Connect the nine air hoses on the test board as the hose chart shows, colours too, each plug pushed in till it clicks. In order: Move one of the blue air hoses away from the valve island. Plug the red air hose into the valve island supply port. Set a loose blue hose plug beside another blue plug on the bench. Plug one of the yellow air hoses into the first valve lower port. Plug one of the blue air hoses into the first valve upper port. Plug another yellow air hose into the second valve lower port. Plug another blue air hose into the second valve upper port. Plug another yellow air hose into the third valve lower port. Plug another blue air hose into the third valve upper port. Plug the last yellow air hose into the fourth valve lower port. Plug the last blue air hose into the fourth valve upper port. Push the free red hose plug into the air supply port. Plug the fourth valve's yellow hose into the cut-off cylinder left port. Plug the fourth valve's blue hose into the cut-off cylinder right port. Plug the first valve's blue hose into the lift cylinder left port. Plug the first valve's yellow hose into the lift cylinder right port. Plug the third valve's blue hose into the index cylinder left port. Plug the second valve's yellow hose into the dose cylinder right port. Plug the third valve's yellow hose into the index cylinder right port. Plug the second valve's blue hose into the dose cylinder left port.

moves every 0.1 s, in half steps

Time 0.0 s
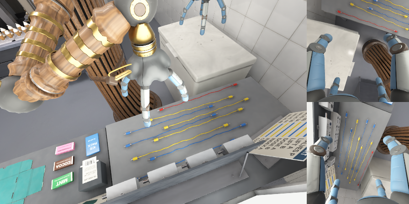C553 R485592325500600500517500599195t500390679i609500679m500609679r391500679e391563311 L550592449500600500483500401195t500610679i610500679m500390679r390500679e544501551

R499498503 L497498503
Ri503500499r497500499
Ri513500494r487500494
Ri523500489r477500489
Ri526500486r474500486
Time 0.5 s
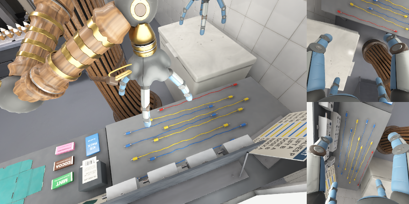C553 R485593325500600500517500599195t500390679i627500672m500609679r373500672e391563311 L550592449500600500483500401195t500610679i610500679m500390679r390500679e544501551

Ri521500486r479500486
Ri514500489r486500489
Ri509500493r491500493
hold
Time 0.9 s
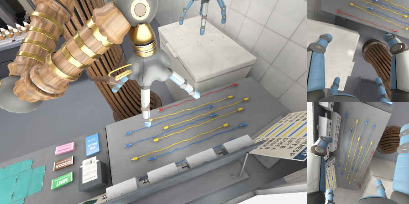C553 R485593325500600500517500599195t500390679i646500658m500609679r354500658e391563311 L550592449500600500483500401195t500610679i610500679m500390679r390500679e544501551

R497498503t500501500 Lt500499500i499500500m500501500r501500500
R494496508t500506500m500494500 L499498503t500494500i494500500m500506500r506500500
R490496516t500511500m500489500 L499494503t500488500i488500500m500512500r512500500
R482494535t500511500m500489500 L499488503t500489500i488500500m500512500r512500500
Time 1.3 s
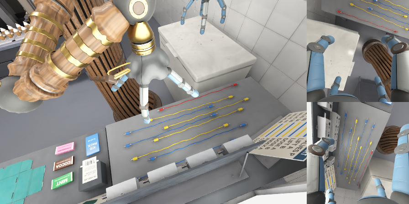C553 R484592327500600500517500599182t500399679i644500659m500601679r356500659e390564311 L550591449500600500483500401181t500600679i600500679m500400679r400500679e544501551

R468492560t500509500m500489500e490500503 L497486503t500491500i489500500m500511500r511500500
R463490570499500498500t500506500m500489500e484496503 L497488505t500494500i489500500m500511500r511500500
R464490566t500505500m500489500e486498502 Lt500495500i489500500m500511500r511500500
R474492546502500499500t500505500m500489500e494500502 Lt500495500i489500500m500511500r511500500
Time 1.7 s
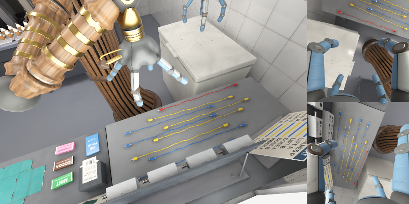C553 R477591341501600499517501599160t500408679i644500659m500588679r356500659e386563312 L550589449500600500483500401159t500592679i587500679m500413679r413500679e544500552

R488496523t500507500m500489500 Lt500493500i489500500m500511500r511500500
Rt500508500m500489500 Lt500492500i489500500m500511500r511500500
R499500503t500508500m500489500 Lt500491500i488500500m500512500r512500500
Rt500508500m500489500 Lt500491500i488500500m500512500r512500500
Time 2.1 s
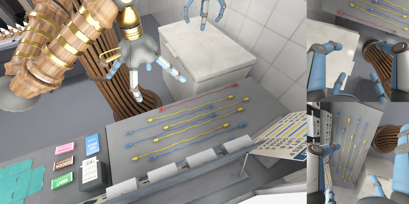C553 R476591342501600500517500599137t500418679i644500659m500574679r356500659e386564312 L550589449500600500483500401135t500582679i573500679m500427679r427500679e544500551

Rt500508500m500489500 Lt500491500i488500500m500512500r512500500
Rt500508500m500488500 Lt500491500i488500500m500512500r512500500
Rt500508500m500488500 Lt500491500i488500500m500512500r512500500
Rt500508500m500488500 Lt500490500i488500500m500512500r512500500
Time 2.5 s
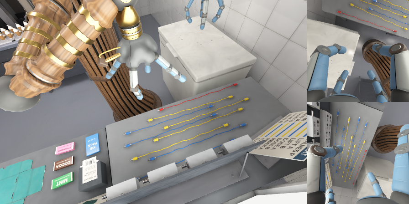C553 R476591342501600500517499599113t500428679i644500659m500560679r356500659e386564312 L550589449500600500483500401109t500570679i559500679m500441679r441500679e544500551

Rt500510500m500487500 L497498503t500488500i488500500m500512500r512500500
Rt500512499m500487499 L495496506t500488500i487500500m500513500r513500500
Rt500512499m500487494 Lt500488500i487500500m500513500r513500500
Rt500512500m500487489 Lt500487500i487500500m500513500r513500500
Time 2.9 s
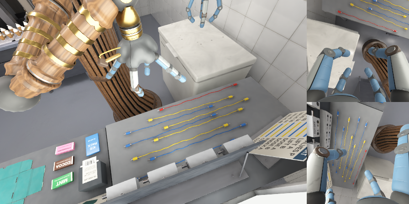C553 R476591342501600500517499599082t500442678i644500659m500544676r356500659e386564312 L550589449500600500483500401079t500555679i544500679m500456679r456500679e544499552

Rt500511500m500489487 Lt500487500i487500500m500513500r513500500
Rt500511499m500488489 L499500503t500487500i487500500m500513500r513500500
Rt500512493m500489494 Lt500487499i487500499m500513499r513500499
Rt500511490m500489498 Lt500487499i493500499m500507499r507500499
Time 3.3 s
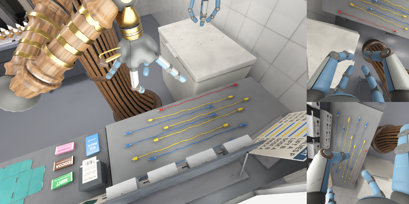C553 R476591342501600500517499599052t500457674i644500659m500529663r356500659e386564313 L550589449500600500483500401047t500538679i529500679m500471679r471500679e544499552

Rt500510488m500489499 Lt500487500i494500500m500506500r506500500
Rt500512491m500489500 Lt500489500i497500500m500503500r503500500
Rt500510494m500494499 Lt500489494i479500490m500521490r521500490 B500500498
Rt500508498m500495500 Lt500498500i499500500m500501500r501500500 B501501493
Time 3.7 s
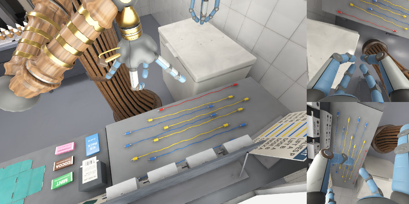C553 R476591342501600500518499598028t500471663i644500659m500519663r356500659e386564313 L550589449500600500483500402019t500523676i516500675m500484675r484500675e544499552

Rt500505499 Lt500493497i490500495m500510495r510500495 B503503484
Rt500504500 Lt500482491i478500485m500522485r522500485 B505505474
Rt500505500 Lt500502502i507500503m500493503r493500503 B506506466
Rt500505500 B508507458
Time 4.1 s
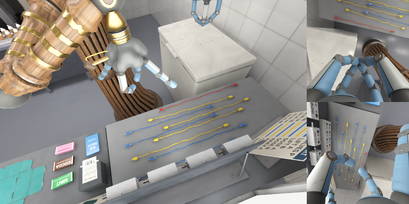C553 R468591339501600500525500597021t500476663i644500659m500517663r356500659e376564316 L550589440500600500476500403007t500515673i510501672m500489672r490501672e551500543

Rt500505500 B510508450
Rt500505500 B511509443
Rt500503497i501500499m500495496r499500499 B511510438
Rt500502500i502500498m500500499r498500498 B512510433
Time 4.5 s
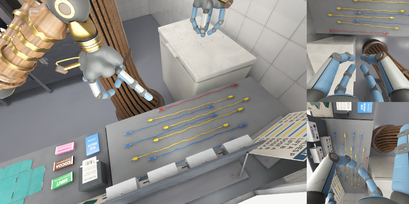C553 R447591332501600500543499590012t500483662i644500660m500514661r356500660e354564326 L546589415500600500457500410030t500525679i524500679m500476679r476500679e566500520

Rm500501500 B513511428
Ri503500497r497500497 B514512424
B515512422
B515512420
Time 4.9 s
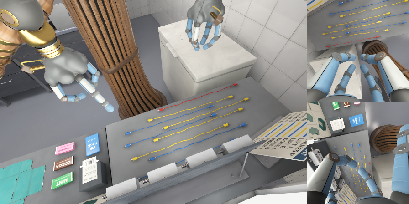C553 R423591331501600500561499579014t500483663i643500660m500516662r357500660e329564346 L537589391500600500439500420030t500525679i524500679m500476679r476500679e579499485

B515512420
Ri504500496 B515513421
B515512423
B514511426
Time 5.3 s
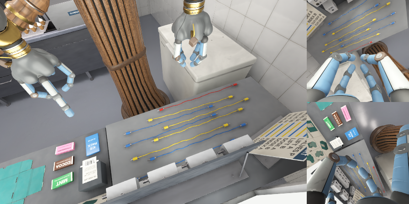C553 R391591335501600500580499560014t500483663i644500660m500516662r357500660e307564372 L518589363500600501420500440030t500525679i524500679m500476679r476500679e584499446

B513511430
B512511434
B511510439
B510508446
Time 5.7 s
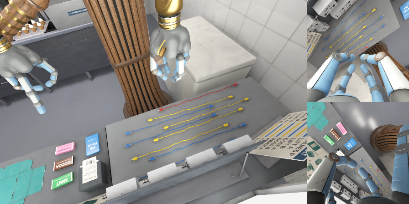C553 R372591343501600500589499545014t500483663i644500660m500516662r357500660e295564398 L502589348500600501411500455030t500525679i524500679m500476679r476500679e581499414

B508507454
B507506462
B506505470
B504504478
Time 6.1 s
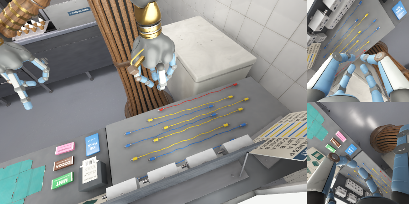C553 R359591351501600499594499533014t500483663i644500660m500516662r357500660e290564414 L488589338500600500406501467030t500525679i524500679m500476679r476500679e575499395

Rr496500496 B502502487
hold
hold
hold
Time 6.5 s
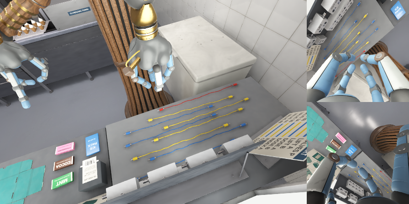C553 R358591352501600499595499532014t500483663i644500660m500516662r357500660e289564417 L487589338500600500405500468030t500525679i524500679m500476679r476500679e574499391

hold
hold
hold
L504500505
L506504505501498502500
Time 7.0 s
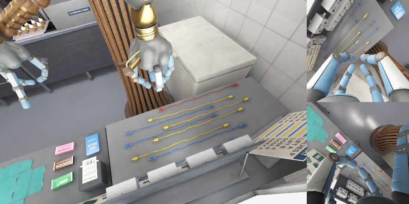C553 R358591352501600499595499532014t500483663i644500660m500516662r357500660e289564417 L487589338500600500405500468030t500525679i524500679m500476679r476500679e574499391

L510506505502498506500e511506507
L514508506500496508500e514506510
L516512505500494508500e519504515
L519514507500494508500e519508515
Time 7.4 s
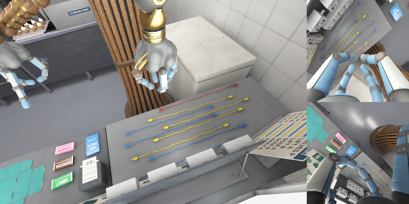C553 R358591352501600499595499532014t500483663i644500660m500516662r357500660e289564417 L490592338495600501406495465030t500525679i524500679m500476679r476500679e578500394

L523516507501494510500e526508521
L524518509500492515500e532510528
L528520508500492515500e535512531
L530520509501490516500e533512532
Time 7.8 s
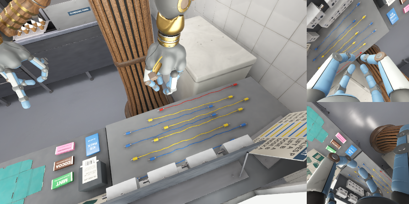C553 R358591352501600499595499532014t500483663i644500660m500516662r357500660e289564417 L495596339485599501410486459030t500525679i524500679m500476679r476500679e585502400

L533520511501488516500e537512537
L535520510499488517500e538514541
L537520510498486520500e540512546
L538520509496484522500e541512552
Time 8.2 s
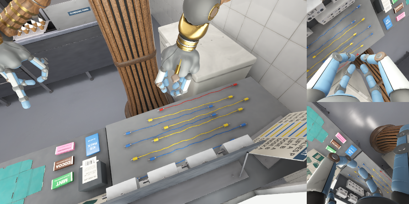C553 R358591352501600499595499532014t500483663i644500660m500516662r357500660e289564417 L502601341471596498417474450030t500525679i524500679m500476679r476500679e593504410

L541518510496482522500e543514558
L545518511496480522500e542518560
L547516509494478523500e541518565
L549516508492478521500e540518569
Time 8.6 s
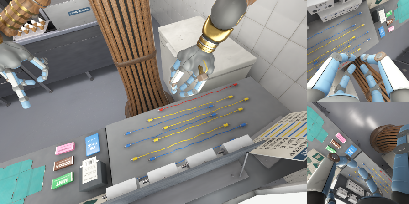C553 R358591352501600499595499532014t500483663i644500660m500516662r357500660e289564417 L511605342456589489432459440030t500525679i524500679m500476679r476500679e603506424

L553514509490476522500e537518572
L557512509490474522500e537520579
L559508509488472523500e534520582
L564508509488472521500e531518585
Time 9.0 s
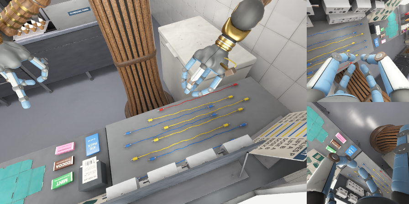C553 R358591352501600499595499531014t500483663i644500660m500516662r357500660e289564418 L523607343446579472453444432030t500525679i524500679m500475679r476500679e611509442

L568506510487470519500e527516586
L571504511486468517500e523516587
L575504512486466517500e517520587
L580504515484466515500e512522586
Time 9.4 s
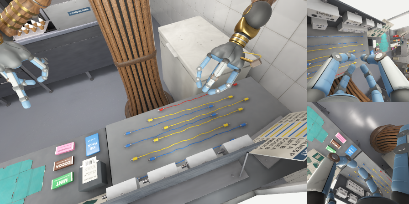C553 R358591352501600499595499532014t500483663i644500660m500516662r357500660e289564417 L539609344446568450479432430030t500525679i524500679m500475679r476500679e616513461

L583502518485466513500e511516589
L584500522485464511500e505514584
L586504526485464511500e501518584
L587502530486464509500e498520587
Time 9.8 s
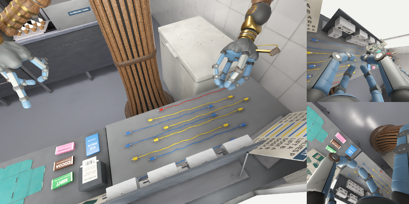C553 R358591352501600499595499532014t500483663i644500660m500516662r357500660e289564417 L559608348457557430504424436030t500525679i524500679m500475679r476500679e617516481

L588500533485464507500e492516582
L587502538487464506500
L586504542489464504500
L583504545489466504500
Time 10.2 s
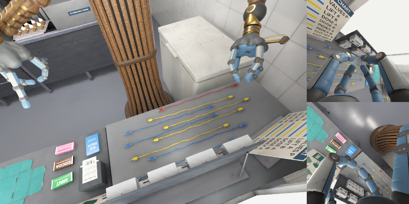C553 R358590352501600499595500531014t500483663i644500660m500516662r357500660e289564417 L579609356476548416523418447030t500525679i524500679m500475679r476500679e615519499

L579502546488466502500
L574504550490468501500
L570504551492470500500e482510556
L567504553494470500500e481510552
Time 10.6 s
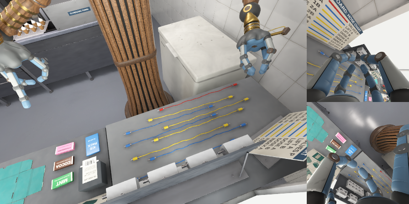C553 R358590352501600499595500532014t500483663i643500660m500516662r357500660e289564417 L597610367497542409536415460030t500525679i524500679m500475679r476500679e610522515

L560504551494472500500e483504545
L553504550496476499500e482504543
L546506548496478499500
L541504544496478499500
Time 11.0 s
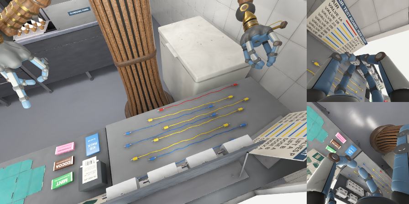C553 R358590352501600499595500532014t500483663i644500660m500516662r357500660e289564417 L609611377514538409542414471030t500525679i524500679m500475679r476500679e606524526

L535502539497482499500
L528502535497486499500
L522502529497488499500
L518502524500490500500
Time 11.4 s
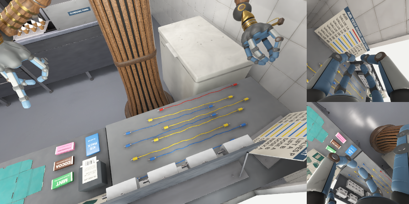C553 R358590352501600499595500532014t500483663i644500660m500516662r357500660e289564417 L615612384524537410544413476030t500525679i524500679m500475679r476500679e603525532

L512500517500492500500
L505500509
L501500504
hold
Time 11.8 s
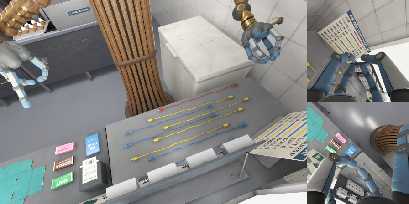C553 R358590352501600499595500532014t500483663i644500660m500516662r357500660e289564417 L617612386526537411545413478030t500525679i524500679m500475679r476500679e602524533

hold
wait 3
L496498501
L494498502
hold
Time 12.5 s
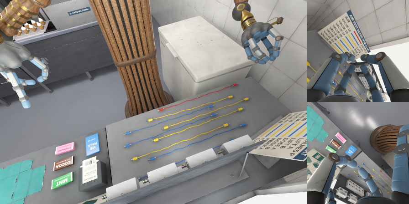C553 R358590352501600499595500532014t500483663i643500660m500516662r357500660e289564417 L616612386526537411545413478030t500525679i524500679m500475679r476500679e602524533

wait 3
R499500503
R501504502499502498500
R503506501
R504508501499504498500
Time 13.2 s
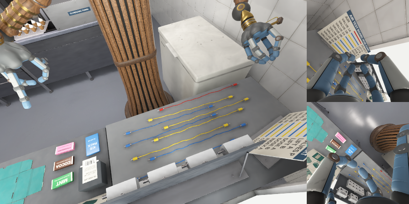C553 R359591352501600499595499531014t500483663i643500660m500516662r357500660e289565417 L616612386526537411545413478030t500525679i524500679m500475679r476500679e602524533

R506512500499504498500
R506516500501504496500
R508516500501506496500
R508518500499508496500
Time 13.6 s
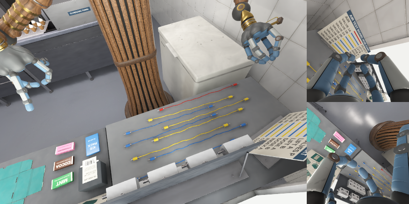C553 R361595351504600500596496527014t500483663i643500660m500516662r357500660e290568418 L616612386526537411545413478030t500525679i524500679m500475679r476500679e602524533

R512522498499508496500
R514526498500508494500
R516528497500510494500
R518530498500512494500e509522510
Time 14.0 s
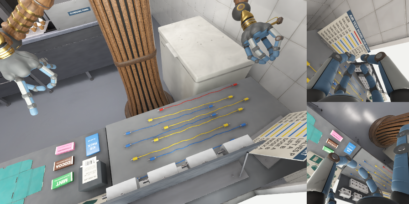C553 R364600350508600499598493520014t500483663i643500660m500516662r357500660e293573419 L616612386526537411545413478030t500525679i524500679m500475679r476500679e602524533

R520530498500512492500e511522509
R522534497500512492500e514528510
R524536497500512492500
R527536498500512492500
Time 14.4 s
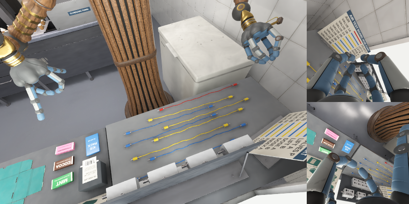C553 R370608349514599498599487511014t500483663i643500660m500516662r357500660e296579421 L616612386526537411545413478030t500525679i524500679m500475679r476500679e602524533

R531538499499514490500
R535540498501516489500
R537542497501516489500e524534509
R541542498501516489500
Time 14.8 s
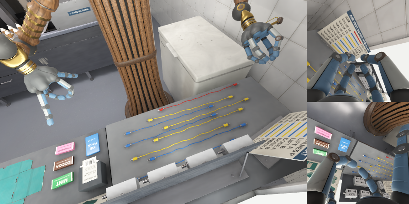C553 R378617348521598497598479499014t500483663i643500660m500516662r357500660e301587424 L616612386526537411545413478030t500525679i524500679m500475679r476500679e602524532

R544542499501516489500
R547544498499516490500
R551542497498516488500e532540515
R556542499500518487500e534538515
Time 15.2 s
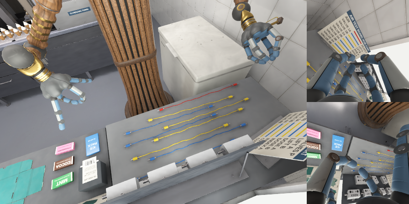C553 R389627347529596495595471487014t500483663i643500660m500516662r357500660e308596427 L616612386526537411545413478030t500525679i524500679m500475679r476500679e602524532

R559540501502518487500 L498498501
R565538499502518485500
R569538499500518485500
R573536500500518485500
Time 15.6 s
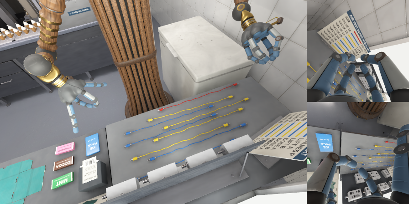C553 R404636347537592491588462473014t500483663i643500660m500516662r357500660e318606430 L616612386526537411545414478030t500525679i524500679m500475679r476500679e602524532

R577532499502518485500e547540510
R582528500501518483500
R586522500499518484500
R590518501501518483500
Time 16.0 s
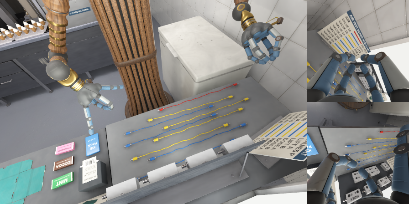C553 R423643346547587486579452461014t500483663i643500660m500516662r357500660e329615433 L617612386526537411545414478030t500525679i524500679m500475679r476500679e602524532

R597514501500516481500
R599508501500516481500
R601502500500516481500
R606494498498518480500
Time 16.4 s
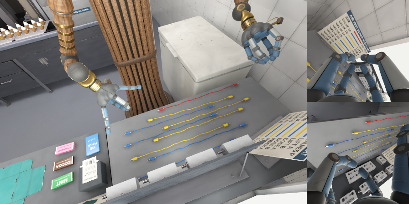C553 R446645346556580481565443451014t500483663i643500660m500516662r357500660e344623435 L617612386526537411545414478030t500525679i524500679m500475679r476500679e602524532

R607488494497520478500
R607486486495522476500e574528510
R603486468492526475500e578526514
R589486449487532477500e571520511
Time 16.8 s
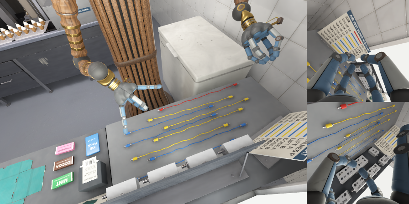C553 R471642341565569468545431443014t500483663i643500660m500516662r357500660e360629437 L617612386526537411545414478030t500525679i524500679m500475679r476500679e602524532

R568488437481534479500e559514513
R553486433477532480500e550510514 L496498501
R547480435474528479500e545508511
R547472441471526480500e544506507
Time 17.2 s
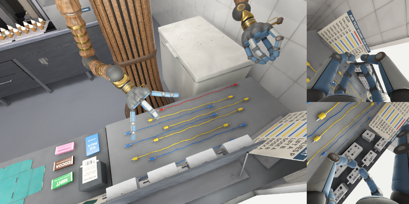C553 R486638326564552443520418447014t500483663i643500660m500516662r357500660e373632439 L617612386526537411545413478030t500525679i524500679m500475679r476500679e602524532

R551460448469522480500e545506503
R556450457466516479500e546504500
R561442468464510478500e545504496
R567432481462504478500e546504492
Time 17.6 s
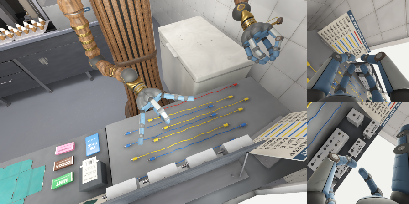C553 R499626315562526426501405467014t500483663i643500660m500516662r357500660e384633439 L617612386526537411545414478030t500525679i524500679m500475679r476500679e602524532

R572424494460500479500e545502490
R578420507461494481500e544500486
R585420524461486481500e543498482
R589422537459480483500
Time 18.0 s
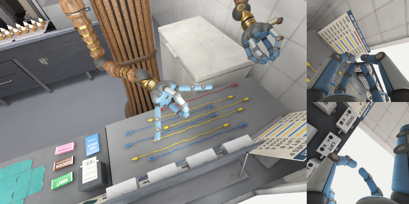C553 R518608316567494426487401496014t500483663i643500660m500516662r357500660e394633436 L617612386526537411545414478030t500525679i524500679m500475679r476500679e602524532

R592428553458476488500
R595436569459470490500
R596448585460466494500
R592466595462462499500
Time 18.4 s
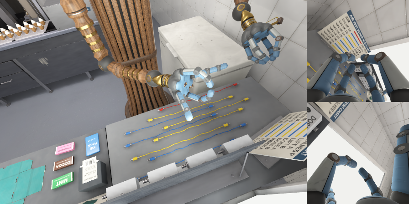C553 R540592332579468447477405522014t500483663i643500660m500516662r357500660e402632430 L617612386526537411545414478030t500525679i524500679m500475679r476500679e602524532

R585484599463458503500e526494463
R569500594463458507500e520494458
R550514581458460513500
R526524557459466517500
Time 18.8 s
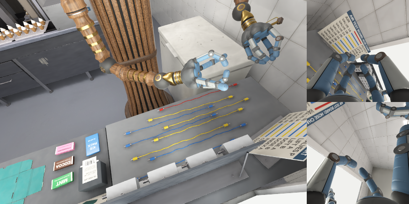C553 R557591353591463483473413541014t500483663i643500660m500516662r357500660e406631423 L617612386526537411545414478030t500525679i524500679m500475679r476500679e602524532

R509530537460470519500
R502532527458472521500
R508526531455470523500
R519520542451468524500e525478432
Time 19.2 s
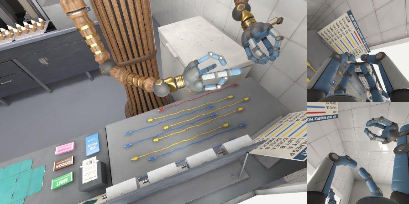C553 R560599362596477514474426562014t500483663i643500660m500516662r357500660e409629415 L617612386526537411545413478030t500525679i524500679m500475679r476500679e602524532

R528514548452466521500e526474423
R525514547456468520500e526470421
R518518543458470519500e523468426
R508524533458474519500e519466427
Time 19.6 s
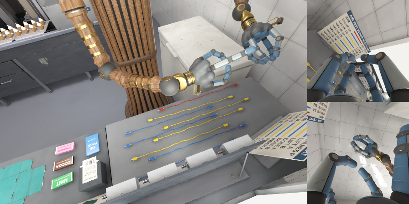C553 R566604373592501540467446577014t500483663i643500660m500516662r357500660e414623399 L617612386526537411545414478030t500525679i524500679m500475679r476500679e602524532

R502528527458474521500e517464428
R498530520462476520500e518462429
R495528516467476521500e517460434
R495526518471478522500e518458436
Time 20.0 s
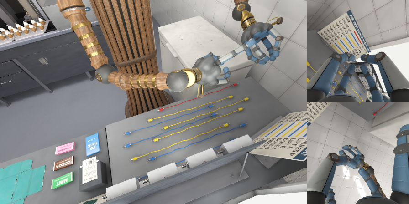C553 R566612378581528552459464583014t500483663i643500660m500516662r357500660e417616385 L617612386526537411545413478030t500525679i524500679m500475679r476500679e602524532

R496520520476482522500e519458440
R494516521478484524500e521458445
R494514523481488525500e524456449
R494516521485490526500e522454451
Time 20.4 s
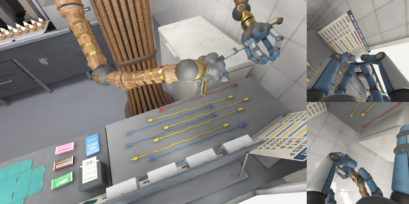C553 R565617382569548555455470584014t500483663i643500660m500516662r357500660e420608374 L617612386526537411545413478030t500525679i524500679m500475679r476500679e602524533

R492518515485492526500e523454453
R488518510484494524500e522454457
R485518507484496524500e521454460
R484520501482496524500e520454462
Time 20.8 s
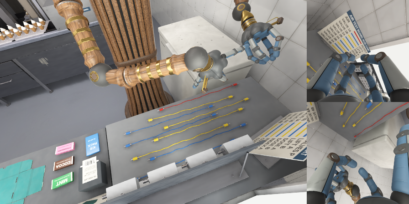C553 R562623384554568550456471585014t500483663i643500660m500516662r357500660e423598365 L617612386526537411545413478030t500525679i524500679m500475679r476500679e602524533

R482520497482498522500e520456464
R481520491484500522500e519456467
R479518488484502522500e518456469
R478518484483502520500e518456471
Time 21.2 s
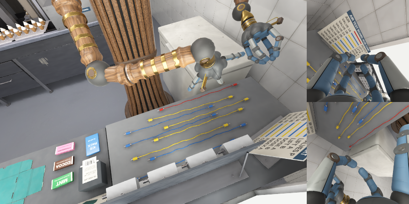C553 R558629382541582540461476589014t500483663i643500660m500516662r357500660e426589357 L617612386526537411545413478030t500525679i524500679m500475679r476500679e602524533

R477516480483502518500e517458474
R476514476483502518500e516458476
R476514476483504518500e516460478
R475512474482504516500e517460480
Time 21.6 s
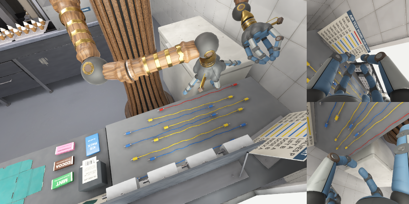C553 R553633376530591528466483593014t500483663i643500660m500516662r357500660e428581352 L617612386526537411545413478030t500525679i524500679m500475679r476500679e602524533

R475510472482504516500e516462483
R476508470483506514500e514464483
R476508470483506514500e514466485
R476506470485506513500e515466487
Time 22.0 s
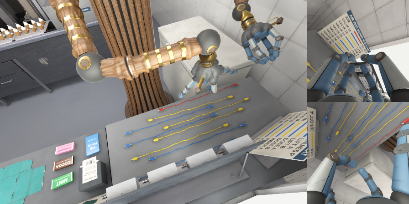C553 R548636369520597514472492596014t500483663i643500660m500516662r357500660e430574348 L617612386526537411545413478030t500525679i524500679m500475679r476500679e602524533

R478504471485506511500e513468488
R480502471487504510500e512470490
R479500473487504510500e512472492
R481498472486506509500e510474493
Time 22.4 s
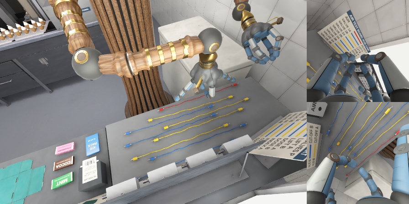C553 R544637362512599503476500597014t500483663i643500660m500516662r357500660e431567345 L617612386526537411545413478030t500525679i524500679m500475679r476500679e602524533

R482500474488506508500e510476493
R482498476490504507500e508478493
R483498478489504505500e509482495
R485498479491504505500e509480495
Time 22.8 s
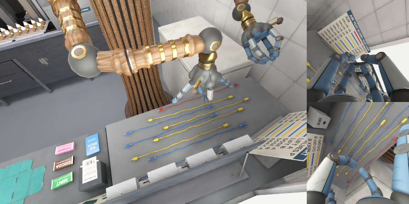C553 R540637356507600494480507598014t500483663i643500660m500516662r357500660e432563343 L617612386526537411545414478030t500525679i524500679m500475679r476500679e602524533

R486498481491504505500
R487496485493502504500
R490496488495502504500
R490498488495502504500
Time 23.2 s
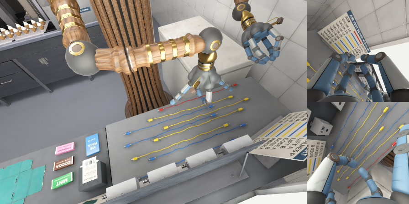C553 R538637351504599489481511598014t500483663i643500660m500516662r357500660e432560342 L617612386526537411545413478030t500525679i524500679m500475679r476500679e602524533

R491498492494502502500
R494498495
R495498497
hold
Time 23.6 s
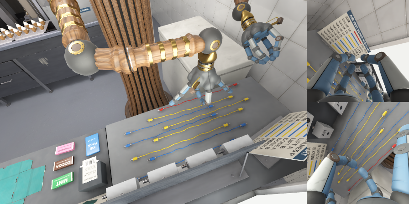C553 R537637350503599487482514597014t500483663i643500660m500516662r357500660e432559342 L617612386526537411545413478030t500525679i524500679m500475679r476500679e602524533

hold
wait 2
R497496503
R495496504
R494496502
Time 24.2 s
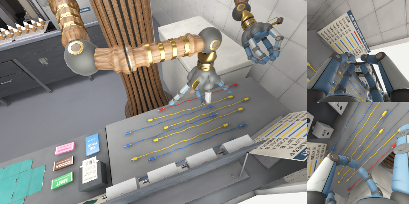C553 R537636350503599487482514597014t500483663i643500660m500516662r357500660e432559342 L617612386526537411545413478030t500525679i524500679m500475679r476500679e602524533

hold
hold
hold
R497504503 L496502501
R497516503e509510501 L496514501e501522497
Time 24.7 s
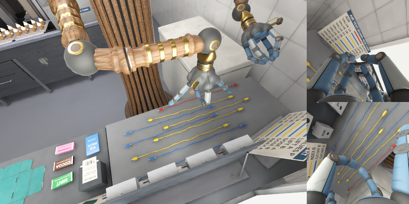C553 R536637350503599487482514597014t500483663i643500660m500516662r357500660e431559342 L616613386526537411545413478030t500525679i524500679m500475679r476500679e602524533

R498530501e509524501 L498530501e501538497
R498542501e509538503 L499542503e501550497
R496546501e508542504 L499544503e501550497
R496540501e507540502 L499540503e501546497
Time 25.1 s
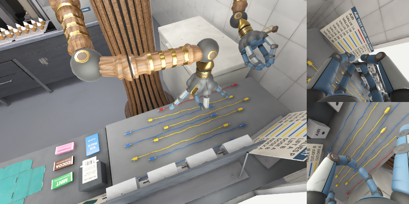C553 R537647350503599487482514597014t500483663i643500660m500516662r357500660e432567342 L617623386526537411545414478030t500525679i524500679m500475679r476500679e602533533

R496538501e507540502 L496538501e503544495
R496538501e507540502 L496536501e503542495
R496536501e507540502 L496534501e503540497
R498536501e507540502 L498536501e501542497
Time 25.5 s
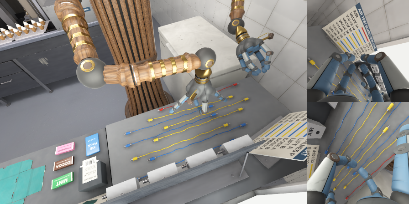C553 R536656350503599487482514597014t500483663i643500660m500516662r357500660e432575342 L616631386526537411545413478030t500525679i524500679m500475679r476500679e602542533

R498538501e508542504 L498538501e501544497
R497536503e508540504 L499536503e501542497
R497532503e507536502 L497532503e501536497
R496524501e506532500 L496522501e503528495
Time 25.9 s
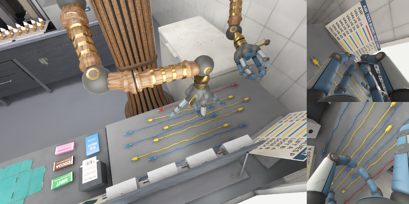C553 R537664350503599487482514597014t500483663i643500660m500516662r357500660e432584342 L617640386526537411545414478030t500525679i524500679m500475679r476500679e602551533

Re506518500 L496508501
hold
hold
hold
hold
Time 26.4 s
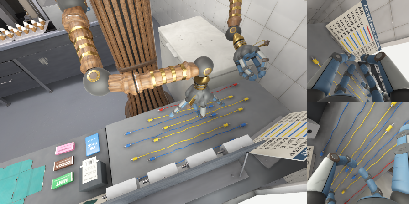C553 R536664350503599487482514597014t500483663i643500660m500516662r357500660e432586341 L616640386526537411545413478030t500525679i524500679m500475679r476500679e602552533

R500502494 L497500497
R503506482 L493498490
R509514455500502500500 L489496485499504498500
R517522426 L486496481
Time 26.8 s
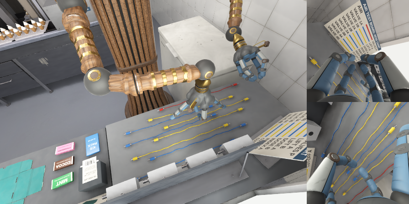C553 R538666345502599487483514598014t500483663i643500660m500516662r357500660e433586342 L616640384525536410544413477030t500525679i524500679m500475679r476500679e603552531

R522530403500502500500 L490498487500502500500
R525536392
R523542392497502499500 L496498501
R521546406
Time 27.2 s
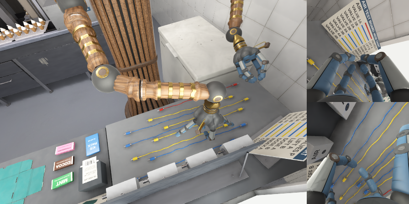C553 R544675322501599488484512598014t500483663i643500660m500516662r357500660e441586345 L615640382525537410544413477030t500525679i524500679m500475679r476500679e604552529

R515552433497502497500
R508552460
R503540482
R499524496
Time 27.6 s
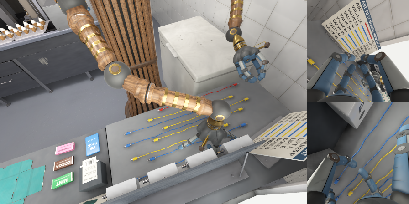C553 R546686311502599487485513598014t500483663i643500660m500516662r357500660e448589351 L615640382525537410544413477030t500525679i524500679m500475679r476500679e604552529

R498510501
R496502501
L498498501
hold
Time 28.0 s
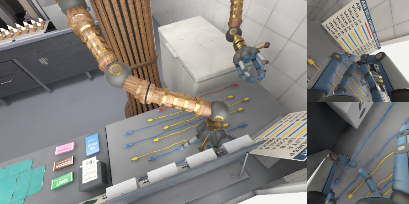C553 R546687311502599487485514598014t500483663i643500660m500516662r357500660e448589352 L614640382524536410544413477030t500525679i524500679m500475679r476500679e604552529

hold
hold
R491502499
R484506495
R471514488
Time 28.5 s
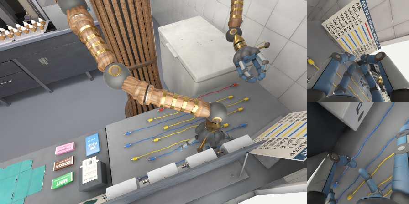C553 R544689310502599486485514598014t500483663i643500660m500516662r357500660e447590351 L615640382524536410544413477030t500525679i524500679m500475679r476500679e604552529

R463522482
R469524482
R483522484
R495524485
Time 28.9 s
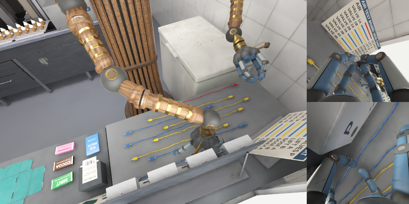C553 R539695305502599487485514598014t500483663i643500660m500516662r357500660e444593350 L614640382524537410544413477030t500525679i524500679m500475679r476500679e604552529

R502526485t500503500i503500498m500498501r497500497
R501518491t500505500m500496501
R499506498t500505500m500495500
Rt500505500m500495500r497500497
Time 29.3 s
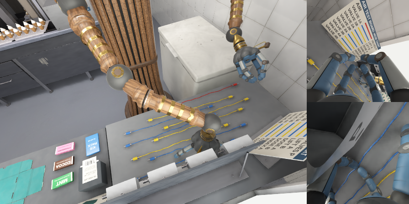C553 R540698303502599487485514598005t500488663i645500658m500512663r357500661e448594353 L615640382524536410544413477030t500525679i524500679m500475679r476500679e604552529

Rt500505500m500495500
R496498501t500505500m500495500
Rt500501499m500499499
Rt500503497i497500502m500495496r498500498
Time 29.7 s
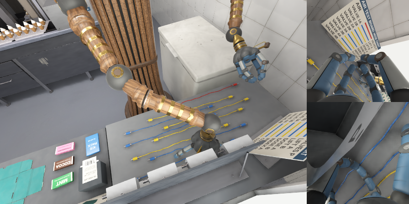C553 R540698303502599486485514598000t500492663i646500658m500509663r358500661e448594353 L614640382524536410544413477030t500525679i524500679m500475679r476500679e604552529

Rt500505496i493500506m500491494r501500501
Rt500507496i492500506m500489493r505500504
Rt500507495i492500506r507500505
R497496503i492500506r508500506
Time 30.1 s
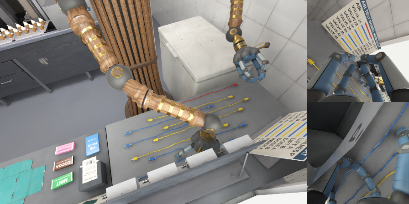C553 R540698303502599486485514598000t500492663i637500665m500508663r364500666e448594353 L615640382524536410544413477030t500525679i524500679m500475679r476500679e604552529

R494494508i492500505r508500506
R491482518i492500505r508500505
R487472527i492500505r505500503
R485466534i492500505r502500501
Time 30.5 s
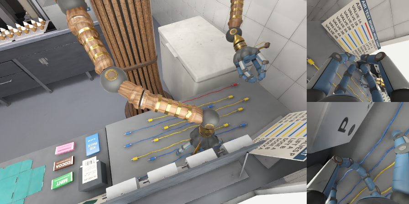C553 R539694308502599486485514598000t500492663i627500671m500508663r372500671e443593350 L615640382524536410544413477030t500525679i524500679m500475679r476500679e604552529

R488466535i492500504r505500503
R489466537i492500504r506500503
R490464541i493500504m500490492
R488454550503496501500r504500502
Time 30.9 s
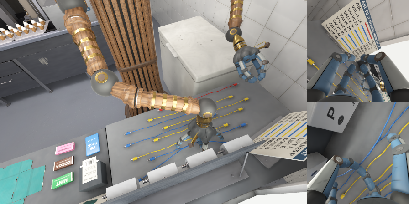C553 R536686316503599486485514598000t500492663i618500676m500508663r378500674e435592345 L615640382524536410544413477030t500525679i524500679m500475679r476500679e604552529

R487444559505494503500i496500502r504500502
R484436564505492503500r505500502e479488486
R485432565504490501500
R485430565505490503500r503500501
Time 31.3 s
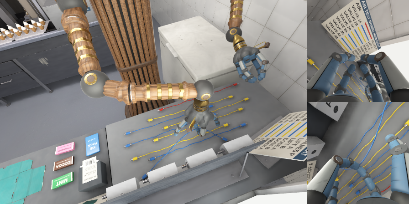C553 R533672330503599488478512597000t500492663i615500677m500508663r383500676e428589341 L614640382524536410544413477030t500525679i524500679m500475679r476500679e604552529

R485430567507490502500r502500501
R485432567507488502500
R485434567505490503500
R485440565505490503500
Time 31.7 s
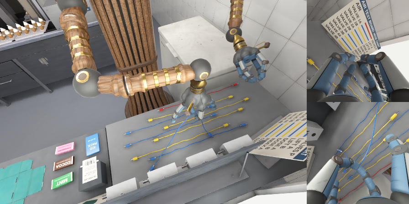C553 R530658345503600491470509595000t500492663i615500677m500508663r384500677e425583338 L615640382524536410544413477030t500525679i524500679m500475679r476500679e604552529

R485448567508490504500
R485462567507490502500
R485478567505488503500
R485490567505488503500
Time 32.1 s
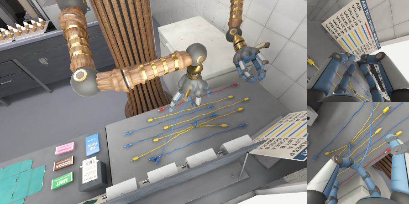C553 R527651359502600495462506592000t500492663i615500677m500508663r385500677e425581337 L614640382524536410544413477030t500525679i524500679m500475679r476500679e604552529

R485496567505490503500
R485498565505490503500
R486498563505490503500
R488498554504490501500e511516509
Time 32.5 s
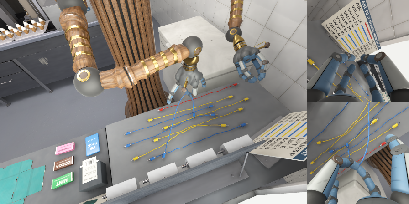C553 R525651374500600498455502589000t500492663i615500677m500508663r385500677e426582338 L615640382524536410544413477030t500525679i524500679m500475679r476500679e604552529

R490498541504492501500
R491500526504494501500
R494500514503496501500
R496498508
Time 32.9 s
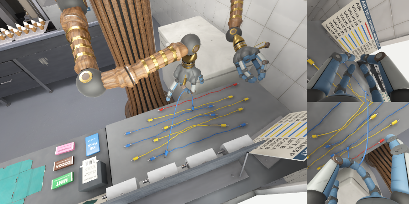C553 R523651378500600500452500587000t500492663i615500677m500508663r385500677e427585339 L614640382524536410544413477030t500525679i524500679m500475679r476500679e604552529

hold
R499498503
hold
hold
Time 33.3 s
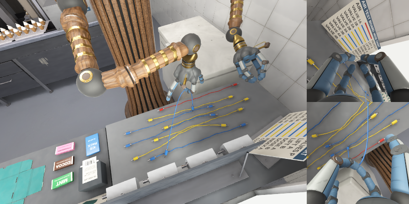C553 R524651379500600500452500588000t500492663i615500677m500508663r385500677e427584339 L615640382524536410544413477030t500525679i524500679m500475679r476500679e604552529

hold
hold
R500500500
R508498498
R523498493497500499500
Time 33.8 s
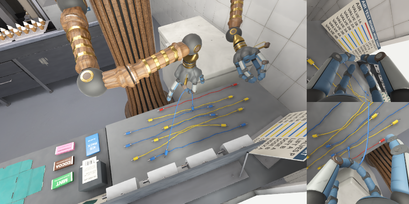C553 R525651378500600500452500588000t500492663i615500677m500508663r385500677e428584339 L614640382525536410544413477030t500525679i524500679m500475679r476500679e604552529

R538498488497500497500
R552498484497500497500
R559498482495500497500
R561498481495500497500
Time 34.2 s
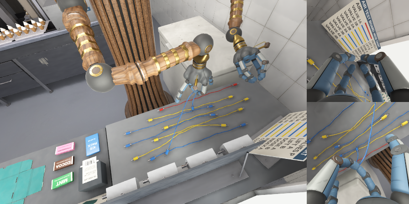C553 R538651374501600497452503587000t500492663i615500677m500508663r385500677e437582342 L615640382525537410544413477030t500525679i524500679m500475679r476500679e604552529

R561498481494500495500
R559502480494500495500
R559510480494500495500
R561524481494500495500
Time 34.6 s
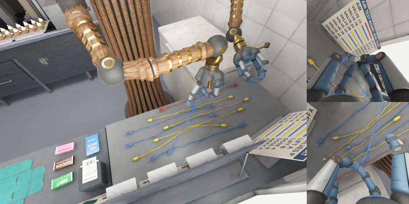C553 R552653369503600494452506587000t500492663i615500677m500508663r385500677e447579347 L615640382525537410544413477030t500525679i524500679m500475679r476500679e604552529

R561536481494500495500
R561550481494500495500
R559560480494500494500
R559566482494500494500
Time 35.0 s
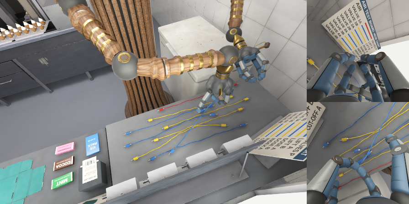C553 R566665365505600491452510587000t500492663i615500677m500508663r385500677e458581355 L615640382525537410544413477030t500525679i524500679m500475679r476500679e604552529

R559566482494500495500
R559564482494500495500
R555564483494500494500
R544566486
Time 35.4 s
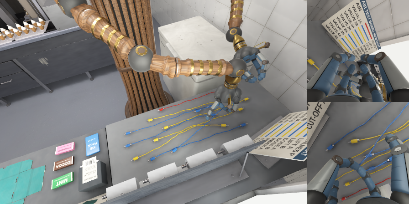C553 R579680361506599489452513587000t500492663i615500677m500508663r385500677e471585370 L615640382525537410544413477030t500525679i524500679m500475679r476500679e604552529

R530562489494500495500i501500500
R513554494t500502496i508500496m500495494r492500496
R502544499t500494499i517500491m500505498r481500490
R496528501t500489500i526500484m500511500r478500487
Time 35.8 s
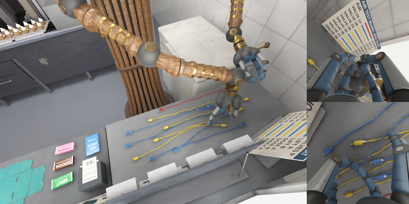C553 R583692359507599487452515587000t500489662i627500671m500509661r372500671e478589381 L615640382524537410544413477030t500525679i524500679m500475679r476500679e604552529

R497514503t500488501i519500487m500513501r484500489
Rt500493501i514500489m500509502r489500492
Rm500504501r490500492
R494494502
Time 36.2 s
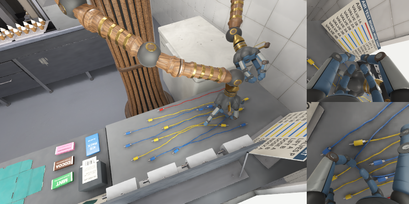C553 R583693359508599487452515586020t500480663i645500658m500520663r356500660e479590383 L615640382524536410544413477030t500525679i524500679m500475679r476500679e604552529

R494484502
R494460500
R492440500
R474442504
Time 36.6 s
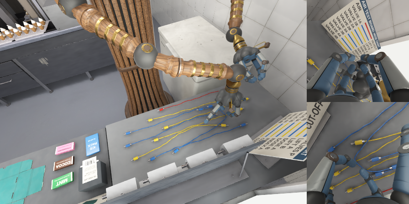C553 R582684359508599486452516586020t500480663i646500658m500520663r354500658e476587376 L615640382524536410544413477030t500525679i524500679m500475679r476500679e604552529

R452460507503502501500t500503500m500497500
R425480507505504503500t500502499i499500500m500498499
R406490506505504503500t500501500i501500500m500499500e423520434
R390496509505504503500t500501499m500499499
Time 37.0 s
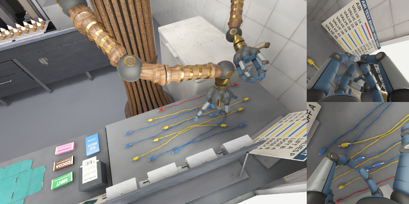C553 R565680361507599488454514588017t500482663i645500658m500518662r354500658e460588360 L615640382524536410544413477030t500525679i524500679m500475679r476500679e604552529

R378496513508506504500t500503498i498500502m500495497r502500502
R372496513508506504500t500500501i500500501m500501500r500500499
R371498511508506506500t500501499i499500502m500498499r501500501
R371498511508506506500t500499501i501500499m500502502r499500499
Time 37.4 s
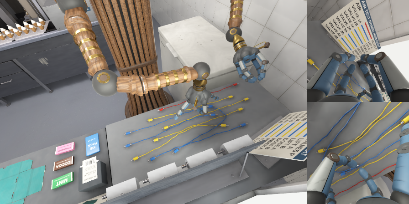C553 R537679363506600492458510590013t500483662i646500658m500517661r357500660e436593346 L614640382524536410544413477030t500525679i524500679m500475679r476500679e604552529

R372498513506506505500t500501499m500499500
R372498513506508506500t500503499i498500502m500496498r501500500
R371498511508508506500t500506497i496500504m500492495r505500504
R371496511508506506500t500499501i498500502m500501501r503500503
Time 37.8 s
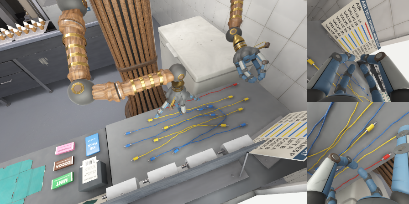C553 R509678365504600496463505593005t500487660i640500663m500512659r362500665e410597339 L614640382524536410544413477030t500525679i524500679m500475679r476500679e604552529

R371498511506506505500i505500496r493500494
R375502510506506505500m500505504
R382510510506504505500r494500495
R407524510506504505500i503500497r498500498e420516512
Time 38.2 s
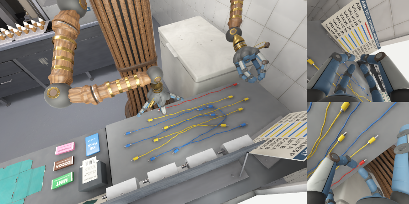C553 R483680367502600499466502594013t500483662i644500660m500517663r355500658e385598338 L614640382524536410544413477030t500525679i524500679m500475679r476500679e604553529

R437538507i503500497
R468540504503502503500i503500497
R488530502
R496518499i504500496
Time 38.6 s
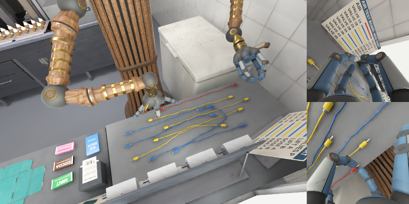C553 R477687368501600501468500595014t500483662i643500660m500517663r354500658e377602341 L615640382524537410544413477030t500525679i524500679m500475679r476500679e604553529

hold
hold
R498504507
R502512514
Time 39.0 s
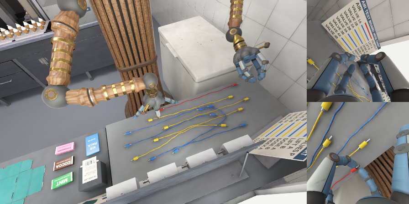C553 R477689369501600501468500595014t500483662i643500660m500517663r354500658e377603341 L614640382524536410544413477030t500525679i524500679m500475679r476500679e604553529

R507522521
R508530527498502501500
R505530522
R502526512t500502500i503500497m500497500
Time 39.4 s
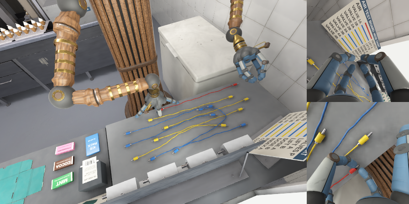C553 R479695373500600500469500595014t500483662i643500660m500517663r354500658e381606343 L615640382524537410544413477030t500525679i524500679m500475679r476500679e604553529

R499518504t500505500m500495500
R499510503m500495500
R498504501500500500500t500505501i503500497m500495500
Rt500504501m500495500
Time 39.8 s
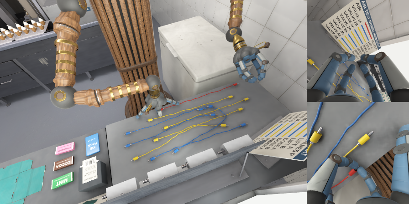C553 R479697373500600500469500595002t500489663i642500661m500511663r354500658e381608344 L614640382524537410544413477030t500525679i524500679m500475679r476500679e604552529

Rt500505500m500495500
Rt500501498m500498498
Rt500502497i502500498m500495495r503500503
Rt500505496i501500499m500492494r505500504
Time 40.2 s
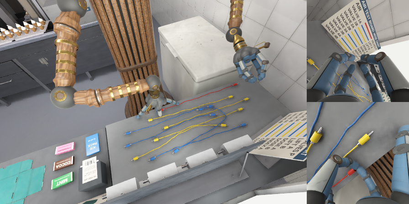C553 R479697373500600500469500595000t500490663i641500662m500509663r355500659e381608344 L615640382524536410544413477030t500525679i524500679m500475679r476500679e604553529

Ri500500499r505500504
Rt500506497i500500499m500491495r504500503 L494498500
Rt500507495i501500499m500490493r506500504 L477498494500504500500
R501494502i502500498m500489492r506500504 L457498488500506500500
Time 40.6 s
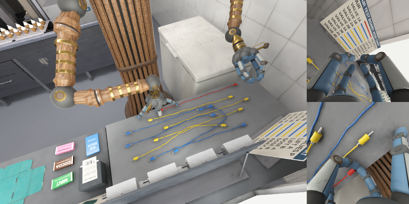C553 R479697373500600500469500595000t500491664i636500666m500509664r363500664e381608344 L611640381523537410544413476030t500525679i524500679m500475679r476500679e604553528

R505472503 L426498477500510500500
R510446505t500508494i502500498m500488491r504500503 L400498468500514500500
R514424506501498497500t500509493m500487490 L386498464499516498500
R517414501502496493500 L382498464500518500500
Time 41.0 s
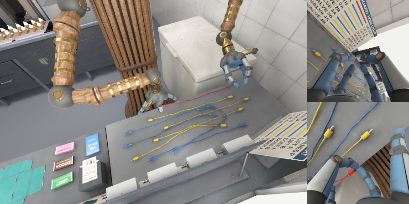C553 R482684374502600500468500595000t500491664i633500668m500509664r367500667e383604341 L589640373513536408541413472030t500525679i524500679m500475679r476500679e608554520

R510424484502486480500t500509492i504500497m500486488r503500502 L381498462500518500500
R500444466502474466500 L382498464502518499500e526508414
R491458452499468456500t500510491i504500497m500484487r503500502 L389496466502516499500e523508411
R489466445497464449500 L400496468500514500500e517514421
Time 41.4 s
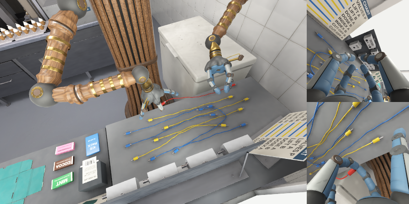C553 R484672366527596503451511586000t500491664i634500668m500509664r370500669e367598341 L564640365502537407537413466030t500525679i524500679m500475679r476500679e614556502

R490470442493464445500t500511491i502500498m500483486r503500502 L407498470500514500500e512520425
R490470442491466444500t500512490i501500499m500482485r503500502 L409498472500514500500e509522422
R491470444487466443500 L412500473500514500500e506522419
R492472448484472448500t500513489m500481483r503500502 L419498475500512500500e504520425
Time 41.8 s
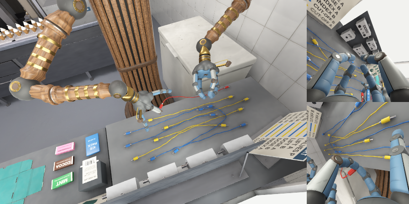C553 R484665354562578508440540569000t500491664i631500670m500509664r373500671e339596350 L544640358492537408533413462030t500525679i524500679m500475679r476500679e616560486

R492478454484480457500 L430498478500510500500e500518433
R494480460483484459500t500514488i503500498m500479482r503500501 L438500482500508500500e499516437
R495482464484484461500e466476513 L440500483500508500500e497518438
R494484466485488465500t500515487i502500498m500478480r503500501e477482507 L445498484500508500500e495514445
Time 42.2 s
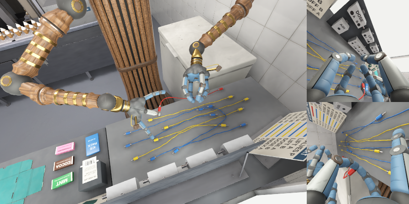C553 R484660345581558510447565555000t500491664i633500669m500509664r376500673e328593356 L530640354486537408530413460030t500525679i524500679m500475679r476500679e616565472

R494486466484492469500e477528532 L452498486500508500500e493510452
R495486472485494471500t500515486i499500500m500477479r502500502e482576562 L454498487498508501500e494510454
R496484474485494471500t500516486i495500503m500476478r502500502 L454498487498506501500e494512454
R496486474485492471500t500516485i492500505m500475477r503500502e504602579 L454498487500506500500e491512452
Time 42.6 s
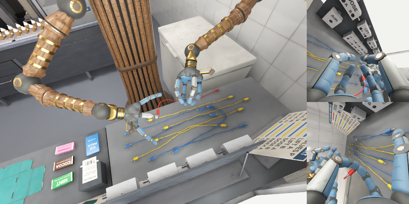C553 R483656338591540508460581544000t500492664i630500670m500509664r378500675e324605368 L520640350481537409528413459030t500525679i524500679m500475679r476500679e614567461

R499484471482492470500e517598574 L449498484500508500500
R500482466479494465500t500517484i494500503m500474475r502500501e527596573 L440498481500510500500
R499482463475496462500i495500502r503500501e538592570 L435500480500510500500
R497482463475498462500t500518483i495500502m500473474r503500501e548582560 L431500480500510500500
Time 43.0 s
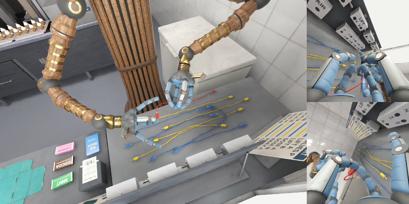C553 R483652330598516508482594528000t500492664i621500674m500509664r382500676e329625383 L507640345475537410525413457030t500525679i524500679m500475679r476500679e611570449

R499482469477500465500i495500502r503500501e554574552 L424498478500510500500
R499486475481502472500i495500502e555562543 L426498477500510500500
R498492488491502484500e537536524 L449498484500508500500
R499496498e515514508 L475498495
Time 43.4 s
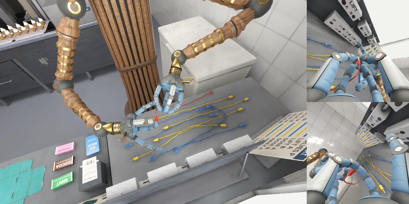C553 R483649325600500507499598518000t500492664i616500676m500509664r384500677e338637393 L493640341469537412523413455030t500525679i524500679m500475679r476500679e606574434

L492498502
L497498503
hold
hold
hold
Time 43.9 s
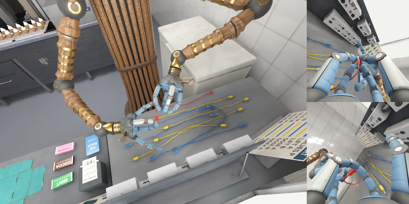C553 R483649325600500506499598518000t500492664i616500676m500509664r384500677e338638393 L493640341469537412523413455030t500525679i524500679m500475679r476500679e605574433

hold
R501498502
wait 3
L492502502
L482508502502498499500
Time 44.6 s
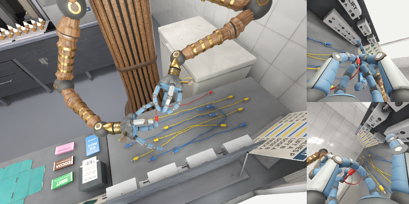C553 R483649325600500506499598518000t500492664i616500676m500509664r384500677e339638393 L492641341469537412523413455030t500525679i524500679m500475679r476500679e605575433

L462518499504496499500
L450524495504496499500t500497500i497500500m500503500r503500500
L456522486t500495500i495500500m500505500r505500500
L474516477502498499500t500495500i495500500m500505500r505500500
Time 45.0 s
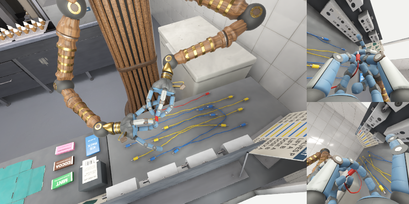C553 R483649325600500506499598518000t500492664i616500676m500509664r384500677e338638393 L483646338471540413523414454023t500521679i522500679m500478679r478500679e598582424

R501498504 L487508479t500495500i495500500m500505500r505500500
L498504486t500495500i495500500m500505500r505500500
L501502496t500495500i494500500m500506500r506500500
Lt500500499i500500499m500506500r506500500
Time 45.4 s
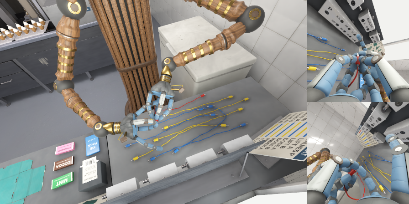C553 R483649325600500506499598518000t500492664i616500676m500509664r384500677e339638393 L482647335472540413523415453014t500517680i517500680m500483680r483500680e596583421

Lt500498499i497500499m500502499r502500499
Lt500493497i491500495m500508495r508500495
Lt500489495i485500493m500513492r513500492
Lt500491496i487500494m500512494r512500494
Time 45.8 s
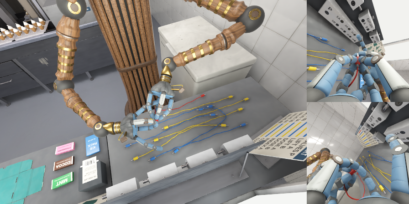C553 R483649325600500507499598518000t500492663i616500676m500509664r384500677e339638393 L482647335472540413523415453011t500516679i516499679m500485679r485500679e596583421

L499498503r511500494
Lm500511494
hold
Lt500495497i492501495m500507495r507500495
Lt500501499i499501498m500500498r499500498
Lt500505500i504501500m500495500r494500500
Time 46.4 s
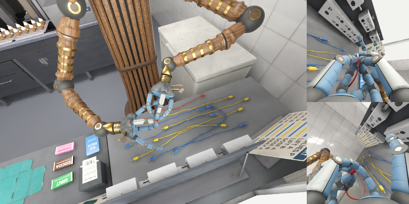C553 R483649325600500507499598518000t500492663i616500676m500509664r384500677e338638393 L482647335472540413523415453012t500516679i517499679m500484679r484500678e596583421

Lt500505500i505501500m500494500r494500500
Lt500505500i505501500m500494501r495500501
Lt500502500i503500500m500497501
Li501500500m500499500r499500500
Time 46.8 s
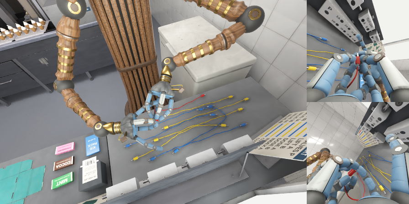C553 R483649325600500507499598518000t500492663i616500676m500509664r384500677e339638393 L482647335472540413523415453023t500521679i522500679m500478679r478500679e596583421

Lt500499500
Li499500500
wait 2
L500500500t500497500i497500500m500502500r502500500
Lt500495500i495500500m500505500r504500500
L500498500t500495500i495500500r504500500
L500498500t500497500i495500500m500505500r505500500
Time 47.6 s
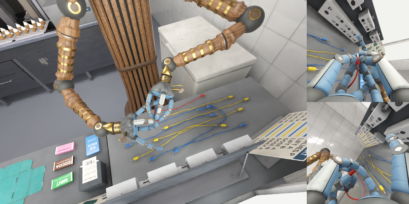C553 R483649325600500506499598518000t500492663i616500676m500509664r384500677e339638393 L482647335472540413523415453016t500517679i518500679m500482679r481500679e596583421

Lt500501500i500500499m500505500r505500500
Lm500501500r505500500
Lt500497499i495500498m500504498r503500499
Lt500492497i489500496m500508495r507500495
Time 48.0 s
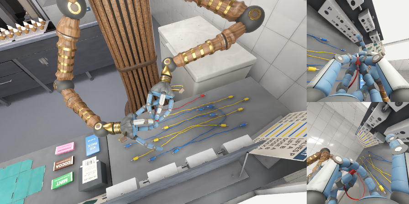C553 R483649325600500507499598518000t500492663i616500676m500509664r384500677e339638393 L482647335472540413523415453014t500518679i518500679m500484679r485500680e596583421

Lt500491496i486500494m500511494r510500494
Lr510500494
Lt500492496
Rt500513488m500479481 Lt500491495i486501492m500512493r511500493
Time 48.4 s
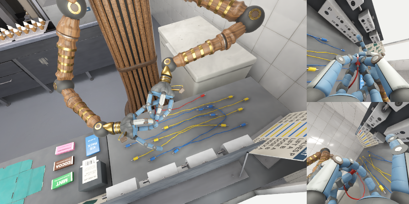C553 R483649325600500506499598518000t500492663i616500676m500509664r384500677e338638393 L482647335472540413523415453011t500516679i516499679m500485679r485500678e596583421

Rt500505496m500492494 Lt500490494i484501491m500514492r513500492
R500498500t500499500m500501500 L500500500t500489494i483501491m500515491r514500492
Rt500498500 Lt500487493i481501489m500517490r516500490
Rt500497500m500502500 Lt500486492i479501488m500519489r518500489
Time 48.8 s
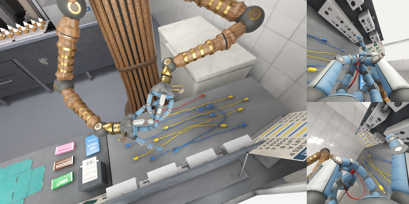C553 R483649325600500506499598518000t500491663i616500676m500510664r384500677e338638393 L482647334472540413523415453011t500516679i516499679m500485678r485500678e596583421

Rt500497500m500503500 Li478501487m500520488r519500488
Rt500495500i505500498m500506500r495500497 Lt500486492
Rt500494500i517500491m500508500r484500491 Lt500488493i481501489m500517490r516500491
Ri520500488m501507500r479500488 Lt500490495i484501492m500513493r512500493
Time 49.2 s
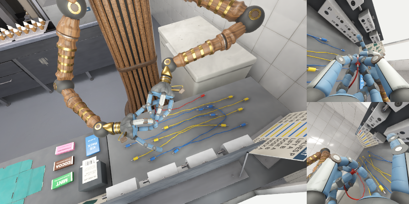C553 R483649325600500507499598518010t500485663i622500674m500515663r378500674e339638393 L482647334472540413523415453010t500516679i515499679m500486678r486500678e596583421

R501500502i519500488m500503500r483500489
Ri513500491m500499500r487500491 Li484501491
R496498501i510500493r490500493 Lm500514492
R485498500 L500498500
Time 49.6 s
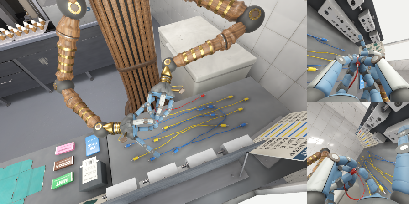C553 R483649325600500506499598518015t500483663i643500660m500517663r357500660e339638393 L482647334472540413523415453010t500516679i515499679m500486678r486500678e596582421

R458500499i503500497r497500497 L505502496499498496500
R432500496501500502500 L514508491498498488500
R418504492509498514500i503500497r498500498 L531524478499496469500
R417510490517498526500i505500496 L549538464497494451500
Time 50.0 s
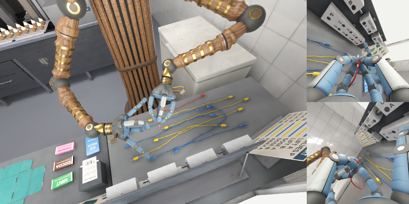C553 R470650324600505507494598521014t500483663i642500661m500517663r358500661e330633395 L486650331478542412514412454010t500516679i515499679m499486678r486501678e594580416

R438516484525502538500r497500497e436422455 L559546454498492440500t500489493i483501490m501515491r514499492
R466520484530502549500i503500497r496500496e459424442 L563548453497490438500t500487493i481501489m501517490r516499491
R483520486531506553500e477426432 L564548455498490440500t500485492i478501487m501520488r519499489
R488520487529510552500r497500497e485428431 L563546459497490444500
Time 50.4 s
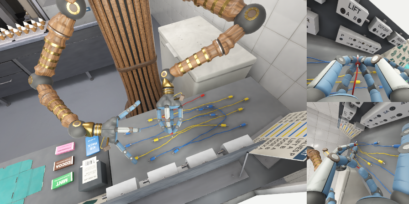C553 R460655320594532508468586538014t500483663i646500657m500517663r358500661e319617385 L499660322500545411481412456010t500515679i515499679m500486678r486500678e584573401

R490518488526514550500e492418421 L559542461498490446500e453522462
R490518487524518551500 L554540458497492451500e462542480
R490520488524520551500r497500497 L549542455498494459500e471554494
R490520487522524552500 L546540454499494463500e474552498
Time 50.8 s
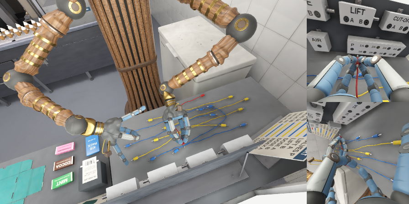C553 R457661316574567508443555561014t500483663i646500657m500517663r359500662e318594366 L513670310523538410449426456010t500515679i515499679m500486678r486500678e576580396

R492522488519526553500r497500497 L537534459500494473500e480546502
R492522488516528552500r497500497 L525522465500498487500e494544514
R492522488514532552500r497500497e578424421 L518518469501500496500e498534513
R490524487510536558500r497500497e590462432 L514512479499500498500
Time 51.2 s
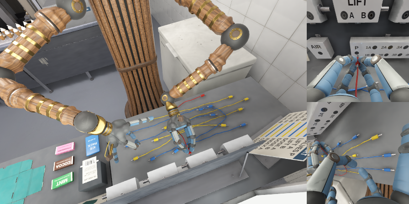C553 R454667313548587506442526577014t500483663i646500657m500517663r361500664e330573347 L519676302530534411440434454010t500515679i515498679m500486678r486500678e574589398

R489528485505542563500e611472432 L507504487t500487492i480502488m500518489r517500490
R489528485501540556500e609474441 L503502495t500490494i484502491m500514492r512500493
R495520489497532545500
R497512497498520528500r494500495
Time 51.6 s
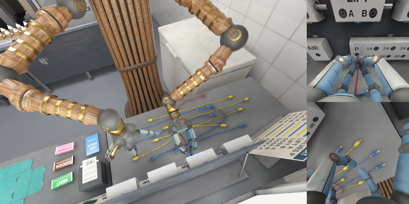C553 R450674308506600500464502593014t500483663i647500657m500517663r363500665e351567335 L520677299530534411440434455010t500516679i515499679m499486678r486501678e573589398

R499504503500508513500 L499498504r513499493
hold
R497500503r495500496
R499500503r495500496
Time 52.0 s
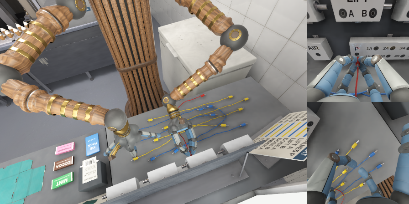C553 R449675308500600500468500595014t500483663i647500657m500517663r360500663e355566334 L520677299530534411440434455010t500516679i515499679m499486678r486500678e573589398

Rr495500496
Rr496500496
hold
hold
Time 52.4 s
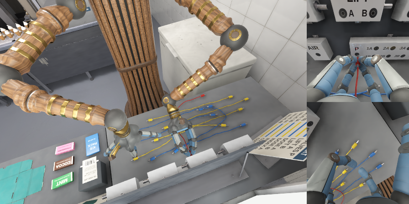C553 R449675308500600500467500595014t500483663i647500657m500517663r355500659e355566334 L520677299530534411440434455010t500516679i515499679m499486678r486500678e573589398

hold
L501498504
hold
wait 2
L502500499
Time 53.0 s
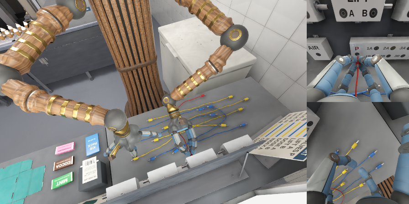C553 R449675308500600500467500595014t500483663i647500657m500517663r354500658e355566334 L520677300530534411440434455010t500516679i515499679m499486678r486500678e574589398

L502504499
L502506499
L504508499
L503508497
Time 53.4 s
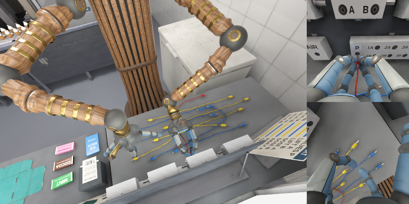C553 R449675308500600500467500595014t500483663i647500657m500517663r354500658e355566334 L521679299530534411440434455010t500516679i515499679m499486678r486500678e573590398

L503504497i485501491m501513493
L503500495
L504498492
L504498492
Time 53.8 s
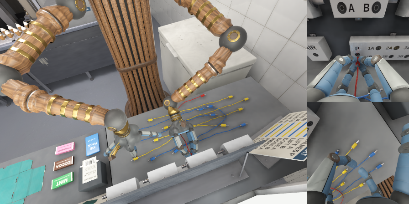C553 R449675308500600500467500595014t500483663i647500657m500517663r354500658e355566334 L522680297530534411440434455010t500515679i515499679m499486678r486500678e573590397

L503498495
L501498497
hold
hold
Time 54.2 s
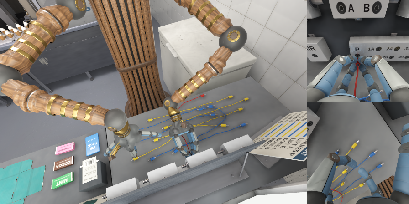C553 R449675308500600500467500595014t500483663i647500657m500517663r354500658e355566334 L522680296530534411440434455009t500514678i514499678m500486678r485500678e572590397

Li487500493m500514492r514500492
hold
hold
hold
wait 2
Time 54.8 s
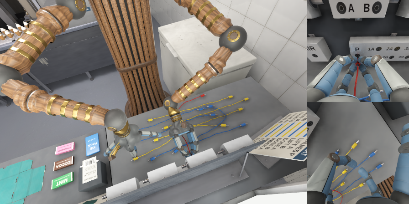C553 R449675308500600500467500595014t500483663i647500657m500517663r354500658e355566334 L522680296530534411440434455009t500514678i514499678m500486678r486500678e572590397

hold
L503498497t500489494i484499491m499517490r517500490
L504498492t500483490i475499485m499526483r525500483
L507498487t500479487i471499480m500531478r530500478
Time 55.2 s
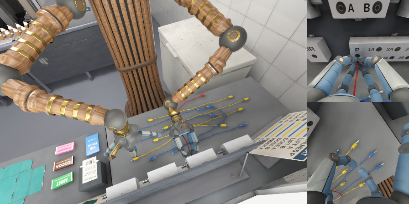C553 R449675308500600500467500595014t500483663i647500657m500517663r354500658e355566334 L522680295530534411440434455008t500514678i514498678m499486678r486500678e572590397

L509498482t500477485i467501477m501534475r534499475
L512498477t500475482i464502473m502537471r536498472
L514496472i464503473m503536472r535497474
L516496470i463504471m503535473r534498475
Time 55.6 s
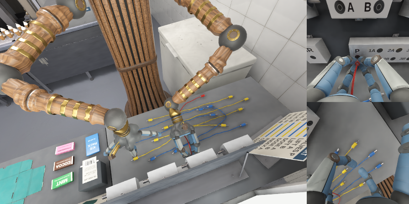C553 R449674309500600500467500595014t500483663i647500657m500517663r354500658e355566334 L523680294529535411440434454007t500514678i514495678m496488676r487504676e572589397

L516496472m504534475
L515496474495498497500
hold
L512496479
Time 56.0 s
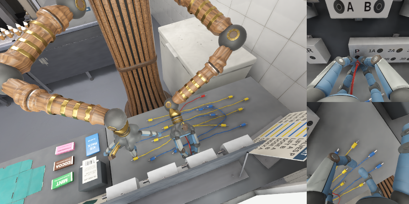C553 R449675309500600500467500595014t500483663i647500657m500517663r354500658e355566334 L523680294530536411440434454007t500515678i512494677m494488675r487507676e572589397

L510496484
L506496492
L502496499
L501496504
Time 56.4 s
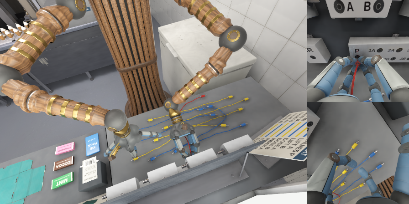C553 R449675308500600500467500595014t500483663i647500657m500517663r354500658e355566334 L523680294530535411440434454006t500515678i512494677m494489675r487507676e572590397

L501494504
hold
hold
hold
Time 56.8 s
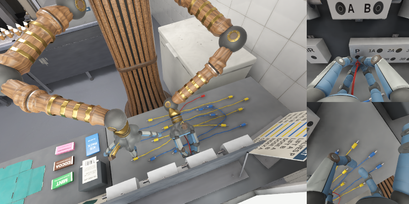C553 R449675308500600500467500595014t500483663i647500657m500517663r354500658e355566334 L523679294530534411440434455006t500515678i512494677m493489676r487507676e572590397

hold
L499498503
L498498507
L496500514t500478486i471506479m507527482r528493481
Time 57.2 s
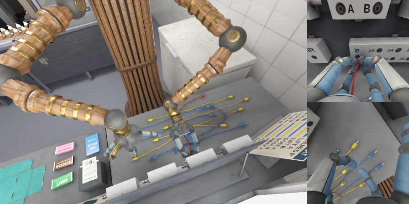C553 R449675308500600500467500595014t500483663i647500657m500517663r354500658e355566334 L522679295530533411440434455006t500515678i512494677m493489676r487507676e572590397

L495500518t500481488i475506483m507523485r524493484
L494498521r524494484
L494498521
L497496516
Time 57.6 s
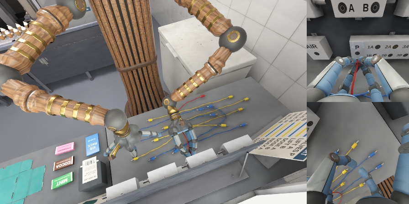C553 R449675308500600500467500595014t500483663i647500657m500517663r354500658e355566334 L521680299530533411440434455006t500515678i512494678m493489676r487506677e573591398

L500492508
L501488504
L501486502
L499490503
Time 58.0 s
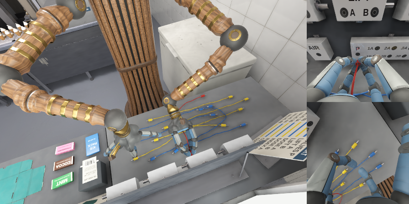C553 R449675308500600500467500595014t500483663i647500657m500517663r354500658e355566334 L521677299530533411440434455006t500515678i512494678m493489676r487506677e574590398

hold
hold
hold
L502500499
L503502497
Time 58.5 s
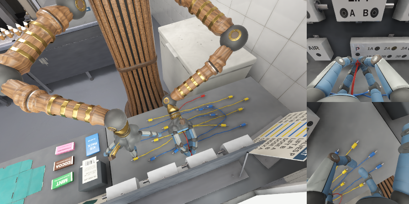C553 R449675308500600500467500595014t500483663i647500657m500517663r354500658e355566334 L521678299531533411440434455006t500515678i512494678m493489676r487506677e574590398

L503502495498500501500
L503504495
L503504495498502501500m508524484r524495484
L505504494
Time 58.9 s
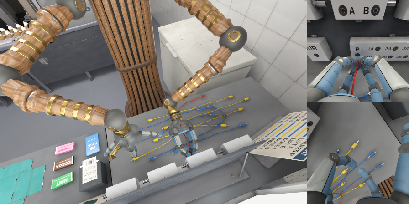C553 R449675308500600500467500595014t500483663i647500657m500517663r354500658e355566334 L522679297530532410440433456006t500515678i512494678m493489676r487506677e573590398

L506502494497500499500
L505500494
L502500493
L504498492
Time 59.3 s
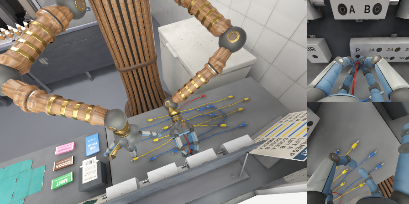C553 R449675308500600500467500595014t500483663i647500657m500517663r354500658e355566334 L523679296530531410439433457006t500515678i512494678m493489676r487506677e572591398

L504498492
hold
L500498500
Li474507482
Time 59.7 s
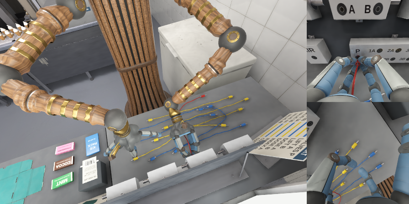C553 R449675308500600500467500595014t500483663i647500657m500517663r354500658e355566334 L523679294530532410440433456006t500515678i512494677m493489676r487506677e572591397

Lt500480487i473507481m508526482r526495482
Lt500477485i469507478m508529479r529495479
Lt500475483i466507474m508532475r533495476
L502498499t500474482i465507472m508534474r534495474
L503498497
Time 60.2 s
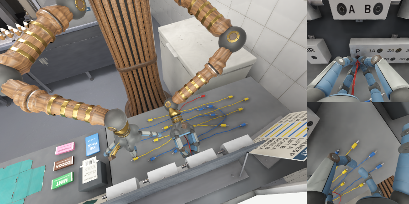C553 R449675308500600500467500595014t500483663i647500657m500517663r354500658e355566334 L523679294530532410440433456006t500515678i512494677m493489676r487507676e572591397

L505498494
L507498487
L510498478
L514498471i465506472m507533475r534493474
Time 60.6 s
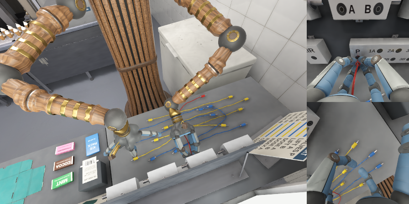C553 R449674309500600500467500595014t500483663i647500657m500517663r354500658e355566334 L523679294530532410440433456006t500515678i512494677m493489676r487507676e572590397

L518498463
L519500461
L519500461
L517502467
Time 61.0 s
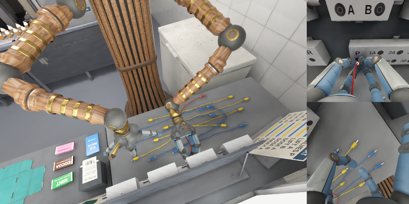C553 R449675309500600500467500595014t500483663i647500657m500517663r354500658e355566334 L524679292529533410440434456003t500514678i507489674m488492673r488509675e572590397

Lt500474482i471511477m512530478
L517502482t500477485i478514483m512526481r532493477
L515502487r532493476
L511500495t500506503i509513509m513494507r498493504
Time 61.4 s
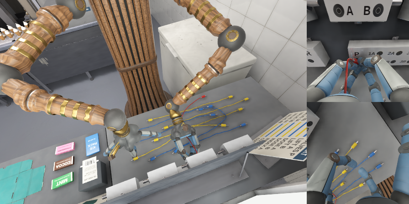C553 R449675308500600500467500595014t500483663i647500657m500517663r354500658e355566334 L523679291529531410439433457000t500512676i501487670m487494672r489507675e571590396

L505500503i508513509r499493504
L503500503i506513507m512496506r495493503
L501496502i497510502m507503501
Li494509502m505506499
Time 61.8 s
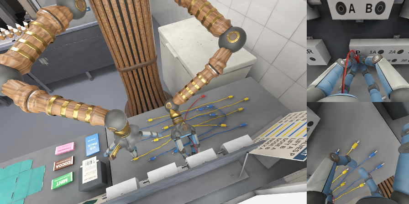C553 R450675308500600500467500595014t500483663i647500657m500517663r354500658e355566333 L524680293530532410440433456010t500517679i510492680m495488680r484501679e572591397

Li492508501m505508501
Lm505509500
L501498497t500497499i490507497m505512498r503499499
Lt500492496i485506492m505513490r510499495
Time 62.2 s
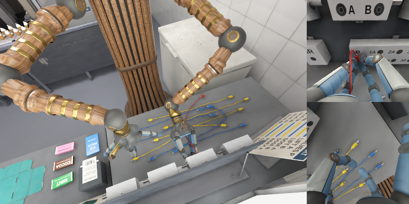C553 R449675308500600500467500595014t500483663i647500657m500517663r354500658e355566334 L523679293530532410440433456010t500519680i510494683m495490683r483501680e572591397

hold
Lm506512491
hold
hold
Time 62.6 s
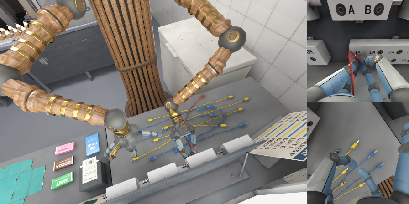C553 R449675308500600500467500595014t500483663i647500657m500517663r354500658e355566334 L523679293530531410440433457009t500519679i505494681m492490681r487504677e572591397

hold
L499500503i489504495m504513494
L497502505t500494497i493504496m504510494r503496498
L495502506t500498499i504504499m505500497r497496501
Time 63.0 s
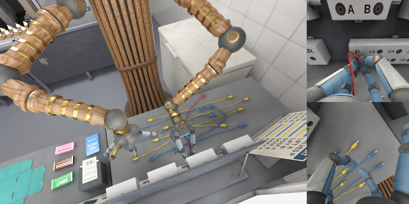C553 R449675308500600500467500595014t500483663i647500657m500517663r354500658e355566334 L523679293530531410440433457008t500517679i504494681m490490681r488504677e572591397

L497500505t500503500i514504498m506492498r492496502
Lt500504500i520504500m505490498r491496502
Lt500504500i513504498m504492499
Li508503499m505495500
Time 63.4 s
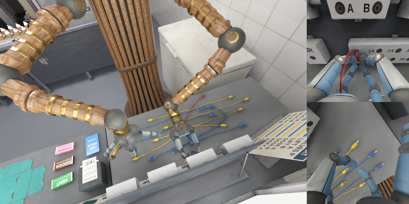C553 R449675308500600500467500595014t500483663i647500657m500517663r354500658e355566334 L523680294530531410439433457020t500521679i520498680m496481678r480500678e571591397

hold
L499498504i501501500
L500498506t500497500i498500500m500502500r502500500
L499498509t500495500i496500500m500504500r504500500
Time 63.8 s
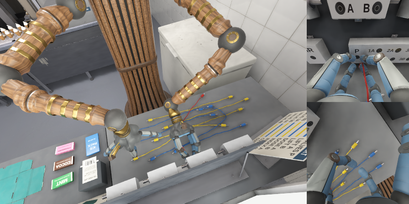C553 R449675308500600500467500595014t500483663i647500657m500517663r354500658e355566334 L523680294530531410439433457022t500521679i521500679m500479678r479500679e572591397

L497496509i495500500r505500500
L496496508t500495500i495500500m500504500r505500500
Lt500495500i495500500m500504500r505500500
Lt500495500i495500500m500504500r505500500
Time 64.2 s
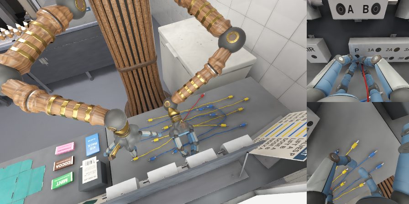C553 R449675308500600500467500595014t500483663i647500657m500517663r354500658e355566334 L522679295530531410439433457011t500515679i516500679m500484679r484499679e572591397

Lt500495500i495500500m500505500r506501500
Lt500494500i495500500m500505500r506501499
Lt500493499i494500500m500505500r508501499
Lt500492498i493500499m500506499r509501499
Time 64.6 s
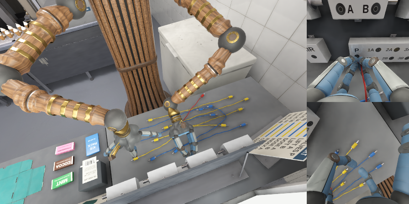C553 R449675308500600500467500595014t500483663i647500657m500517663r354500658e355566334 L522679295530531410439433457005t500512681i512500680m500487680r486498681e572591397

Lt500490499i491500500m500508500r511502500
Li490500499m500509500r504502497
Lt500490497m500511498
Lt500486493i485500493m500514492r517502492
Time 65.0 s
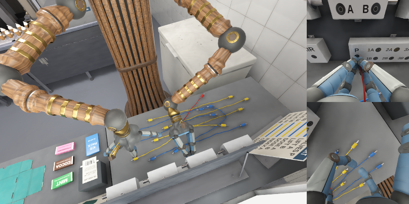C553 R449675308500600500467500595014t500483663i647500657m500517663r354500658e355566334 L522679295530531410439433457002t500510684i511499684m500488684r486498683e572591397

Lt500481490i476501487m500523486r527502489
Lt500476487i469501482m501529481r534502484
Lm501528482r533501482
Lr533501481
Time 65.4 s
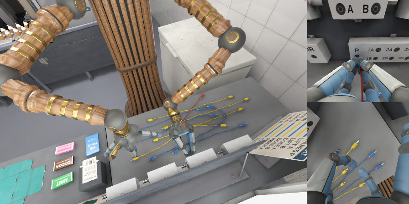C553 R449675308500600500467500595014t500483663i647500657m500517663r354500658e355566334 L522679295530531410439433457000t500510683i509500683m499490682r488499684e572591397

Lm501528483
hold
Li471500483m501527483
Lt500485491i480500488m501518488r523501487
Lt500502495i500500494m501499494r503501494
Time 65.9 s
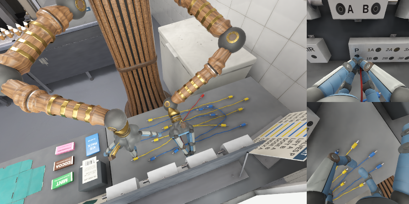C553 R449675308500600500467500595014t500483663i647500657m500517663r354500658e355566334 L522679295530531410439433457000t500510684i509500683m499490682r488499684e572591397

Lt500507494i517500498m501486497r486501497
Lt500517498i517500498m501486498r486500494
Lt500516497i512500498m500488500r485500494
Lt500509500r493500498
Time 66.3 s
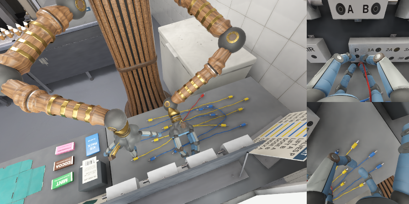C553 R449675308500600500467500595014t500483663i647500657m500517663r354500658e355566334 L522679295530531410439433457027t500525679i524500680m500478679r476500678e572591397

Lt500500499i501500499r498500501
L501498504r501500502
Lt500498500r502500501
L500496506
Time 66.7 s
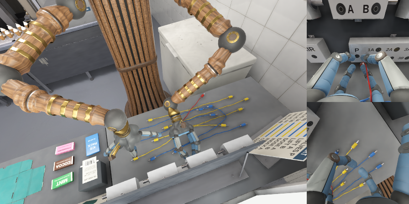C553 R449675308500600500467500595014t500483663i647500657m500517663r354500658e355566334 L522679295530531410439433457030t500525678i525500679m500476679r474500679e572591397

L494484521500498500500
L487472540
L484462555500500500500
L481458560
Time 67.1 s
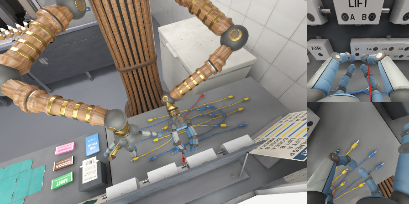C553 R449675308500600500467500595014t500483663i647500657m500517663r354500658e355566334 L519674303530532410440433456030t500525678i525500679m500476679r475500679e575589399

L485466545
L493480525
L497492511
hold
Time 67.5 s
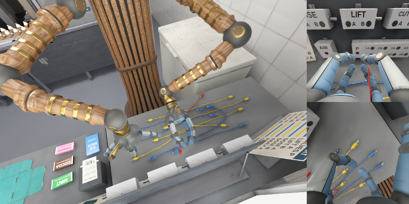C553 R449675308500600500467500595014t500483663i647500657m500517663r354500658e355566334 L517669309530532410440433456030t500525678i525500679m500476679r475500679e577588400

hold
hold
hold
hold
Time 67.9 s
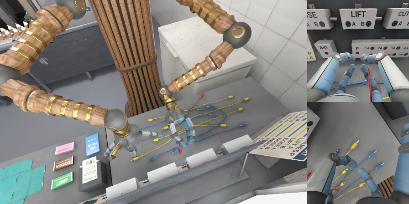C553 R449675308500600500467500595014t500483663i647500657m500517663r354500658e355566334 L517669309531532410440433456030t500525678i525500679m500476679r475500679e577588400

hold
hold
hold
hold
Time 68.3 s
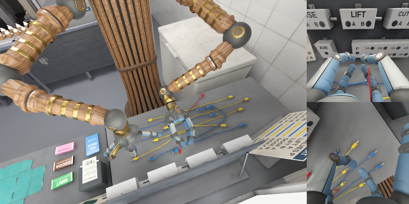C553 R449675308500600500467500595014t500483663i647500657m500517663r354500658e355566334 L517670309531532410440433456030t500525678i525500679m500476679r475500679e577588400

hold
hold
hold
hold
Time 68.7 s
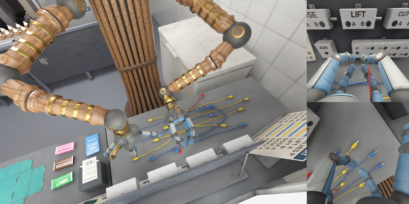C553 R449675308500600500467500595014t500483663i647500657m500517663r354500658e355566334 L517669309531532410440433456030t500525678i525500679m500476679r475500679e577588400

L500498506
L498496513
L492496528
L486494542
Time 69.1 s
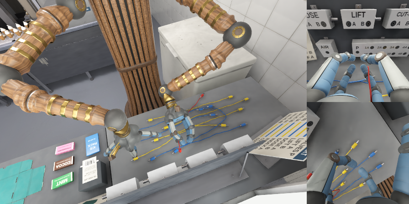C553 R449675308500600500467500595014t500483663i647500657m500517663r354500658e355566334 L516669312530532410440433456030t500525678i525500679m500476679r475500679e577588401

L481494554
L482494558
L488496548
L494502533503500501500
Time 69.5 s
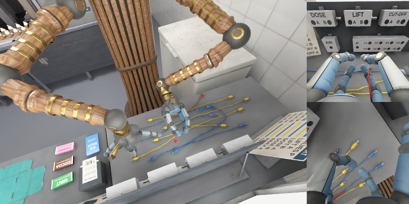C553 R449675308500600500467500595014t500483663i647500657m500517663r354500658e355566334 L513668323530532410440433456030t500525678i525500679m500476679r475500679e578590402

L505512522509500503500
L517520514514498504500
L524524511519498507500
L526528511521500508500
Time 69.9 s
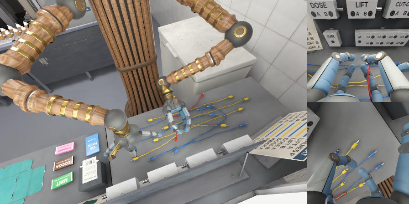C553 R449675308500600500467500595014t500483663i647500657m500517663r354500658e355566334 L515673327530542414442436449030t500525678i525500679m500476679r475500679e581589405

L528528510521500508500r501501500
L526528511519500509500t500503500i504500500m500496500r497501500
L522522510516500505500t500509500i509500500m500491500r491500500
L514514506514500504500t500514500i514500500m500486500r486500500
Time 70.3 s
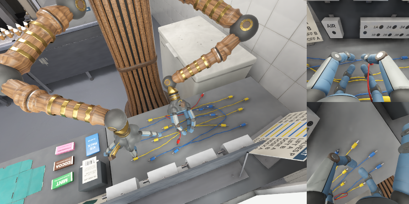C553 R449675308500600500467500595014t500483663i647500657m500517663r354500658e355566334 L521679329527555421446441440036t500529678i528500679m500472678r472500679e586585408

L509508503514500506500t500516500i517500500m500483500r483500500
L506504505517500507500
L506504505526500509500
L508506504535500510500r497500500
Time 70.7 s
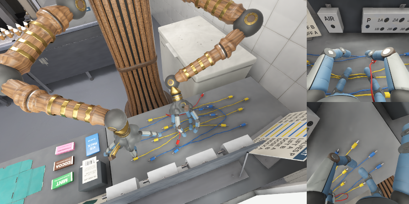C553 R449675308500600500467500595014t500483663i647500657m500517663r354500658e355566334 L523682330524567430449448432068t500544678i544500679m500456678r456500679e589579408

L508506506540500513500
L506506506542500514500
L506506505538500513500
L505504503531500511500
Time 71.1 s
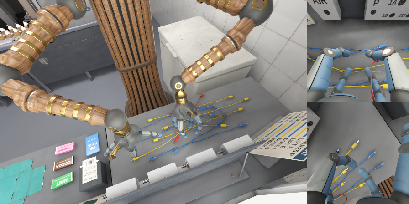C553 R449675308500600500467500595014t500483663i647500657m500517663r354500658e355566334 L524685332517586453453465419069t500544678i545500679m500455678r455500679e589566405

L503500503519500509500
L501498504510500505500
hold
hold
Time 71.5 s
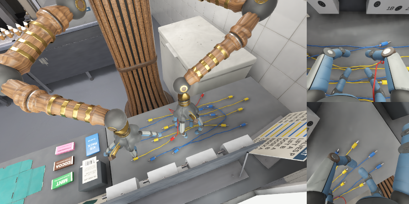C553 R449675308500600500467500595014t500483663i647500657m500517663r354500658e355566334 L524685332513591461454471416069t500544678i545500679m500455678r455500679e589562404

L501498502
L501492502
L499474504
L498452507
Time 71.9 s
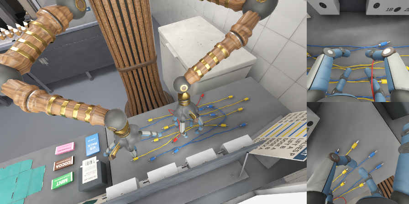C553 R449675308500600500467500595014t500483663i647500657m500517663r354500658e355566334 L524683332513591461454471416069t500544678i545500679m500455678r455500679e590560404

L497432509
L497422511502500499500t500498500i498500500m500502500r503500500
L499428509t500492500i492500500m500507500r508500500
L498444507t500489500i488500500m500511500r512500500
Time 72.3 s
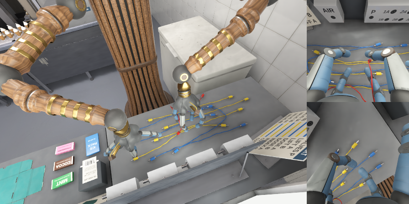C553 R449675308500600500467500595014t500483663i647500657m500517663r354500658e355566334 L524669334513591462454471416067t500543678i544500679m500456678r456500679e591548406

L497466505t500489500i488500500m500511500r512500500
L499486503t500489500i488500500m500511500r513500500
Lt500496500i496500500m500505500r502500499
L501498502t500496499i493500498m500506498r507500497
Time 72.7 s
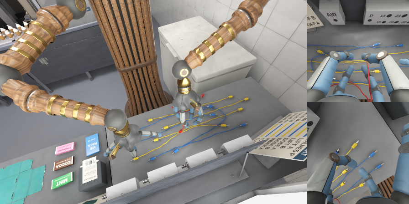C553 R449675308500600500467500595014t500483663i647500657m500517663r354500658e355566334 L523663334513592462454472416039t500528679i529500679m500470679r471500679e592545406

Lt500498500i497500500m500502500r503500500
Lt500496500i496500500m500504500
Lm500503501r502500501
Lt500498499i496500498m500503499r504500498
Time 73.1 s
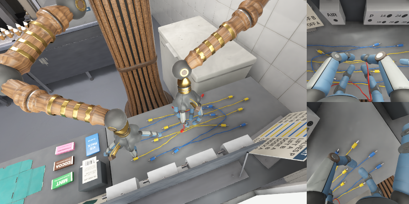C553 R449675308500600500467500595014t500483663i647500657m500517663r354500658e355566334 L524663334513592462454472416032t500525678i525500679m500473679r474500679e592544406

Lt500493497i488500495m500510495r512500494
Lt500499500i497500499m500503499r504500499
Lt500495498i493500497m500508497r508500497
Lt500504502i507500503m500496503r494500503
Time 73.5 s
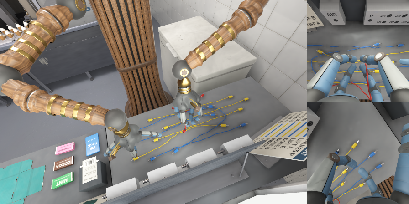C553 R449675308500600500467500595014t500483663i647500657m500517663r354500658e355566334 L524663334513592462454472416022t500521677i519500676m500480676r481500676e592545406

Li506500503
hold
hold
hold
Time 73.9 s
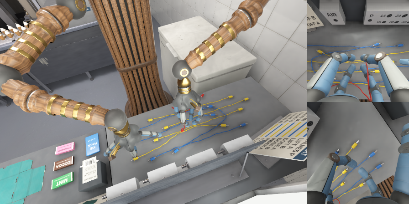C553 R449675308500600500467500595014t500483663i647500657m500517663r354500658e355566334 L523663334513592462454472416029t500525679i524500679m500476679r476500678e592545406

hold
hold
hold
hold
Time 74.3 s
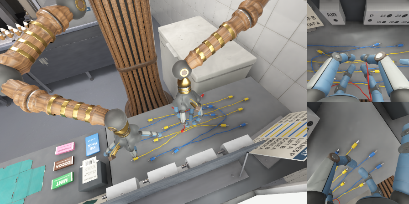C553 R449675308500600500467500595014t500483663i647500657m500517663r354500658e355566334 L523663334513592462454472416029t500525679i524500679m500476679r475500678e592545406

hold
hold
hold
hold
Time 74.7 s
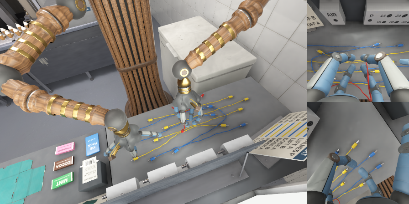C553 R449675308500600500467500595014t500483663i647500657m500517663r354500658e355566334 L523663334513592462454472416029t500525679i524500679m500476679r475500678e592545406

hold
hold
hold
hold
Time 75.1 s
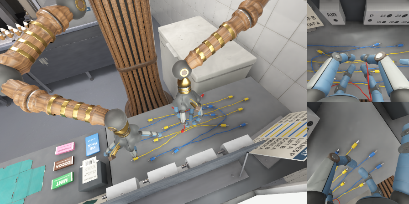C553 R449675308500600500467500595014t500483663i647500657m500517663r354500658e355566334 L523663334513592462454472416029t500525679i524500679m500476679r475500678e592545406

L498500501
L496502495
L491508484503500501500
L486514475504500501500
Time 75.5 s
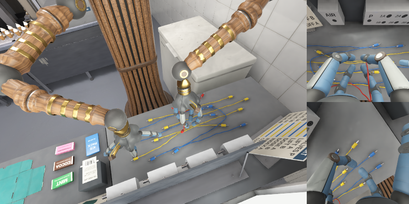C553 R449675308500600500467500595014t500483663i647500657m500517663r354500658e355566334 L523664333513592463454472416029t500525679i524500679m500476679r475500678e590545405

L482518468505500503500
L480520462505500503500t500503500i504500500m500496500r497500500
L479520460507500502500t500509500i509500500m500491500r491500500
L480520462507502502500t500514500i514500500m500486500r486500500
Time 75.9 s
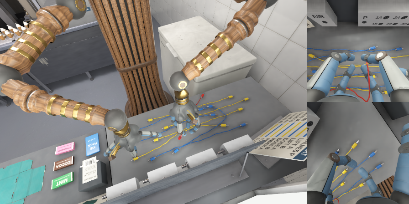C553 R449675308500600500467500595014t500483663i647500657m500517663r354500658e355566334 L518669324512594467455476414036t500528679i528500679m500473678r472500678e584549398

L482518468505502503500t500516500i517500500m500483500r483500500
L486518475505500503500t500514500i515500500m500484500r485500500
L496518487505500503500i510500500
L508520498507500502500
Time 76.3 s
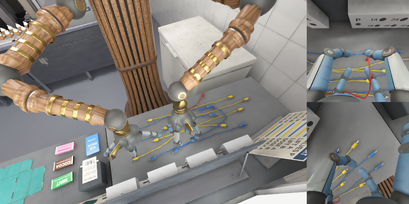C553 R449675308500600500467500595014t500483663i647500657m500517663r354500658e355566334 L515673318510595472455479413072t500546679i545500679m500454678r455500678e580552393

L519526507509500503500
L527534513514500506500
L530540516517500507500
L530540516516500505500
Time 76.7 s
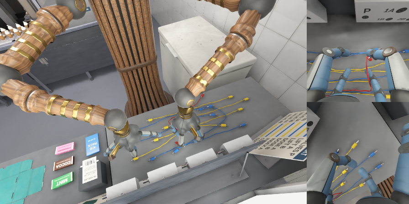C553 R449675308500600500467500595014t500483663i647500657m500517663r354500658e355566334 L520681320506598482455487412075t500547679i547500679m500452678r453500678e581557395

L528534514514500504500
L523528512512500505500e498522501
L513518508508500504500e495516497
L504508505
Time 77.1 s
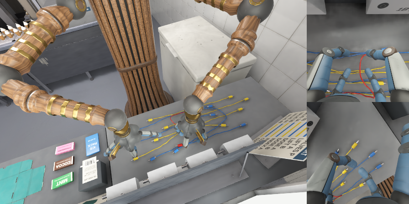C553 R449675308500600500467500595014t500483663i647500657m500517663r354500658e355566334 L525688323503600491455493411075t500547679i547500679m500452678r453500678e581561395

L494502502502500499500
L484500497
L470498492
L463498490
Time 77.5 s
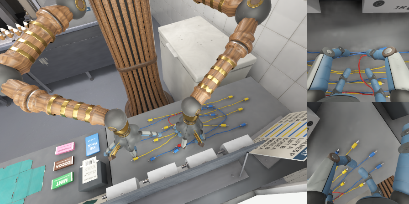C553 R449675308500600500467500595014t500483663i647500657m500517663r354500658e355566334 L522688322503600492455494411075t500547679i547500679m500452678r453500678e579562393

L463498489
L468498491
L477498494
L489498499
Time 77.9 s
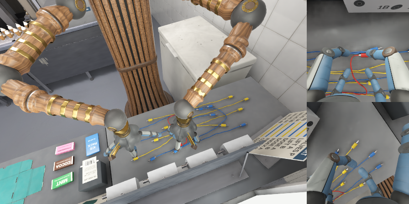C553 R449675308500600500467500595014t500483663i647500657m500517663r354500658e355566334 L515688319503600492455494411075t500547679i547500679m500452678r453500678e574563390

L498498501
L501498502
hold
hold
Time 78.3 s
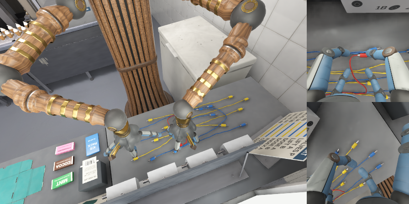C553 R449675308500600500467500595014t500483663i647500657m500517663r354500658e355566334 L514688319503600492455494411075t500547679i547500679m500452678r453500678e574563390

L501490502e497494497
L501476502t500498500i498500500m500502500r502500500e499484496
R508498504498494501500 L501450502t500492500i492500500m500508500r507500500e504472499
R521498508498486501500 L501430504t500488500i488500500m500511500r511500500e513462507
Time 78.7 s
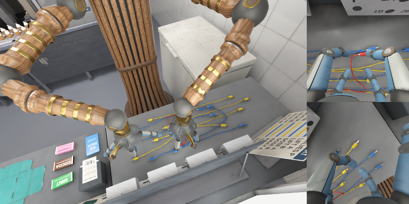C553 R450675308500600500466501594014t500483663i647500657m500517663r354500658e355566333 L514683319503600492455494411070t500545679i545500679m500455679r455500678e575559390

R550500514500470500500 L505426509497498503500t500488500i488500500m500511500r511500500e521460514
R580502521500452500500 L509436516491494505500t500488500i488500500m500511500r511500500e531462524
R605504528500436500500 L527448532478484511500t500489500i488500500m500511500r511500500
R616504529500430500500 L538454549466478519500t500495500i495500500m500510500r510500500
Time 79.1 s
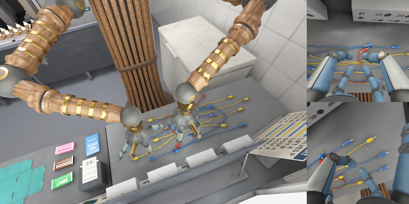C553 R466676312500600500435500576014t500483663i647500657m500517663r354500658e371566330 L517668322500599483461485409041t500529679i530500679m500468679r468500679e584549398

R608502529498434501500 L541458558460476521500t500496500i495500500m500505500r505500500e595484611
R594500525497442499500 L537462560460474521500t500499499i498500499m500501499r501500499e586506616
R582502522499448498500 L535462558463474522500t500495498i492500497m500505497r505500497
R584502520499448498500 L534462556461474523500t500499500i498500500m500502500r502500500
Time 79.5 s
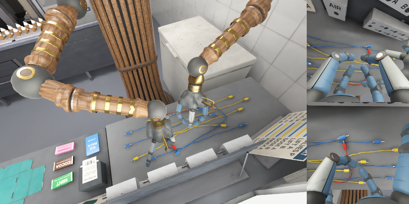C553 R488677318500600500408500539014t500483663i647500657m500517663r354500657e391567328 L526659334491588454484453413031t500525678i525500678m500474678r474500678e604551425

R586504521500444500500 L537464558458474521500t500496499i494500498m500506498r506500498e558540639
R588502521500444500500 L537462558457474522500t500492496i488500494m500512494r512500494e540536636
R588502521499444498500 L535462558458474521500t500501501i502500501m500499501r499500501e531566654
R587504523499444498500 L535464558458474521500e516588665
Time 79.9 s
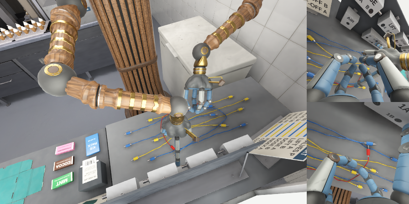C553 R508678322499600501400499496014t500483663i647500657m500517663r354500657e411569330 L534650345490568427510428431017t500519676i516500675m500482674r483500674e615563458

R580514521499448498500 L534462556457472522500t500506503e497594664
R574526517499452498500i501499499 L534462556457472522500e480588659
R558534511499462498500i504498497 L529468545464478518500e469578635
R531540505497478499500 L518480530474486512500e468564598
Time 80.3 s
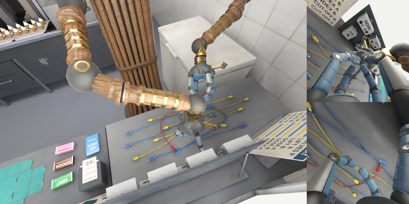C553 R525683326499600501408499461014t500483663i645500658m500517663r354500657e429573336 L542641356498542409533415459029t500525679i524500679m500476678r476500678e612580492

R509534501i501500499 L507490515485492507500e476544556
R498520501499498498500 L499498504494496502500e488524523
R496506501 L498500501
hold
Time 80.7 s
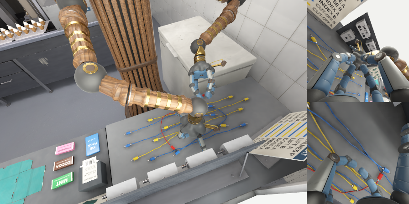C553 R526688326500600500410500457014t500483663i646500657m500517663r354500657e431576338 L543639358500536407537413466030t500525679i524500679m500476678r476500678e608586500

R499498503
L499498503
hold
hold
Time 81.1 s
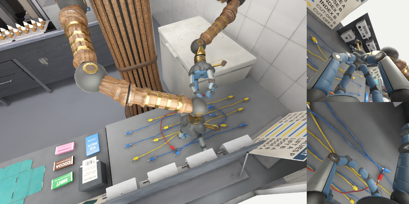C553 R526688327500600500410500457014t500483663i646500657m500517663r354500657e431576338 L544639358500536407537413466030t500525679i524500679m500476678r476500678e608586500

hold
R496498499 L494498500
hold
R496498501
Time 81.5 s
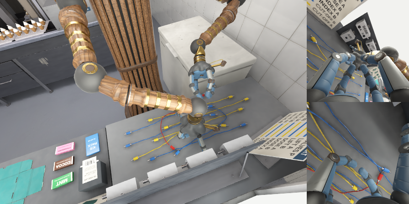C553 R526688326500600500409500457014t500483663i646500657m500517663r354500657e431576338 L543639358500536407537413466030t500525679i524500679m500476678r476500678e608586500

hold
hold
hold
R490494501t500498500m500503500 L490498501500502500500
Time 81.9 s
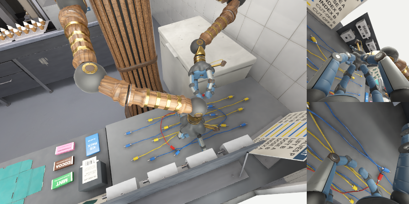C553 R526688326500600500409500457014t500483663i646500657m500517663r354500657e430576338 L543639358500536407537413466030t500525679i524500679m500476678r476500678e608586500

R479490498t500496500m500504500 L477498499500504500500
R450480493499502498500 L448496495500508500500
R422470486499504498500 L418494492500514500500
R400466483500504500500 L391492488501520497500
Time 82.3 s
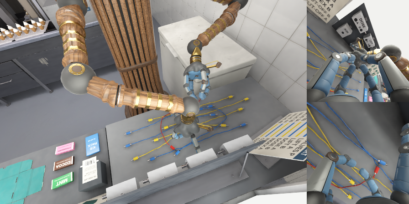C553 R516685325501600499409500459021t500479663i646498657m500520663r354500657e419573333 L533639357494536407535413464030t500525679i524500679m500476678r476500678e609588492

R394470483503504501500 L379492488501522497500e499524408
R410490486502506499500 L379492488500522500500e492528408
R435514493 L386492490501522502500e488524407
R465526496501502502500 L412494492500518500500e490514421
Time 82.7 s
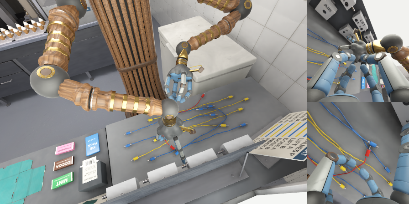C553 R497683321501600500408501461022t500479663i646500657m500521663r354500657e401569329 L506637353479537410528414458030t500525679i524500679m500475678r476500678e608594472

R489526499 L438496496500512500500
R499516503 L466496500500506500500
R496506501 L486496502
R496500501 L494498502
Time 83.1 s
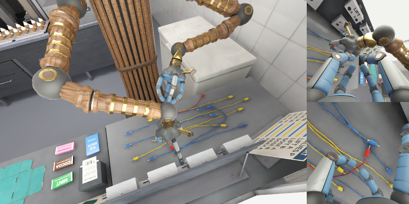C553 R496687321500600500408500461022t500479663i646500657m500521663r354500657e402572329 L497637353474537411525414457030t500525679i524500679m500475678r476500678e606596464

hold
hold
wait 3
R499498503
L499498503
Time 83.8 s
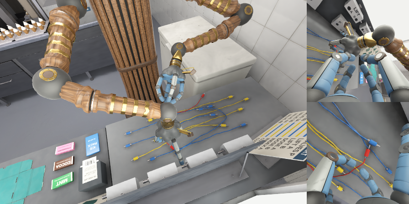C553 R496687321500600500408500461022t500479663i646500657m500521663r354500657e402572329 L497637353474537411525414457030t500525679i524500679m500475678r476500678e606596464

hold
hold
hold
R493504504501506502500
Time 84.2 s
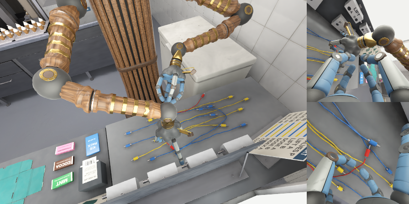C553 R496687321500600500408500461022t500479663i646500657m500521663r354500657e402572329 L497637353474537411525414457030t500525679i524500679m500475678r476500678e606595464

R485510507499512504500
R474520512497518509500
R469530514495524512500
R476532510497518509500
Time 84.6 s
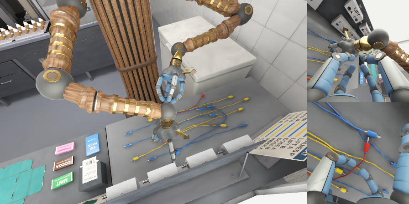C553 R491693323493600498403493476022t500479663i646500657m500521663r354500657e403573330 L497637353474537411525414457030t500525679i524500679m500475678r476500678e606595464

R487526506499510504500t500504499m500497500
R493518504t500506499m500495500
R497510503m500495500
R498502501t500505500m500495500
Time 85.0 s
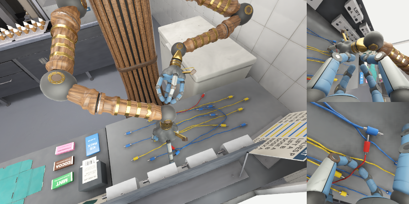C553 R490696324492600499403492479012t500485662i646500657m500516663r354500657e404576331 L497637353474537411525414457030t500525679i524500679m500475678r476500678e606595464

Rt500505501m500495500
Rm500495500
Rt500505500m500494500
R498500501t500505500m500494500
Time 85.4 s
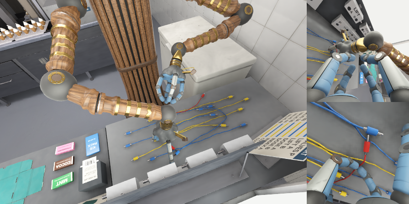C553 R490696324492600499403492478000t500491663i646500657m500510664r354500657e404576331 L497637353474537411525414457030t500525679i524500679m500475678r476500678e606595464

Rt500505500m500494500
Rt500506499m500493500
Rt500507499m500492499
Rt500504496i499500501m500493495r501500501
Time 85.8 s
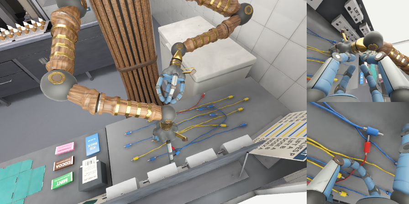C553 R490697324492600499403492478000t500493667i646500657m500508668r354500657e404576331 L497637353474537411525414457030t500525679i524500679m500475678r476500678e606595464

Rt500507493i494500505m500488492r505500505
Rt500510491i492500506m500484489r508500506
Ri492500506r508500506
R496492501i492500506m500485489r508500506
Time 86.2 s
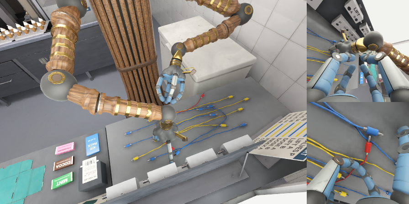C553 R490696324492600499403492478000t500492667i638500664m500507667r363500664e404576331 L497637353474537411525414457030t500525679i524500679m500475678r476500678e606595464

R497484503i492500506r508500506
R497470503500502500500i492500505r508500505
R496460508500506500500i492500505r508500505
R492452513500516500500i492500505r508500505
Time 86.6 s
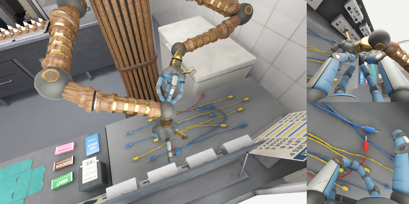C553 R489690325492600499402492482000t500492667i628500670m500507667r372500671e402573330 L497637353474537411525414457030t500525679i524500679m500475678r476500678e606595464

R486450517498524501500i492500505r508500505
R485454519497532499500i491500504r509500505
R481462521499536498500i492500504
R472478525500536500500i494500503r505500502e470502499
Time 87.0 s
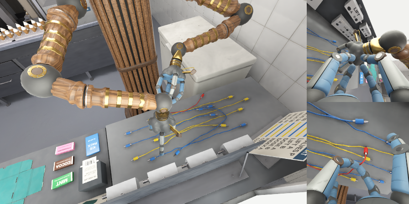C553 R486680329492600499401493507000t500492667i618500676m500507667r381500676e397567328 L497637353474537411525414457030t500525679i524500679m500475678r476500678e606595464

R464490532500538500500r503500501
R454498541499538498500r503500501
R446500548497536499500
R441502552498536501500
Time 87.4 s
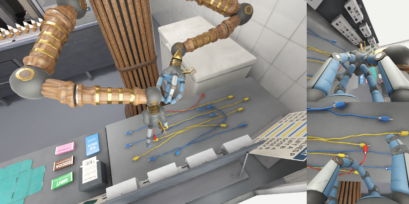C553 R476680338493600499407494535000t500492667i616500677m500507667r384500677e386568328 L497637353474537411525414457030t500525679i524500679m500475678r476500678e606595464

R441502552500538500500
R440502550499538498500
R440500550499536498500
R441500552499536498500
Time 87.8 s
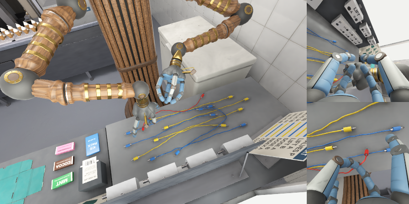C553 R463680349495600500421496561000t500492667i616500677m500507667r384500677e373570330 L497637353474537411525414457030t500525679i524500679m500475678r476500678e606595464

R441502552499538498500
R445502546499538498500
R452502540499536498500
R463512528499536498500
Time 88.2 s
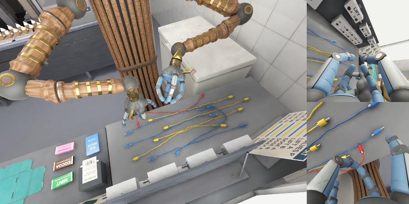C553 R451681359497600500441498581000t500492667i616500677m500507667r384500677e360575334 L497637353474537411525414457030t500525679i524500679m500475678r476500678e606595464

R476524518499536498500
R484538509501534497500
R487548504499532498500
R490548501499524498500
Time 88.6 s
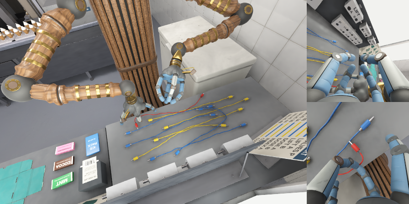C553 R448691360499600501464499593000t500492667i616500677m500507667r384500677e353584339 L497637353474537411525414457030t500525679i524500679m500475678r476500678e606595464

R492542502499514498500t500510491
R494532502t500502495i508500496m500496494r492500496
R498522501t500484500i517500491m500515499r480500489
R499512503t500473503i525500484m500529501r482500490
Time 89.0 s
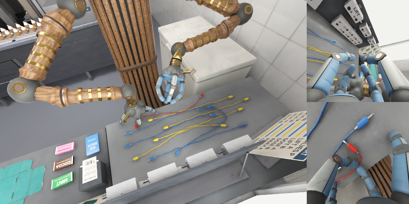C553 R448697360500600501468499595010t500483665i628500671m500513664r371500670e352589341 L497637353474537411525413457030t500525679i524500679m500475678r476500678e606595464

R499506503t500472504i520500486m500530503r479500485
Rt500486500i516500487m500519502r484500488
Rt500492500i508500494r489500492
Rt500497499
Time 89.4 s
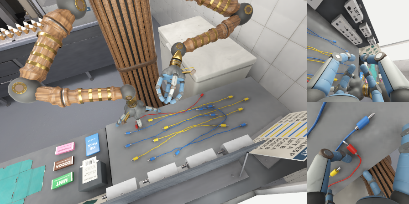C553 R447697360500600501468499595055t500462667i647500657m500537667r353500657e352589341 L497637353474537411525414457030t500525679i524500679m500475678r476500678e606595464

Rt500500499
Ri499500501
Rt500501501
hold
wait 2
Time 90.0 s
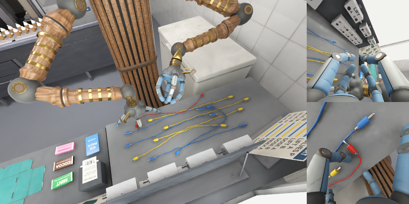C553 R448697360500600500468500595054t500463667i646500657m500537667r355500658e352589341 L497637353474537411525414457030t500525679i524500679m500475678r476500678e606595464

hold
Rt500499501
R499498503
R499490503
R500476500
R500452500
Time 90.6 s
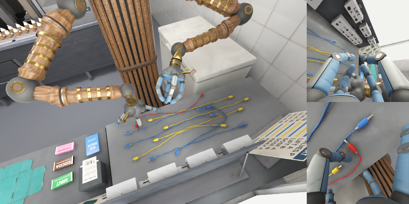C553 R448693360500600501468500595055t500462668i646500657m500537667r355500658e352588341 L497637353474537411525414457030t500525679i524500679m500475678r476500678e606595464

R498432501t500502497m500497496r499500499
R498422501t500509495m500491496
R499416503t500512496m500488497
R499410503m500489499
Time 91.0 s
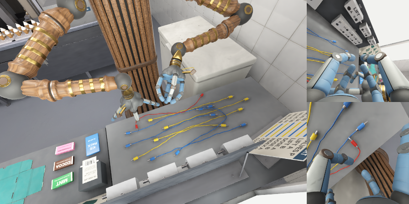C553 R447675360500600500468500595036t500472664i646500657m500528664r356500659e350579339 L497637353474537411525413457030t500525679i524500679m500475678r476500678e606595464

R499412503t500505499m500489499
R499436503m500494499
R501462502t500502499m500494499
R500484500t500505500m500496500
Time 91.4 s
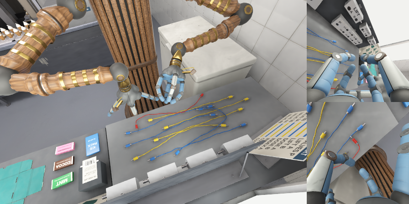C553 R448663360500600500468500595024t500476663i646500657m500519663r356500659e349571337 L497637353474537411525413457030t500525679i524500679m500475678r476500678e606595464

hold
Rt500505500
R499498503t500501500m500499499
Rt500502498i498500502m500495497r500500499
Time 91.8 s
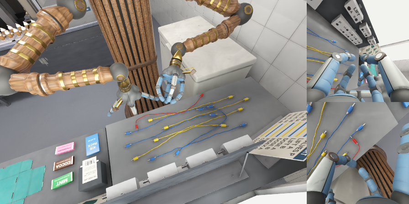C553 R448663360500600501468499595017t500481663i646500657m500517663r356500659e349570337 L497637353474537411525414457030t500525679i524500679m500475678r476500678e606595464

R499500498500496500500t500501500i499500500m500499499r498500498 L496500495500502500500
R500504494500486500500t500503499i498500501m500496498r499500499 L493504483500504500500
R503512482499464503500t500504498i495500504m500494496r502500501 L487508464500504500500
R508518470499442503500t500505497i494500505m500492495r506500505 L482508449498506501500
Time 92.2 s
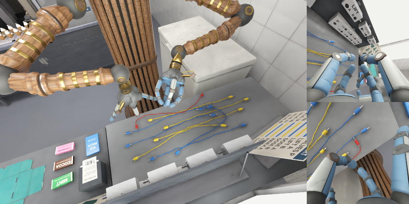C553 R448665357499600500449499586007t500485661i638500664m500511659r361500664e350568336 L495638347471537412524414456030t500525679i524500679m500475678r476500678e606595459

R510522463499428504500t500500502i507500494m500504503r495500496e531476484 L484508455498506501500
R511526461499420504500t500498503i511500491r494500495 L489504472500504500500
R510526459501414504500i509500492r495500496 L495500489500502500500
R510524459502414506500r495500496
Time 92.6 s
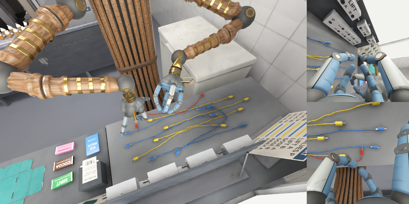C553 R451671348495600499408496540013t500484663i644500660m500516663r358500661e358562332 L493639341469537412523413456030t500525679i524500679m500475678r476500678e604595453

R510526457502414506500i503500497
R510532457504416505500
R510542463503430503500r497500497 L498500501
R507550475503446501500r497500497
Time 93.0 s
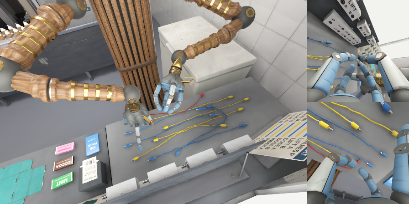C553 R453680339492600498402492483013t500483663i644500660m500517663r357500660e368558329 L493640341469537412523413456030t500525679i524500679m500475678r476500678e604595453

R502548487501468502500r497500497
R501538496500488500500r496500496
R498524501
R499508503499500498500
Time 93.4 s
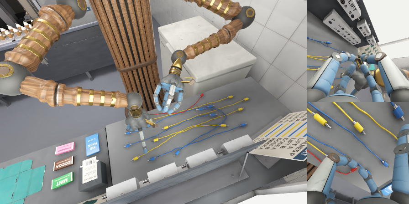C553 R453687337492600498404491473013t500483663i644500660m500517663r357500660e371562329 L493639341469537412523413456030t500525679i524500679m500475678r476500678e604595453

R499500503
hold
hold
R493504504
R484512509
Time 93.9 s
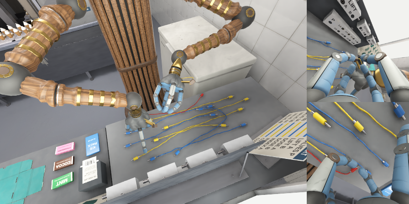C553 R453688338492600498404492473013t500483663i644500660m500517663r357500660e370563329 L493639341469537412523413456030t500525679i524500679m500475678r476500678e604595453

R473522515498500501500
R466530517
R473530513
R485526507t500503500i502500498m500497500r497500497
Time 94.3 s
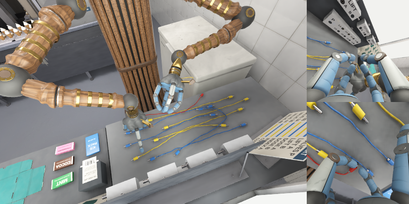C553 R447695340492600497404491473013t500484663i644500660m500517663r357500660e367566330 L493639341469537412523413456030t500525679i524500679m500475678r476500678e604595453

R495518504t500505500m500495500
R499510503t500505500m500495500
R498504501t500505500m500494500r497500497
Rt500505500m500494500
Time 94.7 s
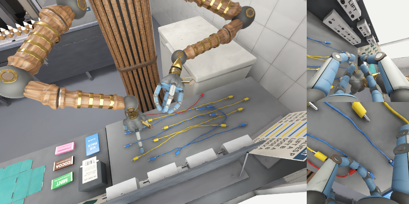C553 R447697340492600497404491473001t500490663i643500661m500511664r358500661e367568331 L493639341469537412523413456030t500525679i524500679m500475678r476500678e604595453

Rt500505500m500494500
Rt500503497i502500498m500494495r497500497
R499500503i501500499r498500499
Rt500505496i500500499m500492494r499500499
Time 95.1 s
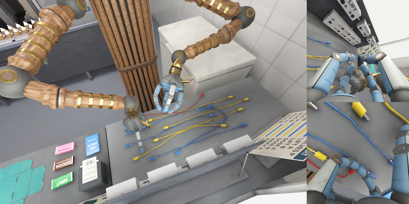C553 R446697341492600497404491473000t500491663i641500662m500509663r358500661e367568331 L493639341469537412523413456030t500525679i524500679m500475678r476500678e604595453

Rt500506496i500500499r500500499
Rt500507496i500500499m500491494r503500502
Ri502500499m500490493r506500504
R499494503
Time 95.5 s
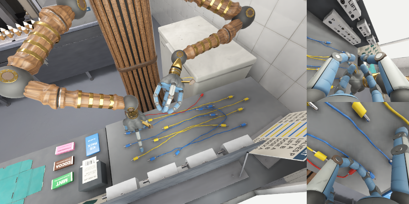C553 R447697341492600497404491473000t500491664i638500665m500509664r362500664e367568331 L493639341469537412523413456030t500525679i524500679m500475678r476500678e604595453

R497472509t500508494i503500498m500488491r505500504
R496446514
R495422518501500497500t500509493i499500501m500487490r504500503
R499412517501502491500m500486489
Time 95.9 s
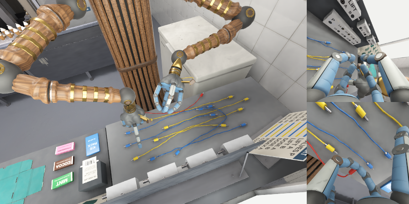C553 R446684343494600497404493473000t500492664i638500664m500509664r366500667e364561330 L493639341469537412523413456030t500525679i524500679m500475678r476500678e604595453

R513422507505506475500t500510492i499500500m500485488r503500502e424474519
R527438492509510455500e390502538
R537452478513512440500t500511491i499500501m500484487r503500502e367532558
R544458472514514431500i494500504m500483486r503500502e366558573
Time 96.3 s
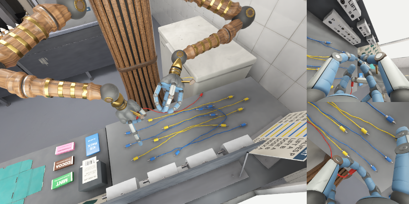C553 R454671341529596504406529481000t500492664i638500665m500509664r369500669e342559338 L493639341469537412523413456030t500525679i524500679m500475678r476500678e604595453

R547460469515516428500
R547462469515514428500t500512490i498500501m500482485r503500502
R549464470514512431500t500513489m500481484r503500502
R544468472514512437500
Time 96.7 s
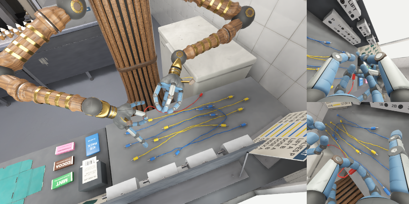C553 R466661335572569509431572495000t500492664i629500671m500509664r372500671e322577354 L493639341469537412523413456030t500525679i524500679m500475678r476500678e604595453

R538472475514512443500t500513488i506500496m500479482r503500502e474626579
R537474478512510446500e495630577
R538476480511508448500t500514487i504500497m500478481r503500501e514636579
R538476480512508450500e533638580
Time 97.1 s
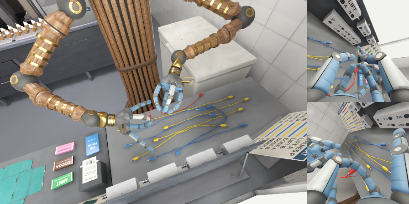C553 R475655330593536509463593507000t500492664i633500668m500509664r376500673e319603371 L493639341469537412523413456030t500525679i524500679m500475678r476500678e604595453

R540476479514508450500t500515486i499500500m500477479r503500501e550630572
R538476480512506450500t500516486i497500502m500476479r502500501e563616562
R531482486508506460500i495500503m500476478r502500501e560590551
R521490493506504473500t500517485i494500504m500475477r502500502 L501498502
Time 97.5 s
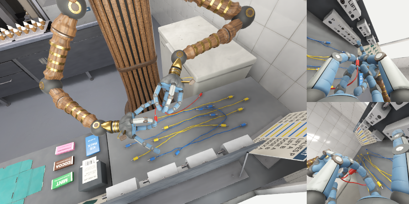C553 R482649326600504507495599516000t500492664i629500670m500509664r378500674e330626384 L493639341469537412523413456030t500525679i524500679m500475678r476500678e604595453

R510494497504502486500
Rt500517484i495500503m500473475r503500502
hold
Rt500518483m500472474
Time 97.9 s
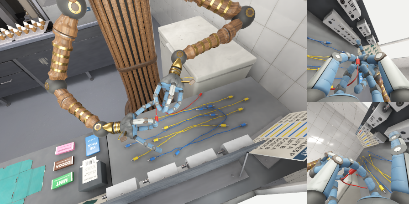C553 R483648326600500507499599517000t500492664i624500674m500509664r381500676e334631387 L493639341469537412523413456030t500525679i524500679m500475678r476500678e604595453

Ri497500501m500472473r502500501
hold
Ri497500501r502500501
Ri495500502
L496500501
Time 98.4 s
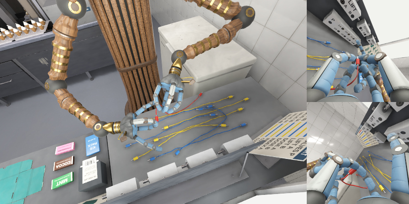C553 R483649326600500507499599517000t500492664i619500676m500509664r383500677e334631387 L493639341469537412523413456030t500525679i524500679m500475678r476500678e604595453

Ri496500502r501500500 L490504501
L476512497502500499500
L458524494504498499500
L454528487t500495500i495500500m500504500r504500500
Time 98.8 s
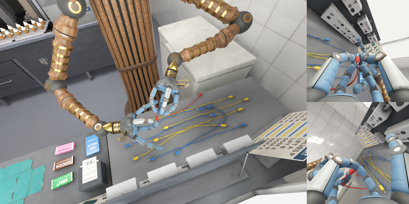C553 R483649326600500507499599517000t500492664i616500677m500509664r384500677e334631387 L487644339469538413523414454029t500525679i524500679m500475678r476500678e601599448

L466524477502500499500
L480514475t500495500i495500500m500504500r504500500e478518471
L492508480t500495500i495500500m500505500r504500500e486512483
L498502488t500495500i495500500r504500500e495502489
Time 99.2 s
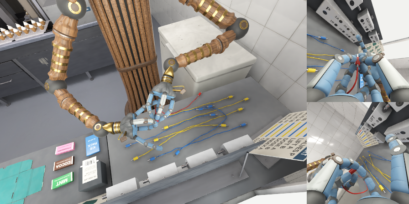C553 R483649325600500507499599517000t500492664i616500677m500509664r384500677e333631387 L483647334469539413523414454017t500518679i518500679m500481679r481500679e596604441

Lt500495500i494500500m500505500r504500500e498498494
Lt500500499i499500500m500505500r505500500
Lt500501499i500500499m500500499r505500500
Lt500496498i494500497m500504497r503500498
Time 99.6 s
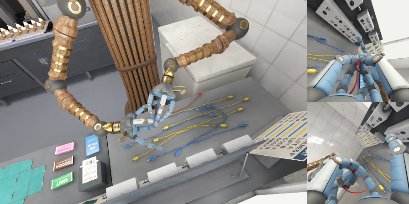C553 R483648326600500507499599517000t500492664i616500677m500509664r384500677e333631387 L483647334469539413523414454015t500517678i517500679m500482679r484500680e596603441

Lt500492497i489500495m500509495r508500495
Lt500491496i486500493m500512494r510500493
R501498502 Lr510500494
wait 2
Rt500515486m500477479r501500500 Lt500492496i486501493m500512494r511500494
Rt500506495m500490493 Lt500490495i484501491m500514492r513500492
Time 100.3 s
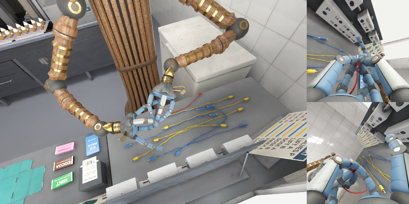C553 R483648326600500507499599517000t500492664i616500677m500509664r384500677e333631387 L483647333470539413523414454011t500514678i515500679m500483679r484500678e596603441

R500498500t500499500m500501500r499500500 L499500503m500515492
Rr499500500 Lt500489494i483500490m500516491r514500491
Rt500498500m500502500 Lt500488493i481500489m500518490r516500490
Rt500497500m500503500 L499498503t500486492i479500487m500519488r518500489
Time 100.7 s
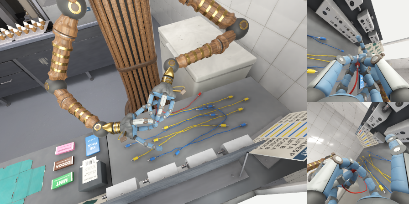C553 R483649325600500507499599517000t500491664i616500677m499510664r383500677e333631387 L483647333470539413523414454011t500514678i515500679m500484678r485500678e596604441

Rt500494500i504500498m501506500r497500498 Li478500487m500520488r519500489
Rt500493499i516500491m501509499r484500491 Lt500488493i481501489m500518490r516500491
Ri517500490r483500490 Lt500490495i484501491m500514493r512500493
R501500502i516500490m500503499r484500490
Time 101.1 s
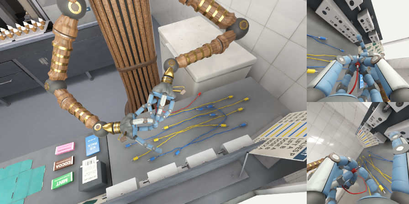C553 R483648325600500507499599517015t500484663i628500671m500518663r371500670e334631386 L483647333469539413523414454010t500514678i515500679m500484678r485500678e596603441

Ri514500490m500499500r486500490
R496498501i511500492r489500492 Lm500514492
R487498500i509500493r491500493 L502500499
R462498499 L505502496499498496500
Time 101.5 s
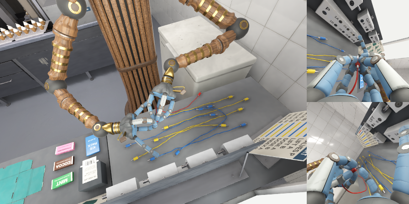C553 R482649325600500507499599517015t500483663i642500661m500517663r358500661e333631387 L483647333469539413523414454010t500514679i515500679m500484678r485500678e596603441

R434500497503500501500i503500497 L510508493498498488500
R418504492508500512500 L529522480499496469500
R417510488517498526500 L550538466497492451500
R436516484525500538500e438402450 L560546456497490442500t500489494i483500490m500515492r514500492
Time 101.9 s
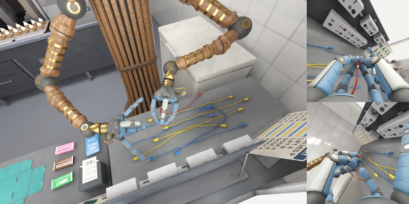C553 R466650323599510507489596524014t500483663i645500658m500517663r354500658e321621388 L490652328481543412505411456010t500514679i515500679m500484678r485500678e595598432

R464522484529502547500e460398433 L563548453498488440500t500488493i481500489m500517490r516500491
R481522485531506551500e477392419 L564546455498488440500t500486491i478500486m500520488r519500488
R488518487529510552500e491392417 L560544458497490442500i478500487
R490516488526512550500e505392417 L555540462496490447500t500486492r518500489
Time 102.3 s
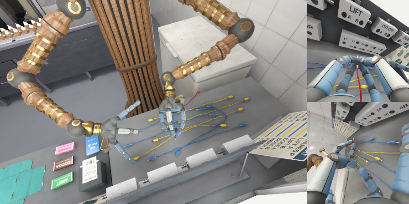C553 R459657319590543509458578546014t500483663i646500657m500517663r354500658e314598372 L505663318508543410468416457010t500514678i515499679m500484678r485500678e589593417

R490518488524514549500e520394416 L551538463498490453500
R491518490521518546500e530400422 L544536461498492461500
R492518488518520545500e544392419 L540534460498494467500
R492518488519520547500e563382413 L536532461498494473500
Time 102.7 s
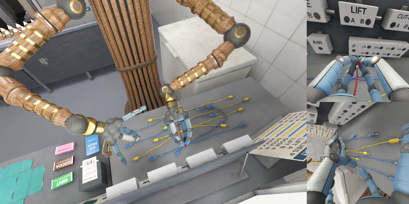C553 R456662316570571508442551563014t500483663i646500657m500517663r354500658e320575355 L515671308525536410446428456010t500514678i515499679m500484678r485500678e581593407

R492518488517524547500 L529524464499496484500
R493520490513528548500 L520518469500498492500t500488493i480501488m500518490r516500490
R493520490512528551500 L515512474501498496500i482501490m500516491r515500492
R492522488508532552500 L507508483t500490495i484500491m500514493r512500493
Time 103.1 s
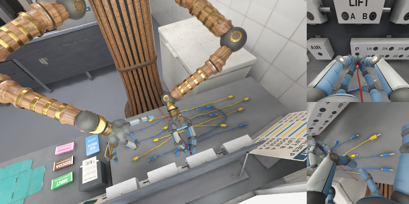C553 R453668313542590506443521579014t500483663i646500657m500517663r354500658e340549339 L520676301530533411441433455010t500514678i515500679m500484678r485500678e576595403

R491524486505536555500e615464452 L505502490
R491524486502536552500e588522466 L503500497
R493522490499530544500e578530474 Lt500490494m500514492
R492516494497522532500
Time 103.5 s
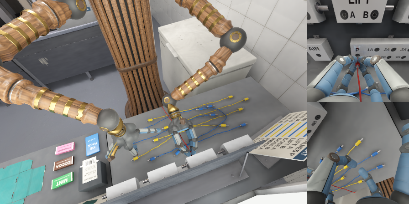C553 R450673309508600501461502592014t500483663i646500657m500517663r354500658e360546331 L521676299530534411441434455010t500514679i515499679m500484679r485500678e576595403

hold
R499502503500502506500
hold
R499500504500500500500
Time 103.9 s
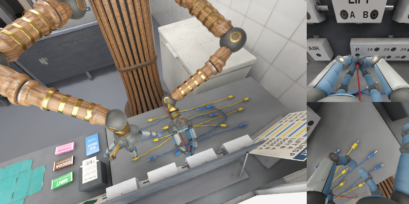C553 R449675308500600500466500594014t500483663i646500657m500517663r354500658e365546330 L521677299530534411441434455010t500514679i515499679m500484678r485500678e576595403

hold
hold
R501498502
hold
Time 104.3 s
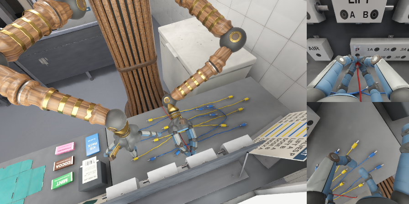C553 R449675308500600500466500594014t500483663i646500657m500517663r354500658e365546330 L521677299530534411441434455010t500514679i515499679m500484678r485500678e576595403

R503498501
L503498501
hold
hold
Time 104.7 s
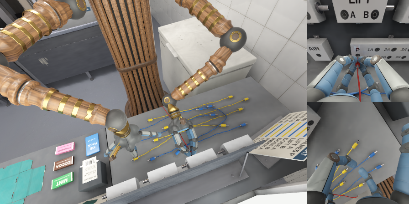C553 R450675308500600500466500594014t500483663i646500657m500517663r354500658e365546330 L521677299530534411441434455010t500514679i515499679m500484678r485500678e576595403

hold
hold
hold
hold
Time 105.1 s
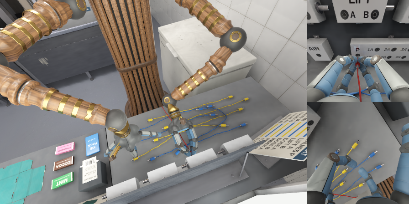C553 R449675308500600500466500594014t500483663i646500657m500517663r354500658e365546330 L521677299530534411441434455010t500514679i515499679m500484678r485500678e576595403

hold
hold
hold
hold
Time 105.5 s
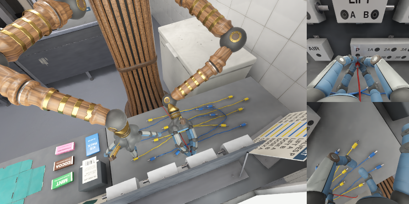C553 R449675308500600500466500594014t500483663i646500657m500517663r354500658e365546330 L521677299530534411441434455010t500514679i515499679m500484678r485500678e576595403

hold
hold
hold
hold
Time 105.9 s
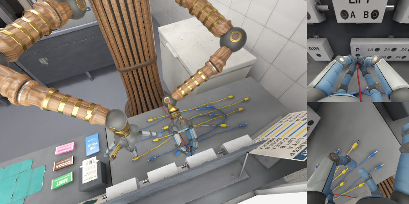C553 R449675308500600500466500594014t500483663i646500657m500517663r354500658e365546330 L521677299530534411441434455010t500514679i515499679m500484678r485500678e576595403

hold
hold
hold
hold
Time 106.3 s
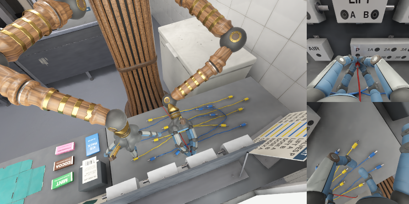C553 R449675308500600500466500594014t500483663i646500657m500517663r354500658e365546330 L521677299530534411441434455010t500514679i515499679m500484678r485500678e576595403

hold
hold
hold
hold
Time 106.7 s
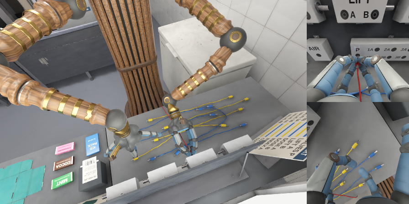C553 R449675308500600500466500594014t500483663i646500657m500517663r354500658e365546330 L521677299530534411441434455010t500514679i515499679m500484678r485500678e576595403

hold
hold
hold
hold
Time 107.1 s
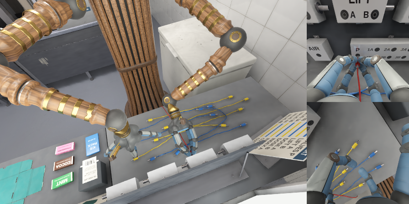C553 R449675308500600500466500594014t500483663i646500657m500517663r354500658e365546330 L521677299530534411441434455010t500514679i515499679m500484678r485500678e576595403

hold
hold
hold
L500502500
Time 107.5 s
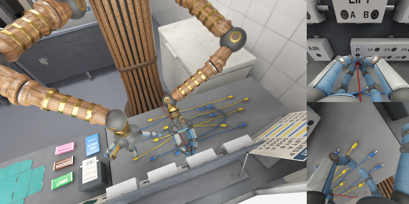C553 R449675308500600500466500594014t500483663i646500657m500517663r354500658e365546330 L521677299530534411441434455010t500514679i515499679m500484678r485500678e576595403

L501504497
L503506495497498499500
L503506495
L501504496
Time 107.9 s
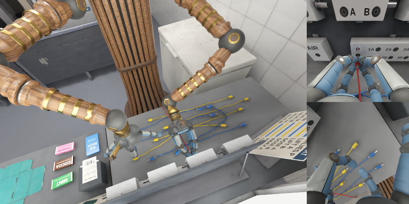C553 R449675308500600500466500594014t500483663i646500657m500517663r354500658e365546330 L522678298531533411441433455010t500514679i515499679m500484678r485500678e575596402

L502502493
L502500493
L502498493
L502498493
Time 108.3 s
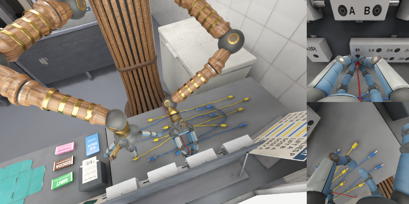C553 R449675308500600500466500594014t500483663i646500657m500517663r354500658e365546330 L522679296531533411441433455010t500514679i515499679m500484678r485500678e574596402

L503498495
L503498497m500515491r514500492
Lt500489494i482501489m500517490r516500491
Lt500487493i480501488m500519489r518500490
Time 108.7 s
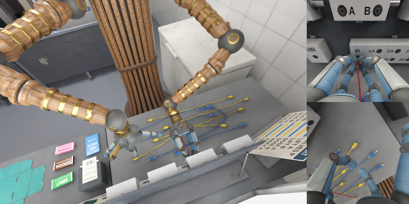C553 R449675308500600500466500594014t500483663i646500657m500517663r354500658e365546330 L522679295531533411441433455010t500514678i515499679m500484678r485500678e574596402

Lt500486492i479501487m500520488r519500489
hold
hold
hold
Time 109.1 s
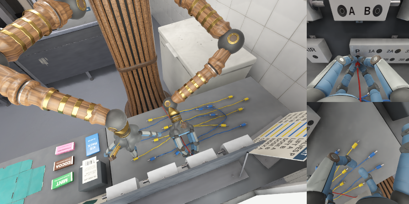C553 R449675308500600500466500594014t500483663i646500657m500517663r354500658e365546330 L522679295531533411441433455009t500514678i514499679m500484678r485500678e574596402

hold
hold
hold
hold
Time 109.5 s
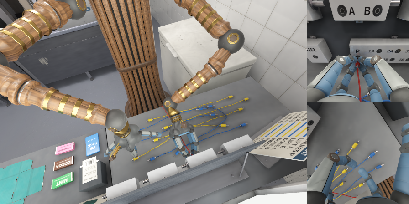C553 R449675308500600500466500594014t500483663i646500657m500517663r354500658e365546330 L522679295531533411441433455009t500514678i514499679m500484678r485500678e574596402

L503498495t500480487i469501479m500530480r528500481
L506498492t500475482i462501471m500536472r535500473
L508498485t500474482m500537472
L510500478i462501471r535500473
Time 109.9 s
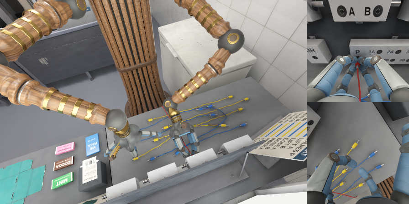C553 R449675308500600500466500594014t500483663i646500657m500517663r354500658e365546330 L523678294531533411441433455008t500513678i514499679m500485678r486500677e574596401

R501500502 L511500476
L516498472
L516498470
L518498469
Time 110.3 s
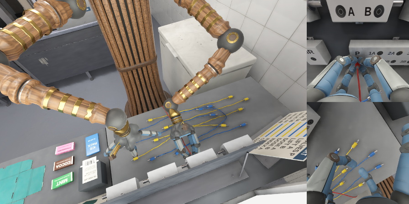C553 R449674309500600500466500594014t500483663i646500657m500517663r354500658e365547330 L523678293531533411441433455008t500512677i514498678m500484678r486499677e573595401

hold
hold
L511498482
L508498487
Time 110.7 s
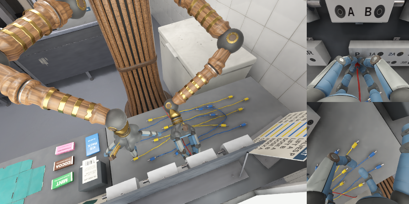C553 R449675308500600500466500594014t500483663i646500657m500517663r354500658e365547330 L523679292531533411441433455008t500512677i513498678m500484678r486499677e573595401

L505498496
L501498504
L500498506
L498498507
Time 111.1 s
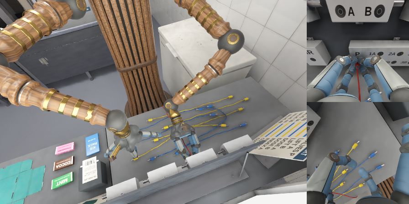C553 R450675308500600500466500594014t500483663i646500657m500517663r354500658e365547329 L523679292531532411441433455008t500512678i514499678m500484678r486499677e573596401

hold
Lt500477484i465501474m500533476r531500477
Lt500475483i462501471m500537473r534500474
hold
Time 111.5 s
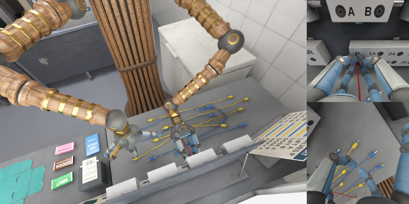C553 R449675308500600500466500594014t500483663i646500657m500517663r354500658e365546329 L523679292532532411441433455008t500512678i514499678m500484678r486499677e573596401

hold
hold
hold
hold
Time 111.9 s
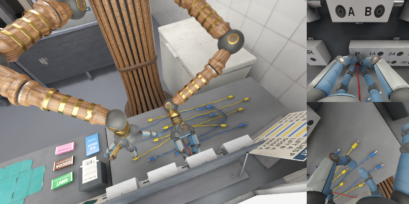C553 R450675308500600500466500594014t500483663i646500657m500517663r354500658e365546330 L523679292532532411441433455008t500512678i514499678m500485678r486499677e573596401

hold
hold
hold
hold
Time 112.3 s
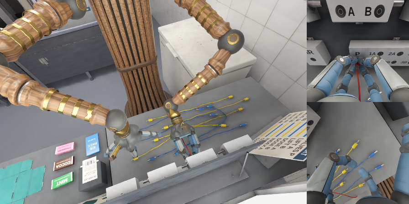C553 R450675308500600500466500594014t500483663i646500657m500517663r354500658e365546330 L523679292532532411441433455008t500512678i514499678m500485678r486499677e573596401

hold
hold
hold
hold
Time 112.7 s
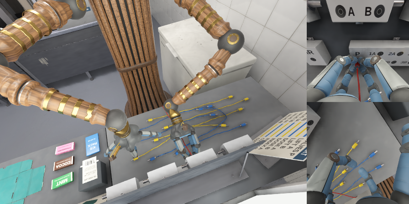C553 R450675308500600500466500594014t500483663i646500657m500517663r354500658e365546330 L523679292532532411441433455008t500512678i514499678m500485678r486499677e573596401

hold
hold
hold
hold
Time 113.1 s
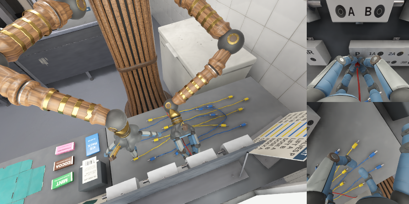C553 R450675308500600500466500594014t500483663i646500657m500517663r354500658e365546330 L523679292532532411441433455008t500512678i514499678m500485678r486499677e573596401

hold
hold
hold
hold
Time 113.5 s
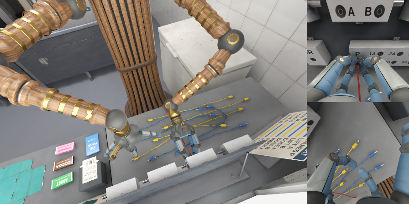C553 R450675308500600500466500594014t500483663i646500657m500517663r354500658e365546330 L523679292532532411441433455008t500512678i514499678m500485678r486499677e573596401

Lt500474482i462500470m499536473
hold
hold
hold
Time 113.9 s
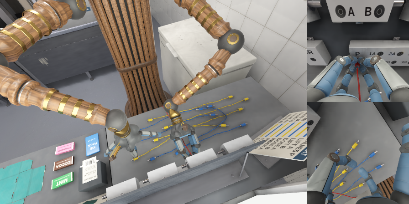C553 R450675308500600500466500594014t500483663i646500657m500517663r354500658e365546330 L523679292532532411441433455008t500512678i514499678m500484678r486499677e573596401

hold
hold
hold
hold
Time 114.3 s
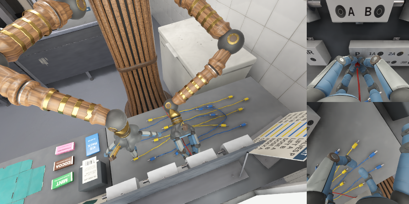C553 R450675308500600500466500594014t500483663i646500657m500517663r354500658e365546330 L523679292532532411441433455008t500512678i514499678m500484678r486499677e573596401

hold
hold
hold
hold
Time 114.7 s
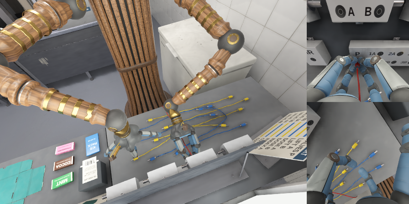C553 R450675308500600500466500594014t500483663i646500657m500517663r354500658e365546330 L523679292532532411441433455008t500512678i514499678m500484678r486499677e573596401

hold
hold
hold
Lr534501475
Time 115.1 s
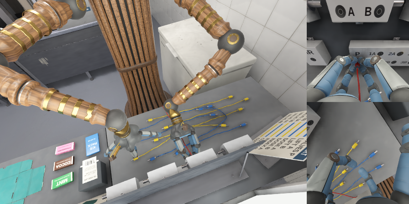C553 R450675308500600500466500594014t500483663i646500657m500517663r354500658e365546330 L523679292532532411441433455008t500512678i514499678m500484678r486499677e573596401

hold
hold
hold
hold
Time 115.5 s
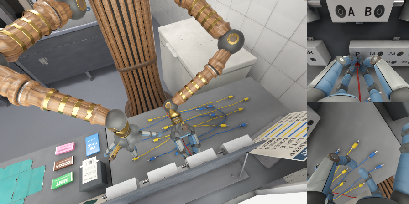C553 R450675308500600500466500594014t500483663i646500657m500517663r354500658e365546330 L523679292532532411441433455008t500512678i514499678m500484678r486499677e573596401

hold
hold
hold
hold
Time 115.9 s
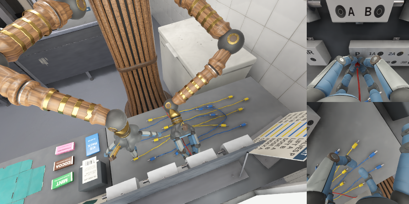C553 R450675308500600500466500594014t500483663i646500657m500517663r354500658e365546330 L523679292531532411441433455008t500512678i514499678m500484678r486499677e573596401

hold
hold
hold
hold
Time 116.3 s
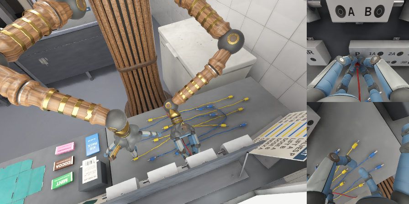C553 R450675308500600500466500594014t500483663i646500657m500517663r354500658e365546330 L523679292531532411441433455008t500512678i514499678m500484678r486499677e573596401

hold
hold
hold
hold
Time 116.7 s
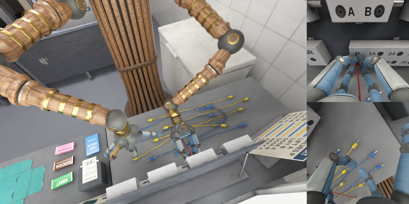C553 R450675308500600500466500594014t500483663i646500657m500517663r354500658e365546330 L523679292531532411441433455008t500512678i514499678m500484678r486499677e573596401

hold
hold
hold
hold
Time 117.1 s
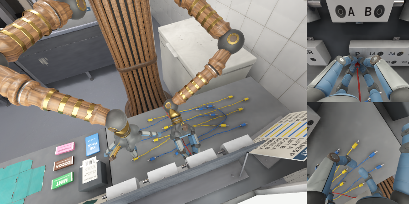C553 R450675308500600500466500594014t500483663i646500657m500517663r354500658e365546330 L523679292531532411441433455008t500512678i514499678m500484678r486499677e573596401

hold
hold
hold
hold
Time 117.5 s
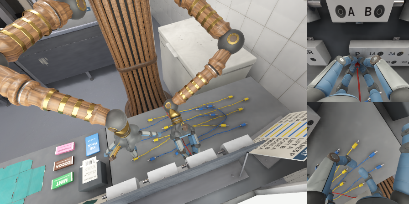C553 R450675308500600500466500594014t500483663i646500657m500517663r354500658e365546330 L523679292531532411441433455008t500512678i514499678m500484678r486499677e573596401

hold
hold
hold
hold
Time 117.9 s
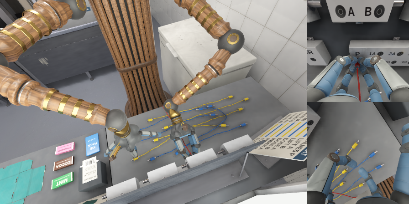C553 R450675308500600500466500594014t500483663i646500657m500517663r354500658e365546330 L523679292531532411441433455008t500512678i514499678m500484678r486499677e573596401

hold
hold
hold
hold
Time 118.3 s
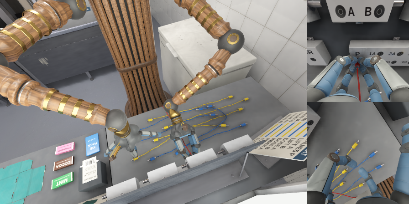C553 R450675308500600500466500594014t500483663i646500657m500517663r354500658e365546330 L523679292531532411441433455008t500512678i514499678m500484678r486499677e573596401

hold
hold
hold
hold
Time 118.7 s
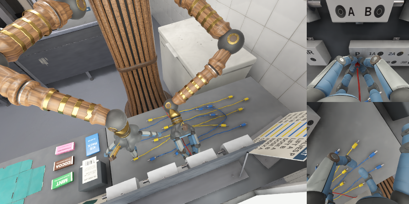C553 R450675308500600500466500594014t500483663i646500657m500517663r354500658e365546330 L523679292531532411441433455008t500512678i514499678m500484678r486499677e573596401

hold
hold
Lt501474481i462500470m499536473
hold
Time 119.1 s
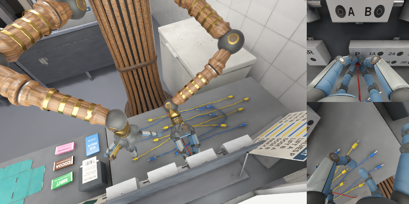C553 R450675308500600500466500594014t500483663i646500657m500517663r354500658e365546330 L523679292531532411441433455008t500512678i514499678m500484678r486499677e573596401

hold
hold
hold
hold
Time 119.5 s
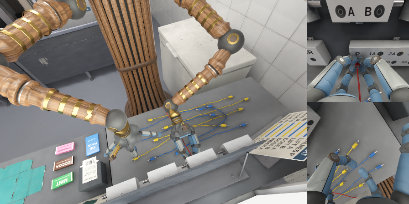C553 R450675308500600500466500594014t500483663i646500657m500517663r354500658e365546330 L523679292532532411441433455008t500512678i514499678m500484678r486499677e573596401

hold
hold
hold
hold
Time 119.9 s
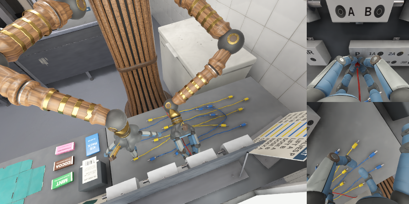C553 R450675308500600500466500594014t500483663i646500657m500517663r354500658e365546330 L523679292532532411441433455008t500512678i514499678m500484678r486499677e573596401

hold
hold
hold
hold
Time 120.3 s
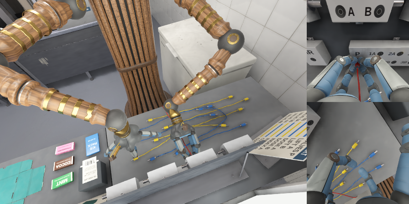C553 R450675308500600500466500594014t500483663i646500657m500517663r354500658e365546330 L523679292532532411441433455008t500512678i514499678m500484678r486499677e573596401

Lt501478485i468499477m499530479r528501481
L499498504t500491495i487500493m499512493r511500494
Lt500501500i501500500m500499500r499500500
L501496504t500501500
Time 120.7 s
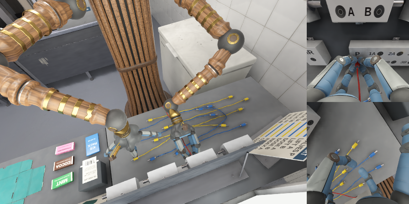C553 R449675308500600500466500594014t500483663i646500657m500517663r354500658e365546330 L523678292531532411441433455011t500513678i515499679m500483679r485499678e573595401

R501498502 L499492504t500502499i501500499m500499499r499500499
L497486509t500502499i502500499m500499499r499500499
L494474523t500506500i506500500m500497499r496500499
L490460537501500502500t500508501i509501501m500494499r493501500
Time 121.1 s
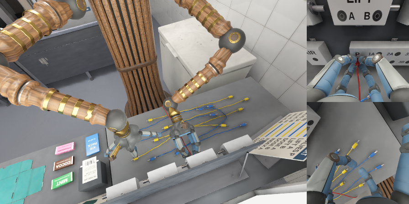C553 R450675308500600500466500594014t500483663i646500657m500517663r354500658e365546330 L523676294531533411441433455019t500517677i517499678m500478680r479500679e575594402

R508498504 L489450552500500513500t500507502m500495499r493500500
R522498504498498501500 L489444564498502526500t500505501m500497500r496500501
R551498503497494499500 L491440580497502543500m500500501r499500501
R581500504497490497500 L494436594497504558500
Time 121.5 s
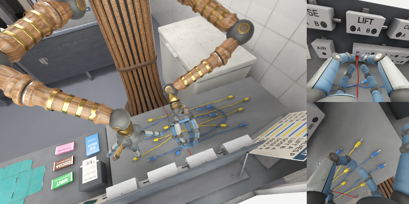C553 R455675308501600500464501593014t500483663i646500657m500517663r354500658e369547329 L520664308524538410454423456030t500524679i524499679m500474679r474500679e587590412

R604500505495486497500 L494436602497506564500r501500500
R616498504493486498500 L492436603497506566500e577484627
R614498504493486498500 L491438599497504564500e567482628
R608500504495486497500 L492440595496504562500
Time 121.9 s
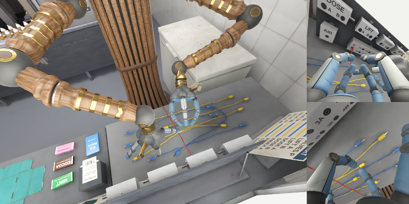C553 R480675309502600496454504589014t500483663i646500657m500517663r354500658e389551327 L517650330501542409495409458030t500525679i525499679m500475679r475500679e604587439

R604508503495486497500 L489446587496506556500
R601516502495486497500 L489452579497506549500
R580528502495490497500 L491466557499504536500
R549540502495494497500 L495482531500502521500
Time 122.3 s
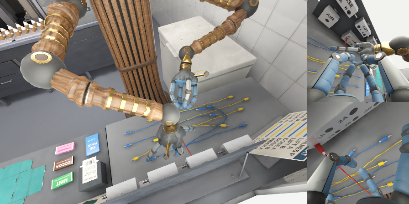C553 R502679309503600494446507584014t500483663i646500657m500517663r354500658e409558328 L515640347484538409526412459030t500525679i525499679m500475679r475500679e610587467

R521538500 L497494509499502509500
R504526499 L494498502
R496514499
R495504504499500498500
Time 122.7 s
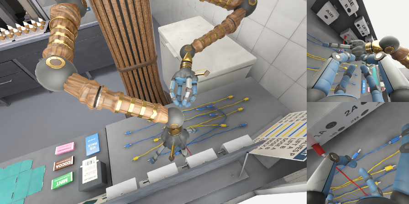C553 R505685309504600493445508583014t500483663i646500657m500517663r354500658e412563330 L515639348482537409529413460030t500525679i525499679m500475679r475500679e610588470

hold
hold
hold
hold
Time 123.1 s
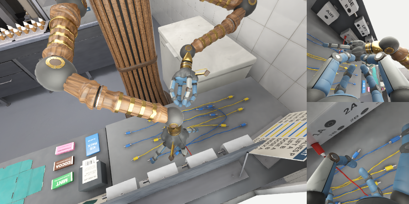C553 R505685309505600493445509583014t500483663i646500657m500517663r354500658e412563329 L515639348482536409529413460030t500525679i525499679m500475679r475500679e610588470

hold
hold
hold
R496498499 L496498501
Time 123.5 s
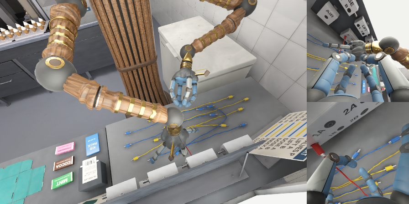C553 R505685309505600493445509583014t500483663i646500657m500517663r354500658e412563329 L515639348482536409529413460030t500525679i525499679m500475679r475500679e610588470

hold
R496498501 L496500501
L496500501
hold
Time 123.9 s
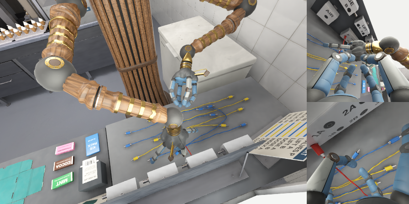C553 R504685309505600493445509583014t500483663i646500657m500517663r354500658e412562329 L515639348482536409529413460030t500525679i525499679m500475679r475500679e610588470

hold
hold
hold
hold
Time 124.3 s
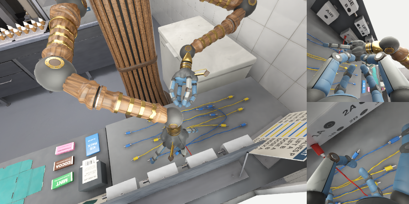C553 R504685309505600493445509583014t500483663i646500657m500517663r354500658e412562329 L515639348482536409529413460030t500525679i525499679m500475679r475500679e610588470

R494502495500496500500
R491510490500492500500
R484520482499488498500
R482526474499486498500
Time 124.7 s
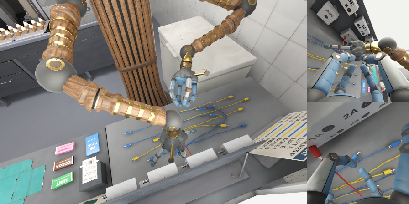C553 R503688306505600493440509579014t500483663i646500657m500517663r354500658e411564329 L515639348482536409529413460030t500525679i525499679m500475679r475500679e610588470

R486528475500488500500
R494526481
R501526483
R504526486t500503500m500497500
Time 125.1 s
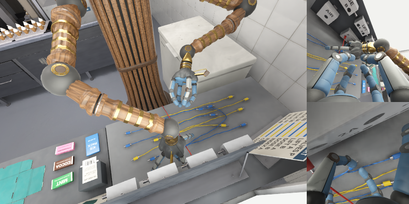C553 R502694301506600493436509576014t500483663i646500657m500517663r354500658e412570330 L515639348482537409529413460030t500525679i525499679m500475679r475500679e610588470

R502516493t500505500m500495500
R499504498t500505500m500495500
Rt500505500m500495500
Rt500505500m500495500
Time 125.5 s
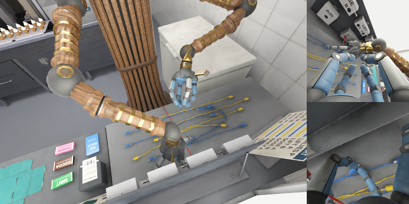C553 R502697300506600494436509576004t500488663i646500657m500512663r354500658e413572331 L515639348482536409529413460030t500525679i525499679m500475679r475500679e610588470

Rt500505500m500495500
Rt500501499m500497498
Rt500507494i497500503m500489491r503500503
R496500501t500513488i495500505m500480482r506500505
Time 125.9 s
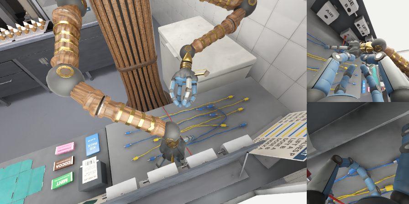C553 R502697300506600493436509576000t500491663i645500658m500509663r355500658e413572331 L515639348482536409529413460030t500525679i525499679m500475679r475500679e610588470

Rt500517484i492500506m500475475r507500506
Ri492500506r508500506
R496492508t500517484i492500506m500474475r508500506
R493482517i492500505r508500506
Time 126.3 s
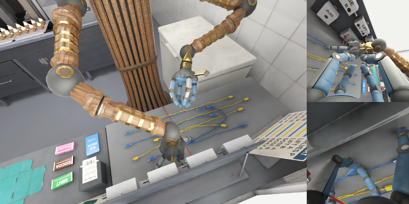C553 R502697301506600493436509576000t500491663i636500665m500509663r364500666e412571331 L515639348482536409529413460030t500525679i525499679m500475679r475500679e610588470

R485460538i492500505r508500505
R477438560i492500505r508500505
R473426569i492500505r507500504
R472428565i492500505r508500504
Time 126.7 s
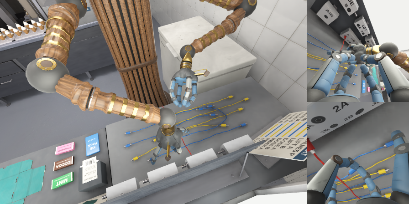C553 R498685312506600493436510576000t500491663i626500671m500509663r373500672e405560328 L515639348482536409529413460030t500525679i525499679m500475679r475500679e610588470

R468450539504504501500i491500504
R463474509507512502500i492500504r506500503
R450492480508520504500r506500503
R439502460508524506500
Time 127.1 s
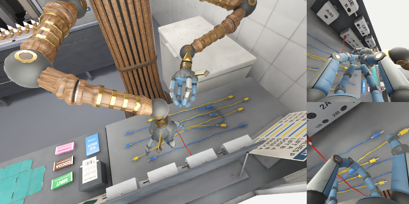C553 R490678315504600495443507582000t500491663i617500676m500509663r381500676e397554327 L515639348482536409529413460030t500525679i525499679m500475679r475500679e610588470

R436504457510526505500
R445504465508524504500
R464512478503516503500
R480524489
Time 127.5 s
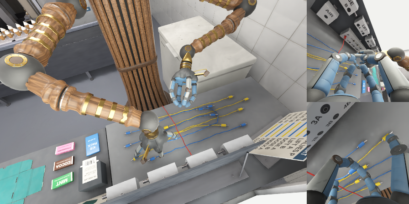C553 R479680307501600500457500590000t500491663i616500677m500509663r384500677e390556327 L515639348482537409529413460030t500525679i525499679m500475679r475500679e610588470

R492542496501502502500
R498558501m500474476
R499560503t500512489i507500496m500481483r493500496
R498548501t500501495i517500491m500495493r483500491
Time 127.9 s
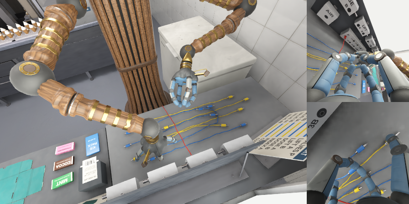C553 R478692306500600501458499591000t500491663i617500676m500509663r383500676e393564328 L515639348482537409529413460030t500525679i525499679m500475679r475500679e610588470

R497528503t500493499i523500486m500506499r478500486
R497510503t500492500i520500487m500508500r480500486
R498500501t500492502i515500489m500509502r486500489
R498498501499500498500t500497501m500505501r491500493
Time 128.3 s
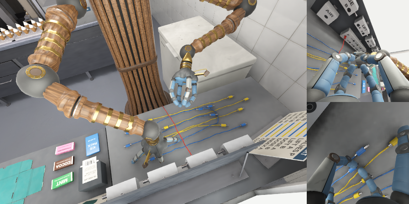C553 R478696306500600500458499591013t500483662i642500661m500516662r359500661e394567328 L515639348482536409529413460030t500525679i525499679m500475679r475500679e610588470

Rm500501501
R498492501t500501500
R496472501
R492452502
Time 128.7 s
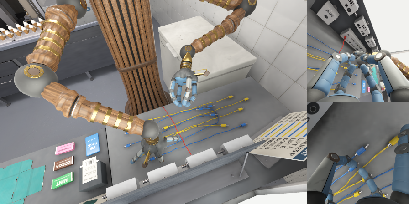C553 R478693306500600500458500591014t500483663i645500659m500517663r354500657e393565328 L515639348482536409529413460030t500525679i525499679m500475679r475500679e610588470

R482452510500504500500
R473464521500508500500
R463486535500512500500
R460502540500514500500
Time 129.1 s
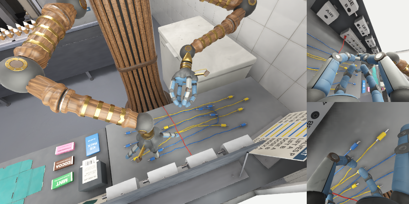C553 R472686310501600500463501593014t500483663i645500659m500517663r354500657e386558327 L515639348482536409529413460030t500525679i525499679m500475679r475500679e610588470

R470508530502510499500
R484504515502506499500
R492500507
hold
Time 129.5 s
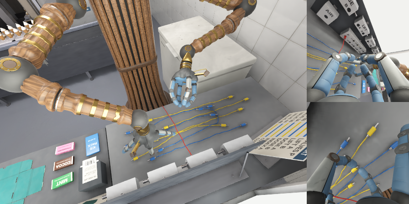C553 R468687315501600500468500595014t500483663i645500659m500517663r354500657e382558327 L515639348482536409529413460030t500525679i525499679m500475679r475500679e610588470

hold
hold
hold
hold
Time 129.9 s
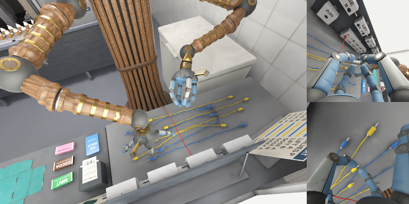C553 R468687315501600500468500595014t500483663i645500659m500517663r354500657e382558327 L515639348482536409529413460030t500525679i525499679m500475679r475500679e610588470

hold
hold
hold
hold
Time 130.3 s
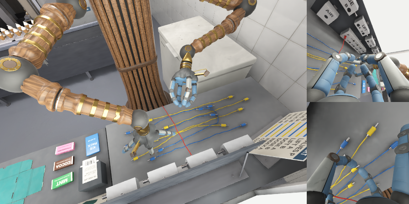C553 R468687315501600500468500595014t500483663i645500659m500517663r354500657e382558327 L515639348482536409529413460030t500525679i525499679m500475679r475500679e610588470

hold
hold
hold
hold
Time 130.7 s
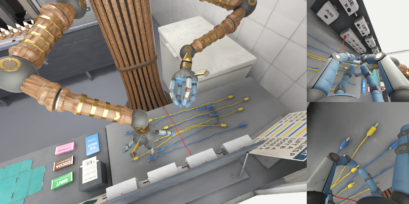C553 R468687315501600500468500595014t500483663i645500659m500517663r354500657e382558327 L515639348482536409529413460030t500525679i525499679m500475679r475500679e610588470

hold
hold
hold
R502496508 L506498505500498500500
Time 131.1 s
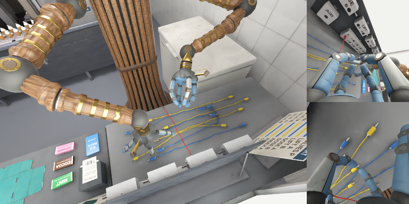C553 R468687315501600500468500595014t500483663i645500659m500517663r354500657e382558327 L515639348482536409529413460030t500525679i525499679m500475679r475500679e610588470

R512492517 L518498509500496500500
R528480537500498500500 L538498515500492500500
R545470557 L555498521500490500500
R555474569499498503500 L553498521500490500500
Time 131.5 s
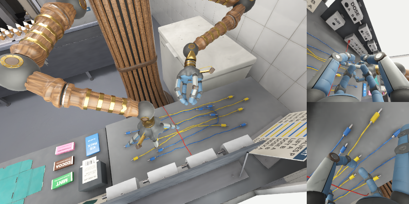C553 R476682324501600500467500595014t500483663i645500659m500517663r354500658e387555327 L525639351488537408532413461030t500525679i525499679m500475679r475500679e611586478

R555486569 L539498517500492500500
R541508550500498500500 L519500509
R522526529 L504500501501498497500
R505528511i502500498
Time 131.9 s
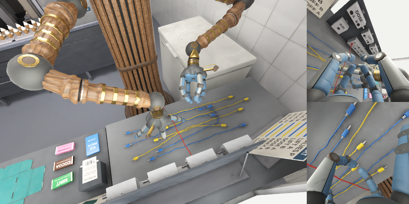C553 R484685334500600500466500594014t500483663i645500659m500517663r354500658e396557327 L529639353491537408533413462030t500525679i525499679m500475679r475500679e611584483

R499518503
R497508503
hold
hold
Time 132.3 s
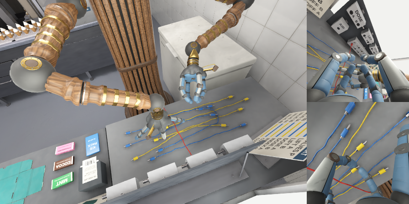C553 R484687334500600500466500594014t500483663i644500659m500517663r354500658e397559327 L529639353491537408532413462030t500525679i525499679m500475679r475500679e611584482

hold
hold
L496498501
R498500501
R500504508
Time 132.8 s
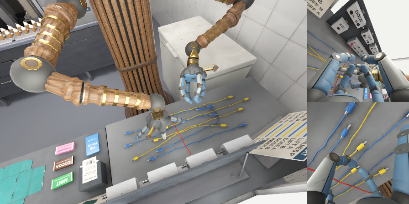C553 R484687334500600500466500594014t500483663i644500659m500517663r354500658e397559327 L529639353491537408532413462030t500525679i525499679m500475679r475500679e611584482

R503510516
R508522525
R511532530500502500500
R508532525
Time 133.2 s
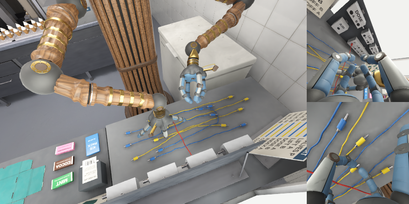C553 R486693339500600500467499594014t500483663i644500659m500517663r354500658e400563328 L529639353491537408533413462030t500525679i525499679m500475679r475500679e611584482

R502526514t500503500i502500498m500497500
R499518504t500505500m500495500
R499510503t500505500m500495500
Rt500505500m500494499
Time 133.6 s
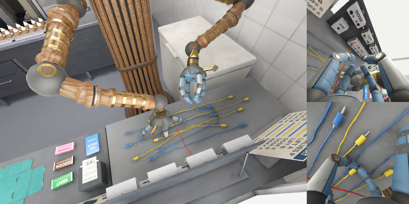C553 R487697340500600500467500595004t500488663i643500660m500512663r354500658e402566329 L529639353491537408532413462030t500525679i525499679m500475679r475500679e611584482

R499500503t500505500m500494499
Rt500505500m500495500
Rt500501499m500498498
Rt500507493i500501500m500488489r503500503
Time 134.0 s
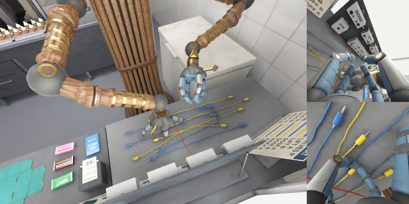C553 R487697340500600500467500595000t500491663i643500660m500509663r354500658e402567329 L529639353491537408533413462030t500525679i525499679m500475679r475500679e611584482

Rt500513487i496500503m500479480r507500506
Rt500516484i493500506m500475476r508500506
Ri492500506r508500506
Rt500517485i494500504m500474476r508500506
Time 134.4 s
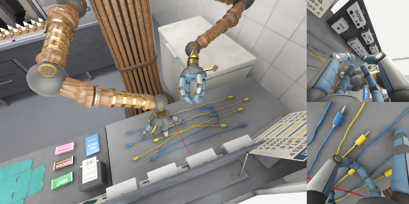C553 R487697340500600500467500595000t500491663i634500667m500509663r363500665e402567329 L529639353491537408533413462030t500525679i525499679m500475679r475500679e611584482

R498492501i495500503r508500505
R503470503i494500504r508500505
R510446505t500517484i492500505r508500505
R514424506501498497500r508500505
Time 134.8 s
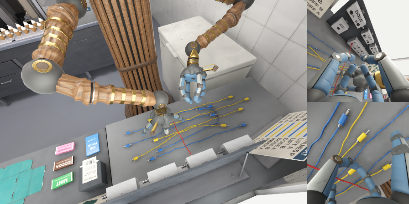C553 R489689341500600500467500594000t500491663i626500672m500509663r372500671e402563328 L529639353491537408532413462030t500525679i525499679m500475679r475500679e611584482

R516412505502494493500r508500505
R506424498502486480500i497500501r508500504
R495444489502476466500
R484458482500466452500i497500501r504500502
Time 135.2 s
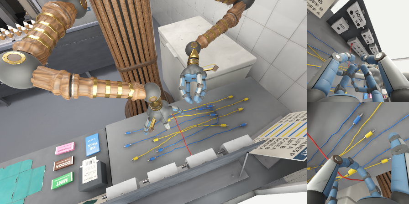C553 R491673340519598502454507589000t500491663i622500674m500509663r381500676e390554327 L529639353491537408533413462030t500525679i525499679m500475679r475500679e611584482

R479464481497460442500i496500502r504500501e350518515
R479468481492462442500i495500502r503500501
R482470483489466445500
R485472486488470447500e403522530
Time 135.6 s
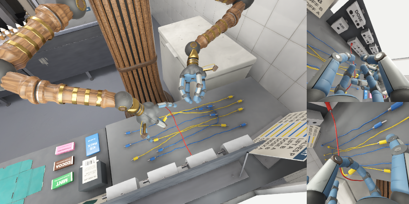C553 R488666335556583507440534572000t500491663i617500677m500509663r385500677e360558331 L529639353491537408532413462030t500525679i525499679m500475679r475500679e611584482

R488478487488478455500e426510525 L498500501
R490484488489484464500 L494498500
R491486490488488468500e442550531 L491498499498502501500
R489486491489488470500e429594549 L491498499
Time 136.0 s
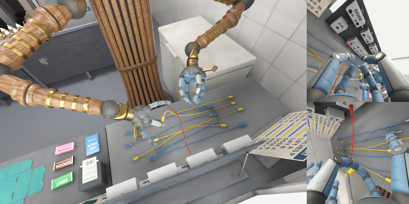C553 R487662333575566508443556560000t500491663i616500677m500509663r384500677e345563337 L528639352490537407532413462030t500525679i525499679m500475679r475500679e611584482

R489486493489488472500e426622565 L490498501
R491484492486490469500e436634577 L478498496500504500500e498508482
R491484492481490466500e446638588 L465500490500506500500e498510467
R491482490480490464500e461638596 L460500487500508500500e497508457
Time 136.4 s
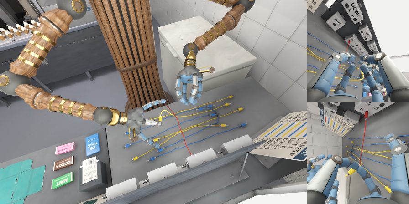C553 R486657330588548509455575548000t500491663i616500677m500509663r384500677e330589353 L522639350487537408531413461030t500525679i525499679m500475679r475500679e611586478

R493482490480490464500e480636598 L458498488500508500500e495508458
R493482490478492463500e497630599 L450498486500510500500e495512449
R493480490475494460500e511620597 L437498480500512500500
R492480488474496456500e527610592 L428498476500514500500
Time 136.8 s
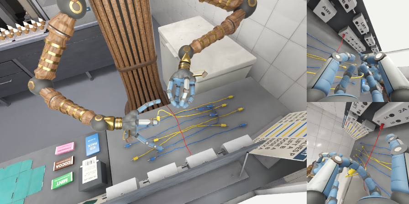C553 R484652327597522508477592532000t500491663i616500677m500509663r384500677e328617374 L510639346479537409528413459030t500525679i525499679m500475679r475500679e609588467

R492480488475498460500e538596580 L423498476500516500500
R493482490479500465500e543582570 L421500476500516500500
R496488495484500476500e539560551 L433498479498514501500
R498494501492500488500e524530522 L459498490
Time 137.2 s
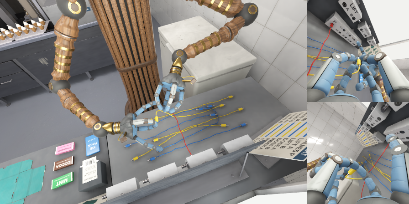C553 R483649325600500507499598518000t500491663i616500677m500509663r384500677e336634389 L494639341470537412523413456030t500525679i525499679m500475679r475500679e606591451

L482498497500504500500
hold
hold
hold
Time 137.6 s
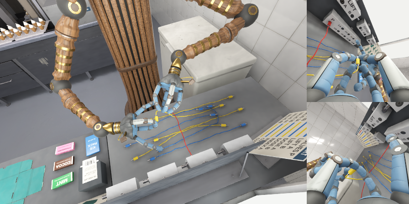C553 R483648325600500507499598518000t500491663i616500677m500509663r384500677e336635390 L493639341469537412523413456030t500525679i525499679m500475679r475500679e605591449

hold
hold
R501500502 L503498503
hold
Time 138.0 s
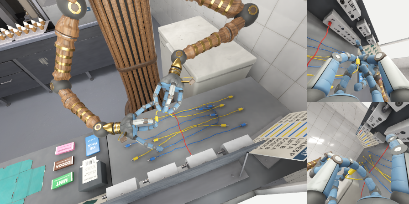C553 R483649325600500507499598518000t500491663i616500677m500509663r384500677e336635390 L493639341469537412523413456030t500525679i525499679m500475679r475500679e605591449

hold
R501498502
hold
hold
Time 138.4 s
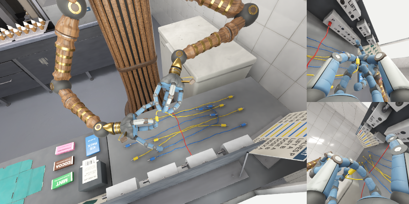C553 R483649325600500507499598518000t500491663i616500677m500509663r384500677e337635390 L493639341469537412523413456030t500525679i525499679m500475679r475500679e605591449

hold
hold
hold
hold
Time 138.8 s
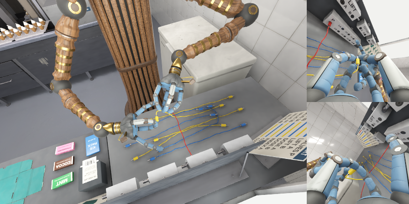C553 R483649325600500507499598518000t500491663i616500677m500509663r384500677e337635390 L493639341469537412523413456030t500525679i525499679m500475679r475500679e605591449

hold
hold
hold
hold
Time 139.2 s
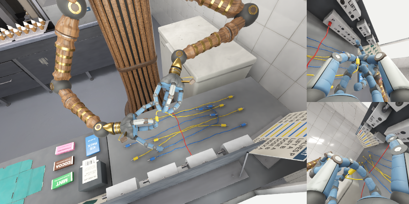C553 R483649325600500507499598518000t500491663i616500677m500509663r384500677e337635390 L493639341469537412523413456030t500525679i525499679m500475679r475500679e605591449

hold
hold
hold
hold
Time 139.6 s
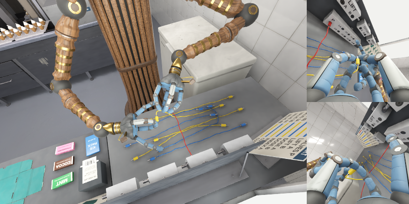C553 R483649325600500507499598518000t500491663i616500677m500509663r384500677e337635390 L493639341469537412523413456030t500525679i525499679m500475679r475500679e605591449

hold
hold
hold
hold
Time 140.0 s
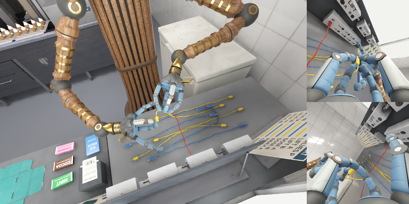C553 R483649325600500507499598518000t500491663i616500677m500509663r384500677e337635390 L493639341469537412523413456030t500525679i525499679m500475679r475500679e605591449

hold
hold
hold
hold
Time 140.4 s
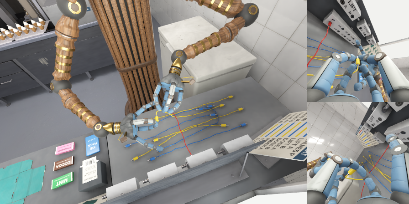C553 R483649325600500507499598518000t500491663i616500677m500509663r384500677e337635390 L493639341469537412523413456030t500525679i525499679m500475679r475500679e605591449

hold
hold
hold
hold
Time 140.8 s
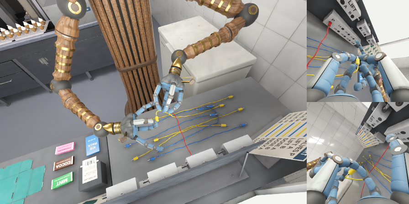C553 R483649325600500507499598518000t500491663i616500677m500509663r384500677e337635390 L493639341469537412523413456030t500525679i525499679m500475679r475500679e605591449

hold
hold
L492504500
L480510498
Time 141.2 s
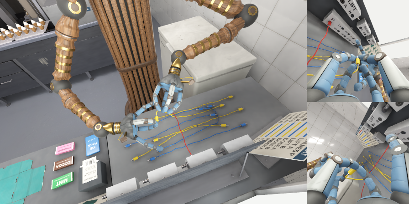C553 R483649325600500507499598518000t500491663i616500677m500509663r384500677e337635390 L493640341469537412523413456030t500525679i525499679m500475679r475500679e605591449

L465518494504498501500
L453524490506498500500t500497500i496501500m500503500r503500500
L460524479t500495500i494501500m500506500r505500500
L473520473502500499500t500495500r505500500
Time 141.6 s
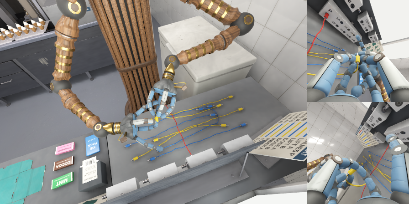C553 R483649325600500507499598518000t500491663i616500677m500509663r384500677e336635390 L484645336470539413523415453023t500521679i521500679m500478679r478500679e599597440

L487512477t500495500i494500500m500506500r506500500
L496504487t500495500i494500500m500506500r506500500
L501500496t500495500i494500499m500506499r506500499
L500498500t500495500i498500499m500507499r506500499
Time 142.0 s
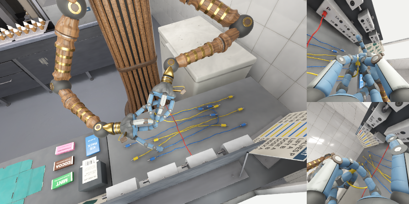C553 R483649325600500507499598518000t500491663i616500677m500509663r384500677e336635390 L483646334470540413523415453013t500516679i516500680m500483680r483500680e597598436

Lt500497498i494500497m500506497r505500497
Lt500493496i487500494m500513494r512500494
Lt500489494i481500491m500518490r517500491
Lt500492496i486500493m500514493r513500494
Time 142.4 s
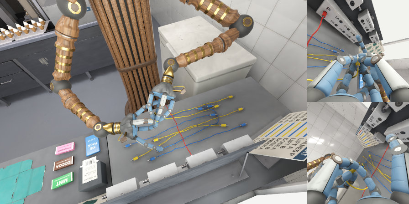C553 R483649325600500507499598518000t500491663i616500677m500509663r384500677e336635390 L483646333470540413523415453011t500515679i515500680m500484680r484500679e597598436

Lt500491496i485500492m500515492r514500493
Lt500490495i484500491m500517491r516500492
Lt500489494i482500490m500518490r517500490
hold
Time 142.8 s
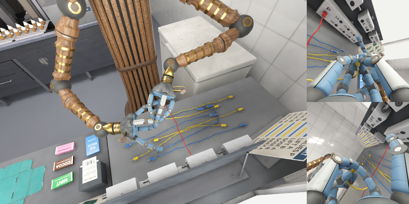C553 R483649325600500507499598518000t500491663i616500677m500509663r384500677e336635390 L483646333470540413523415453010t500514679i515500680m500484680r484500679e597598436

hold
hold
hold
hold
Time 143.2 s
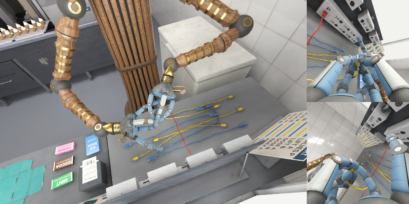C553 R483649325600500507499598518000t500491663i616500677m500509663r384500677e336635390 L483646333470540413523415453010t500514679i515499680m500484680r484500679e597598436

hold
hold
hold
hold
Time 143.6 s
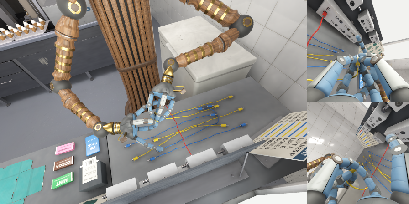C553 R483649325600500507499598518000t500491663i616500677m500509663r384500677e336635390 L483646333470540413523415453010t500514679i515499680m500484680r484500679e597598436

hold
hold
hold
hold
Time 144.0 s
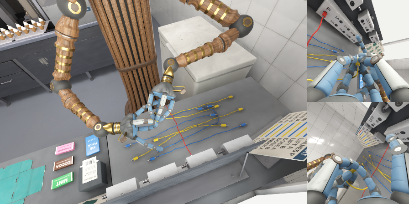C553 R483649325600500507499598518000t500491663i616500677m500509663r384500677e336635390 L483646333470540413523415453010t500514679i515499680m500484680r484500679e597598436

hold
hold
hold
hold
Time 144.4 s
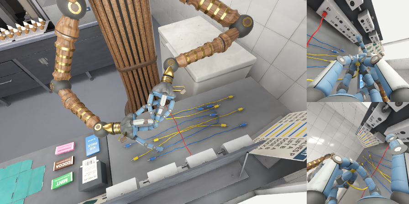C553 R483649325600500507499598518000t500491663i616500677m500509663r384500677e336635390 L483646333470540413523415453010t500514679i515499680m500484680r484500679e597598436

hold
hold
Rt500515487i499500500m500479482
R501498502t500506495m500491494 L500500500t500486492i478501486m500523486r521500487
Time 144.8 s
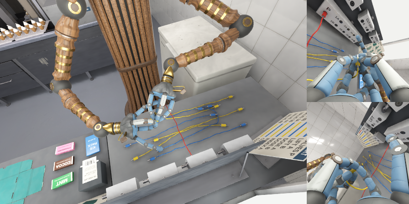C553 R483649325600500507499598518000t500491664i616500677m500509663r384500677e336635390 L483646333470540413523415453010t500514679i515499680m500484680r484500679e597598436

R496498501t500499500i501500500m500501500 L499500498i477501486r522500487
R487498500i501500500 L499500498i476500486m500524486
R460500498t500498500m500502500 L503504495501498496500r522500487
R429500495501500504500t500497500i502500499m500503500r498500499 L507512487500498487500t500490494i483500490m500517490r516500491
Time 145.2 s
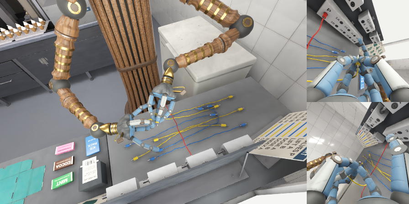C553 R477649324600500507499598518001t500489664i617500677m500510663r384500677e334635392 L484647332471541413521414453009t500514679i514499680m499485680r485501679e597598435

R410504486507500515500t500494500i515500492m500507500r485500492 L514528471498496467500
R408510480515498529500i520500489r479500489 L525546452496492447500
R427516473524500543500i519500488r483500490e434408449 L530558442497490436500t500489493i482501489m501518489r518499490
R451518469529502552500t500499499i514500490r485500489e458408438 L533562437496488432500t500487493i479500488m501520488r520499489
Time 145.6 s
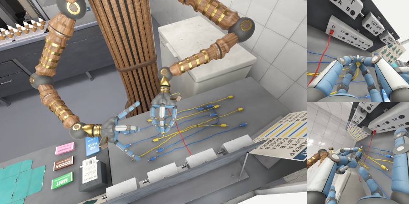C553 R459653319597524508475591532013t500484663i637500665m500516663r364500666e319620388 L490659321494546411488411455010t500515679i514500680m499485680r485501679e590593418

R464520471530506556500i509500492r494500495e474406429 L533560439496488432500t500486492i478500486m501522487r521499487e423504407
R469518474528512556500i507500494e483408426 L535556443497488436500t500485492i477500486m501523486r522499487e420508418
R473518475525514555500e498416427 L533556446496488440500
R473518473523518554500r495500496e514428431 L529548445497490451500
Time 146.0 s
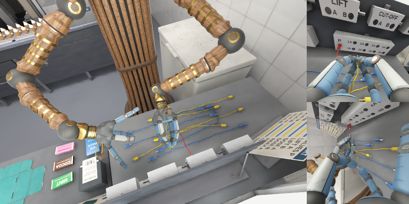C553 R453658313583556509448569550013t500484663i645500658m500517663r361500664e315600373 L497670309518540410456422456009t500514679i514499680m499486680r485501679e573593399

R475518472519522555500i501500499r495500496e520424429 L526542448499494463500
R475520474518524557500r495500496e532404415 L526536450499494471500
R475522472517528560500r495500496 L522528457499496484500
R472524469515532560500 L516520466500498494500
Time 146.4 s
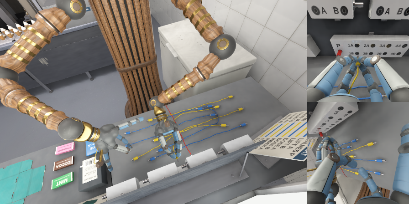C553 R444665305549587506437530572013t500484663i646500658m500517663r355500659e322580356 L503679296530534411441433455009t500514679i514499680m499486680r485501679e562595392

R470526470510536564500 L511512476
R469528468504540566500r498500498 L507506487t500487493i480501488m501520488r519499489
R474524470499536559500 Lt500489494i482501490m501518490r517499491
R481516481499526542500 L501498502i483501490m501517490r516499491
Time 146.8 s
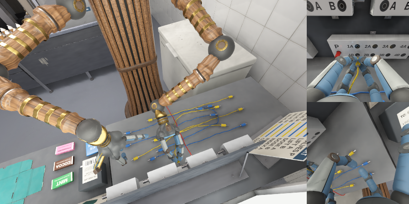C553 R437672298508600501452503588013t500484663i646500657m500517663r356500659e341562339 L504680293531534411441433454009t500515679i514500680m499485680r485501679e560596391

R487510492498516526500
hold
Rr497500497
R499498504501500502500
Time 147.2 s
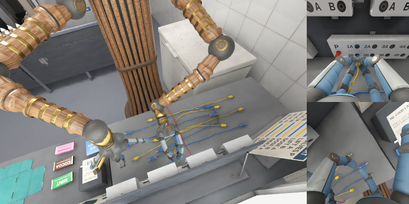C553 R435673297500600500456500590013t500484663i646500657m500517663r356500660e347559336 L504680293530534411441434454010t500515679i514500680m499485680r485501679e560596391

hold
hold
hold
hold
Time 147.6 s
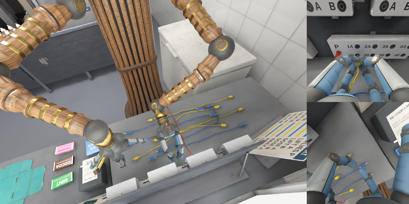C553 R435673297500600500456500590013t500484663i646500657m500517663r356500660e348559335 L504680293530534411441433454010t500515679i514500680m499485680r485501679e560596391

R503498503
hold
hold
hold
L503500501
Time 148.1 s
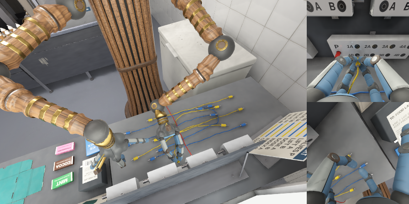C553 R435673297500600500456500590013t500484663i646500657m500517663r356500660e348559335 L504680293530534411441433454010t500515679i514500680m499485680r485501679e560596391

L504502499
L504504499
L506506498497502499500
L506506498
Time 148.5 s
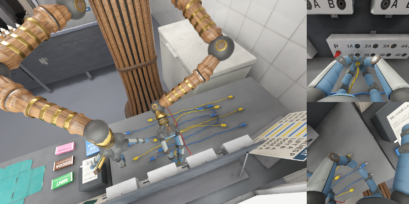C553 R435673297500600500456500590013t500484663i646500657m500517663r356500660e348559335 L505681292530534411440433455010t500515679i514500680m499485680r485501679e560596391

L505504496500500500500
L505500494
L504498492
L504498492
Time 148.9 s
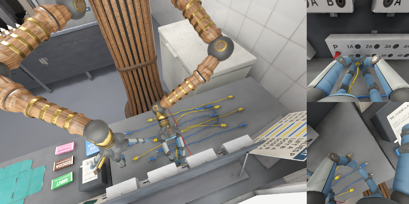C553 R435673297500600500456500590013t500484663i646500657m500517663r356500660e348559335 L506682290530534411440434455010t500515679i514500680m499485680r485501679e560597391

L505498494
L503498497i482500490r517499490
L503498497t500487493i480500489m501519489r519499489
Lt500486491i478500487m501521487r521499487
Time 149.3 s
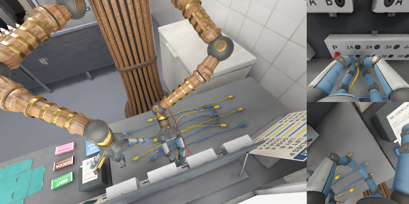C553 R435673297500600500456500590013t500484663i646500657m500517663r356500660e348559335 L506682290530534411440434455009t500515679i514499680m499485680r485501679e560596391

Lt500485491i477501486m501523486r523499486
hold
L503498497t500481488i471501480m501529481r529499481
L505498494t500473482i461501470m501539470r539499471
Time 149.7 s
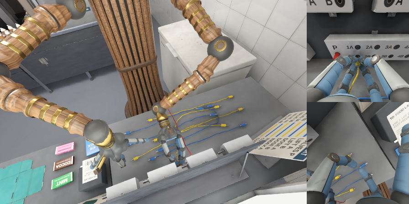C553 R435673297500600500456500590013t500484663i646500657m500517663r356500660e348559335 L506682290530534411440434455009t500514679i514499680m499486679r485501679e560596391

L505498490t500473481i460501469m501540469r539499470
L510498484m502540469r539499470
L512498477
L512498477
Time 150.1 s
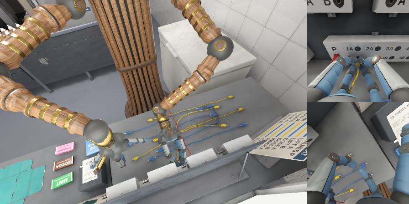C553 R435673297500600500456500590013t500484663i646500657m500517663r356500660e348559335 L507682288530534411440434455008t500513678i513498679m498486679r485501679e559596391

L516498472
L516498472
L513500475
hold
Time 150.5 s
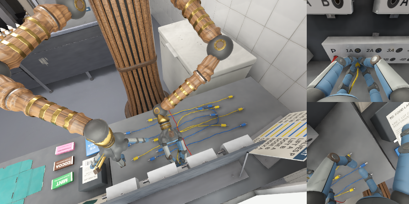C553 R435672297500600500456500590013t500484663i646500657m500517663r356500660e348559335 L507682286530534411440434455007t500512677i512497679m497485679r485501679e559596390

L512500479
L512500484
L509500489
L504500499
L501500504
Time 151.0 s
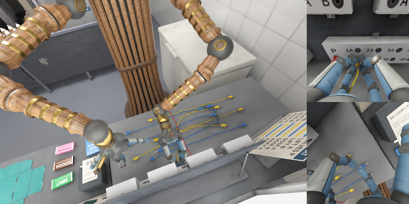C553 R435673297500600500456500590013t500484663i646500657m500517663r356500660e348559335 L507682287530534411440434455007t500512677i512497679m497485679r485501679e559596390

R501496504 L500500506
L499498509
hold
hold
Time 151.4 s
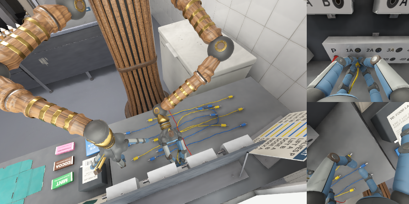C553 R435673297500600500456500590013t500484663i646500657m500517663r356500660e348559335 L507682287530533411440433455007t500513678i512497679m497485679r485501679e559596391

L500498506t500483489i473502482m502528482r527499482
L499498504t500496498i493500497m500507497r507500497
Lt500501500i501500500m500499500r499500500
Lt500501500r499500500
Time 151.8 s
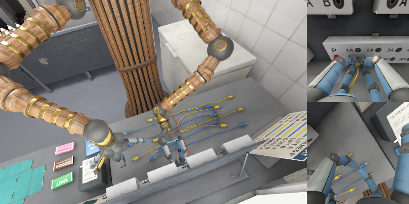C553 R435672297500600500456500590013t500484663i646500657m500517663r356500660e348559335 L507682287530533411440433455012t500515679i514497680m497483681r483501680e559596391

L499494504t500501499i501500499m500499499r499500499
L497486511t500502499i502500499m500499499r499500499
L494472523t500507500i508501499m501493499r494499499
L492460534499500503500t500508501i510502500m502492498r492499499
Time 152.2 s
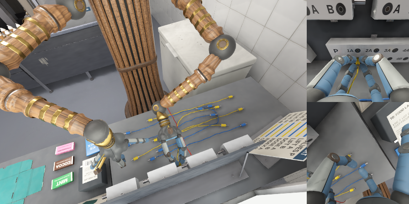C553 R435673297500600500456500590013t500484663i646500657m500517663r356500660e348559335 L506678290530534411441433455022t500519678i518498678m498477680r479501679e561595391

R508498506 L495450550500502513500t500507501m503495497r493498499
R522498510 L499444565499502523500m502497499r497499500
R550500518 L507438582500502540500i502501500m501500500
R578502528 L510436593500504552500r501500500
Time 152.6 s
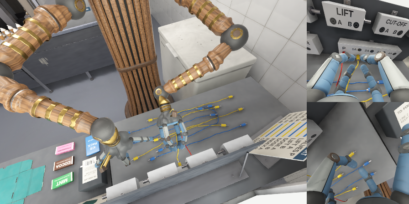C553 R443673299500600500456500590013t500484663i646500657m500517663r356500660e352560334 L505665306520540410457421456031t500524679i525499679m500474679r474500679e575590399

R597504535 L514434598497506558500m500502500r501500500
R606504538 L512436599498506559500r501500500e598474606
R606504538 L509438598499506557500m500501500e588468607
R602506537 L509440596499506557500
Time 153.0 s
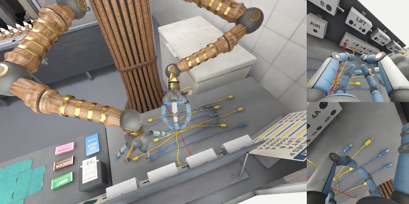C553 R466674307499600500457499590013t500484663i646500657m500517663r356500660e370563329 L507651327498543410493410458030t500524679i525500679m500475679r475500679e596585422

R594514533 L508442592498506555500
R583528531 L510444591500506552500
R560538523 L507452575499506544500
R531540511 L502470547499504530500
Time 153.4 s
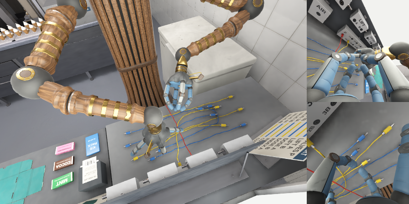C553 R482681313499600500456499590013t500484663i646500657m500517663r356500660e387568328 L508640345480538410523412458030t500524679i525500679m500475679r475500679e609583453

R508532504 L499486523499502517500
R497518499499500496500 L496494508500502506500
hold
R498500501
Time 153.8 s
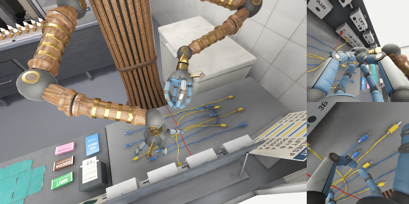C553 R483685313500600500456500590013t500484663i646500657m500517663r356500660e388572329 L508639346478537410527414458030t500524679i525500679m500475679r475500679e610584459

R499498503
hold
hold
hold
hold
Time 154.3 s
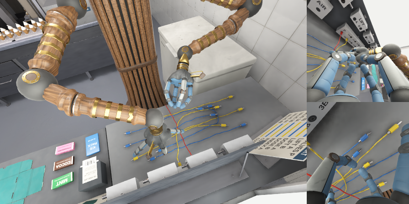C553 R483685313500600500456500590013t500484663i646500657m500517663r356500660e388572329 L508639346478537410527414458030t500524679i525500679m500475679r475500679e610584459

R494500500 L496500501
R494500500 L494500502
hold
hold
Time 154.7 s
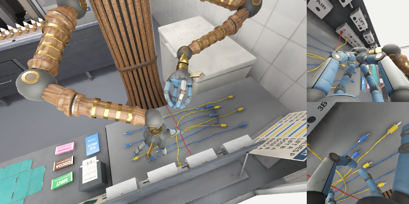C553 R482685313500600500456500590013t500484663i646500657m500517663r356500660e388572329 L508639346478537410527414458030t500524679i525500679m500475679r475500679e610584459

R492504494 L498498501
R487510485
R478520471
R474528464
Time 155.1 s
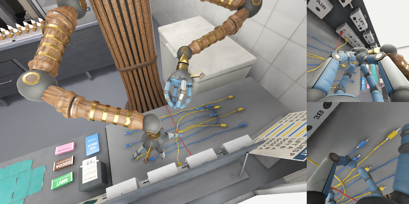C553 R479689308500600500456500590013t500484663i646500657m500517663r356500660e387573329 L508639346478537410527414458030t500524679i525500679m500475679r475500679e610584459

R478530471
R490528487500500500500
R495526497
R498524501t500502500m500497500r498500498
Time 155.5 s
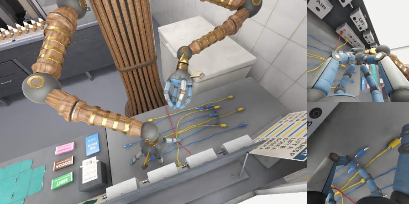C553 R477695305500600501456499590013t500484663i646500657m500516663r356500660e387577330 L508639346478537410527414458030t500524679i525500679m500475679r475500679e610584459

R499516503t500505500m500495500
Rm500495500
R496500501t500505500m500494499
Rt500505500m500494499
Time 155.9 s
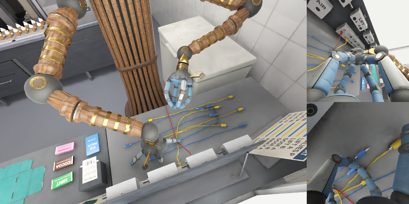C553 R477697305500600500456500590001t500490663i646500657m500510663r357500660e387578330 L508639346478537410527414458030t500524679i525500679m500475679r475500679e610584459

R498500501m500495500
hold
R499500503t500507495i497500503m500489492r499500499
Rt500514489i493500506m500479482r502500502
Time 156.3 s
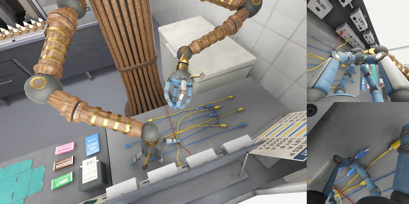C553 R477697305500600500456500590000t500491664i645500659m500509664r357499660e387579330 L508639346478537410527414458030t500524679i525500679m500475679r475500679e610584459

Rt500519483i493500506m500473473r506500505
Ri492500506r509501507
R501492502i492500506m500472473r509501507
R503478503i492500506r507501505
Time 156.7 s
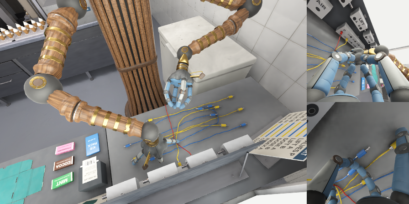C553 R478696305500600500456500590000t500492664i635500667m500509665r367500668e387578330 L508639346478537410527414458030t500524679i525500679m500475679r475500679e610584459

R509448508i492500505
R516422510i492500505r503500502
R516414512500496494500i492500505
R511422515503490484500i492500505e458478499
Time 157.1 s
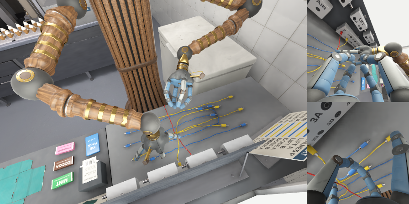C553 R481680307504600500454502589000t500492664i625500673m500509665r373500672e385570329 L508639346478537410527414458030t500524679i525500679m500475679r475500679e610584459

R502438518504476465500
R494454523500466448500
R491460526497462438500
R491462526494460433500
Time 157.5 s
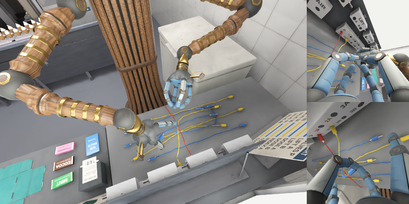C553 R482669312541591505437523574000t500492664i621500675m500509665r373500672e360574334 L507639346477537410527414458030t500524679i525500679m500475679r475500679e610584459

R493466523489466437500
R496470522486472442500
R498472521485476444500
R498474520481480447500
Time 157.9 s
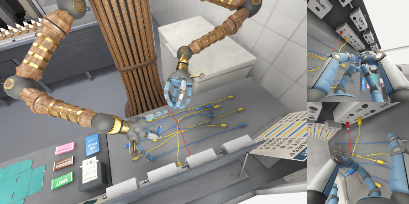C553 R482661317574567509441558556000t500492664i621500675m500509665r373500672e338593349 L507639346478537410527414458030t500524679i525500679m500475679r475500679e610584459

R498474520480484448500
R498476521480486448500
R498478521478488450500e496616602 L494498500
R500478519474490451500e507596590 L489498497500502500500
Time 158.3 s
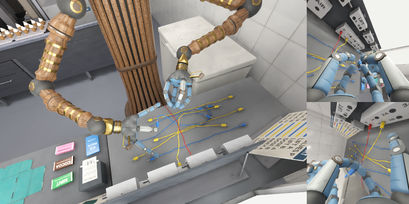C553 R483655321593537508463585538000t500492664i621500675m500509665r373500672e331617371 L507639346477537410527414458030t500524679i525500679m500475679r475500679e610584458

R500478521474492451500e518586584 L486500496
R500478521476496451500e528582583 L470500491500506500500
R502478518475498453500e539578578 L444498482498512501500
R500484513481500466500e536556556 L442498481498512501500
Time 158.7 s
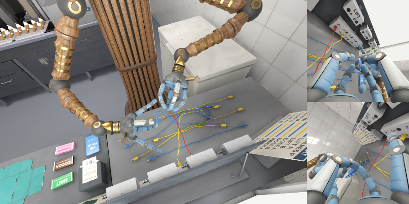C553 R483649325600505507494598520000t500492664i621500675m500509665r373500672e336634389 L498639342472537411525413456030t500524679i525500679m500475679r475500679e608585451

R500490508492502482500e523530528 L455500485500508500500
Re511512509 L474498491
R501498504499500498500 L489498499500502500500
hold
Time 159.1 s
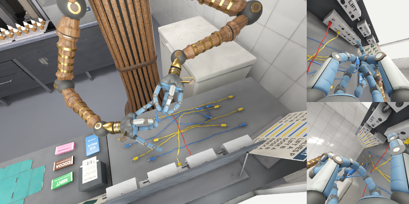C553 R483648325600500506499598518000t500492664i621500675m500509665r373500672e339638394 L493639340469537412523414455030t500524679i525500679m500475679r475500679e606586445

hold
hold
hold
hold
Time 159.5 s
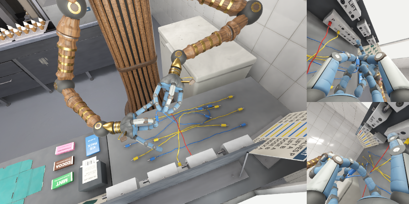C553 R483648325600500506499598518000t500492664i621500675m500509665r373500672e339638394 L493639340469537412523414455030t500524679i525500679m500475679r475500679e606586445

hold
R501500504 L501498504
hold
hold
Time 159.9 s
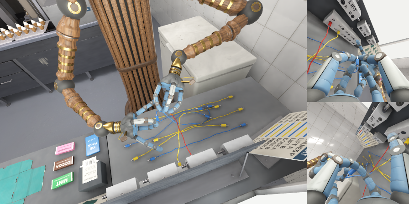C553 R484648326600500506499598518000t500492664i621500675m500509665r373500672e339638394 L493639341469537412523414455030t500524679i525500679m500475679r475500679e606586445

hold
hold
hold
hold
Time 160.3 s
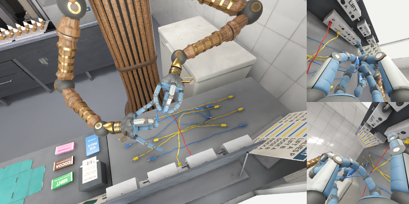C553 R484648326600500506499598518000t500492664i621500675m500509665r373500672e339638394 L493639341469537412523414455030t500524679i525500679m500475679r475500679e606586445

hold
hold
hold
hold
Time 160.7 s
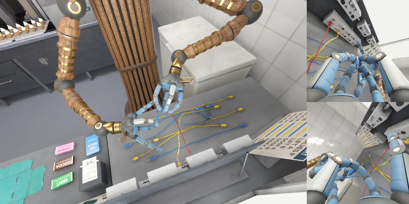C553 R484648326600500506499598518000t500492664i621500675m500509665r373500672e339638394 L493639341469537412523414455030t500524679i525500679m500475679r475500679e606586445

hold
hold
hold
hold
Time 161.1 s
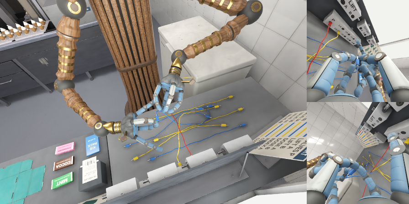C553 R484648326600500506499598518000t500492664i621500675m500509665r373500672e339638394 L493639341469537412523414455030t500524679i525500679m500475679r475500679e606586445

hold
hold
hold
hold
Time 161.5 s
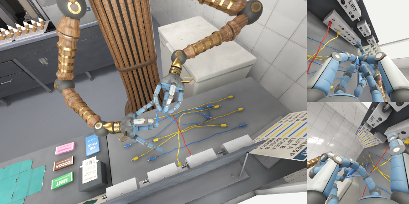C553 R484648326600500506499598518000t500492664i621500675m500509665r373500672e339638394 L493639341469537412523414455030t500524679i525500679m500475679r475500679e606586445

hold
hold
hold
hold
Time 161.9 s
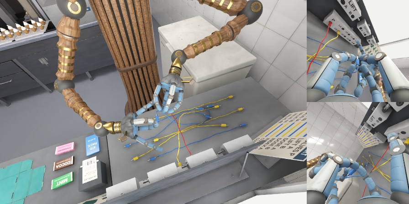C553 R484648326600500506499598518000t500492664i621500675m500509665r373500672e339638394 L493639341469537412523414455030t500524679i525500679m500475679r475500679e606586445

hold
hold
hold
hold
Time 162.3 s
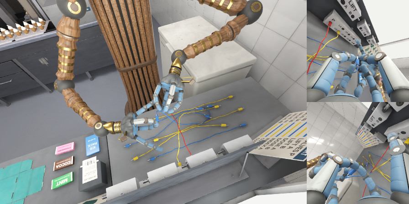C553 R484648326600500506499598518000t500492664i621500675m500509665r373500672e339638394 L493639341469537412523414455030t500524679i525500679m500475679r475500679e606586445

hold
hold
hold
L492504500497500499500
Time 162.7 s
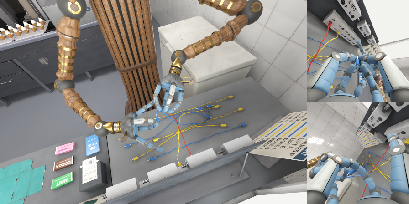C553 R484648326600500506499598518000t500492664i621500675m500509665r373500672e339638394 L493639341469537412523413456030t500524679i525500679m500475679r475500679e606586445

L481510500
L464522499496498499500
L452530494493496498500t500498500i498500500m500502500r502500500
L459528483t500495500i496500500m500504500r505500500
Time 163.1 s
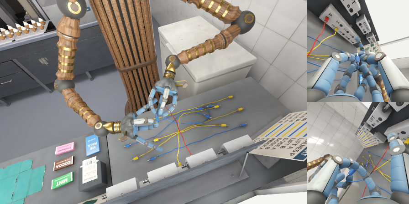C553 R483648326600500506499598518000t500492664i621500675m500509665r373500672e339638394 L485645339471534411523412459027t500523679i524500679m500477678r476500679e600596441

L473520475i496500500m500504500
L488510476498500501500t500495500i495500500m500504500r505500500
L497504484t500495500i495500500m500504500r499500500
Rt500517484m499471471 Lt500495500i495500500m499500500r500500499
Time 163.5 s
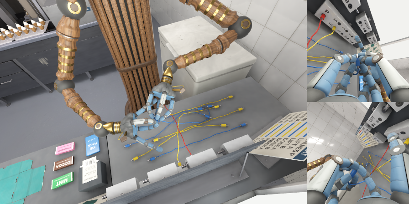C553 R483648325600500506499598518000t500493663i621500675m501510666r373500672e339638394 L483647334471533410523411460017t500517679i519500679m501480679r478500679e597600437

L500498500t500495500i495500500m499500500r500500499
Lt500495500i495500500
Lt500495500i495500500
Lt500495500i495500500
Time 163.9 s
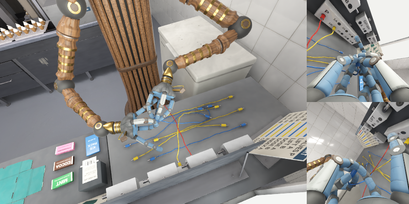C553 R483648325600500506499598518000t500493663i621500675m501510665r373500672e339638394 L483647334471533410523411460013t500512679i514500680m500479679r478500679e597600437

Lt500500499i494500500
Lt500496498i493501497m500508497r506500498
Lt500491495i488501493m500514494r512500495
Lt500488494i484501489m500518491r517499492
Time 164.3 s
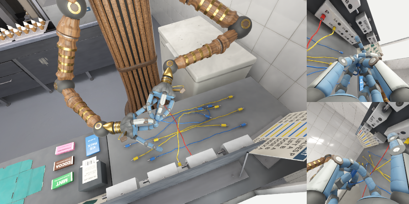C553 R483648325600500506499598518000t500493663i621500675m501510666r373500672e339638394 L483647334471533410523411460009t500510679i511499679m501481679r479501679e597600437

Lr516499492
hold
Rt500516486m499470470
hold
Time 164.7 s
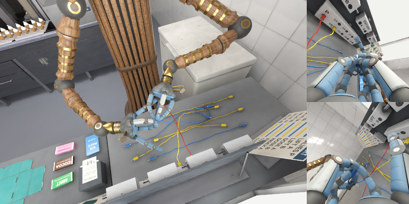C553 R483648325600500506499598518000t500493663i621500675m501510666r373500672e339638394 L483647334471533410523411460008t500508678i511498678m502481679r483503677e597600437

hold
hold
hold
hold
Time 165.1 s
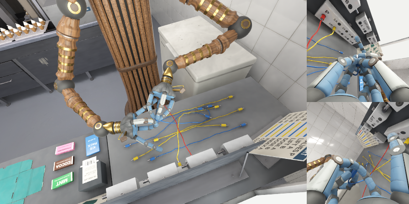C553 R483648325600500506499598518000t500493663i621500675m501510666r373500672e339638394 L483647334471533410523411460008t500508678i511498678m502481679r483503677e597600437

hold
hold
Rm498470469
hold
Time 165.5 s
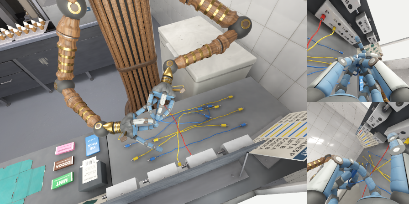C553 R483648325600500506499598518000t500493663i621500675m501510666r373500672e339638394 L483647334471533410523411460008t500508678i511498678m502481679r483503677e597600437

hold
hold
hold
Lt500491495i487502492m498515492r511497494
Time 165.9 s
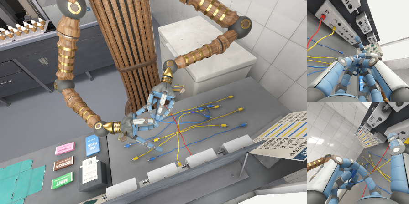C553 R483648325600500506499598518000t500493663i621500675m501510666r373500672e339638394 L483647334471533410523411460008t500508678i511498678m502481679r483503677e597600437

Lt500498497i494502495m498510495r506497497
Rt500515487m498470468 Lt500507500i504502499m498502498r500497500
Lt500512501i510502501m498498500r496497502
Lm497497500r495496501
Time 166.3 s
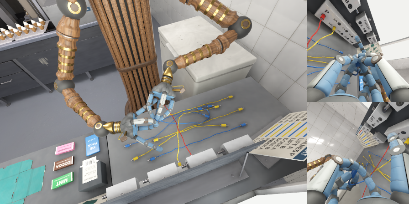C553 R483648326600500506499598518000t500493662i621500675m500510666r373500672e339638394 L483647334471533410523411460019t500517678i516500678m502479679r481502678e597600437

Rm499469467 Lr496496501
Lt500502500m497500499
Lt500501500r498498501
Lm497501500
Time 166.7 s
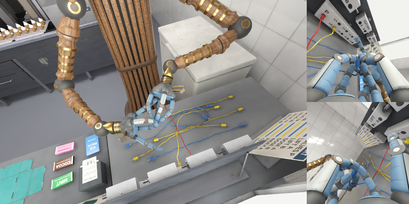C553 R483648326600500506499598518000t500493662i621500675m500510666r373500672e339638394 L483647334471533410523411460024t500521679i521500679m501477679r477499679e597600437

Lm497502499r500499500
Rt500514489
Lm498503499
L499498504t500496500i495500500m499501500r501500500
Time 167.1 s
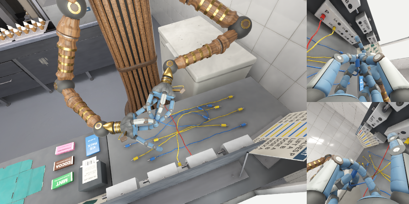C553 R483648326600500506499598518000t500493662i621500675m500510666r373500672e339638394 L483647334471533410523411460024t500521679i521500679m500477679r477499679e597600437

L497498505t500495500i494500500r501501500
L497498505t500495500i494500500m500501500
Lt500495499i493500499
Rm499469465 Lt500495499i494500499m499501499
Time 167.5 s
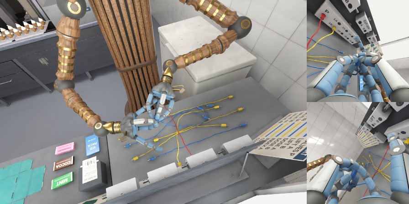C553 R483648326600500506499598518000t500493662i621500675m500510666r373500672e339638394 L483647335471533410523411460018t500514679i513500679m501477680r478500679e597600437

Lt500495500i494500499
Li499500499
Lt500496500
Lt500495499
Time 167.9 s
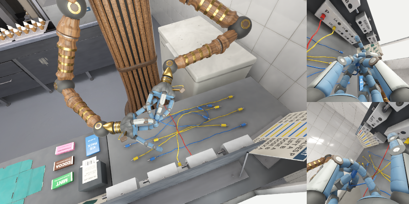C553 R483648326600500506499598518000t500493662i621500675m500510666r373500672e339638394 L483647335471533410523411460014t500510679i513499679m501477679r478500679e597600437

Lt500494500
Rt500513490 Lt500498499r502500499
Lt500496497i493502497m499507497r508500497
L499500503t500494496i490502496m499510496r510500496
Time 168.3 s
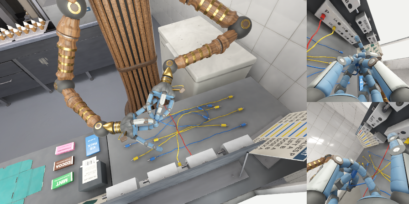C553 R483648325600500506499598518000t500493662i621500675m500510666r373500672e339638394 L483647335471533410523411460012t500509679i512498679m501477679r481500678e597600437

Lm499510496
Rt500513491m499468464 Lt500493497i490502495m499510496r508499497
Lt500495497i492502495m499509496r506499497
Lt500502498i499502497m499505497r502499498
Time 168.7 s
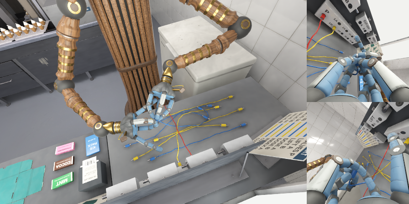C553 R483648325600500506499598518000t500493662i621500675m500510666r373500672e339638394 L483647335471533410523411460010t500508679i511498679m502478679r483502678e597600437

Lt500512499i509502499m499500499r496498500
Lt500516500i513502500m498497500r493498501
Lm498496500r492498501
Lr494499501
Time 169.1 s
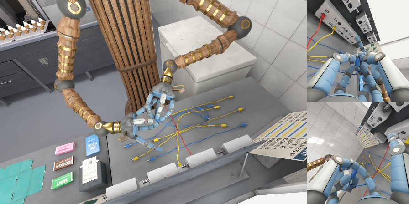C553 R483648326600500506499598518000t500493663i621500675m500510666r373500672e339638394 L483647335471533410523411460029t500524679i523500678m501476679r476500678e597600437

Rm499468463 Lr498500500
hold
Lr501500500
Lm499499501
hold
Rt500512492m499467462 Lm499500501
L501498502
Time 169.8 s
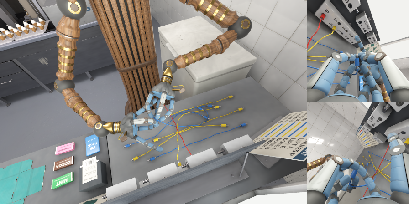C553 R483648326600500506499598518000t500493663i621500675m500510666r373500672e339638394 L483647335471533410523411460031t500525679i525500679m499474679r475500679e597600437

L506496505
L513488508502500499500
L526478515504502501500
L536472520504502501500m500501499
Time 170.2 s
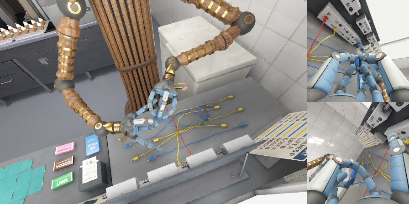C553 R483648325600500506499598518000t500493663i621500675m500510666r373500672e339638394 L487644337470535411523412458031t500525679i525500679m499474680r475500679e600596439

Rm499467461 L539470524504502501500m501501499
L534474521504502501500
L523482514
L511492507
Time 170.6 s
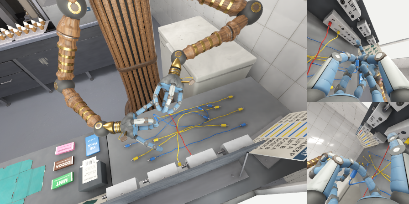C553 R484648326600500506499598518000t500493663i621500675m500510666r373500672e339638394 L493639340469537412523413456030t500525679i525500679m500475679r475500679e606586444

hold
hold
R498500501502498506500t500511493m499467460 L508498504500498500500
R497504497506498513500 L519498509500496500500
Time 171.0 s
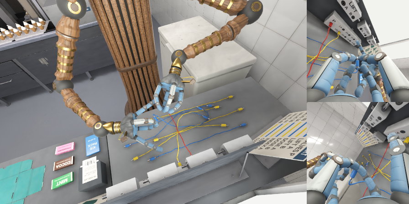C553 R483649325600503507496598519000t500493663i621500675m500510666r373500672e338637392 L495639341470537412523413456030t500525679i525500679m500475679r475500679e606586445

R496514489515500529500e476456451 L536498516500494500500
R495524485524502543500e475440432 L553500521500490500500
R495524483528504548500e478428421 L548500519500490500500
R494524481526506549500e488426420 L534500515500494500500
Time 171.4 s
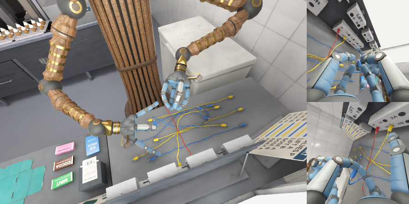C553 R482655322594532509467587536000t500493663i621500675m500510666r373500672e333625379 L505639344476537410526413457030t500525679i525500679m500475679r475500679e609584455

R493524479523508547500e501432422 L524500511500494500500
R496526480523512547500m499467459e510428419 L517498507
R496528480522516550500e522422416
R496526480522518552500e535412410
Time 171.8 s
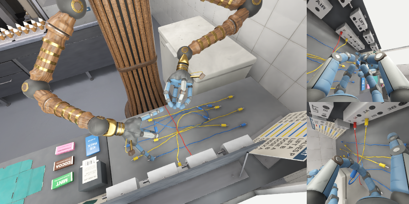C553 R481663317577563509443562554000t500493663i621500675m500510666r373500672e334609362 L508639345478537410527414458030t500525679i525500679m500475679r475500679e610583458

R496528480521522554500e550414411
R497532478518526557500e569442424
R497534478514530558500e587450429
R497538478511536563500t500510494m499466458e608440424
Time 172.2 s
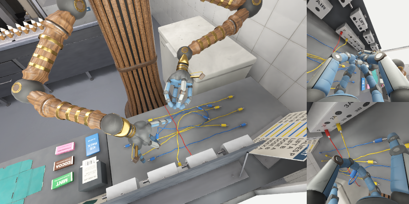C553 R479671311545589506437527573000t500493663i621500675m500510666r373500672e348595345 L508639345478537410527414458030t500525679i525500679m500475679r475500679e610584458

R498544473509540568500e631460436
R499554477503538564500e637490457
R499562484498534553500
R497560490496522535500t500519482m501480482
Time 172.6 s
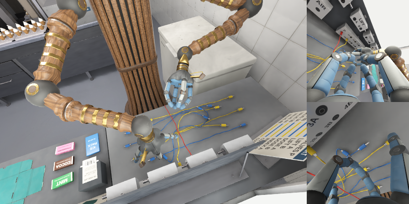C553 R478684305505600501454502589000t500490666i621500675m499503660r373500672e375589335 L508639345478537410527414458030t500525679i525500679m500475679r475500679e610584458

R497552497497510518500t500520482i500500499
R494544502498504507500t500520481m501478480r497500498
R495536504t500519483i499500500m500479480
R497530503500500500500t500518483i497500501m500479481
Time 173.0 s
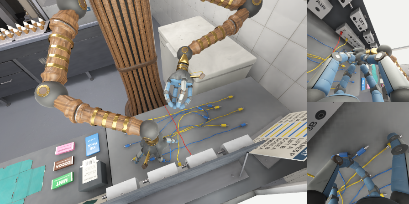C553 R477693305500600500456500590000t500491665i620500675m500504661r372500672e382592335 L508639346478537410527414458030t500525679i525500679m500475679r475500679e610584458

R499526503t500518484r497500498
R499516503t500513487i504500498m501486486r495500496
R499506503t500502494i514500492m501500496r491500493
Rt500493498i522500486m500511502r483500487
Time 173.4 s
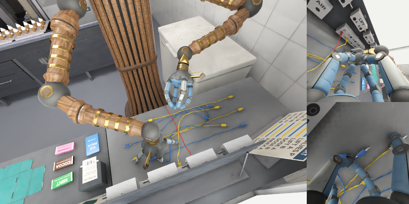C553 R478696305499600500456500590000t500490663i627500671m500505659r370500670e383594336 L508639346478537410527414458030t500525679i525500679m500475679r475500679e610584458

Rt500492499i517500489m500512503r483500486
Ri513500490r486500488
Ri508500493r491500492
Rr497500497
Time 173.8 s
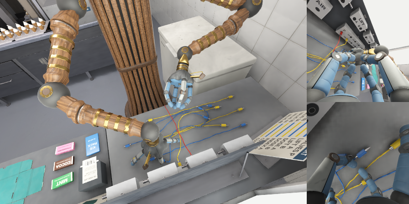C553 R478697305500600500456500590013t500483663i644500659m500516662r357500661e383594336 L508639345478537410527414458030t500525679i525500679m500475679r475500679e610584458

Rr497500497
Rr496500496
Rr495500496
hold
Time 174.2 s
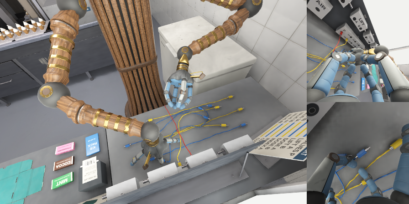C553 R478697305500600500456500590014t500483663i646500657m500517663r357500660e383594336 L508639345478537410527414458030t500525679i525500679m500475679r475500679e610584458

R498496501r495500496
R498482501r498500498
R499468503
R500462508r499500499
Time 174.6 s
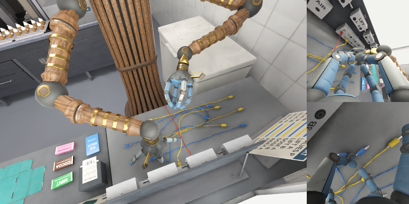C553 R478692305500600500456500590014t500483663i646500657m500517663r356500660e382592335 L508639345478537410527414458030t500525679i525500679m500475679r475500679e610584458

R505464515r497500497
R513468527
R523472541
R519482534
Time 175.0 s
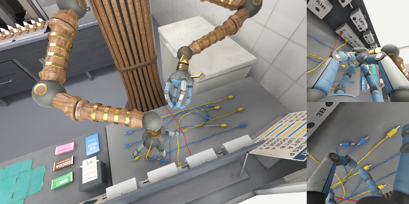C553 R482686312500600500456500590014t500483663i646500657m500517663r356500660e382589334 L508639345478537410527414458030t500525679i525500679m500475679r475500679e610584458

R507490517
R500496506
Rr496500496
Rr495500495
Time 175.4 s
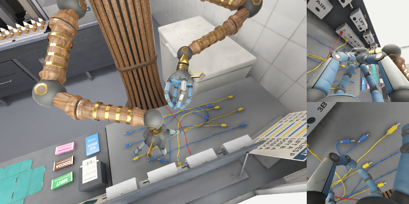C553 R482685313500600500456500590014t500483663i646500657m500517663r356500660e383589334 L508639345478537410527414458030t500525679i525500679m500475679r475500679e610584458

hold
Rr496500496
hold
Rr497500497
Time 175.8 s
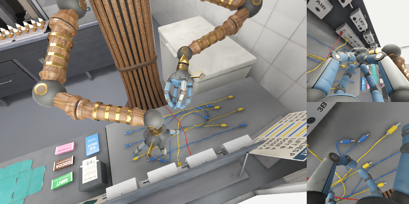C553 R482685313500600500456500590014t500483663i646500657m500517663r356500659e383589334 L508639345478537410527414458030t500525679i525500679m500475679r475500679e610584458

hold
hold
hold
hold
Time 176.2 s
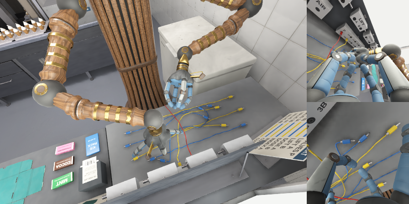C553 R482685313500600500456500590014t500483663i646500657m500517663r357500660e383589334 L508639345478537410527414458030t500525679i525500679m500475679r475500679e610584458

hold
hold
hold
hold
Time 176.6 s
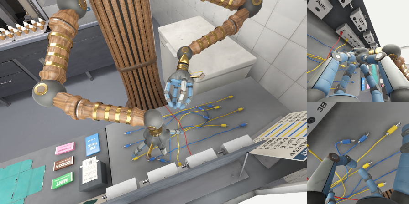C553 R482685313500600500456500590014t500483663i646500657m500517663r357500660e383589334 L508639345478537410527414458030t500525679i525500679m500475679r475500679e610584458

hold
hold
hold
hold
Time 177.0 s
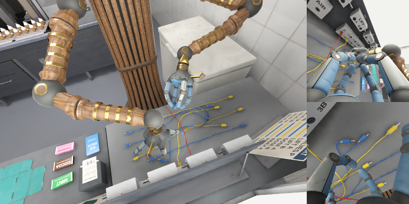C553 R482685313500600500456500590014t500483663i646500657m500517663r357500660e383589334 L508639345478537410527414458030t500525679i525500679m500475679r475500679e610584458

hold
hold
hold
hold
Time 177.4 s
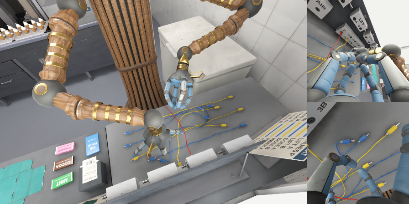C553 R482685313500600500456500590014t500483663i646500657m500517663r357500660e383589334 L508639345478537410527414458030t500525679i525500679m500475679r475500679e610584458

hold
hold
hold
hold
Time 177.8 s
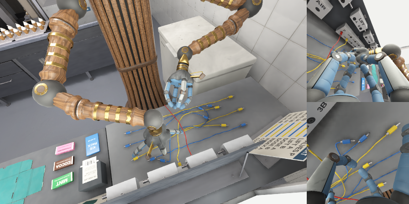C553 R482685313500600500456500590014t500483663i646500657m500517663r357500660e383589334 L508639345478537410527414458030t500525679i525500679m500475679r475500679e610584458

hold
hold
hold
hold
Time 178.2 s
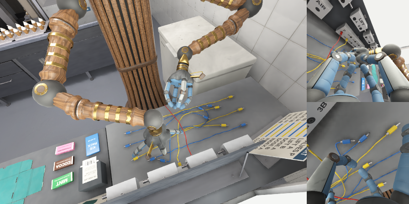C553 R482685313500600500456500590014t500483663i646500657m500517663r357500660e383589334 L508639345478537410527414458030t500525679i525500679m500475679r475500679e610584458

hold
hold
hold
hold
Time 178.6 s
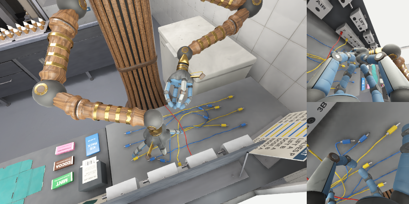C553 R482685313500600500456500590014t500483663i646500657m500517663r357500660e383589334 L508639345478537410527414458030t500525679i525500679m500475679r475500679e610584458

hold
hold
hold
hold
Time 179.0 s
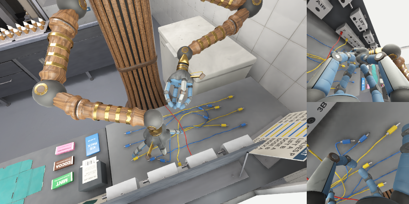C553 R482685313500600500456500590014t500483663i646500657m500517663r357500660e383589334 L508639345478537410527414458030t500525679i525500679m500475679r475500679e610584458

hold
hold
hold
hold
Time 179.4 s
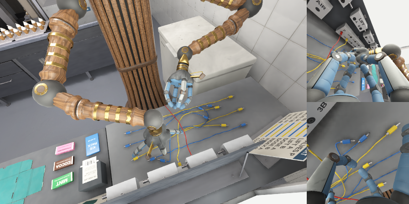C553 R482685313500600500456500590014t500483663i646500657m500517663r357500660e383589334 L508639345478537410527414458030t500525679i525500679m500475679r475500679e610584458

hold
hold
hold
hold
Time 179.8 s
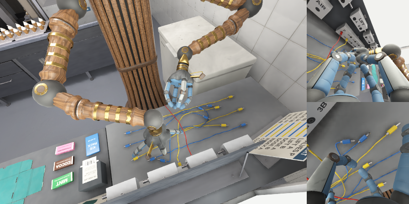C553 R482685313500600500456500590014t500483663i646500657m500517663r357500660e383589334 L508639345478537410527414458030t500525679i525500679m500475679r475500679e610584458

hold
hold
hold
hold
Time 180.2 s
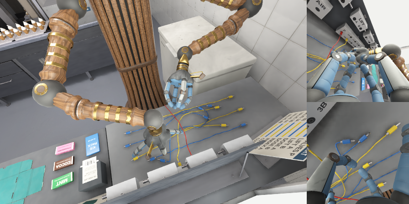C553 R482685313500600500456500590014t500483663i646500657m500517663r357500660e383589334 L508639345478537410527414458030t500525679i525500679m500475679r475500679e610584458

hold
hold
hold
R501498496497506499500 L506500505
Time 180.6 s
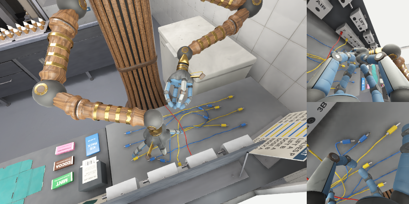C553 R482685312500600500457500590014t500483663i646500657m500517663r357500660e383589334 L508639345478537410527414458030t500525679i525500679m500475679r475500679e610584458

R506500486496514499500 L519500509
R513500469491530499500 L548498519500502500500
R520500456488540495500 L573498527500506500500
R519500461488536495500 L590498533500506500500e517454608
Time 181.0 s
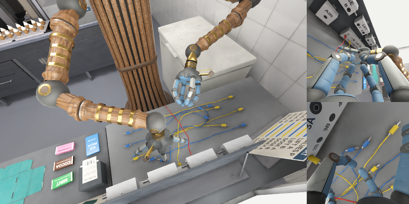C553 R485685306501600494476506597014t500483663i646500657m500517663r357500660e386590334 L518639349476537410527414457030t500525679i525500679m500475679r475500679e613577470

R511500474491526497500r496500496 L588498533500506500500e509464608
R504498486495514497500r495500495 L565498526e503474577
Rr494500494 L538500515e499488542
Rr493500493 L514500506e500494515
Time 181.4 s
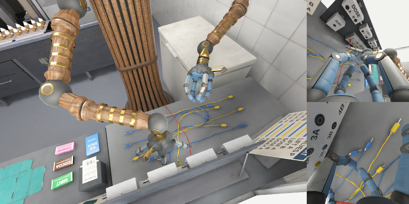C553 R487685302501600490488510599014t500483663i646500657m500517663r356500659e388591334 L533640355474537411526414456030t500525679i525500679m500475679r475500679e614571489

Rr495500494 Le500500500
Rr495500494 L498498501
R499498503
Rr495499493
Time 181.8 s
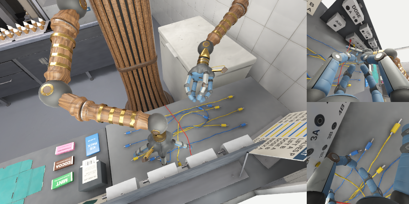C553 R487686302501600490488510599014t500483663i646500657m500517663r356500659e388591334 L534640355474537411525414456030t500525679i525500679m500475679r475500679e614571490

Rr494499493
Rr494499492
Rr494500491
Rr493500490 L496498499
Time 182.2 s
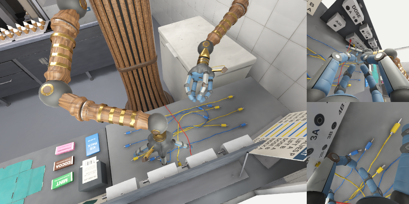C553 R487686302501600490488510599014t500483663i646500657m500517663r354500658e388591334 L534640355474537411525414456030t500525679i525500679m500475679r475500679e614571490

R496498499r492500489
Rr491500488
Rr491500488
Rr492500488
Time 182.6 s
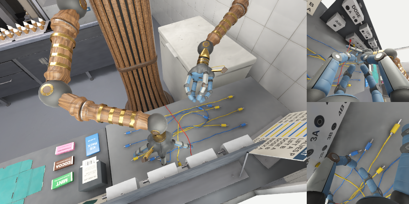C553 R487686301501600490488510599014t500483663i646500657m500517663r350500653e388591334 L533640354474537411525414456030t500525679i525500679m500475679r475500679e614571489

Rr492501489
Rr493501489
R499496503r494501490
Rr494500491
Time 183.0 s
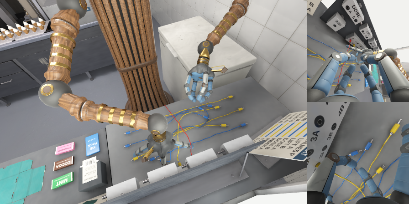C553 R487686301501600490488510599014t500483663i646500657m500517663r347500651e388591334 L533640354474537411525414456030t500525679i525500679m500475679r475500679e614571489

R499498503r495500491
Rr495500491
Rr495500492
Rr495500492
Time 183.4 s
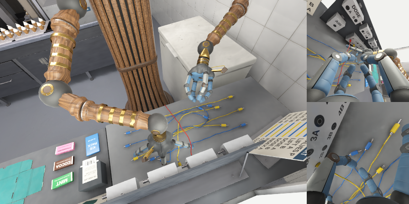C553 R487686301501600490488510599014t500483663i646500657m500517663r347500650e388591334 L533640354474537411525414456030t500525679i525500679m500475679r475500679e614571489

Rr496500492
Rr496501492
Rr496501492
Rr496501493
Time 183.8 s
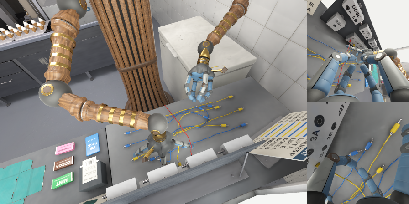C553 R487686301501600490488510599014t500483663i646500657m500517663r347500650e388591334 L533640354474537411525414456030t500525679i525500679m500475679r475500679e614571489

Rr496500493
Rr496500493
Rr496500493
Rr496500493
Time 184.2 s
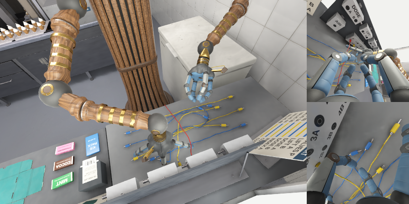C553 R487686301501600490488510599014t500483663i646500657m500517663r348500651e388591334 L533640354474537411525414456030t500525679i525500679m500475679r475500679e614571489

Rr496500492
Rr496500492
Rr496500492
Rr496500492
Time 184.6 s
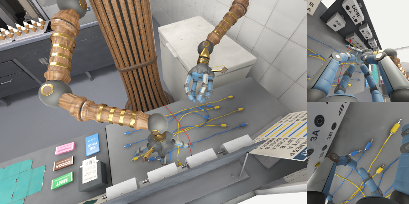C553 R487686301501600490488510599014t500483663i646500657m500517663r348500651e388591334 L533640354474537411525414456030t500525679i525500679m500475679r475500679e614571489

Rr496500492
Rr496500492
Rr496500492
Rr496500492
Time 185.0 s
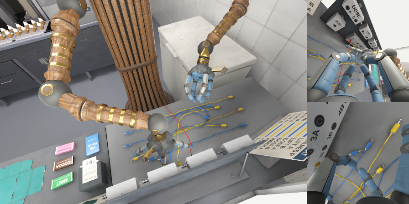C553 R487686301501600490488510599014t500483663i646500657m500517663r348500651e388591334 L533640354474537411525414456030t500525679i525500679m500475679r475500679e614571489

Rr496500492
Rr496500492
R496500499r496499492
R490504495r496499492
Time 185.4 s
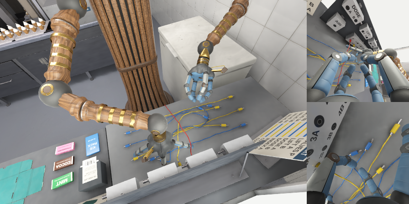C553 R487686301501600490488510599014t500483663i646500657m500517663r347500651e388591334 L533640354474537411525414456030t500525679i525500679m500475679r475500679e614571489

R483510484r496499492
R470520472r496500493 L496498501
R466526466r496500493
R474526477r498500496
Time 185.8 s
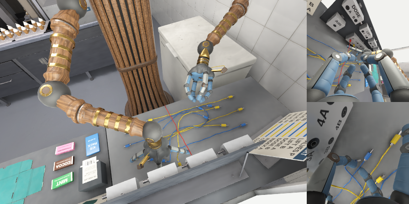C553 R481691295501600490488510599014t500483663i646500657m500517663r347500651e385592335 L533640354474537411525414456030t500525679i525500679m500475679r475500679e614571489

R486524490r504500504
R496526499r506500506
R499524503t500504500m500496500
R499514503t500505500m500495500
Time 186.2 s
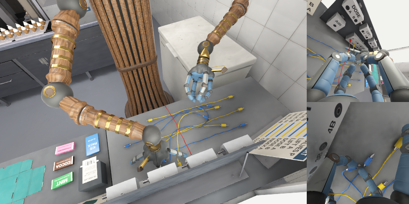C553 R480696294501600490488510599010t500485663i646500657m500515663r356500659e386595336 L533640354474537411526414456030t500525679i525500679m500475679r475500679e614571489

R496504501t500505500
R496500501m500498500
Rt500503498i499500501m500495497r499500499
R498500501t500501500i501500500m500499500r498500498
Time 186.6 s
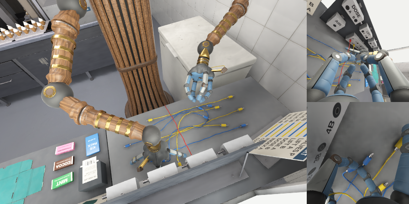C553 R480697294502600490488510599001t500489662i645500657m500510662r357500660e386595336 L533639354474537411525414456030t500525679i525500679m500475679r475500679e614571489

Rt500504501m500496501
Rt500505497i497500503m500493495r498500498
Rt500512490i494500505m500482485r502500501
Rt500518484i492500507m500474476r505500504
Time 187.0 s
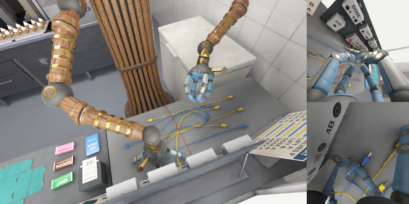C553 R480697294502600490488510599000t500491663i642500661m500509662r361500664e386595336 L533640354474537411525414456030t500525679i525500679m500475679r475500679e614571489

R498496501i492500506r507500505
R501490502i492500506r505501504
R503474503i492500506r504501503
R510444505i492500505
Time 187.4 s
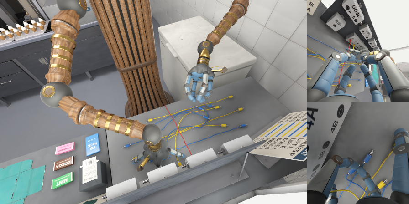C553 R481693295502600490488510599000t500491664i633500668m499509663r369500670e386594336 L533640354474537411525414456030t500525679i525500679m500475679r475500679e614571489

R515420508499498498500i492500505r501500501
R519416515500494494500i492500505
R522426523502486485500i492500505e472488498
R525444534503470468500
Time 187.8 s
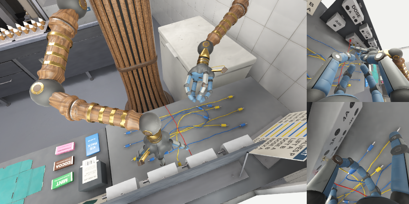C553 R487676298511599491480511597000t500491664i623500674m499509663r371500671e381588334 L533639354474537411526414456030t500525679i525500679m500475679r475500679e614571489

R528458544500458454500
R531462553495450445500
R534462556489448438500
R534464556482450436500
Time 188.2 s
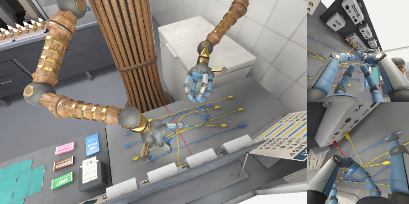C553 R496667310552585497454531583000t500491664i621500676m499509663r370500671e362597341 L533639354474537411525414456030t500525679i525500679m500475679r475500679e614571489

R534466556478456438500
R532470549478464442500
R528474544478470448500e464556553
R526476542475476453500e476552549
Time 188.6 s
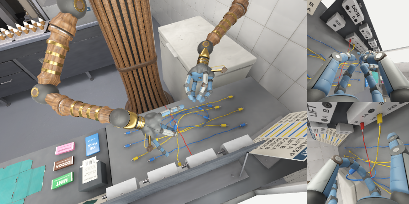C553 R504659321582558503453563562000t500491664i621500676m499509663r370500671e350611354 L533639354474537411525414456030t500525679i525500679m500475679r475500679e614571489

R524478537474480456500e489564558
R523480535475484460500e502576566
R521482535477486461500
R523482535475488462500 L496498501
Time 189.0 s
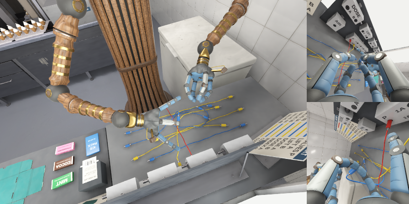C553 R510654328595532505469585542000t500491664i621500676m499509663r370500671e348626368 L533639354474537411525414456030t500525679i525500679m500475679r475500679e614571489

R523480535473490460500 L494498500498502501500
R523480535471492461500 L492498500
R523482533472494465500 L482498497500504500500
R519484528476498470500 L468498491499506498500
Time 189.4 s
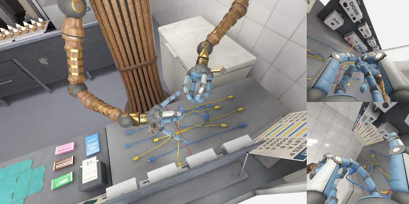C553 R515649335600506507493597522000t500491664i621500676m499509663r370500671e358645389 L530639354471537411524413456030t500525679i525500679m500475679r475500679e614572488

R510490518485500479500 L467498489499506498500
R502496508 L477498493500504500500
L487498498
L494498502500502500500
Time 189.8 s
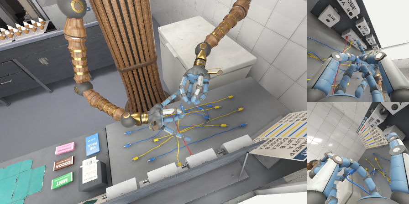C553 R516648337600500506499598518000t500491664i621500676m499509663r370500671e363650396 L526639352469537412523413456030t500525679i525500679m500475679r475500679e614572483

L497498503
R497498503499500498500
hold
hold
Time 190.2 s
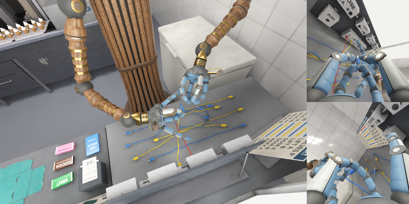C553 R516648337600499506500598518000t500491664i621500676m499509663r370500671e364650397 L526639352469537412523413456030t500525679i525500679m500475679r475500679e615572483

L489502499501500496500
L480506496503502489500
R498498501 L464514492509504481500
L452520486511506474500t500498500i498500500m500502500r502500500
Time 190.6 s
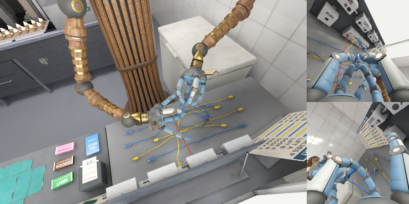C553 R517648337600499507500598518000t500491664i621500676m499509663r370500671e364650397 L521642351471543415513413452030t500525679i525500679m500475679r475500679e615567471

L457520476507506477500t500495500i495500500m500505500r505500500
L472516471506502486500
L485510479t500495500i495500500m500505500r505500500
L494504487501500497500t500495500i495500500m500505500r505500500
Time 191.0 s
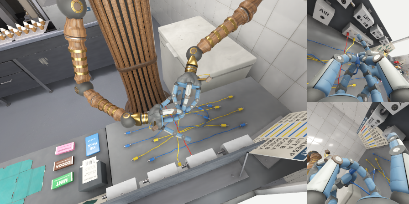C553 R516648337600499507500598518000t500491664i621500676m499509663r370500671e364650397 L516646345474549417504414448019t500519679i519500679m500481679r480500679e613562451

Lt500495500i495500500m500505500r505500500
Lt500495500i495500500m500506500r505500500
Lt500499500i495500500m500500499r501500500
Lt500498499i497500499m500505498r504500498
Lt500493496i491500494m500511494r511500494
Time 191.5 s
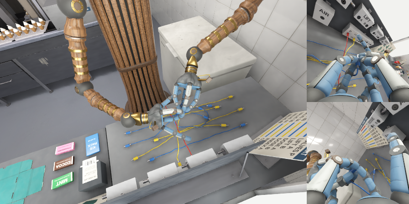C553 R516648337600499506500598518000t500491664i621500676m499509663r370500671e364650397 L516646345474549417503414448014t500516679i515500680m500482680r483500680e613561450

Lt500489495i486500492m500517492r516500492
Lt500491496i488500494m500514493r513500493
Lt500492496i489500494
Rt500514488m500479482r501500500 Lt500491495i487500493m499515492r515500492
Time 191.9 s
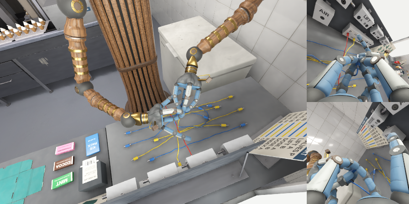C553 R516648337600499506500598518000t500491664i621500676m499509663r370500671e364650397 L516646345474549417503414448011t500514679i515500679m501483680r484500679e613561450

Rt500505496m500492494r501500500 L497498499t500489494i484500491m499518490r517500491
R496498501t500499500m500501500r499500500 Li483500490m499519489r518500490
R494498500t500498500 L497500499t500489493
R485498498t500498500m500502500r500500501 L497500497t500488493m499519489r519500489
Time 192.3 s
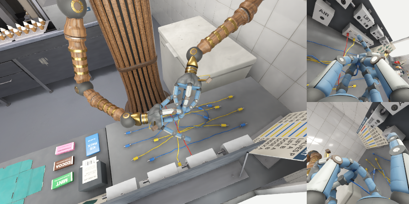C553 R516648337600499506500598518001t500490664i621500676m499510663r370500670e364650397 L516646344474549417503414448010t500514679i514500679m501484679r484500679e613561450

R457498497t500497500m500503500r500500501 L494502494499500496500i482500489m499520489
R425500496501498504500t500494500i507500496m500506500r496500497 L489506485498498488500
R396504488509498514500i514500491r492500494 L477516459495494472500r520500489e473536427
R379508481516498524500i514500491r489500492e399452485 L465528434493490458500t500487492i480500488m499521487r521500487e452586408
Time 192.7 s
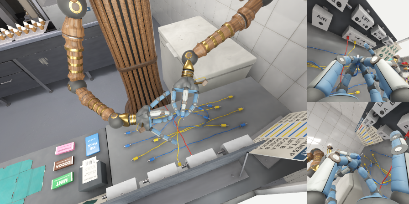C553 R498649335600506507492597522011t500484664i629500670m499516663r365500667e352647399 L514649337483550415492413451010t500514679i514500679m501484679r485500679e610564441

R384514477524500537500i514500490r489500491e409448478 L462536424491488450500t500486492i479500487m499523487r522500487e435614407
R401518478528502544500t500499499i513500490r491500493e433454475 L461538422490488449500e423624415
R412520479530504549500i510500492e454460473 L463538421490488449500e410630427
R413522477529508554500r495500496e460456464 L465538421490488449500e397634440
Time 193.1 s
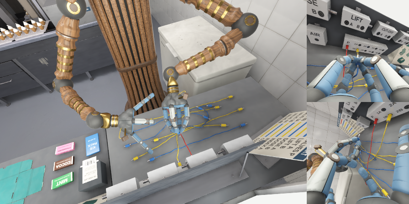C553 R476655329592537508463582543013t500483663i644500659m499516663r356500659e336637395 L507657319509546412463419454010t500514679i514500679m501485679r485501679e594590422

R409522476531514558500e452438446 L466540418490488449500e388628449
R402524474532520561500i501500499e444414429 L474544416491488452500e392590443
R394528470531526566500e450400419 L483544413492490461500e404544434
R391530467528532569500r498500498e462398420 L496534426494494475500e433516447
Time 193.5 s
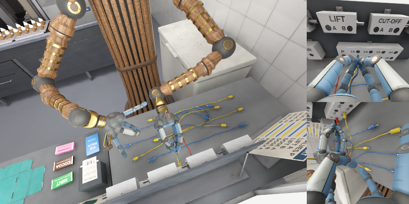C553 R453663323567574508442546568014t500483663i645500658m499516663r356500659e324621383 L502667299529535411442432455010t500514679i514500679m501485679r485501679e572609409

R392530469522538571500e478406421 L507522448
R395530472516542571500e491414425 L510510472499500498500
R396530474511544570500e505422429 L507504489
R404528475505542563500e516438438 L506500498
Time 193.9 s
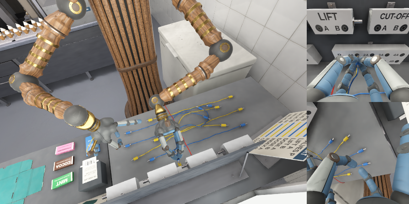C553 R427670315524597502455509589014t500483663i646500658m499516663r356500659e321602368 L504669293530534411441434455010t500514679i514500679m501485679r485501679e567609405

R416526478500536554500e522456449
R443518486499524538500
R471510494498512521500
R490504501499506509500
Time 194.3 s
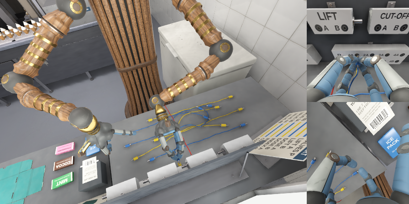C553 R415674312500600500469500595014t500483663i646500658m499516663r356500659e323595361 L504669293530534411441434455010t500514679i514500679m501485679r485501679e567609405

hold
hold
L501498502
hold
hold
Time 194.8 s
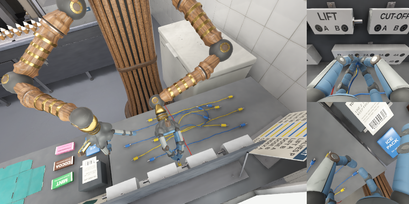C553 R415674312500600499469501595014t500483663i646500658m499516663r356500659e323595361 L504669293530534411441434455010t500514679i514500679m501485679r485501679e567609405

L503498503
R504500505 L506498505
hold
hold
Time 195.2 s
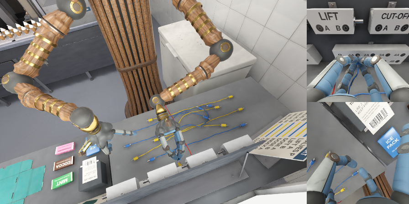C553 R416674312500600500469501595014t500483663i646500658m499516663r356500659e324596361 L505669293530534411441434455010t500514679i514500679m501485679r485501679e568609406

hold
L501500502
L502502499
L503504497501502502500
L505506496
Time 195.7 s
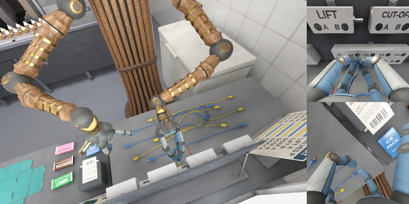C553 R416674312500600500469501595014t500483663i646500658m499516663r356500659e324596361 L505670292529534411441433455010t500514679i514500679m501485679r485501679e568609406

L507506496503502501500
L505504496
L507502496500502500500
L505500494
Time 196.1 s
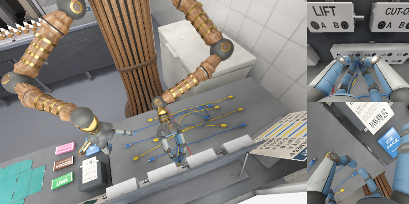C553 R416674312500600500469501595014t500483663i646500658m499516663r356500659e324596361 L506672291528535411440434455010t500514679i514500679m501485679r485501679e568609406

L504498492
L502498493
L503498495
L505498494
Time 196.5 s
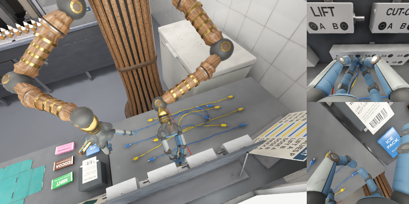C553 R416674312500600499469501595014t500483663i646500658m499516663r356500659e324596361 L506672290528535411440433455009t500514679i514500679m501485679r485501679e568608405

hold
L501498502
hold
hold
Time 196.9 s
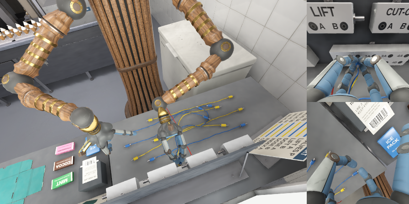C553 R416674312500600500469500595014t500483663i646500658m499516663r356500659e324596361 L506672290528535411440434455009t500514679i514500679m501485679r485501679e568608405

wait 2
Lt500485491i480501488m499522486r522499487
Lt500484490i478501486m499524484r524499485
L502498499t500476484i467501476m499535474r535499475
L505498494t500473481i463501472m499538471r539499471
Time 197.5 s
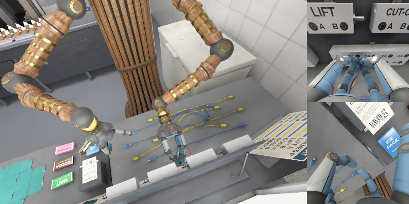C553 R416674312500600500469501595014t500483663i646500658m499516663r356500659e324596361 L506671290528535411440433455009t500514679i514500678m501486679r485501679e568608405

L507500487t500473481m498538470r539499470
L511500480
L513500475
L514498472
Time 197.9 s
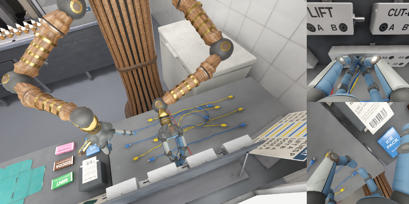C553 R416674312500600499469501595014t500483663i646500658m499516663r356500659e324596361 L507671288528535411440433455008t500513678i513500678m501486679r485501679e567608404

L516500472i463500471m499538470
L515500474
hold
L516500476
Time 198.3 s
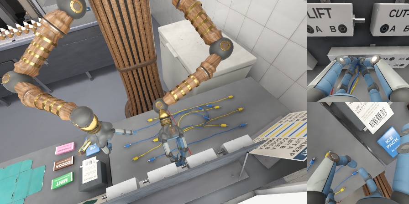C553 R416674313500600499469501595014t500483663i646500658m499516663r356500659e324596361 L507671286528535411440433455008t500512677i513498677m501485679r485500679e567607404

L514500479
L512500484
L508500491
L504500501
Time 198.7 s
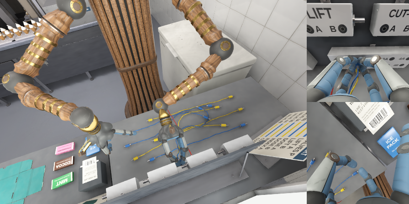C553 R416674312500600500469501595014t500483663i646500658m499516663r356500659e324596361 L507671286528535411440434455008t500512677i513498677m501485679r485500679e567607404

L501500504
L499500504
L499500504
hold
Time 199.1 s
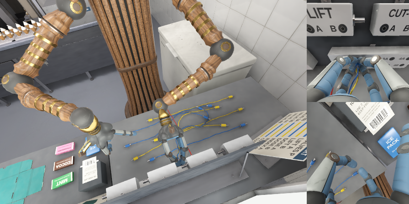C553 R416675312500600500470500595014t500483663i646500658m499516663r356500659e324596361 L507671287528535411440433455008t500512677i513499678m501485679r485500679e567608404

hold
hold
hold
L500500506
hold
L499500509
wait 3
Lt500486492i480500487m499521487r521499487
L500498506t500499500i499500500m500501500r501500500
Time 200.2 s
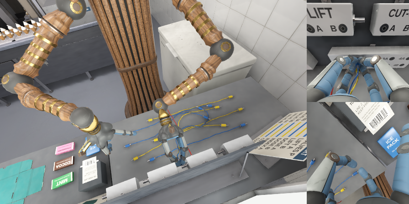C553 R416674312500600500469500595014t500483663i646500658m499516663r356500659e324596361 L507671287528535410440433455008t500513678i513499678m501485679r485501679e567608404

L499498504t500501500i501500500m500499500r499500500
L501496504t500501499i501500499m500499499r499500499
L501494504t500501499i501500499m500499499r499500499
L499488511t500502499i502500499m500498499r498500499
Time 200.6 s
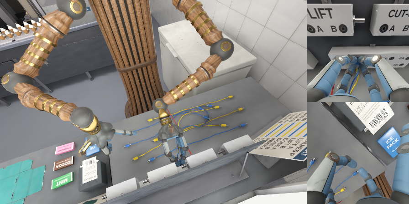C553 R416674312500600500469500595014t500483663i646500658m499516663r356500659e324596361 L507671287528535411440434455013t500515678i515499678m502482679r482501679e568607404

R509498503 L494474523501500502500t500509500i508500500m499492499r492500499
R522498504 L494460535501500504500i508501501m498492499r492499499
R552500505 L497452551500500513500t500506501i507501501
R581502506 L504452566499500523500m499498500r498499500
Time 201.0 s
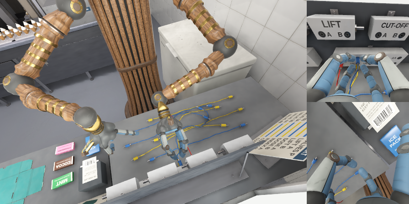C553 R421675312500600500469500595014t500483663i646500658m499516663r356500659e328596358 L505664295526537411443431455030t500523678i523500678m500474678r474500678e573606408

R603504508 L515454581497500539500t500501501m500501501e568488565
R611504507500500500500 L523456593497500549500r502500500
R609502506 L524456597498502553500
R603502508 L522458596498502553500
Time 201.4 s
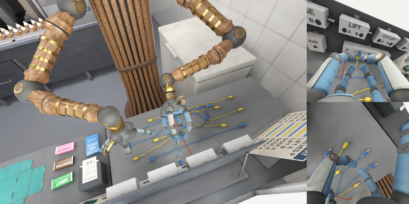C553 R445676313500600500470500595014t500483663i646500658m499516663r356500659e347599348 L509654314512542410470415456030t500525679i524500678m500475679r475500679e589605428

R597508508e588516473 L520458592498502553500
R583516505 L518462591499502551500
R571524505 L519462588499502551500
R551530503 L519464586498502549500e529500646
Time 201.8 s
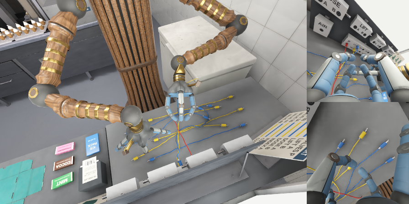C553 R464679314499600500470499595014t500483663i646500658m499516663r356500659e364601343 L512645334494542409504409458030t500525679i524500678m500475679r476500679e601605457

R530538503 L519466586498502547500
R511534503 L513472567497502539500
R503520501 L506482540499502523500
R497508499 L501492516501500510500
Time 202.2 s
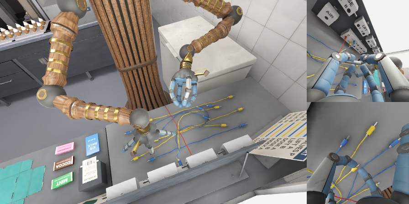C553 R469686315500600500470500595014t500483663i646500658m499516663r356500659e369604343 L515639348483538409528413459030t500525679i524500678m500475679r476500679e603604483

L499498504501500504500
hold
hold
hold
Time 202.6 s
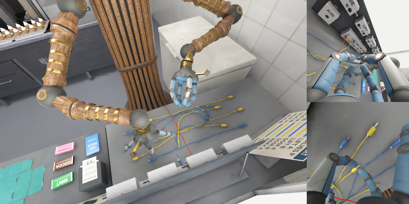C553 R469687314500600500470500595014t500483663i646500658m499516663r356500659e369604343 L515639348482538409530414458030t500525679i524500678m500475679r476500679e603603484

hold
hold
R496500501 L496500501
hold
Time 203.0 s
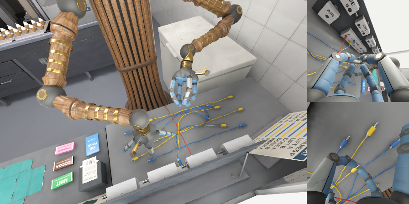C553 R468687315500600500470500595014t500483663i646500658m499516663r356500659e368604343 L515639348482538409530414458030t500525679i524500678m500475679r476500679e603604484

R496498501
hold
hold
R502504508
R505512515
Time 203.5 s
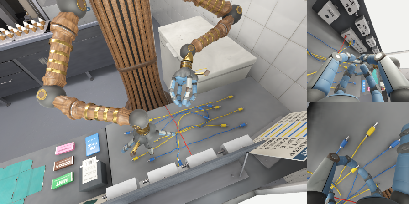C553 R468687315500600500470500595014t500483663i646500658m499516663r356500659e368605344 L515639349482538409530414458030t500525679i524500678m500475679r476500679e603604484

R510524526502500499500
R513534534
R510534526500498500500
R504526513t500503500m501497499r498500498
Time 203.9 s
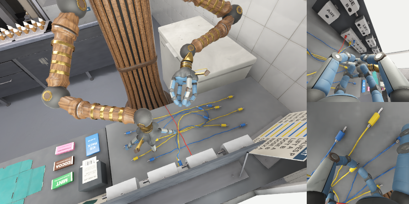C553 R471694321500600501469499595014t500483663i646500658m499516663r356500659e371608345 L515639349482538409530414458030t500525679i524500678m500475679r476500679e603604484

R499518504t500505500m501494499
R499510503t500505500
Rt500505500m500495500
R498500501t500505500m500495500
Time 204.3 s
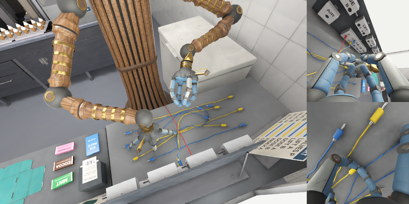C553 R471697321500600501469499595002t500489663i646500658m500511663r357500660e371609346 L515639348482538409530414458030t500525679i524500678m500475679r476500679e603604484

Rt500505500m500495500
Rt500501499m500497498
Rt500507493i497500503m500488489r500499500
Rt500513487i493500506m500479480r504500503
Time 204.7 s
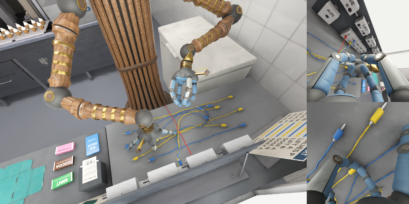C553 R471697321500600501469499595000t500491663i645500658m500509663r357500660e371609346 L515639349482538409530414458030t500525679i524500678m500475679r476500679e603604484

Rt500517484i493500506m500475476r507500506
Ri492500506r508500506
Rt500518484i492500506m500474476r506500504
R499492503i492500506r505500504
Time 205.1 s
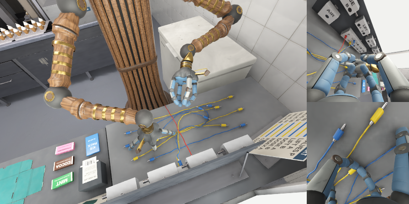C553 R471697321500600501469499595000t500491663i637500665m500509663r365500667e371609346 L515639348482538409530414458030t500525679i524500678m500475679r476500679e603604484

R505470503i492500505m500474475r507500505
R510446505i492500505r507500505
R515424508499498498500i494500504r504500502
R519414509500496494500i493500504r500500499e502476485
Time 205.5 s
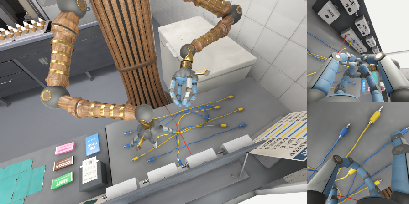C553 R474686322501600500468500595000t500491663i627500672m500509663r373500672e371605343 L515639348482538409530414458030t500525679i524500678m500475679r476500679e603604484

R514424506502486480500e473490500
R508444506504474465500i498500501
R501456504501462449500i498500501
R499460504497456436500
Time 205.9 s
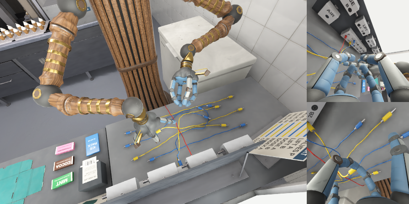C553 R477672323525597504452509587000t500491663i622500675m500509663r377500675e359606347 L515639348482538409530414458030t500525679i524500678m500475679r476500679e603604484

R499462504490458434500
R501464504484462436500e418548580
R503468503483468438500i498500501r494500496e435548579
R503472501480474443500
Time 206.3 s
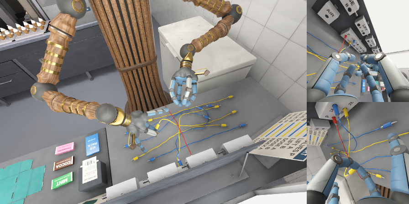C553 R479664324565576508440543568000t500491663i621500675m500509663r377500675e340616364 L515639349482538409530414458030t500525679i524500678m500475679r476500679e603604484

R503474503479476446500
R503474503475480447500 L496498499
R503476503473486448500 L491498499498502501500
R504476505473488448500e527582592 L485498498
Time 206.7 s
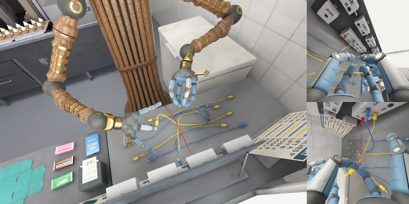C553 R481657324588547509455576548000t500491663i619500676m500509663r376500674e336630382 L514639348481537409530414459030t500525679i524500678m500475679r476500679e603604483

R506474505471490448500e548584594 L468500491499506498500
R506474505467494447500 L447500483499510498500
R506478505468496451500 L434500477500512500500
R505482503475498460500 L425500473498514501500e486518429
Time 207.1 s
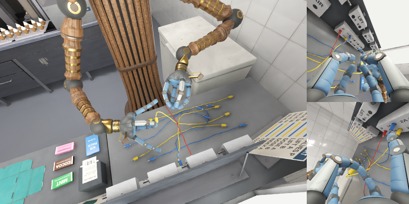C553 R483650325599512507487596525000t500491663i619500676m500509663r376500674e348647402 L504639344476537410526414457030t500525679i524500678m500475679r476500679e601606473

R503486503483500474500 L432500477497514499500e483518438
R501492504492500488500 L457498488
L479498498500504500500
hold
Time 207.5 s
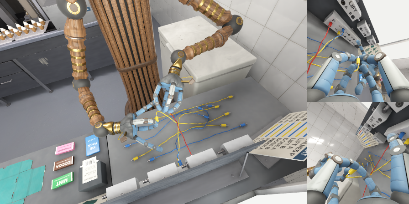C553 R483648325600500507499598518000t500491663i619500676m500509663r376500674e355651407 L493639341470537412523413456030t500525679i524500678m500475679r476500679e599609463

hold
hold
hold
hold
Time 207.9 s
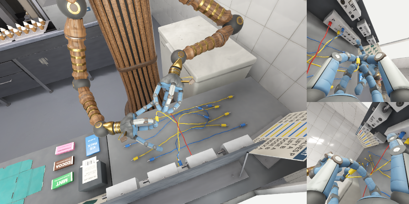C553 R483648325600500507499598518000t500491663i619500676m500509663r376500674e355651407 L493639341469537412523413456030t500525679i524500678m500475679r476500679e599609463

L491502499
L480508498
L467516494504500501500
L457522488506500500500t500497500i498500501m500503500r502500501
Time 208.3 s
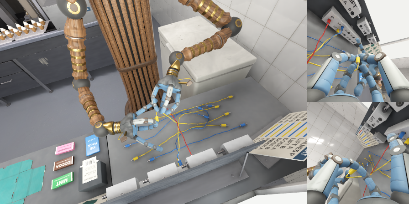C553 R483648325600500507499598518000t500491663i619500676m500509663r376500674e355651407 L489641340469538413523414455030t500525679i524500678m500475679r476500679e597611460

L460522479504500501500t500495500i496500501m500506500r504500501
L475518472t500495500i495500500r505500500
L487510477t500495500i494500500m500506500r507500500
L495504485t500495500i494500500m500506500r506500500
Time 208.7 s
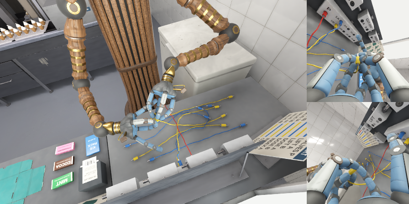C553 R483648325600500507499598518000t500491663i619500676m500509663r376500674e355651407 L483646335469540414523415453020t500520679i521500679m500480679r479500679e592615452

Lt500495500i494500500m500506500r506500500
Lt500494499i494500499m500502499r507500499
Lt500497498i495500497m499506497r506500497
Lt500492496i488500494m499513494r512500494
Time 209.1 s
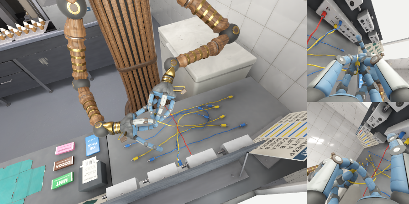C553 R483648325600500507499598518000t500491664i619500676m500509663r376500674e355651407 L483646333469540414523415453013t500515680i516499680m501483680r484500681e592615451

Lt500489494i483501491m499519491r517500490
Lt500488494i482501491m500519490r518500490
hold
Li483500490
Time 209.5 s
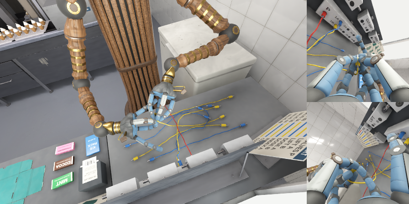C553 R483648325600500507499598518000t500491664i619500676m500509663r376500674e355651407 L483646333469539413523415453010t500514679i515500680m500484680r485500680e592615451

hold
hold
Rt500514488m500480483r496500497 Lt500487493i481501489m500521488r520500488
Rt500505496m500492495r498500499 L498500501t500485492i478501487m500523486r523500486
R500500500t500499500m500501500r499500500 Lt500485491i478501486m500524485
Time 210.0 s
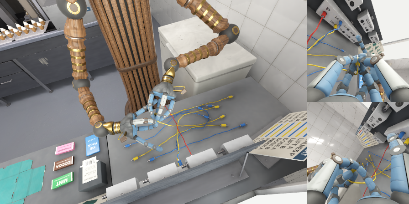C553 R483648325600500507499598518000t500491664i619500676m500509663r377500675e355651407 L483646333469539413524415453010t500514679i515499680m500485680r485500680e592615451

Rt500498500
Rt500497500m500503500 L498498501r523500486
Rt500497500m500503500r501500500
Rt500495500i509500495m500507500r493500495
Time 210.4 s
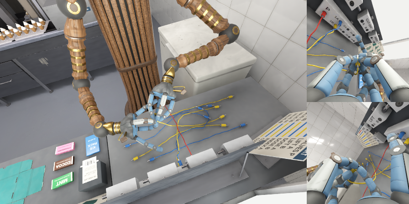C553 R483648325600500507499598518004t500487664i619500676m500511663r377500674e355651407 L483646333469539413524415453009t500514679i515499679m500485680r485501680e592615451

Rt500495500i516500491m500506500r485500490
Rt500496499i520500487r484500489
Ri516500488r487500490
Ri509500493
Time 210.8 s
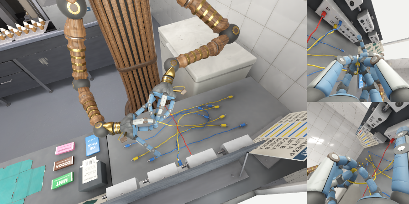C553 R483648325600500507499598518014t500483663i640500663m500517663r361500664e355651407 L483646333469540413523415453009t500514679i515499679m500485680r485501680e592615451

R494498502i507500494
R485498500r495500496 L500500500
R458498499 L500504494500498494500
R429500495503500503500r495500496 L500512485500498485500e489502472
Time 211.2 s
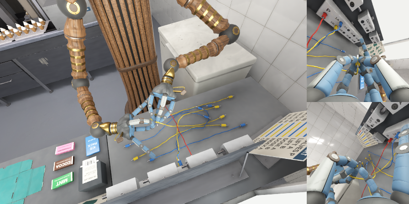C553 R477648324600500506499598518014t500483663i645500658m500517663r358500661e353651408 L483647332471541413521414453009t500514679i515499679m500485680r485501680e592615449

R407504483509500514500i501500499r496500496 L498530467498494467500
R399510473517498526500r497500497e424456471 L499548444496490447500e453506404
R413518462526500544500e439452452 L500560427496490432500e421538409
R433524452532504557500e465456435 L502568420495488424500e391578440
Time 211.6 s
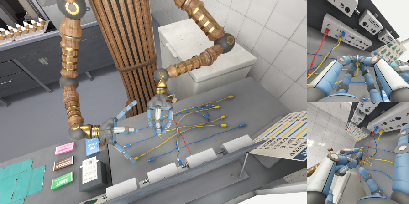C553 R457653317597525508474591534014t500483663i645500659m500517663r354500658e339643404 L485659318495546411486412455009t500514679i515499679m500485680r485501680e582618433

R445524450534508563500e483460426 L503570422495486424500e372594460
R449522451535514566500i502500498e475440412 L503568424494486428500e368588472
R451524450532522570500e460414397 L508566424495488437500e383560467
R447528445529530573500 L512564425497492449500e413520450
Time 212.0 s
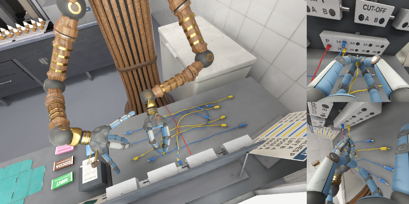C553 R444660305574567509442556560014t500483663i644500659m500517663r354500658e333630385 L487674299525538411448428455009t500514679i515499679m500485680r485501680e555635425

R447530443525536574500 L517550432498494465500
R449530443519540574500 L517530447497498484500
R449530445512542574500 L513516467499500496500
R450528448507544571500 L508506487
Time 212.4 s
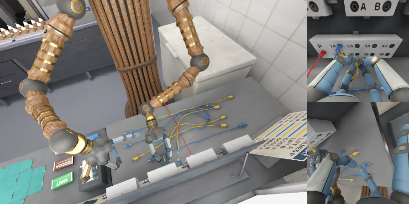C553 R431669291529596504446513583014t500483663i644500659m500517663r354500658e333607362 L490680289531534411441434454009t500514679i515499679m500485680r485501680e547634416

R457526457502540560500 L506500498
R467520468497530545500e549468449
R480514483496518528500 L501498502
R491506497498508513500
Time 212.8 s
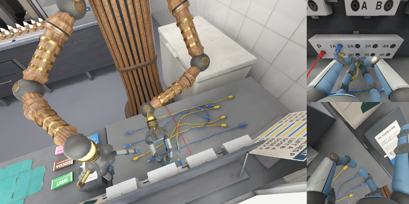C553 R424673284501600500462500592014t500483663i644500659m500517663r354500658e341598350 L490680288531534411441434454009t500514679i515499679m500485680r485501680e547634416

R497502503
hold
hold
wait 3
R503498503 L503498501
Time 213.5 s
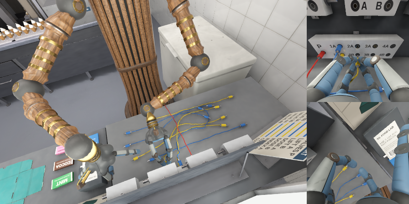C553 R423673284500600500462500592014t500483663i644500659m500517663r354500658e342598350 L490680288531534411441434454009t500514679i515499679m500485680r485501680e548634416

R506498505
L503498503
hold
hold
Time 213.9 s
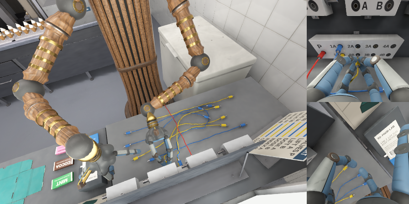C553 R424673285500600500462500592014t500483663i644500659m500517663r354500658e342598350 L491680288531534411441434454009t500514679i515499679m500485680r485501680e548634416

hold
L502500499
R501498502 L503502497502500499500
L503502497504500501500
L503504497
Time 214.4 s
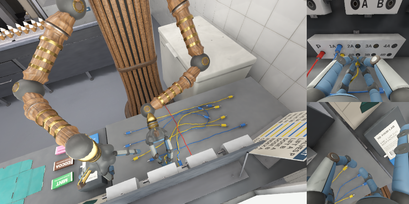C553 R424673284500600500462500592014t500483663i644500659m500517663r354500658e342598350 L491681288531536412441434453009t500514679i515499679m500485680r485501680e548633415

L505502494
L505500494
L505498494
L504498492
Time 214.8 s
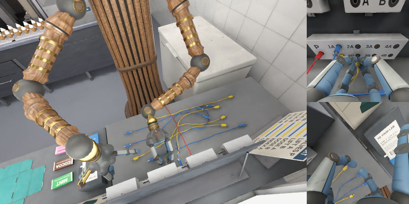C553 R424673284500600500462500592014t500483663i644500659m500517663r354500658e342598350 L492682286530536412441434453009t500514679i514499679m500485680r485501680e547633415

L504498492
L505496494
hold
L504498499
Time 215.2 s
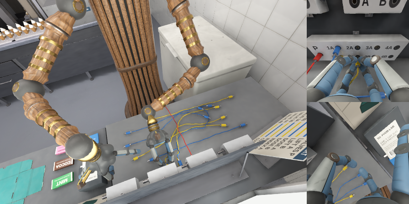C553 R424673285500600500462500592014t500483663i644500659m500517663r354500658e342598350 L492682285530536412441434453009t500514679i514499679m499485679r485501680e547632414

L504498499500500500500
hold
Lt500483489i475501484m501526483r526499483
L505498496t500475483i465501474m501537473r537499473
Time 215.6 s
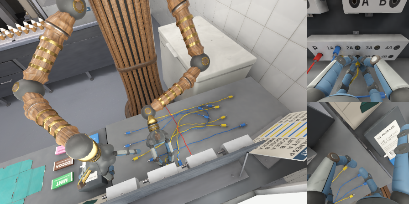C553 R424673284500600500462500592014t500483663i644500659m500517663r354500658e342598350 L492682285530537412441435453009t500514679i514499679m499485679r485501679e547632414

L508498491t500473481i462501470m501540469r540499469
L510498486i462501470
L513500481
L514500477
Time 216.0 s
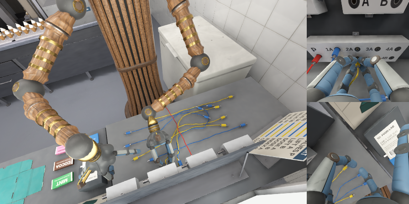C553 R424673285500600500462500592014t500483663i644500659m500517663r354500658e342598350 L492682283530536412441435453008t500513678i513498678m498485679r486501679e547632413

L517498474500500500500
L518498471
L521500473
R502500499 L519500473
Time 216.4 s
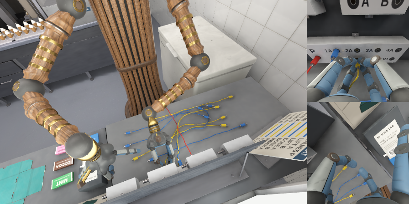C553 R424673285500600500462500592014t500483663i644500659m500517663r354500658e342598350 L492681282529537412441435453007t500511677i512495677m496484679r485501679e547631412

hold
L514500485
L512500490
L508500500
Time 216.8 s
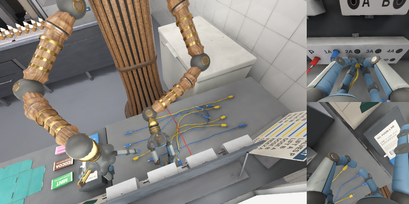C553 R424673285500600500462500592014t500483663i644500659m500517663r354500658e343598350 L493681281529537412441435453007t500511676i512494677m495484680r485502679e547631412

L502500508
L501500510
L499500511
L499498511
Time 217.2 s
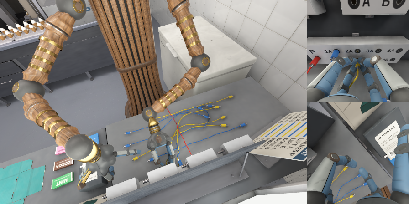C553 R424673284500600500462500592014t500483663i644500659m500517663r354500658e342598350 L493682281530536412441434453007t500511677i512495677m496485679r485502679e547631412

hold
L499500511
hold
Lt500479487i470503479m503534477r533498477
L501498510t500492495i488501493m501514492r514499492
L500498508t500501500i501500500m500499500r499500500
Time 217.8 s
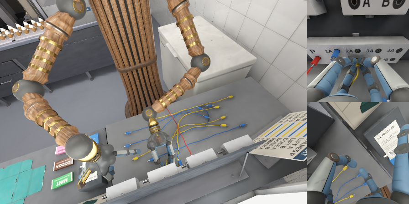C553 R424673284500600500462500592014t500483663i644500659m500517663r354500658e342598350 L493681282530536412441434453009t500513678i512495678m496484680r484502680e547631412

L502498506
L501498504t500501499i502500499m500499499r499500499
L499494504t500501499i502500499m500499499r499500499
L499490509t500505499i505501500m501495499r496499499
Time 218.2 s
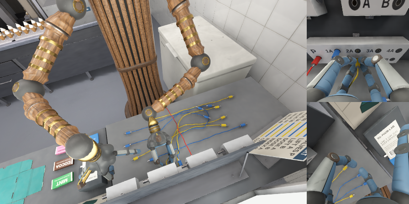C553 R424673284500600500462500592014t500483663i644500659m500517663r354500658e342598350 L493681282530537412441435453015t500515677i515495677m495480680r481503680e547631412

L496476522t500510501i509502501m503492499r492498499
L494462535501500502500i509503501m504493498r492497498
R508496506 L495452550501500510500i506503501m504495498
R519498509 L497448564500502519500t500502501i503502501m502499500r499499500
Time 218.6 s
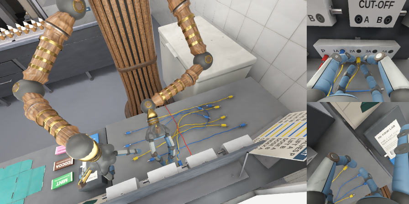C553 R425673285501600500462500592014t500483663i644500659m500517663r354500658e342598350 L491672291528539412444432453031t500524678i523499678m500473678r473500678e551632416

R545500517 L505446582497504532500m501501501r501500501e572484543
R575500527 L510444600497504543500i501501501m500502501e607444527
R597502535 L516446606500504548500e619418519
R606502538 L516450606502506547500r501500500e610420531
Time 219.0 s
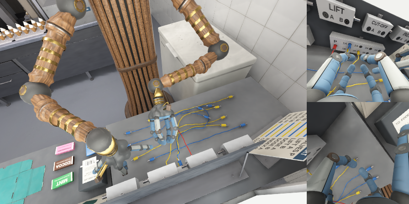C553 R442674291500600500462500592014t500483663i644500659m500517663r354500658e351600346 L493661312511543411467417456031t500525679i525500679m500475679r475500679e572622425

R607502540 L516452604500506548500e592450568
R607504540 L514450605500506548500e574480603
R597512537 L512448605500506548500
R578524530 L511450601500506548500
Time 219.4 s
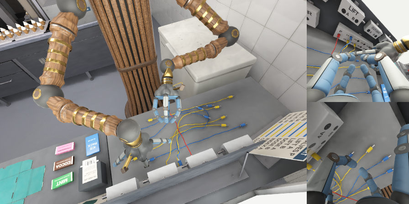C553 R465676299500600500462500593014t500483663i644500659m500517663r354500658e368602342 L495650335491543410497410457030t500525679i525500679m500475679r475500679e590616446

R559532521 L511452597500506546500e553468616
R533538513 L510456593501506544500
R513536507 L507462582501504537500
R501522504 L502474554500504525500e510492587
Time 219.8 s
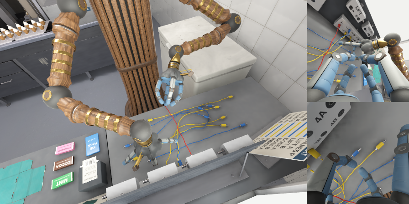C553 R472684301500600500462500592014t500483663i644500659m500517663r354500658e376605342 L497640353476538411523413456030t500525679i525500679m500475679r475500679e599610472

R498508501 L500486527500502513500e498504553
R497502499500500500500 L499496511500502506500
L499498503
hold
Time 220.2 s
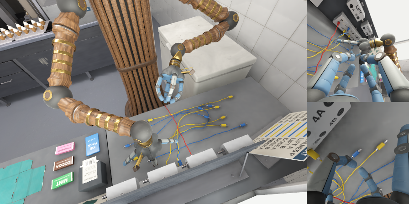C553 R472685301500600500462500592014t500483663i644500659m500517663r354500658e376605342 L497639355474537411526414456030t500525679i525500679m500475679r475500679e599611480

hold
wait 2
R496498501 L496500501
R494498500 L494500502
hold
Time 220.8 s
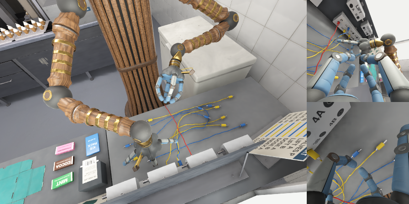C553 R471685301500600500462500592014t500483663i644500659m500517663r354500658e376605342 L496640355473537411526414456030t500525679i525500679m500475679r475500679e599611480

hold
hold
R494504495
R488510487
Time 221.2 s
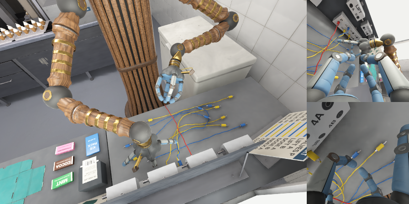C553 R470686300500600500462500592014t500483663i644500659m500517663r354500658e376605342 L496639356473537411526414456030t500525679i525500679m500475679r475500679e599611480

R479522473
R474530464
R478530471
R487526485
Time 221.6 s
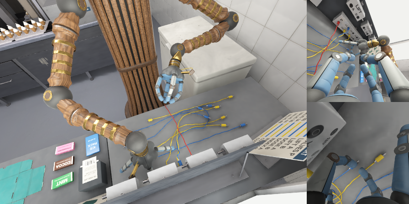C553 R466692293500600501462499592014t500483663i644500659m500517663r354500658e376606343 L496640355473537411526414456030t500525679i525500679m500475679r475500679e599611480

R495526497
R499526503t500503500i502500498m500497499
R499516503t500505500m500495499
R498506501m500495500
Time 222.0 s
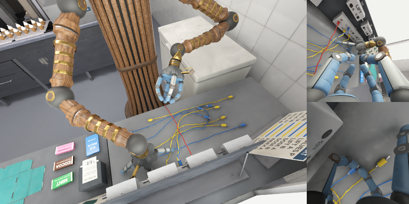C553 R466697293500600500462499592008t500486663i643500660m500514663r354500658e376607344 L496639355473537411526414456030t500525679i525500679m500475679r475500679e599611480

Rt500505500m500495500
Rt500505500m500495500
Rt500505500m500495500
R499498503t500505500m500495500
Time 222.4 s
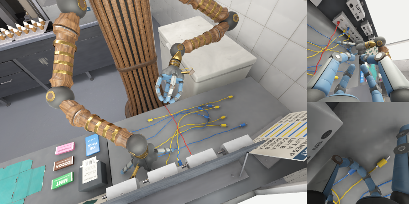C553 R466697293500600500462500592000t500491664i643500660m500509664r354500658e376607344 L496639355473537411526414456030t500525679i525500679m500475679r475500679e599611480

Rt500503497m500495496r501500501
R499500503500502500500t500510491i499500500m500484487r506500505
Rt500517485i496500504m500475477r508500506
Rt500519483i493500506m500472474r508500506
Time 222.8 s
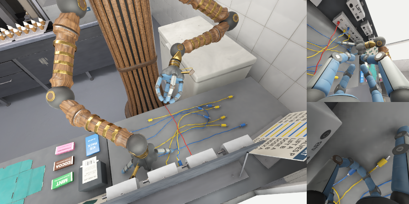C553 R466697293500600500463500593000t500491664i639500664m500509664r360500663e376608344 L496640355473537411526414456030t500525679i525500679m500475679r475500679e599611480

R501490502i493500505r508500506
R503478503i493500505r508500506
R510450505i493500505m500472473r508500505
R516424510499498498500i493500505r508500505e500480487
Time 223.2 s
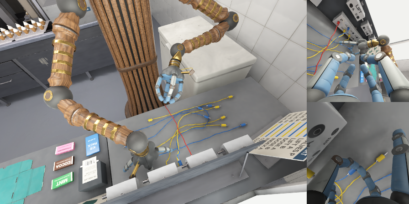C553 R468689294500600500463500593000t500491664i631500670m500509664r370500669e376606343 L496640355473537411526414456030t500525679i525500679m500475679r475500679e599611480

R517414516500494494500r508500505
R515422521502490485500i498500501r508500505
R509438535504478467500i501500499r509500505
R505454549503464449500r508500504
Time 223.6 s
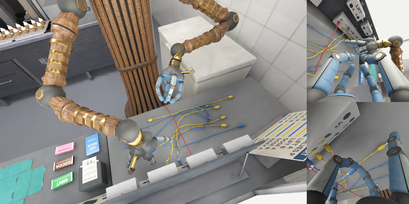C553 R472674300518598502451507587000t500491664i625500674m500509664r380500675e368604343 L496640355473537411526414456030t500525679i525500679m500475679r475500679e599611480

R501462556497460438500
R502462560492460435500
R504464561487460433500e427588609
R506466561483462432500e441588619
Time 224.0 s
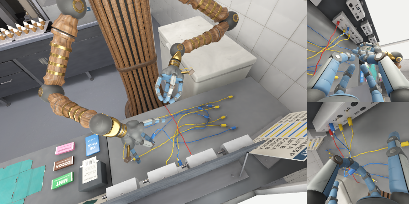C553 R474665313561579508438541567000t500492664i624500674m500509664r383500677e347620362 L496639355473537411526414456030t500525679i525500679m500475679r475500679e599611480

R508466560477468432500e453580619
R508466558473474435500
R507468556474478437500e496578621
R509472556472484437500e513574622
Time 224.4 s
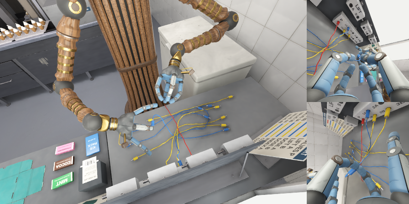C553 R476656325589544509457579544000t500492664i624500674m500509664r383500677e340637389 L496639355473537411526414456030t500525679i525500679m500475679r475500679e599611479

R509472556468488439500
R510472551468492443500e537560606 L491500499499502498500
R510474547471496446500e540546588 L479498492499504498500
R507482536479498460500 L471498488499504498500
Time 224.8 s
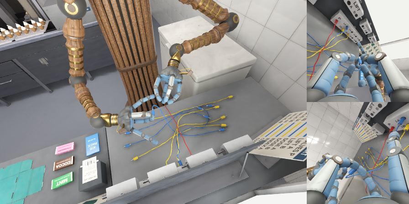C553 R479649336600506507493598521000t500492664i624500674m500509664r383500677e347650414 L493639354472537412524414456030t500525679i525500679m500475679r475500679e599611476

R503490518489500478500 L469500489500506500500
R500496508495498491500 L477500493
L489498497
hold
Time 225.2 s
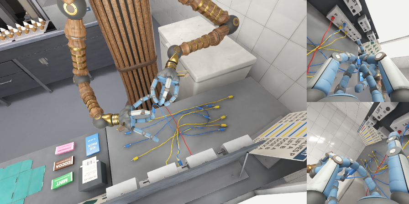C553 R479648337600500507499599517000t500492664i624500674m500509664r383500677e351652419 L489640352470537412523414455030t500525679i525500679m500475679r475500679e597612471

hold
hold
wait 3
R501502502
hold
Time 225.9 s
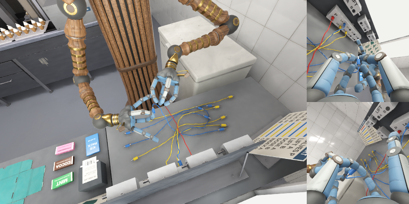C553 R479648337600500507499598517000t500492664i624500674m500509664r383500677e351652418 L489639352470537412523414455030t500525679i525500679m500475679r475500679e598612471

R499500504
hold
hold
L496494501500502492500
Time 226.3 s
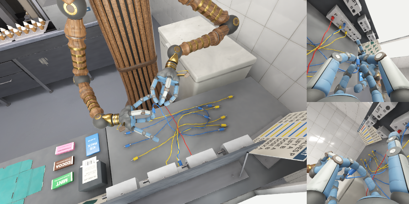C553 R479649338600500507499598517000t500492664i624500674m500509664r383500677e351652419 L489639352470537412523414455030t500525679i525500679m500475679r475500679e598612471

L492490500503502482500
L482488497508502470500e503476409
L475490495508504460500e490474380
L463506497508504464500
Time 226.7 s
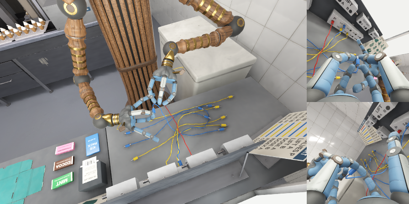C553 R479648338600500507499598517000t500492664i624500674m500509664r383500677e351652419 L487638352476546415504413451030t500525679i525500679m500475679r475500679e598607453

L456526495506502477500
R499498503 L463534489
L473532481t500497500i497500500m500503500r503500500
L487522479t500495500i494500500m500505500r505500500
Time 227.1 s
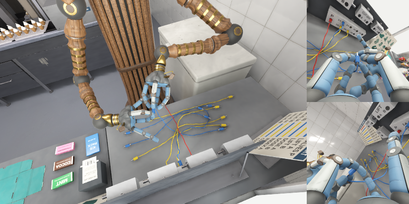C553 R479649337600500508499598517000t500492664i624500674m500509664r383500677e351652419 L479645349481551416494414449029t500524679i524500679m500476679r476500679e591611441

L496512480500500500500t500495500m500505500r505500500
L500504487t500495500i494500500m500505500r505500500
Lt500495500i494500500m500505500r505500500
Lt500495500i494500500m500506500r506500500
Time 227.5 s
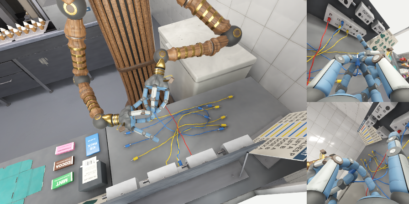C553 R479649337600500508499598517000t500492664i624500674m500509664r383500677e351652419 L478646345481551416494414449017t500517679i518500680m500481679r481500679e590612439

Lt500495500i498500499m500506500r506500500
Lt500498500i497500499m500502499r502500499
Lt500495497i490500495m500509495r509500495
Lt500491495i484500493m500514492r514500493
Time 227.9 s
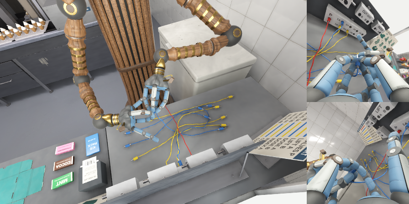C553 R479649337600500508499598517000t500492664i624500674m500509664r383500677e351652419 L479646345481551416494414449012t500515679i516500680m500483680r484500680e590612439

hold
Lr513500493
hold
Rt500514488i504500498m500478481r501500500 Lt500491495i484500491m500515492r514500492
R501498502t500505496i501500499m500492494 Lt500489494i482500490m500517491r516500491
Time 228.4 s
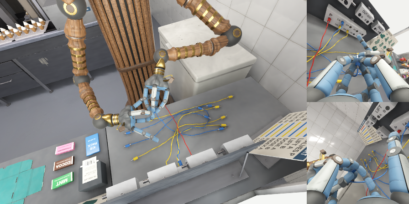C553 R479649337600500507499598518000t500491664i625500674m500509664r384500677e350652419 L479646345481551416494414449011t500514679i515500680m500483680r485500680e590612439

R500498500t500499500i499500500m500501500r499500500 L498500501
R496498499t500498500i499500501r499500500 Lt500488493i480500488m500519489r519500489
R487498500t500497500i496500503m500502500 L499500498499500498500t500486492i478500486m500521487r521500487
R460500498t500497500m500503500e458482492 L500502494499500496500t500488493i480500488m499519489r518500489
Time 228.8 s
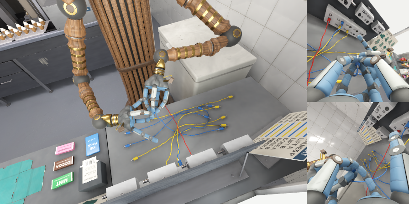C553 R478649337600500507499598518001t500490664i625500674m500511665r383500677e350652419 L479646345481551416494414450010t500514679i515500680m501484679r485500679e590612438

R431500494501500504500t500495500i506500496m500506499r492500496e432468490 L501506483500498492500t500489494i482500490m499517491r516500491
R409504482507500515500t500494499i509500494m500506499r483500490 L505516456497494478500e471506455
R404510473513498529500t500496499i516500489r480500488e419446469 L509528428493492464500e455506430
R419518460521500546500i520500485r484500489e435446447 L510536411491490457500i481500489m499518490r517500490e444502413
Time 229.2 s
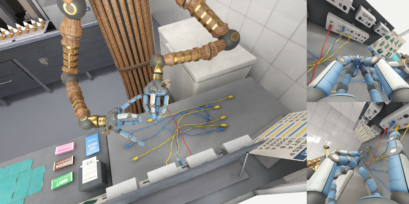C553 R460650333599511508487597523013t500484663i627500672m500516663r369500669e333643415 L480650335492551414482415451010t500514679i515500680m501484680r485500679e584613429

R439524452527502559500r487500490e466458431 L512538404490490453500t500487492i478500487m499521488r520500488e435498407
R452524448527508565500r491500493e488464422 L514540403491490452500t500485491i476500485m500523486r522500486e430494411
R456524447526514569500i507500493r494500495e480444403 L518538402491488452500e425492414
R457526444525520572500e467412380 L518538402490488455500e423492421
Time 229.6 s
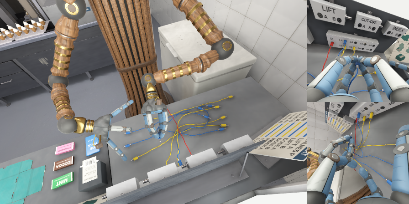C553 R447658321583554510447573543014t500483663i642500661m500517663r354500658e327632398 L484659313516544412456423454009t500514679i515500680m501485679r486501679e569611409

R454530441521524575500i505500496e474390363 L519540400491492459500e427492433
R454532439516530579500i503500497r496500497e498386360 L521538407494494468500
R456532438512534580500r497500497e525394366 L521530426497496482500
R459530442507536575500i505500496r497500497e548408378 L519520452498498492500
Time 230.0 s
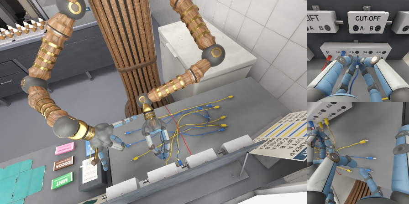C553 R435667307541591507429528565014t500483663i641500662m500517663r355500659e326609369 L488668292530534411441434454009t500514679i515500680m501485679r486501679e556610398

R463528449499534570500i505500496e562426397 L515508474
R469524461496528556500 L507502489
R481514479496518535500 Lt500489494i481500489m499517490r516499491
R489508493497508518500 Li482500490m499516491
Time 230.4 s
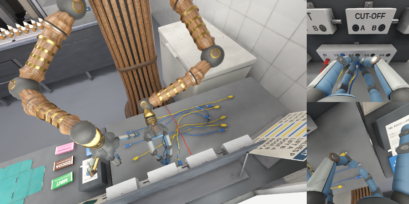C553 R427672296503600501439501579014t500483663i645500658m500517663r355500658e337597352 L490669288531534411441434454010t500514679i515500680m501485679r486500679e555610397

R494504502498502507500
R499500503 Lt500489494
hold
hold
hold
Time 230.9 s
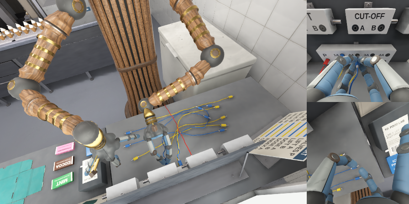C553 R426673296500600500440500580014t500483663i646500658m500517663r355500658e338596351 L490669288531534411441434454010t500514679i515500680m501485679r485500679e555610397

hold
R503498503 L503498503
R503496503
hold
R501498504 L503498501
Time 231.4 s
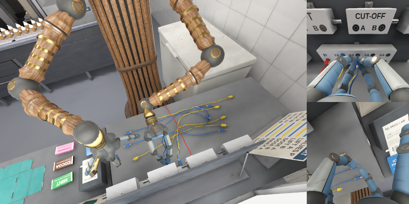C553 R427672296500600500439500580014t500483663i646500658m500517663r355500658e338596351 L490669288531534411441434454010t500514679i515500680m501485679r485500679e555610397

hold
hold
L503500501
L501502497503500501500
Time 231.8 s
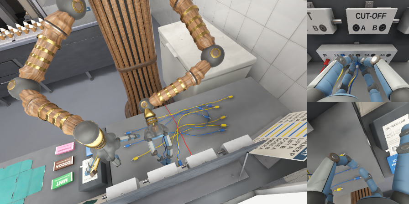C553 R427673296500600500439500580014t500483663i646500658m500517663r355500658e338596351 L491670288531534411441434454010t500514679i515500680m501485679r485500679e555610397

L503504495504498501500
L503504495504498501500
L503504495505500503500
L505502494503500501500
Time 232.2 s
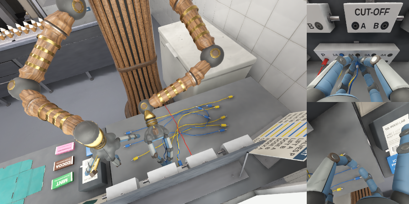C553 R427673296500600500439500580014t500483663i646500658m500517663r355500658e338596351 L491671286531537413442435451010t500514679i515500680m501485679r485500679e555610396

L505500494
L505498494
L504498492
L505498494
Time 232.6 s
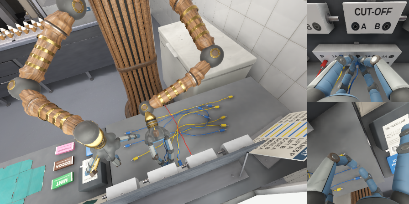C553 R427673296500600500439500580014t500483663i646500658m500517663r355500658e338596351 L492671285532537413442435451010t500514679i515500680m501484679r485500679e554609396

L503498495i481500488m500517490r517500490
Lt500487493i479500487m500519489r519500489
L503498497t500486492i477500486m500521488r521500488
Lt500485492i476500486m500522487r522500487
hold
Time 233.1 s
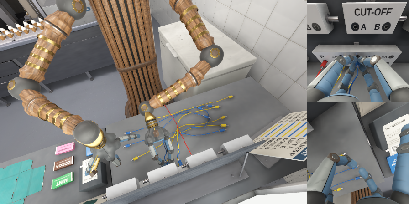C553 R427673296500600500439500580014t500483663i646500658m500517663r355500658e338596351 L492671284532537413442435451009t500513679i515500680m501485679r486500679e554609396

L505498496t500480487i469500479m500530480r529500480
L506498494t500473481i460501469m500539471r538500471
L507500489i459501468m500539470r539500470
L511500482
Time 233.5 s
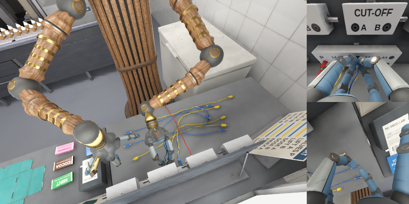C553 R426672296500600500439500580014t500483663i646500658m500517663r355500658e338596351 L492671284532537413442435451008t500513678i514499680m501485679r486500678e554609395

L514500477
L514498477
L516500472
L518500469
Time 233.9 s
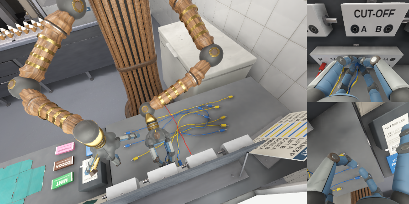C553 R426672297500600500439500580014t500483663i646500658m500517663r355500658e338596351 L493671281531537413442435451008t500511678i513498679m500484679r486499678e553608395

L516500472
L517500474
L516500476
L515500481
L510500486
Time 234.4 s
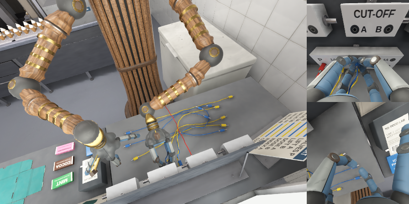C553 R426672297500600500439500580014t500483663i646500658m500517663r355500658e338596351 L493671281531537413442435451008t500511678i513498679m500484679r486499678e553608395

L507500496
L504500501
L503500503
L501500504
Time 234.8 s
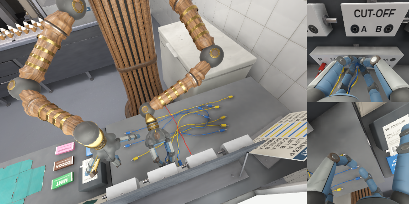C553 R427673296500600500440500580014t500483663i646500658m500517663r355500658e338596351 L493671282532537413442435451008t500512678i514499679m500484679r486500678e554609395

hold
hold
hold
hold
L502498506
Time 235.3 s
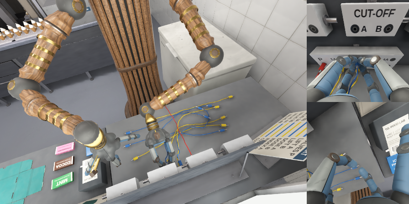C553 R427673296500600500439500580014t500483663i646500658m500517663r355500658e338596351 L493671282532537413442435452008t500512678i514499679m500484679r486500678e554609395

hold
L500500508
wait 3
L500498506t500486491i478500486m499521487r521500487
Lt500499500i499500500m500501500r501500500
L501498504t500501500i501500500m500499500r499500500
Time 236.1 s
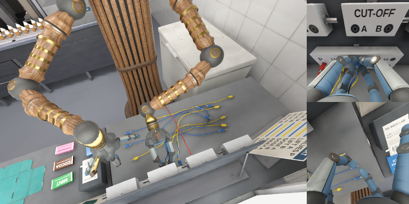C553 R427673296500600500439500580014t500483663i646500658m500517663r355500658e338596351 L493671282531537413442435452009t500513678i514499679m500484679r486500679e554609395

L503496501t500501500i501500500m500499500r499500500
L501492504t500501499i502500499m500499499r499500499
L499486509t500502499i503500499m500498499r499500499
L494474523t500509499i509501499m500493498r493500498
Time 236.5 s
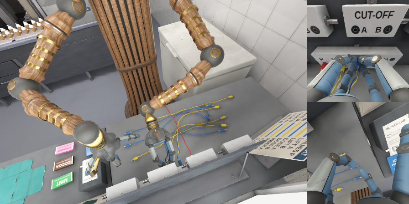C553 R427673296500600500439500580014t500483663i646500658m500517663r355500658e338596351 L492670283531537413442435451016t500515678i517499679m500480680r481500680e554608395

R503496503500502500500 L492460536501500504500t500509500m500492498r492500498
R510498505500508500500 L495452552500502515500t500507501m500493498r493499498
R521500506500514500500 L499450565500504525500m500498500r497500500e557494537
R545504509498532501500 L507452582499506538500m500501501r500500501e577490553
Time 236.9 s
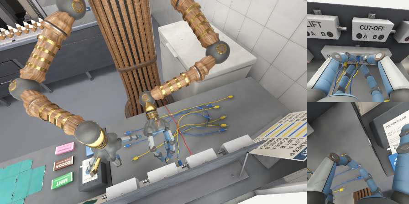C553 R429673297500600501444500583014t500483663i646500658m500517663r355500658e339597351 L491661293526541412448429452032t500524679i524500679m500473678r473500678e563607400

R567508513498548501500 L510456591499508551500r502500501e591498578
R574516515501550502500 L513458595500508554500e590512602
R569524512500548500500 L512458593500508554500m500501500e581516613
R558530511500544500500 L509460589498508555500
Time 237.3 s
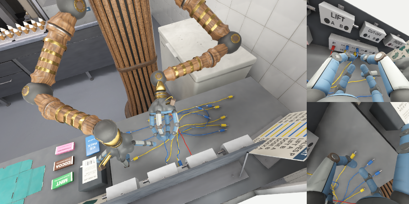C553 R442676299500600501474499597014t500483663i646500658m500517663r355500658e352604348 L492652311506546411472416454031t500525679i525500679m500474679r475500679e583608421

R536532508498528501500 L507460590498510553500
R518532505498514501500 L508458587500510552500e572470603
R508528504499506498500 L508462586502508552500e569454594
R505518503499502498500 L508468579500508548500e550476608
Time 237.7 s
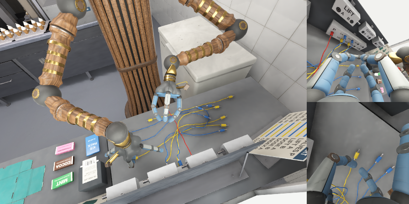C553 R449684300500600501494499600014t500483663i646500658m500517663r355500658e357608349 L493643332480542412509411455030t500525679i525500679m500475679r475500679e597605445

R500508500 L504474561499508536500e528500602
L503486537500506521500e507512569
L500494515501502510500
hold
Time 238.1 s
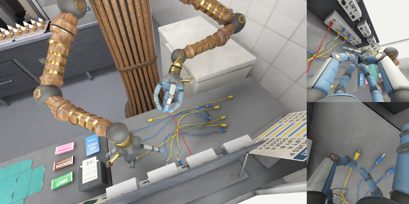C553 R449685300500600500494500600014t500483663i646500658m500517663r355500658e358609349 L494639341470538412524414455030t500525679i525500679m500475679r475500679e600606462

hold
R499498503
hold
hold
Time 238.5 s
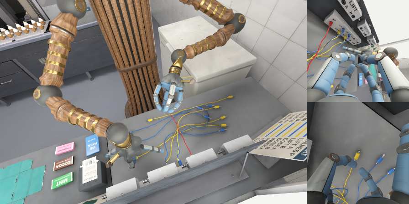C553 R449685300500600500494500600014t500483663i646500658m500517663r355500658e357609349 L494639341470538413524414455030t500525679i525500679m500475679r475500679e600606462

hold
R498498501 L497500503
hold
hold
hold
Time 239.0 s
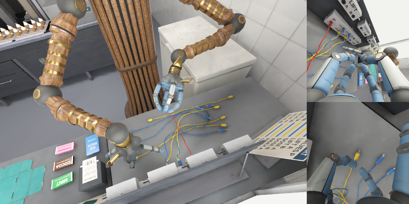C553 R449685300500600500494500600014t500483663i646500658m500517663r355500658e357609349 L493639341470538412524414455030t500525679i525500679m500475679r475500679e600606462

R496502499500492500500
R490506495500480500500
R481514487500458500500
R475520481500438500500
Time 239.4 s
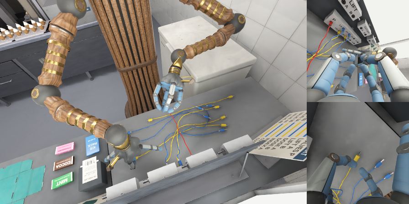C553 R447687298500600500476500597014t500483663i646500658m500517663r355500658e356607348 L493639341470538413524414455030t500525679i525500679m500475679r475500679e600606462

R473522481499434498500
R476520482499444498500
R484522490500466500500
R494522495498486501500t500503500m500496499
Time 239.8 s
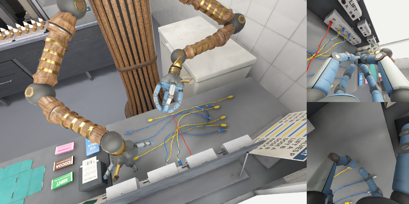C553 R442692294500600501440499580014t500483663i646500658m500517663r355500658e354603347 L493639341470538413524414455030t500525679i525500679m500475679r475500679e600606462

R498524501t500505500m500494499
R499522503500500500500t500505500
R501512502t500505500m500495500
R501504502t500505500m500495500
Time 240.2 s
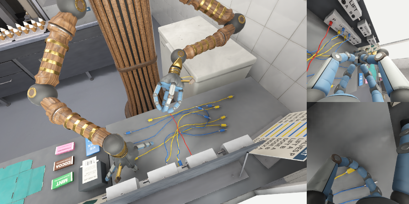C553 R442697294500600501438499579002t500489663i646500658m500511663r355500658e355604347 L493639341470538413524414455030t500525679i525500679m500475679r475500679e600606462

Rt500505500m500495500
Rt500502497m500496496
Rt500508491i497500503m500486487r506500505
Rt500514486i493500506m500478478r508500506
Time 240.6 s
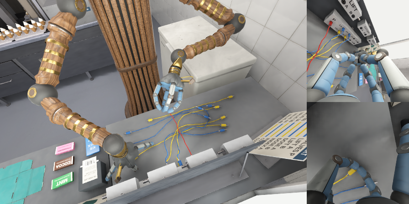C553 R442697294500600500438500579000t500491663i645500658m500509663r355500659e355604347 L493639341470538413524414455030t500525679i525500679m500475679r475500679e600606462

Rt500516485i492500506m500476477r508500506
Rt500517485i492500506m500475476r508500506
Ri492500506r508500506
Ri492500505r508500505
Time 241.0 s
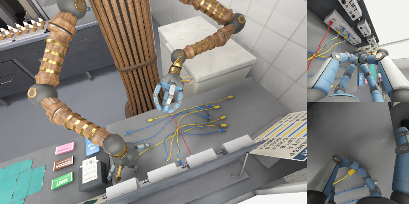C553 R442697294500600500438500579000t500491663i635500666m500509663r366500667e355604347 L493639341470538413524414455030t500525679i525500679m500475679r475500679e600606462

R501486504i492500505r508500505e503504501
R504470507i492500505r508500505
R512442511i492500505r508500505
R517418516499498498500i491500505r509500505
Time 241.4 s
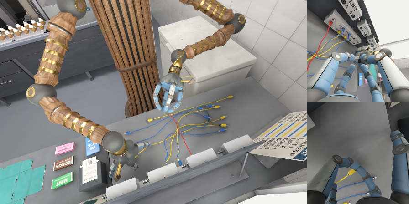C553 R444690295500600500438500579000t500491663i625500672m500509663r375500673e354603347 L493639341470538413524414455030t500525679i525500679m500475679r475500679e600607462

R522414518501494489500r508500504
R526426523504488478500
R534442534503478457500i496500502r504500502
R542454541502470439500
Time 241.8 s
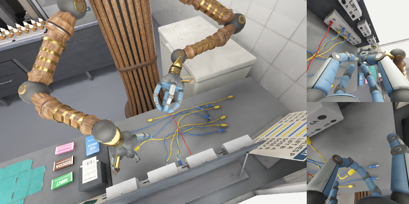C553 R451674300518598502432511572000t500491663i619500676m500509663r383500676e346601349 L493639341469538413524414455030t500525679i525500679m500475679r475500679e600606462

R547458544496466428500e444582589
R550456547493464423500e459598603
R553458548486468421500
R554460546482474422500
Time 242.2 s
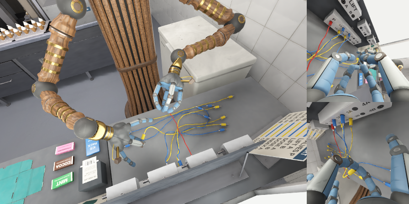C553 R463664311566575508433554551000t500491663i617500677m500509663r384500677e336620371 L493639341470538413524414455030t500525679i525500679m500475679r475500679e600606462

R551462543479480427500e514594605
R548466540476486430500e533590601
R548470540475490434500e546582595
R548470540476494436500e542562575
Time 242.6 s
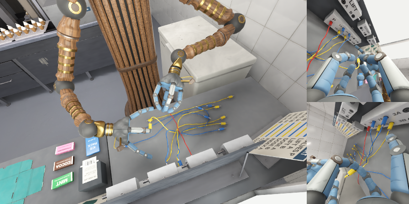C553 R475654320594534509465588531000t500491663i617500677m500509663r385500677e342639393 L493639341470538413524414455030t500525679i525500679m500475679r475500679e600606462

R544472534477498440500e539546557
R533480525482500455500e544540547 L500500500497502499500
R520488517489502472500e545534536 L499500498
R510494512495500485500 L499502498
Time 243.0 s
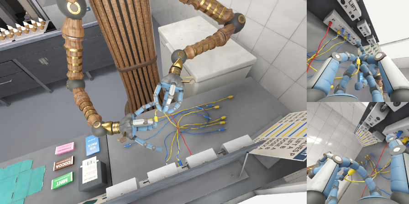C553 R483648325600502507497598518000t500491663i617500677m500509663r385500677e350648404 L493639341469537412523414455030t500525679i525500679m500475679r475500679e600606462

hold
hold
hold
hold
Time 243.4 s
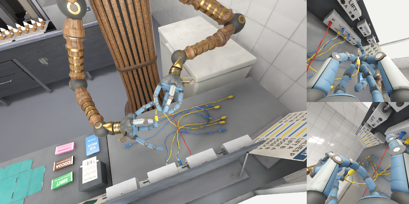C553 R483648325600499507499598518000t500491663i617500677m500509663r385500677e351649405 L493639340469537412523414455030t500525679i525500679m500475679r475500679e600607462

hold
L490502501
L479508500
L462516499500498500500
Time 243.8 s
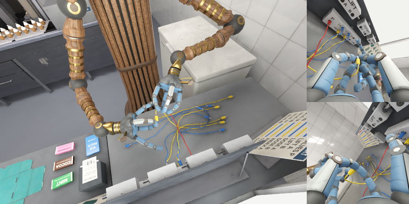C553 R483648325600500507499598518000t500491663i617500677m500509663r385500677e351649405 L491640340469537412523414455030t500525679i525500679m500475679r475500679e599608460

L450522495502498499500t500497500i498500500m500503500r502500500
L457522484502498499500t500495500i496500500m500505500r505500500
L471518475502498499500t500495500i495500500m500505500e471526467
L487510477t500495500i495500500m500505500r505500500
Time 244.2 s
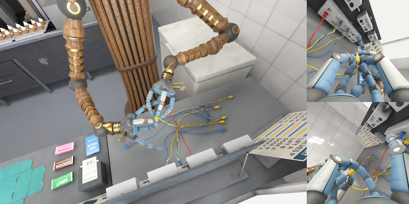C553 R483648325600500507499598518000t500491663i617500677m500509663r385500677e351649405 L483645337470538413524414454022t500520679i522500679m500479679r479500679e592616453

L497504484t500495500i495500500m500505500r505500500
Lt500495500i495500500m500506500r505500500
Lt500495500i495500500m500506500r505500500
Lt500499500i500500499m500501499r505500500
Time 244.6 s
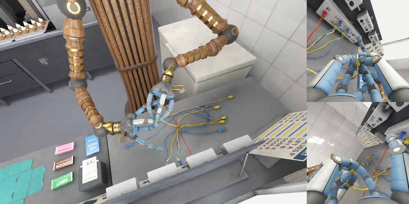C553 R483648325600500507499598518000t500491663i617500677m500509663r385500677e351649405 L482646334470538413524414454013t500516680i517500680m500482680r483500679e591616451

Lt500496498i495500498m500506497r505500498
Lt500492495i489500494m499513493r511500494
Lt500490495i486500494m499515493r512500493
hold
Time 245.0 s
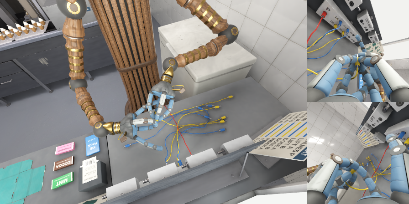C553 R483648325600500507499598518000t500491663i617500677m500509663r385500677e351649405 L482646334470538413524414454011t500514679i516500679m501484680r485500679e591616451

hold
Rt500509493m500486489 Lt500489495i485500492m500517491r514500492
R500498500t500500499m500499500 L498500501t500489494i484500491m500518490r515499491
Rt500499500m500501500
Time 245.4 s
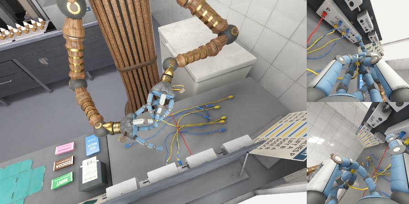C553 R483648325600500507499598518000t500491663i617500677m500509663r385500677e351649405 L482646334471538412524414454010t500514679i516500679m501484680r486501679e591616451

Rt500498500m500502500
Rt500497500m500503500 Lt500487493i482500490m499520489r517499490
Rt500497500m500504500 Lt500489494i484501491m499518490r515499491
Rt500494500i512500493m500507500r487500493
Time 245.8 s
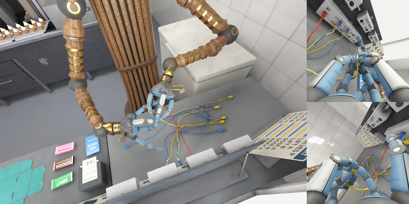C553 R483648325600500507499598518004t500488663i617500677m500512662r385500677e351649404 L482646334471538412524414454010t500514679i516499679m500484680r486501679e591616451

Ri517500490m500507500r483500491
Ri520500487m500504500r483500490
Ri516500489m500501501r484500489
R496500501i512500491r486500489 L500498500
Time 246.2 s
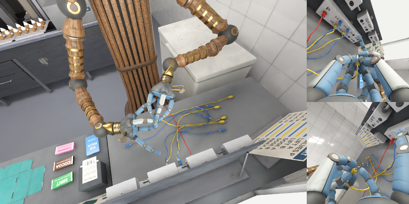C553 R483648325600500507499598518015t500483663i637500665m500518663r365500667e351649404 L482646334470538413524414454010t500514679i516499679m500484680r486501679e591616451

R492500500i508500494m500499500r489500492
R473500500i505500496m500499500r494500495 L499500496499500498500
R445498498501500502500 L498504492500498492500
R417500495505500509500r499500499 L490516476500496479500e475516460
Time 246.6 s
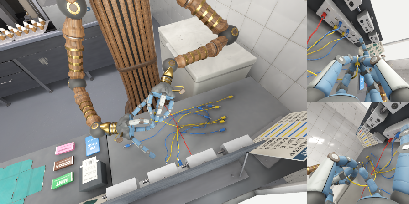C553 R477649325600500507499598518014t500483663i645500658m500517663r355500658e348648406 L482647333472539412521414454010t500514679i516499679m500484680r486501679e591616449

R394504489512498519500i501500499 L481534453498494461500e451524425
R391512486522500531500e421452487 L475548432496492447500t500488493i483501490m500519489r516499490e427534406
R400516483533502544500e438456482 L472554418496490439500t500487492i481501489m500521488r518499489e393564420
R412520481538506553500e453458471 L474558418496488434500t500485491i479501487m500523486r520499487e368586445
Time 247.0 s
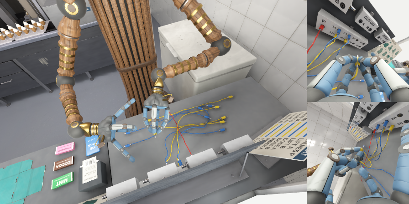C553 R454652321597522508477591534014t500483663i646500658m500517663r354500658e332640406 L478657318492544411491410457010t500514679i516499679m500484680r486501679e575625432

R424518484534510554500e445444458 L477558426497488438500i478501487m500524486r521499487e365582463
R433518485531514553500e437424444 L479554433497490442500e370566472
R435518485531516553500e437414438 L484550434496490447500e376554478
R433518485529522554500e446412439 L489550432496492453500e391534473
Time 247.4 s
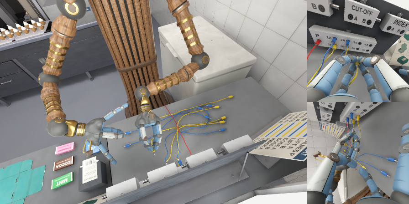C553 R437658317582557509450563559014t500483663i646500658m500517663r354500658e319624396 L475669301518541411456422455009t500513679i516500679m501484680r486501678e547640425

R432520483525526555500e456412438 L493552431496494459500e418504452
R426522483525532559500e463408436 L501540437497496470500
R419526481523538566500e476406430 L510528445497498484500
R414526479518546570500e489410430 L513516460498500494500
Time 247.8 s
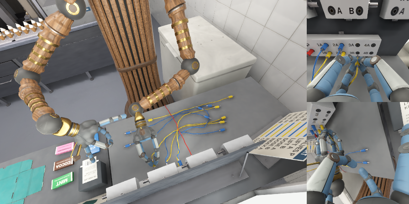C553 R419665312550586506447525581014t500483663i646500657m500517663r354500658e310605383 L475679287531534411441433454009t500513679i516499679m501484680r486501678e534638415

R412528479511550570500e503422430 L510506478
R421526483506546561500 L506500492i479501487m499523486r520499488
R435522487501538550500 Lt500489494i484501491m499517490r515499492
R458514492499526536500
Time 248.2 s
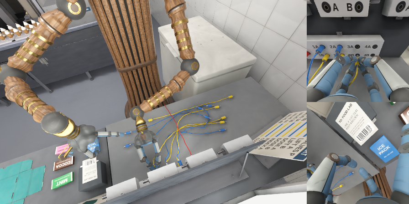C553 R399671307509600501473501596014t500483663i646500657m500517663r354500658e311591370 L476680283531534411441434455010t500514679i516499679m500484680r486501679e533637413

R481508500498514520500 L501498502
R494504502
R499500503
hold
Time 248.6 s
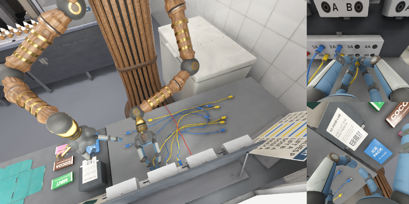C553 R396672306500600500479500598014t500483663i646500657m500517663r354500658e313589368 L476680283530534411441434455010t500514679i516499679m500484680r486501679e533637413

hold
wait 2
R503498503
R504498505 L503498501
R503498503
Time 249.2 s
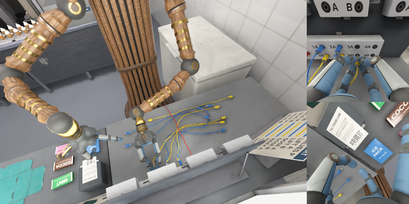C553 R397673307500600500479500598014t500483663i646500657m500517663r354500658e313589368 L476680283530534411441433455010t500514679i516499679m500484680r486501679e533637413

hold
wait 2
L503500501
L503502501503500501500
L504504499504498501500
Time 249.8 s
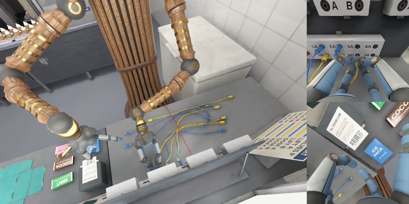C553 R397673307500600500479500598014t500483663i646500657m500517663r354500658e313589368 L476680283530535411441434454010t500514679i516499679m500484680r486501679e533637413

L503506497506498500500
L503506495504500501500
L505502494503500501500
L505498494
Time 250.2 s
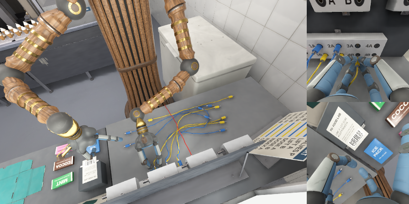C553 R397673307500600500479500598014t500483663i646500657m500517663r354500658e313589368 L477682281531538413442435451010t500514679i516499679m500484680r486501679e532636411

L505496494
L505498494
L505498494
L503498497
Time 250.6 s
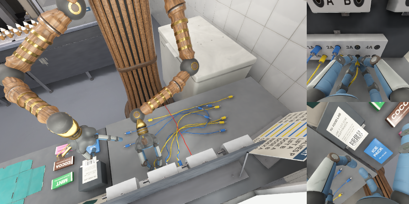C553 R397673307500600500479500598014t500483663i646500657m500517663r354500658e313589368 L477682280531538413442435451010t500514679i516499679m500484680r486501679e532636410

L503498497t500488493i482501490m500520489r517499490
Lt500486492i480501488m500522487r519499488
Lt500485491i478501487m500524486r521499487
hold
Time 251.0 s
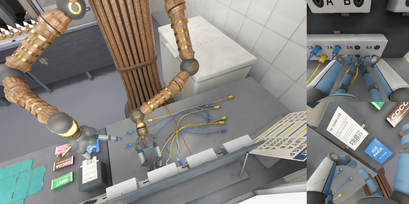C553 R397673307500600500479500598014t500483663i646500657m500517663r354500658e313589368 L477682280531538413442435451009t500513679i515499679m500484679r486501679e532636410

L505498496t500478486i469501479m500533478r530499479
L506498494t500473481i462501471m500540470r537499471
L509498489t500473481r538499471
L511500482i462501471m501540469
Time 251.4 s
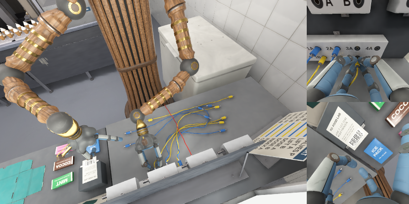C553 R397673307500600500479500598014t500483663i646500657m500517663r354500658e313589368 L478682279531538413442435451008t500512678i514498678m499484679r486502678e532635410

L514500477
L516498476
L519498473
L518500471
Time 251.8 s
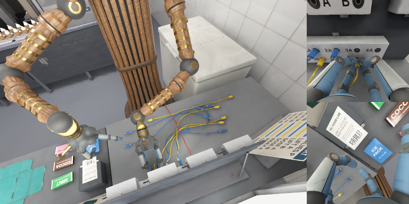C553 R396672307500600500479500598014t500483663i646500657m500517663r354500658e313590368 L478682277531538413442435451007t500511677i513496677m497484679r486503678e532634408

L519500473
hold
L514500483
L513500488
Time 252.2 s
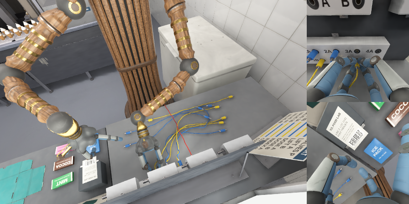C553 R397673307500600500479500598014t500483663i646500657m500517663r354500658e313590368 L478681276530538413441435452007t500510677i512495677m496483680r487503678e532634408

L509500495
L505500503
L500500508
L499500511
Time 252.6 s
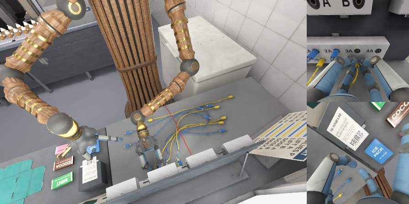C553 R397673306500600500479500598014t500483663i646500657m500517663r354500658e313590368 L478682277531537412441435452008t500511677i513496677m497484680r487504678e532634408

L499500511
hold
hold
hold
L499500511
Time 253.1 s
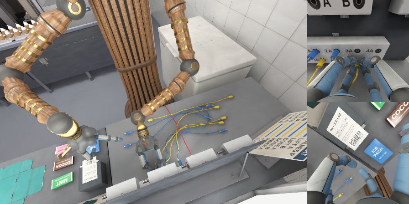C553 R397673306500600500479500598014t500483663i646500657m500517663r354500658e313589368 L478681277531537412441435452008t500511677i513496678m497484680r487504678e532635409

Lt500478485i468504476m503538473r534496475
L500500508t500492493i484504488m503521486r517496487
L500500506t500508500i504504499m503500497r497496498
L501498504t500513501i512504501m503492499r489496500
L500494506t500513503i513503502m503490500r488495502
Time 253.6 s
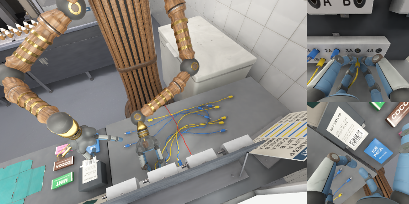C553 R397673307500600500479500598014t500483663i646500657m500517663r354500658e313589368 L479682277531537413442435452016t500517677i517499677m499482678r483502677e532634409

L500490508t500510502i510502502m502491500r489497502
R506498505 L498482513t500507502i503500501m501496501r496500501
R513500507 L493468525t500505501m500500501r500501500
R534502515500498500500 L496458541500500506500t500499500
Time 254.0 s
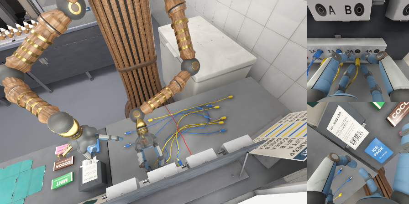C553 R398673307500600500479500598014t500483663i646500657m500517663r354500658e313590368 L477678280531538413442435451035t500528679i526500679m501474679r474500679e534635410

R563502527500494500500 L503450558501502516500t500497500
R584502535501492502500 L513448567500504525500r501500500e555512550
R587502536501492502500e551520463 L522450571497504532500t500498500e581490540
R584504535500492500500e553522467 L525454572499504538500e598468526
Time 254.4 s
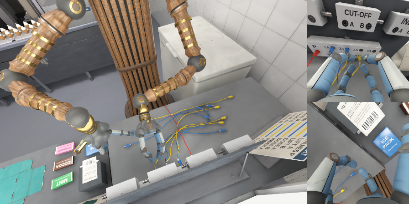C553 R414674313499600500474500597014t500483663i646500657m500517663r354500658e322593361 L479667294521542412453425453030t500525679i525500679m500475679r475500679e547637420

R583512533500492500500e553522469 L528452577500506542500e613452526
R581522531500494500500 L531448585500508546500e625434530
R567530527500494500500 L534446594501508550500e635416536
R544538520 L536442602502508554500e637398543
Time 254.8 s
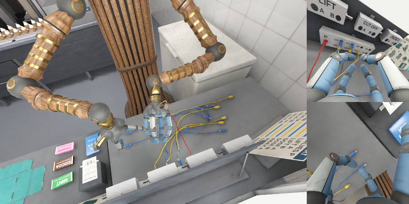C553 R429678319499600500470499595014t500483663i646500657m500517663r354500658e334598355 L484657309504545411475414456030t500525679i525500679m500475679r475500679e574623428

R523536512499498498500 L536444602502508554500e623404564
R508524506 L532450595503508549500e593442597
R501512504 L529454585502508546500
R499504503 L525460574502508539500
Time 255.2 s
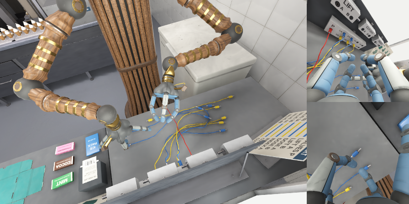C553 R434685321500600501468499595014t500483663i646500657m500517663r354500658e336601355 L491644333479541411510411456030t500525679i525500679m500475679r475500679e594611449

L521466561500506534500
L514480538500504521500
L505492515500502508500
L501498504501502502500
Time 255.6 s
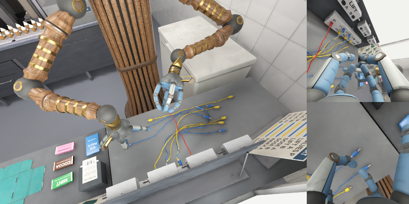C553 R434685321500600500468500595014t500483663i646500657m500517663r354500658e336601355 L493639342470537412523414455030t500525679i525500679m500475679r475500679e599609464

hold
hold
L499498503
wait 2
R498500501 L498500501
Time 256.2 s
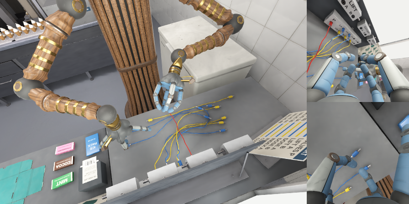C553 R434685321500600500468500595014t500483663i646500657m500517663r354500658e336601355 L493639342470538412523414455030t500525679i525500679m500475679r475500679e600608464

R497500499 L496500501
hold
hold
hold
R494502495500502500500
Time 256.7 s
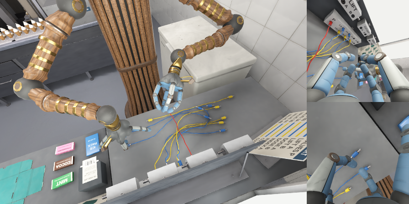C553 R434685321500600501468500595014t500483663i646500657m500517663r354500658e336601355 L493639341470538412523414455030t500525679i525500679m500475679r475500679e599608463

R488510487500506500500
R479520473500510500500
R474528464500512500500
R479528473498510501500
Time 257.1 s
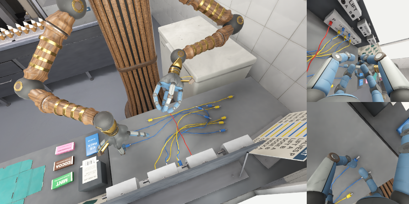C553 R430689315500600501475499597014t500483663i646500657m500517663r354500658e336602356 L493639341470538412523414455030t500525679i525500679m500475679r475500679e599608463

R490526487498506501500
R497526497
R501526502t500503500m500497500
R501516504t500505500m500495500
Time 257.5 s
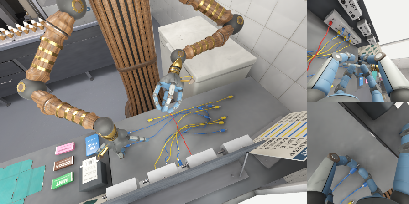C553 R428696313500600501477499597013t500484663i646500657m500516663r354500658e336604357 L493639341470538412523414455030t500525679i525500679m500475679r475500679e599608463

R499506503t500505500m500495500
Rt500505500m500495500
Rt500505500m500495500
R501500502t500505500m500494500
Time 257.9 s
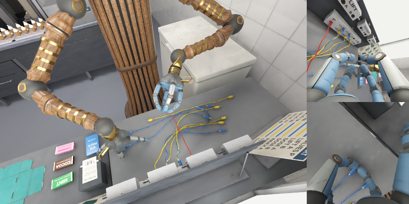C553 R428697313500600500477500597000t500491663i646500657m500510663r354500658e336605358 L493639341470538412523414455030t500525679i525500679m500475679r475500679e599608463

Rt500502498m500496497
Rt500507493i495500504m500487489r505500504
Rt500513487i492500506m500479479r508500506
Rt500517484i492500506m500475475r508500506
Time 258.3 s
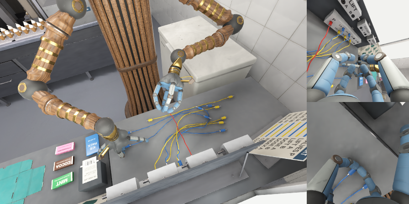C553 R428697313500600500477500597000t500491663i642500661m500509664r358500661e337605357 L493639341470538412523414455030t500525679i525500679m500475679r475500679e599608463

Ri492500506r508500506
R501490502i492500506m500474475r508500506
R505478503i492500505r508500505
R512450505i492500505r508500505
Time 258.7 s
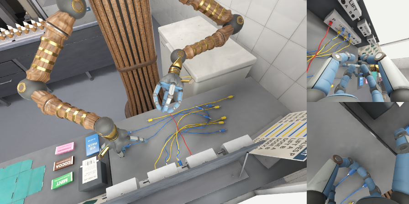C553 R429695313500600500477500597000t500491663i632500668m500509664r368500668e336604357 L493639341470538412523414455030t500525679i525500679m500475679r475500679e599608463

R519424509499500498500i492500505r508500505
R524416509502494493500i492500504r508500504e496478489
R528422510502488487500i492500504r508500504
R540438513501476468500i493500504r507500504
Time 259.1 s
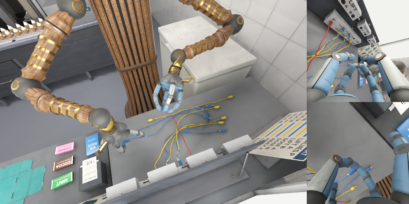C553 R434678315505600500473501596000t500491663i622500673m500509664r378500673e335599355 L493639341470538412523414455030t500525679i525500679m500475679r475500679e599608463

R550454514502462451500
R557462516498454440500i495500503r505500503
R564462516489452432500
R566462517482454430500e479578582
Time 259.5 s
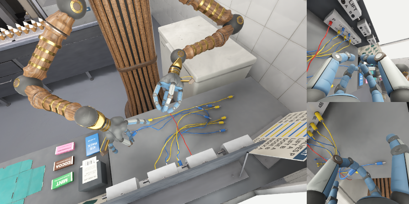C553 R448668318544589506447521582000t500491663i617500677m500509664r384500677e327606366 L493639341470538412523414455030t500525679i525500679m500475679r475500679e599608463

R565462515476460430500e492576576
R561466514473468433500e501572571
R556470512472474437500e520580571
R556472512469478441500e540592575
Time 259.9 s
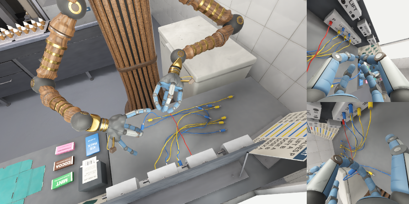C553 R463660321580560509447561559000t500491663i616500677m500509664r384500677e327622382 L493639341470538412523414455030t500525679i525500679m500475679r475500679e599608463

R557472514465482442500
R557474516465486442500
R557474516465490442500
R557474514464496444500
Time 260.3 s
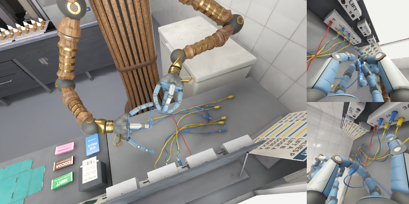C553 R476652324597523508476591533000t500491663i616500677m500509664r384500677e341642398 L493639341470538412523414455030t500525679i525500679m500475679r475500679e599608463

R546480513470500457500 L502500499498500501500
R528488510481500472500
R512492505491500486500 L500500500
R503496503498500494500
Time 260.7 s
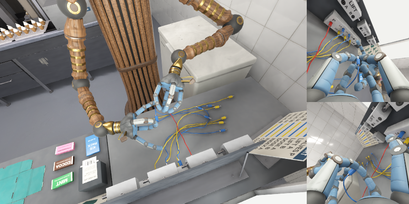C553 R483648325600501507498598518000t500491663i616500677m500509664r384500677e354651407 L494639341470537412523414456030t500525679i525500679m500475679r475500679e599609464

hold
R499500503 L498498501
hold
hold
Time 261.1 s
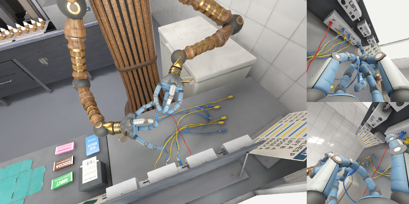C553 R483648325600500507499598518000t500491663i616500677m500509664r384500677e355651407 L493639341470537412523414456030t500525679i525500679m500475679r475500679e599609463

L490502501
L479508500502498499500
L461518495504496499500e470536470
L449524491506496498500t500497500i497500500m500504500r503500500e457546457
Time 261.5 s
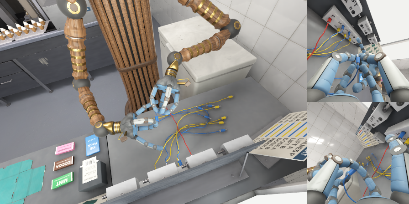C553 R483648325600500507499598518000t500491663i616500677m500509664r384500677e355651407 L487642340471539413524414454030t500525679i525500679m500475679r475500679e596613460

L456522480504496499500t500494500i495500500m500506500r505500500e462538453
L473518473502496499500i495500500m500506500e473524460
L487510477t500494500i494500500m500507499r505500500e483510474
L498504486t500494500i494500500m500507499r505500500e493502485
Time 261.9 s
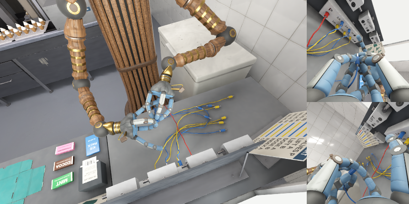C553 R483648325600500507499598518000t500491663i616500677m500509664r384500677e355651407 L482646334473540413524415453016t500517679i519500679m500482680r481500679e589619452

L501500496t500494500i494500500m500506500r505500500e498500494
Lt500499499i499500499m500501499r506500499e499500498
Lt500500499r506500500
Lt500495498i494501497m500508496r504500498
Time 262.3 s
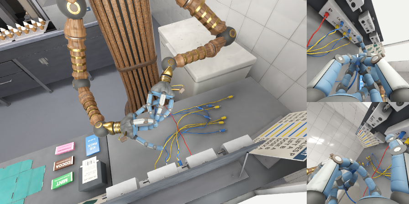C553 R483648325600500507499598518000t500491663i616500677m500509664r384500677e355651407 L482646334473540413524415453014t500516679i518499679m501482680r485500680e589619451

Lt500491497i488501495m500514494r508500495
Lt500490496i486501494m499516493r510500493
Lt500491495
Lr510499494
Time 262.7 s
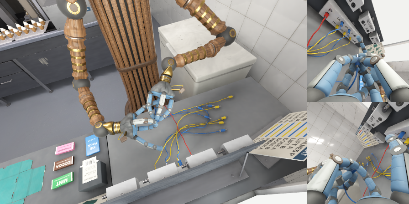C553 R483648325600500507499598518000t500491663i616500677m500509664r384500677e355651407 L483646334473540412524415453011t500514680i516499679m500484680r485501679e589619451

Rt500513489m499479481 Lt500490494i485501492m500516491r512499493
R501498502t500505496m500492494 L498500501t500488494i484501491m500518490r513499492
Rt500499500m500501500 Li483501491r514499492
R501498502t500498500 Lt500488493i482501490m500519489r515499491
R501498502t500497500m500502500 L498500501t500486492i480501489m500521488r517499490
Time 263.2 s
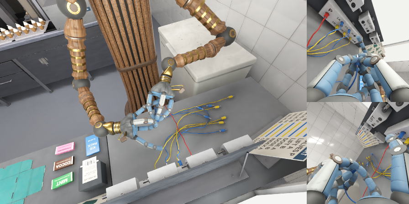C553 R483648325600500507499598518000t500490663i616500677m500510663r384500677e355651407 L483646334473540412525415453010t500514680i516499679m500484680r486501678e589619451

Rt500497500m500503500 Lt500488493i482501490m500519489r515499491
Rt500495500i506500497m500507500r494500497 Li483501491m500518490r513499492
Rt500495500i516500491m500508500r483500491
Ri517500491r483500491 L501498502
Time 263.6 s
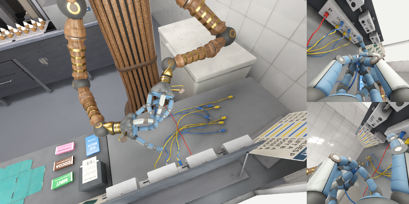C553 R483648325600500507499598518011t500485663i622500674m500516663r378500674e355651407 L482646333473540413525415453010t500514679i516499680m500484680r486501678e589619451

Ri516500490m500502500r484500490
Ri514500490m500499500r486500490
R494498502i512500491r488500491
R485498500i509500493r492500493 L498498501
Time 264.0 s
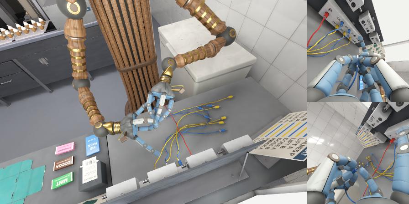C553 R483648325600500507499598518014t500483663i641500662m500517663r358500662e355651407 L483646333473540413524415453010t500514679i516499680m500484680r486501678e589619451

R458498499 L496502493501500496500
R428498497499502503500e470494518 L493506483500498487500e485504467
R406494494497504516500e442480516 L487516464499496469500e464516440
R394488495496506526500r499500499e416464507 L480526443498494453500e445514404
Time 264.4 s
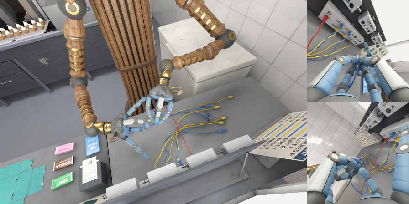C553 R469648324600505505494598517014t500483663i646500658m500517663r355500658e347649411 L482648329479543412515413454010t500514679i516499680m500484680r486501678e585620444

R396482497497508539500e414458506 L475532428497492442500t500487493i482501489m500520489r515499491e420526399
R408480499498510553500e426458498 L471534421495492437500t500486492i480501488m500522487r517499490e393552418
R416476499498512561500e417440476 L474536422496492434500t500484491i478501486m500524485r519499488e376566438
R423474501500514561500e405414450 L479538425497492438500e376560451
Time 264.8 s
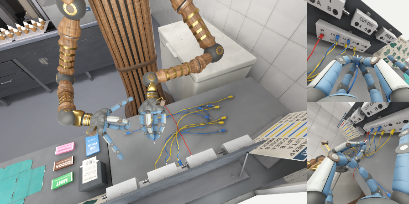C553 R448645323591541496460590517014t500483663i646500658m500517663r354500657e328639411 L477656311504545411476414455010t500514679i516499679m499484680r486502678e564629425

R427474500500514561500e410400432 L479538425496492440500e380548458
R429476499503514562500e428394418 L484536428496492447500m501524486e393530458
R429476499508514565500e444386402 L494534433495494458500e424502452
R429476499512514565500 L501532435496496468500
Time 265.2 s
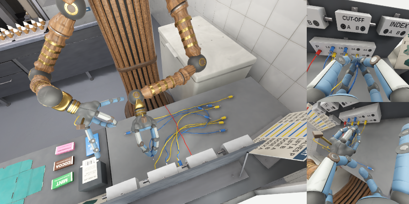C553 R429642322561579489425561525014t500483663i646500658m500517663r354500657e311615395 L474665295526538411447429454009t500513679i515499679m499484680r486502678e543635415

R426476498515516567500 L506524444498498480500
R422476497517516568500 L510516457498500492500
R428476497518514564500 L511510474
R445480498515512550500 L508502487
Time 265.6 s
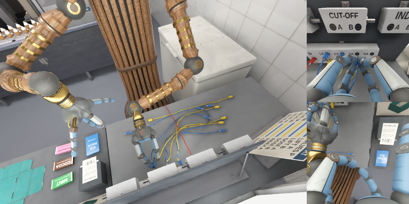C553 R411637320515599494410516540014t500483663i646500658m500517663r354500657e309587371 L475670284530534411441433454009t500513679i515499679m499484680r486502678e538632408

R465490501512508532500e516422445 L503498497t500487492i481501489m501521488r516498490
R485498505507502515500e507442469 L501498502499500498500t500489493i484501491m501518490r513498492
R495498504504500505500e505468484 Lt500489494
hold
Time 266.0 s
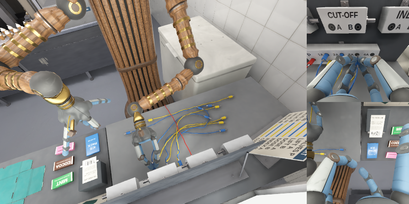C553 R405636320500600499410500544014t500483663i646500658m500517663r354500657e311575364 L475670283531534411441434454010t500514679i516499679m499484680r486502678e537632408

hold
hold
hold
hold
R504498505 L503496503
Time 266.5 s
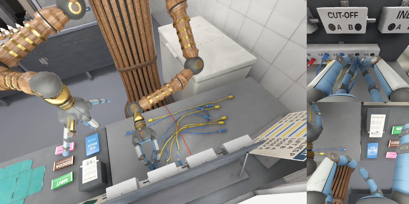C553 R405636320500600500410500544014t500483663i646500658m500517663r354500657e311575364 L476670283531534411441434454010t500514679i516499679m499484680r486502678e537632408

L505496503
hold
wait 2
L501498502
L502502499503500501500
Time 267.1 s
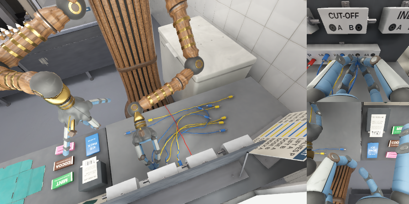C553 R406636320500600500410500544014t500483663i646500658m500517663r354500657e311575363 L476670283531534411441434454010t500514679i516499679m499484680r486502678e538632408

L503504497503498501500
L505504494503498501500
L505504494504498501500
L505502496
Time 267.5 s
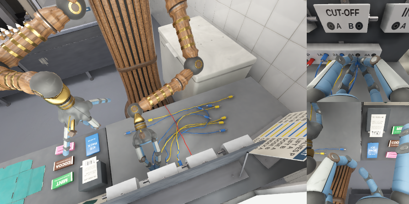C553 R406636320500600500410500544014t500483663i646500658m500517663r354500657e311575363 L477671282532537412442435452010t500514679i516499679m499484680r486502678e537631407

L505500496
L505498494
L504498492
L505498494
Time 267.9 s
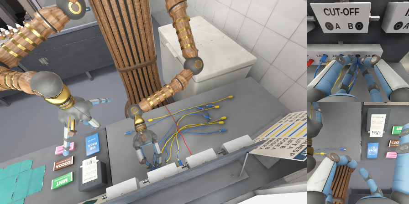C553 R406636320500600500410500544014t500483663i646500658m500517663r354500657e311575363 L477671280532537413442435451010t500514679i516499679m499484680r486502678e536630406

L505498494t500488493r514498492
Lt500487492i481501489m501521488r516498490
Lt500485492i479502488m501523487r518498490
Lt500485491i478502486m501524485r519499488
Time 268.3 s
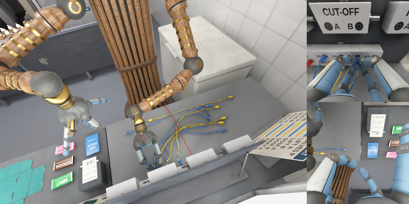C553 R406636321500600500410500544014t500483663i646500658m500517663r354500657e311575363 L477671280532537413442435451009t500513679i515498679m499484680r486501678e536630406

hold
Lt500480487i472502481m501530480r525499483
L505498494t500473481i462502471m501540469r536498473
L507498489t500472481m501541469
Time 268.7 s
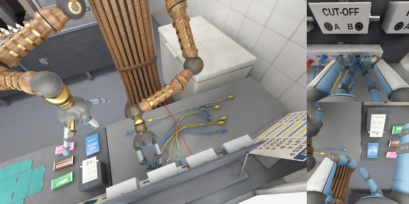C553 R406636321500600500410500544014t500483663i646500658m500517663r354500657e311575363 L477671279532537413442435451008t500513678i515498679m499484680r486502677e536630405

L510498484t500473481i462502471r536498473
L512498479
L516498476
L519498473
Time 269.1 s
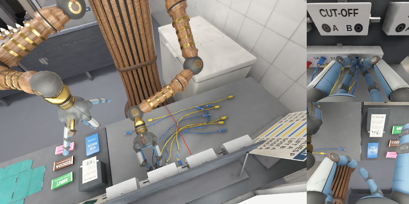C553 R405636321500600500410500544014t500483663i646500658m500517663r354500657e311575363 L478671277531537413442435451008t500511678i513496678m497484680r486502677e536629404

L519498473
L516500478
hold
hold
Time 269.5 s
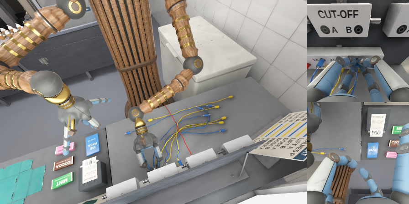C553 R406636321500600500410500544014t500483663i646500658m500517663r354500657e311575363 L478671276531537412441435452007t500510677i513494677m496483680r487503677e536628404

L514500485
L512500490
L508500500
L504500505
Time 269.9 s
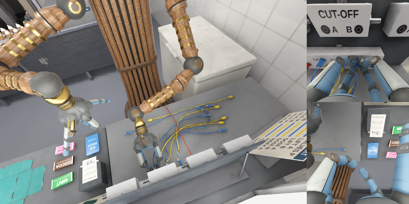C553 R406636320500600500410500544014t500483663i646500658m500517663r354500657e311575363 L478671276531537412442435452007t500511677i513495677m496484680r487503677e536629404

L502500508
L500500508
hold
hold
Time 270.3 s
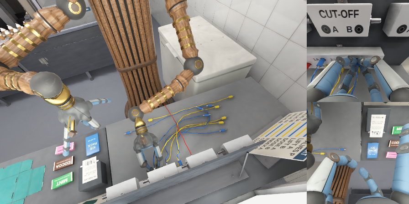C553 R406636320500600500410500544014t500483663i646500658m500517663r354500657e311575363 L478671277531536412442435452008t500511677i513495678m496484680r487504677e536629404

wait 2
Lt500483489i475503483m503529481r525497483
L502498506t500496498i494501497m501507497r506499497
Lt500501500i501500500m500499500r499500500
Lt500501500i501500500m500499500r499500500
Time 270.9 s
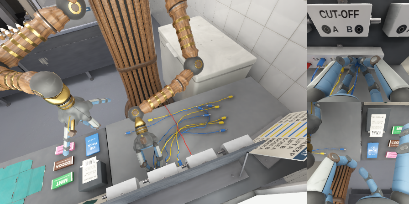C553 R406636320500600500410500544014t500483663i646500658m500517663r354500657e311575364 L478671277531537412442435452011t500513678i514495678m496482681r485504678e536629404

L502494506t500501499i501500499m500499499r499500499
R503500503 L499488511t500502499i502500499m500498499r499499499
R508502506500502500500 L496474522t500507500i507501500m501494499r494498500
R516508512500508500500 L494460535501500502500t500510501i509503501m503493498r490497500
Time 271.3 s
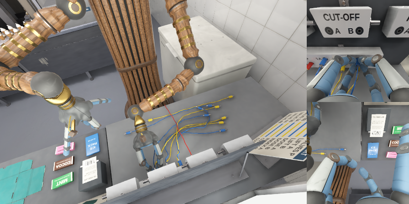C553 R406637321500600500410500544014t500483663i646500658m500517663r354500657e311575363 L478670278532537413442435451017t500515677i516495677m496478681r482504678e537629405

R537526524498518501500 L501454550499500511500i507504501m504495497r490496500
R559542534498526501500 L515454562498500521500i504503501m503498499r496498501
R571552539500530500500 L531460572499502530500m501501500r500499501e575500546
R576554541500532500500 L541464579499504536500t500501500i501501500e605470534
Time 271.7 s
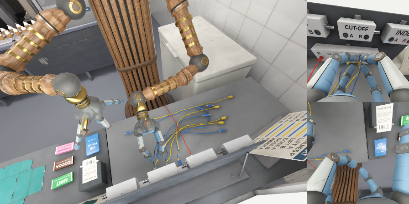C553 R417645327500600500420500560014t500483663i646500658m500517663r354500657e319582359 L480659292525541412451427453030t500524678i524499679m500474679r474500679e548631414

R576556543500534500500 L549466583498504540500e621448533
R579560546500536500500 L552466593497502545500e628432540
R584562549500538500500e573572486 L554462598498502549500e634416548
R587566550500540500500e581576490 L557462604500504552500e635398558
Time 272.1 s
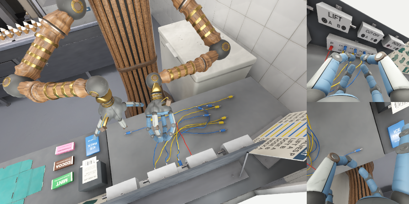C553 R435659336500600500440500580014t500483663i646500658m500517663r354500657e333597354 L490651312508543410477413456030t500525678i524500678m500475679r475500679e577617424

R584566549500538500500e578572495 L557464604501506550500e624400576
R574560544499532498500 L552470593501504544500e595440602
R564556537497528499500 L545474582500504540500e568474623
R551558530498524501500 L541472577500504540500
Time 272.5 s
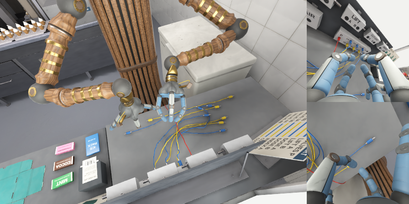C553 R452673346500600500463500593014t500483663i646500658m500517663r354500657e349611355 L501644332490542410507410457030t500525678i524500678m500475679r475500679e598604446

R539562524500518500500 L541472577499504538500
R526558515499512498500 L533476565499504532500
R511542509 L519486540500502521500
R501524502 L508494518499502511500
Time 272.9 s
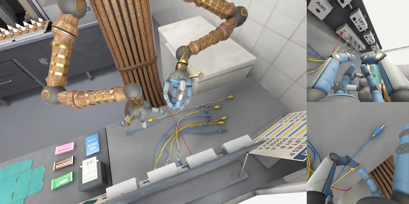C553 R458685350499600500472500596014t500483663i646500658m500517663r354500657e355618357 L507639346479538410527414457030t500525678i524500678m500475679r475500679e604601471

R497510499499500498500
L500500500500500500500
hold
L499498503
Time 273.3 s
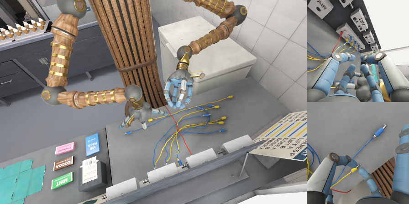C553 R458687349500600500473500596014t500483663i646500658m500517663r354500657e355618358 L508639346478537410528414457030t500525678i524500678m500475679r475500679e604601474

hold
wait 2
R498500501
R496500499 L496500501
R494500500
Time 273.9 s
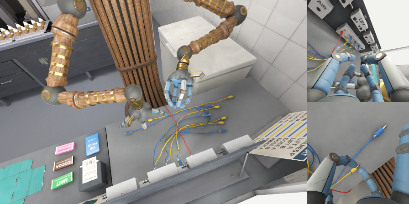C553 R458687349500600500472500596014t500483663i646500658m500517663r354500657e354618358 L508639346478537410528414457030t500525678i524500678m500475679r475500679e604601473

L496498501
R499498503
hold
hold
R502504506
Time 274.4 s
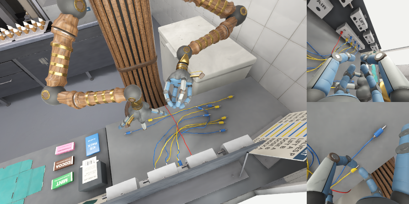C553 R458687349500600500472500596014t500483663i646500658m500517663r354500657e354618358 L507639346478537410528414457030t500525678i524500678m500475679r475500679e604601473

R504510513
R510520524500502500500
R516530531
R513532527
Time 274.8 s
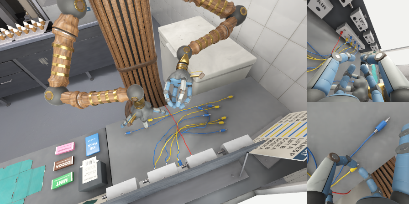C553 R460692353500600500473500596014t500483663i646500658m500517663r354500657e356621359 L507639346478537410528414457030t500525678i524500678m500475679r475500679e604601473

R505528515t500502500m500498500
R500520506t500505500m500495500
R499512503t500505500
Rt500505500m500495500
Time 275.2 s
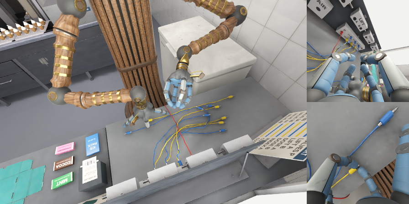C553 R461697355500600500473500596006t500488663i646500658m500513663r354500657e357623360 L507639346478537410528414457030t500525678i524500678m500475679r475500679e604601473

R498500501t500505500m500495500
Rt500505500m500495500
Rt500501499m500498498
Rt500506494i498500502m499489491r504500503
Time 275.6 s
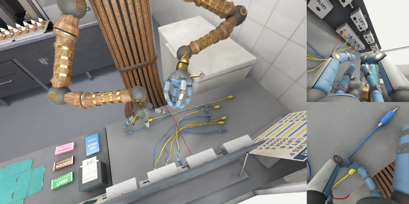C553 R461697355500600500473500596000t500491664i646500658m500510664r354500657e357623360 L507639346478537410528414457030t500525678i524500678m500475679r475500679e604601473

Rt500512488i495500505m500480482r507500506
R499500503t500517484i491500508m500475476r508500506
Ri491500507r508500506
Ri492500506r508500506
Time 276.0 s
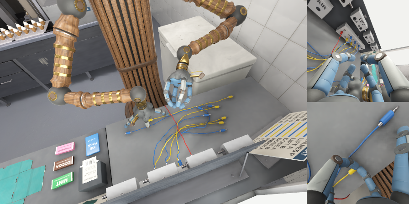C553 R461697355500600500473500596000t500491663i638500665m500510663r363500664e357623360 L507639346478537410528414457030t500525678i524500678m500475679r475500679e604601473

R500496500i492500506r508500505
R505476503i492500505r508500505e506500498
R510450505i493500505m500474476r508500505e512496492
R514428506501498497500r508500504
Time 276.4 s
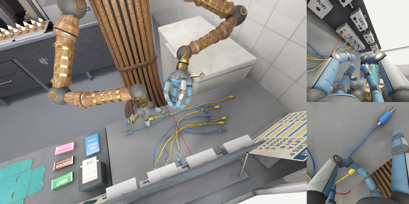C553 R462693356500600500473500596000t500491663i629500671m500510663r371500669e358622360 L507639346478537410528414457030t500525678i524500678m500475679r475500679e604601473

R520414504501496496500i496500502r508500504
R519422494502488485500i501500499r507500504
R516440483503476470500
R511454469500466454500i498500501r504500503
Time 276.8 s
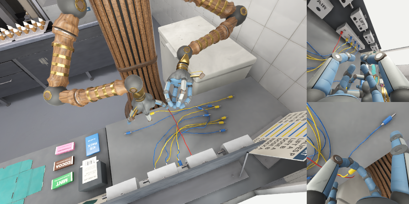C553 R468675354512599502464503593000t500491663i627500672m500509663r380500675e355618357 L508639346478537410528414457030t500525678i524500678m500475679r475500679e604601473

R513462460496458440500r504500502
R512464458490456436500e405516572
R513466460487460437500i497500502e423522576
R513470462484466442500
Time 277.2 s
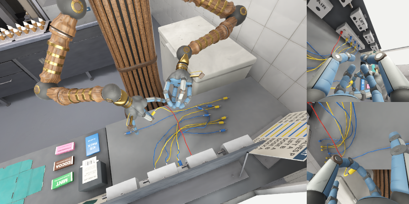C553 R472667346552585507443529577000t500491663i624500674m500509663r384500677e336620370 L507639346478537410528414457030t500525678i524500678m500475679r475500679e604601473

R512472465481472445500e452510555
R511476467478476448500i500500499e463512549
R511476467476480451500e481526552
R511476469476484451500i500500499e499544557
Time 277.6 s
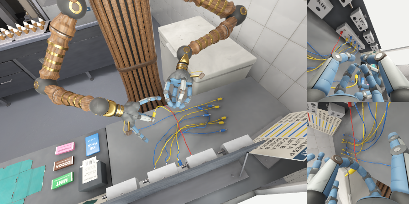C553 R476660339579560509446562558000t500491663i622500674m500509663r384500677e328623381 L507639346478537410528414457030t500525678i524500678m500475679r475500679e604601473

R512478471475486453500i496500502e515556560
R512478471475488453500i494500503 L498500501
R514478471472492452500 L489500497500502500500
R514478471468494451500 L479500494500504500500
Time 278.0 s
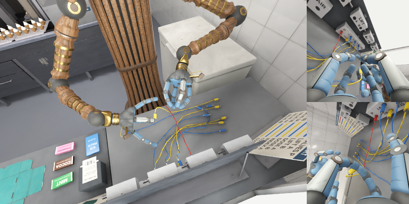C553 R480654332595530508469587539000t500491663i617500677m500509663r384500677e334636394 L506639346477538410527414457030t500525678i524500678m500475679r475500679e604601472

R514478472469496453500 L470500491500506500500
R513480475473500460500 L451500484497510499500
R511484482480502471500 L442500481497512499500
R506492492488500483500 L453500485500510500500e489510457
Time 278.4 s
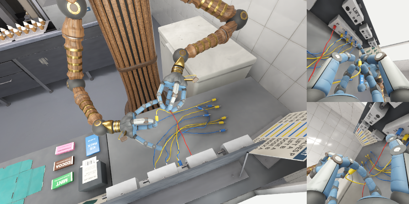C553 R483649326600503506496598520000t500491663i617500677m500509663r384500677e350648404 L497639342472537411524413456030t500525678i524500678m500475679r475500679e602603462

R502496499 L472498492e493508477
L489496499498502501500e497502490
R499498504500502500500 L497498503e501498497
Le500500500
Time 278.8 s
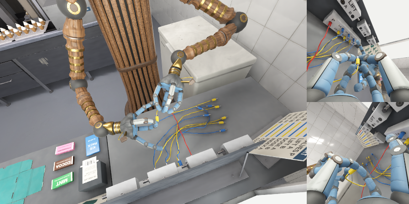C553 R483648325600500506499598518000t500491663i617500677m500509663r384500677e351649405 L493639341469537412523413456030t500525678i524500678m500475679r475500679e601604459

R499498503
hold
hold
L492502500502500499500
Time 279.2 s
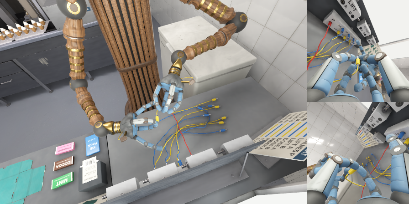C553 R483648325600500506499598518000t500491663i617500677m500509663r384500677e351649406 L493640341469536412523413456030t500525678i524500678m500475679r475500679e601604459

L483508499
L467518496502502499500
L455526491504504501500t500498500i498500500m500502500r503500500
L461526481t500496500i496500500m500505500r505500500
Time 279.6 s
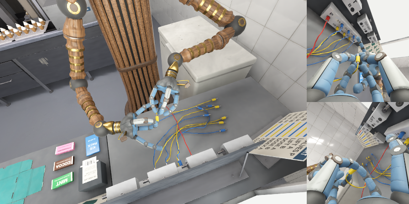C553 R483648325600500506499598518000t500491663i617500677m500509663r384500677e351649406 L487644339468539413523414453029t500524678i524500678m500476679r475500679e598607453

L475520474r505500500
L487512479t500496500i496500500m500505500r506500499
L496504487t500496500i496500500m500505500r506500499
L500500494t500496500i496500500m500505500r505500500
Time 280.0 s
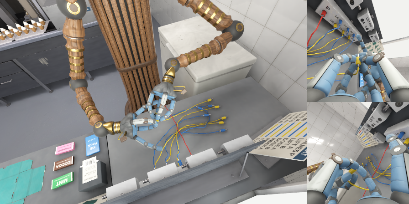C553 R483648325600500506499598518000t500491663i617500677m500509663r384500677e351649406 L483647334468539414522415453018t500519678i519500679m500481679r482500679e595610448

Lt500496500i495500500m500505500r504500500
Lt500501500i495500500m500505500r499500500
L499500503502500499500i498500500m500501500
Lt500495498i494500497m500507496r508500497
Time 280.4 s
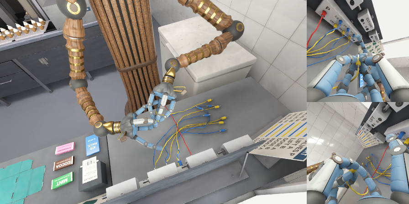C553 R483648325600500506499598518000t500491663i617500677m500509663r384500677e351649406 L483647334468540414522415453014t500519679i516500680m500485680r482500679e595609447

Lt500491496i490500494m500511493r513500494
Li490500494r513500494
hold
hold
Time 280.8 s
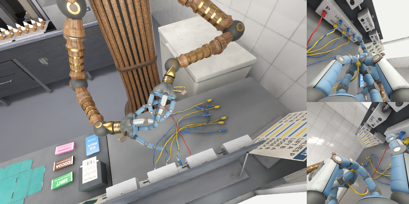C553 R483648325600500506499598518000t500491663i617500677m500509663r384500677e351649406 L483647334468540414522415452011t500517679i515500679m500486679r485500679e595609447

hold
hold
L501498504
hold
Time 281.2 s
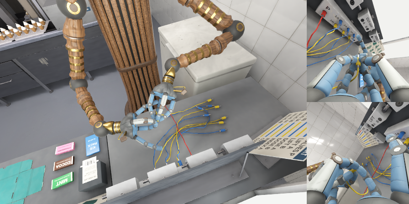C553 R483648325600500506499598518000t500491663i617500677m500509663r384500677e351649406 L483647334468540414522415452011t500517679i515500679m500486679r485500679e595609447

hold
hold
hold
Lt500491496i489500494m500512494r513500493
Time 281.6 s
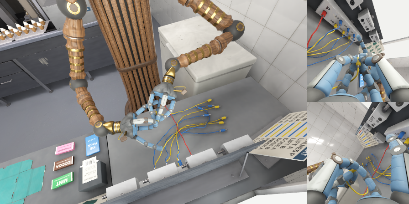C553 R483648325600500506499598518000t500491663i617500677m500509663r384500677e351649406 L483647334468540414522415452011t500517679i515500679m500486679r485500679e595609447

Lt500490495i487500492m500513492r514500492
Li486500491m500515491r516500491
Lt500490494
Rt500509493m500486489 Lt500487492i482501489m500519488r520500488
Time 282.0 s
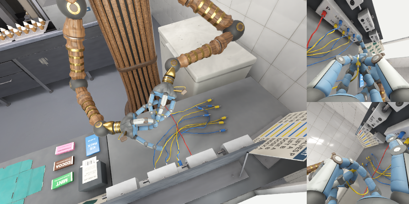C553 R483648325600500506499598518000t500491663i617500677m500509663r384500677e351649406 L484647334468540414522415452011t500516679i515499678m500486678r485500679e595609447

R497498499t500501500m500499500 L499500503t500486492i481501489m500520488r521500488
Rt500499500m500501500 L498500501i481501488r521500487
R493498498t500498500m500502500
R473498500t500496500m500502499 L497500499499500498500t500488494i484501491m499517490r517500490
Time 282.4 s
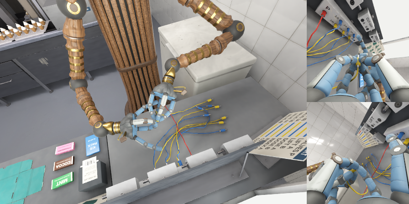C553 R483648325600500506499598518001t500490663i617500677m500511664r384500677e351649405 L483647334468540414522415452010t500516678i515499678m501487678r486500678e595609447

R443498499t500496500m500503499 L494504494498500494500t500490495i487501492m499514492r514500492e491506486
R413498498504498507500t500494500i512500494m500506500r487500494e454484512 L482514476499498484500e472522463
R390496497512498519500i517500490m500505500r480500489e422462499 L469528453498494467500e445528419
R384494496520498531500i521500487r477500486e408448493 L457538436496490455500t500489494i485501492m499515491r516500491e420538397
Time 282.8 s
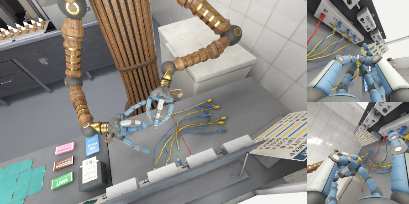C553 R465648324600506506492597522012t500484663i626500672m500516663r373500672e340645408 L480651328475543413511412454010t500516679i515499678m501486678r485500678e589613438

R391492498528502544500i516500489e422450491 L450542428494490447500t500488493i483501490m499517490r518500490e392566414
R402488501533504553500i512500490r490500492e441456485 L450544428495490445500t500487492i481501489m499519488r520500488e371590442
R411488505534508554500i507500494r494500495e435442472 L454544435497490449500t500486492i480501488m499520488e364588461
R420488504531512551500i505500496r496500496e422420459 L458542438495490451500e367574470
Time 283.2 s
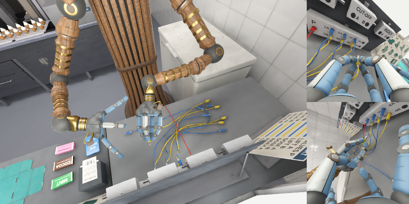C553 R445648323593535508465584542014t500483663i642500661m500517663r358500661e324634406 L472660313496546411483412455010t500516678i515499678m501487678r486500678e563629423

R424488505528514550500r496500496e422408451 L460542439494490454500e371560475
R430490503523516547500i501500499e433410454 L465540442495492458500e380546479
R436492503520518544500r497500497e446416460 L470538444496492461500e394530476
R439490504519520542500e456418459 L473538448495492464500e409504457
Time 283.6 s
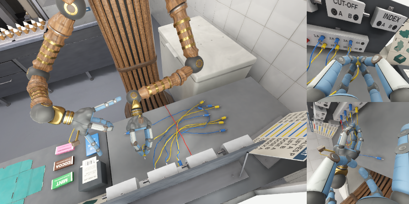C553 R425647324573568507444552564014t500483663i644500659m500517663r358500661e309615398 L463670297519541411455423455010t500516678i515499678m500487678r485500678e537639417

R426490504520526550500i503500497r497500497e457406457 L478536442494494468500e425482442
R405490504520534563500e459388448 L487536431495496472500
R395490506517542568500r497500497 L497530436498498482500
R395490506511546570500r497500497 L507518454500500492500
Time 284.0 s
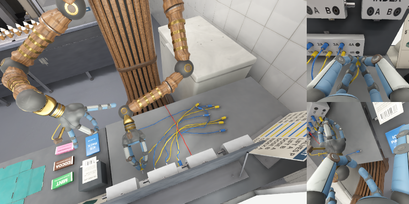C553 R404646324538592504449517584014t500483663i643500660m500517663r359500662e299592389 L460678283530534411441433454010t500516678i515499678m500487678r485500678e523634405

R408490506504542561500r497500497 L511508474
R428490506498534549500i504500496r497500497 L507502489
R454496506499524532500r497500497 Lt500490495i487501493m500513492r515500492
R478498505501510516500r497500497 L501498502
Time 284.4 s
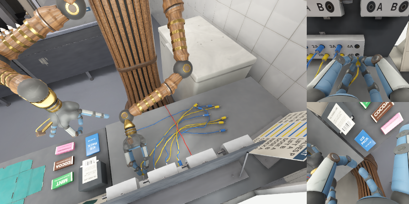C553 R386645324503600500471501596014t500483663i643500660m500517663r362500664e297575382 L461680279530534411441433455010t500516679i515499678m500487678r485500679e522632403

R492500502500502506500r496500496
hold
Rr494500495
hold
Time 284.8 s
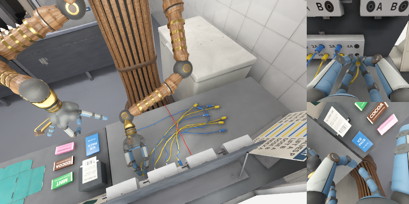C553 R385645324500600500472501596014t500483663i643500660m500517663r363500665e297574381 L461680279530534411441433455010t500516679i515499678m501486678r485500679e522632403

hold
R503498503r495500496
Rr495500496 L503498501
R506498505r495500496e505508496 L503496501
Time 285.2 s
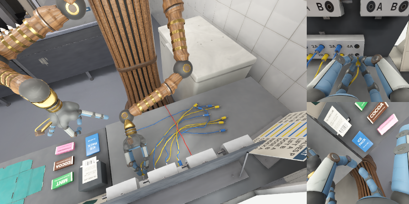C553 R385645324500600500471500596014t500483663i643500660m500517663r358500662e297574381 L461680279530534411441433455010t500516679i515499678m501486678r485500679e522632403

Rr496500496e505508496
Rr497500497
L503498503
hold
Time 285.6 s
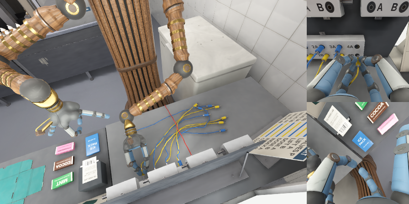C553 R386645324500600500471500596014t500483663i643500660m500517663r355500658e298575381 L462680279530534411441433455010t500516679i515499678m501486678r485500679e522632403

hold
hold
L502500499
L504502499
L506504498500498500500
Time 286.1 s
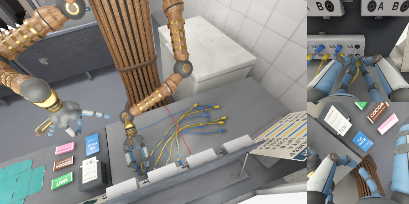C553 R386645324500600500471500596014t500483663i643500660m500517663r354500658e298575381 L462680278530534411441433455010t500516679i515499678m501486678r485500679e522632403

L506506498
L505506496502498499500
L505504496
L505502494
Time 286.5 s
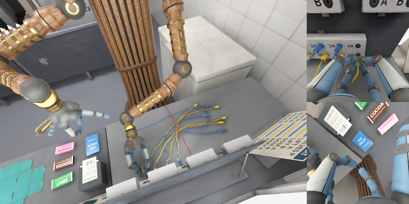C553 R386645324500600500471500596014t500483663i643500660m500517663r354500658e298575381 L463682277531535412441434453010t500516679i515499678m501486678r485500679e520632402

L506500494
L506496494
L505496494
L505496494
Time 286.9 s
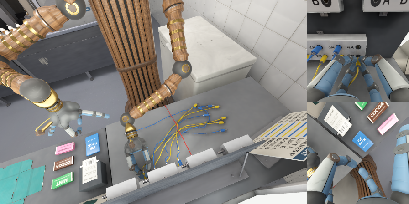C553 R386645324500600500471500596014t500483663i643500660m500517663r354500658e298575381 L464682275531535412441434453010t500516679i515499678m501487678r486500679e520631401

L503498497
Lt500488493i484501491m499515491r516500490
Lt500487493i482501490m499517490r518500489
Lt500486491i481501488m499519488r520500487
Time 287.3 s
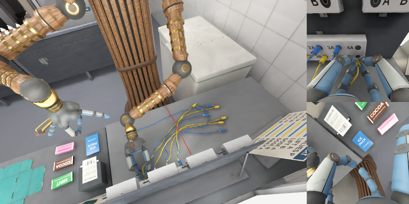C553 R386645324500600500471500596014t500483663i643500660m500517663r354500658e298575381 L464682275531535412441434453009t500516679i514498678m501487678r486500678e520631401

Lt500482489i476502484m499524484r525500483
L505500496t500475483i465502474m499534474r535500473
L506500492t500474483i464502473m499536473r537501472
L510498486t500474483m499536473
L514500479
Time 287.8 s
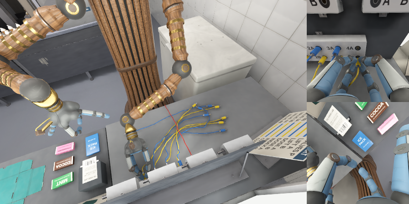C553 R385645325500600500471501596014t500483663i643500660m500517663r354500658e298575381 L464682274531535412441434453008t500515678i514498677m501488677r487499678e520630401

R503498501 L516500472
L516498472
L520498469
L521498468
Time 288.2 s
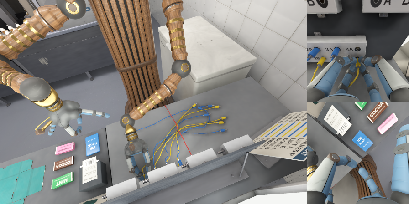C553 R385645325500600499471501596014t500483663i643500660m500517663r354500658e298575381 L464682273531535412441434453008t500514678i513497677m500487677r486499678e519630400

hold
hold
L518498476
L516498483
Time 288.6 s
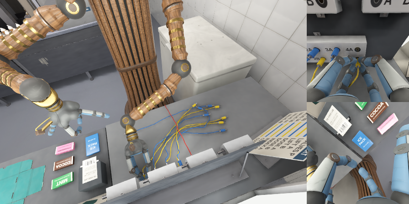C553 R386645325500600500471501596014t500483663i643500660m500517663r354500658e298575380 L464682273531535412441434453008t500514677i513496677m500487678r486498678e519630400

L512498490
L508498498
L506498500
L504498501
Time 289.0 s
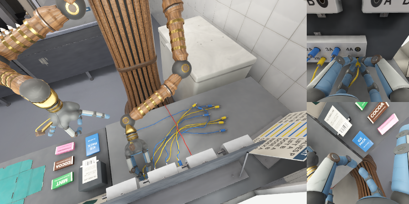C553 R386645324500600500471500596014t500483663i643500660m500517663r354500658e298575380 L464682273531535411441434454008t500514678i513497677m500487678r486499678e520630400

hold
hold
hold
hold
L505498496
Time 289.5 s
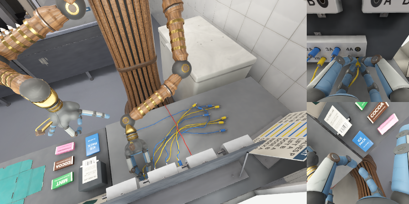C553 R386645324500600500471500596014t500483663i643500660m500517663r354500658e298575381 L464682273531534411441434454008t500514678i513497677m500487678r486499678e520630400

L508498493
L511498488
L515498481
L517498474
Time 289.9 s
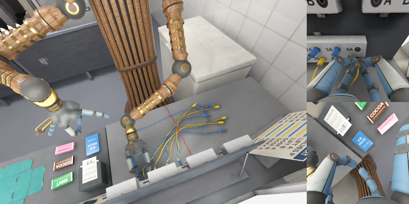C553 R385645325500600500471501596014t500483663i643500660m500517663r354500658e298575381 L464682273531535411441434454008t500514678i513496677m500487678r486499678e519630400

L521498466
L522498464
L524498463
hold
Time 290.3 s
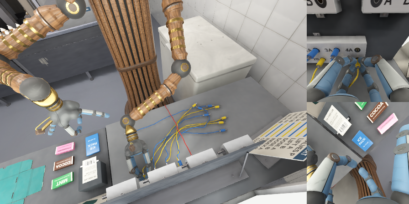C553 R385645325500600499471501596014t500483663i643500660m500517663r354500658e298575381 L464682272531535411441434453007t500513677i513495677m500486678r486498678e519629399

hold
L518500478
L516500483
L512498492
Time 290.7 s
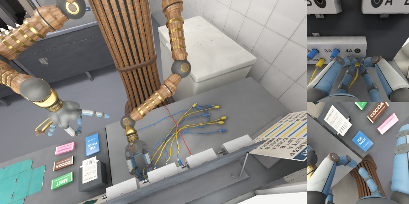C553 R386645325500600500471501596014t500483663i643500660m500517663r354500658e298575380 L464682271531534411441434454007t500512676i513495676m500485679r486498678e519629399

L506498500
L505498503
L504498505
hold
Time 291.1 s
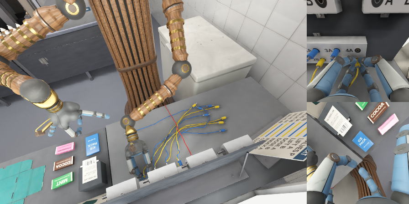C553 R386645324500600500471500596014t500483663i643500660m500517663r354500658e298575380 L465682272531534411441434454008t500513677i513496677m500486678r486498678e520630400

hold
hold
hold
Li466504474m500537471
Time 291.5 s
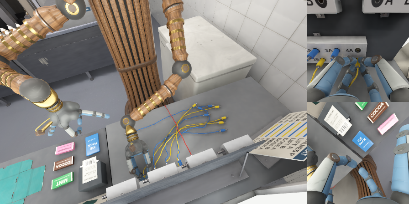C553 R386645324500600500471500596014t500483663i643500660m500517663r354500658e298575381 L465682272531534411441434454008t500513677i513496677m500486678r486498678e519630400

Lt500484489i475504482m500527480r527502480
Lt500499497i495504495m500507493r506502493
Lt500510501i510504501m500491500r491501500
Lt500511502i512504502m500489501r489501501
Lt500511503i512504503m500488502r489501502
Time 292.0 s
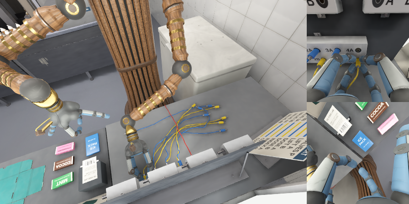C553 R386645324500600500471500596014t500483663i643500660m500517663r354500658e298575381 L465682272531534412441434453019t500519677i520499677m500480678r480500678e520630400

Lt500510503i506501502m500493501r494501501
L502498499t500508503m500498500r499500500
Lt500507503i502500501m500501500r501500500
Lt500498500i493500497m500508497r508500497
L504496499t500489495i482500490m500519490r518500490
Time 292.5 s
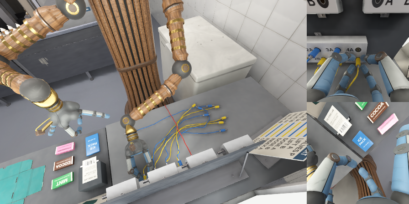C553 R386645324500600500471500596014t500483663i643500660m500517663r354500658e298575381 L465682273531535412441434453028t500524677i524500678m500476678r476500678e520630400

L503492501t500482491i473500484m500527484r527500484
L499488509t500505503i507500504m500493504r493500504
L494470523i514500508m500489506r491499505
R502496506 L493456538499500503500t500513506i517500508m500488506r490499505
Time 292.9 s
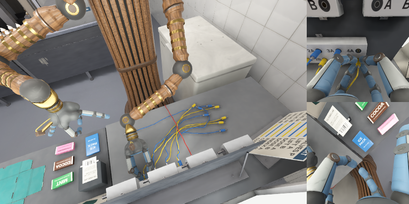C553 R386645324500600500471500596014t500483663i643500660m500517663r354500658e298575381 L464679274531535412441434453024t500522678i519500677m500478678r477500678e521630401

R507500508 L502452554499502511500t500504501i507500502r494500502
R517508507 L513452561500504519500i501500500m500499500r499500500
R533518513 L528456564501504525500t500498499i498500499m500502499r502500499
R547528517 L535462566501504531500
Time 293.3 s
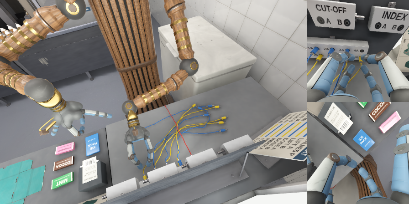C553 R388647325501600500471501596014t500483663i643500660m500517663r354500658e300577379 L465670285526538411447428454033t500526679i526500679m500473680r473500680e533636411

R555532521 L537462566500506534500m500502499r502500499e577514560
R562536523 L538458568498506534500e595484537
R567540525 L538460570501506535500e606464525
R573542527500502500500 L542460573501506537500e614448523
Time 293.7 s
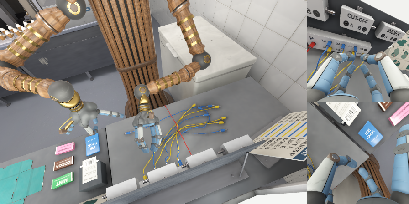C553 R402656330500600500472500596014t500483663i643500660m500517663r354500658e307584372 L473660301509543410468416457030t500525679i525500679m500475679r475500679e554634422

R583550533 L546456582502506539500e628426527
R590554533500500500500 L551454589503508543500e634406534
R583554533 L548456588503508543500e626404542
R577554531 L547460584502508541500e602432571
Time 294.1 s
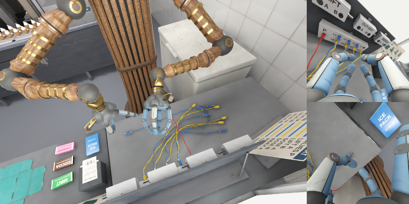C553 R421668337500600500472499596014t500483663i643500660m500517663r354500658e321594363 L483650320490543410493410458030t500525679i525500679m500475679r475500679e582617431

R565554526 L544460581502508541500e580462603
R548558521500500500500 L541458579502508541500e567474622
R531556513 L540462574503508537500e551474618
R515544508 L529474554502506527500e536478587
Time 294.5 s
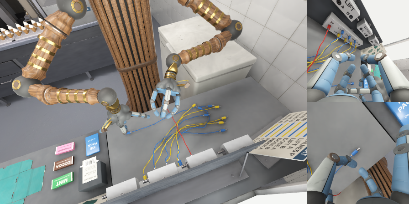C553 R432680341499600501472499596014t500483663i643500660m500517663r354500658e331603360 L490642335475539411515411457030t500525679i525500679m500475679r475500679e597611457

R505528503 L516484531501504516500e518486551
L506494513e508492520
R498502501 Le503496503
hold
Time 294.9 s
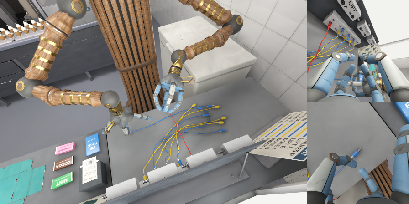C553 R433685341500600501472499596014t500483663i643500660m500517663r354500658e332605361 L493639341470537412523413456030t500525679i525500679m500475679r475500679e599609464

hold
hold
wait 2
R496498499 L498500501
hold
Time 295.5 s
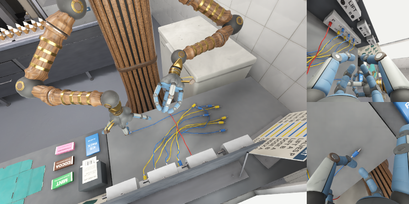C553 R433685341500600501472499596014t500483663i643500660m500517663r354500658e331604361 L493639341469537412523413456030t500525679i525500679m500475679r475500679e599609464

hold
hold
R494504495
R488512487
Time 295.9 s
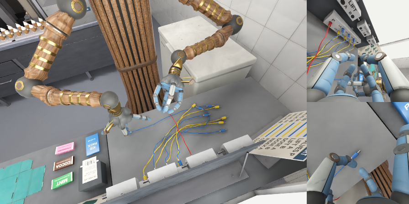C553 R432686340500600501472499596014t500483663i643500660m500517663r354500658e331604361 L493639341469537412523413456030t500525679i525500679m500475679r475500679e599609464

R478522476
R471530467499500498500
R478530476
R488526487
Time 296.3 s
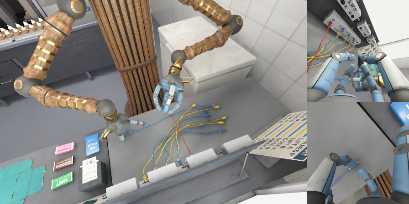C553 R427692334500600501472499596014t500483663i643500660m500517663r354500658e328604363 L493639340469537412523413456030t500525679i525500679m500475679r475500679e599609464

R495526497
R500524500t500503500i503500497m500497500
R501516502t500506500m500495500
R499506503m500495500
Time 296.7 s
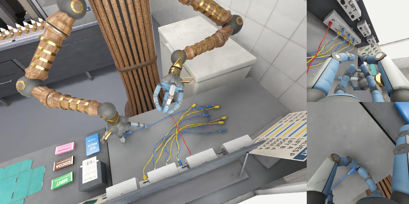C553 R427697334500600501472499596007t500487663i642500661m500514663r354500658e329606364 L493639341469537412523413456030t500525679i525500679m500475679r475500679e599609464

Rt500506500m500495500
Rt500505500m500495500
R500500500t500505500m500495500
Rt500502498m500497498
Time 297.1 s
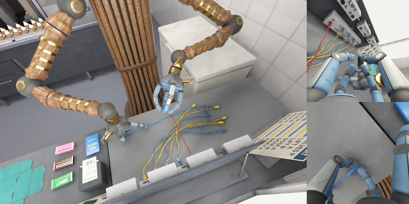C553 R427697334500600500472500596000t500492664i642500661m500510665r354500658e329606364 L493639341469537412523413456030t500525679i525500679m500475679r475500679e599609464

Rt500504496i502500498m500493494r503500503
Rt500506495i500500499m500491493r506500505
Ri499500500r507500506
Rt500507495i500500499m500490493
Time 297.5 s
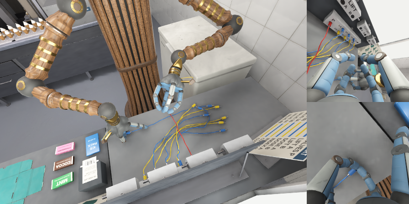C553 R427697334500600500472500596000t500492664i637500665m500510664r360500663e329606364 L493639341469537412523413456030t500525679i525500679m500475679r475500679e599609464

R501490504i502500499m500489492r505500504
R506478505t500508494i503500498m500488491e504500499
R512450505
R517424507t500509493i500500499m500486490r503500502
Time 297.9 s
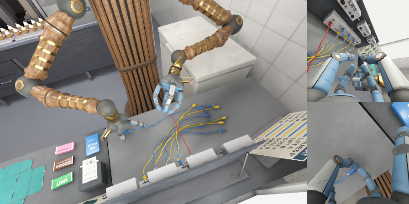C553 R429689334501600500472500596000t500492664i639500664m500510664r364500666e329605363 L493639340469537412523413456030t500525679i525500679m500475679r475500679e599609464

R525416507500496494500
R533422504502488485500t500510492i499500500m500485488r503500502
R541438498503474468500t500510491m500484487r503500502
R552454492502462451500t500511491i503500497m500483486r504500502e464516540
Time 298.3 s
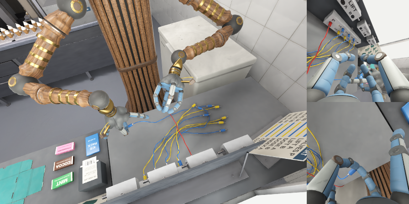C553 R438674334518598502459505591000t500492664i632500669m500510664r367500668e326600362 L493639341469537412523413456030t500525679i525500679m500475679r475500679e599609464

R560462490496456439500
R565462486490456434500t500512490i504500497m500482485r504500502e465532557
R563464487484460436500t500512489m500481484r503500502e475534554
R558468486480466437500
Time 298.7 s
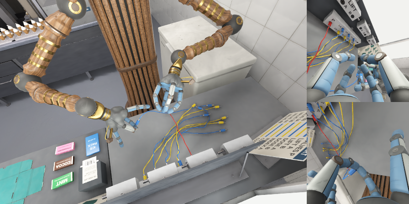C553 R453665332559581508441536572000t500492664i631500670m500510664r372500670e319606373 L493639341469537412523413456030t500525679i525500679m500475679r475500679e599609464

R557470488479470439500t500513488i504500497m500480482r503500502
R553470488476476443500
R553472490472480444500t500514488i502500498m500478481r503500502
R555472489469482442500e551596568
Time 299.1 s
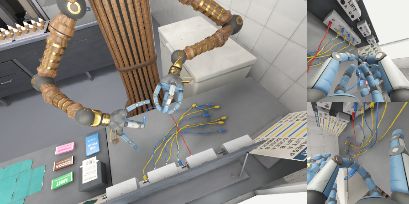C553 R466658329586551509452571551000t500492664i630500670m500510664r375500672e322621385 L493639341469537412523413456030t500525679i525500679m500475679r475500679e599609464

R557472488468486443500t500515486i502500498m500477479r503500502e573604572
R558474490466490444500
R556474491466494446500t500516486i504500497m500476478r503500501
R553476494467498449500t500516485m500475477
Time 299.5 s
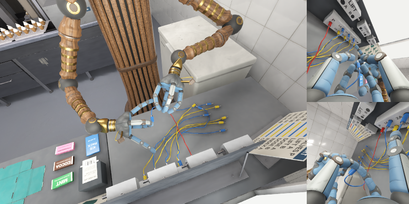C553 R479651326599514508485595527000t500492664i627500672m500510664r378500674e340642400 L493639341469537412523413456030t500525679i525500679m500475679r475500679e599609464

R539484496476500463500i504500497m500474476r503500501
R523490499485502479500t500517484m500474475r502500501
R508494500493502490500
R501498502t500518483i504500497m500473474r503500501
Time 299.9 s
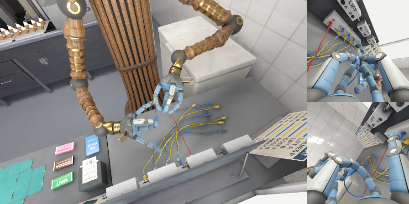C553 R483648325600500507499599517000t500492664i626500673m500510664r381500675e352650406 L493639341469537412523413456030t500525679i525500679m500475679r475500679e599609464

Rm500472473r503500501
L499500503
Ri504500497r501500501
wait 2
L492502500
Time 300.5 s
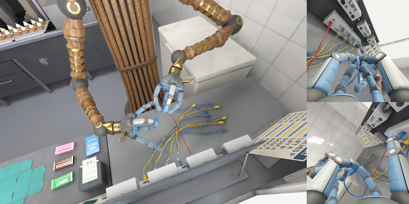C553 R483648325600500507499598517000t500492664i623500675m500510664r383500677e352650406 L493639341469537412523413456030t500525679i525500679m500475679r475500679e599609464

L481508500500498500500
L463518497502494499500
L448526493502492499500t500498500i498500500m500503500r502500500
L453526483502494499500t500495500i495500500m500505500r505500500
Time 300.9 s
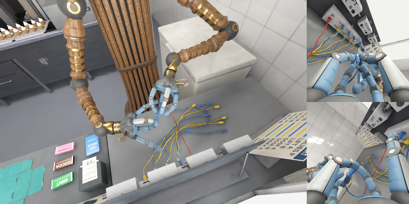C553 R483648326600500507499598517000t500492664i623500675m500510664r383500677e352650406 L486643339472538412525414456029t500524679i525500679m500476679r475500679e592617459

L471520473i495500500m500505500
L488512476t500495500i495500500m500506500r505500500
L497506484t500495500i495500500m500506500r505500500
L500500494t500495500i495500500m500506500r505500500
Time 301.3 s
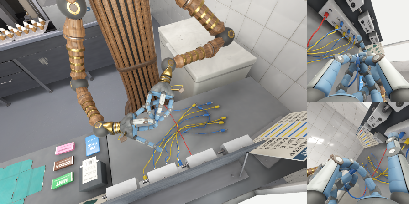C553 R483648325600500507499598517000t500492664i623500675m500510664r383500677e352650406 L482647334473538412525414455016t500518679i519500679m500482679r481500679e588621453

L500498500t500499500i494500500m500506500r506500500
Lt500501499i499500499m500502499r506500499
Lt500498499i496500498m500505498r503500499
Lt500493497i490500495m500510494r508500495
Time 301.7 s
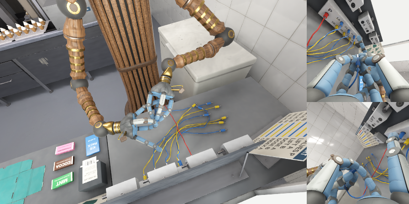C553 R483648325600500507499598517000t500492664i623500675m500510664r383500677e352650406 L482647334473538411525414455014t500518679i518500680m500484680r484500680e588621453

Lt500489495i485500492m500515491r513500492
Lt500491496i487500493m500513493r511500493
hold
Rt500515486i506500497m500477479r501500500 Lt500491496i487500493m500514493r512500494
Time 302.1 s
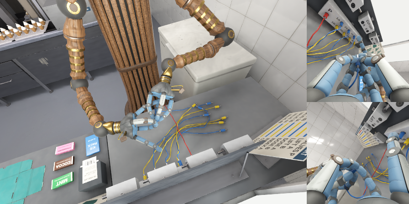C553 R483648325600500507499598517000t500492664i623500675m500510664r384500677e352650406 L482647334474538411525414456011t500516679i516499679m500485679r485500679e588621453

Rt500506495i502500499m500490493 Lt500490494i484501491m500516491r514500492
R500498500t500499500i499500500m500501500r499500500 L498500501
Rr499500500 Lt500489494m500517490
Rt500498500i498500501m500502500 Li483501490r515500491
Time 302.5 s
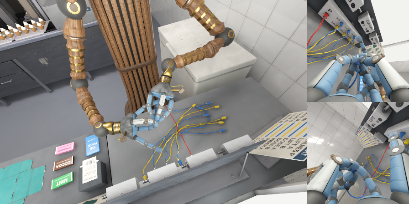C553 R483648325600500507499598517000t500492664i623500675m500511664r383500677e352650406 L482647333474538411525414456010t500516679i516500679m500486679r486500679e588621453

Rt500497500m500503500 Li484500491r514500492
Rt500494500i507500496m500506500r492500496 Lm500516491
Rt500493499i514500490m500508499r483500490
Ri517500488r483500490
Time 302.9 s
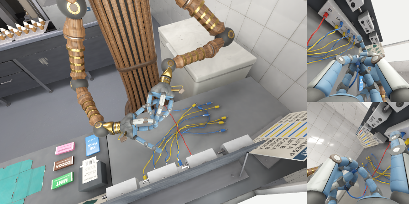C553 R483648325600500507499598517008t500487664i626500673m500514664r379500675e352650406 L482647334473538411525414455010t500516679i516499679m500486679r486500678e588621453

Ri515500489m500502499r484500489
Ri510500492m500499500r487500490
R496500501i505500495r489500492
R487500500 L500498500
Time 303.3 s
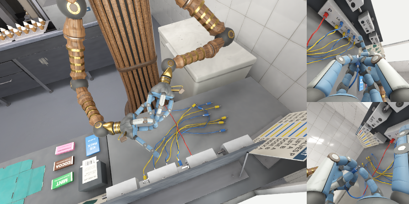C553 R483648325600500507499598517014t500483663i643500660m500518663r358500660e352650406 L482647334473538412525414455010t500516679i516499679m500486679r486500678e588621453

R462498499i503500497
R430496497501500502500i503500497r499500499
R398492494498502513500i503500497
R380488491496506526500i503500497e409460512 L497500499499498498500
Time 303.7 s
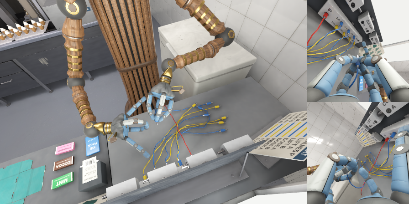C553 R469648324600504505495598517014t500483663i640500663m500517663r355500658e343647409 L482647333473538412525414455010t500516679i516499679m500486679r486500678e588621453

R383482495496508541500i503500497e414458514 L490504487501498489500
R396480495497510551500i503500497e421452502 L484508476500498479500
R405478490497512558500i503500497e410428480 L478514463499496471500e456520438
R409478491499514559500i504500497e401406458 L468520445499494463500t500488494i482501490m500518490r516500491e419554441
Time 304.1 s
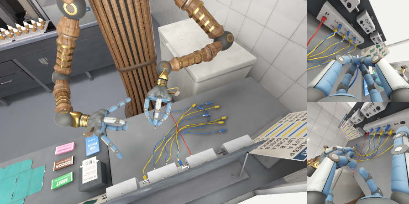C553 R444645321592540496461591516014t500483663i638500665m500517663r354500658e324635410 L479649327481541411513411456010t500516679i516499679m500486679r486500678e583623443

R414476491501512558500e406392446 L459526435498492454500t500487493i480501488m500520488r518500489e388574443
R420478493502512554500e427396441 L458526438498492453500t500485492i478501487m500522487r520500488e380572451
R432482496504510547500i505500496 L462522445497494457500e388558464
R440482496504510541500i505500496 L467522449498494461500e398546469
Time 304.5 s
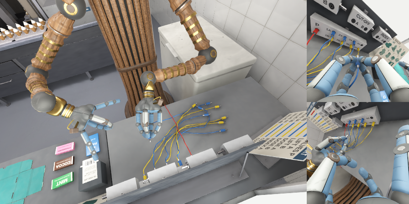C553 R425643319568573490431568523014t500483663i642500661m500517663r354500658e307613399 L471655313500544410485411456009t500515679i516499679m500486679r486500678e559637432

R444482496506508540500i504500496 L470522451498494461500e411526457
R442484495509508541500 L471524448498494461500e428502437
R439486494509510543500i503500497 L471524446496494461500
R437486494509510543500 L469522442496496461500
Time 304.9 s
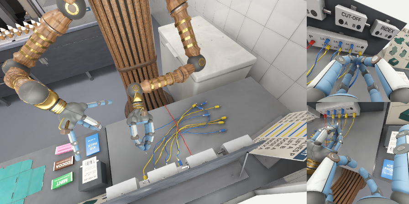C553 R411640317541591490415542532014t500483663i642500661m500517663r354500658e301594387 L465661301517541411461419455009t500515679i516499679m500486679r486500678e542638419

R435484493512510545500 L471522440499496463500e429478432
R429482493515510548500 L478528429499496465500e423474436
R433482494514510546500 L488532426499496469500
R457488497510508532500 L501524437497498482500
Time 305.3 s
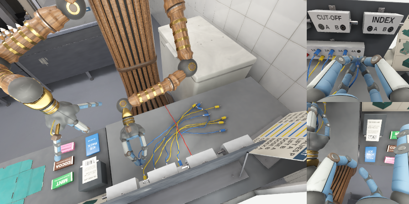C553 R394637315508600497410508542014t500483663i644500660m500517663r354500658e302574374 L461667285530535411442433454009t500515679i516499679m500486679r486500678e527632404

R479494500505504517500 L508516460
L509506481
L505500494t500488493i482501489m500518489r516500490
Lt500490494i484501491m500516491r514500492
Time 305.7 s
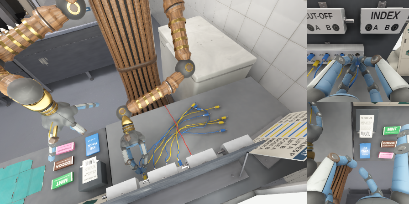C553 R391636315500600500410501544014t500483663i644500660m500517663r354500658e303571371 L462670279531533411441434454010t500515679i516499679m500486679r486500678e524630401

hold
hold
hold
hold
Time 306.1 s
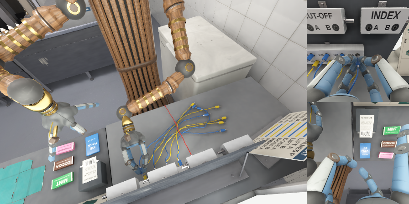C553 R391637315500600500410501544014t500483663i644500660m500517663r354500658e303571371 L462670279531533411441433455010t500516679i516499679m500486679r486500678e524630401

R504498505 L503496503
hold
hold
hold
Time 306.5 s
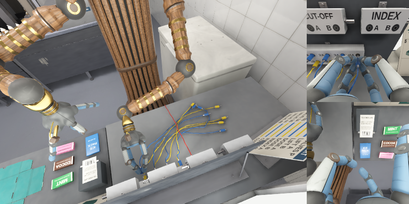C553 R392637315500600500410501544014t500483663i644500660m500517663r354500658e303571371 L462669279531533411441433455010t500516679i516499679m500486679r486500678e525630401

hold
hold
hold
hold
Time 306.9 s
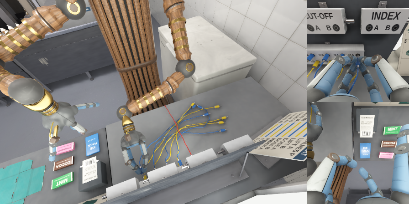C553 R391637315501600500410501544014t500483663i644500660m500517663r354500658e303571371 L462670279531533411441433455010t500516679i516499679m500486679r486500678e525630401

hold
L503498501
L504500499502500499500
L504504499
L503506497503502501500
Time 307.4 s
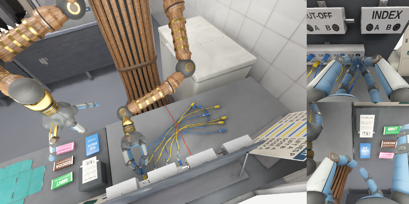C553 R391637315501600500410501544014t500483663i644500660m500517663r354500658e303571371 L462670278531534411441434454010t500516679i516499679m500486679r486500678e525629401

L505506496
L507504496
L503504495501500502500
L503500495
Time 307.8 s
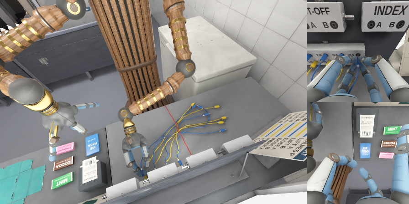C553 R392637315501600500410501544014t500483663i644500660m500517663r354500658e303571371 L463672276530535411441434454010t500516679i516499679m500486679r486500678e525629400

L505498494
L506498494
L504498492
L505498494
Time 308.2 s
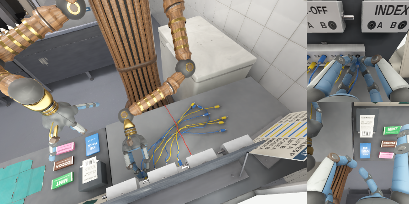C553 R391637315501600500410501544014t500483663i644500660m500517663r354500658e303571371 L463672275530536411441434454010t500516679i516499679m500486679r486500678e524629400

Lt500488494i482501490m500518490r516500491
Lt500487492i480501488m500520488r518500489
Lt500485492i478501487m500522487r520500488
hold
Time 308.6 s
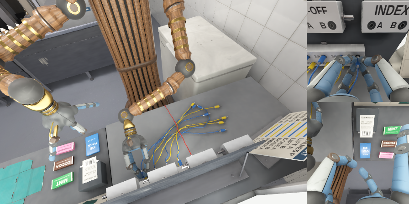C553 R391637315501600500410501544014t500483663i644500660m500517663r354500658e303571371 L463672275530536411441434454009t500515679i515499679m500486679r486500678e524628400

L501498502
L503498503
hold
hold
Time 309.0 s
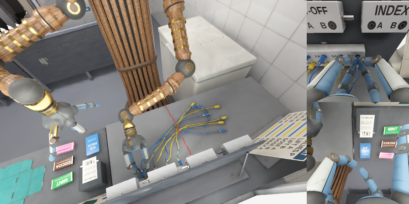C553 R391637315501600500410501544014t500483663i644500660m500517663r354500658e303571371 L463672275530535411441434454009t500515679i515499679m500486679r486500678e524629400

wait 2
L505498496
L508498491t500478486i469501479m500531478r529500480
L512498484t500473481i462501471m500538470r536500472
L516498476m501539469r537500471
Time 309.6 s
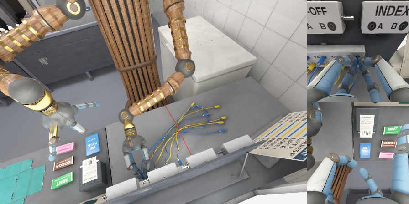C553 R391636315501600500410501544014t500483663i644500660m500517663r354500658e303571371 L464672273530535411441434454008t500515678i515498679m499487679r486500678e524628399

L515500474i462502471m501539470
L520500469r536500472
L520500469
L520502471
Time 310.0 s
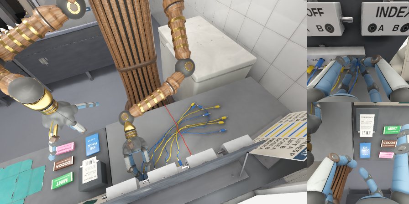C553 R391636316501600499410501544014t500483663i644500660m500517663r354500658e303571371 L464672272529535411441434454007t500513677i514496678m499486679r487499677e524627398

L520502471
L521502473502498499500
L518502478
L516502483
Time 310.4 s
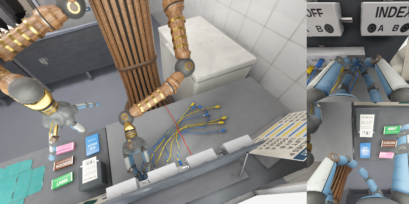C553 R391636316501600500410501544014t500483663i644500660m500517663r354500658e304571371 L464672271529535411440434454007t500512677i514495678m498485679r487499677e524627398

L510502493
L507502502
L506502505
L504500507
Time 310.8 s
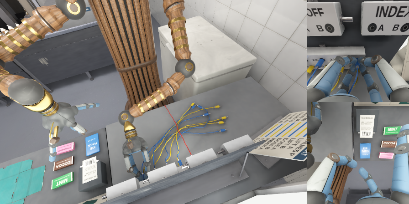C553 R392637315501600500410501544014t500483663i644500660m500517663r354500658e304571371 L464672272530535411440434454008t500513677i514496678m498486679r487499677e524627398

hold
L504500505
hold
hold
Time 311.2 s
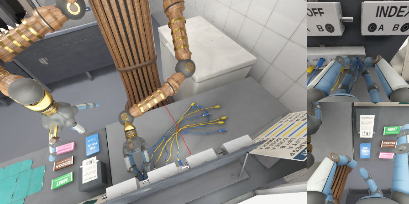C553 R391637315501600500410501544014t500483663i644500660m500517663r354500658e303571371 L464672272530535411440434454008t500513677i514496678m499486679r487500677e524627398

L501498504500500500500
hold
hold
hold
L501498504500500500500
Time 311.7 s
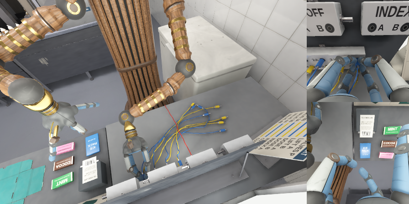C553 R392637315501600500410501544014t500483663i644500660m500517663r354500658e303571371 L464672272529535411440434455008t500513677i514496678m499486679r487499677e524627399

hold
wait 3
Lt500479486i467504476m501535474r531501477
R499498503 L502498506503498501500t500492494i484504489m501516488r514501490
L502500506t500507500i504504498m502496497r495500499
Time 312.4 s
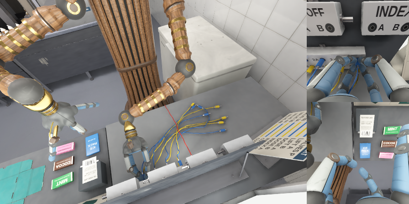C553 R391637315501600500410501544014t500483663i644500660m500517663r354500658e303571371 L465672272530535411440434454009t500514677i515497678m499486679r486500677e524627399

Lt500511501i510503500m501489499r489500501
L500498506t500512502i511503501m501488501r488500502
Lt500510502
Lt500507502i503500501m500497501r497500501
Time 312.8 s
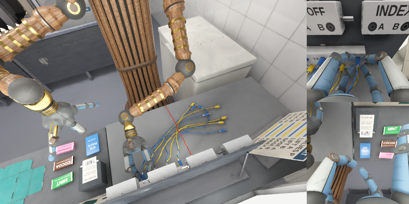C553 R391636315501600500410501544014t500483663i644500660m500517663r354500658e303571371 L464672273530536411441434453032t500525678i525500678m500474679r474500679e524628399

Lt500505502
R501498502 Lt500495498i490500495m500511495r511500495
R496498501 Lt500484492i476500486m500524486r525500486
R492498500 L503494501t500476485i466500477m500534477r534500476
R489498499 L500490506t500482490i476500484m500524484r525500483
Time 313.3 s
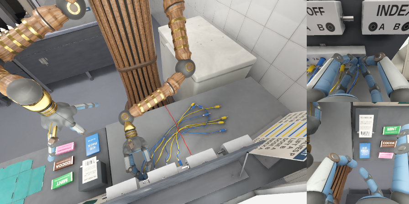C553 R390637315501600500410501544014t500483663i644500660m500517663r354500658e303571372 L465672272530536412441435453010t500516673i514500673m500486673r485501673e524628399

R489498499 L495478518t500490495i483500490m500517490r518499489
R490496501 L492460534t500496498i491500495m501509495r511499494
R490496503 L491446553t500498500i495500498m501508496r510500495
R489494504 L499438570t500504502i503500502m501504498r508501495
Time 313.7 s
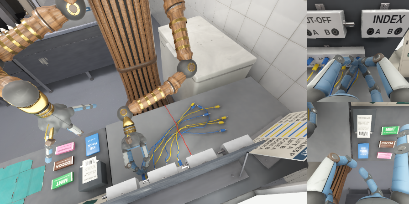C553 R388637314501600500410501544014t500483663i644500660m500517663r354500658e301570374 L463666278530536412440434453005t500513672i509500671m500488673r488500673e527629401

R490496501 L519448582t500512506i515500508m501487506r487500506
R491500497 L533454592m500487506
R490500495 L540454601
R491500497 L542452606
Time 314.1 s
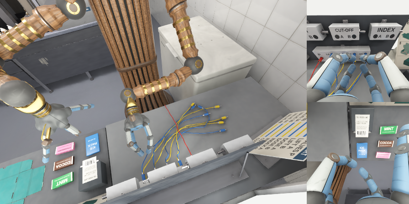C553 R385637313501600500410501543014t500483663i644500660m500517663r354500658e300570375 L469655298529536411440434454028t500524678i523500678m500476678r477500678e539634411

R489498499 L540452609t500501501i502500501
R489498499 L539454605
R491496499 L533462586
R496498499 L525474559
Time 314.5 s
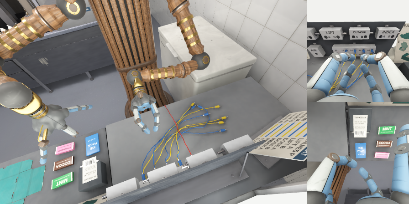C553 R382636312501600500410501544014t500483663i644500660m500517663r354500658e300570376 L477645319529536411440434454030t500525679i524500679m500475679r475500679e551636423

R498498501 L515484533
hold
L502498506
hold
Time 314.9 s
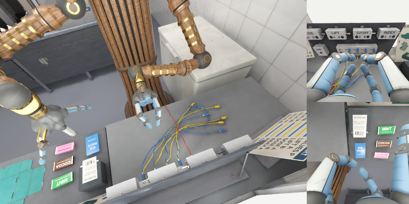C553 R382637312501600500410501544014t500483663i644500660m500517663r354500658e299569376 L478643323530536411441434454030t500525679i524500679m500475679r475500679e553636425

hold
hold
hold
Lt500501500i502500501r498500501
Lt500514505i517500506m500486505r483500506
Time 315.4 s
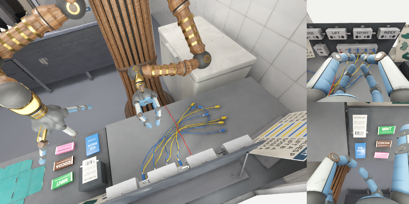C553 R382636312501600500410501544014t500483663i644500660m500517663r354500658e299569376 L478643324530536412441434453032t500526679i526500679m500475679r474500679e552637425

Lt500543508i561500507m500457508r439500507
Lt500561505i600500490m500434504r400500490
Lt500561497i596500476m500433496r404500476
Lt500544492i563500472m500453492r437500472
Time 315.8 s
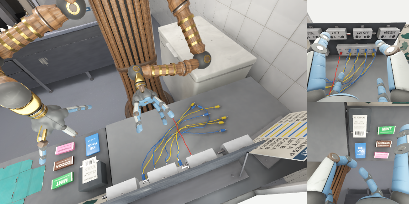C553 R382636312501600500410501544014t500483663i644500660m500517663r354500658e299569376 L478643324530536412441434453169t500594684i627500672m500406684r373500672e552637425

Lt500524493i527500483
Li512500490r488500490
hold
hold
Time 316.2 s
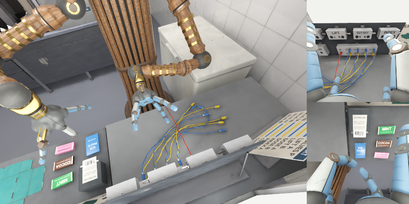C553 R382636312501600500410501544014t500483663i644500660m500517663r354500658e299569376 L478643324530536412441434453195t500610679i645500658m500391679r355500658e552637425

Rt500499500m500501501
Rt500486509i498500502m500513510r506500505 Lt500499500
Rt500457520i486500510m500543520r517500513
Rt500434518i473500516m500573517r529500518
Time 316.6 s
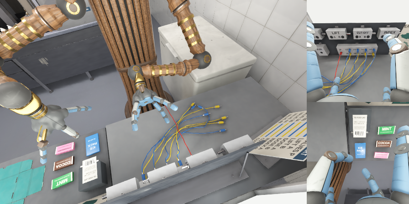C553 R382636312501600500410501544069t500455679i635500666m500543679r364500666e299569376 L478643324530536412441434453195t500609679i646500657m500391679r354500658e552637425

Rt500429506i470500516m500575506r530500516
Rt500448496m500553496
Rt500473495
hold
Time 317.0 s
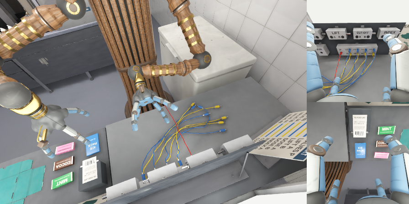C553 R382636312501600500410501544195t500391679i611500679m500608679r389500678e299569376 L478643324530536412441434453195t500609679i646500657m500391679r354500658e552637425

hold
R500498506t500508500i496500500m500497500r504500501 L508498506t500497500m500503500
R497498511t500513500i491500500m500491500r510500500 L519494515t500491500m500509500
R498498515t500511500i489500500m500488500r512500500 L542488533t500488500m500511500
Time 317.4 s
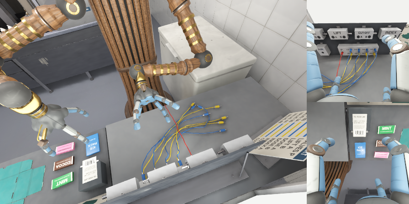C553 R381637313501600500410501544182t500400679i603500679m500602679r397500679e299569377 L481643326530536411441434454186t500603679i646500657m500397680r354500657e554636426

R498498513t500508500i489500500m500489500r511500500 L564484551t500490499m500510499e560488546
R500498508t500505500i489500500m500489500r511500500 L585482566t500493499m500510499e580480561
R502498506t500504500i489500500m500489500r512500500 L596478573t500495500m500510500e592466568
Rt500504500i489500500m500489500r511500500 L599476576t500495500m500512500e597454575
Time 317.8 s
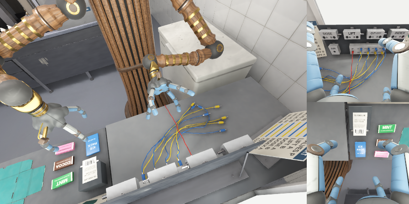C553 R381637314501600500410501544161t500407679i589500679m500588679r412500679e298570378 L500639340529535411440434454163t500593679i646500657m500410679r354500657e572631439

Rt500506500i489500500m500489500r512500500 L599478576t500493500m500512500e594446580
Rt500507500i489500500m500489500r512500500 L594480573t500492500m500511500e588440581
Rt500508500i489500500m500489500r512500500 L585480566t500492500m500512500e575440579
Rt500509500i489500500m500489500r512500500 L563484547t500492500m500512500
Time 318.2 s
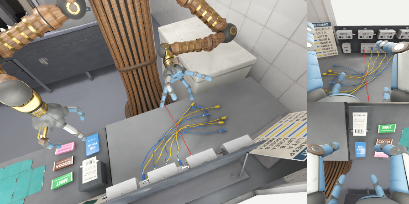C553 R381637314501600500410501544139t500416679i576500679m500575679r426500679e298570378 L519634355529535411441434454139t500583679i646500657m500425679r354500657e592617457

Rt500509500i489500500m500489500r512500500 L539490530t500492500m500512500
Rt500509500i488500500m500488500r512500500 L517496514t500492500m500512500
Rt500509500i488500500m500488500r512500500 L506498505t500492500m500512500
Rt500509500i488500500m500488500r512500500 Lt500492500m500512500
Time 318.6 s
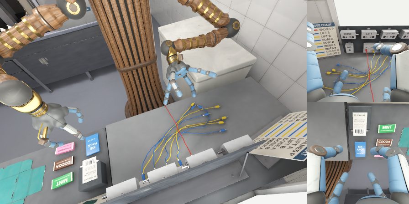C553 R381637314501600500410501544113t500428679i562500679m500561679r440500679e298570378 L522634357530536411441434454114t500573679i646500657m500439679r354500657e596613462

Rt500511500i487500500m500487500r512500500 Lt500490500m500512500
Rt500512500i487500500m500487500r512500500 L501500504t500488500m500512500
Rt500512500i487500500m500487500r512500500 Lt500488500m500513496
Rt500513500i487500500m500487500r512500500 Lt500488500m500513491
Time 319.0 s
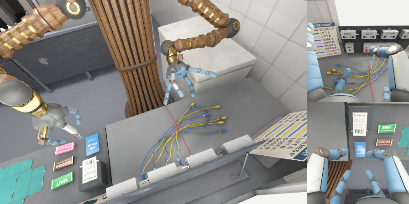C553 R381637314501600500410501544083t500443680i547500679m500546679r454500679e298570378 L522634357530536412441434453084t500559679i646500657m500455677r354500657e596613462

Rt500513500i487500500m500487500r513500500 Lt500488500m500511489
Rt500514499i487500499m500487499r513500499 Lt500488499m500511488
Rt500514499i486500499m500486499r513500499 Lt500488494m500511492
Rt500513500i488500500m500489500r511500500 Lt500489490m500511496
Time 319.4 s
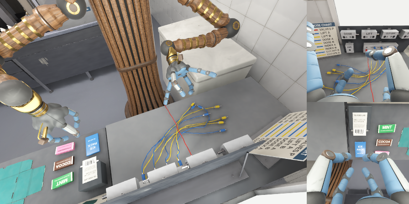C553 R381637314501600500410501544050t500461679i531500679m500530679r469500679e298570378 L522634357530536412441434453054t500543675i646500657m500469664r354500657e596613462

Rt500512500i495500500m500495500r505500500 Lt500490488m500509499
Rt500512500i496500500m500496500r504500500 L501498502t500488490
Rt500503499i494500498m500494498r505500498 L500496500499500503500t500490494m500506499
Rt500501500i498500500m500498500r501500500 L499494496495500506500t500493497m500506499
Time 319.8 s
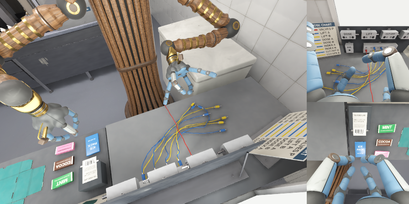C553 R381637314501600500410501544032t500471679i524500678m500523678r476500678e298570378 L522633357529536411442433454032t500529663i646500657m500477663r354500657e596613462

Rt500501500i499500500m500499500r501500500 L498492494494500506500t500495499
Rt500508497i493500496m500493496r507500496 L500492492494502506500t500496500
Rt500503500i501500500m500501500r500500501 L498488488492502507500t500496500m500501500
Rt500502499i496500499m500497499r503500499 L498486486490502509500t500495500
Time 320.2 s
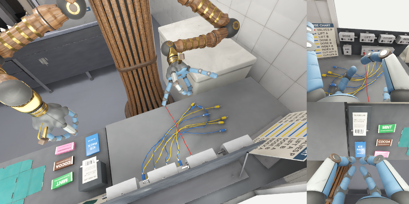C553 R381637314501600500410501544026t500476678i522500677m500521677r478500677e298570378 L521631354527532409445428458023t500524663i646500657m500481663r354500657e596613463

Rt500497501i504500502m500505502r496500502 L497484484489502512500t500495500
Rt500500501 L497482482487502512500t500499499m500502499
L496480480488504514500t500495496i497500503m500509494r504500503
L495478478486506515500t500499500i500500501m500501500r500499500e505492503
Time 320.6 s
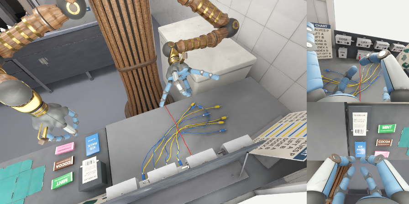C553 R381637314501600500410501544030t500475679i524500678m500524678r476500678e298570378 L520627349522526406452419466014t500519660i645500658m500486660r356500659e596614465

L495474478484506517500t500495498i496500503m500506496r503500503e505490503
L493472477483506518500t500501502i501500499m500495503r498500498e504494505
L493472477483508518500t500501502i502500498e502496508
L493470477483508520500i505500496r498500498e502498508
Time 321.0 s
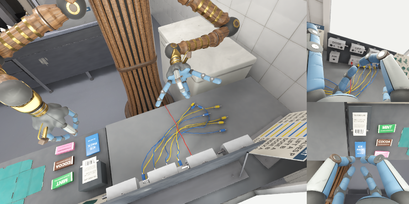C553 R381637314501600500410501544030t500475679i524500678m500525679r475500678e298570378 L518621343515517403463410479016t500519662i642500661m500482662r355500658e597613466

L495466476484510522500i505500496e505494511
L493464477482512522500e505494511
L493464477482512522500i501500499e503496510
L493464479482514522500i501500499e503494510
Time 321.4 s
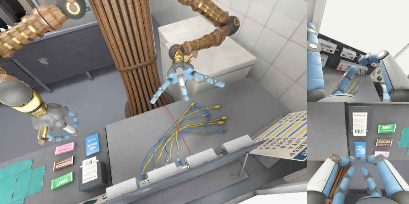C553 R381637314501600500410501544030t500475679i524500678m500525679r475500678e298570378 L516613337504506400478403493018t500519663i644500659m500481662r354500657e597612468

L492462482484516522500i502500498
L492462482484516524500
L491462484486518523500e502498512
L491464486486520523500e507490510
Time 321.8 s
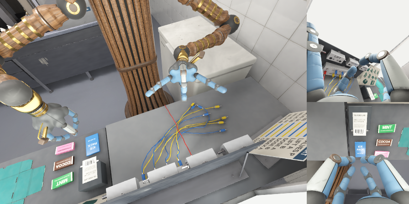C553 R381637314501600500410501544030t500475679i524500678m500525679r475500678e298570378 L513604332491495401496400506018t500519663i644500659m500481662r354500657e598612470

L492466488488522523500e506492513
L493468492490524522500e503498516
L492470494494524521500e503498516
L489474499496526520500e502498514
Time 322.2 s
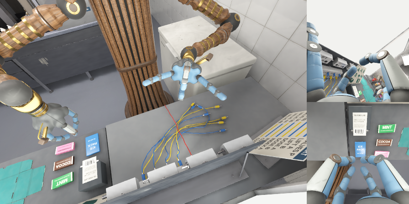C553 R381637314501600500410501544030t500475679i524500678m500525679r475500678e298570378 L510597330476486404515402510018t500519663i644500659m500481662r354500657e599610473

L490478501498528521500e502498514
L487482504502530520500e502498512
L482488510506530519500e501498510
L481496514510530518500e500498508
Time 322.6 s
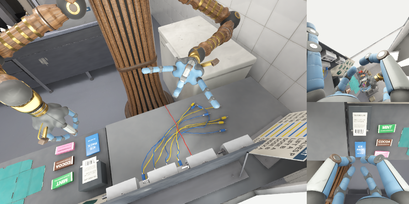C553 R381637314501600500410501544030t500475679i524500678m500525679r475500678e298570378 L506594331457484411532405502018t500519663i644500659m500481662r354500657e600609476

L478500517514530517500e502498506
L475506520517530516500e501498504
L476514522522530516500e501498502
L477518526523530514500e501498502
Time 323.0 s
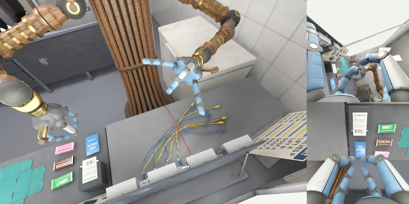C553 R381637314501600500410501544030t500475679i524500678m500525679r475500678e298570378 L500597336439489421542411480018t500519663i644500659m500481662r354500657e600609478

L475522529527530513500e502498499
L472528532532528509500e503496495
L466530534534526508500e501498491
L461532537534524508500e502496485
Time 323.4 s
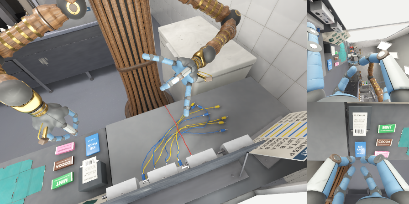C553 R381637314500600500410501544030t500475679i524500678m500525679r475500678e298570378 L494603342426500432541421454018t500519663i644500659m500481662r354500657e600608478

L454532541535524506500e500500481
L451532545537524503500e499500477
L450534547539522503500e500498473
L450536549540518500500e500500473
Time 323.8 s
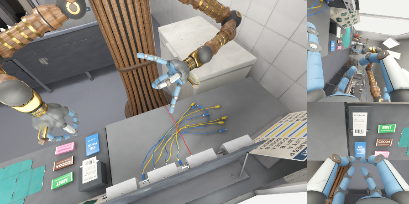C553 R381637314500600500410501544030t500475679i524500678m500525679r475500678e298570378 L481612353415516450533443425018t500519663i644500659m500481662r354500657e600608474

L455536550541516498500e499500471
L460538548541514496500e499498469
L464540547540512494500e499498469
L471540547541510491500e497500470
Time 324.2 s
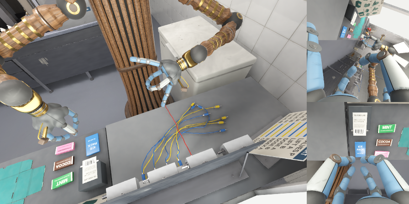C553 R381637314500600500410501544030t500475679i524500678m500525679r475500678e298570378 L472622363412532466524468408018t500519663i644500659m500481662r354500657e600608469

L476542545541506489500e497500470
L482542543540502487500e497498470
L488542542539500484500e497498470
L493540538538498482500e497498470
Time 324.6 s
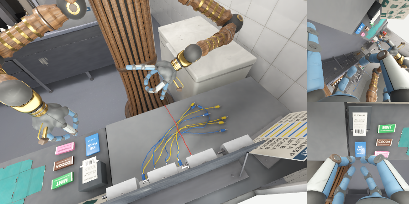C553 R381637314500600500410501544030t500475679i524500678m500525679r475500678e298570378 L469632373415549479522496402018t500519663i644500659m500481662r354500657e599608464

L496540535536494482500e497498470
L499538532534492481500e497498471
L505538530533490479500e495498472
L508536527531486480500e495498472
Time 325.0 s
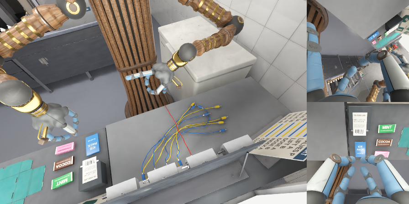C553 R381637314500600500410501544030t500475679i524500678m500525679r475500678e298569378 L469642380425565488530518406018t500519663i644500659m500481662r354500657e598609459

L510534524529484478500e495498472
L515532522527484479500e494498473
L516528518524482478500e495498472
L519528515523480478500e494500473
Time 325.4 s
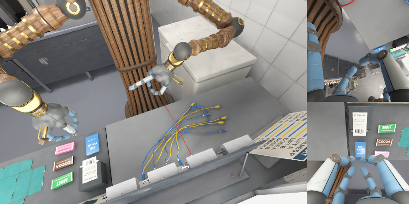C553 R381637314501600500410501544030t500475679i524500678m500525679r475500678e298570378 L473649384438578493547530417018t500519663i644500659m500481662r354500657e597609454

L521524512521478479500e494498475
L521522512518476478500e494498475
L522520510516476478500e495498476
L523518507514476479500e493500477
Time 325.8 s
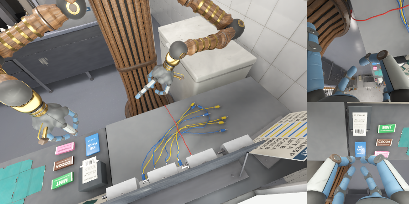C553 R381637314500600500410501544030t500475679i524500678m500525679r475500678e298570378 L478655386452588494566532432018t500519663i644500659m500481662r354500657e596609450

L525516505511474480500
L524514503509474482500
L524510503509474482500
L524508503507474483500
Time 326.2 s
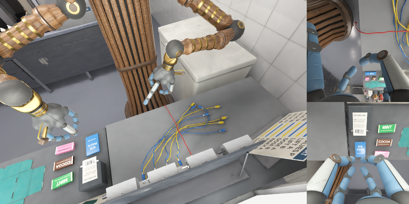C553 R381637314501600500410501544030t500475679i524500678m500525679r475500678e298570378 L484658386466594493582526450018t500519663i644500659m500481662r354500657e595609447

L523506501505476484500
L521506500503476484500
L521504500502476485500
L521502500502476487500
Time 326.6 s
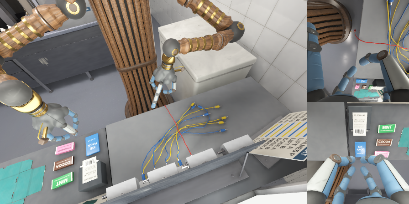C553 R381637314501600500410501544030t500475679i524500678m500525679r475500678e298570378 L489659385478597490593518467018t500519663i644500659m500481662r354500657e594609444

L520502498502478487500
L518500498500478487500
L516498499499480490500
L516498499497480490500e498496486
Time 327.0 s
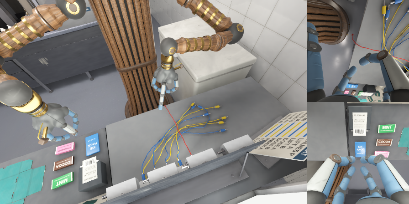C553 R381637314501600500410501544030t500475679i524500678m500525679r475500678e298570378 L493660384488598487598510484018t500519663i644500659m500481662r354500657e592609441

L516498499497482490500
L515498500498484492500
L512498498498484494500
L512498498498486494500
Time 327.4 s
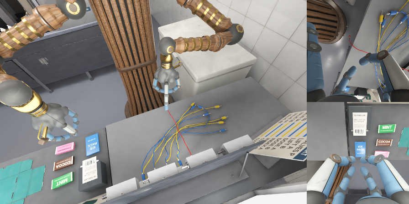C553 R381637314501600500410501544030t500475679i524500678m500525679r475500678e298570378 L496659383495599485600504497018t500519663i644500659m500481662r354500657e592609439

L511496501498488494500e498494488
L509496501498490494500
L508498500499492496500
L506498500499492498500
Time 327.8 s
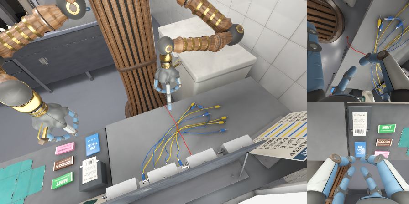C553 R381637314501600500410501544030t500475679i524500678m500525679r475500678e298570378 L498659383500599484600501504018t500519663i644500659m500481662r354500657e591609438

L507498502497494499500
L505498503497496499500
hold
hold
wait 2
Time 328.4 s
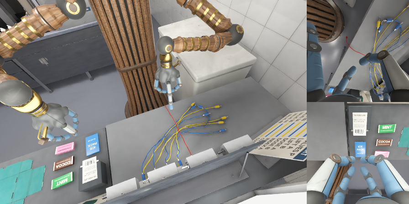C553 R381637314501600500410501544030t500475679i524500678m500525679r475500678e298570378 L499659383501598483600500507018t500519663i644500659m500481662r354500657e591609438

hold
R506498505
R511500507501498496500
R518504511502494493500
R525508513501494489500e502504499
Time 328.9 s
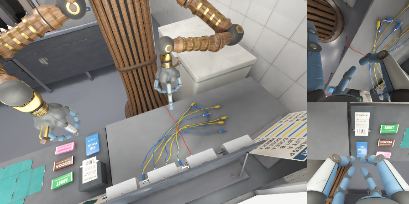C553 R383637315503600501409503542030t500475679i524500678m500525679r475500678e298571378 L499659383501598483600500507018t500519663i644500659m500481662r354500657e591609438

R534510516502492487500e498500501
R543510522503490482500e501506502
R550512526502490480500e501508502
R555512529504488478500e501508502
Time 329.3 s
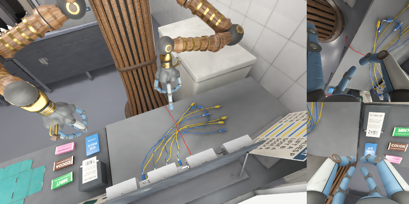C553 R393640320515599503407513536030t500475679i524500678m500525679r475500678e298571379 L499659383501598483600500507018t500519663i644500659m500481662r354500657e591609438

R561510533502488474500e498510507
R568508537503488470500e497510509
R573504540503488468500e497512509
R576498541501488464500e499512509
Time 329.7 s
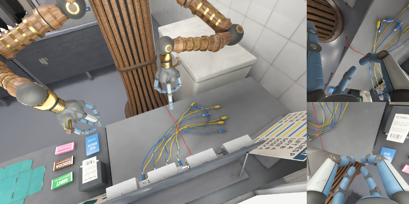C553 R408642327535593508409532527030t500475679i524500678m500525679r475500678e297573381 L499659383501598483600500507018t500519663i644500659m500481662r354500657e591609438

R578494543503490461500e497516511
R579488545502492460500e499514511
R580482542501494458500e497512511
R580476540501498458500e496516514
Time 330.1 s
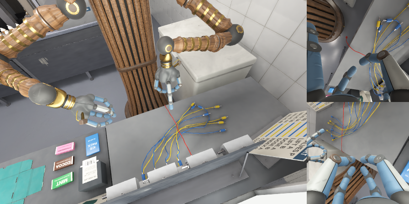C553 R426640336560579512421557522030t500475679i524500678m500525679r475500678e296575383 L499659383501598483600500507018t500519663i644500659m500481662r354500657e591609438

R576468537501502458500e497520516
R571464532499504456500e495520518
R567460525499508456500e498520515
R560458519500512458500e497520516
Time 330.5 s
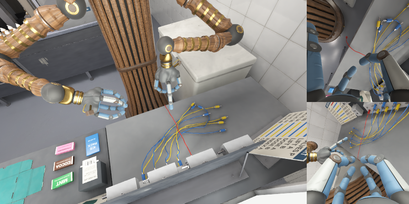C553 R443632343582557510443578524030t500475679i524500678m500525679r475500678e295577386 L499659383501598483600500507018t500519663i644500659m500481662r354500657e591609438

R552456511498516461500e497520518
R543458503499520463500e496522520
R534460496500524466500e496522520
R526464490499526471500e497522518
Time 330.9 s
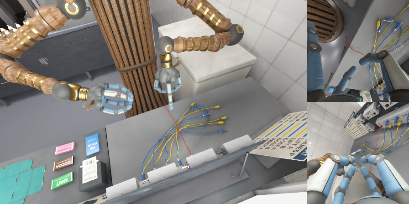C553 R453622343594533497470590530030t500475679i524500678m500525679r475500678e294580390 L499659383501598483600500507018t500519663i644500659m500481662r354500657e591609438

R516472485500528473500e499522517
R508480479501530477500e499522517
R499488475501532483500
R490494476502534487500
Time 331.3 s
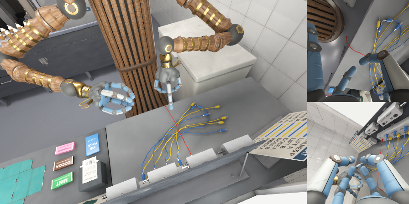C553 R455617337596517476493593535030t500475679i524500678m500525679r475500678e294584393 L499659383501598483600500507018t500519663i644500659m500481662r354500657e591609438

R484502476503534491500e498514515
R480512475505534496500e499512511
R476520478506532500500
R471526482507530502500e500508508
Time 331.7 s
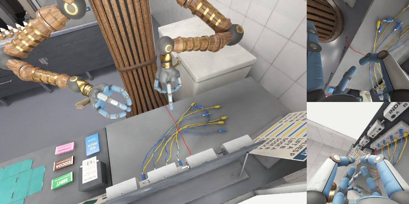C553 R450619330587514453506592539030t500475679i524500678m500525679r475500678e293586397 L499659383501598483600500507018t500519663i644500659m500481662r354500657e591610438

R469528487506530505500e499510511
R468532491506528506500e500510508
R469534493509524508500e501506504
R468534497509522510500e501504502
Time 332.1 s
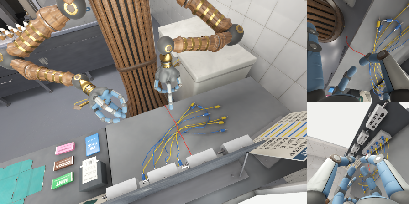C553 R442627327575521437511590542030t500475679i524500678m500525679r475500678e293589400 L499659383501598483600500507018t500519663i644500659m500481662r354500657e591609438

R469534501508520512500e501504502
R471532503508518512500e501504502
R475528506507514510500
R480524508507512508500 L501500502
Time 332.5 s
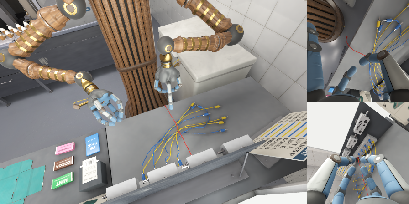C553 R435635326564530429509588546030t500475679i524500678m500525679r475500678e292590402 L499659383501598483600500507018t500519663i644500659m500481662r354500657e591609438

R482520508506510506500e504504499
R485516507504508507500e503506501
R489512505504506505500
R495506504503504503500
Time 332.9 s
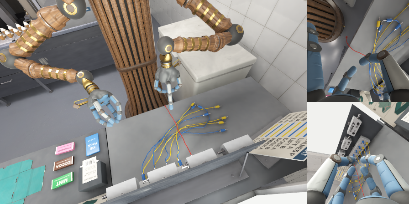C553 R431639327558536427508587549030t500475679i524500678m500525679r475500678e292590403 L499659383501598483600500507018t500519663i644500659m500481662r354500657e591609438

R499502503
hold
hold
L501504502
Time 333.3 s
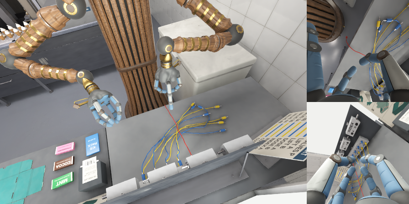C553 R431639327557537426508586550030t500475679i524500678m500525679r475500678e292590403 L499659383501598483600500507018t500519663i644500659m500481662r354500657e591609438

L498514501
L494534500497500499500
L491554499
L488572495496500499500
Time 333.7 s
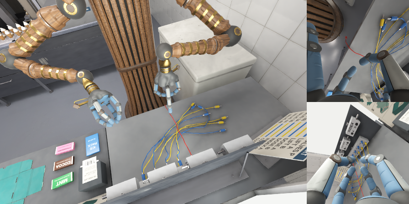C553 R431639327557537426508586550030t500475679i524500678m500525679r475500678e292590402 L497668382502598482600499507018t500519663i644500659m500481662r354500657e590612439

L486582494e488522510
L486580494496500499500e488522508
L488572495494500500500e488520508
L491558497
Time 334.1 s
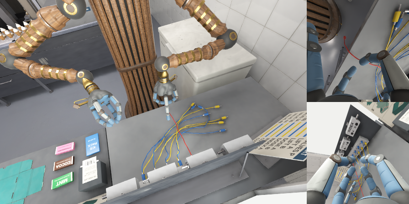C553 R431639327557537426508586550030t500475679i524500678m500525679r475500678e292590402 L494686380502598478600499507018t500519663i644500659m500481662r354500657e587617440

L495542497
L499532498
L503530495
L501522496
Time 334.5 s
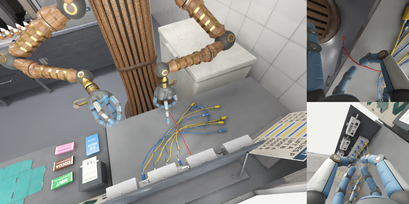C553 R431639327557537426508586550030t500475679i524500678m500525679r475500678e292590402 L494693378502598478600499507018t500519663i644500659m500481662r354500657e585619441

L502514499
L501506502
hold
hold
Lt500495500i502500498m500504501
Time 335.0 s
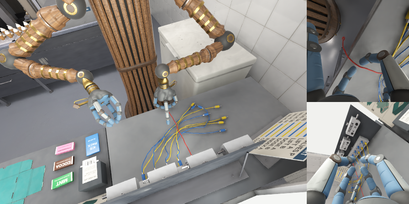C553 R431639327557537426508586550030t500475679i524500678m500525679r475500678e292590402 L494695378502598478600500507018t500519663i644500659m500481662r354500657e585620441

hold
Lt500495500m500505500
L501500502t500495500m500506500
Lt500495500m500506500
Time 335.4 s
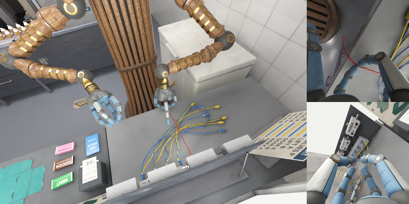C553 R431639327557537426508586550030t500475679i524500678m500525679r475500678e292590402 L494695378502598478600500507005t500512663i643500660m500487663r354500657e585620441

Lt500495500m500506500
Lt500495499m500506499
Lt500494499m500507500
Lt500494499m500505499
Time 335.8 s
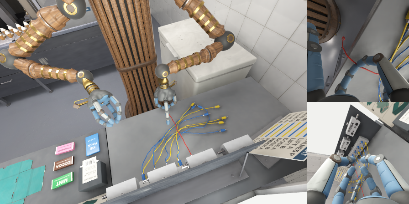C553 R431639327557537426508586550030t500475679i524500678m500525679r475500678e292590402 L494695378502598478600500507000t500509665i643500660m500491666r354500657e585620441

Lt500496496i502500498m500506495r501500501
Lt500492493i499500501m500512491r505500504
Lt500491492i494500505m500515489r508500506
Li492500506r508500506
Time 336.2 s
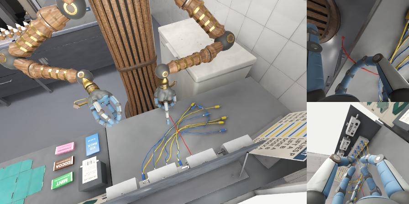C553 R431639327557537426508586550030t500475679i524500678m500525679r475500678e292590402 L494695378502598478600500507000t500507664i640500663m500493664r360500662e585620441

Li491500507r508500506
Li492500506r508500505
Li492500505r508500505
Li496500503r508500505
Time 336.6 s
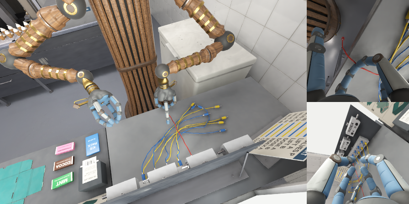C553 R431639327557537426508586550030t500475679i524500678m500525679r475500678e292590402 L494695378502598478600500507000t500507664i629500671m500493664r369500668e585620441

Li498500501r506500504
Li497500502r506500504
Li499500500r506500504
Li503500498r506500504
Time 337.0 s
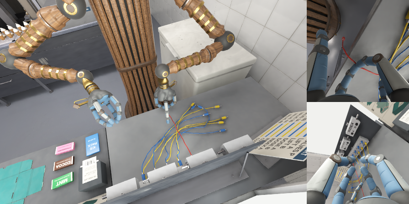C553 R431639327557537426508586550030t500475679i524500678m500525679r475500678e292590402 L494695378502598478600500507000t500507664i624500674m500493664r377500673e585620441

Lr507500504
L503492501r507500503
L503480501
L502464499
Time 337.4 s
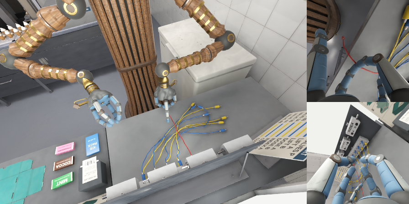C553 R431639327557537426508586550030t500475679i524500678m500525679r475500678e292590402 L494692378502598478600500507000t500507664i626500673m500493664r384500677e585619441

L504448499
L507438496
L507434496502502499500e510476478
L508434493504506499500
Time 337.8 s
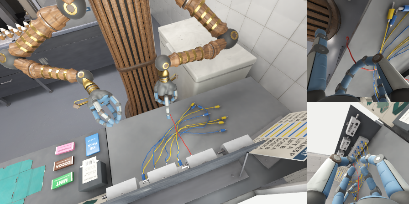C553 R431639327557537426508586550030t500475679i524500678m500525679r475500678e292590402 L495678377502598479600499505000t500507664i626500673m500493664r385500677e587615438

L512436490506508500500
L515436487508508500500
L518436484508508500500
L518440484508510500500
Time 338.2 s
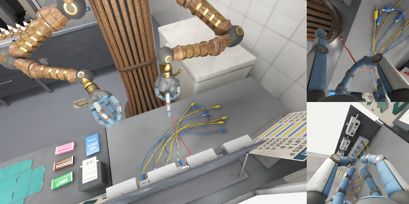C553 R431639327557537426508586550030t500475679i524500678m500525679r475500678e292590402 L499664373501599484600499499000t500507664i626500673m500493664r385500677e589609433

L519442486508510500500
L519446486508508500500
L518452484508508500500
L520456483508510500500
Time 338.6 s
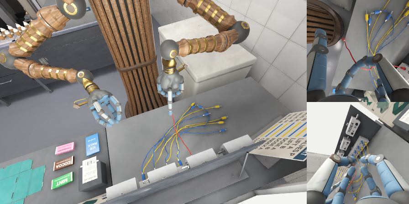C553 R431639327557537426508586550030t500475679i524500678m500525679r475500678e292590403 L502653370500600491600499491000t500507664i626500673m500493664r385500677e591601427

L522454483508510500500e513452475
L524452482508510500500e520426469
L524452482508510500500e516426472
L521458485508508500500e512440479
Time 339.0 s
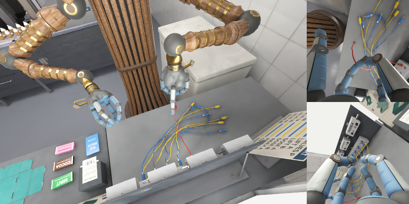C553 R431639327557537426508586550030t500475679i524500678m500525679r475500678e292590402 L507642366500600498599499484000t500507664i626500673m500493664r385500677e595587422

L514470491506506500500e508454485
L511480495504504499500e507460487
L506490498e505466490
Le505476494
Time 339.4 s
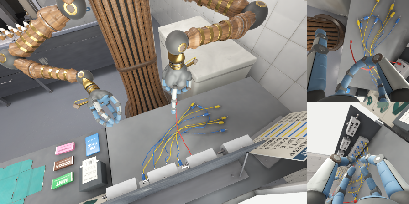C553 R431639327557537426508586550030t500475679i524500678m500525679r475500678e292590403 L509639364501600500598499481000t500507664i626500673m500493664r385500677e597578419

L503498501
hold
hold
hold
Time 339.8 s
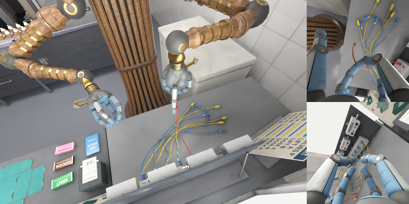C553 R431639327557537426508586550030t500475679i524500678m500525679r475500678e292590403 L509639364501600500598499481000t500507664i626500673m500493664r385500677e597576419

hold
hold
hold
hold
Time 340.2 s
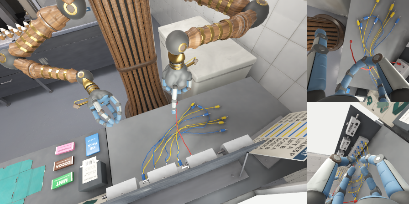C553 R431639327557537426508586550030t500475679i524500678m500525679r475500678e292590403 L509639364501600500598499481000t500507664i626500673m500493664r385500677e597576419

hold
hold
hold
hold
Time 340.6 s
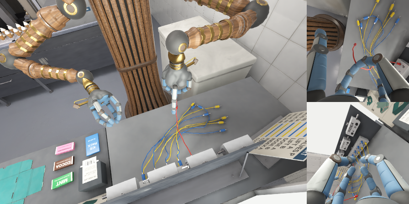C553 R431639327557537426508586550030t500475679i524500678m500525679r475500678e292590403 L509639364501600500598499481000t500507664i626500673m500493664r385500677e597576419

hold
hold
hold
hold
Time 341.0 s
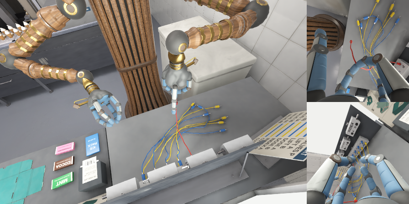C553 R431639327557537426508586550030t500475679i524500678m500525679r475500678e292590403 L509639364501600500598499481000t500507664i626500673m500493664r385500677e597577419

hold
hold
hold
hold
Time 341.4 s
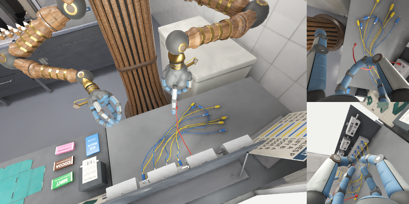C553 R431639327557537426508586550030t500475679i524500678m500525679r475500678e292590403 L509639364501600500598499481000t500507664i626500673m500493664r385500677e597577419

hold
hold
hold
hold
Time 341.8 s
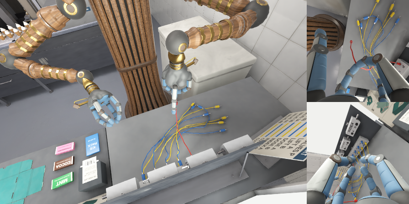C553 R431639327557537426508586550030t500475679i524500678m500525679r475500678e292590403 L509639364501600500598499481000t500507664i626500673m500493664r385500677e597577419

hold
hold
hold
hold
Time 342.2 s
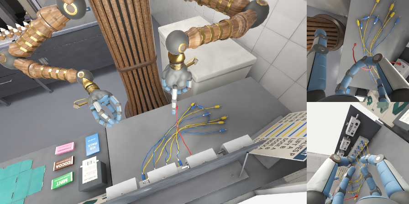C553 R431639327557537426508586550030t500475679i524500678m500525679r475500678e292590403 L509639364501600500598499481000t500507664i626500673m500493664r385500677e597577419

hold
hold
hold
hold
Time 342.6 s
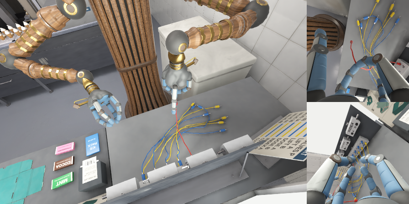C553 R431639327557537426508586550030t500475679i524500678m500525679r475500678e292590403 L509639364501600500598499481000t500507664i627500673m500493664r385500677e597577419

hold
hold
hold
hold
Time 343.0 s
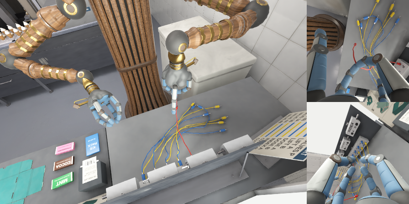C553 R431639327557537426508586550030t500475679i524500678m500525679r475500678e292590403 L509639364501600500598499481000t500507664i627500673m500493664r385500677e597577419

hold
hold
hold
hold
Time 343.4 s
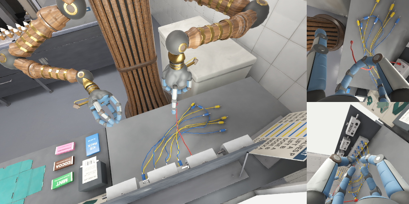C553 R431639327557537426508586550030t500475679i524500678m500525679r475500678e292590403 L509639364501600500598499481000t500507664i627500673m500493664r385500677e597577419

hold
hold
hold
hold
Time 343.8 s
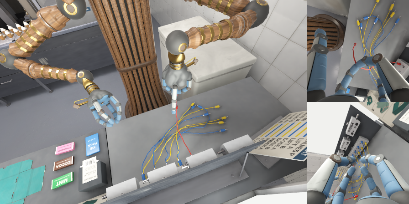C553 R431639327557537426508586550030t500475679i524500678m500525679r475500678e292590403 L509639364501600500598499481000t500507664i627500673m500493664r385500677e597577419

hold
hold
hold
hold
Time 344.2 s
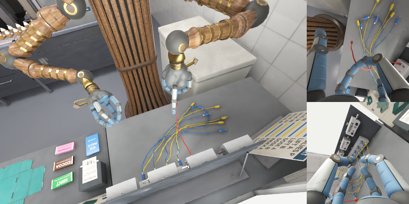C553 R431639327557537426508586550030t500475679i524500678m500525679r475500678e292590403 L509639364501600500598499481000t500507664i627500673m500493664r385500677e597577419

hold
hold
hold
hold
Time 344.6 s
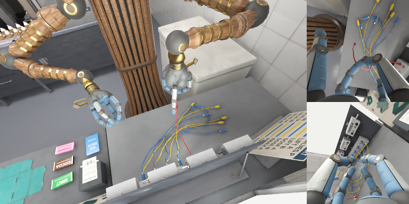C553 R431639327557537426508586550030t500475679i524500678m500525679r475500678e292590403 L509639364501600500598499481000t500507664i627500673m500493664r385500677e597577419

hold
hold
hold
hold
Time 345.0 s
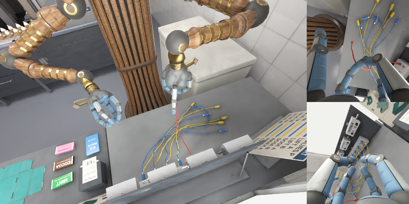C553 R431639327557537426508586550030t500475679i524500678m500525679r475500678e292590403 L509639364501600500598499481000t500507664i627500673m500493664r385500677e597577419

hold
hold
hold
hold
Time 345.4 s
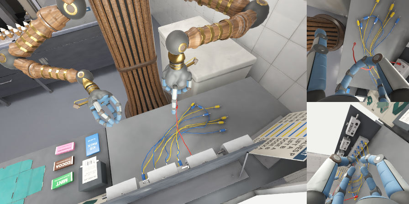C553 R431639327557537426508586550030t500475679i524500678m500525679r475500678e292590403 L509639364501600500598499481000t500507664i627500673m500493664r385500677e597577419

hold
hold
hold
hold
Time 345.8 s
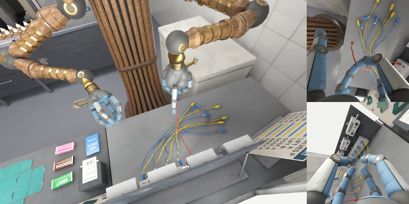C553 R431639327557537426508586550030t500475679i524500678m500525679r475500678e292590403 L509639364501600500598499481000t500507664i627500673m500493664r385500677e597577419

hold
hold
hold
hold
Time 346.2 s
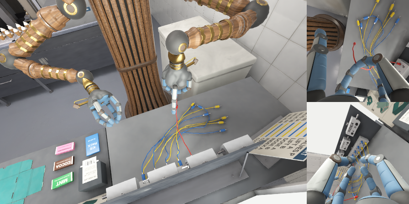C553 R431639327557537426508586550030t500475679i524500678m500525679r475500678e292590403 L509639364501600500598499481000t500507664i627500673m500493664r385500677e597577419

hold
hold
hold
hold
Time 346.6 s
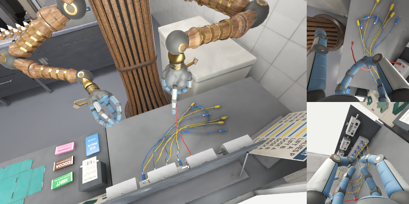C553 R431639327557537426508586550030t500475679i524500678m500525679r475500678e292590403 L509639364501600500598499481000t500507664i627500673m500493664r385500677e597577419

hold
hold
hold
hold
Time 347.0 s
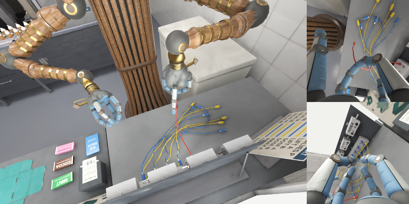C553 R431639327557537426508586550030t500475679i524500678m500525679r475500678e292590403 L509639364501600500598499481000t500507664i627500673m500493664r385500677e597577419

hold
hold
hold
hold
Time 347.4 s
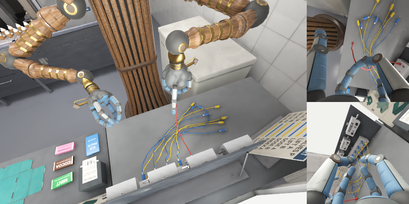C553 R431639327557537426508586550030t500475679i524500678m500525679r475500678e292590403 L509639364501600500598499481000t500507664i627500673m500493664r385500677e597577419

hold
hold
hold
hold
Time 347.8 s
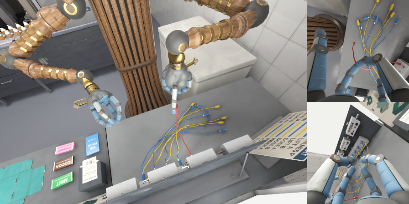C553 R431639327557537426508586550030t500475679i524500678m500525679r475500678e292590403 L509639364501600500598499481000t500507664i627500673m500493664r385500677e597577419

hold
hold
hold
hold
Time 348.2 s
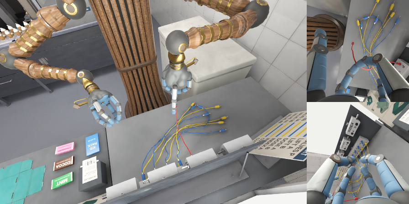C553 R431639327557537426508586550030t500475679i524500678m500525679r475500678e292590403 L509639364501600500598499481000t500507664i627500673m500493664r385500677e597577419

hold
hold
hold
hold
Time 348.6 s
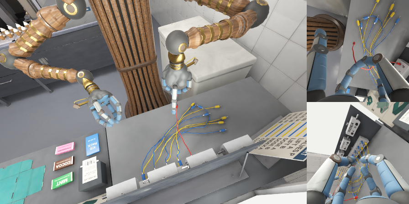C553 R431639327557537426508586550030t500475679i524500678m500525679r475500678e292590403 L509639364501600500598499481000t500507664i627500673m500493664r385500677e597577419

hold
hold
hold
hold
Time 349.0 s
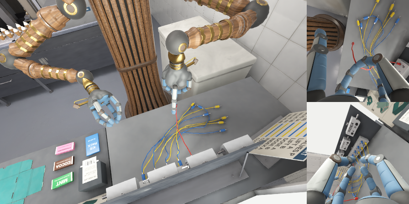C553 R431639327557537426508586550030t500475679i524500678m500525679r475500678e292590403 L509639364501600500598499481000t500507664i627500673m500493664r385500677e597577419

hold
hold
hold
hold
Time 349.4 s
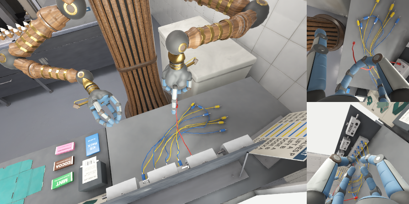C553 R431639327557537426508586550030t500475679i524500678m500525679r475500678e292590403 L509639364501600500598499481000t500507664i627500673m500493664r385500677e597577419

hold
hold
hold
hold
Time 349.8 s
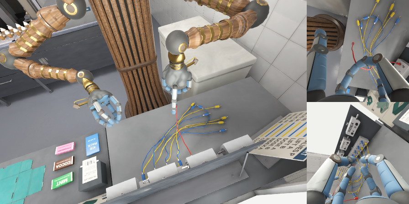C553 R431639327557537426508586550030t500475679i524500678m500525679r475500678e292590403 L509639364501600500598499481000t500507664i627500673m500493664r385500677e597577419

hold
hold
hold
hold
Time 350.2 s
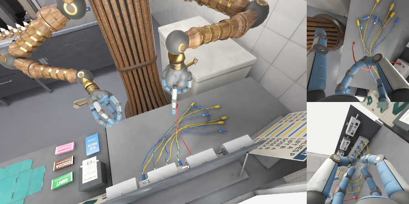C553 R431639327557537426508586550030t500475679i524500678m500525679r475500678e292590403 L509639364501600500598499481000t500507664i627500673m500493664r385500677e597577419

hold
hold
hold
hold
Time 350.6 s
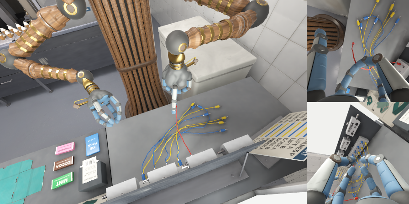C553 R431639327557537426508586550030t500475679i524500678m500525679r475500678e292590403 L509639364501600500598499481000t500507664i627500673m500493664r385500677e597577419

hold
hold
hold
hold
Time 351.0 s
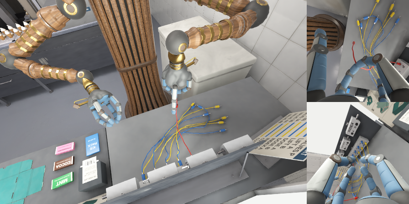C553 R431639327557537426508586550030t500475679i524500678m500525679r475500678e292590403 L509639364501600500598499481000t500507664i627500673m500493664r385500677e597577419

hold
hold
hold
hold
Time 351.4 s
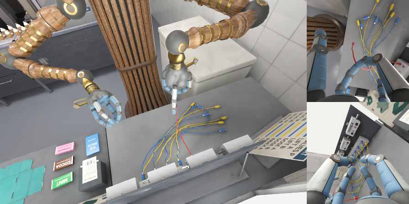C553 R431639327557537426508586550030t500475679i524500678m500525679r475500678e292590403 L509639364501600500598499481000t500507664i627500673m500493664r385500677e597577419

hold
hold
hold
hold
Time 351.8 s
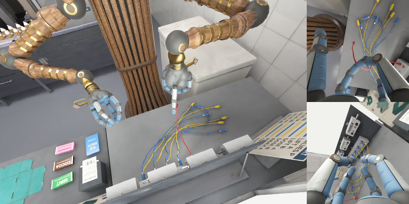C553 R431639327557537426508586550030t500475679i524500678m500525679r475500678e292590403 L509639364501600500598499481000t500507664i627500673m500493664r385500677e597577419

hold
hold
hold
hold
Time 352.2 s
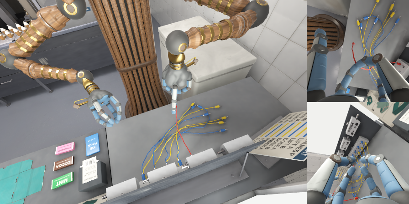C553 R431639327557537426508586550030t500475679i524500678m500525679r475500678e292590403 L509639364501600500598499481000t500507664i627500673m500493664r385500677e597577419

hold
hold
hold
hold
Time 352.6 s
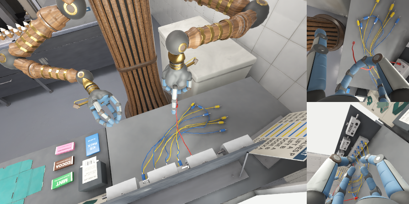C553 R431639327557537426508586550030t500475679i524500678m500525679r475500678e292590403 L509639364501600500598499481000t500507664i627500673m500493664r385500677e597577419

hold
hold
hold
hold
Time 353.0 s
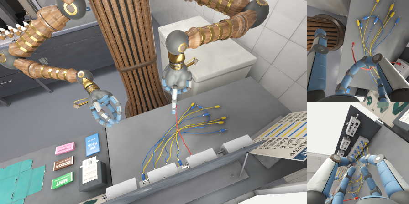C553 R431639327557537426508586550030t500475679i524500678m500525679r475500678e292590403 L509639364501600500598499481000t500507664i627500673m500493664r385500677e597577419

hold
hold
L501504504
L499510504
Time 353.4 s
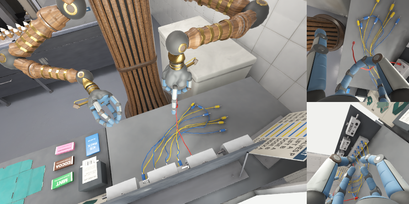C553 R431639327557537426508586550030t500475679i524500678m500525679r475500678e292590403 L509640364501600500598499481000t500507664i627500673m500493664r385500677e597577419

L499520509
L497530511
L494532508500502500500
L490528503500504500500
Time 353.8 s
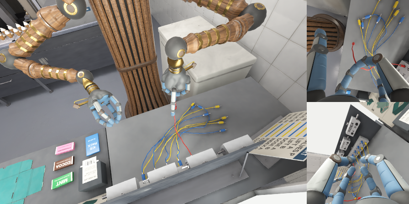C553 R431639327557537426508586550030t500475679i524500678m500525679r475500678e292590403 L508646365501600500598499480000t500507664i627500673m500493664r385500677e596580420

L479528494500508500500
L467528481498512501500
L456530474498514501500
L451532469500516500500
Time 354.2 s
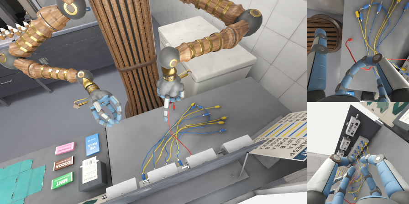C553 R431639327557537426508586550030t500475679i524500678m500525679r475500678e292590402 L500653361501600500596499471000t500507664i627500673m500493664r385500677e591583413

L450532467500518500500
L450532467499518503500
L451534469499518503500
L451536471498518501500
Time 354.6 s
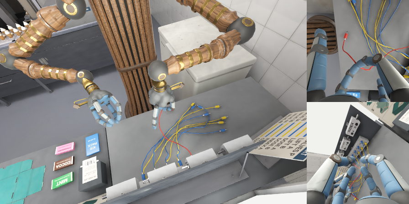C553 R431639327557537426508586550030t500475679i524500678m500525679r475500678e292590402 L489661353500600501591500458000t500507664i627500673m500493664r385500677e581585403

R501498504 L456540474498518501500
L463546476498518501500
L470550478498516501500
L473552481498516501500
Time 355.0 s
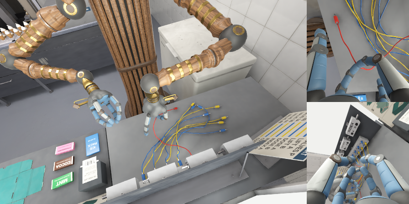C553 R431639327557537426508586550030t500475679i524500678m500525679r475500678e292590403 L480672347501600501584500446000t500507664i627500673m500493664r385500677e572589396

L475554481497518503500
L478556482499518503500
L478556482498518501500
L476552482498518501500
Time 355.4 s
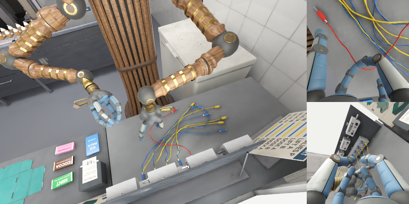C553 R431639327557537426508586550030t500475679i524500678m500525679r475500678e292590403 L475685342500600501576500435000t500507664i627500673m500493664r385500677e565593393

L479546486498516501500
L484536488498514501500i503500498m500512491
L491522492498508501500t500500496i505500496m500503494r492500497
L497510499498504501500t500516500i510500493m500486499r483500491
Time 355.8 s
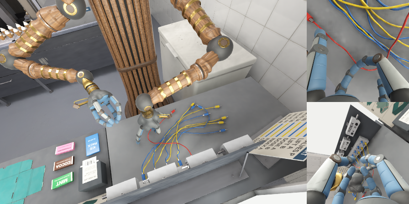C553 R431639327557537426508586550030t500475679i524500678m500525679r475500678e292590403 L472692339500600501570500428000t500509663i627500672m500492663r380500675e559596390

L499504503t500524500i517500487m500474500r478500487
L501500502t500525502m500473502r480500486
Lt500514501i509500492m500483502r486500489
Li505500496r491500493
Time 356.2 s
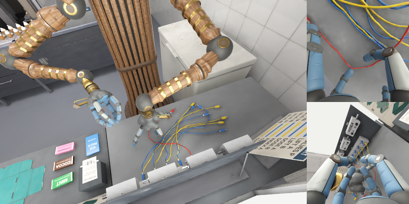C553 R431639327557537426508586550030t500475679i524500678m500525679r475500678e292590403 L471692339500600500569500428050t500535664i640500663m500466664r358500660e559596390

Li505500496r495500496
Li503500497
Lt500499500i504500496
hold
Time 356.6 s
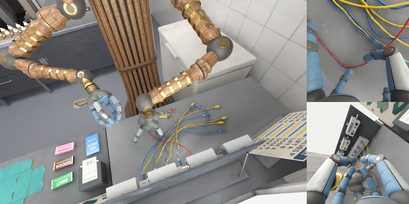C553 R431639327557537426508586550030t500475679i524500678m500525679r475500678e292590403 L471692339500600500569500428050t500535664i644500659m500465665r354500657e559596390

hold
hold
hold
L501494502
L501474502
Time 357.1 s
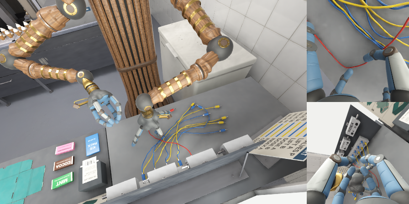C553 R431639327557537426508586550030t500475679i524500678m500525679r475500678e292590403 L471691339500600500569500428050t500534664i646500658m500465665r354500657e559596390

L501454504
L506438506
L514434510t500498498m500503498
L534458527t500492498m500508498
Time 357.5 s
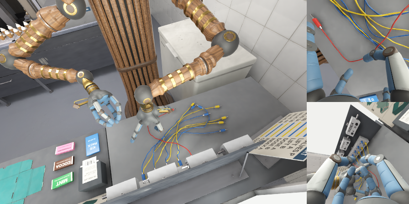C553 R431639327557537426508586550030t500475679i524500678m500525679r475500678e292590403 L473679341500600500569500428047t500533663i646500658m500466664r354500657e563590390

L558486545t500489499m500512499
L580502561m500512500
L594508573m500512500
L600508578t500496500m500506499e586502586
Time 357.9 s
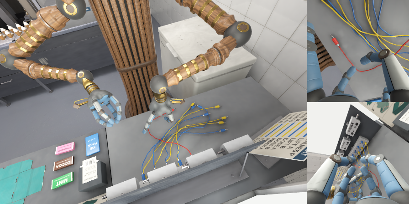C553 R431639327557537426508586550030t500475679i524500678m500525679r475500678e292590403 L492679355500600499569500428023t500523663i646500658m500480664r354500657e579589402

L600508578t500495500m500505499
L599510574t500495500
L593510569t500499499m500503499
L572506555t500497498i497500503m500505497r504500503
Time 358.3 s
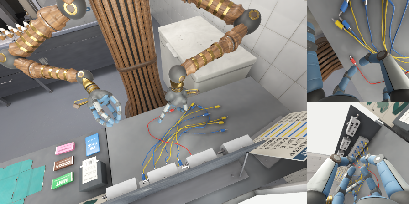C553 R431639327557537426508586550030t500475679i524500678m500525679r475500678e292590403 L512681370499600499569500428015t500519663i646500658m500484662r354500658e596587424

L548504540t500498500i501500500m500499500r500499500
L526502521m500498501r499500499
L509500508t500500501
Lm500499501
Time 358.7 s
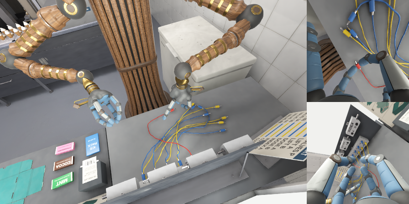C553 R431639327557537426508586550030t500475679i524500678m500525679r475500678e292590403 L517682374500600500569500428014t500517663i645500658m500483663r354500657e601585431

hold
hold
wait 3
L500500500
hold
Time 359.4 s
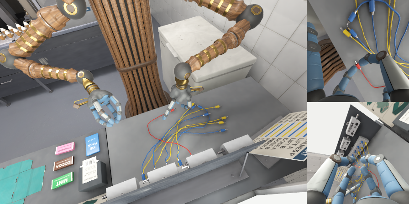C553 R431639327557537426508586550030t500475679i524500678m500525679r475500678e292590403 L517682374500600500569500428014t500517663i645500659m500483663r354500657e600585430

L499500503
hold
hold
L493508504500508500500
L483522507500518500500
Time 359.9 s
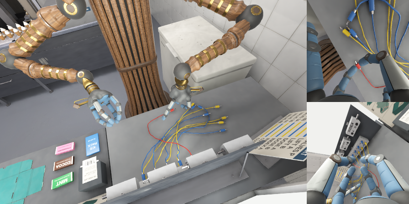C553 R431639327557537426508586550030t500475679i524500678m500525679r475500678e292590403 L516683374500600500568500426014t500517663i645500659m500483663r354500657e600586430

L468544512500532500500
L459556515500542500500
L468550512498532501500
L483536507498516501500t500497500m500503500
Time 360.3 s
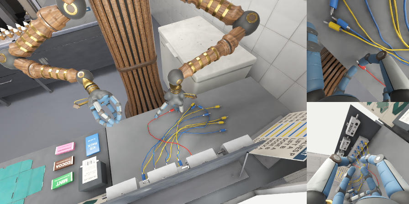C553 R431639327557537426508586550030t500475679i524500678m500525679r475500678e292590403 L509694376500600500547500412014t500517663i645500659m500483663r354500657e595589423

L494522506t500495500m500505500
L499512504500502500500t500495500m500505500
Lt500495500m500505500
Lt500495500m500505500
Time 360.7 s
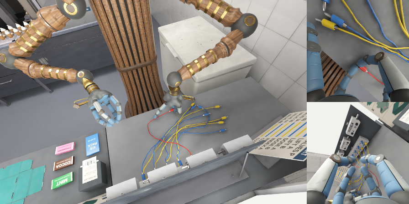C553 R431639327557537426508586550030t500475679i524500678m500525679r475500678e292590403 L508697377500600500544500410003t500511663i645500659m500488663r354500657e594591423

Lt500495500m500505500
Lt500497498i501500499m500505497r501500501
L503500501t500492492i498500502m500513488r505500504
Lt500487487i494500505m500521480r508500506
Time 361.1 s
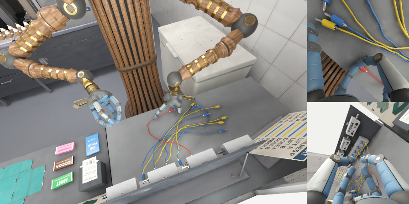C553 R431639327557537426508586550030t500475679i524500678m500525679r475500678e292590403 L508697377500600500544500410000t500509663i644500659m500491663r355500658e594591423

Lt500485486i491500507m500523478r508500506
Lt500486488i490500508m500522481r508500506
Lt500489491i492500506m500517486r508500506
L499494503t500492493i496500503m500513489r508500505
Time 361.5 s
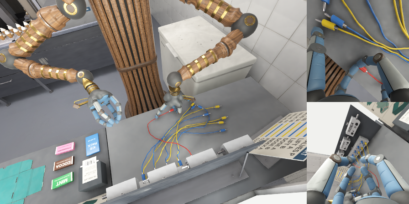C553 R431639327557537426508586550030t500475679i524500678m500525679r475500678e292590403 L508697376500600500544500410000t500509663i632500669m500490663r365500666e594591423

L494472500r508500505
L489446497r508500505
L484424497499502503500r507500504
R506498505 L486414494497504505500t500491492m500515488r507500504
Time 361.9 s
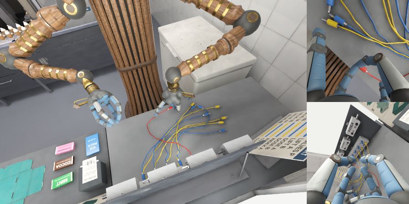C553 R431639327557537426508586550030t500475679i524500678m500525679r475500678e292590403 L505686376499600500544500410000t500509663i629500671m500490663r374500671e595586421

R527498513500496500500 L501424489490514516500t500489491m500517486r507500504
R550498520500494500500 L517442486483526526500t500487489m500520483r506500503
R569496527498492501500 L533458485475534533500t500486488m500522481r506500503
R583494533498492501500e547544441 L541466483468538539500t500484486m500524478
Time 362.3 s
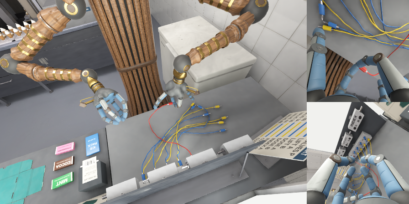C553 R441639331560536429506587549030t500475679i524500678m500525679r475500678e297594395 L507673372482598489528495404000t500509663i629500671m500491663r382500675e605578435

R582494533500492500500e554546443 L539470484466538538500t500483484m500526475
R572496528500492500500e551538448 L534474483465530530500
R562498525500492500500e548532454 L529476485468526525500e522486585
R560498523500492500500e548530458 L525478486468524525500e518474566
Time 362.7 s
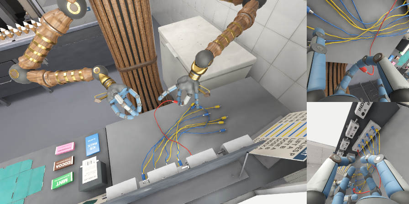C553 R457639337564537432503587550030t500475679i524500678m500525679r475500678e309603384 L514666368455586474506475403000t500508663i629500671m500491663r384500676e613574458

R555498523500492500500 L525480486467520523500
R553496521500494500500 L526480488468518518500
R553496521500494500500 L524482490470516518500e499524559
R551498522500494500500 L524482490470516518500e491550564
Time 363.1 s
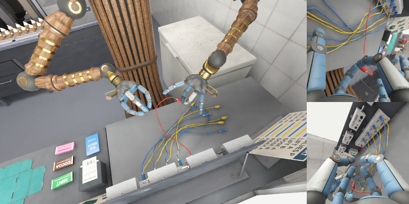C553 R470638342567537436500587550030t500475679i524500678m500525679r475500678e319609376 L519662364439570464498453412000t500508663i629500671m500491663r384500676e614574472

R551498522499494498500 L524482488467516516500e476588577
R557496522499494498500 L521480487463514516500e458620586
R562496525500492500500 L523478487457514518500e441632581
R565496526500492500500 L524478484455514518500e430632564
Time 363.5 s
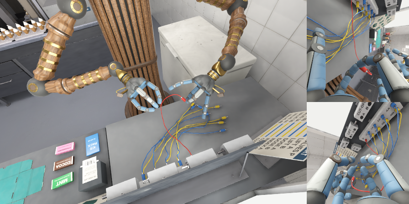C553 R483638347571537439498587550030t500475679i524500678m500525679r475500678e331616370 L524657361427550455496430429000t500508663i629500671m500491663r384500676e606597490

R569496527500492500500 L526476483453512517500e428614545
R573496527500492500500 L526476483449510518500e437588526
R577496531500490500500 L528476481445508519500e447570506
R582498533499490498500 L526476482448504516500e452564494
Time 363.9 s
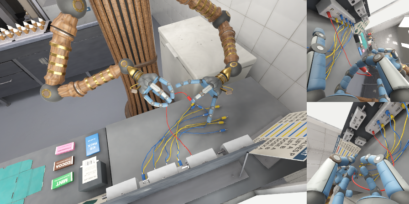C553 R500637353574537444494586550030t500475679i524500678m500525679r475500678e348622364 L530650357418520447503408461000t500508663i629500671m500491663r384500676e592617496

R589496535499490498500 L524478482452500515500e445568490
R572496530500490500500 L513484490466500511500e453556490
R544496520 L505492496485500505500
R518496509499496498500 L497498499496500501500
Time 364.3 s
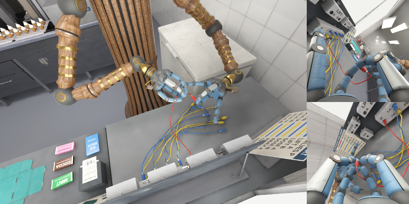C553 R516637359577537449491586550030t500475679i524500678m500525679r475500678e364626361 L535646354417500445510402485000t500508663i629500671m500491663r384500676e583628495

Lt500485486m500524478r502500501
L494498502t500488490i498500501m500519484r504500502
Lt500492493m500514489r505500502
R499498503 Lr502500501
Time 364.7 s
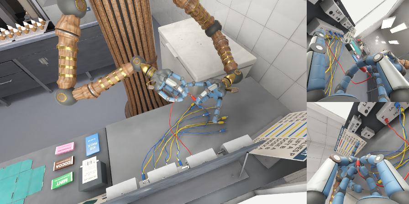C553 R517637359578537450491587549030t500475679i524500678m500525679r475500678e365626361 L534646354417500445510402485000t500509663i627500672m500491663r387500678e583628495

Li498500501r499500500
Li497500501
hold
R496498501 Li497500502r499500499
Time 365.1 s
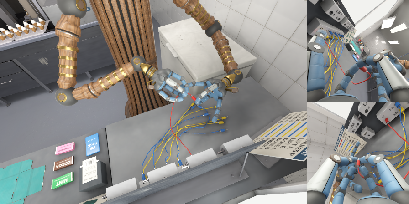C553 R517637359578537450491587549030t500475679i524500678m500525679r475500678e365626361 L534646354417500445510402485000t500509663i624500673m500491663r386500678e583628495

R494498500 L494496502i495500502
R492498500
L496498501i498500501
Li496500501r499500500
hold
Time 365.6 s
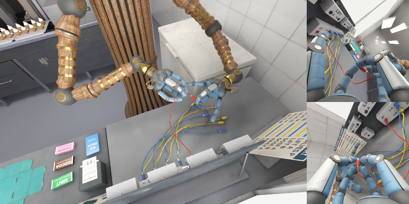C553 R516637359578537450491587549030t500475679i524500678m500525679r475500678e364626361 L534646354417500445510402485000t500509663i617500676m500491663r385500677e583628495

R498500501
R503502503
R511506507
R525516513
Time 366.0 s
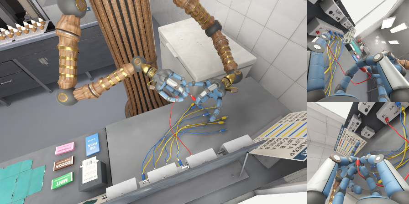C553 R518638360578537450491587549030t500475679i524500678m500525679r475500678e365627361 L534646354417500445510402485000t500509663i615500677m500491663r384500677e583628495

R539526519t500502500i499500500m500499500r501500500
R542526512t500505500i496500500m500496500r504500500e540522513
R537520497t500505500e530514508
R524510488t500505500i496500500m500495500r504500500e519504500
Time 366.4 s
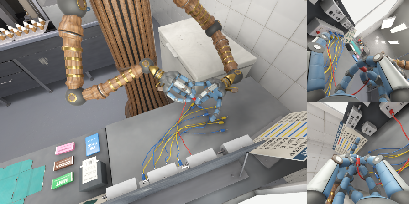C553 R528643361578537450491587549022t500480679i521500679m500522679r478500679e374631364 L534646354417500445510402485000t500509663i615500677m500491663r384500677e583628495

R511504488t500505500i496500500m500495500r504500500e510500497
R502500493t500505500i496500500m500495500r504500500
Rt500505500i495500500m500495500r505500500
R498498501t500505500i495500500m500499500r505500500
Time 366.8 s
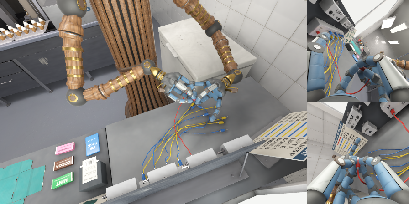C553 R529644359578537450491587549013t500485680i517500679m500518680r482500679e375631363 L534646354417500445510402485000t500509663i615500677m500491663r384500677e583628495

Rt500500499i495500500m500500499r500500499
Rt500499499i495500500r499500499
Rt500505498i495500497m500492497r507500497 Lt500491493
Rt500509496i491500494m500487494r513500494
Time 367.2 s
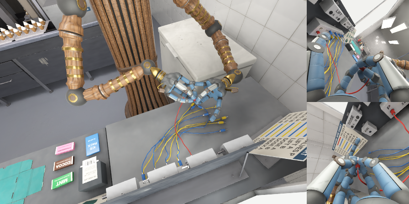C553 R529644359578537450491587549012t500486679i514500679m500518679r482500679e375631363 L534646354417500445510402485000t500509663i615500677m500491663r384500677e583628495

R499498503500498500500t500510496i491500494m500486494r514500494
hold
hold
Lt500490492m500516487
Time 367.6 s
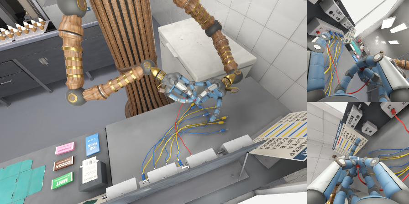C553 R529644359579537450491587549010t500487679i514500678m501517680r483500679e375631363 L534646354417500445510402485000t500508663i615500677m500491663r384500677e583628495

Li499500501r501500500
Lt500492493m500514489
hold
Lt500490492i501500500m500515488r499500500
Lt500491493m500514489
Rt500509495i489500493m499485492r514500492 Lt500493495i500500499m500511492
Rt500512493i485500491m499482490r518500490 L497498499t500498499i499500500m500503498r501500500
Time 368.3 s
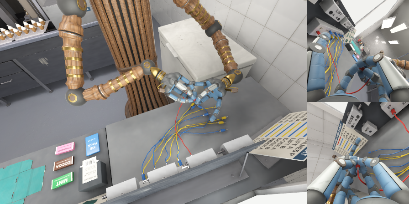C553 R529644359579537450491587549010t500487679i513500678m501517679r483500679e375631363 L534646354417500445510402485000t500508663i615500677m500490664r384500677e583628495

R498500501t500514492i483500489m499479488r520500488 Lt500501500m500499500
Rt500515491i481500488m499478487r522500487 Lt500502500m500498500
Lt500503500m500498500
Rt500513493i485500491m499481489r519500489 Lt500503500m500497500
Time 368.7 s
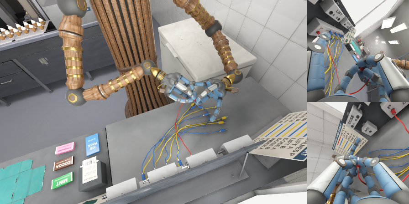C553 R529644359579537450491587549009t500488679i513500678m501517679r484500679e375631363 L534646353417500445510402485002t500511663i615500677m500489663r385500677e583628495

Rt500510494i488500493m499484491r516500491 Lt500506500i509500496m500493500r491500496
Li520500490m500493500r483500491
Li520500489r483500491
Li516500489m500499500r484500490
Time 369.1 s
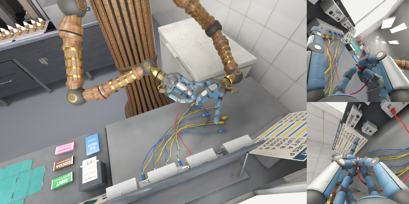C553 R529644359579537450490587549010t500487679i513500678m501517679r484500679e375631363 L534646353417500445510402485014t500516663i635500667m500482663r369500669e583628495

Li511500491r486500490
R498498501 L501498504i511500490r488500491
R499498498 L511498509r492500493
R503502495497502503500 L535500525i507500494r496500496
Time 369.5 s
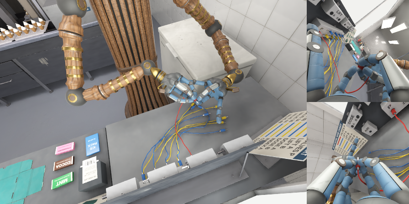C553 R529644359578537450490587549010t500487679i513500678m501517679r484500679e375630363 L536646355417500445510402485014t500516663i640500663m500483663r356500659e583628495

R508510487491504511500 L559500542504500499500r498500498
R525526467480506523500 L576504556517500495500i503500497
R541542443470508537500e588484475 L582510562532500490500i503500497e549432541
R553552429460512546500t500511494i486500492m499483490r517500491e607512508 L575516560550498486500e542432541
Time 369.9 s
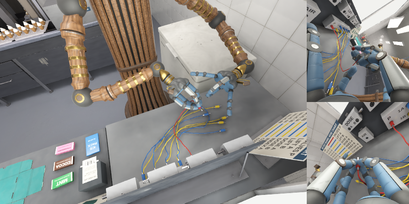C553 R536652348567542439473590533010t500487679i513500678m501517679r484500679e387628359 L553649367418514445506406467014t500516663i642500661m500483663r354500657e589618504

R556556424457514551500t500514492i484500490m499480488r520500488e612536545 L560522552564492484500i505500496e536436535
R551556430459514550500t500515491i482500488m499478487r522500487e610538556 L548522548566486482500e535434531
R546556433460512548500e607514540 L541520544561482479500i503500497e536428522
R544556434463510543500e606482511 L540520542559478480500e541416517
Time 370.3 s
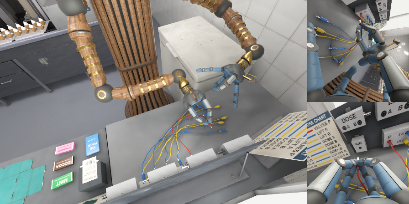C553 R548665332544542421442581511009t500488679i512499677m501516679r484500679e411634368 L565655378428550451502431427014t500516663i646500658m500483663r354500657e596604512

R543552430466510538500e606464498 L542522541558470478500e549394510
R541546429470508532500 L542522541555466476500e552378500
R532534440482504522500 L540520542551462476500e546378492
R520522450491502511500 L538520541547460475500e539382484
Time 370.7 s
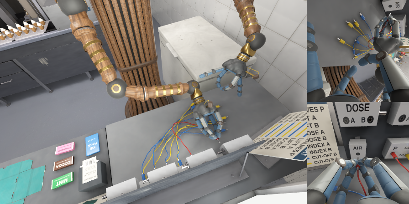C553 R556674317531534411427568500009t500488679i512499677m501516679r484500679e432626368 L576662387452579462516465408014t500516663i646500657m500483663r354500657e607578514

R511516463495500506500 L535520539540458475500
R506510477 L532520536534458475500
R502504485t500513493i485501491m499481489r519500489 L532520536532458473500e517436467
R500502492t500511494i488501493m499484491r516500491 L532520534530456474500e511468476
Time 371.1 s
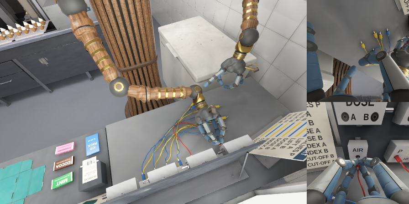C553 R558676312531534411425567500009t500488679i512500677m501516679r484500679e436624368 L585668395479594473542484410014t500516663i646500657m500483663r354500657e612558509

R499500496 L534520534523454472500e507488475
L532522534520454471500e507498475
L528520531517458474500e505514475
L525516526513462475500
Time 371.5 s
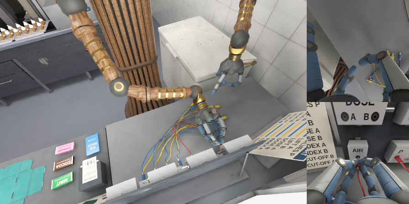C553 R558676311531534411426567500009t500487679i513500678m501517679r484500679e436624368 L593672403505599484566485427014t500516663i646500657m500483663r354500657e613557505

L514512519509474481500
L505506509503488491500
hold
hold
hold
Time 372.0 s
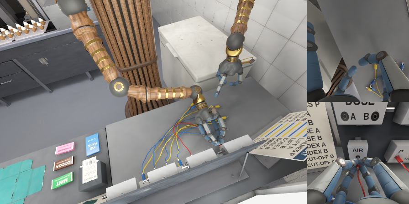C553 R558676311531534411426567500009t500487679i513500678m501517679r484500679e436624368 L595674404513598487571482432014t500516663i646500657m500483663r354500657e613560503

R498500501
R499500498502500499500
R501502496504500501500
R500502494
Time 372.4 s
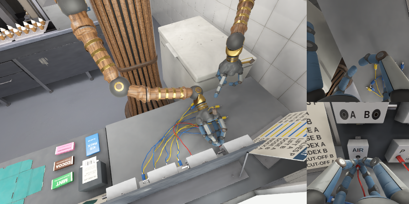C553 R559677310531536412425567501009t500487679i513500678m501517679r484500679e436624368 L595674404513598487571482432014t500516663i646500657m500483663r354500657e613560503

R500502494503500501500
R500500494
R500498492
R500498492
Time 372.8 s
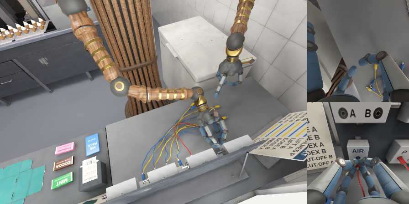C553 R559678309530537412425566502009t500487679i513500678m501517679r484500679e437623368 L595674404513598487571482432014t500516663i646500657m500483663r354500657e613560503

R500498492
R498496494
R499496496i487500492
Rt500513493i485500491m499482490r518500490
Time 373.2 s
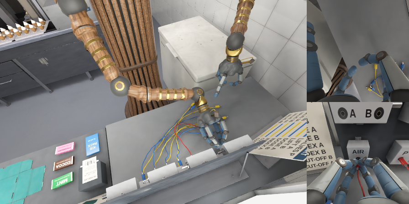C553 R560678308531537412425566502009t500488679i513500677m501516679r484500679e437623368 L595674404513598487571482432014t500516663i646500657m500483663r354500657e613560503

Rt500514492i483500490m499480488r520501488
Rt500515491i482500489m499478487r521501487
Ri481500488m499477486r522500486
R498498494t500523485i470500479m499466477r533500477
R499498490t500527481i465500473m499461471r538500471
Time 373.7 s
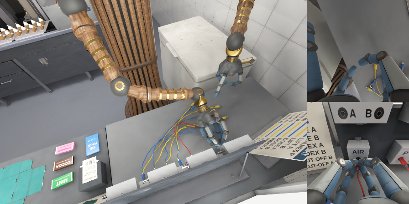C553 R560678308531537412425566501008t500488679i512500677m502516679r484500679e438622368 L595674404513598487571482432014t500516663i646500657m500483663r354500657e613560503

R499496484
R500498475r538500471
R503498470 L498498501
R503496468
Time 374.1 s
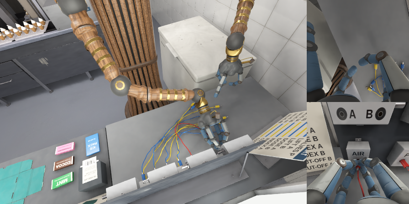C553 R560678306531537412425566501007t500489678i511500677m502516679r484500678e438622368 L595674405513598487571482432014t500516663i646500657m500483663r354500657e613560503

R503498463
R503498468
hold
hold
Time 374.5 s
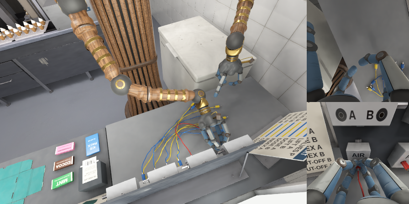C553 R561678304531537412425566501007t500490677i511501676m502517679r484501678e439621368 L595674405513598487571482432014t500516663i646500657m500483663r354500657e613560503

R500498473
R498498480
R496498489
R494498500
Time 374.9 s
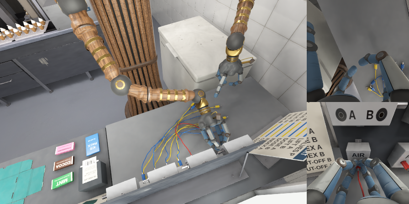C553 R561678305531537412425566501007t500490677i511501676m502517679r484500678e439621367 L595674404513598487571482432014t500516663i646500657m500483663r354500657e613560503

R494498506
R492498509
hold
hold
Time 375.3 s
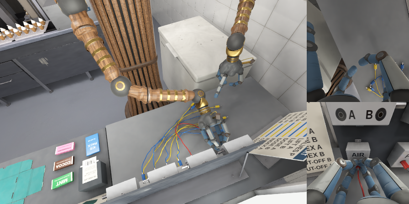C553 R561678305531536412425566501007t500490678i511500676m503516679r484500678e438622367 L595674404513598488571482432014t500516663i646500657m500483663r354500657e613560503

hold
R494498508
Rt500523484i469500477m497464474r535501475
R494498508t500511493i485500491m499483490r517500490
R495496506t500499500i499500500m500501500r500500501
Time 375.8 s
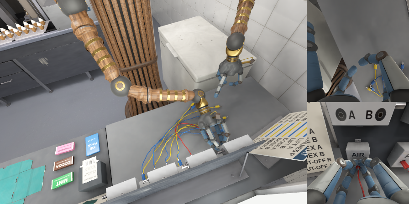C553 R560678305531536412425566501008t500489678i511500677m503517679r484500679e438622367 L595674404513598487571482432014t500516663i646500657m500483663r354500657e613559503

Ri501500500r499500500
R497496503t500499499i501500499m500501499r499500499
R497494503t500499499i502500499m500501499r499500498 L492498500
R496490508t500497499i503500499m500503499r498500498 L484500497
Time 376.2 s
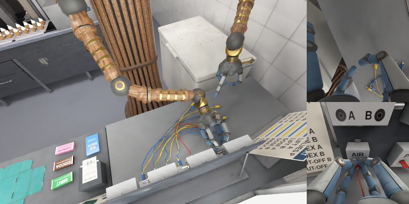C553 R560677305531537412425566501013t500487678i513500677m503519679r481499679e438622367 L595674404513598487571482432014t500516663i646500657m500483663r354500657e613560503

R491478518t500489500i510500501m498509499r492501499 L460500487
R486464528t500490501i509500502m497508499r491501499 L430502478502500499500
R471456534505500494500i508500502m497505500r494501500 L403504470
R456454539509498489500m499500501r500500501 L386504462
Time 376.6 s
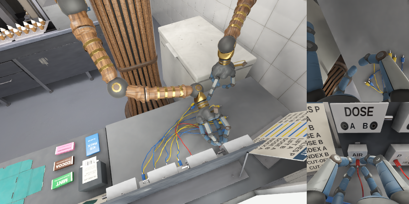C553 R557671311531537413426567502031t500476678i522500678m500527678r473500678e432623365 L581675400513598488571482432014t500516663i646500657m500483663r354500657e614566494

R437458539514498483500i502500501 L386506464
R424462538516496478500t500499500m500498500 L396508468500502500500e496546413
R417464536518496476500 L408510472
R417462536519496473500e392514490 L426518477
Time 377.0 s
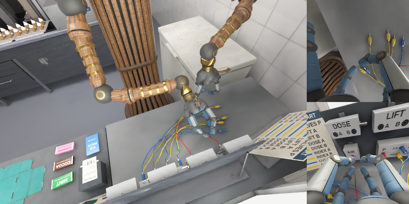C553 R542662319540542419437577509030t500475679i524500679m500526679r475500679e410631364 L558677392513598488571482432014t500516663i646500657m500483663r354500657e614577476

R419462536519496473500m500499500e399482464 L440526481
R413462538521496473500e395454447 L456532486
R404462542523494472500e384432438 L475536493
R399460544525494471500e382414436 L487530500
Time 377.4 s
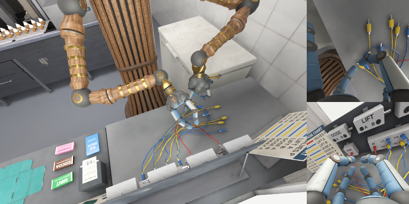C553 R523653328553544428454587519030t500475679i524500679m500525679r475500679e385623354 L549684388513598488571482431014t500516663i646500657m500483663r354500657e610586467

R398464542525494471500e381426460 L494516502
R404466541525494473500e374458499 L498506501500500500500
R408466539525496473500
R409464539523496474500
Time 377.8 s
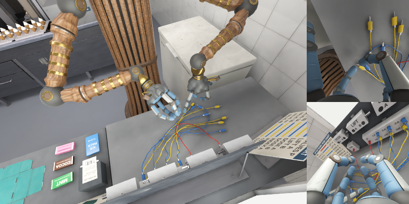C553 R503645338565543438472590534030t500475679i524500679m500525679r475500679e356613353 L548687388513598488571483431014t500516663i646500657m500483663r354500657e610587467

R412466540521494474500
R413468538521494474500
R422472533519494475500
R445478524514496483500
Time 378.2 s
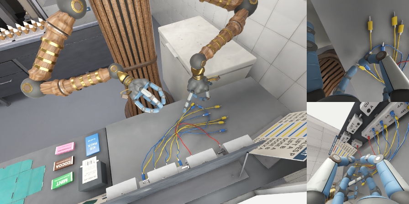C553 R485638346576539447488588547030t500475679i524500679m500525679r475500679e329608366 L548686388513598488571483431014t500516663i646500657m500483663r354500657e610587467

R467488515508498491500
R487496506
R499500503501498497500
R501500502
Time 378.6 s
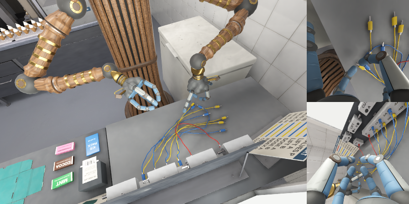C553 R481636348578537450491586550030t500475679i524500679m500525679r475500679e323606370 L548687388513598488571483431014t500516663i646500657m500483663r354500657e610587467

hold
hold
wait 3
L501500502
R501500502
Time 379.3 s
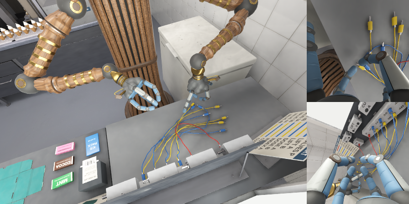C553 R481636348578537450491586550030t500475679i524500679m500525679r475500679e323606370 L548687388513598488571483431014t500516663i646500657m500483663r354500657e610587467

hold
hold
hold
L494504500504494505500
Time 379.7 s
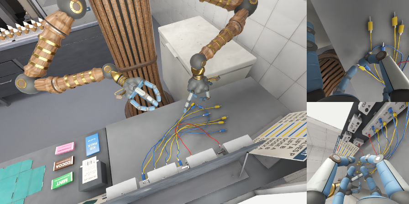C553 R481636348578537450491586550030t500475679i524500679m500525679r475500679e323606370 L548687388512599489571483432014t500516663i646500657m500483663r354500657e610587467

L487512498507484508500
L478526496511470515500
L471536494512462519500
L480534496511472515500
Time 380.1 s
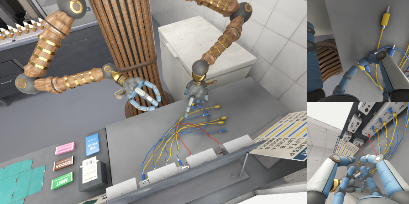C553 R481636348578537450491586550030t500475679i524500679m500525679r475500679e323606370 L543693387502600499586498449014t500516663i646500657m500483663r354500657e606596466

L489528499505486509500t500497500m500503500
L496518501501494502500t500494500m500505500
L499510503m500505500
Lt500494500m500505500
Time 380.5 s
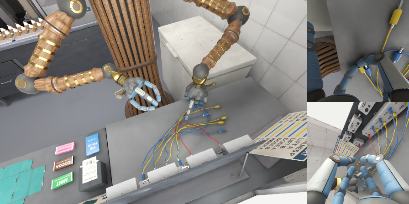C553 R481636348578537450491586550030t500475679i524500679m500525679r475500679e323606370 L542697387500600500588500453004t500511663i646500657m500487663r354500657e605599466

Lt500495500m500505500
Lm500505500
L498500501t500497497i499500501m500505496
Lt500491491i494500505m500514487r505500505
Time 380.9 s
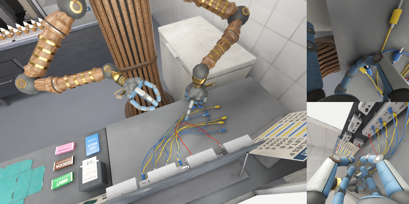C553 R481636348578537450491586550030t500475679i524500679m500525679r475500679e323606370 L542697387500600500588500452000t500508664i646500658m500490664r354500657e605600466

Lt500485485i493500506m500523478r508500506
Lt500483484i492500506m500525476r508500506
Li492500506m500526475r508500506
Li492500506m500526476r508500506
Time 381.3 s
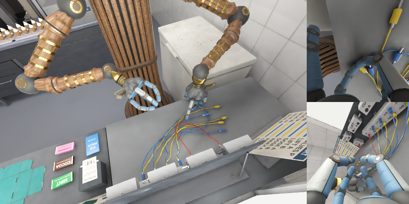C553 R481636348578537450491586550030t500475679i524500679m500525679r475500679e323606370 L542697387500600500588500452000t500507663i636500665m500490663r364500665e605600466

L499492503i492500505r508500505
L494470500i492500505r508500505
L489444497i492500505r508500505
L484424497501502502500i492500505r508500505
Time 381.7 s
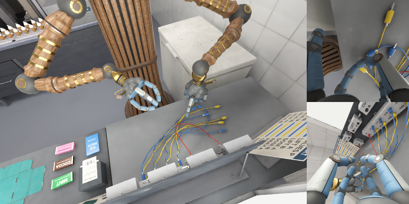C553 R481636348578537450491586550030t500475679i524500679m500525679r475500679e323606370 L541689387500600500588500452000t500507663i626500672m500490663r374500672e606597465

L481414491497506505500i491500505r509500505
L478426482492518513500i492500504r508500504
L471446475484534524500
L466460466474548531500i496500502r504500502
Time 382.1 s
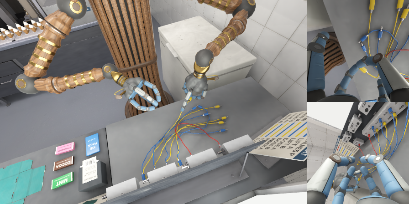C553 R481636348578537450491586550030t500475679i524500679m500525679r475500679e323606370 L535674382486599492577506436000t500507663i618500676m500490663r383500676e609591466

L462464458465556536500e502502547
L461468456460556533500e497516551
L462470458455552531500e498506540
L462472459454546527500e498506534
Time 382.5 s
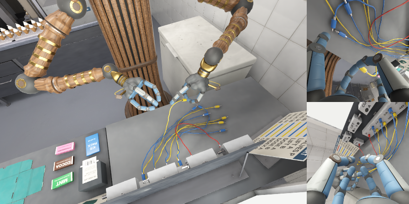C553 R481636348578537450491586550030t500475679i524500679m500525679r475500679e323606370 L525667371458587476543496410000t500507663i616500677m500490663r384500677e609591476

L467472460453542523500
L467474462450538522500
L468476464448534520500
L466476466447530517500
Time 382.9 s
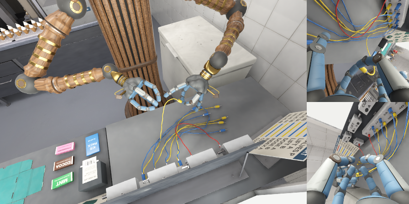C553 R481636348578537450491586550030t500475679i524500679m500525679r475500679e323606370 L517661362437568462519466408000t500507663i616500677m500490663r384500677e606598482

L466476465446528515500e456580526
L465476463443526513500e443594524
L465476463442522514500e431600520
L465478463441518512500e419602515
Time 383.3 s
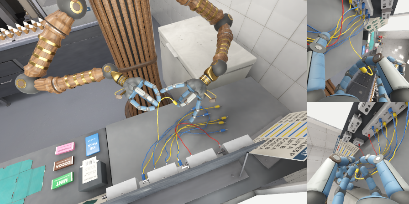C553 R481636348578537450491586550030t500475679i524500679m500525679r475500679e323606370 L509655354423542452508431428000t500507663i616500677m500490663r384500677e594616487

L463478463438514509500e406606508
L463476463437512507500e398604501
L464476465437508507500e402588489
R497498499 L464478465440504508500e400578483
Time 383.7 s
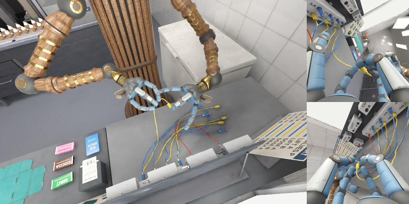C553 R481636348578537450491586550030t500475679i524500679m500525679r475500679e323606369 L501648345417512446508406467000t500507663i616500677m500490663r384500677e573638487

R499500498 L473484473454500506500
R499500498498502501500 L481490485471500503500
R499500498 L492494496487500500500
L498498501496498501500
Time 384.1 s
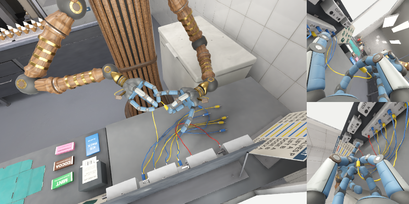C553 R481637347578537449492586550030t500475679i524500679m500525679r475500679e323607369 L498646341417500445510402485000t500507663i616500677m500490663r384500677e561646485

R501498502
R501498502 Lt500483485m501526475
L499498503
hold
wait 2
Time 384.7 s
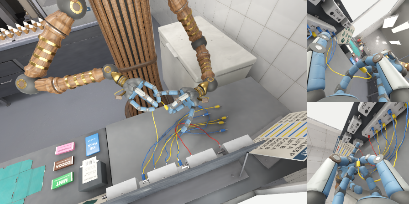C553 R481637347578537449492587549030t500475679i524500679m500525679r475500679e323607369 L498646341417500444510402485000t500507663i616500677m500490663r384500677e560647485

R506504506500498500500
R514510510e515514500
R529520518503498501500e530528497
R540528521503496501500t500502500i497500500m500497500r503500500
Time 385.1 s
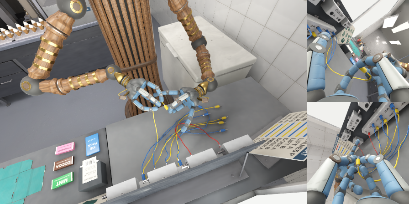C553 R486640349578538451490586550030t500475679i524500679m500525679r475500679e327610369 L498646341417500444510402485000t500507663i616500677m500490663r384500677e560647485

R543526510502496499500t500504500i495500500m500495500r505500500
R537520497t500504500i495500500m500495500r505500500
R524512490t500504500i495500500m500494500r505500500
R512504490t500504500i495500500m500494500r505500500
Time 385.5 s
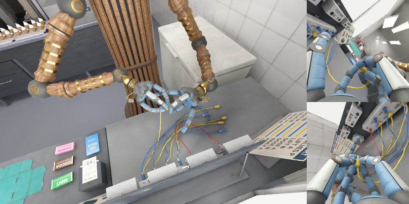C553 R493644348579538452490586551019t500480679i519500679m500519679r481500679e334614367 L498646341417500444510402485000t500507663i616500677m500490663r384500677e560647485

R503500497t500504501i495500500m500494500r505500500
Rt500504500i494500499m500499499r506500499 L499498503
Rt500505500i499500499r501500499
Rt500502499i497500498m500496498r503500498
Rt500505497i491500496m500489496r509500496
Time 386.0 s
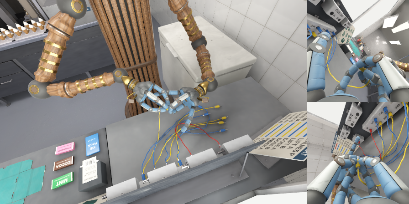C553 R493644348579538452490586551014t500485679i516500679m500518679r483500679e335614366 L498646341417500444510402485000t500507663i616500677m501490663r384500677e560647485

Rt500508495i486500493m500483493r515500493
Rt500510494i483500491m500482490r517500491
Rm500482490
hold
Rt500511493i482500489m500480488r519501489 Lt500487489m499521481
R500498500t500513492i479501487m500478486r521501487 Lt500496496m500508494
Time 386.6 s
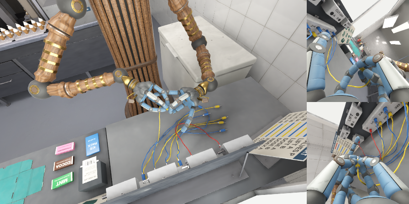C553 R493644348579538452490586551010t500485678i515499679m500515679r485499679e335615366 L498646341417500444510402485000t500507663i616500677m501490663r384500677e560647485

Rr522501487 L500500500t500501500m500499500
Rt500513492 Lt500501500
Lt500502500m500497500
Lt500503500m500497500
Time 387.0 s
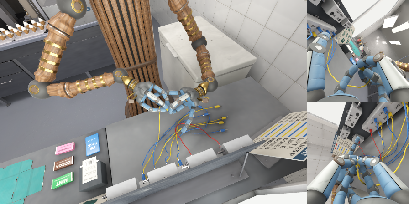C553 R493644348579538452490586551010t500485678i514500679m501515679r485499679e335614366 L498646341417500444510402485001t500509663i616500677m501488663r384500677e560647485

Lt500507500i506500497m500494500r494500497
Lt500507500i517500491r483500491
Li517500490r480500488
Li516500489r481500487
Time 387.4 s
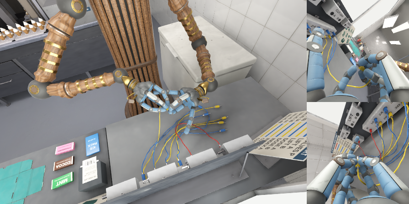C553 R493644348579538452490586551010t500485678i514500679m501515679r485499679e335614366 L498646341417500444510402485014t500517663i631500669m501483663r368500668e560647485

L501498502i514500489r486500489
R500500500 L504498505i512500491r490500492
R502500499501500502500 L511498509r494500495
R500498494497500505500 L534498523i504500497
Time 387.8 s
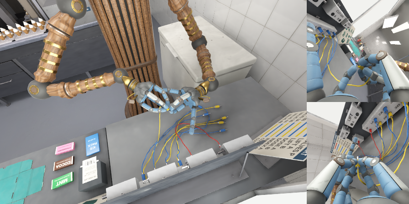C553 R494645347579539452489585551010t500485678i514500679m501515679r485499679e335614365 L500646342417500444510402485014t500517663i645500659m501483663r356500659e560646486

R497496482490502509500 L556500539504502499500r498500499
R495492456478506524500 L571506553517502495500m499500500
R494488428468510537500e554446425 L570510558531502490500e571444545
R496486413462510545500e569438420 L555516550545498488500e571440534
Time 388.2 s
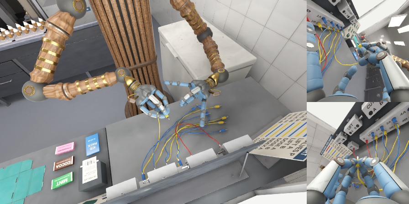C553 R492643334568544441473590535010t500485678i514500679m501515679r485499679e342606355 L515649354417513445506405469014t500517663i646500658m500483663r354500657e571638495

R492488408459512549500 L535520537554496485500e572436517
R490488409458512547500 L523522533557494482500e588418500
R490488407460512546500 L518522532559488482500e600398486
R492488406460514546500 L516522531561484479500e598388472
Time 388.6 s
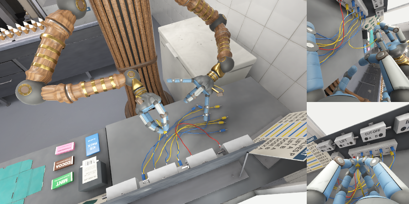C553 R490641313546543422443582511010t500485678i514500679m501515679r485498679e357593341 L521655361425547453499428430014t500517663i646500658m500483663r354500658e589620498

R497492415466512540500 L515522529556480478500
R501500424474508531500 L513522527552478478500
R501504429478508524500 L511522528550476478500e552422444
R502506441484506515500 L511522528549472476500e522468449
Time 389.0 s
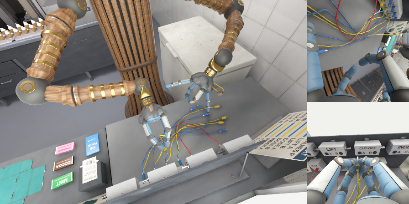C553 R490641295532535412427568501010t500485678i514500679m501515679r485498679e370585334 L525662367443574466505461408014t500517663i646500658m500483663r354500658e605599489

R505510456492502509500 L513524527548468472500e495518456
R505510469 L513526527547464469500e488530447
R503508482 L514530531546460465500e495516430
R501504489500500500500 L516532531544456461500e500500412
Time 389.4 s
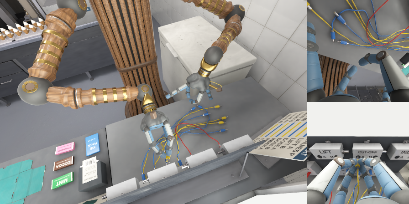C553 R492643289531534411425566499010t500485678i514500679m501515679r485498679e373584333 L530669374471594483527491404014t500517663i646500658m500483663r354500658e604602478

L514542531539454458500
L513552529533456458500
L509556522521468468500
L502552514511484482500
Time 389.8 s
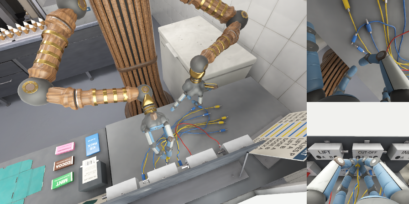C553 R492644288531534411425566500010t500485678i514500679m501515679r485498679e374584333 L535681379498600498552499415014t500517663i646500658m500483663r354500658e602603462

L499538509506494492500
L497522505
L497510503
hold
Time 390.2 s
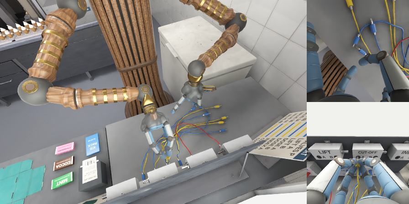C553 R492643288531534411425566499010t500485678i514500679m501515679r485498679e374584333 L535685380500600500554500416014t500517663i646500658m500483663r354500658e601605460

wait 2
R498500501
R498502501503502501500
R499504498505502503500 L498498501
R499506496507502502500
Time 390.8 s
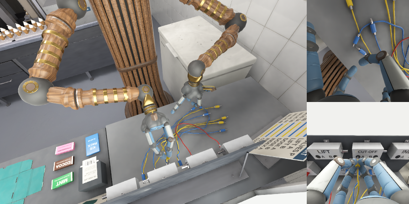C553 R492644288530536412425566501010t500485678i514500679m501515679r485498679e374584333 L534685380500600500553500415014t500517663i646500658m500483663r354500658e601605460

R499504496
R499502496503500501500
R500500494503500501500
R500498492
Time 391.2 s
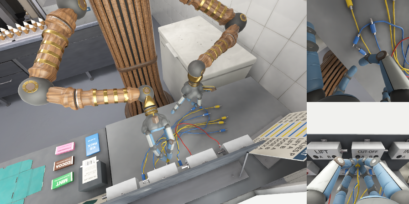C553 R492645287529539413424565504010t500485678i514500679m501515679r485498679e375584333 L534685380500600500553500415014t500517663i646500658m500483663r354500658e601605460

R500498494
R500498494
R500498494
hold
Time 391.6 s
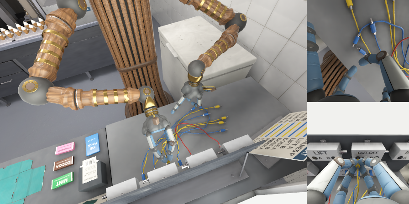C553 R493645285529539413424565504009t500486678i514500679m500515679r485498679e375583333 L534685380500600500553500415014t500517663i646500658m500483663r354500658e601605460

hold
R500500494
R501498489t500520488i469499479m500468478r531502479
R502498480t500525483i462499471m500461470r538502471
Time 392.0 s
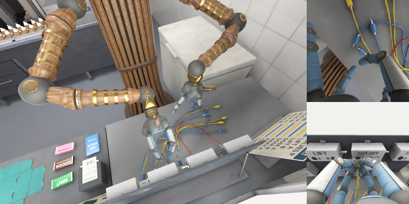C553 R493645284529539413424565504009t500486678i514500679m500515679r485498679e376583333 L534685380500600500553500415014t500517663i646500658m500483663r354500658e601605460

R503498476
R504498472m501460469r538502470
R504500465i463499471m501461470r538502471
R505500469
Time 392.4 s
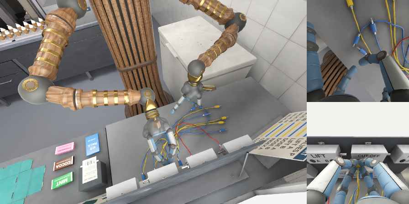C553 R494645282529540413424565504008t500488677i513502678m499515679r485498678e376582333 L534685381500600500553500415014t500517663i646500658m500483663r354500658e601605460

R503500468
R503500468
R501500470
R499502477
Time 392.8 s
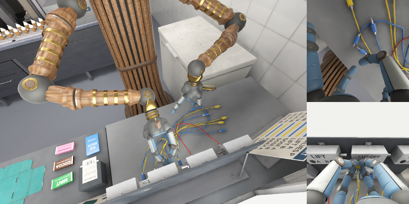C553 R494645282529540413424564504007t500489676i512503677m499516679r486498678e376582333 L534685381500600500553500415014t500517663i646500658m500483663r354500658e600605460

R499502484
R496502495
R495502504
R494500508
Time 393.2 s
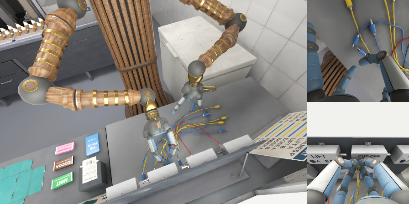C553 R494645282529539413424565504008t500488676i513503677m499516679r486497678e376583332 L535685380500600500553500415014t500517663i646500658m500483663r354500658e601605460

R495500510
hold
hold
Rt500512493i480499488m500478487r520502488 L504502501500498500500
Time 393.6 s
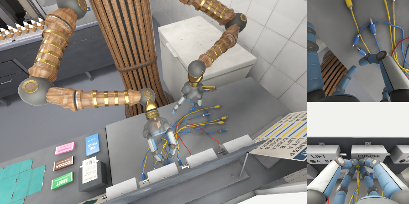C553 R494645282529539412424565503008t500488676i513503677m499516679r486497678e376583332 L535685380500600500554500416014t500517663i646500658m500483663r354500658e601605460

R495500506t500501500i499500500m500499500r501500500 L516510499500496500500
Rt500499500i501500500m500501500r499500500 L532522494500492500500
R497498503t500499499i501500499m500501499r499500499 L541528491500490500500
R497494505t500499499i501500499m500501499r499501499 L529528493
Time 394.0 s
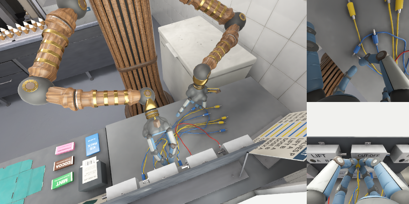C553 R494645283529539413424565504013t500486677i515502678m499518680r483496679e376583333 L542691379500600501558500419014t500517663i646500658m500483663r354500658e601606463

R495488510t500498499i502500499m500502499r498501499 L514526498500496500500
R489474520t500492501i508499501m500508499r492502500 L503526501
R488462529t500492502i509498501m501507498r491503500 L498524501t500497500m500503500
R488464529t500493502r493503500 L498514501t500495500m500505500
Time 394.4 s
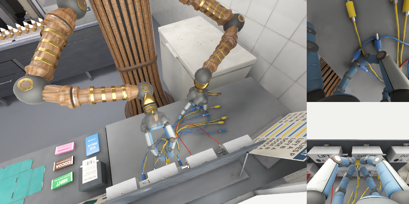C553 R492639287529539413424565504027t500478678i522501678m500525678r476499679e374580332 L543696378500600501559501420012t500515663i646500658m500484663r354500658e600607464

R491472524m501501500r498502500 L498506501t500494500m500505500
R494484514 Lt500494500m500506500
R497494505t500499500 Lt500495500m500506500
Rm500499500 Lt500495499m500506499
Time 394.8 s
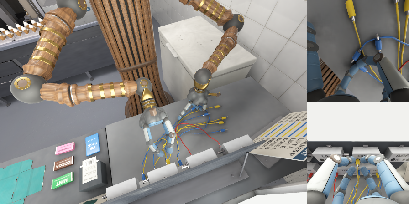C553 R491637290529539413424565504030t500476679i524501679m500526679r475500679e373579332 L543697378500600501559501420000t500509663i646500658m500490664r354500658e600608464

Lt500498498m500504497
Lt500497496i497500503m500505494r502500502
L497500503t500495496i496500504m500507494r503500503
Lr504500503
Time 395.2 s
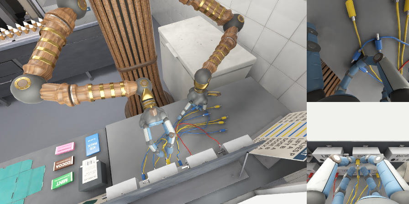C553 R491637289529539413424565504030t500475679i524501679m500525679r475500679e373579332 L543697378500600501559501420000t500509663i643500660m500490663r356500660e600608464

L498496501t500494497i497500502m500509495r503500503
R497498503 L496488501t500494496i498500502m500510494r503500502e497504497
R496498508501500497500 L492474500t500493495i497500502m500511493r505500504
R493498523507498489500 L486446496t500493494i495500504m500511491
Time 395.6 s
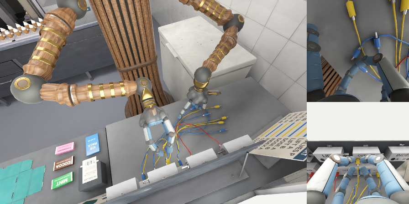C553 R491637291530540413425566505030t500475679i524501679m500525679r475500679e373579332 L542693378500600501559501420000t500508664i639500663m500490664r361500664e600608464

R487498546515496481500 L481420493498502501500t500492493i496500503m500512490r506500504
R480496577523494468500 L474416489495508506500i496500503m500513490
R476496604532492454500 L468424485492516513500t500491492i497500502m500513489r504500503
R473498615536490449500 L463440476483530526500i497500502m500514488r503500502e505496524
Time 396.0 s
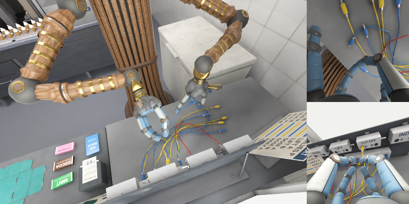C553 R488636309546546424445582517030t500475679i524501679m500525679r475500679e358586338 L536676375492600495551500414000t500508664i635500667m500490664r367500667e603602462

R472500620538490446500e388574579 L458454467471542536500t500490492i496500502m500515488r503500502
R475500621538490446500e391578593 L455462462461550542500t500490491i496500502m500516487r503500502
R476500617536488449500e396572604 L452462460452550542500t500489491i496500502r502500502
R479502601532490456500 L455464462449546537500t500489490i497500502m500517486r503500502
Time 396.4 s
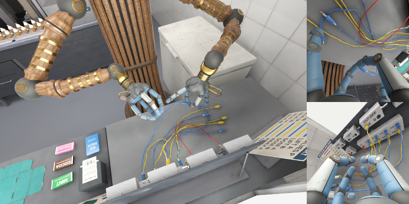C553 R483636336568543441477589538030t500475679i524501679m500525679r475500678e335603357 L525667365459588476519482403000t500508664i630500669m500490664r369500670e602606474

R482502583527492464500 L457468463447540533500t500488490m500518485e484528549
R488502562521492473500 L461470464447536531500t500488489i497500502m500519484r501500500
R493502538511496482500 L461472464446530527500t500487489r502500501
R496500520505498490500 L460472464443526524500i497500502m500520483r503500501
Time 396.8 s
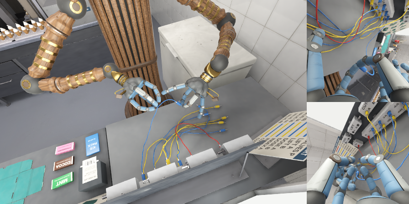C553 R481636347577537448491587549030t500475679i524501679m500525679r475500678e324611373 L515659357434563460501447415000t500508664i627500671m500490664r372500671e597614483

R497500511505498496500 L460472466442522522500t500486488m500521482r503500502
R497500505502498499500 L461474468441518520500t500486487i497500502m500521481r503500502e421588522
L459474469441516518500e406594515
L458472467438512517500t500485486i497500501m500523479r503500501
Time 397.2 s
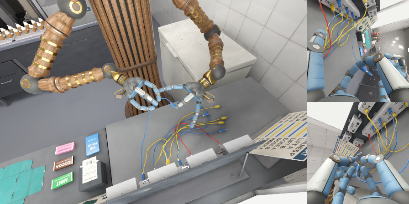C553 R481636348578537449492586550030t500475679i524501679m500525679r475500678e322611374 L506652349420531449501415447000t500508664i624500673m500490664r376500673e580632488

L458472467438508517500
L461476470443504513500t500484485i498500501m500524478r502500501e404568488
L469482476455500510500i498500501m500525477r502500501e422550485
L479488488473500506500
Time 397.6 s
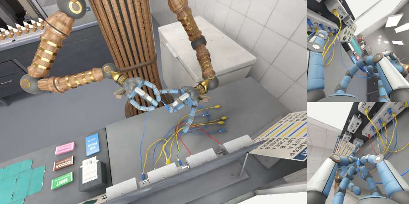C553 R481636348578537449492586550030t500475679i524501679m500525679r475500678e322611374 L498646342417503444509402482000t500508664i621500674m500490664r379500674e560647486

L491494497489500504500t500483484i497500502m500526476r503500502
hold
Lt500482483i497500502m500527474r503500502
hold
hold
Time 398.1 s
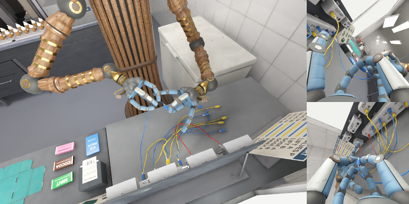C553 R481636348578537449492586550030t500475679i524501679m500525679r475500678e322611374 L498646342417500444510402485000t500508664i618500676m500490664r382500676e557649485

R506504505 Li498500501r502500500
R515510508
R529520514500498500500
R541528517t500502500i498499500m500498500r502500500
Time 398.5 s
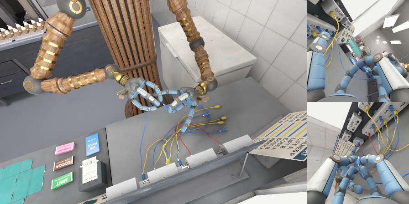C553 R484639349578537450491586550030t500475679i524501679m500525679r475500678e326614373 L498646342417501444509402485000t500508664i617500677m500490664r384500677e557649485

R542528506t500504500i496499500m500495500r504500500e543536497
R538520494t500504500i496500500r504500500e536528495 L501498502498500501500
R524510490t500504500i495500500m500495500r505500500
R512504490t500504500i495500500m500495500r505500500
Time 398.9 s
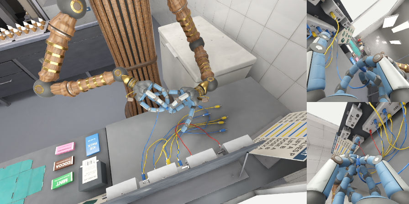C553 R492644349578537450491586550021t500480679i520500679m500520679r479500679e334620372 L498646342417500444510402486000t500508664i616500677m500490664r384500676e556649485

Rt500504500i495500500m500495500r505500500
R500500500t500504500i495500500m500495500r505500500
Rt500504500i495500500m500499500r505500500
Rt500501500i499500499m500498499r501500499
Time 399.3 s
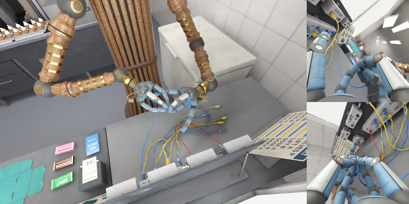C553 R493644348578537450491586550013t500484679i516500680m500517680r483500680e334620372 L498646342417500444510402486000t500508664i616500677m500490664r384500676e556649485

Rt500504498i493500496m500491496r508500496
Rt500508496i487500493m500485493r514500493
Rt500511494i483500491m500482490r517500491
hold
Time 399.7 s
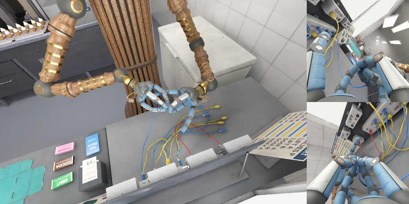C553 R493644348578537450491586550010t500485679i515500679m500515679r484500679e334620372 L498646342417500444510402486000t500508664i616500677m500490664r384500676e556649485

hold
Rt500512493i482500489m500481489r519500489 Lt500486487m500522481
Rt500513492i479500488m500478487r521500487 Lt500495496m500508494
R500498500t500514492i479500487 L500500500t500501500m500499500
Rr521500487 Lt500502500
R501498502500498500500 Lt500502500m500497500
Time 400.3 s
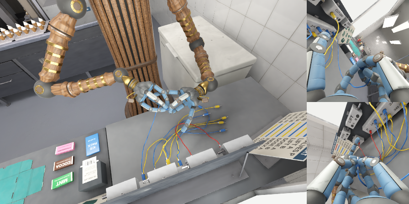C553 R493644347578537450491586550009t500486678i514500679m500515679r485500679e335620372 L498646342417500444510402486000t500509664i616500677m500490664r384500676e556649485

Lt500503500m500497500
Lt500506500i507500496m500494500r493500497
Lt500507499i517500490m500494499r482500490
Lt500505499i520500488m500496499r480500488
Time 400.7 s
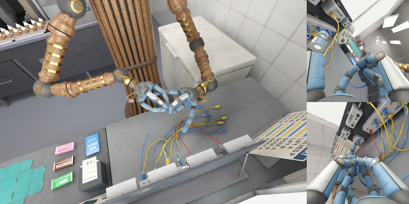C553 R493644348579537451491586550009t500486678i514500679m500515679r485500679e334619371 L498646342417500444510402486010t500515664i623500674m500485664r377500673e556649485

Li516500489r481500487
Li513500490r486500490
L503498503i510500492r491500493
R500500500 L511498509r495500496
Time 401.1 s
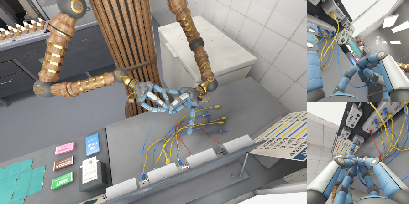C553 R493644348579537451491586550009t500486678i514500679m500515679r485500679e334619371 L498646342417500444510402486014t500517663i642500660m500483663r357500660e556649485

R498498492497502503500 L535498525
R493496483492502509500 L556498539504500501500
R483492459483504520500 L572500549518500503500i501500499
R472490429473508534500e518448438 L572504551533500504500e557458541
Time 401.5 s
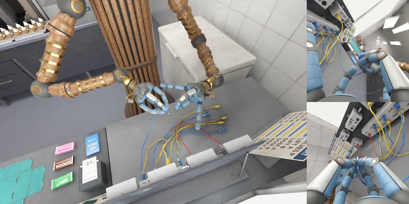C553 R491644342575539447485588544009t500486678i514500679m500515679r485500679e335615366 L510646349417503444511403480014t500517663i645500658m500483663r355500658e562645493

R465488406463510543500 L558508538552498507500e580440529
R461488395459512549500 L539508525570494510500e602420512
R459488395459512549500 L529508518576490510500e606408498
R460488399460512548500 L524508518574486510500
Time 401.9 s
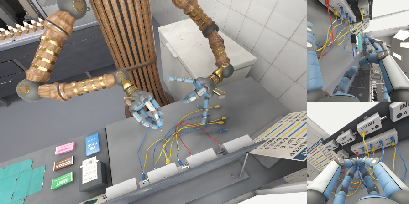C553 R482642319555544429456588520009t500486678i514500679m500515679r485500679e342600351 L520649355419524447519425437014t500517663i646500657m500483663r355500658e582628497

R463488402464512545500 L522506516572482509500
R466492406464512540500 L522506516569478506500
R472498410469510535500 L519508515566474504500
R484504421479508526500 L519508515564470503500e566392463
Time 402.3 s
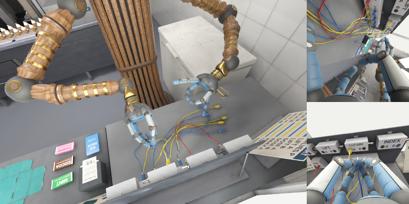C553 R475640297537537415432573502009t500486678i514500679m500515679r485500679e350587341 L526652359425547453536469412014t500517663i646500657m500483663r355500658e602604493

R495510430484506517500 L519506513562468504500e556394457
R500510448491504511500 L517506514558466503500
R503510468 L517508514554464500500
R504510480 L517508514554462498500
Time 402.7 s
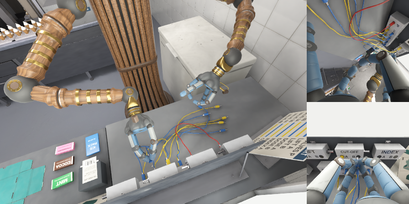C553 R475642285531534411425567499009t500486678i514500679m500515679r485500679e355585338 L531655362436565460559509420014t500517663i646500657m500483663r355500658e613579483

R501506489 L517506514551460497500
L516506512549458497500e515400433
R498498501 L516506512547456496500e504416434
R498498501e501504502 L516506512544454493500
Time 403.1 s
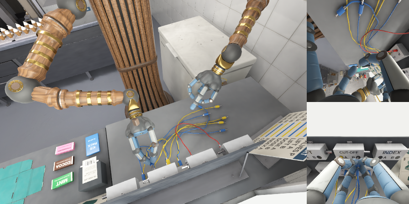C553 R476643283531534411425567499009t500486678i514500679m500515679r485500679e356585338 L535657365448580469581533451014t500517663i646500657m500483663r355500658e617556470

L516508512541454491500
L514508512537452493500
L514506512534450489500
L514508512534450487500
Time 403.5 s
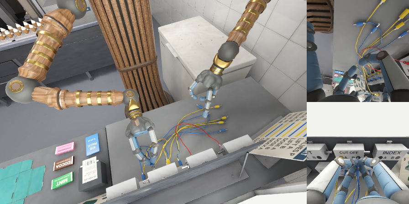C553 R476643283531534411425567499009t500486678i514500679m500515679r485500679e356586338 L540660367464591478593536495014t500517663i646500657m500483663r355500658e615541457

L516508512534446487500e493500463
L517510514531444484500e500550485
L514510512525450486500e503562495
L509506508515468489500e502550493
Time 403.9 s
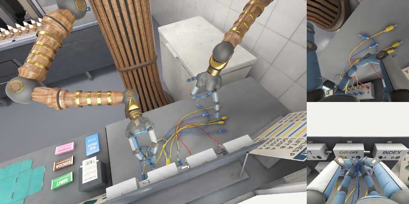C553 R476643283531534411426567499009t500486678i514500679m500515679r485500679e356586338 L544662370480597488589523539014t500517663i646500657m500483663r355500658e614546453

L504504505508484493500e500528492
L501502504505488494500e498522492
L501502502503490497500
L499502503503490497500e499522496
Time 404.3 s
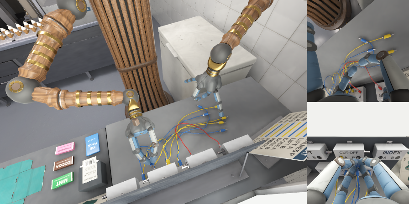C553 R476643283531534411426567499009t500486678i514500679m500515679r485500679e356586338 L546663371485598491585518550014t500517663i646500657m500483663r355500658e614551453

L501502504505490494500e498526494
L501502504505490494500
L501502504503490497500e496522495
L501502504503490497500e499532504
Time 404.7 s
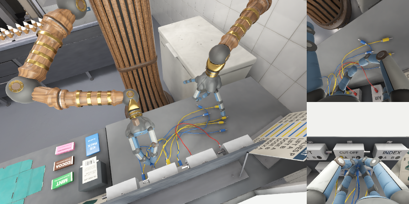C553 R476643283531534411426567499009t500486678i514500679m500515679r485500679e356586338 L547664371488599493581513557014t500517663i646500657m500483663r355500658e614556453

L501504504503488497500e496540501
L499504504505488494500e495558504
L499502503505490494500e491592519
L501502502503490497500e482626535
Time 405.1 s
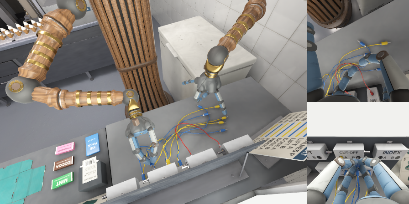C553 R476643283531534411426567499009t500486678i514500679m500515679r485500679e356586338 L547665372492600495576509564014t500517663i646500657m500483663r355500658e613569456

L505508503503488495500e469640535
L504520505504486492500e456642526
L502526506504486492500e447630519
L501528504504486492500e443614513
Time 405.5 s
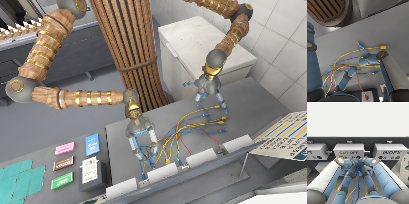C553 R476643283531534411426567499009t500486678i514500679m500515679r485500679e356586338 L549669373495600498569505572014t500517663i646500657m500483663r355500658e605599464

L503528503504484492500e444598509
L501538504504486492500e449580505
L499558504502492493500e464552505
L499562503501496496500
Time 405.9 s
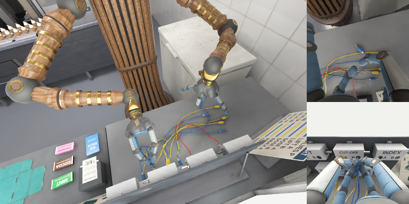C553 R476643283531534411426567499009t500486678i514500679m500515679r485500679e356586338 L549678373499600500562500578014t500517663i646500657m500483663r355500658e594616467

L499546503
L499524503
hold
L498500501
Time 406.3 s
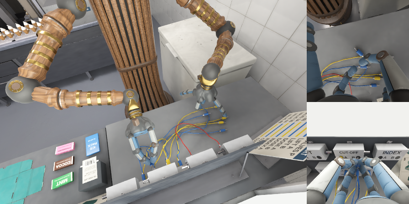C553 R476643283531534411426567499009t500486678i514500679m500515679r485500679e356586338 L550685373500600500562500579014t500517663i646500657m500483663r355500658e593618468

hold
hold
R498500501
R497502499
R499504498503502501500
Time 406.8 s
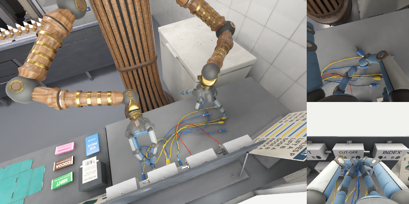C553 R476644282531534411425567500009t500486678i514500679m500515679r485500679e356586338 L550685373500600500562500579014t500517663i646500657m500483663r355500658e593618468

R499506498
R499508498503502501500
R501506496
R502502493501502502500
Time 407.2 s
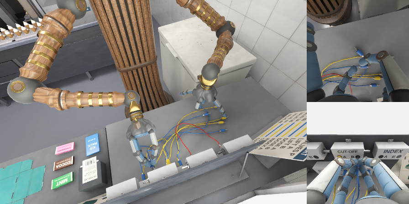C553 R476646281529536411425566502009t500486678i514500679m500515679r485500679e357586338 L550685373500600500562500579014t500517663i646500657m500483663r355500658e593618468

R502500493
R500498494
R500496494
R500498494
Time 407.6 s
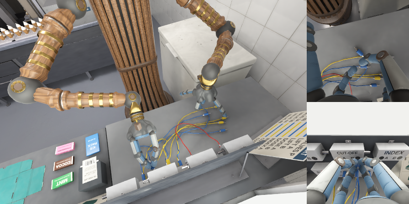C553 R477646280528536411424565502009t500486678i514500679m500515679r485500679e358586338 L550685373500600500562500579014t500517663i646500657m500483663r355500658e593618468

hold
hold
R500498492
R502498487t500520487i470500479m500469478r531500479
R502498480t500525483i463500472m500462471r537500472
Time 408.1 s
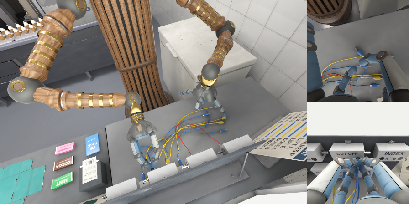C553 R477646279528536411424565502009t500486678i514500679m500515679r485500679e359586337 L550685373500600500562500579014t500517663i646500657m500483663r355500658e593618468

R503498476t500526482i462500471m500461470r538500471
R504498472
R506500465
R504500467
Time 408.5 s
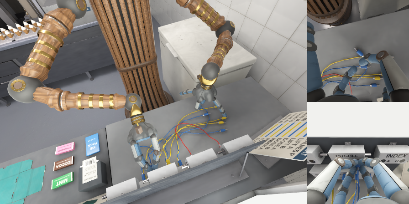C553 R478646277529536411424565502008t500487677i513501678m500515679r485501678e360585337 L549685374500600500562500579014t500517663i646500657m500483663r355500658e593618468

R504500465
hold
hold
R500500473 L499500498
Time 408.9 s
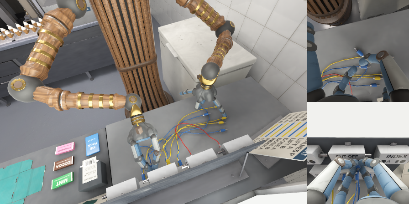C553 R478645276529536411424565502007t500488677i513502677m499515679r485501678e360585337 L549685374500600500562500579014t500517663i646500657m500483663r355500658e593618468

R500500479
R497500490
R496500501
R495500504
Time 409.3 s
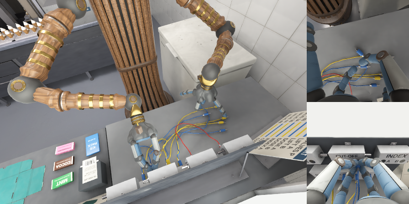C553 R478645277529536411424565502008t500488677i513502678m500515679r485501678e360585337 L550685373500600500562500579014t500517663i646500657m500483663r355500658e593618468

R495500506
hold
hold
hold
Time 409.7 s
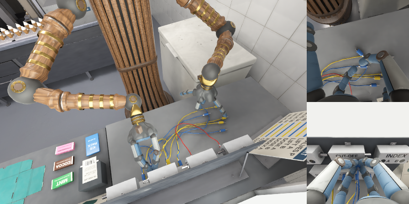C553 R478646277529535411424565502008t500487677i513501678m500515679r485500678e360585337 L550685373500600500562500579014t500517663i646500657m500483663r355500658e593618468

hold
R497498503500500500500
hold
R497498503
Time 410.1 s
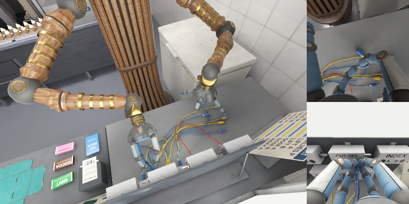C553 R478645277529535411424566501008t500487677i513501678m500515679r485500678e359585337 L550685373500600500562500579014t500517663i646500657m500483663r355500658e593618468

hold
R499498503500500500500
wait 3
Rt500523484i464499473m500463472r536500473 L499500503
R497498503t500512493i481500489m500481489r519500489 L497504509
R495498506502500499500t500499500i499500500m500499500r501500500 L491510519
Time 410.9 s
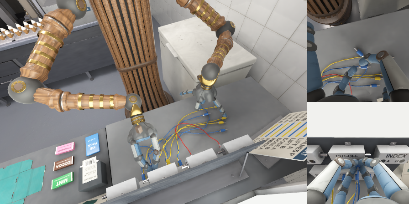C553 R478645277529535411425566501008t500487677i513501678m500515679r485500679e360585337 L549686374500600500562500579014t500517663i646500657m500483663r355500658e593619469

Ri501500500m500501500r499500500 L487520533
R497498503t500499499i501500499m500501499r499500499 L486530542
R497494505t500499499i501500499m500501499r499500499 L487530533
R495488510t500498499i502500499m500503499r498500499 L493526517
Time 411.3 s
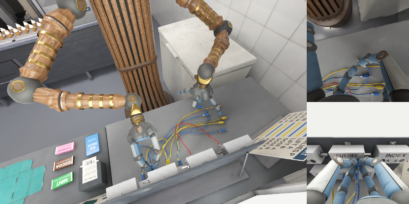C553 R478645277529536411425566502014t500485677i516501678m500518680r482500679e359585337 L547692381500600500562500579014t500517663i646500657m500483663r355500658e591621475

R491474519t500492501i509500500m500508499r492500499 L496526508
R488462529i509499501m500508499r492500499 L499526503500498500500t500497500m500503500
R488462529t500494501m500506499 L499516503t500495500m500505500
R491470524t500497501m500501500r498500500 L499504503500500500500t500495500
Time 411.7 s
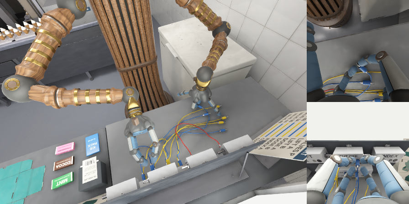C553 R476639282529536411425566502029t500477678i524500678m500526679r474500678e356582337 L546697382500600500561500579010t500515663i646500657m500485663r355500658e590622477

R496484514r501500500 Lt500495500m500505500
Lt500495500m500505500
Lt500495500m500505500
R499498503 Lt500499499m500503498
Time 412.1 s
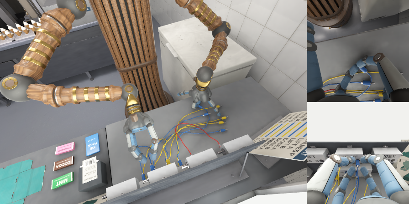C553 R475637284529536411425566502030t500475679i525500679m500525679r475500678e356581337 L547697382500600500561500579000t500509663i646500657m500490664r355500658e590622477

Lt500494494i496500504m500511491r504500503
L499500503t500487488i493500506m500520482r508500506
Lt500483484i492500506m500525476r508500506
Li492500506r508500506
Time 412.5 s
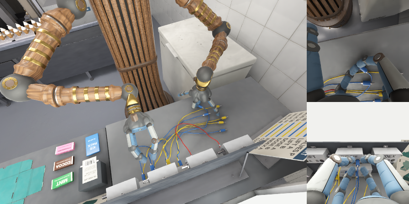C553 R475637284529536411425566502030t500475679i525500679m500525679r475500678e356581337 L547697382500600500561500579000t500509663i640500663m500491663r361500663e590622477

L503492501i492500506r508500506
L509482503i492500505r508500505
L524458509i492500505r508500505
L536436516i492500505r508500505
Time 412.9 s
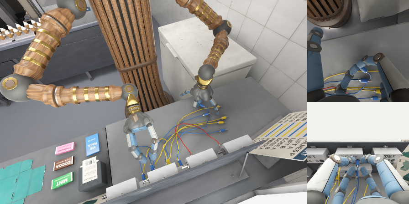C553 R475637284529536411425566502030t500475679i525500679m500525679r475500678e356581337 L549693383500600500561500579000t500509663i630500669m500491663r370500669e592620478

L542426520i492500505r507500504
L539428524i491500505r508500504
L523450526t500483484i492500504r507500504
L505474530501502502500
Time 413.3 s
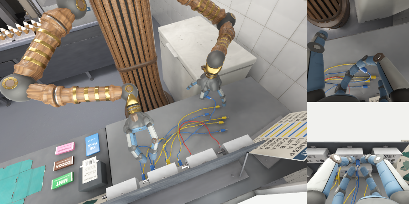C553 R475637284529536411425566502030t500475679i525500679m500525679r475500678e356581337 L557678388500600500561500579000t500509663i620500675m500491663r379500674e597613484

L496488522499508504500i495500502r505500503
L493496513496518508500
L491500505490536514500
L487500500484552517500
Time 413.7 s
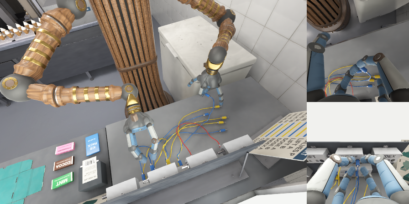C553 R475637284529536411425566502030t500475679i525500679m500525679r475500678e356581337 L556677390493600496573507568000t500509663i616500677m500491663r384500677e598611491

L482498497479560519500
L475498495473562521500
L469498493469564520500
L461500489466564519500e491504530
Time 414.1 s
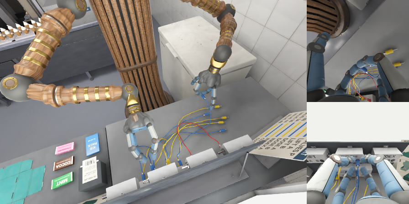C553 R475637284529536411425566502030t500475679i525500679m500525679r475500678e356581337 L550677389474596485593529524000t500509663i615500677m500491663r384500677e599607499

L454500487463560516500
L449500484460558513500
L445500486455558512500
L445500484453556510500
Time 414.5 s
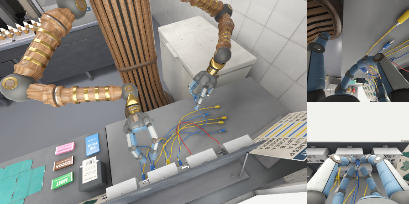C553 R475637284529536411425566502030t500475679i525500679m500525679r475500678e356581337 L539677385455586474588537470000t500509663i615500677m500491663r384500677e596609504

L444498482450552507500e476530516
L445496479447550506500e470536511
R498498507501500497500 L448488474443548505500e470538505
R502498518506498494500 L448480468440546504500e489520491
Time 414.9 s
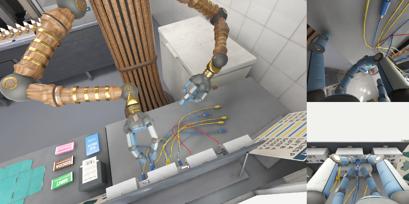C553 R475636285529536411425566502030t500475679i525500679m500525679r475500678e356581337 L527675379439570464566519427000t500509663i615498677m500491663r384500677e590615507

R510498545514496483500 L451476459439542500500e498512480
R518498570519494473500 L455468449437538499500
R524498597527492464500r500500501 L460456445435536499500
R527496613531492459500 L465448442432532498500e452562473
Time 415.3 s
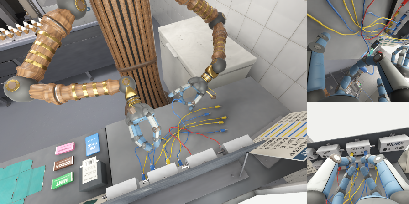C553 R480637299540542419438578510030t500475679i525500679m500525679r475500679e350588341 L517667368427552455540479411000t500509663i615500677m500491663r384500677e588621502

R529494619532490456500 L471444440430528497500e445568471
R531496620534490456500 L476444443429524495500e441566466
R531500620534490456500 L483448447429520493500e437564467
R531500618534488456500e467580569 L490454453428516491500e431562467
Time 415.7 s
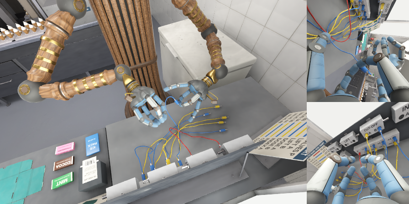C553 R487636326560545434465589529030t500475679i525500679m500525679r475500679e343604353 L512655354419529449521433428000t500509663i615500677m500491663r384500677e575635495

R529500614532488456500 L494462462428512491500e425562473
R526500605529490459500 L497468471431508492500e419556475
R519500580522492470500 L500478481437504492500e426548479
R512500553515494481500 L500488487450500493500e438536484
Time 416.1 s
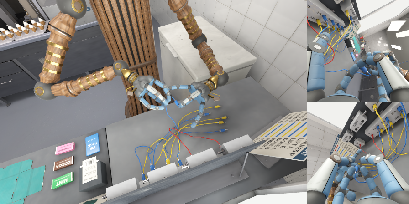C553 R494636349576538447489587547030t500475679i525500679m500525679r475500679e338619368 L512647347417507445512405470000t500509663i615500677m500491663r384500677e559647490

R508502525 L502494493469498495500
R502500508501498497500 L499496498485500498500
hold
hold
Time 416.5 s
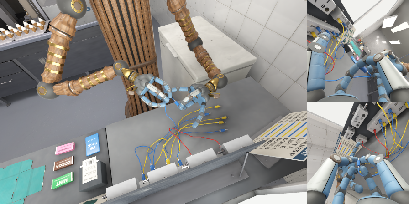C553 R495636352578537450491586550030t500475679i525500679m500525679r475500679e338621371 L512646346417500444510402486000t500509663i615500677m500491663r384500677e554650488

L499498503
hold
R499500504
R506504506
R516510510500502500500
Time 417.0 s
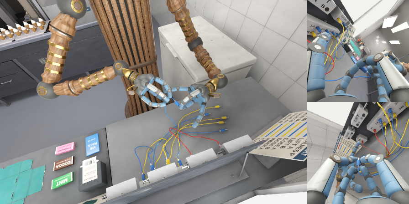C553 R495637353578537450491586550030t500475679i525500679m500525679r475500679e338622371 L512646346417500444510402485000t500509663i615500677m500491663r384500677e554650488

R531522518
R544530520500504500500t500503500i497500500m500498500r504500500
R544528507t500505500i495500500m500496500r506500500
R536520495498502501500t500505500m500496500
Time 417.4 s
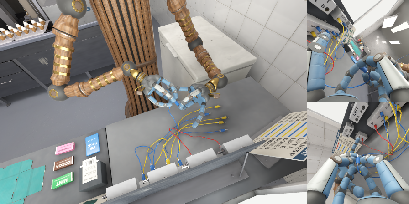C553 R504642355577537448492586550026t500478679i523500679m500524679r478500680e348629372 L512646346417500444510402485000t500509663i615500677m500491663r384500677e554650488

R522512489t500505500i495500500m500495500r506500499
R510504491t500505500i495500500m500495500r506500499
R503500495t500505500i495500500m500495500r506500500
Rt500505500i494500500m500495500r501500500
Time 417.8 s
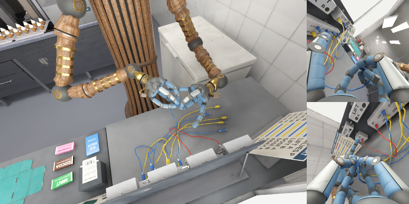C553 R507644353577537448492587550014t500484679i517500679m500518679r483500679e352630371 L512646346417500445510402485000t500509663i615500677m500491663r384500677e554650488

Rt500500499i499500500m500495500
Rt500504498i495500497m500496498r506500497
Rt500508496i489500494m500490494r513500494
Rt500512495i485500492m500486492r517500492
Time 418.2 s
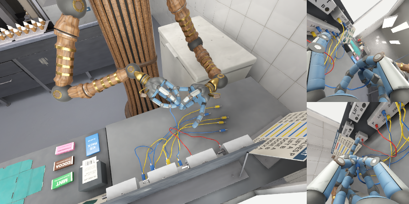C553 R507644353577537448492587549012t500485679i516500679m500516679r484500679e352630371 L512646346417500445510402485000t500509663i615500677m500491663r384500677e554650488

hold
Rt500510494m500486492
Rt500512493i482499490m500483490r519500489 Lt500487488m501520483
Rt500515491i479499487m500479487r522500486 L498498501t500495496m500507495
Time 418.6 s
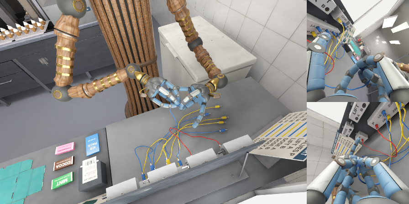C553 R507644353577537447492587549010t500486679i515500679m500516679r485500679e352630371 L512646346417500444510402485000t500509663i615500677m500491663r384500677e554650488

R498500501i478499487r523500486 Lt500501500m500499500
Re501504502 Lt500502500
L498498501t500503500m500498500
Lt500503500m500497500
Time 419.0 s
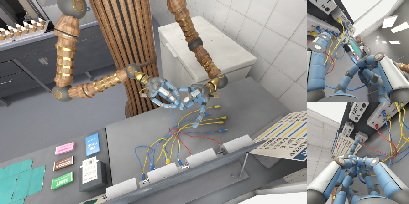C553 R507644353577537447492587549010t500486679i515500679m501516679r486501679e352631372 L512646346417500444510402485002t500511663i615500677m499489663r384500677e554650488

Lt500506500i506500497m500494500r495500497
Li518500490m501493500r483500491
Li520500489r480500488
Li517500490m501498500r481500488
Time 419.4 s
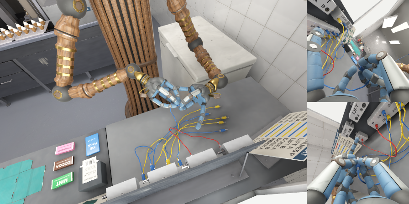C553 R507644353577537448492587550009t500486679i515500679m501515679r486501679e352631372 L512646346417500444510402485014t500516663i632500668m500483663r367500668e554650488

Li512500491r486500489
R500498500 L503498503i510500492m500501500r490500492
R501498497 L511498509i508500494
R503498495497502505500 L534500523i505500496r497500497
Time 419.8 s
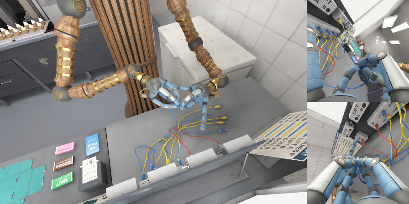C553 R508644352576537447492587549009t500486679i515500679m501515679r486501679e352631372 L514646347417500445510402485014t500517663i645500658m500483663r356500659e554650489

R506496486491502511500e523498487 L558502538503500497500
R517492461481504525500e550498474 L580506548513500494500i501500499r499500499
R527490439470508537500e581488452 L589512552524502488500
R534488429464510545500e601496460 L588520540536500480500e567454519
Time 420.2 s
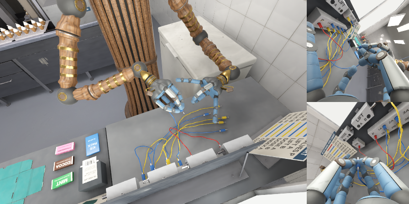C553 R512643341566542437474590534009t500486679i515500679m501515678r486501679e363629365 L533649358417513445503404472014t500517663i646500657m500483663r354500657e564643497

R537486424460510548500e607516488 L577524526547498475500e550466499
R534490422461510550500e606506484 L570526522554496471500e548468487
R533492418461512550500e604470457 L569530520557490468500e572446488
R534490414459512549500 L569532518556486466500e593420488
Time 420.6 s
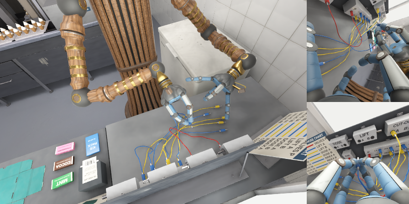C553 R520641322544542421442581512009t500486679i515500679m501515678r486500679e386628359 L549657362427552455487425435014t500517663i646500657m500483663r354500657e576634496

R536494413461510544500 L576536520559482461500e601404481
R535502411469508535500 L582540522563474453500e597398468
R527508425480504523500 L586542521562468449500e584402455
R516512445 L584542522557464447500e569410441
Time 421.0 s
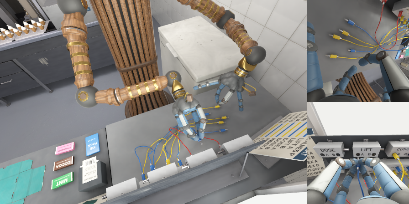C553 R527642305531534411426567500009t500486679i515500679m501515678r486500679e402617350 L570668368459588476486468406014t500517663i646500657m500483663r354500657e597612490

R507510469497500503500 L580546521550462445500e551428434
R500504485 L573556519542464445500e532450429
L557560516531472457500e514476439
R498500501 L535558510516484472500e500500458
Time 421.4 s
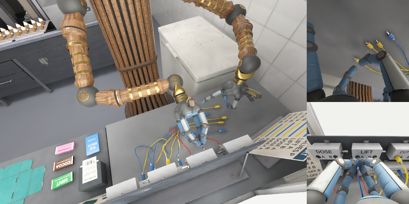C553 R528644301530534411425566500009t500486679i515500679m501515678r486500679e403616349 L586681372496600498504498400014t500517663i646500657m500483663r354500657e604601478

L513548507508492485500
L499532504
L495514504
L495504504
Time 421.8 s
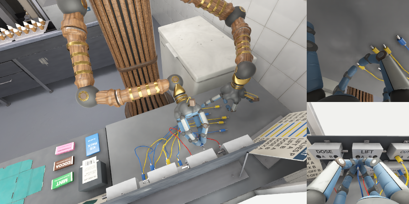C553 R528644301530534411425566500009t500486679i515500679m501515678r486500679e403616349 L588687373500600500506500400014t500517663i646500657m500483663r354500657e603603475

hold
hold
hold
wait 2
R496496501 L496496499
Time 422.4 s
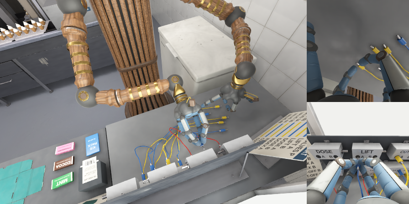C553 R528644301530534411425566500009t500486679i515500679m501515678r486500679e403616349 L588687373500600500506500400014t500517663i646500657m500483663r354500657e603603475

hold
hold
R496498501
R498500501
R499502498
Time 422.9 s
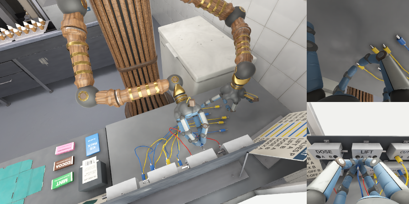C553 R528644301530534411425566500009t500486679i515500679m501515678r486500679e403616349 L587687372500600500506500400014t500517663i646500657m500483663r354500657e603603475

R501504496499502498500
R501504496
R501504496
R500502494
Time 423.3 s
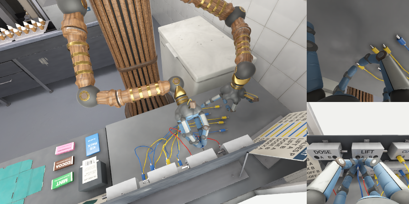C553 R529645299530534411426567500009t500486679i515500679m501515678r486500679e404616350 L587687372500600500506500400014t500517663i646500657m500483663r354500657e603603475

R500500494
R500498492
R500498492
R500498494
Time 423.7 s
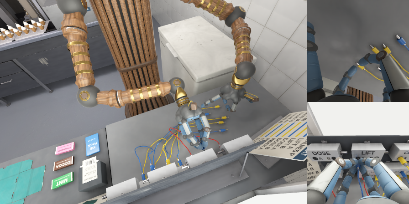C553 R530646298530534411425567500009t500486679i515500679m501515678r486501679e405616349 L587687372500600500506500400014t500517663i646500657m500483663r354500657e603603475

R500496494
hold
R497498497
hold
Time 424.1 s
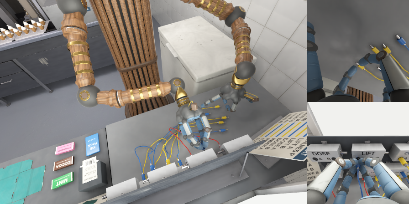C553 R530645297530534411426567500009t500486679i515501679m501515678r486500679e405615349 L587687372500600500506500400014t500517663i646500657m500483663r354500657e603603475

hold
R498498492t500518489i474499483m500476485r526500483
R498498488t500526482i464499472m500465474r537500472
R500498481t500527481i462499470m500463472r539499470
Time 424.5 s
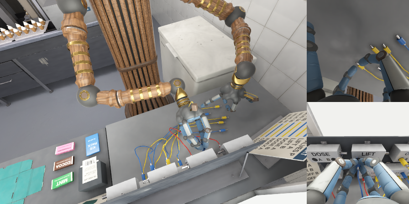C553 R530645296530534411426567500008t500487678i514501679m501515678r486501679e405615349 L587687372500600500506500400014t500517663i646500657m500483663r354500657e603603475

R502498474
R501498470
R504498465
R503498463
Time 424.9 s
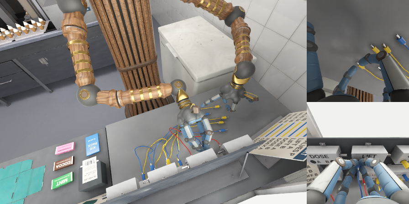C553 R531645294530534411425567500008t500488678i513502678m500516678r486501679e406614349 L587687373500600500506500400014t500517663i646500657m500483663r354500657e603603475

R500498466
hold
R501498468
R500498473
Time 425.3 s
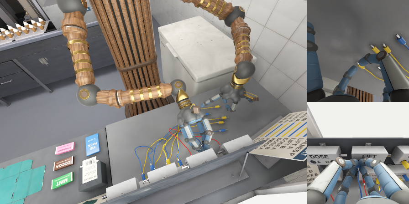C553 R531645294530534411425567500008t500489677i513503677m500516678r486502679e406614349 L587687373500600500506500400014t500517663i646500657m500483663r354500657e603603474

R498498480
R495498491 L498500501
R492498502
R494498506
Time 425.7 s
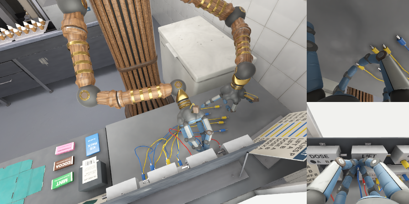C553 R531645294530533411426567500008t500488678i513502678m500516678r486501679e406615349 L587687372500600500506500400014t500517663i646500657m500483663r354500657e603603475

R494498508
hold
hold
hold
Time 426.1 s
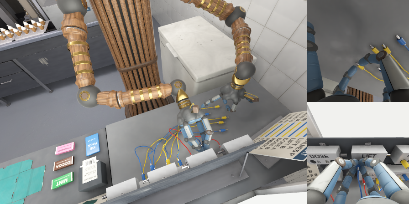C553 R531645295530533411426567500008t500488678i514502678m500515678r486501679e406615349 L587687372500600500506500400014t500517663i646500657m500483663r354500657e603603475

hold
R494496506t500520487i471499480m500471480r531500479 L494502506
R495496504t500507496i489500494m500489494r511500494 L489510512500498500500
Rt500499500i501500500m500501500r499500500 L481522521500496500500
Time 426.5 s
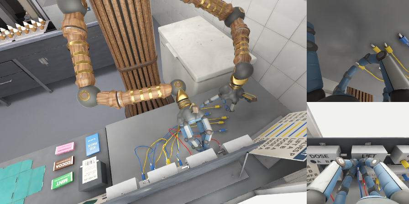C553 R531645295530533411426567500010t500487678i514502678m500516679r485501679e405615349 L586689374500600500507500400014t500517663i646500657m500483663r354500657e603604476

Rt500499500 L478530524499494498500
R495492504t500499499i501500499m500501499r499500499 L483532518
R494486508t500498499i502500499m500501499r499500499 L488526510500498500500t500497500m500503500
R491474519t500494500i506500500m500505499r495500499 L495518506t500495500m500505500
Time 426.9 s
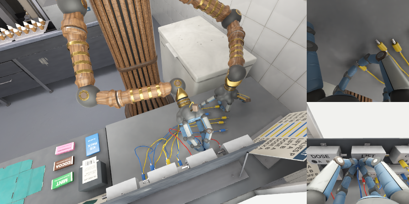C553 R530644296530534411426567500016t500484678i516502678m500520679r479501681e405614349 L583696377500600500510500400011t500515663i646500657m500485663r354500657e601607479

R488462529t500491501i508499501m500508499r493499498 L499508503t500495500m500505500
R487462531i507499501m500507499 L499502503t500495500m500505500
R489470524m500503501r497500500 Lt500495500m500505500
R494482514m500499501 Lt500495500m500505500
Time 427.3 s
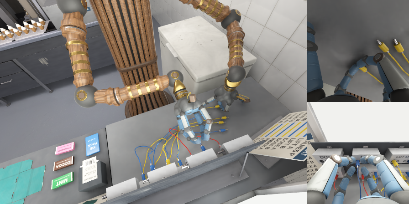C553 R528636302530534411426567500031t500476679i524501679m500527679r474500679e404613348 L583697377500600500510500400000t500509663i646500657m500490664r354500657e600608479

Rt500499500i501499500 Lt500498499i499500501m500503498
Rr501500500 Lt500492493i495500504m500513489r504500504
Lt500486486i493500506m500522479r507500506
Lt500483484i492500506m500526475r508500506
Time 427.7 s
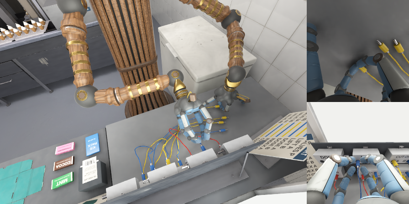C553 R528636302530534411426567500029t500476679i524500678m500525679r475500679e404613348 L583697377500600500510500400000t500508663i641500662m500490664r359500662e600608479

Lt500482484i492500506m500527475r508500506
Li492500506r508500506
L496492501i492500505r508500505
L494466500i492500505m500527474r508500505
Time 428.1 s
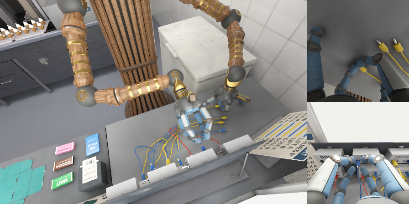C553 R528636302530534411426567500029t500476679i524500678m500525679r475500679e404613348 L583696377500600500510500400000t500508664i631500669m500490664r368500668e601608479

L489436499t500482483i492500505r508500505e510482493
L483402499i492500505r508500505e516472491
L478380503i491500505r508500505e522460489
L476388512i491500504r509500504e521460493
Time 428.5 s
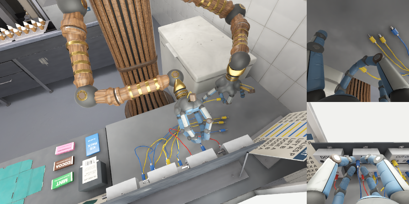C553 R528636302530534411426567500029t500476679i524500678m500525679r475500679e404613348 L579674377501600499510499400000t500508664i621500674m500490664r378500674e604601479

L474412525i493500503r508500504e514470504
L473450548e505486528
L472480565e498498549
R492496509501500497500 L473494563500504506500e492506555
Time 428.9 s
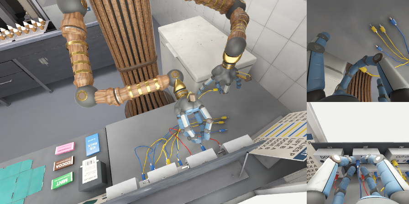C553 R528636302530534411426567500029t500476679i524500678m500525679r475500679e404613348 L574664388500600499509499400000t500508664i616500677m500490664r384500677e606597487

R482494516506500492500 L472498544495508512500
R460492533515496481500 L461500516488514521500
R439488553522494470500 L450500495482520531500
R421482569530490461500e386506504 L429498482475526535500
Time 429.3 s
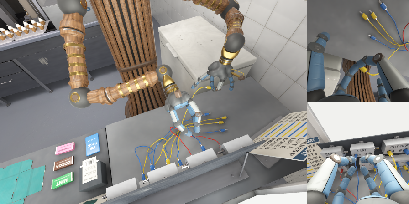C553 R519635311539539417438578508029t500476679i524500678m500525679r475500679e392619351 L564665390481598489497489401000t500508664i616500677m500490664r384500677e602601498

R410480580534490456500e368458478 L410500474470526537500
R405482584538490455500e360432474 L393500466468526537500e452570519
R405484586538488455500e356420482 L384502463465526536500e445576511
R405484586539488456500e355410493 L380498458462524533500e439578506
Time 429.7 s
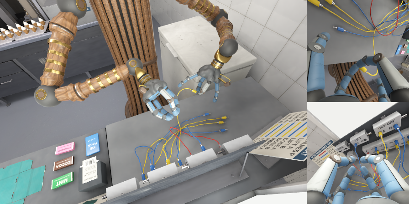C553 R499631330561542432467591527029t500476679i524500678m500525679r475500679e361607347 L539665381453584473484461409000t500508664i616500677m500490664r384500677e592615503

R407486584539488456500e357412511 L379492454460522533500e435576499
R417488576536490461500e363448543 L384482444458518532500e436572489
R430490564530490468500e376490572 L389470434457516530500e435570474
R453492544520494477500e413502563 L399456425455514529500e434568458
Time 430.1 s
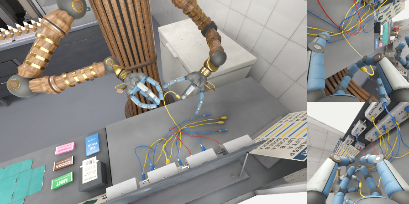C553 R483628346576538447489588547029t500476679i524500678m500525679r475500679e331597356 L514658367431559458485431429000t500508664i616500677m500490664r384500677e578631500

R474496525511496488500e452500536 L409446415452512528500e431568448
R490500509e479496515 L429440413452510528500e426564445
R499500503501498497500e493496504 L448440420452508528500e421560447
Re499496498 L467446435450504526500
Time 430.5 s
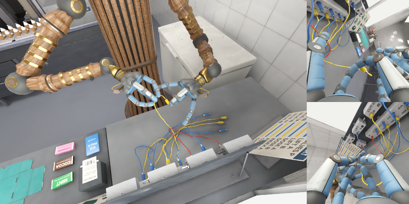C553 R481628348578536449492586550029t500476679i524500678m500525679r475500679e325598361 L499644348418526449496409459000t500508664i616500677m500490664r384500677e563645488

R499498504500500500500 L483454453451500526500
L497466470462498520500
L501482483473498513500
L502492493485498507500
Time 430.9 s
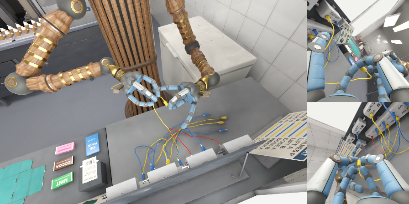C553 R481627348578537449492586550029t500476679i524500678m500525679r475500679e325597361 L498637342417502445508402484000t500508664i616500677m500490664r384500677e548653484

L501496497495500504500
hold
hold
hold
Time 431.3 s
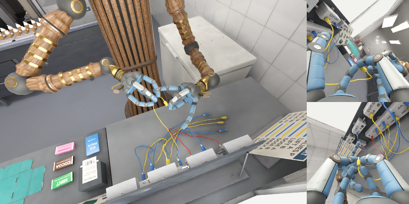C553 R481628348578537449492586550029t500476679i524500678m500525679r475500679e325597361 L498637341417500445509402485000t500508664i616500677m500490664r384500677e547653483

hold
hold
R501500502 L501500504
hold
L501500504
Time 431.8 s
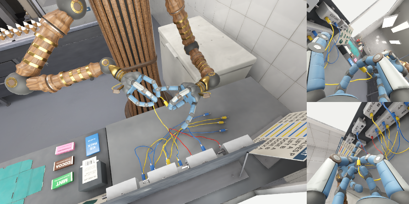C553 R481628348578537449492586550029t500476679i524500678m500525679r475500679e325597361 L498638342417500445509402485000t500508664i616500677m500490664r384500677e547653483

hold
hold
R508504506
R516512510
R529524514500498500500
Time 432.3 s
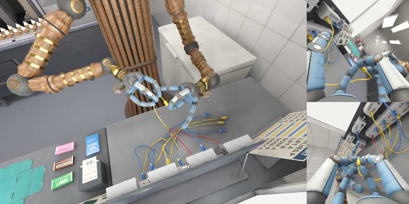C553 R483629349578537449492586550029t500476679i524500678m500525679r475500679e327599361 L498638342417501445509402485000t500508664i616500677m500490664r384500677e547653483

R543532516t500502500i498500500m500497500r503500500
R545528505498498501500t500504500i496500500m500495500r505500500
R537520493t500504500m500495500r505500500e535522491
R524510488t500504500i496500500m500494500r505500500
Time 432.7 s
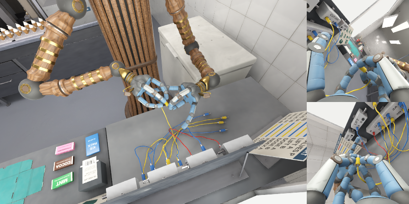C553 R492635349578537450491587549022t500479679i521500679m500521679r479500679e336606359 L499638342417501445509402485000t500508664i616500677m500490664r384500677e547653483

R512504492t500504500i495500500m500494500r506500500
R503500495t500504500m500494499r506500499
Rt500504500i495500500m500494499r506500499
Rt500505500i495500500m500499499r501500499
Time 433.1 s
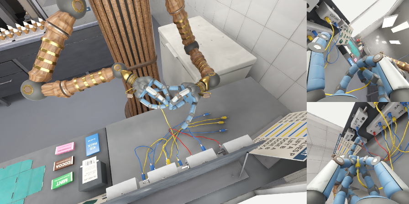C553 R494636348578537450491587549014t500483679i517500679m500516680r483500680e338607358 L498638342417500445509402485000t500508664i616500677m500490664r384500677e547653483

Rt500502499i497500499m500495498r505500498
Rt500506496i491500494m500488494r512500494
Rt500508495i488500493m500485493r515499493
hold
hold
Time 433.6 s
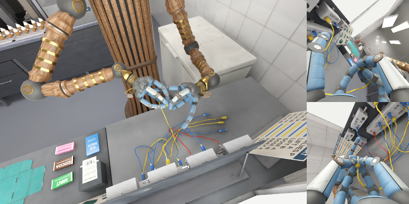C553 R494636348578537450491587549011t500484679i516500679m500515680r485500680e338607358 L498638342417501445509402485000t500508664i616500677m500490664r384500677e547653483

Rt500510495i485500492m500484491r516500491 Lt500490492m500515488
R500498500m500483491r517500491 L501498502t500499500m500501500
R502500499 L505498503t500501500m500499500
R502500499m499483490 L513500508t500502500m500498500
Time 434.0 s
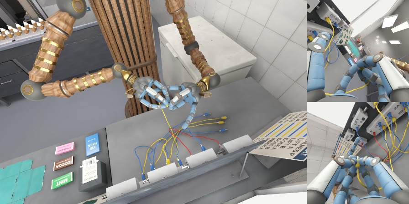C553 R494636347578536450491587549010t500484679i516500679m501515680r485500679e338607358 L499637342417501445509402485000t500509664i616500677m500490664r384500677e547653483

R505500494497500503500 L535500525t500504499i505500497m500496499r494500497
R508500485491502511500 L557500541504500499500t500508499i515500492m500493499r484500492e518490530
R517502461479506527500 L576508550515500493500i521500488r483500490e543476537
R527502433467510542500e597460428 L585518551529500487500i517500490r484500490e570462537
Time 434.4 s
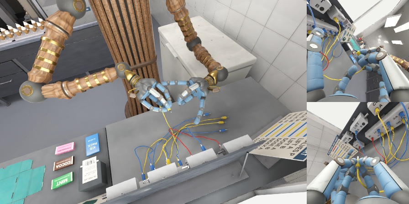C553 R496637340571541443480590539010t500484679i516500679m501514679r485499679e345603351 L513639351417508445506403477013t500516663i633500668m500484663r369500669e552650490

R538502415457514551500t500512494i483500491m499483490r518501490e616494447 L580530542547498481500i513500491m500499500r486500490e589448523
R542504405451516557500t500514493i481500489m499480488r521501488e619536478 L564538530561496475500i510500492r488500491e611430505
R541506401449516560500t500515491i479500487m499478486r523501486e617556499 L554544525568492468500r492500493e623412491
R537510398451516559500e620532494 L551546522568484464500i505500496e622404475
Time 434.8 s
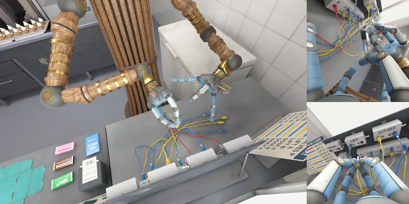C553 R505638318546542422444582511010t500485679i515500679m501514679r486500679e369606345 L528650357426549454491425435014t500517663i644500659m500483663r357500660e575635493

R535514403459514550500e607494479 L550546520568476462500e608404462
R533516410468510537500 L550546520567472458500r495500496e592408446
R525518425480506523500 L550548520564466455500r497500497
R515518447490502509500 L550552520558460452500r496500497
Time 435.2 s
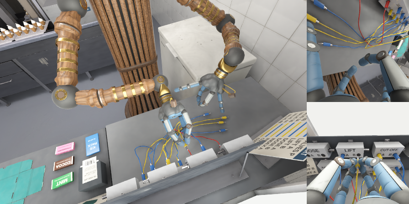C553 R512642299531534411426567500010t500485679i515500679m501514679r486500679e388603340 L541663362456586474494469405014t500517663i646500657m500483663r355500658e596615483

R505510469 L548554521551458448500r499500499e539440410
R500504485498500501500 L546558519546458446500e520460404
R498502494t500512493i482500490m499481489r519500489 L536564516536464455500e505480415
Rt500510495i485500492m499484491r516500491 L526568511523474468500r498500498
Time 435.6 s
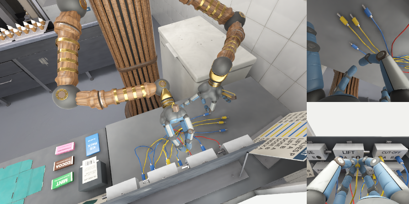C553 R513644295530533411425567500010t500485679i515500679m501514679r485499679e390603340 L552677366493600496517497401014t500517663i646500658m500483663r356500660e601606465

L514558510512484479500
Rt500511494i485500491 L502540508
Rr516501491 L497522505
L497508503
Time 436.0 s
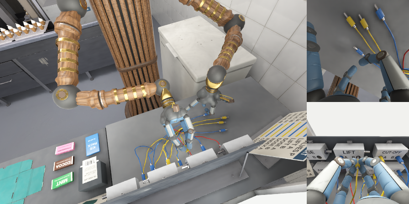C553 R513643296531533411425567499010t500484679i516500679m501514679r485499679e390603340 L554685367499600500522500402014t500517663i646500658m500483663r356500660e600607462

L496500501499500498500
hold
hold
hold
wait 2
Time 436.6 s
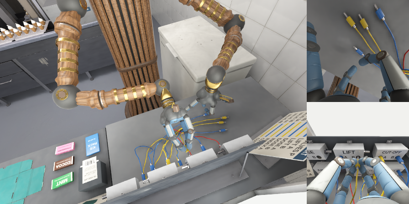C553 R513644296531533411425567499010t500484679i516500679m501514679r485499679e390603340 L554685367500600499522499402014t500517663i646500658m500483663r356500660e600607461

R496496501 L496498501
L496498499
hold
hold
hold
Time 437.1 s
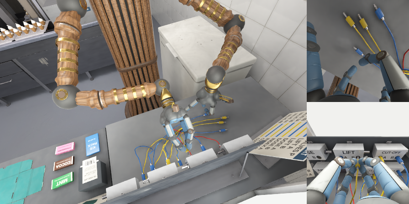C553 R512643295531533411425567499010t500484679i516500679m501514679r485499679e390603340 L554685367500600500522499402014t500517663i646500658m500483663r356500660e599607461

R496500501502500499500
R497502499504500501500
R497506497504498501500
R497506497506498500500
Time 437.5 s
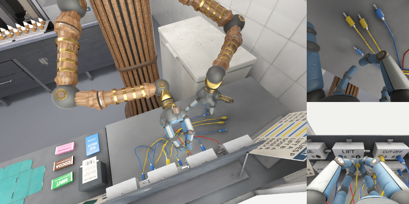C553 R512645295531536412425566501010t500484679i516500679m501514679r485499679e389602340 L554685367500600499522499402014t500517663i646500658m500483663r356500660e599607461

R496506495506500500500
R500504494
R500502494
R500498494
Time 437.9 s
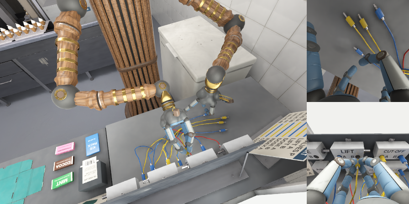C553 R513646293531538413425566502010t500484679i516500679m501514679r485499679e389602340 L554685367500600499522499402014t500517663i646500658m500483663r356500660e599607461

R500498492
R500498492
R498498494
R498498494500500500500t500513492i483500490m499482489r519501489
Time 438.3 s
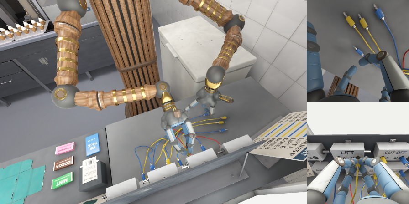C553 R513646292531538413425566502010t500485679i515500679m501514679r485499679e389602340 L554685367500600499522499402014t500517663i646500658m500483663r356500660e599607461

Rt500514492i481499489m500480488r521501488
R497498497t500515491i479499487m500478486r522501486
R497498497500500500500
Rt500518489i474499483m499473482r527500482
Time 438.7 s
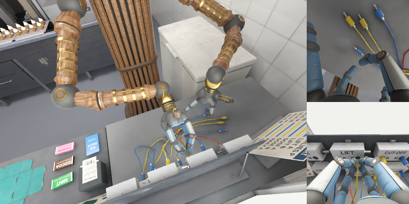C553 R513646292531539413425566502009t500485679i515500679m501514679r486500679e389602340 L554685367500600499522499402014t500517663i646500658m500483663r356500660e599607461

R498498494t500526482i464499473m499462472r537500472
R500498487t500527481i463499471m499461470r539501470
R500498481
R502500474i463499472
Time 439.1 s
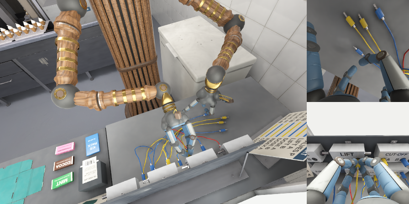C553 R514646290531539413425566502008t500486678i514501678m501514679r486500679e390601339 L554685367500600499522499402014t500517663i646500658m500483663r356500660e599607461

R501498470
R502498466
R501498468
R502498466
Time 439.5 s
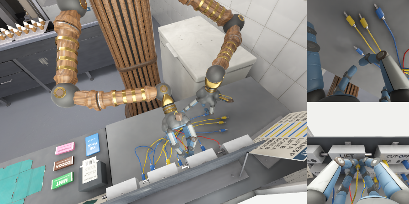C553 R515646289532539414425566502008t500487677i514503677m500515679r486501679e390600339 L554685368500600499522499402014t500517663i646500658m500483663r356500660e599607461

hold
R499500471
R499500475
R497500482
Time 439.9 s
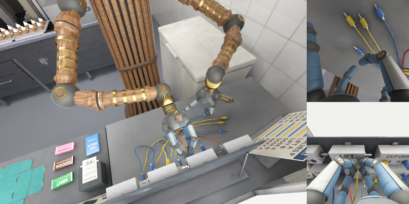C553 R515646289532539413425566502008t500488677i513503677m500515679r486501679e390600339 L554685367500600499522499402014t500517663i646500658m500483663r356500660e599607461

R494500494
R492500502
R494498506
R494498508
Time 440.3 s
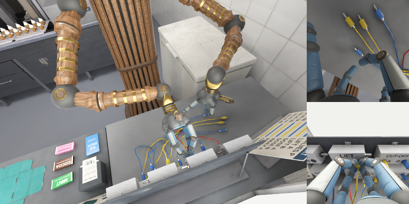C553 R515646289531538413425566502008t500487677i514503677m500515679r486501679e390601339 L554685367500600500522500402014t500517663i646500658m500483663r356500660e599607461

hold
hold
hold
hold
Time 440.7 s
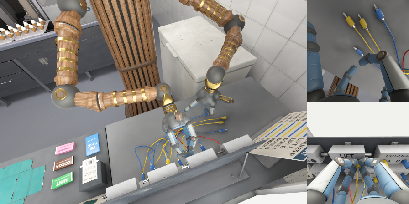C553 R515646289531538413425566502008t500487677i514502677m500514679r486500679e390601339 L554685367500600500522499402014t500517663i646500658m500483663r356500660e599607461

R494498506t500518489i473499482m500471480r529500480 L506502500
R493498504t500505497i492500495m500491495r509500495 L516510497
R495498504t500499500i501500500m500501500r499500500 L531520492500498500500
Ri501500500m500501500r499500500 L541528489502496499500
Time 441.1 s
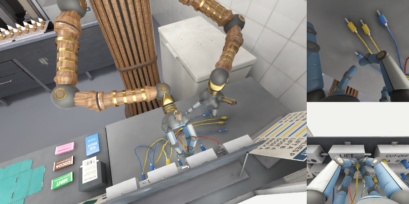C553 R514645289531538413425566502012t500485678i516502678m500516680r484500680e390601339 L559689366500600500523500403014t500517663i646500658m500483663r356500660e600607462

R495494504t500499499i501500499m500501499r499500499 L531528490502496499500
R492488509t500499499i502500499m500502499r499500499 L515526495
R489474520t500494500i506499500m500508499r493500499 L504526501
R488462529t500492501i508499501m500509499r492500498 L499524503t500497500m500503500r498500498
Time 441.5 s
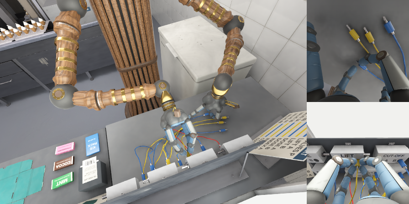C553 R513642292531539413425566502021t500481678i519502677m500521679r478500680e389600339 L563695365500600501524501403014t500517663i646500658m500483663r356500660e599608461

R489460531i507498501m500508499 L496516501t500495500m500505500
R491470524m500503500r497500500 Lt500495500m500505500
R493484513i502499501m500500501r500500501 L498500501t500495500m500506500r497500497
R497494505t500499501 Lt500495500m500506500
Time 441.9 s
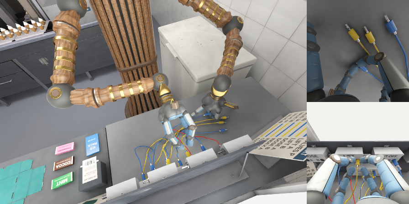C553 R512637296531539413425566502030t500476678i525500679m500526679r474500679e388598338 L563697365500600501524501403002t500511663i646500658m500489663r357500661e598609461

Lt500495500m500506500
L499498503t500498498m500504497r497500497
Lt500492493i497500503m500513489r499500499
Rr501500500 Lt500486486i493500506m500521479r503500502
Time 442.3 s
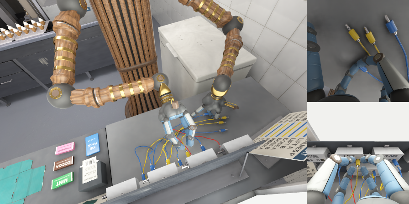C553 R512637296531539413425566502030t500475679i525500679m500525679r475500679e388598338 L563697365500600501524501403000t500509663i645500659m500491663r359500662e598609461

Lt500483484i491500508m500525475r506500505
Lt500484485i492500506m500523477r507500505
L496490501t500487489i492500506m500520483r506500504
L493476504t500491492i491500507m500514488r507500504e500500500
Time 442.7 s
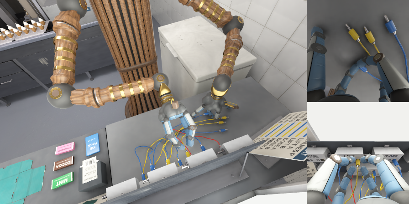C553 R512637296531539413425566502030t500475679i525500679m500525679r475500679e388598338 L563696365500600501524501403000t500509663i631500670m500491663r369500669e598609461

L487442512t500491493m500513489r508500505e508488506
L481404519i499500501r508500505e518472505
L476370524t500490492m500515488r507500504e525458500
L471356528t500488490m500517485r504500502
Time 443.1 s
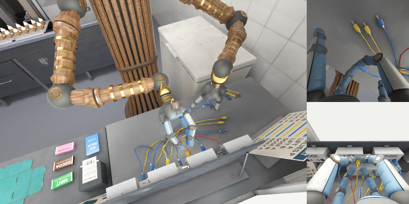C553 R512637296531539413425566502030t500475679i525500679m500525679r475500679e388598338 L559673369500600500524500403000t500509663i628500672m500491664r378500675e602604463

L473364527t500487489m500520483
L477388526t500485487m500522480r502500501
L481428525t500484485m500524477r502500501e519458494
R495496506501500497500 L482466524501502504500t500482484m500526475e520456502
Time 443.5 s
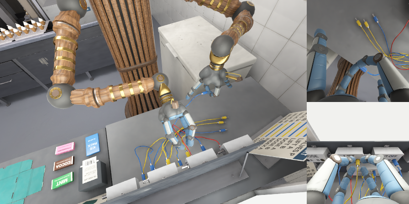C553 R512637296531539413425566502030t500475679i525500679m500525679r475500679e388598338 L554653375500600500524500403000t500509663i627500672m500491664r380500676e607593463

R484494522508498491500 L482486516497506509500e511476515
R471490542515496481500 L481494506491512518500r501500500
R452486567523494468500e413542531 L465498496483522526500
R439482588532492456500e388546543 L450500488475530535500r502500500
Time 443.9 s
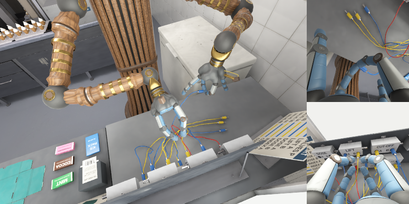C553 R505635308542544421438578511030t500475679i525500679m500525679r475500679e376603341 L548652374484598491511493401000t500509664i627500673m500491664r381500676e608593471

R432478599537492451500e377502530 L433500481468532539500r503500501
R432478603537490451500e378452511 L419500475462532539500
R432482603539490450500e377428509 L409500472459532538500
R431484601539490450500e377430522 L406500468457530536500
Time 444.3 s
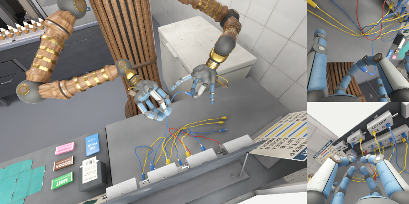C553 R491630331564544437470590532030t500475679i525500679m500525679r475500679e349598346 L529652368453584473493466406000t500509664i627500673m500491664r384500677e600609482

R437486593536490455500e380472552 L407496464454526535500
R446490582532492463500e389516581 L410490459451524532500
R462492558521494474500e421530577 L414482452449522531500
R479494534512496484500e452526555 L420476443446518529500
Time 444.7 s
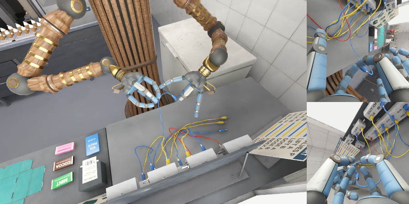C553 R481627347577538448490587549030t500475679i525500679m500525679r475500679e326599361 L509648357429557458489432428000t500509664i627500673m500491664r384500677e586626486

R493498513e479514526 L431472440444514528500
R499500503e494502506 L448468441442510529500
Re498498501 L466470452441508527500
L480474464445504524500
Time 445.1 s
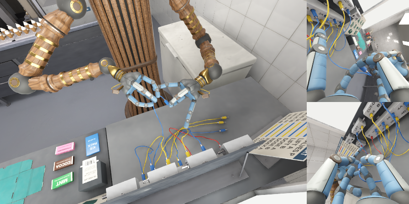C553 R481628347578537449491586550030t500475679i525500679m500525679r475500679e324601365 L499641346418525448498409459000t500509664i627500673m500491664r384500677e566643485

L492480475454500521500
L498488486467498515500e424542492
L500494494482498508500
L498498501493500504500
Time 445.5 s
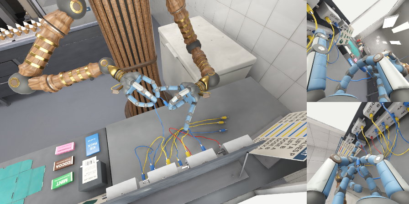C553 R480627347578537449491586550030t500475679i525500679m500525679r475500679e324601365 L498637341417501444509402485000t500509664i627500673m500491664r384500677e551652484

Lt500484485m500525476r501500500
Lt500487489i501500499m500520482r503500501
Lt500491492i499500500m500515488r505500502
Lt500491493i501500499m500514489r502500501
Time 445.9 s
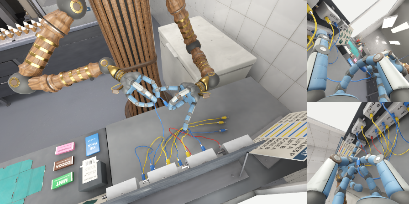C553 R480627347578537449491586550030t500475679i525500679m500525679r475500679e324601365 L498637341417500444510402485000t500509664i624500674m500491664r387500678e550652484

Li504500497r499500500
L501498502
hold
R501500504
hold
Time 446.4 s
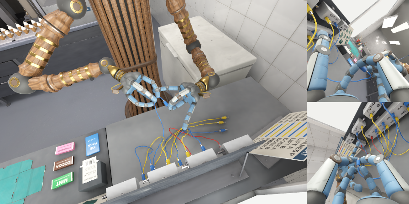C553 R481628348578537449491586550030t500475679i525500679m500525679r475500679e324601365 L498637341417500444510402485000t500509664i622500675m500491664r386500678e550652484

hold
R501498502
hold
R503500503
R510506505
R523514512500498500500
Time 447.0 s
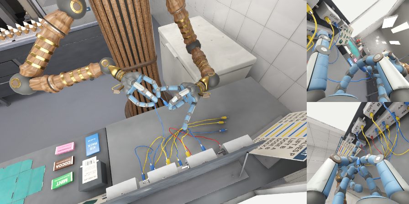C553 R482628348578537449491586550030t500475679i525500679m500525679r475500679e325602364 L498637341417500444510402485000t500509664i622500675m500491664r386500678e550652484

R539526517
R546530513t500506500i495500500m500494500r506500500
R544524499
R532516490t500506500i495500500m500494500r506500500
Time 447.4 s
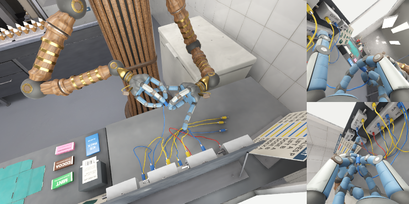C553 R491634349578537450491586550022t500480679i522500679m500522680r479500680e335609362 L498637341417500444510402485000t500509664i622500675m500491664r386500678e550652484

R518508490t500506499i494500499m500493499r506500499
R506502494t500506500i495500500m500494500r506500500
R501500497t500505500i495500500m500494500r506500500
Rt500499500i500499500m500499499r506500500 Lt500491492i507500496m500515488r499500499
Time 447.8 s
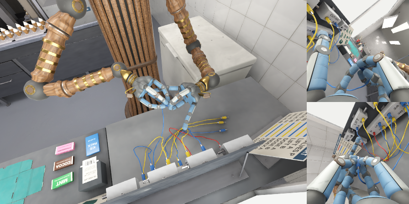C553 R494635348578537450491586550013t500485680i517501680m500517681r484500680e337610361 L498637341417500444510402485000t500509664i622500675m500491664r386500678e550652484

Rt500505497i493499496m500491495r507500496 Lt500489490m499518485
Rt500510495i487499493m500485492r513500492 Lt500487488m499520482
Rt500514494i482500491m500481490r517500489 Lt500486487m499522480
Lt500484485m499524477
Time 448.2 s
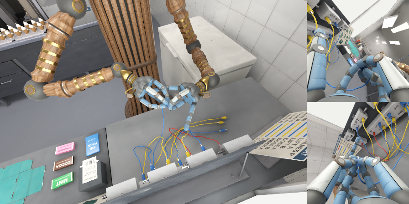C553 R494635347578537450491586550010t500486679i516501679m500516680r486500679e337610361 L498637341417500444510402485000t500509664i628500672m501491664r385500677e550652484

Lt500483483m499527474
Rt500512493
Rt500515491i479499488m500477487r521500487 Lt500490492m500516487
R502500499i478499487m500476486 Lt500499499m500502499
Rr522500486e499504504 Lt500501500m500499500
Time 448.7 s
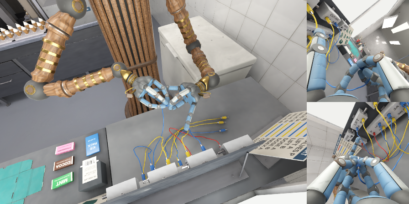C553 R494635347578537450491586550009t500487679i516501679m500516680r486500679e337610361 L498637341417500444510402485000t500509664i628500672m501491664r385500677e550652484

Rt500515491 L498498501t500502500m500498500
Lt500503500m499497500
Lt500504500m499497500
Lt500506500i507500495m499492500r487500494
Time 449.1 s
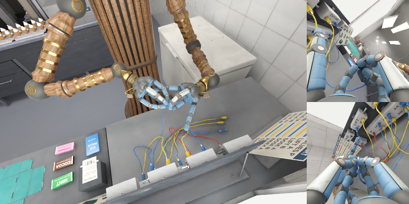C553 R494635347578537450491586550009t500487679i516501679m500516680r487500679e337611362 L498637341417500445510402485004t500512664i628500672m501488663r385500677e550652484

Li511500492m499492500r479500489
Li509500493r483500490
Li505500496m500499500r484500489
L501500504t500500499i507500494r488500491
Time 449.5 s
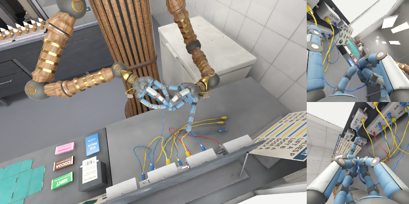C553 R494635347578537450491586550009t500487679i516501679m500516680r487500679e337611361 L498637341417500445510402485016t500517664i637500665m500481663r364500666e550652483

L506500506i509500493r491500492
R497500499 L521498514m500501500r496500496
R493500492497500503500 L545498530r497500497
R482500476490502509500 L572504543505500496500i502500498e532484530
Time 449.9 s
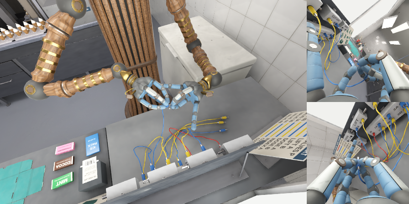C553 R493636346578537450490587549009t500487679i516501679m500516680r487500679e337610361 L503637344417500444510402485014t500516663i644500660m500483663r358500662e552650487

R466500452483504520500 L596512546518502490500e560468532
R451502429476508531500 L610522537533502484500e576456514
R439504412470510537500 L611534520549500476500r495500496e567460485
R433506406468510539500 L608544504560496471500e573456465
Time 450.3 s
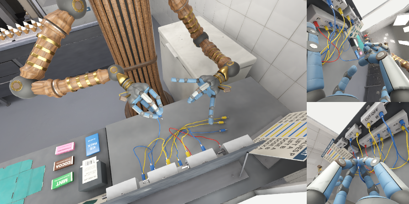C553 R483636331567542439474590534009t500487679i516501679m500516680r487500679e334596354 L526643352418523447499408461014t500516663i644500659m500483663r356500660e565643491

R431504406468510539500 L602546498563490468500r498500498e599432463
R433504408468510537500 L599544496560486464500e614410462
R433506406468510539500 L602544498559480461500e608398456
R430506404469510541500 L606546496558474459500e595396447
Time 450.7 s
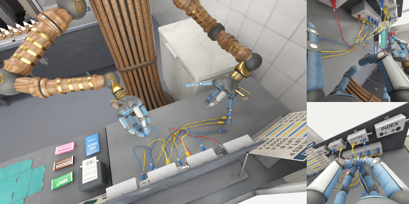C553 R468638308549543424449585515009t500487679i516501679m500516680r487500679e334580347 L550656352434565461485438423014t500516663i644500659m500483663r354500657e588625482

R432508402466510540500 L605548494555472456500e579402438
R440512401470510537500 L603550495553468454500e561410428
R458516406477508528500 L603552495548464452500e545420423
R479518421484506517500 L599556496543464449500e529434420
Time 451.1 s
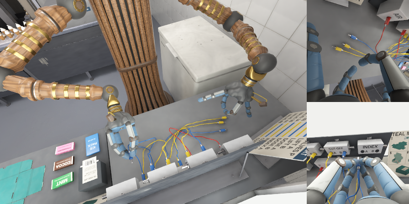C553 R455640286534535413429570501009t500487679i516501679m500516680r487500679e337571342 L575668351468593482494479402014t500516663i644500659m500483663r354500657e602605468

R497518442492504509500 L587562498535468451500e514456422
R505514463 L568564498525474461500
R505508484 L542562500515484474500
R501502497500500500500 L518552503506492486500
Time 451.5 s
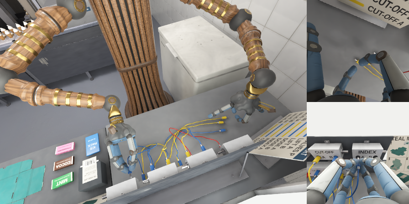C553 R455644276531534411426567500009t500487679i516501679m500516680r487500679e341571340 L593682350497600499510499401014t500516663i644500659m500483663r354500657e603599455

L502532506
R499498503 L497516505
hold
hold
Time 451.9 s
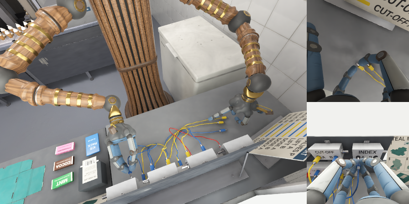C553 R455644276531534411426567500009t500487679i516501679m500516680r487500679e341571340 L593687351500600499512499401014t500516663i644500659m500483663r354500657e602601455

hold
hold
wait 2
R496498501
hold
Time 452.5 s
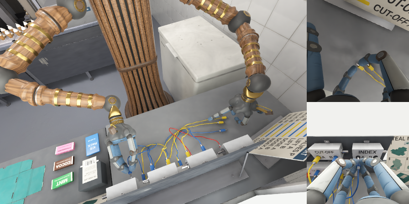C553 R455644276531534411426567500009t500487679i516501679m500516680r487500679e341571340 L593687351500600499512499401014t500516663i644500659m500483663r354500657e602601455

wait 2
R498500501
R500502500
R502504499500502500500
R501506497498502501500
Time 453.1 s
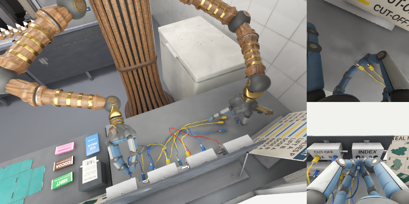C553 R455645275530534411426567500009t500487679i516501679m500516680r487500679e342572340 L593687351500600499512499401014t500516663i644500659m500483663r354500657e602601455

R501506497498502501500
R501502497
R502500493
R501498491
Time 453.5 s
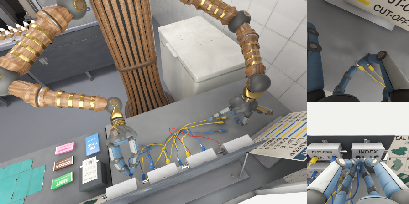C553 R456646274529533410425567500009t500487679i516501679m500516680r487500679e343573340 L593687351500600499512499401014t500516663i644500659m500483663r354500657e602601455

R500498494
R500498494
hold
hold
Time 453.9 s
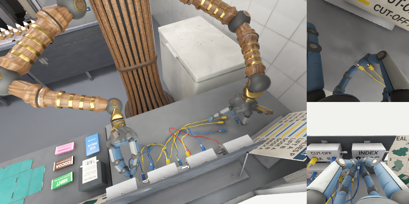C553 R457646273529533410425567500009t500487679i516502679m500516680r487500679e344573339 L593687351500600499512499401014t500516663i644500659m500483663r354500657e602601455

R500498494
R500498487t500522486i468498478m500466477r531500478
R502498480t500527481i462498471m501459469r538500471
R504498474t500527481i461498470m501459468r538500470
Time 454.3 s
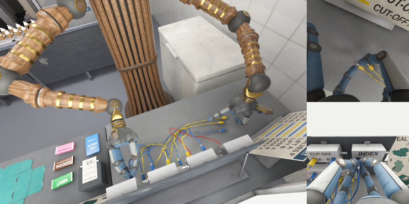C553 R457646271529533410425567500008t500487679i515502679m500515680r488500678e344573339 L593687351500600499511499401014t500516663i644500659m500483663r354500657e602601455

R504498472
R504498465
R503498461
R503500463
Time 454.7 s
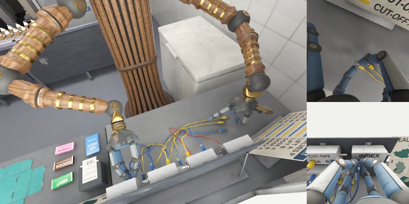C553 R458646270530534411426567500007t500489678i515503678m499516680r488501678e346572339 L593687351500600499511499401014t500516663i644500659m500483663r354500657e602601454

R501498468
hold
R498498473
R498498480
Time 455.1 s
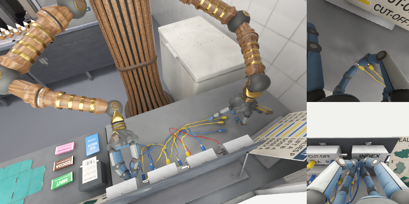C553 R458646270530534411426567500007t500489678i515504678m498516680r487501678e346572339 L593687351500600499511499401014t500516663i644500659m500483663r354500657e602601454

R495498491
R494498500
R495498504
R495498506
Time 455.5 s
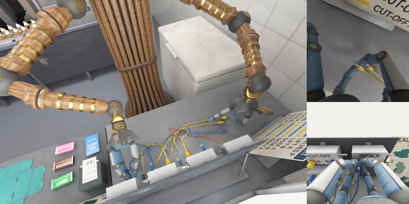C553 R458646270529533410426567500007t500488678i515503678m499516680r488500678e345573339 L594687351500600499512499401014t500516663i644500659m500483663r354500657e602601454

R495498506
hold
hold
hold
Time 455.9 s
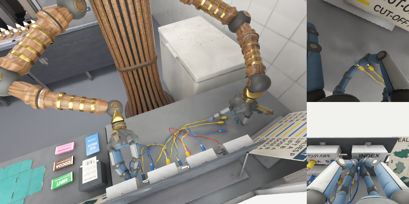C553 R458646270529533410426567500008t500488678i515503678m499516680r488500678e345573339 L593687351500600499512499401014t500516663i644500659m500483663r354500657e602601455

Rt500514491i479499487m501477486r521500487 L492504507
R495496504t500501500i499500500m500499500r501500500 L485512513502500499500
Rt500499500i501500500m500501500r499500500 L477522522
R496496501t500499499m500501499r499500499 L471530528
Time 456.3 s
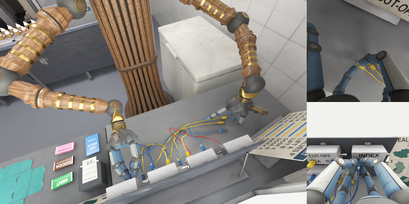C553 R457645270529533410426567500012t500486679i517503679m498518681r485500680e345573339 L590691354500600500512500401014t500516663i644500659m500483663r354500657e601603456

R495492504t500499499i501500499m500501499r499500499 L477532522
R495486510t500498499i502500499m500502499r499500499 L489528512502498499500t500497500i502500498m500503500
R491474519t500491500i509499500m501507498r493500498 L495518506t500495500m500505499
R488464529t500491501i508498501m502507498r492500498 L497508503500500500500m500506499
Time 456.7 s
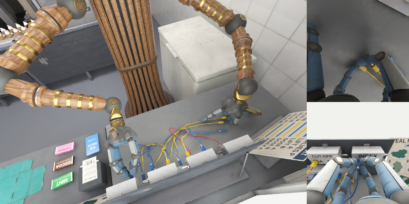C553 R456642273529533410425567500023t500480678i521502678m499523679r479500679e343571339 L588697356500600501512501401007t500513663i643500660m500486663r354500657e600606458

R489462531t500493501m502505498r492501498 L499502503t500495500m500505500
R493470525i502498501m501502500r496500501 Lt500495500m500505500
R496484514m500499500r500500501 Lt500495500m500505500
Rt500499500i500499500 Lt500500499m500501499
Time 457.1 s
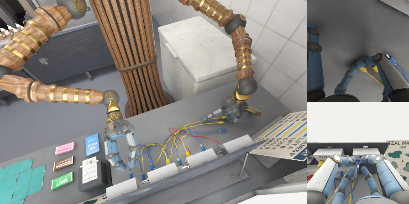C553 R455636277529533410426567500031t500476679i525500679m500526679r474500679e341567340 L588697356500600501512501401000t500508664i643500660m500490664r354500657e600606458

Rm500498500 Lt500494494i501500499m500511491r504500503
L498500501t500488488i497500502m500520482r507500506
R497498503 Lt500483485i494500505m500525476r508500506
Lt500485486i492500506m500523478r508500506
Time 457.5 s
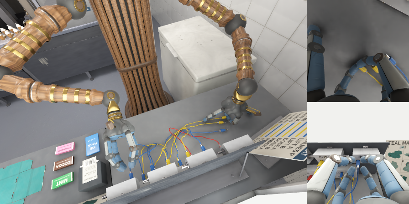C553 R455637277529533410425567500030t500475679i525500679m500525679r475500679e341567340 L588697356500600501512501401000t500509663i636500666m500490663r361500663e600606458

Lt500488490i493500505m500519484r508500506
L498492501t500492493i493500505m500514489r508500505
L496466501t500492494m500513490r508500505
L492436500t500490492m500515487r508500505e510482497
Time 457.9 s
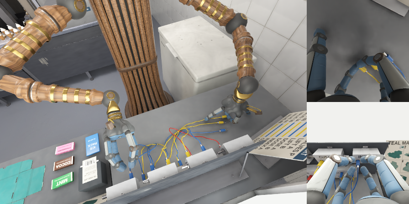C553 R455637277529533410425567500030t500475679i525500679m500525679r475500679e341567340 L587692356500600501512501401000t500509663i628500672m500490663r371500669e601605458

L487394500t500492494i501500499m500513490r508500505e517466495
L481364500t500490492m500516487r508500505e526448490
L481354500t500489491m500518485r509500504e527440485
L480364504t500487489m500520482r508500504e522444485
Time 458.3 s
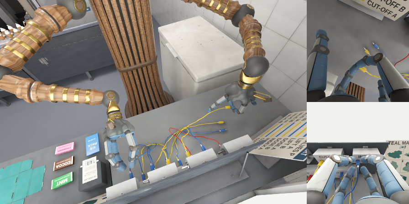C553 R455637277529533410425567500030t500475679i525500679m500525679r475500679e341567340 L584664356501600500512500401000t500508663i624500674m500490663r381500675e606595458

L479398521t500486487m500523479
R502498506502500499500 L476440545t500484486m500525477
R507494521505498494500 L469472577t500483485m500526475
R514490540510496486500 L466490599
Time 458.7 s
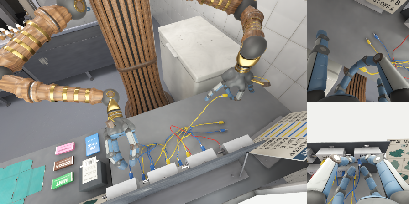C553 R456636280531535412428569501030t500475679i525500679m500525679r475500679e340567340 L578652368501600500512500401000t500508663i624500674m500490663r384500677e609589465

R526488569518494478500 L465498595499504504500e497522578
R536486596526494469500 L463500576497508509500
R542486606530492463500 L457500543490514522500
R545486610530490461500 L447500510483522533500
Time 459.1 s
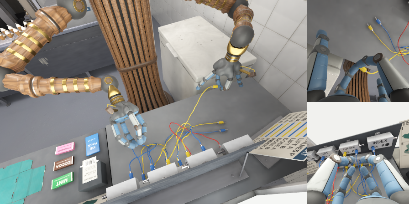C553 R465633301545542421446583514030t500475679i525500679m500525679r475500679e335572344 L569652381489599493504494400000t500508663i624500674m500490663r384500677e607595483

R547484611530490461500 L428502485474528537500
R547484611532490461500 L410502474468528539500e455576531
R545484612532490461500 L394502468464528540500e445588524
R544486614532490461500 L384502463460528540500e438590517
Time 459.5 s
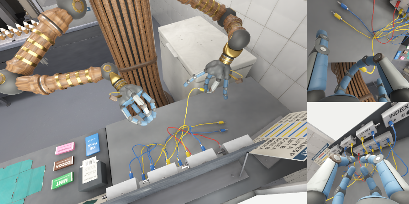C553 R476630326563544436470590532030t500475679i525500679m500525679r475500679e331585351 L547652374458588476488468406000t500508663i624500674m500490663r384500677e598610491

R543486610532490461500 L380498458458526538500e430592511
R540486603529490464500 L381494453454524535500e421592504
R531490580521492473500 L383488446452520534500e417590495
R521494554515494481500 L389480438449518533500e414586485
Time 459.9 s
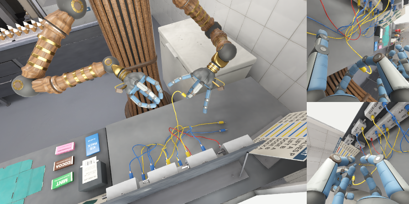C553 R485627347576539448489587548030t500475679i525500679m500525679r475500679e330602360 L521649362433562460485435426000t500508663i624500674m500490663r384500677e582629492

R511498528507496489500 L401474432447516531500e411580477
L417470434447512531500e406574473
L438468442446508529500e401568478
L460470452446504527500e398562482
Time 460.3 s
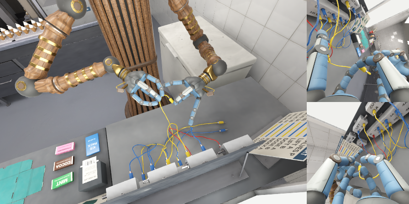C553 R486628349578537449491586550030t500475679i525500679m500525679r475500679e330605363 L504641348419526448497409459000t500508663i624500674m500490663r384500677e563645486

R499498503 L479478467451502524500
L493484479458500521500
L499490490473498513500
L501496496487498506500
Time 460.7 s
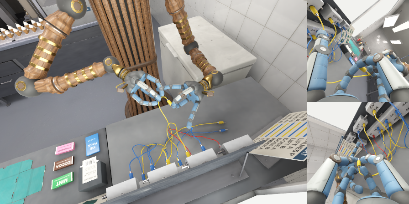C553 R485627349578537449491586550030t500475679i525500679m500525679r475500679e329605362 L503638343417502445509402484000t500508663i624500674m500490663r384500677e546653484

hold
Lt500485486m500525477r501500500
Lt500488490i504500498m500520483r503500501
Lt500492493i503500498m500514488r504500502
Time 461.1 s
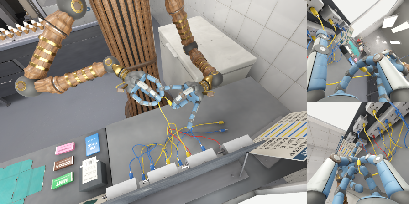C553 R486627349578537449491586550030t500475679i525500679m500525679r475500679e329605363 L503638343417501444509402485000t500508663i625500673m500490663r386500678e545654484

Li503500498m500513489r502500501
Li502500498r499500500
Li499500500r498500499
L499500504
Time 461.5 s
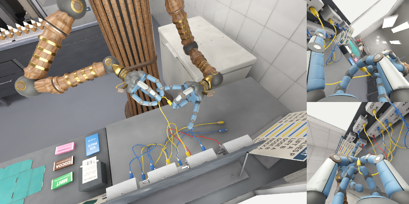C553 R486627349578537449491586550030t500475679i525500679m500525679r475500679e329605362 L503638343417501444509402485000t500508663i626500672m500490663r386500678e545654484

Li495500503r498500499
hold
L501498502
hold
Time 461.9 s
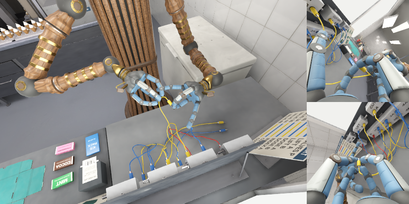C553 R486627349578537449491586550030t500475679i525500679m500525679r475500679e329605362 L503638343417501444509402485000t500508663i622500675m500490663r385500677e545654484

R501498502499500503500
R503496501495498506500
R507496502492494513500
R511496503485490526500
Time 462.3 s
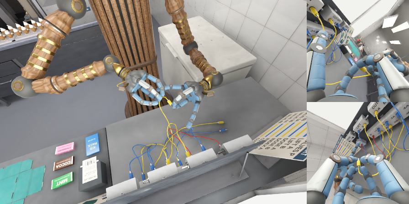C553 R486627349577540450485587546030t500475679i525500679m500525679r475500679e332601358 L503638343417501444509402485000t500508663i621500675m500490663r385500677e545654484

R521506508484488528500e556452437
R534522516489492518500e562490458
R539534517495496510500e558518478
R537534510e547526490
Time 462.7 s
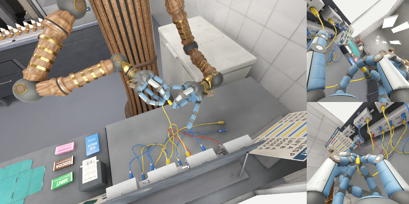C553 R494633351573547451469588537030t500475679i525500679m500525679r475500679e344597348 L503638343417501444509402485000t500508663i621500675m500490663r385500677e545654484

R529526497t500505500i495500500m500495500r505500500
R520514490
R513504490t500505500i495500500m500495500r505500500 Lm500515488
R505500494t500505500i494500500m500495500r505500500 Lt500490491m500517485
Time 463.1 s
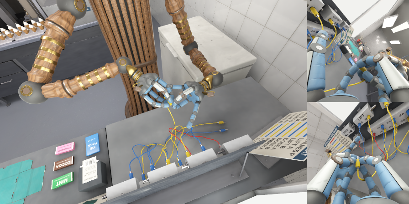C553 R498636349573547451469587537020t500481679i520500679m500520679r480500679e349599347 L503638343417501445509402485000t500508663i621500675m500490663r385500677e545654484

Rt500505500i494500500m500495500r505500500 Lt500488490m500520483
Rt500505500i494500500m500495500r505500500 Lt500491493i499500500m500515488r501500500
Rt500505500i494500500m500494500r501500500 Lt500492493m500513489
Rt500503499i495500498m500496498r505500498
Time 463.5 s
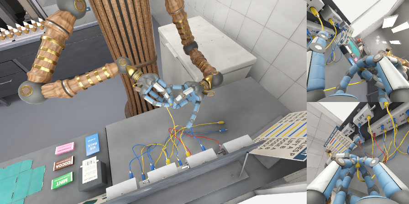C553 R498636349573547451469588537013t500485680i515500681m500517681r482500680e349599347 L503638343417501444509402485000t500508663i620500675m500490663r386500677e545654484

Rt500508496i489500494m500489494r512500494 Li498500501r499500500
R501500502t500510495i486500492m500486492r515500493
hold
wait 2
Rt500511494i484500491m499483491r517500491 Lt500496497m500507495
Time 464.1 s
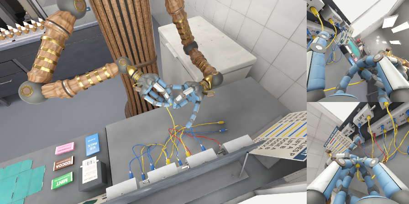C553 R498636349573547451469588537011t500486680i514500680m501516680r484500680e349600347 L503638343417501444509402485000t500508663i618500676m500490663r385500677e545654484

R500500500i483500490r518500490 L500498500t500500501m500501500
Rm499482490 L503498501t500501500m500499500
R500500500 L511498507t500502500m500498500
Rt500512493i482500490m499482490r518500490 L535500525t500503499m500497499
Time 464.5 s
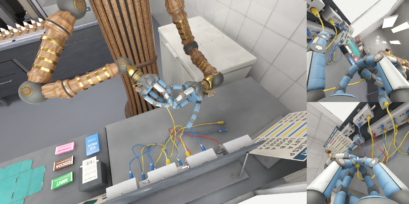C553 R498636348573547451469588537010t500486680i514500680m501516680r484500680e349599347 L504638343417501444509402485001t500509663i618500676m500488664r385500677e546654484

R501498502 L561502540502500499500t500504500m500497499e518490526
R501498504498500501500 L586510542514500491500t500506500i514500492m500495500r485500492e549476524
R504498501496502501500 L601520536529502485500t500505500i517500490m500496500r483500491e580460515
R522500489492504507500 L608534517547500475500i516500490r483500490e588456485
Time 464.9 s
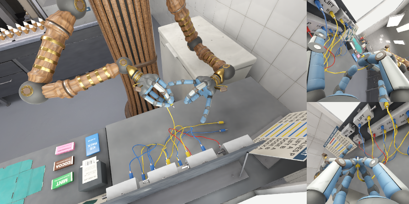C553 R499636348573546450469588536010t500486679i514500680m501516680r484500680e350600347 L522641352417512445503404474011t500515663i629500671m500484663r374500672e556648490

R541502477486506515500e575502472 L606546496561496466500i513500490r484500489e584456455
R561502462477508522500e603536487 L598548484562490464500i511500491r486500489e597440449
R578502455470512526500e621572511 L588546481560486463500i509500493r490500492e610418451
R584502453468514531500t500513493i481500489m499481489r519500489e635586529 L587546483557482461500e609408447
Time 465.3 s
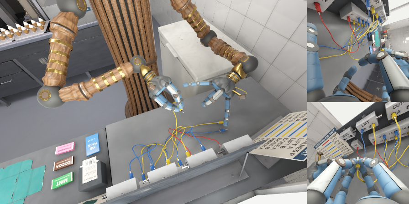C553 R512637340562548438457587524010t500486679i514500680m501516680r484500680e372607345 L545653350429555457485427433013t500516663i643500660m500483663r357500660e577635481

R588502452466514532500t500514491i479500487m499479487r521500487e642580539 L585546484554478458500r497500498e594408439
R589506449466514532500t500515491i477500486m499477486r523500486e639564543 L583546483551476457500i501500499e577412430
R585508449466514532500e634526527 L580544481547472456500e560418425
R582508447465514530500e628496515 L578546482544470453500e544426419
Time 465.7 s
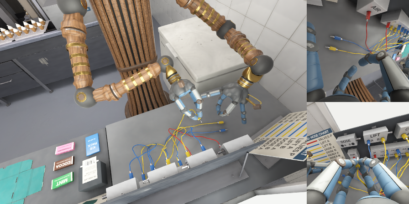C553 R531638327543544421438578509009t500486679i513500680m501515679r484500679e402619352 L565665346457587475483466408014t500516663i646500658m500483663r355500659e595616467

R578510440468512525500e615476506 L578554482541470451500
R572514436475508520500e599466503 L578564482536468449500r498500498
R552514438483504514500 L563568487528474456500
R528514449491502505500 L537564493516484470500
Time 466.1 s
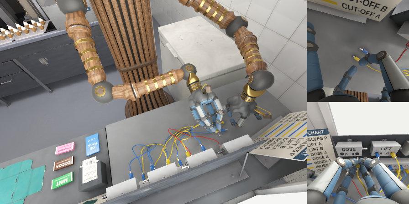C553 R547641313530535411426567501009t500486679i513500680m501515679r484500679e423613353 L584679342492600496499496400014t500516663i646500657m500483663r356500659e598605449

R511510467496500501500 L516550499507492483500
R503504484 L504532505
Rt500514492i479500487m499479488r521500488 L497516505r497500497
R497498499t500511494i483500490m499483491r517500491 L497506503
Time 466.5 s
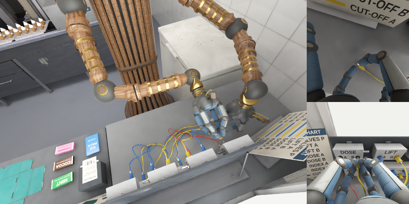C553 R549643308530533411425566500009t500486679i514500680m501515679r484500679e425612353 L587687342500600500502500400014t500516663i646500657m500483663r356500660e597606446

hold
hold
hold
hold
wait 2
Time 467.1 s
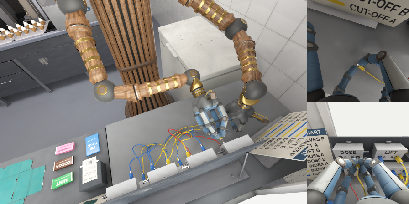C553 R549643308530533411425567500010t500486679i514500680m500516680r484500680e425612353 L586687342500600500502500400014t500516663i646500657m500483663r356500660e597606446

L496498501
hold
L496496501
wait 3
R498500501
R497502499
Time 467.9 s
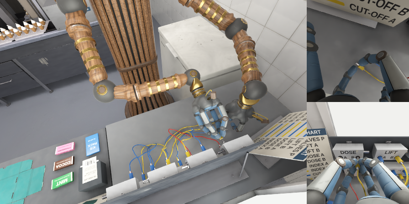C553 R549643308530533411425567500010t500486679i514500680m500516680r484500680e425612353 L586687342500600500502500400014t500516663i646500657m500483663r356500660e597606446

R499504498503502501500
R499506496
R501506496503502501500
R501502496
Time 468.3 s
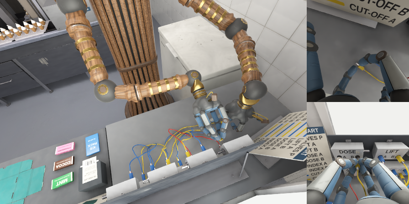C553 R549645307529535411425566502010t500486679i514500680m500516680r484500680e426612353 L586687342500600500502500400014t500516663i646500657m500483663r356500660e597606446

R500498494500502500500
R500498492
R500498494
R500498494
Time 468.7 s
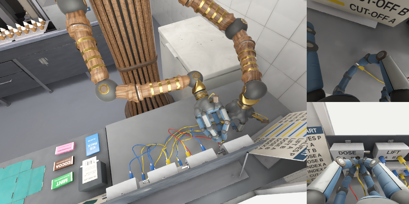C553 R550645305528535411425566503010t500486679i514500680m500516680r484500680e427612353 L586687342500600500502500400014t500516663i646500657m500483663r356500660e597606446

R498496492i484499491m500483490r518501490
R498496494t500512493i483499490m500482489r519501489
Rt500513492i481499488m500480488r521501488
R496498495500500500500t500515491i479499487m500478487r523501486
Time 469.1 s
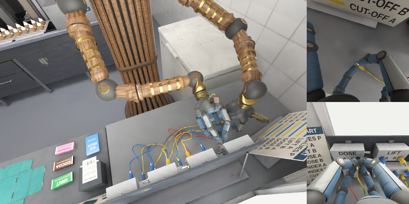C553 R550645305528535411425566503009t500486679i513501679m500515679r484500679e428611353 L586687342500600500502500400014t500516663i646500657m500483663r356500660e597606446

Ri478499486m500477486r524501486
R497498497
Rt500518489i474499483m500473483r527500482
R498498492t500526482i463499472m500462472r538500471
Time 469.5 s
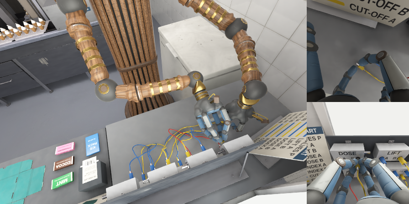C553 R550645305528536411425566503009t500486679i513501679m501515679r485500679e427611353 L586687342500600500502500400014t500516663i646500657m500483663r356500660e597606446

R498498488t500527481i461499470m500460470r540500469
R500498481t500527481
R504500472i461499470m499460470
R505500469
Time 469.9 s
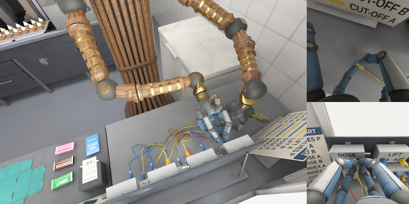C553 R551645303528536411425566502008t500487678i513501679m500515679r485500679e428611353 L586687343500600499502499400014t500516663i646500657m500483663r356500660e597606446

R503498463
R503500461
R503500461
R501500468
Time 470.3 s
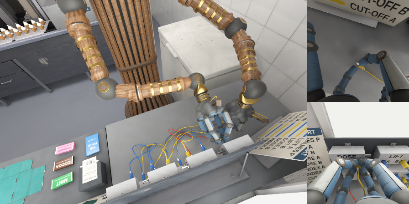C553 R552645301528536411424566502007t500489677i512503678m500516680r485501679e428610353 L586687343500600499502499400014t500516663i646500657m500483663r356500660e596606446

hold
R500500473
R498500480
R497500490
R494500500
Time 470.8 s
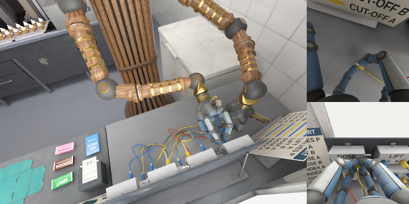C553 R551645301528536411425566502008t500488677i512502678m500516680r485500679e428610353 L586687342500600500502500400014t500516663i646500657m500483663r356500660e597606446

R493500504
R494500506
hold
hold
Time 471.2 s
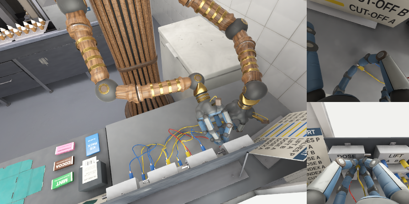C553 R551645302528535411425566502008t500488678i512502679m500515680r485500679e428611353 L586687342500600500502500400014t500516663i646500657m500483663r356500660e597606446

R497496503500500500500 B500500500
hold
hold
hold
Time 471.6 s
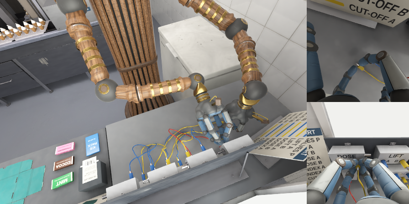C553 R551645302528535411425566502008t500488678i512502679m500515680r485500679e428611353 L586687342500600500502500400014t500516663i646500657m500483663r356500660e597606446

R495498504t500517490i475499484m500474484r526500484 L492504509
R495498506t500503499i495500498m500495498r505500498 L486510515500498500500
Rt500499500i501500500m500501500r499500500 L480522523
R495498504t500499499i501500499m500501499r499500499 L475530529502498499500
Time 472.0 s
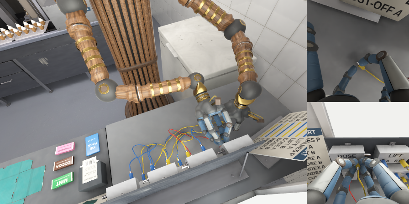C553 R551645302528535411425566502012t500486679i515502680m500518681r483500680e428611353 L583691346500600500503500400014t500516663i646500657m500483663r356500660e596608449

R495494506t500499499i501500499m500501499r499500499 L482530522
R493486511t500498499i502500499m500502499r499500499 L489526512t500497500m500503500r498500498
R489474520502500499500t500493500i508500500m500507499r494500499 L495516504t500495500m500505500
R484462530t500491500i510499500m500508498r493500498 L496508501t500495500m500505500
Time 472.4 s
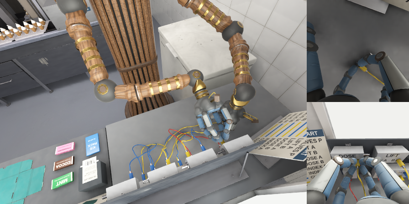C553 R550641305528536411425566503021t500481678i519502678m500522679r478499679e427611352 L581696348500600501504501400007t500513663i646500657m500486663r357500661e595611450

R471462536503500495500r493501498 Lt500495500m500506499r497500497
R457470536507500489500t500496501m500502500r497501500 Lt500495500m500506499
R439480532513498481500r500500501 L498498501t500495500m500505500
R424490530516496476500r502500501 Lt500499499i499500501m500503498
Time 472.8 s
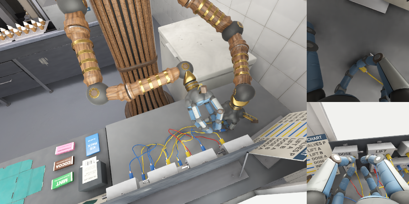C553 R539636313534539414432573506031t500475679i525501679m500526679r474500679e417614351 L581697348500600500504500400000t500508664i646500657m500490664r358500661e595611450

R415494531517496474500i500499500m500499500 Lt500493493i495500504m500513489r499500499
R411494532519498473500 Lt500487487i493500506m500521479r503500502
R411496532521498473500 Lt500483484i492500506m500525475r506500505
R413496531521496473500 L499498503t500482484i492500506m500526475r507500505
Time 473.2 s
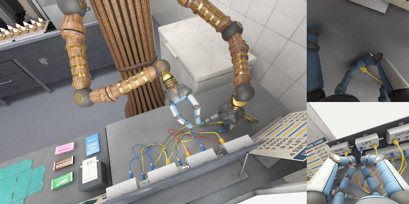C553 R521635320545543422448584516030t500475679i525500679m500525679r475500679e392624355 L581697348500600500504500400000t500509663i638500664m500491663r365500667e595611450

R413494531520496471500e385504513 Li492500506r505500503
R413494531518498471500e381462483 L495494504i492500505r505500503
R413496529519496473500e382436472 L484478509i492500505r508500505
R415498529521496474500e382444491 L469458516i492500505r508500505
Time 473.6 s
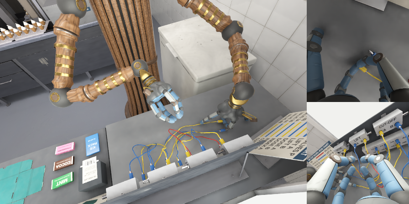C553 R503633327556542429466590527030t500475679i525500679m500525679r475500679e366619354 L579694349500600500504500400000t500509663i629500670m500491663r371500671e595611451

R415498531521496474500e382474526 L451430526i492500505r508500505
R418498532519496475500e382494551 L438408536i491500505r507500504
R419498529519496475500e382494566 L431402540i492500504
R419498529519496475500e383488574 L432404538
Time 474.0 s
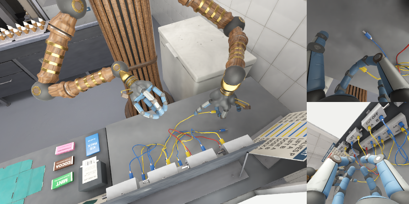C553 R485633333566540437483590540030t500475679i525500679m500525679r475500679e339616364 L566674357501600499504499400000t500509663i619500676m500491663r379500675e598608456

R423498528518496478500e390484576 L440422544i496500502r502500501
R430498524516496478500 L450446555e517476514
R447498519514496483500 L457470572e522470531
R469500514507498489500 L465488589
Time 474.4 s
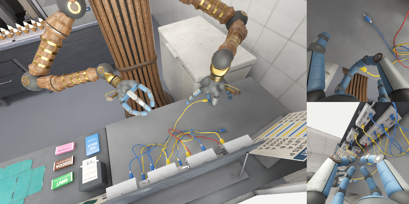C553 R473632338573537442494587549030t500475679i525500679m500525679r475500679e318612381 L556664367501600499504499400000t500509663i616500677m500491663r380500676e602603461

R485500507 L467498588499502504500
R495500504502500499500 L467500569497506511500
L464502540492512521500
L457502511483520533500
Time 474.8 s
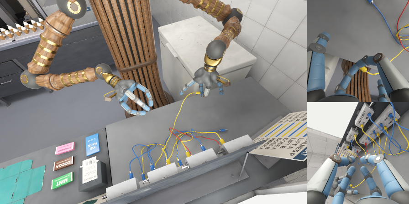C553 R471632339574537443496586550030t500475679i525500679m500525679r475500679e316612383 L547664382489599494497494400000t500509663i616500677m500491663r380500676e602606477

L443502491475526539500
L424502480467528542500e456558562
L412500473461528544500e444570555
L404498467459526542500e439570546
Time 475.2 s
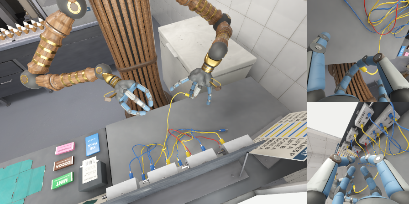C553 R471632339574537443496586550030t500475679i525500679m500525679r475500679e316612383 L529664376457587476482465408000t500509664i616500677m500491663r380500676e593617490

L404492461456524539500e435568535
L405482452451522538500e431568521
L412468439451518536500e430568505
L419452427448516535500e428566483
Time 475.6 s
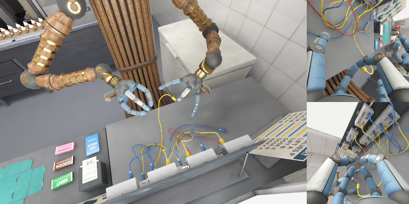C553 R471632339574537443496586550030t500475679i525500679m500525679r475500679e316612383 L508658363431559458483431430000t500509664i616500677m500491663r380500676e579631494

L431440421446514534500e424564471
L448432420446510534500e420564464
R506496506500498500500 L467434429445506532500e412562467
R518490517500494500500 L484444442446502529500e406560475
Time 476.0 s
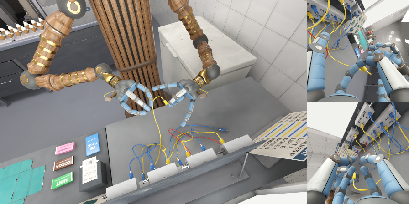C553 R472632339574537444495586550030t500475679i525500679m500525679r475500679e316612383 L498643347418522448498407464000t500509664i616500677m500491663r380500676e563645487

R530484528500492500500 L498460461453498525500
R541480537500490500500 L503474476468498518500
R539482536497492499500 L503486489481498512500
R526488523497494499500 L501494497
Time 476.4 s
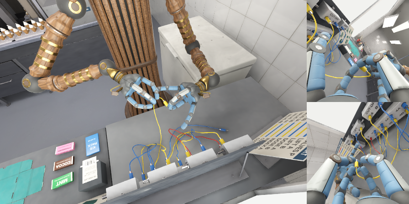C553 R480629346578536448492587549030t500475679i525500679m500525679r475500679e322612377 L498637341417501444509402485000t500509664i616500677m500491663r380500676e549652483

R512494513 Lt500481482m500525477r501500500
hold
R499498503 Lr502500500
Lr503500501
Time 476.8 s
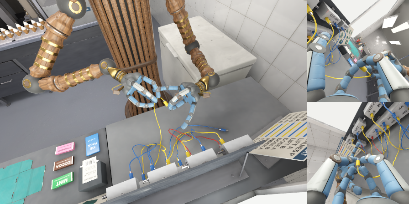C553 R481628347578536449492587549030t500475679i525500679m500525679r475500679e323613375 L498637341417500444510402485000t500509664i616500677m500491663r382500676e548652484

hold
hold
hold
R501500502 L501500504
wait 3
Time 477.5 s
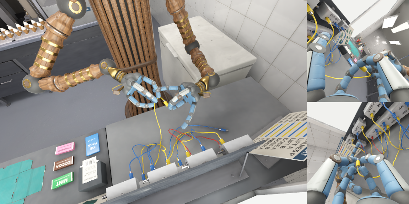C553 R481628347578536449492587549030t500475679i525500679m500525679r475500679e323613375 L498637342417500444510402485000t500509664i616500677m500491663r384500677e548652484

R501498502499500504500
R503496501498498507500
R508494500495494512500
R513496502495494516500
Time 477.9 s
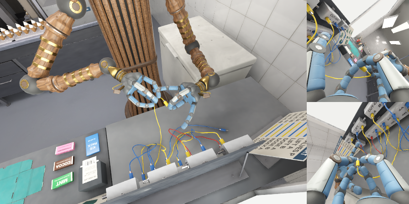C553 R482628347577539450486587547030t500475679i525500679m500525679r475500679e325609370 L498637342417500444510402485000t500509664i616500677m500491663r384500677e548652484

R527512513494496514500e543494457
R538526520497496509500e552524478 L501498502
R540530515e548532487
R537526505t500503500i498500500m500497500r503500500e541528491
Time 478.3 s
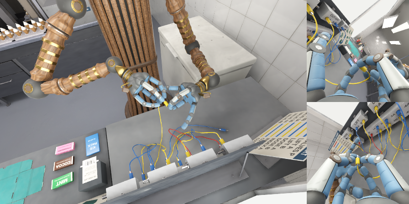C553 R489633349576544451478587545030t500475679i525500679m500525679r475500679e335611363 L498637341417500444510402485000t500509664i616500677m500491663r384500677e548653484

R527518494t500505500i495500500m500495500r505500500e529516493
R517510488t500505500r505500500e518504492
R508504491t500505500i495500500m500495500r506500500e509500495
Rt500505500i495500500m500495500r506500500
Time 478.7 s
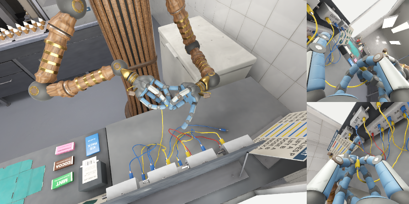C553 R494636347575544451478587545020t500481679i520500679m500520679r480500679e339613362 L498637341417500444510402485000t500509664i616500677m500491663r384500677e548653484

Rt500505500i495500500m500495500r506500500 Lt500481481m500524478
Rt500500499i495500500m500495500r506500500
Rt500499499i494500500m500494500r501500499
R501500502t500505497i495500497m500495497r506500496
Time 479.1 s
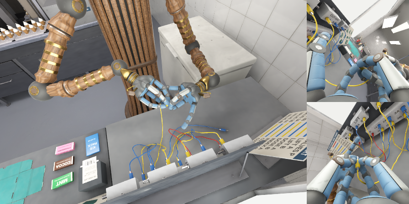C553 R494635347576544451478587545014t500482679i516500680m500516680r484500681e339613362 L498637341417500444510402485000t500509664i616500677m500491663r384500677e548653484

Rt500510497i490500494m500490494r512500493
Rt500510496i490500493m500490493r514501493
Rt500509496i490500494
Rt500509495i488500493m499488493r514500492
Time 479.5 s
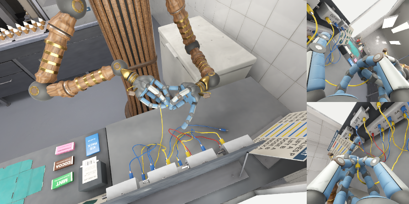C553 R494635347576544451478587544011t500485679i515500679m501516679r485501679e339614362 L498637342417500444510402485000t500509664i616500677m500491663r384500677e548653484

Lt500485486m500519484
Rt500512494i484500491m499484491r518499490 Lt500495496m500507495
R501500502t500513493i482500489m499481489r520499488 L500498500t500501500m500499500
Rt500515491i480500487m499479487r522499486 Lt500502500
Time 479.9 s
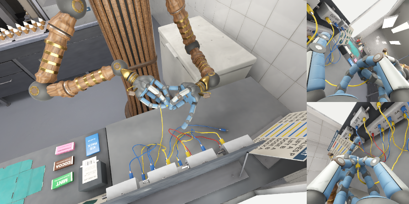C553 R494636347576544451478587544010t500485679i515500679m501515679r485501679e339614362 L498637341417500444510402485000t500509664i616500677m500490664r384500677e548653484

Lt500503501m500498500
Ri480500488r521499487 Lt500503500m500498499
Rt500514492 Lt500506500i505500497m501494500r495500497
Lt500506499i517500491m501493499r484500491
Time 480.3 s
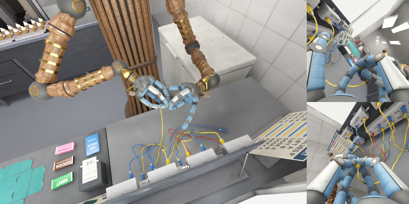C553 R494636347576544451478587545009t500486679i515500678m501515678r486501679e339614362 L499637341417500444510402485006t500513664i617500677m500487663r383500676e548653483

Lt500504499i517500490r480500488
Li516500490m500498500r481500488
Li514500489r485500490
R500498500 L504500505i512500491
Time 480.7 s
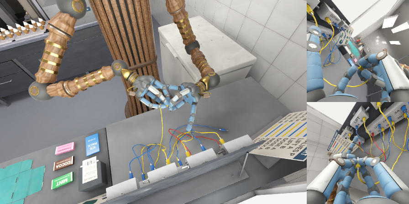C553 R494636347576544451478587545009t500486679i515500678m501515678r486501679e339613362 L498637341417500444510402485015t500517663i637500665m500482663r360500663e548653483

R499498498 L511500509i508500493m500501500r494500495
R494500495497500503500 L534500523i504500497
R486500488495502506500 L560500538503500497500i502500498e522486529
R466500466489504512500 L583504545514500491500e552470532
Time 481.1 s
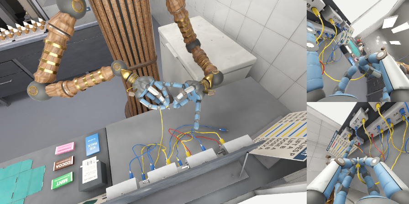C553 R493636345574545450477587543009t500486679i515500678m501515678r486501679e339612361 L506638346417502444509402484014t500517663i646500657m500483663r355500658e551651488

R447500443483506518500 L595512542529502485500e581456523
R433502427477508522500 L596520525547500477500i503500497e582454493
R424502419474508525500 L588524506559496469500i503500497e574458462
R424504419475508527500 L579526496564492463500e592440452
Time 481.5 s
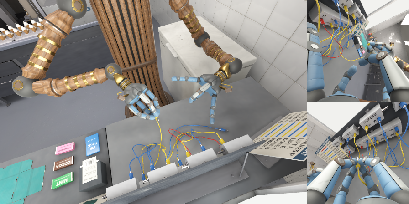C553 R479636329564547439464588530009t500485679i515500678m501515678r486501679e330600358 L527643352421533449494412452014t500517663i643500661m500483663r354500658e567642488

R428504422477508526500 L572528494563486461500e614414450
R428502424477508526500 L572528494560480458500i503500497e616398443
R423502421477508526500 L575528493559476454500e604392430
R420502418475510527500 L579530492558470452500i503500497
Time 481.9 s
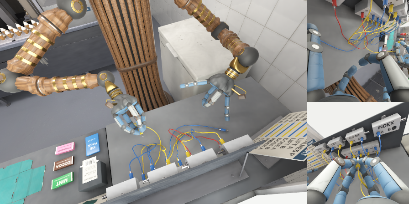C553 R462638311551546427448584517009t500485679i515500678m501515678r486501679e324587357 L545652351444575466482449416014t500517663i641500662m500483663r354500658e591621476

R418504412473510527500 L579534490557464447500i503500497
R420506410473510527500e485466498 L578542488552464444500i503500497
R421508407473510527500e491472497 L572550484542466447500i506500495
R432510410476508524500e498480494 L561564479530470455500
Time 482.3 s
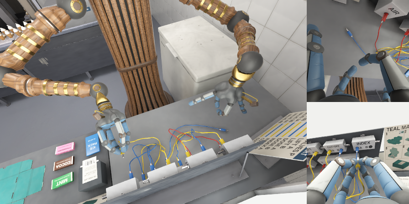C553 R444639290537539415432574504009t500485679i515500678m501515678r486501679e320578357 L564662348484598491496491401014t500517663i640500663m500483663r354500658e602601455

R455514418483506518500 L544578472518480469500i507500493
R478516429489504512500 L526586469509492482500i503500497
R498516448494502506500 L514582472i502500498
R506512467 L508566479499500498500e476528476
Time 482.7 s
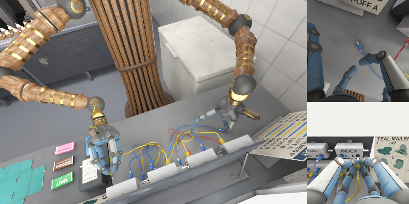C553 R438642273531533411425567499009t500485679i515500678m501515678r486501679e322577354 L572679341500600500504500400014t500517663i643500660m500483663r354500658e599600442

R506504486 L503542489i504500496
R503500497 L499520498
R501498502
Li503500497
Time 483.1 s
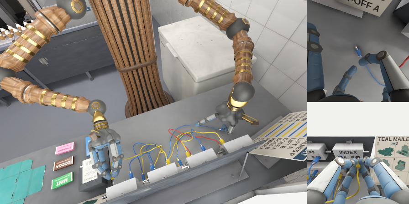C553 R439643270531533411425567499009t500485679i515500678m501515678r486501679e324577353 L573685339500600500504500400014t500517663i643500660m500483663r354500658e596603441

L499502503
hold
Li503500497
L499498503
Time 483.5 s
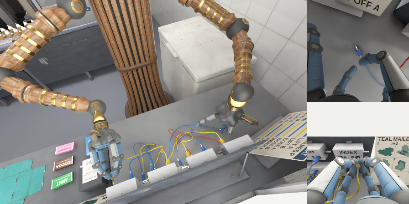C553 R439643270531533411425567499009t500485679i515500678m501515678r486501679e324577353 L573685339500600500504500400014t500517663i642500661m500483663r354500658e596603441

R500500500
R501504497503500501500 Li503500497
R503506497
R503506495503500501500 Li503500497
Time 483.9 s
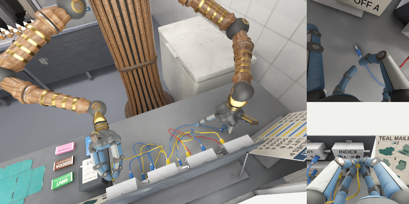C553 R439645269530535411425566500009t500485679i515500678m501515678r486501679e325577352 L573685339500600500504500400014t500517663i640500663m500483663r354500658e596603441

R503504495 Li503500497
R503502495502500499500 Li503500497
R503500495 Li506500494
R503498495
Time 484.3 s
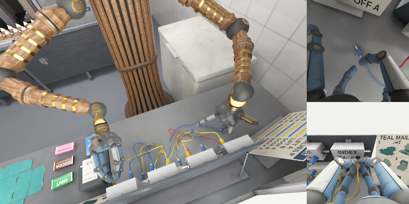C553 R440646268530536412425566501009t500485679i515500678m501515678r486501679e326577351 L573685339500600500504500400014t500517663i639500664m500483663r354500658e596603441

R502498493
R502498493
R503498495
hold
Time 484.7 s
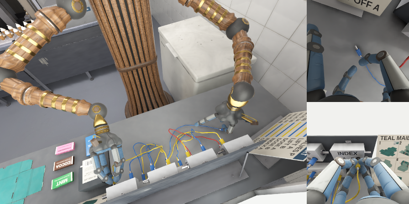C553 R440646267530536412425566501009t500486679i515500678m501514678r486501679e327577350 L573685339500600500504500400014t500517663i640500663m500483663r354500658e596603441

hold
R500498494
R501498489t500521487i471500480m499471480r530499479
R503498482t500526482i464500473m499464473r537499472
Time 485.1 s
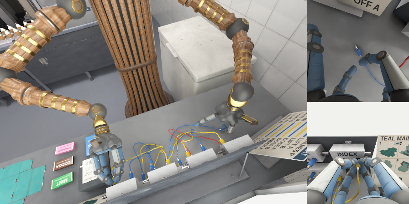C553 R441646265530536412425566501009t500486678i515500678m501514678r486501678e327577350 L573685339500600500504500400014t500517663i640500663m500483663r354500658e596603441

R505498475t500527481i463500472m499464472r538499471
R504498474t500526482
R506500467
R506500465
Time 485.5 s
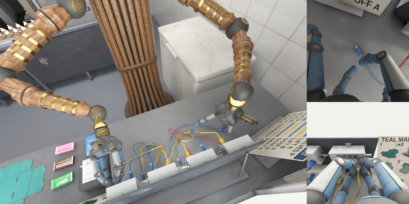C553 R442645264531536412425566501008t500488677i514502678m501515678r486502678e329576349 L572685340500600500504500400014t500517663i640500663m500483663r354500658e596603441

R503500468
R502500466
R503500468
R500500473
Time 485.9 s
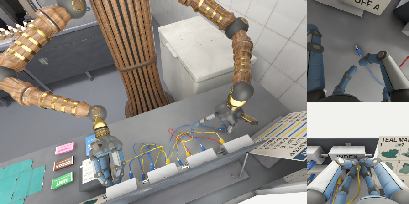C553 R442645264531536412425566501007t500489676i514503677m501516678r486503678e329576349 L572685340500600500504500400014t500517663i640500663m500483663r354500658e596603440

R500500479
R497500490
R496500501
R497500505
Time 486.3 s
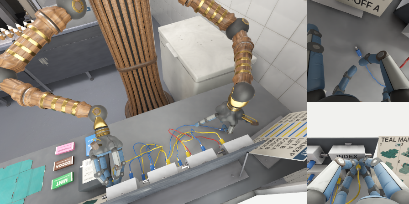C553 R442645264531536412425566501008t500488677i514502678m501516678r486502678e328576349 L573685339500600500504500400014t500517663i640500663m500483663r354500658e596603441

R498500507
hold
hold
Rt500513493i480499488m499480488r520499488 L506502498500502500500
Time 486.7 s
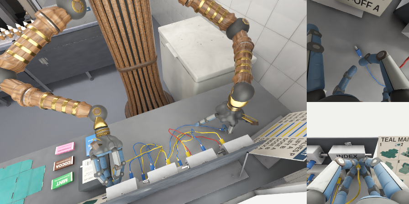C553 R441646264531535412425566501008t500488677i514501678m501515678r486502678e328576349 L573685339500600500504500400014t500517663i640500663m500483663r354500658e597603441

R499498504t500501500i499500500m500499500r501500500 L514510491500506500500
R499498503t500499500i501500500m500501500r499500500 L528520483500510500500
R499496503t500499499i501500499m500501499r499500499 L537526476500512500500
R497492505t500498499i501500499m500501499r499500499 L529526480500510500500
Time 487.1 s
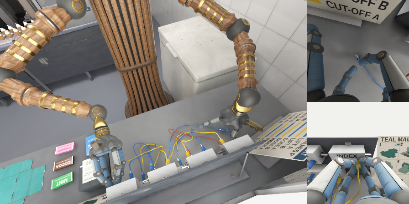C553 R441645264530536412425566501013t500485678i517501679m502518679r484502679e328576349 L578690336500600500497500400014t500517663i640500663m500483663r354500658e595603437

R497488509t500498499i502500499m500502499r499500499 L516524491499506498500
R492474521t500492500i507500500m499507499r492499499e489490505 L506524498
R489462531t500492501i507499501m499507499r492498499e483482507 L503524501t500497500m500502500
R489462531i506499501m498506499r493498498e485478505 L499516503t500495500m500505500
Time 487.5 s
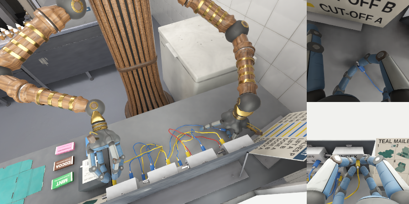C553 R439640269530536412425566501028t500478678i522501678m501525678r476501678e325573351 L581696334500600501495501400012t500515663i640500663m500484663r354500658e594604435

R493470525t500497501m499502501r497499500e490484503 L499508503t500495500
R498482513m500499501r500500501 Lt500495500m500505500
R499494504 Lt500495500m500505500
Lt500495500m500505500
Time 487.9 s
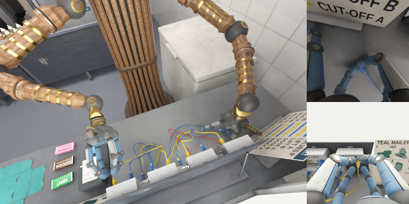C553 R439637271530536412425566501030t500476679i524500679m500525679r474500679e323571352 L581697334500600500495500400000t500509663i640500663m500490663r354500658e593604435

Rm500499500r501500500 Lt500498500m500503500
Lt500495495i504500496m500510492r503500503
L499500503t500489488i501500499m500519482r507500506
Lt500484483i497500502m500525474r507500506
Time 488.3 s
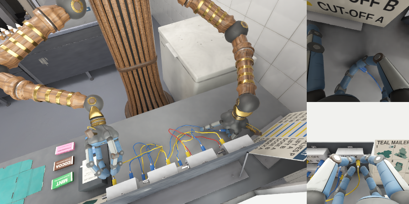C553 R439637271530536412425566501029t500476679i524500679m500525679r475500679e323571352 L581697334500600500495500400000t500509663i638500664m500490663r358500661e593604436

L499498503t500484484i495500504m500525475r508500506
L499492504t500483485i495500504m500526475r508500506
L496480508i497500502r508500506
L486446517r508500505
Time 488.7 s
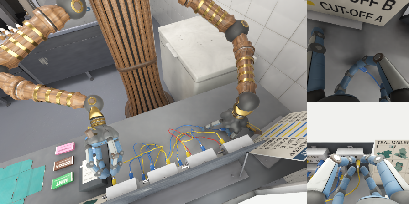C553 R439637271530536412425566501029t500476679i524500679m500525679r475500679e323571352 L580694335501600500495500400000t500508663i631500670m500490664r368500668e594604436

L475410529i498500501r508500505
L468378539i497500502r508500505e529468527
L463360543i496500502r508500505
L462366545
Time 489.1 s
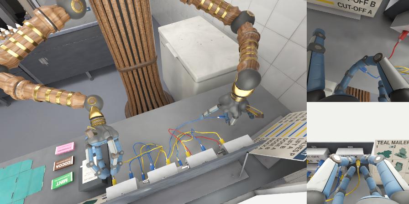C553 R439636271530536412425566501029t500476679i524500679m500525679r475500679e323571352 L573667343501600499495499400000t500508663i627500672m500490664r377500674e601596443

R502498508501500497500 L464384545
R514496525506498492500 L467420556i495500502m500526474r501500500
R527492546512496486500 L470456570e512500538
R542488573518496478500 L468482592i494500503e508518560
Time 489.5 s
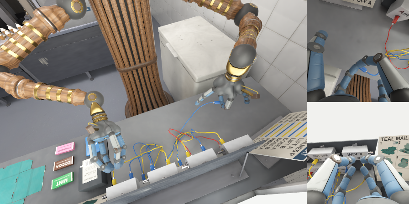C553 R443636278535539415431572505029t500476679i524500679m500525679r475500679e322572353 L565652356501600499495499400000t500508663i621500674m500490664r380500675e606591451

R555486596523494472500 L463494610i494500503r502500501e516496572
R560486605524492469500 L460498615501502504500e522476579
R561486607525492467500 L458500607499504509500
R562486604527494466500 L454502579493510519500
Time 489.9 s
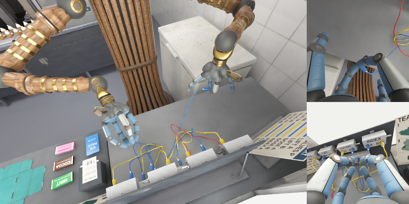C553 R457633302549544425449585517029t500476679i524500679m500525679r475500679e320579356 L556652380497600497492497400000t500508663i617500677m500490664r381500676e609590470

R562486604527494466500e505562522 L450500547486516529500
R562488604527492466500 L439502513476522539500
R562488604525492465500 L427502487469526543500
R562488606525492465500 L414502474466526544500
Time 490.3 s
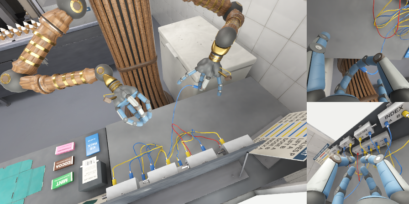C553 R472630326564544437471590533029t500476679i524500679m500525679r475500679e322594362 L541652380468593481479474406000t500508663i616500677m500490664r382500676e604601488

R560488605525492467500e521580533 L404500467461524544500e438592544
R556488598524492469500e524578537 L400498462456522541500e428598537
R550490587521492473500e524570537 L404492454454520540500e422594526
R534494561515494481500 L408484441452518540500e419590509
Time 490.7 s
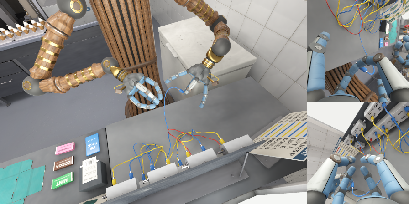C553 R484628346576539448488587547029t500476679i524500679m500525679r475500679e327611370 L519650370438569463477439424000t500508663i616500677m500490664r382500676e589621495

R517496534509498489500 L413476429449516539500e417588488
R507498515505498494500 L427470420448512535500e413584477
R501500504 L443466417448508535500e407582470
L463468428446504534500e399578471
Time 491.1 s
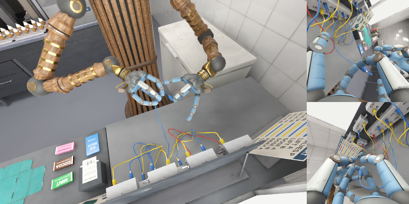C553 R486628349578537450491586550029t500476679i524500679m500525679r475500679e329615372 L504642352420532450492411455000t500508663i616500677m500490664r382500676e571639490

L482472441447502531500e396570474
L495478458456498526500
L500486475469498520500
L501492489481498512500
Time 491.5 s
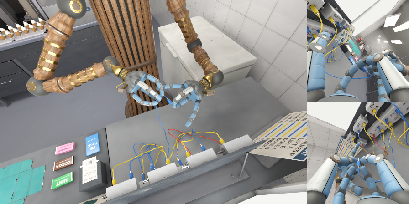C553 R486628349578537450491586550029t500476679i524500679m500525679r475500679e329615372 L503637344417502445508402484000t500508663i616500677m500490664r382500676e552650486

L501496497
L500498500
L499500503500500500500i499500500m500527473r501500500
hold
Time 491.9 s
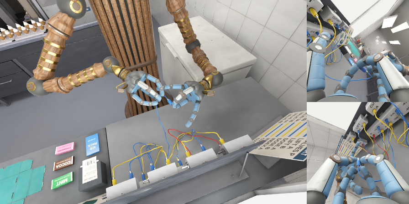C553 R486628349578537450491586550029t500476679i524500679m500525679r475500679e329615372 L503637343417500444510402486000t500509663i615500677m500490664r382500677e550652485

hold
R506504506 Lr502500501
R516510510
R532520515 L501498502
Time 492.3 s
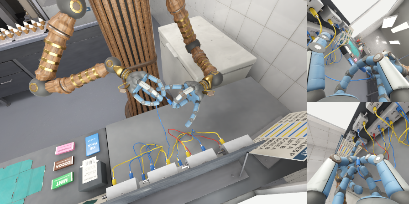C553 R488629350578537450491586550029t500476679i524500679m500525679r475500679e330617372 L503637343417500444509402485000t500509663i615500677m500490664r384500677e550652485

R543528518503500501500t500502500i498500500m500497500r503500500
R544526507t500505500i496500500m500495500r505500500
R536518495i496500500m500495500r505500500
R524512490t500505500i495500500m500494500r506500500
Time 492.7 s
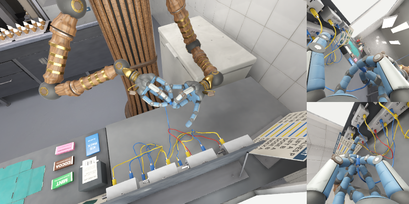C553 R497635351578539450490585551021t500480679i521500679m500521679r479500679e340623370 L503637343417500444510402485000t500509663i615500677m500490664r385500677e550651485

R512504492t500505500i495500500m500494500r506500500
R503500495t500505500i495500500m500494500r506500500
Rt500505500i495500500m500494499r506500499
Rt500499500i495500500m500499499r501500499
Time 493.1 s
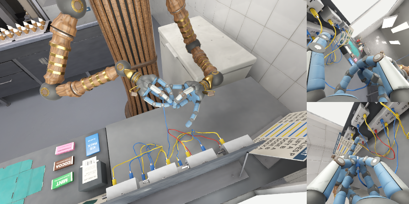C553 R498635349578538450490586551013t500484680i517500680m500517681r484500680e342623369 L503637343417500444509402485000t500508663i615500677m500490664r385500677e550651485

Rt500505498i494500497m500491496r508500496
Rt500509495i488500493m500485492r514500493
hold
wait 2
Rt500511495i486500492m499483491r516500491 Lt500491493m500515487
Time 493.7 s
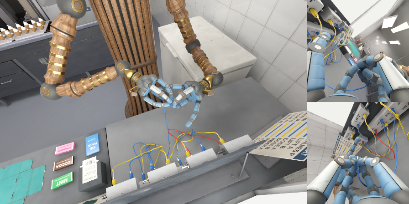C553 R498635349578538450490586551011t500485679i515500679m501516680r485500680e342623370 L503637343417500444510402485000t500508663i615500677m500490664r385500677e550651485

R500500500t500511494i485500491m499482490r517500490 Lt500501500m500501500
L500500500m500499500
Rt500512494i484499491m499481490r518500490 Lt500502500m500498500
L499498503t500503500m500497500
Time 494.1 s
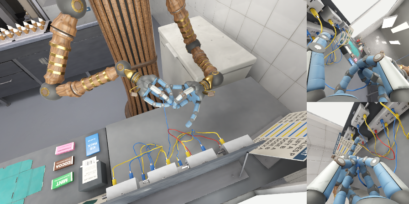C553 R498635349578538450490586551010t500485679i515501679m501515680r485500679e342623369 L503637343417500444510402485000t500510663i615500677m500490663r385500677e550652485

Lt500503500m500496500
Rt500512493m499481489 Lt500506500i513500494m500493500r487500493
Li520500489m500495500r483500491
Li523500486r479500487
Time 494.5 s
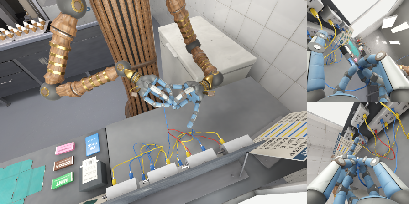C553 R499635349578538450490586551010t500485679i515500679m501515680r485500679e342623369 L503637343417500444510402485012t500515663i626500672m501484663r375500672e550651485

Li516500489r484500489
L501498502i511500491r487500490
R500498500 L506498505i506500494r491500493
R504498499498500501500 L522500516i504500496
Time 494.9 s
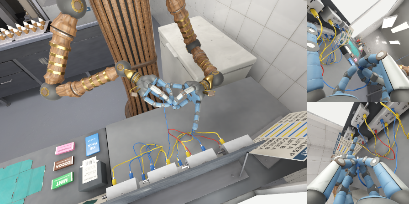C553 R499635349578538450490586551010t500485679i515500679m501515680r485500679e342623369 L504637343417500444510402485014t500517663i643500660m501483664r357500660e550651485

R512500498497500503500e518504492 L548500533r498500498
R529500493491502511500e547520490 L569496546503498495500i502500499e525484534
R552500484483504520500e587524475 L583496552507496487500r499500499e545474543
R565502480481506525500t500513493i483500490m499480488r519500489e611514459 L587496550511496482500r496500496e553466542
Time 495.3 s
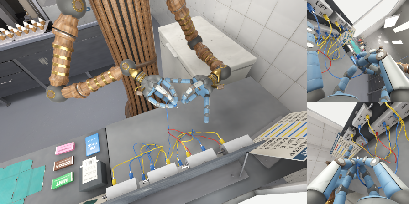C553 R505636346574541447484588545010t500485679i515500679m501515680r485500679e353626366 L518637352418505443505402483014t500517663i647500657m501483664r357500661e556648494

R570504476479506526500t500514492i481500489m499478487r521500488e618502455 L581496544515494474500e551464535
R570502476477506526500t500516491i479500487m499476485r523500486e618512474 L571494534518492471500r496500497e558458530
R568500477477506526500e616532504 L564492530520492469500e569446527
R566500477476508524500e615536519 L562490531521492468500r498500498e577438524
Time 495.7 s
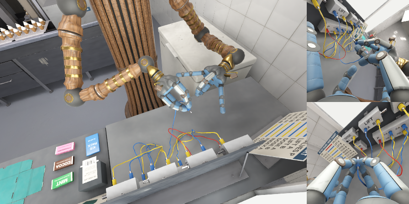C553 R521637340563545437467589531010t500485679i515501679m501515680r486500679e378629361 L535637360425530441486406470014t500517663i646500658m501483664r355500658e568638502

R566502477474508525500e612510503 L564492530523490468500e577430520
R568502477475506527500e611492493 L565494528525490467500e576426514
R571502474475506527500e611478486 L567492527525490467500
R575504472475506529500e616462481 L570492530529490466500
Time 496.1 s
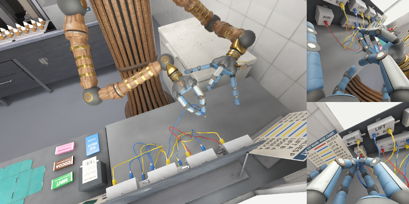C553 R536638334550544426450585517010t500485679i515501679m501515680r486500679e403628360 L551637367441558444467419451014t500517663i646500658m501483664r354500657e585622507

R579502471473506529500 L571492532531490465500
R584502466472506530500 L578494534535488464500
R589506456472506530500 L589494537542486460500
R583510449475506527500 L599492541548486458500e574376456
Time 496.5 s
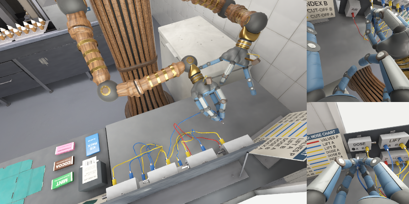C553 R555639325536538415432573504010t500485679i515501679m501515680r486500679e429616357 L571637375466585460454448428014t500517663i646500658m501483664r354500657e602598505

R561514447483504518500 L603494541550486459500
R535514451490502509500 L598494539549486462500
R513510462 L581492531542488468500
R504506478 L555494523533490477500
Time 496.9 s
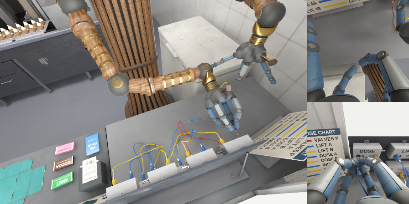C553 R565643315530534411425566500010t500485679i515501679m501515680r486500679e441610359 L594637384494599491454489412014t500517663i646500658m501483664r354500657e613574493

L528498514519496488500
R497498499 L509500508509500495500
L502500506
hold
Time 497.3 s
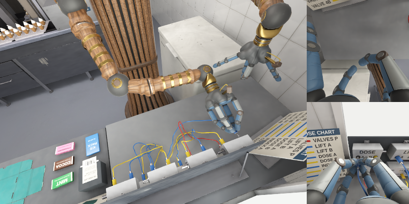C553 R565643314531534411426567499010t500485679i515501679m501515680r486500679e441610359 L598636386499600500456500410014t500517663i646500658m501483664r354500657e615569489

hold
hold
hold
L496498501
R496496501 L494498500
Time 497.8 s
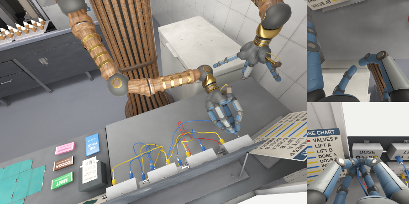C553 R565643314531534411426567499010t500485679i515501679m501515680r486500679e441610359 L598637386499600500456500410014t500517663i646500658m501483664r354500657e615569489

R494496502
hold
hold
hold
R498498501
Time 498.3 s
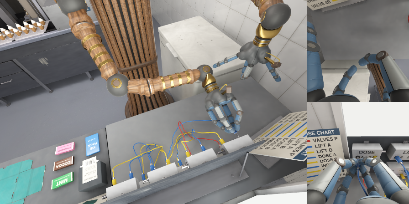C553 R565643314531534411426567499010t500485679i515501679m501515680r486500679e440610359 L598637386499600500456500410014t500517663i646500658m501483664r354500657e615569489

R499502498503500501500
R499504496505502503500
R499504496505502503500
R499504496505502503500
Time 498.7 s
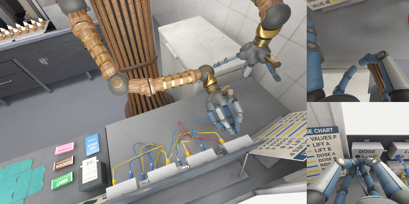C553 R565645313529537412424565502010t500485679i515501679m501515680r486500679e441610359 L598637386499600500456500410014t500517663i646500658m501483664r354500657e615569489

R498502494504502501500
R500500494
R500498492
R500498492
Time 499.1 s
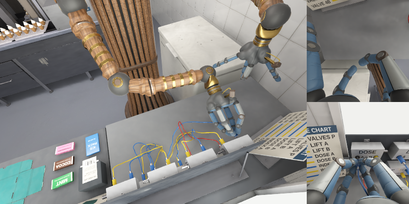C553 R566645311528538412424565504010t500485679i515501679m501515680r486500679e442609359 L598637386499600500456500410014t500517663i646500658m501483664r354500657e615569489

R500498494
R500498492
hold
hold
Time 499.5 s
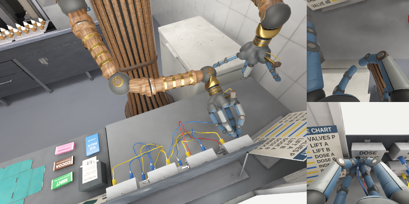C553 R566645310529539412424565504009t500486679i515501679m501515680r486500679e442609359 L598637386499600500456500410014t500517663i646500658m501483664r354500657e615569489

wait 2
R498498492
R498498488t500522486i470499479m499467477r532500478
R500496481t500527481i463499472m499460469r539500470
R502498472i462499471m500459468r540500469
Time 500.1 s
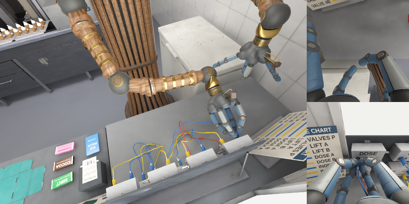C553 R567645309529538412424565504009t500486679i514501678m501515679r486500679e443609359 L598637386499600500456500410014t500517663i646500658m501483664r354500657e615569489

R503498470t500527481
R501498464
R503498461
R503500461
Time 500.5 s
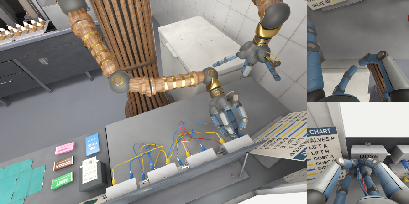C553 R568645307529539412424565504007t500488677i513504677m499516680r486499679e444608359 L598636387499600500456500410014t500517663i646500658m501483664r354500657e615569489

hold
hold
R497500476
R497500482
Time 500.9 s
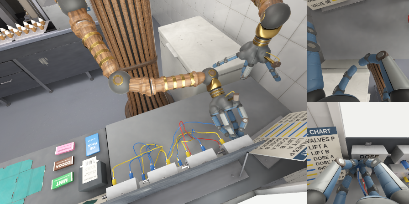C553 R568645307529539412424565503007t500489677i513504677m499516680r486499679e444608359 L598637386499600500456500410014t500517663i646500658m501483664r354500657e615569488

R494500494
R492498502
R492498507
R490498509
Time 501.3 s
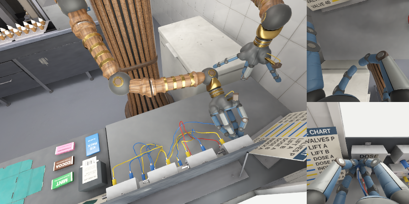C553 R567645307529538412424565503008t500488677i513504677m499515680r486498679e443608359 L598637385499600500455500410014t500517663i646500658m501483664r354500657e615569488

hold
hold
hold
hold
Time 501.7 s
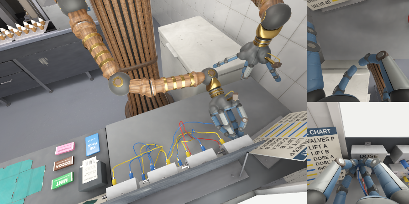C553 R567645307529538412424565503008t500488678i513503677m499515680r486498679e443608359 L598637386499600500456500410014t500517663i646500658m501483664r354500657e615569489

R494498506t500520487i472498480m501468478r531502478 Lt500503500m499498499
Rt500507496i490499494m500488494r511501494 L495496504t500508500m499492499
R495498504t500499500i501500500m500501500r499500500 L495494506t500513500m500487500
Rt500499500i501500500 L496494508t500515502m500483503
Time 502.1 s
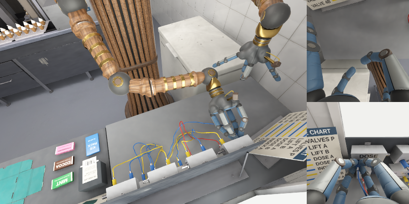C553 R567645307529538412424565503012t500486678i515503678m499517681r483498680e443608359 L598636386499600500456500410033t500527663i646500658m500474663r354500657e615569489

R494494506t500499499i501500499m500501499r499500499 L494494508t500514507m500484509
R492488509t500498499i502500499m500501499r499500499 L495494510m500489507
R489474520t500495500i506499500m500506499r496501499 L495492510
R482462531t500491501i509498501m501509498r493502498 L495492510t500502501m500498501
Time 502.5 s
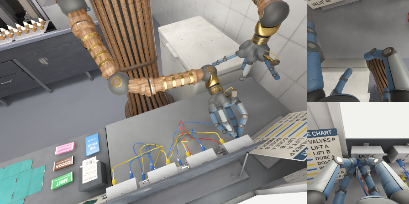C553 R566641310529538412424565504020t500482678i518503677m499521680r479498680e442608358 L597635388499600500456500410058t500538670i646500658m500461670r354500657e614568491

R465462534i508498502 L495492510
R443472532t500497501i503498502m501502500r498501500 L495492510
R415484531t500494501i506499501m501504501r495501501 L493494511
R391494528t500489500i511499500m500508500r491500500 L492494509t500501501
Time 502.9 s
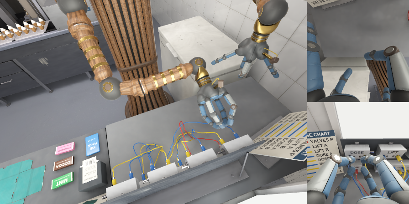C553 R551636317529538412424565503034t500474679i525501679m500527679r473500679e432611355 L596634390499600500455500410059t500539670i646500658m500460671r354500657e614568493

R378500525t500485500i516499500m500514500r486500500 L494494506
R374500527t500484500i518499500m500516500r484500500 L497494505
R374500527r488500500
R374502527i507500500
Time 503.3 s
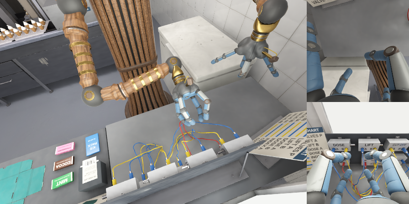C553 R524636323530538412424565503067t500456679i543500679m500543679r457500679e408618352 L596634391499600500455500410060t500540671i646500658m500460671r354500657e614567494

R374502527
R372500527
R372500527 L497498503
R374502527
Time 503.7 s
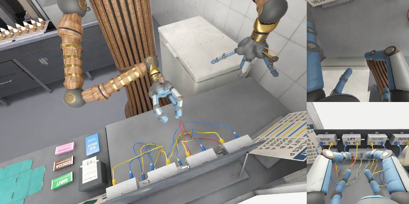C553 R497637329530538412425566503069t500456679i545500679m500545679r456500679e383621353 L596634391499600500456500410060t500540671i646500658m500460671r354500657e614568494

R374502527e391492513
R376500526e388486518
R384500526e396478516 Le498508494
R398502523e411474515
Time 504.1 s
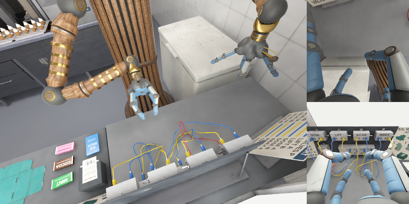C553 R471637335529538412424566503069t500456679i545500679m500545679r455500679e357617356 L596634391499600500455500410060t500540671i646500658m500460671r354500657e614568494

R429502516e438480511
R461500508e468488506 L498498501
R482500503e489498504
hold
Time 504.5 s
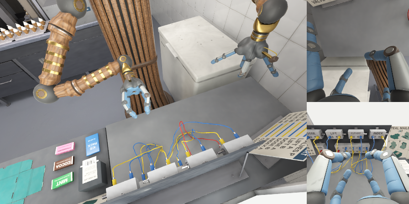C553 R464637336529538412424565504069t500456679i545500679m500545679r455500679e348614357 L596634391499600500456500410060t500540671i646500658m500460671r354500657e614569494

hold
hold
hold
hold
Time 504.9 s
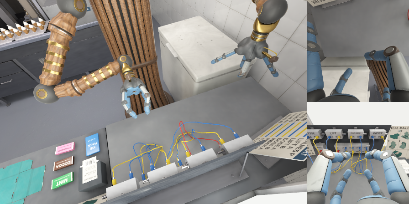C553 R464637336528538412424565504069t500456679i545500679m500545679r455500679e348614357 L596634391499600500456500410060t500540671i646500658m500460671r354500657e614568494

hold
R498500501
hold
hold
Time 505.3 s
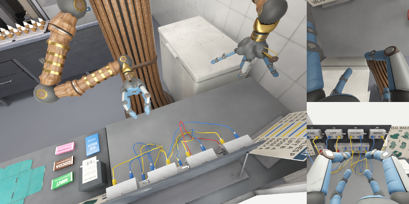C553 R464637336528538412424565504069t500456679i545500679m500545679r455500679e348614357 L596634391499600500456500410060t500540671i646500658m500460671r354500657e614568494

done
